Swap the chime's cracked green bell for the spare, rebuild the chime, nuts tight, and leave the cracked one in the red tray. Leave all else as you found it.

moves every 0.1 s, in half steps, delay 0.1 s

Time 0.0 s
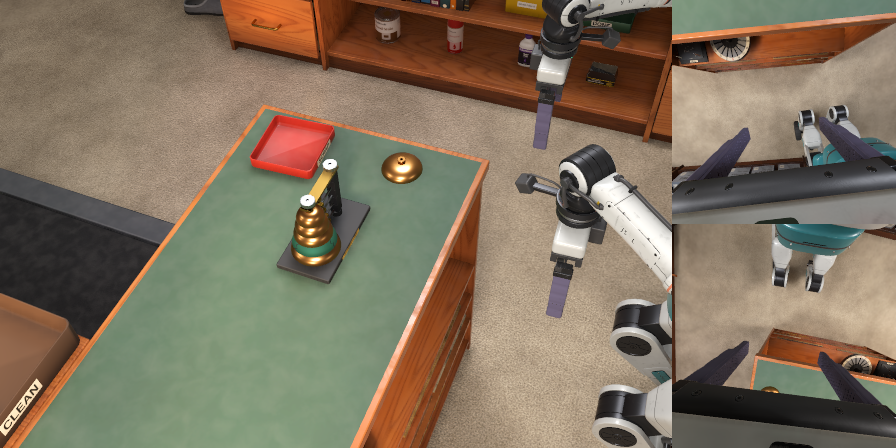C550 R573766531500600500464500407128e641716558 L565774443500600500536500593128e607724382

hold
R500496500 L500496500
R500488500e500488500 L500488500e500488500
R500476500e500474500 L500476500e500474500
R500466500e500464500 L500466500e500464500
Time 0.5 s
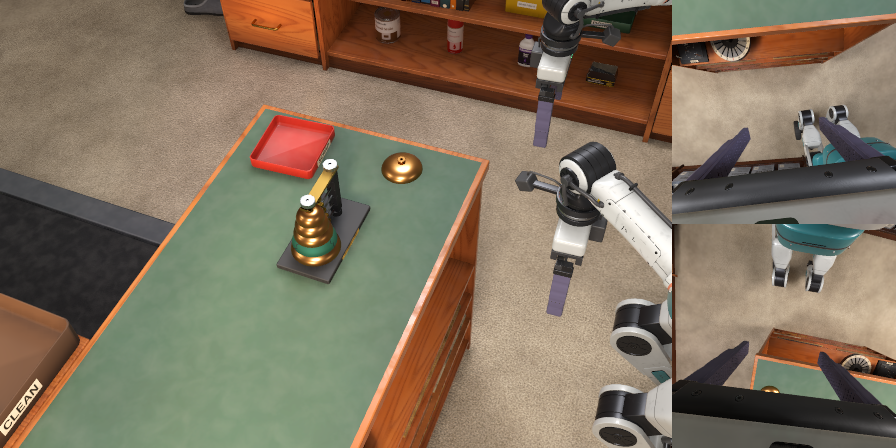C550 R573763531500600500464500407128e641713558 L565771443500600500536500593128e607721382

R500458500e500460500 L500458500e501460502
R500448500e498460496 L500448500e502456504
R500452500e499460498 L500452500e501458502
R500460500e500460500 L500460500e500460500
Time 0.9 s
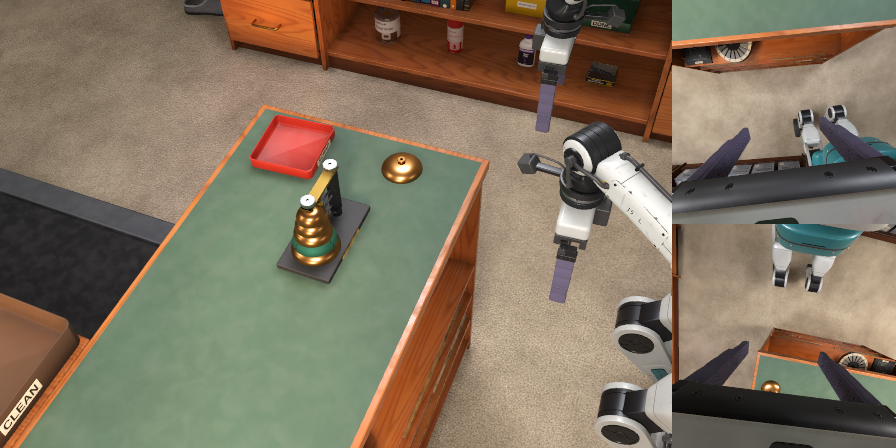C550 R573753531500600500464500407128e641707557 L565761443500600500536500593128e607714383

R500462500e500460500 L500462500e500460500
R500460500e500460500 L500460500e500460500
R500462500e500460500 L500462500e499460498
R500462500e500460500 L500462500e499460498
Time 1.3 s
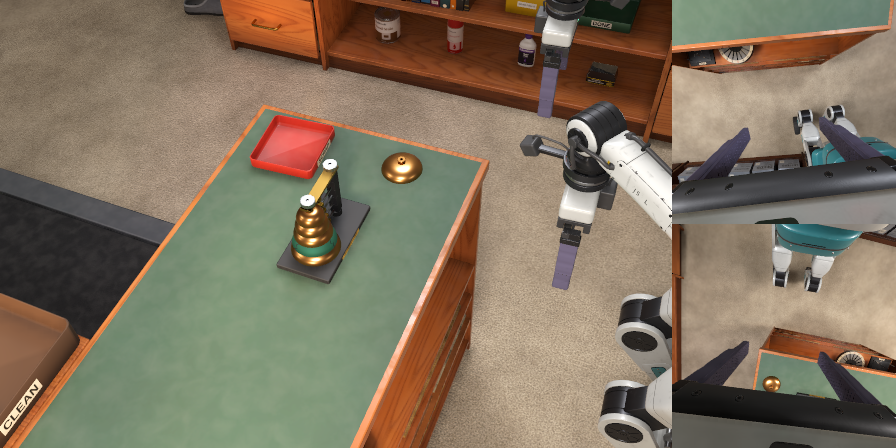C550 R573745531500600500464500407128e641698557 L565752443500600500536500593128e607705383

R500460500e500460500 L500460500e500460500
R500458500e500460500 L500458500e500460500
R500460500e500460500 L500460500e500460500
R500462500e500460500 L500462500e500460500
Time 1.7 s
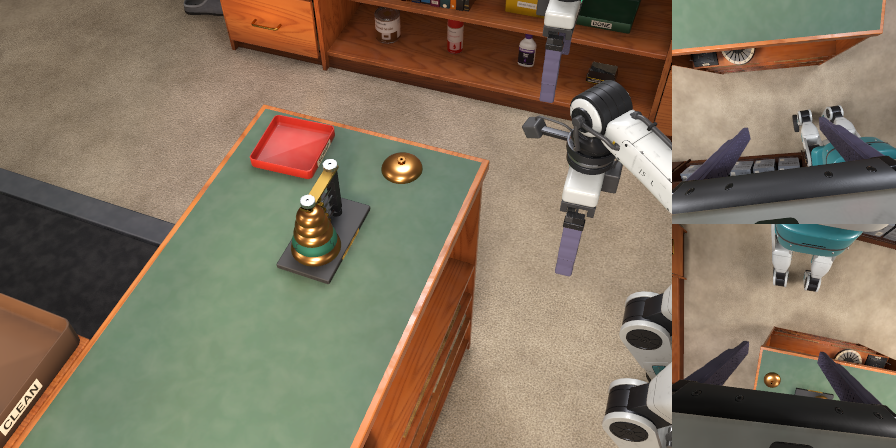C550 R573734531500600500464500407128e641687557 L565742443500600500536500593128e607694383

R500462500e500460500 L500462500e500460500
R500460500e500460500 L500460500e500460500
R500462500e500460500 L500462500e499460498
R500464500e501460502 L500464500e499462498
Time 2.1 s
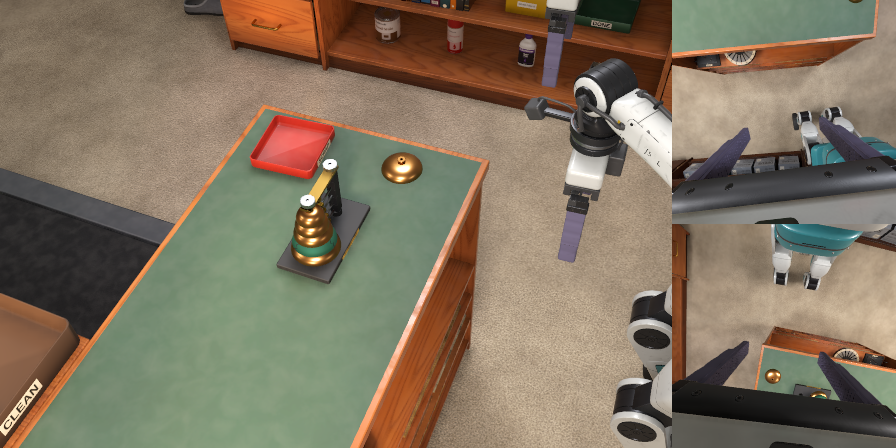C550 R573727531500600500464500407128e641680557 L565735443500600500536500593128e607687383

R500470500e502460504 L500470500e498464496
R500478500e502468504 L500478500e498472496
Le499486498
hold
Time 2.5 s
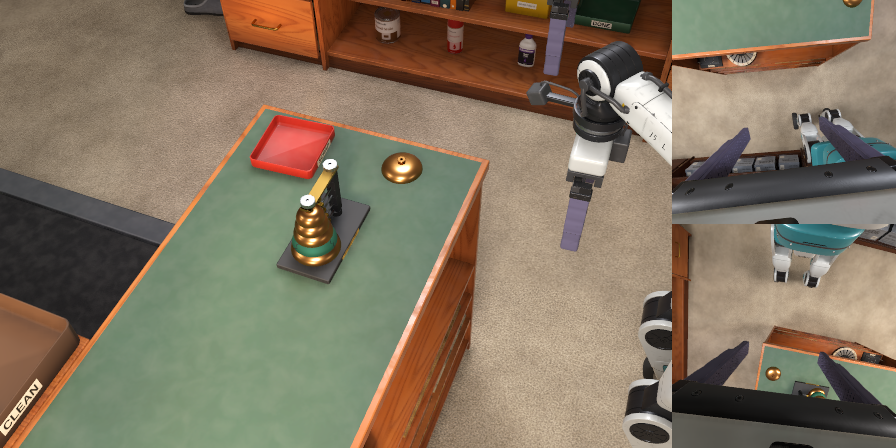C550 R573721531500600500464500407128e641671558 L565729443500600500536500593128e607679382

hold
hold
hold
B501500502
B506500510
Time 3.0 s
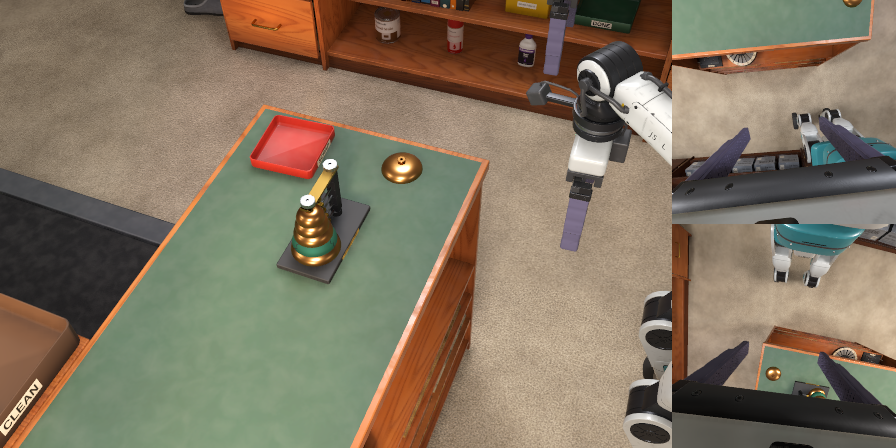C550 R573721531500600500464500407128e641671558 L565729443500600500536500593128e607679382

B512500521
B519501533
R496500497 B525501544
L498500496 B531501553
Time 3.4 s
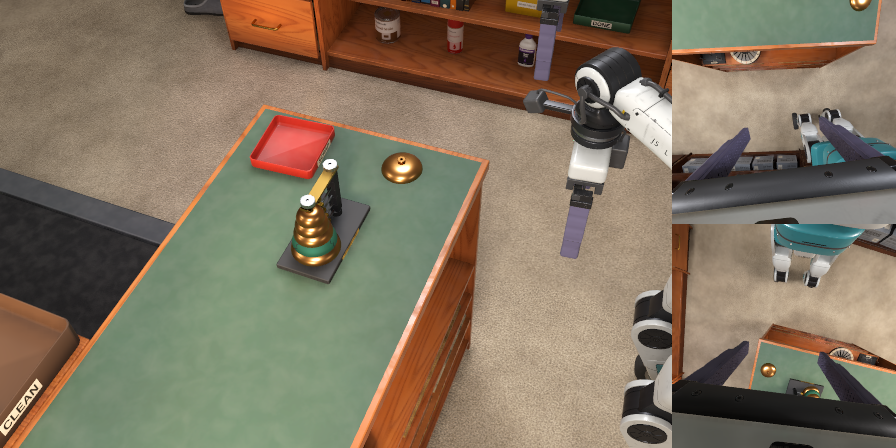C550 R563721525500600500471500404128e626671557 L563729437500600500529500596128e609679379

B535502561
B539503567
B542503572
R498500496 B543503575
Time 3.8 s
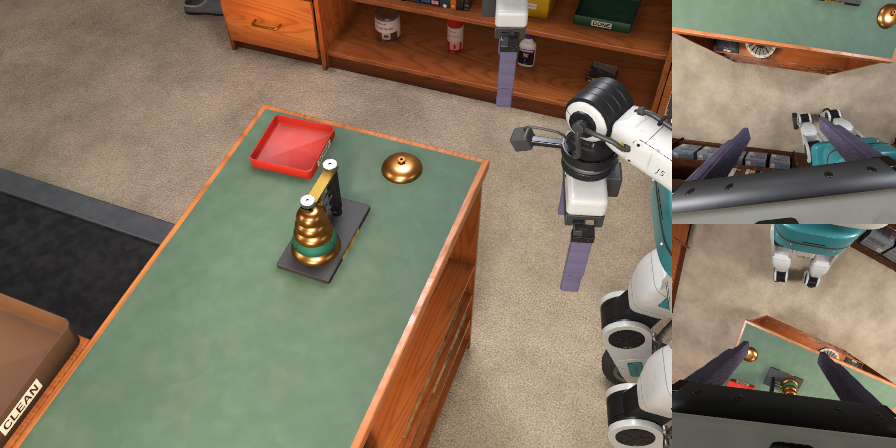C550 R544721511500600500488500401128e603671553 L558729423500600500512500599128e612679375

B543503576
L502500499 B543503575
B542503573
R500500500 B539502568
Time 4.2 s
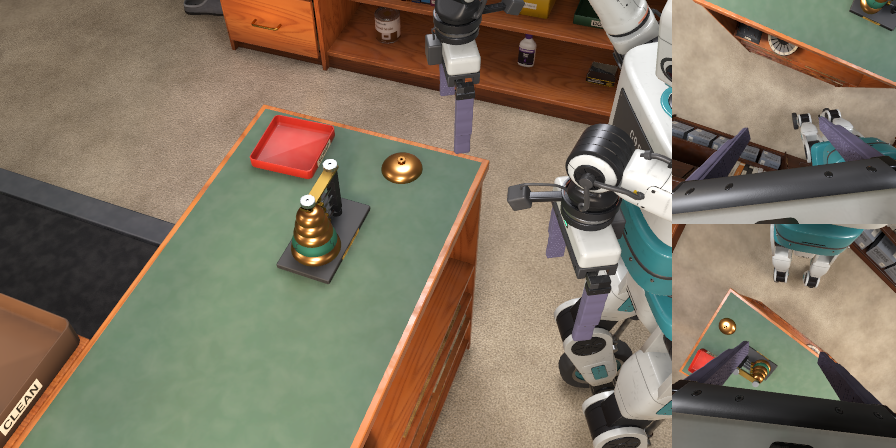C550 R521721485500600500511500401128e568671540 L555729403500600500489500599128e619679369

B535502562
B530502554
B525501545
R501500502 B520501534
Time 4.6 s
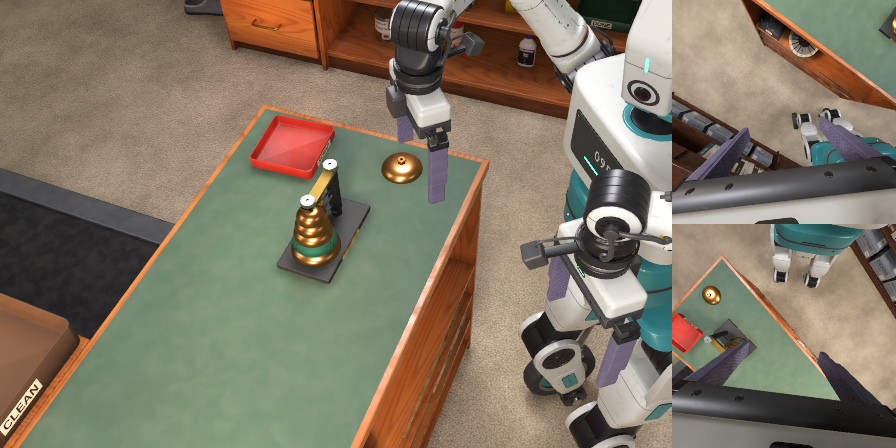C550 R507721460500600500530500405128e543671524 L556729387500600500470500595128e626679365

L499498503 B514500523
B507500512
R502498504
hold
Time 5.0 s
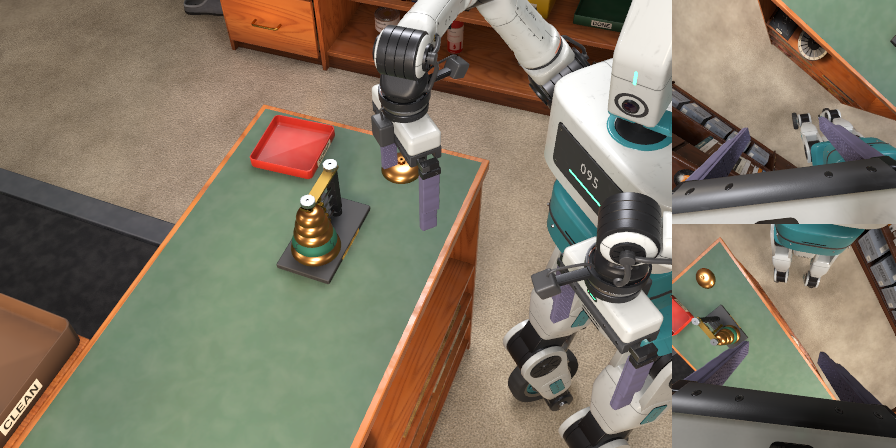C550 R502721450500600500537500407128e534671516 L557729380500600500463500593128e628679365

hold
hold
R499500498500500500460
R500496500500500500460
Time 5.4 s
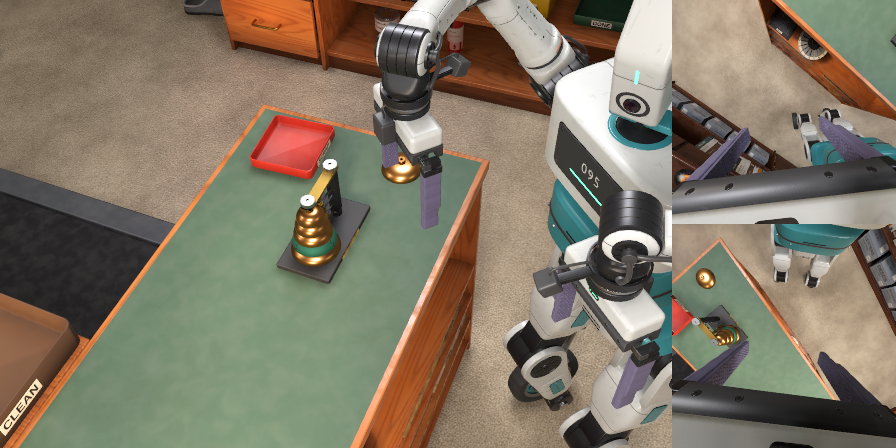C550 R503721450500600500537500407128e534671516 L557729380500600500463500593128e629679365

R499492503500508500460
R493494508500546500500
R486500517500588500460e497500511
R479512525500608500460e489504522
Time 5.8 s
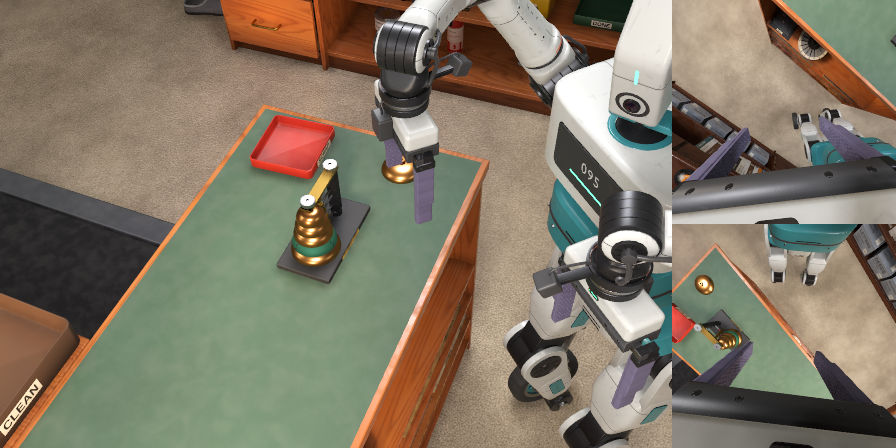C550 R502720451500600500523500403102e534671516 L557729380500600500463500593128e628679365

R473526530500610500460e482506530
R467536536500610500500e477510537
R463542541500610500500e471518543
R462546543500612500500e470522546
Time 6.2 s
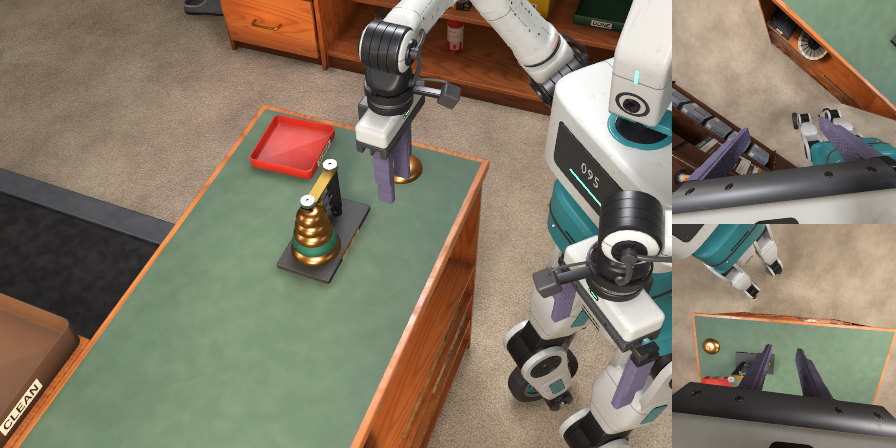C550 R496725457500600500444500417044e531672522 L557729380500600500463500593128e629679365

R462548543500612500500e472522545
R463548545500610500500e474522544
R463546545500610500500e476524540
R462546543500610500500e477526537
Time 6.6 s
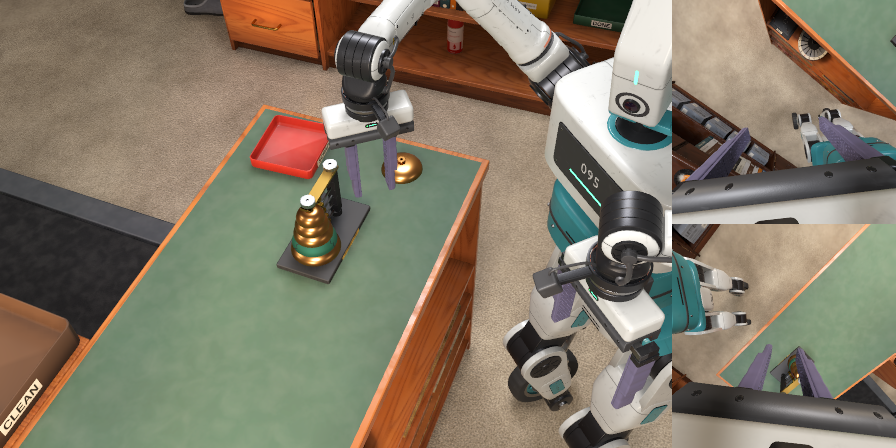C550 R488736467500600500401500488044e524677532 L557729380500600500463500593128e629679365

R460548544500612500500e477528537
R460548544501612502500e475530538
R462546543501610502500e474534537
R462546543500610500500e476538536
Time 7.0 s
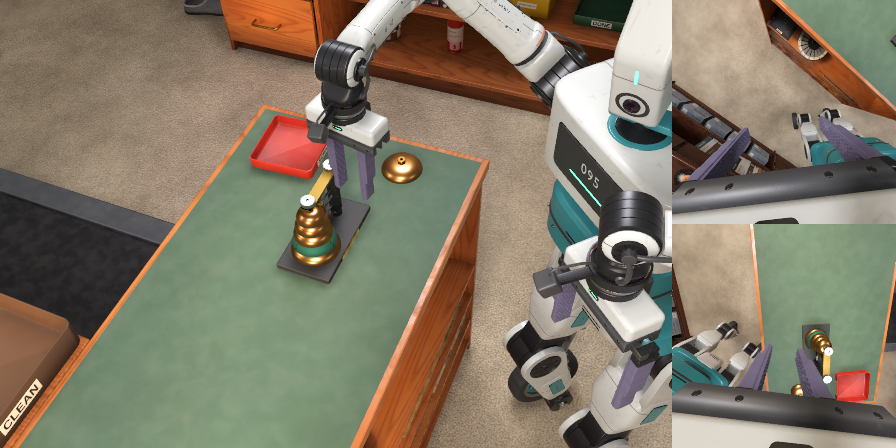C550 R479746477500600500425500567044e519684541 L557729380500600500463500593128e629679365

R462548543500610500500e477540533
R462548543500610500500e482534530
R462546543500610500500e486534528
R463546545500612500500e485538526
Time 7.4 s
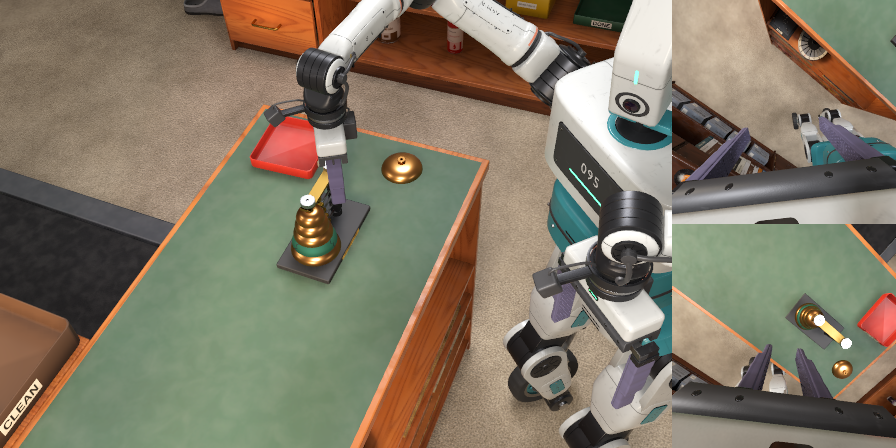C550 R470758488500600500511500599044e513694550 L557729380500600500463500593128e629679365

R463548545500612500500e488532525
R462548543501610502500e487534523
R462546543503610501500e487534518
R465542540500610500500e489532517
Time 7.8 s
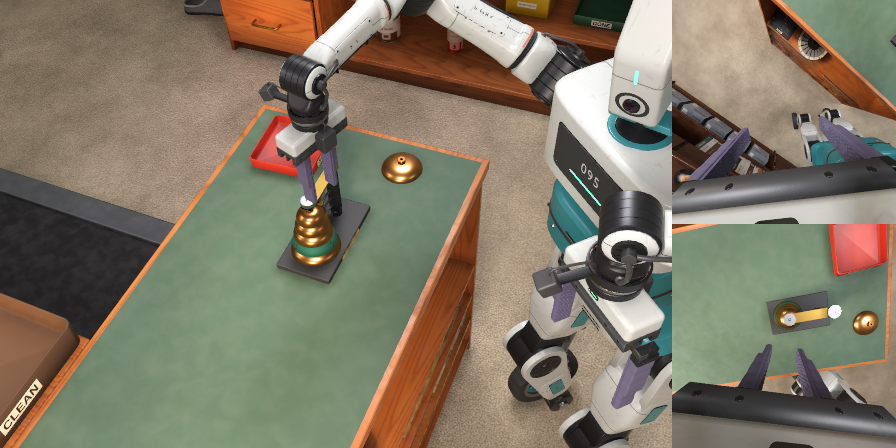C550 R462767496500600500575500566044e511700554 L557729380500600500463500593128e628679365

R469538535500610500500
R478530528500610500500
R484520517500604500500
R491508509501564502500
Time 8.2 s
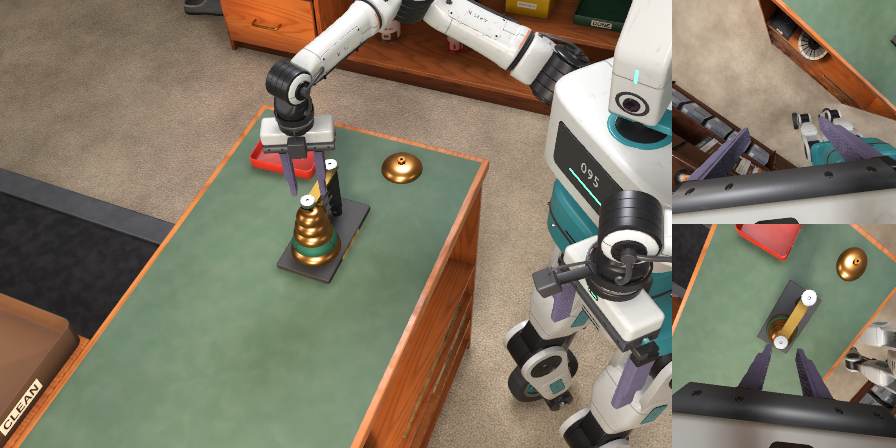C550 R455776505500600500598500478044e509705557 L557729380500600500463500593128e629679365

hold
R500500500500502500500
hold
hold
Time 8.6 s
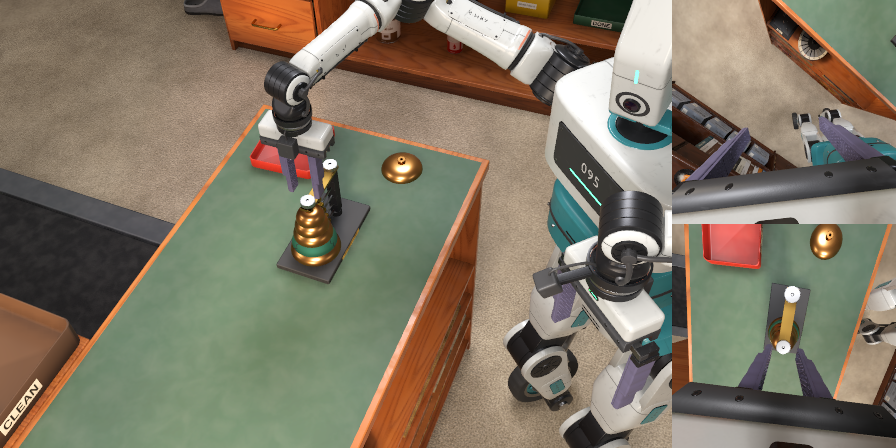C550 R454777505500600500592500460044e510704557 L557729380500600500463500593128e629679365

R499506498
R497518499
R498540501
R498556501
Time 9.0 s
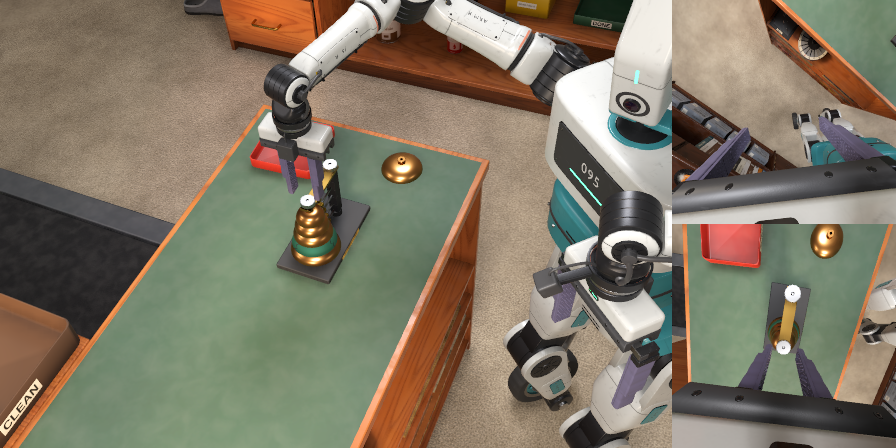C550 R454780505500600500592500460044e509706557 L557729380500600500463500593128e629679365

R498540501
hold
R502500499
R502500499500500500460
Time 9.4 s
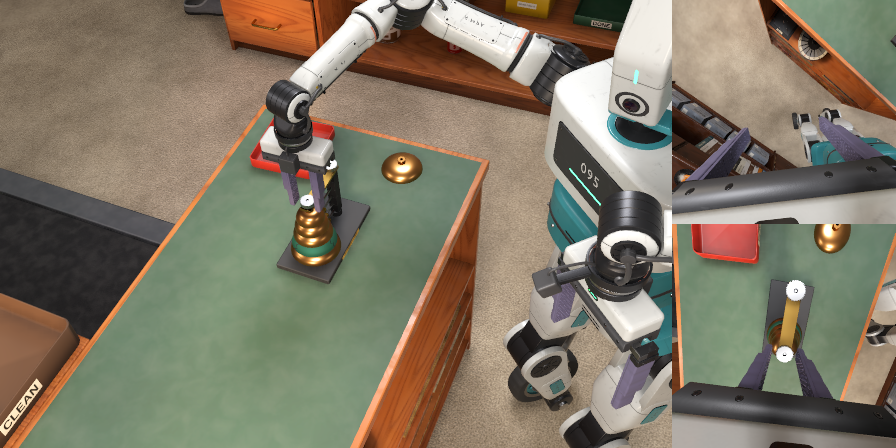C550 R454787505500600500592500460044e508708557 L557729380500600500463500593128e629679365

R500500500500500500460
R498500501500500500460
R500500500500500500469
hold
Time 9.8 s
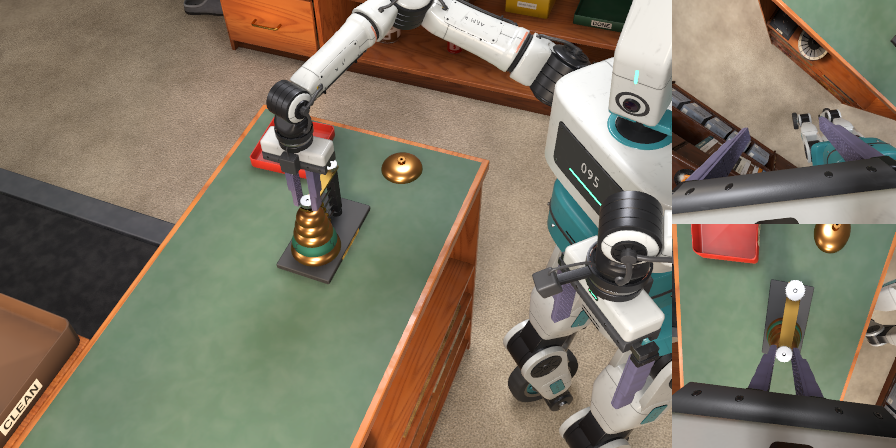C550 R454787505500600500592500460028e508708557 L557729380500600500463500593128e629679365

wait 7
R501500502500454500500
R501500502500406500500
R501500502500390500500e496524509
R499500503500390500500
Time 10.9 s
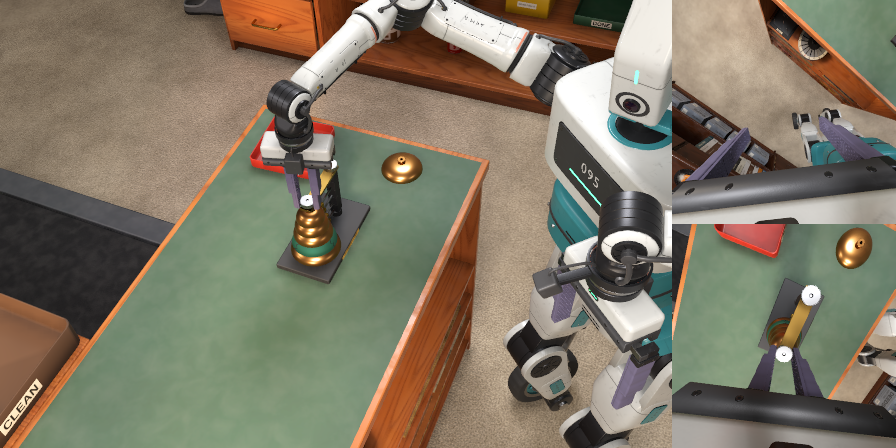C550 R454787505500600500600500494028e508710557 L557729380500600500463500593128e629679365

R499500503500390500500
R498500501500390500500
R498500501500390500500
R498500501500388500500
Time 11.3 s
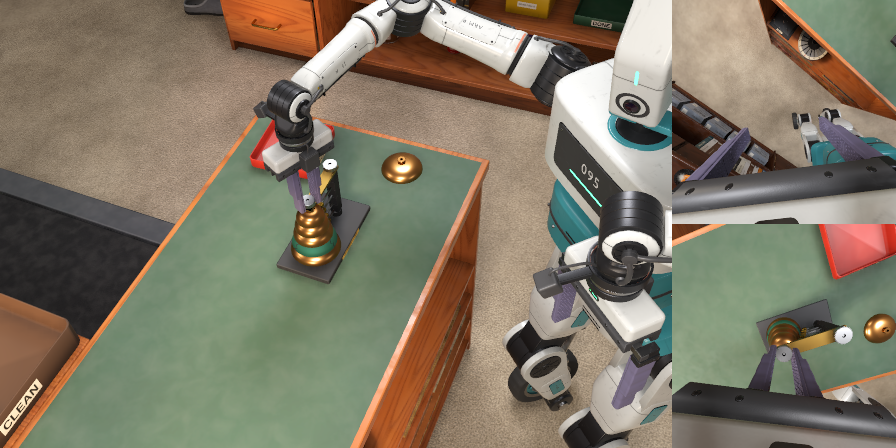C550 R454787505500600500571500570028e507714559 L557729380500600500463500593128e628679365

R498500501500388500500e498504501
R498500501500390500500
R497500499500390500500
R497500499500388500500
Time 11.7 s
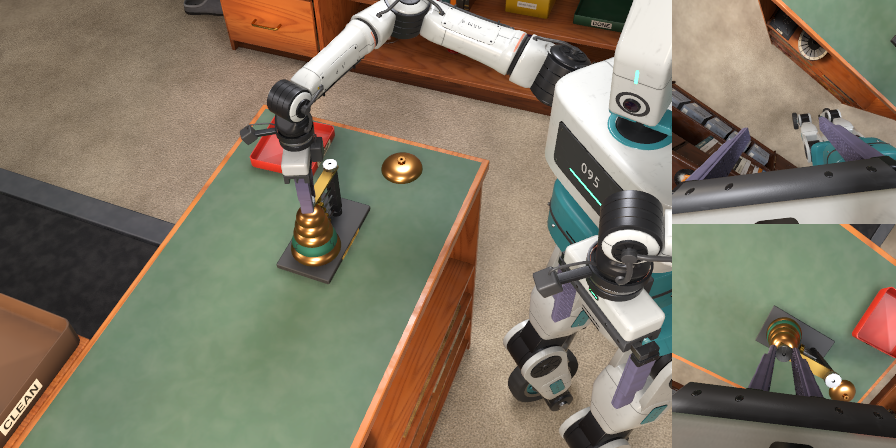C550 R454787506500600500494500600028e507715559 L557729380500600500463500593128e629679365

R497500499500388500500
R497500499500390500500e500502500
R497500499500390500500
R499500498498390501500
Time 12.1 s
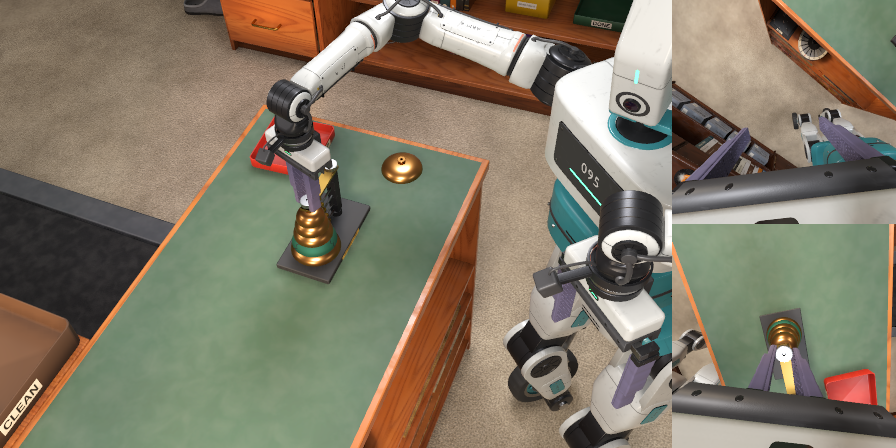C550 R454787506500600500421500562028e506717560 L557729381500600500463500593128e629679365

R499500498498390501500
R499500498500388500500
R499500498500388500500e499502498
R499500498500390500500
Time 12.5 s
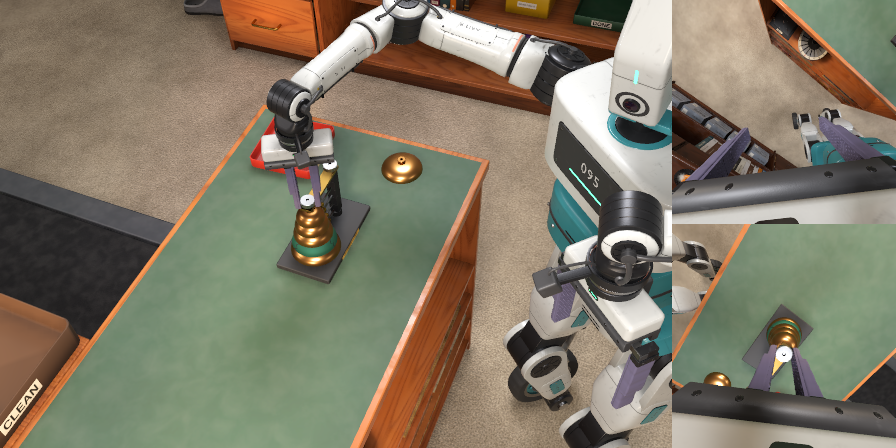C550 R454787506500600500404500472028e506719560 L557729381500600500463500593128e628679365

R501500497500390500500
R501500497500388500500
R501500497500388500500
R502500499500388500500e500500500
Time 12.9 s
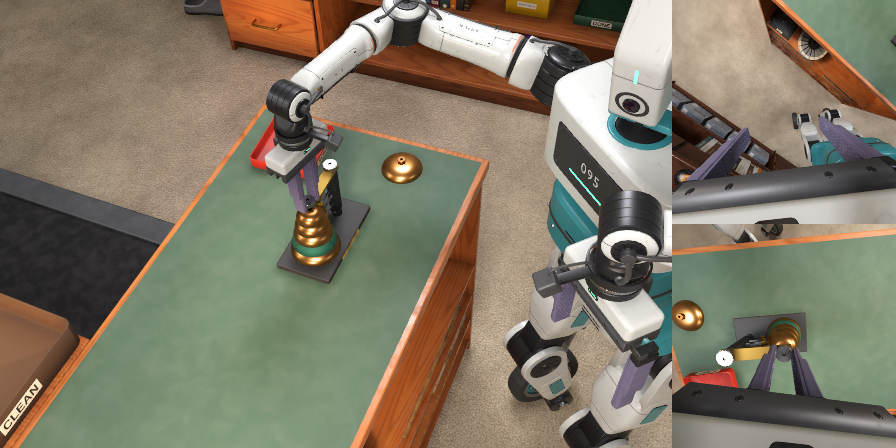C550 R454787506500600500457500410028e506721560 L557729381500600500463500593128e628679365

R502500499500390500500
R502500499500398500500
R502500499500436500500
R502500499500478500500
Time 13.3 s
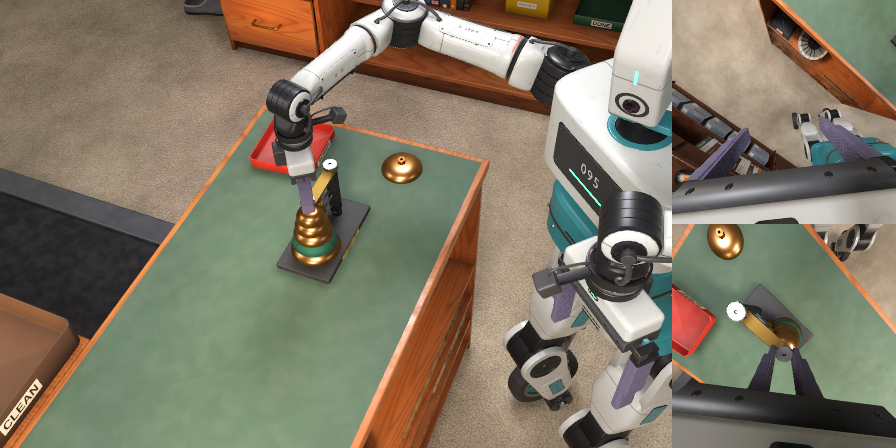C550 R454787505500600500532500405028e505721560 L557729380500600500463500593128e628679365

R503500501500496500500
hold
R503500501500500500510
R503500501500500500508
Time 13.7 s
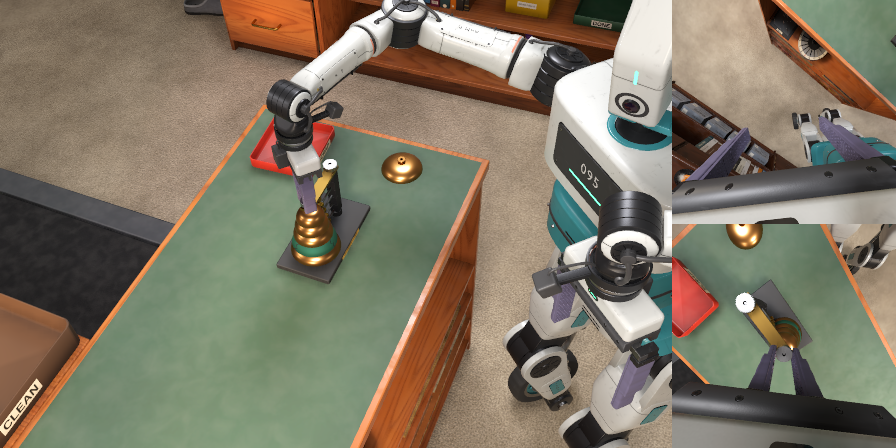C550 R454787505500600500537500407028e505722560 L557729380500600500463500593128e629679365

hold
hold
R498500501500508500500
R497500499500548500500
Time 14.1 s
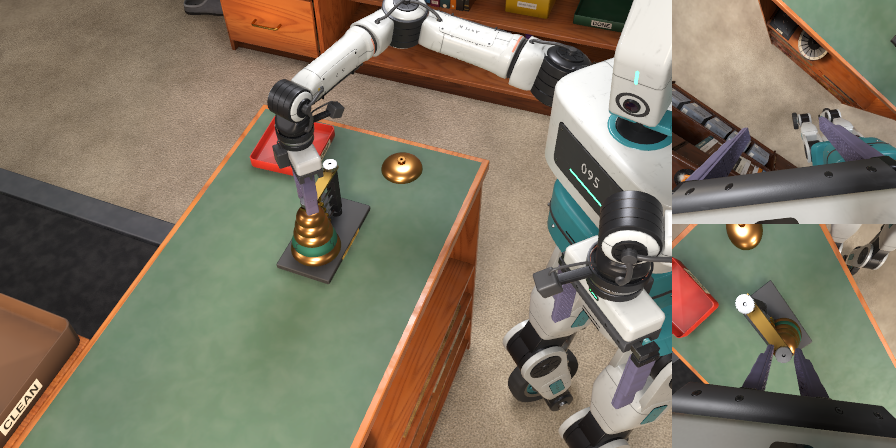C550 R454787506500600500536500407036e506722561 L557729380500600500463500593128e629679365

R500500500500590500500
R500500500500608500500e502490499
R500500500500610500500
R500498500500610500500
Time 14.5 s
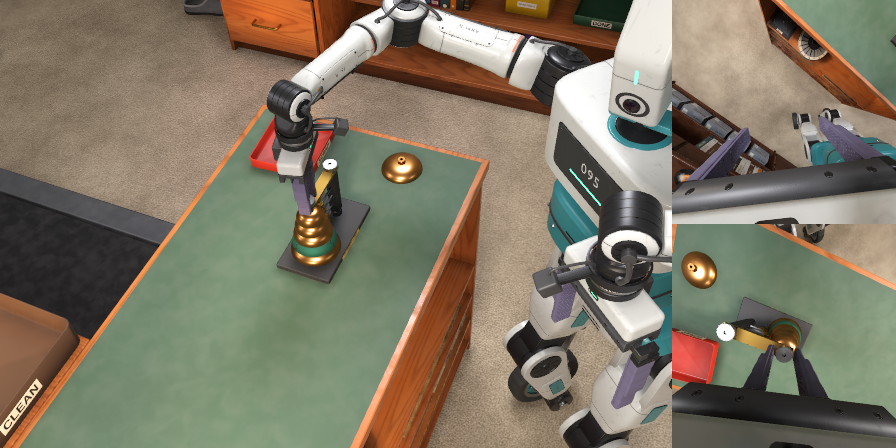C550 R454787506500600500471500404036e506721560 L557729380500600500463500593128e628679365

R500500500500610500500
R500500500500612500500
R500500500500612500500e502490499
R500500500500610500500
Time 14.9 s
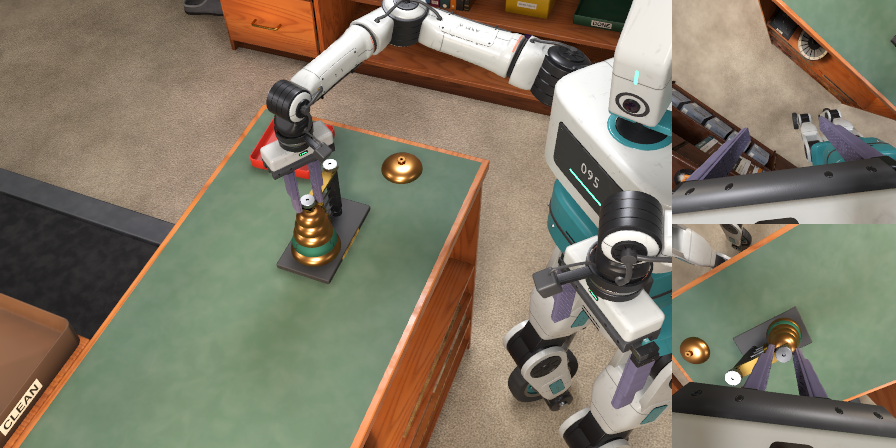C550 R454787506500600500405500468036e506719560 L557729380500600500463500593128e629679365

R500500500498610501500
R500500500498610501500
R500500500500610500500e504488498
R500500500500610500500
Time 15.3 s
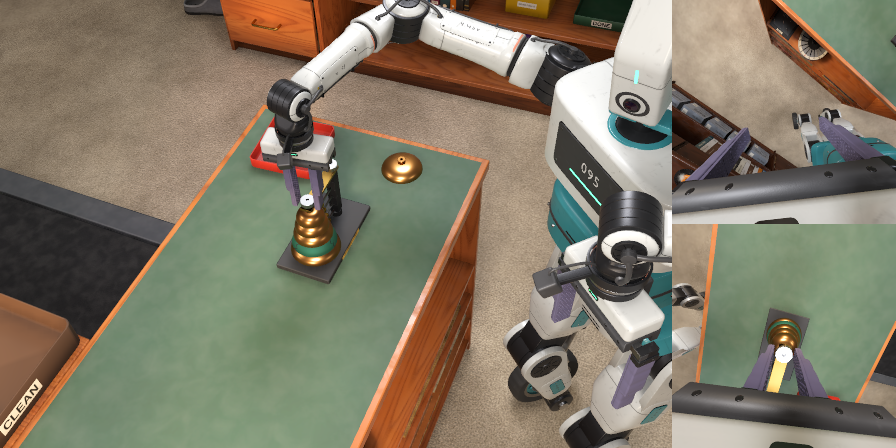C550 R454787506500600500413500549036e506718560 L557729381500600500463500593128e628679365

R500500500500612500500
R500500500500612500500
R500500500500610500500
R500500500500610500500e501490497
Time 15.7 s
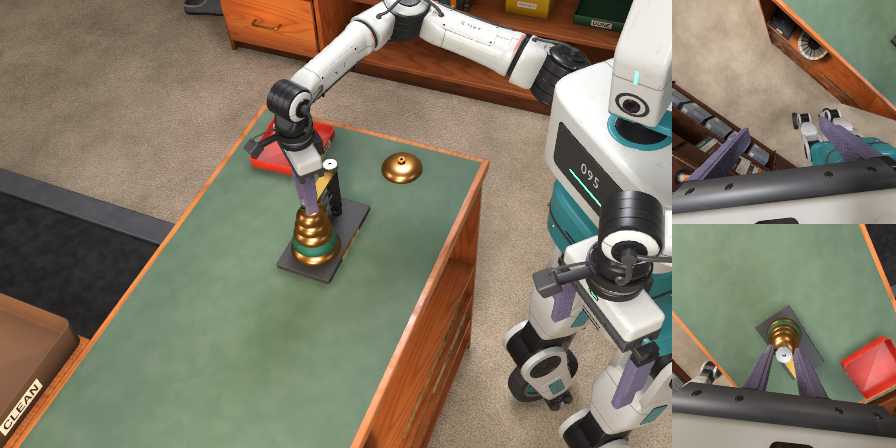C550 R454787506500600500469500595036e506717560 L557729380500600500463500593128e628679365

R500500500500610500500
R500500500500610500500
R500500500500610500500e502488495
R500500500500612500500
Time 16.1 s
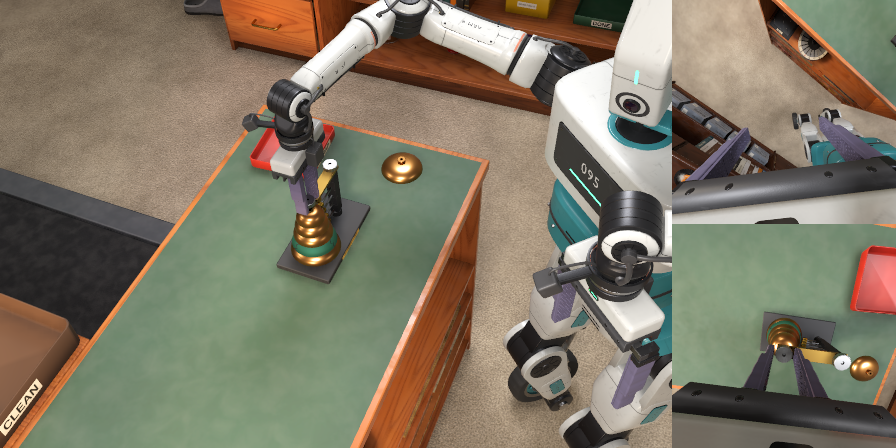C550 R454787506500600500551500586036e507715559 L557729380500600500463500593128e629679365

R500500500500612500500
R500500500500610500500
R500500500500610500500
R500500500500610500500e502486495
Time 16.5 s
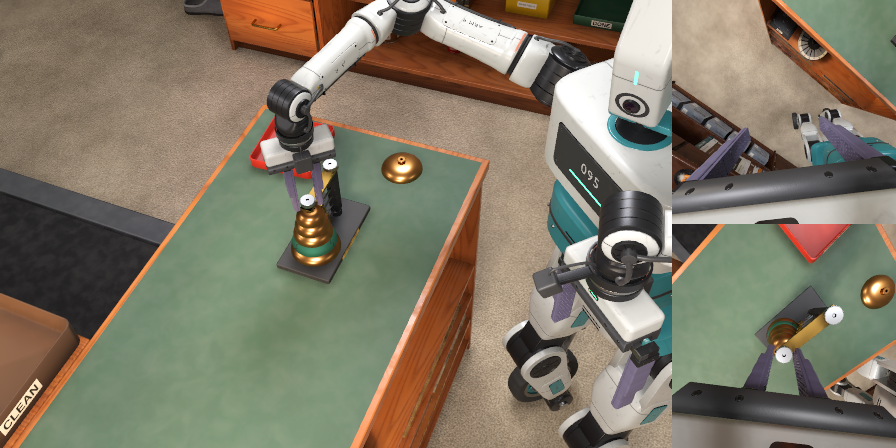C550 R454787506500600500598500519036e507713559 L557729380500600500463500593128e628679365

R500500500500602500464
R500500500500564500500
hold
R500500500
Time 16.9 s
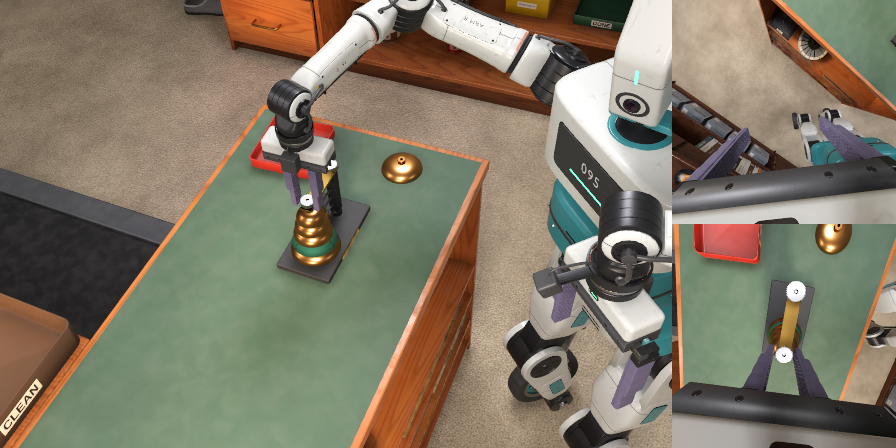C550 R454787506500600500592500460035e508711558 L557729380500600500463500593128e628679365

R500500500500500500500
hold
R500500500500492500500
R500500500500454500500
R500500500500412500500
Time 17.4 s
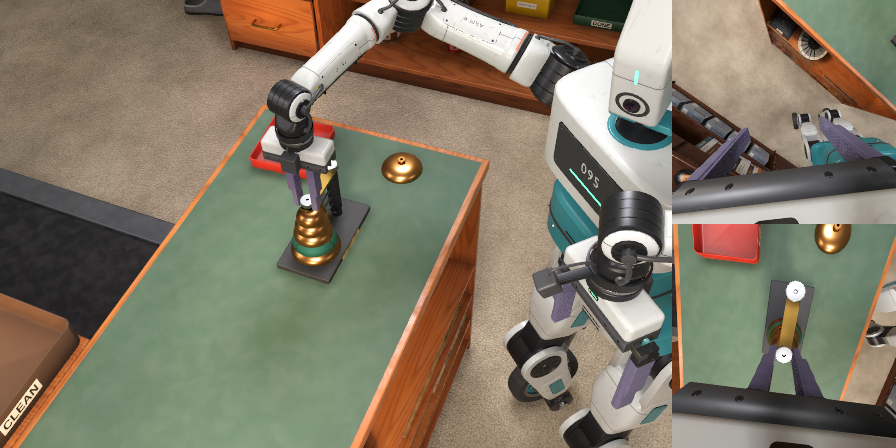C550 R454787506500600500593500462028e508711558 L557729380500600500463500593128e628679365

R500500500500392500500
R500500500500390500500e498506501
R500500500500390500500
R500500500500388500500
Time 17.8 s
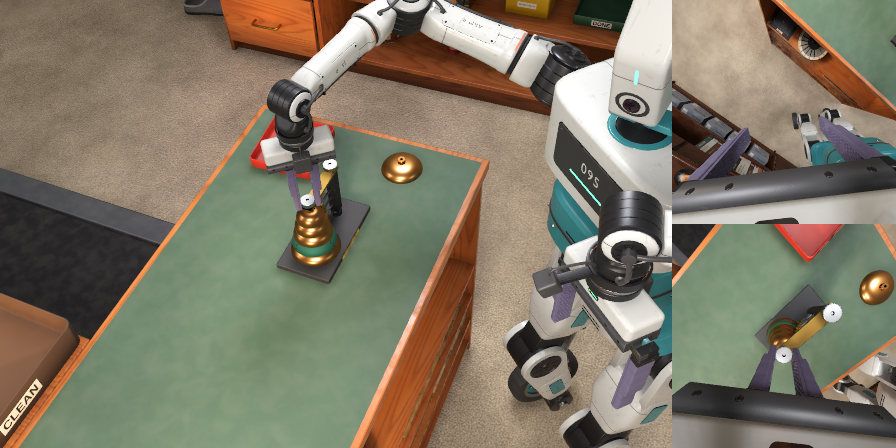C550 R454787506500600500589500545028e507713559 L557729380500600500463500593128e628679365

R500500500500388500500
R500500500500390500500
R500500500500390500500e496504497
R500500500500390500500
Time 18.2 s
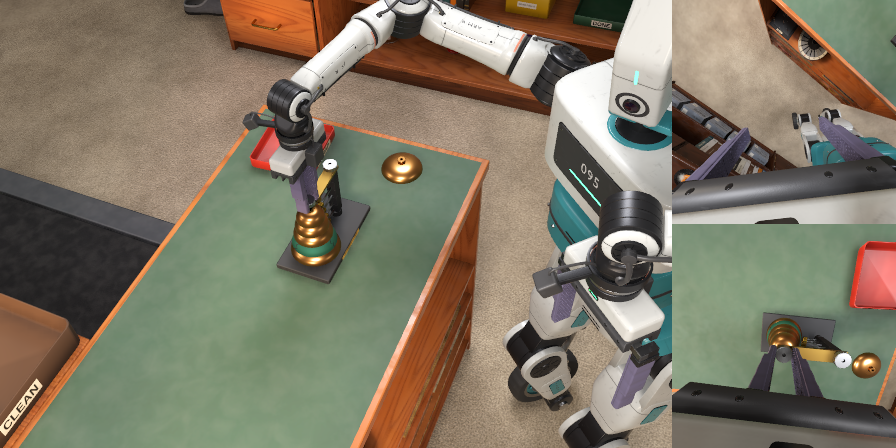C550 R454787506500600500536500593028e507715559 L557729380500600500463500593128e628679365

R500500500500390500500
R500500500500388500500
R500500500500388500500
R500500500500390500500e500502500
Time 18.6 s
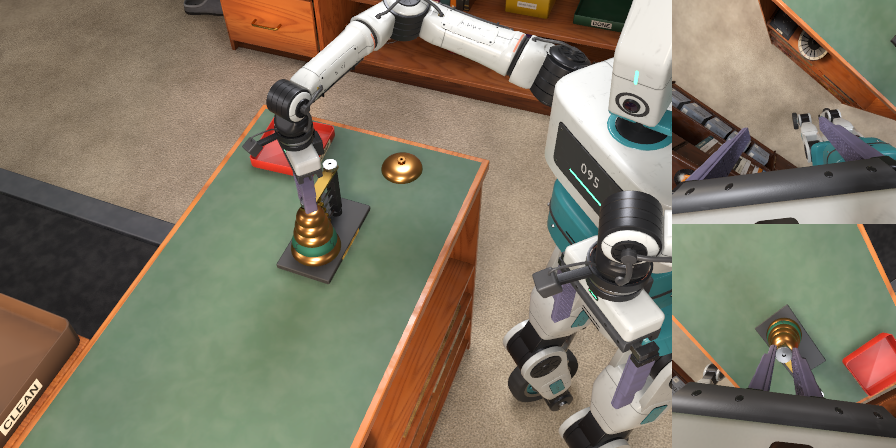C550 R454787506500600500454500589028e506717560 L557729380500600500463500593128e628679365

R500500500500390500500
R500500500500388500500
R500500500500388500500
R500500500500390500500
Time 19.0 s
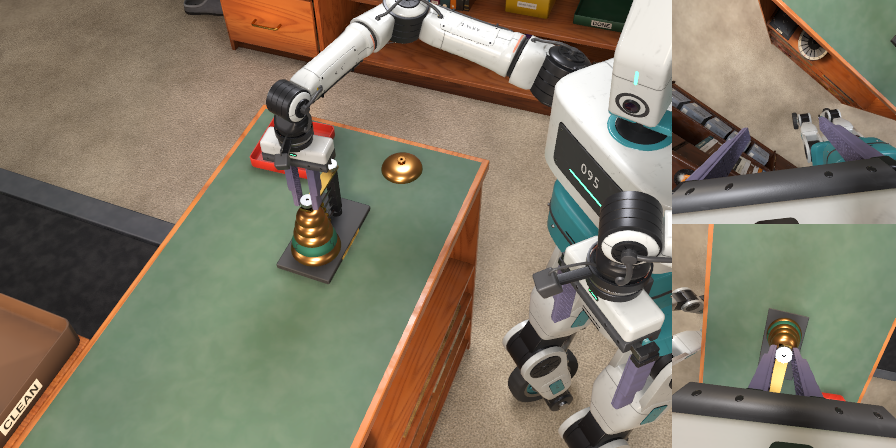C550 R454787506500600500403500524028e506718560 L557729380500600500463500593128e628679365

R500500500500390500500e501502502
R500500500500390500500
R500500500500390500500
R500500500500388500500
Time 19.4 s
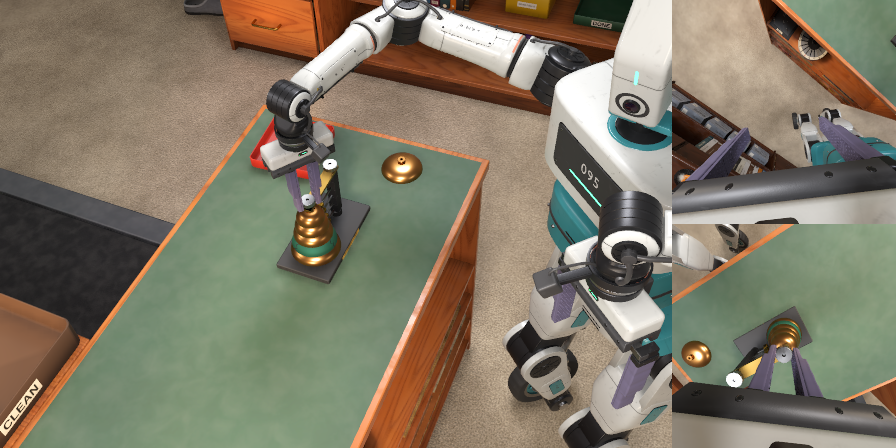C550 R454787506500600500417500444028e506719560 L557729380500600500463500593128e628679365

R500500500500388500500
R500500500500390500500e501500502
R500500500500390500500
R500500500500396500500
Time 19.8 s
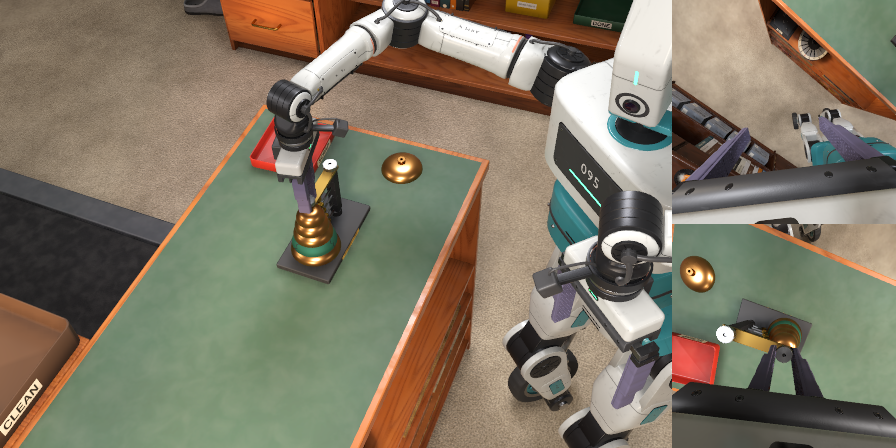C550 R454786506500600500488500401028e506721560 L557729380500600500463500593128e628679365

R500500500500436500500
R500500500500478500500
hold
hold
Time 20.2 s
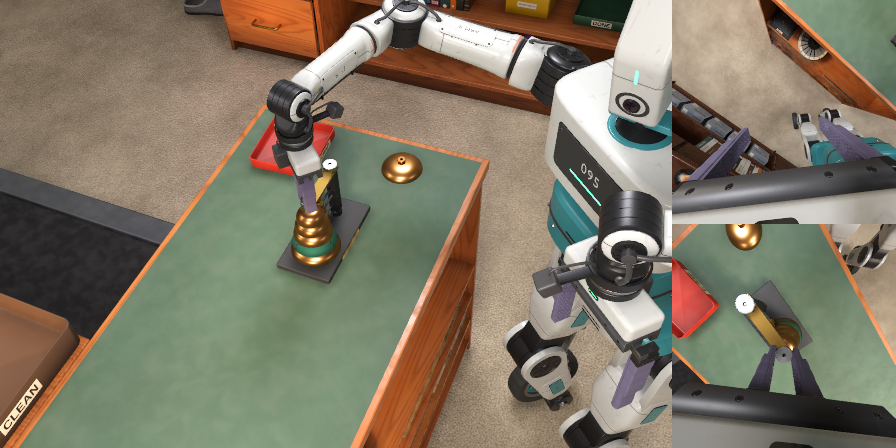C550 R454786506500600500537500407028e505722560 L557729380500600500463500593128e628679365

R500500500500500500510
R500500500500500500508
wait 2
R500500500500508500500
R500500500500548500500
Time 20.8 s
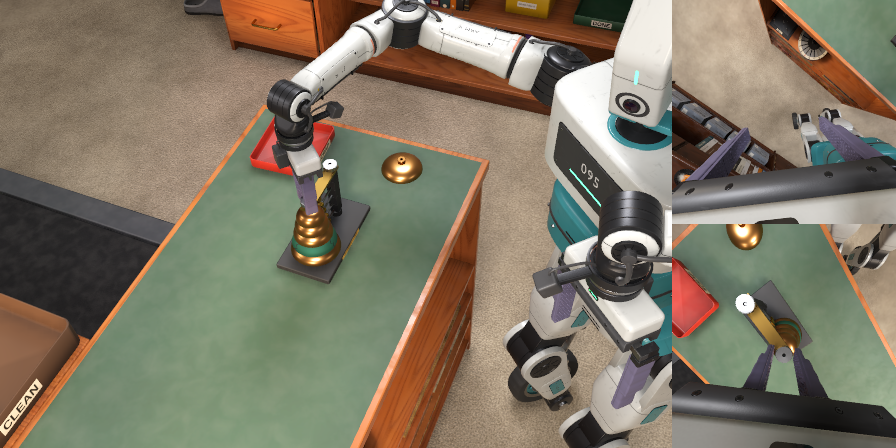C550 R454786506500600500537500407036e505722560 L557729380500600500463500593128e628679365

R500500500500588500500
R500500500500606500500e502490499
R500500500500610500500
R499498498498612501500
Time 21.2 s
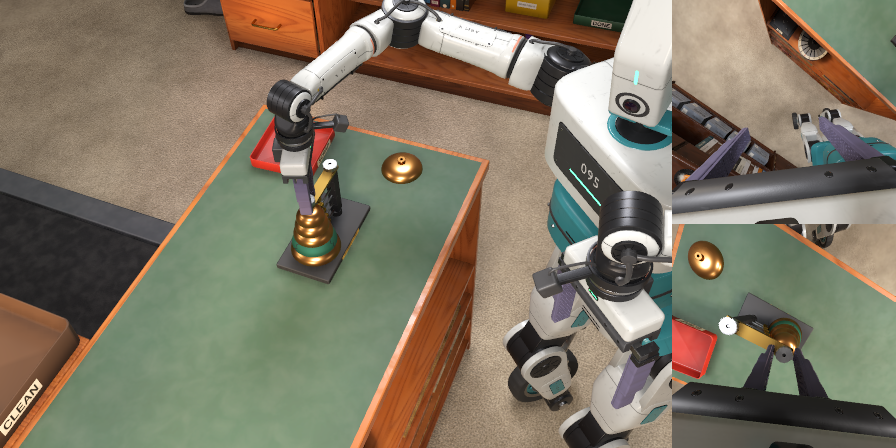C550 R454787506500600500482500402036e506721560 L557729380500600500463500593128e628679365

R499498498498612501500
R500500500500610500500e502492499
R500500500500610500500
R500500500500610500500
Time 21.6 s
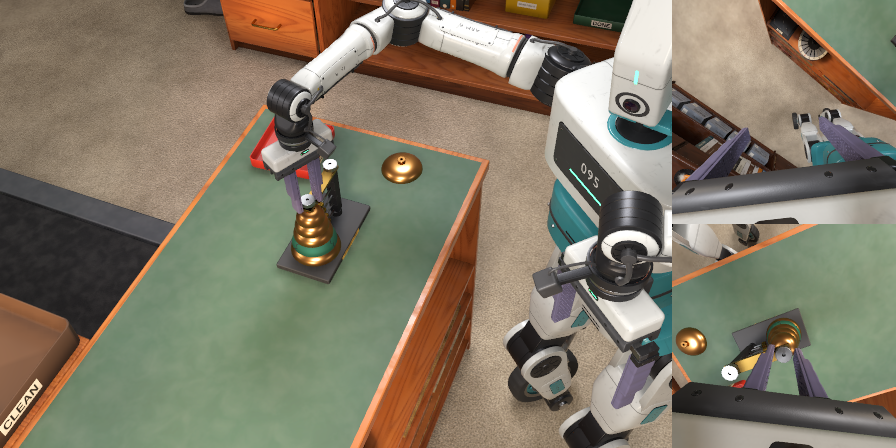C550 R454786506500600500414500449036e506719560 L557729380500600500463500593128e629679365

R500500500500610500500
R500500500500612500500e504486498
R500500500500612500500
R500500500500610500500
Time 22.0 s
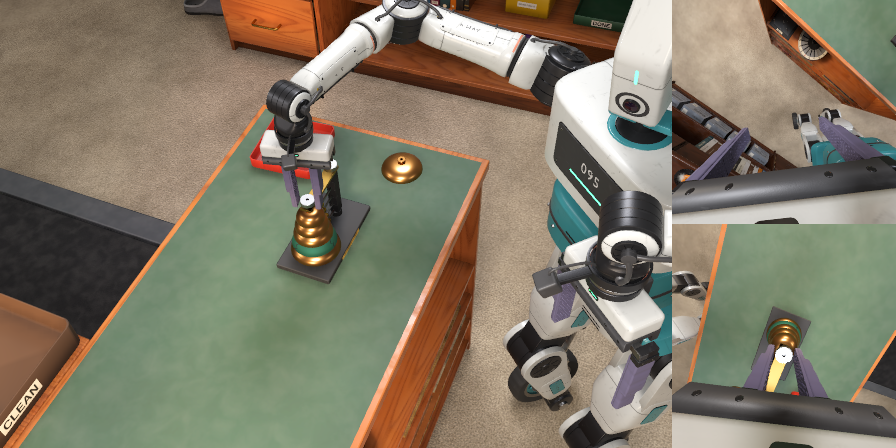C550 R454786505500600500409500540036e506717559 L557729380500600500463500593128e628679365

R501500502500610500500
R501500502500610500500
R500500500500610500500
R499500498500610500500e504488498
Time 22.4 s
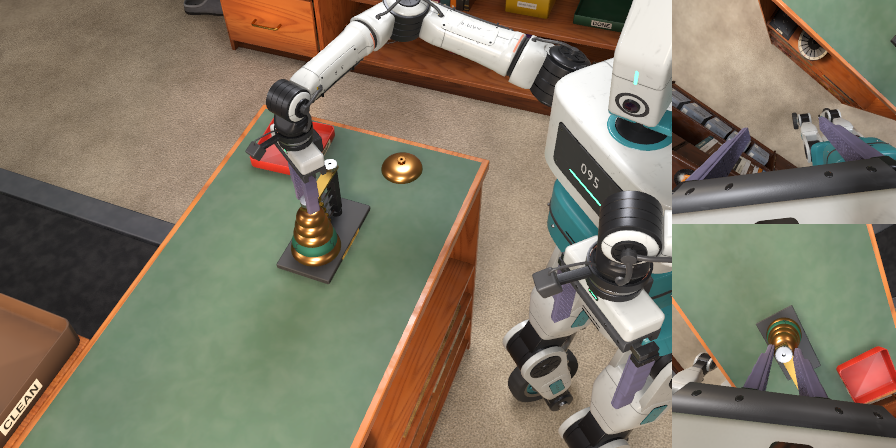C550 R454786506500600500459500591036e506717559 L557729380500600500463500593128e628679365

R500500500501612502500
R500500500501612502500
R500500500500610500500
R500500500500610500500
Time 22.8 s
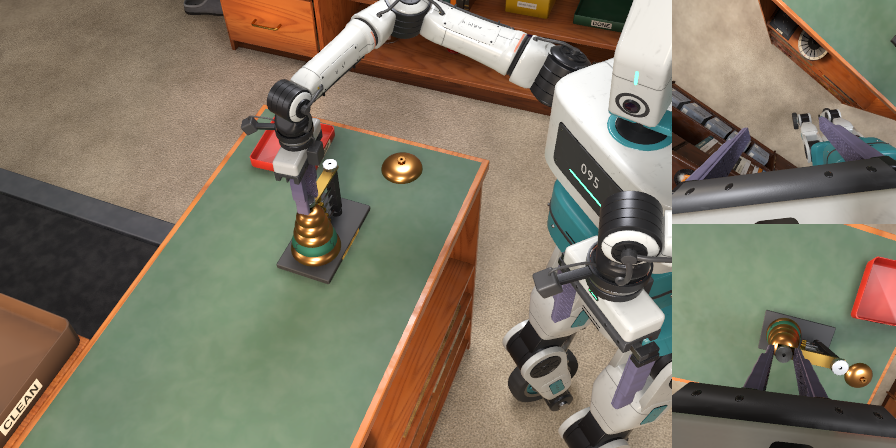C550 R454786506500600500542500591036e507715559 L557729380500600500463500593128e628679365

R500500500500610500500e503486496
R500500500500610500500
R500498500500610500500
R500500500500612500500
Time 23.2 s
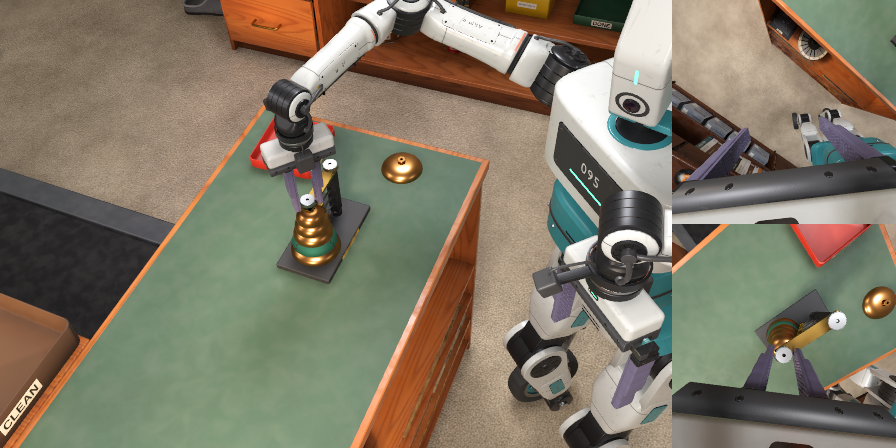C550 R454786506500600500596500530036e507712558 L557729380500600500463500593128e628679365

R500500500500604500464
R500500500500564500500e503490496
R500500500
R500500500500502500500
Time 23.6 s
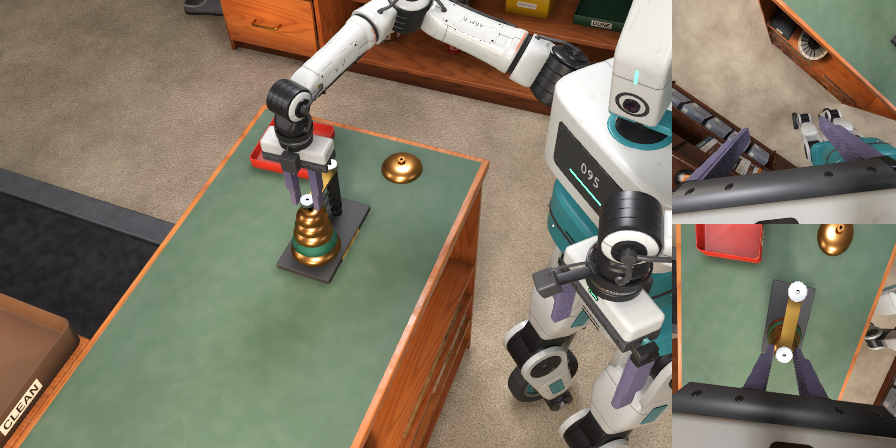C550 R454786506500600500592500461036e508711558 L557729380500600500463500593128e628679365

hold
hold
R500500500500492500500
R500500500500454500500
R500500500500412500500
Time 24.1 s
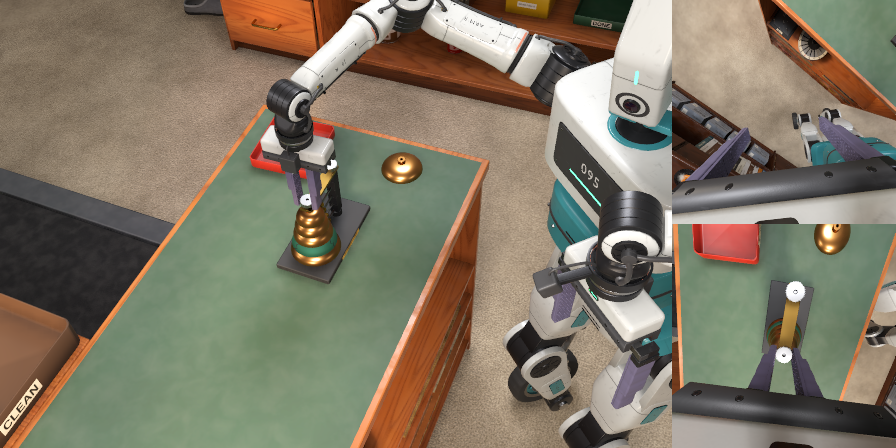C550 R454786506500600500593500462028e508710558 L557729380500600500463500593128e628679365

R500500500500392500500
R500500500500388500500
R500500500500390500500e498506501
R500500500500390500500
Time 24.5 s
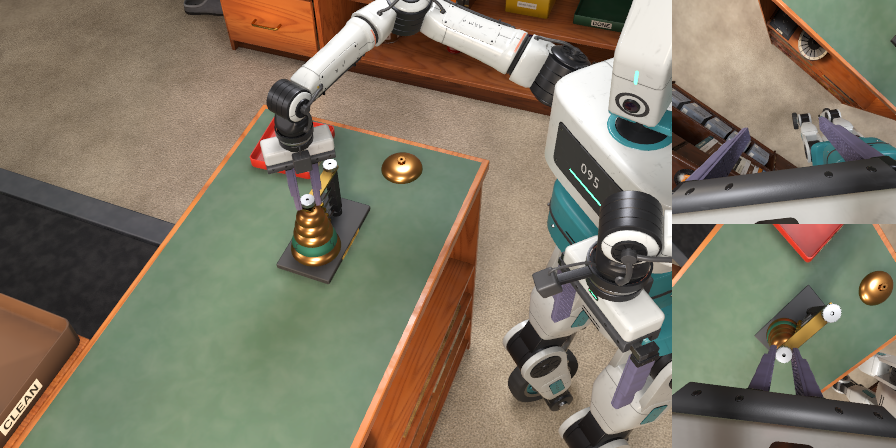C550 R454786506500600500593500536028e507713559 L557729380500600500463500593128e628679365

R500500500500390500500
R500500500500388500500
R500500500500388500500
R500500500500390500500e498504501
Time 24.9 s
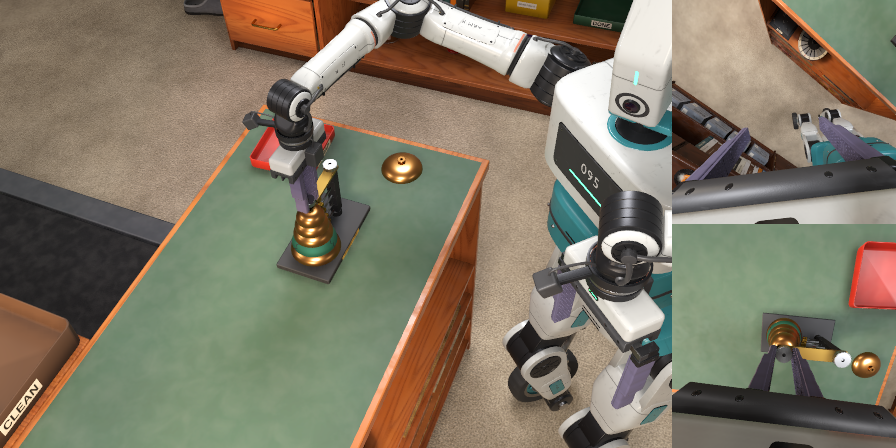C550 R454786506500600500536500593028e507715559 L557729380500600500463500593128e628679365

R500500500500390500500
R500500500500390500500
R500500500500390500500
R500500500500388500500
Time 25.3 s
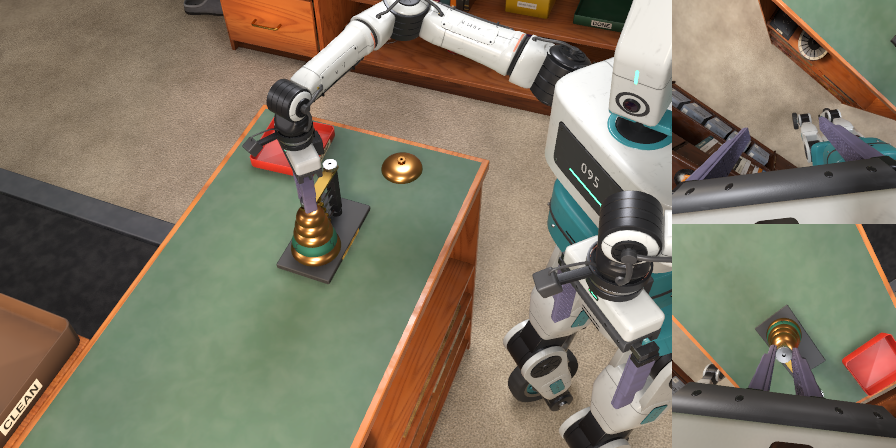C550 R454786506500600500445500583028e506717560 L557729380500600500463500593128e628679365

R500500500500388500500e500502500
R500500500500390500500
R500500500500390500500
R500500500500388500500
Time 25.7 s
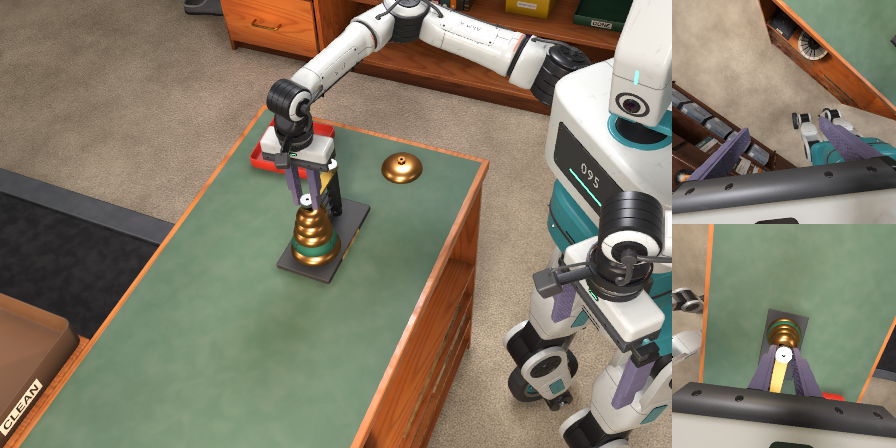C550 R454786506500600500403500524028e506718560 L557729380500600500463500593128e629679365

R500500500500388500500
R500500500500390500500e500500500
R498500501500390500500
R498500501500390500500
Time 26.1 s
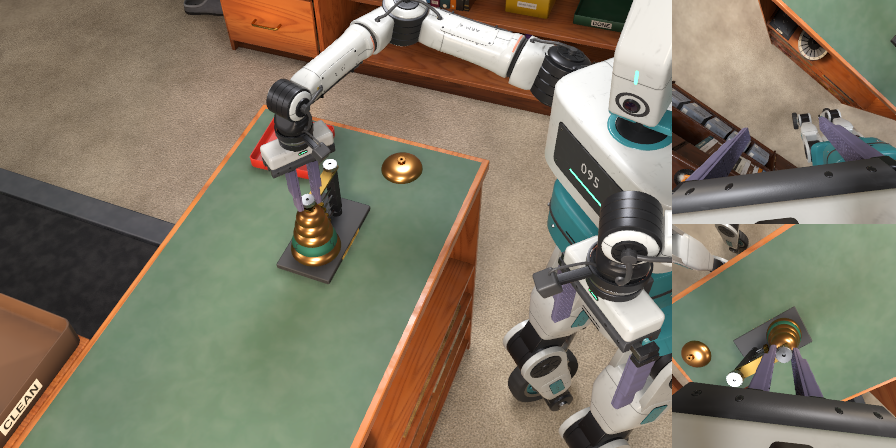C550 R454786506500600500424500435028e506720560 L557729380500600500463500593128e628679365

R498500501500390500500
R498500501500388500500
R498500501500388500500e500502500
R498500501500398500500
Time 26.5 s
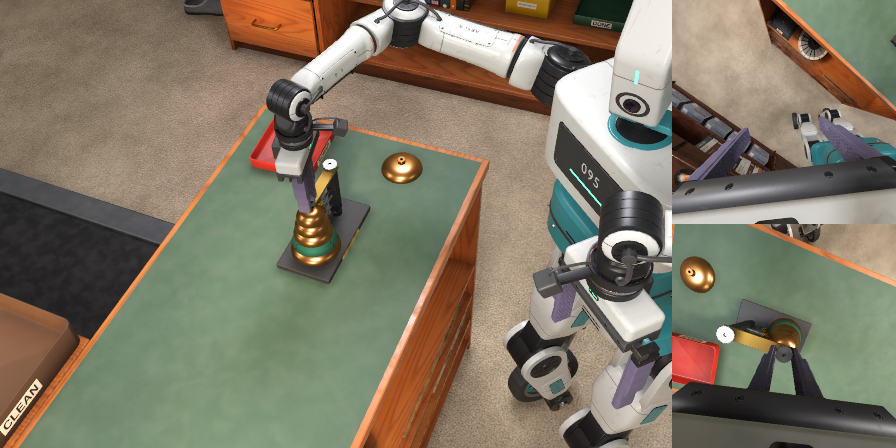C550 R454786506500600500499500400028e506721560 L557729380500600500463500593128e629679365

R500500500500436500500
hold
hold
R498500501500500500500
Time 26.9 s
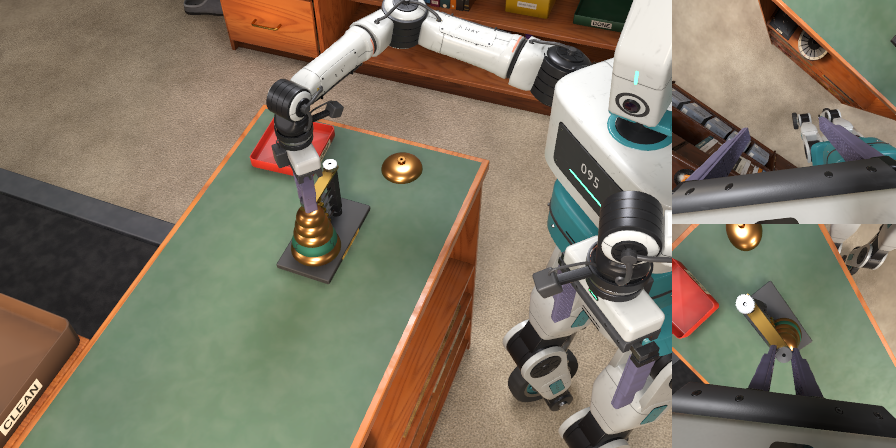C550 R454786506500600500536500407028e505722560 L557729380500600500463500593128e628679365

hold
hold
R500500500500500500510
R500500500500500500508
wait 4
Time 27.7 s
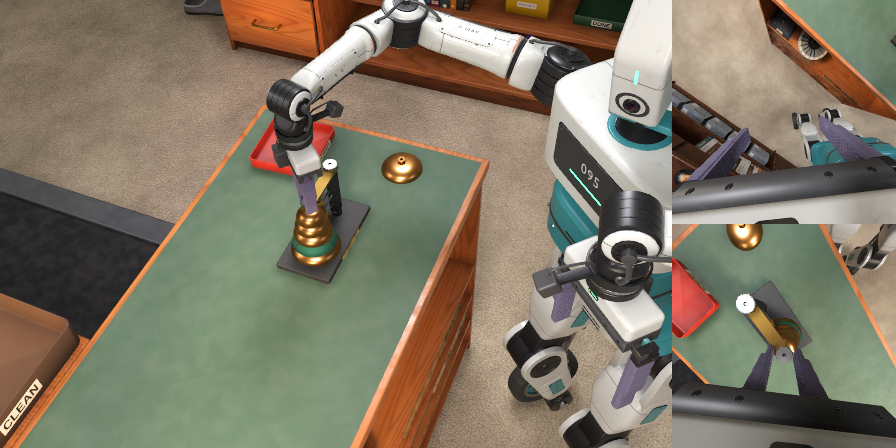C550 R454786506500600500537500407036e505722560 L557729380500600500463500593128e628679365

R500500500500508500500
R500500500500546500500
R500500500500588500500
R500500500500608500500e502490499
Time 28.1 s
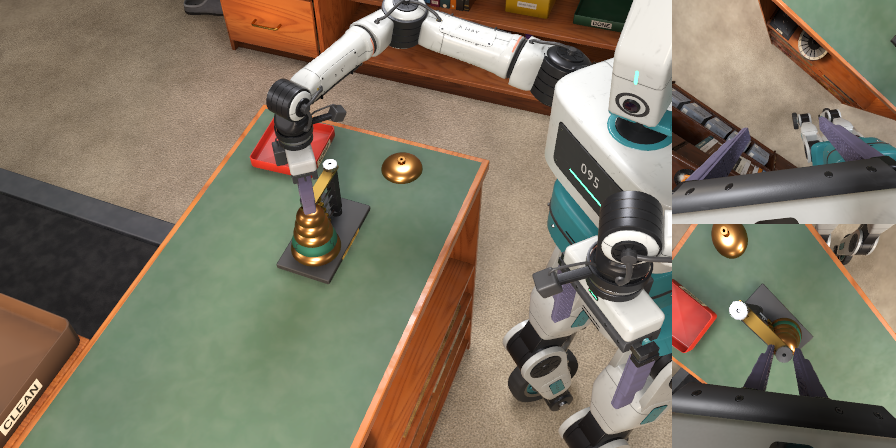C550 R454786506500600500503500400036e505721560 L557729380500600500463500593128e628679365

R500500500500612500500
R499500498500610500500
R499500498500610500500
R500500500500610500500
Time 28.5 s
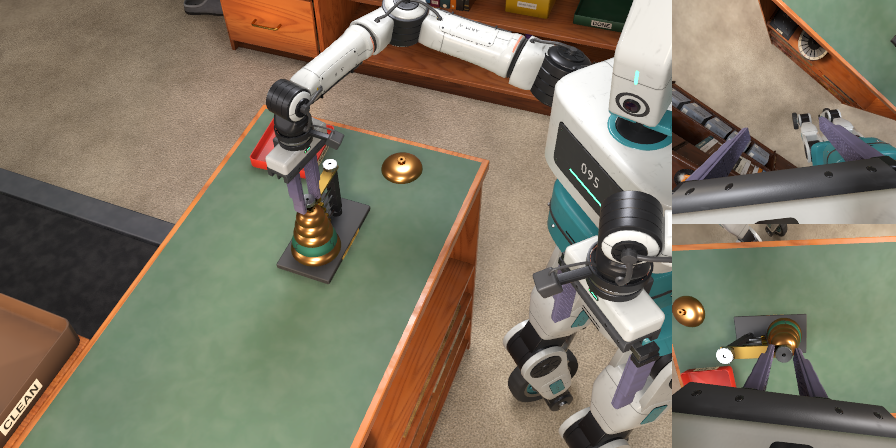C550 R454786506500600500427500432036e506720560 L557729380500600500463500593128e628679365

R500500500500610500500e503492501
R500500500500612500500
R500500500500612500500
R500500500501610502500e503492501
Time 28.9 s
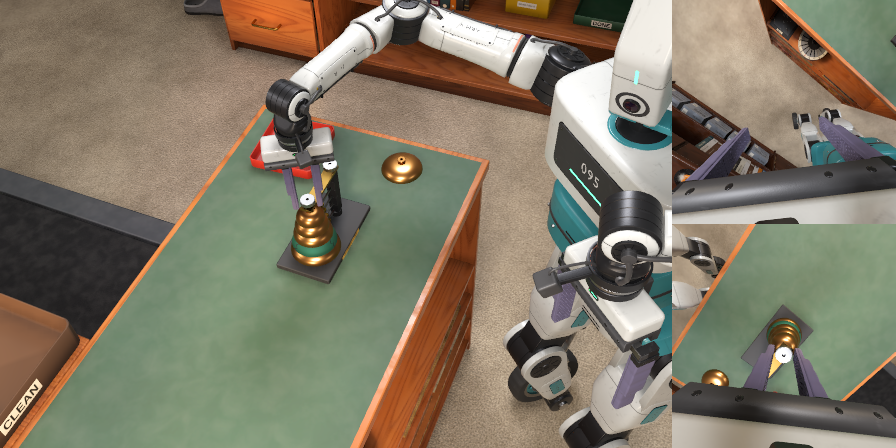C550 R454786505500600500400500510036e506719560 L557729380500600500463500593128e628679365

R500500500501610502500
R500498500500610500500
R500500500500610500500e501492497
R500500500500612500500
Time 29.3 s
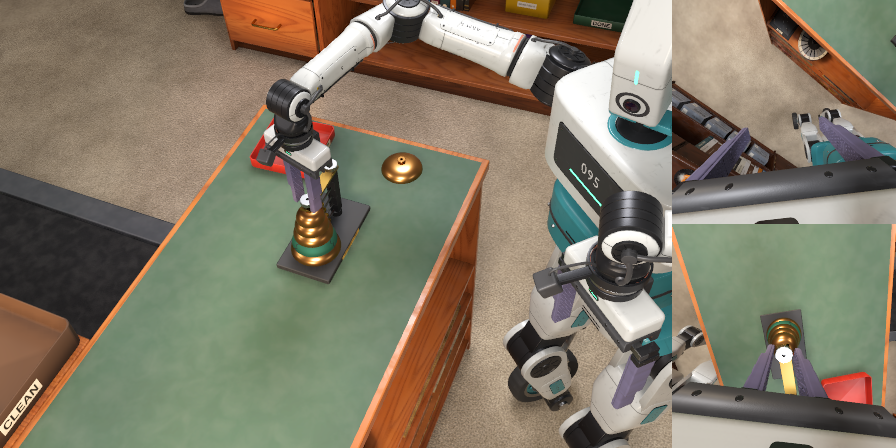C550 R454786506500600500441500581036e506717559 L557729380500600500463500593128e629679365

R500500500498612501500
R500500500500610500500e504488500
R500500500500610500500
R500500500500610500500
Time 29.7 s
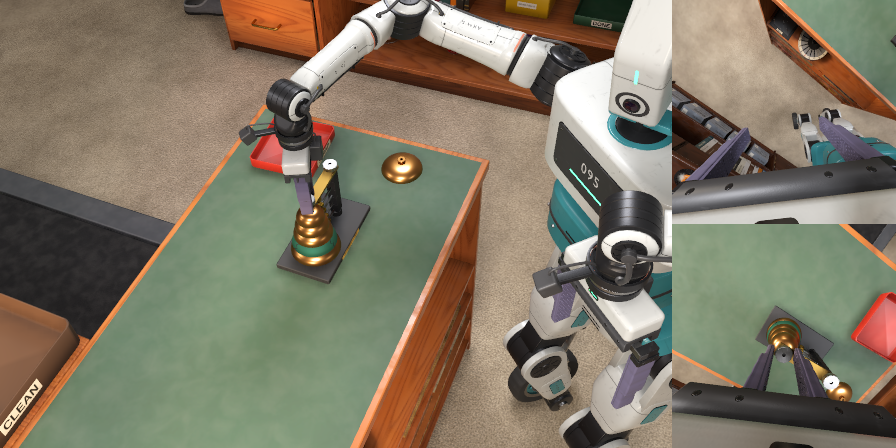C550 R454786506500600500511500599036e506716559 L557729381500600500463500593128e629679365

R501500502500610500500
R500500500500610500500
R499500498500610500500e502486495
R499500498500612500500
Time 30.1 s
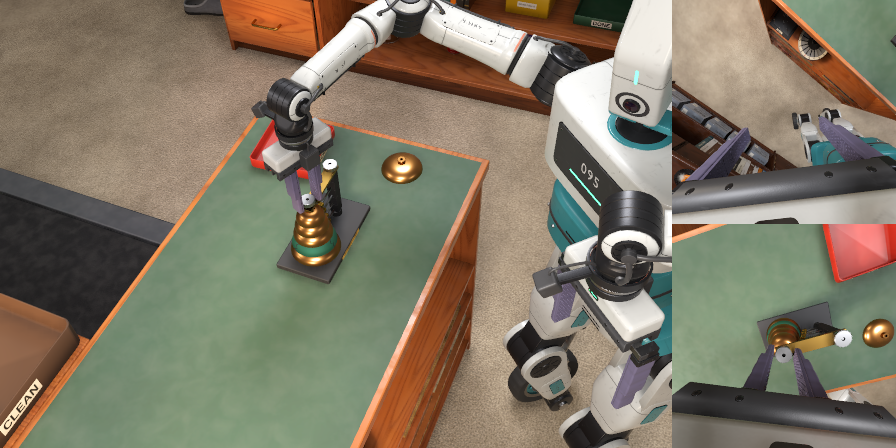C550 R454786506500600500582500558036e507714559 L557729381500600500463500593128e628679365

R500498500500612500500
R501500502500610500500
R500500500500602500464e503486494
R500500500500564500500
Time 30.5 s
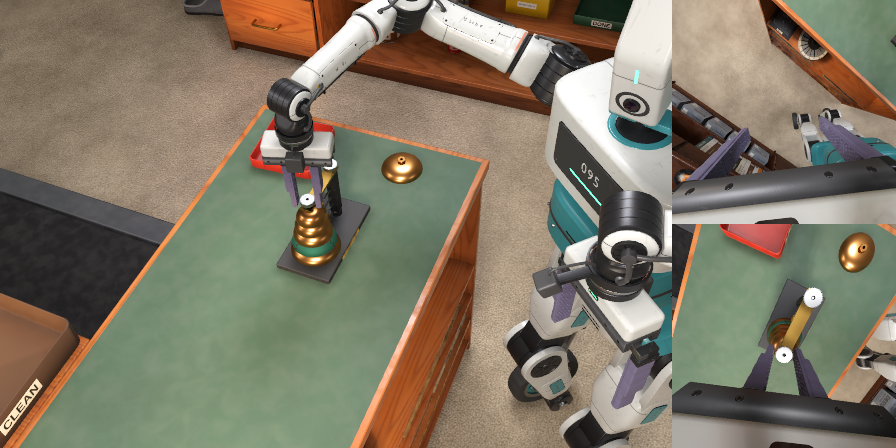C550 R454786506500600500598500478036e507712559 L557729380500600500463500593128e629679365

hold
hold
R500500500500492500500
R500500500500454500500
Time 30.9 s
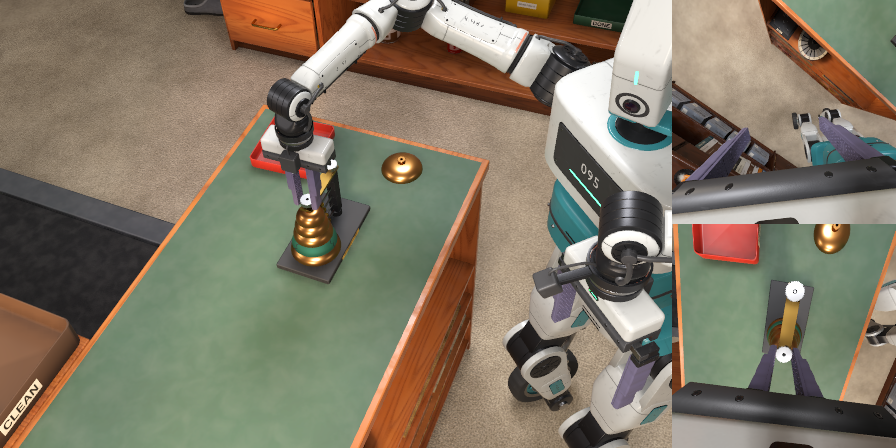C550 R454786506500600500592500461028e508710558 L557729380500600500463500593128e629679365

R500500500500412500500
R500500500500392500500
R500500500500390500500
R498500501500390500500
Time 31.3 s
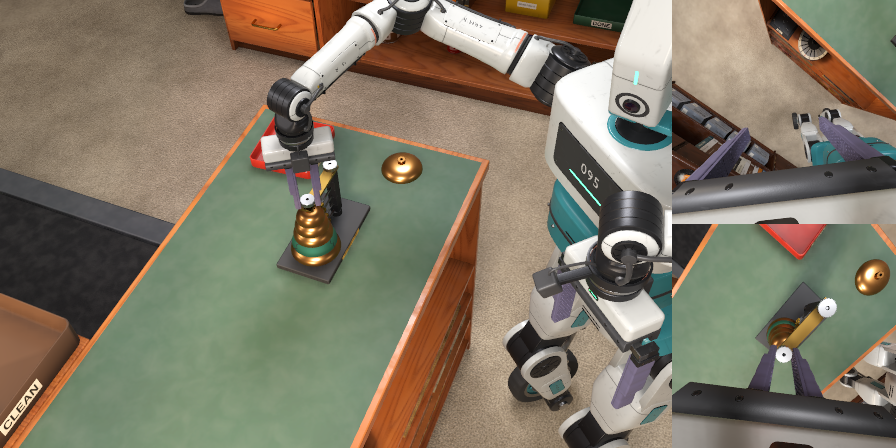C550 R454786505500600500594500535028e507713559 L557729380500600500463500593128e628679365

R498500501500388500500e497504499
R498500501500388500500
R498500501500390500500
R498500501500390500500
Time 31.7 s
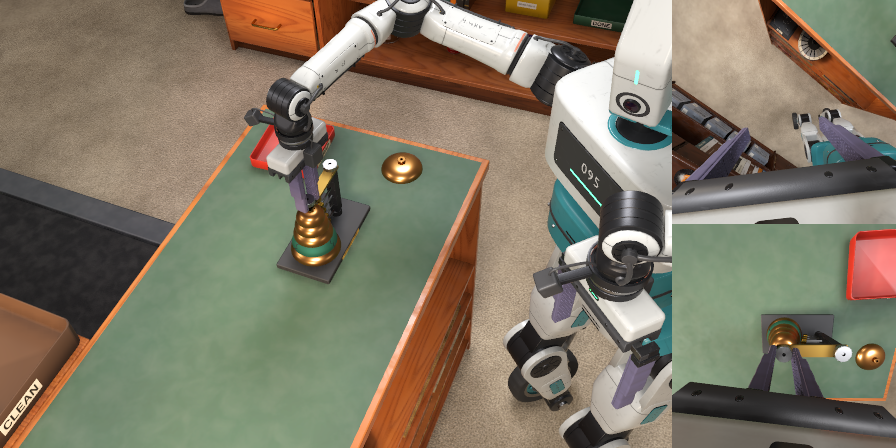C550 R454786506500600500536500593028e507715559 L557729380500600500463500593128e629679365

R498500501501390502500
R498500501501390502500
R498500501500388500500e500502500
R498500501500388500500
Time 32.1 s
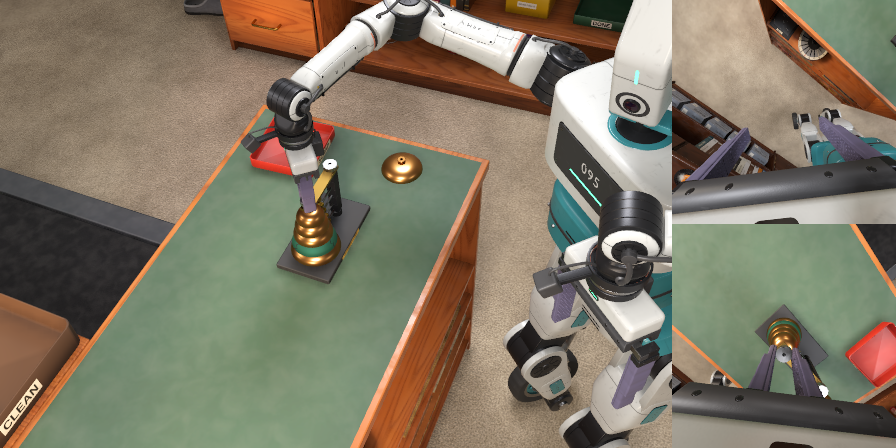C550 R454786506500600500463500593028e506717560 L557729380500600500463500593128e629679365

R498500501500390500500
R500500500500390500500
R500500500500390500500
R500500500500390500500e500500500
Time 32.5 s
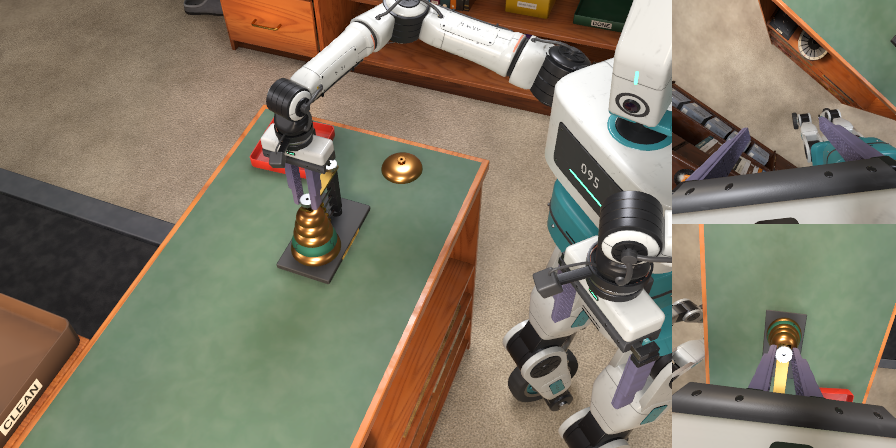C550 R454786506500600500406500534028e506718560 L557729380500600500463500593128e628679365

R500500500500388500500
R500500500500388500500
R500500500500390500500
R500500500500390500500
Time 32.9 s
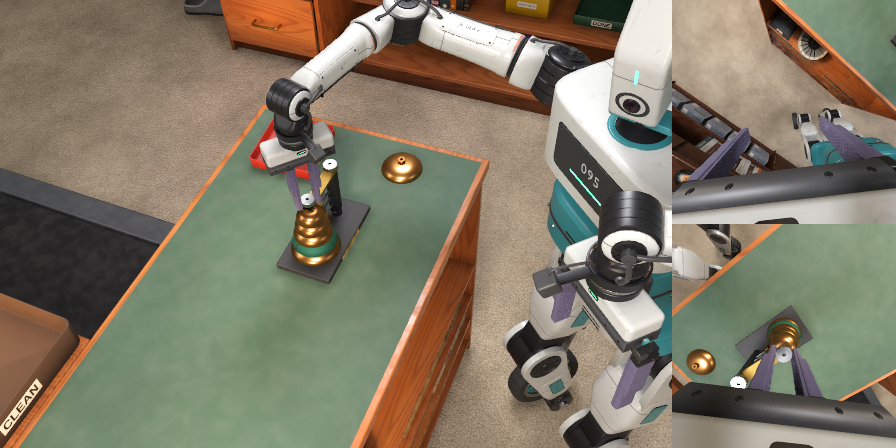C550 R454786506500600500412500452028e506719560 L557729380500600500463500593128e628679365

R500500500500388500500
R500500500500388500500e500500500
R500500500500390500500
R500500500500390500500
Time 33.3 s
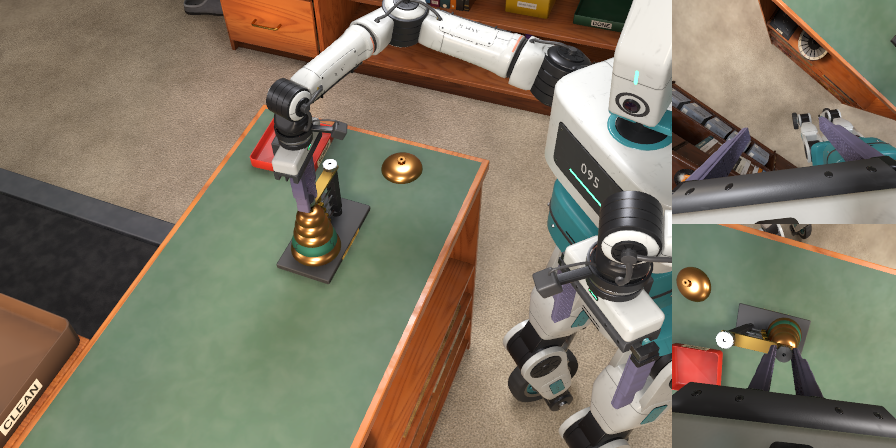C550 R454786506500600500477500403028e506720560 L557729380500600500463500593128e628679365

R500500500500396500500
R500500500500436500500
R500500500500478500500
hold
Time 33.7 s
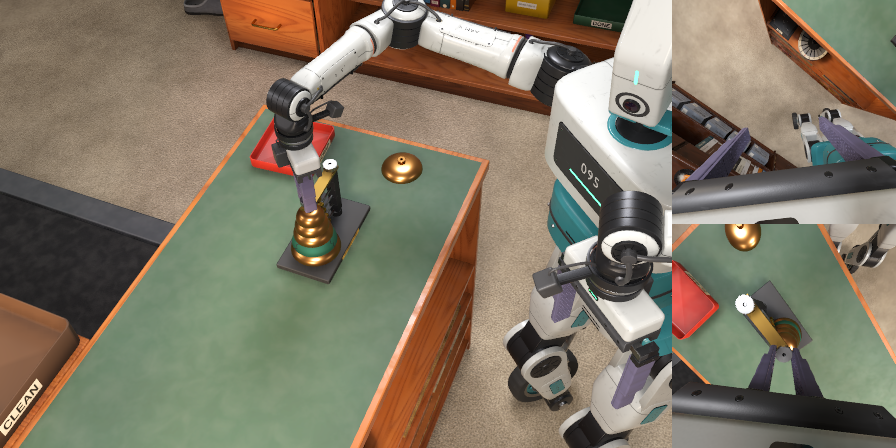C550 R454786506500600500536500407028e505722560 L557729380500600500463500593128e629679365

hold
R500500500500500500510
R500500500500500500508
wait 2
R500500500500508500500
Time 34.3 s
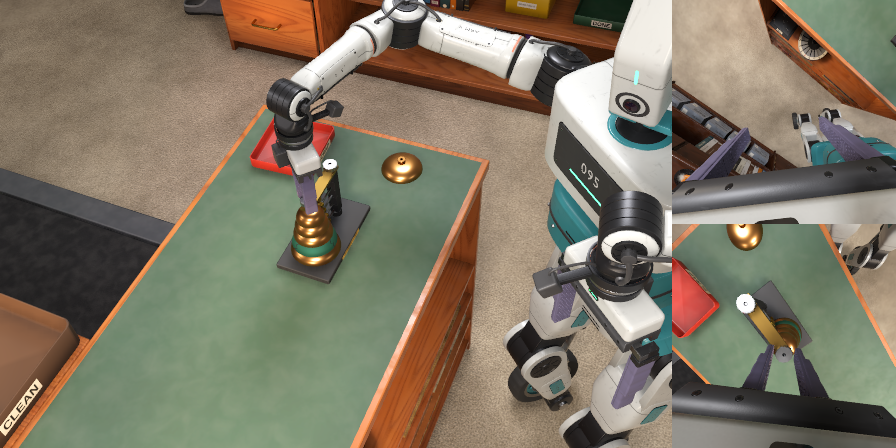C550 R454786506500600500537500407038e505722560 L557729380500600500463500593128e629679365

R500500500500546500500
R500500500500588500500e502490499
R500500500500608500500
R500500500500612500500
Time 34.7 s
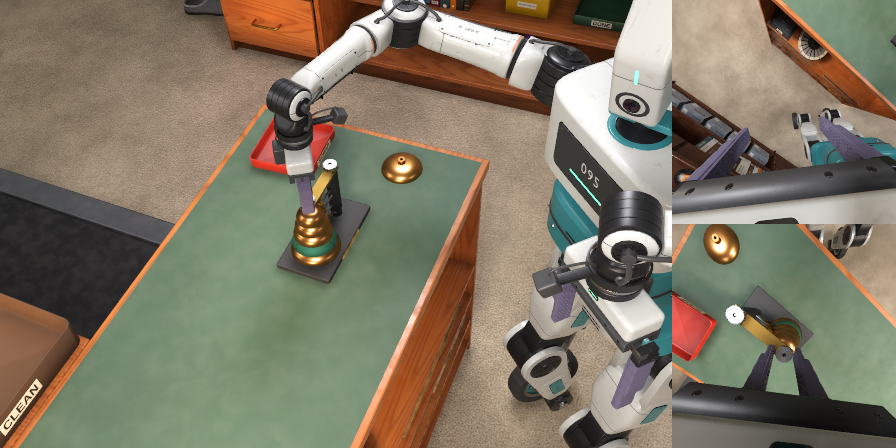C550 R454786506500600500492500400036e506720560 L557729380500600500463500593128e628679365

R500500500500610500500
R500500500500610500500
R500500500498610501500e503490501
R500500500498610501500
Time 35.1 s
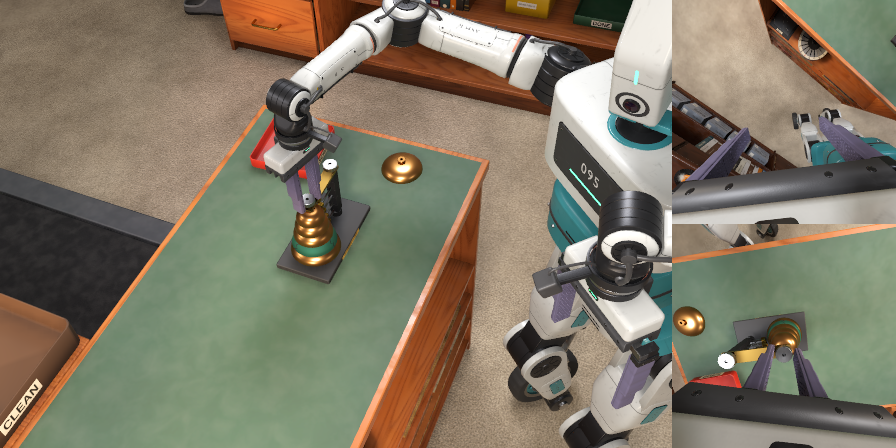C550 R454786506500600500427500432036e506720560 L557729380500600500463500593128e628679365

R500500500500612500500
R500500500500612500500
R500500500500610500500
R500500500500610500500e501490497
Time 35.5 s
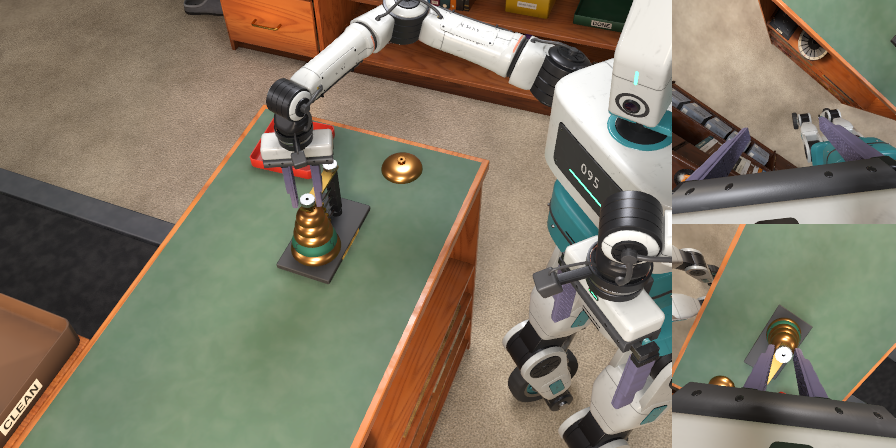C550 R454786506500600500400500510036e506719560 L557729380500600500463500593128e628679365

R500500500500610500500
R500500500500610500500
R500500500500612500500
R500500500500612500500e504486498
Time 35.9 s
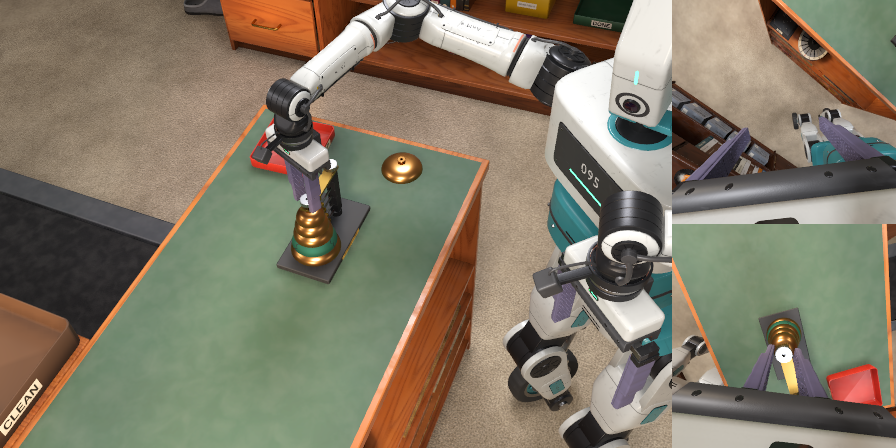C550 R454786506500600500441500581036e506717560 L557729380500600500463500593128e629679365

R500500500500610500500
R500500500500610500500
R500500500500610500500
R500500500500610500500
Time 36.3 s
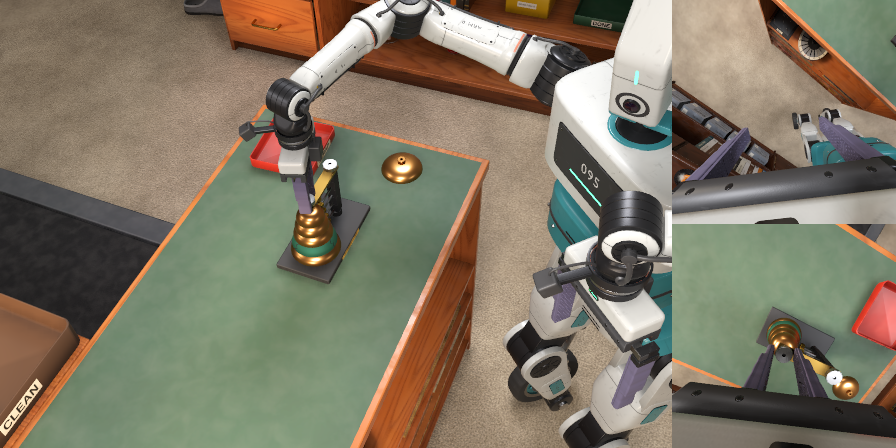C550 R454786506500600500532500595036e507715559 L557729380500600500463500593128e628679365

R500500500500610500500
R500500500500610500500e503486496
R502500499500612500500
R500500500500612500500
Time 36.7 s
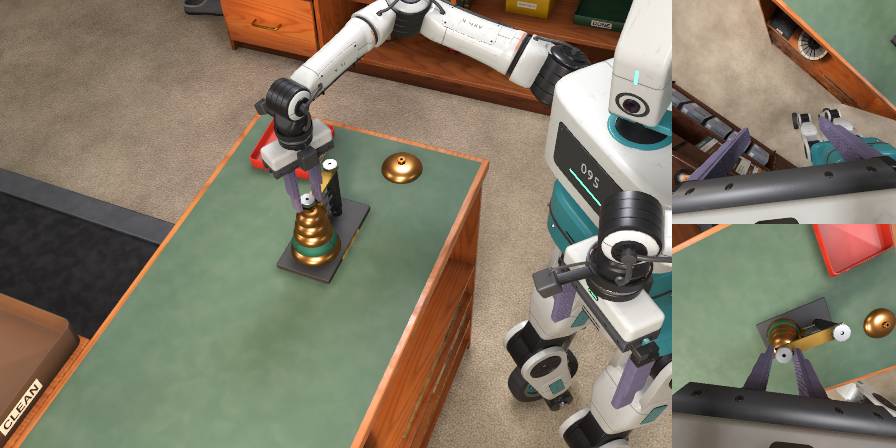C550 R454786506500600500587500549036e507713559 L557729380500600500463500593128e628679365

R500500500500610500500
R500500500500602500464
R500500500500564500500
hold
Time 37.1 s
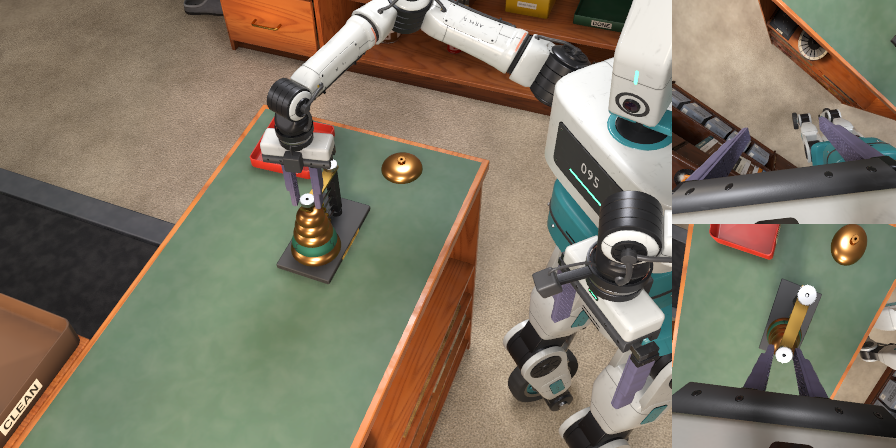C550 R454786506500600500595500469036e507711558 L557729380500600500463500593128e628679365

hold
hold
R500500500500500500500
R500500500500494500500
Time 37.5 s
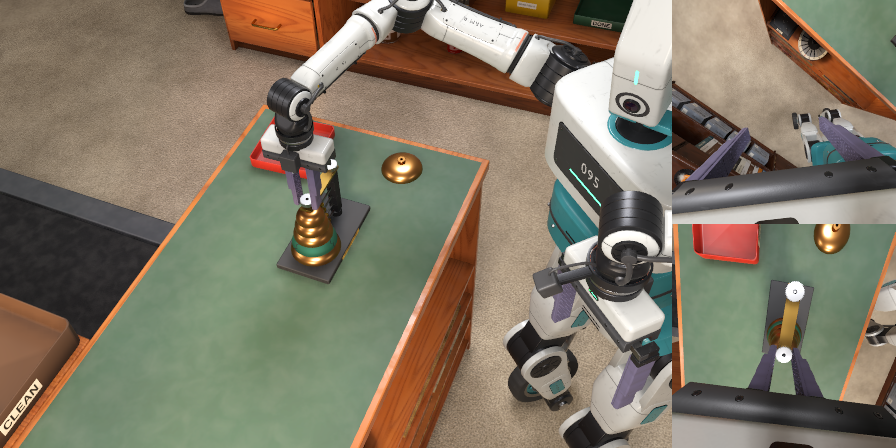C550 R454786506500600500592500460028e508711558 L557729380500600500463500593128e629679365

R500498500500454500500e498498496
R500498500502410499500
R500496500500392500500
R500496500500390500500
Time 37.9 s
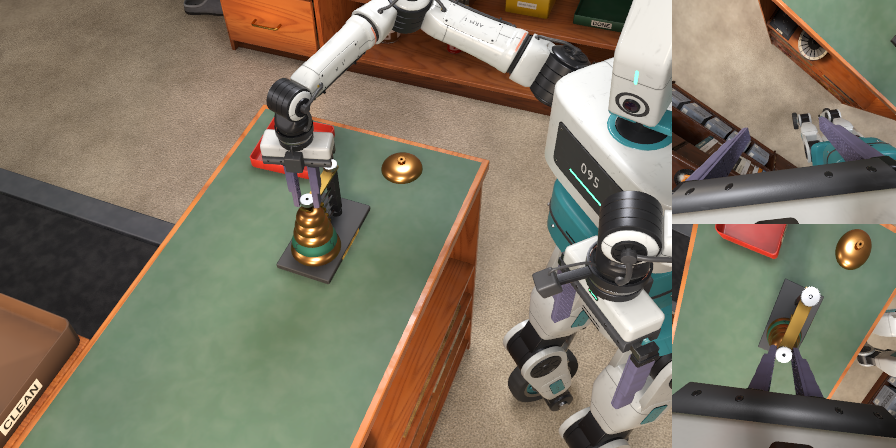C550 R454786506500600500600500494028e507711558 L557729380500600500463500593128e629679365

R500494500500390500500
R500494500500390500500e498506501
R500494500500390500500
R500494500500388500500
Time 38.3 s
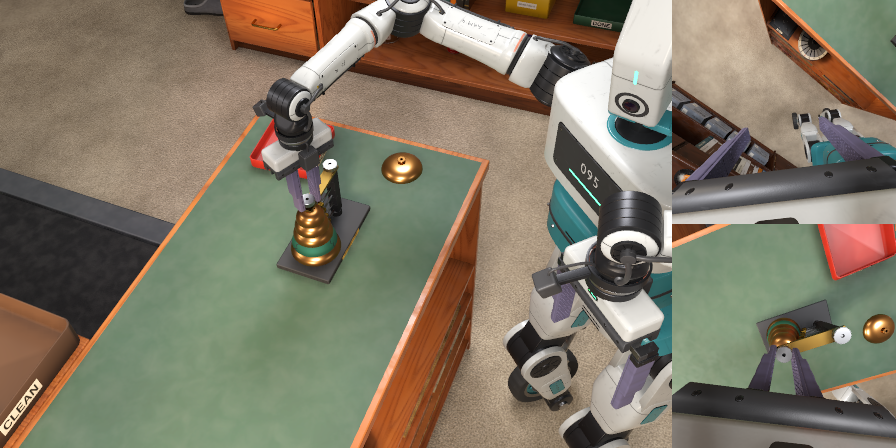C550 R454786506500600500571500570028e507714559 L557729380500600500463500593128e629679365

R500494500500388500500
R500494500500390500500e499500498
R500494500500390500500
R500494500500390500500
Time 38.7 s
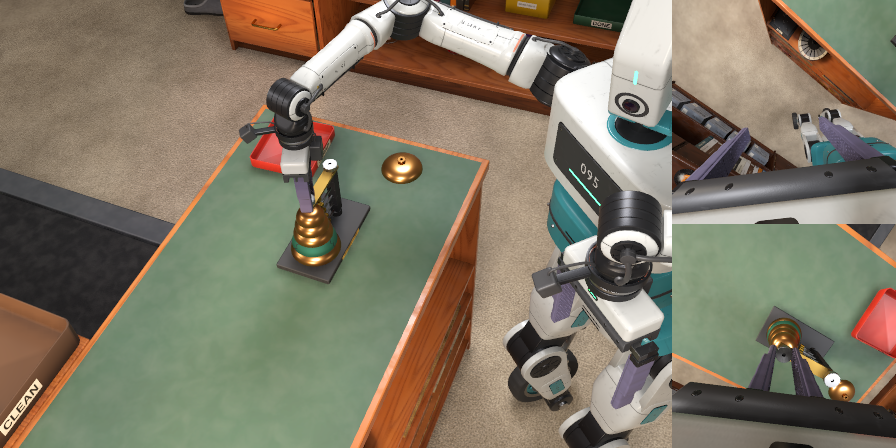C550 R454786506500600500494500600028e507716560 L557729380500600500463500593128e629679365

R500494500500390500500
R500494500500388500500
R500494500500388500500e500500500
R500494500500390500500
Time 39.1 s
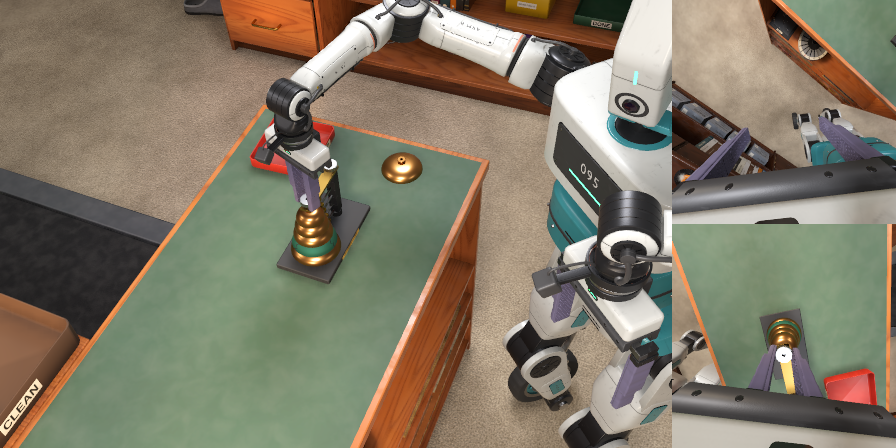C550 R454786506500600500421500562028e506718560 L557729380500600500463500593128e628679365

R500494500500390500500
R500494500500388500500
R500502500500388500500
R500502500500390500500
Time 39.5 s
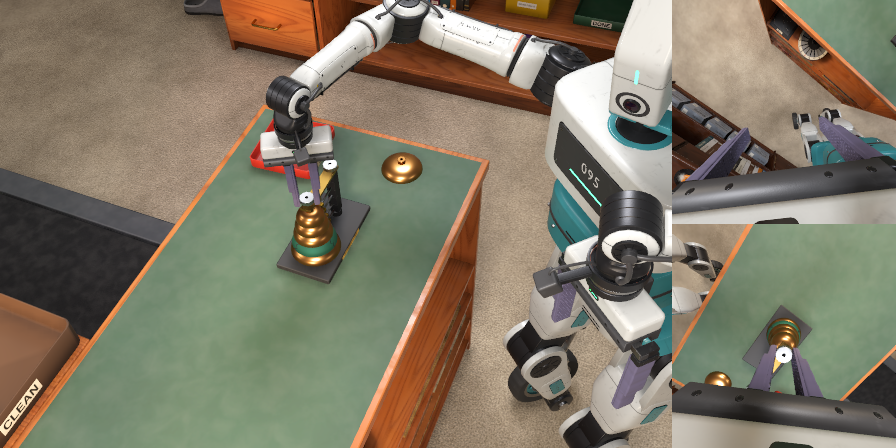C550 R454785506500600500402500482028e506719560 L557729380500600500463500593128e628679365

R500502500500390500500e500500500
R500502500500390500500
R500500500500390500500
R500500500501388502500
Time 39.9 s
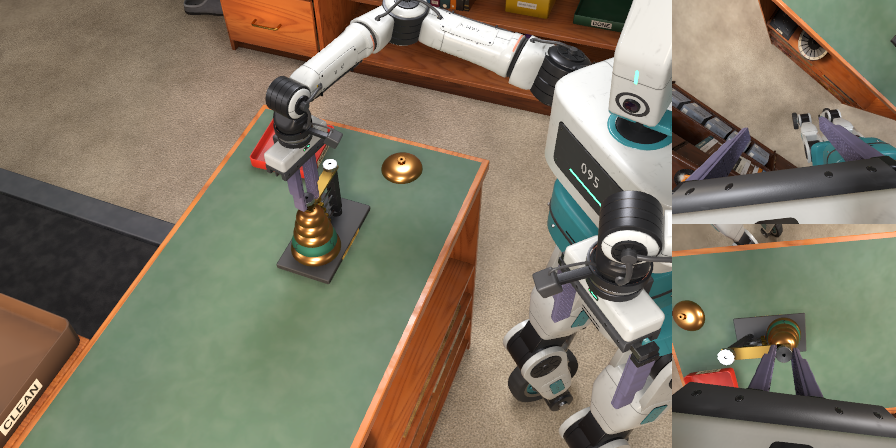C550 R454785506500600499448500415028e506720560 L557729380500600500463500593128e629679365

R500500500501388502500
R500500500502398499500
R501500502502436499500e498498496
hold
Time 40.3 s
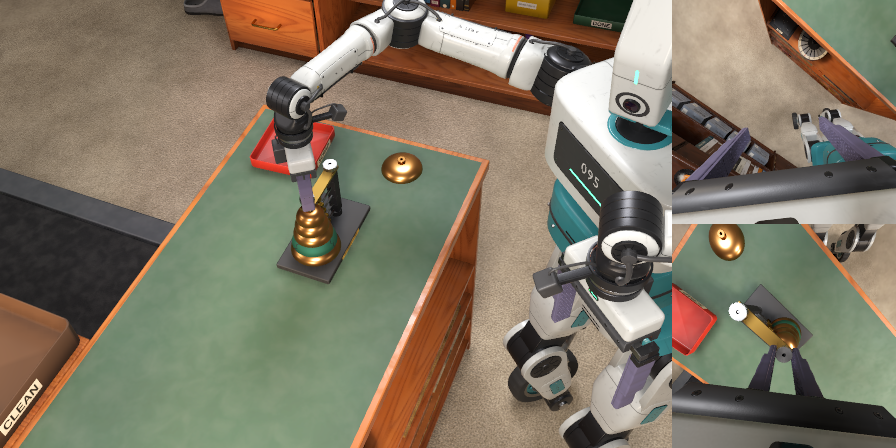C550 R454785506500600500527500404028e505722560 L557729380500600500463500593128e629679365

hold
R500500500
R500498500
R500486500
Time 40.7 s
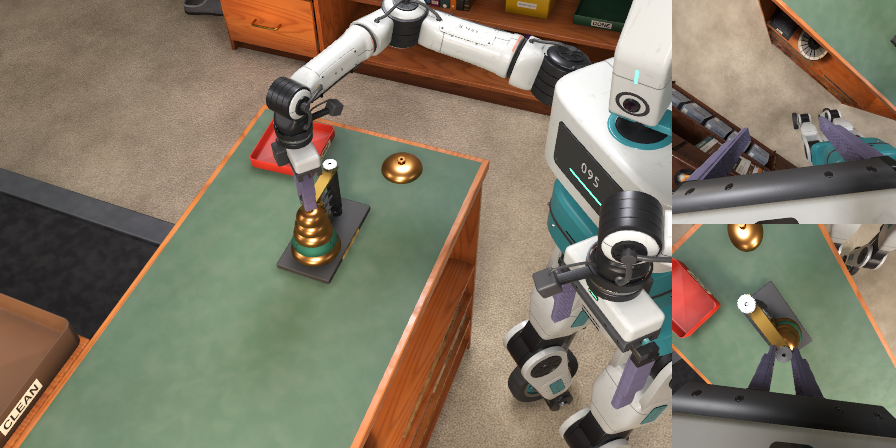C550 R454785506500600500536500407028e505721560 L557729380500600500463500593128e629679365

R501474497500506500500
R506472486500544500500
R513480470500584500500
R520504453500602500500e495488478
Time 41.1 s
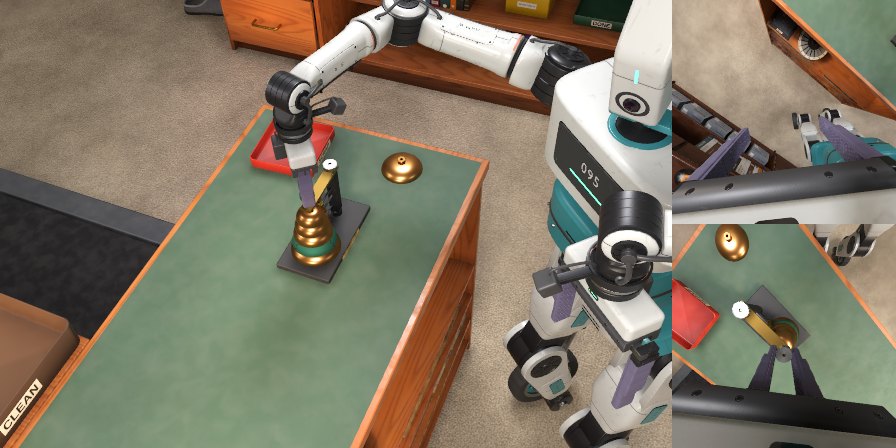C550 R455780502500600500504500400028e505719558 L557729380500600500463500593128e629679365

R525532441500604500500e489498472
R526556438498604501500e488508473
R525572441498606501500e488514473
R525580446497606499500e486520469
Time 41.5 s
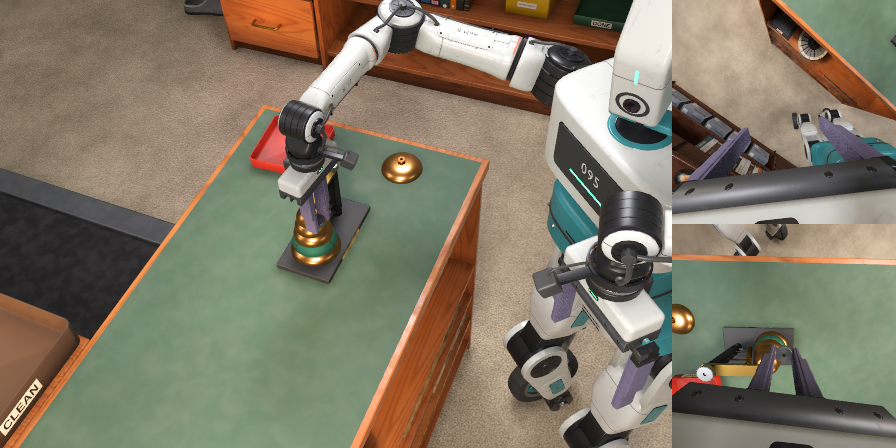C550 R460789491500600501439500421028e503719553 L557729380500600500463500593128e628679365

R522580445497606499500
R522578445498606501500
R523578446500606500500
R522578447500606500500
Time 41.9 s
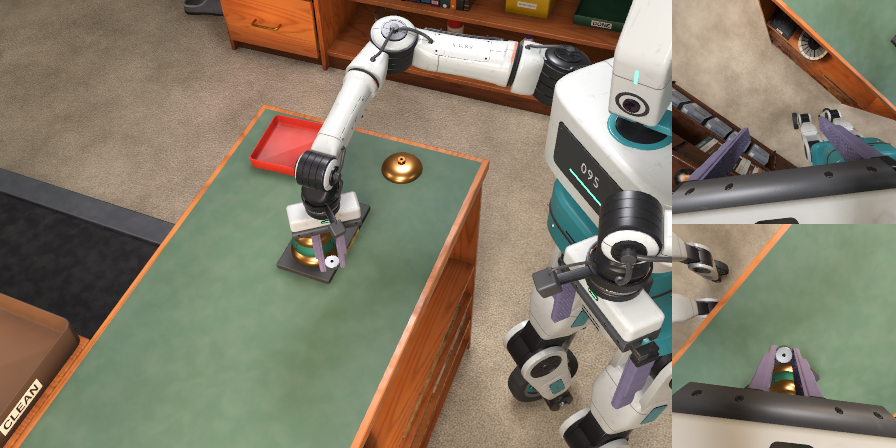C550 R465807479500600500401500489028e500724545 L557729380500600500463500593128e629679365

R521578450498606501500e490524453
R516566462499604503500
R509550479500598500500
R504532491498562501500
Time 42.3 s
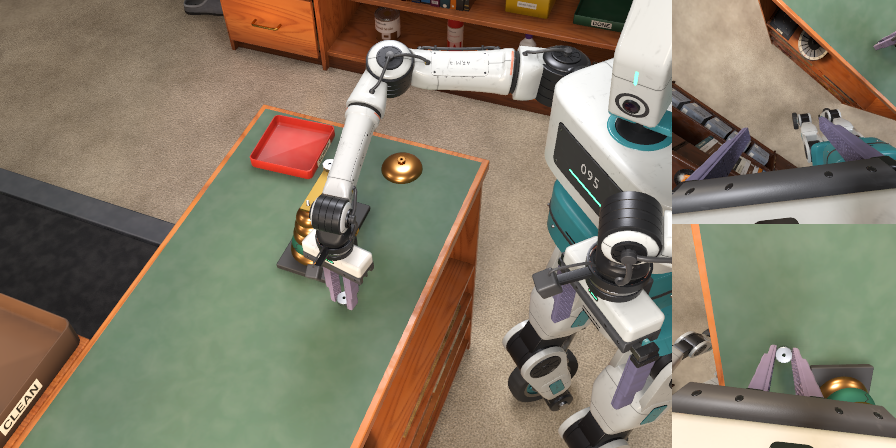C550 R470822469500600500423500563028e498729535 L557729380500600500463500593128e628679365

R501516497498522501516
R500506500
R500502500
hold
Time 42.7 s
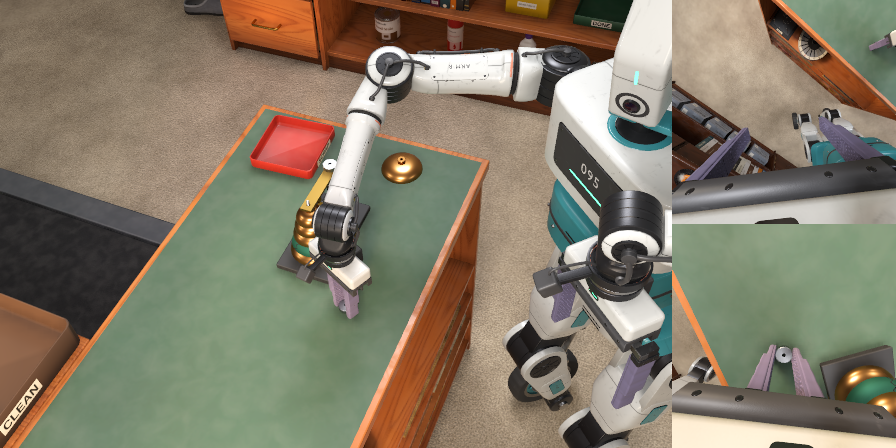C550 R470826469500600500436500577041e498732533 L557729380500600500463500593128e628679365

hold
hold
R500484500
R499464503500506500500
R498438517500536500500
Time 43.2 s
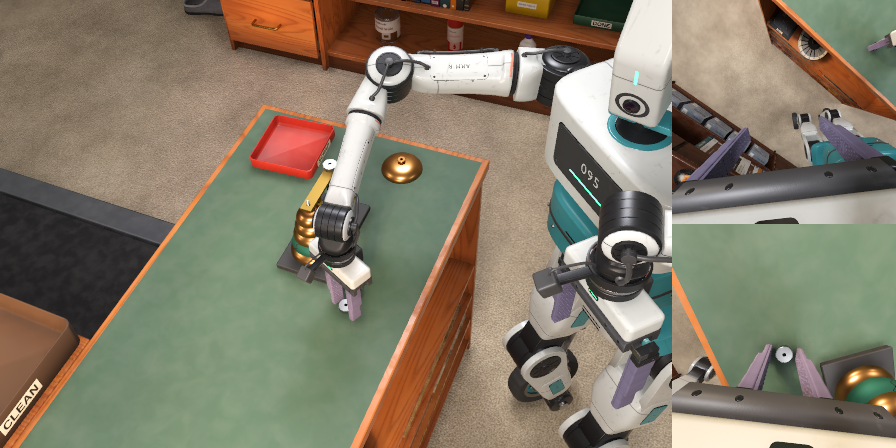C550 R470824469500600500436500577044e498730534 L557729380500600500463500593128e628679365

R497418533500568500500
R497408545500582500500
R496408552502584499500e518446547
R495408555502584499500e521446543
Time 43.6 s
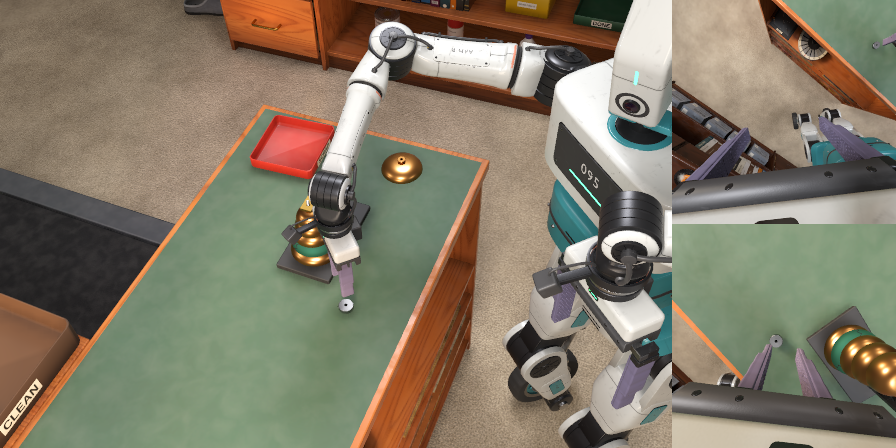C550 R469808475499600499473500596044e500722542 L557729380500600500463500593128e628679365

R495408555501584497500
R496414556501584497500
R496424556502584499500
R495448566502586499500
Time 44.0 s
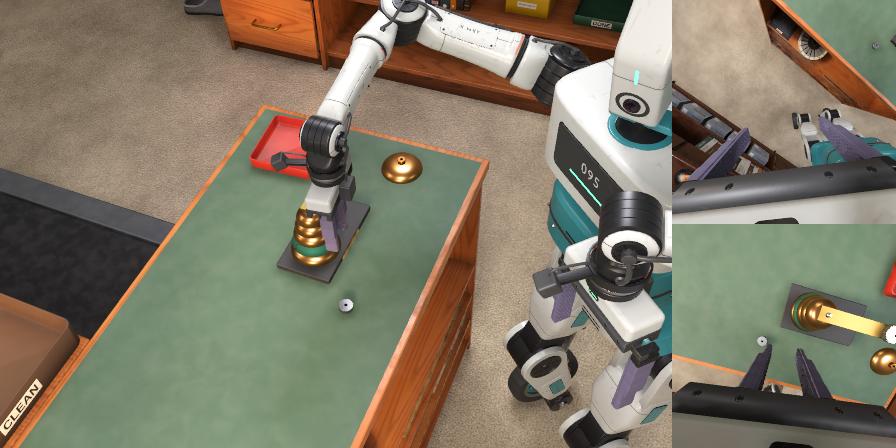C550 R468788487500600500537500593044e505712553 L557729380500600500463500593128e628679365

R494472581500586500500
R492488595500584500500
R491494605502584499500e537502564
R491496605502584499500
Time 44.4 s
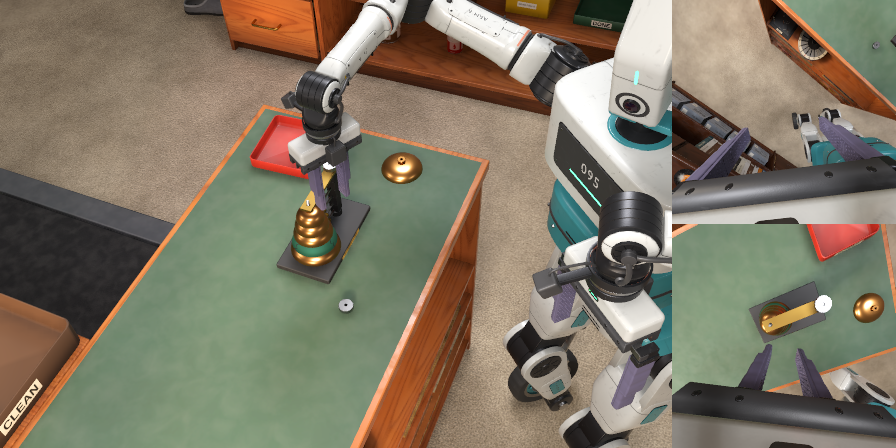C550 R467780505500600499586501551044e512710566 L557729380500600500463500593128e628679365

R491496598502584499500
R494496581502584499500
R496498556500578500500
R497500529502548499500
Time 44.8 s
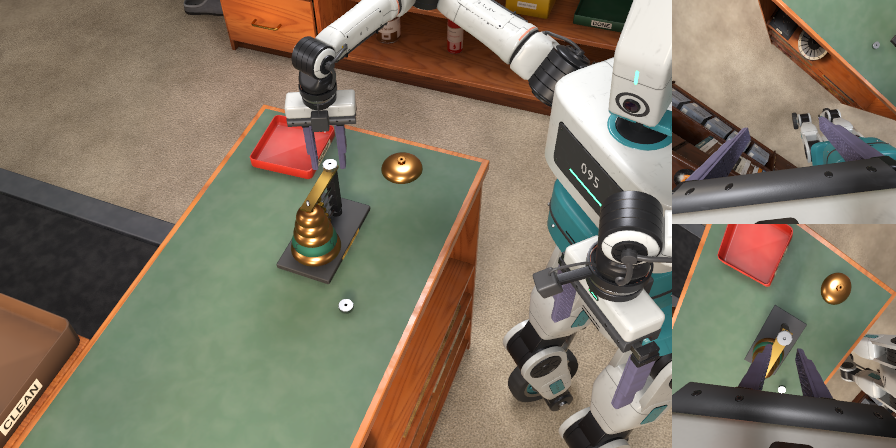C550 R465779526500600499599500489044e519713578 L557729381500600500463500593128e628679365

hold
hold
hold
R500516500
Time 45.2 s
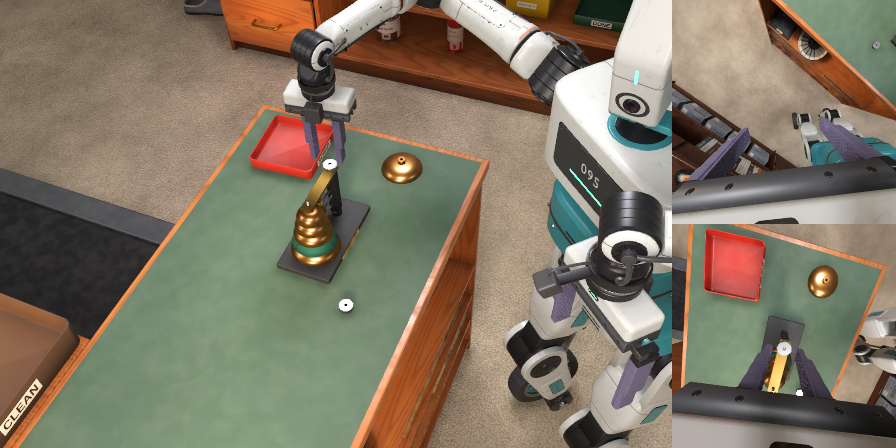C550 R465779529501600500595499468044e521714580 L557729380500600500463500593128e629679365

R500532500
R500536500
R500532500e499520507
R500518500
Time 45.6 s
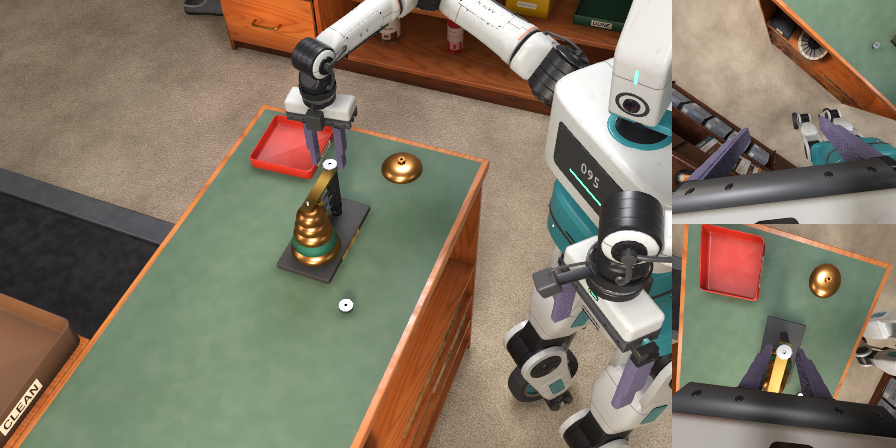C550 R465784529501600500595499468044e520715580 L557729380500600500463500593128e628679365

hold
R500500500
R500500500500500500460
R500500500500500500460
R500500500500500500460
hold
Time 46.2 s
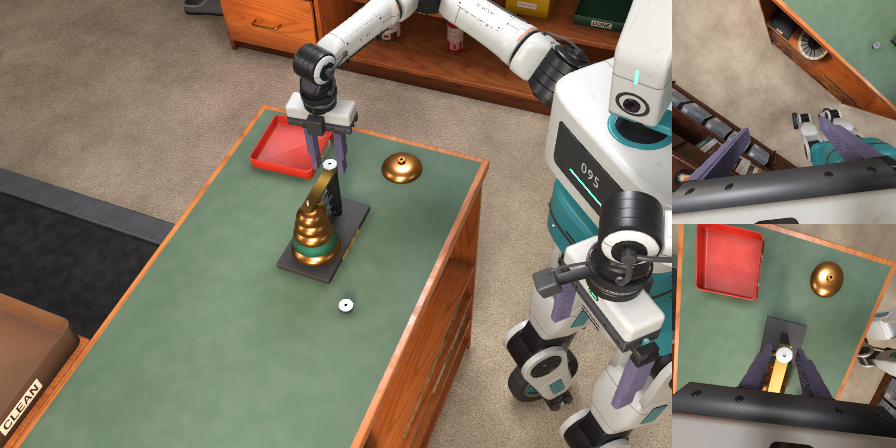C550 R465787530501600500595500468044e520717580 L557729380500600500463500593128e629679365

R500500500500500500460
hold
hold
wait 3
R500500500501454502500
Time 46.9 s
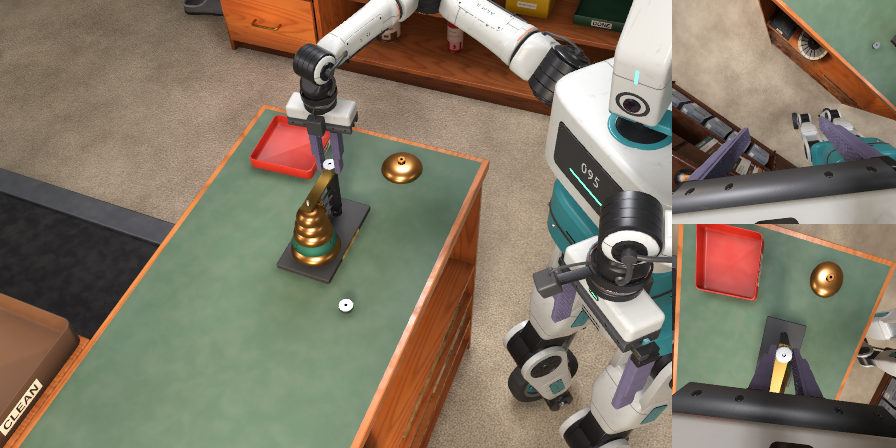C550 R465787529501600500595499468028e520717580 L557729380500600500463500593128e629679365

R500500500499406503500
R500500500500390500500
R500500500500390500500e500500500
R500500500500388500500
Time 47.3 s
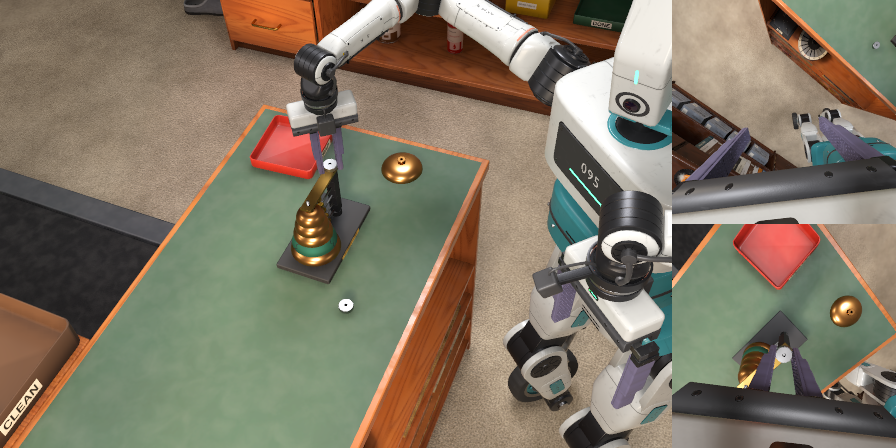C550 R465787529500600500594500533028e520719581 L557729380500600500463500593128e629679365

R500500500500388500500
R500500500500390500500
R500500500500390500500e500500500
R500500500500388500500
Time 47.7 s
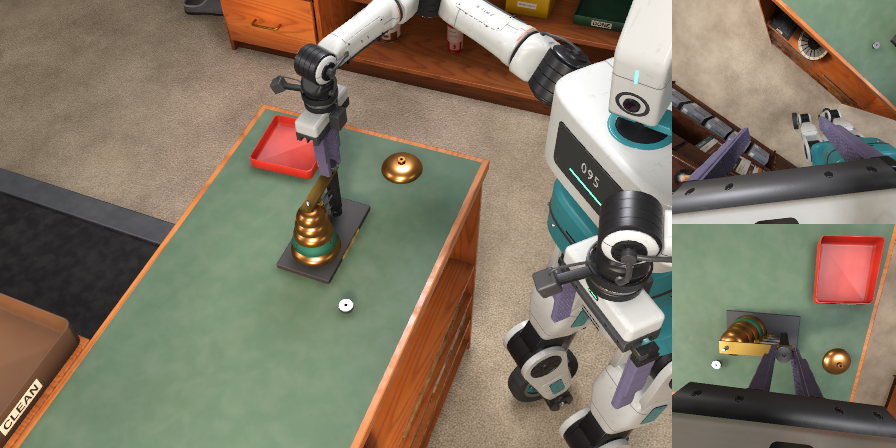C550 R465787529500600500538500593028e520720581 L557729380500600500463500593128e629679365

R500500500500388500500
R500500500500390500500
R500500500500390500500
R500500500500390500500e499498498
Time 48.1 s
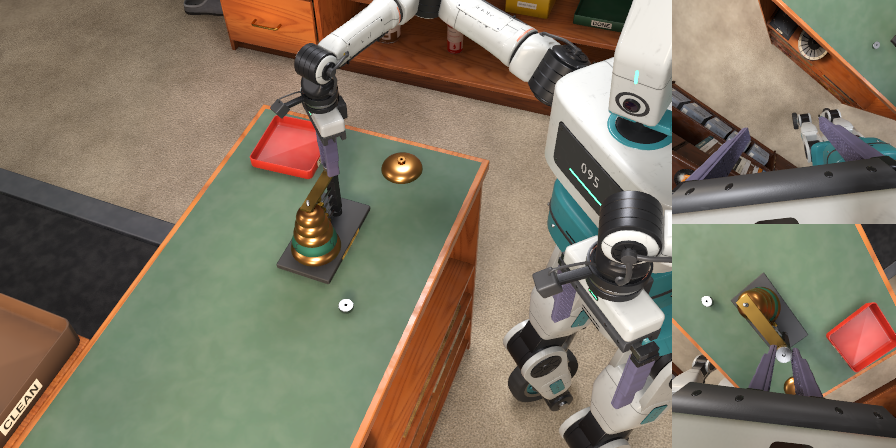C550 R465787529500600500455500590028e520721581 L557729380500600500463500593128e629679365

R500500500500390500500
R500500500500388500500
R500500500500388500500
R500500500500390500500e500500500
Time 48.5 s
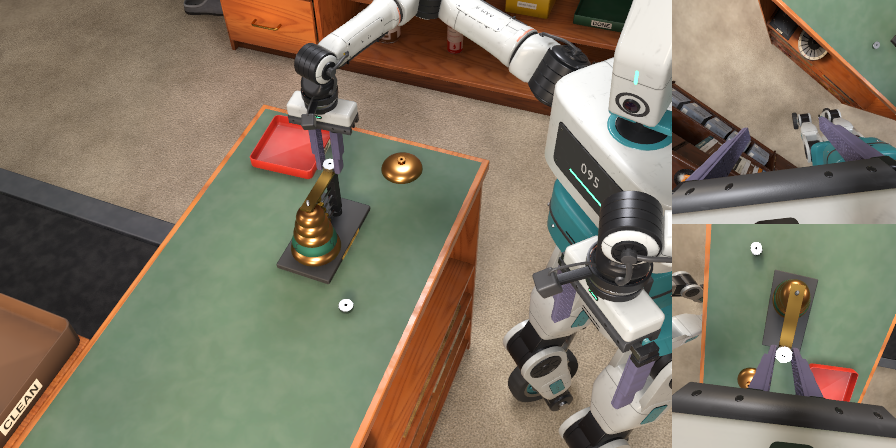C550 R465787529500600500403500526028e520721581 L557729380500600500463500593128e629679365

R500500500500390500500
R500500500500388500500
R500500500500388500500
R500500500500390500500e499498498
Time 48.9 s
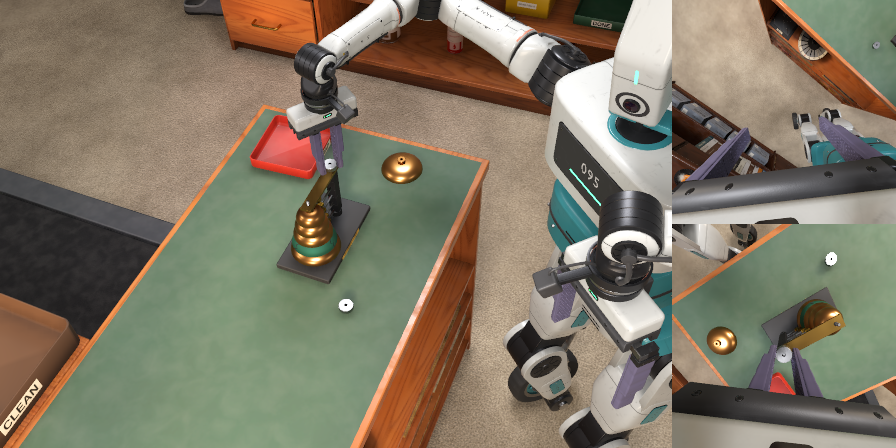C550 R465787529500600500423500436028e519722581 L557729380500600500463500593128e629679365

R500500500500390500500
R500500500500388500500
R500500500500388500500
R500500500500390500500
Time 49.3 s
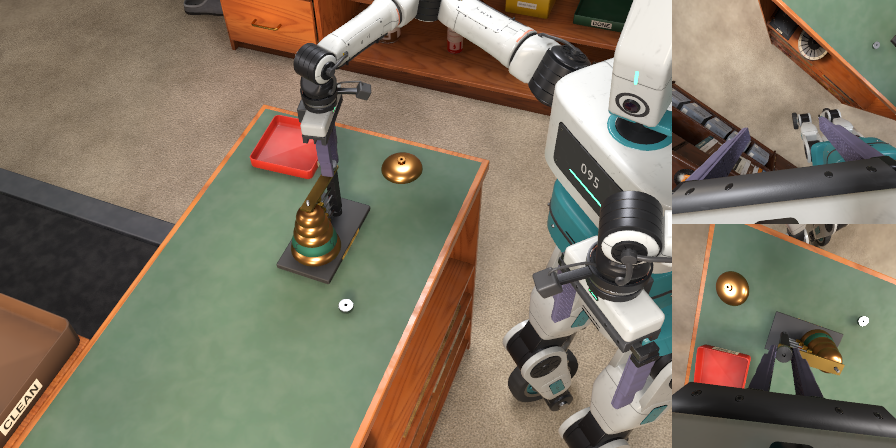C550 R465787529500600500497500400028e519723581 L557729380500600500463500593128e628679365

R500500500500398500500e500498500
R500500500500436500500
R500500500500478500500
hold
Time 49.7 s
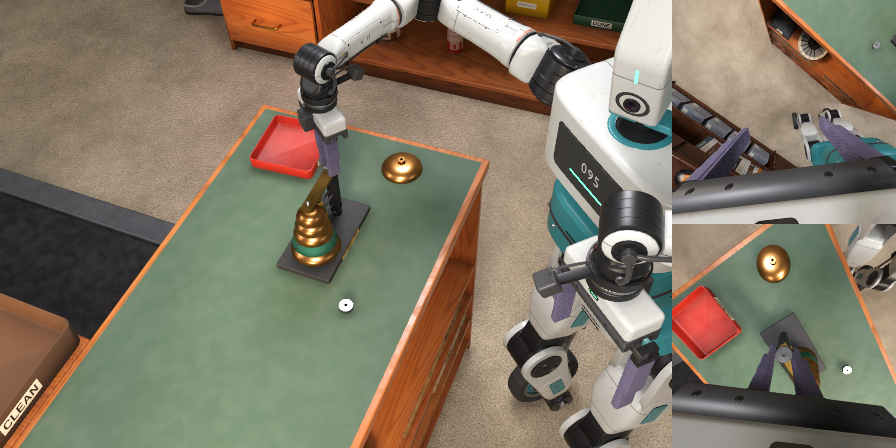C550 R465787529500600500544500410028e519723581 L557729380500600500463500593128e629679365

hold
R500500500500500500510
R500500500500500500508
hold
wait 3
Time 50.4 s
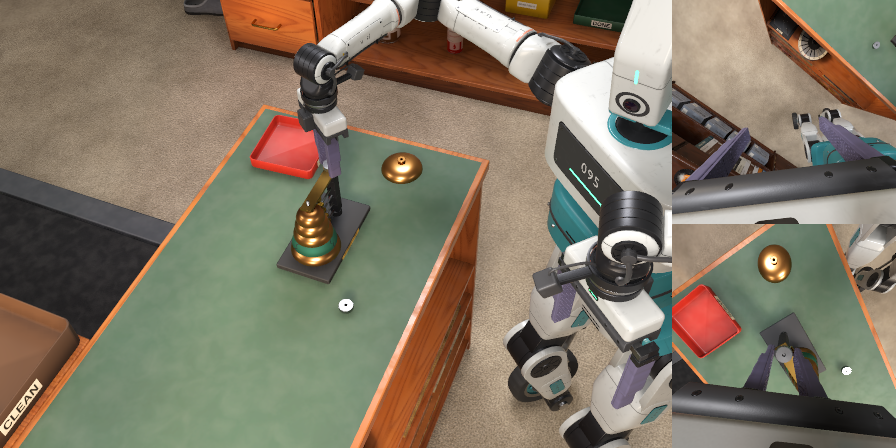C550 R465787529500600500545500410036e519723581 L557729380500600500463500593128e629679365

R500500500500526500500
R500500500500570500500
R500500500500600500500
R500500500500608500500e503494501
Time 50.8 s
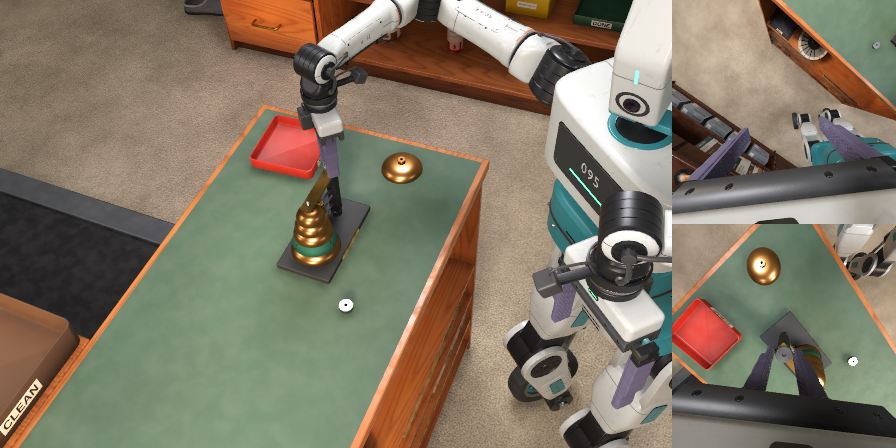C550 R465787529500600500521500402036e519723581 L557729380500600500463500593128e629679365

R500500500500610500500
R500498500500612500500
R500500500500612500500
R500500500500610500500e503492501
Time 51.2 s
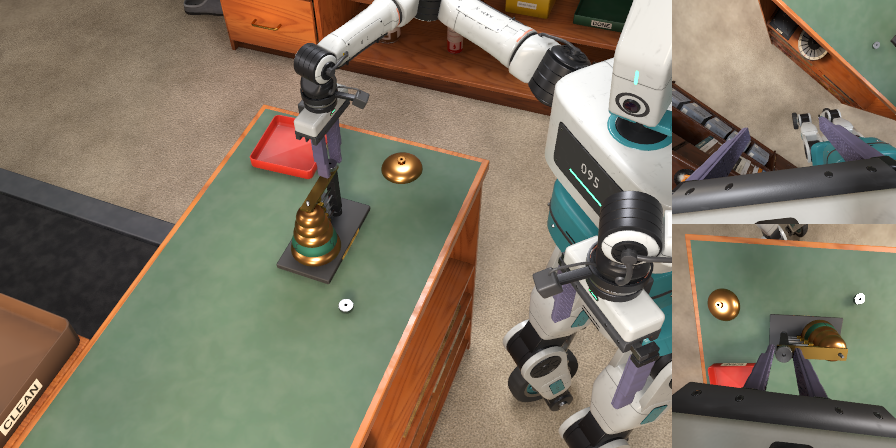C550 R465786529500600500433500426036e519722581 L557729380500600500463500593128e628679365

R500500500500610500500
R500500500500610500500
R500502500500610500500
R500500500500612500500
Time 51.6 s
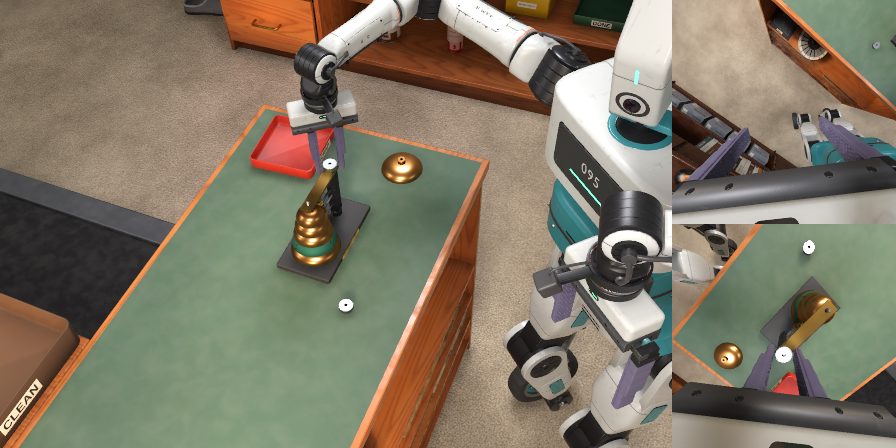C550 R465787529500600500400500490036e519721581 L557729380500600500463500593128e629679365

R500500500500612500500e502492499
R500500500500610500500
R500498500500610500500
R500500500500610500500
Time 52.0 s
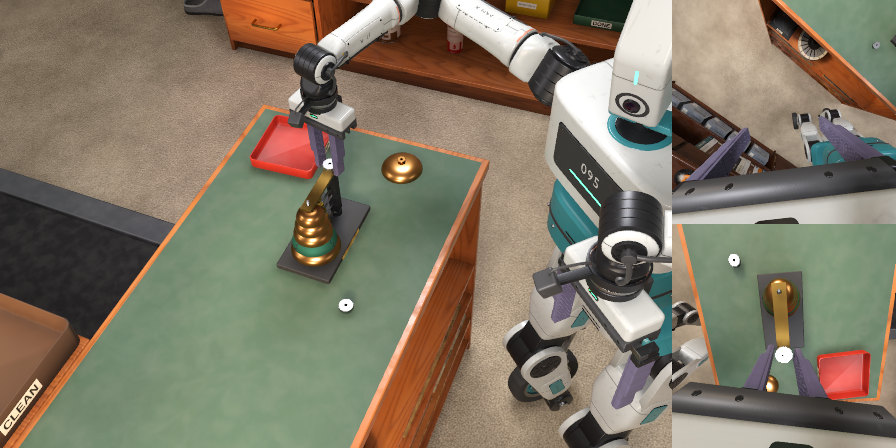C550 R465787529500600500427500568036e520720581 L557729380500600500463500593128e628679365

R500500500500610500500e503494501
R500500500500612500500
R500500500501612502500
R500500500500610500500
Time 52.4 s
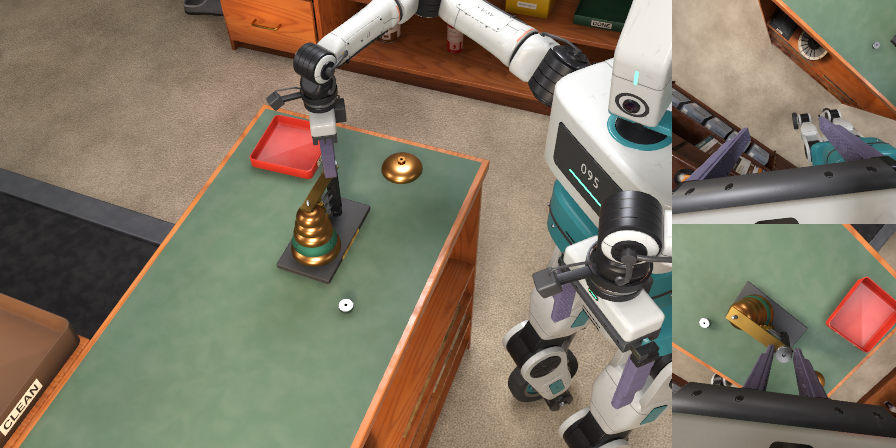C550 R465786529500600500503500600036e520720581 L557729380500600500463500593128e628679365

R500500500500610500500e502490499
R500500500500610500500
R500500500500610500500
R500500500500610500500
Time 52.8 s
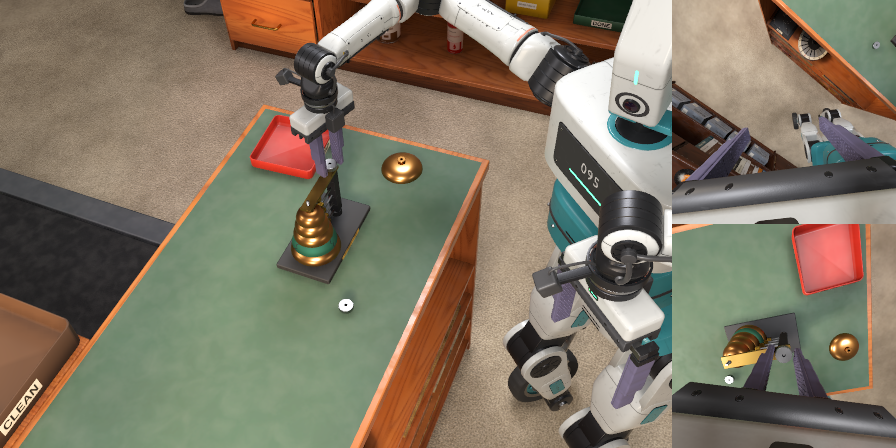C550 R465786530500600500576500565036e520719581 L557729380500600500463500593128e628679365

R500500500500612500500
R500500500500612500500e501490497
R500500500500586500464
R500498500500540500500
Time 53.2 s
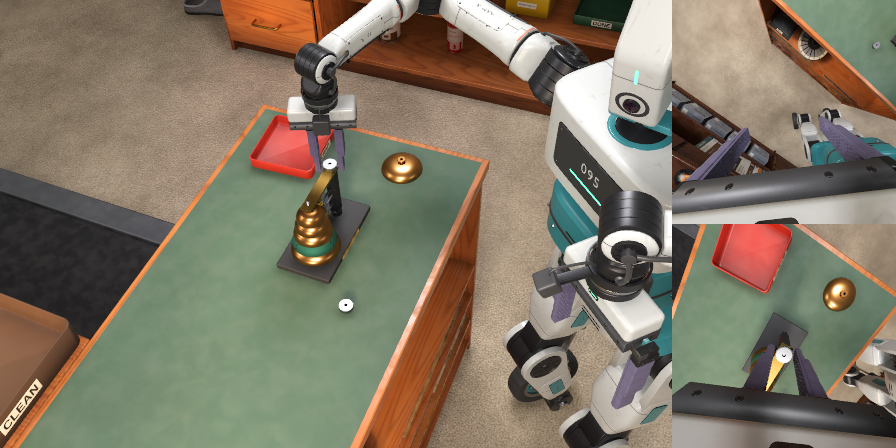C550 R465787530500600500599500485036e520718581 L557729380500600500463500593128e628679365

hold
hold
hold
hold
R500500500500474500500
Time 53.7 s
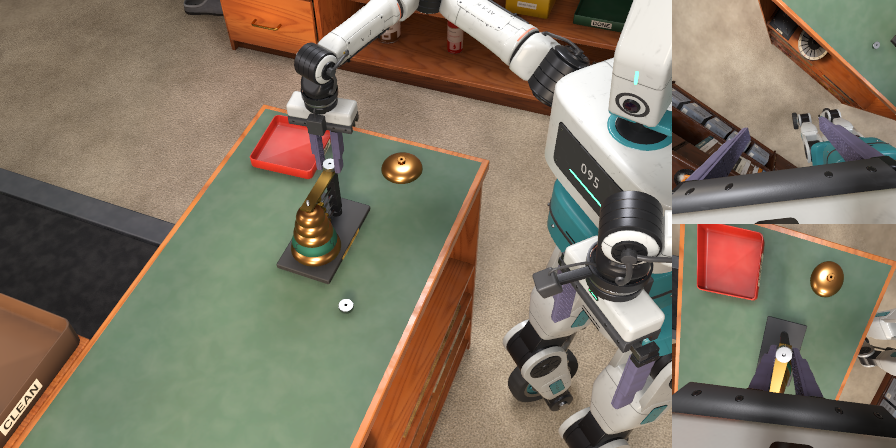C550 R465786529500600500595500468028e520717581 L557729380500600500463500593128e628679365

R500500500500430500500
R500500500500400500500
R500500500500390500500
R500500500500390500500e500500500
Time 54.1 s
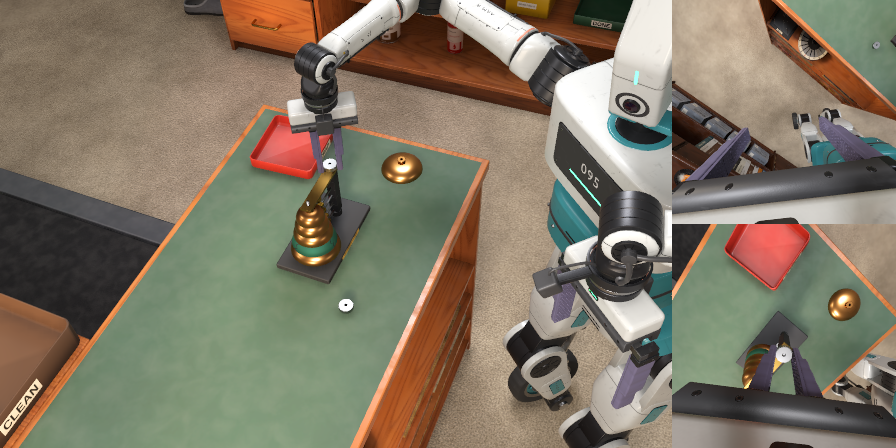C550 R465786529500600500597500523028e520719581 L557729380500600500463500593128e629679365

R500500500500390500500
R500500500500388500500
R500500500500388500500
R500500500500390500500e500500500
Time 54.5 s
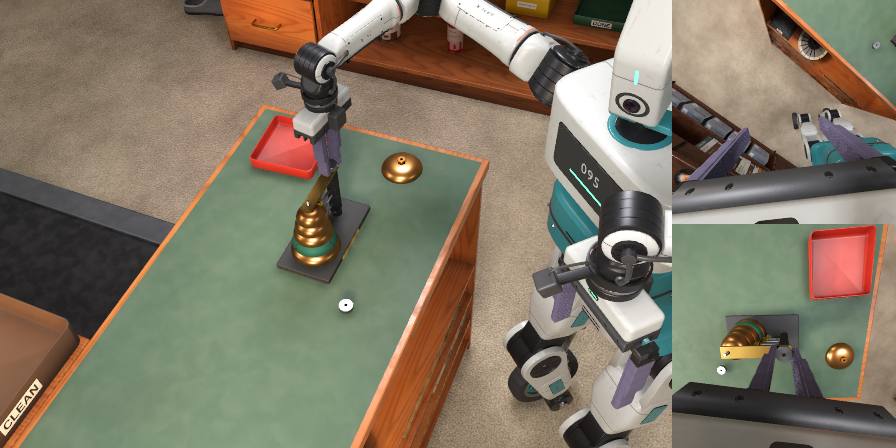C550 R465786529500600500537500593028e520720581 L557729380500600500463500593128e628679365

R500500500500390500500
R500500500500390500500
R500500500500390500500
R500500500500388500500e500500500
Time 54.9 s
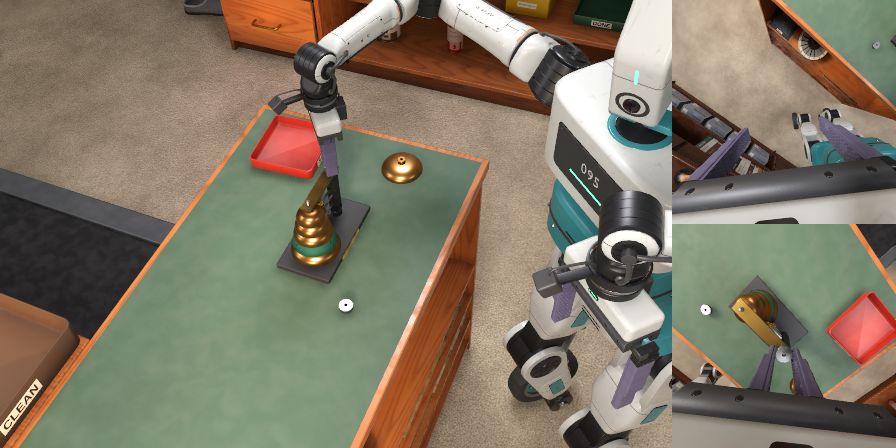C550 R465786529500600500465500594028e520720581 L557729380500600500463500593128e628679365

R500500500500388500500
R500500500500390500500
R500500500500390500500
R500500500500388500500e500500500
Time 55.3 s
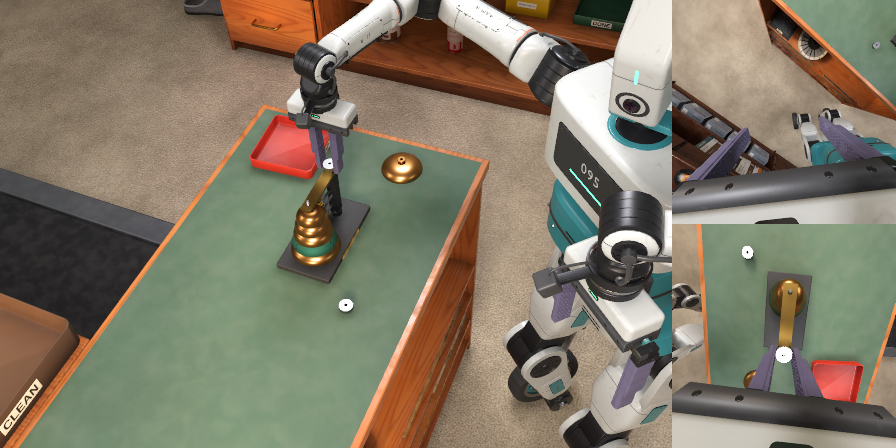C550 R465786529500600500404500526028e519721581 L557729380500600500463500593128e628679365

R500500500500388500500
R500500500500390500500
R500500500500390500500
R500500500500388500500e500500500
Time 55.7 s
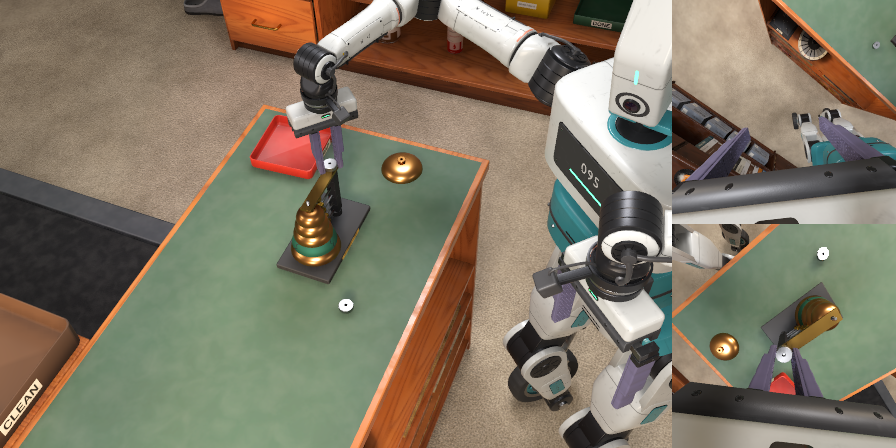C550 R465786529500600500416500445028e519722581 L557729380500600500463500593128e628679365

R500500500500388500500
R500500500500390500500
R500500500500390500500
R500500500500390500500e500500500
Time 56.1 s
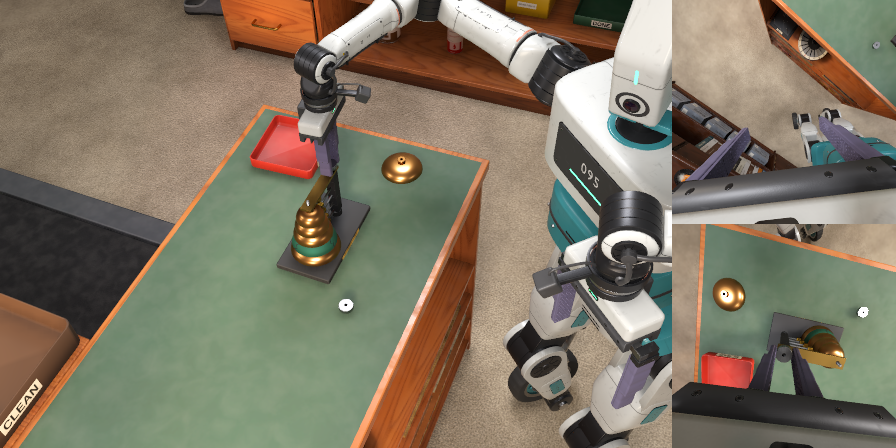C550 R465786529500600500475500403028e519722581 L557729380500600500463500593128e629679365

R500500500500390500500
R500500500500414500500
R500500500500458500500
hold
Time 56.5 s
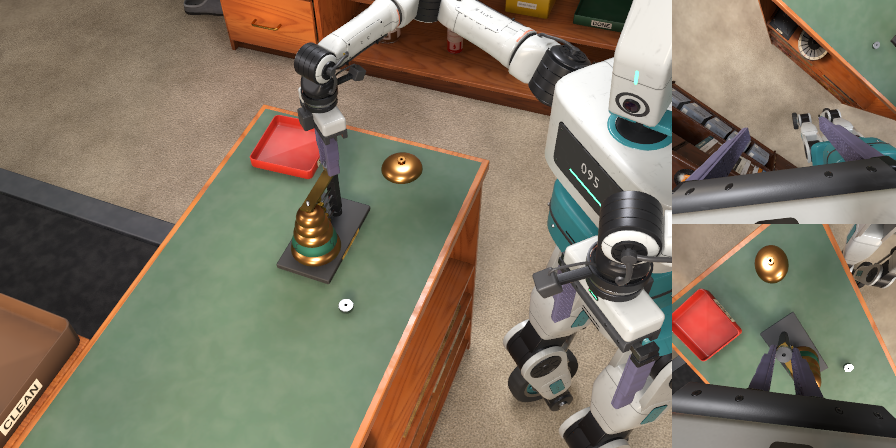C550 R465786529500600500543500410028e519723581 L557729380500600500463500593128e629679365

hold
R500500500500500500510
R500500500500500500508
hold
hold
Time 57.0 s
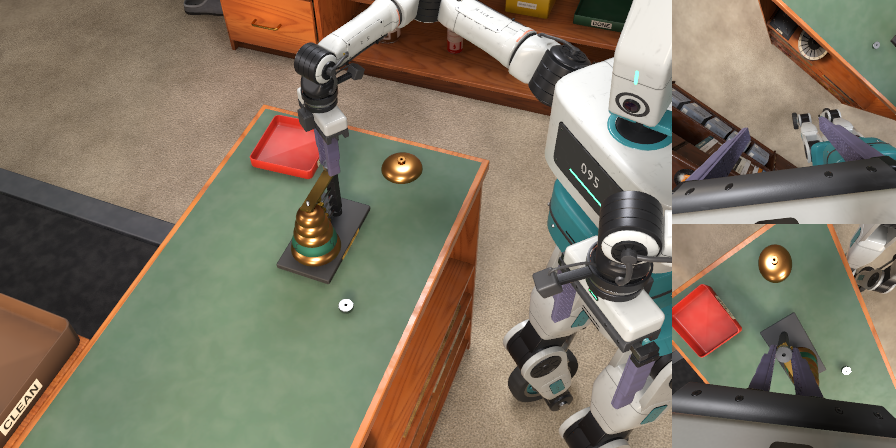C550 R465786529500600500545500411034e519723581 L557729380500600500463500593128e629679365

R500500500500508500500
R500500500500548500500
R500500500500588500500e502490499
R500500500500606500500
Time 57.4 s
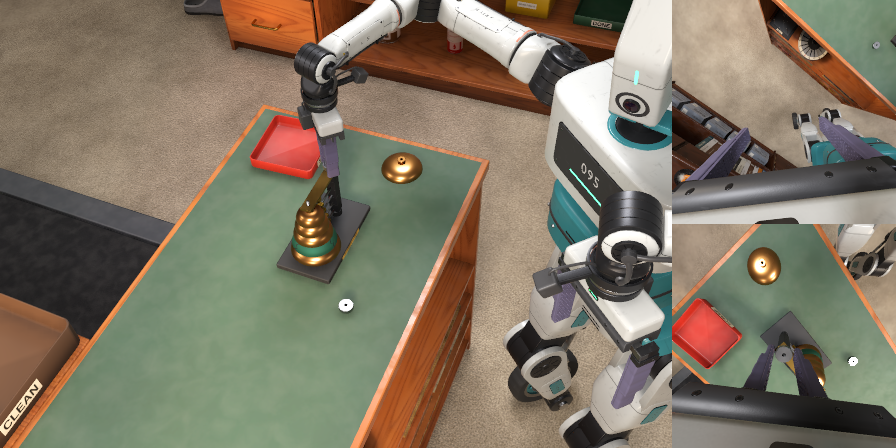C550 R465786530500600500521500402036e519723581 L557729380500600500463500593128e629679365

R500500500500610500500
R500502500500612500500
R498500501500612500500
R500500500500610500500e503494501
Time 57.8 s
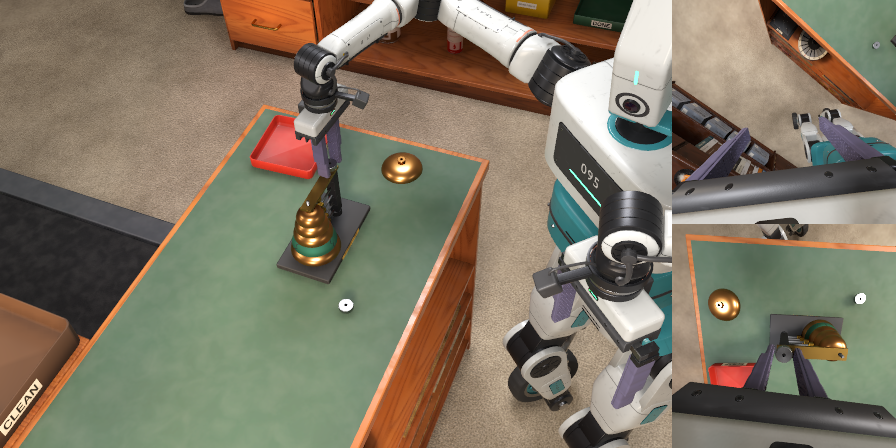C550 R465786530500600500433500426036e519722581 L557729380500600500463500593128e628679365

R500500500498610501500
R500498500498610501500
R500500500500610500500
R500500500500612500500e498492496
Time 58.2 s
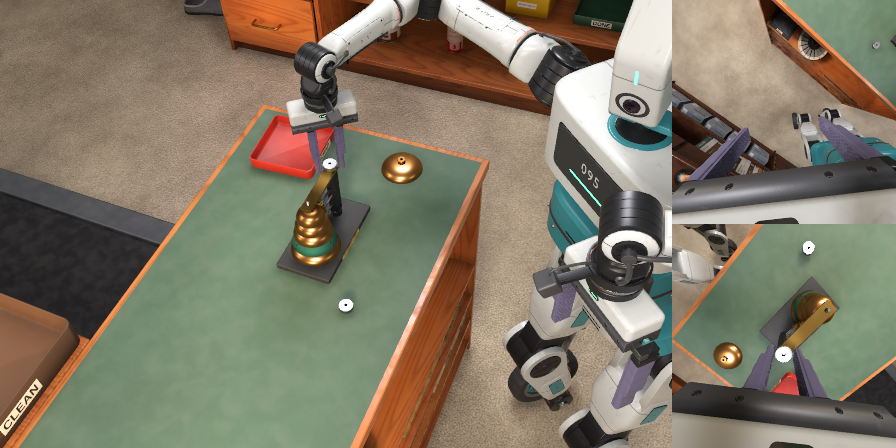C550 R465786530500600500401500490036e520722581 L557729380500600500463500593128e628679365

R500500500500612500500
R500500500500610500500
R500502500500610500500
R500500500500610500500e502492499
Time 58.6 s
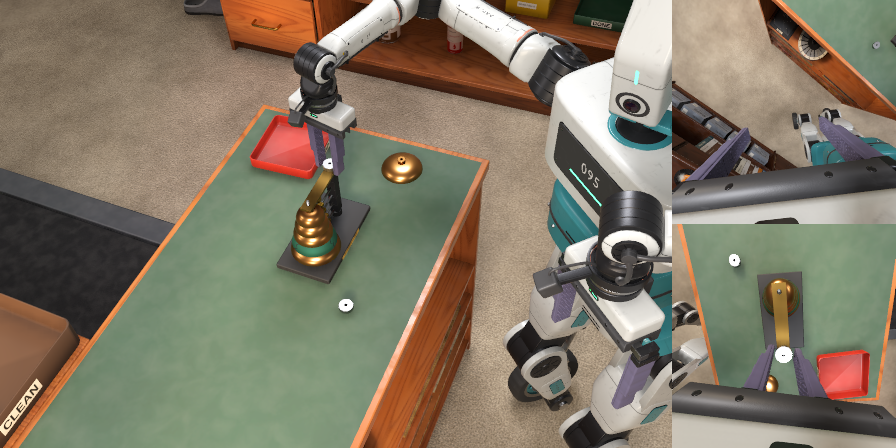C550 R465786530500600500427500568036e519721581 L557729380500600500463500593128e628679365

R500498500500610500500
R500498500500612500500
R500502500500612500500
R500502500500610500500e503492501
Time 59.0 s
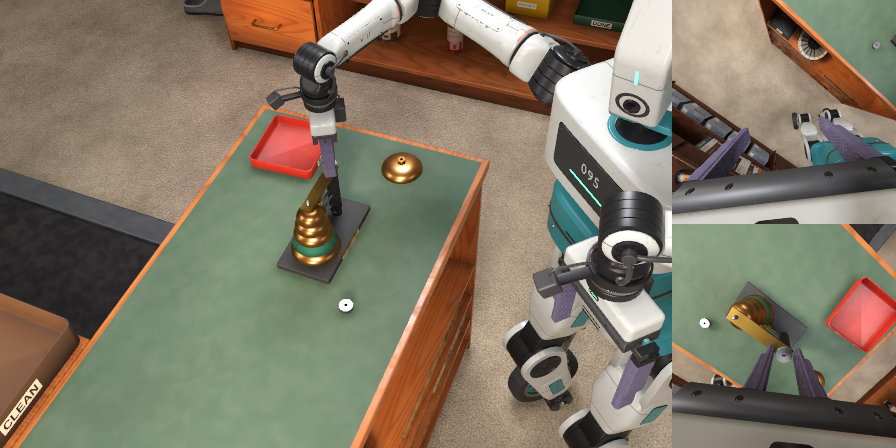C550 R465786530500600500513500599036e520720581 L557729380500600500463500593128e628679365

R500500500500610500500
R500498500500610500500
R500500500500610500500
R500500500500612500500
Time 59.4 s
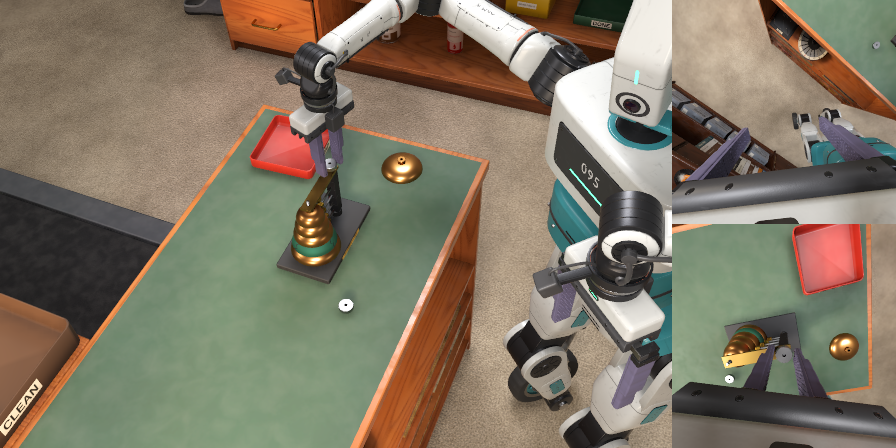C550 R465786530500600500576500565036e520719581 L557729380500600500463500593128e629679365

R500500500500612500500e501490497
R500500500500610500500
R500500500500602500464
R500500500502564499500
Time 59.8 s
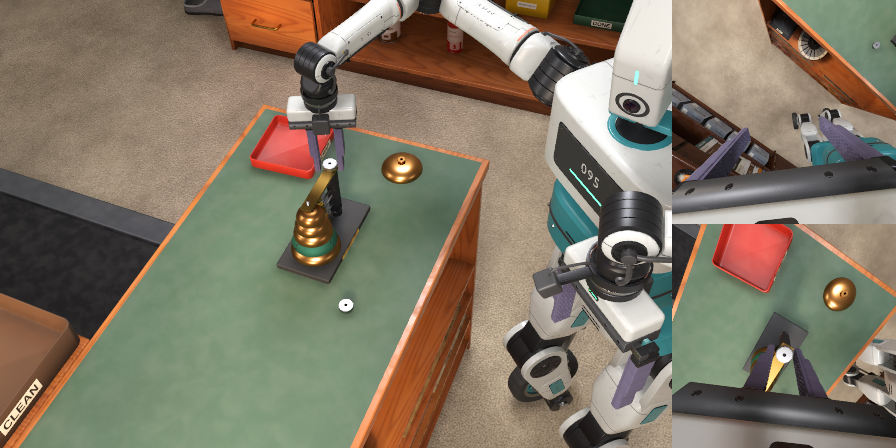C550 R465786529500600500599500486036e520718581 L557729380500600500463500593128e628679365

R500500500
R500500500500502500500
R500500500500492500500
R500500500500454500500
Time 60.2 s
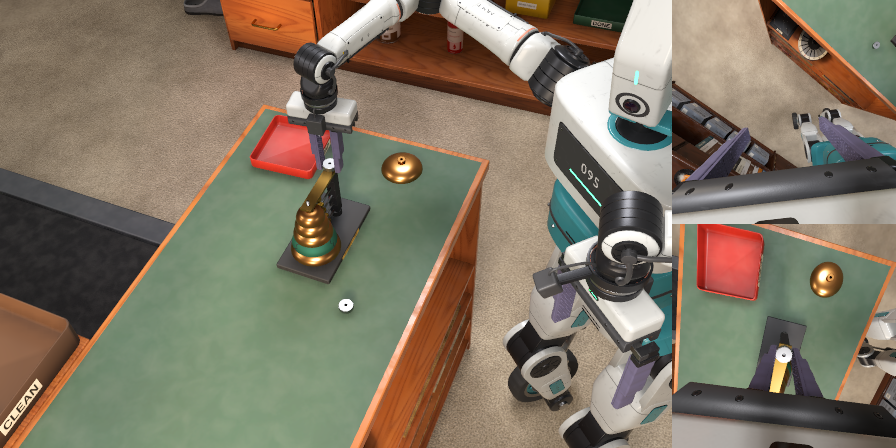C550 R465786530500600500595500470028e520718581 L557729380500600500463500593128e628679365

R500500500500412500500
R500500500500392500500e501502502
R500500500500388500500
R500500500500388500500
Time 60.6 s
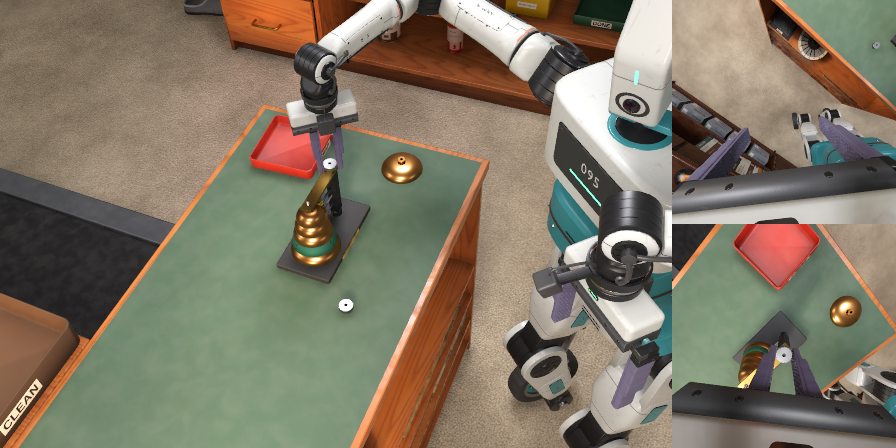C550 R465786530500600500594500534028e520718581 L557729380500600500463500593128e628679365

R500500500500390500500e500502500
R500500500500390500500
R500500500500390500500
R500500500500390500500
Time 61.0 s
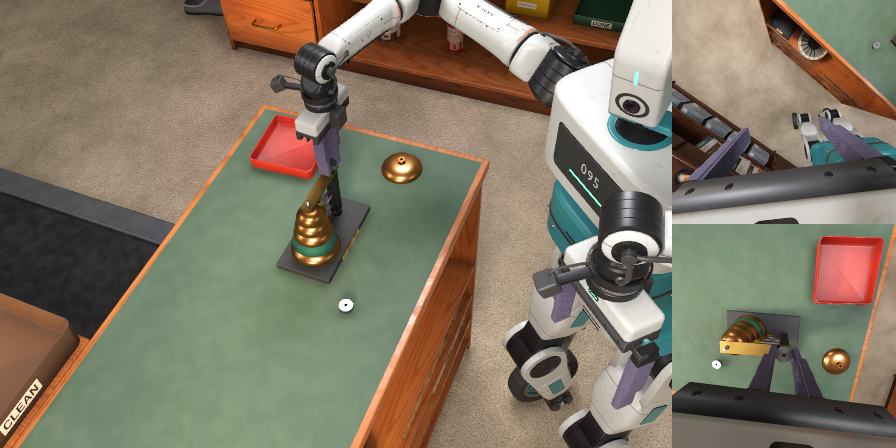C550 R465786529500600500528500596028e520720581 L557729380500600500463500593128e628679365

R500500500500388500500e500498500
R500500500500388500500
R500500500500390500500
R500500500500390500500
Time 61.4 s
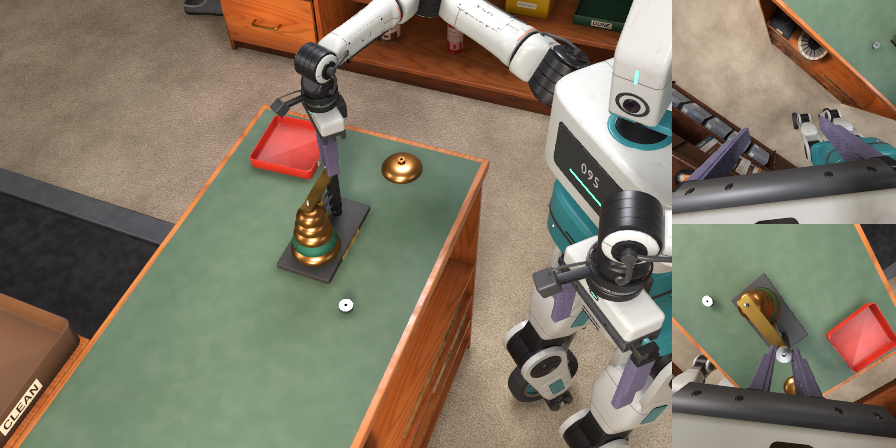C550 R465786529500600500446500584028e520720581 L557729380500600500463500593128e629679365

R500500500500388500500
R500500500500388500500e499498498
R500500500500390500500
R500500500500390500500
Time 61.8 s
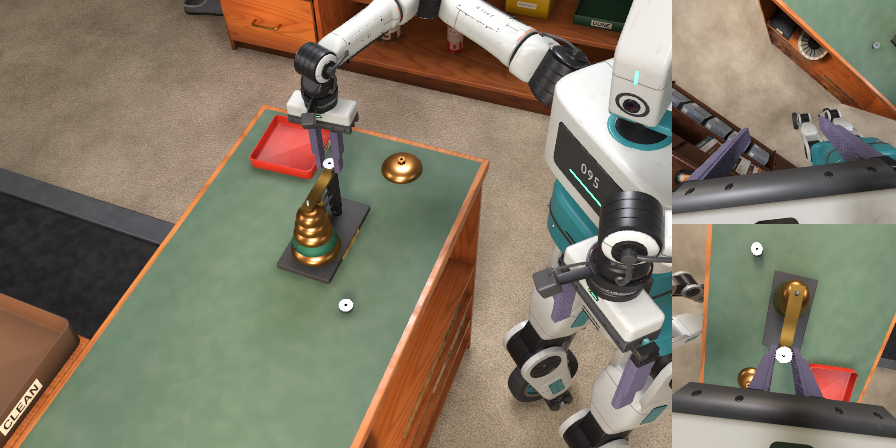C550 R465786529500600500403500526028e520721581 L557729380500600500463500593128e628679365

R500500500500390500500
R500500500500390500500
R498500501500388500500e499496498
R498500501500388500500
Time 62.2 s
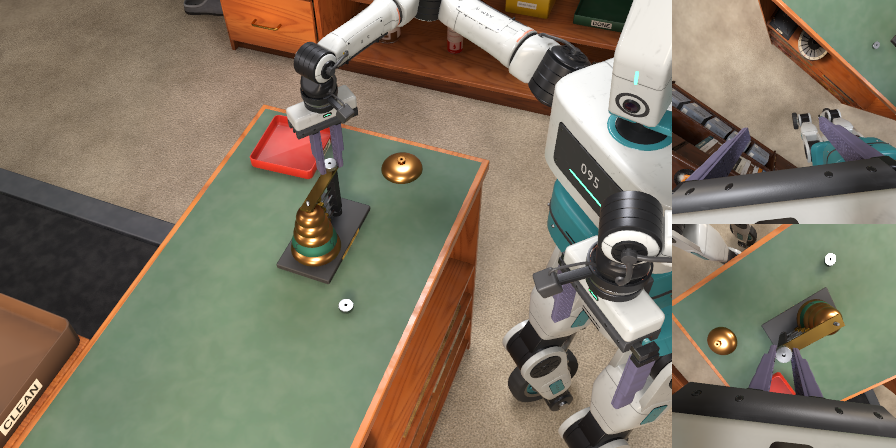C550 R465786529500600500416500445028e519722581 L557729380500600500463500593128e628679365

R498500501501390502500
R498500501501390502500
R498500501500388500500
R498500501500388500500e500500500
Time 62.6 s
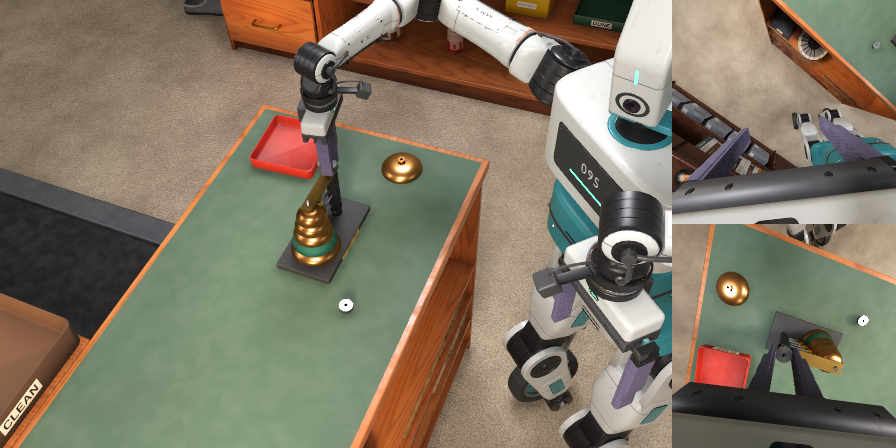C550 R465786529500600500486500401028e519722581 L557729380500600500463500593128e628679365

R498500501500398500500
R498500501500436500500
hold
hold
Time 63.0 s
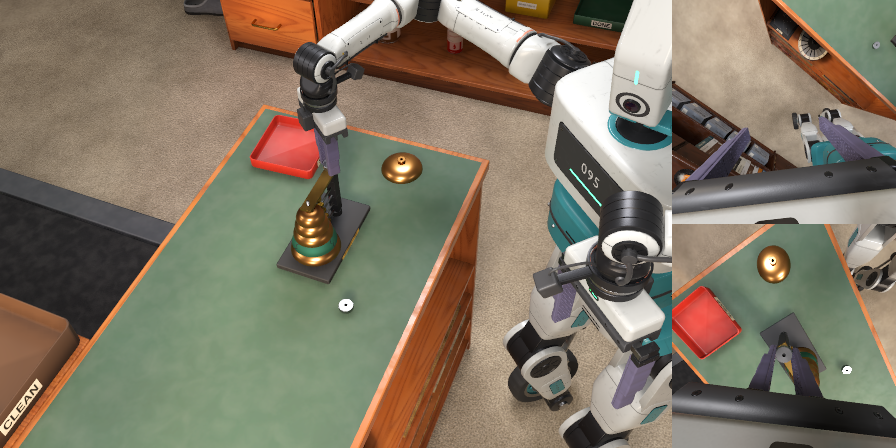C550 R465786530501600500545500410028e519723581 L557729380500600500463500593128e629679365

hold
R500500500500500500510
R500500500500500500508
hold
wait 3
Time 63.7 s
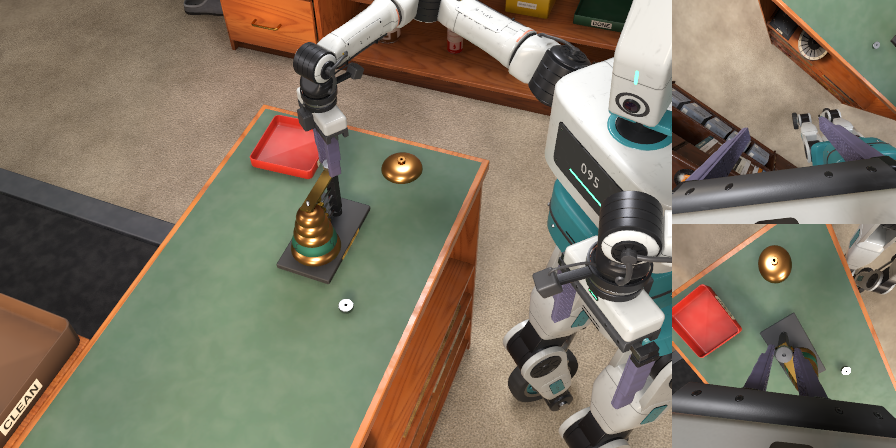C550 R465786530500600500545500411036e519723581 L557729380500600500463500593128e628679365

R500500500500526500500
R500500500500570500500
R500500500500600500500e503494501
R500500500500610500500
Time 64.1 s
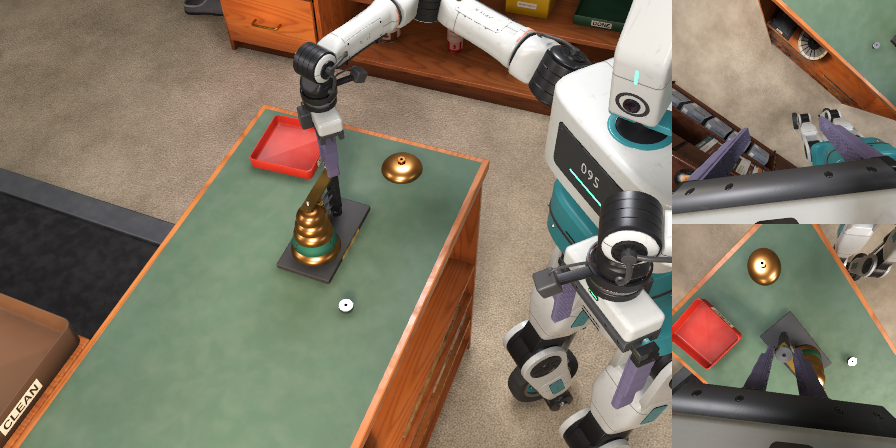C550 R465786530500600500511500401036e519722581 L557729380500600500463500593128e628679365

R500500500501612502500
R500500500500610500500
R500500500500610500500e499494498
R500500500500612500500
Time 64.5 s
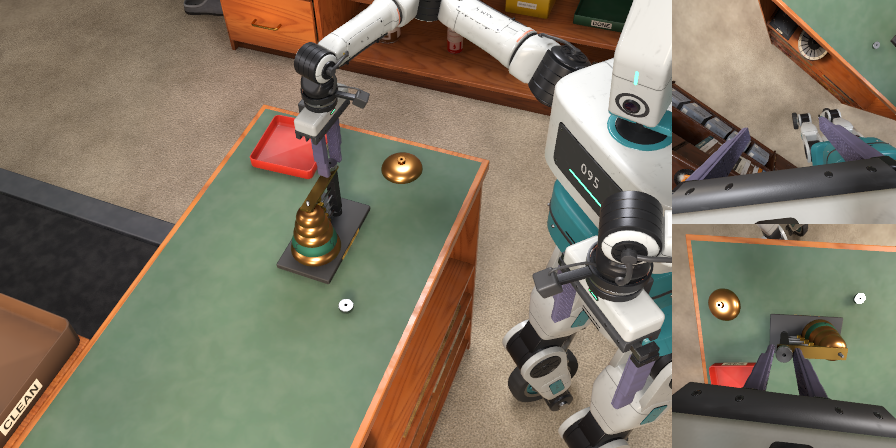C550 R465786530500600500441500419036e519722581 L557729380500600500463500593128e628679365

R499500498500610500500
R500500500500610500500e503494501
R500500500500610500500
R500500500500610500500
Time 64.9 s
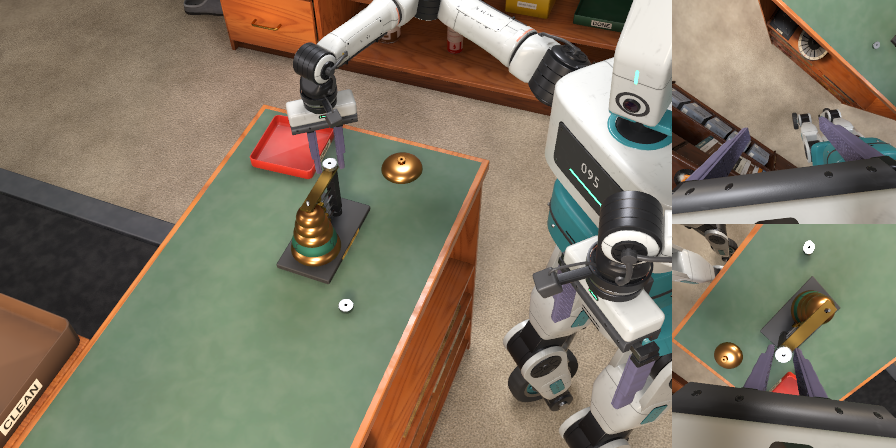C550 R465786530500600500400500490036e519721581 L557729380500600500463500593128e629679365

R500500500500612500500
R500500500500612500500e503494501
R500500500500610500500
R500500500501610502500
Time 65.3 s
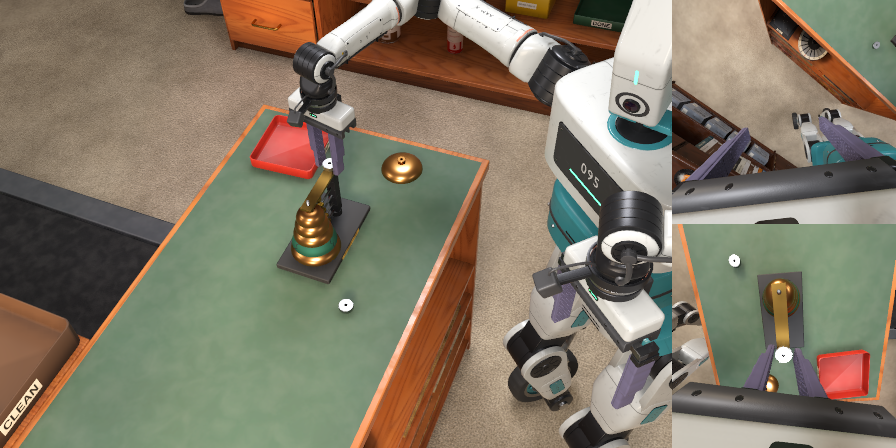C550 R465786530501600500427500568036e519720581 L557729380500600500463500593128e629679365

R500500500501610502500
R500500500500610500500e503494501
R500500500500612500500
R500500500500612500500
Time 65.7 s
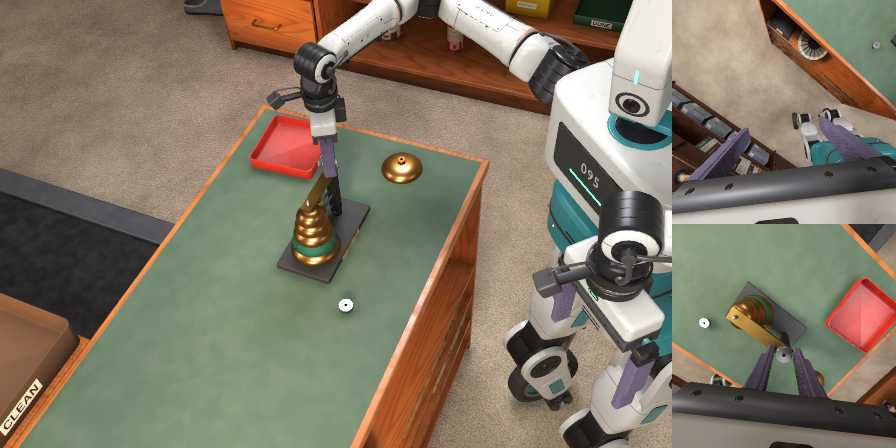C550 R465786530500600500513500599036e520719581 L557729380500600500463500593128e628679365

R500500500500610500500
R500500500500610500500e502492499
R500500500500610500500
R500500500500610500500
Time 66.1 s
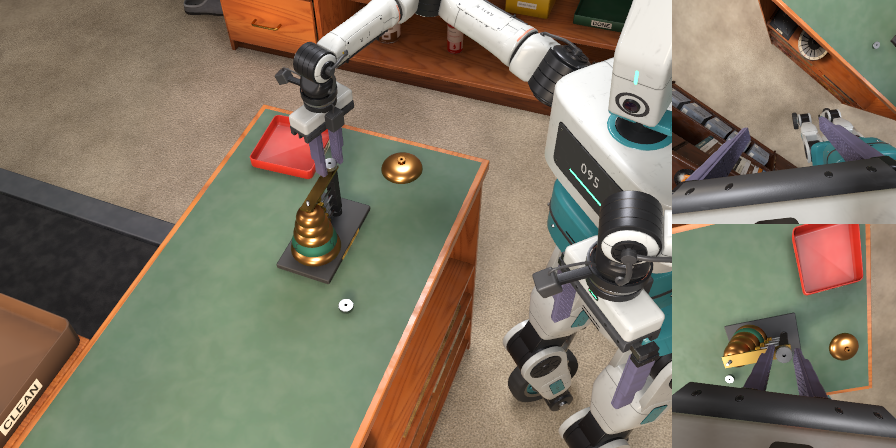C550 R465786530500600500583500556036e520718581 L557729380500600500463500593128e628679365

R500500500500612500500
R500500500500612500500e502490499
R500500500500584500464
R500500500500540500500
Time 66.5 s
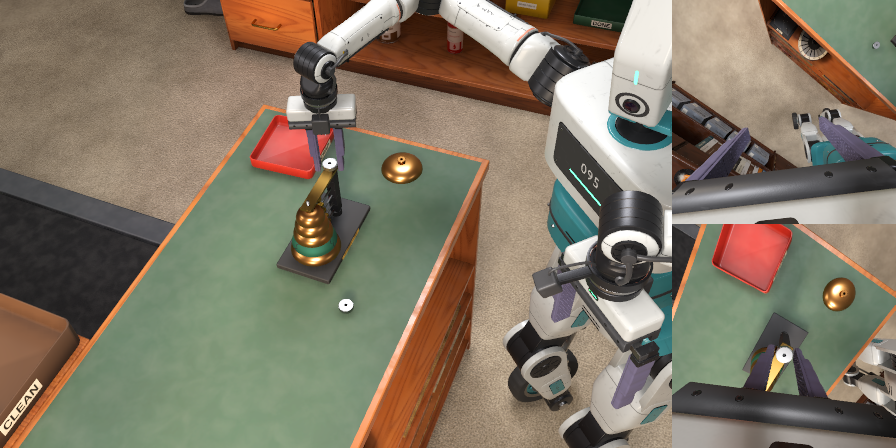C550 R465786530500600500599500485036e520718581 L557729381500600500463500593128e628679365

hold
hold
hold
hold
R500500500500474500500
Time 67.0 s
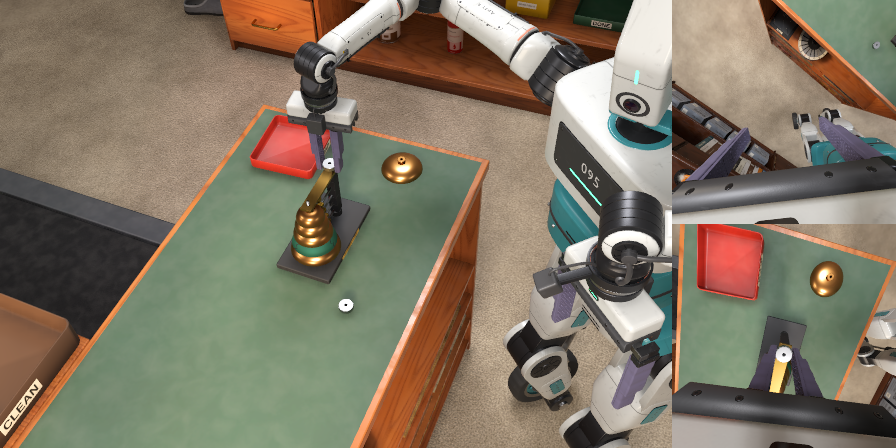C550 R465786529500600500595500468028e520717581 L557729380500600500463500593128e629679365

R500500500500430500500
R500500500500400500500
R500500500500390500500
R498500501500390500500e500500500
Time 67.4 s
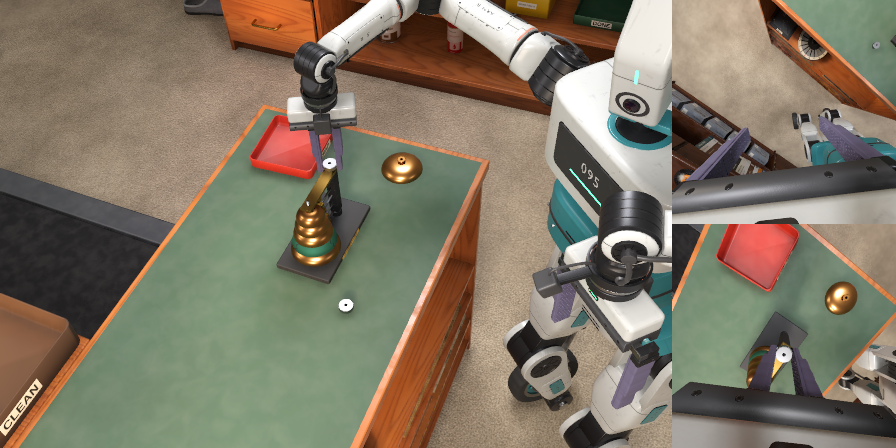C550 R465786529500600500599500513028e520718581 L557729380500600500463500593128e628679365

R498500501500390500500
R498500501500388500500
R498500501500388500500
R498500501500390500500e500500500
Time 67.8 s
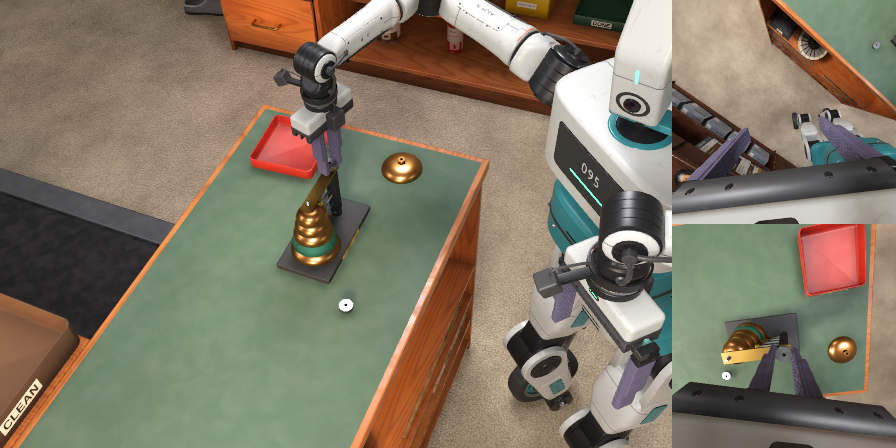C550 R465786529500600500556500583028e520719581 L557729380500600500463500593128e629679365

R498500501500390500500
R498500501501390502500
R498500501500390500500
R498500501500388500500e500502500
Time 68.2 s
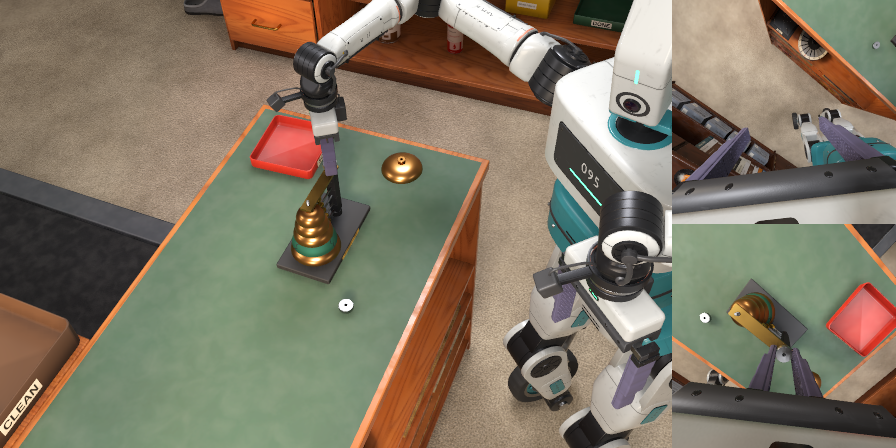C550 R465786529500600500475500597028e520720581 L557729380500600500463500593128e629679365

R498500501500388500500
R500500500500390500500
R500500500498390501500e501500502
R500500500500388500500
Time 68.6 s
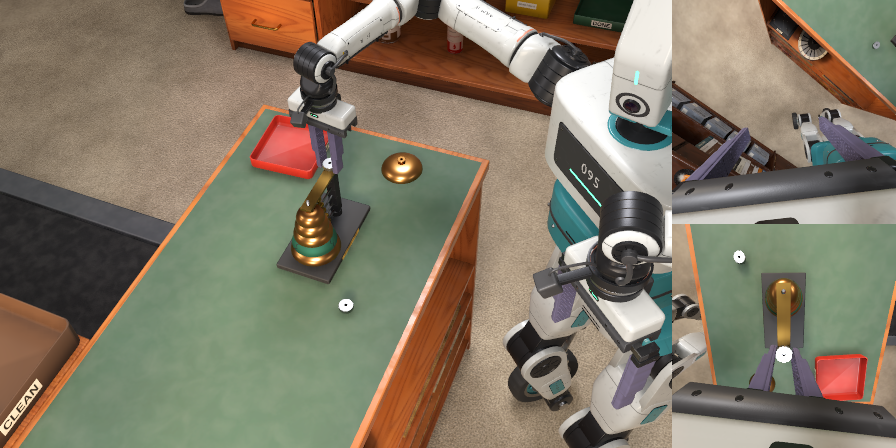C550 R465786530500600500407500536028e520721581 L557729380500600500463500593128e628679365

R500500500500388500500
R500500500500390500500
R500500500500390500500e500502500
R500500500500388500500
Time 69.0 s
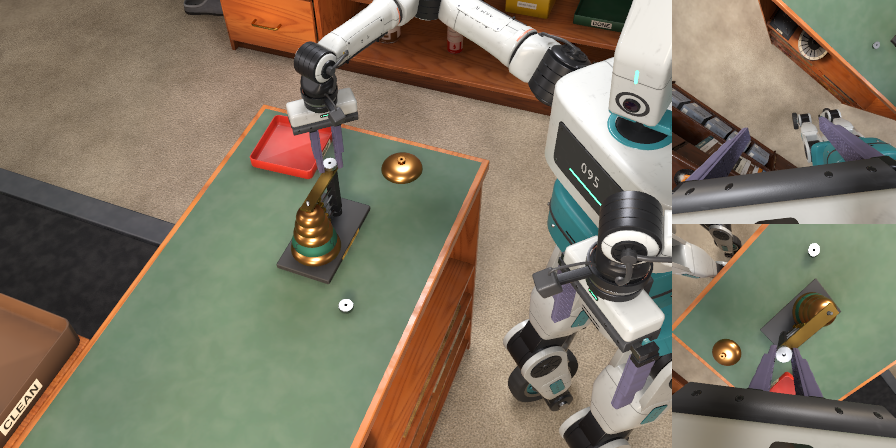C550 R465786530500600500407500464028e519722581 L557729380500600500463500593128e629679365

R500500500500388500500
R500500500500390500500e499498498
R500500500500390500500
R500500500500388500500
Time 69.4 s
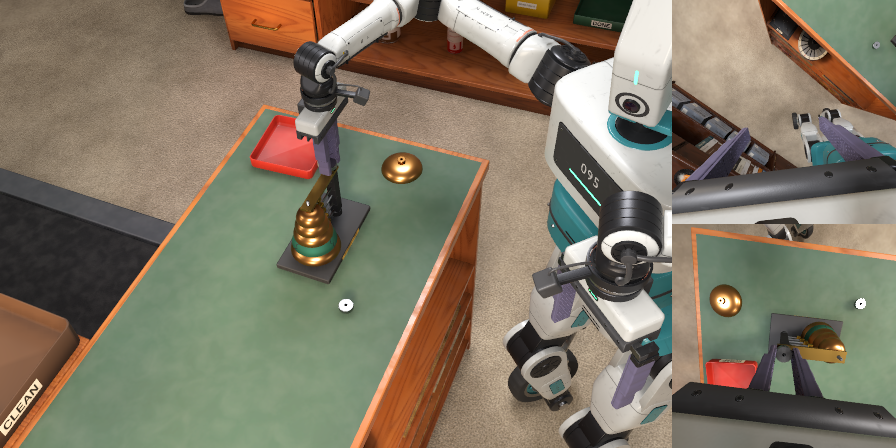C550 R465786529500600500475500403028e519722581 L557729380500600500463500593128e628679365

R500500500500388500500
R500500500500414500500
R500500500500460500500
hold
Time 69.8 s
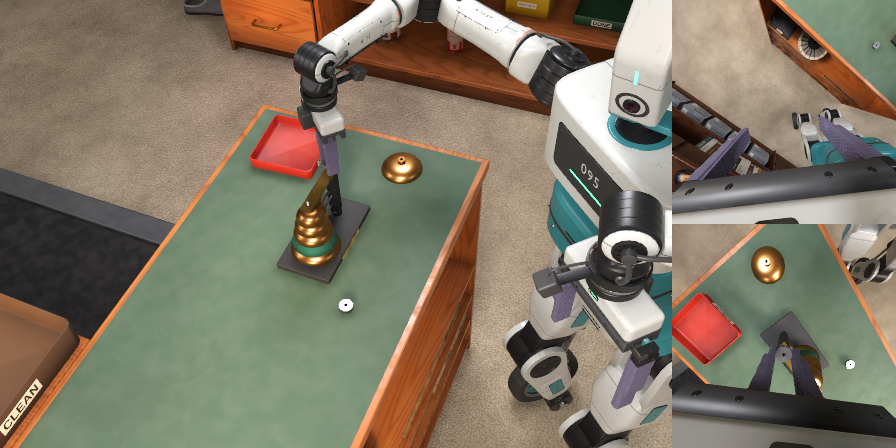C550 R465786529500600500541500409028e519723581 L557729380500600500463500593128e628679365

hold
R500500500500500500510
R500500500500500500508
hold
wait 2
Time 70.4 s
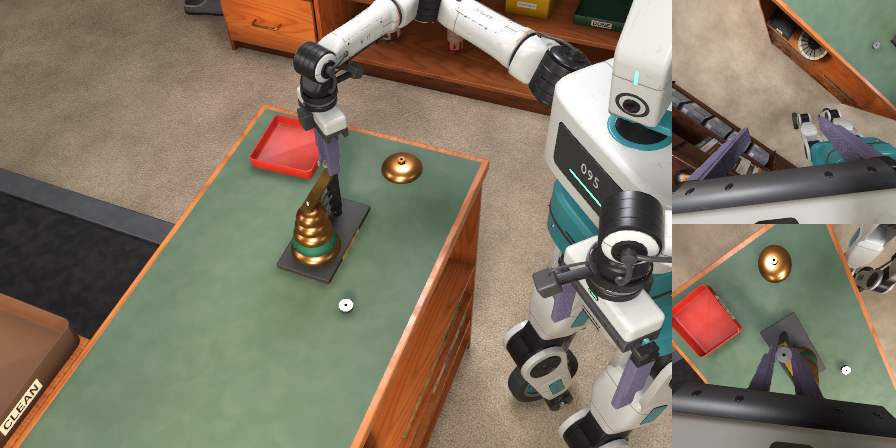C550 R465786529500600500545500411036e519723581 L557729380500600500463500593128e628679365

hold
R500500500500508500500
R500500500500548500500e503492501
R500500500500588500500
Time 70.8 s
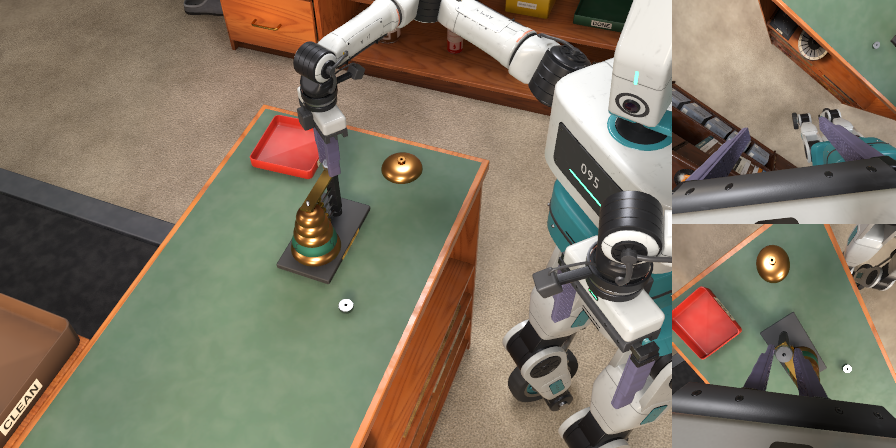C550 R465786529500600500538500407036e519723581 L557729380500600500463500593128e628679365

R500500500500606500500
R500500500500610500500
R500500500500610500500e499496498
R500500500500610500500
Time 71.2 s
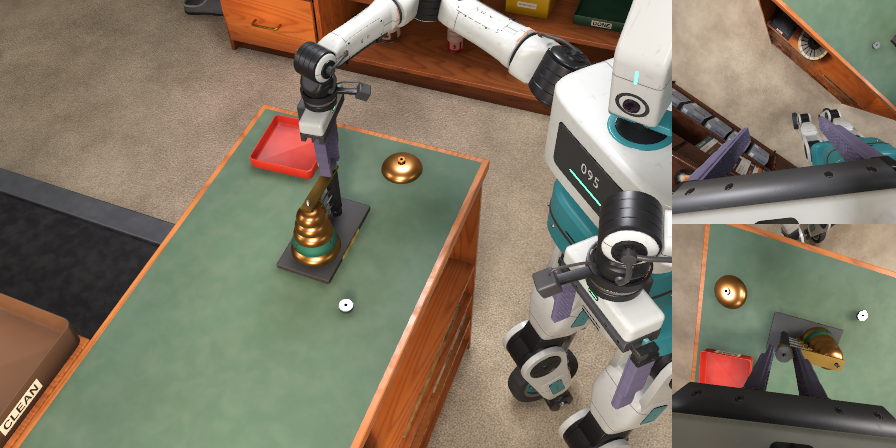C550 R465786530500600500450500413036e519722581 L557729380500600500463500593128e628679365

R500500500500612500500
R500500500500612500500e503492501
R500500500500610500500
R500500500500610500500
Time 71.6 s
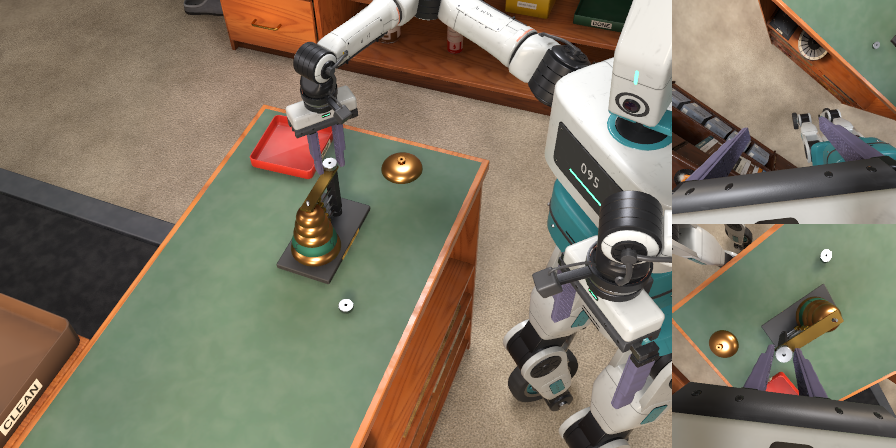C550 R465786530500600500405500470036e519721581 L557729380500600500463500593128e629679365

R500500500500610500500
R500500500500610500500
R500500500500612500500e503494501
R500500500500612500500
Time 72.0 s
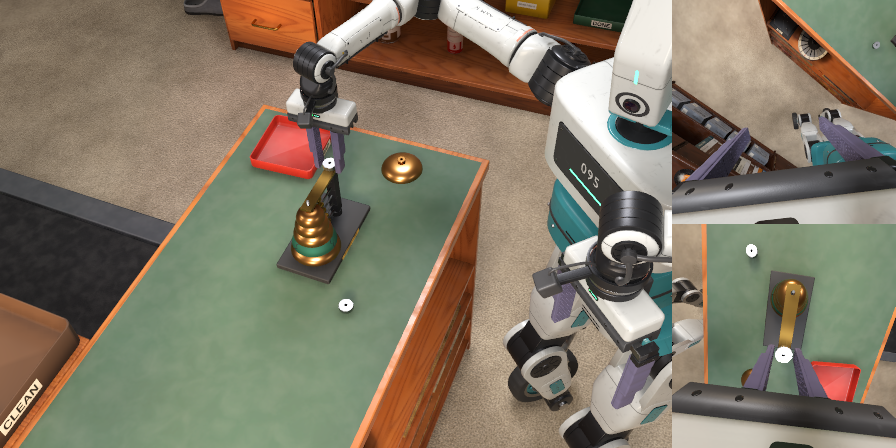C550 R465786530500600500420500560036e519721581 L557729380500600500463500593128e629679365

R500500500500610500500
R500500500500610500500e503494501
R500500500501610502500
R500500500501610502500
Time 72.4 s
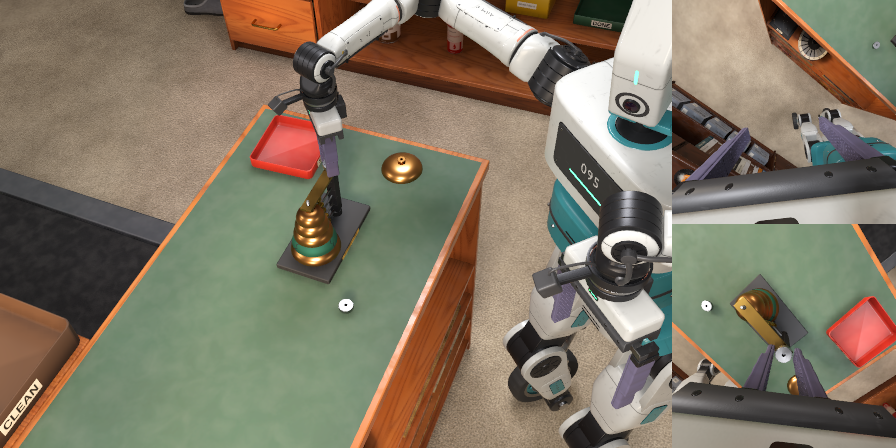C550 R465786530500600500481500598036e520720581 L557729380500600500463500593128e629679365

R500500500500612500500
R500500500500612500500e502492499
R500500500500610500500
R500500500500610500500
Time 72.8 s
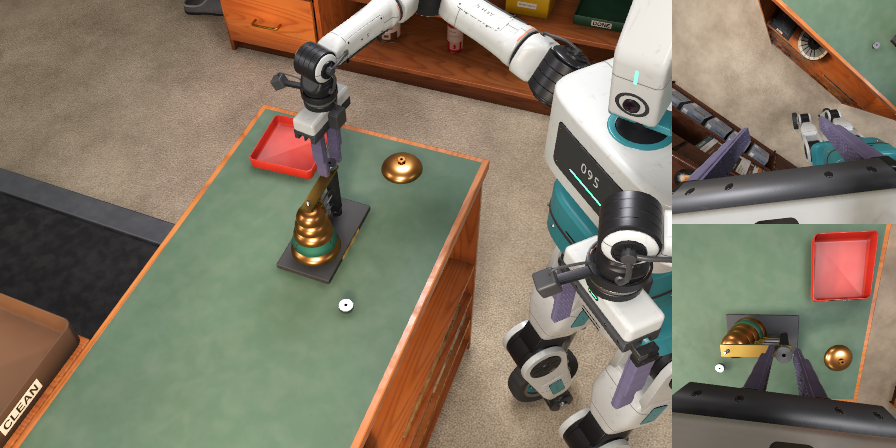C550 R465786529500600500569500572036e520719581 L557729380500600500463500593128e628679365

R500500500500610500500
R500500500500610500500e502492499
R500500500500612500500
R500500500500604500464
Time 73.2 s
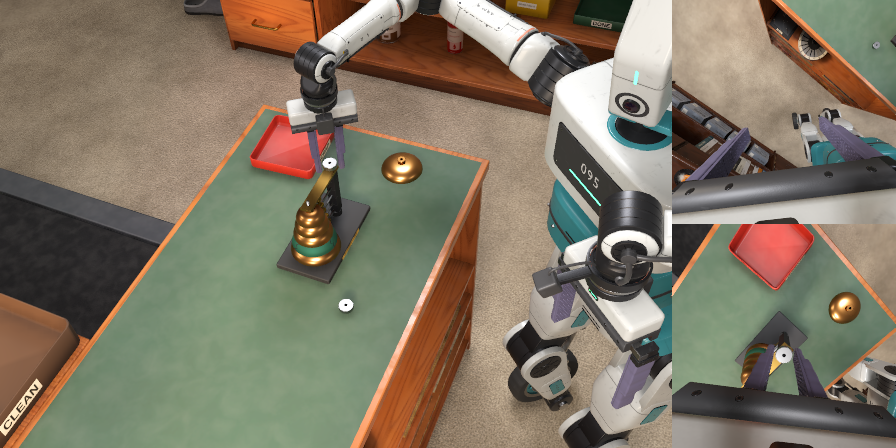C550 R465786530500600500600500496036e520718581 L557729380500600500463500593128e628679365

R500500500500564500500
hold
hold
R500500500500492500500
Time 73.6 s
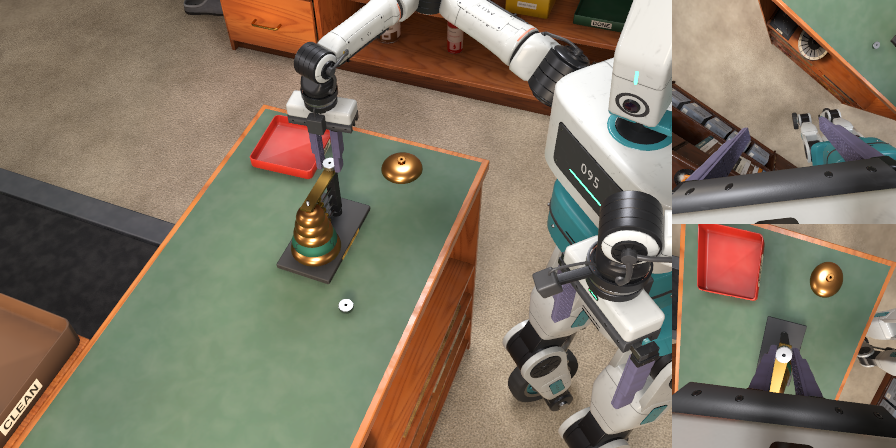C550 R465786530500600500595500468028e520718581 L557729380500600500463500593128e628679365

R500498500500454500500
R500498500500412500500e500498500
R500496500500392500500
R500496500500388500500
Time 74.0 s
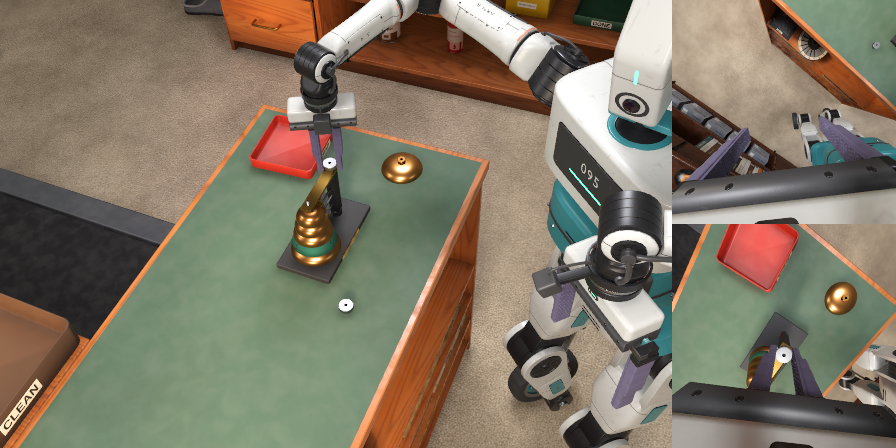C550 R465786530500600500599500513028e520718581 L557729380500600500463500593128e629679365

R500494500500390500500
R500494500500390500500e499498498
R500494500500388500500
R500494500500388500500
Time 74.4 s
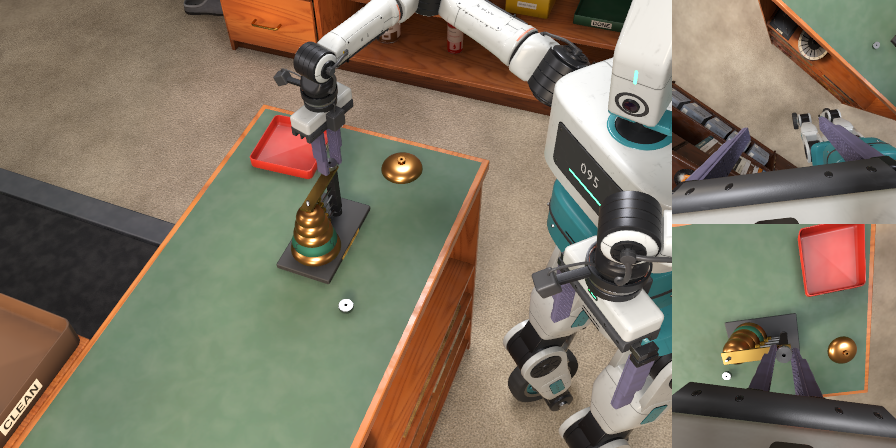C550 R465786530500600500556500583028e520719581 L557729380500600500463500593128e629679365

R500494500500390500500
R500494500500390500500
R500494500500390500500e500500500
R500494500500390500500
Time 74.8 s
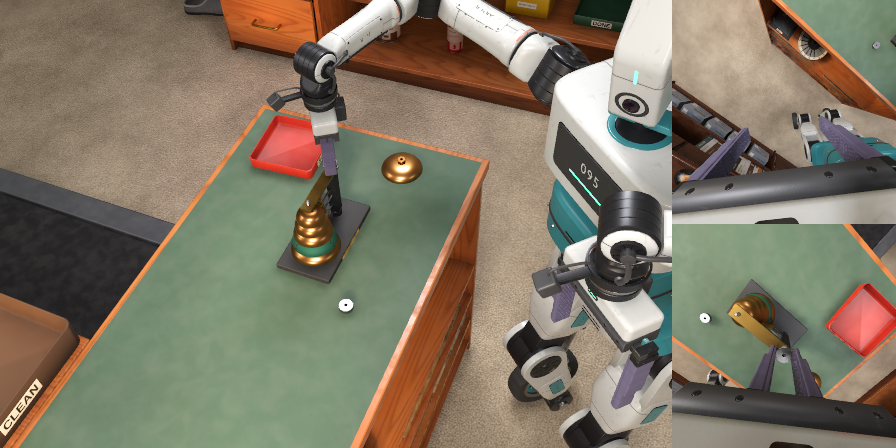C550 R465786529500600500475500597028e520720581 L557729380500600500463500593128e628679365

R500494500500388500500
R500494500500388500500e499498498
R500494500500390500500
R500494500500390500500
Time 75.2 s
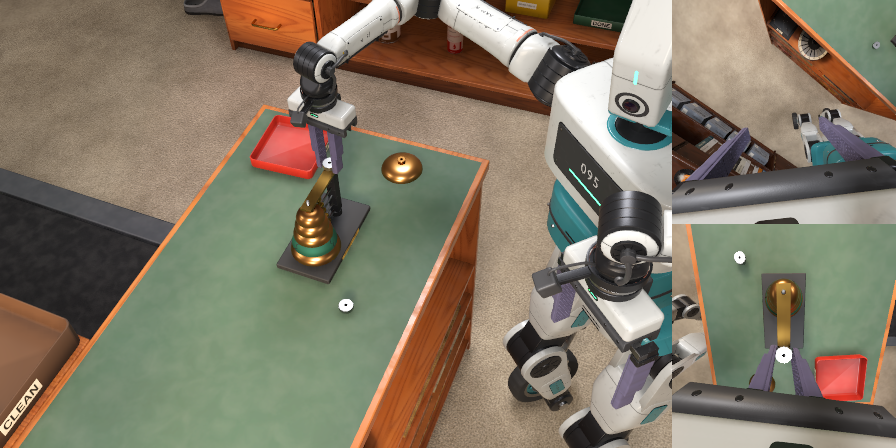C550 R465786529500600500407500536028e520721581 L557729380500600500463500593128e628679365

R500494500500388500500
R500494500500388500500e500498500
R501498502500390500500
R500502500500390500500
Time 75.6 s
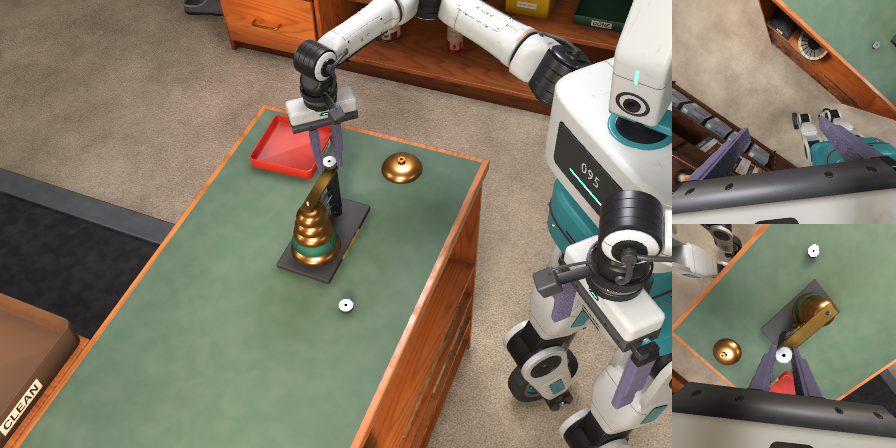C550 R465785529500600500411500454028e519721581 L557729380500600500463500593128e629679365

R500502500500390500500
R500500500500388500500e499498498
R500500500500388500500
R500500500500390500500
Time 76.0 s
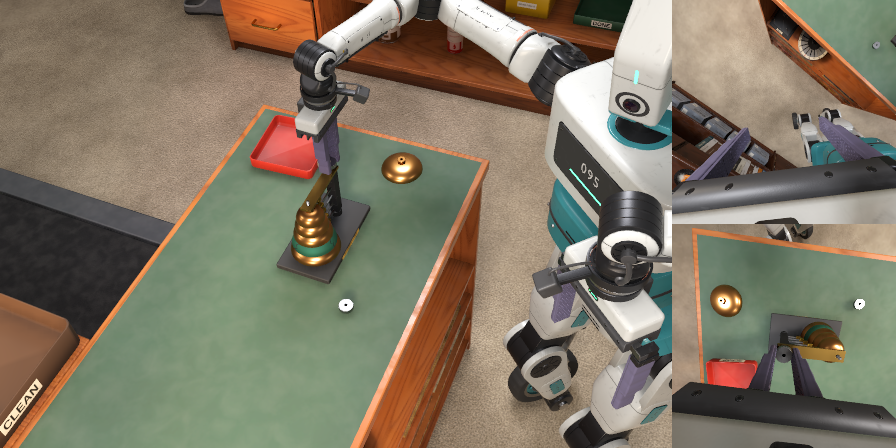C550 R465785529500600499476500403028e519722581 L557729380500600500463500593128e628679365

R501500502500390500500
R501500502501398502500
R500500500501436502500
R500500500502478499500
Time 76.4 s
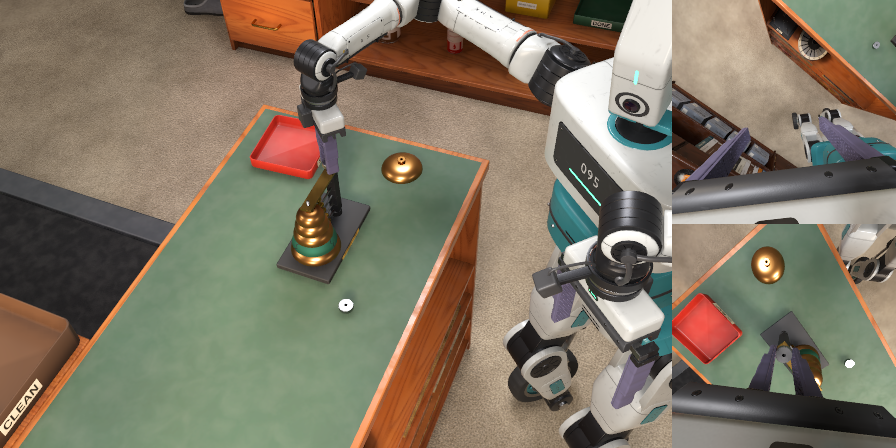C550 R465785530500600500543500410028e519723582 L557729380500600500463500593128e629679365

hold
R500500500500500500500
hold
R500496500e503492501
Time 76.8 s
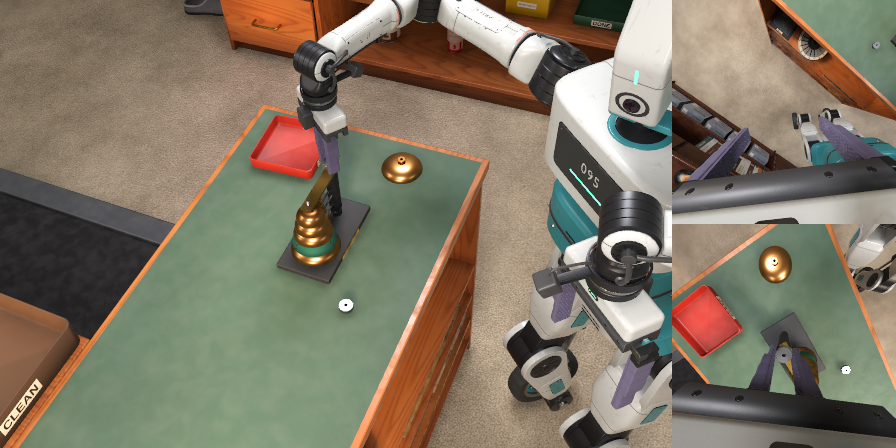C550 R465785530500600500545500411028e519723581 L557729380500600500463500593128e629679365

R500484500
R501474497500504500500
R506474481500520500500
R511478462500536500500
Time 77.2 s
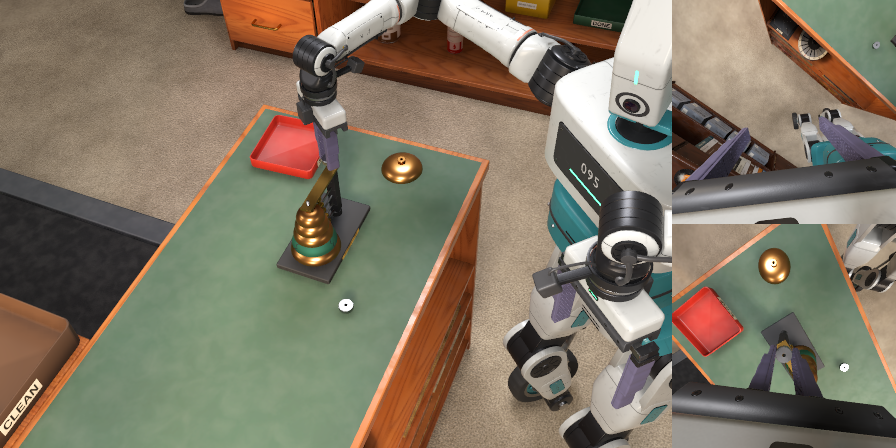C550 R465781529500600500542500409028e519722581 L557729380500600500463500593128e629679365

R517498439500542500500
R523522420500544500500
R526542413500544500500e471490459
R524554414499544498500
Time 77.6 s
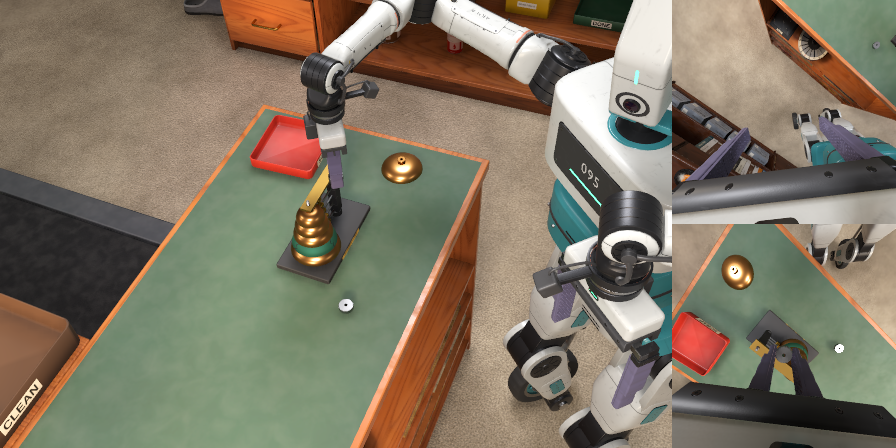C550 R470785512500600501506501400028e513719573 L557729380500600500463500593128e628679365

R523562417497544499500
R523568420498544501500
R524568421498546501500
R524566421498546501500
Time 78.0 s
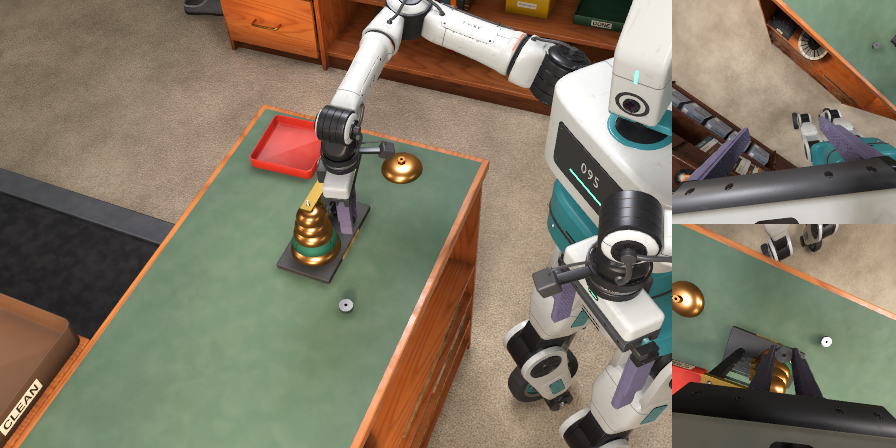C550 R475797496500600501477501403028e508720564 L557729380500600500463500593128e628679365

R522566422498544501500e471512434
R522566422498544501500e474514430
R522566422498544501500e476522426
R520566428498544501500e481524426
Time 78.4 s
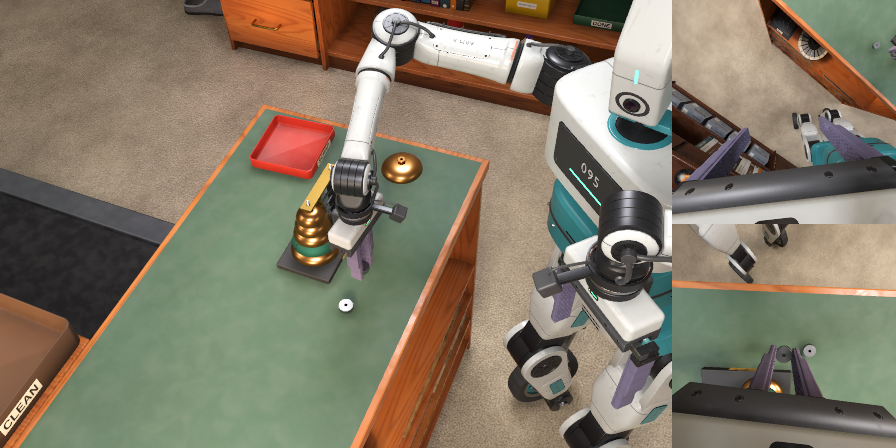C550 R480812479500600501446501416028e501723549 L557729380500600500463500593128e629679365

R515558444498544501500e487524443
R510548463498542501500
R505532484497526499500
R500518496500510500516
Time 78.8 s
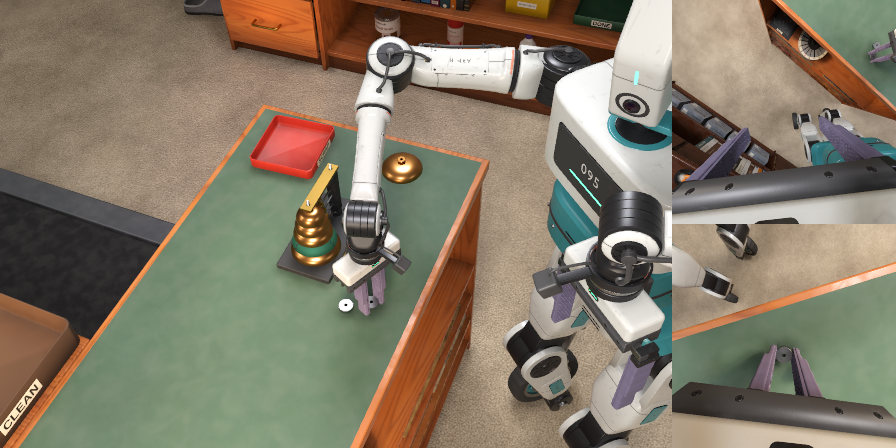C550 R483824468500600500422500437028e498728536 L557729380500600500463500593128e629679365

R500508500500502500500
hold
hold
hold
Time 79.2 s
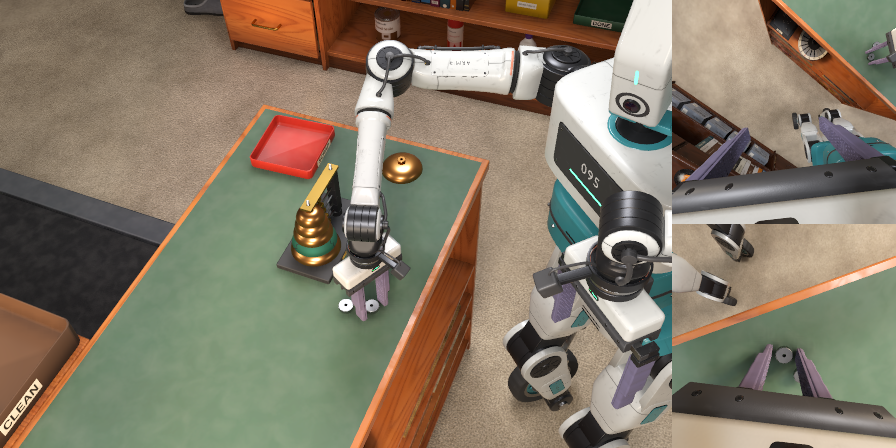C550 R483826468500600500421500439044e498730535 L557729380500600500463500593128e629679365

hold
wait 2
R500484500
R499464503500502500500
R492440518500516500500
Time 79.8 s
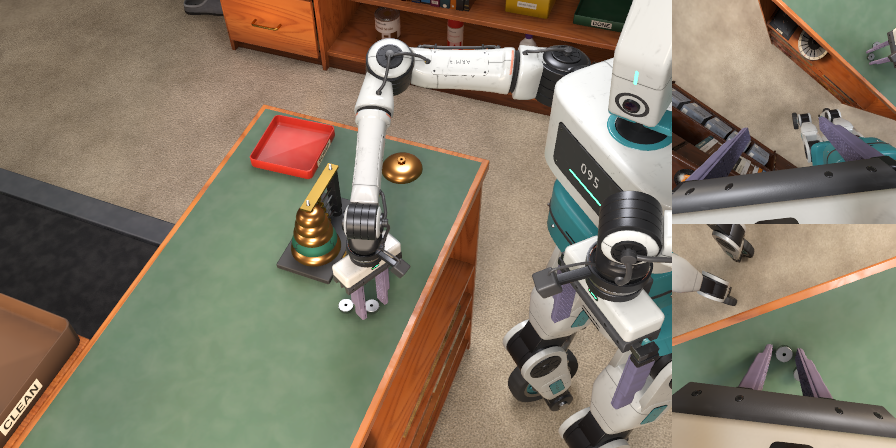C550 R483823468500600500421500439044e498729536 L557729380500600500463500593128e628679365

R481420537500532500500
R476412552500540500500
R473412560502542499500
R472414563502540499500
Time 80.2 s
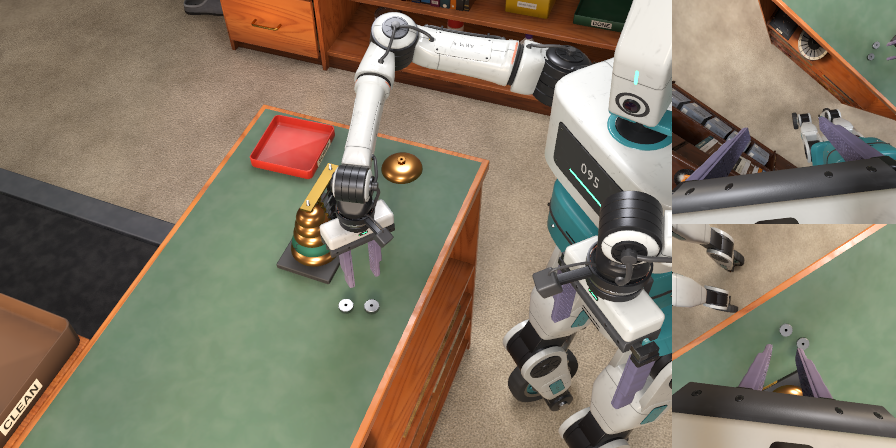C550 R478804478500600500407500463044e501720548 L557729380500600500463500593128e628679365

R471414561500540500500e524464548
R471414561500540500500e525464543
R471420564502540499500
R469442569502540499500
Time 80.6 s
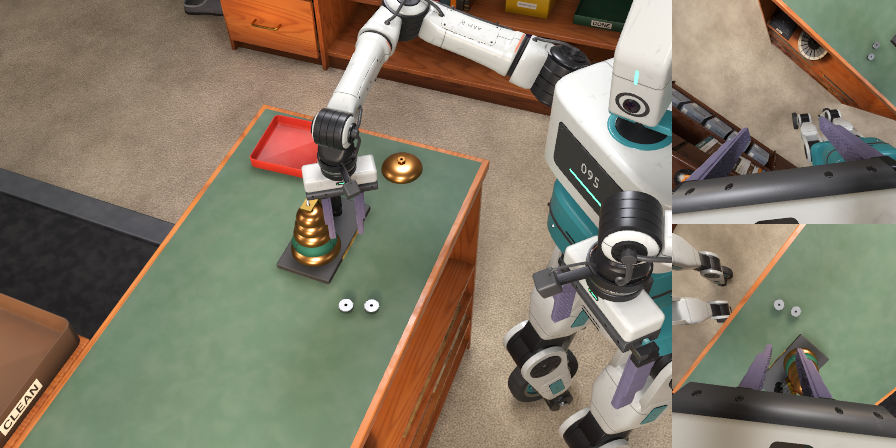C550 R472787490500600499401500489044e506714556 L557729380500600500463500593128e628679365

R466464575502540499500
R460482585500540500500
R457490589500540500500
R464494576502540499500e514504526
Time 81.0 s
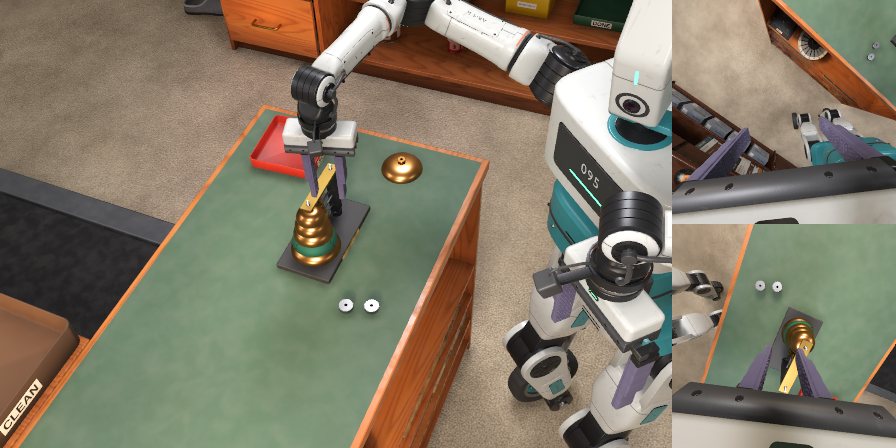C550 R463779510500600499403500524044e512714568 L557729380500600500463500593128e628679365

R475498554503538501500e511498517
R487500527501522502500
hold
hold
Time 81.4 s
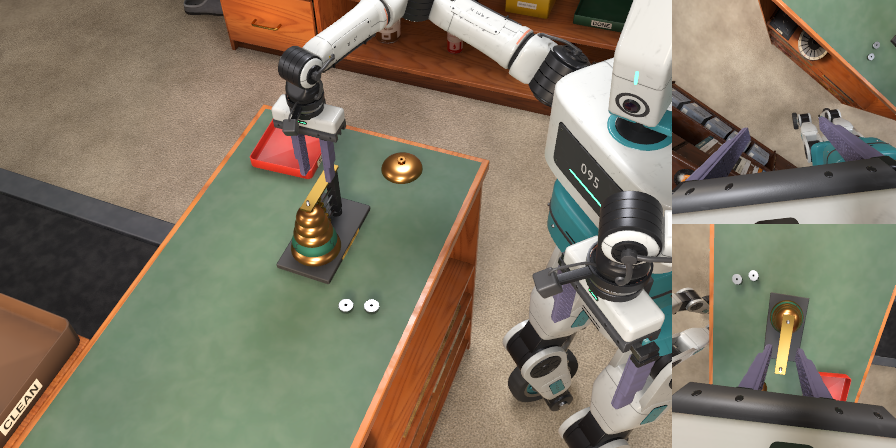C550 R460779518500600499409500541044e513714571 L557729380500600500463500593128e629679365

R499500498502500499500
hold
hold
hold
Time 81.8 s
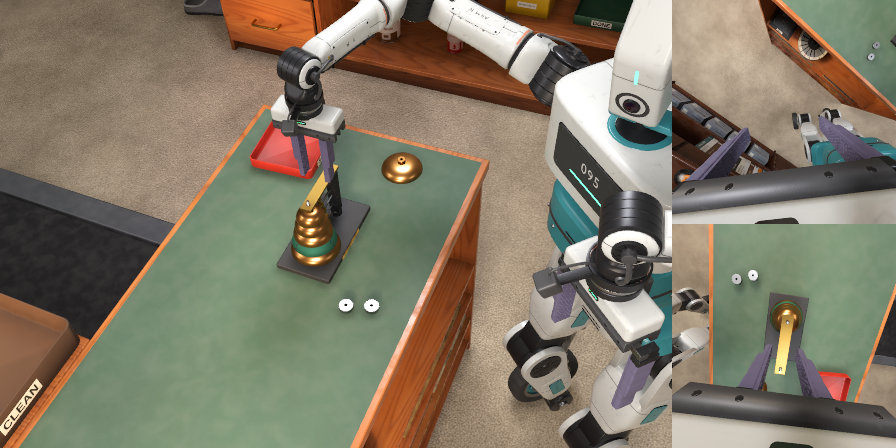C550 R459779518500600500409500541044e513714570 L557729380500600500463500593128e629679365

hold
R500520500
R500540500
R500546500
R500538500
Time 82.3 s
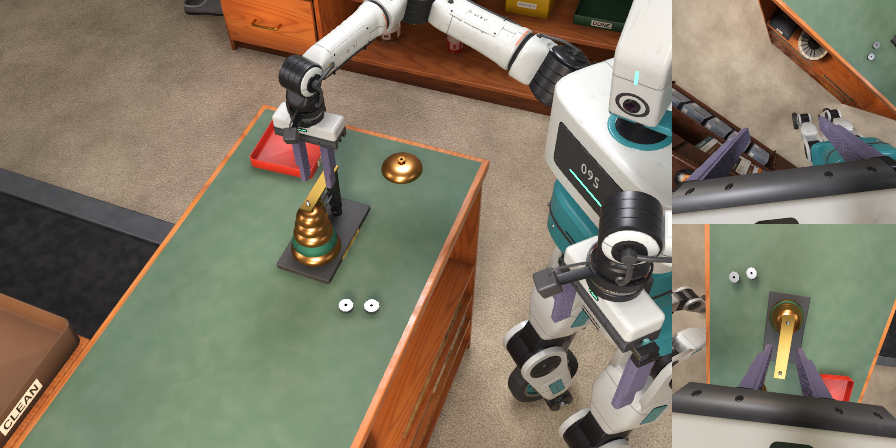C550 R460785518501600500409500541044e513715570 L557729380500600500463500593128e629679365

R500522500
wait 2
R500500500500500500460
R500500500500500500460
R500500500500500500460
hold
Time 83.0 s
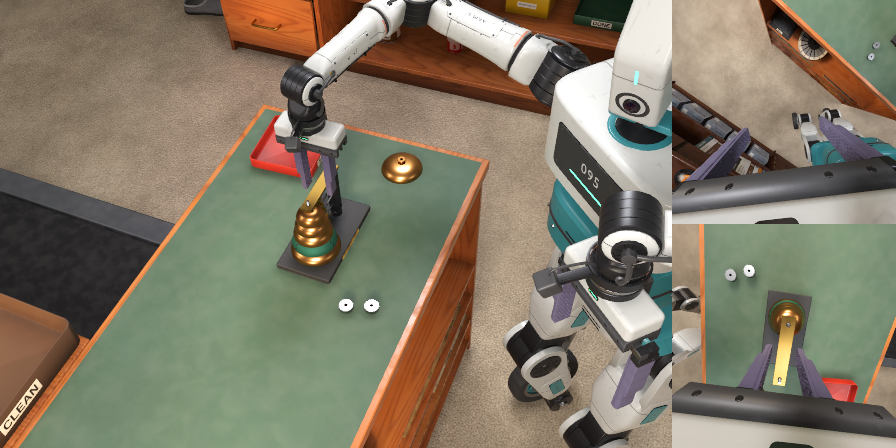C550 R459789518500600500409500541044e512717571 L557729380500600500463500593128e628679365

hold
R500500500500500500476
hold
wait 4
R500472500
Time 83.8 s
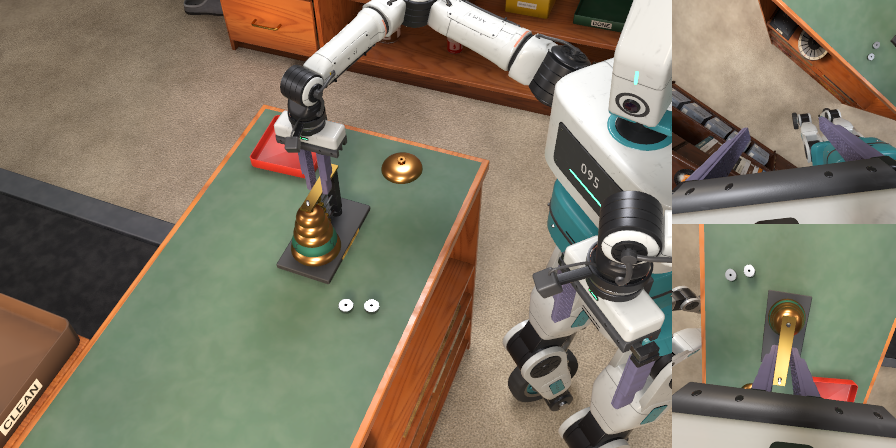C550 R459789518501600500409500541023e512717571 L557729380500600500463500593128e629679365

R502448504
R507452521
R514470547
R521486573
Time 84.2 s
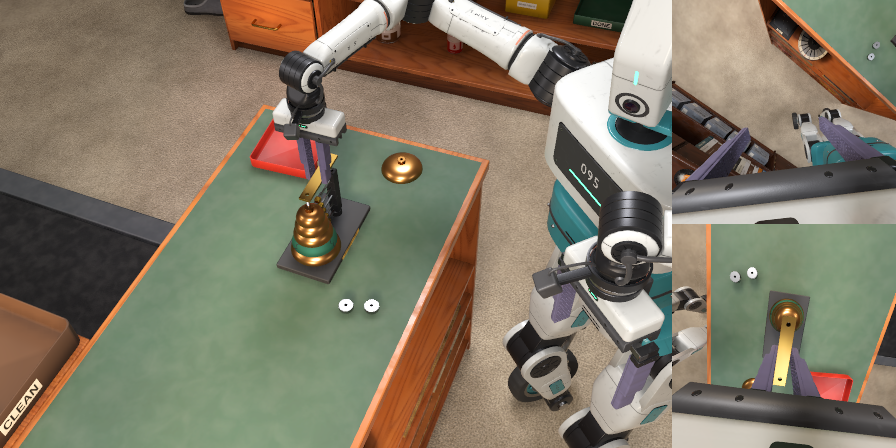C550 R460781519500600500409500541023e514716572 L557729380500600500463500593128e628679365

R526498590e550518564
R529506596500500500500
R529510591
R524526574
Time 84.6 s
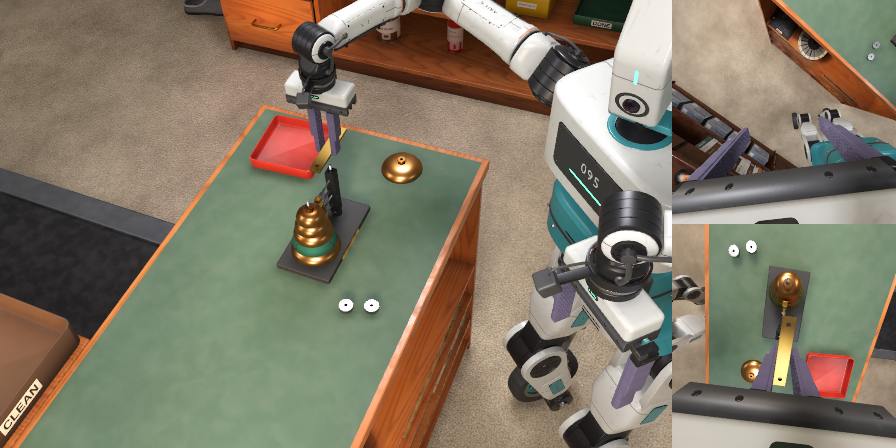C550 R465780538500600500409500541023e524720585 L557729381500600500463500593128e628679365

R517546552
R512570543
R511588542
R513596541
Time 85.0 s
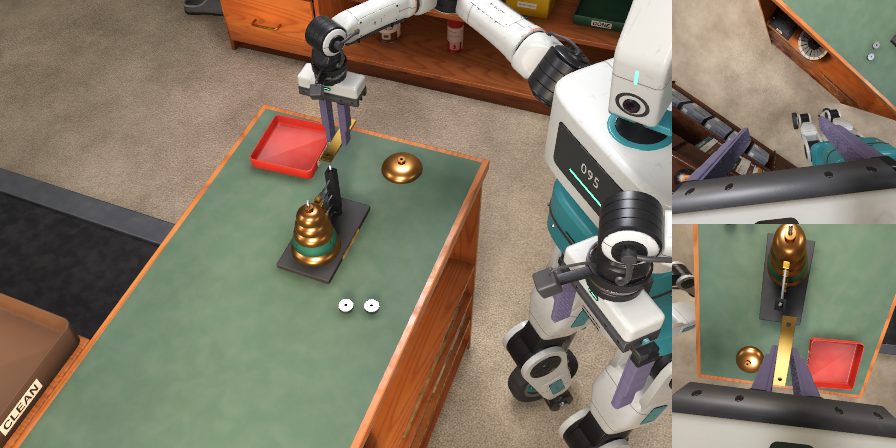C550 R470790551500600500409500541023e532728593 L557729380500600500463500593128e628679365

R513596541
R512594539
R511590537
R509576529
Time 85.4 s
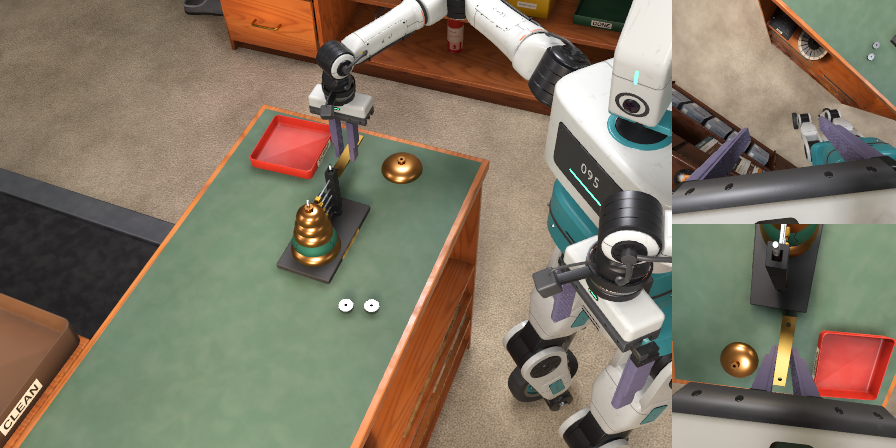C550 R472812560500600500409500541023e537734597 L557729380500600500463500593128e629679365

R505558518
R502536508
R501520502500500500519
hold
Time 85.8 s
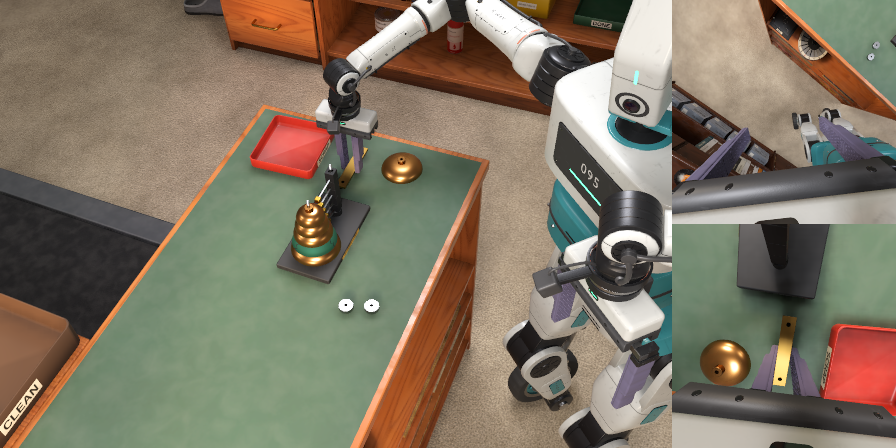C550 R474825565500600500409500541023e538736597 L557729380500600500463500593128e629679365

hold
hold
hold
R500500500
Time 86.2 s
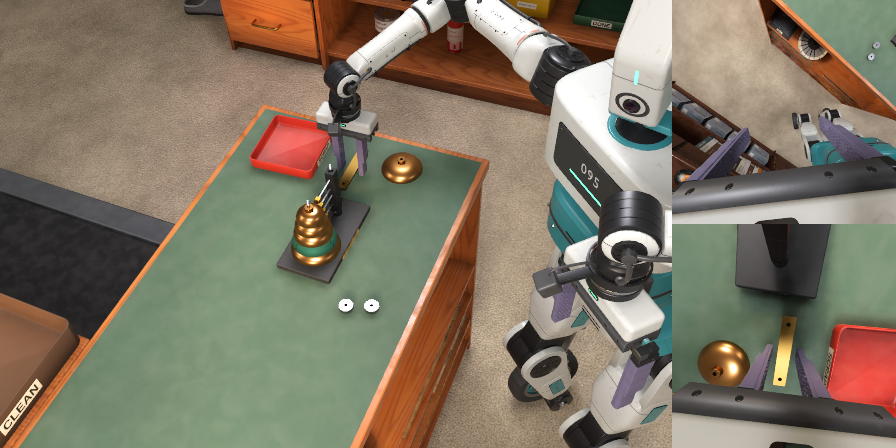C550 R474826565500600500409500541042e538736597 L557729380500600500463500593128e629679365

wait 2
R500490500500500500496
R499478498
R497454490
R496430480
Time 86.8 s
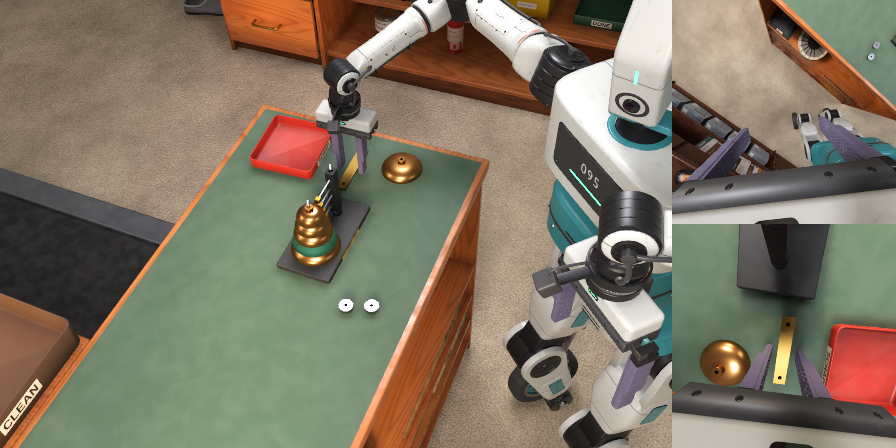C550 R474823565500600500409500541042e539736597 L557729380500600500463500593128e628679365

R494414472
R492410464
R490410460
R491410462
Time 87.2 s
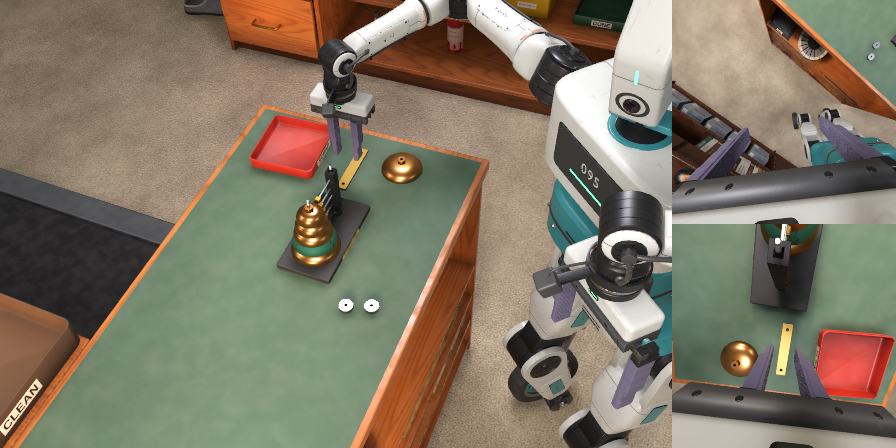C550 R472804558500600500409500541038e536733596 L557729380500600500463500593128e628679365

R491410462
R491414462
R490434456
R488456448
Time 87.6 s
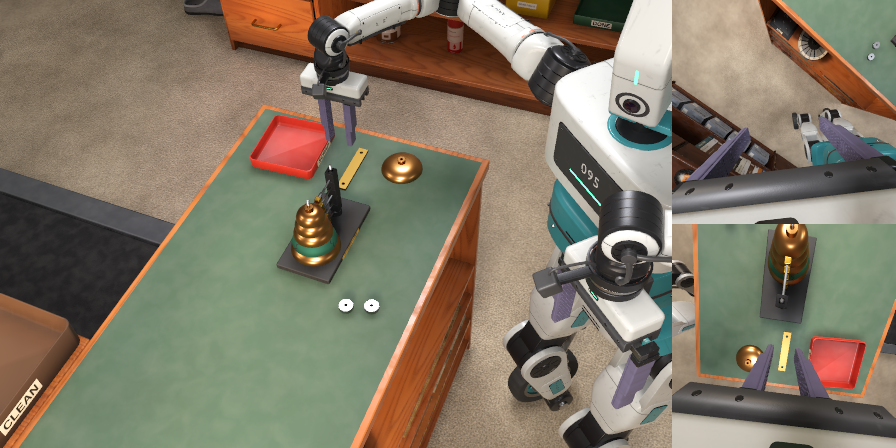C550 R470786550500600500409500541038e531729593 L557729380500600500463500593128e628679365

R483476434
R481486422e456470456
R482494433e466472462
R488496452
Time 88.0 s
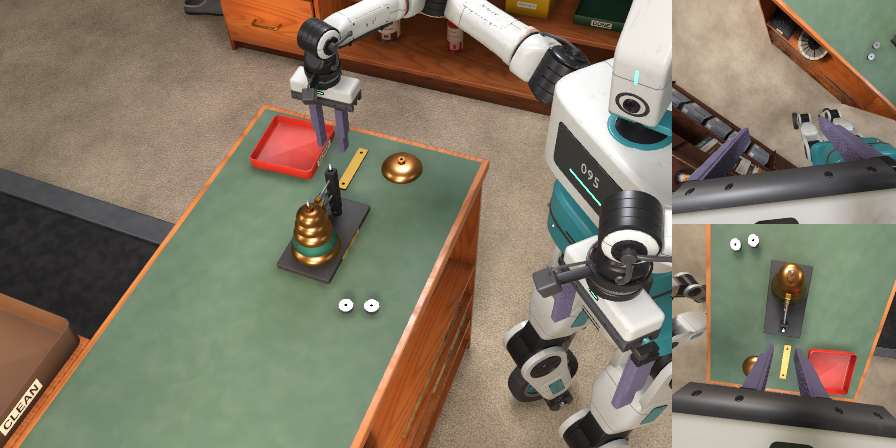C550 R467779536500600500409500541038e523723585 L557729380500600500463500593128e628679365

R494498476
hold
R500500500
hold
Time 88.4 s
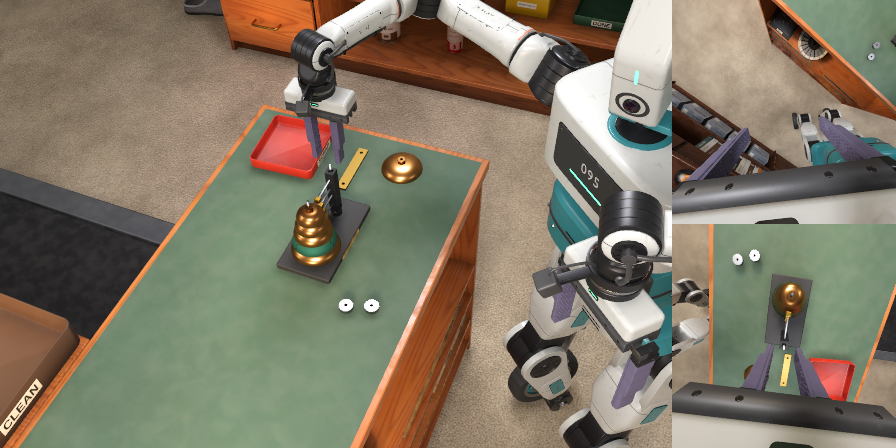C550 R465779529500600500409500541038e519720580 L557729380500600500463500593128e628679365

R500504500
R500520500
R500538500
R500560500
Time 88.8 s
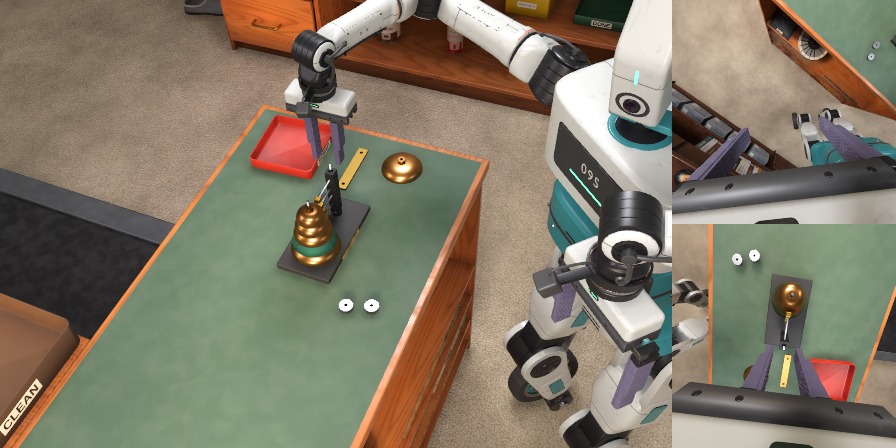C550 R465781529500600500409500541038e519721581 L557729380500600500463500593128e628679365

R500576500
R500582500
R500578500
R501560502
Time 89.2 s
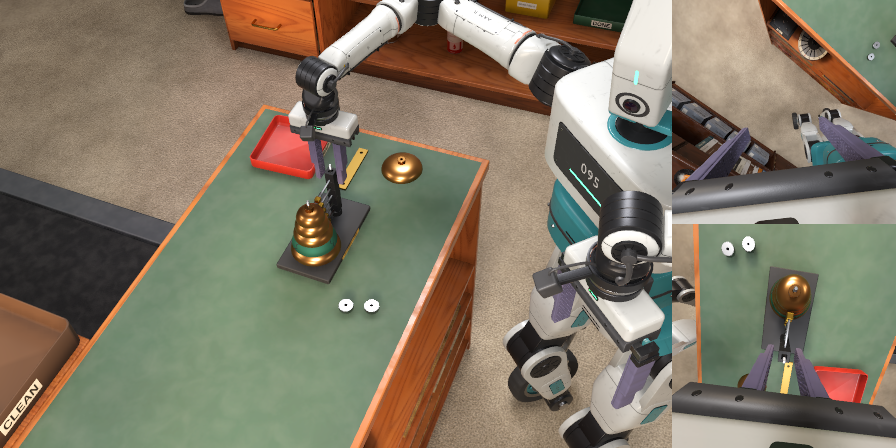C550 R465796529500600500409500541038e519726581 L557729380500600500463500593128e628679365

R500540500
R500520500
R500506500
hold
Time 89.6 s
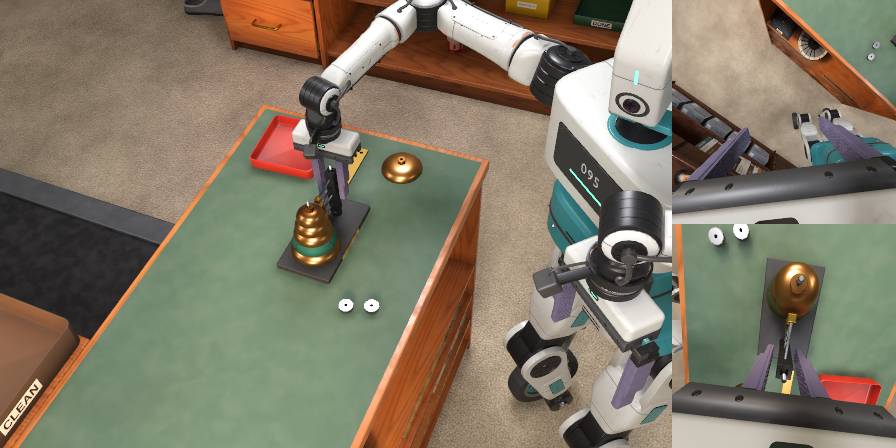C550 R465806529500600500409500541038e518729581 L557729380500600500463500593128e629679365

R500500500500500500462
hold
hold
hold
hold
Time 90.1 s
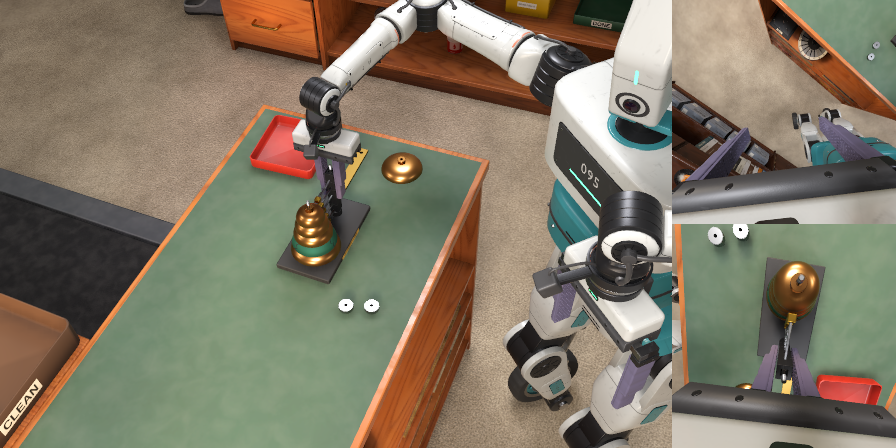C550 R465806529500600500409500541019e518729581 L557729380500600500463500593128e628679365

hold
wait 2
R500476500
R500452500e503484501
R500442500e505476502
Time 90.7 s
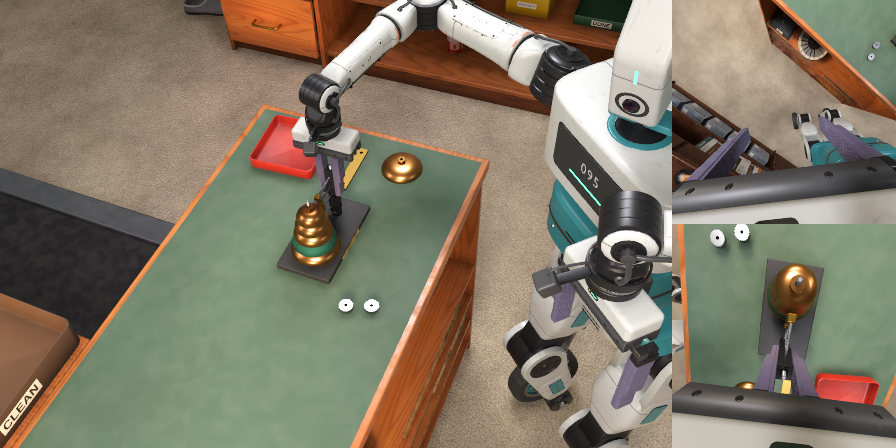C550 R465801529500600500409500541020e519727582 L557729380500600500463500593128e628679365

R500442500e501482497
R500442500e502488499
R500446500e501486497
R500460500
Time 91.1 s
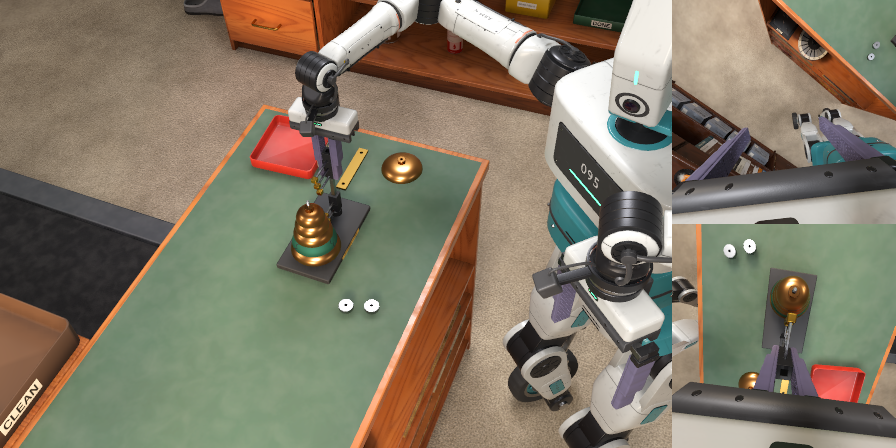C550 R465790530500600500409500541020e519724582 L557729380500600500463500593128e628679365

R500476500500508500500
R497490499500544500500
R500498500500582500500
R500500500500598500500
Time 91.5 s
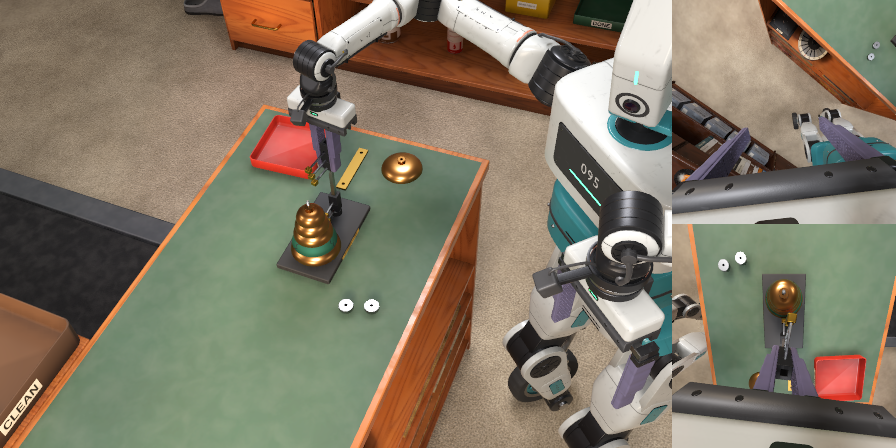C550 R465785529500600500421500561020e519723581 L557729380500600500463500593128e628679365

R500500500500602500500e503492501
R500500500500602500500
R500500500500602500500
R500500500500602500500
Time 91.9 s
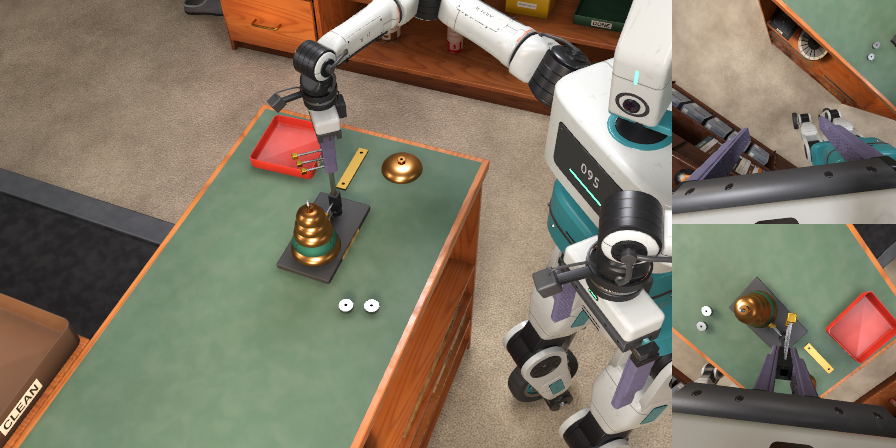C550 R465785530500600500496500600020e519722581 L557729380500600500463500593128e628679365

R500502500500596500500
R500510500500560500500
R500520500
R500526500
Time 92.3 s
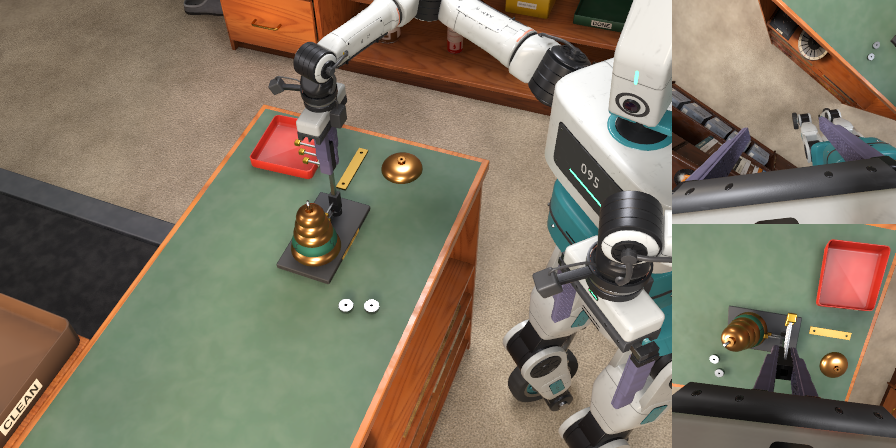C550 R465787530500600500541500591020e519722581 L557729380500600500463500593128e629679365

R500530500
R500542500e501504502
R500554500500502500500
R500558500
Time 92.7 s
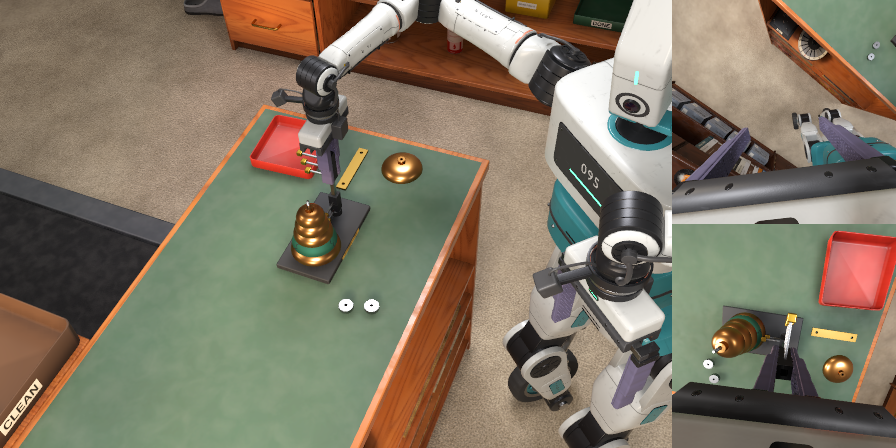C550 R465795530500600500541500591020e519724582 L557729380500600500463500593128e629679365

R500558500
R500540500
R500518500
hold
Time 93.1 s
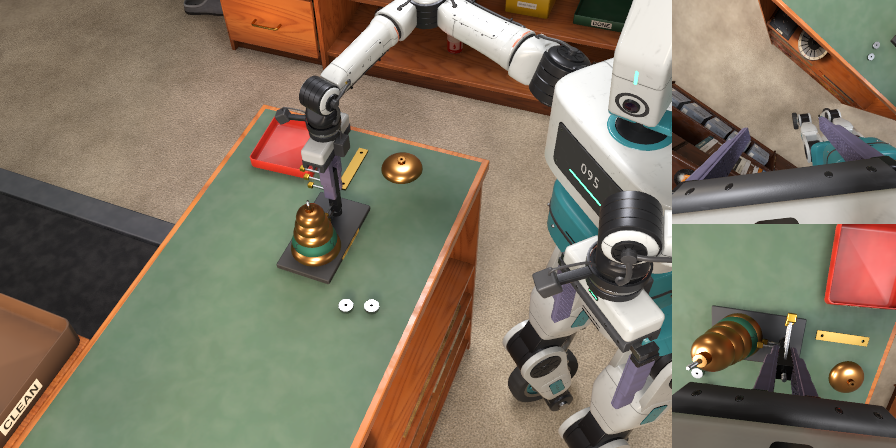C550 R465806529500600500542500591020e518727581 L557729380500600500463500593128e629679365

hold
R500500500500500500519
hold
hold
hold
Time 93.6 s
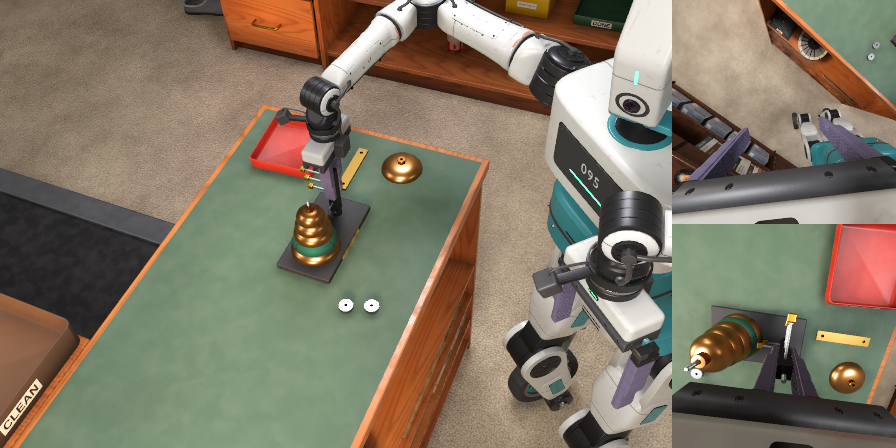C550 R465806529500600500542500591030e518727581 L557729380500600500463500593128e628679365

hold
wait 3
R500480500
R500458500
R500436500
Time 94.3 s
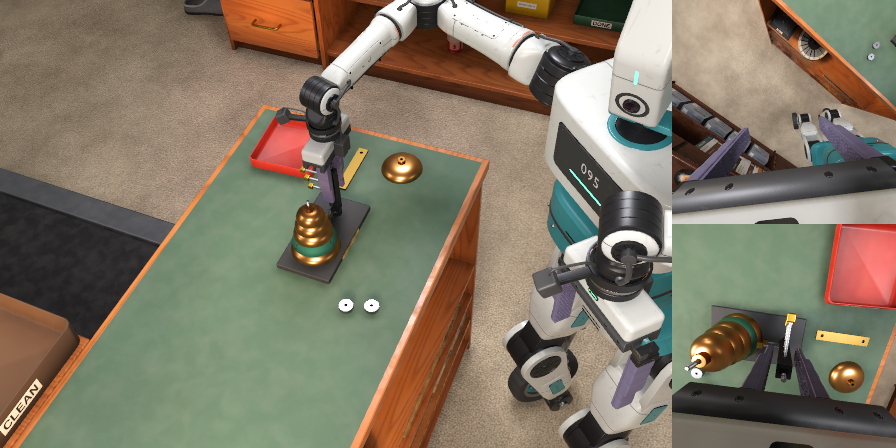C550 R465803529500600500542500591039e519726582 L557729380500600500463500593128e628679365

R500422500
R500418500
R499422498e502472495
R492440486
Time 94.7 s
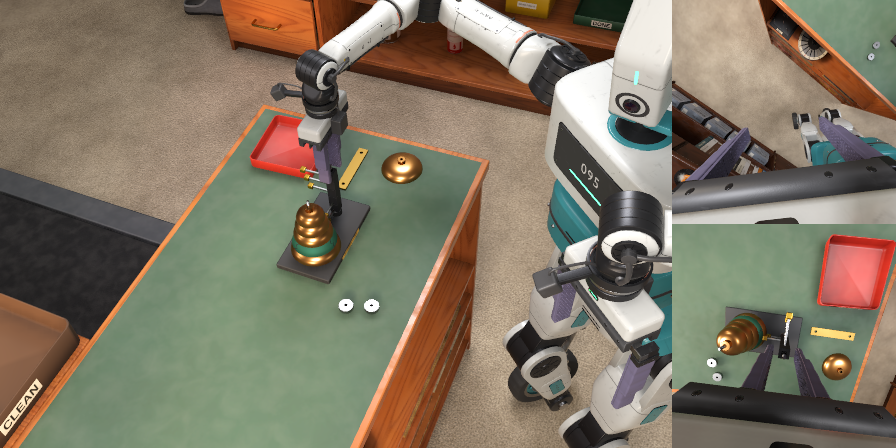C550 R465788529500600500542501591039e520723582 L557729380500600500463500593128e628679365

R488462470
R478480451
R468492433
R466500425
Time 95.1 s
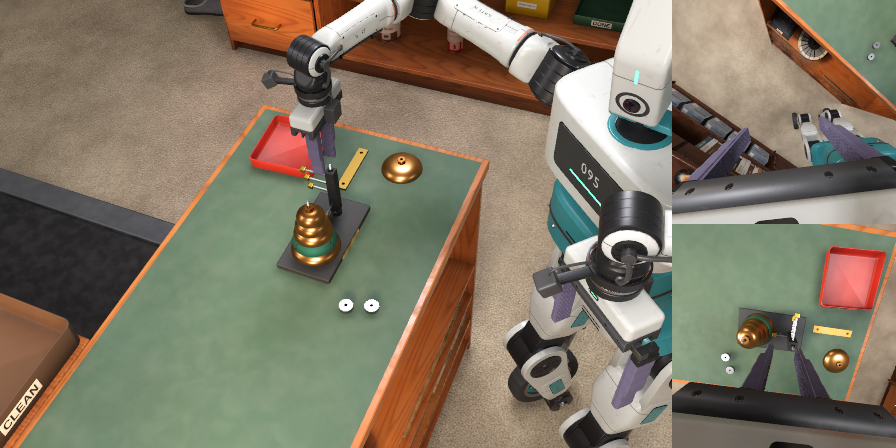C550 R461778521500600500542500591039e513717572 L557729381500600500463500593128e628679365

R467504427
R474504444
R482502462
R490500481
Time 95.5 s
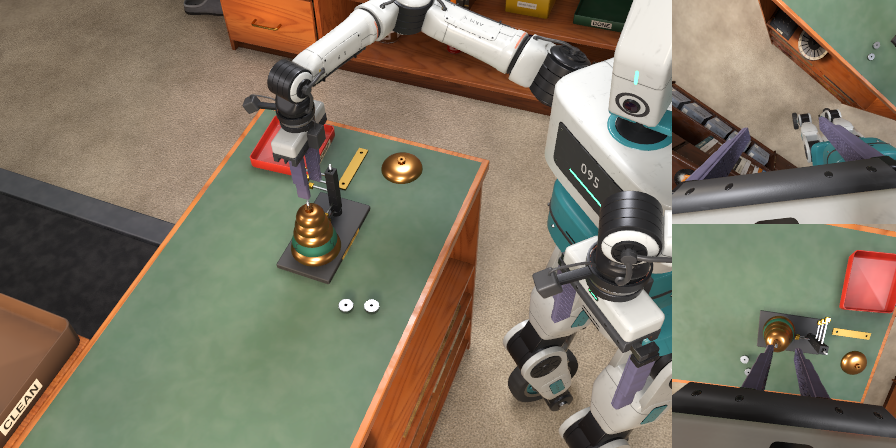C550 R455779507501600500542500591039e507715560 L557729380500600500463500593128e628679365

hold
R500500500
hold
hold
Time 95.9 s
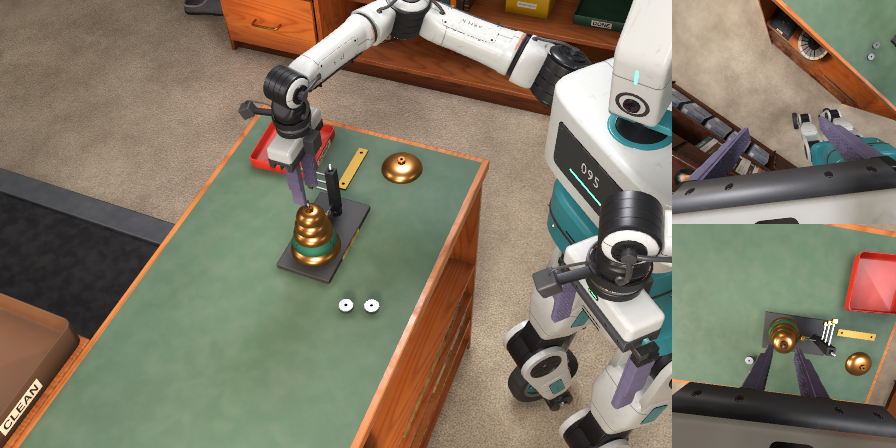C550 R454779506500600500542500591039e507715559 L557729380500600500463500593128e629679365

hold
R500524500
R500548500
R499554503
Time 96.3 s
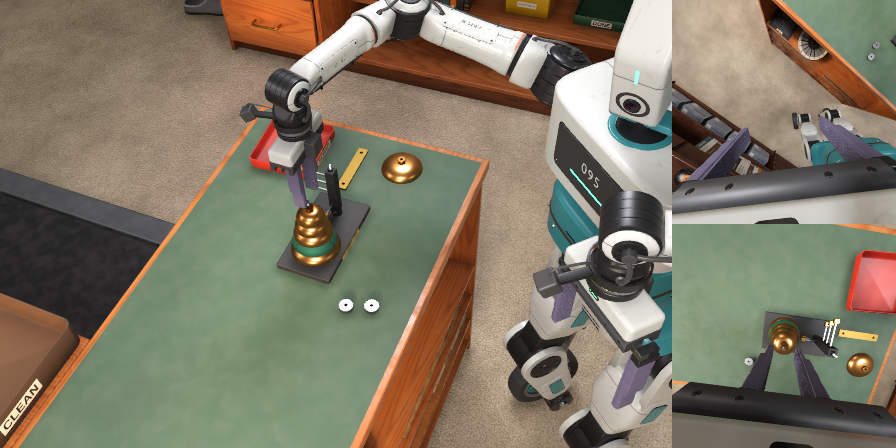C550 R454782505500600500542500591039e506716560 L557729380500600500463500593128e628679365

R501546502
R500528500
hold
hold
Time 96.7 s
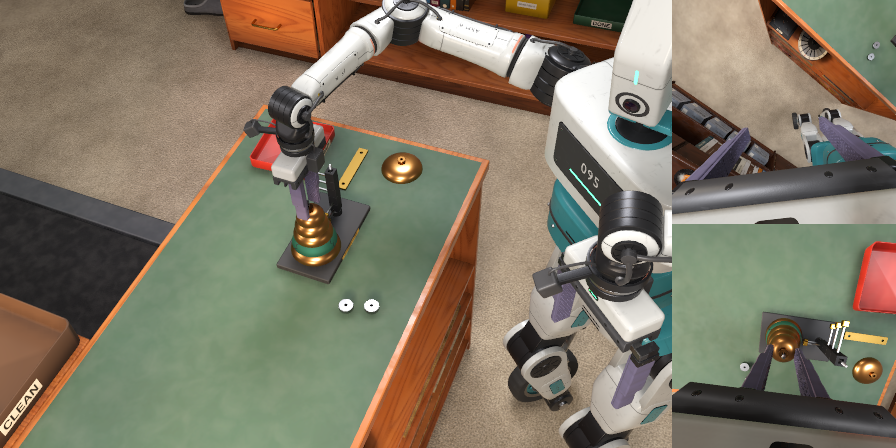C550 R454790506500600500542500591039e506720560 L557729380500600500463500593128e629679365

R500500500500500500471
hold
hold
hold
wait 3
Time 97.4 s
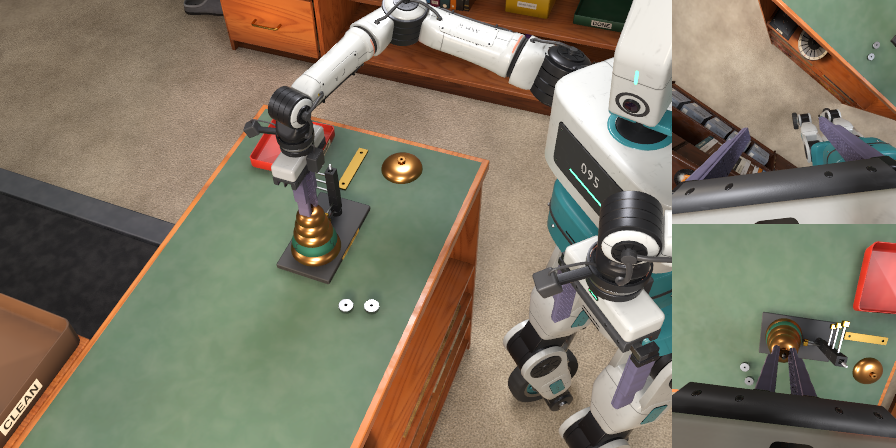C550 R454791506500600500542500591017e506720560 L557729380500600500463500593128e629679365

hold
R500476500e503484496
R500452500
R501434497
R503432501
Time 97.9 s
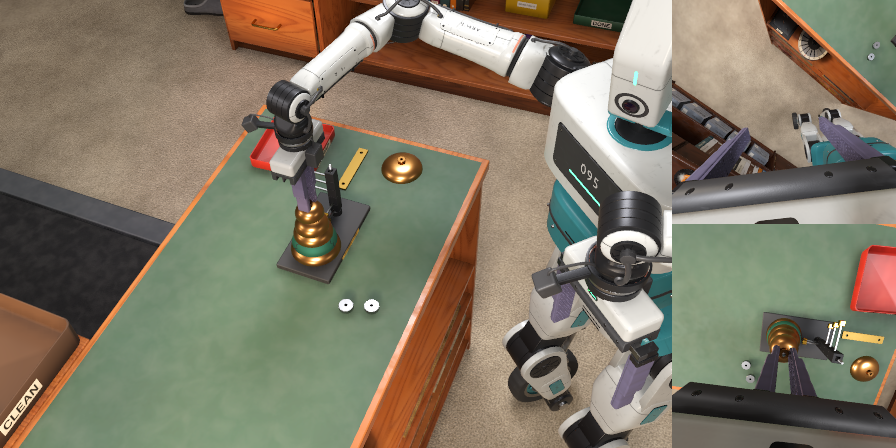C550 R454786506500600500542500591017e506717560 L557729380500600500463500593128e628679365

R515442508
R534462516
R554494528
R567526536
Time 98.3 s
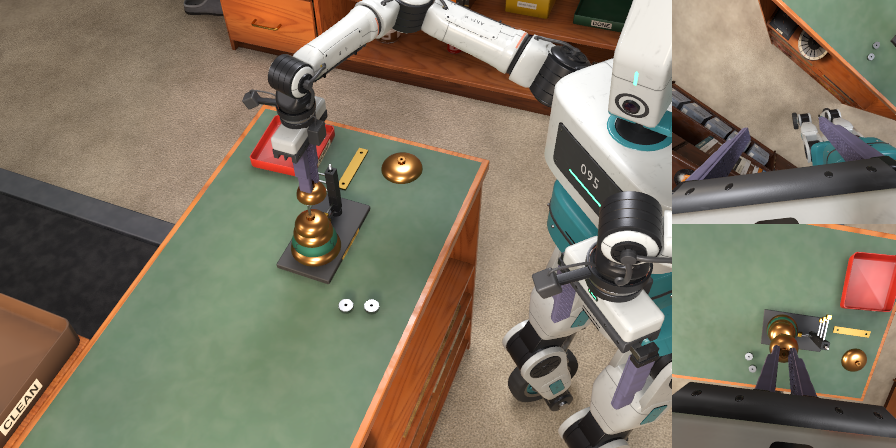C550 R458774507500600500542500591017e509713562 L557729380500600500463500593128e628679365

R571554539
R567570536
R565580533e533534553
R565582533e536532549
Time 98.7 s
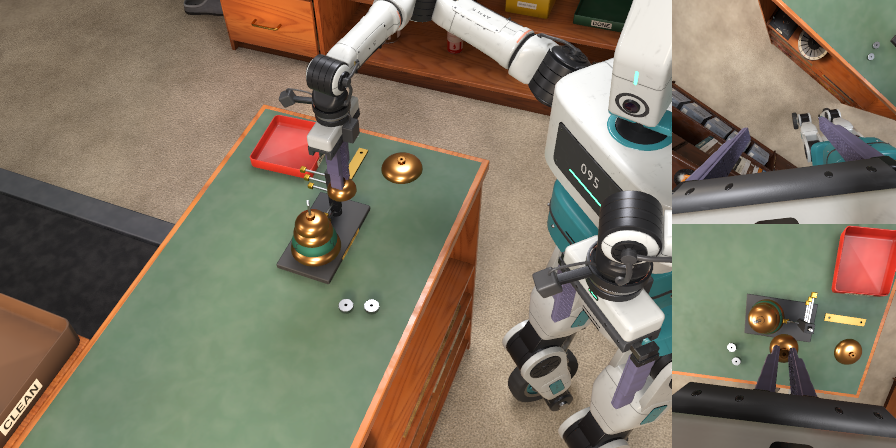C550 R474786516499600500542500591017e518721580 L557729380500600500463500593128e628679365

R565580533
R564578534
R561580533
R557580530
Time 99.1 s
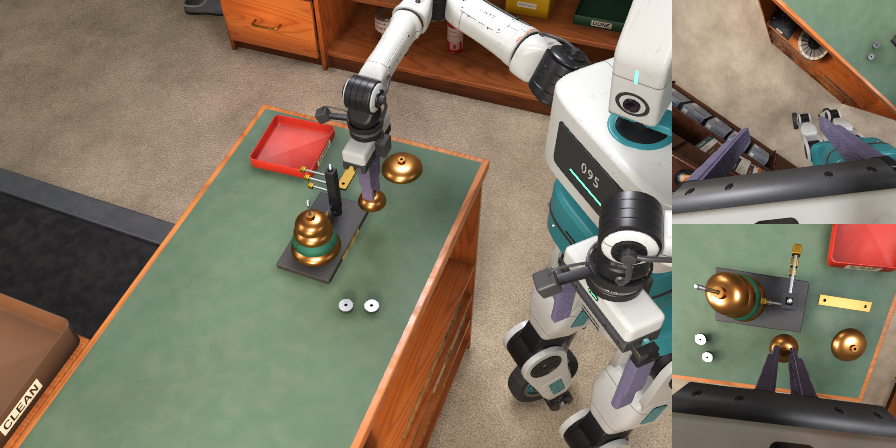C550 R487802523500600500542500591017e525727588 L557729380500600500463500593128e628679365

R543570520
R525554514
R513536507
R503520501500500500521
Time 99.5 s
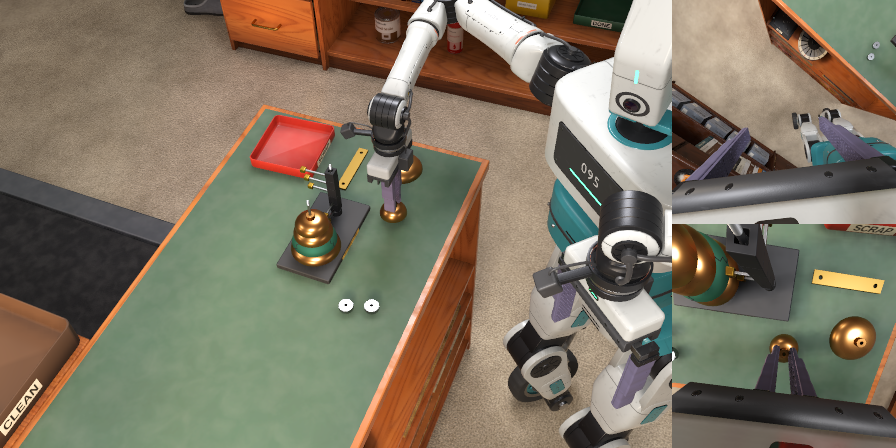C550 R496817528500600500542500591017e531733593 L557729380500600500463500593128e629679365

hold
hold
R500500500
hold
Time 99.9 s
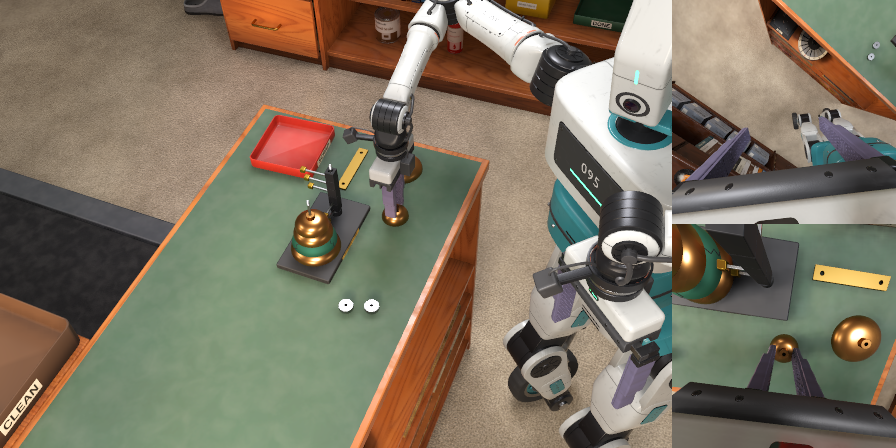C550 R497820528500600500542500591038e530734592 L557729380500600500463500593128e629679365

hold
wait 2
R500480500
R497458499
R487434493
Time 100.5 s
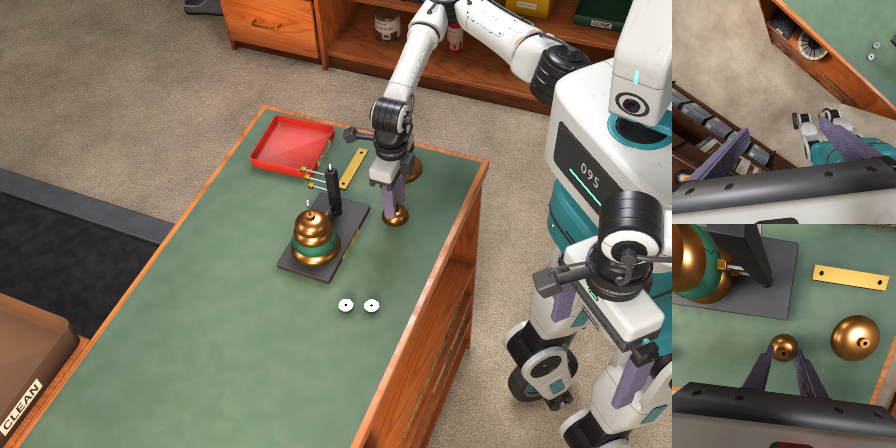C550 R497818528500600500542500591038e531733593 L557729380500600500463500593128e629679365

R475418486
R464410481e474468478
R459410479e472458474
R457410480
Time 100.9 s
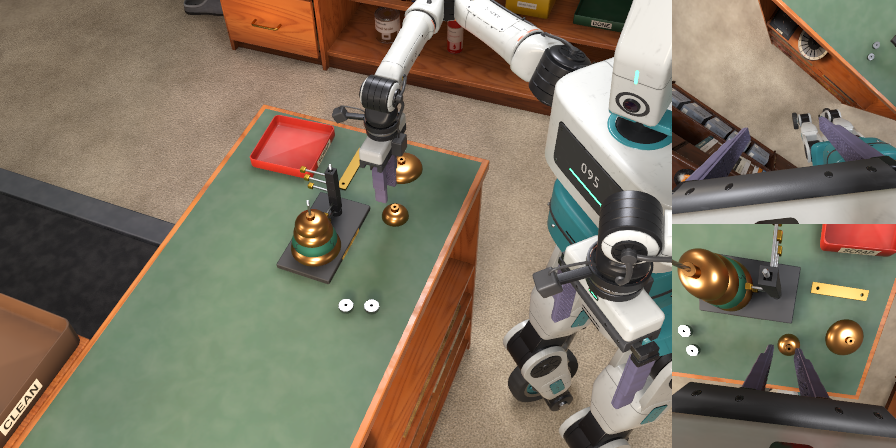C550 R492801525500600500542500591038e529729591 L557729380500600500463500593128e629679365

R456414478
R454434475
R448456471
R431476465
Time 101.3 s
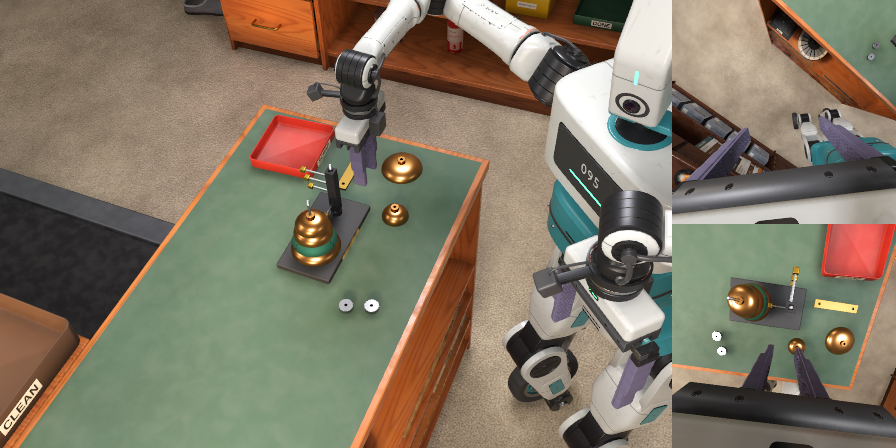C550 R482783520500600500542500591038e522721584 L557729380500600500463500593128e628679365

R416488459
R412494454
R415496457
R432498466
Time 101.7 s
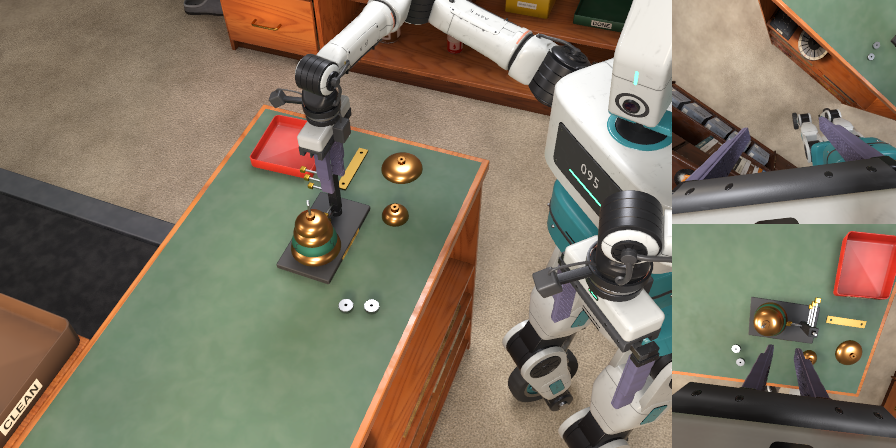C550 R465779511501600500542500591038e512716570 L557729380500600500463500593128e628679365

R453500476e481488456
R475500486e493490479
Re497498495
hold
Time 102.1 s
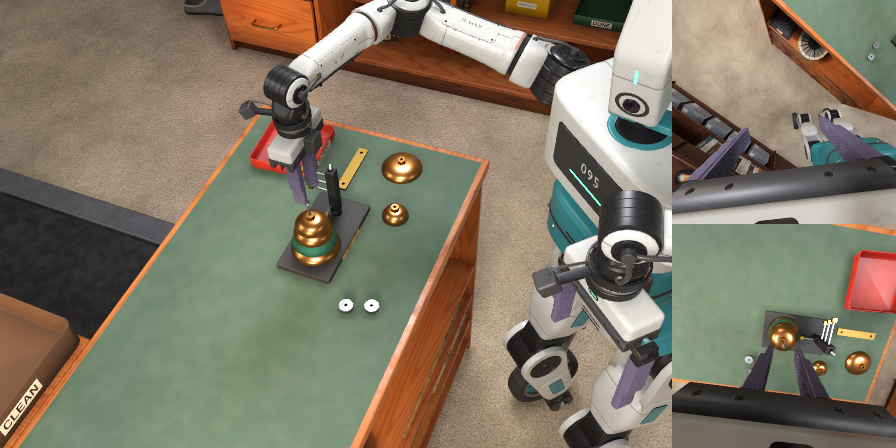C550 R454779505501600500542500591038e507714559 L557729380500600500463500593128e629679365

hold
hold
hold
R498520501
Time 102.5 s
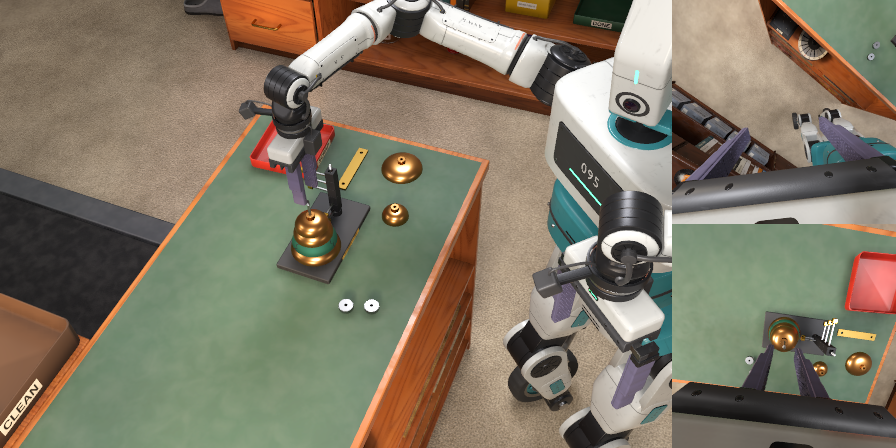C550 R454779505500600500542500591038e507714559 L557729380500600500463500593128e629679365

R498540501
R500560500
R500568500
R501558502
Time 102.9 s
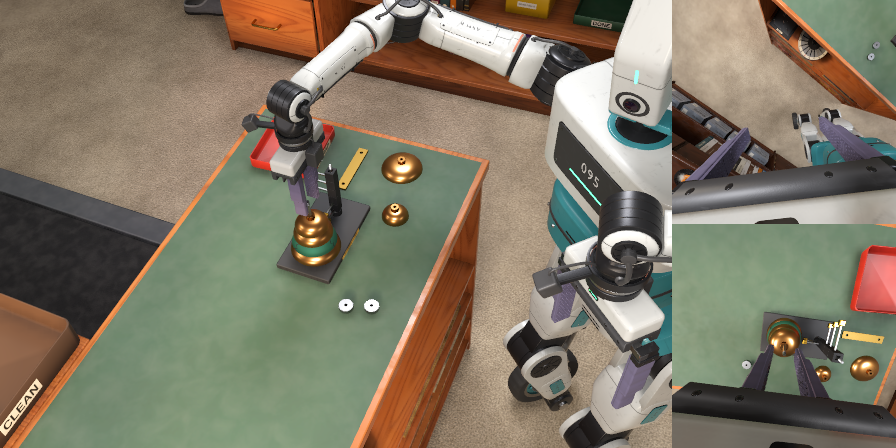C550 R454791505500600500542500591038e506719560 L557729380500600500463500593128e629679365

R500542500
R500522500
hold
hold
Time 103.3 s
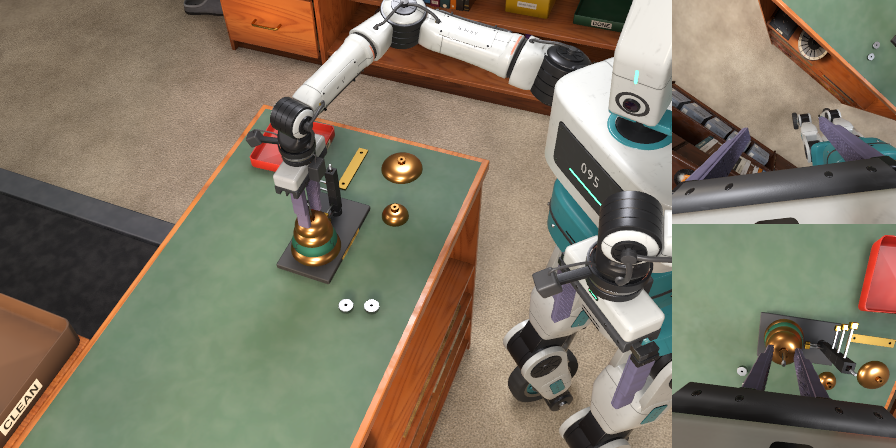C550 R454797506500600500542500591038e505721560 L557729380500600500463500593128e629679365

R500500500500500500471
hold
hold
hold
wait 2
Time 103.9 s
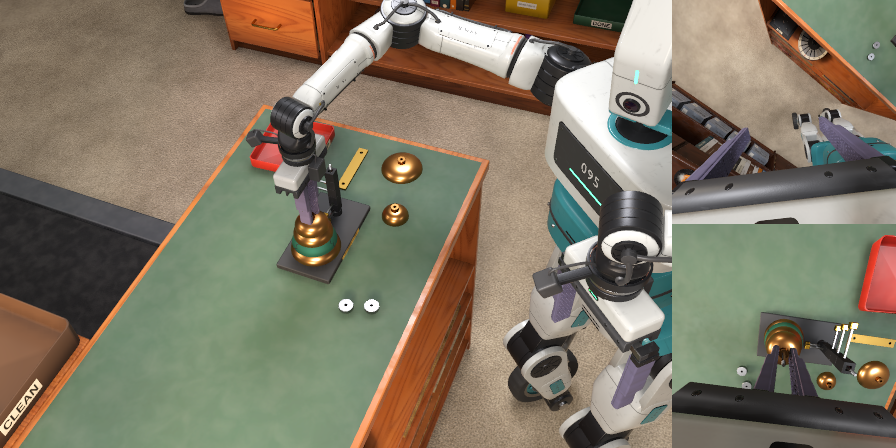C550 R454797506500600500542500591017e505721560 L557729380500600500463500593128e629679365

hold
hold
R499478498
R499456498
R500440500
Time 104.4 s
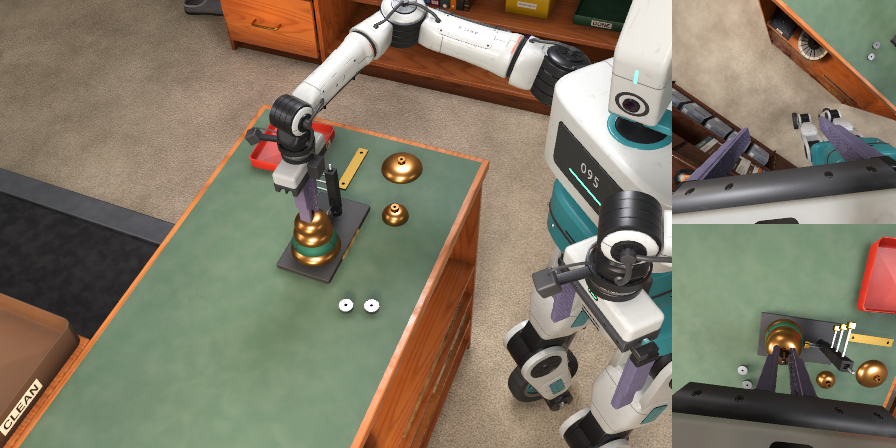C550 R454792506500600500542500591017e506720560 L557729380500600500463500593128e629679365

R500434500
R500432500
R504436498
R516448491
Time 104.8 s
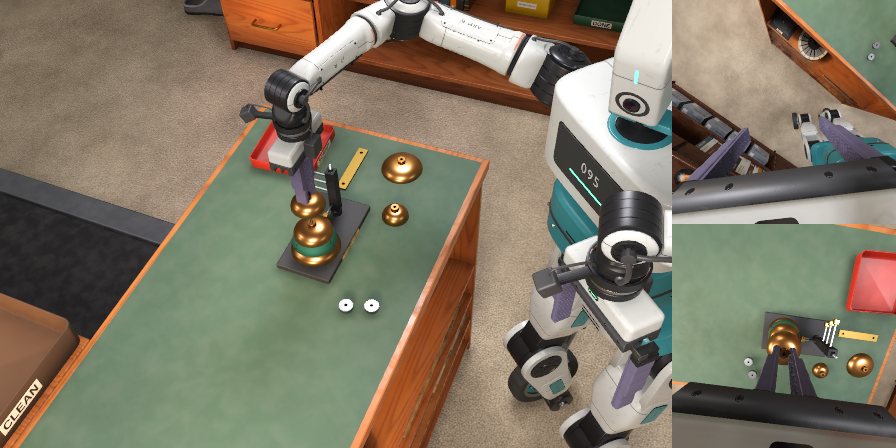C550 R454778505500600500542500591017e507715559 L557729380500600500463500593128e629679365

R529464482e510476501
R549492469
R565520460
R565550460
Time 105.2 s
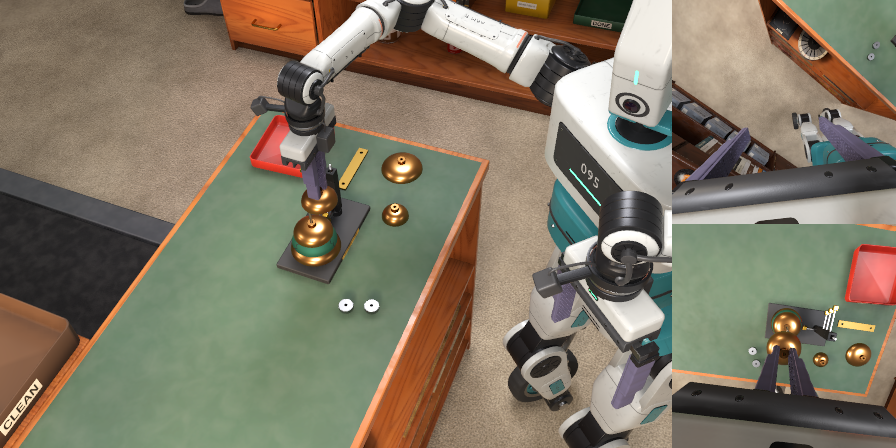C550 R462774500500600500542500591017e508712560 L557729380500600500463500593128e628679365

R560572463
R557580467
R555582468
R554582466
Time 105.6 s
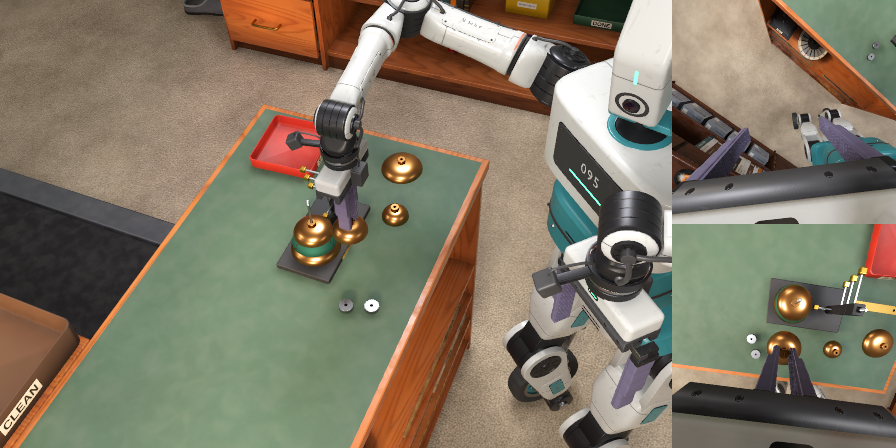C550 R477793492500600500542500591017e507717560 L557729380500600500463500593128e628679365

R553582467
R552582470e486522478
R548580472e485520472
R534570479
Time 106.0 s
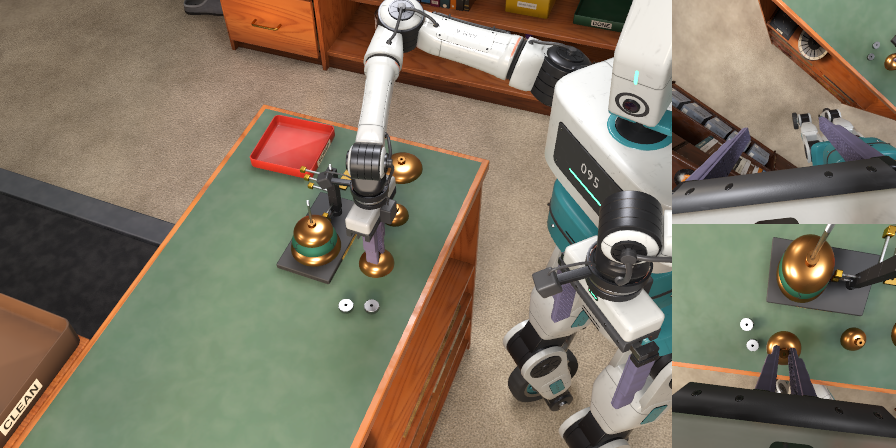C550 R487809485500600500542500591017e504721557 L557729380500600500463500593128e628679365

R520556487
R509536495
R504518498500500500521
R500506500
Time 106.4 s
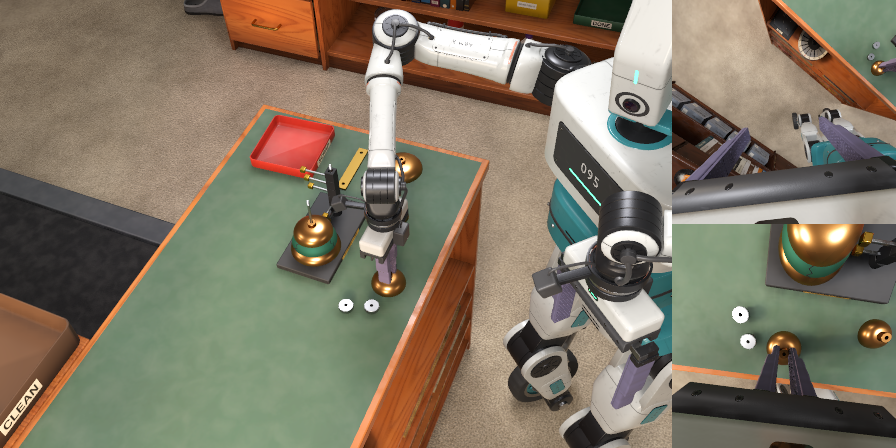C550 R492820483500600500542500591017e502726553 L557729380500600500463500593128e629679365

hold
hold
hold
hold
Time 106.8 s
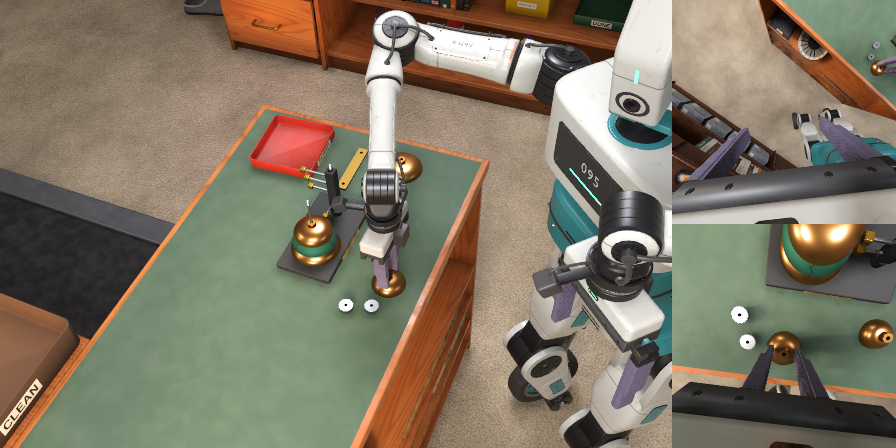C550 R492820483500600500542500591038e502726552 L557729380500600500463500593128e629679365

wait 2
R500486500
R498470501
R486446508
R471426518
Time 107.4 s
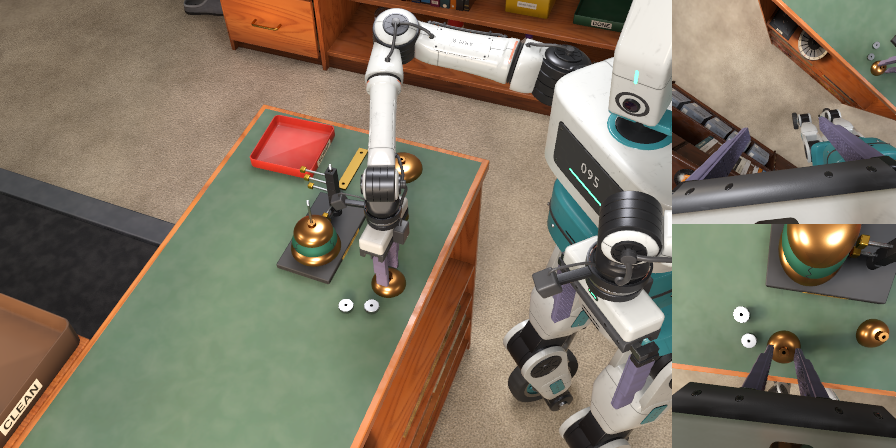C550 R491817483500600500542500591038e502725553 L557729380500600500463500593128e629679365

R460416526
R452414528
R446414531e517466518
R446416534
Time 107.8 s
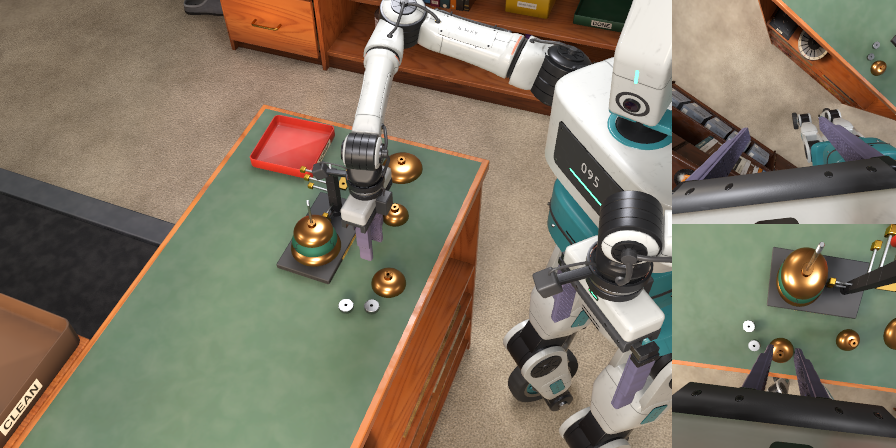C550 R483799488500600500542500591038e505719559 L557729380500600500463500593128e629679365

R439424538
R431436541
R423456546
R421476547
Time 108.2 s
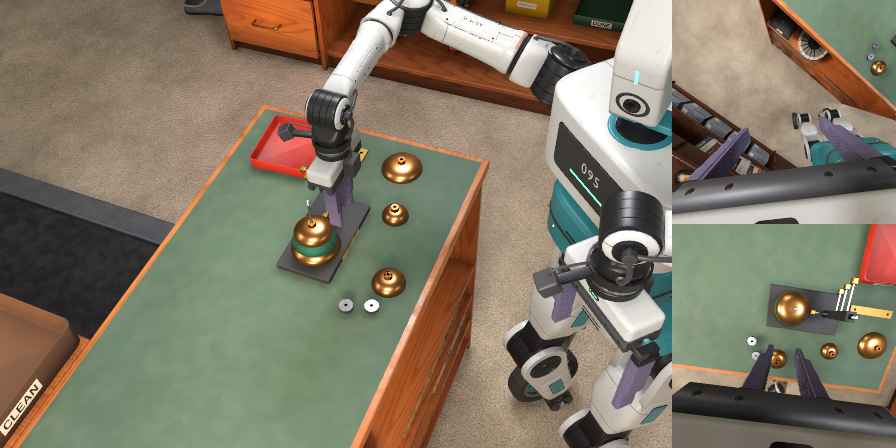C550 R469782496500600500542500591038e508714561 L557729380500600500463500593128e629679365

R433490541
R452496528
R476500515
R493500504
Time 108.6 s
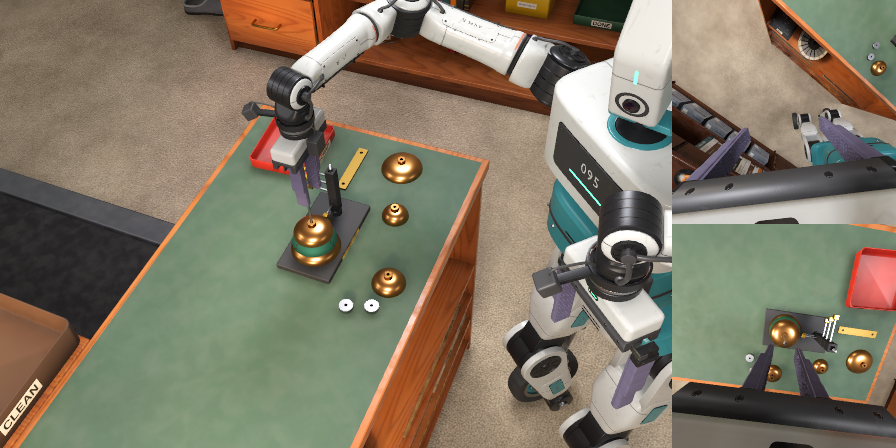C550 R454779505501600500542500591038e507715559 L557729380500600500463500593128e629679365

hold
R500500500
R500506500
R500526500
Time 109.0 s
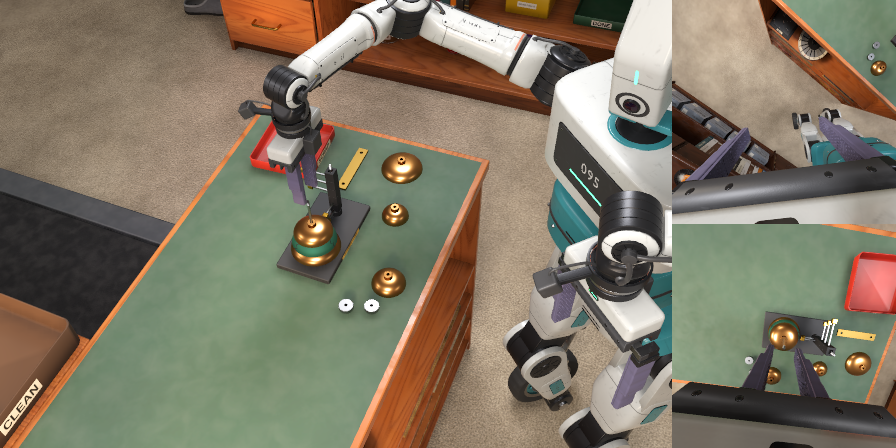C550 R454779506500600500541500591038e507715559 L557729380500600500463500593128e629679365

R500552500
R500578500
R500592500
R500580500e496522500
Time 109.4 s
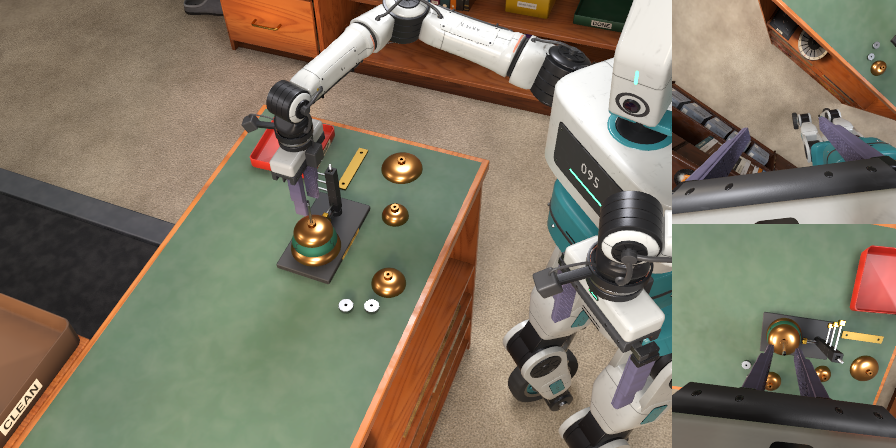C550 R454792505500600500542500591038e505721560 L557729380500600500463500593128e628679365

R500556500
R500528500
hold
hold
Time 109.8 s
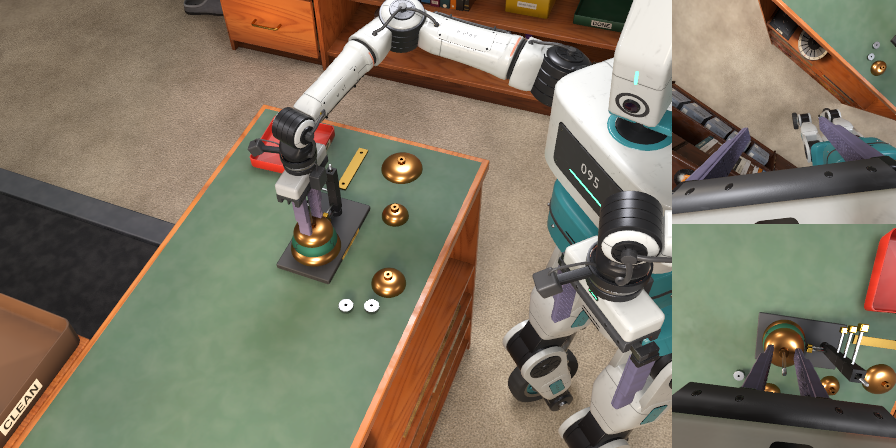C550 R454803506500600500542500591038e505723559 L557729380500600500463500593128e629679365

R500498500500500500471
hold
hold
hold
hold
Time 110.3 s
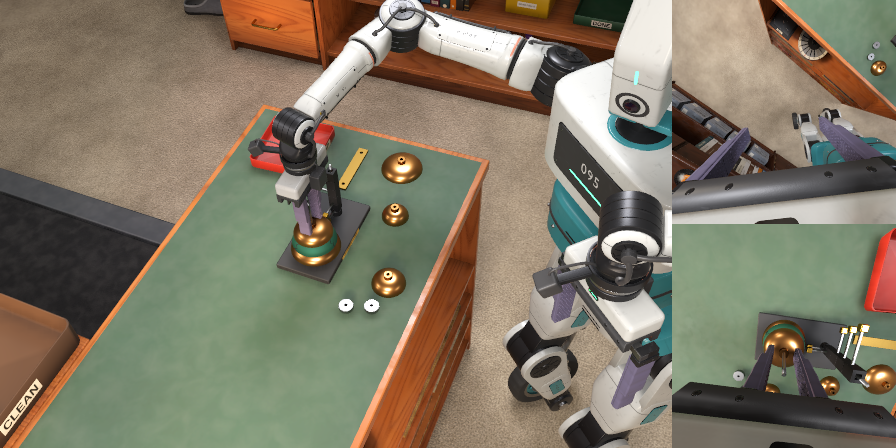C550 R454802506500600500542500591017e505723559 L557729380500600500463500593128e628679365

hold
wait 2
R500480500
R500458500
R502442499
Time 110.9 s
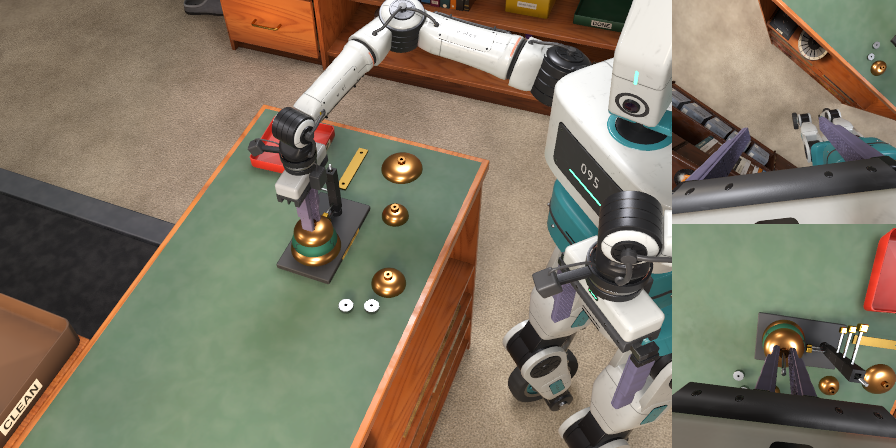C550 R454801506500600500542500591017e505723560 L557729380500600500463500593128e628679365

R502436499
R499434498
R499434498
R500436500
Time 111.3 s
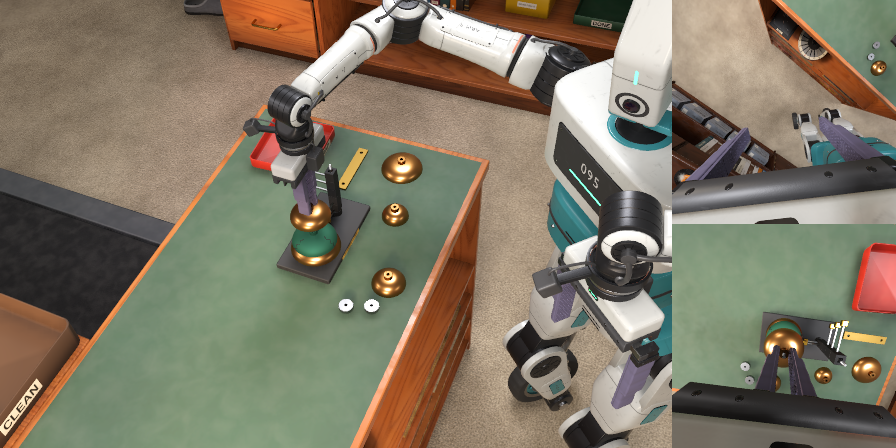C550 R454786505500600500542500591017e506717559 L557729380500600500463500593128e628679365

R503436501
R516444500
R534458500
R557482501
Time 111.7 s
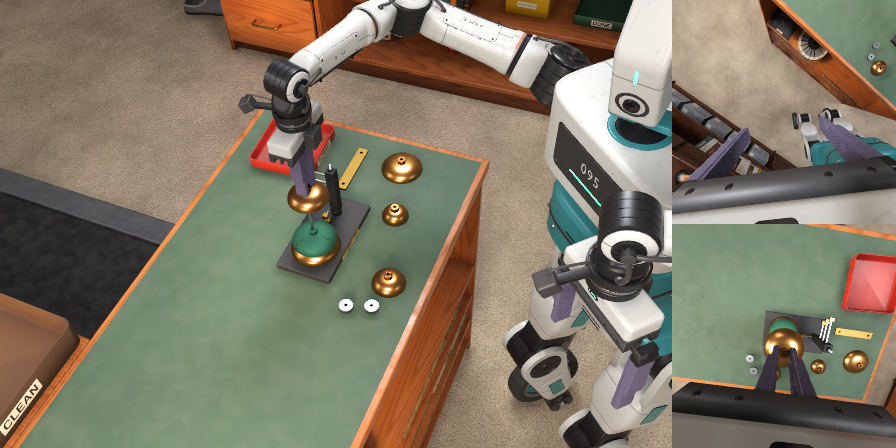C550 R457773506500600500542500591017e508712561 L557729380500600500463500593128e628679365

R575508500
R576542502e522510545
R569568501
R559584500
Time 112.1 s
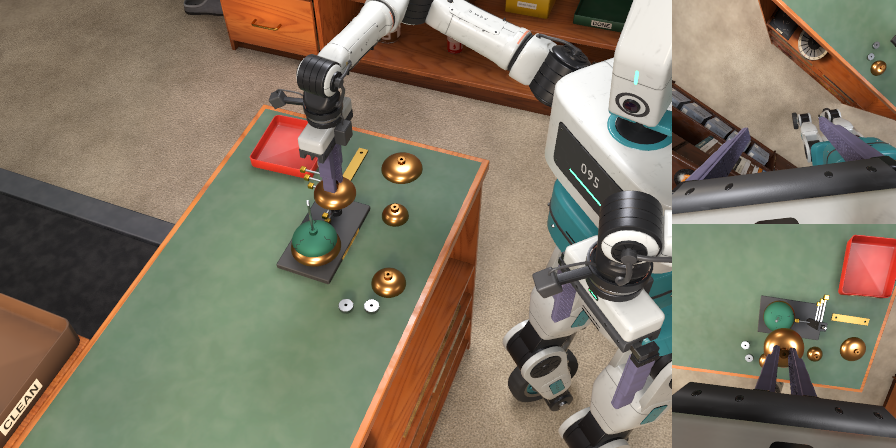C550 R472778506499600500542500591017e513715570 L557729380500600500463500593128e628679365

R552590499
R548592501
R548592501
R547590499e501526511
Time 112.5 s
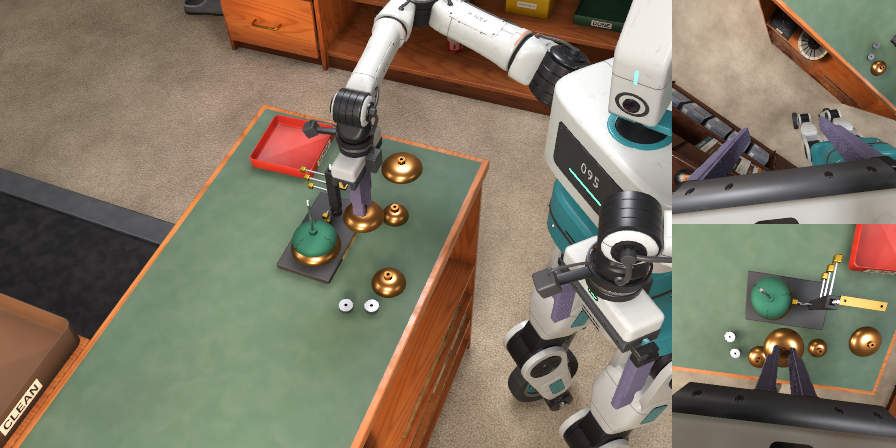C550 R482796506500600500542500591017e513721574 L557729380500600500463500593128e628679365

R543586500e499522507
R528574501e496524502
R512558501e493516492
R502538499e493508492
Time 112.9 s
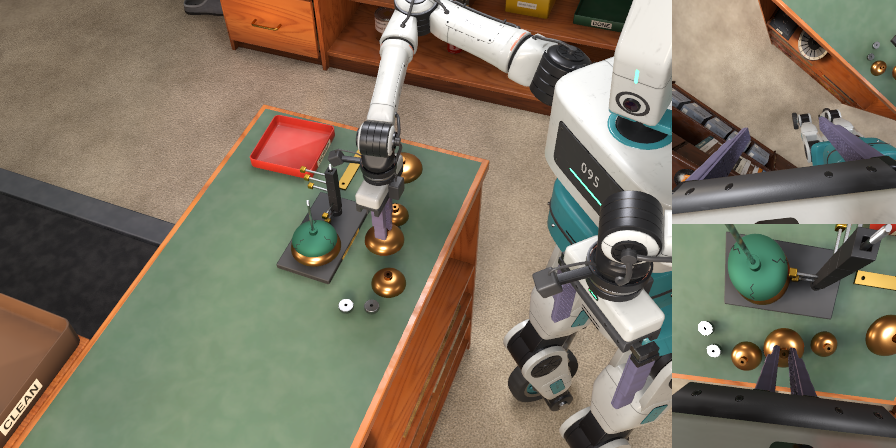C550 R491816506500600500542500591017e512727574 L557729380500600500463500593128e628679365

R499518498500500500521
R500506500
hold
hold
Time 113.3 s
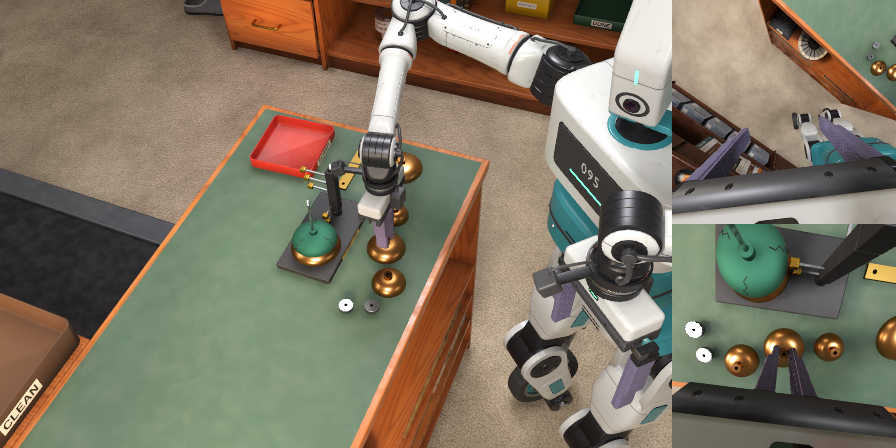C550 R491820506500600500542500591030e512728573 L557729380500600500463500593128e629679365

hold
hold
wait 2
R500486500
R498470501
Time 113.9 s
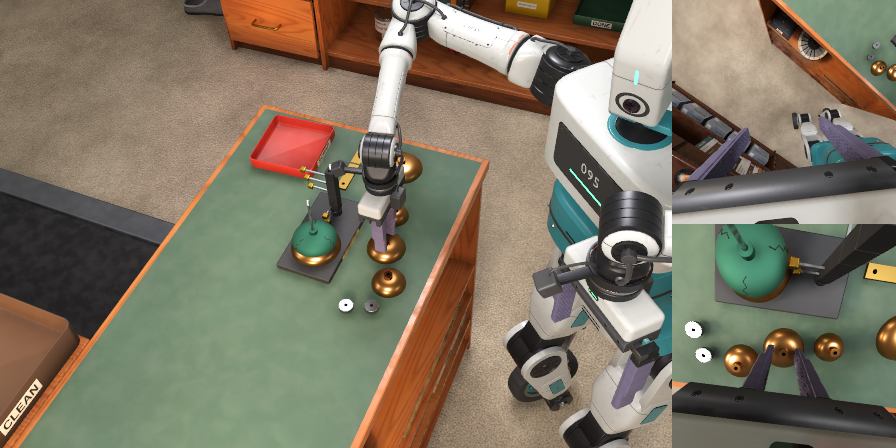C550 R491820506500600500542500591038e512728573 L557729380500600500463500593128e628679365

R488446499
R477424499
R466414500500500500500
R460412501
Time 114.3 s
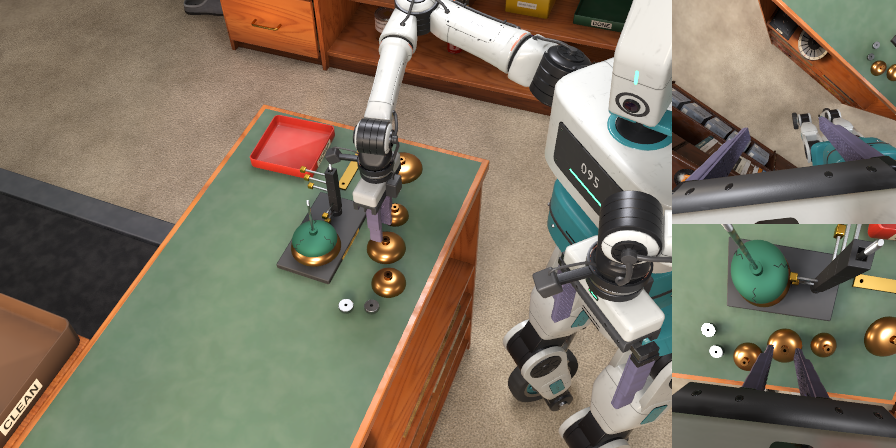C550 R487806506500600500542500591038e514723575 L557729380500600500463500593128e628679365

R454410500
R452412499e495468482
R440424498e489468472
R427438499e485472465
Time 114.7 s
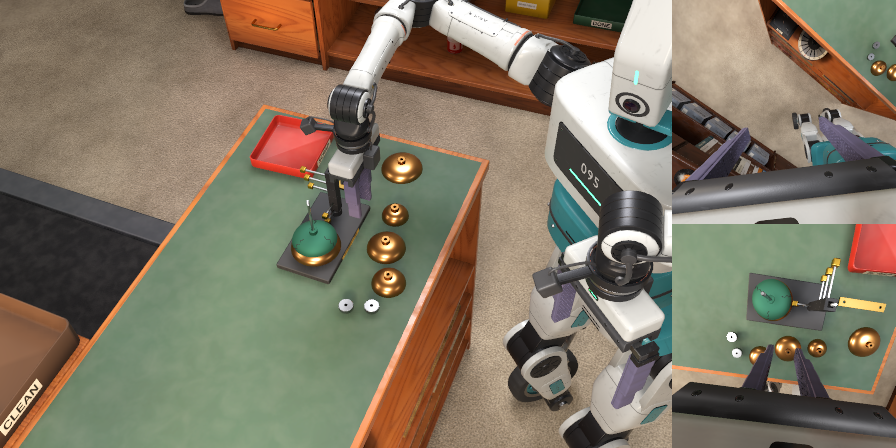C550 R479789506500600500541500591038e513718573 L557729380500600500463500593128e628679365

R416460500
R413480499
R429494500
R448500501
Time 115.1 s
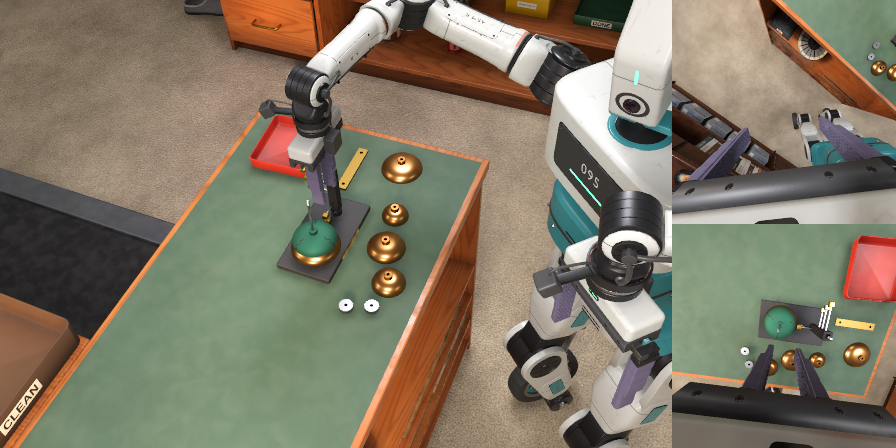C550 R461779506501600500541500591038e509714563 L557729380500600500463500593128e629679365

R473502501
R491500500
hold
hold
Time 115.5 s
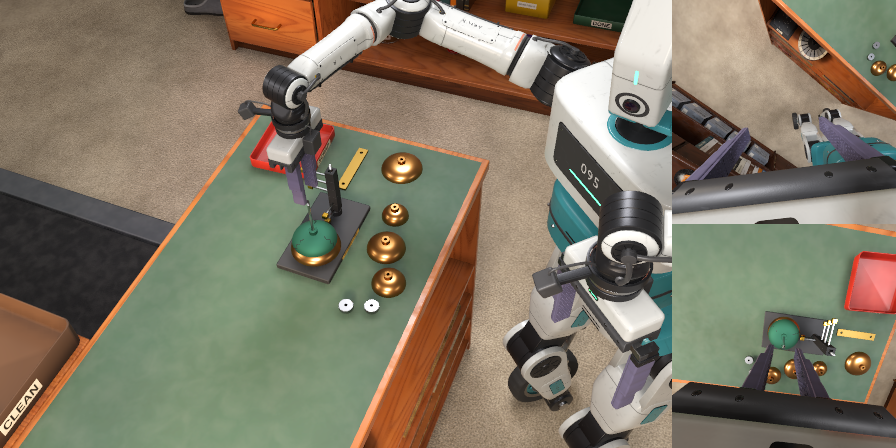C550 R454779506501600500541500591038e507715559 L557729380500600500463500593128e629679365

R500522500
R500546500
R500570500
R500582500
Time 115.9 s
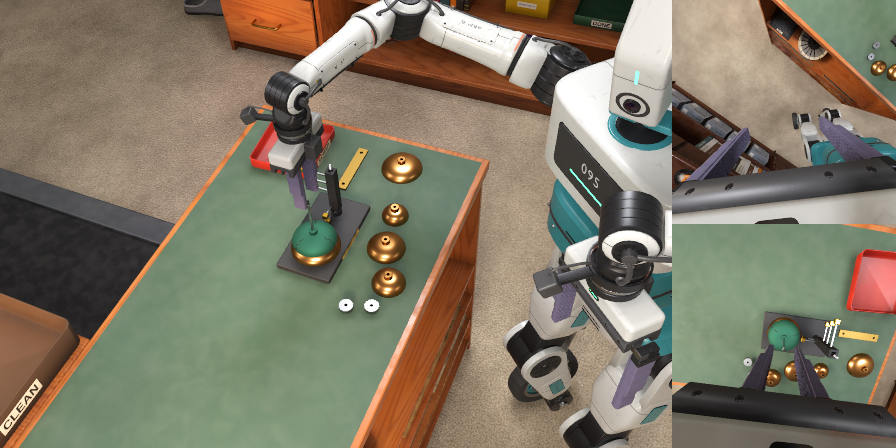C550 R454784505500600500542500591038e506717559 L557729380500600500463500593128e629679365

R500588500
R500584500e496526500
R500566500
R500544500
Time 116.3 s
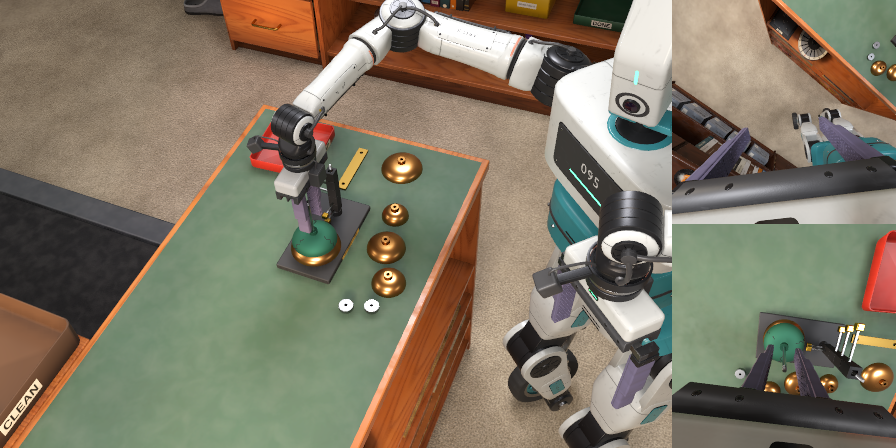C550 R454802506500600500542499591038e505723559 L557729380500600500463500593128e628679365

R500524500
hold
R500500500
R500498500500500500471
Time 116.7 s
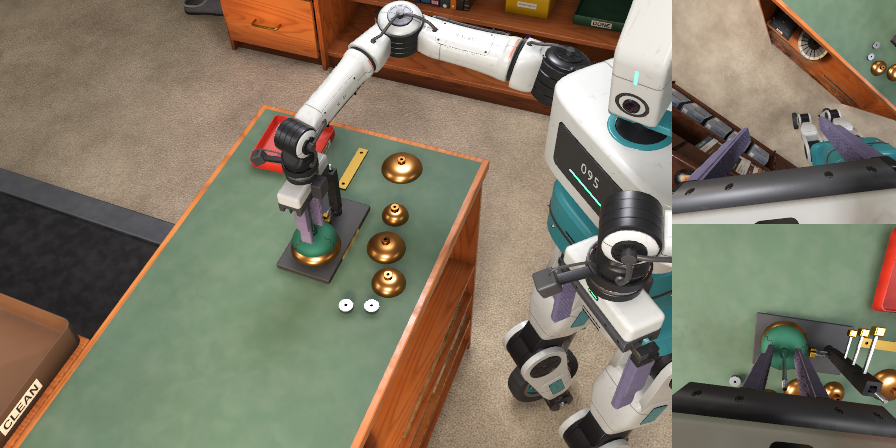C550 R454809505500600500541500591038e504726559 L557729380500600500463500593128e628679365

hold
R500500500
hold
hold
hold
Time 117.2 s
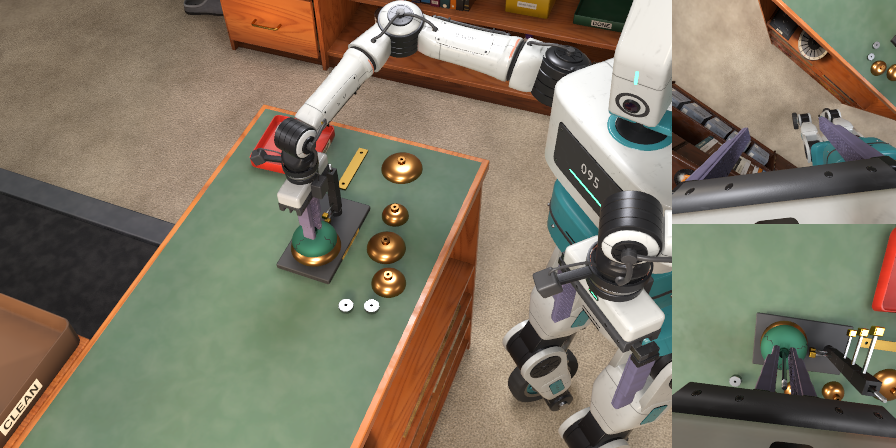C550 R454808506500600500542500591017e504726559 L557729380500600500463500593128e628679365

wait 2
R500474500
R500448500
R500428500
R500422500
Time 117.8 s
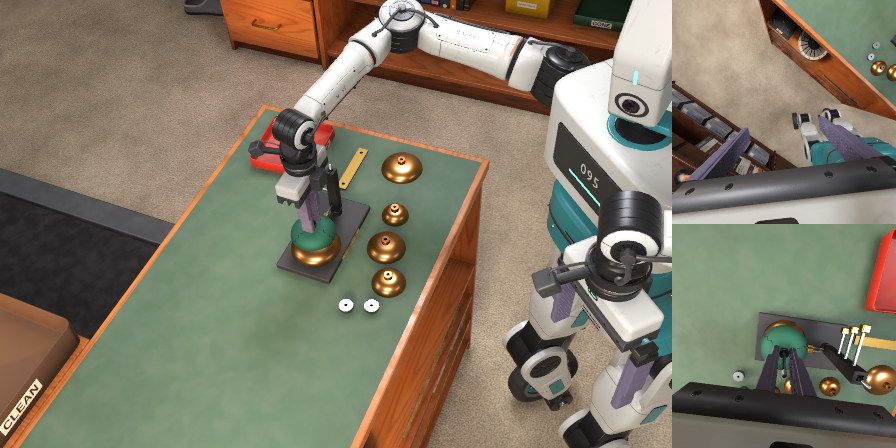C550 R454801506500600500541500591017e505724560 L557729380500600500463500593128e628679365

R499420498
R500422500
R500422500
R499424503e509466495
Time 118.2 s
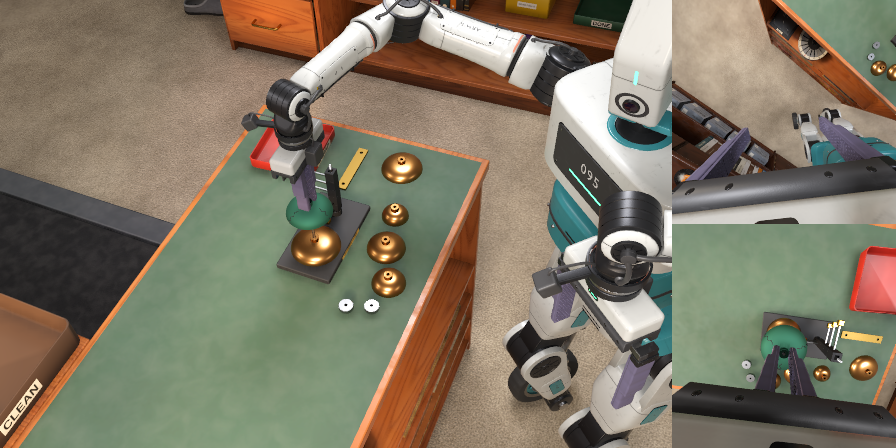C550 R454784506500600500542500591017e506718560 L557729380500600500463500593128e628679365

R499440519
R494458540
R489478567
R487492589
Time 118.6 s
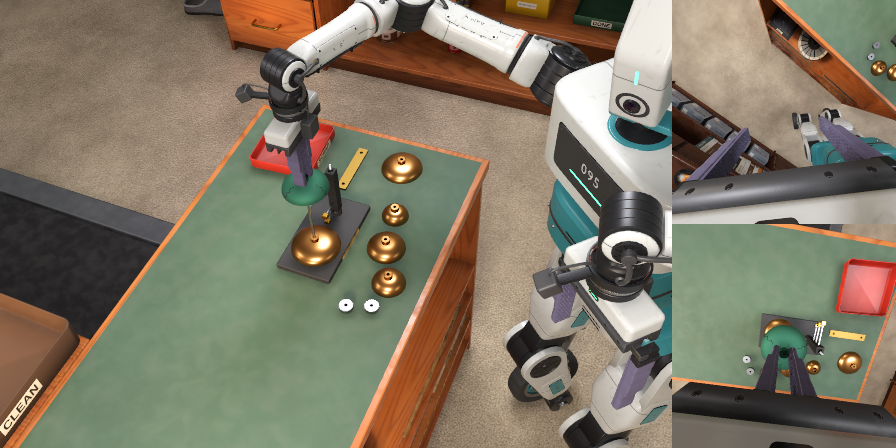C550 R453772512500600500541500591017e508713561 L557729380500600500463500593128e628679365

R486502601
R485508603
R486516601
R486526596
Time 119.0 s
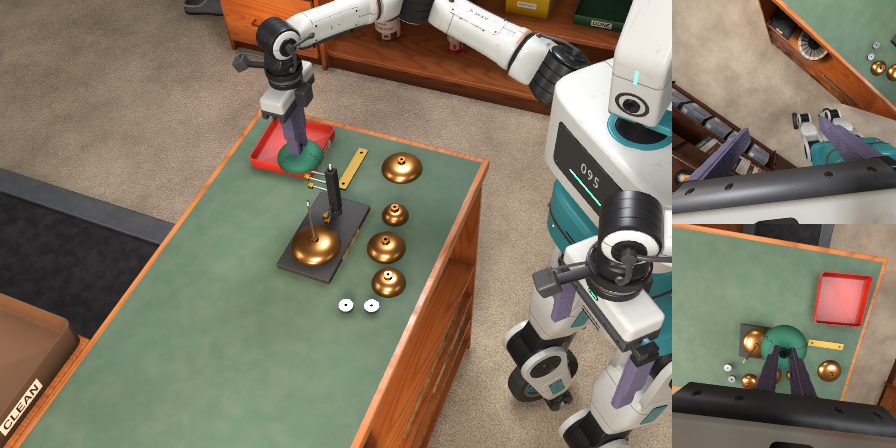C550 R450773534500600500541500591017e513716571 L557729380500600500463500593128e629679365

R488540591
R488550588
R488558584e515520524
R488564579e512520518
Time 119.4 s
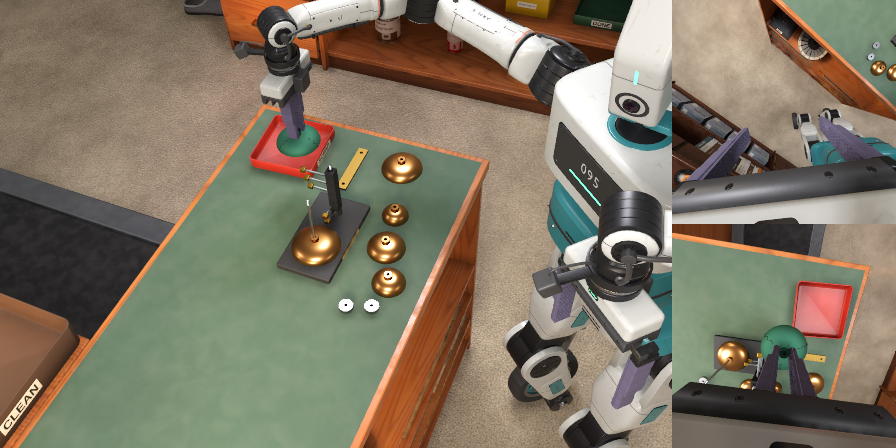C550 R447783554500600500541500591017e517721578 L557729380500600500463500593128e629679365

R488566575e507520512
R490568574
R489566572
R490564567
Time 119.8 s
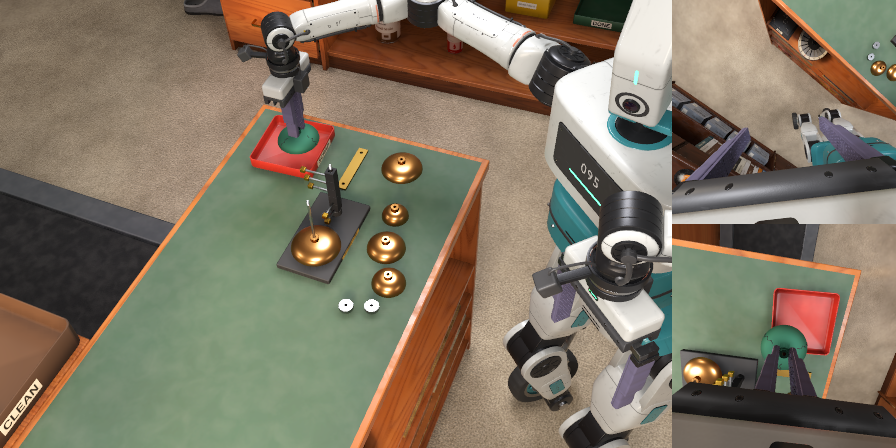C550 R445798571501600500541500591017e519726581 L557729380500600500463500593128e629679365

R492550552
R495534537
R496516518
hold
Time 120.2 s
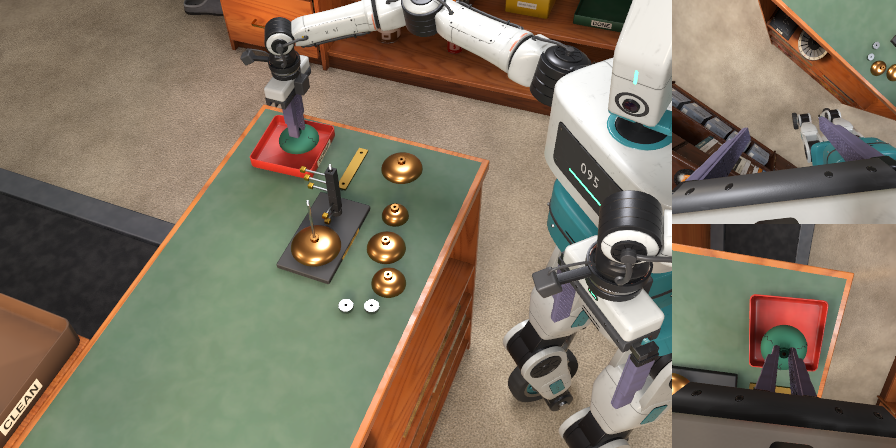C550 R443809582500600500542500591017e517731581 L557729381500600500463500593128e629679365

hold
hold
hold
R501506502
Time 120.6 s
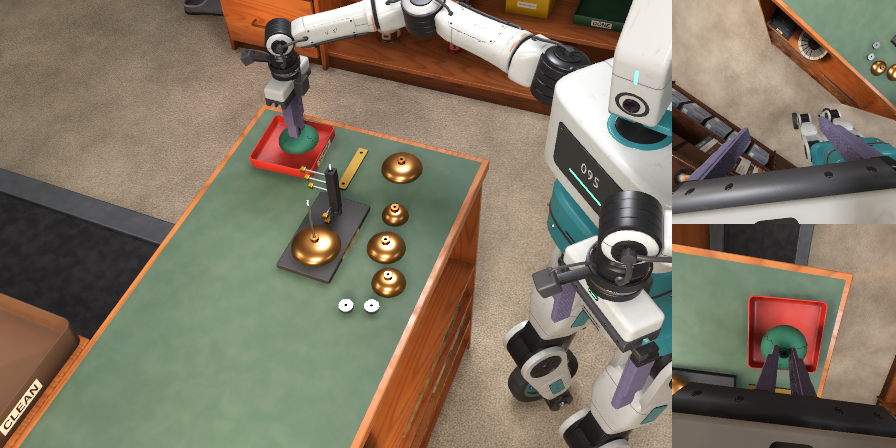C550 R443809582500600500541500591017e517731580 L557729380500600500463500593128e629679365

R501516502
R500532500
R499544498
R500538500
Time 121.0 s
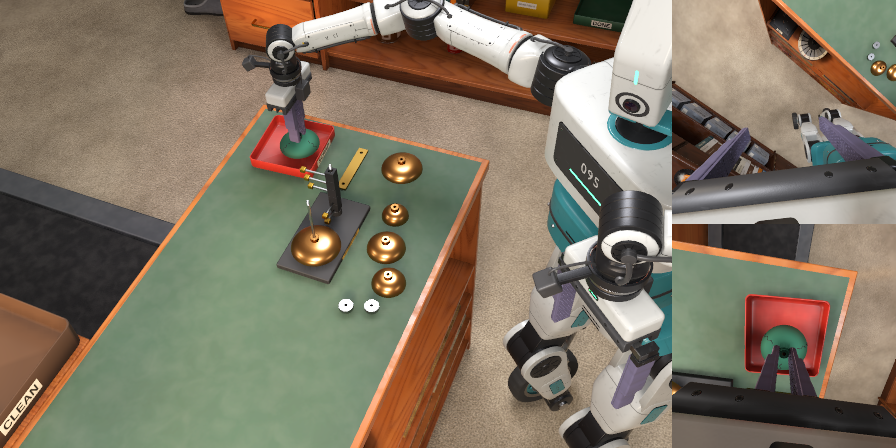C550 R443814582500600500542500591017e517732580 L557729380500600500463500593128e628679365

R500524500500500500521
R500510500
hold
hold
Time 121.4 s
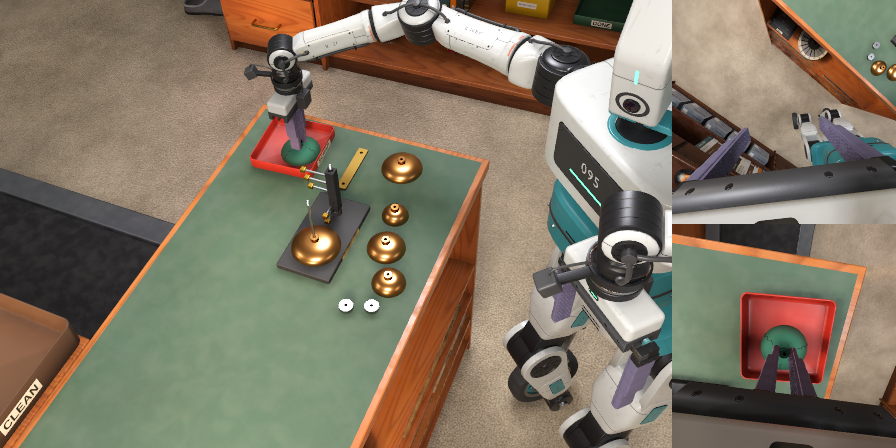C550 R443819582500600500541500591035e516735579 L557729380500600500463500593128e629679365

hold
hold
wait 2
R500490500
R504478500
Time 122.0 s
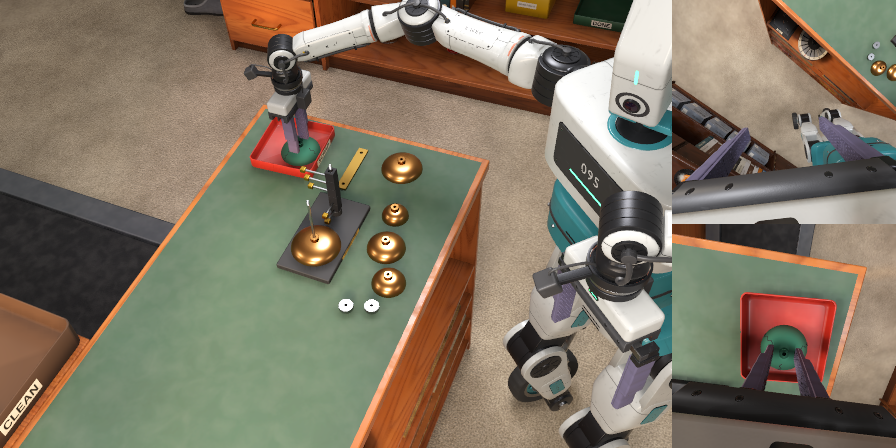C550 R443819582500600500541500591038e516735579 L557729380500600500463500593128e629679365

R520474494
R539476488
R563482482
R582490476
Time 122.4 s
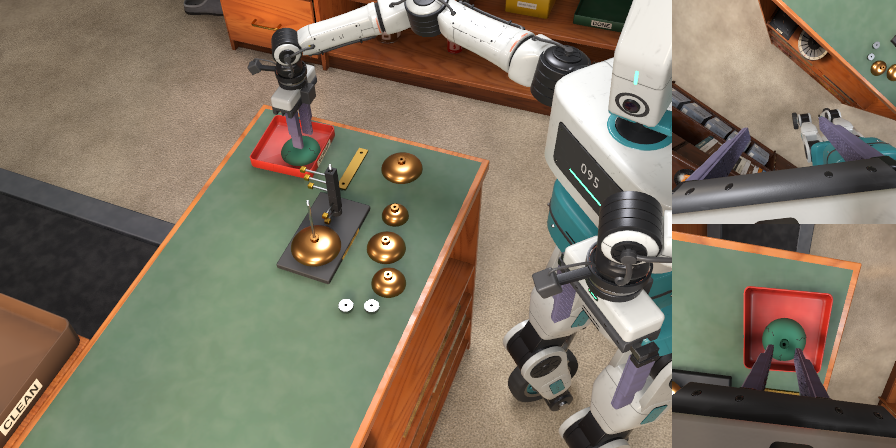C550 R447814580500600500541500591038e521732584 L557729380500600500463500593128e628679365

R591494471
R593496470
R593496470
R593496470
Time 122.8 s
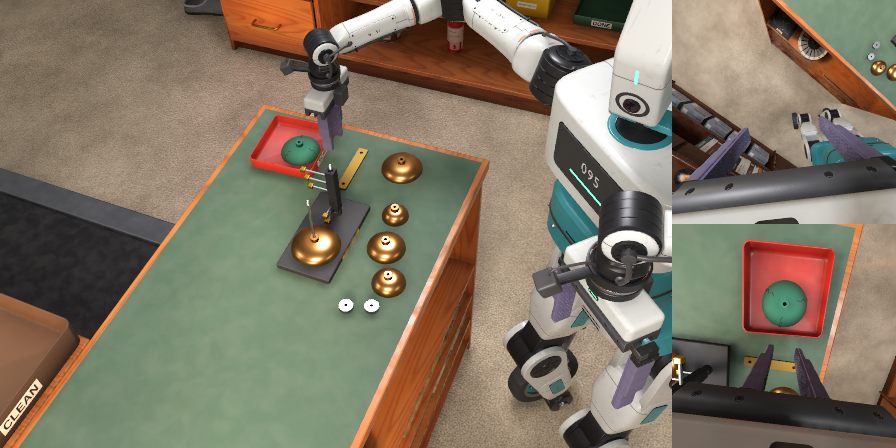C550 R466812575499600501541500591038e537735597 L557729380500600500463500593128e628679365

R593496470
R593498470e571530523
R591498471
R585498472
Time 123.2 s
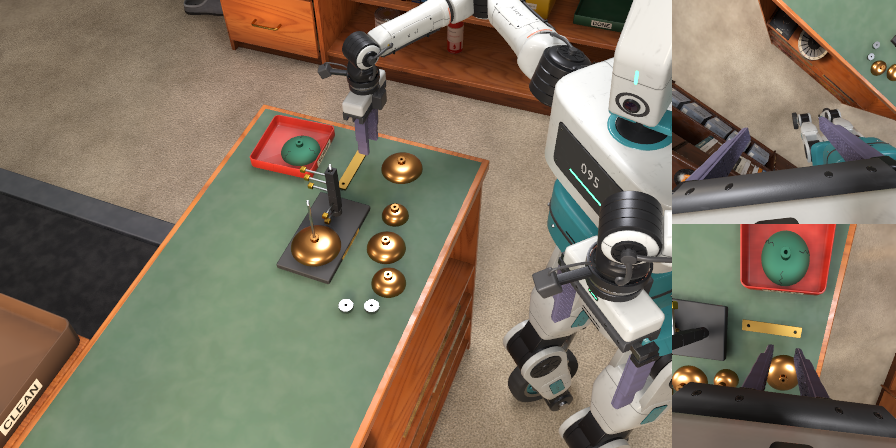C550 R487811568499600501542500591038e553741603 L557729380500600500463500593128e628679365

R568498479
R547498486
R526500493
hold
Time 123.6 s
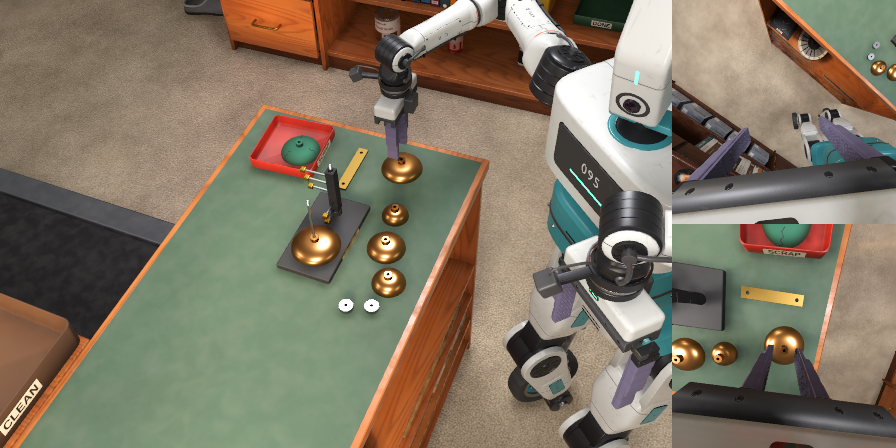C550 R501811563499600500542500591038e564744605 L557729380500600500463500593128e628679365

hold
hold
R498520501
R498538501
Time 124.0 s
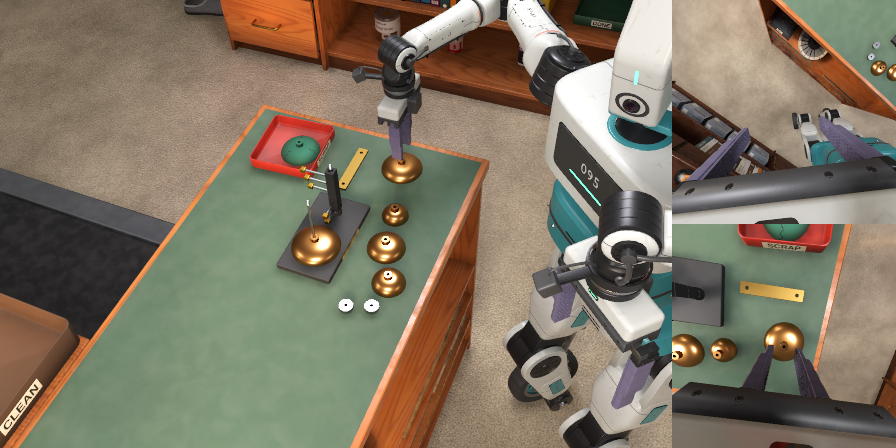C550 R503811563500600500541500591038e565745605 L557729380500600500463500593128e628679365

R498542501
R498536501e500504500
R500522500
hold
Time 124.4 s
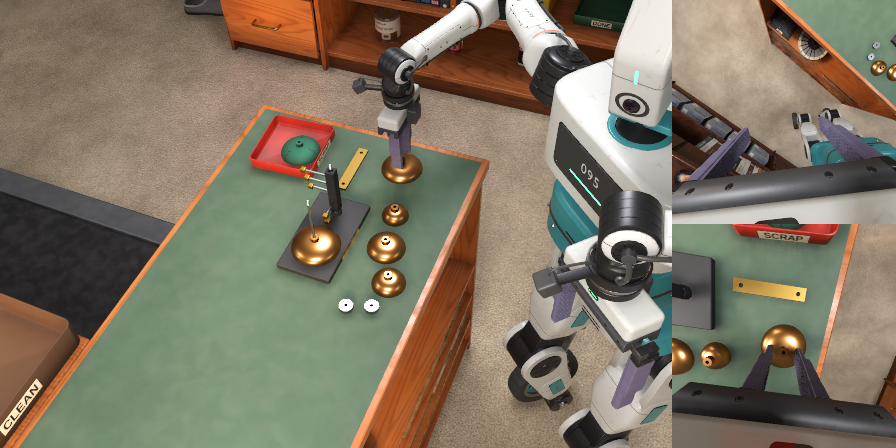C550 R502819563501600500541499591038e564744605 L557729380500600500463500593128e629679365

hold
R500498500500500500462
hold
hold
hold
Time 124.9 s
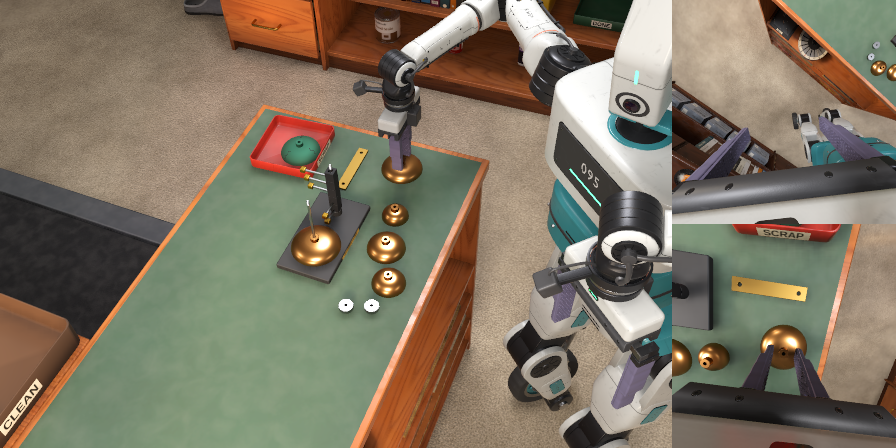C550 R502820563501600500541500591038e564744605 L557729380500600500463500593128e629679365

hold
hold
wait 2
R499494498
R498484496
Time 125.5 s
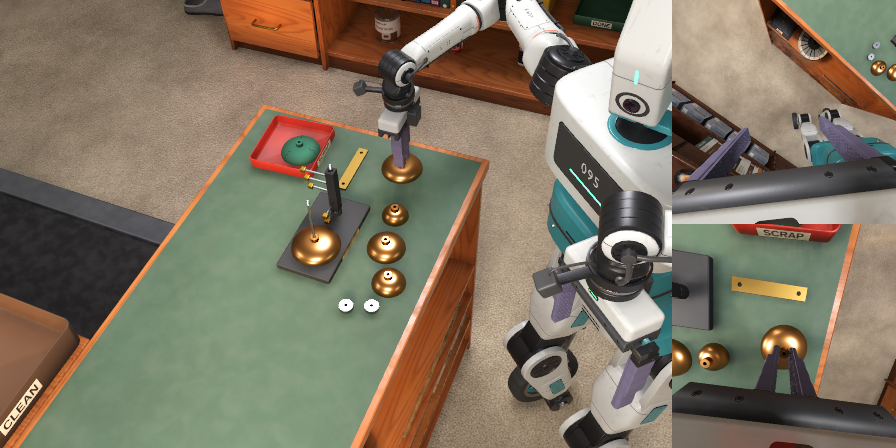C550 R502820563501600500541500591017e564744605 L557729380500600500463500593128e629679365

R490460490
R481434478
R471418463
R465414455500500500500
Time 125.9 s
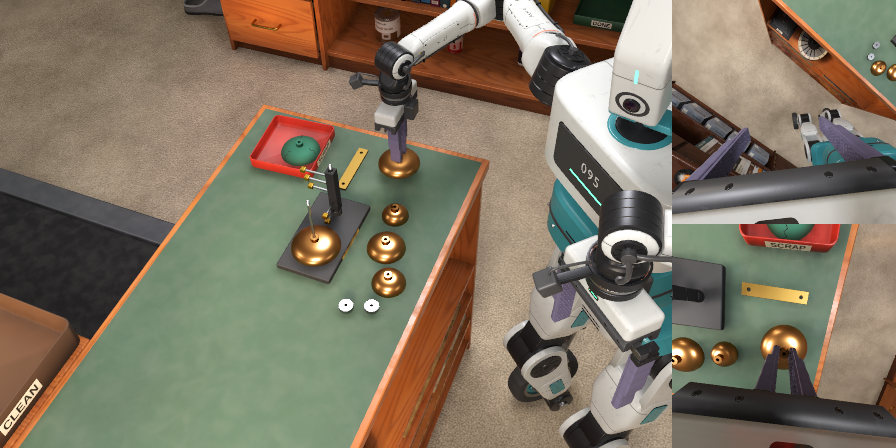C550 R500811561500600500542500591017e561743605 L557729381500600500463500593128e629679365

R458412452
R457412450
R459414449
R459416449
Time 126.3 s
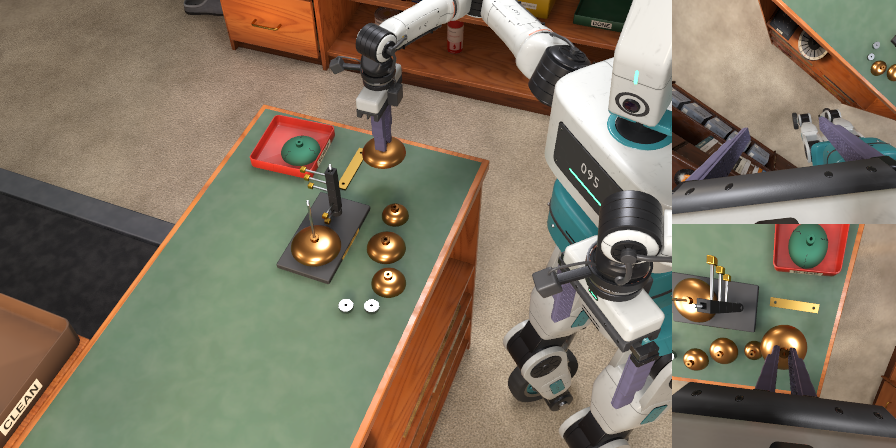C550 R490790549501600500541500591017e542735599 L557729380500600500463500593128e628679365

R452424444
R444438435e430446449
R438462427
R433480422
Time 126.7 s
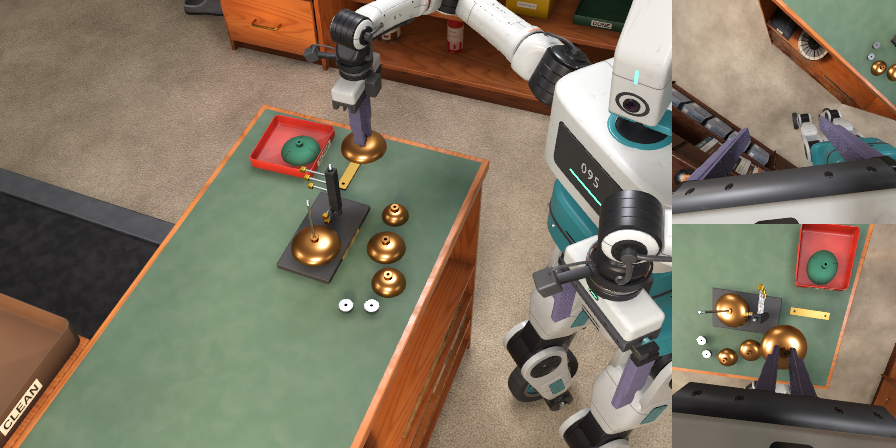C550 R481776538501600500541499591017e530727591 L557729381500600500463500593128e629679365

R431494419
R430500417
R433506418
R436512423
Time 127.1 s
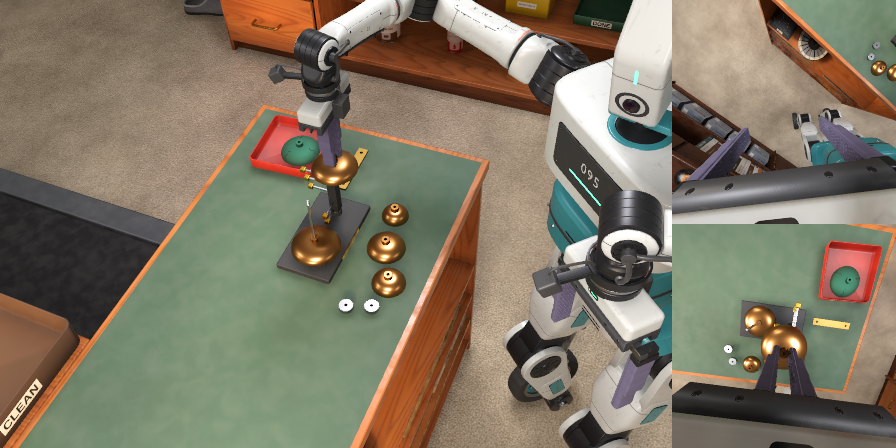C550 R466773520501600500542499591017e515719575 L557729380500600500463500593128e629679365

R449514439
R464514458
R481508481
hold
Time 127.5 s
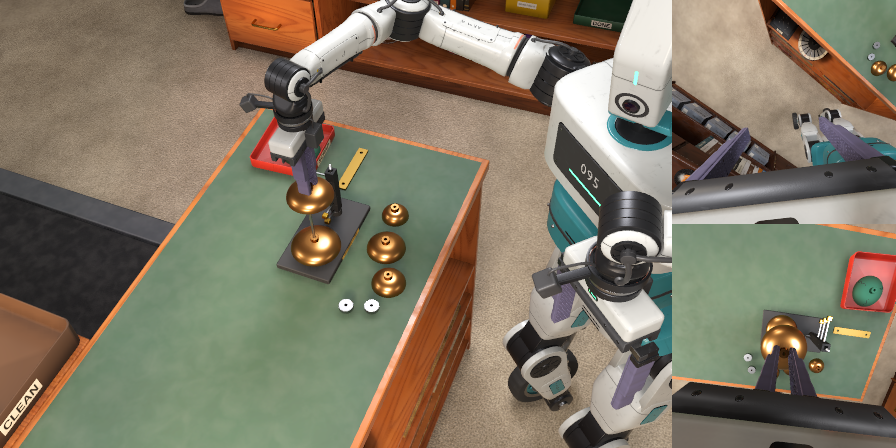C550 R455776506501600500542499591017e506718560 L557729380500600500463500593128e629679365

hold
hold
hold
hold
R500510500e504494503
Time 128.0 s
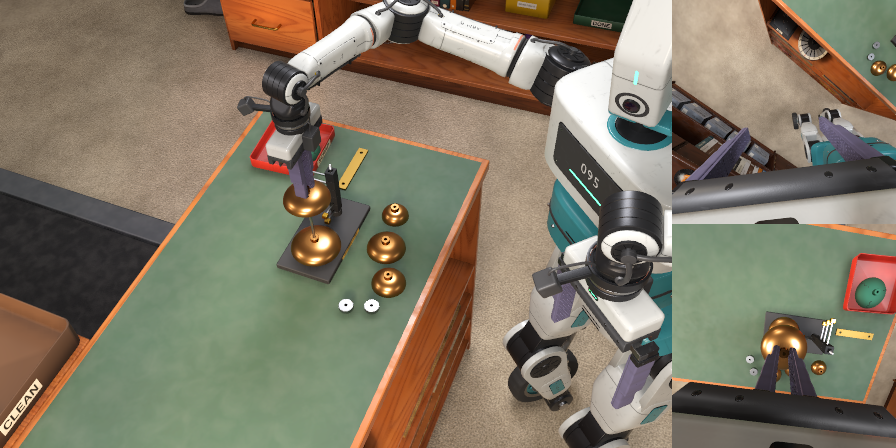C550 R454776505500600500542500591017e506718559 L557729380500600500463500593128e629679365

R500520500e502500504
R500518500
R500514500
R501512502
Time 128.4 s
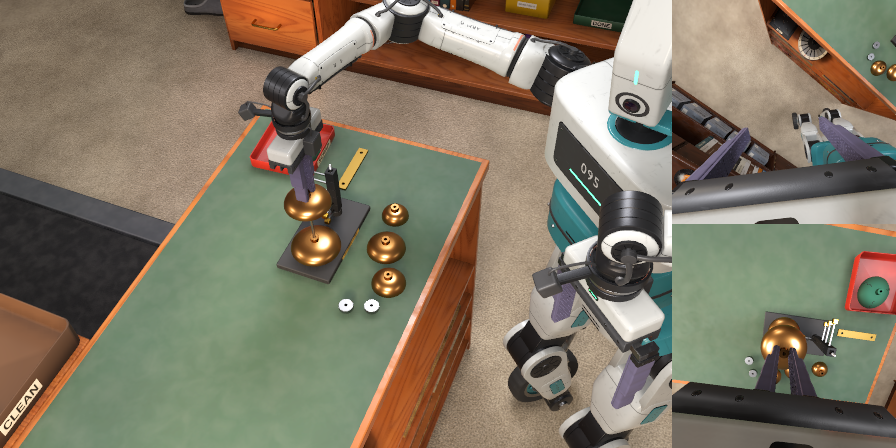C550 R454780505500600500541500591017e506718559 L557729380500600500463500593128e629679365

R501512502
R500510500
R500510500
R500506500
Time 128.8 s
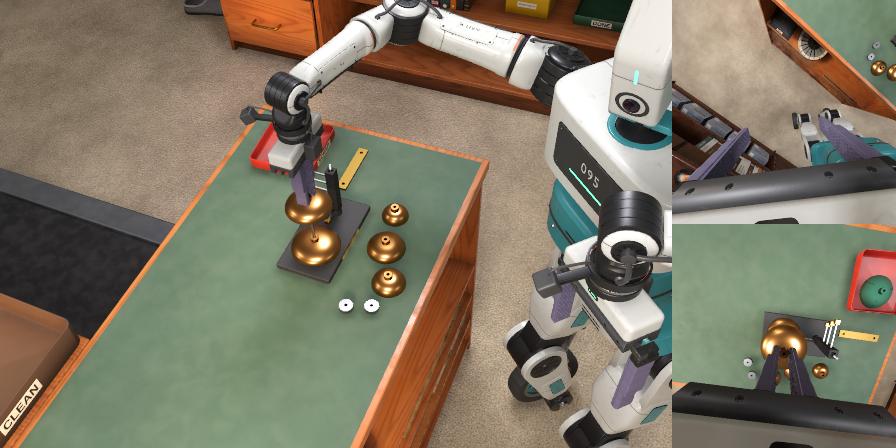C550 R454783506500600500542500591017e506719560 L557729380500600500463500593128e629679365

hold
hold
R502522499
R502544499
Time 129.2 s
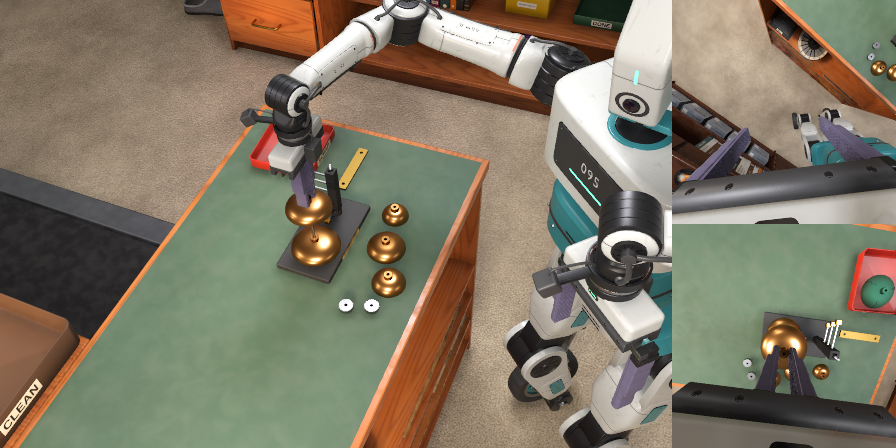C550 R454784506500600500542500591017e506720560 L557729380500600500463500593128e629679365

R500554500
R498552501
R500550500
R500550500
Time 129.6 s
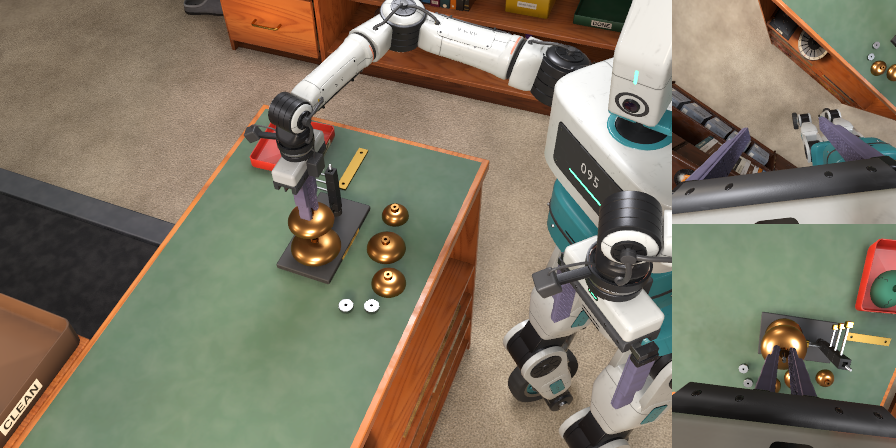C550 R454795506500600500542500591017e505724560 L557729380500600500463500593128e629679365

R500552500
R500548500
R500534500
R500518500500500500521
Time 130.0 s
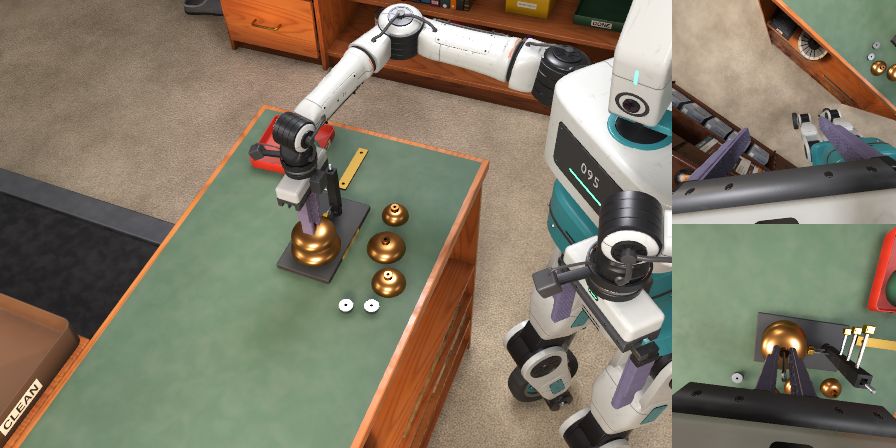C550 R454806506500600500542500591017e504729560 L557729380500600500463500593128e629679365

hold
hold
hold
hold
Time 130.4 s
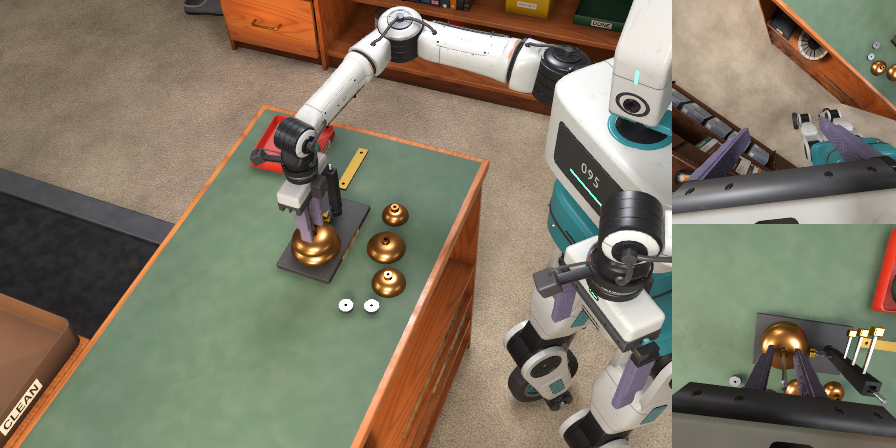C550 R454809506500600500542500591038e504729560 L557729380500600500463500593128e629679365

hold
hold
R500478500
R500454500
R500428500
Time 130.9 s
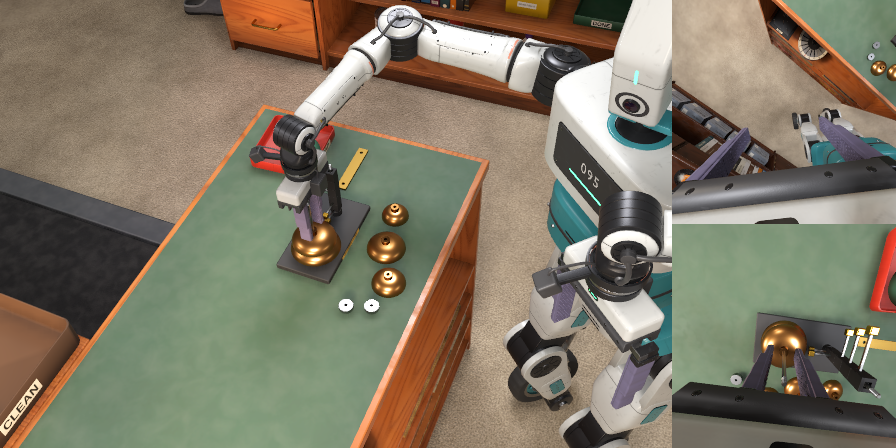C550 R454805506500600500542500591038e504729560 L557729380500600500463500593128e629679365

R500414500e507462501
R500408500
R504412500
R515428499
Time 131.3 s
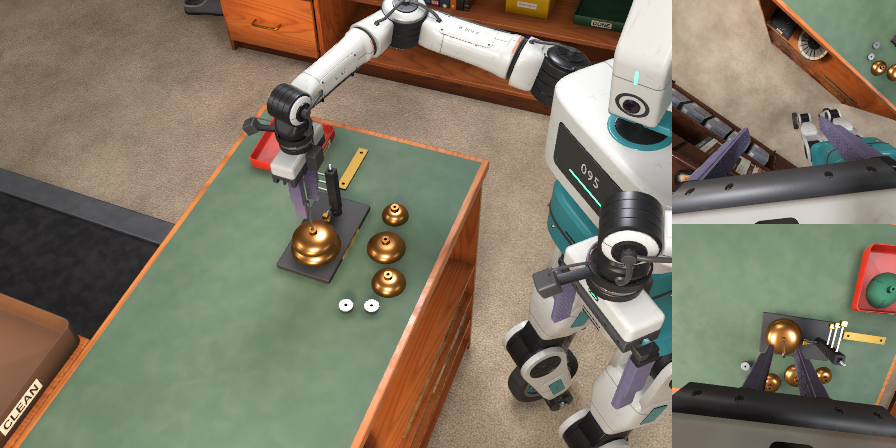C550 R454784506500600500541500591038e506720560 L557729380500600500463500593128e628679365

R530454500
R550486500500500500500
R569516501
R575546500
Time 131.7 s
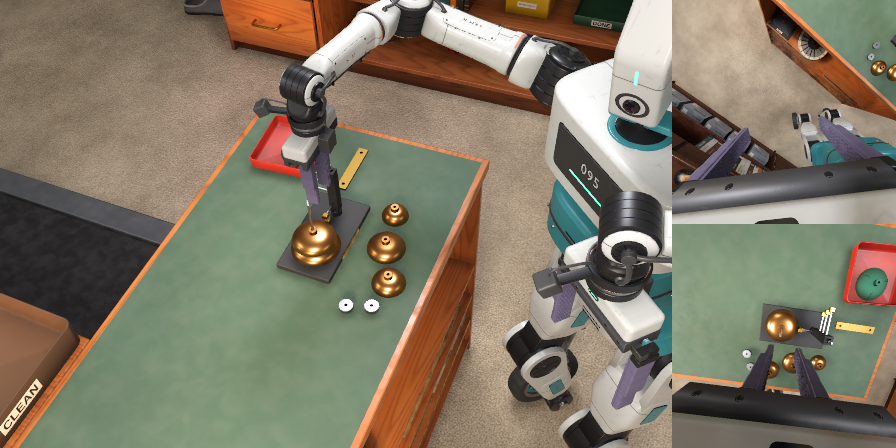C550 R465780506500600500541500591038e509719566 L557729380500600500463500593128e628679365

R572568500
R568580500
R564582502e513520525
R562580501
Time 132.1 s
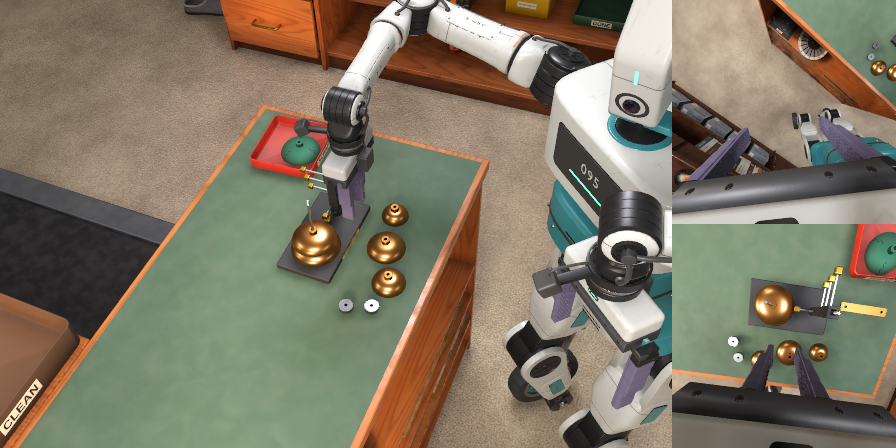C550 R480796506500600500542500591038e513724573 L557729380500600500463500593128e628679365

R559576500
R547562499
R532542501
R516522500
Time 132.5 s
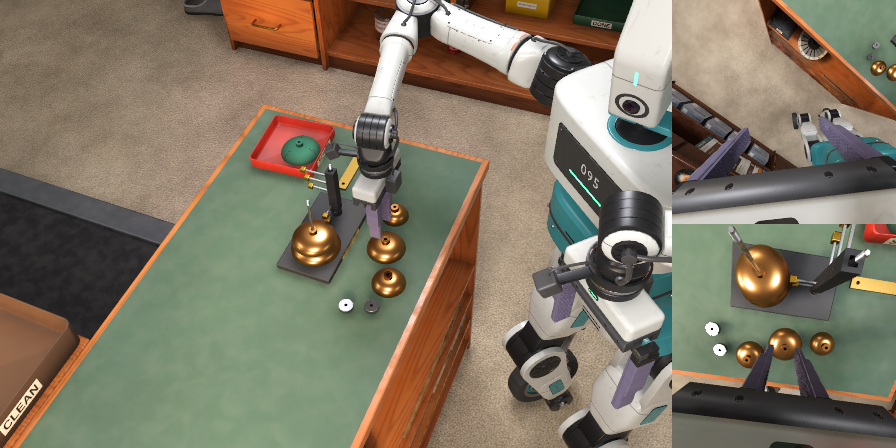C550 R491810506500600500541500591038e514729576 L557729380500600500463500593128e628679365

hold
hold
hold
R500518500
R500538500
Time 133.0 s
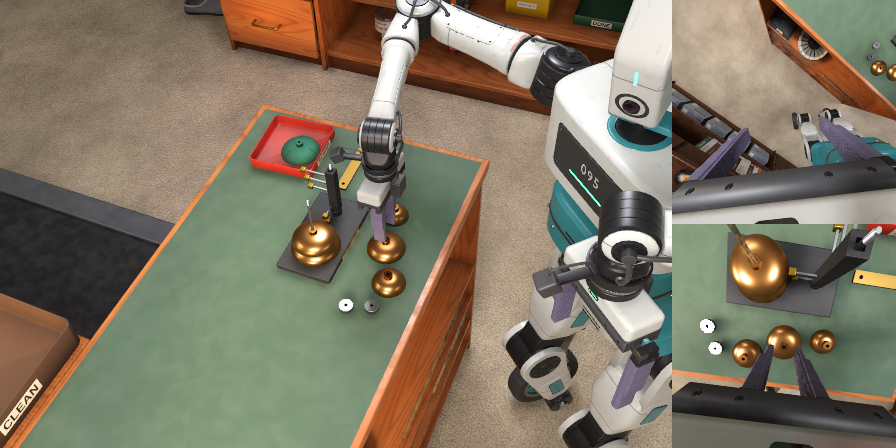C550 R491811506500600500542500591038e514729576 L557729380500600500463500593128e628679365

R500544500
R500536500
R500520500
hold
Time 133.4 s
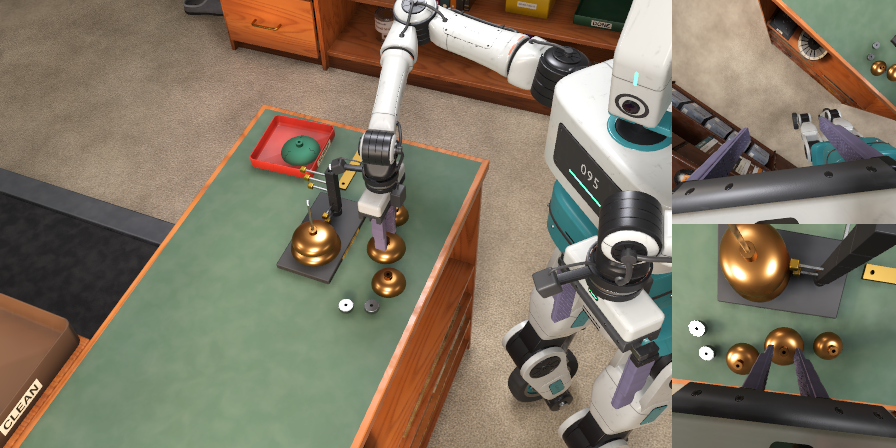C550 R491820506500600500542500591038e513732575 L557729380500600500463500593128e628679365

hold
R500500500500500500462
hold
hold
hold
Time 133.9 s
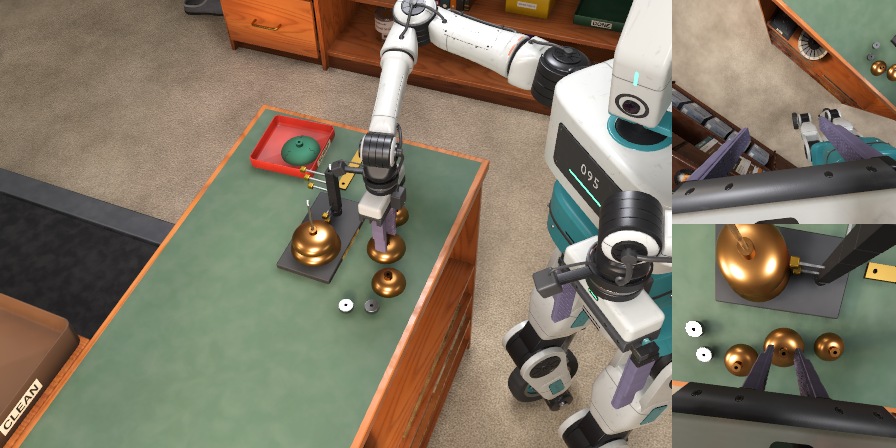C550 R491820506500600500542500591036e513732575 L557729380500600500463500593128e628679365

hold
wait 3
R500494500
R497484499
R490458499
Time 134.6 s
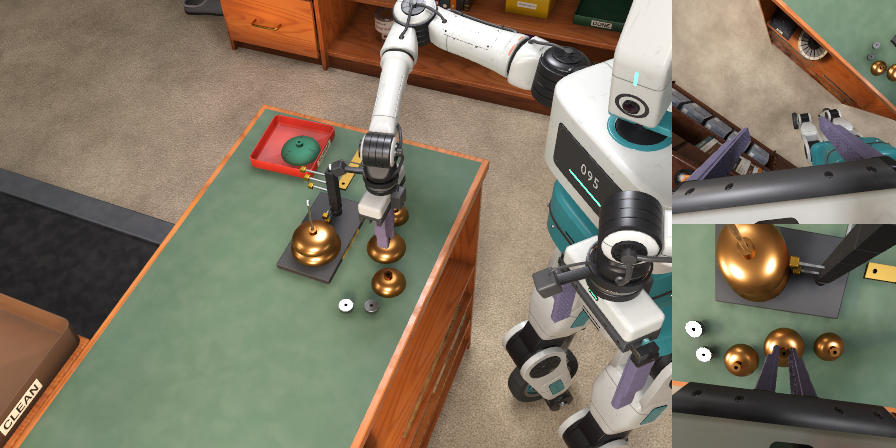C550 R491819506500600500541500591017e513732575 L557729380500600500463500593128e628679365

R482434501
R471416502e504470503
R463408499e500466496
R459406499e496468488
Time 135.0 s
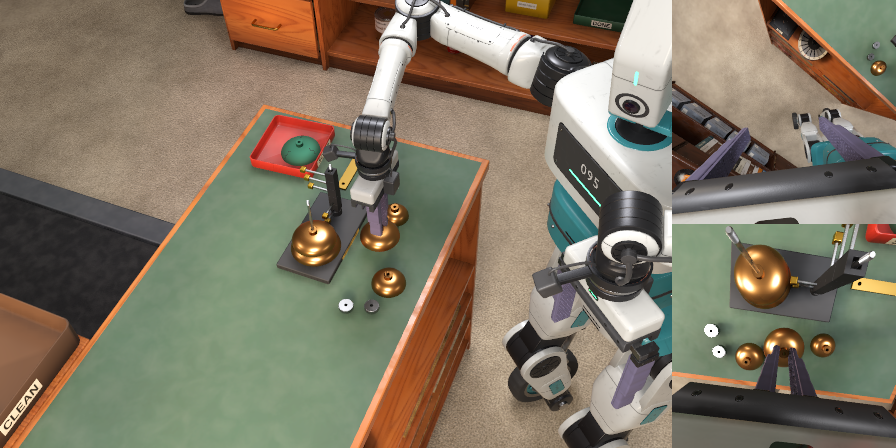C550 R487807506500600500541500591017e513728576 L557729380500600500463500593128e629679365

R459408499e497466486
R456406499
R454410500
R450426500
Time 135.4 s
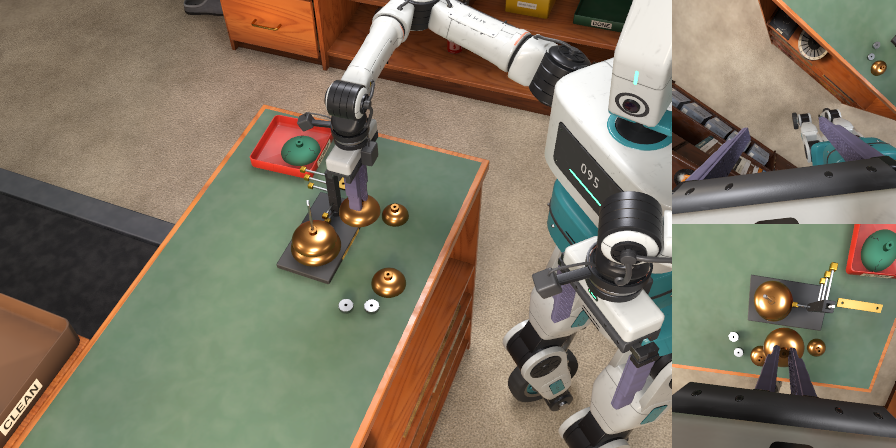C550 R478786506501600500541500591017e513720572 L557729380500600500463500593128e628679365

R443446499
R431476499
R423502501
R433516502
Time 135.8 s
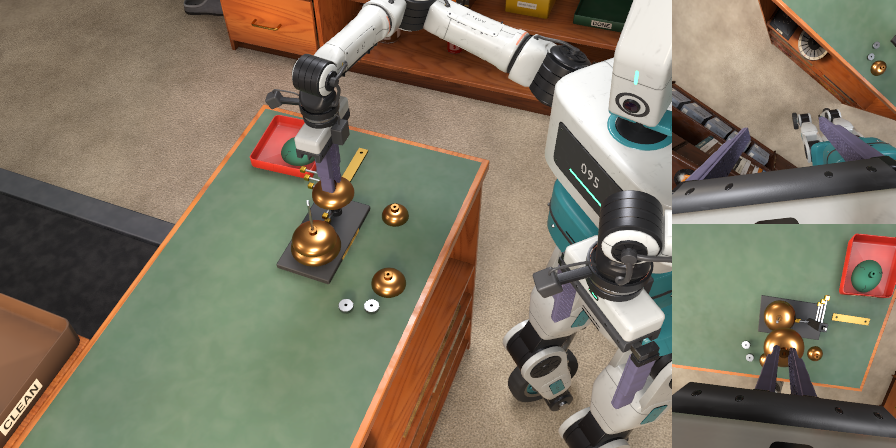C550 R465774505501600500541500591017e509716565 L557729380500600500463500593128e629679365

R450514500
R473508501
hold
hold
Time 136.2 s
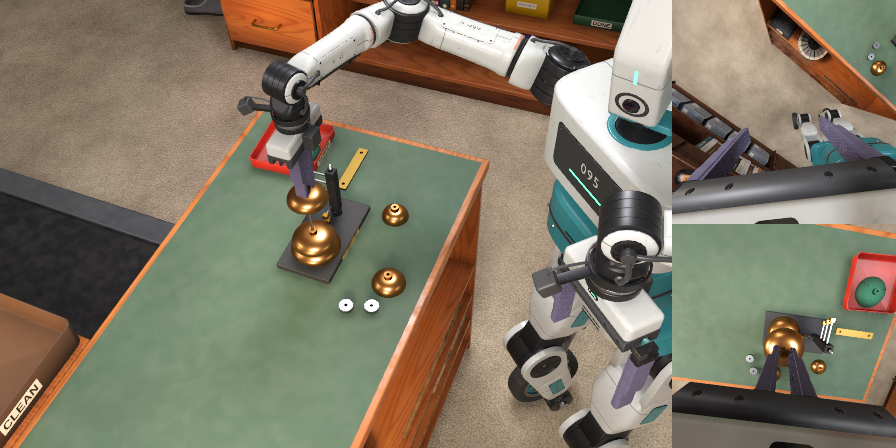C550 R454776506501600500541500591017e506717559 L557729380500600500463500593128e629679365

hold
R502510499
R502520499
R500520500
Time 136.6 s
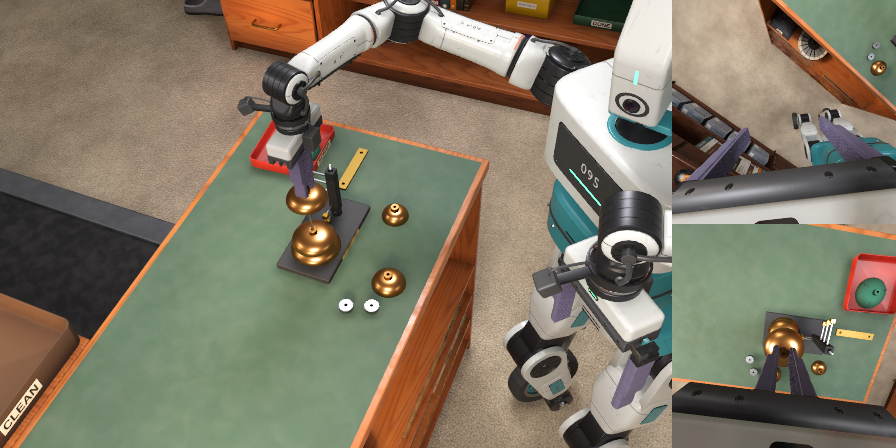C550 R454777506500600500541500591017e506718559 L557729380500600500463500593128e629679365

R500514500
R500512500
R500512500
R500512500
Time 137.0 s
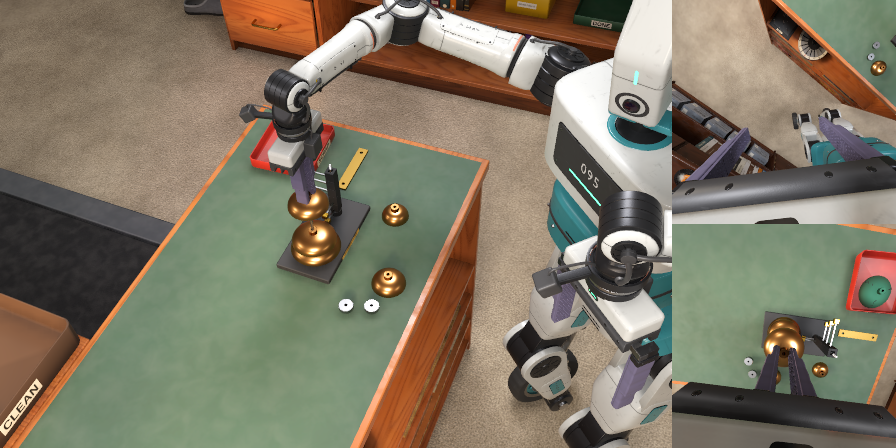C550 R454781505500600500541500591017e506719560 L557729380500600500463500593128e628679365

R500510500
R500506500
hold
hold
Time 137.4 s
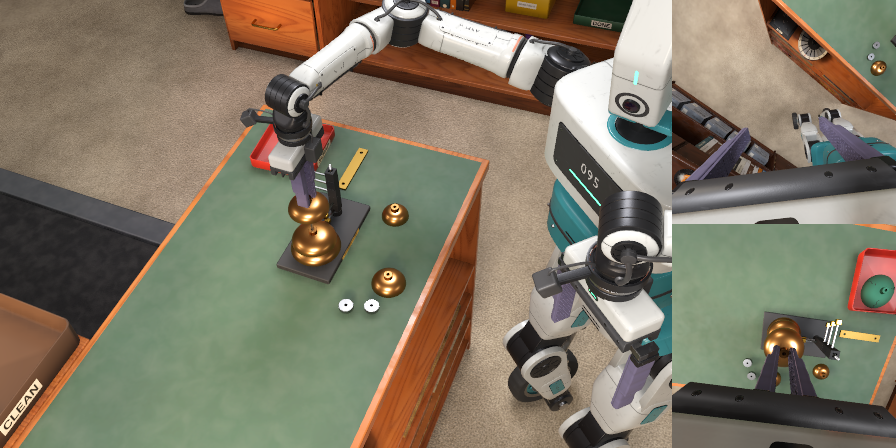C550 R454784506500600500542500591017e506720560 L557729380500600500463500593128e629679365

hold
R500520500
R500544500
R500554500e500512504
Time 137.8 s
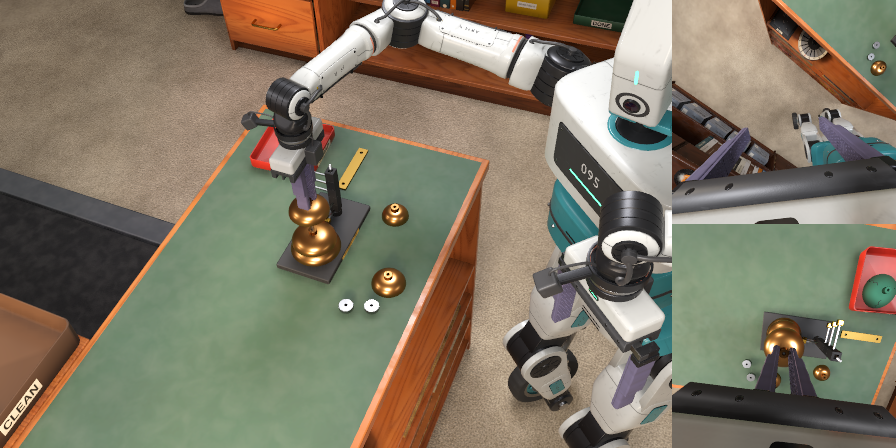C550 R454789506500600500541500591017e505722560 L557729380500600500463500593128e629679365

R500552500
R502550499
R500550500
R500534500
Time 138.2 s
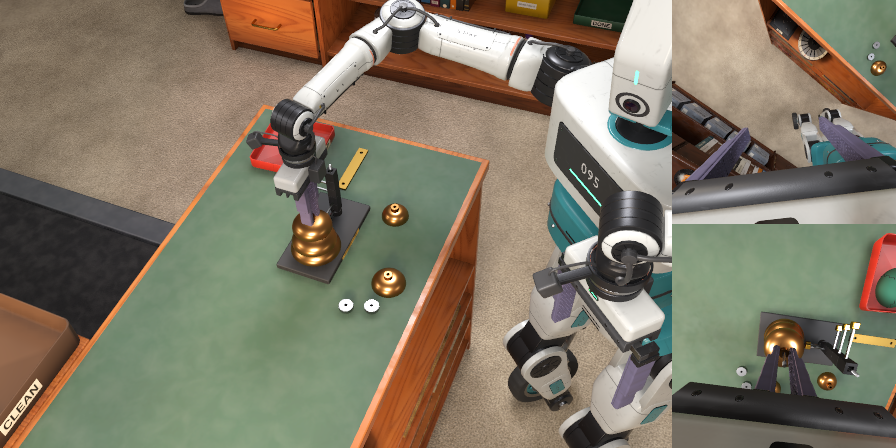C550 R454799505500600500541500591017e505725560 L557729380500600500463500593128e629679365

R500518500500500500521
hold
hold
hold
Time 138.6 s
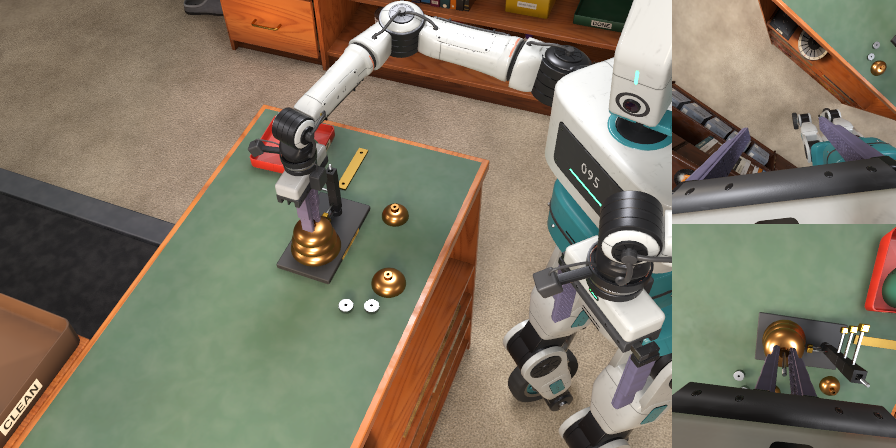C550 R454802505500600500542500591017e505727560 L557729380500600500463500593128e629679365

hold
hold
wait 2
R500484500
R500466500
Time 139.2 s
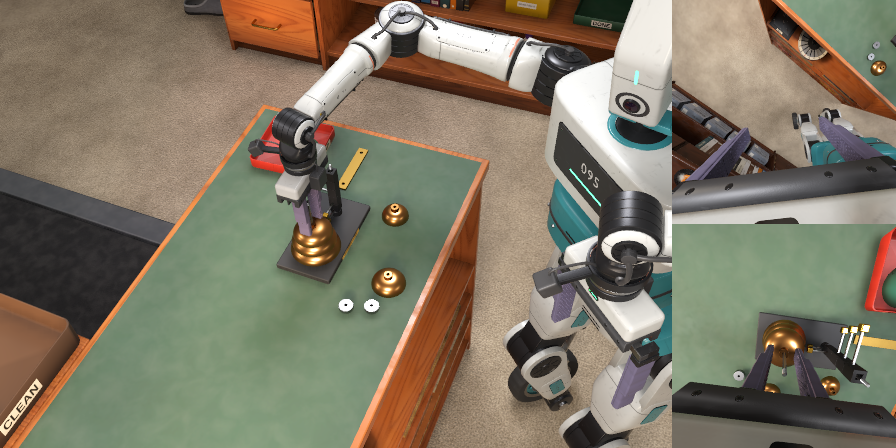C550 R454803505500600500542500591038e505727560 L557729380500600500463500593128e629679365

R500446500
R501434502
R500430500
R504432498
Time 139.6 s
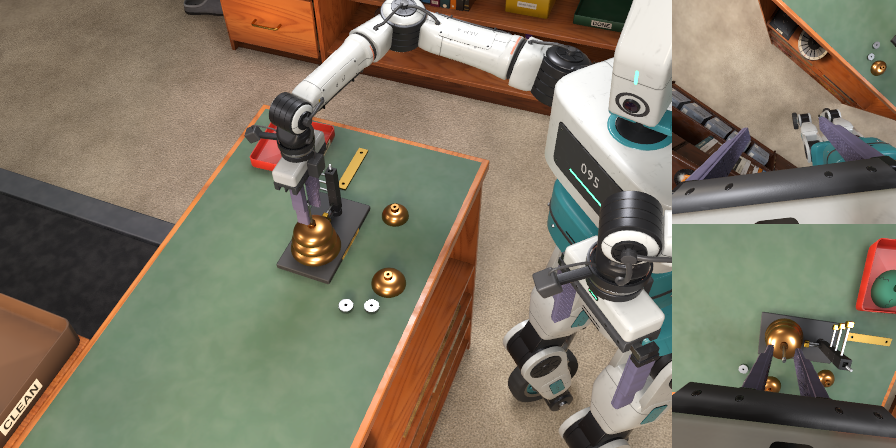C550 R454792506500600500542500591038e505723561 L557729380500600500463500593128e628679365

R516442491
R529458482
R551492468
R569522459
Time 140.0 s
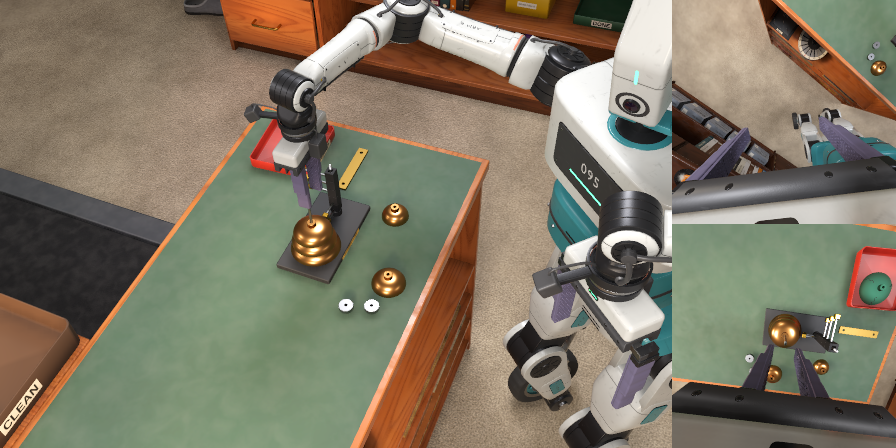C550 R457779504500600500542500591038e506718560 L557729380500600500463500593128e628679365

R574550456e501506506
R570566458
R567576459
R565578460
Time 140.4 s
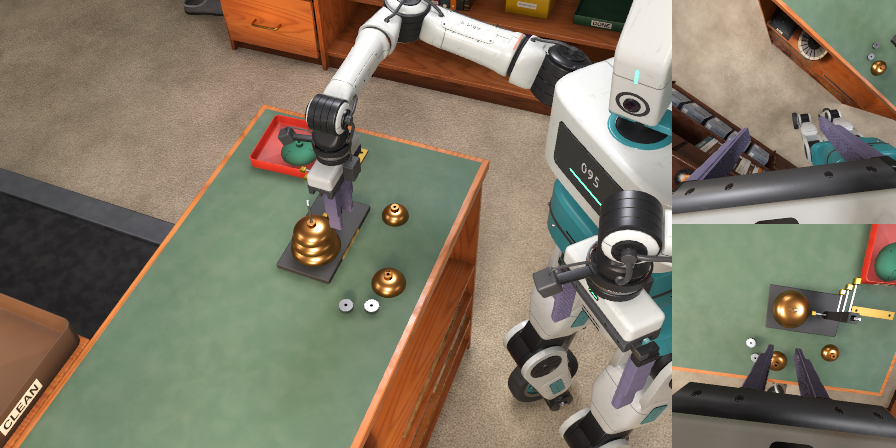C550 R473788494500600500542500591038e506720561 L557729380500600500463500593128e628679365

R565576460
R562572464
R548558472
R534540479
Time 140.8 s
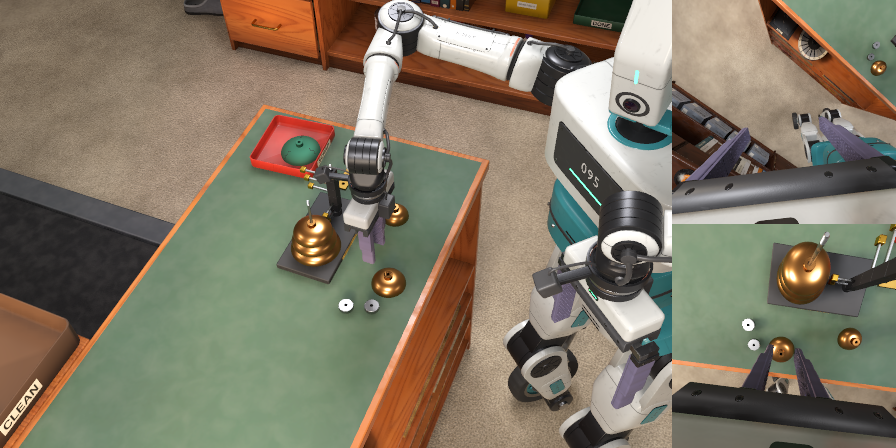C550 R487805486500600500542500591038e504725558 L557729380500600500463500593128e628679365

R517520489
R505506497
hold
hold
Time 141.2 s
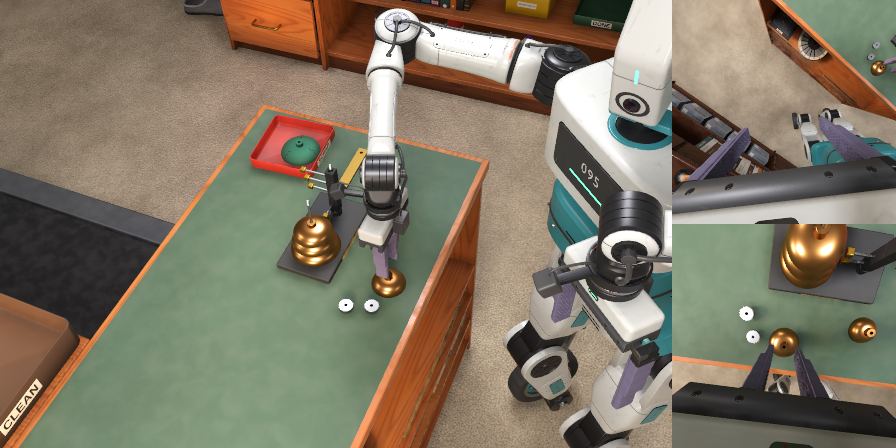C550 R492811483500600500542500591038e503727555 L557729380500600500463500593128e629679365

R500518500
R500538500e497510495
R498544501
R497536499
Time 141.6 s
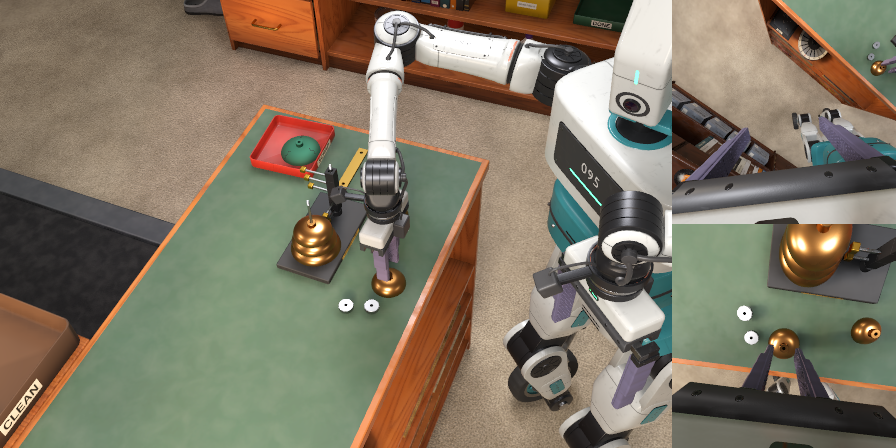C550 R492815483500600500542500591038e502729555 L557729380500600500463500593128e629679365

R500520500
hold
R500500500
R500500500500500500462
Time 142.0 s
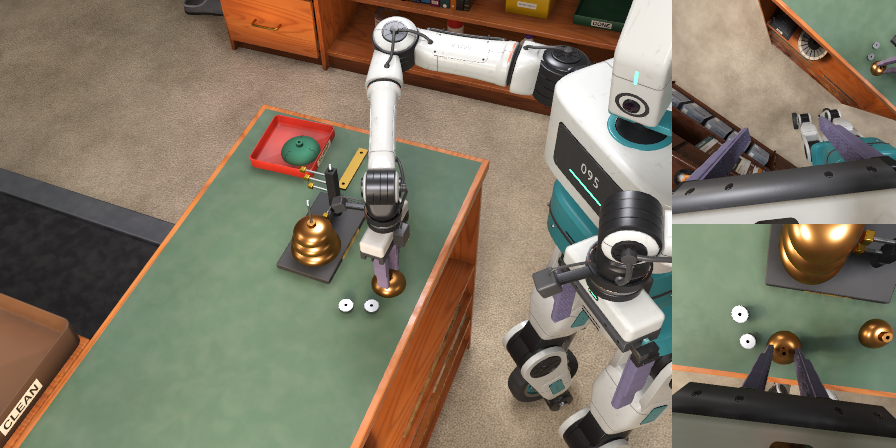C550 R492820483500600500542500591038e502731554 L557729380500600500463500593128e628679365

hold
hold
hold
hold
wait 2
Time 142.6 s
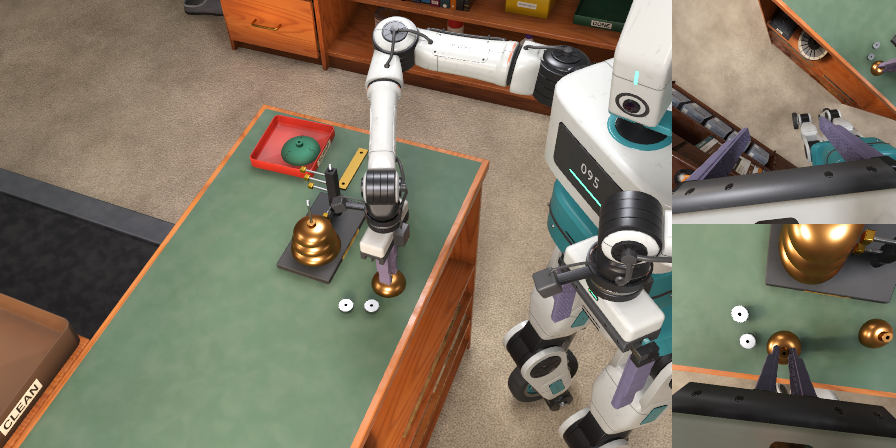C550 R492820483500600500541500591017e502731554 L557729380500600500463500593128e628679365

hold
R500494500
R496484502
R488460507
R478438514
R466420521
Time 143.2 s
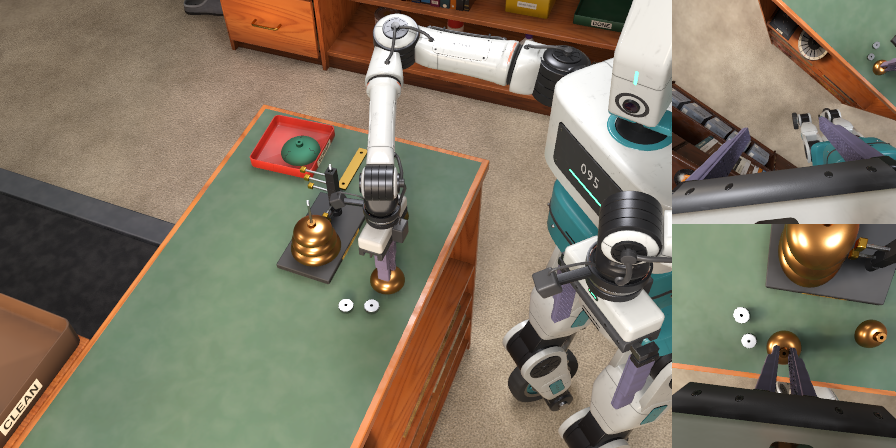C550 R491816484500600500541500591017e502729555 L557729380500600500463500593128e628679365

R455414526
R452412528
R452412528e512466514
R452412528e511466508
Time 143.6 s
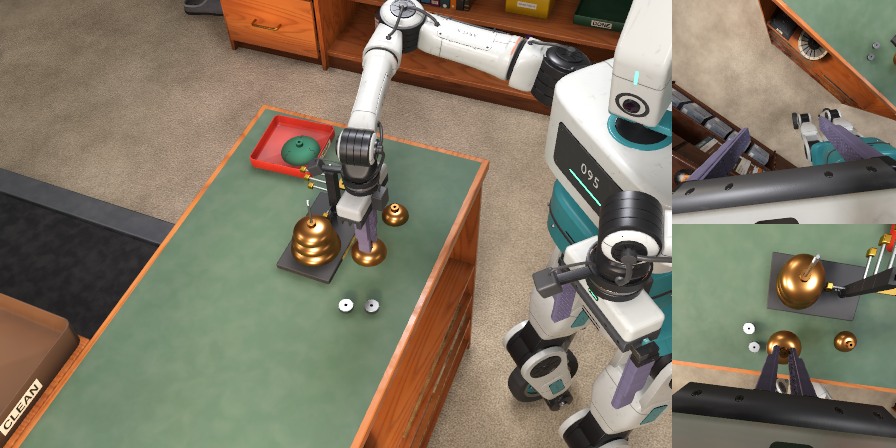C550 R482797489501600500541500591017e505723560 L557729380500600500463500593128e628679365

R451416531501500502500e509470504
R447424533
R443438533
R438468536
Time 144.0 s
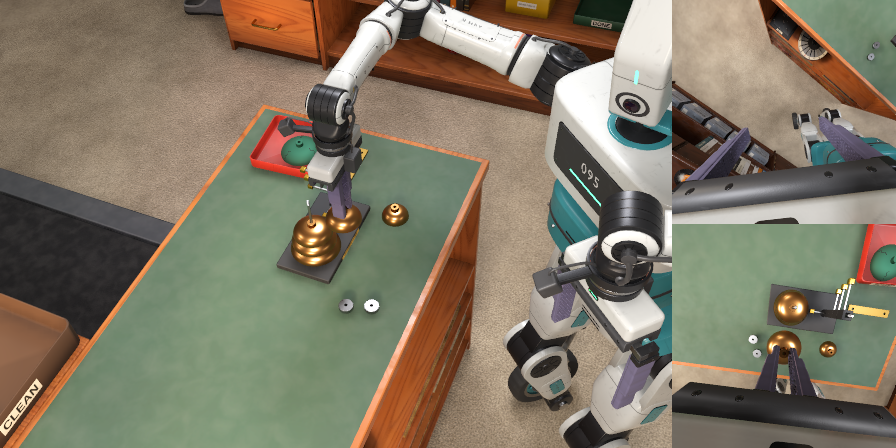C550 R469777497500600500541500591017e507716561 L557729380500600500463500593128e629679365

R435494540
R444508535
R457512525
R475508513
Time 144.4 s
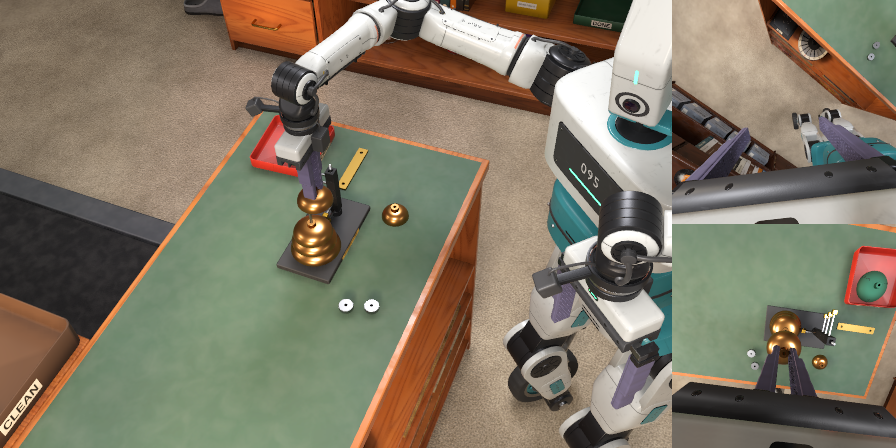C550 R457776504501600500541500591017e506717560 L557729380500600500463500593128e629679365

hold
hold
hold
R502510499
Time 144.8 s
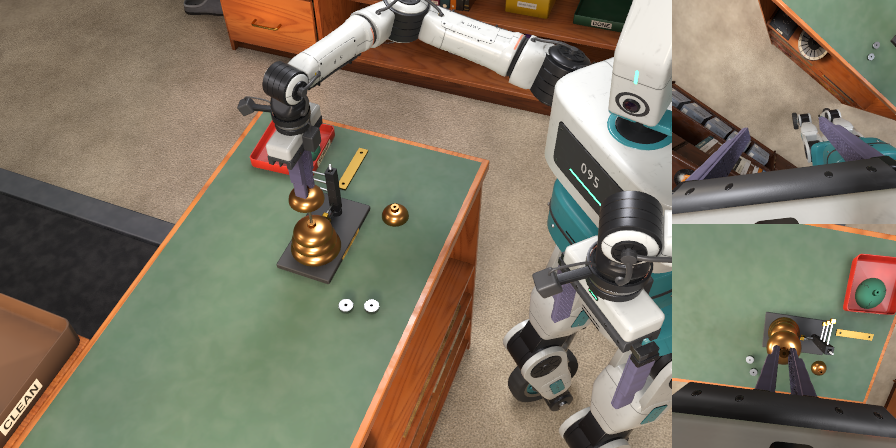C550 R454777506500600500541500591017e506717559 L557729380500600500463500593128e629679365

R502518499
R502520499
R500514500
R500512500
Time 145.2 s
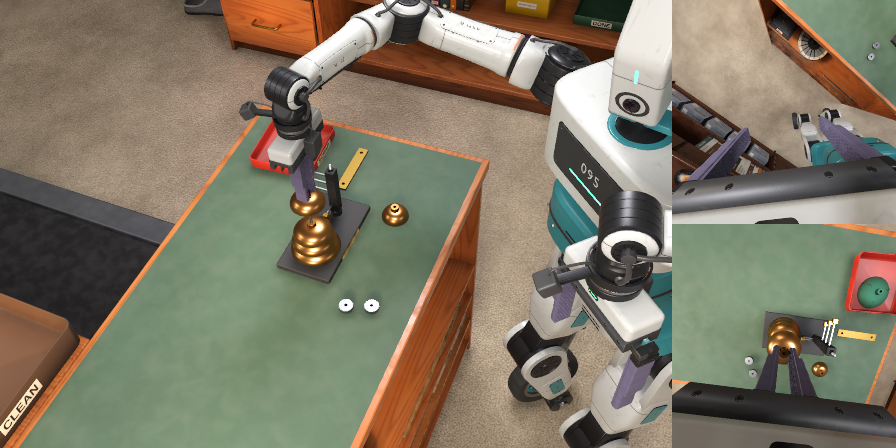C550 R454780505500600500541500591017e506719560 L557729380500600500463500593128e629679365

R500512500
R500512500
R500510500
R500506500
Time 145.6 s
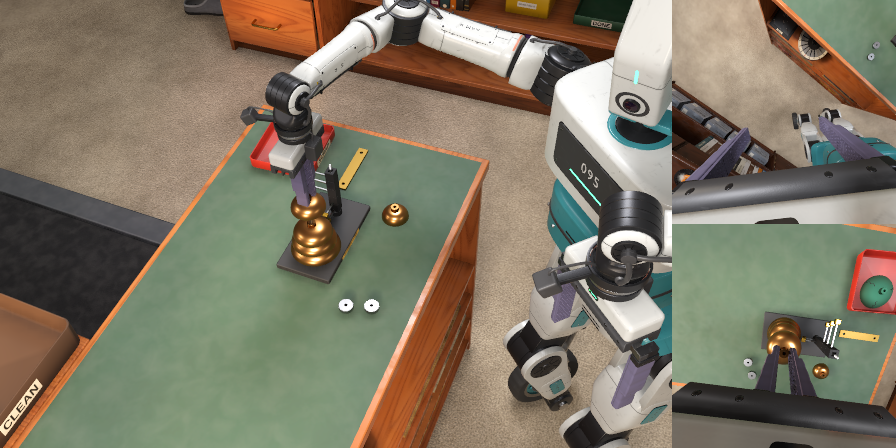C550 R454783505500600500541500591017e506720560 L557729380500600500463500593128e629679365

hold
hold
R500520500
R500544500
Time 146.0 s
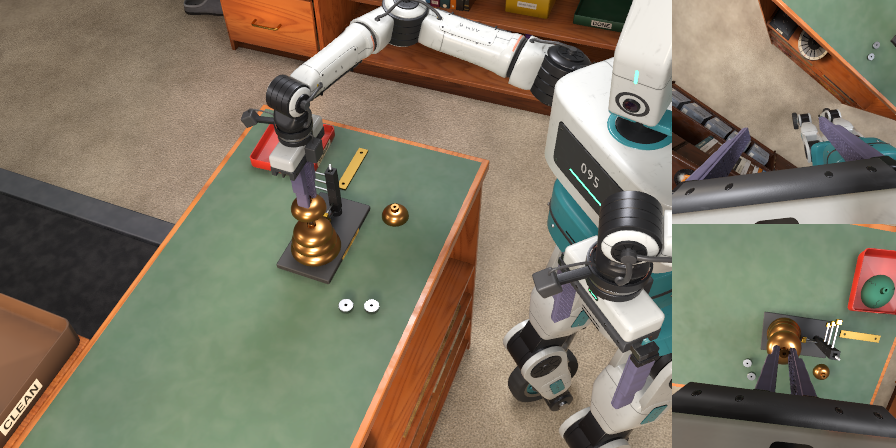C550 R454784505500600500541500591017e506721560 L557729380500600500463500593128e629679365

R500554500
R500548500
R502532499
R502518499500500500521
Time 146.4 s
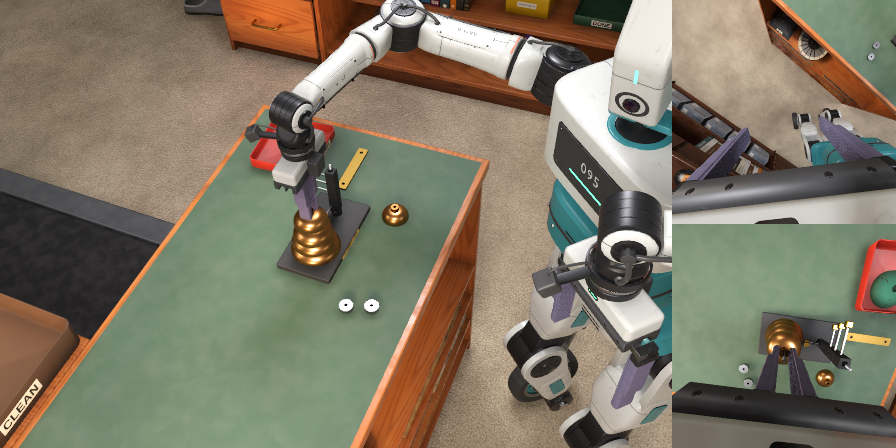C550 R454794505500600500542500591017e505724561 L557729380500600500463500593128e629679365

R500508500
hold
hold
hold
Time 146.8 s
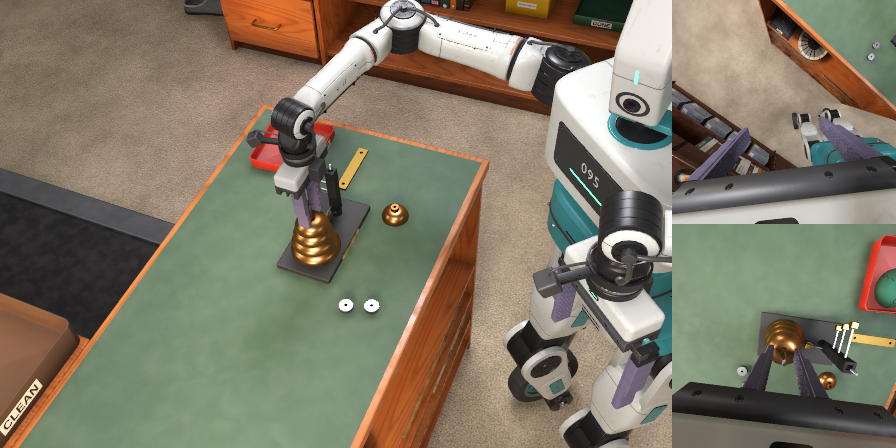C550 R454797505500600500542500591038e505725561 L557729380500600500463500593128e629679365

hold
R500480500e502488499
R500456500e504476498
R500436500
R503428501
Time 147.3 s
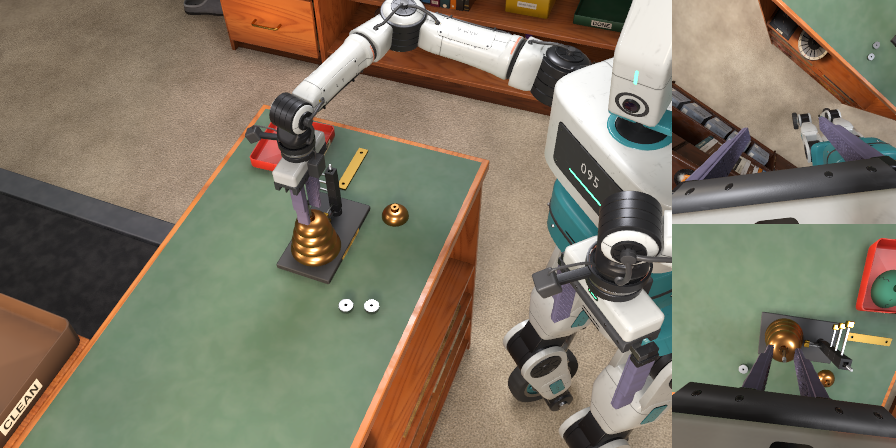C550 R454790505500600500542500591038e506721560 L557729380500600500463500593128e628679365

R513438507
R525458514
R547486524
R564512534
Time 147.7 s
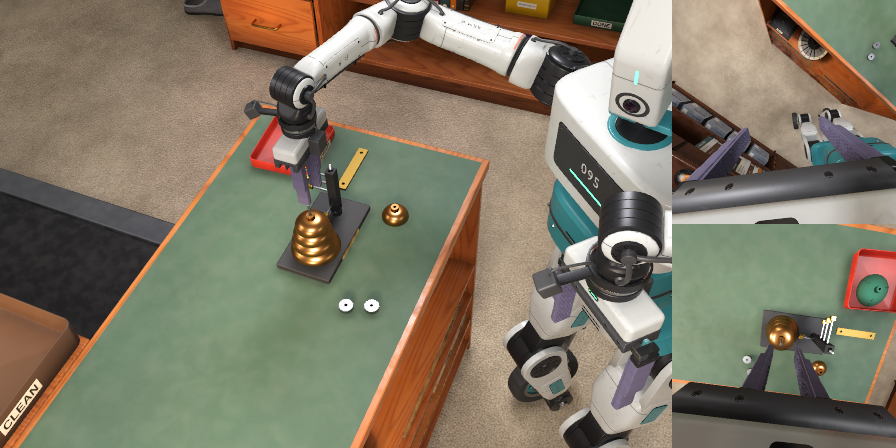C550 R458779507500600500541500591038e509718566 L557729380500600500463500593128e628679365

R570534537
R569550535
R566562535
R564564534
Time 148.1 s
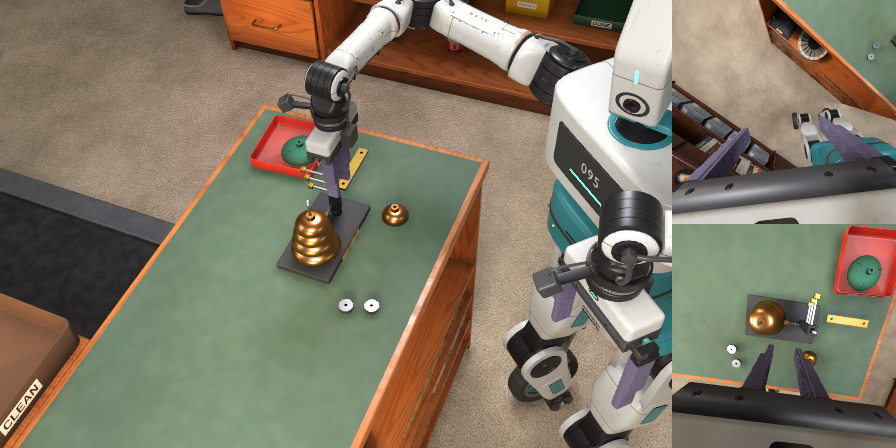C550 R472785515499600500542500591038e515722576 L557729380500600500463500593128e628679365

R566564535
R565564533
R563564532
R557558530
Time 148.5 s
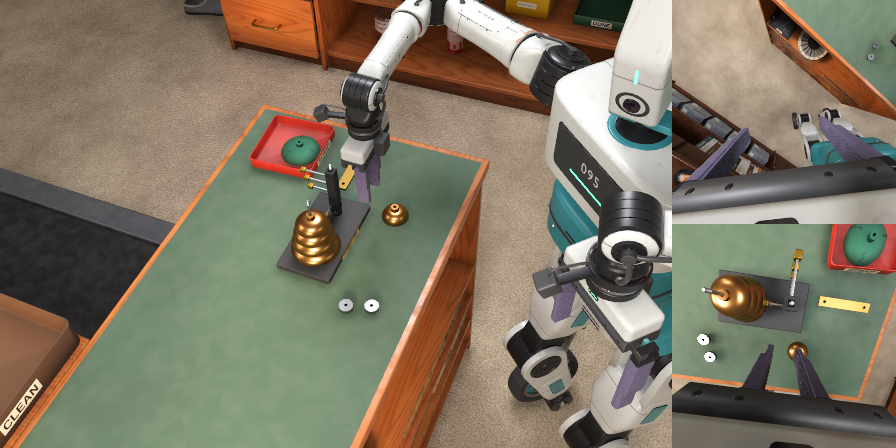C550 R486800522499600500542500591038e524730587 L557729380500600500463500593128e628679365

R545546524
R532532517
R516516509
R505504502
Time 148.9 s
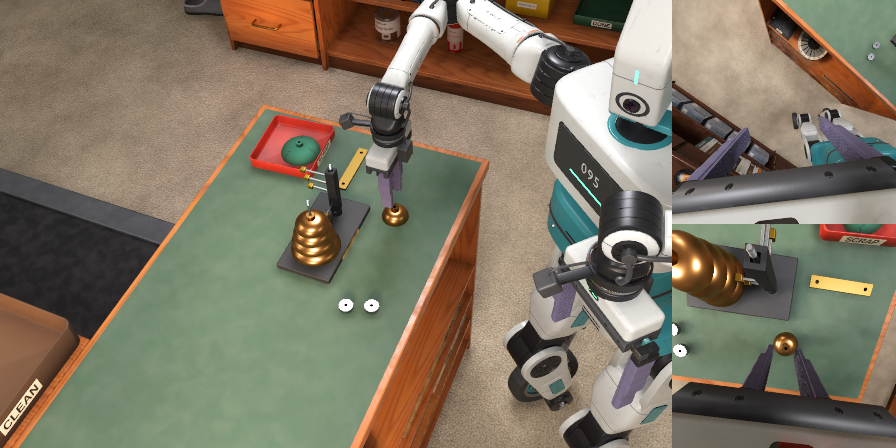C550 R497811528500600500542500591038e532734594 L557729380500600500463500593128e629679365

hold
hold
R498520501
R498538501
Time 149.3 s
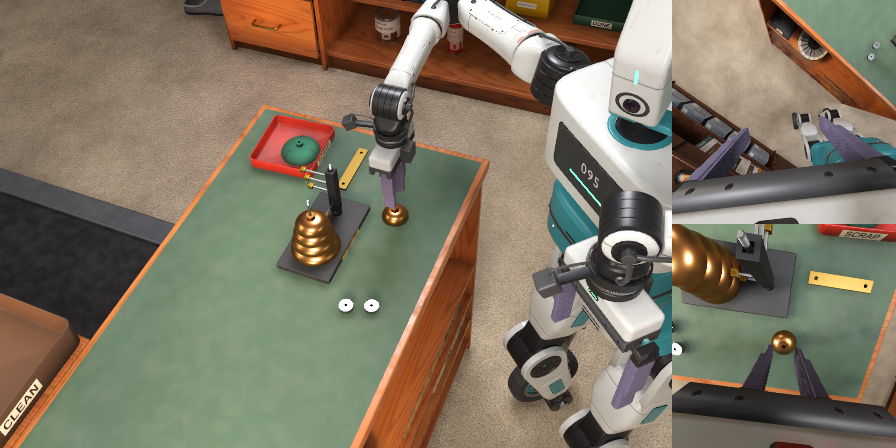C550 R497811528500600500542500591038e532734594 L557729380500600500463500593128e629679365

R500542500
R500536500
R500522500
hold
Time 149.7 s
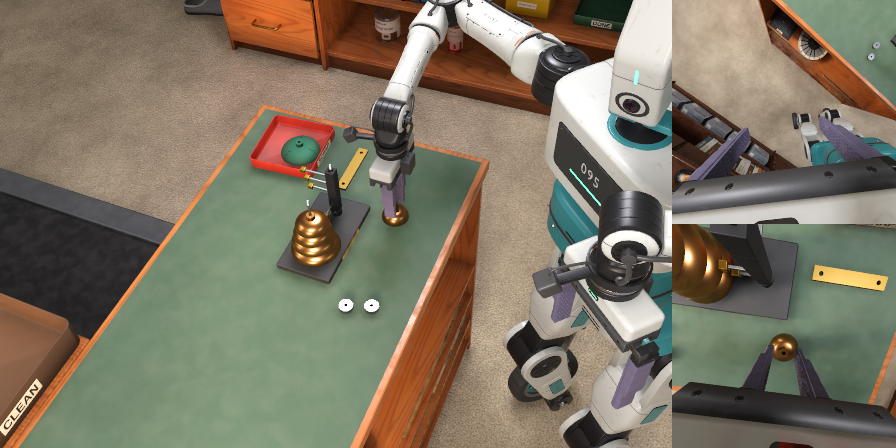C550 R497820528500600500541500591038e531735593 L557729380500600500463500593128e629679365

hold
R500498500500500500462
hold
R500500500
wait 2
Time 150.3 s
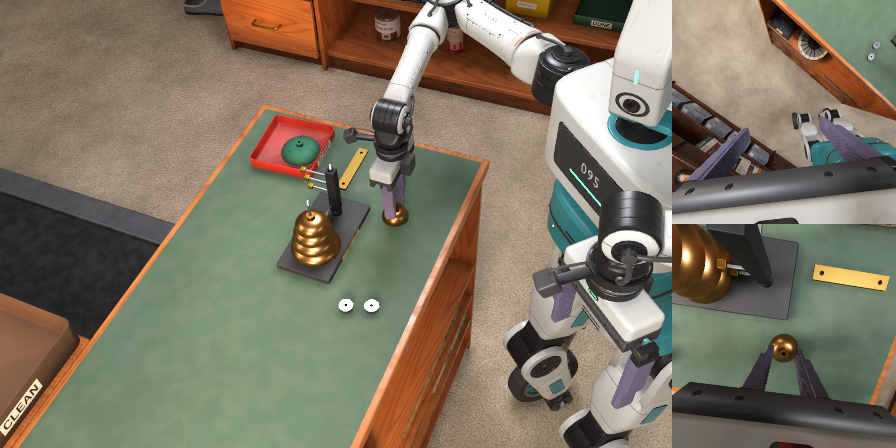C550 R497820528500600500541500591030e531736593 L557729380500600500463500593128e629679365

hold
hold
hold
R500494500
R499484498e500490500 Le500500500
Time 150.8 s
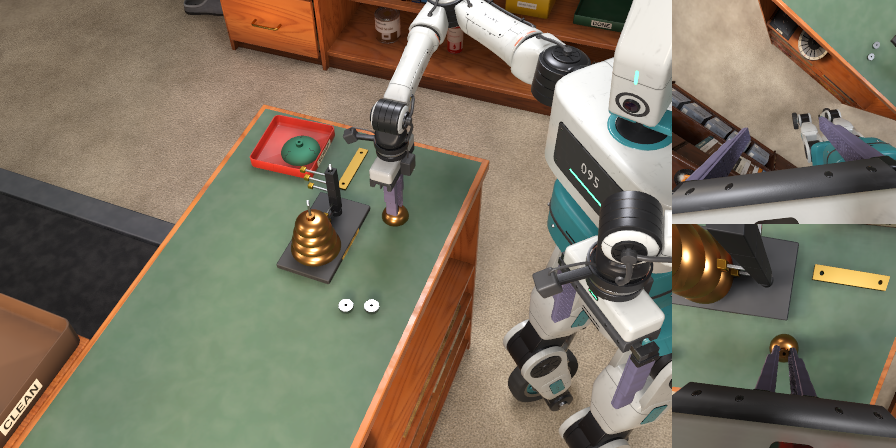C550 R497820528500600500542500591017e531736593 L557729380500600500463500593128e628679365

R489460492
R477434487
R465416482
R456410478
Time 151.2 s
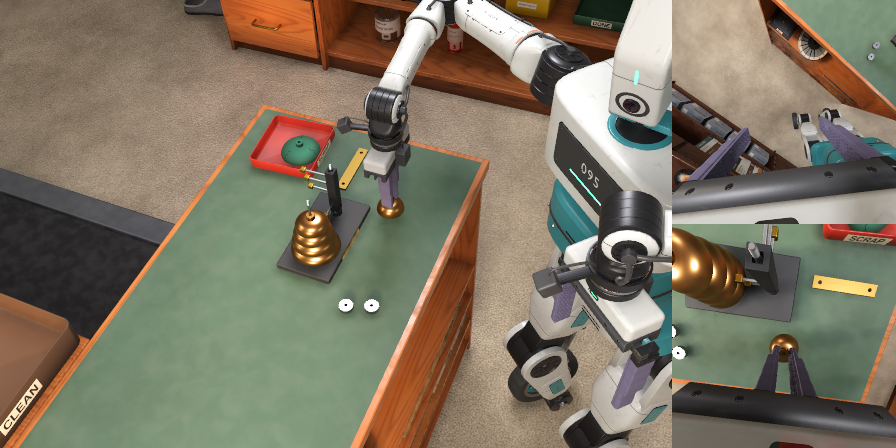C550 R492806525500600500541500591017e528732591 L557729380500600500463500593128e628679365

R453408476
R450408475e466464466
R449410473e466460462
R446416472e466460457
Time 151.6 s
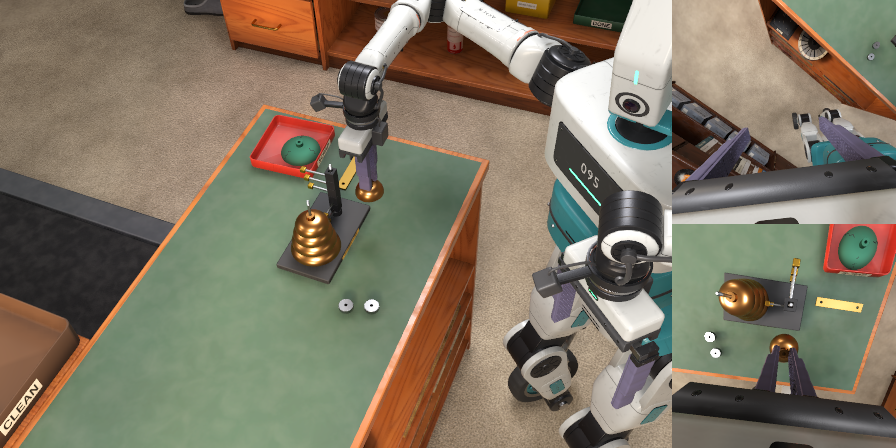C550 R483789521500600500541500591017e523727586 L557729380500600500463500593128e628679365

R435432467e464462449
R422448460
R415474457
R415496457
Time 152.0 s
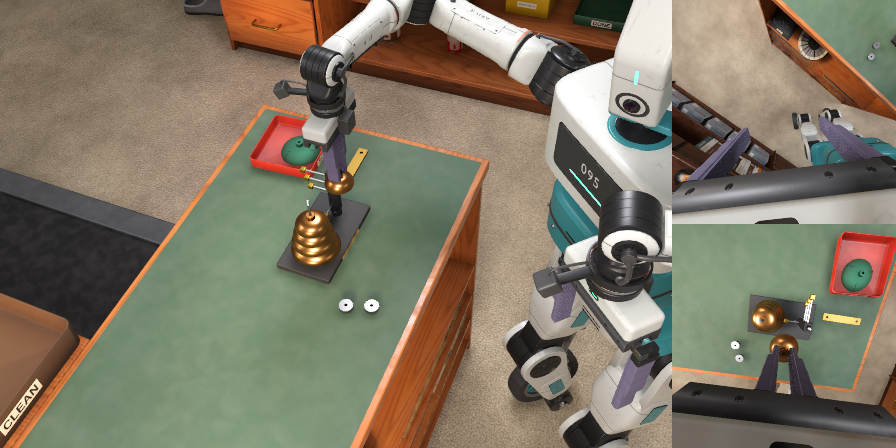C550 R465775511501600500541499591017e511717569 L557729380500600500463500593128e629679365

R431508465
R451512476
R474510489
hold
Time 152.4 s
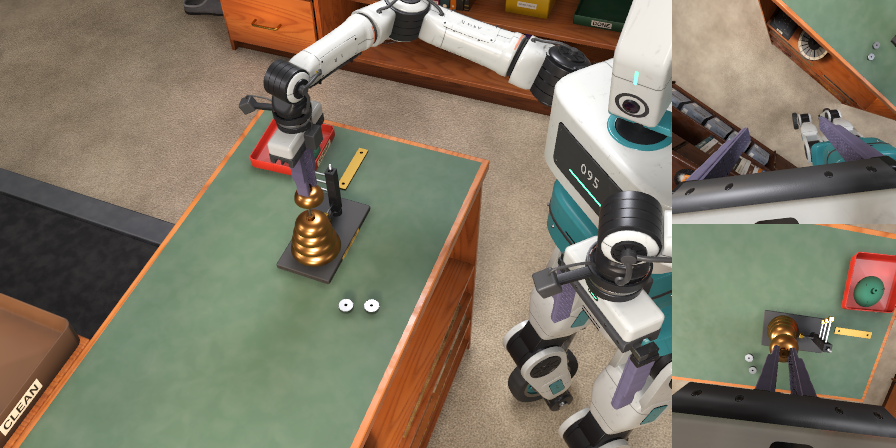C550 R454776506501600500541499591017e506717560 L557729380500600500463500593128e629679365

hold
hold
hold
hold
R500510500
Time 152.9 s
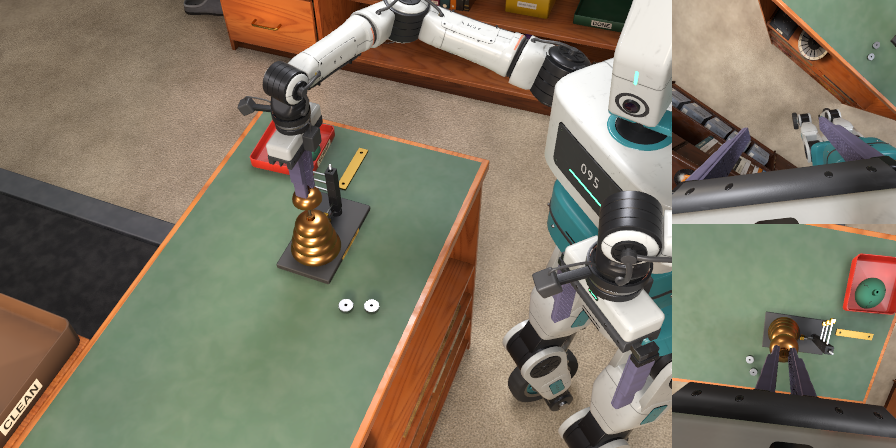C550 R454777506500600500541500591017e506717559 L557729380500600500463500593128e628679365

R500520500
R500520500
R500514500
R500512500
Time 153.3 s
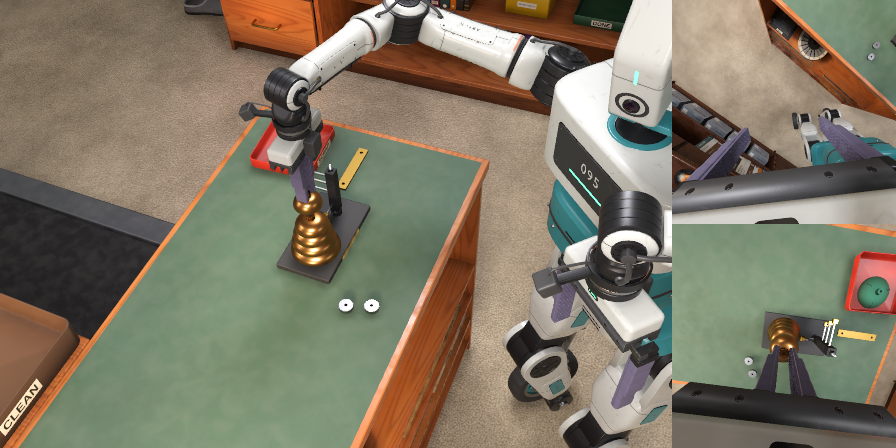C550 R454780506500600500541500591017e506719559 L557729380500600500463500593128e628679365

R500512500
R500512500
R500510500
R500506500
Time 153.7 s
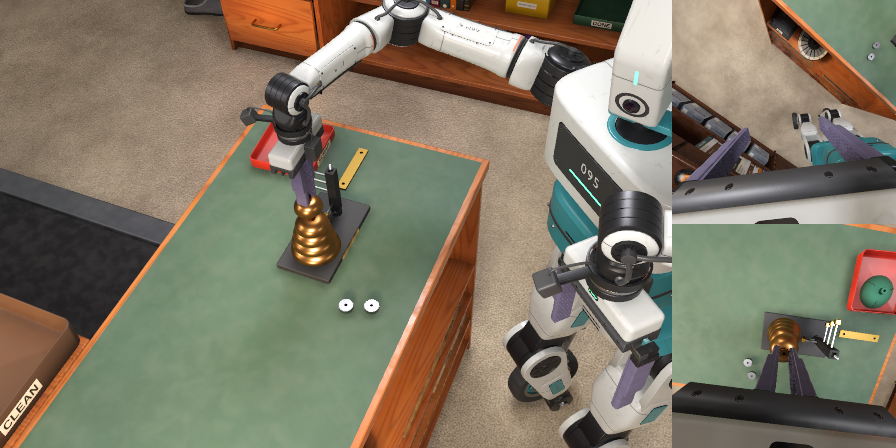C550 R454783506500600500541500591017e506720560 L557729380500600500463500593128e628679365

hold
hold
hold
R500522500
R500540500
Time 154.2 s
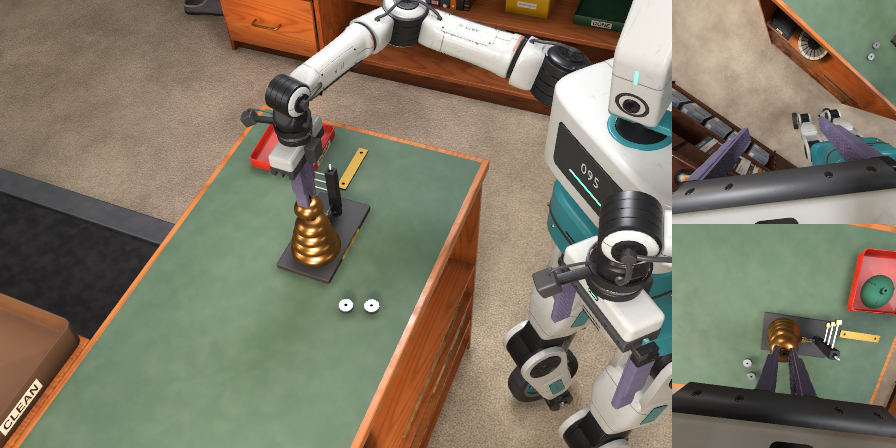C550 R454785506500600500541500591017e505721560 L557729380500600500463500593128e628679365

R500534500
R500518500500500500522
R500506500
hold
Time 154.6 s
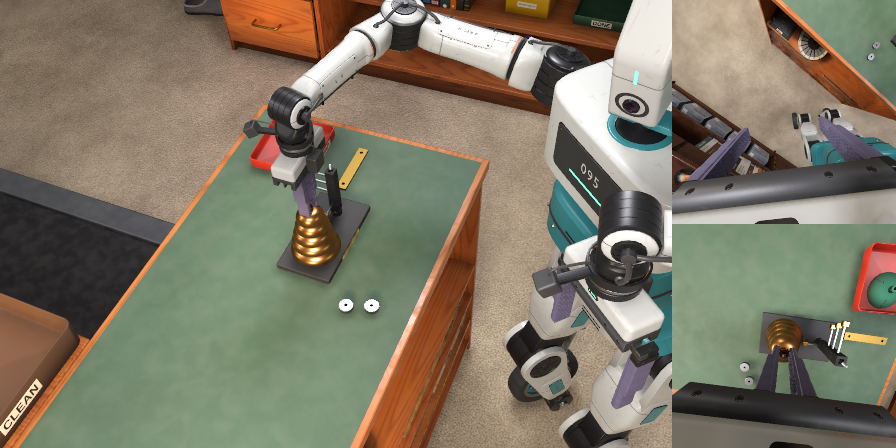C550 R454790506500600500541500591017e505723560 L557729380500600500463500593128e628679365

hold
hold
hold
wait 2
R500470500
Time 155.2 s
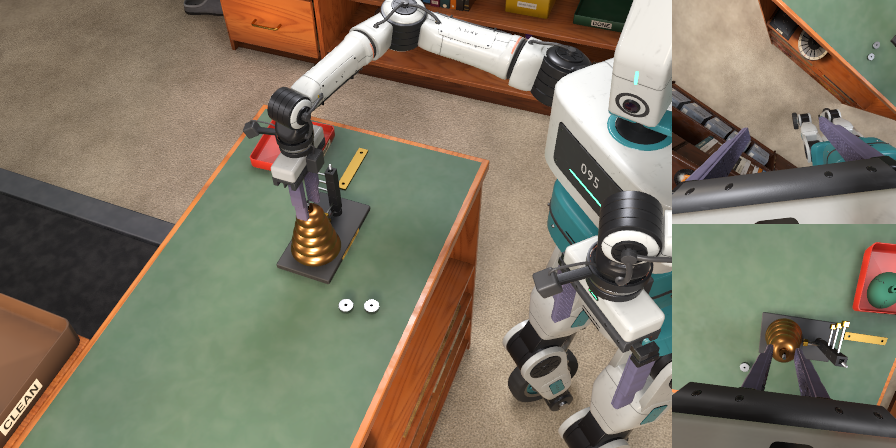C550 R454790506500600500541500591039e505723560 L557729380500600500463500593128e628679365

R501444502
R508446514
R516464530e517482527
R524480553
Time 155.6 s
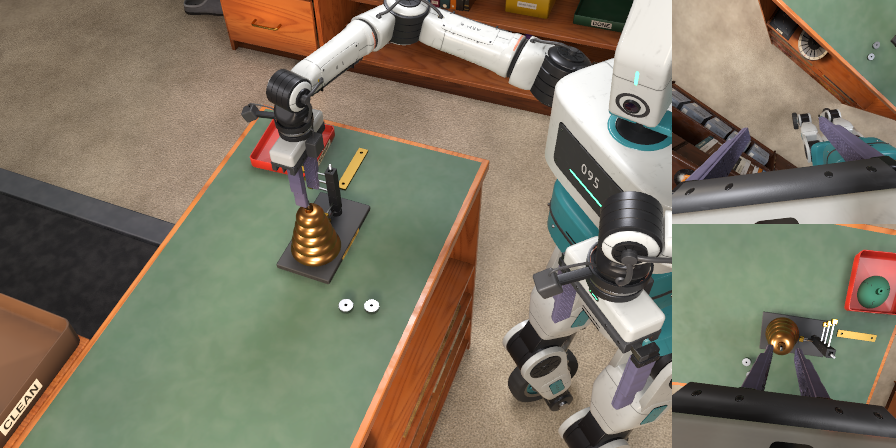C550 R456780509500600500541500591039e507719563 L557729380500600500463500593128e629679365

R530490568
R533498573
R532500571
R526500556
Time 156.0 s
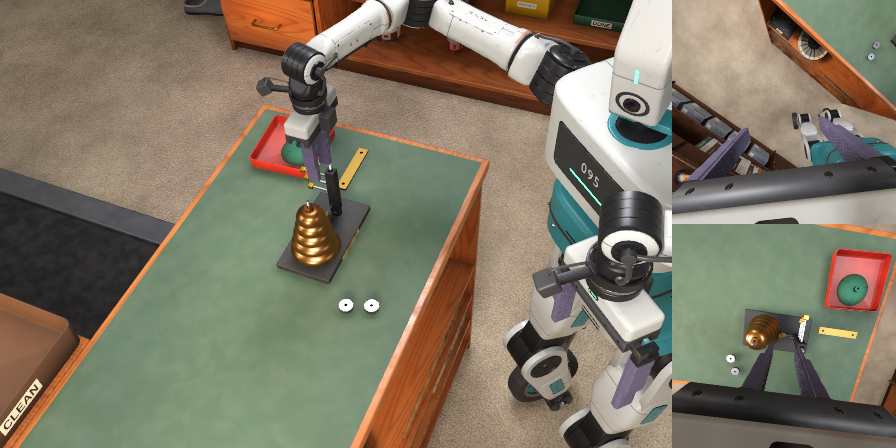C550 R462779522500600500541500591039e513720573 L557729380500600500463500593128e629679365

R518500538
R509500518
R503500505
hold
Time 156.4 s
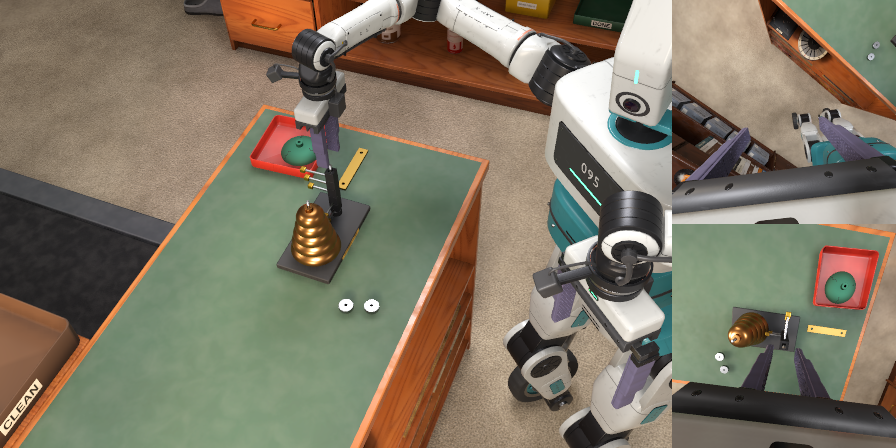C550 R465779529500600500541500591039e519722581 L557729380500600500463500593128e629679365

hold
R500520500
R500542500
R500562500
R500576500
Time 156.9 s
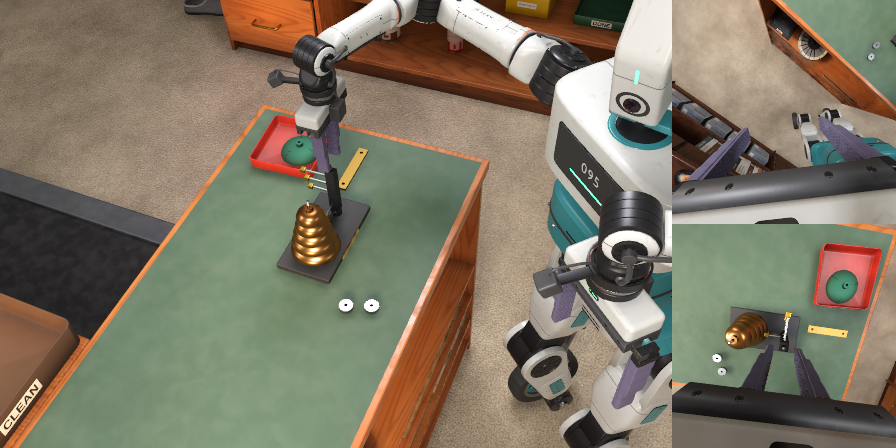C550 R465783530500600501541499591039e519724581 L557729380500600500463500593128e629679365

R500580500
R500576500
R498560501
R500542500498500501500e500504500
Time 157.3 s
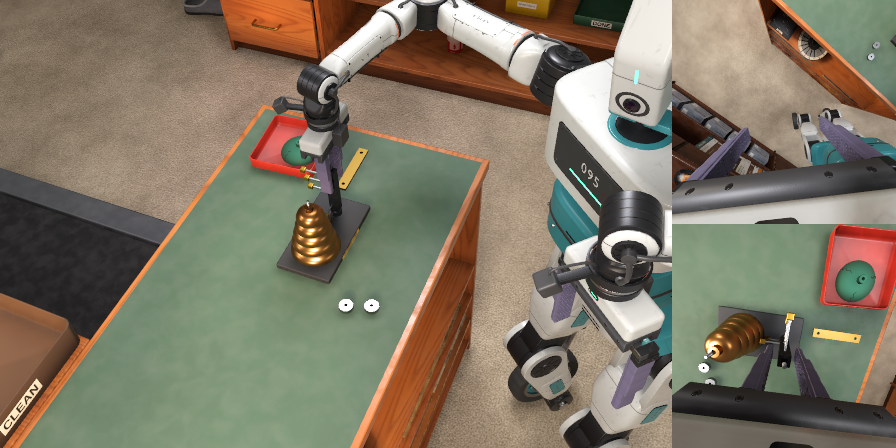C550 R465802529501600501541499591039e518729582 L557729380500600500463500593128e629679365

R500520500
R500504500
R500500500
R500500500500500500461
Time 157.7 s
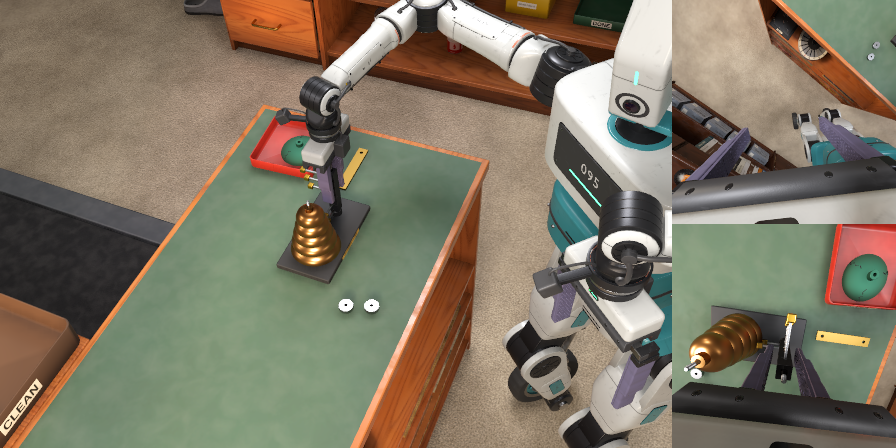C550 R465806530500600500541500591039e518729582 L557729380500600500463500593128e628679365

hold
hold
hold
hold
hold
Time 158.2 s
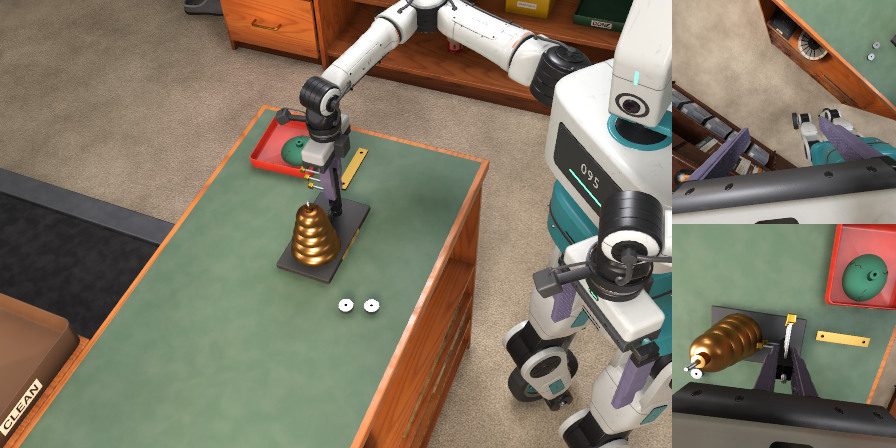C550 R465806529500600500541500591020e518729582 L557729380500600500463500593128e628679365

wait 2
R500476500
R500452500
R500442500
R500444500
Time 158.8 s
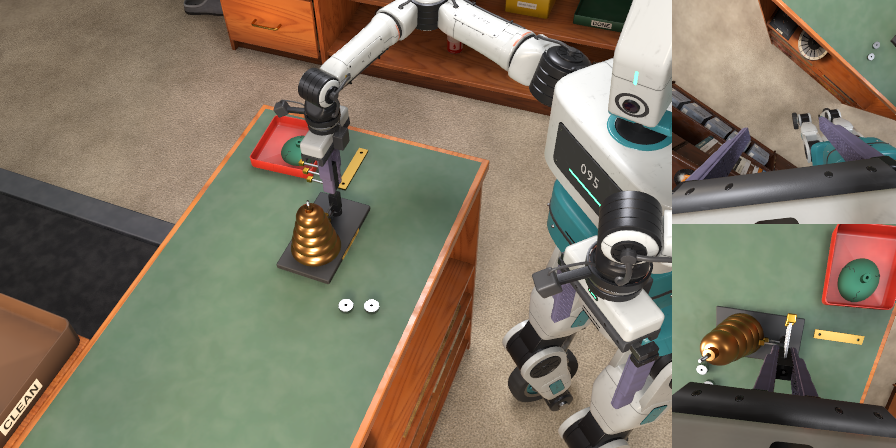C550 R465798530500600500541500591020e519727582 L557729380500600500463500593128e628679365

R500444500
R500446500
R499458498
R499476498500492500500
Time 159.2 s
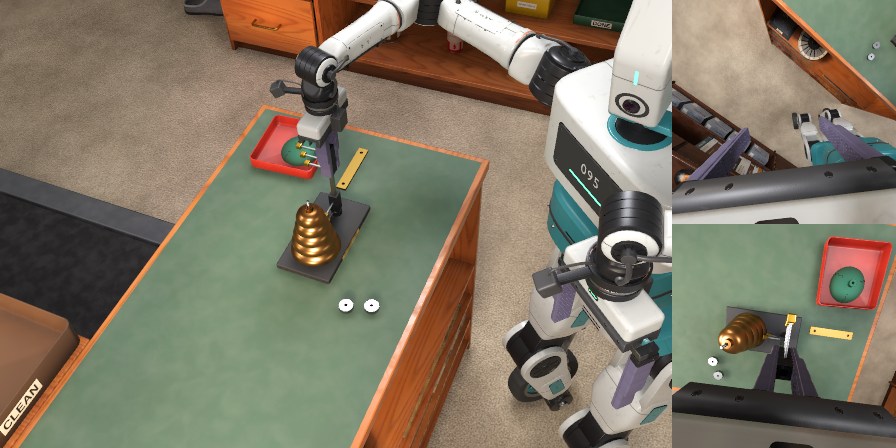C550 R465787529500600500541500591020e519725582 L557729380500600500463500593128e628679365

R500490500500456500500
R500498500500418500500
R500500500500402500500e500498500
R500500500500398500500
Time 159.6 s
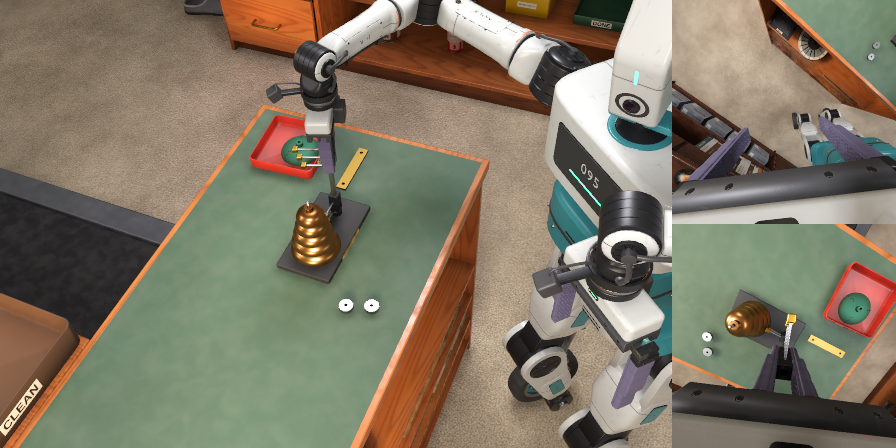C550 R465785529500600500500500600020e519725581 L557729380500600500463500593128e628679365

R500500500500398500500
R500500500500398500500
R500500500500398500500e500500500
R500502500500404500500
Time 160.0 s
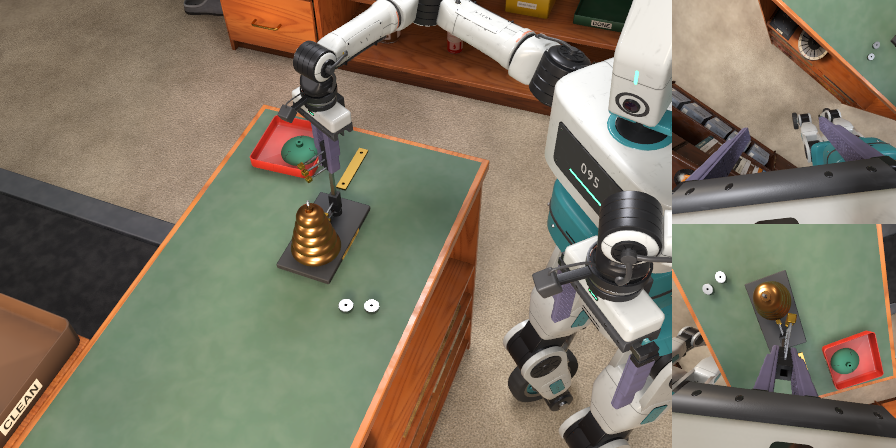C550 R465785529500600500430500571020e519725581 L557729380500600500463500593128e629679365

R500510500500440500500
R501522502500480500500
R500526500
R500530500
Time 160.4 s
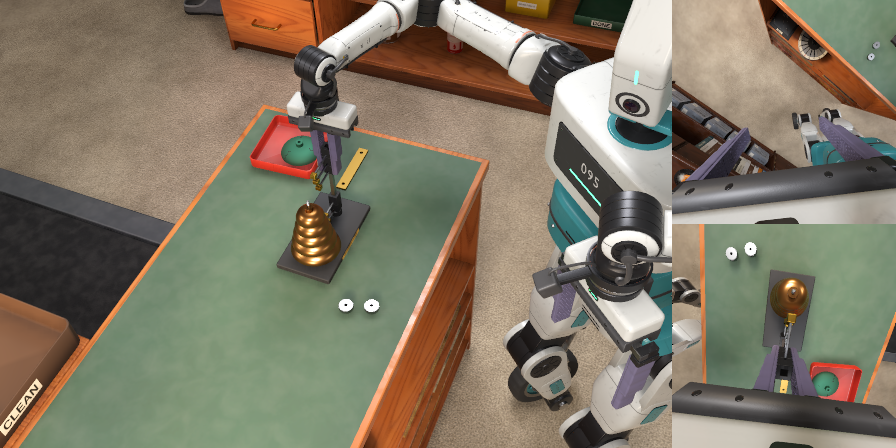C550 R465789530500600500409500541020e519726582 L557729380500600500463500593128e629679365

R500542500
R500554500
R500560500
R500556500
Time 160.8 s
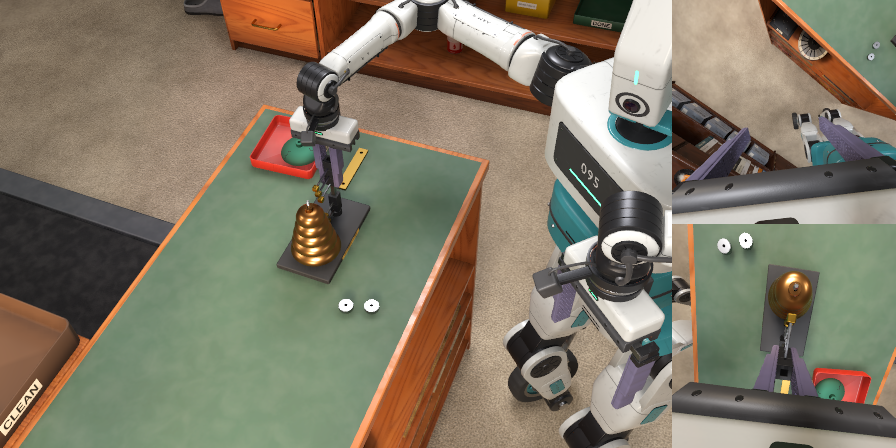C550 R465799529500600500409500542020e519729582 L557729380500600500463500593128e629679365

R500538500e500502500
R500518500
R500504500
hold
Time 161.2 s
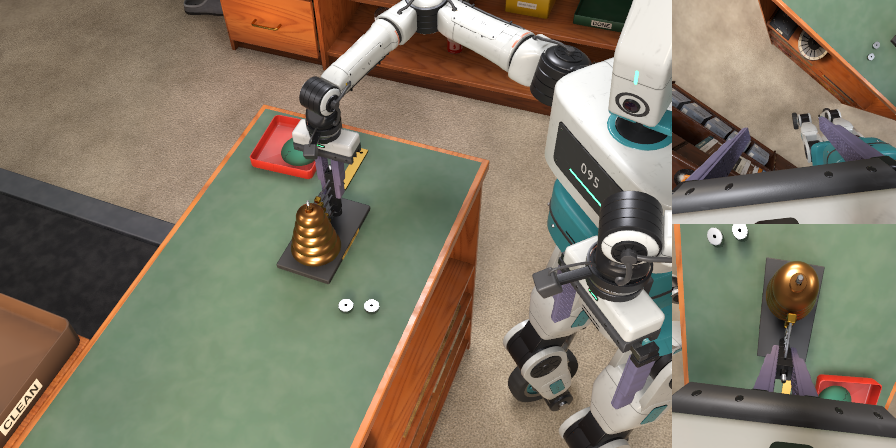C550 R465806529500600500409500542020e518730582 L557729380500600500463500593128e629679365

hold
R500502500500498500519
hold
R500502500500500500500
hold
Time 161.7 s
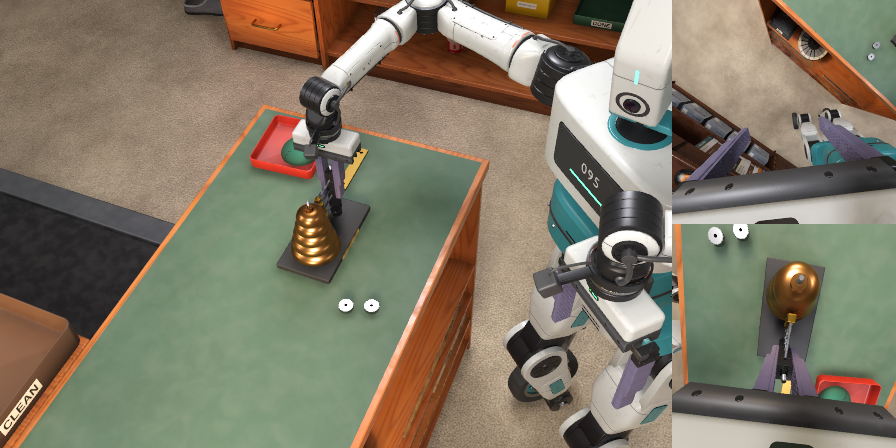C550 R465806529500600500409500541020e518730582 L557729380500600500463500593128e629679365

hold
hold
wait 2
R500480500500500500504
R500458500
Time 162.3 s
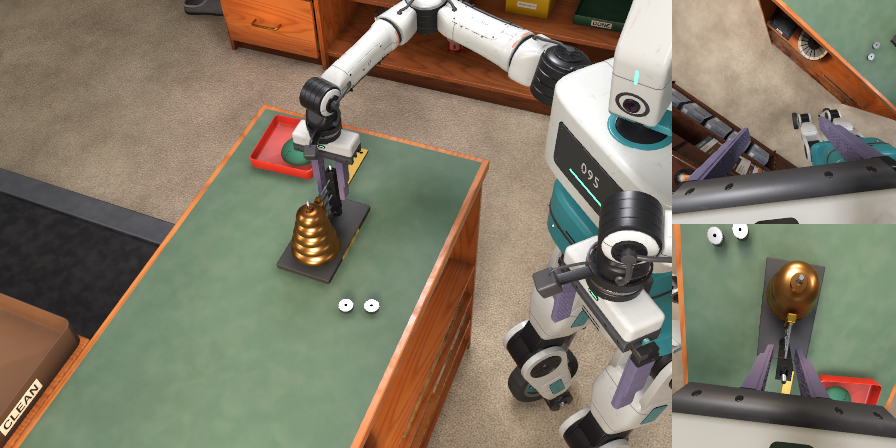C550 R465805529500600500409500541039e518730582 L557729380500600500463500593128e629679365

R500436500
R500422500
R500418500
R501422502
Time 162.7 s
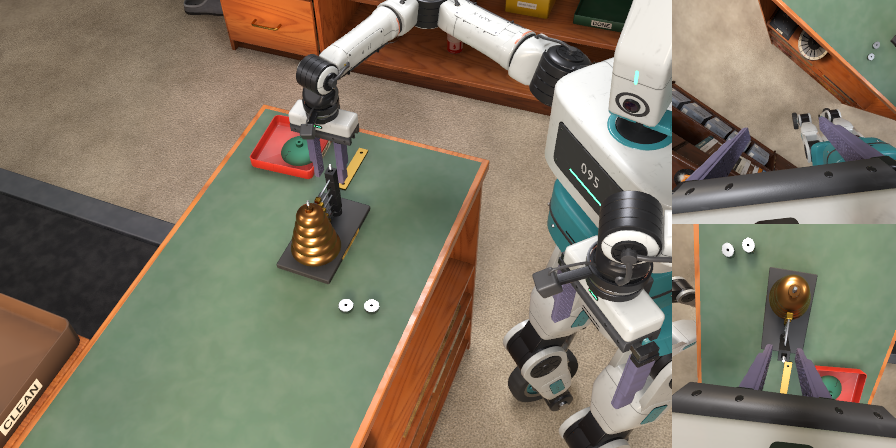C550 R465788530500600500409500541043e519726582 L557729380500600500463500593128e628679365

R504436512
R507456526
R511484546
R514506560
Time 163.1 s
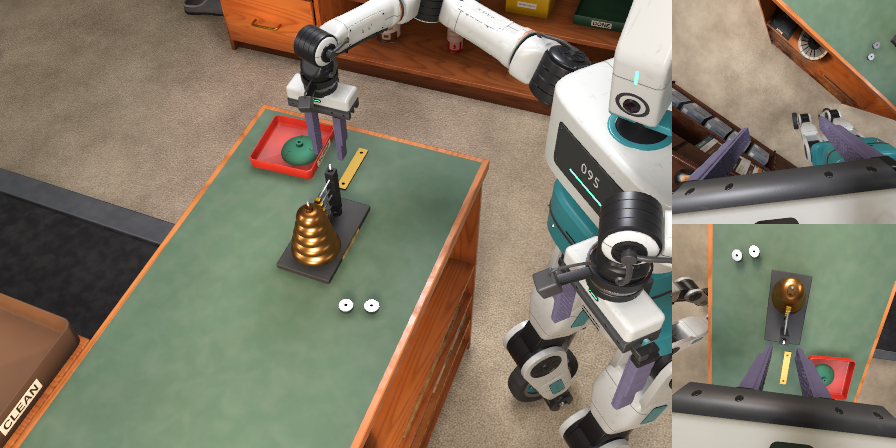C550 R466778533500600500409500541043e520724583 L557729380500600500463500593128e628679365

R514532560
R513554554
R512570552
R512576552
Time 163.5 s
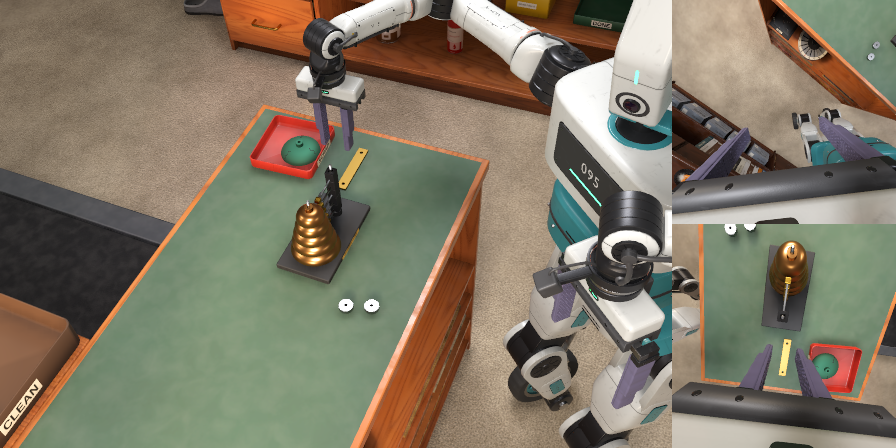C550 R469787546500600500409500541043e528729590 L557729380500600500463500593128e629679365

R512578552
R513578550
R513574550
R512570548
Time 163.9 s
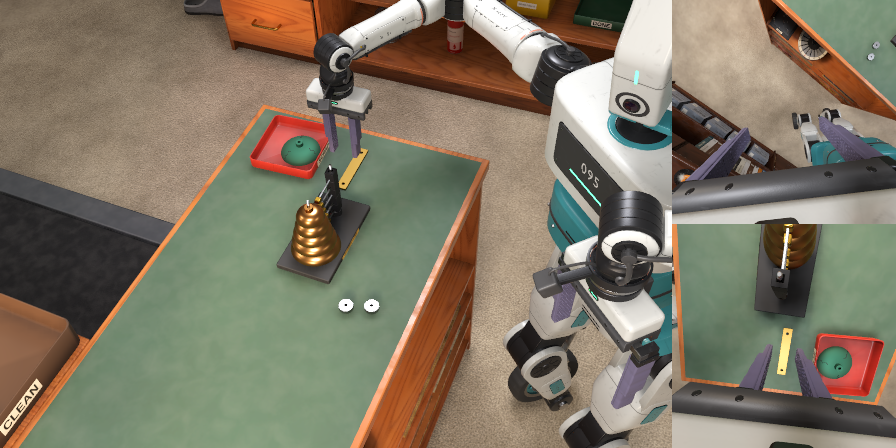C550 R472806559500600500409500541043e537735597 L557729380500600500463500593128e629679365

R509554538
R504538525
R502518512
hold
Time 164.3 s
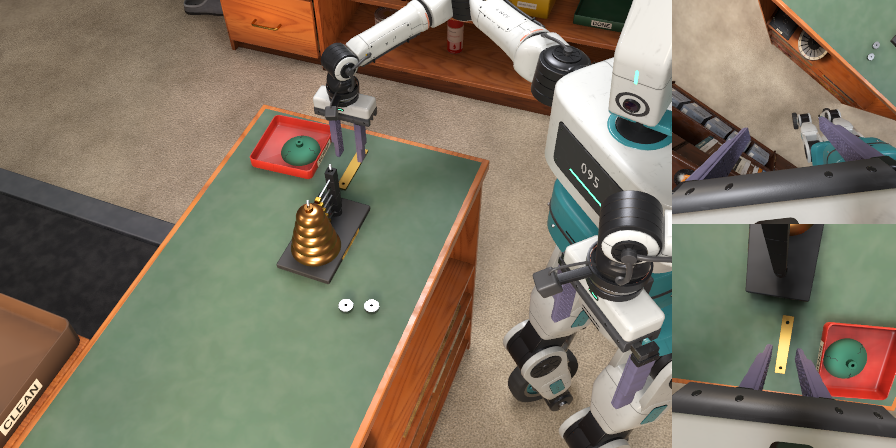C550 R474815565500600500409500541043e540736598 L557729380500600500463500593128e629679365

R500500500
hold
R500504500
R500522500
R500542500
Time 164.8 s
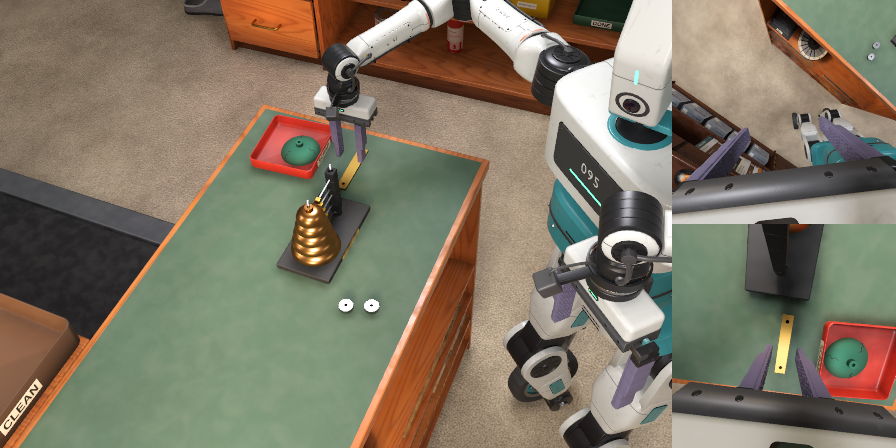C550 R474816565500600500409500541043e540736598 L557729380500600500463500593128e629679365

R500548500
R500544500
R499526498
hold
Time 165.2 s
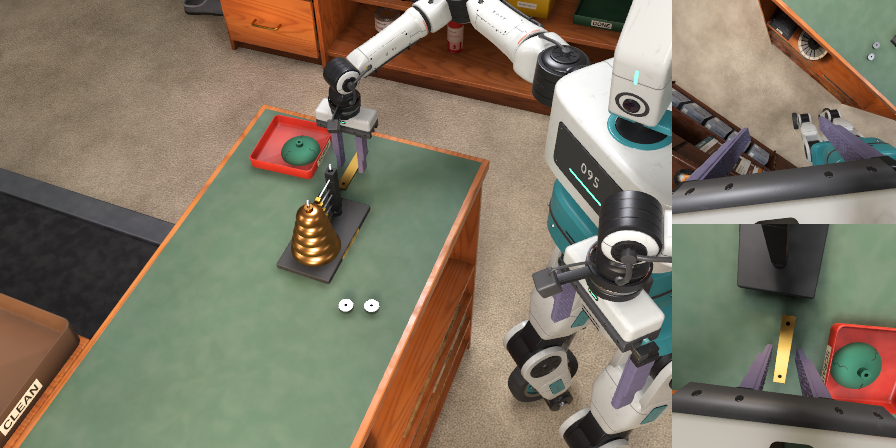C550 R474825565500600500409500541043e538737597 L557729380500600500463500593128e629679365

R500500500
R500500500500500500460
R500500500500500500460
R500500500500500500460
R500500500500500500466
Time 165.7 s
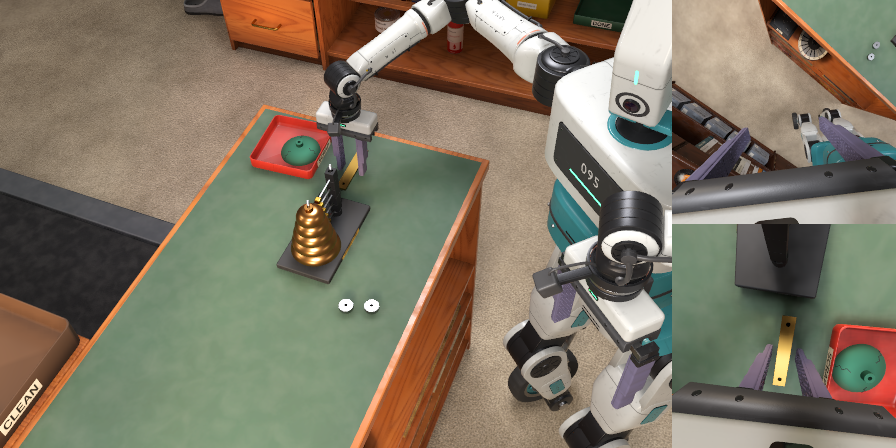C550 R474826565500600500409500541034e538737597 L557729380500600500463500593128e629679365

hold
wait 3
R500494500
R500484500
R499460494
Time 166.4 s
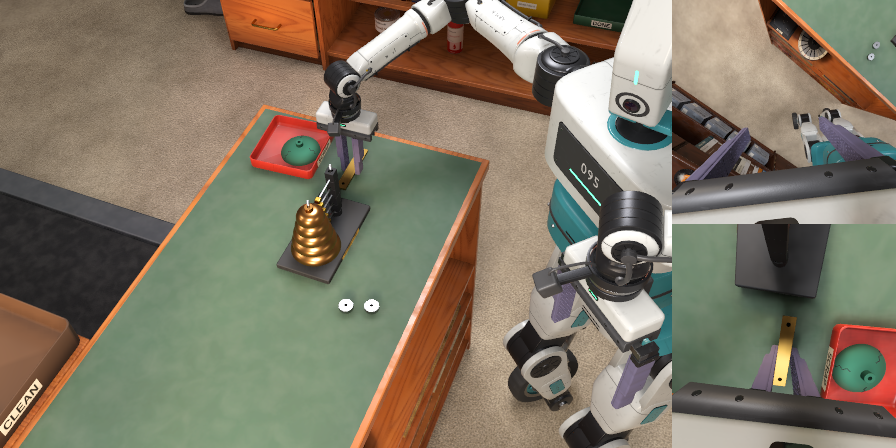C550 R474825565500600500409500541023e538737597 L557729380500600500463500593128e628679365

R498438488
R494418480
R491410475
R491406471
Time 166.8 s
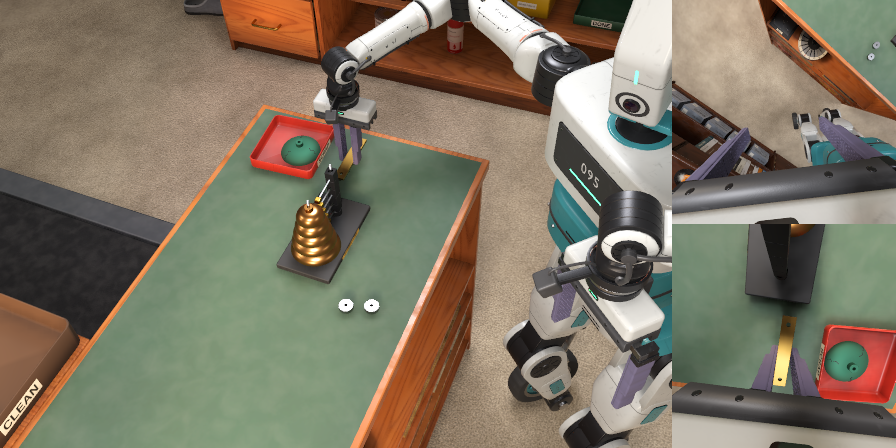C550 R473811562500600500409500541023e538736597 L557729380500600500463500593128e628679365

R492406473
R492408473
R491414471
R490430469
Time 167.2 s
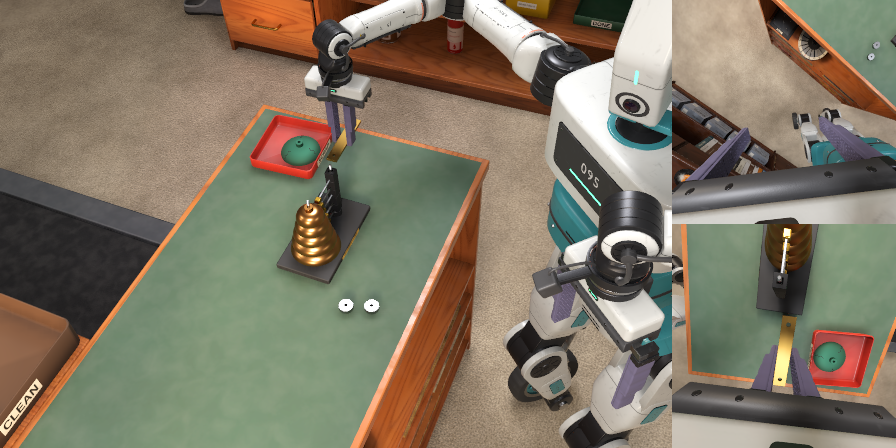C550 R471790556500600500409500541023e534733594 L557729380500600500463500593128e628679365

R490448465
R484470445e464478472
R476486426
R472496415
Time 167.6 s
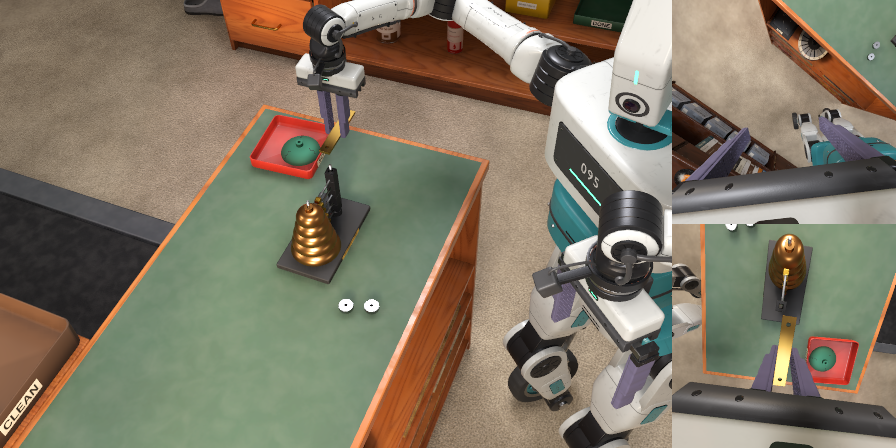C550 R468780546500600500409500541023e525728588 L557729381500600500463500593128e628679365

R474502410
R472504410
R475506416
R480508434
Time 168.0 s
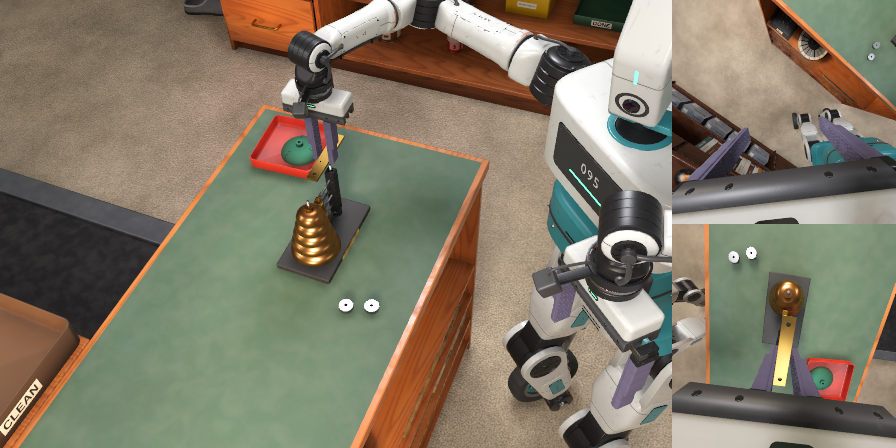C550 R463781528500600500409500541023e516726579 L557729380500600500463500593128e628679365

R487506455
R495504478
hold
hold
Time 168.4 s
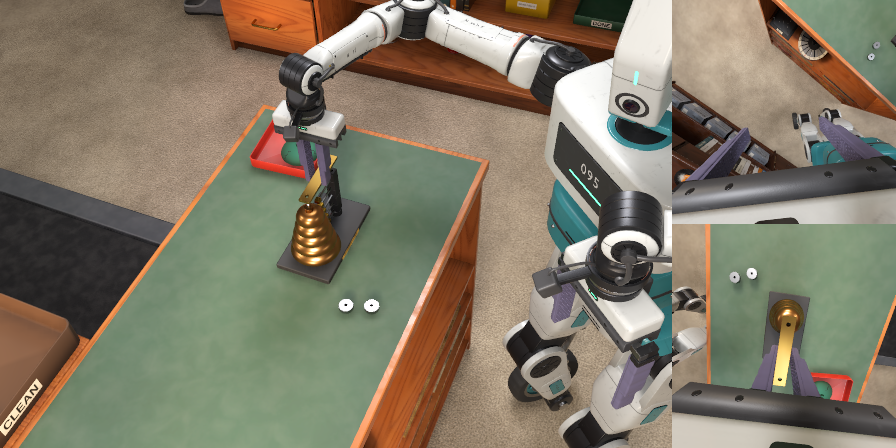C550 R460782517500600500409500541023e511725571 L557729380500600500463500593128e628679365

hold
hold
hold
R500504500
R500508500
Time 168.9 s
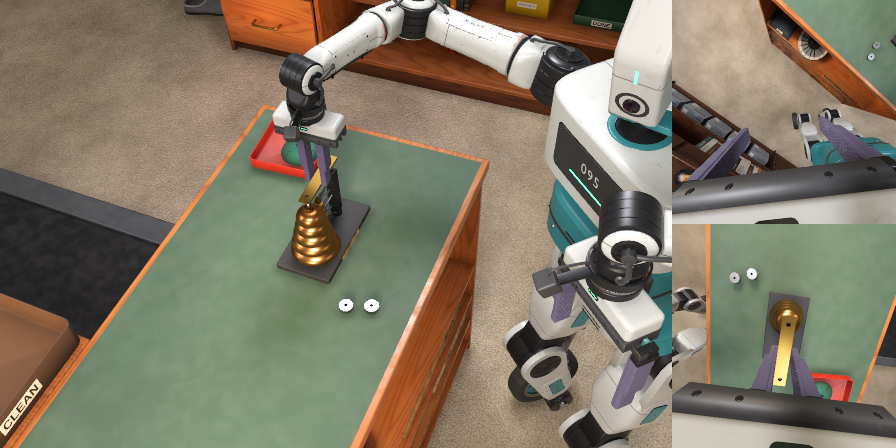C550 R460782517500600500409500541023e511726571 L557729380500600500463500593128e628679365

R500512500
R500514500
R500516500
R500516500
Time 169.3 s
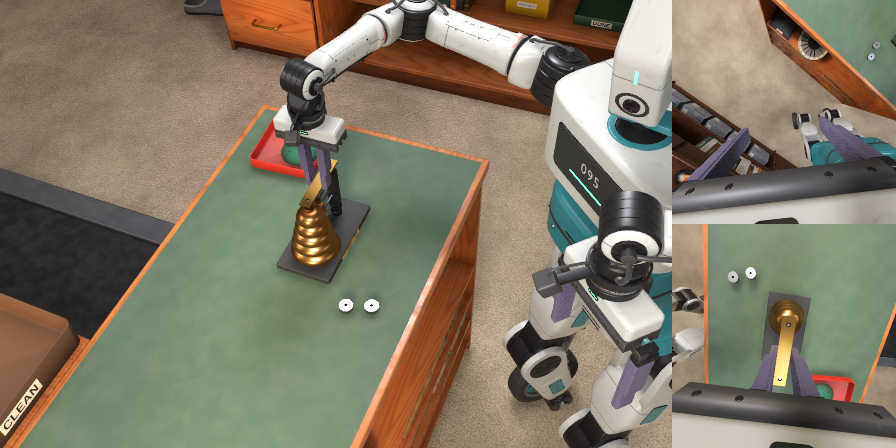C550 R459786517500600500409500541023e511727572 L557729380500600500463500593128e628679365

R500514500
R500512500
hold
R500502500
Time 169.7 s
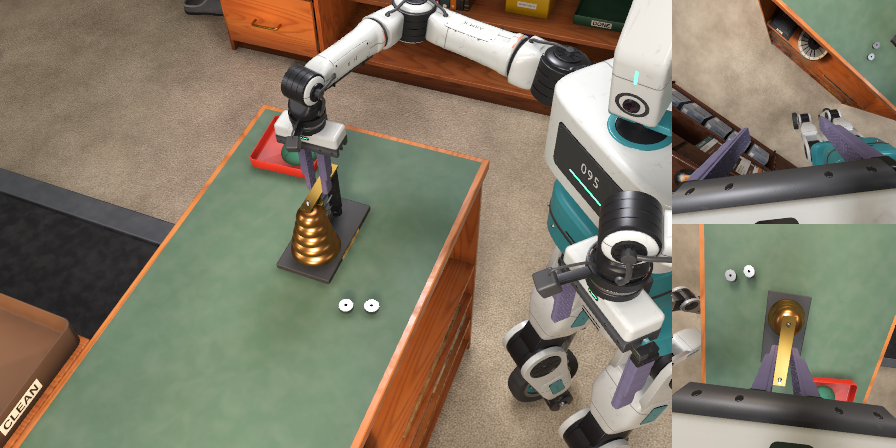C550 R459789517500600500409500541023e511728572 L557729380500600500463500593128e628679365

hold
hold
R500500500500500500519
hold
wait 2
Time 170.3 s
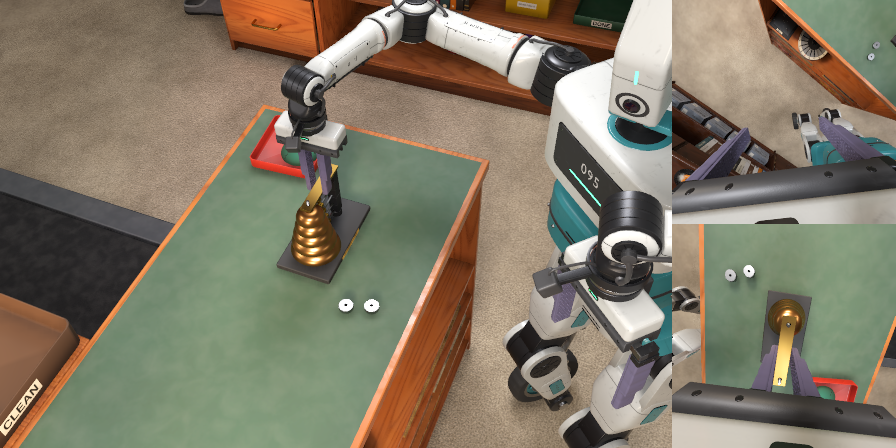C550 R459789517500600500409500541038e511728572 L557729380500600500463500593128e628679365

hold
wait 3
R500492500
R501480497500502500500
R504466486500508500500e498478492
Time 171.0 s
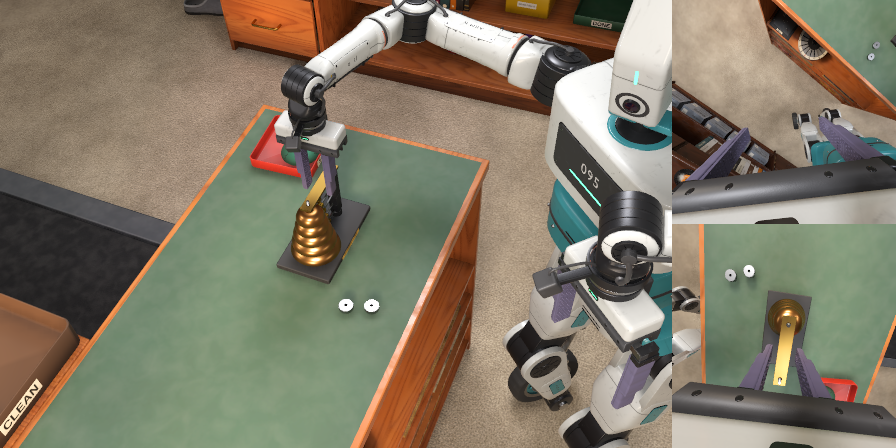C550 R459787517500600500409500541042e511727572 L557729380500600500463500593128e628679365

R508460468500514500500e492474481
R513470441500516500500
R517492418500516500500
R515518415500516500500
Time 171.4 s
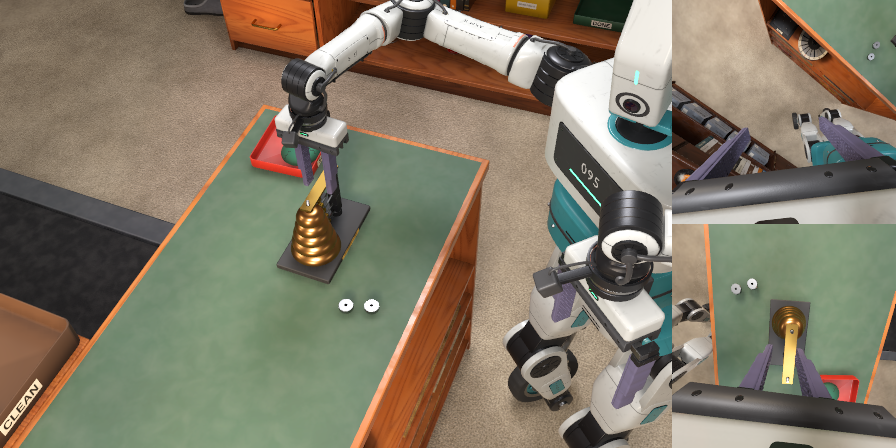C550 R461781510500600500413500549042e509723568 L557729381500600500463500593128e628679365

R515540422500516500500
R516560428500516500500
R515572431500516500500
R515578431498516501500
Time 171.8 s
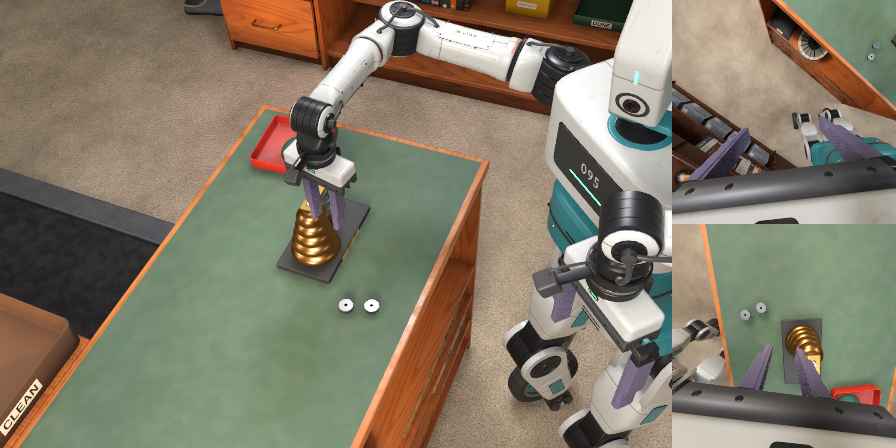C550 R465791491500600501421500561042e502727554 L557729380500600500463500593128e628679365

R515578431498516501500
R513576432498516501500
R513572436498516501500
R511556449500516500500
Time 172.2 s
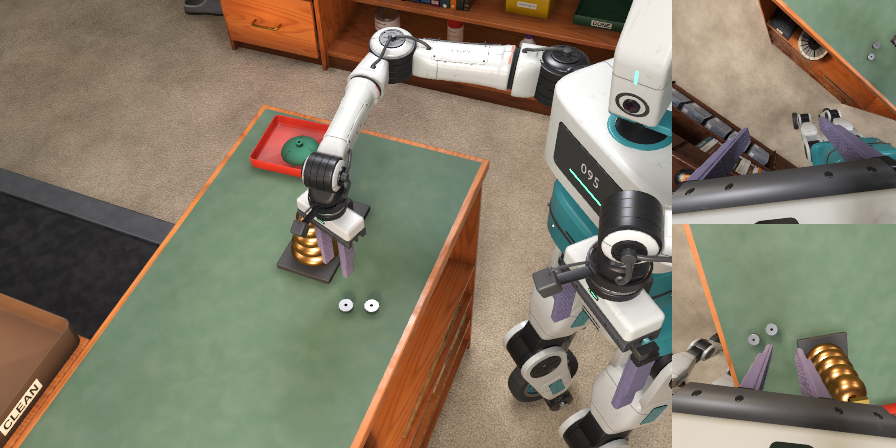C550 R468806477500600500428500569042e499732545 L557729380500600500463500593128e628679365

R508538464500514500500
R504520482498510501500
hold
R500500500
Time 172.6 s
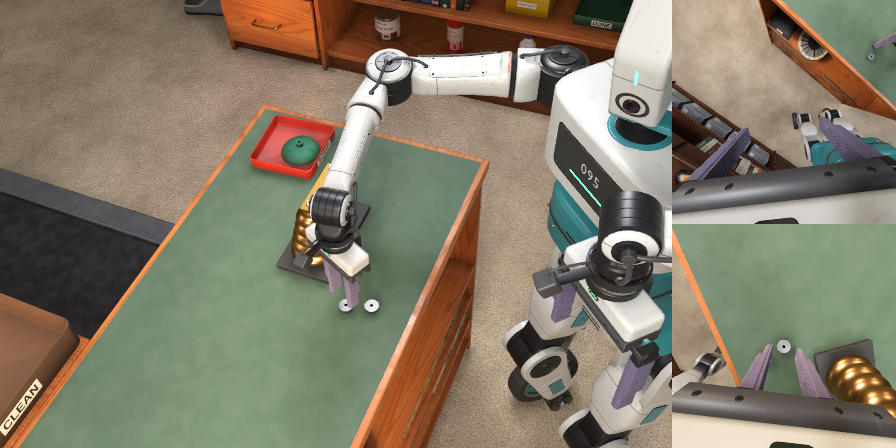C550 R470815469500600500436500577042e498736537 L557729380500600500463500593128e628679365

hold
R500504500
R500522500
R498540501
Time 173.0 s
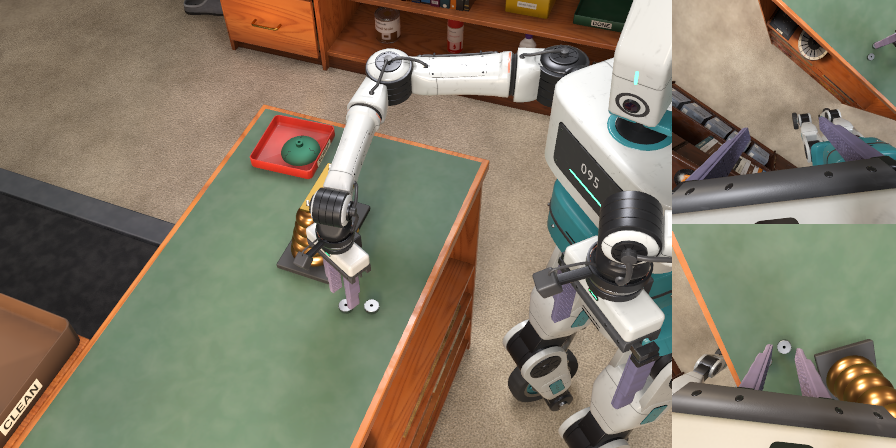C550 R470816469500600500436500577042e498736538 L557729380500600500463500593128e628679365

R498548501
R500542500e500512496
R500524500
hold
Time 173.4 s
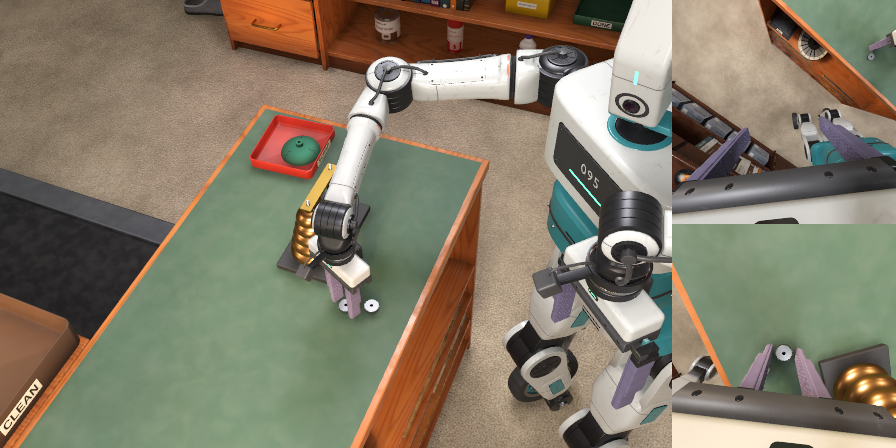C550 R470825469500600500436500577042e498740536 L557729380500600500463500593128e628680365

hold
R500500500500500500460
R500500500500500500460
R500500500500500500460
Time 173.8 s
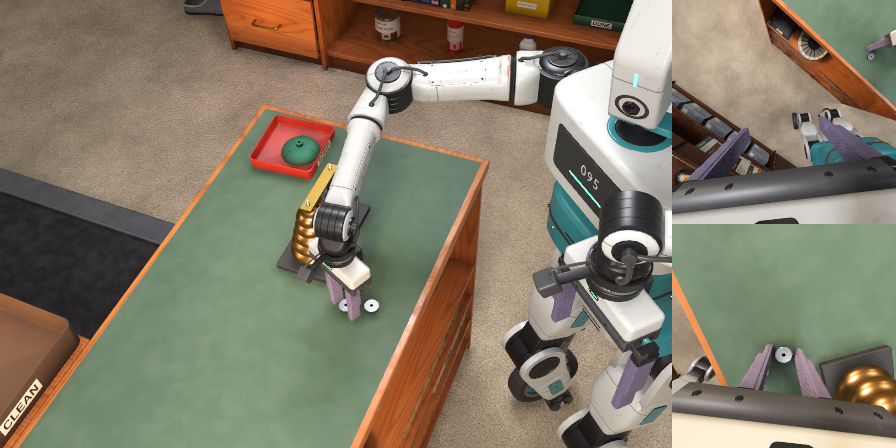C550 R470826469500600500436500577042e498740536 L557729380500600500463500593128e628680365

R500500500500500500466
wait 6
R500494500
R501484502500492500500
R497460511500454500500
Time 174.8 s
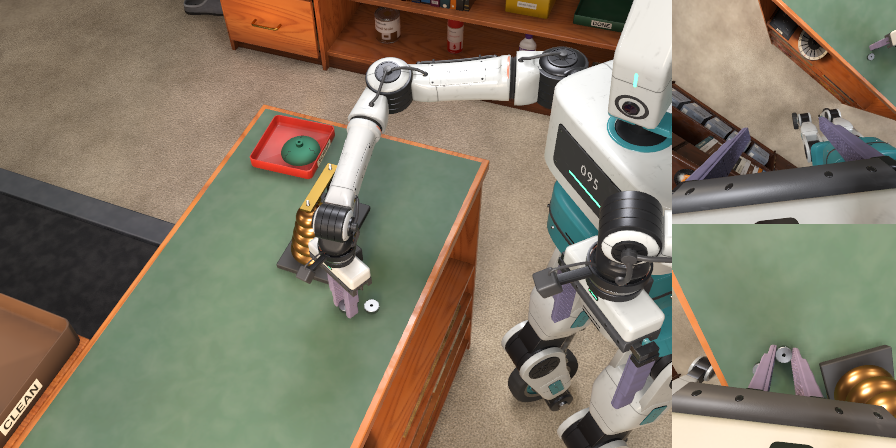C550 R470825469500600500436500577028e498740536 L557729380500600500463500593128e628680365

R490438524500412500500
R485422535500394500500
R481416544502392499500
R480412547502392499500
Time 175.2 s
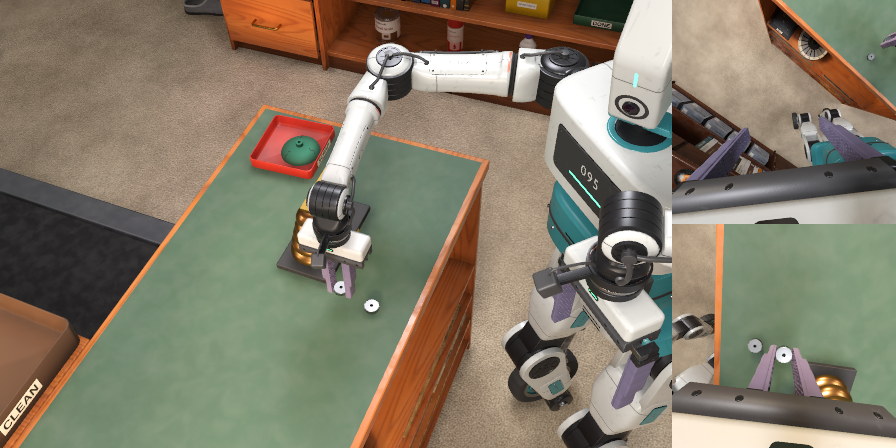C550 R468813473499600500405499531028e498735542 L557729380500600500463500593128e628680365

R481412549502392499500
R479414550502392499500
R479416550502390499500
R478424548500390500500e511472524
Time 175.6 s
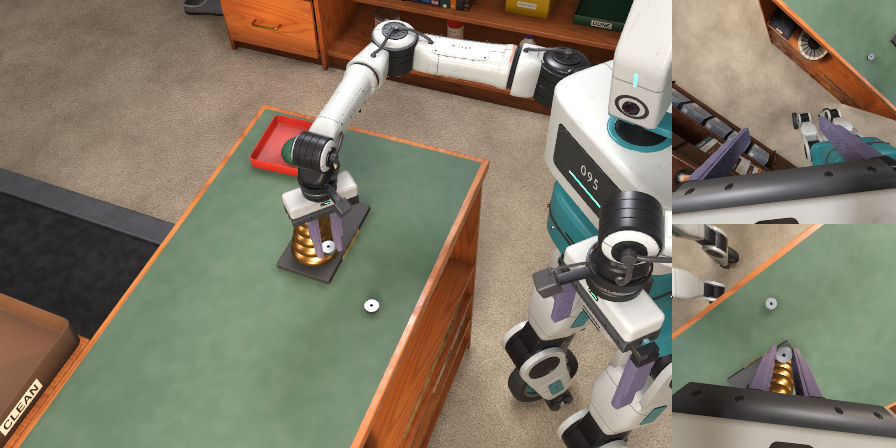C550 R463794484500600500413500451028e501728550 L557729380500600500463500593128e628680365

R478436548500392500500e511474521
R477466558502392499500
R473494564502390499500
R474506557500390500500
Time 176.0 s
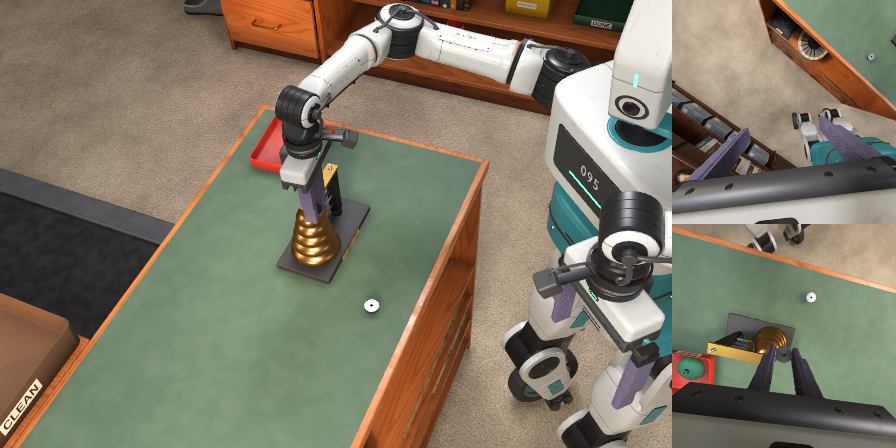C550 R458780498500600500487500401028e504724557 L557729380500600500463500593128e628680365

R481510544501398502500
R490506524501438502500
R497502506501478502500
R500500500
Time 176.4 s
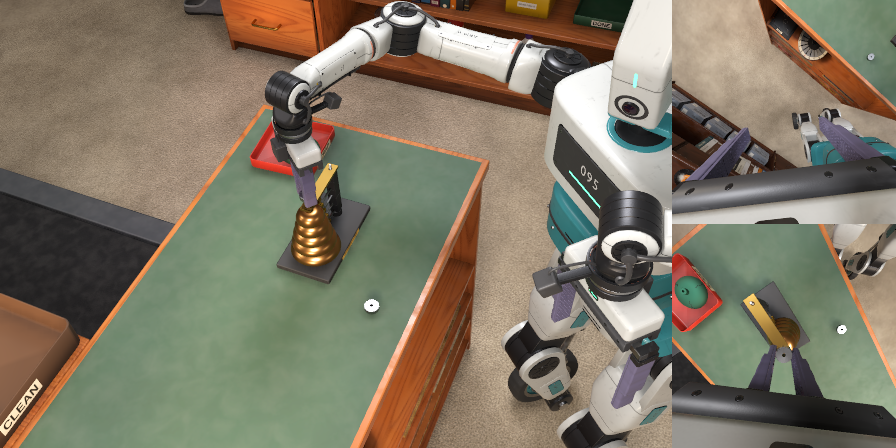C550 R454782506500600499543499410028e505726560 L557729381500600500463500593128e628680365

hold
R500500500
R500504500
R502510499
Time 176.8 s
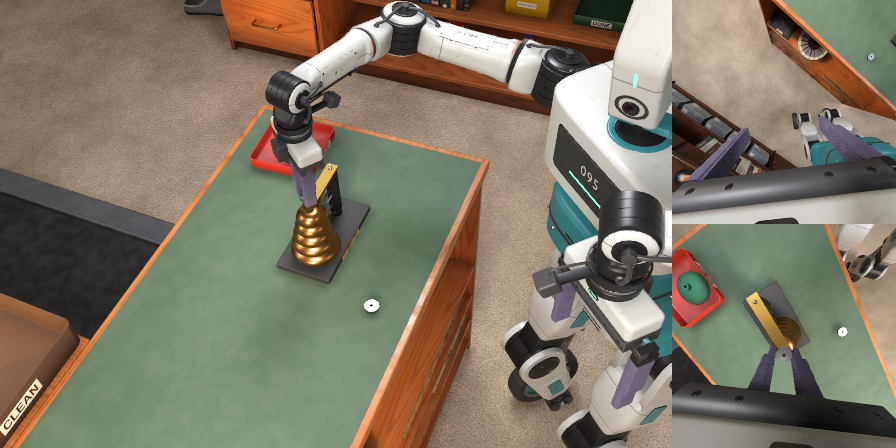C550 R454782506500600500545500411028e505726560 L557729380500600500463500593128e628680365

R502512499
R500512500
R500514500
R500514500
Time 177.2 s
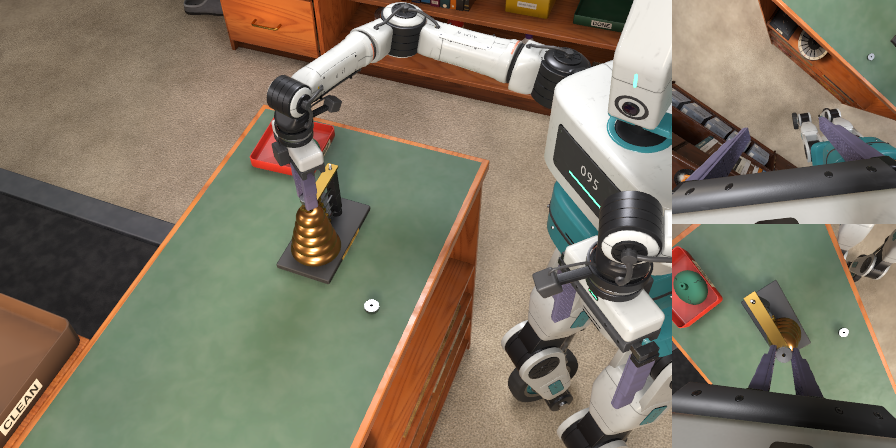C550 R454785506500600500545500411028e505727560 L557729380500600500463500593128e628680365

hold
R500502500
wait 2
R500502500499546498500
R500502500499594498500e499494498
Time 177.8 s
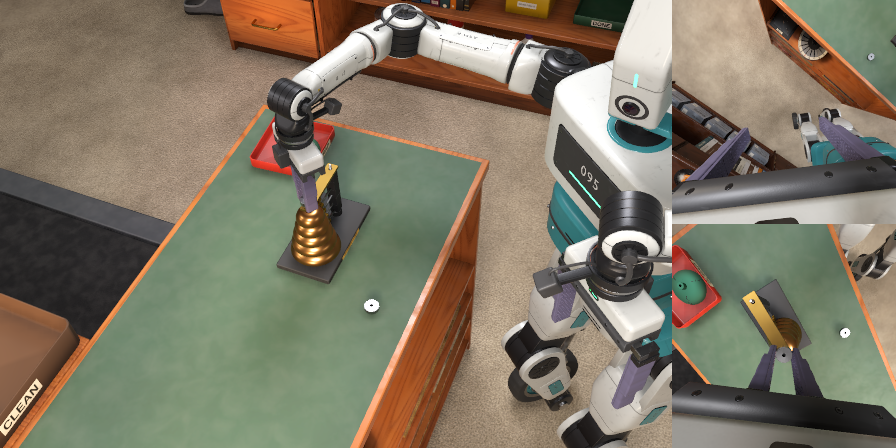C550 R454786506500600500541500409028e505728560 L557729380500600500463500593128e628680365

R500502500500610500500
R500502500500610500500
R500502500500610500500
R500502500500612500500e499496498
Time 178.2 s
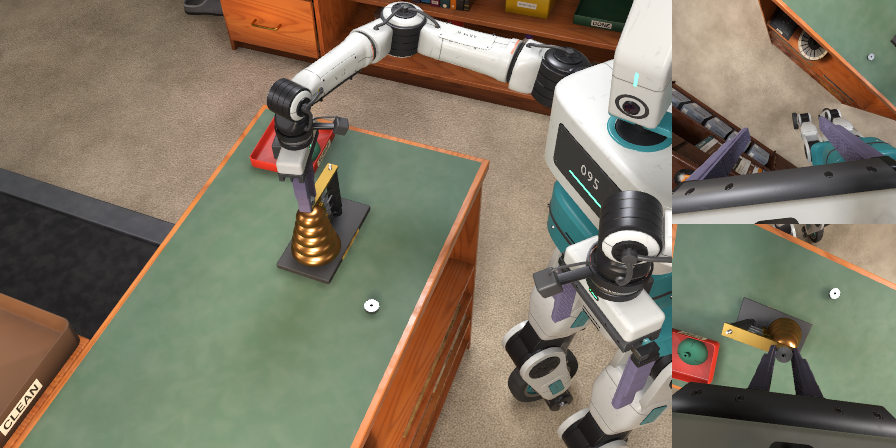C550 R454786506500600500470500405028e505727560 L557729380500600500463500593128e628680365

R500502500500612500500
R499502498500610500500
R499502498500610500500
R499502498498612501500e504490503
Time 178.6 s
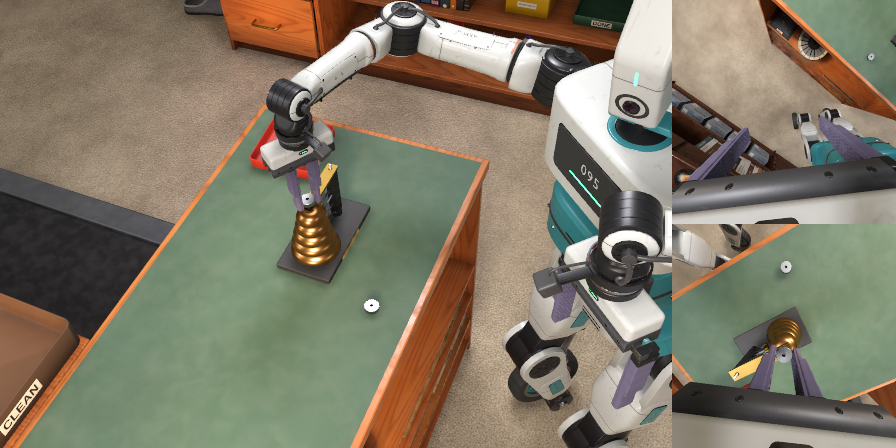C550 R454786506500600500409500459028e505726560 L557729380500600500463500593128e628680365

R500502500500612500500
R500502500500610500500
R500502500500610500500
R500502500500610500500
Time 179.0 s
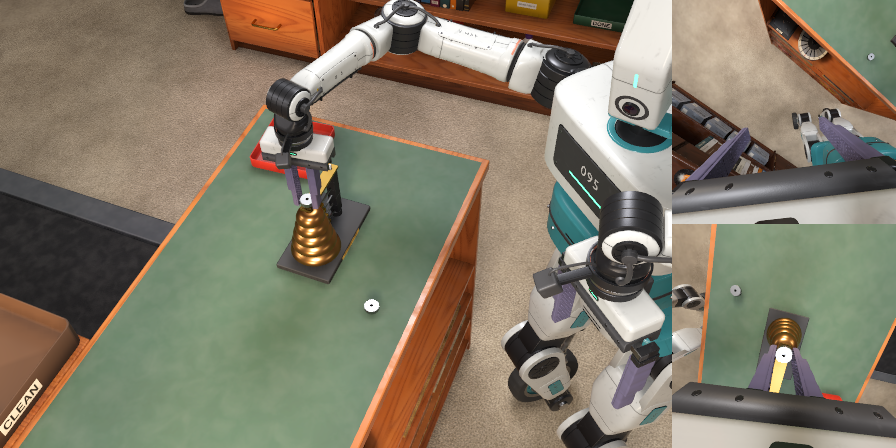C550 R454786506500600500414500551028e505725560 L557729380500600500463500593128e628680365

R498502501500610500500
R498502501500612500500
R498502501500612500500
R498502501500610500500e500494500
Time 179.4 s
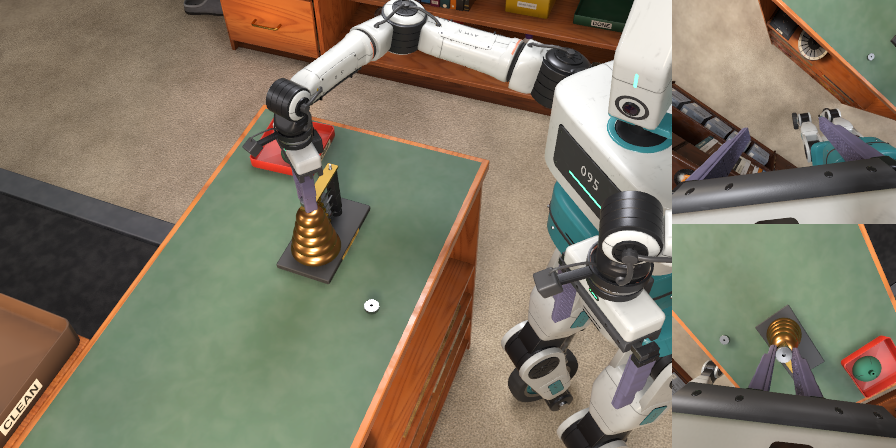C550 R454786506500600500471500596028e505725560 L557729380500600500463500593128e628680365

R498502501500610500500
R498502501500612500500
R498502501500612500500
R500502500500610500500e502490499
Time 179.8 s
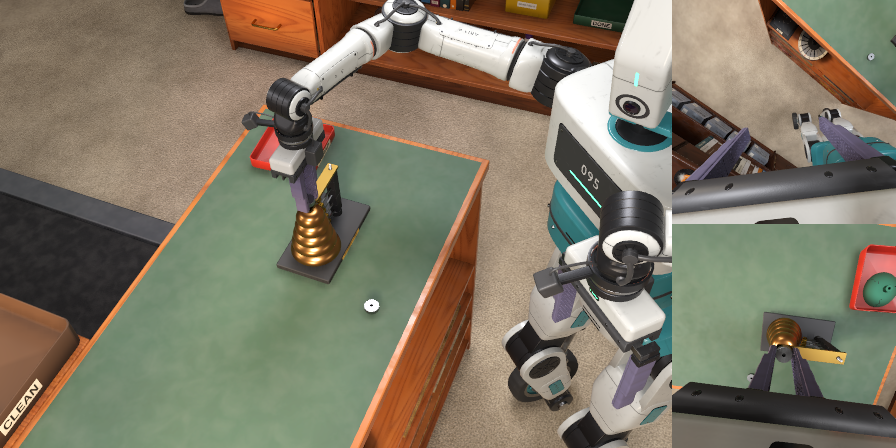C550 R454786506500600500552500585028e505724560 L557729380500600500463500593128e628680365

R500502500500610500500
R500502500500610500500
R500502500500612500500
R500502500500604500500
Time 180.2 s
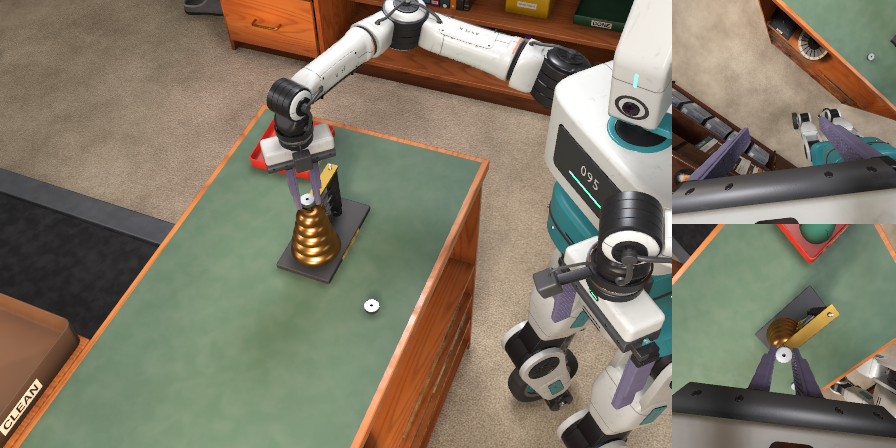C550 R454786506500600500598500518028e506723561 L557729380500600500463500593128e628680365

R500502500500564500500
R500502500500522500500
hold
hold
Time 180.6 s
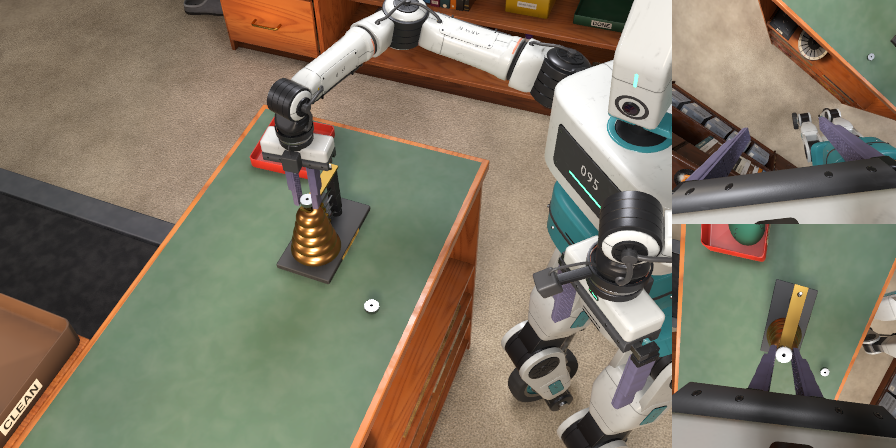C550 R454786506500600500595500468028e506722561 L557729380500600500463500593128e628680365

R500502500500498500510
R500502500500498500508
hold
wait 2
R500500500500500500500
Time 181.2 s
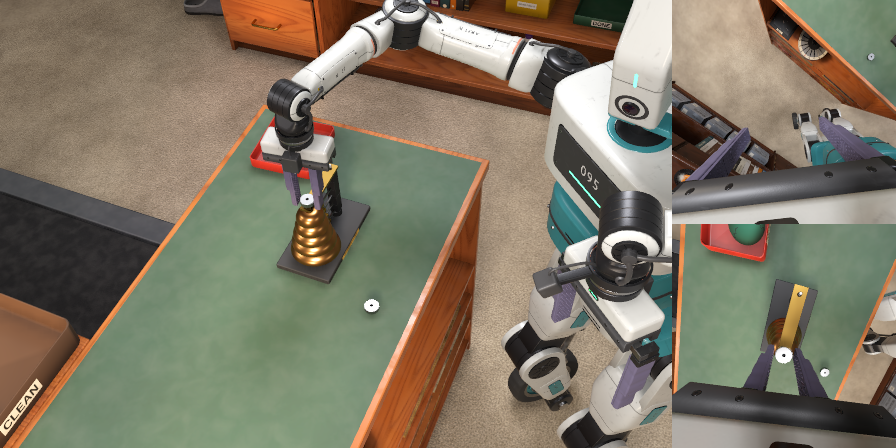C550 R454786506500600500595500469036e506722560 L557729380500600500463500593128e628680365

R500500500500476500500
R500500500500430500500
R498500501500400500500e500500500
R498500501500390500500
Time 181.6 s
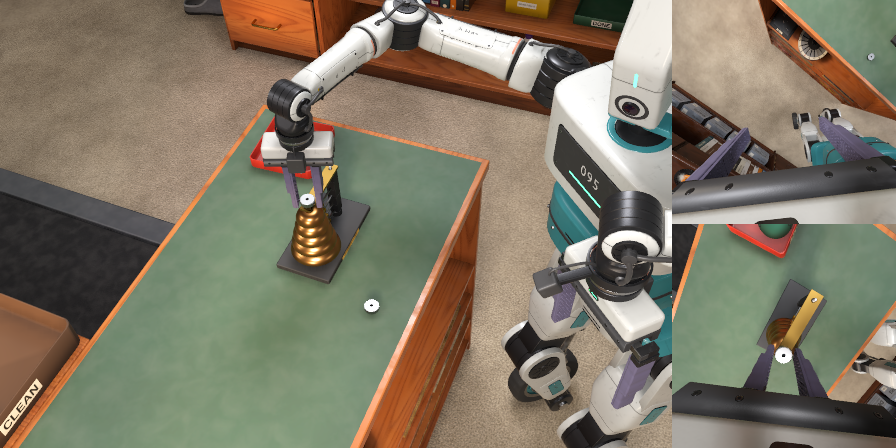C550 R454786506500600500600500503036e506723561 L557729380500600500463500593128e628680365

R500498500500388500500
R500500500500390500500
R500500500500390500500
R500500500500390500500
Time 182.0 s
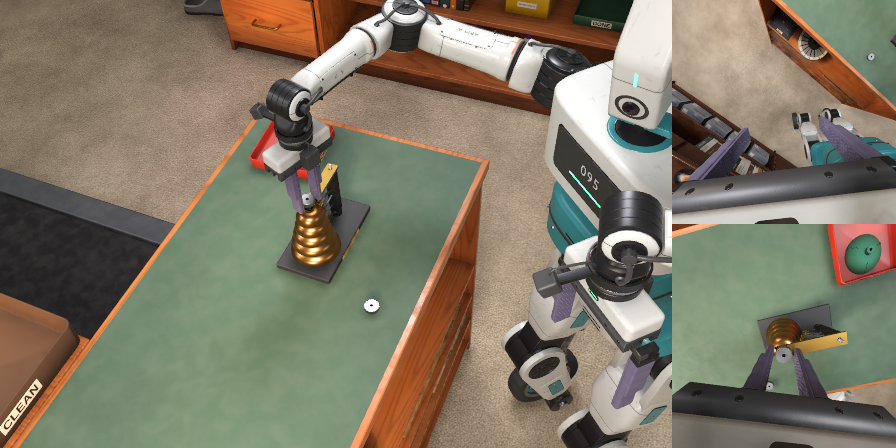C550 R454786506500600500556500583036e505724560 L557729380500600500463500593128e628680365

R500500500500390500500e500500500
R500500500500390500500
R500498500500388500500
R500500500500388500500
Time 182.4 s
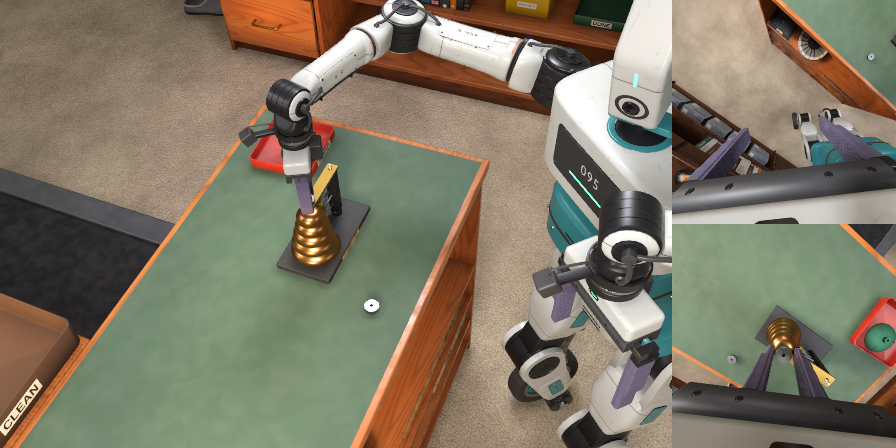C550 R454786506500600500485500599036e505724560 L557729380500600500463500593128e628680365

R500500500498390501500
R500500500500390500500e500498500
R500500500500390500500
R499500498500390500500
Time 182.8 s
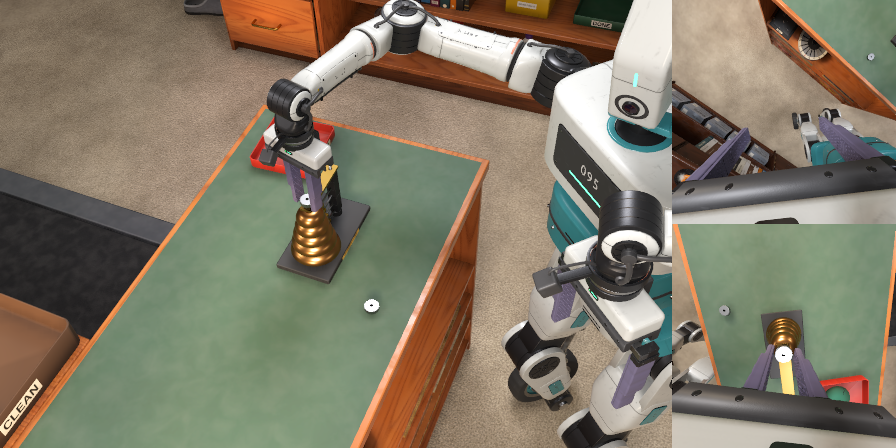C550 R454786506500600500416500554036e505725561 L557729381500600500463500593128e628680365

R500500500500388500500
R500500500500388500500
R501500502500390500500
R500500500500390500500
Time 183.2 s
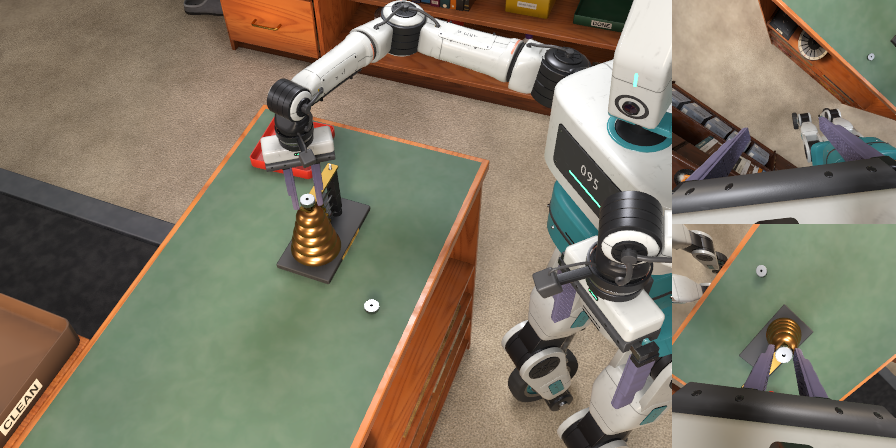C550 R454786506500600500404500473036e505726561 L557729380500600500463500593128e628680365

R500500500500390500500e499496498
R500500500502390499500
R500500500500390500500
R500500500500388500500
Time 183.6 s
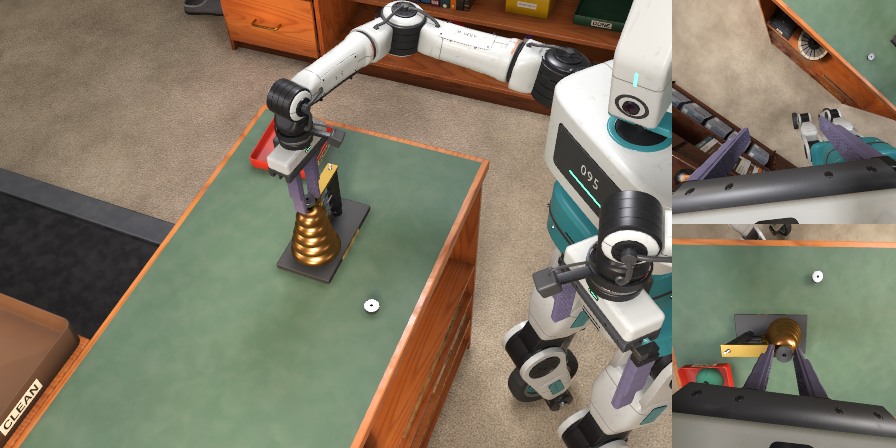C550 R454786506500600500466500406036e505727561 L557729380500600500463500593128e628680365

R500500500500388500500
R499500498500390500500
R500500500500416500464
R500500500500460500500
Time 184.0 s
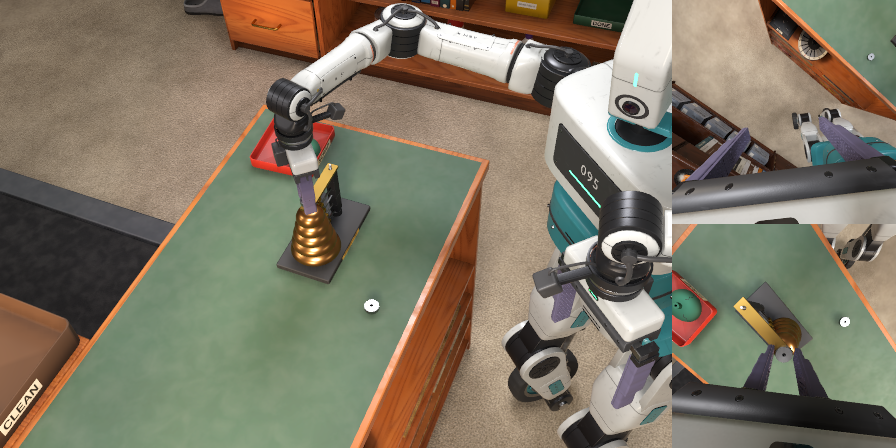C550 R454786506500600500536500407036e505728561 L557729380500600500463500593128e628680365

hold
hold
hold
hold
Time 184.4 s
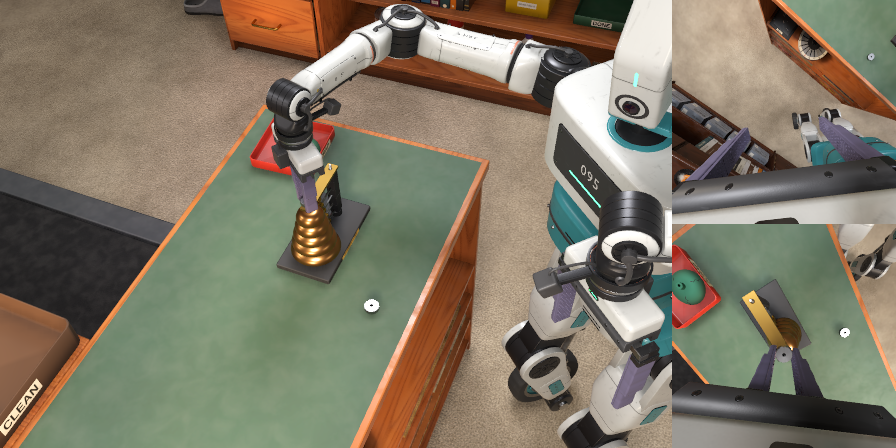C550 R454786506500600500545500411028e505728560 L557729380500600500463500593128e628680365

R500500500500524500500
R500500500500570500500e499492498
R500500500500600500500
R500500500500610500500
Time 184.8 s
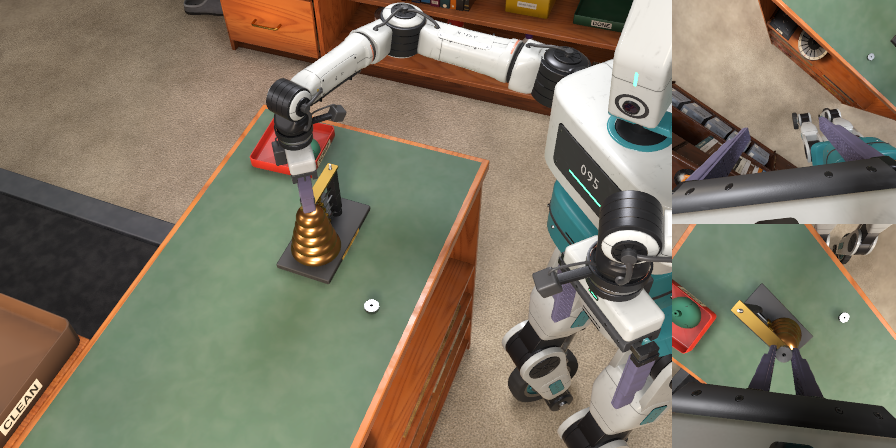C550 R454786506500600500512500401028e505727561 L557729380500600500463500593128e628680365

R500500500500610500500
R500500500500610500500
R500500500500612500500e502490499
R500500500500612500500
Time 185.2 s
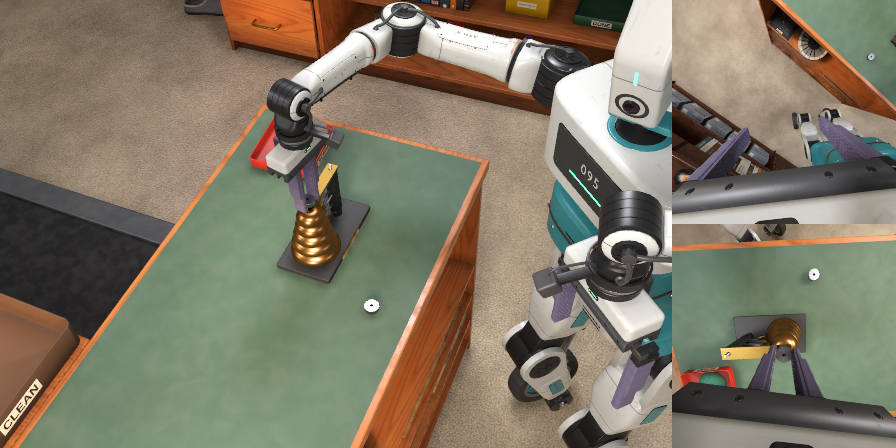C550 R454786506500600500434500425028e505727561 L557729380500600500463500593128e628680365

R500500500500610500500
R500500500500610500500
R500500500500612500500
R500500500500612500500
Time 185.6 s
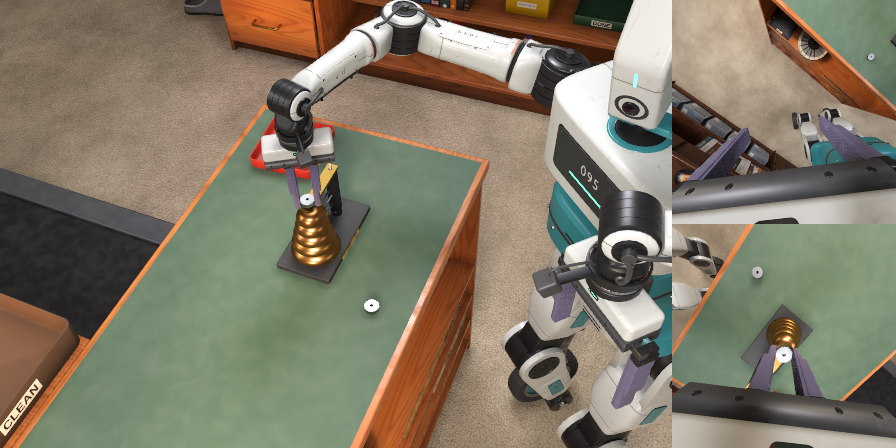C550 R454786506500600500400500500028e505726561 L557729381500600500463500593128e628680365

R500500500500610500500
R500500500500610500500e503490501
R500500500500610500500
R500500500500612500500
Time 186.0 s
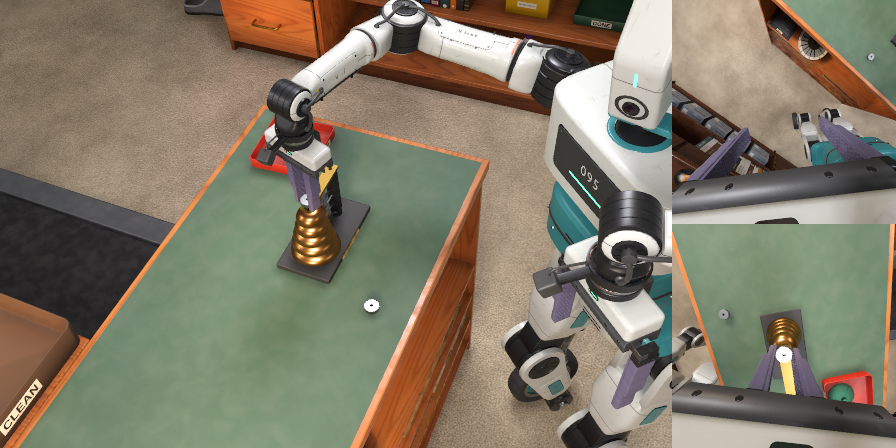C550 R454786506500600500434500575028e505725560 L557729380500600500463500593128e628680365

R500500500500612500500
R500500500500610500500
R500500500500610500500
R498500501500612500500
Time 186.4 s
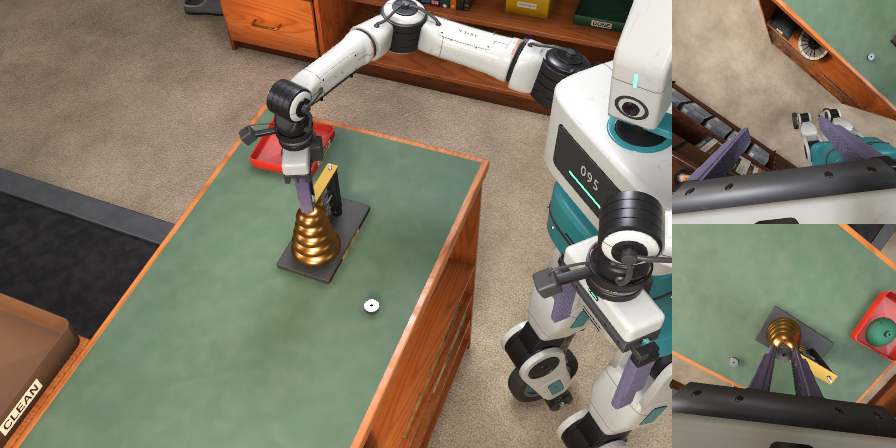C550 R454786506500600500512500599028e505724560 L557729380500600500463500593128e628680365

R498500501500612500500e503490501
R498500501500610500500
R498500501500610500500
R498500501500612500500
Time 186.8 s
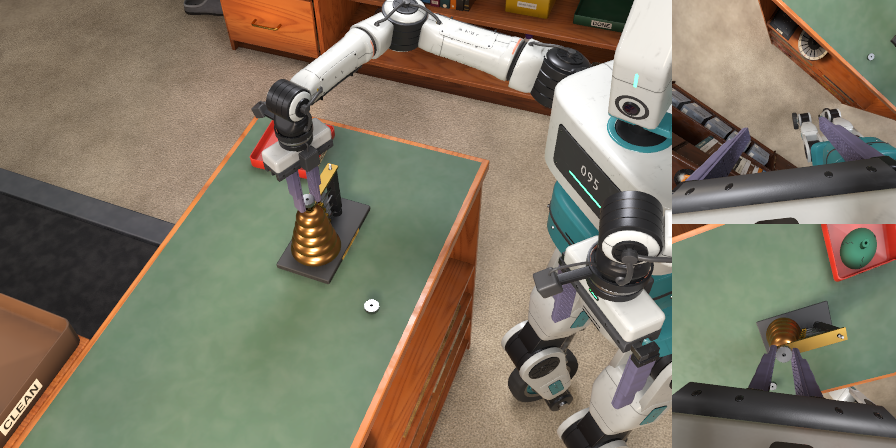C550 R454786505500600500582500557028e505723560 L557729380500600500463500593128e628680365

R500500500500612500500
R500500500500610500500
R500500500500584500500
R500500500500540500500
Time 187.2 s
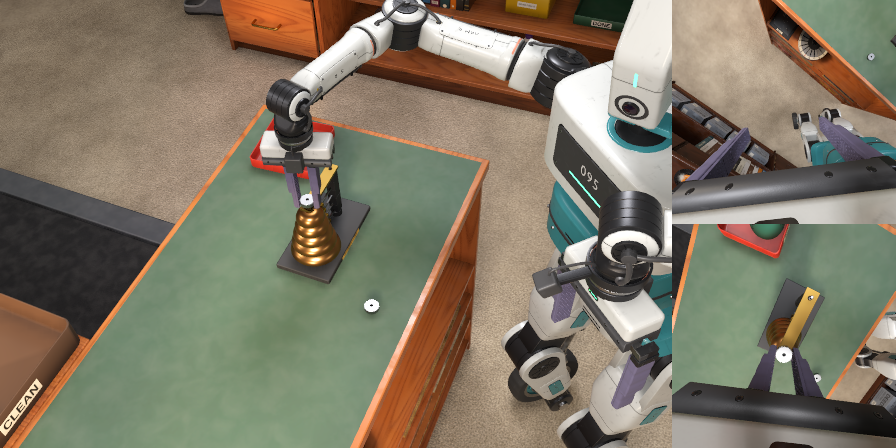C550 R454786505500600500596500473028e505723560 L557729380500600500463500593128e628680365

hold
R500500500500502500500
hold
hold
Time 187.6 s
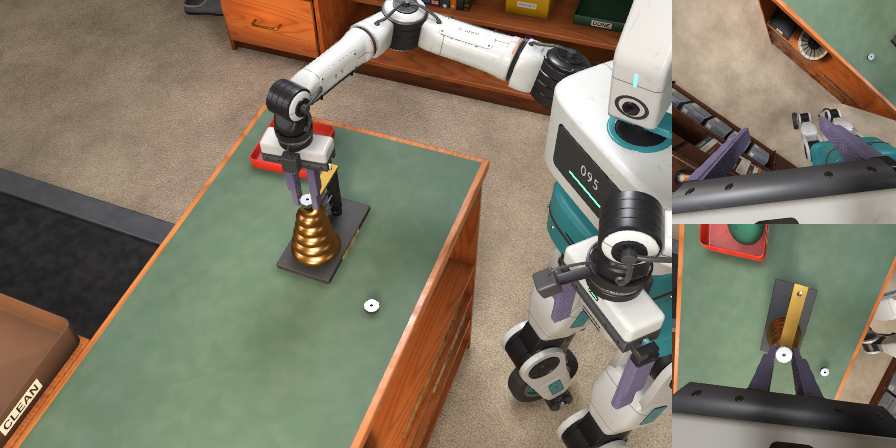C550 R454786505500600500595500468028e505723560 L557729380500600500463500593128e628680365

R500500500500500500510
R500500500500500500508
hold
hold
R500500500500474500500e503492501
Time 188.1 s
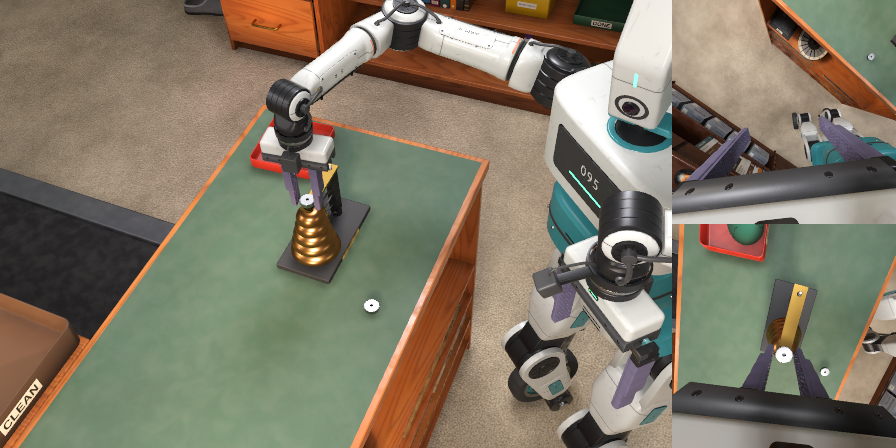C550 R454786506500600500595500468038e505723560 L557729380500600500463500593128e628680365

R500500500500428500500
R500500500500400500500
R500500500500392500500
R501500502500390500500
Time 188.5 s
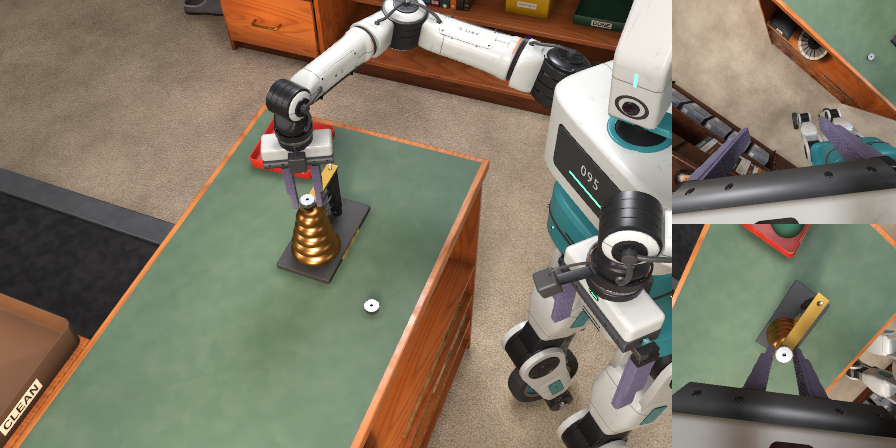C550 R454786505500600500599500513036e505722560 L557729380500600500463500593128e628680365

R500500500501388502500
R500500500501388502500
R500500500500390500500
R500500500500390500500e501498502
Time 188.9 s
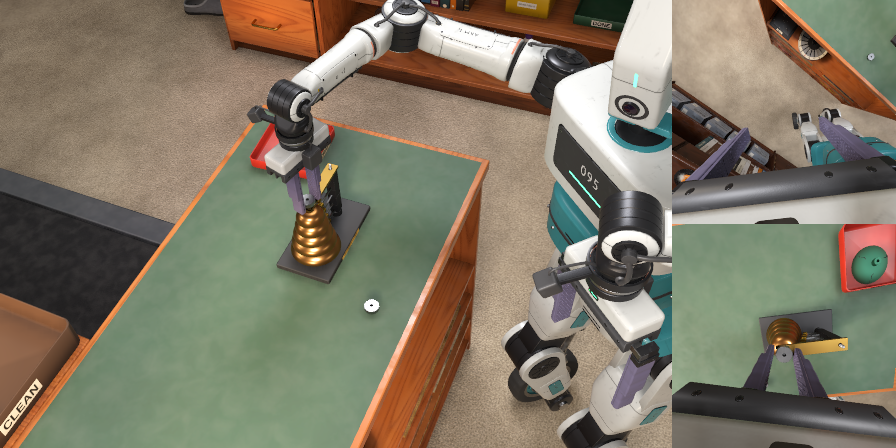C550 R454786505500600500555500583036e505724560 L557729380500600500463500593128e628680365

R498500501500390500500
R500500500500390500500
R500502500500388500500
R500500500500388500500
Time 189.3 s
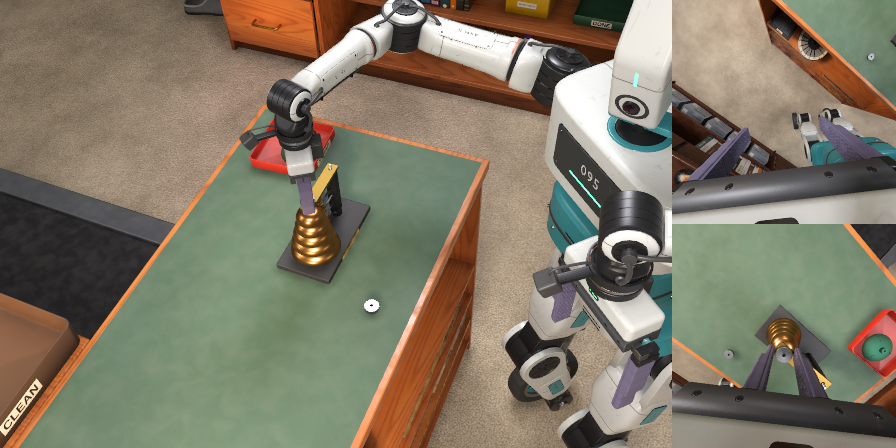C550 R454786506500600500475500597036e505725560 L557729380500600500463500593128e628680365

R501500502500390500500
R500500500500390500500
R500500500500390500500e499498498
R500500500500390500500
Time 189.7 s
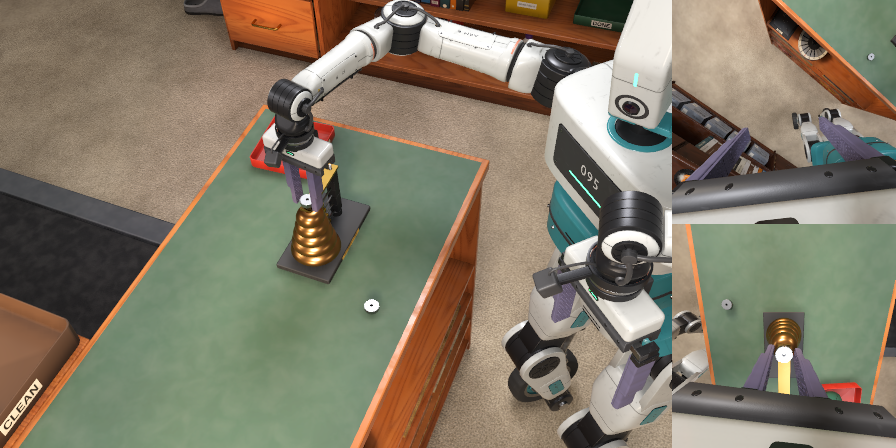C550 R454786506500600500406500535036e505726561 L557729380500600500463500593128e628680365

R500498500500390500500
R500500500502388499500
R500500500502388499500
R500500500500390500500
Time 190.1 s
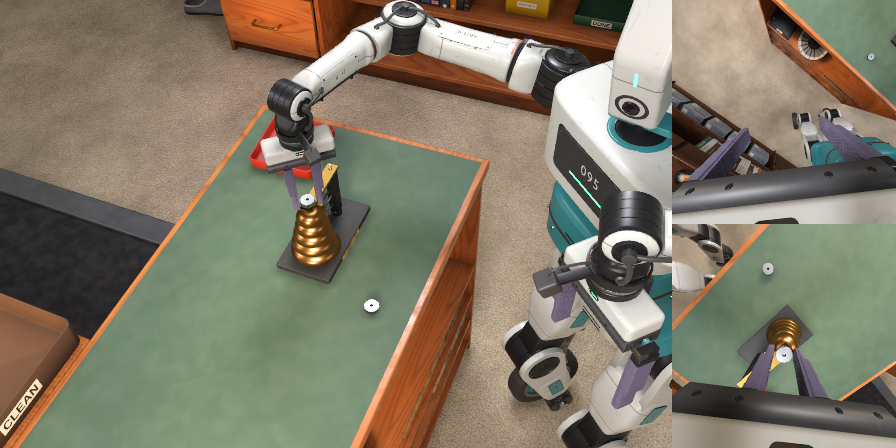C550 R454786506500600500407500463036e505726561 L557729380500600500463500593128e628680365

R500500500500390500500e501498502
R500500500500390500500
R500500500500390500500
R500502500502390499500
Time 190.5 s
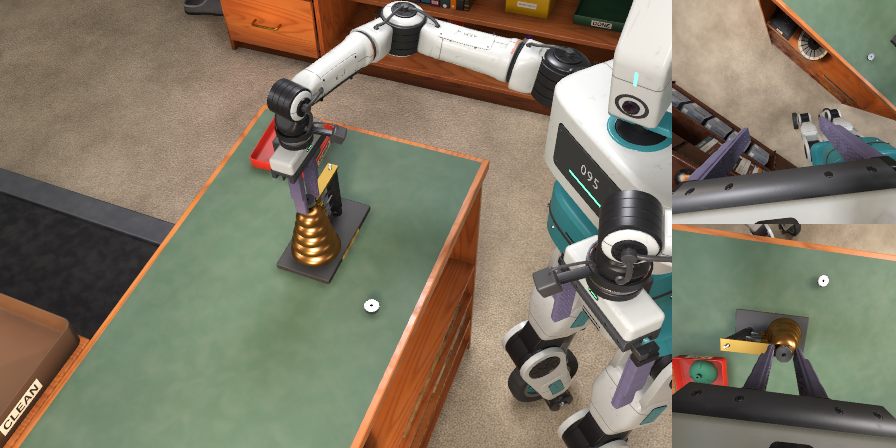C550 R454786506500600500476500403036e505727561 L557729380500600500463500593128e628680365

R500500500500388500500
R500500500500414500464
R500500500500460500500
R500500500
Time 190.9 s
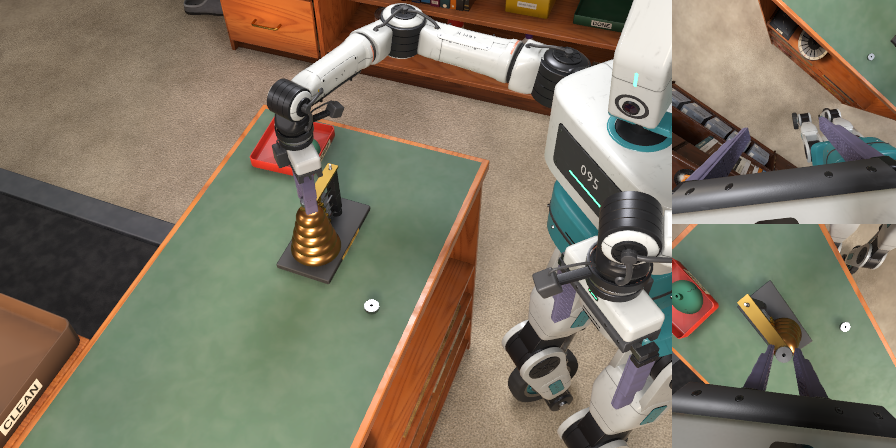C550 R454786506500600500541500409036e505728561 L557729380500600500463500593128e628680365

R500500500
hold
hold
R500500500500526500500
R500500500500570500500e503490501
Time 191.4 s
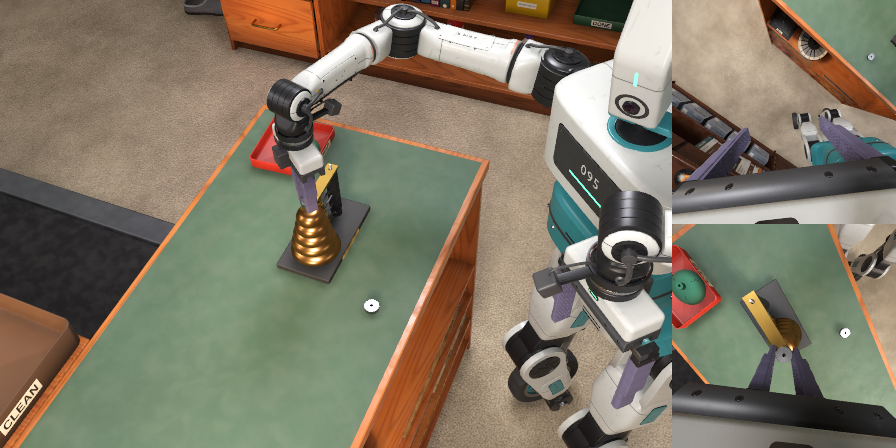C550 R454786506500600500543500410028e505728561 L557729380500600500463500593128e628680365

R500500500500600500500
R500500500500610500500
R500500500500610500500
R500500500500610500500
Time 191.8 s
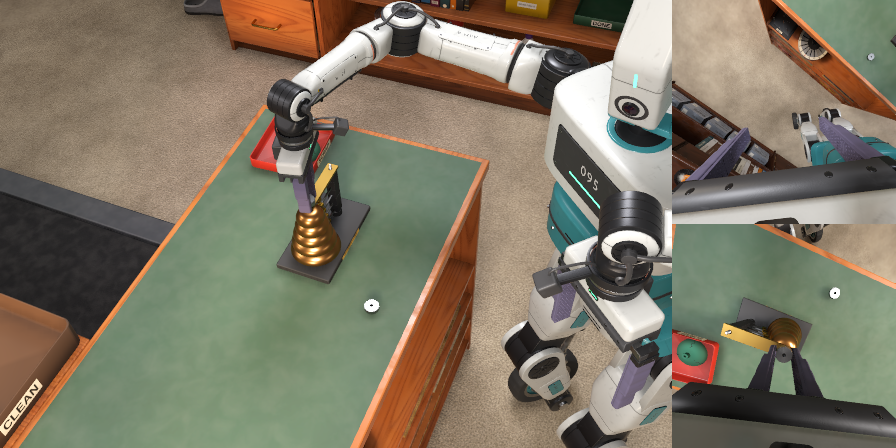C550 R454786506500600500460500408028e505727561 L557729380500600500463500593128e628680365

R500500500500610500500
R500500500500612500500
R500500500500612500500e499494498
R500500500500610500500
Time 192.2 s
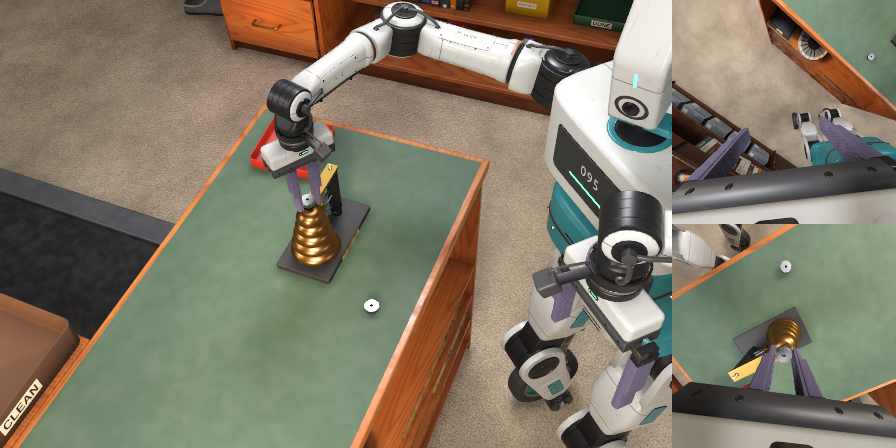C550 R454786506500600500409500459028e505727560 L557729380500600500463500593128e628680365

R500500500500610500500
R500500500500610500500
R500500500500612500500e504492503
R500500500500612500500
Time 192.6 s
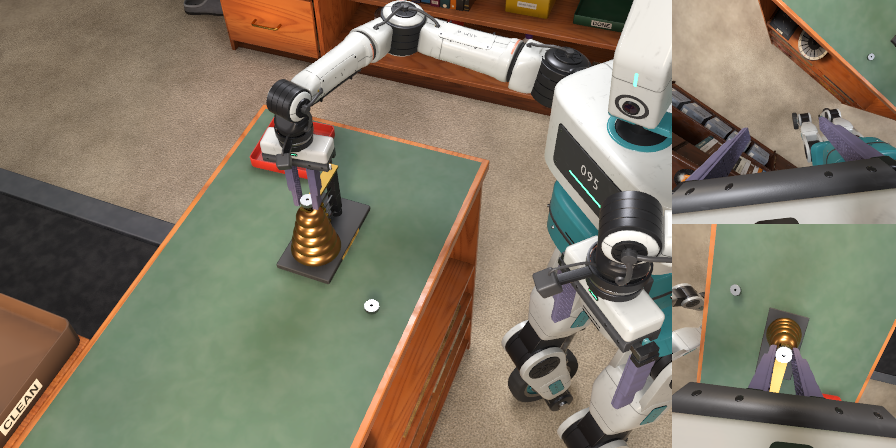C550 R454786506500600500409500541028e505726560 L557729380500600500463500593128e628680365

R500500500500610500500
R500500500500610500500
R500500500500612500500
R500500500500612500500
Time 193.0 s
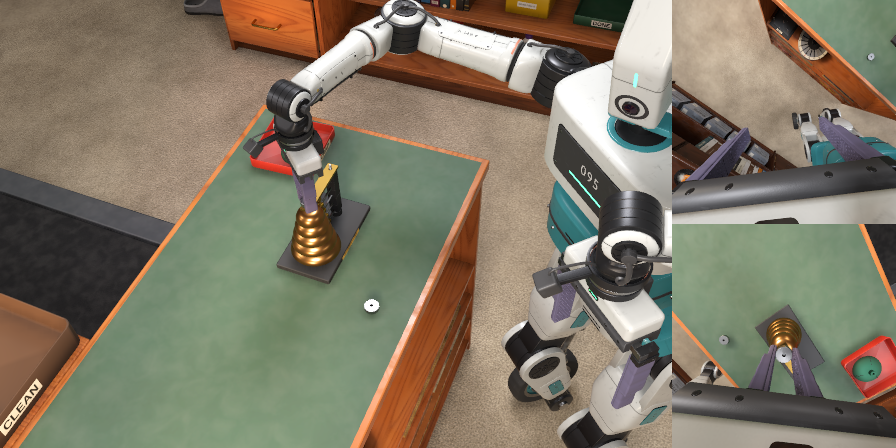C550 R454786506500600500481500598028e505725560 L557729380500600500463500593128e628680365

R500500500500610500500e503490501
R500500500500610500500
R500500500500610500500
R500500500500610500500
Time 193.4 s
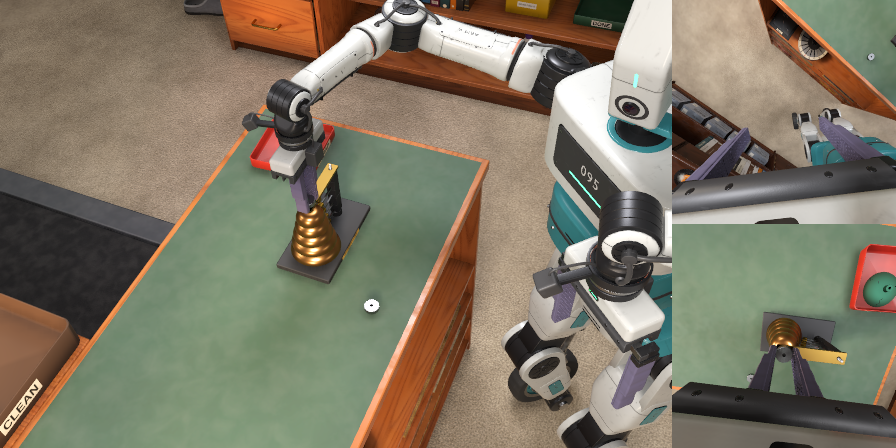C550 R454786506500600500552500585028e505724560 L557729380500600500463500593128e628680365

R500500500500612500500
R500500500500612500500
R500500500500610500500
R500500500500610500500e502488499
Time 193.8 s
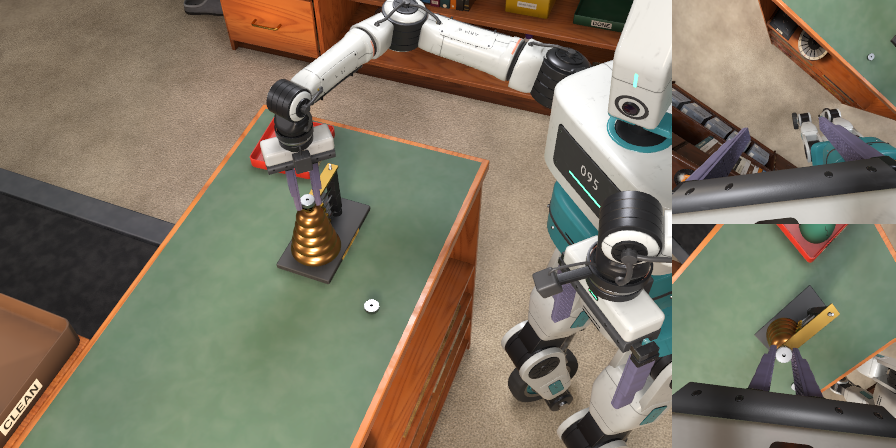C550 R454786506500600500600500508028e505723560 L557729380500600500463500593128e628680365

R500500500500586500500
R500500500500542500500
hold
hold
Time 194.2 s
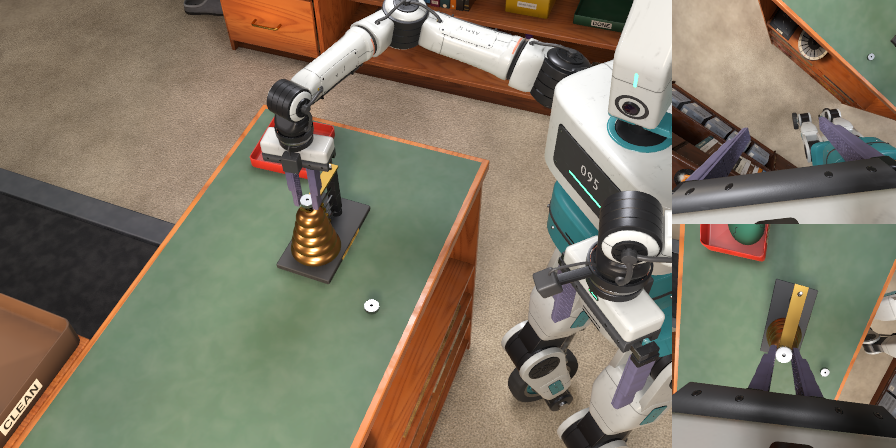C550 R454786506500600500595500468028e506722560 L557729380500600500463500593128e628680365

R500500500500500500510
R500500500500500500508
hold
hold
R500500500500492500500
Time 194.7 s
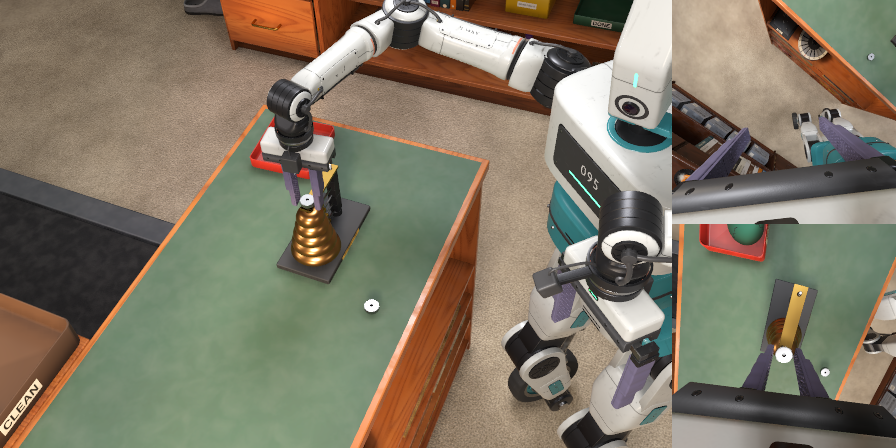C550 R454786506500600500595500468038e506722560 L557729380500600500463500593128e628680365

R500500500500452500500
R500500500500410500500
R500500500500394500500
R500500500500390500500
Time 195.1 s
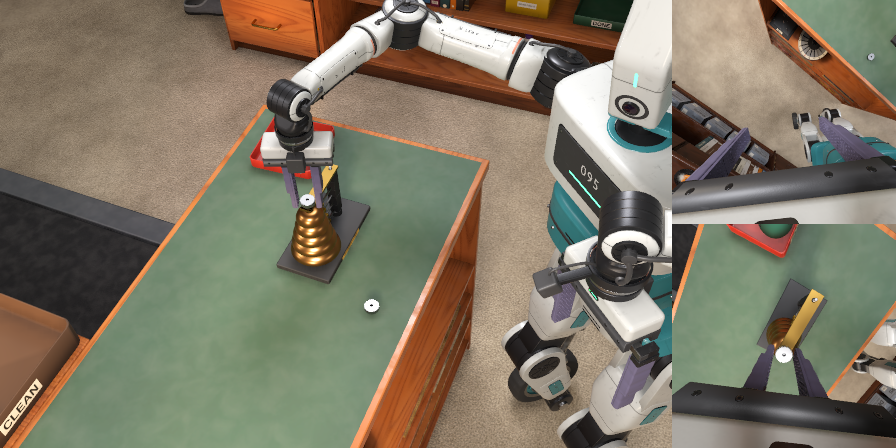C550 R454786506500600500599500514036e505723560 L557729380500600500463500593128e628680365

R500500500500388500500
R500500500500390500500
R500500500500390500500e499498498
R500502500500388500500
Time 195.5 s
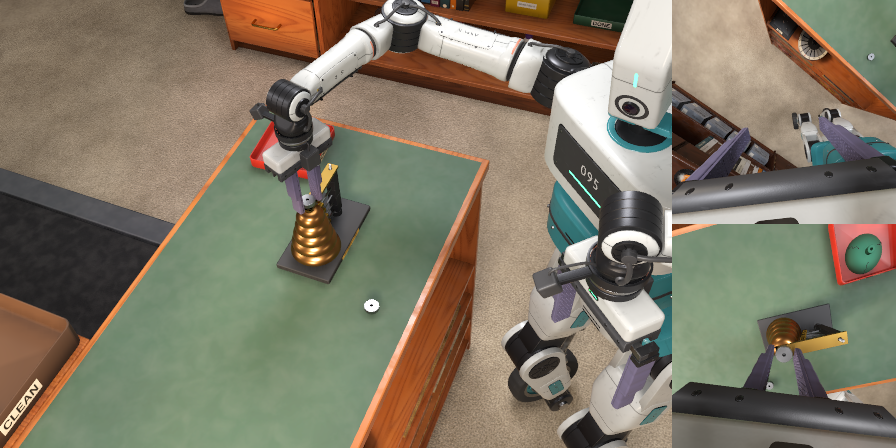C550 R454786506500600500564500577036e505724560 L557729380500600500463500593128e628680365

R500500500500388500500
R500500500500390500500
R500500500498390501500
R500500500498390501500
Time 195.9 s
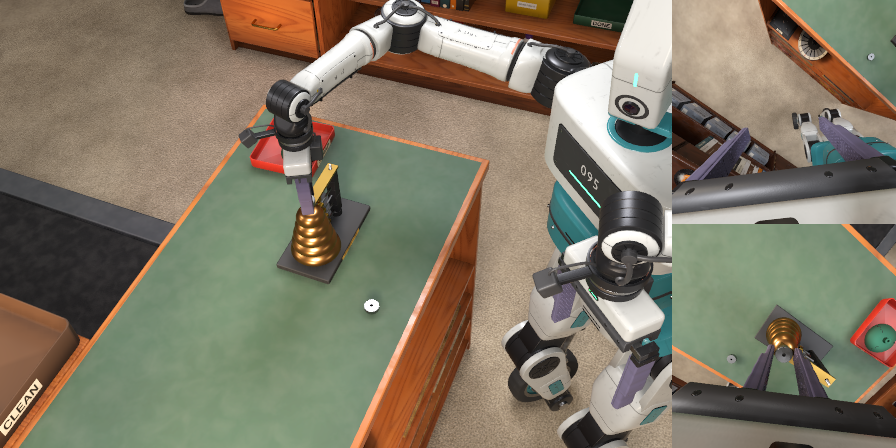C550 R454786506501600500485500599036e505725560 L557729380500600500463500593128e628680365

R500500500500390500500
R500500500500390500500e499498498
R500500500500390500500
R500500500500388500500
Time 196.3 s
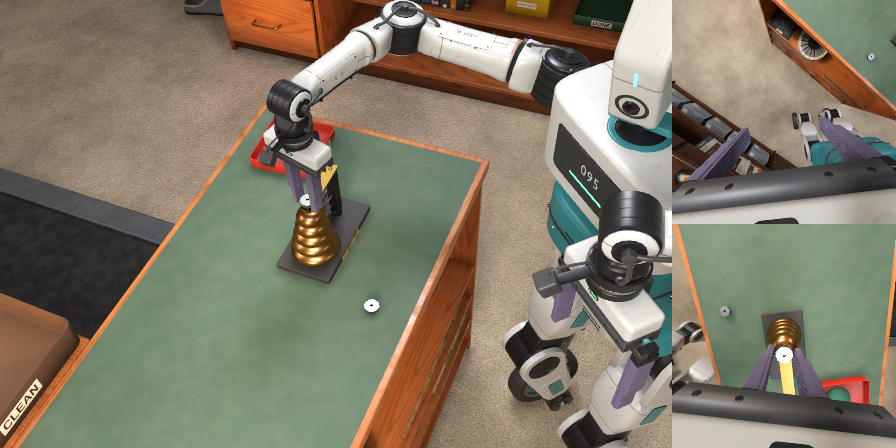C550 R454787506500600500416500555036e505726560 L557729380500600500463500593128e628680365

R500500500500388500500
R500500500500390500500
R500500500500390500500
R500500500500390500500e499498498
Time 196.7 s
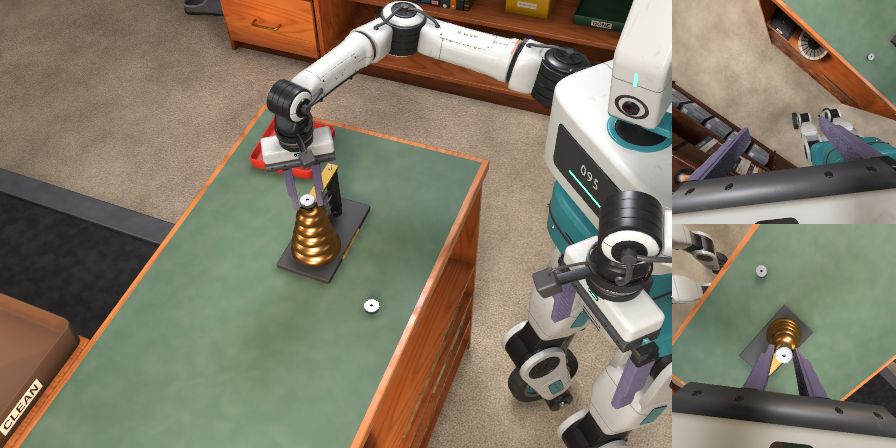C550 R454786505500600500404500473036e505727561 L557729380500600500463500593128e628680365

R498500501500390500500
R498500501500390500500
R501500502500388500500
R500500500500388500500
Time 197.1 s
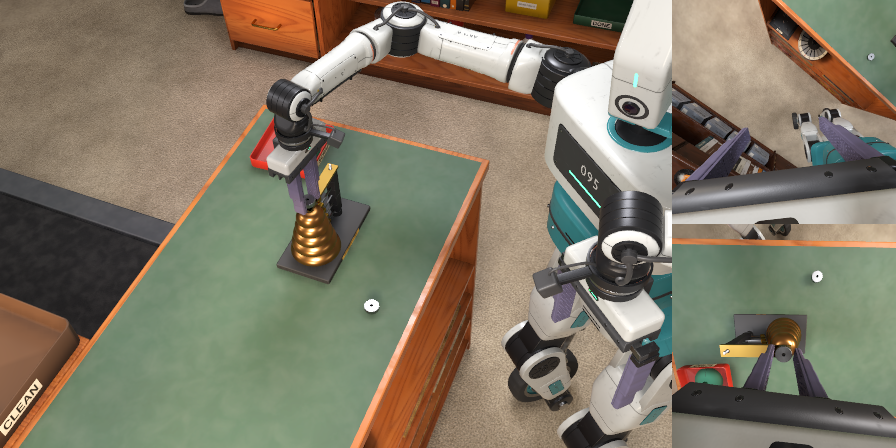C550 R454786506500600500456500410036e505727561 L557729380500600500463500593128e628680365

R500500500500390500500
R500500500500398500464e499498498
R500500500500436500500
R500500500500478500500
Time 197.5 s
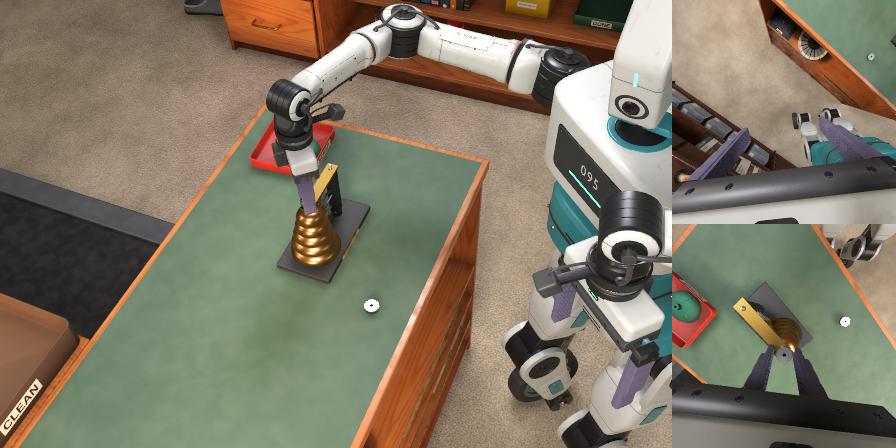C550 R454786506500600500536500407036e505728561 L557729380500600500463500593128e628680365

hold
hold
R500500500
R500500500501508502500
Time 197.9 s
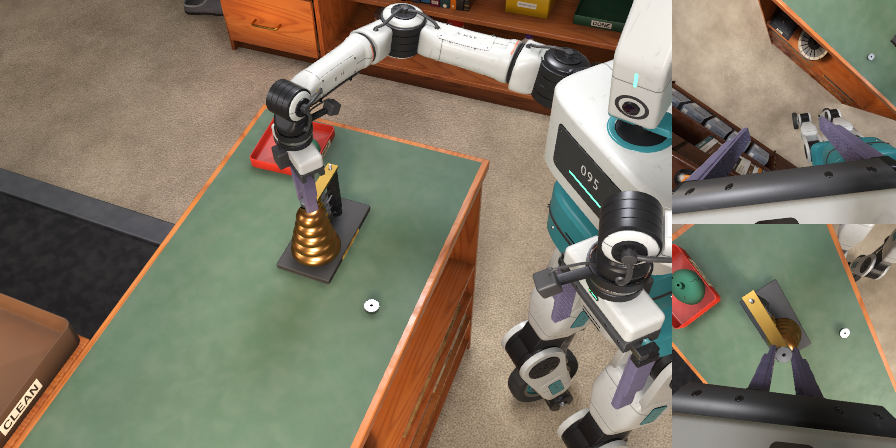C550 R454786506500600500545499411028e505728561 L557729380500600500463500593128e628680365

R500500500501546502500
R500500500500588500500
R500500500500608500500
R500500500500610500500e498492496
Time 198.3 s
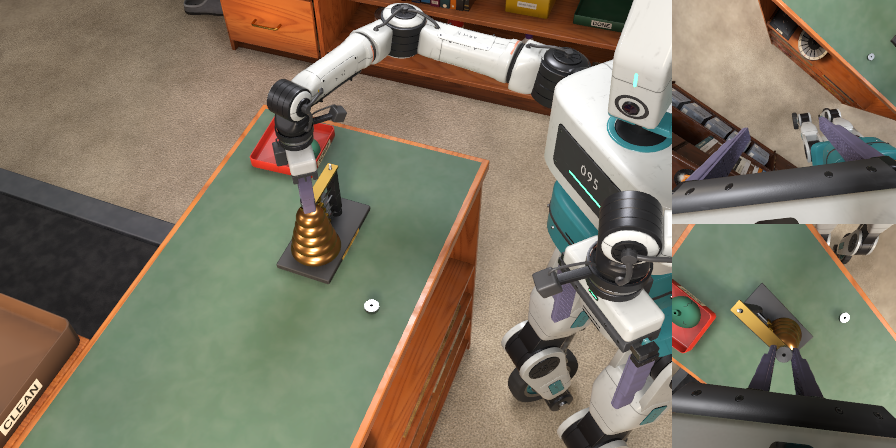C550 R454786506500600500512500401028e505728561 L557729380500600500463500593128e628680365

R500500500500610500500
R500500500500612500500
R500500500500612500500
R500500500500610500500
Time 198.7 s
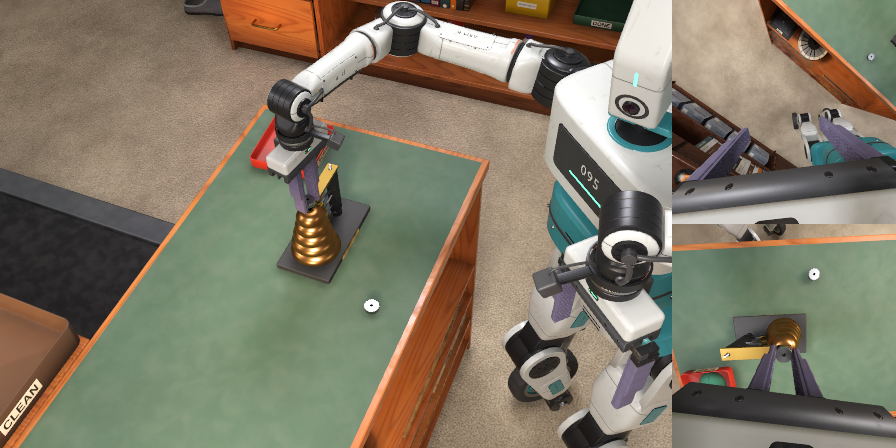C550 R454787506500600500433500425028e505727561 L557729380500600500463500593128e628680365

R500500500500610500500e503490501
R500500500500612500500
R500500500500612500500
R500500500500610500500
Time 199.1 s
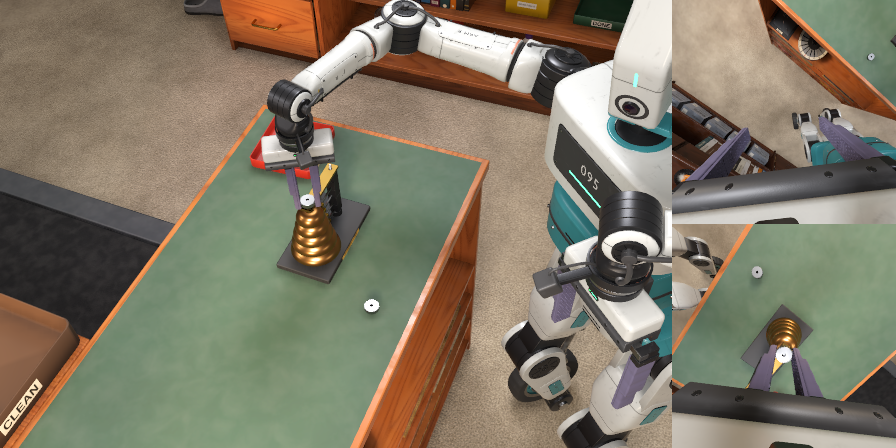C550 R454787506500600500400500500028e505726561 L557729380500600500463500593128e628680365

R500500500500610500500
R500500500500612500500
R500500500500612500500
R500500500500610500500
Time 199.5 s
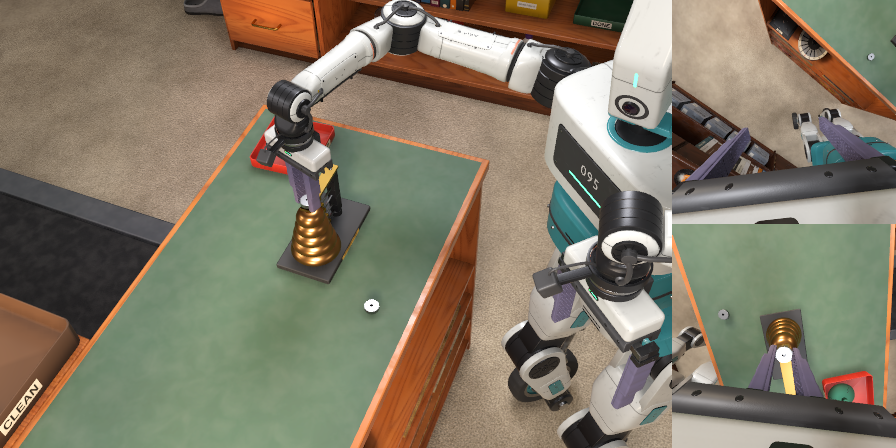C550 R454787506500600500442500582028e505725560 L557729380500600500463500593128e628680365

R500500500500610500500e503490501
R500500500500610500500
R500500500500610500500
R500500500500612500500
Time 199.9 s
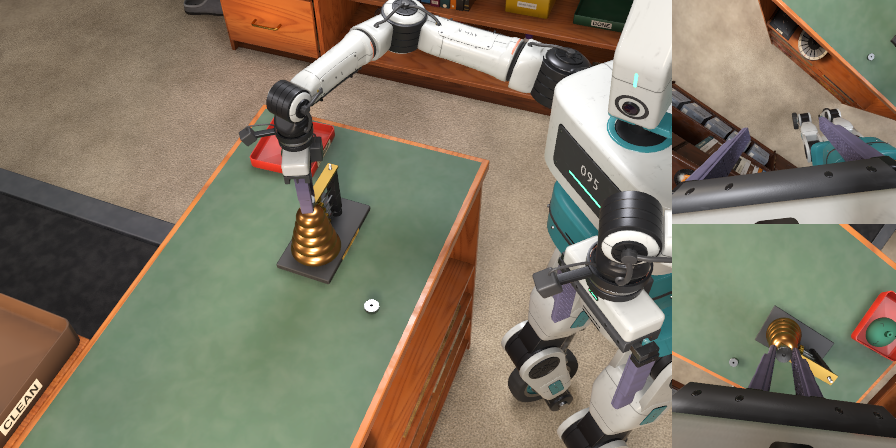C550 R454787506500600500512500599028e505724560 L557729380500600500463500593128e628680365

R500500500500612500500
R500500500500610500500
R500500500500610500500e503490501
R500500500501612502500
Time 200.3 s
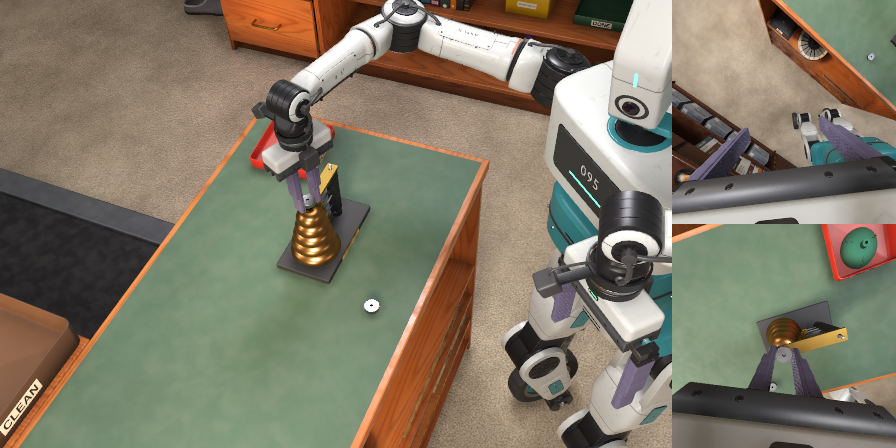C550 R454787506500600500582500557028e505724560 L557729380500600500463500593128e628680365

R500500500501612502500
R500500500500602500500
R500500500500564500500
hold
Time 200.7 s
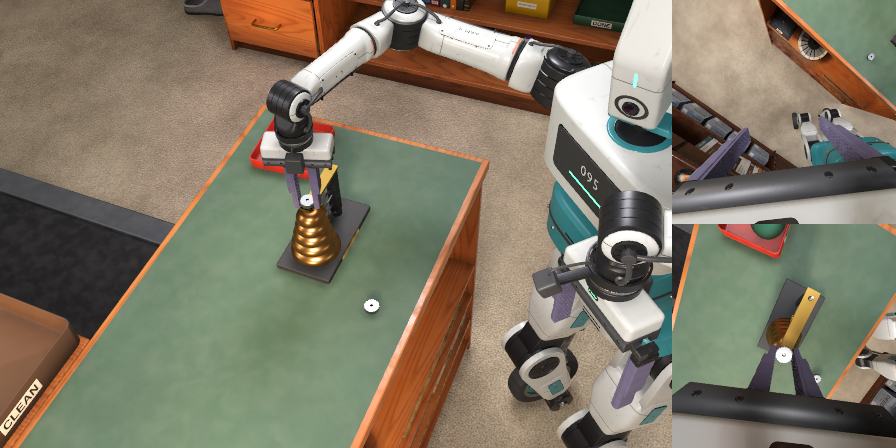C550 R454787506500600500596500473028e505723560 L557729380500600500463500593128e628680365

hold
hold
R500500500500500500510
R500500500500500500508
hold
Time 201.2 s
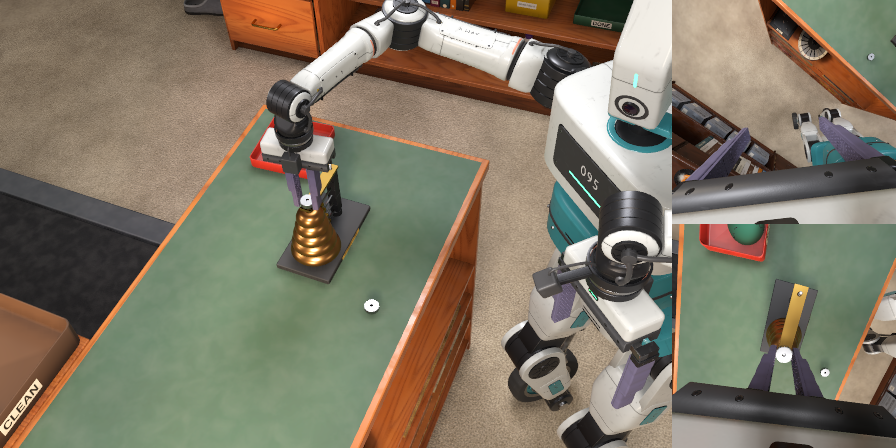C550 R454787506500600500595500468028e505722560 L557729380500600500463500593128e628680365

hold
R500500500500474500500
R500500500500430500500
R500500500500400500500
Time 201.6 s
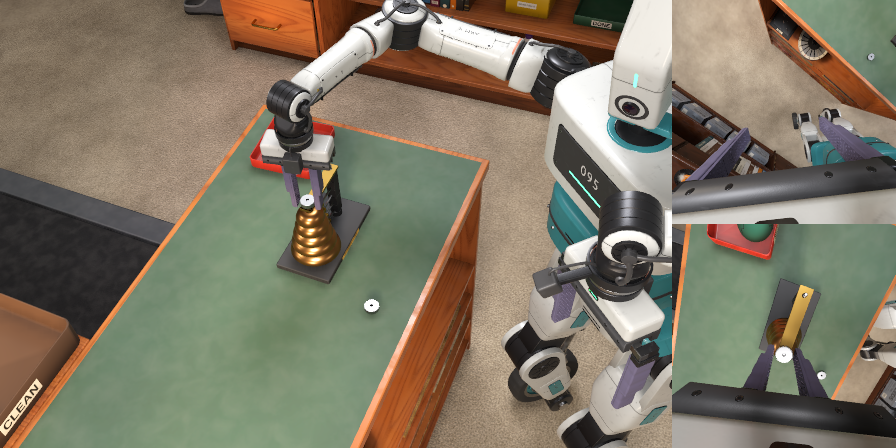C550 R454787506500600500599500484036e505723560 L557729380500600500463500593128e628680365

R500500500500390500500
R498500501500390500500e500500500
R500500500500390500500
R500500500500388500500
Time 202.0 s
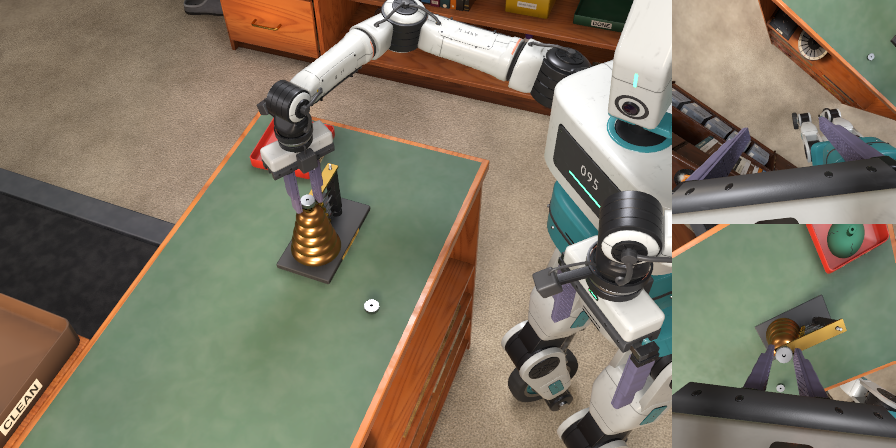C550 R454787506500600500572500569036e505724560 L557729380500600500463500593128e628680365

R500500500500388500500
R500500500500390500500
R500500500500390500500
R500500500498390501500e502496504
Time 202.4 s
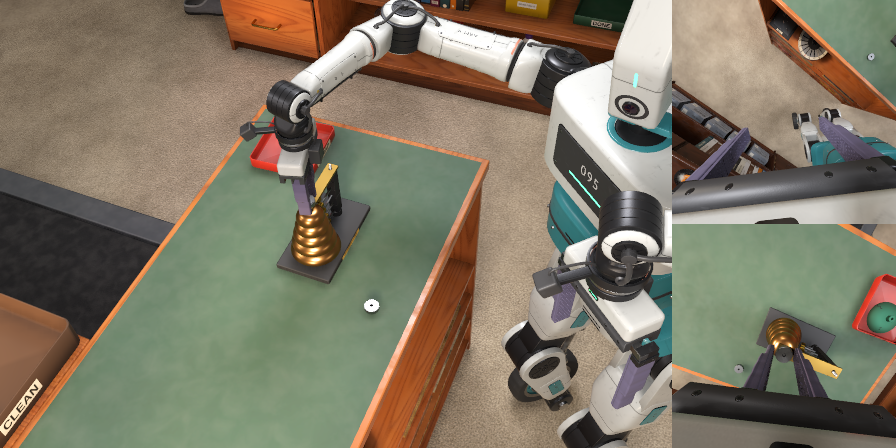C550 R454787506500600500506500600036e505725560 L557729380500600500463500593128e628680365

R500500500500390500500
R500498500500390500500
R500500500500390500500
R498500501500388500500
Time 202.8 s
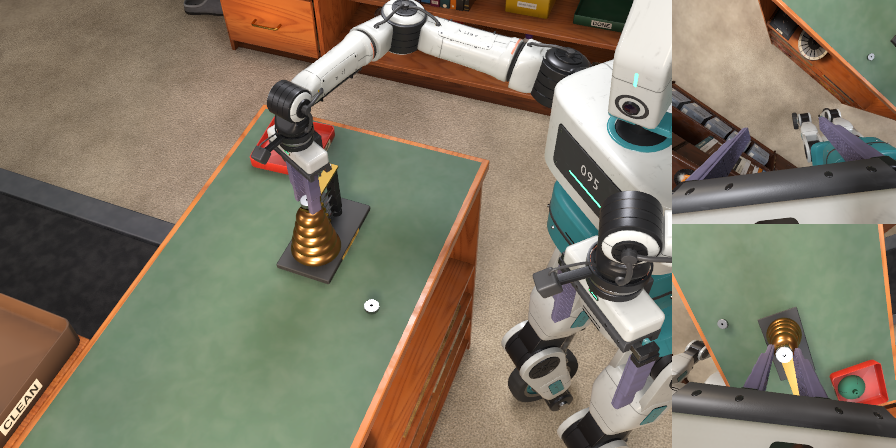C550 R454786505500600500430500571036e505725560 L557729380500600500463500593128e628680365

R500502500500388500500
R500500500500390500500
R500500500500390500500
R500500500500390500500e500498500
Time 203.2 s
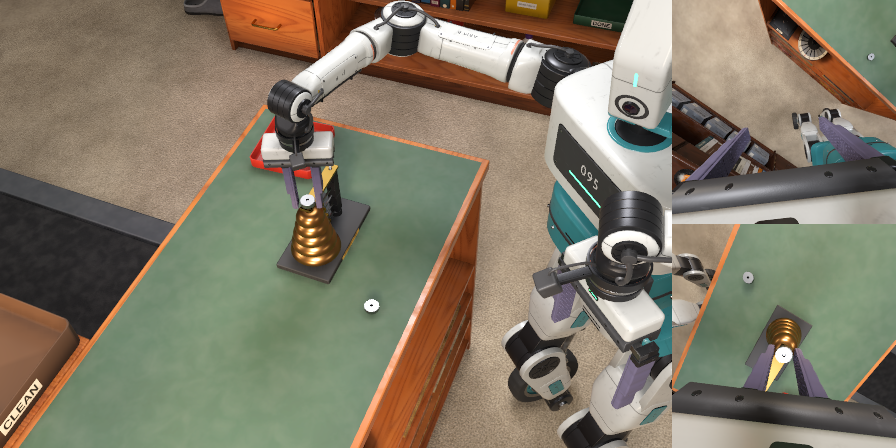C550 R454787506500600500400500494036e505726561 L557729380500600500463500593128e628680365

R501500502502390499500
R500500500500390500500
R500500500500388500500
R500500500500388500500
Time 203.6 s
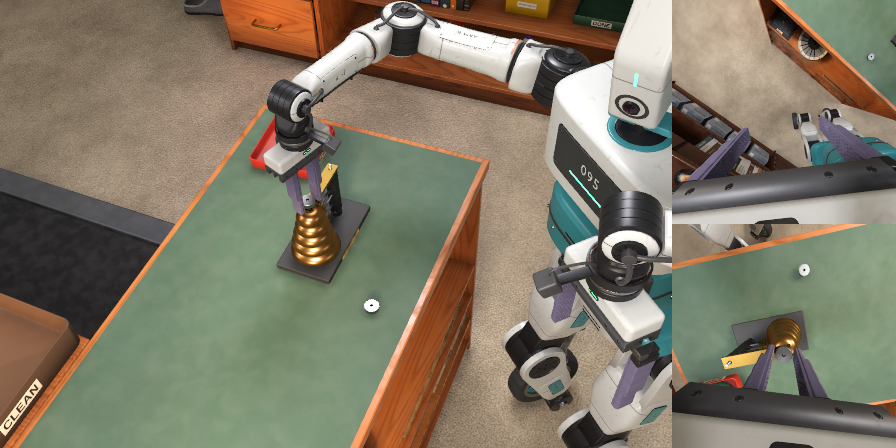C550 R454787505500600500438499421036e505727561 L557729380500600500463500593128e628680365

R500500500500390500500
R500500500500390500500e499498498
R500500500502390499500
R500500500500414500464
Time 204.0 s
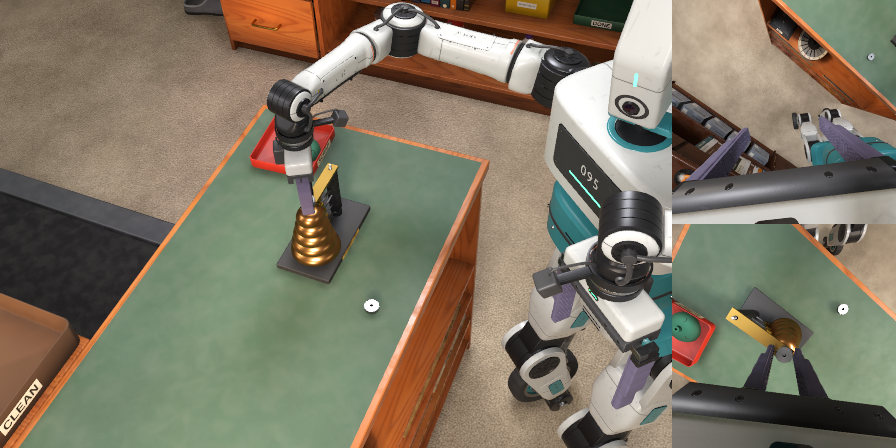C550 R454787506500600500518500402036e505728561 L557729380500600500463500593128e628680365

R500500500500460500500
R500500500500490500500
hold
hold
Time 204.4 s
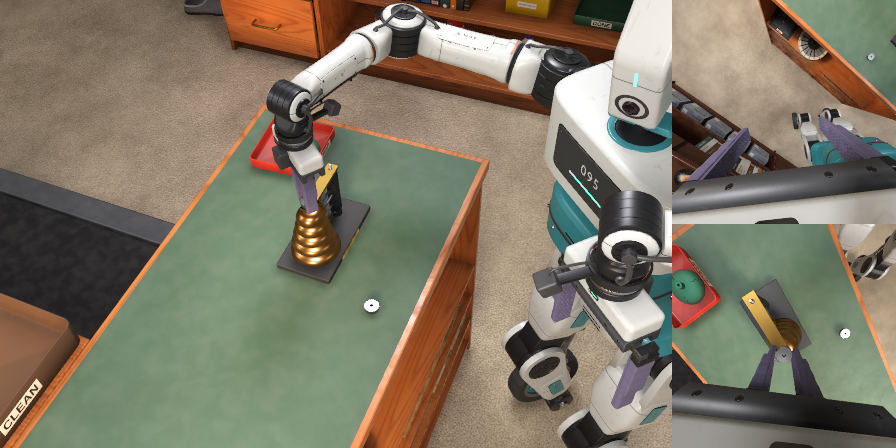C550 R454787506500600500545500411028e505728561 L557729380500600500463500593128e628680365

hold
R500500500500524500500
R500500500500566500500
R500500500500594500500
R500500500500602500500
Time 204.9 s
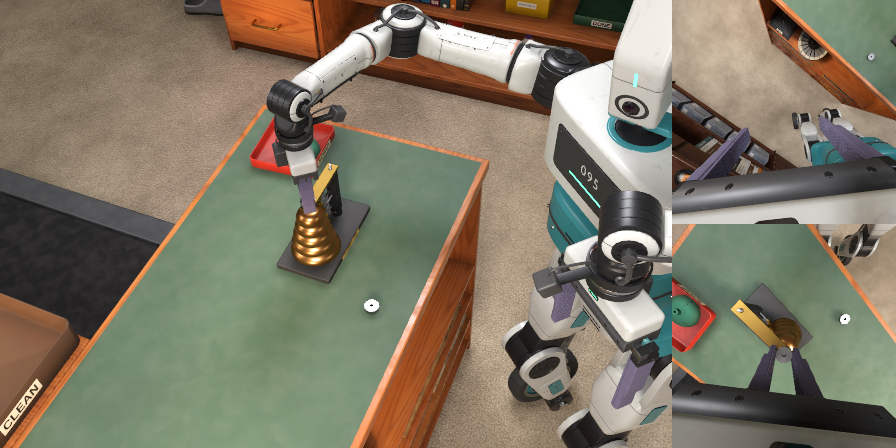C550 R454787506500600500514500401028e505728561 L557729380500600500463500593128e628680365

R500500500500602500500e499492498
R500500500500602500500
R500500500500602500500
R500500500500604500500
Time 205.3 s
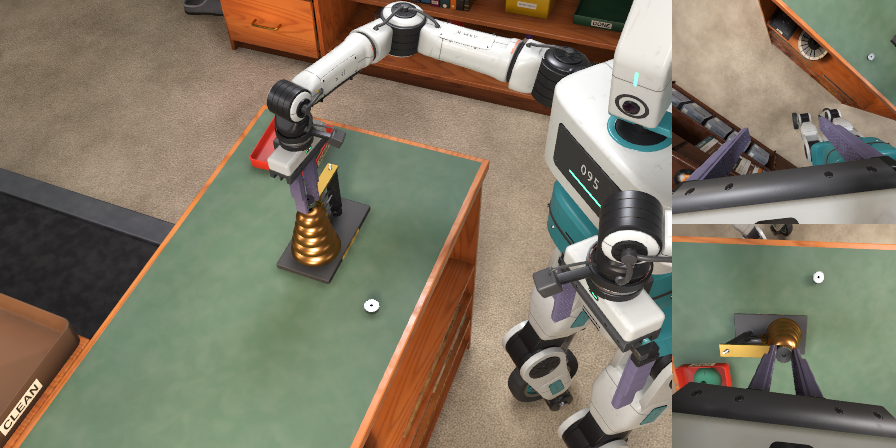C550 R454787506500600500433500426028e505727561 L557729380500600500463500593128e628680365

R500500500500604500500
R500500500500602500500e502490499
R500500500500602500500
R500500500500604500500
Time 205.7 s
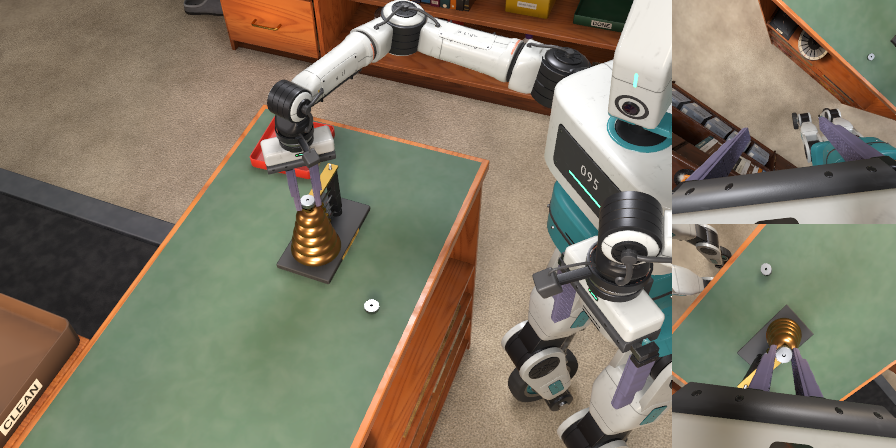C550 R454787506500600500401500485028e505726561 L557729380500600500463500593128e628680365

R500500500500604500500
R500500500500602500500
R500500500500602500500
R500500500500604500500
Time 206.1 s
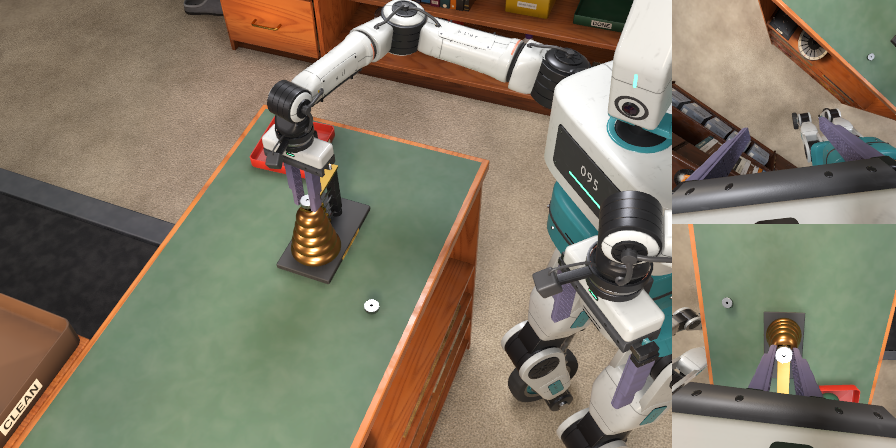C550 R454787506500600500420500560028e505726561 L557729380500600500463500593128e628680365

R500500500500604500500
R500500500500602500500e499494498
R500500500500602500500
R500500500500604500500
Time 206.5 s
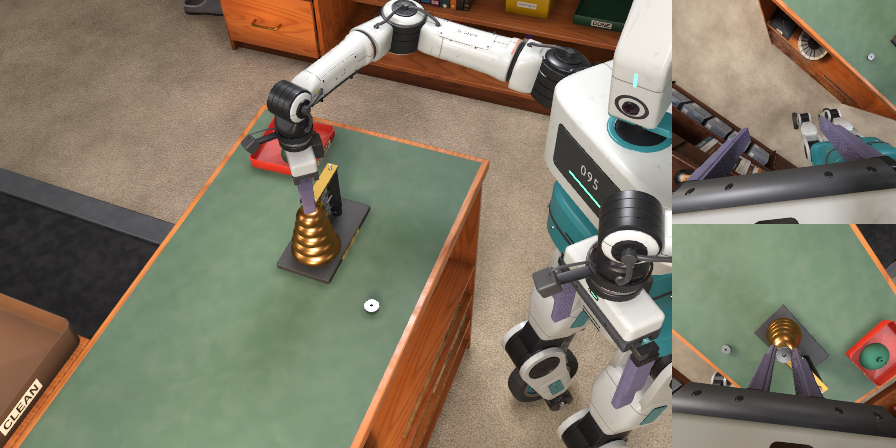C550 R454787506500600500485500599028e505725560 L557729380500600500463500593128e628680365

R500500500500606500500
R500500500500606500500e503492501
R500500500500582500500
R500500500500538500500
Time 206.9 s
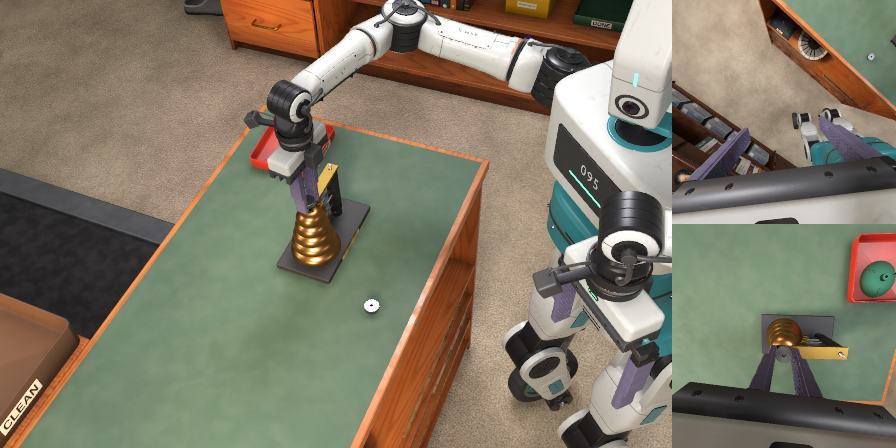C550 R454787506500600500558500581027e505724560 L557729380500600500463500593128e628680365

hold
hold
R500500500500546500500
R500500500500582500500
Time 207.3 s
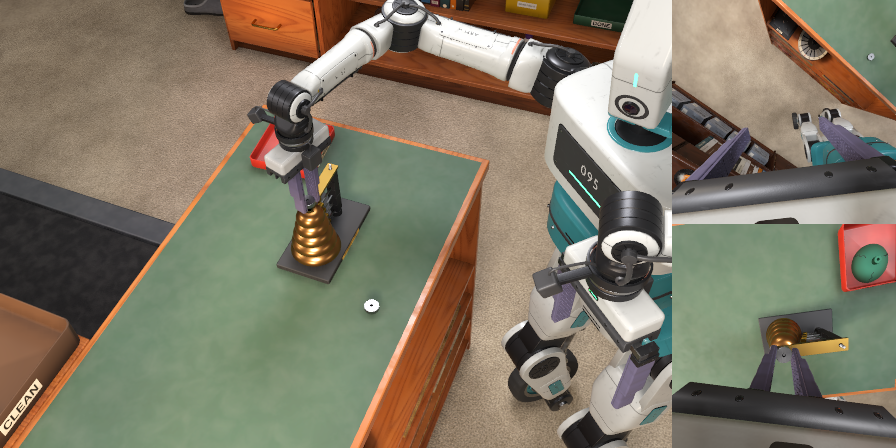C550 R454787506500600500574500567026e505724560 L557729380500600500463500593128e628680365

R500500500500560500500
R500500500500524500500
hold
hold
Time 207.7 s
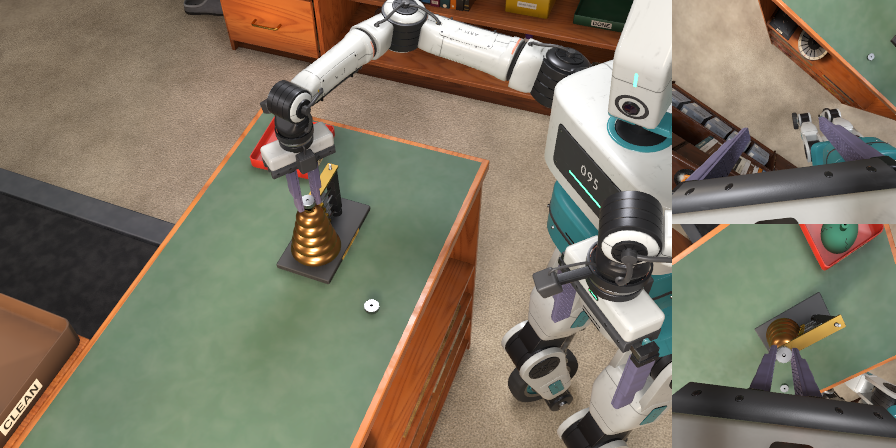C550 R454787506500600500588500547026e505724560 L557729380500600500463500593128e628680365

R500500500500504500517
hold
hold
hold
hold
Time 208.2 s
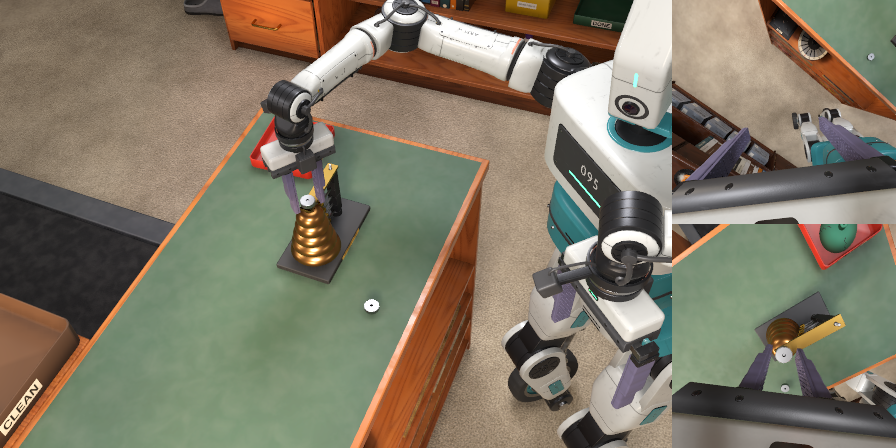C550 R454787506500600500589500545043e505724560 L557729380500600500463500593128e628680365

hold
R500484500
R501468497500492500500
R509466488500454500500
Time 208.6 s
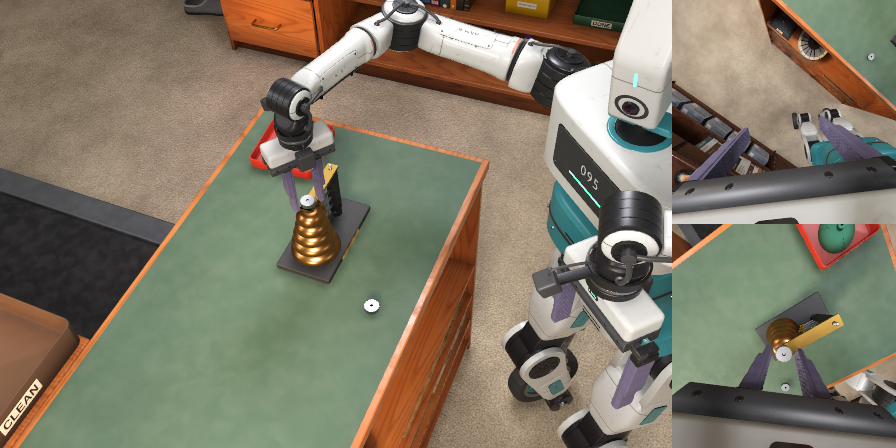C550 R454784505500600500588500547043e505723560 L557729380500600500463500593128e628680365

R519474476500412500500
R529492462500394500500e496492488
R536508449500392500500
R540528444500392500500
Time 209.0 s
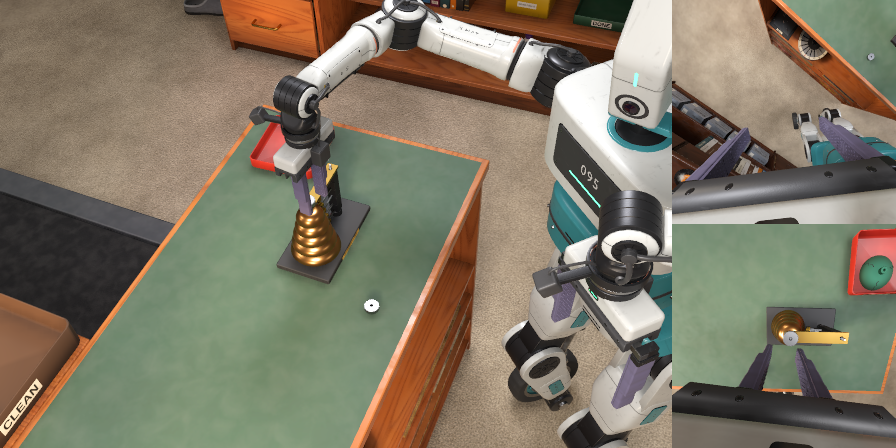C550 R459781499500600500543500590043e505721559 L557729381500600500463500593128e628680365

R541544446500392500500
R539554450500392500500
R537558451499390498500
R537560451499390498500e489520476
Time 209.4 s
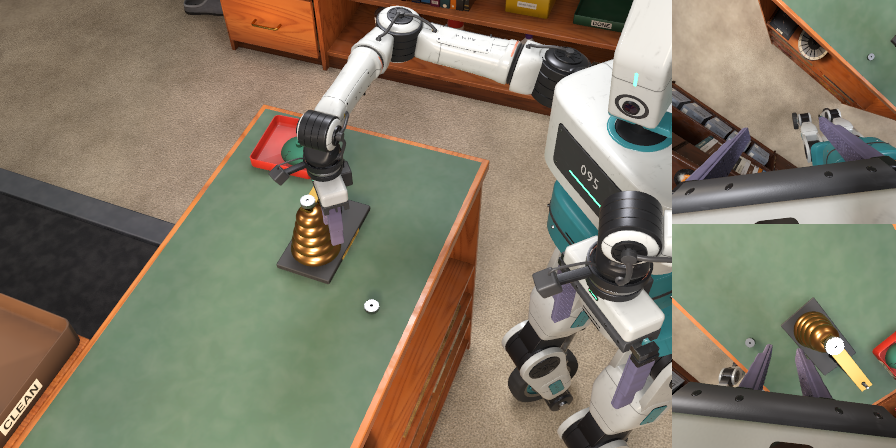C550 R469792486500600500452500588043e502727553 L557729380500600500463500593128e628680365

R535560451500392500500
R536560453500392500500
R536560453500392500500
R533556455497392499500
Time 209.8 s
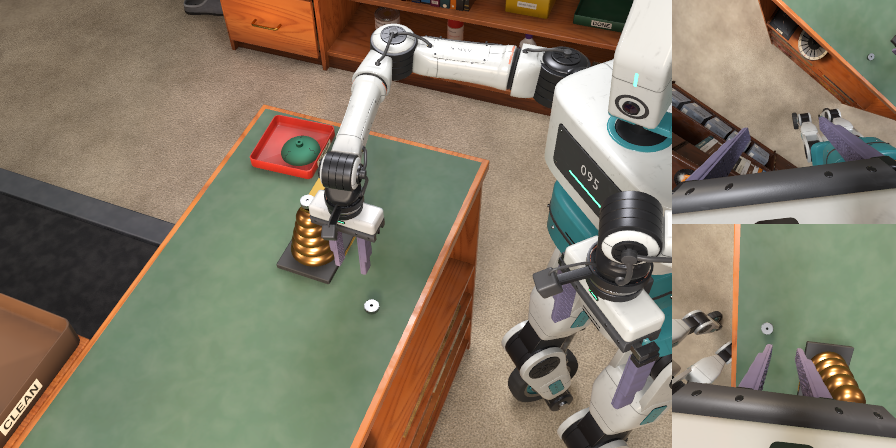C550 R476804477500600501406500534043e500730548 L557729380500600500463500593128e628680365

R530550459499392498500
R524540469500390500500
R517528477500398500500e498510483
R508514489500438500500e499500489
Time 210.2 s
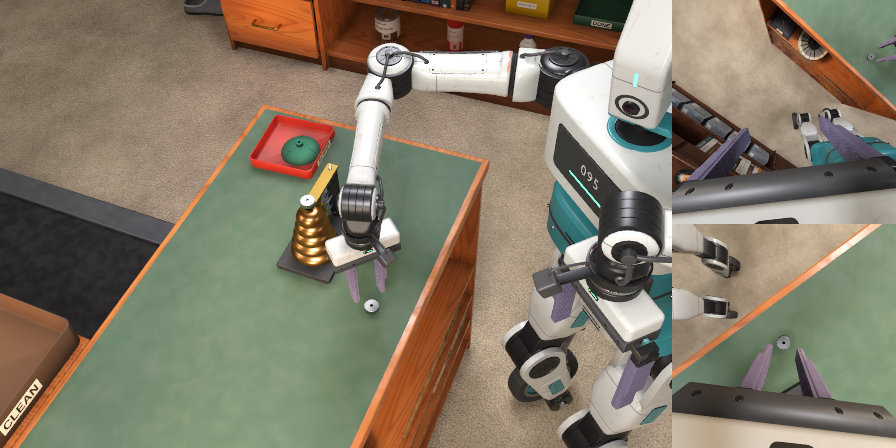C550 R482815468500600501416500446043e498737540 L557729380500600500463500593128e628680365

hold
R500498500499498498500
hold
hold
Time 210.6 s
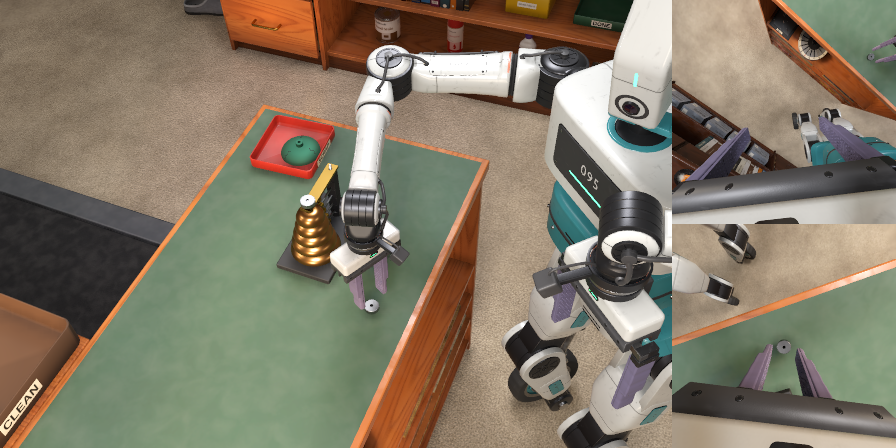C550 R483815468500600500421500438043e498736540 L557729380500600500463500593128e628680365

R500522500
R500544500
R500550500
R500542500
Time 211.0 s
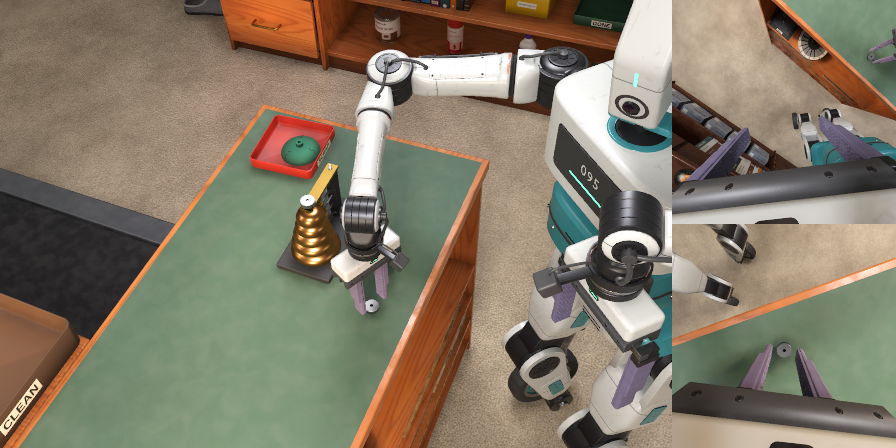C550 R483823467501600500421501438043e498740539 L557729380500600500463500593128e628680365

R501526502
hold
hold
R500500500498500501460
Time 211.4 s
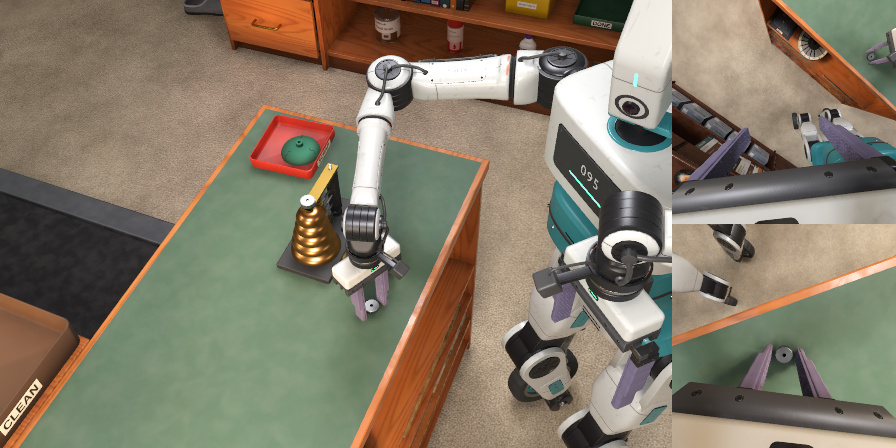C550 R483826468501600500421501438043e498742539 L557729380500600500463500593128e628680365

R500500500498500501460
R500500500500500500460
hold
R500500500500500500469
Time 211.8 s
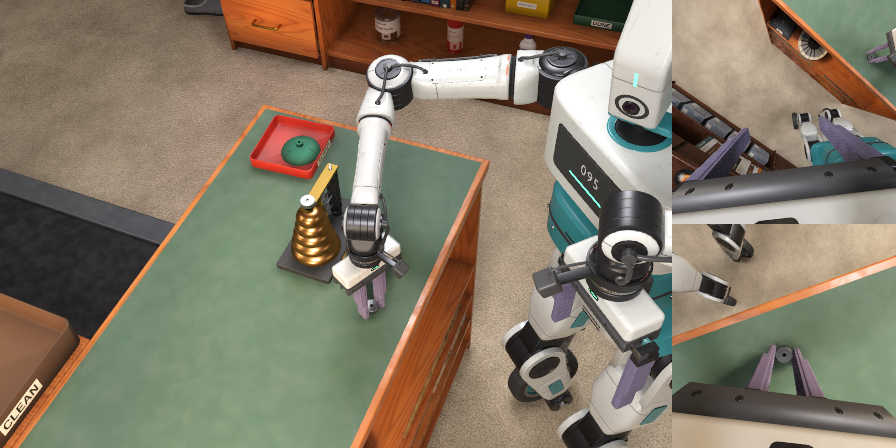C550 R483826468500600500421500438028e498742540 L557729380500600500463500593128e628680365

hold
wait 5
R500494500
R499484503500496500500
R496460518500482500500
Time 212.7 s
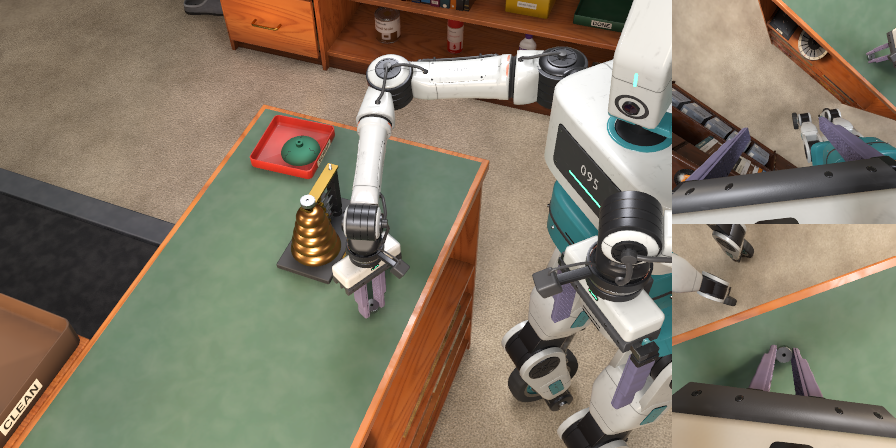C550 R483824468500600500422500437028e498741540 L557729380500600500463500593128e628680365

R489440535500466500500
R484428554500458500500
R480424568502456499500
R481422574502458499500
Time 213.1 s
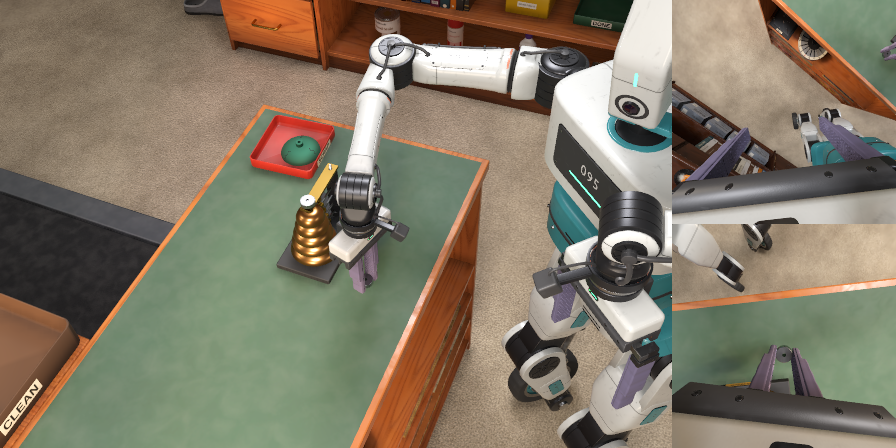C550 R480812477500600499440499420028e500736548 L557729380500600500463500593128e628680365

R479422575502458499500
R479424575502456499500
R478426573502456499500
R478426573500458500500e527474547
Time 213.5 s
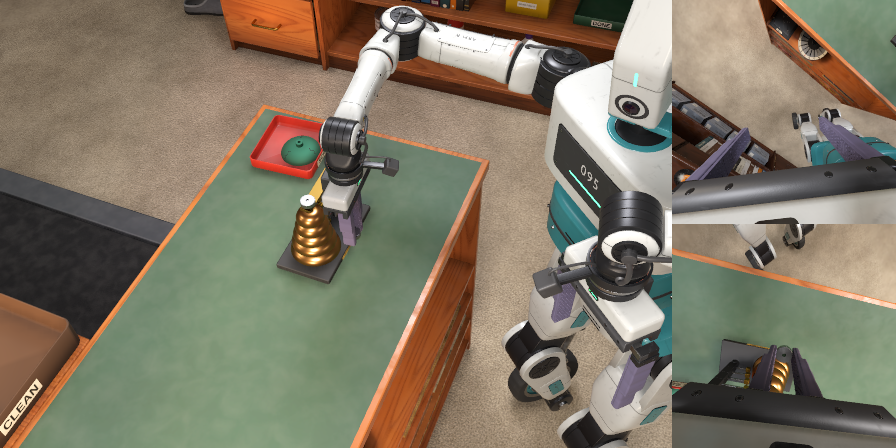C550 R475794494500600500470500405028e505730561 L557729380500600500463500593128e628680365

R479428575500458500500
R481444574503456501500
R478466573503456501500
R474488582502458499500
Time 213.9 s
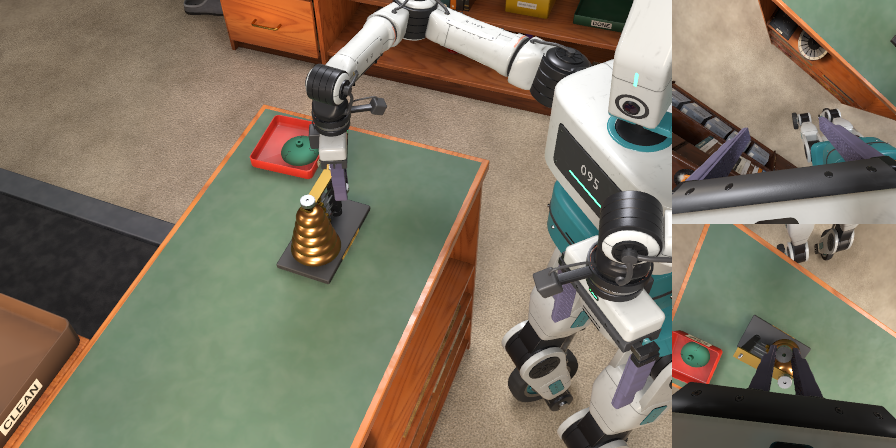C550 R471781510500600500502500400028e511726571 L557729380500600500463500593128e628680365

R474506591500458500500
R478512578500456500500
R484510554501460502500
R491506525503476501500
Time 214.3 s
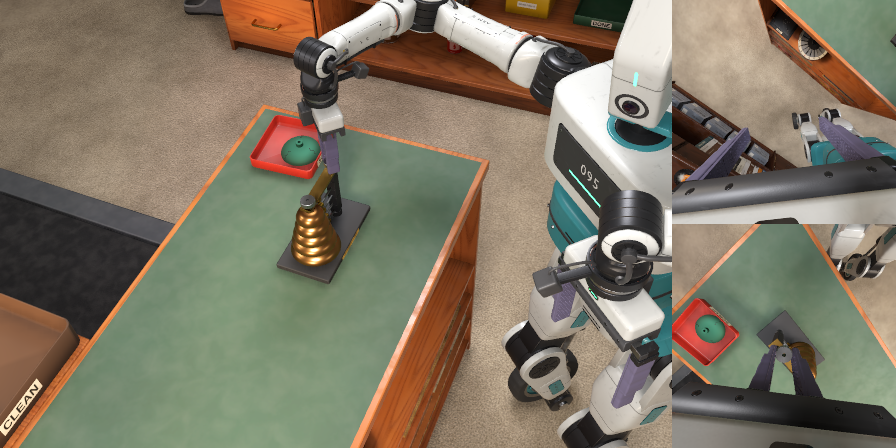C550 R466781528501600499534499406028e517728580 L557729381500600500463500593128e628680365

hold
R500500500
hold
hold
hold
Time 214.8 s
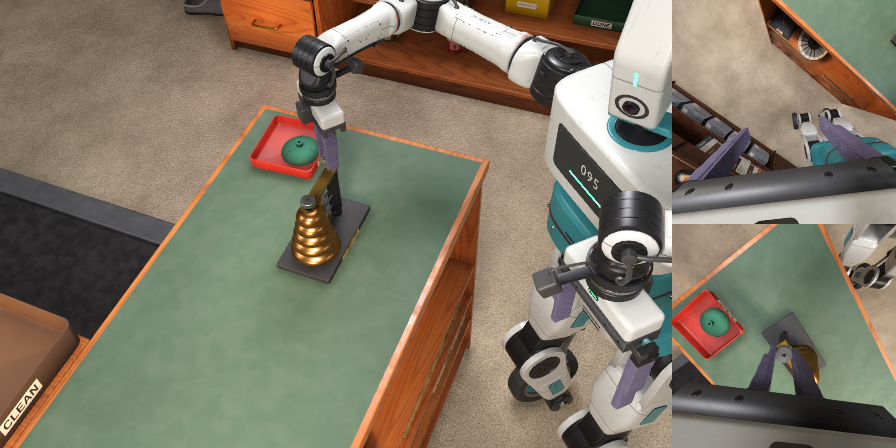C550 R465782530500600500540500408028e518729581 L557729380500600500463500593128e628680365

R502504499
R502510499
R500512500
R500514500
R500514500
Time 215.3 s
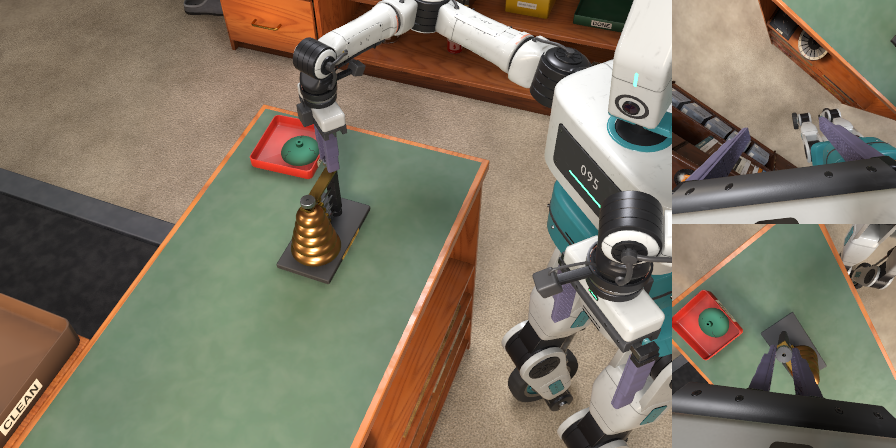C550 R465784529500600500540500408028e518730581 L557729380500600500463500593128e628680365

R500512500
R500506500
R500502500500498500500
hold
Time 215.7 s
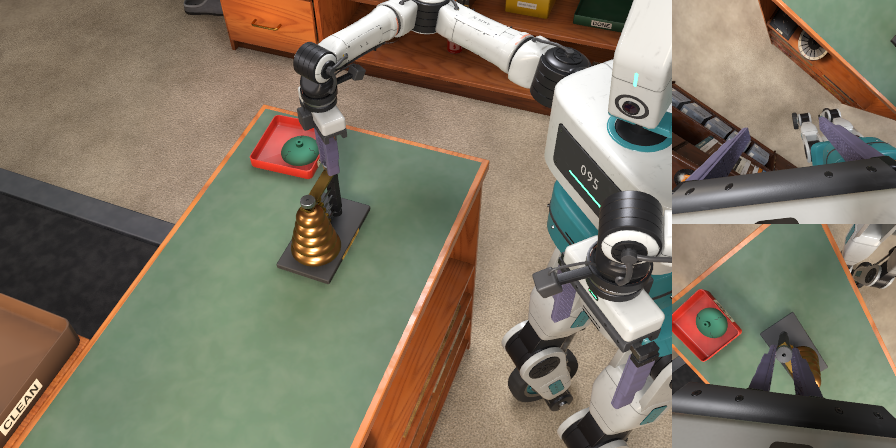C550 R465786529500600500540500408028e518730581 L557729380500600500463500593128e628680365

hold
R500502500500548500500e504494503
R500502500500594500500
R500502500500610500500
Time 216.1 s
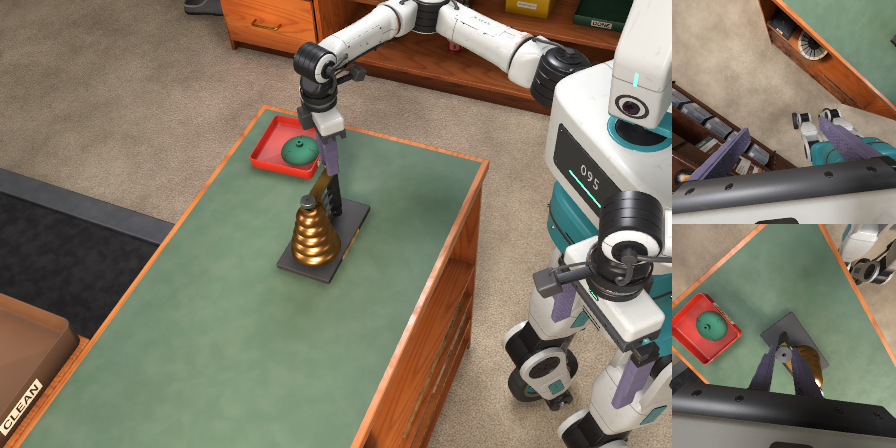C550 R465786529500600500517500401028e518729581 L557729380500600500463500593128e628680365

R500502500500610500500
R500502500500610500500
R500502500500612500500e500498500
R500502500500612500500
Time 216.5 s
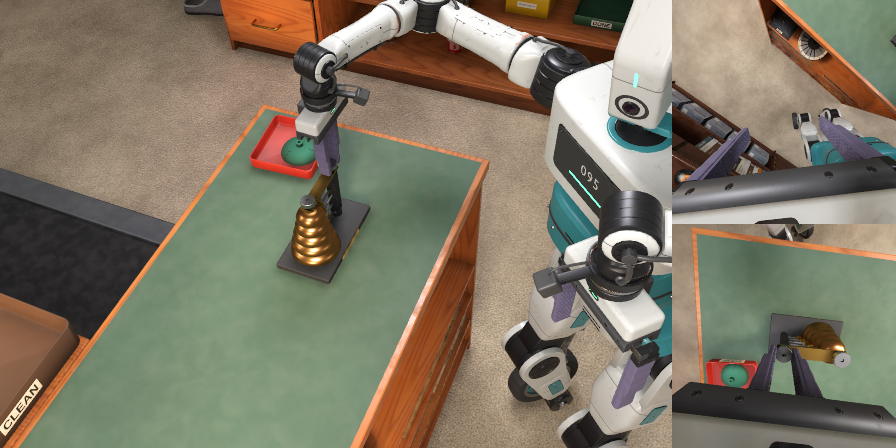C550 R465786529500600500447500415028e518730581 L557729380500600500463500593128e628680365

R500502500500610500500
R500502500500610500500e499494498
R500502500500612500500
R500502500500612500500
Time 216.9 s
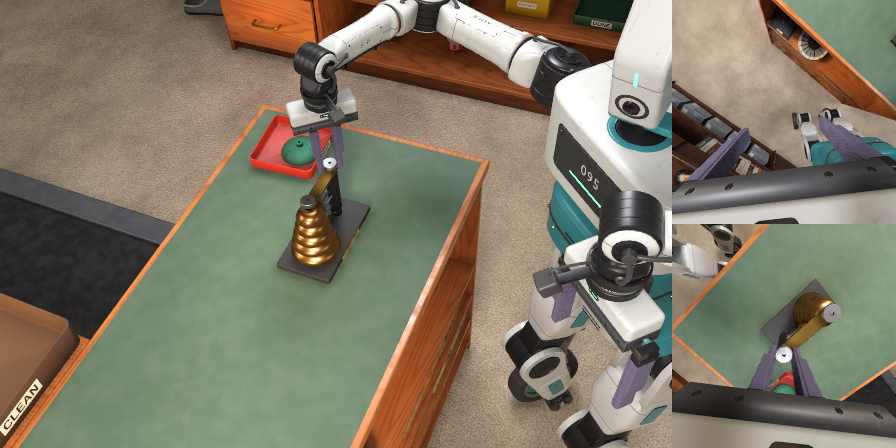C550 R465786530500600500401500484028e518729581 L557729380500600500463500593128e628680365

R500502500500610500500
R498502501500610500500
R498502501500610500500e499494498
R498502501500612500500
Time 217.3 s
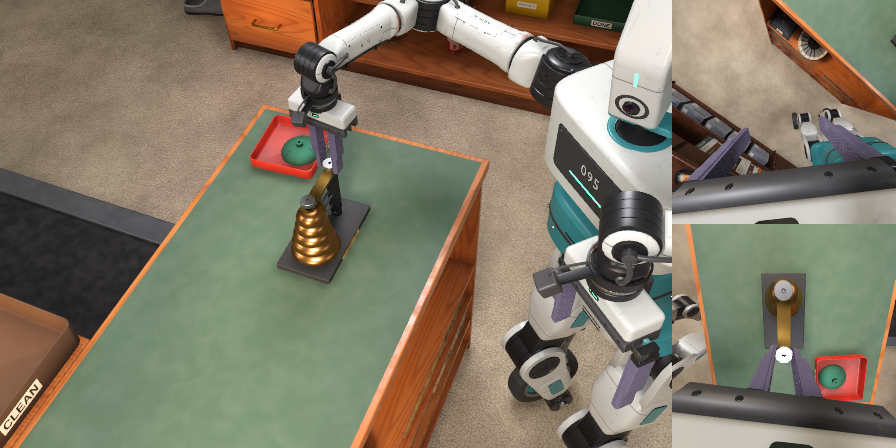C550 R465786530500600500423500563028e518729581 L557729380500600500463500593128e628680365

R498502501500612500500
R498502501500610500500
R498502501500610500500
R498502501500612500500e499496498
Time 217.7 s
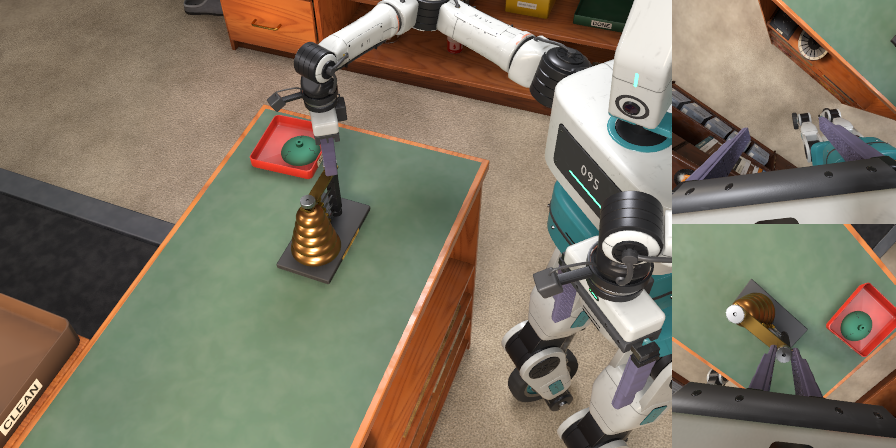C550 R465786529500600500506500600028e518729581 L557729380500600500463500593128e628680365

R498502501500612500500
R500502500500610500500
R500502500500610500500
R500502500500612500500e499494498
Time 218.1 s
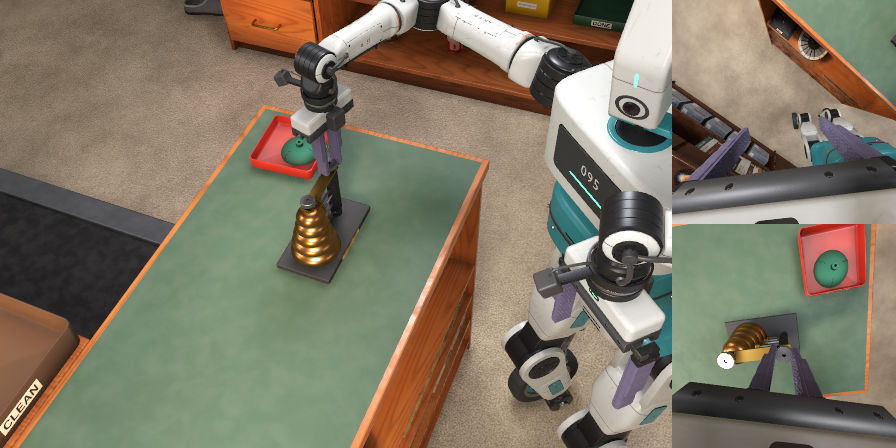C550 R465786529500600500572500569028e519728581 L557729380500600500463500593128e628680365

R500502500500612500500
R500502500500610500500
R500502500500602500500
R500502500500564500500
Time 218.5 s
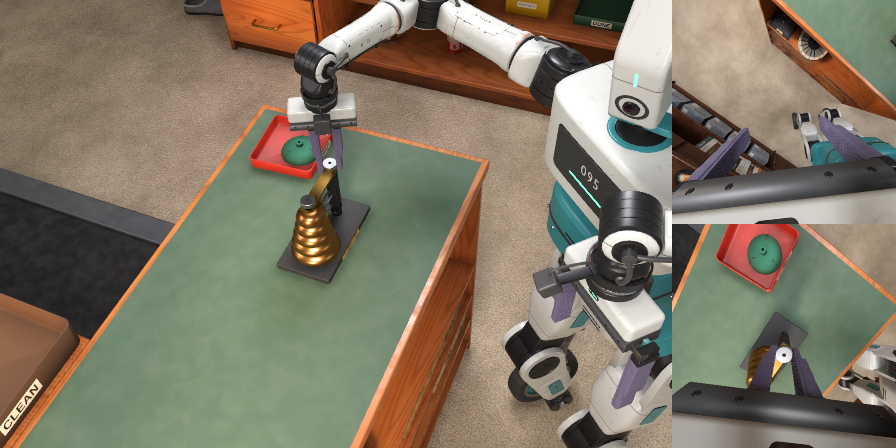C550 R465786529500600500600500492028e519728581 L557729380500600500463500593128e628680365

R500502500500522500500
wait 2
R500504500500500500510
R500504500500500500509
hold
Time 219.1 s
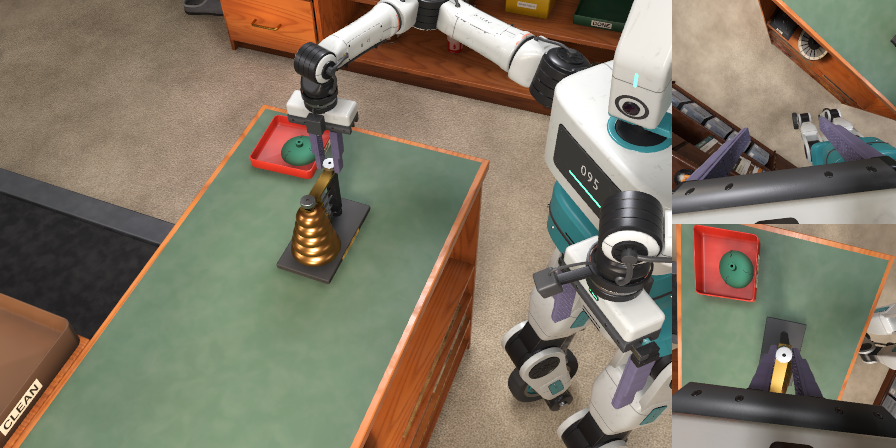C550 R465786529500600500593500464028e519728581 L557729380500600500463500593128e628680365

hold
hold
hold
R500498500500474500500
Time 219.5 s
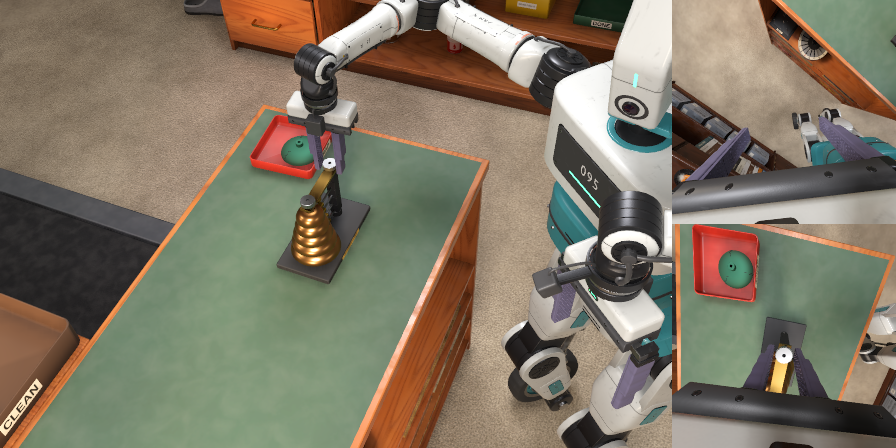C550 R465787529500600500593500464037e519728581 L557729380500600500463500593128e628680365

R500498500500430500500
R500500500500398500500e499494498
R500500500500390500500
R500498500500390500500
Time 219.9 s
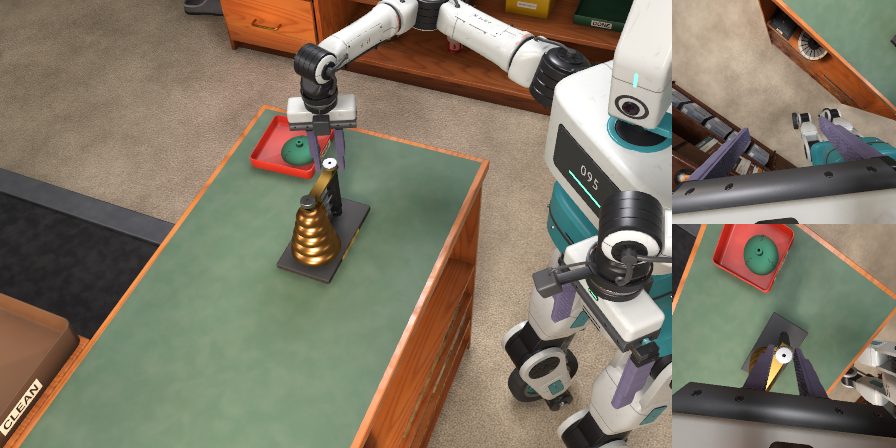C550 R465787530500600500598500519037e519727581 L557729380500600500463500593128e628680365

R500500500500390500500
R500500500500390500500
R500500500500388500500
R500500500500388500500e500500500
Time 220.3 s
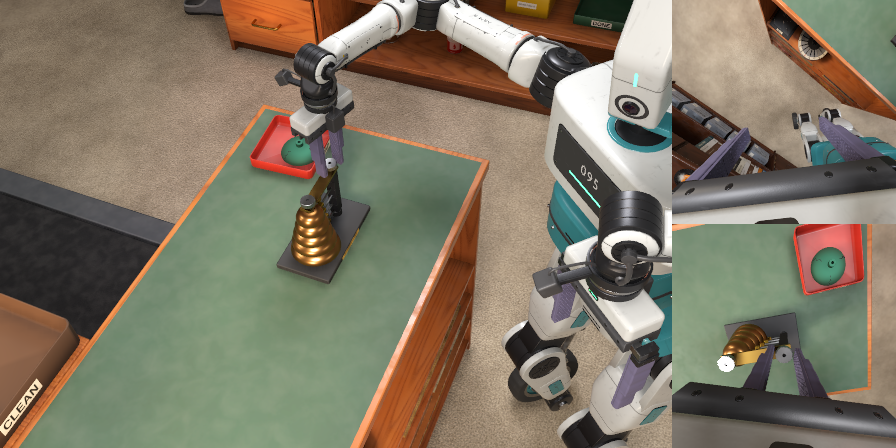C550 R465786529500600500551500586037e518729581 L557729380500600500463500593128e628680365

R500500500500390500500
R500498500500390500500
R500500500500390500500
R500500500500390500500e504494503
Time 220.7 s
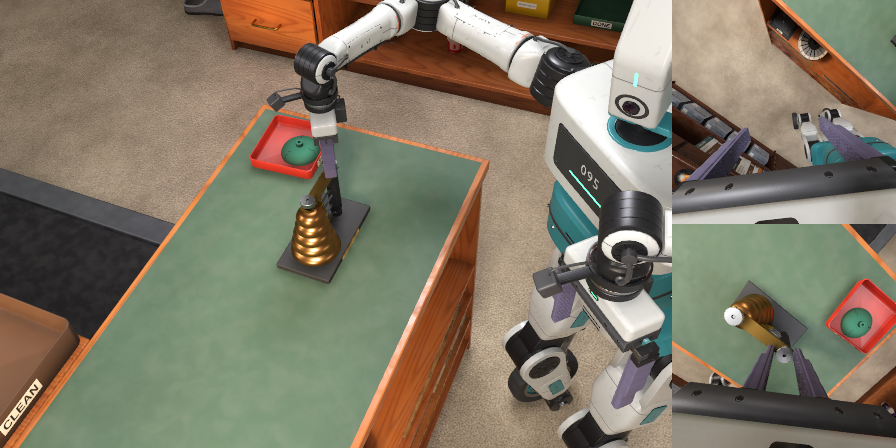C550 R465786529500600500479500598037e518729581 L557729380500600500463500593128e628680365

R500500500500388500500
R500498500500388500500
R500500500499390498500
R500500500499390498500
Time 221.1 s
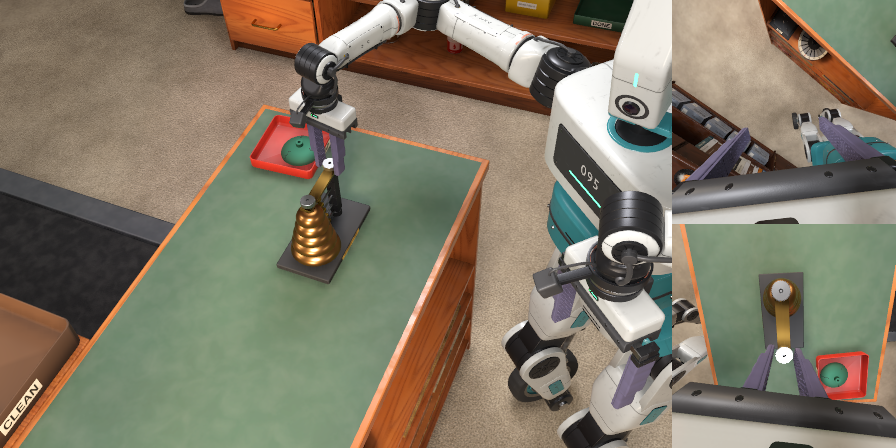C550 R465786529500600500413500549037e518729581 L557729380500600500463500593128e628680365

R500500500500390500500
R500500500500390500500
R500500500500390500500e499494498
R500500500500388500500
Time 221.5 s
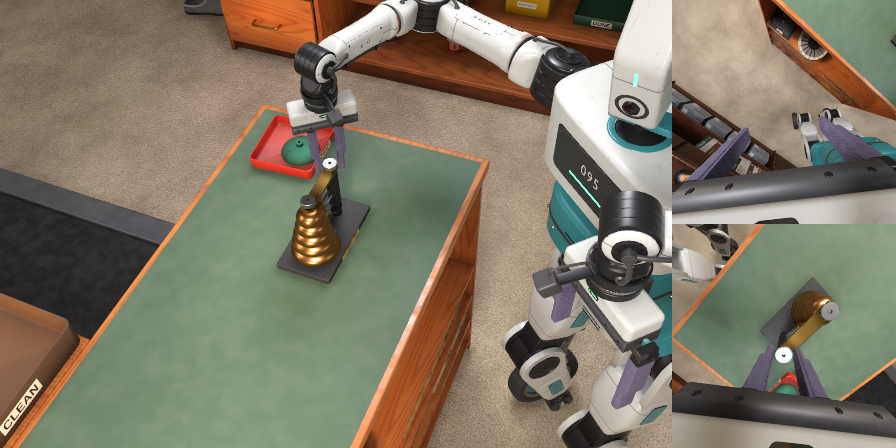C550 R465786529500600500405500468037e518730581 L557729380500600500463500593128e628680365

R500498500500388500500
R500500500500390500500
R498500501500390500500
R500500500500390500500
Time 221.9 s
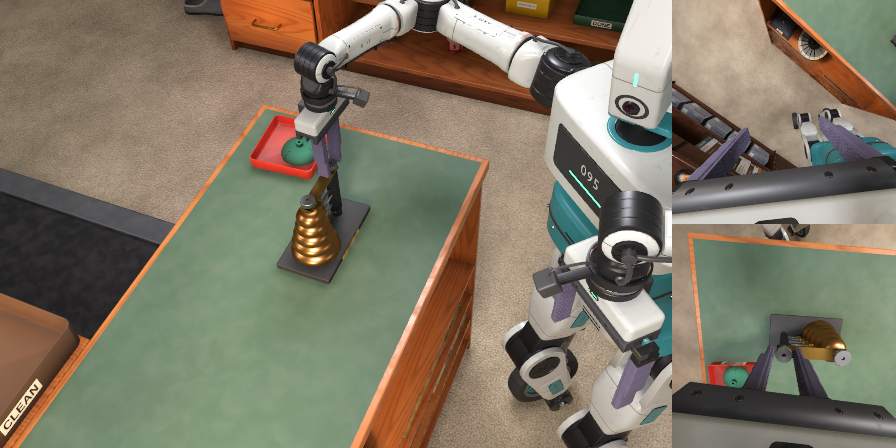C550 R465786529500600500461500408037e518729581 L557729380500600500463500593128e628680365

R500500500500390500500
R500500500500414500463e499494498
R500500500500458500500
hold
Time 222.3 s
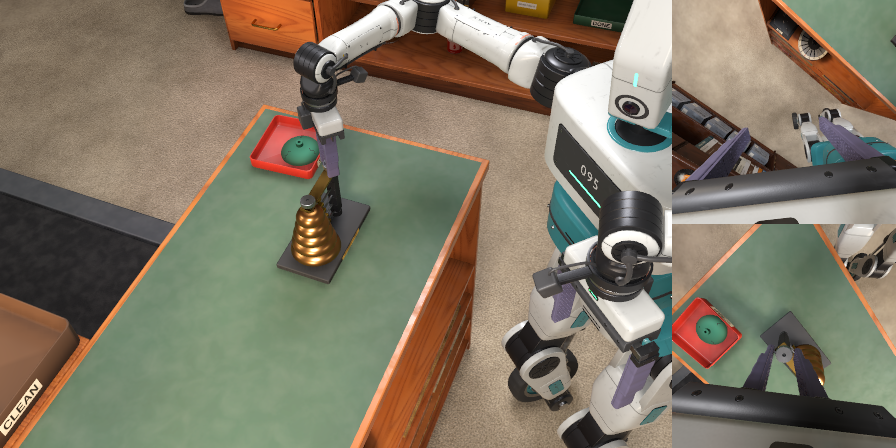C550 R465786529500600500539500408037e518729581 L557729380500600500463500593128e628680365

hold
hold
hold
R500500500500526500500
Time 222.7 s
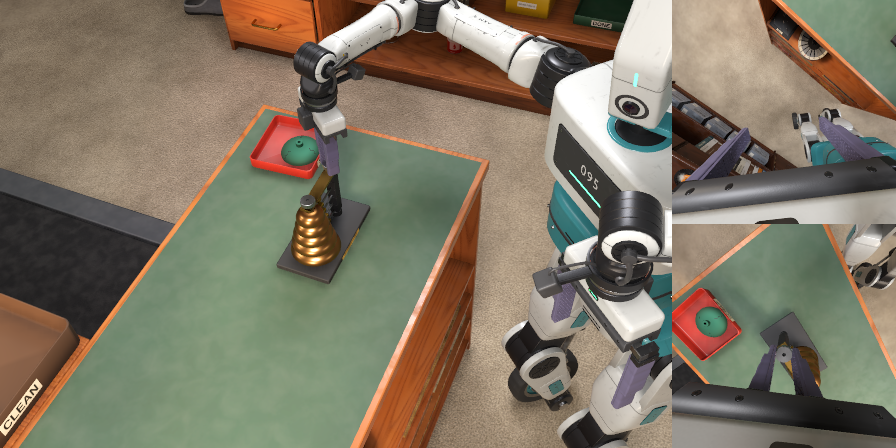C550 R465786529500600500541500409028e518729581 L557729380500600500463500593128e628680365

R500500500500570500500
R500500500500600500500
R500500500500610500500
R500500500500612500500
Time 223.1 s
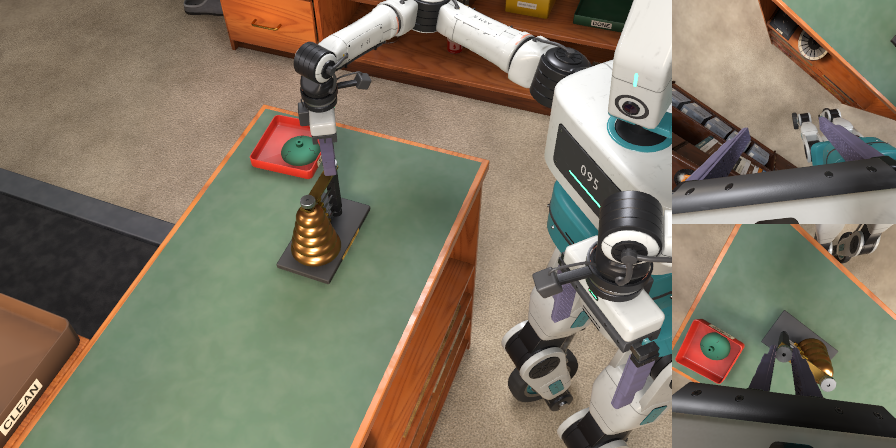C550 R465786529500600500486500401028e518730581 L557729380500600500463500593128e628680365

R500500500500610500500e499494498
R500500500500610500500
R500500500500612500500
R500500500500612500500
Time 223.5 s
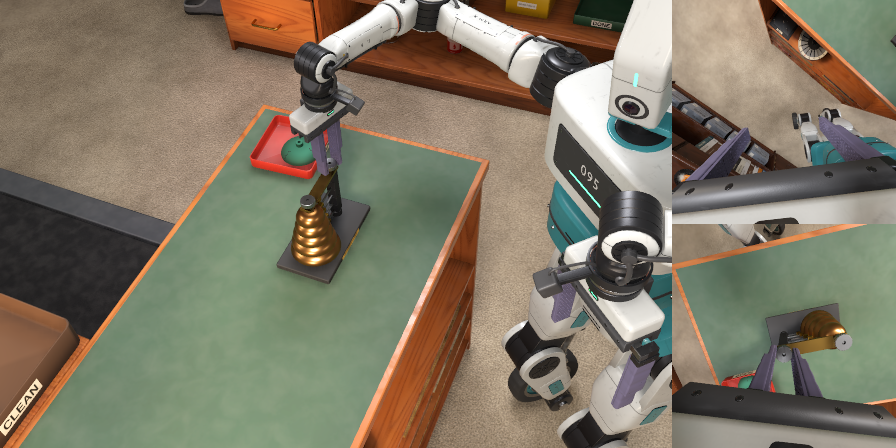C550 R465786530500600500423500436028e518729581 L557729380500600500463500593128e628680365

R500500500500610500500
R500500500500610500500e499494498
R500500500500612500500
R500500500500612500500
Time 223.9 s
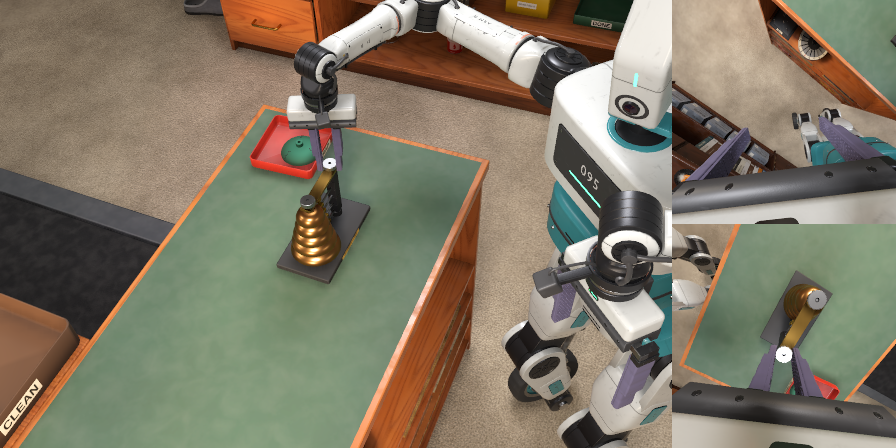C550 R465786530500600500401500516028e518729581 L557729380500600500463500593128e628680365

R500500500500610500500
R500500500500610500500
R500500500500610500500e499494498
R500500500500610500500
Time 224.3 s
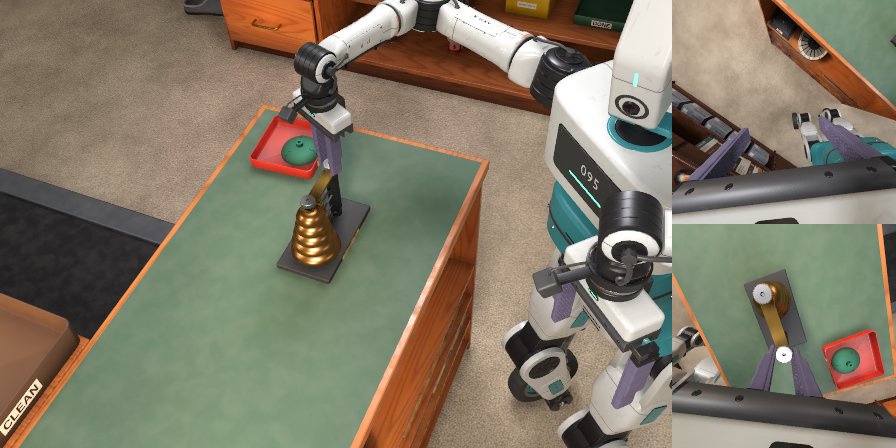C550 R465786530500600500455500589028e518729581 L557729380500600500463500593128e628680365

R498500501500612500500
R498500501500612500500
R498500501500612500500e504494503
R498500501500610500500
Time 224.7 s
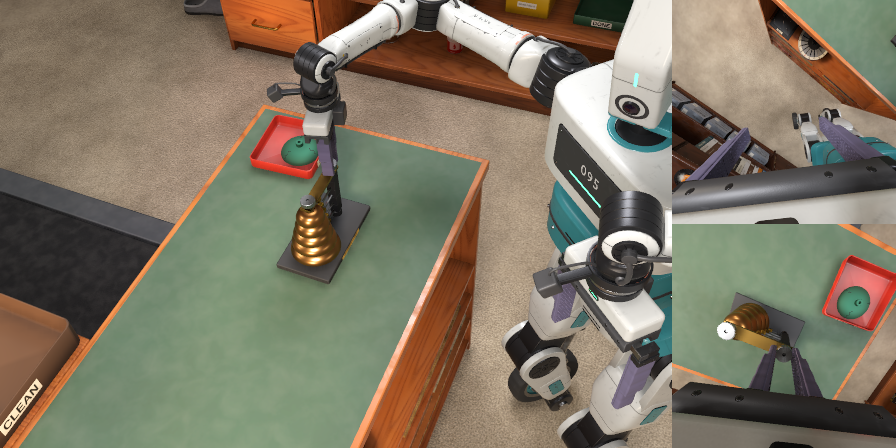C550 R465786529500600500538500593028e518728581 L557729380500600500463500593128e628680365

R498500501501610502500
R498500501501612502500
R498500501500612500500
R498500501500610500500
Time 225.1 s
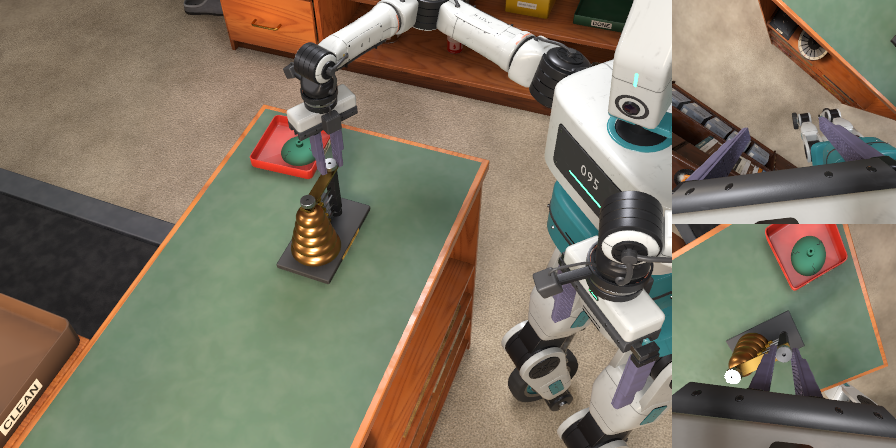C550 R465786529500600500590500543028e518728581 L557729380500600500463500593128e628680365

R498500501500610500500e503490501
R500500500500586500500
R500500500500542500500
hold
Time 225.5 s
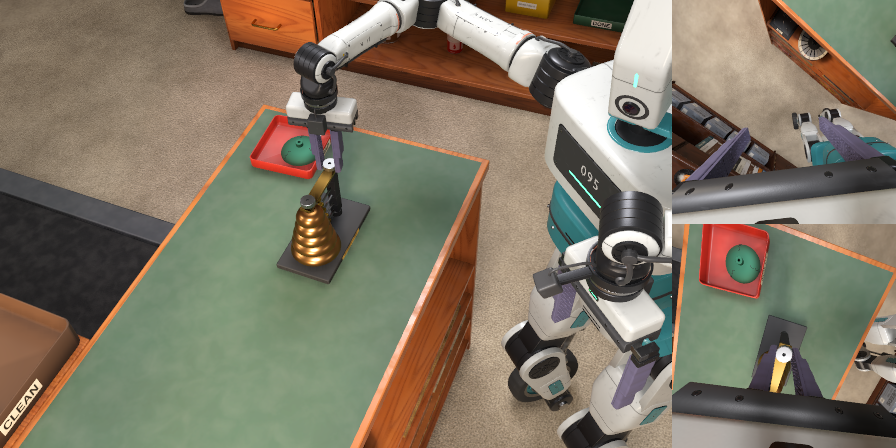C550 R465786529500600500594500465028e519727581 L557729380500600500463500593128e628680365

hold
R500500500500500500510
R500500500500500500509
hold
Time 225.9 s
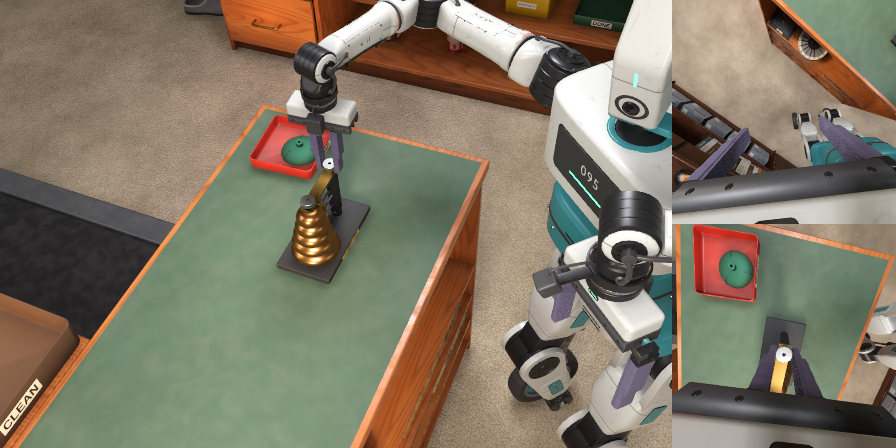C550 R465786529500600500593500464028e519727581 L557729380500600500463500593128e628680365

hold
R500500500500492500500
R500500500500452500500
R500500500500410500500
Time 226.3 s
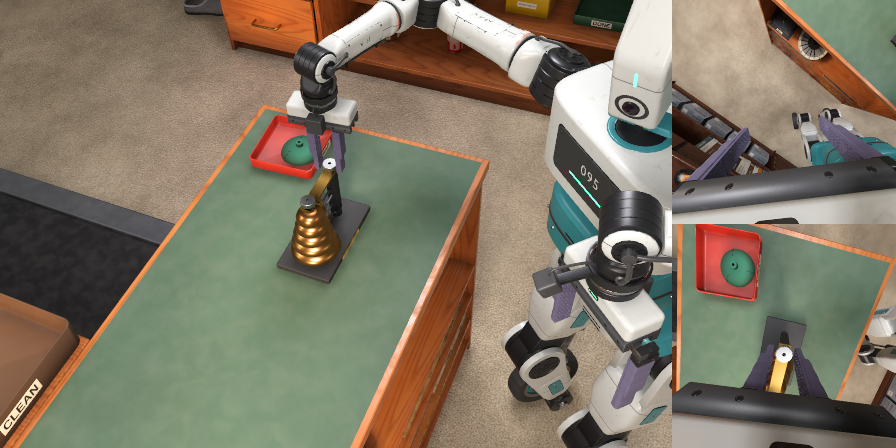C550 R465786529500600500596500471037e519727581 L557729380500600500463500593128e628680365

R500500500500394500500
R500500500500390500500
R501500502500388500500
R501500502500390500500
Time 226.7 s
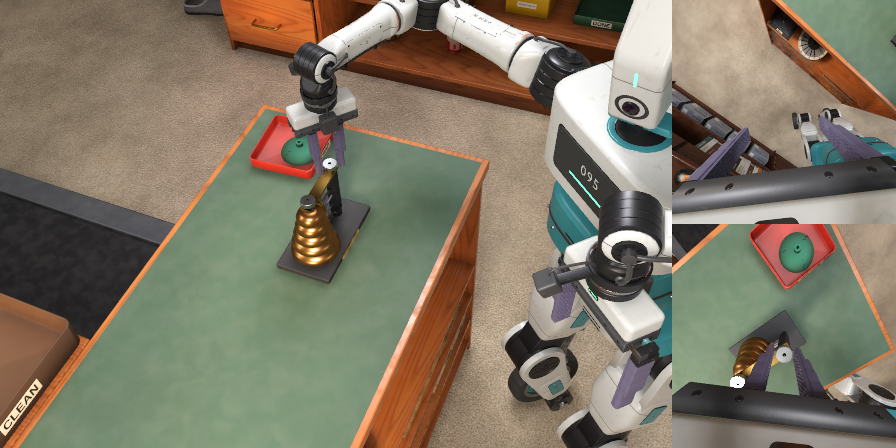C550 R465786529500600500587500549037e518728581 L557729380500600500463500593128e628680365

R500500500500390500500e499494498
R499500498500388500500
R500500500500388500500
R500502500500390500500
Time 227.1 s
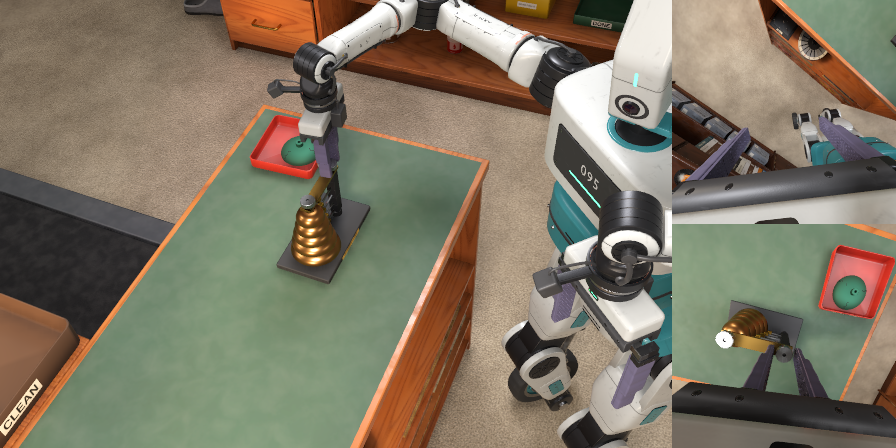C550 R465786529500600500521500598037e518728581 L557729380500600500463500593128e628680365

R498500501498390501500
R500500500498390501500
R501500502500390500500e500500500
R500500500500390500500
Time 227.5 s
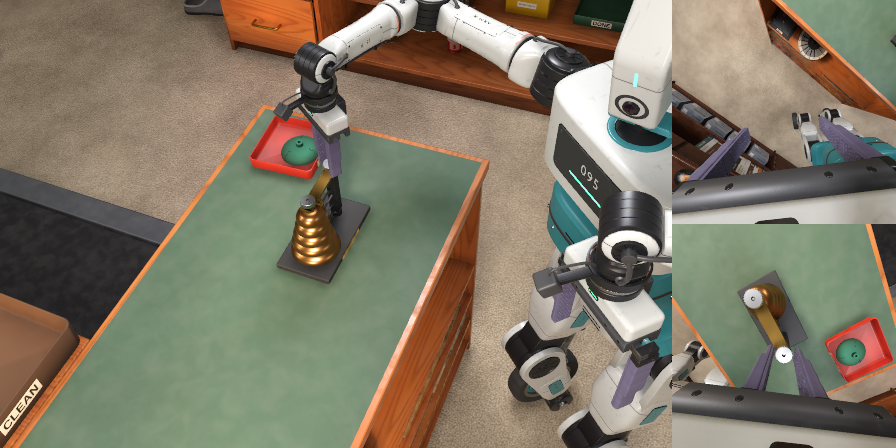C550 R465786530500600500441500581037e518729581 L557729380500600500463500593128e628680365

R499500498500388500500
R500500500500388500500
R500498500500390500500e499494498
R500500500500390500500
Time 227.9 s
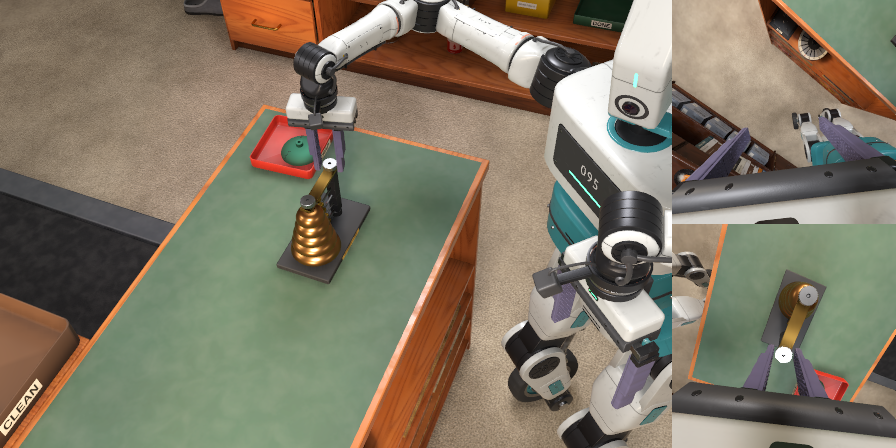C550 R465786530500600500400500499037e518729581 L557729380500600500463500593128e628680365

R499500498500390500500
R501502502500390500500
R500500500500388500500
R500500500500388500500
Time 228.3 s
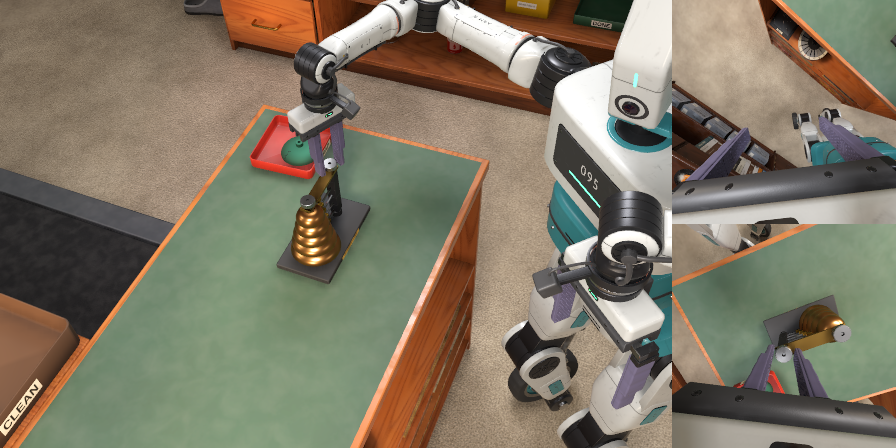C550 R465786530500600500435500424037e518730581 L557729380500600500463500593128e628680365

R500500500500390500500e499494498
R500500500500390500500
R500500500500390500500
R500500500500398500464
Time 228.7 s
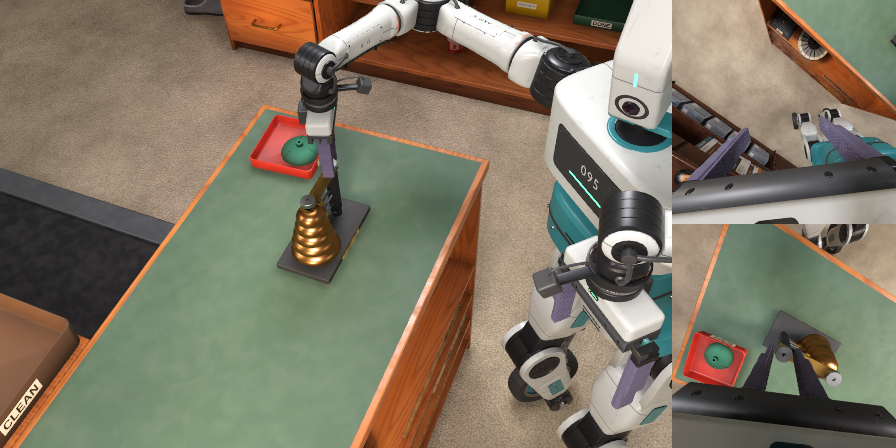C550 R465786529500600500513500401037e518730581 L557729380500600500463500593128e628680365

R500500500500436500500
hold
hold
R500500500500500500500
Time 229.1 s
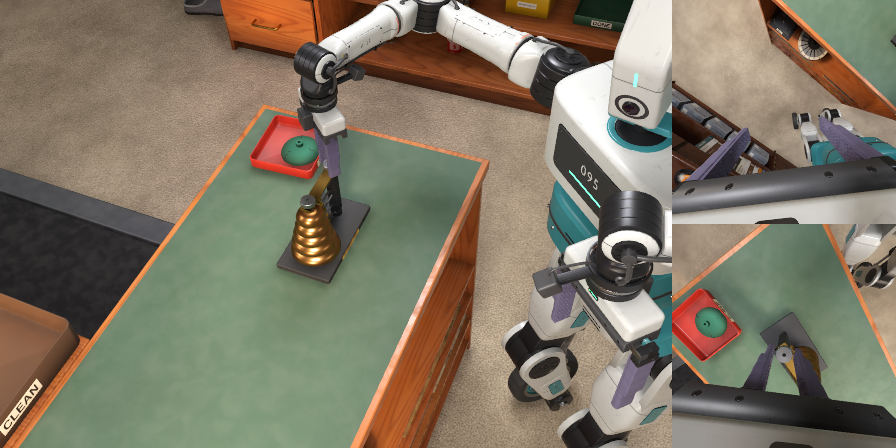C550 R465786529500600500540500408028e518730581 L557729380500600500463500593128e628680365

hold
R500500500500508500500
R500500500500546500500
R500500500500588500500
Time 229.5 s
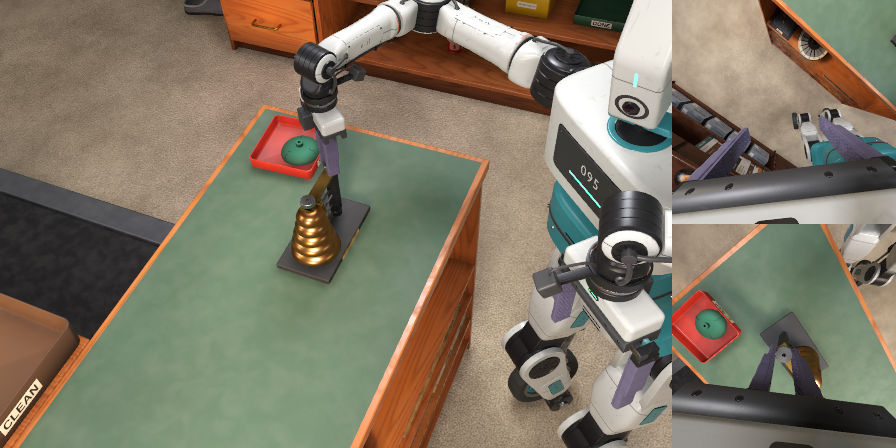C550 R465786529500600500534500406028e518730581 L557729380500600500463500593128e628680365

R500500500500608500500e499494498
R500500500500610500500
R500500500500610500500
R500500500500610500500
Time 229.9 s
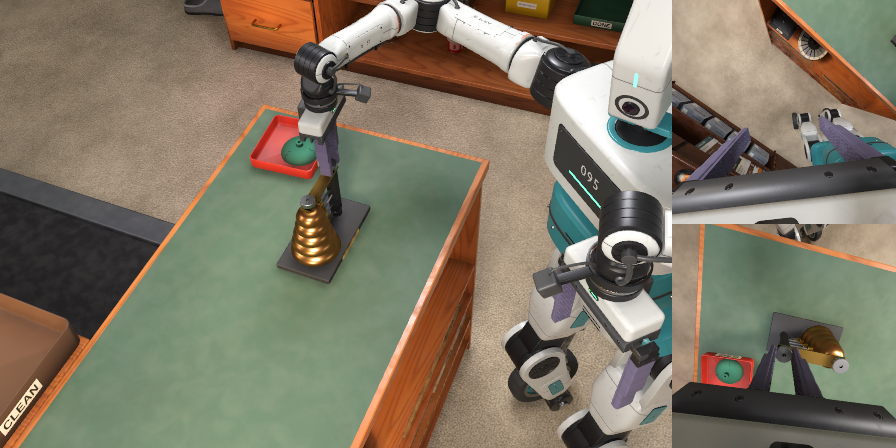C550 R465786529500600500456500410028e518729582 L557729380500600500463500593128e628680365

R500500500500612500500
R500500500500612500500e499494498
R500500500500610500500
R500500500500610500500
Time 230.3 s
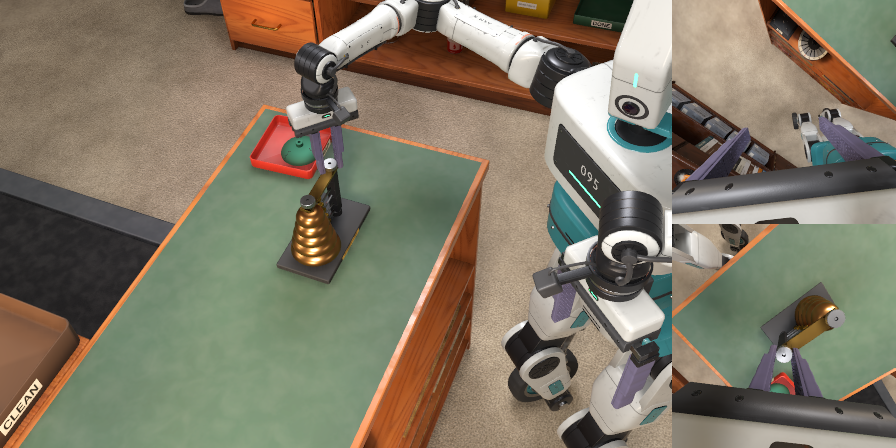C550 R465786530500600500401500484028e518729582 L557729380500600500463500593128e628680365

R500500500500612500500
R500500500500612500500
R500500500500610500500e499494498
R500500500500610500500
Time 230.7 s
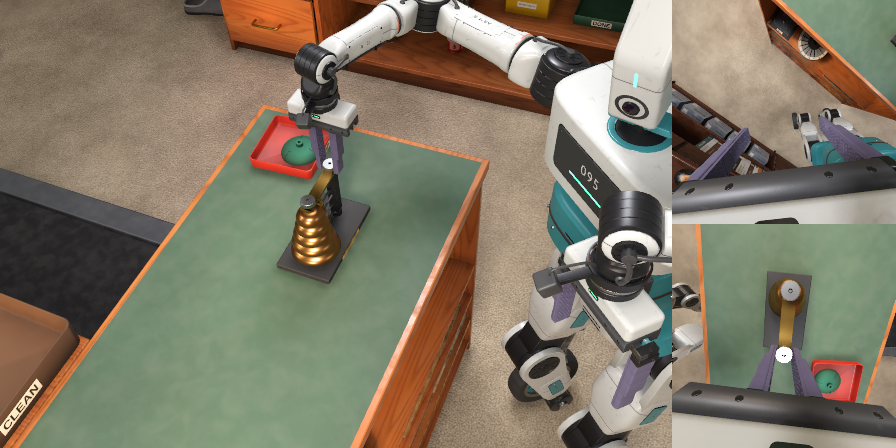C550 R465786530500600500416500555028e518729581 L557729380500600500463500593128e628680365

R500500500500610500500
R500500500500612500500
R500500500500612500500
R500500500500610500500e504494503
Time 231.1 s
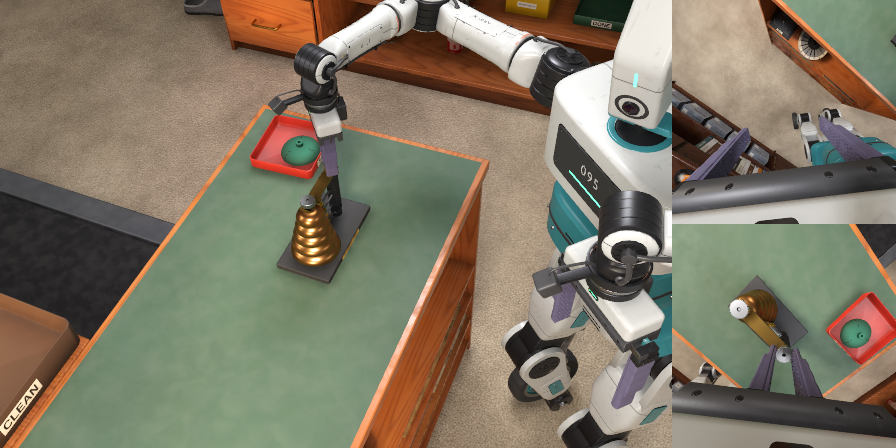C550 R465786529500600500486500599028e518729581 L557729380500600500463500593128e628680365

R500500500500610500500
R500500500500612500500
R500500500500612500500
R500500500500610500500
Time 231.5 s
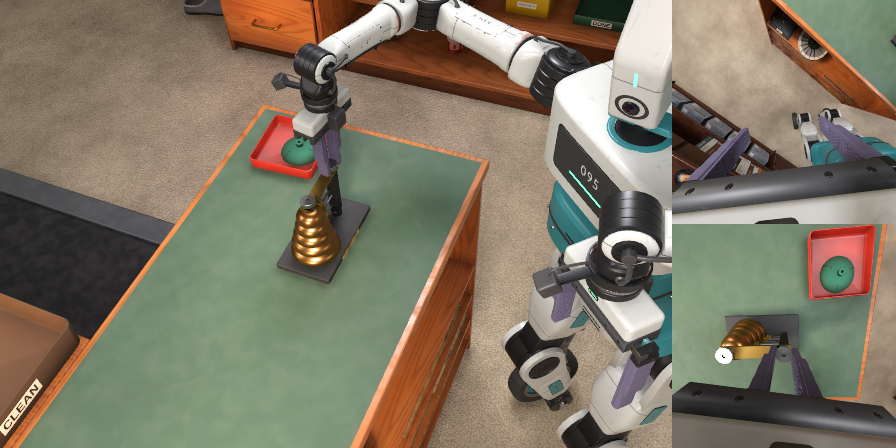C550 R465786529500600500572500569028e518728581 L557729380500600500463500593128e628680365

R500500500500610500500e504492503
R500500500500610500500
R500500500500612500500
R500500500500604500500
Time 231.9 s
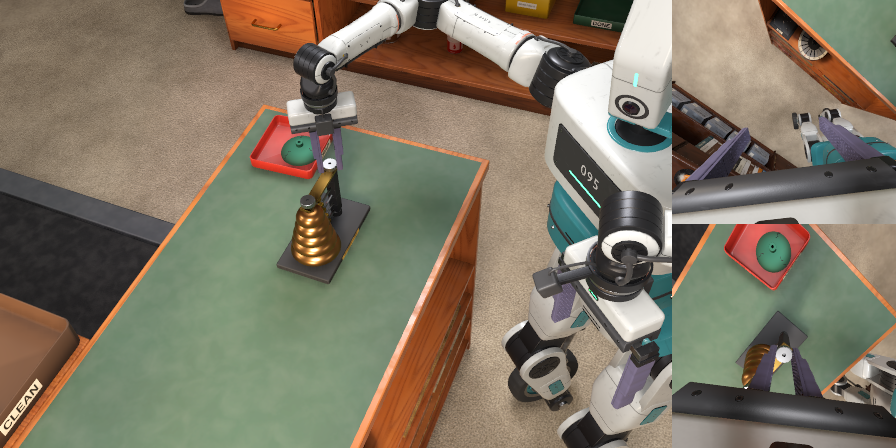C550 R465787529500600500600500503028e519727581 L557729380500600500463500593128e628680365

R500500500500564500500
hold
hold
R500500500500500500500
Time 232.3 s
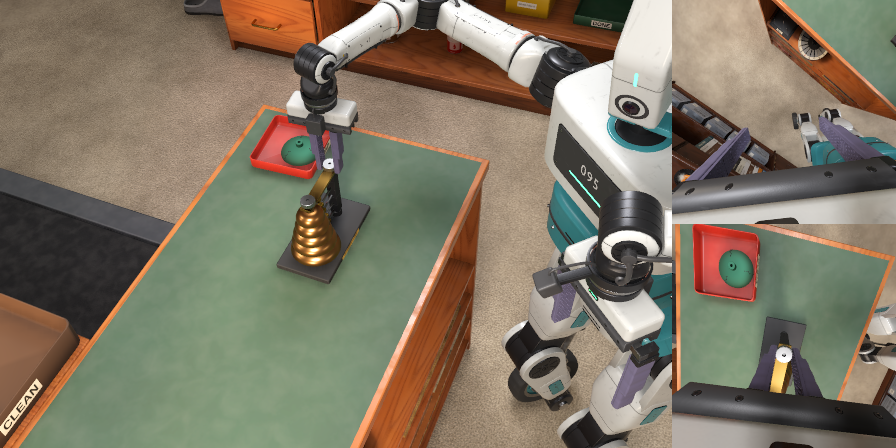C550 R465787529500600500593500464028e519728581 L557729380500600500463500593128e628680365

R500500500500500500510
R500500500500500500509
hold
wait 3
R500500500500492500500
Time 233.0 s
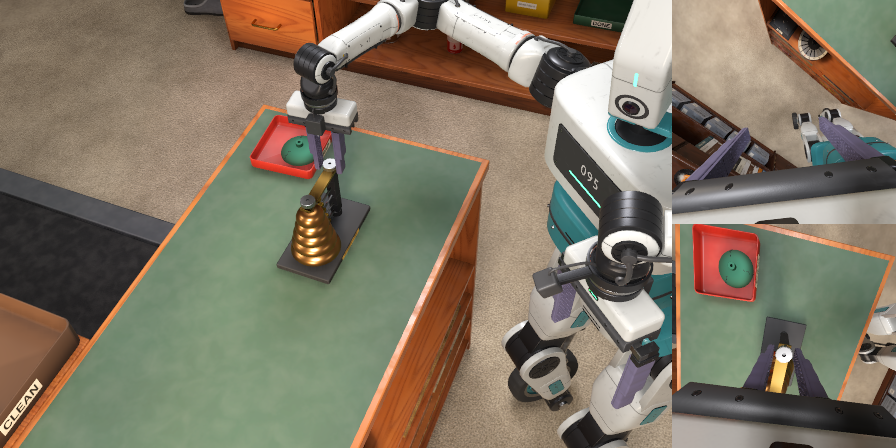C550 R465787529500600500593500464037e519728581 L557729380500600500463500593128e628680365

R500500500500454500500
R500500500500412500500
R500500500500392500500
R500500500501390502500e499496498
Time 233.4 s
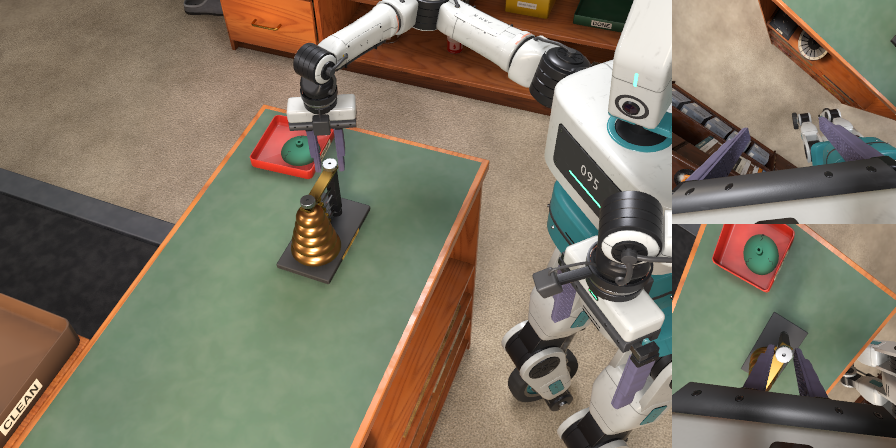C550 R465787529500600500600500509037e518728581 L557729380500600500463500593128e628680365

R498500501501390502500
R500498500500390500500
R500500500500390500500
R500500500500388500500
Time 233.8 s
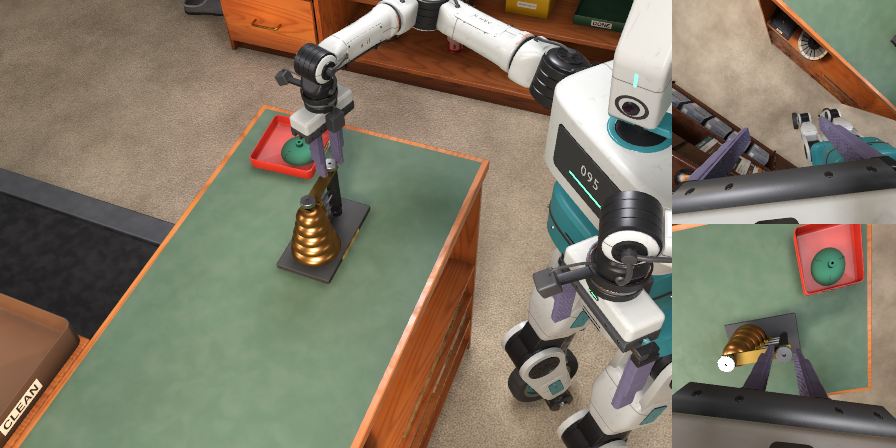C550 R465786529500600500560500580037e518728581 L557729380500600500463500593128e628680365

R501500502500388500500e500498500
R500500500500390500500
R500500500500390500500
R500500500500390500500
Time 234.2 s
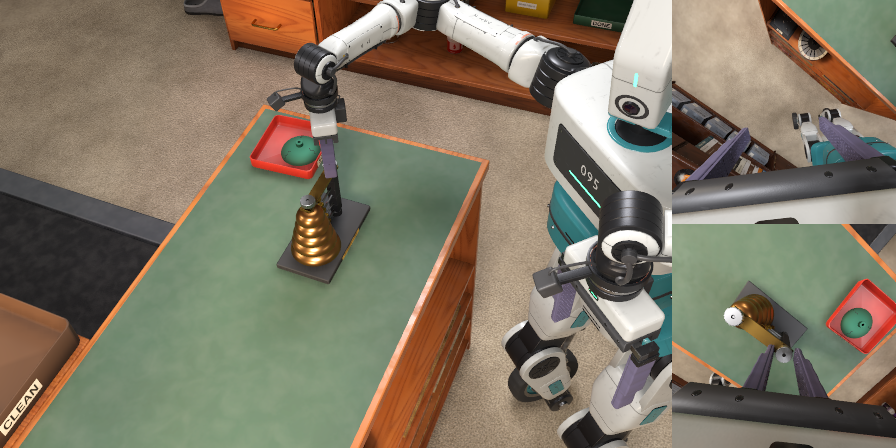C550 R465786529500600500480500598037e518728581 L557729380500600500463500593128e628680365

R500500500500390500500
R500500500500388500500e499494498
R500500500500388500500
R500500500500390500500
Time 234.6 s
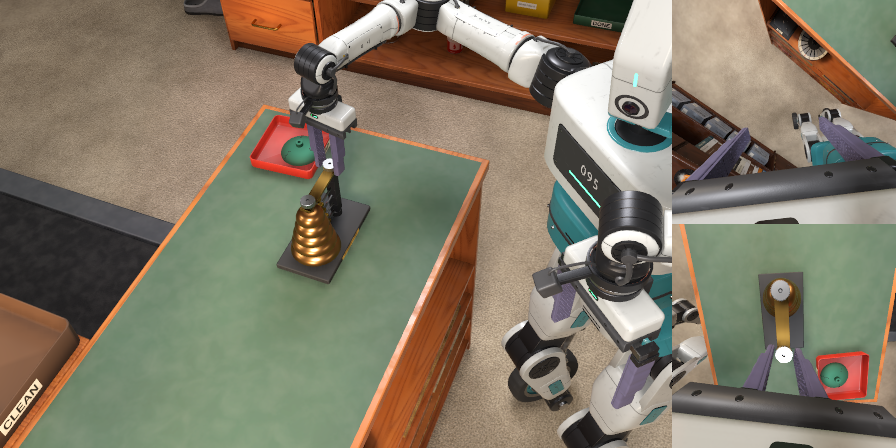C550 R465786529500600500413500549037e518729581 L557729380500600500463500593128e628680365

R500500500500390500500
R500500500500390500500
R500500500500390500500
R500500500500388500500e499496498
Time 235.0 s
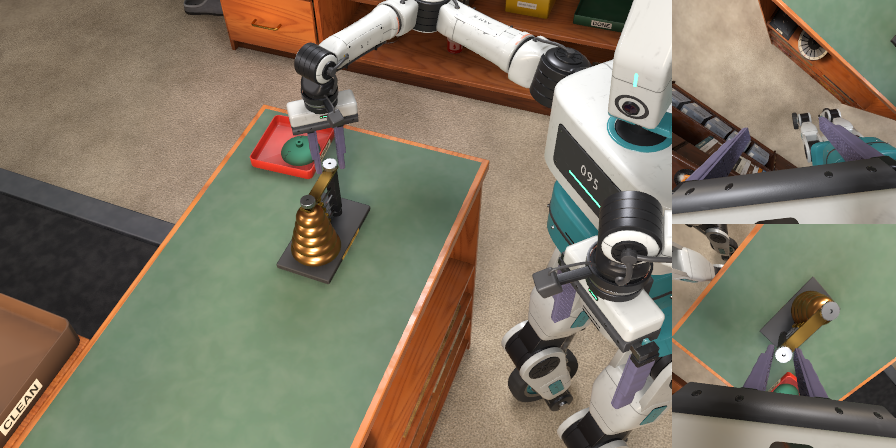C550 R465786529500600500405500468037e518729582 L557729380500600500463500593128e628680365

R500500500502388499500
R500500500500390500500
R500502500500390500500
R500500500500390500500
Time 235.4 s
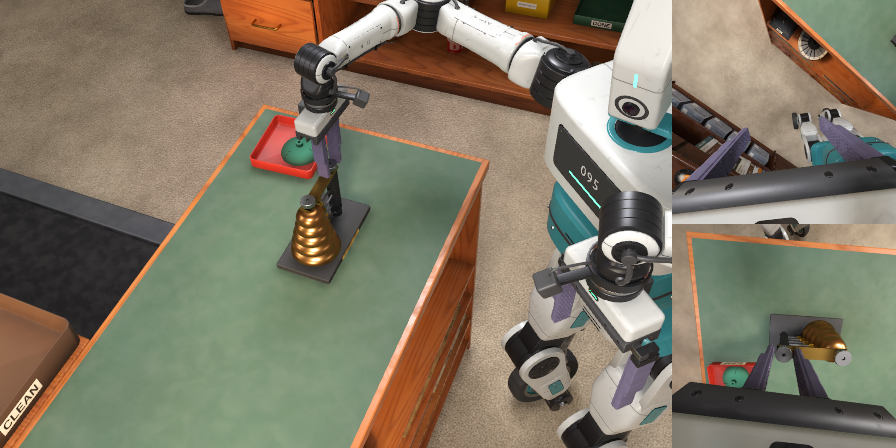C550 R465787530500600500461500408037e518729581 L557729380500600500463500593128e628680365

R500500500502390499500
R500500500500396500464e499494498
R500500500500436500500
R500498500500478500500
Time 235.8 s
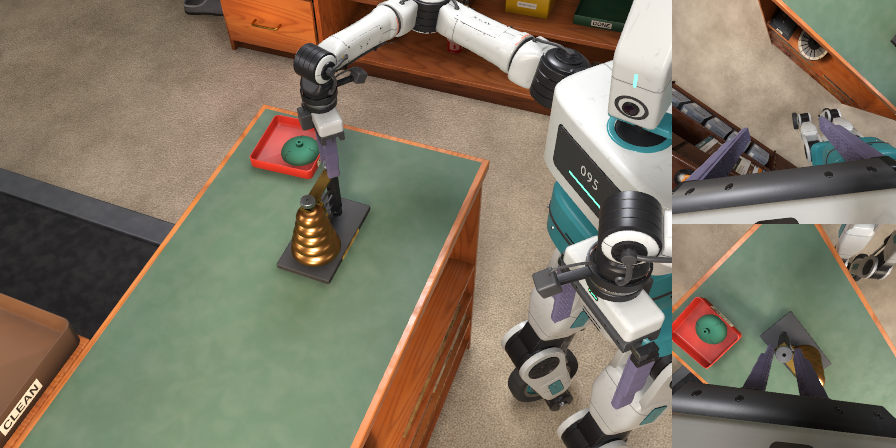C550 R465787530500600500537500407037e518730581 L557729380500600500463500593128e628680365

hold
R500500500
hold
R500500500500508500500
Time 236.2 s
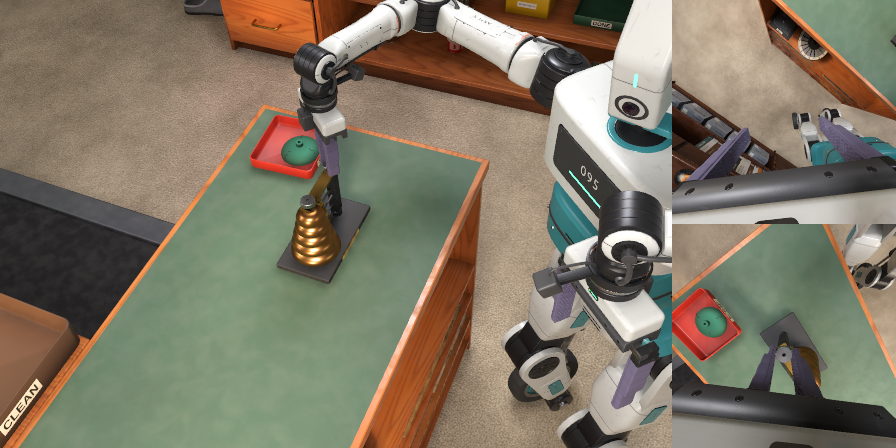C550 R465786529500600500541500409027e518729581 L557729380500600500463500593128e628680365

R500500500500548500500
R500500500500590500500
R500500500500608500500
R500500500500610500500
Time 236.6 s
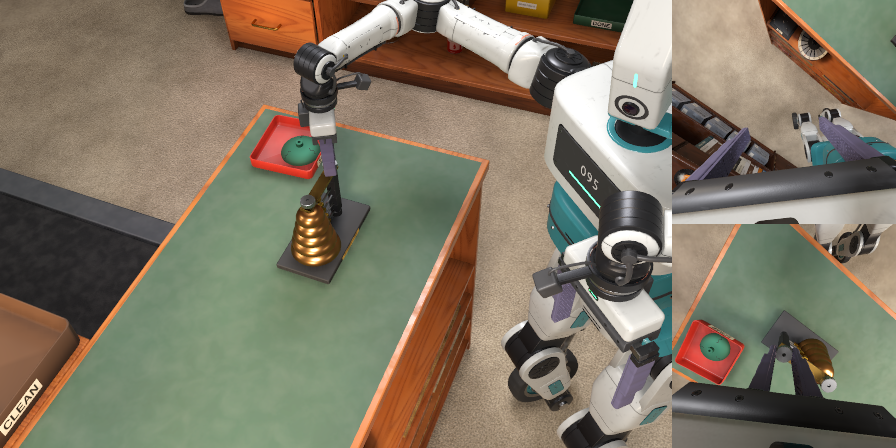C550 R465786529500600500496500400027e518730581 L557729380500600500463500593128e628680365

R500500500500610500500
R500500500500610500500e499492498
R500500500500610500500
R500500500500612500500
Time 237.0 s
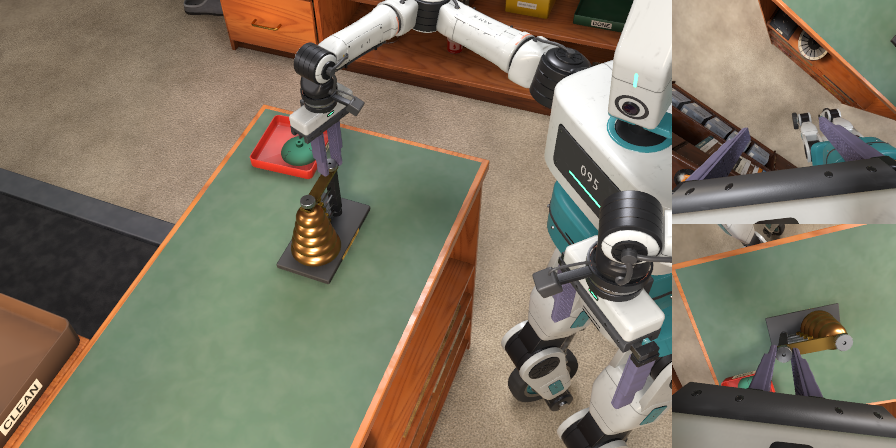C550 R465786529500600500423500436027e518729581 L557729380500600500463500593128e628680365

R500500500500612500500
R500500500500610500500
R500500500500610500500
R500500500500612500500e499494498
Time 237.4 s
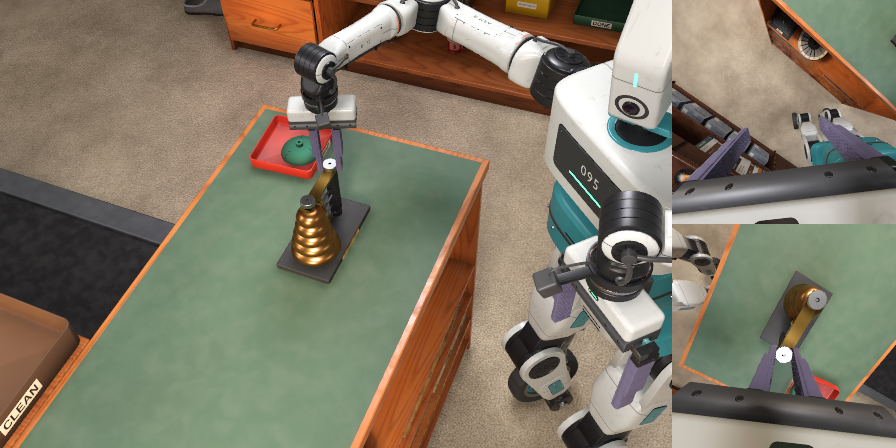C550 R465786529500600500403500526027e518730582 L557729380500600500463500593128e628680365

R500500500500612500500
R500500500500610500500
R500500500500610500500
R500500500500610500500
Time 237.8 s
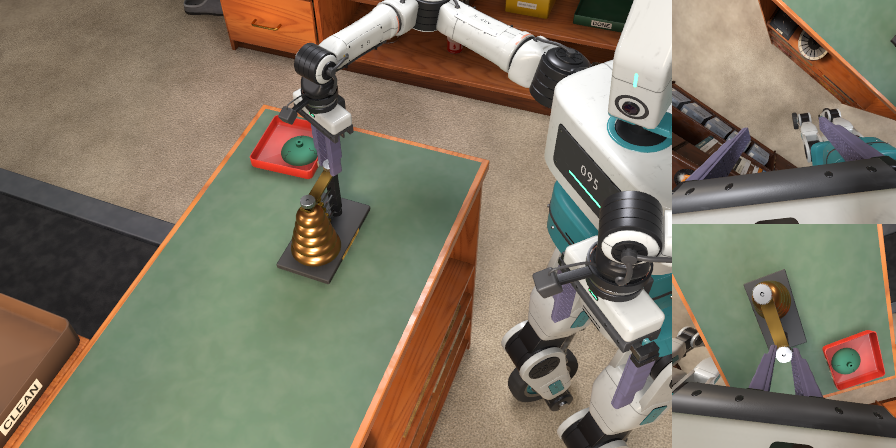C550 R465787529500600500446500584027e518729582 L557729380500600500463500593128e628680365

R500500500500610500500e499494498
R500500500500612500500
R500500500500612500500
R500500500500610500500
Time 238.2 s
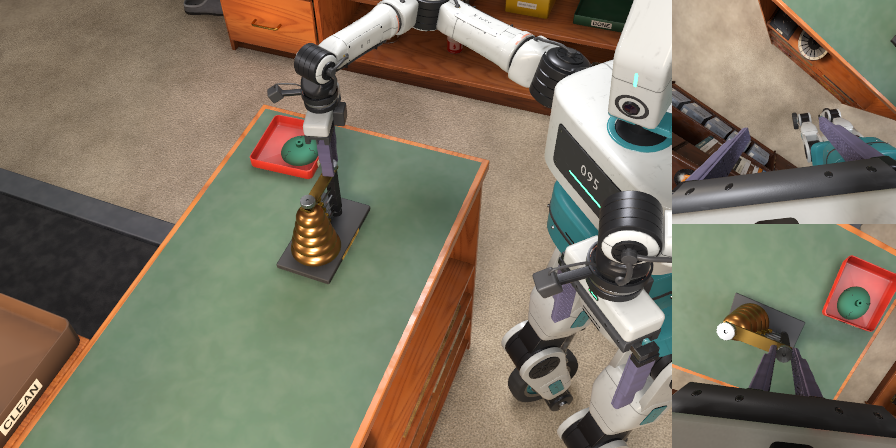C550 R465787529500600500538500593027e518728581 L557729380500600500463500593128e628680365

R500500500500610500500e499494498
R500500500500612500500
R500500500500612500500
R500500500500610500500
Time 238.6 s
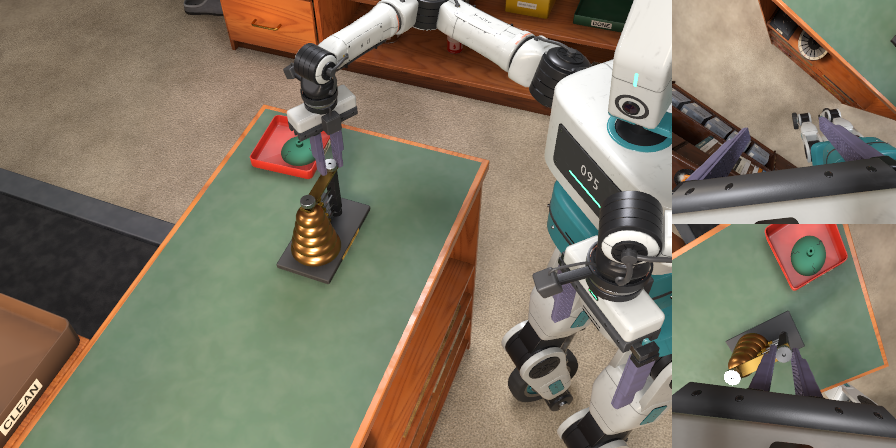C550 R465787529500600500590500543027e519728581 L557729380500600500463500593128e628680365

R500500500500610500500
R500500500500604500500e499494498
R500500500500564500500
R500500500500522500500
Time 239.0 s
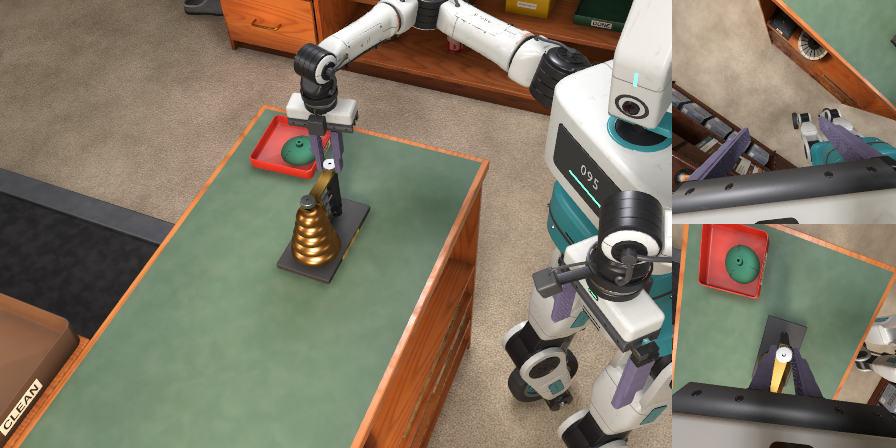C550 R465787529500600500594500466027e519727581 L557729380500600500463500593128e628680365

hold
hold
R500500500500500500510
R500500500500500500509
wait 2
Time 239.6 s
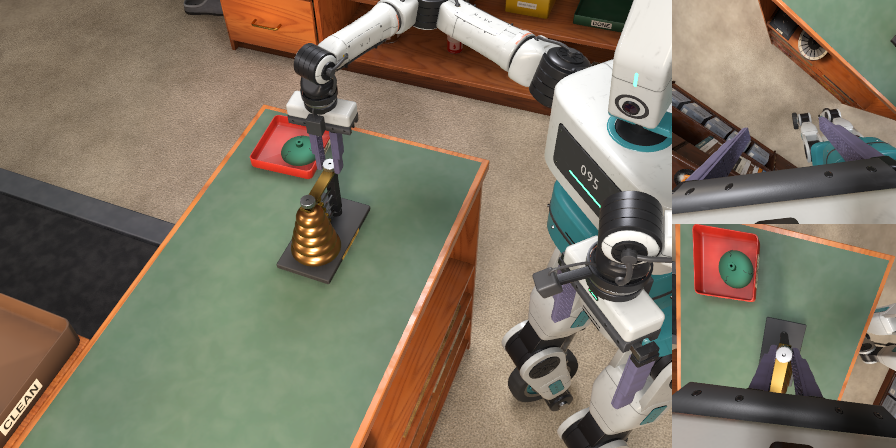C550 R465787529500600500593500464028e519727581 L557729380500600500463500593128e628680365

hold
hold
R500500500500492500500
R500500500500452500500
R500500500500412500500
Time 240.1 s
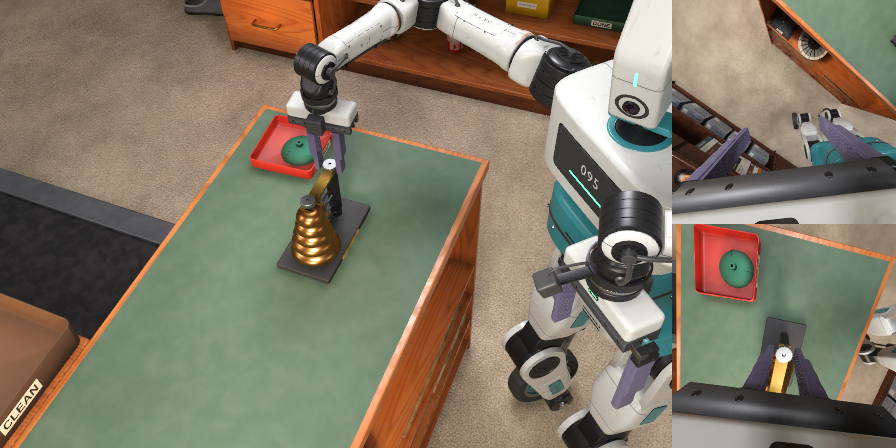C550 R465787529500600500594500466036e519727581 L557729380500600500463500593128e628680365

R500500500500394500500
R500500500500390500500
R500500500500388500500e504498503
R498500501500388500500
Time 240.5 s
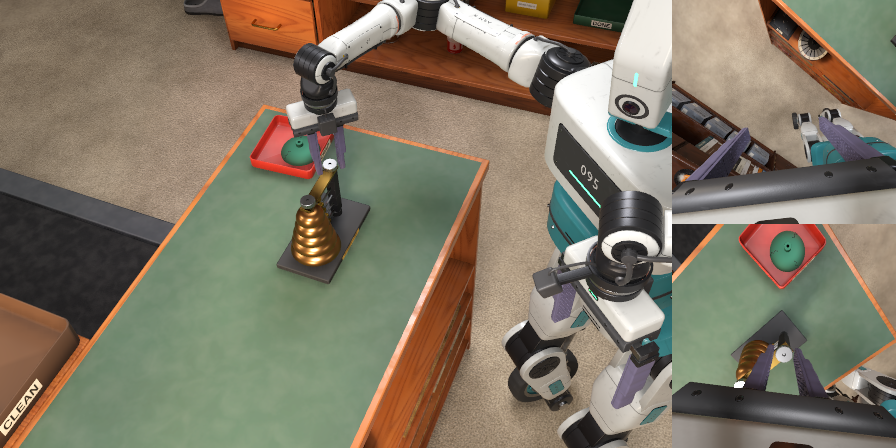C550 R465787529500600500587500549036e518728581 L557729380500600500463500593128e628680365

R500500500500390500500
R500500500500390500500
R500500500500390500500
R500500500500390500500e500498500
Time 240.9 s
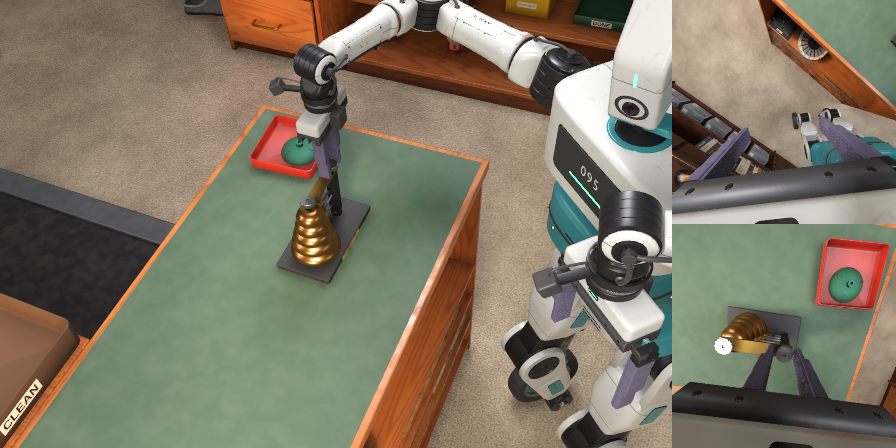C550 R465787529500600500532500595036e518729581 L557729380500600500463500593128e628680365

R500500500500388500500
R500500500500388500500
R501502502500390500500
R500500500500390500500e500500500
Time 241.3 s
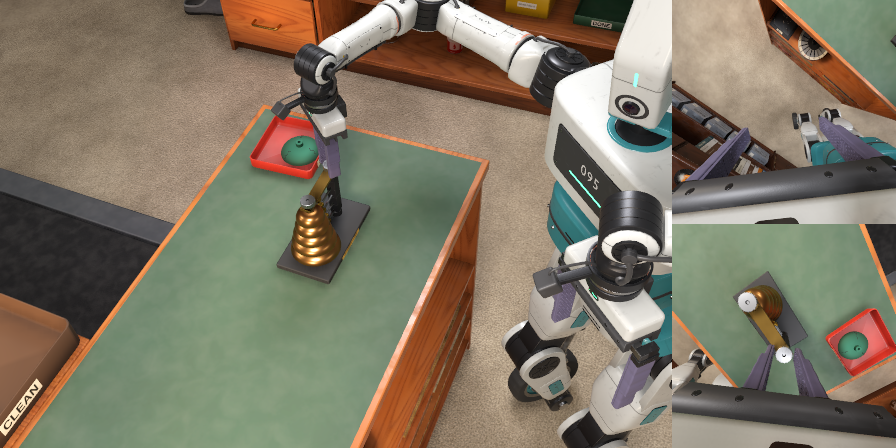C550 R465787529500600500441500581036e518729581 L557729380500600500463500593128e628680365

R500500500500390500500
R500500500500390500500
R500500500499390498500
R500500500499388498500e499494498
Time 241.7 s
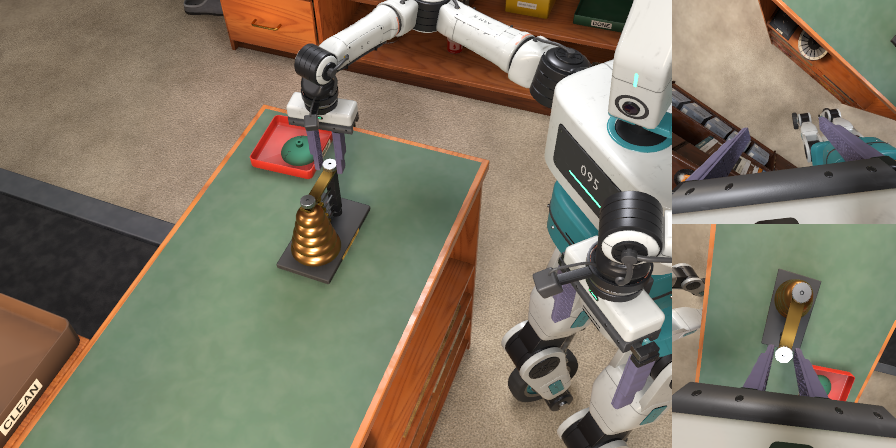C550 R465787530500600500400500510036e518730581 L557729380500600500463500593128e628680365

R500500500500388500500
R500498500500390500500
R500500500500390500500
R499500498500390500500
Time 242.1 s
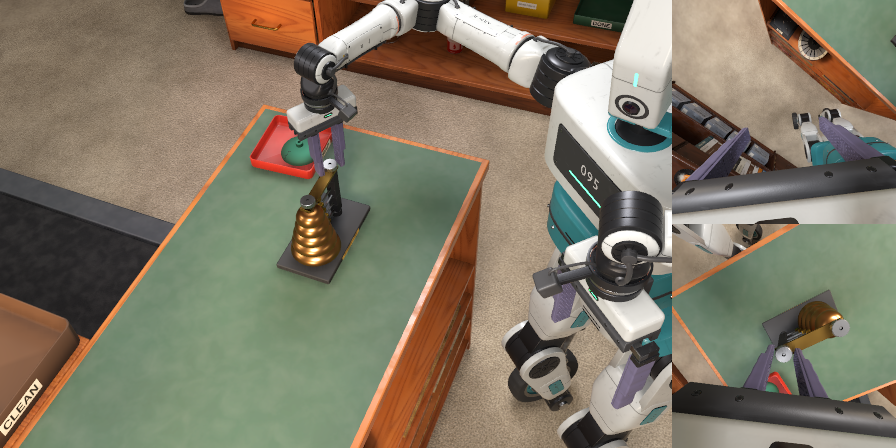C550 R465787530500600500420500440036e518729581 L557729380500600500463500593128e628680365

R500500500500390500500
R500502500500388500500
R500500500500388500500e504496503
R500500500500398500464
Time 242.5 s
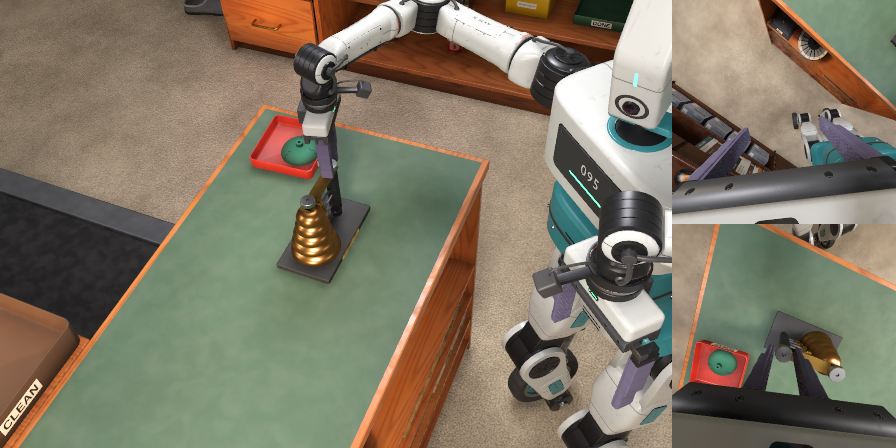C550 R465787529500600500503500400036e518730581 L557729380500600500463500593128e628680365

R500498500500436500500
R500500500
hold
R500500500500508500500
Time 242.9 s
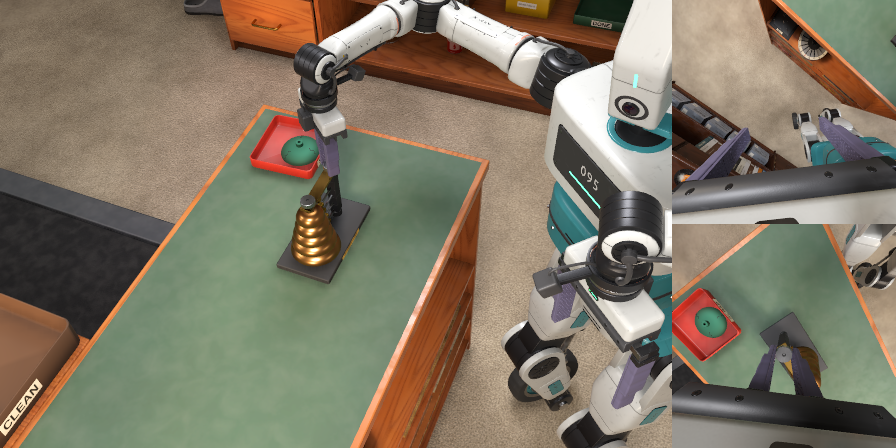C550 R465787529500600500541500409028e518730581 L557729380500600500463500593128e628680365

R500500500500544500500
R500500500500582500500
R500500500500600500500
R500500500500602500500
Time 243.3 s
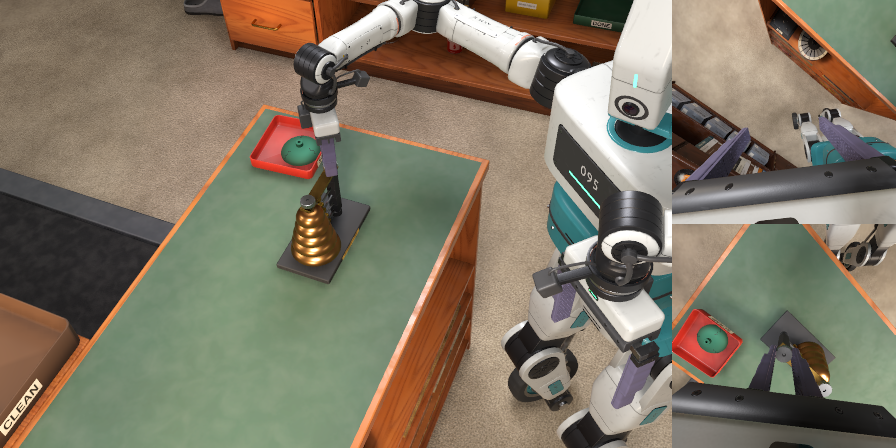C550 R465787529500600500509500400028e518730581 L557729380500600500463500593128e628680365

R500500500500602500500e499492498
R500500500500604500500
R500500500500604500500
R500500500500602500500
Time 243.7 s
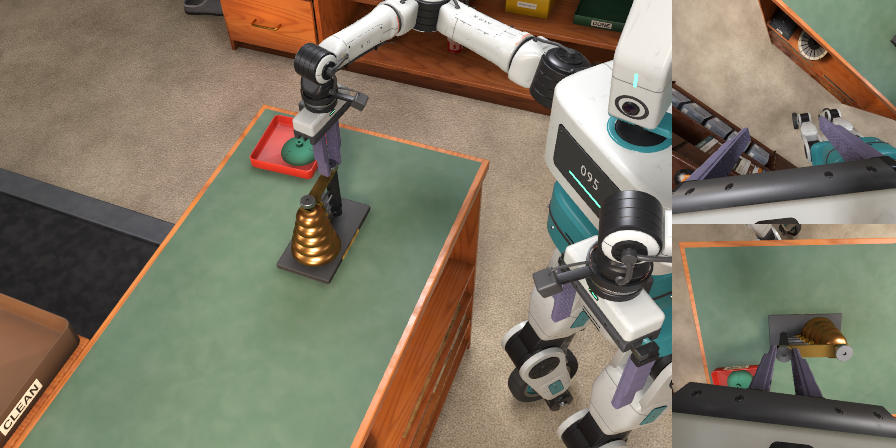C550 R465787529500600500436500423028e518729582 L557729380500600500463500593128e628680365

R500500500500602500500
R500500500500602500500
R500500500500604500500e499494498
R500500500500604500500
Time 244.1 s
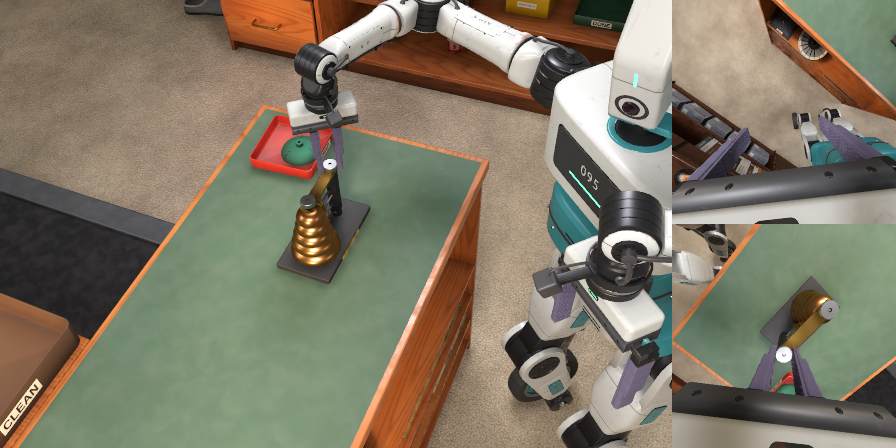C550 R465787530500600500400500490028e518730582 L557729380500600500463500593128e628680365

R500500500500602500500
R500500500500602500500
R500500500500604500500
R500500500500604500500e499494498
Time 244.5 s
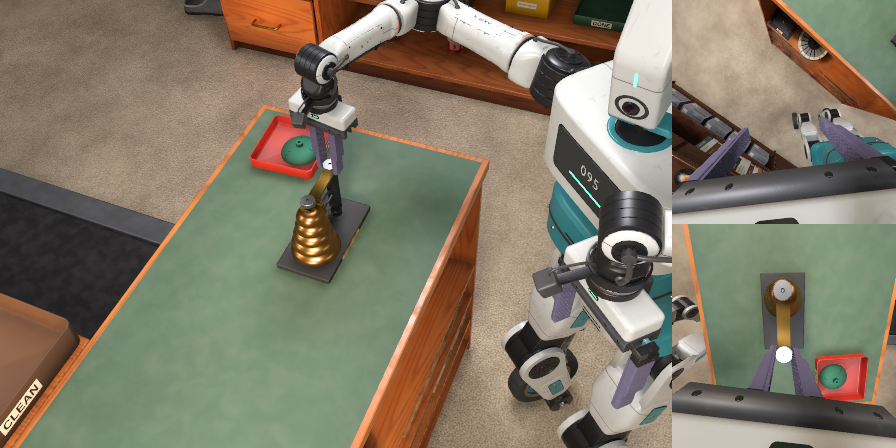C550 R465787530500600500430500571028e518729581 L557729380500600500463500593128e628680365

R500500500500602500500
R500500500500602500500
R500500500500604500500
R500500500500604500500
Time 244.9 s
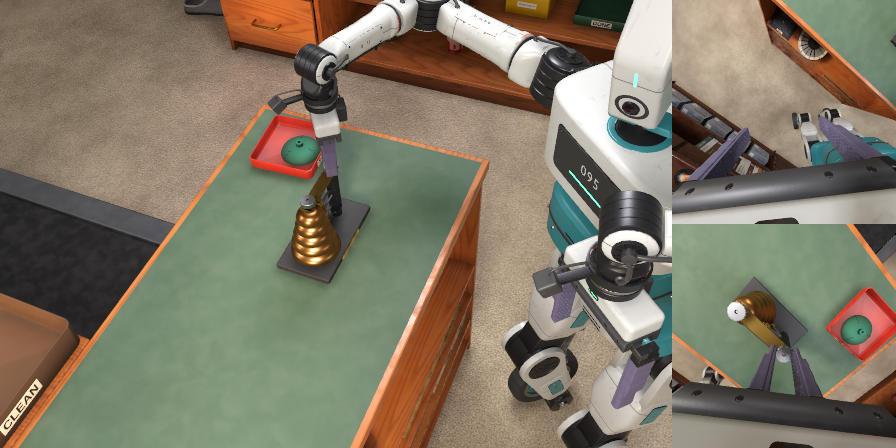C550 R465787529500600500500500600028e518729581 L557729380500600500463500593128e628680365

R500500500500606500500e504494503
R500500500500600500500
R498500501500562500500
hold
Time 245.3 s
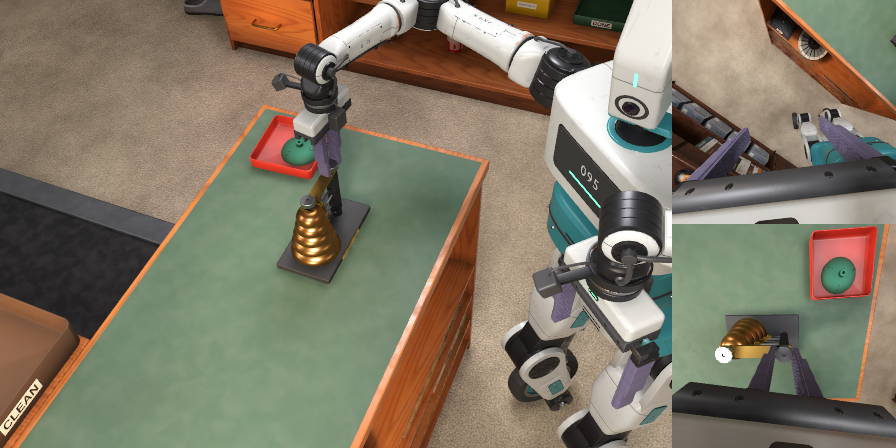C550 R465787529500600500566500575027e519728581 L557729380500600500463500593128e628680365

R500500500500502500500
hold
R500500500500508500500
R500500500500544500500
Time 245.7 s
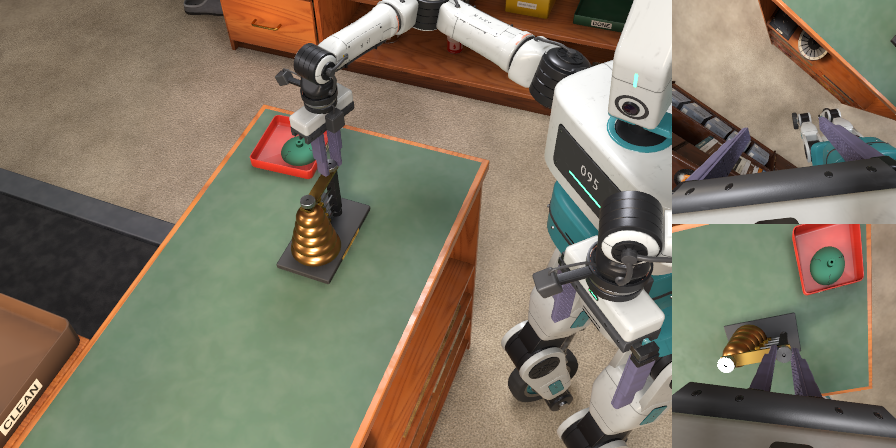C550 R465787530500600500569500572026e519728581 L557729380500600500463500593128e628680365

R500500500500576500500
R500500500500560500500
hold
hold
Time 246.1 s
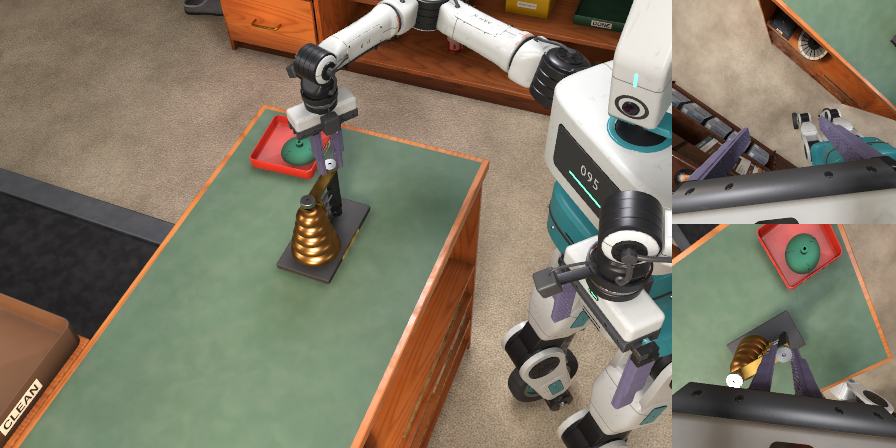C550 R465787529500600500590500544027e518728581 L557729380500600500463500593128e628680365

hold
R500500500500504500517
hold
hold
R500500500500504500500
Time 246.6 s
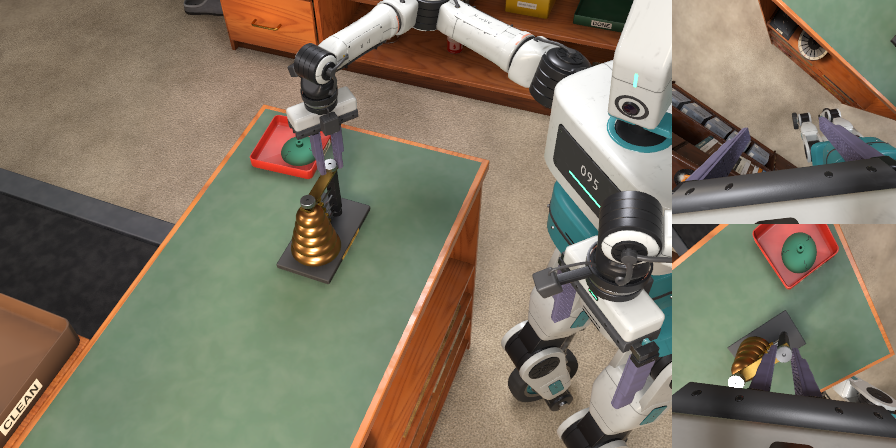C550 R465787529500600500591500542028e518728581 L557729380500600500463500593128e628680365

hold
hold
hold
hold
R500482500
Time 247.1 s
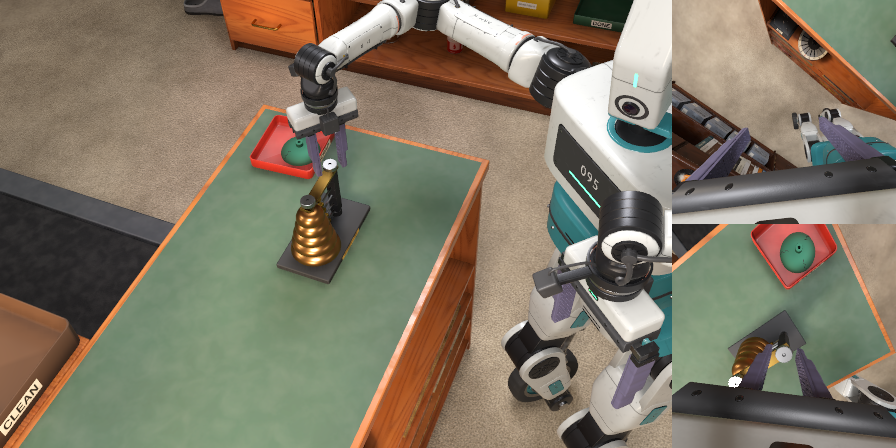C550 R465787529500600500591500541044e519728581 L557729380500600500463500593128e628680365

R503462501500500500540
R518448499500500500540
R536444499500500500540
R550444500500500500540
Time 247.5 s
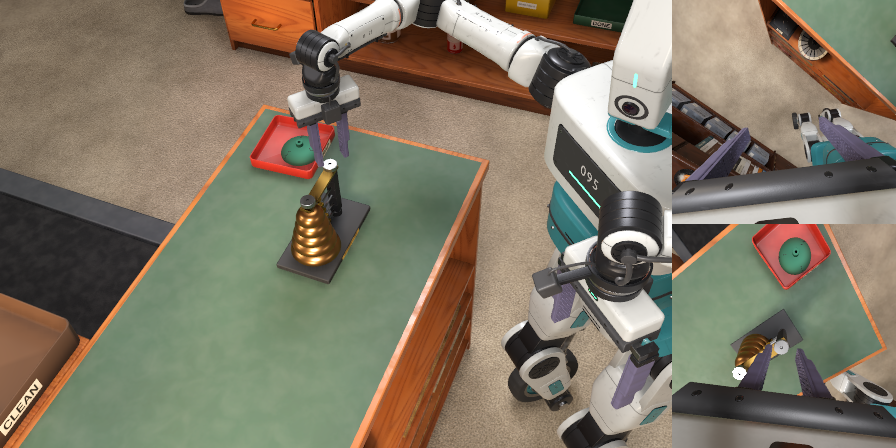C550 R469776529500600500591500541059e520726582 L557729380500600500463500593128e628680365

R557448501500500500540
R550460500502500499540e517488514
R536474499501500497540
R518488499499500498531
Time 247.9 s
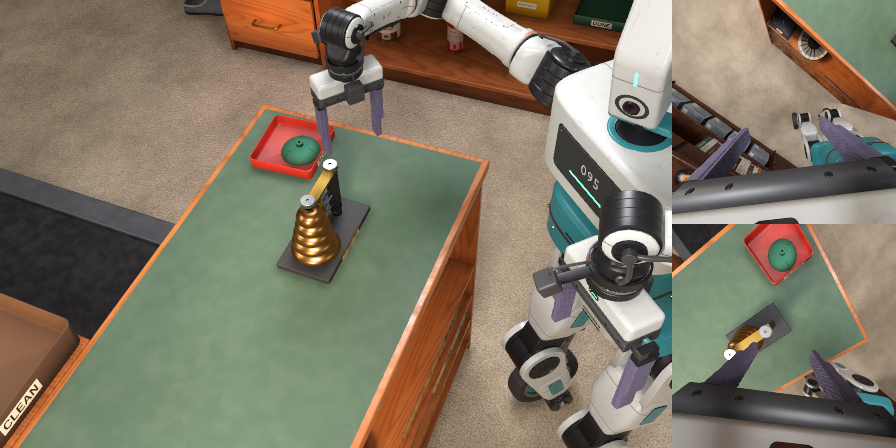C550 R479768529499600500591501541107e523725585 L557729381500600500463500593128e628680365

hold
hold
hold
hold
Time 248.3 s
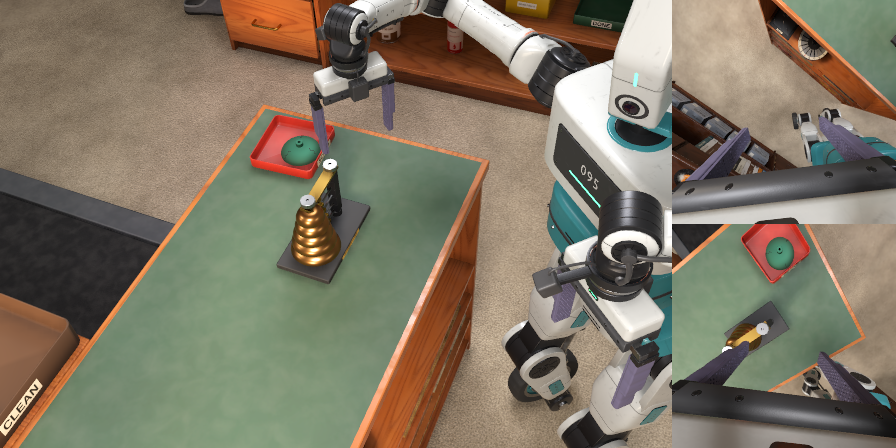C550 R480767529500600500591500540128e524724586 L557729380500600500463500593128e628680365

hold
hold
hold
hold
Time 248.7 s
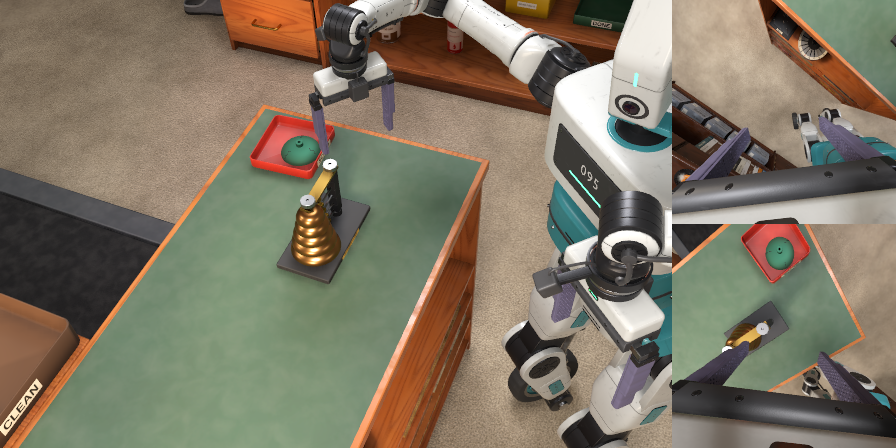C550 R480767529500600500591500541128e524724586 L557729380500600500463500593128e628680365

hold
hold
hold
hold
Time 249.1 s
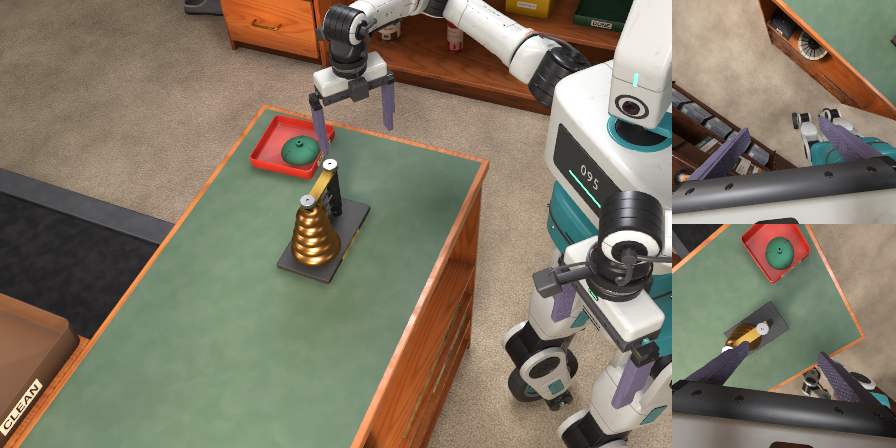C550 R480767529500600500591500541128e524724586 L557729380500600500463500593128e628680365

done
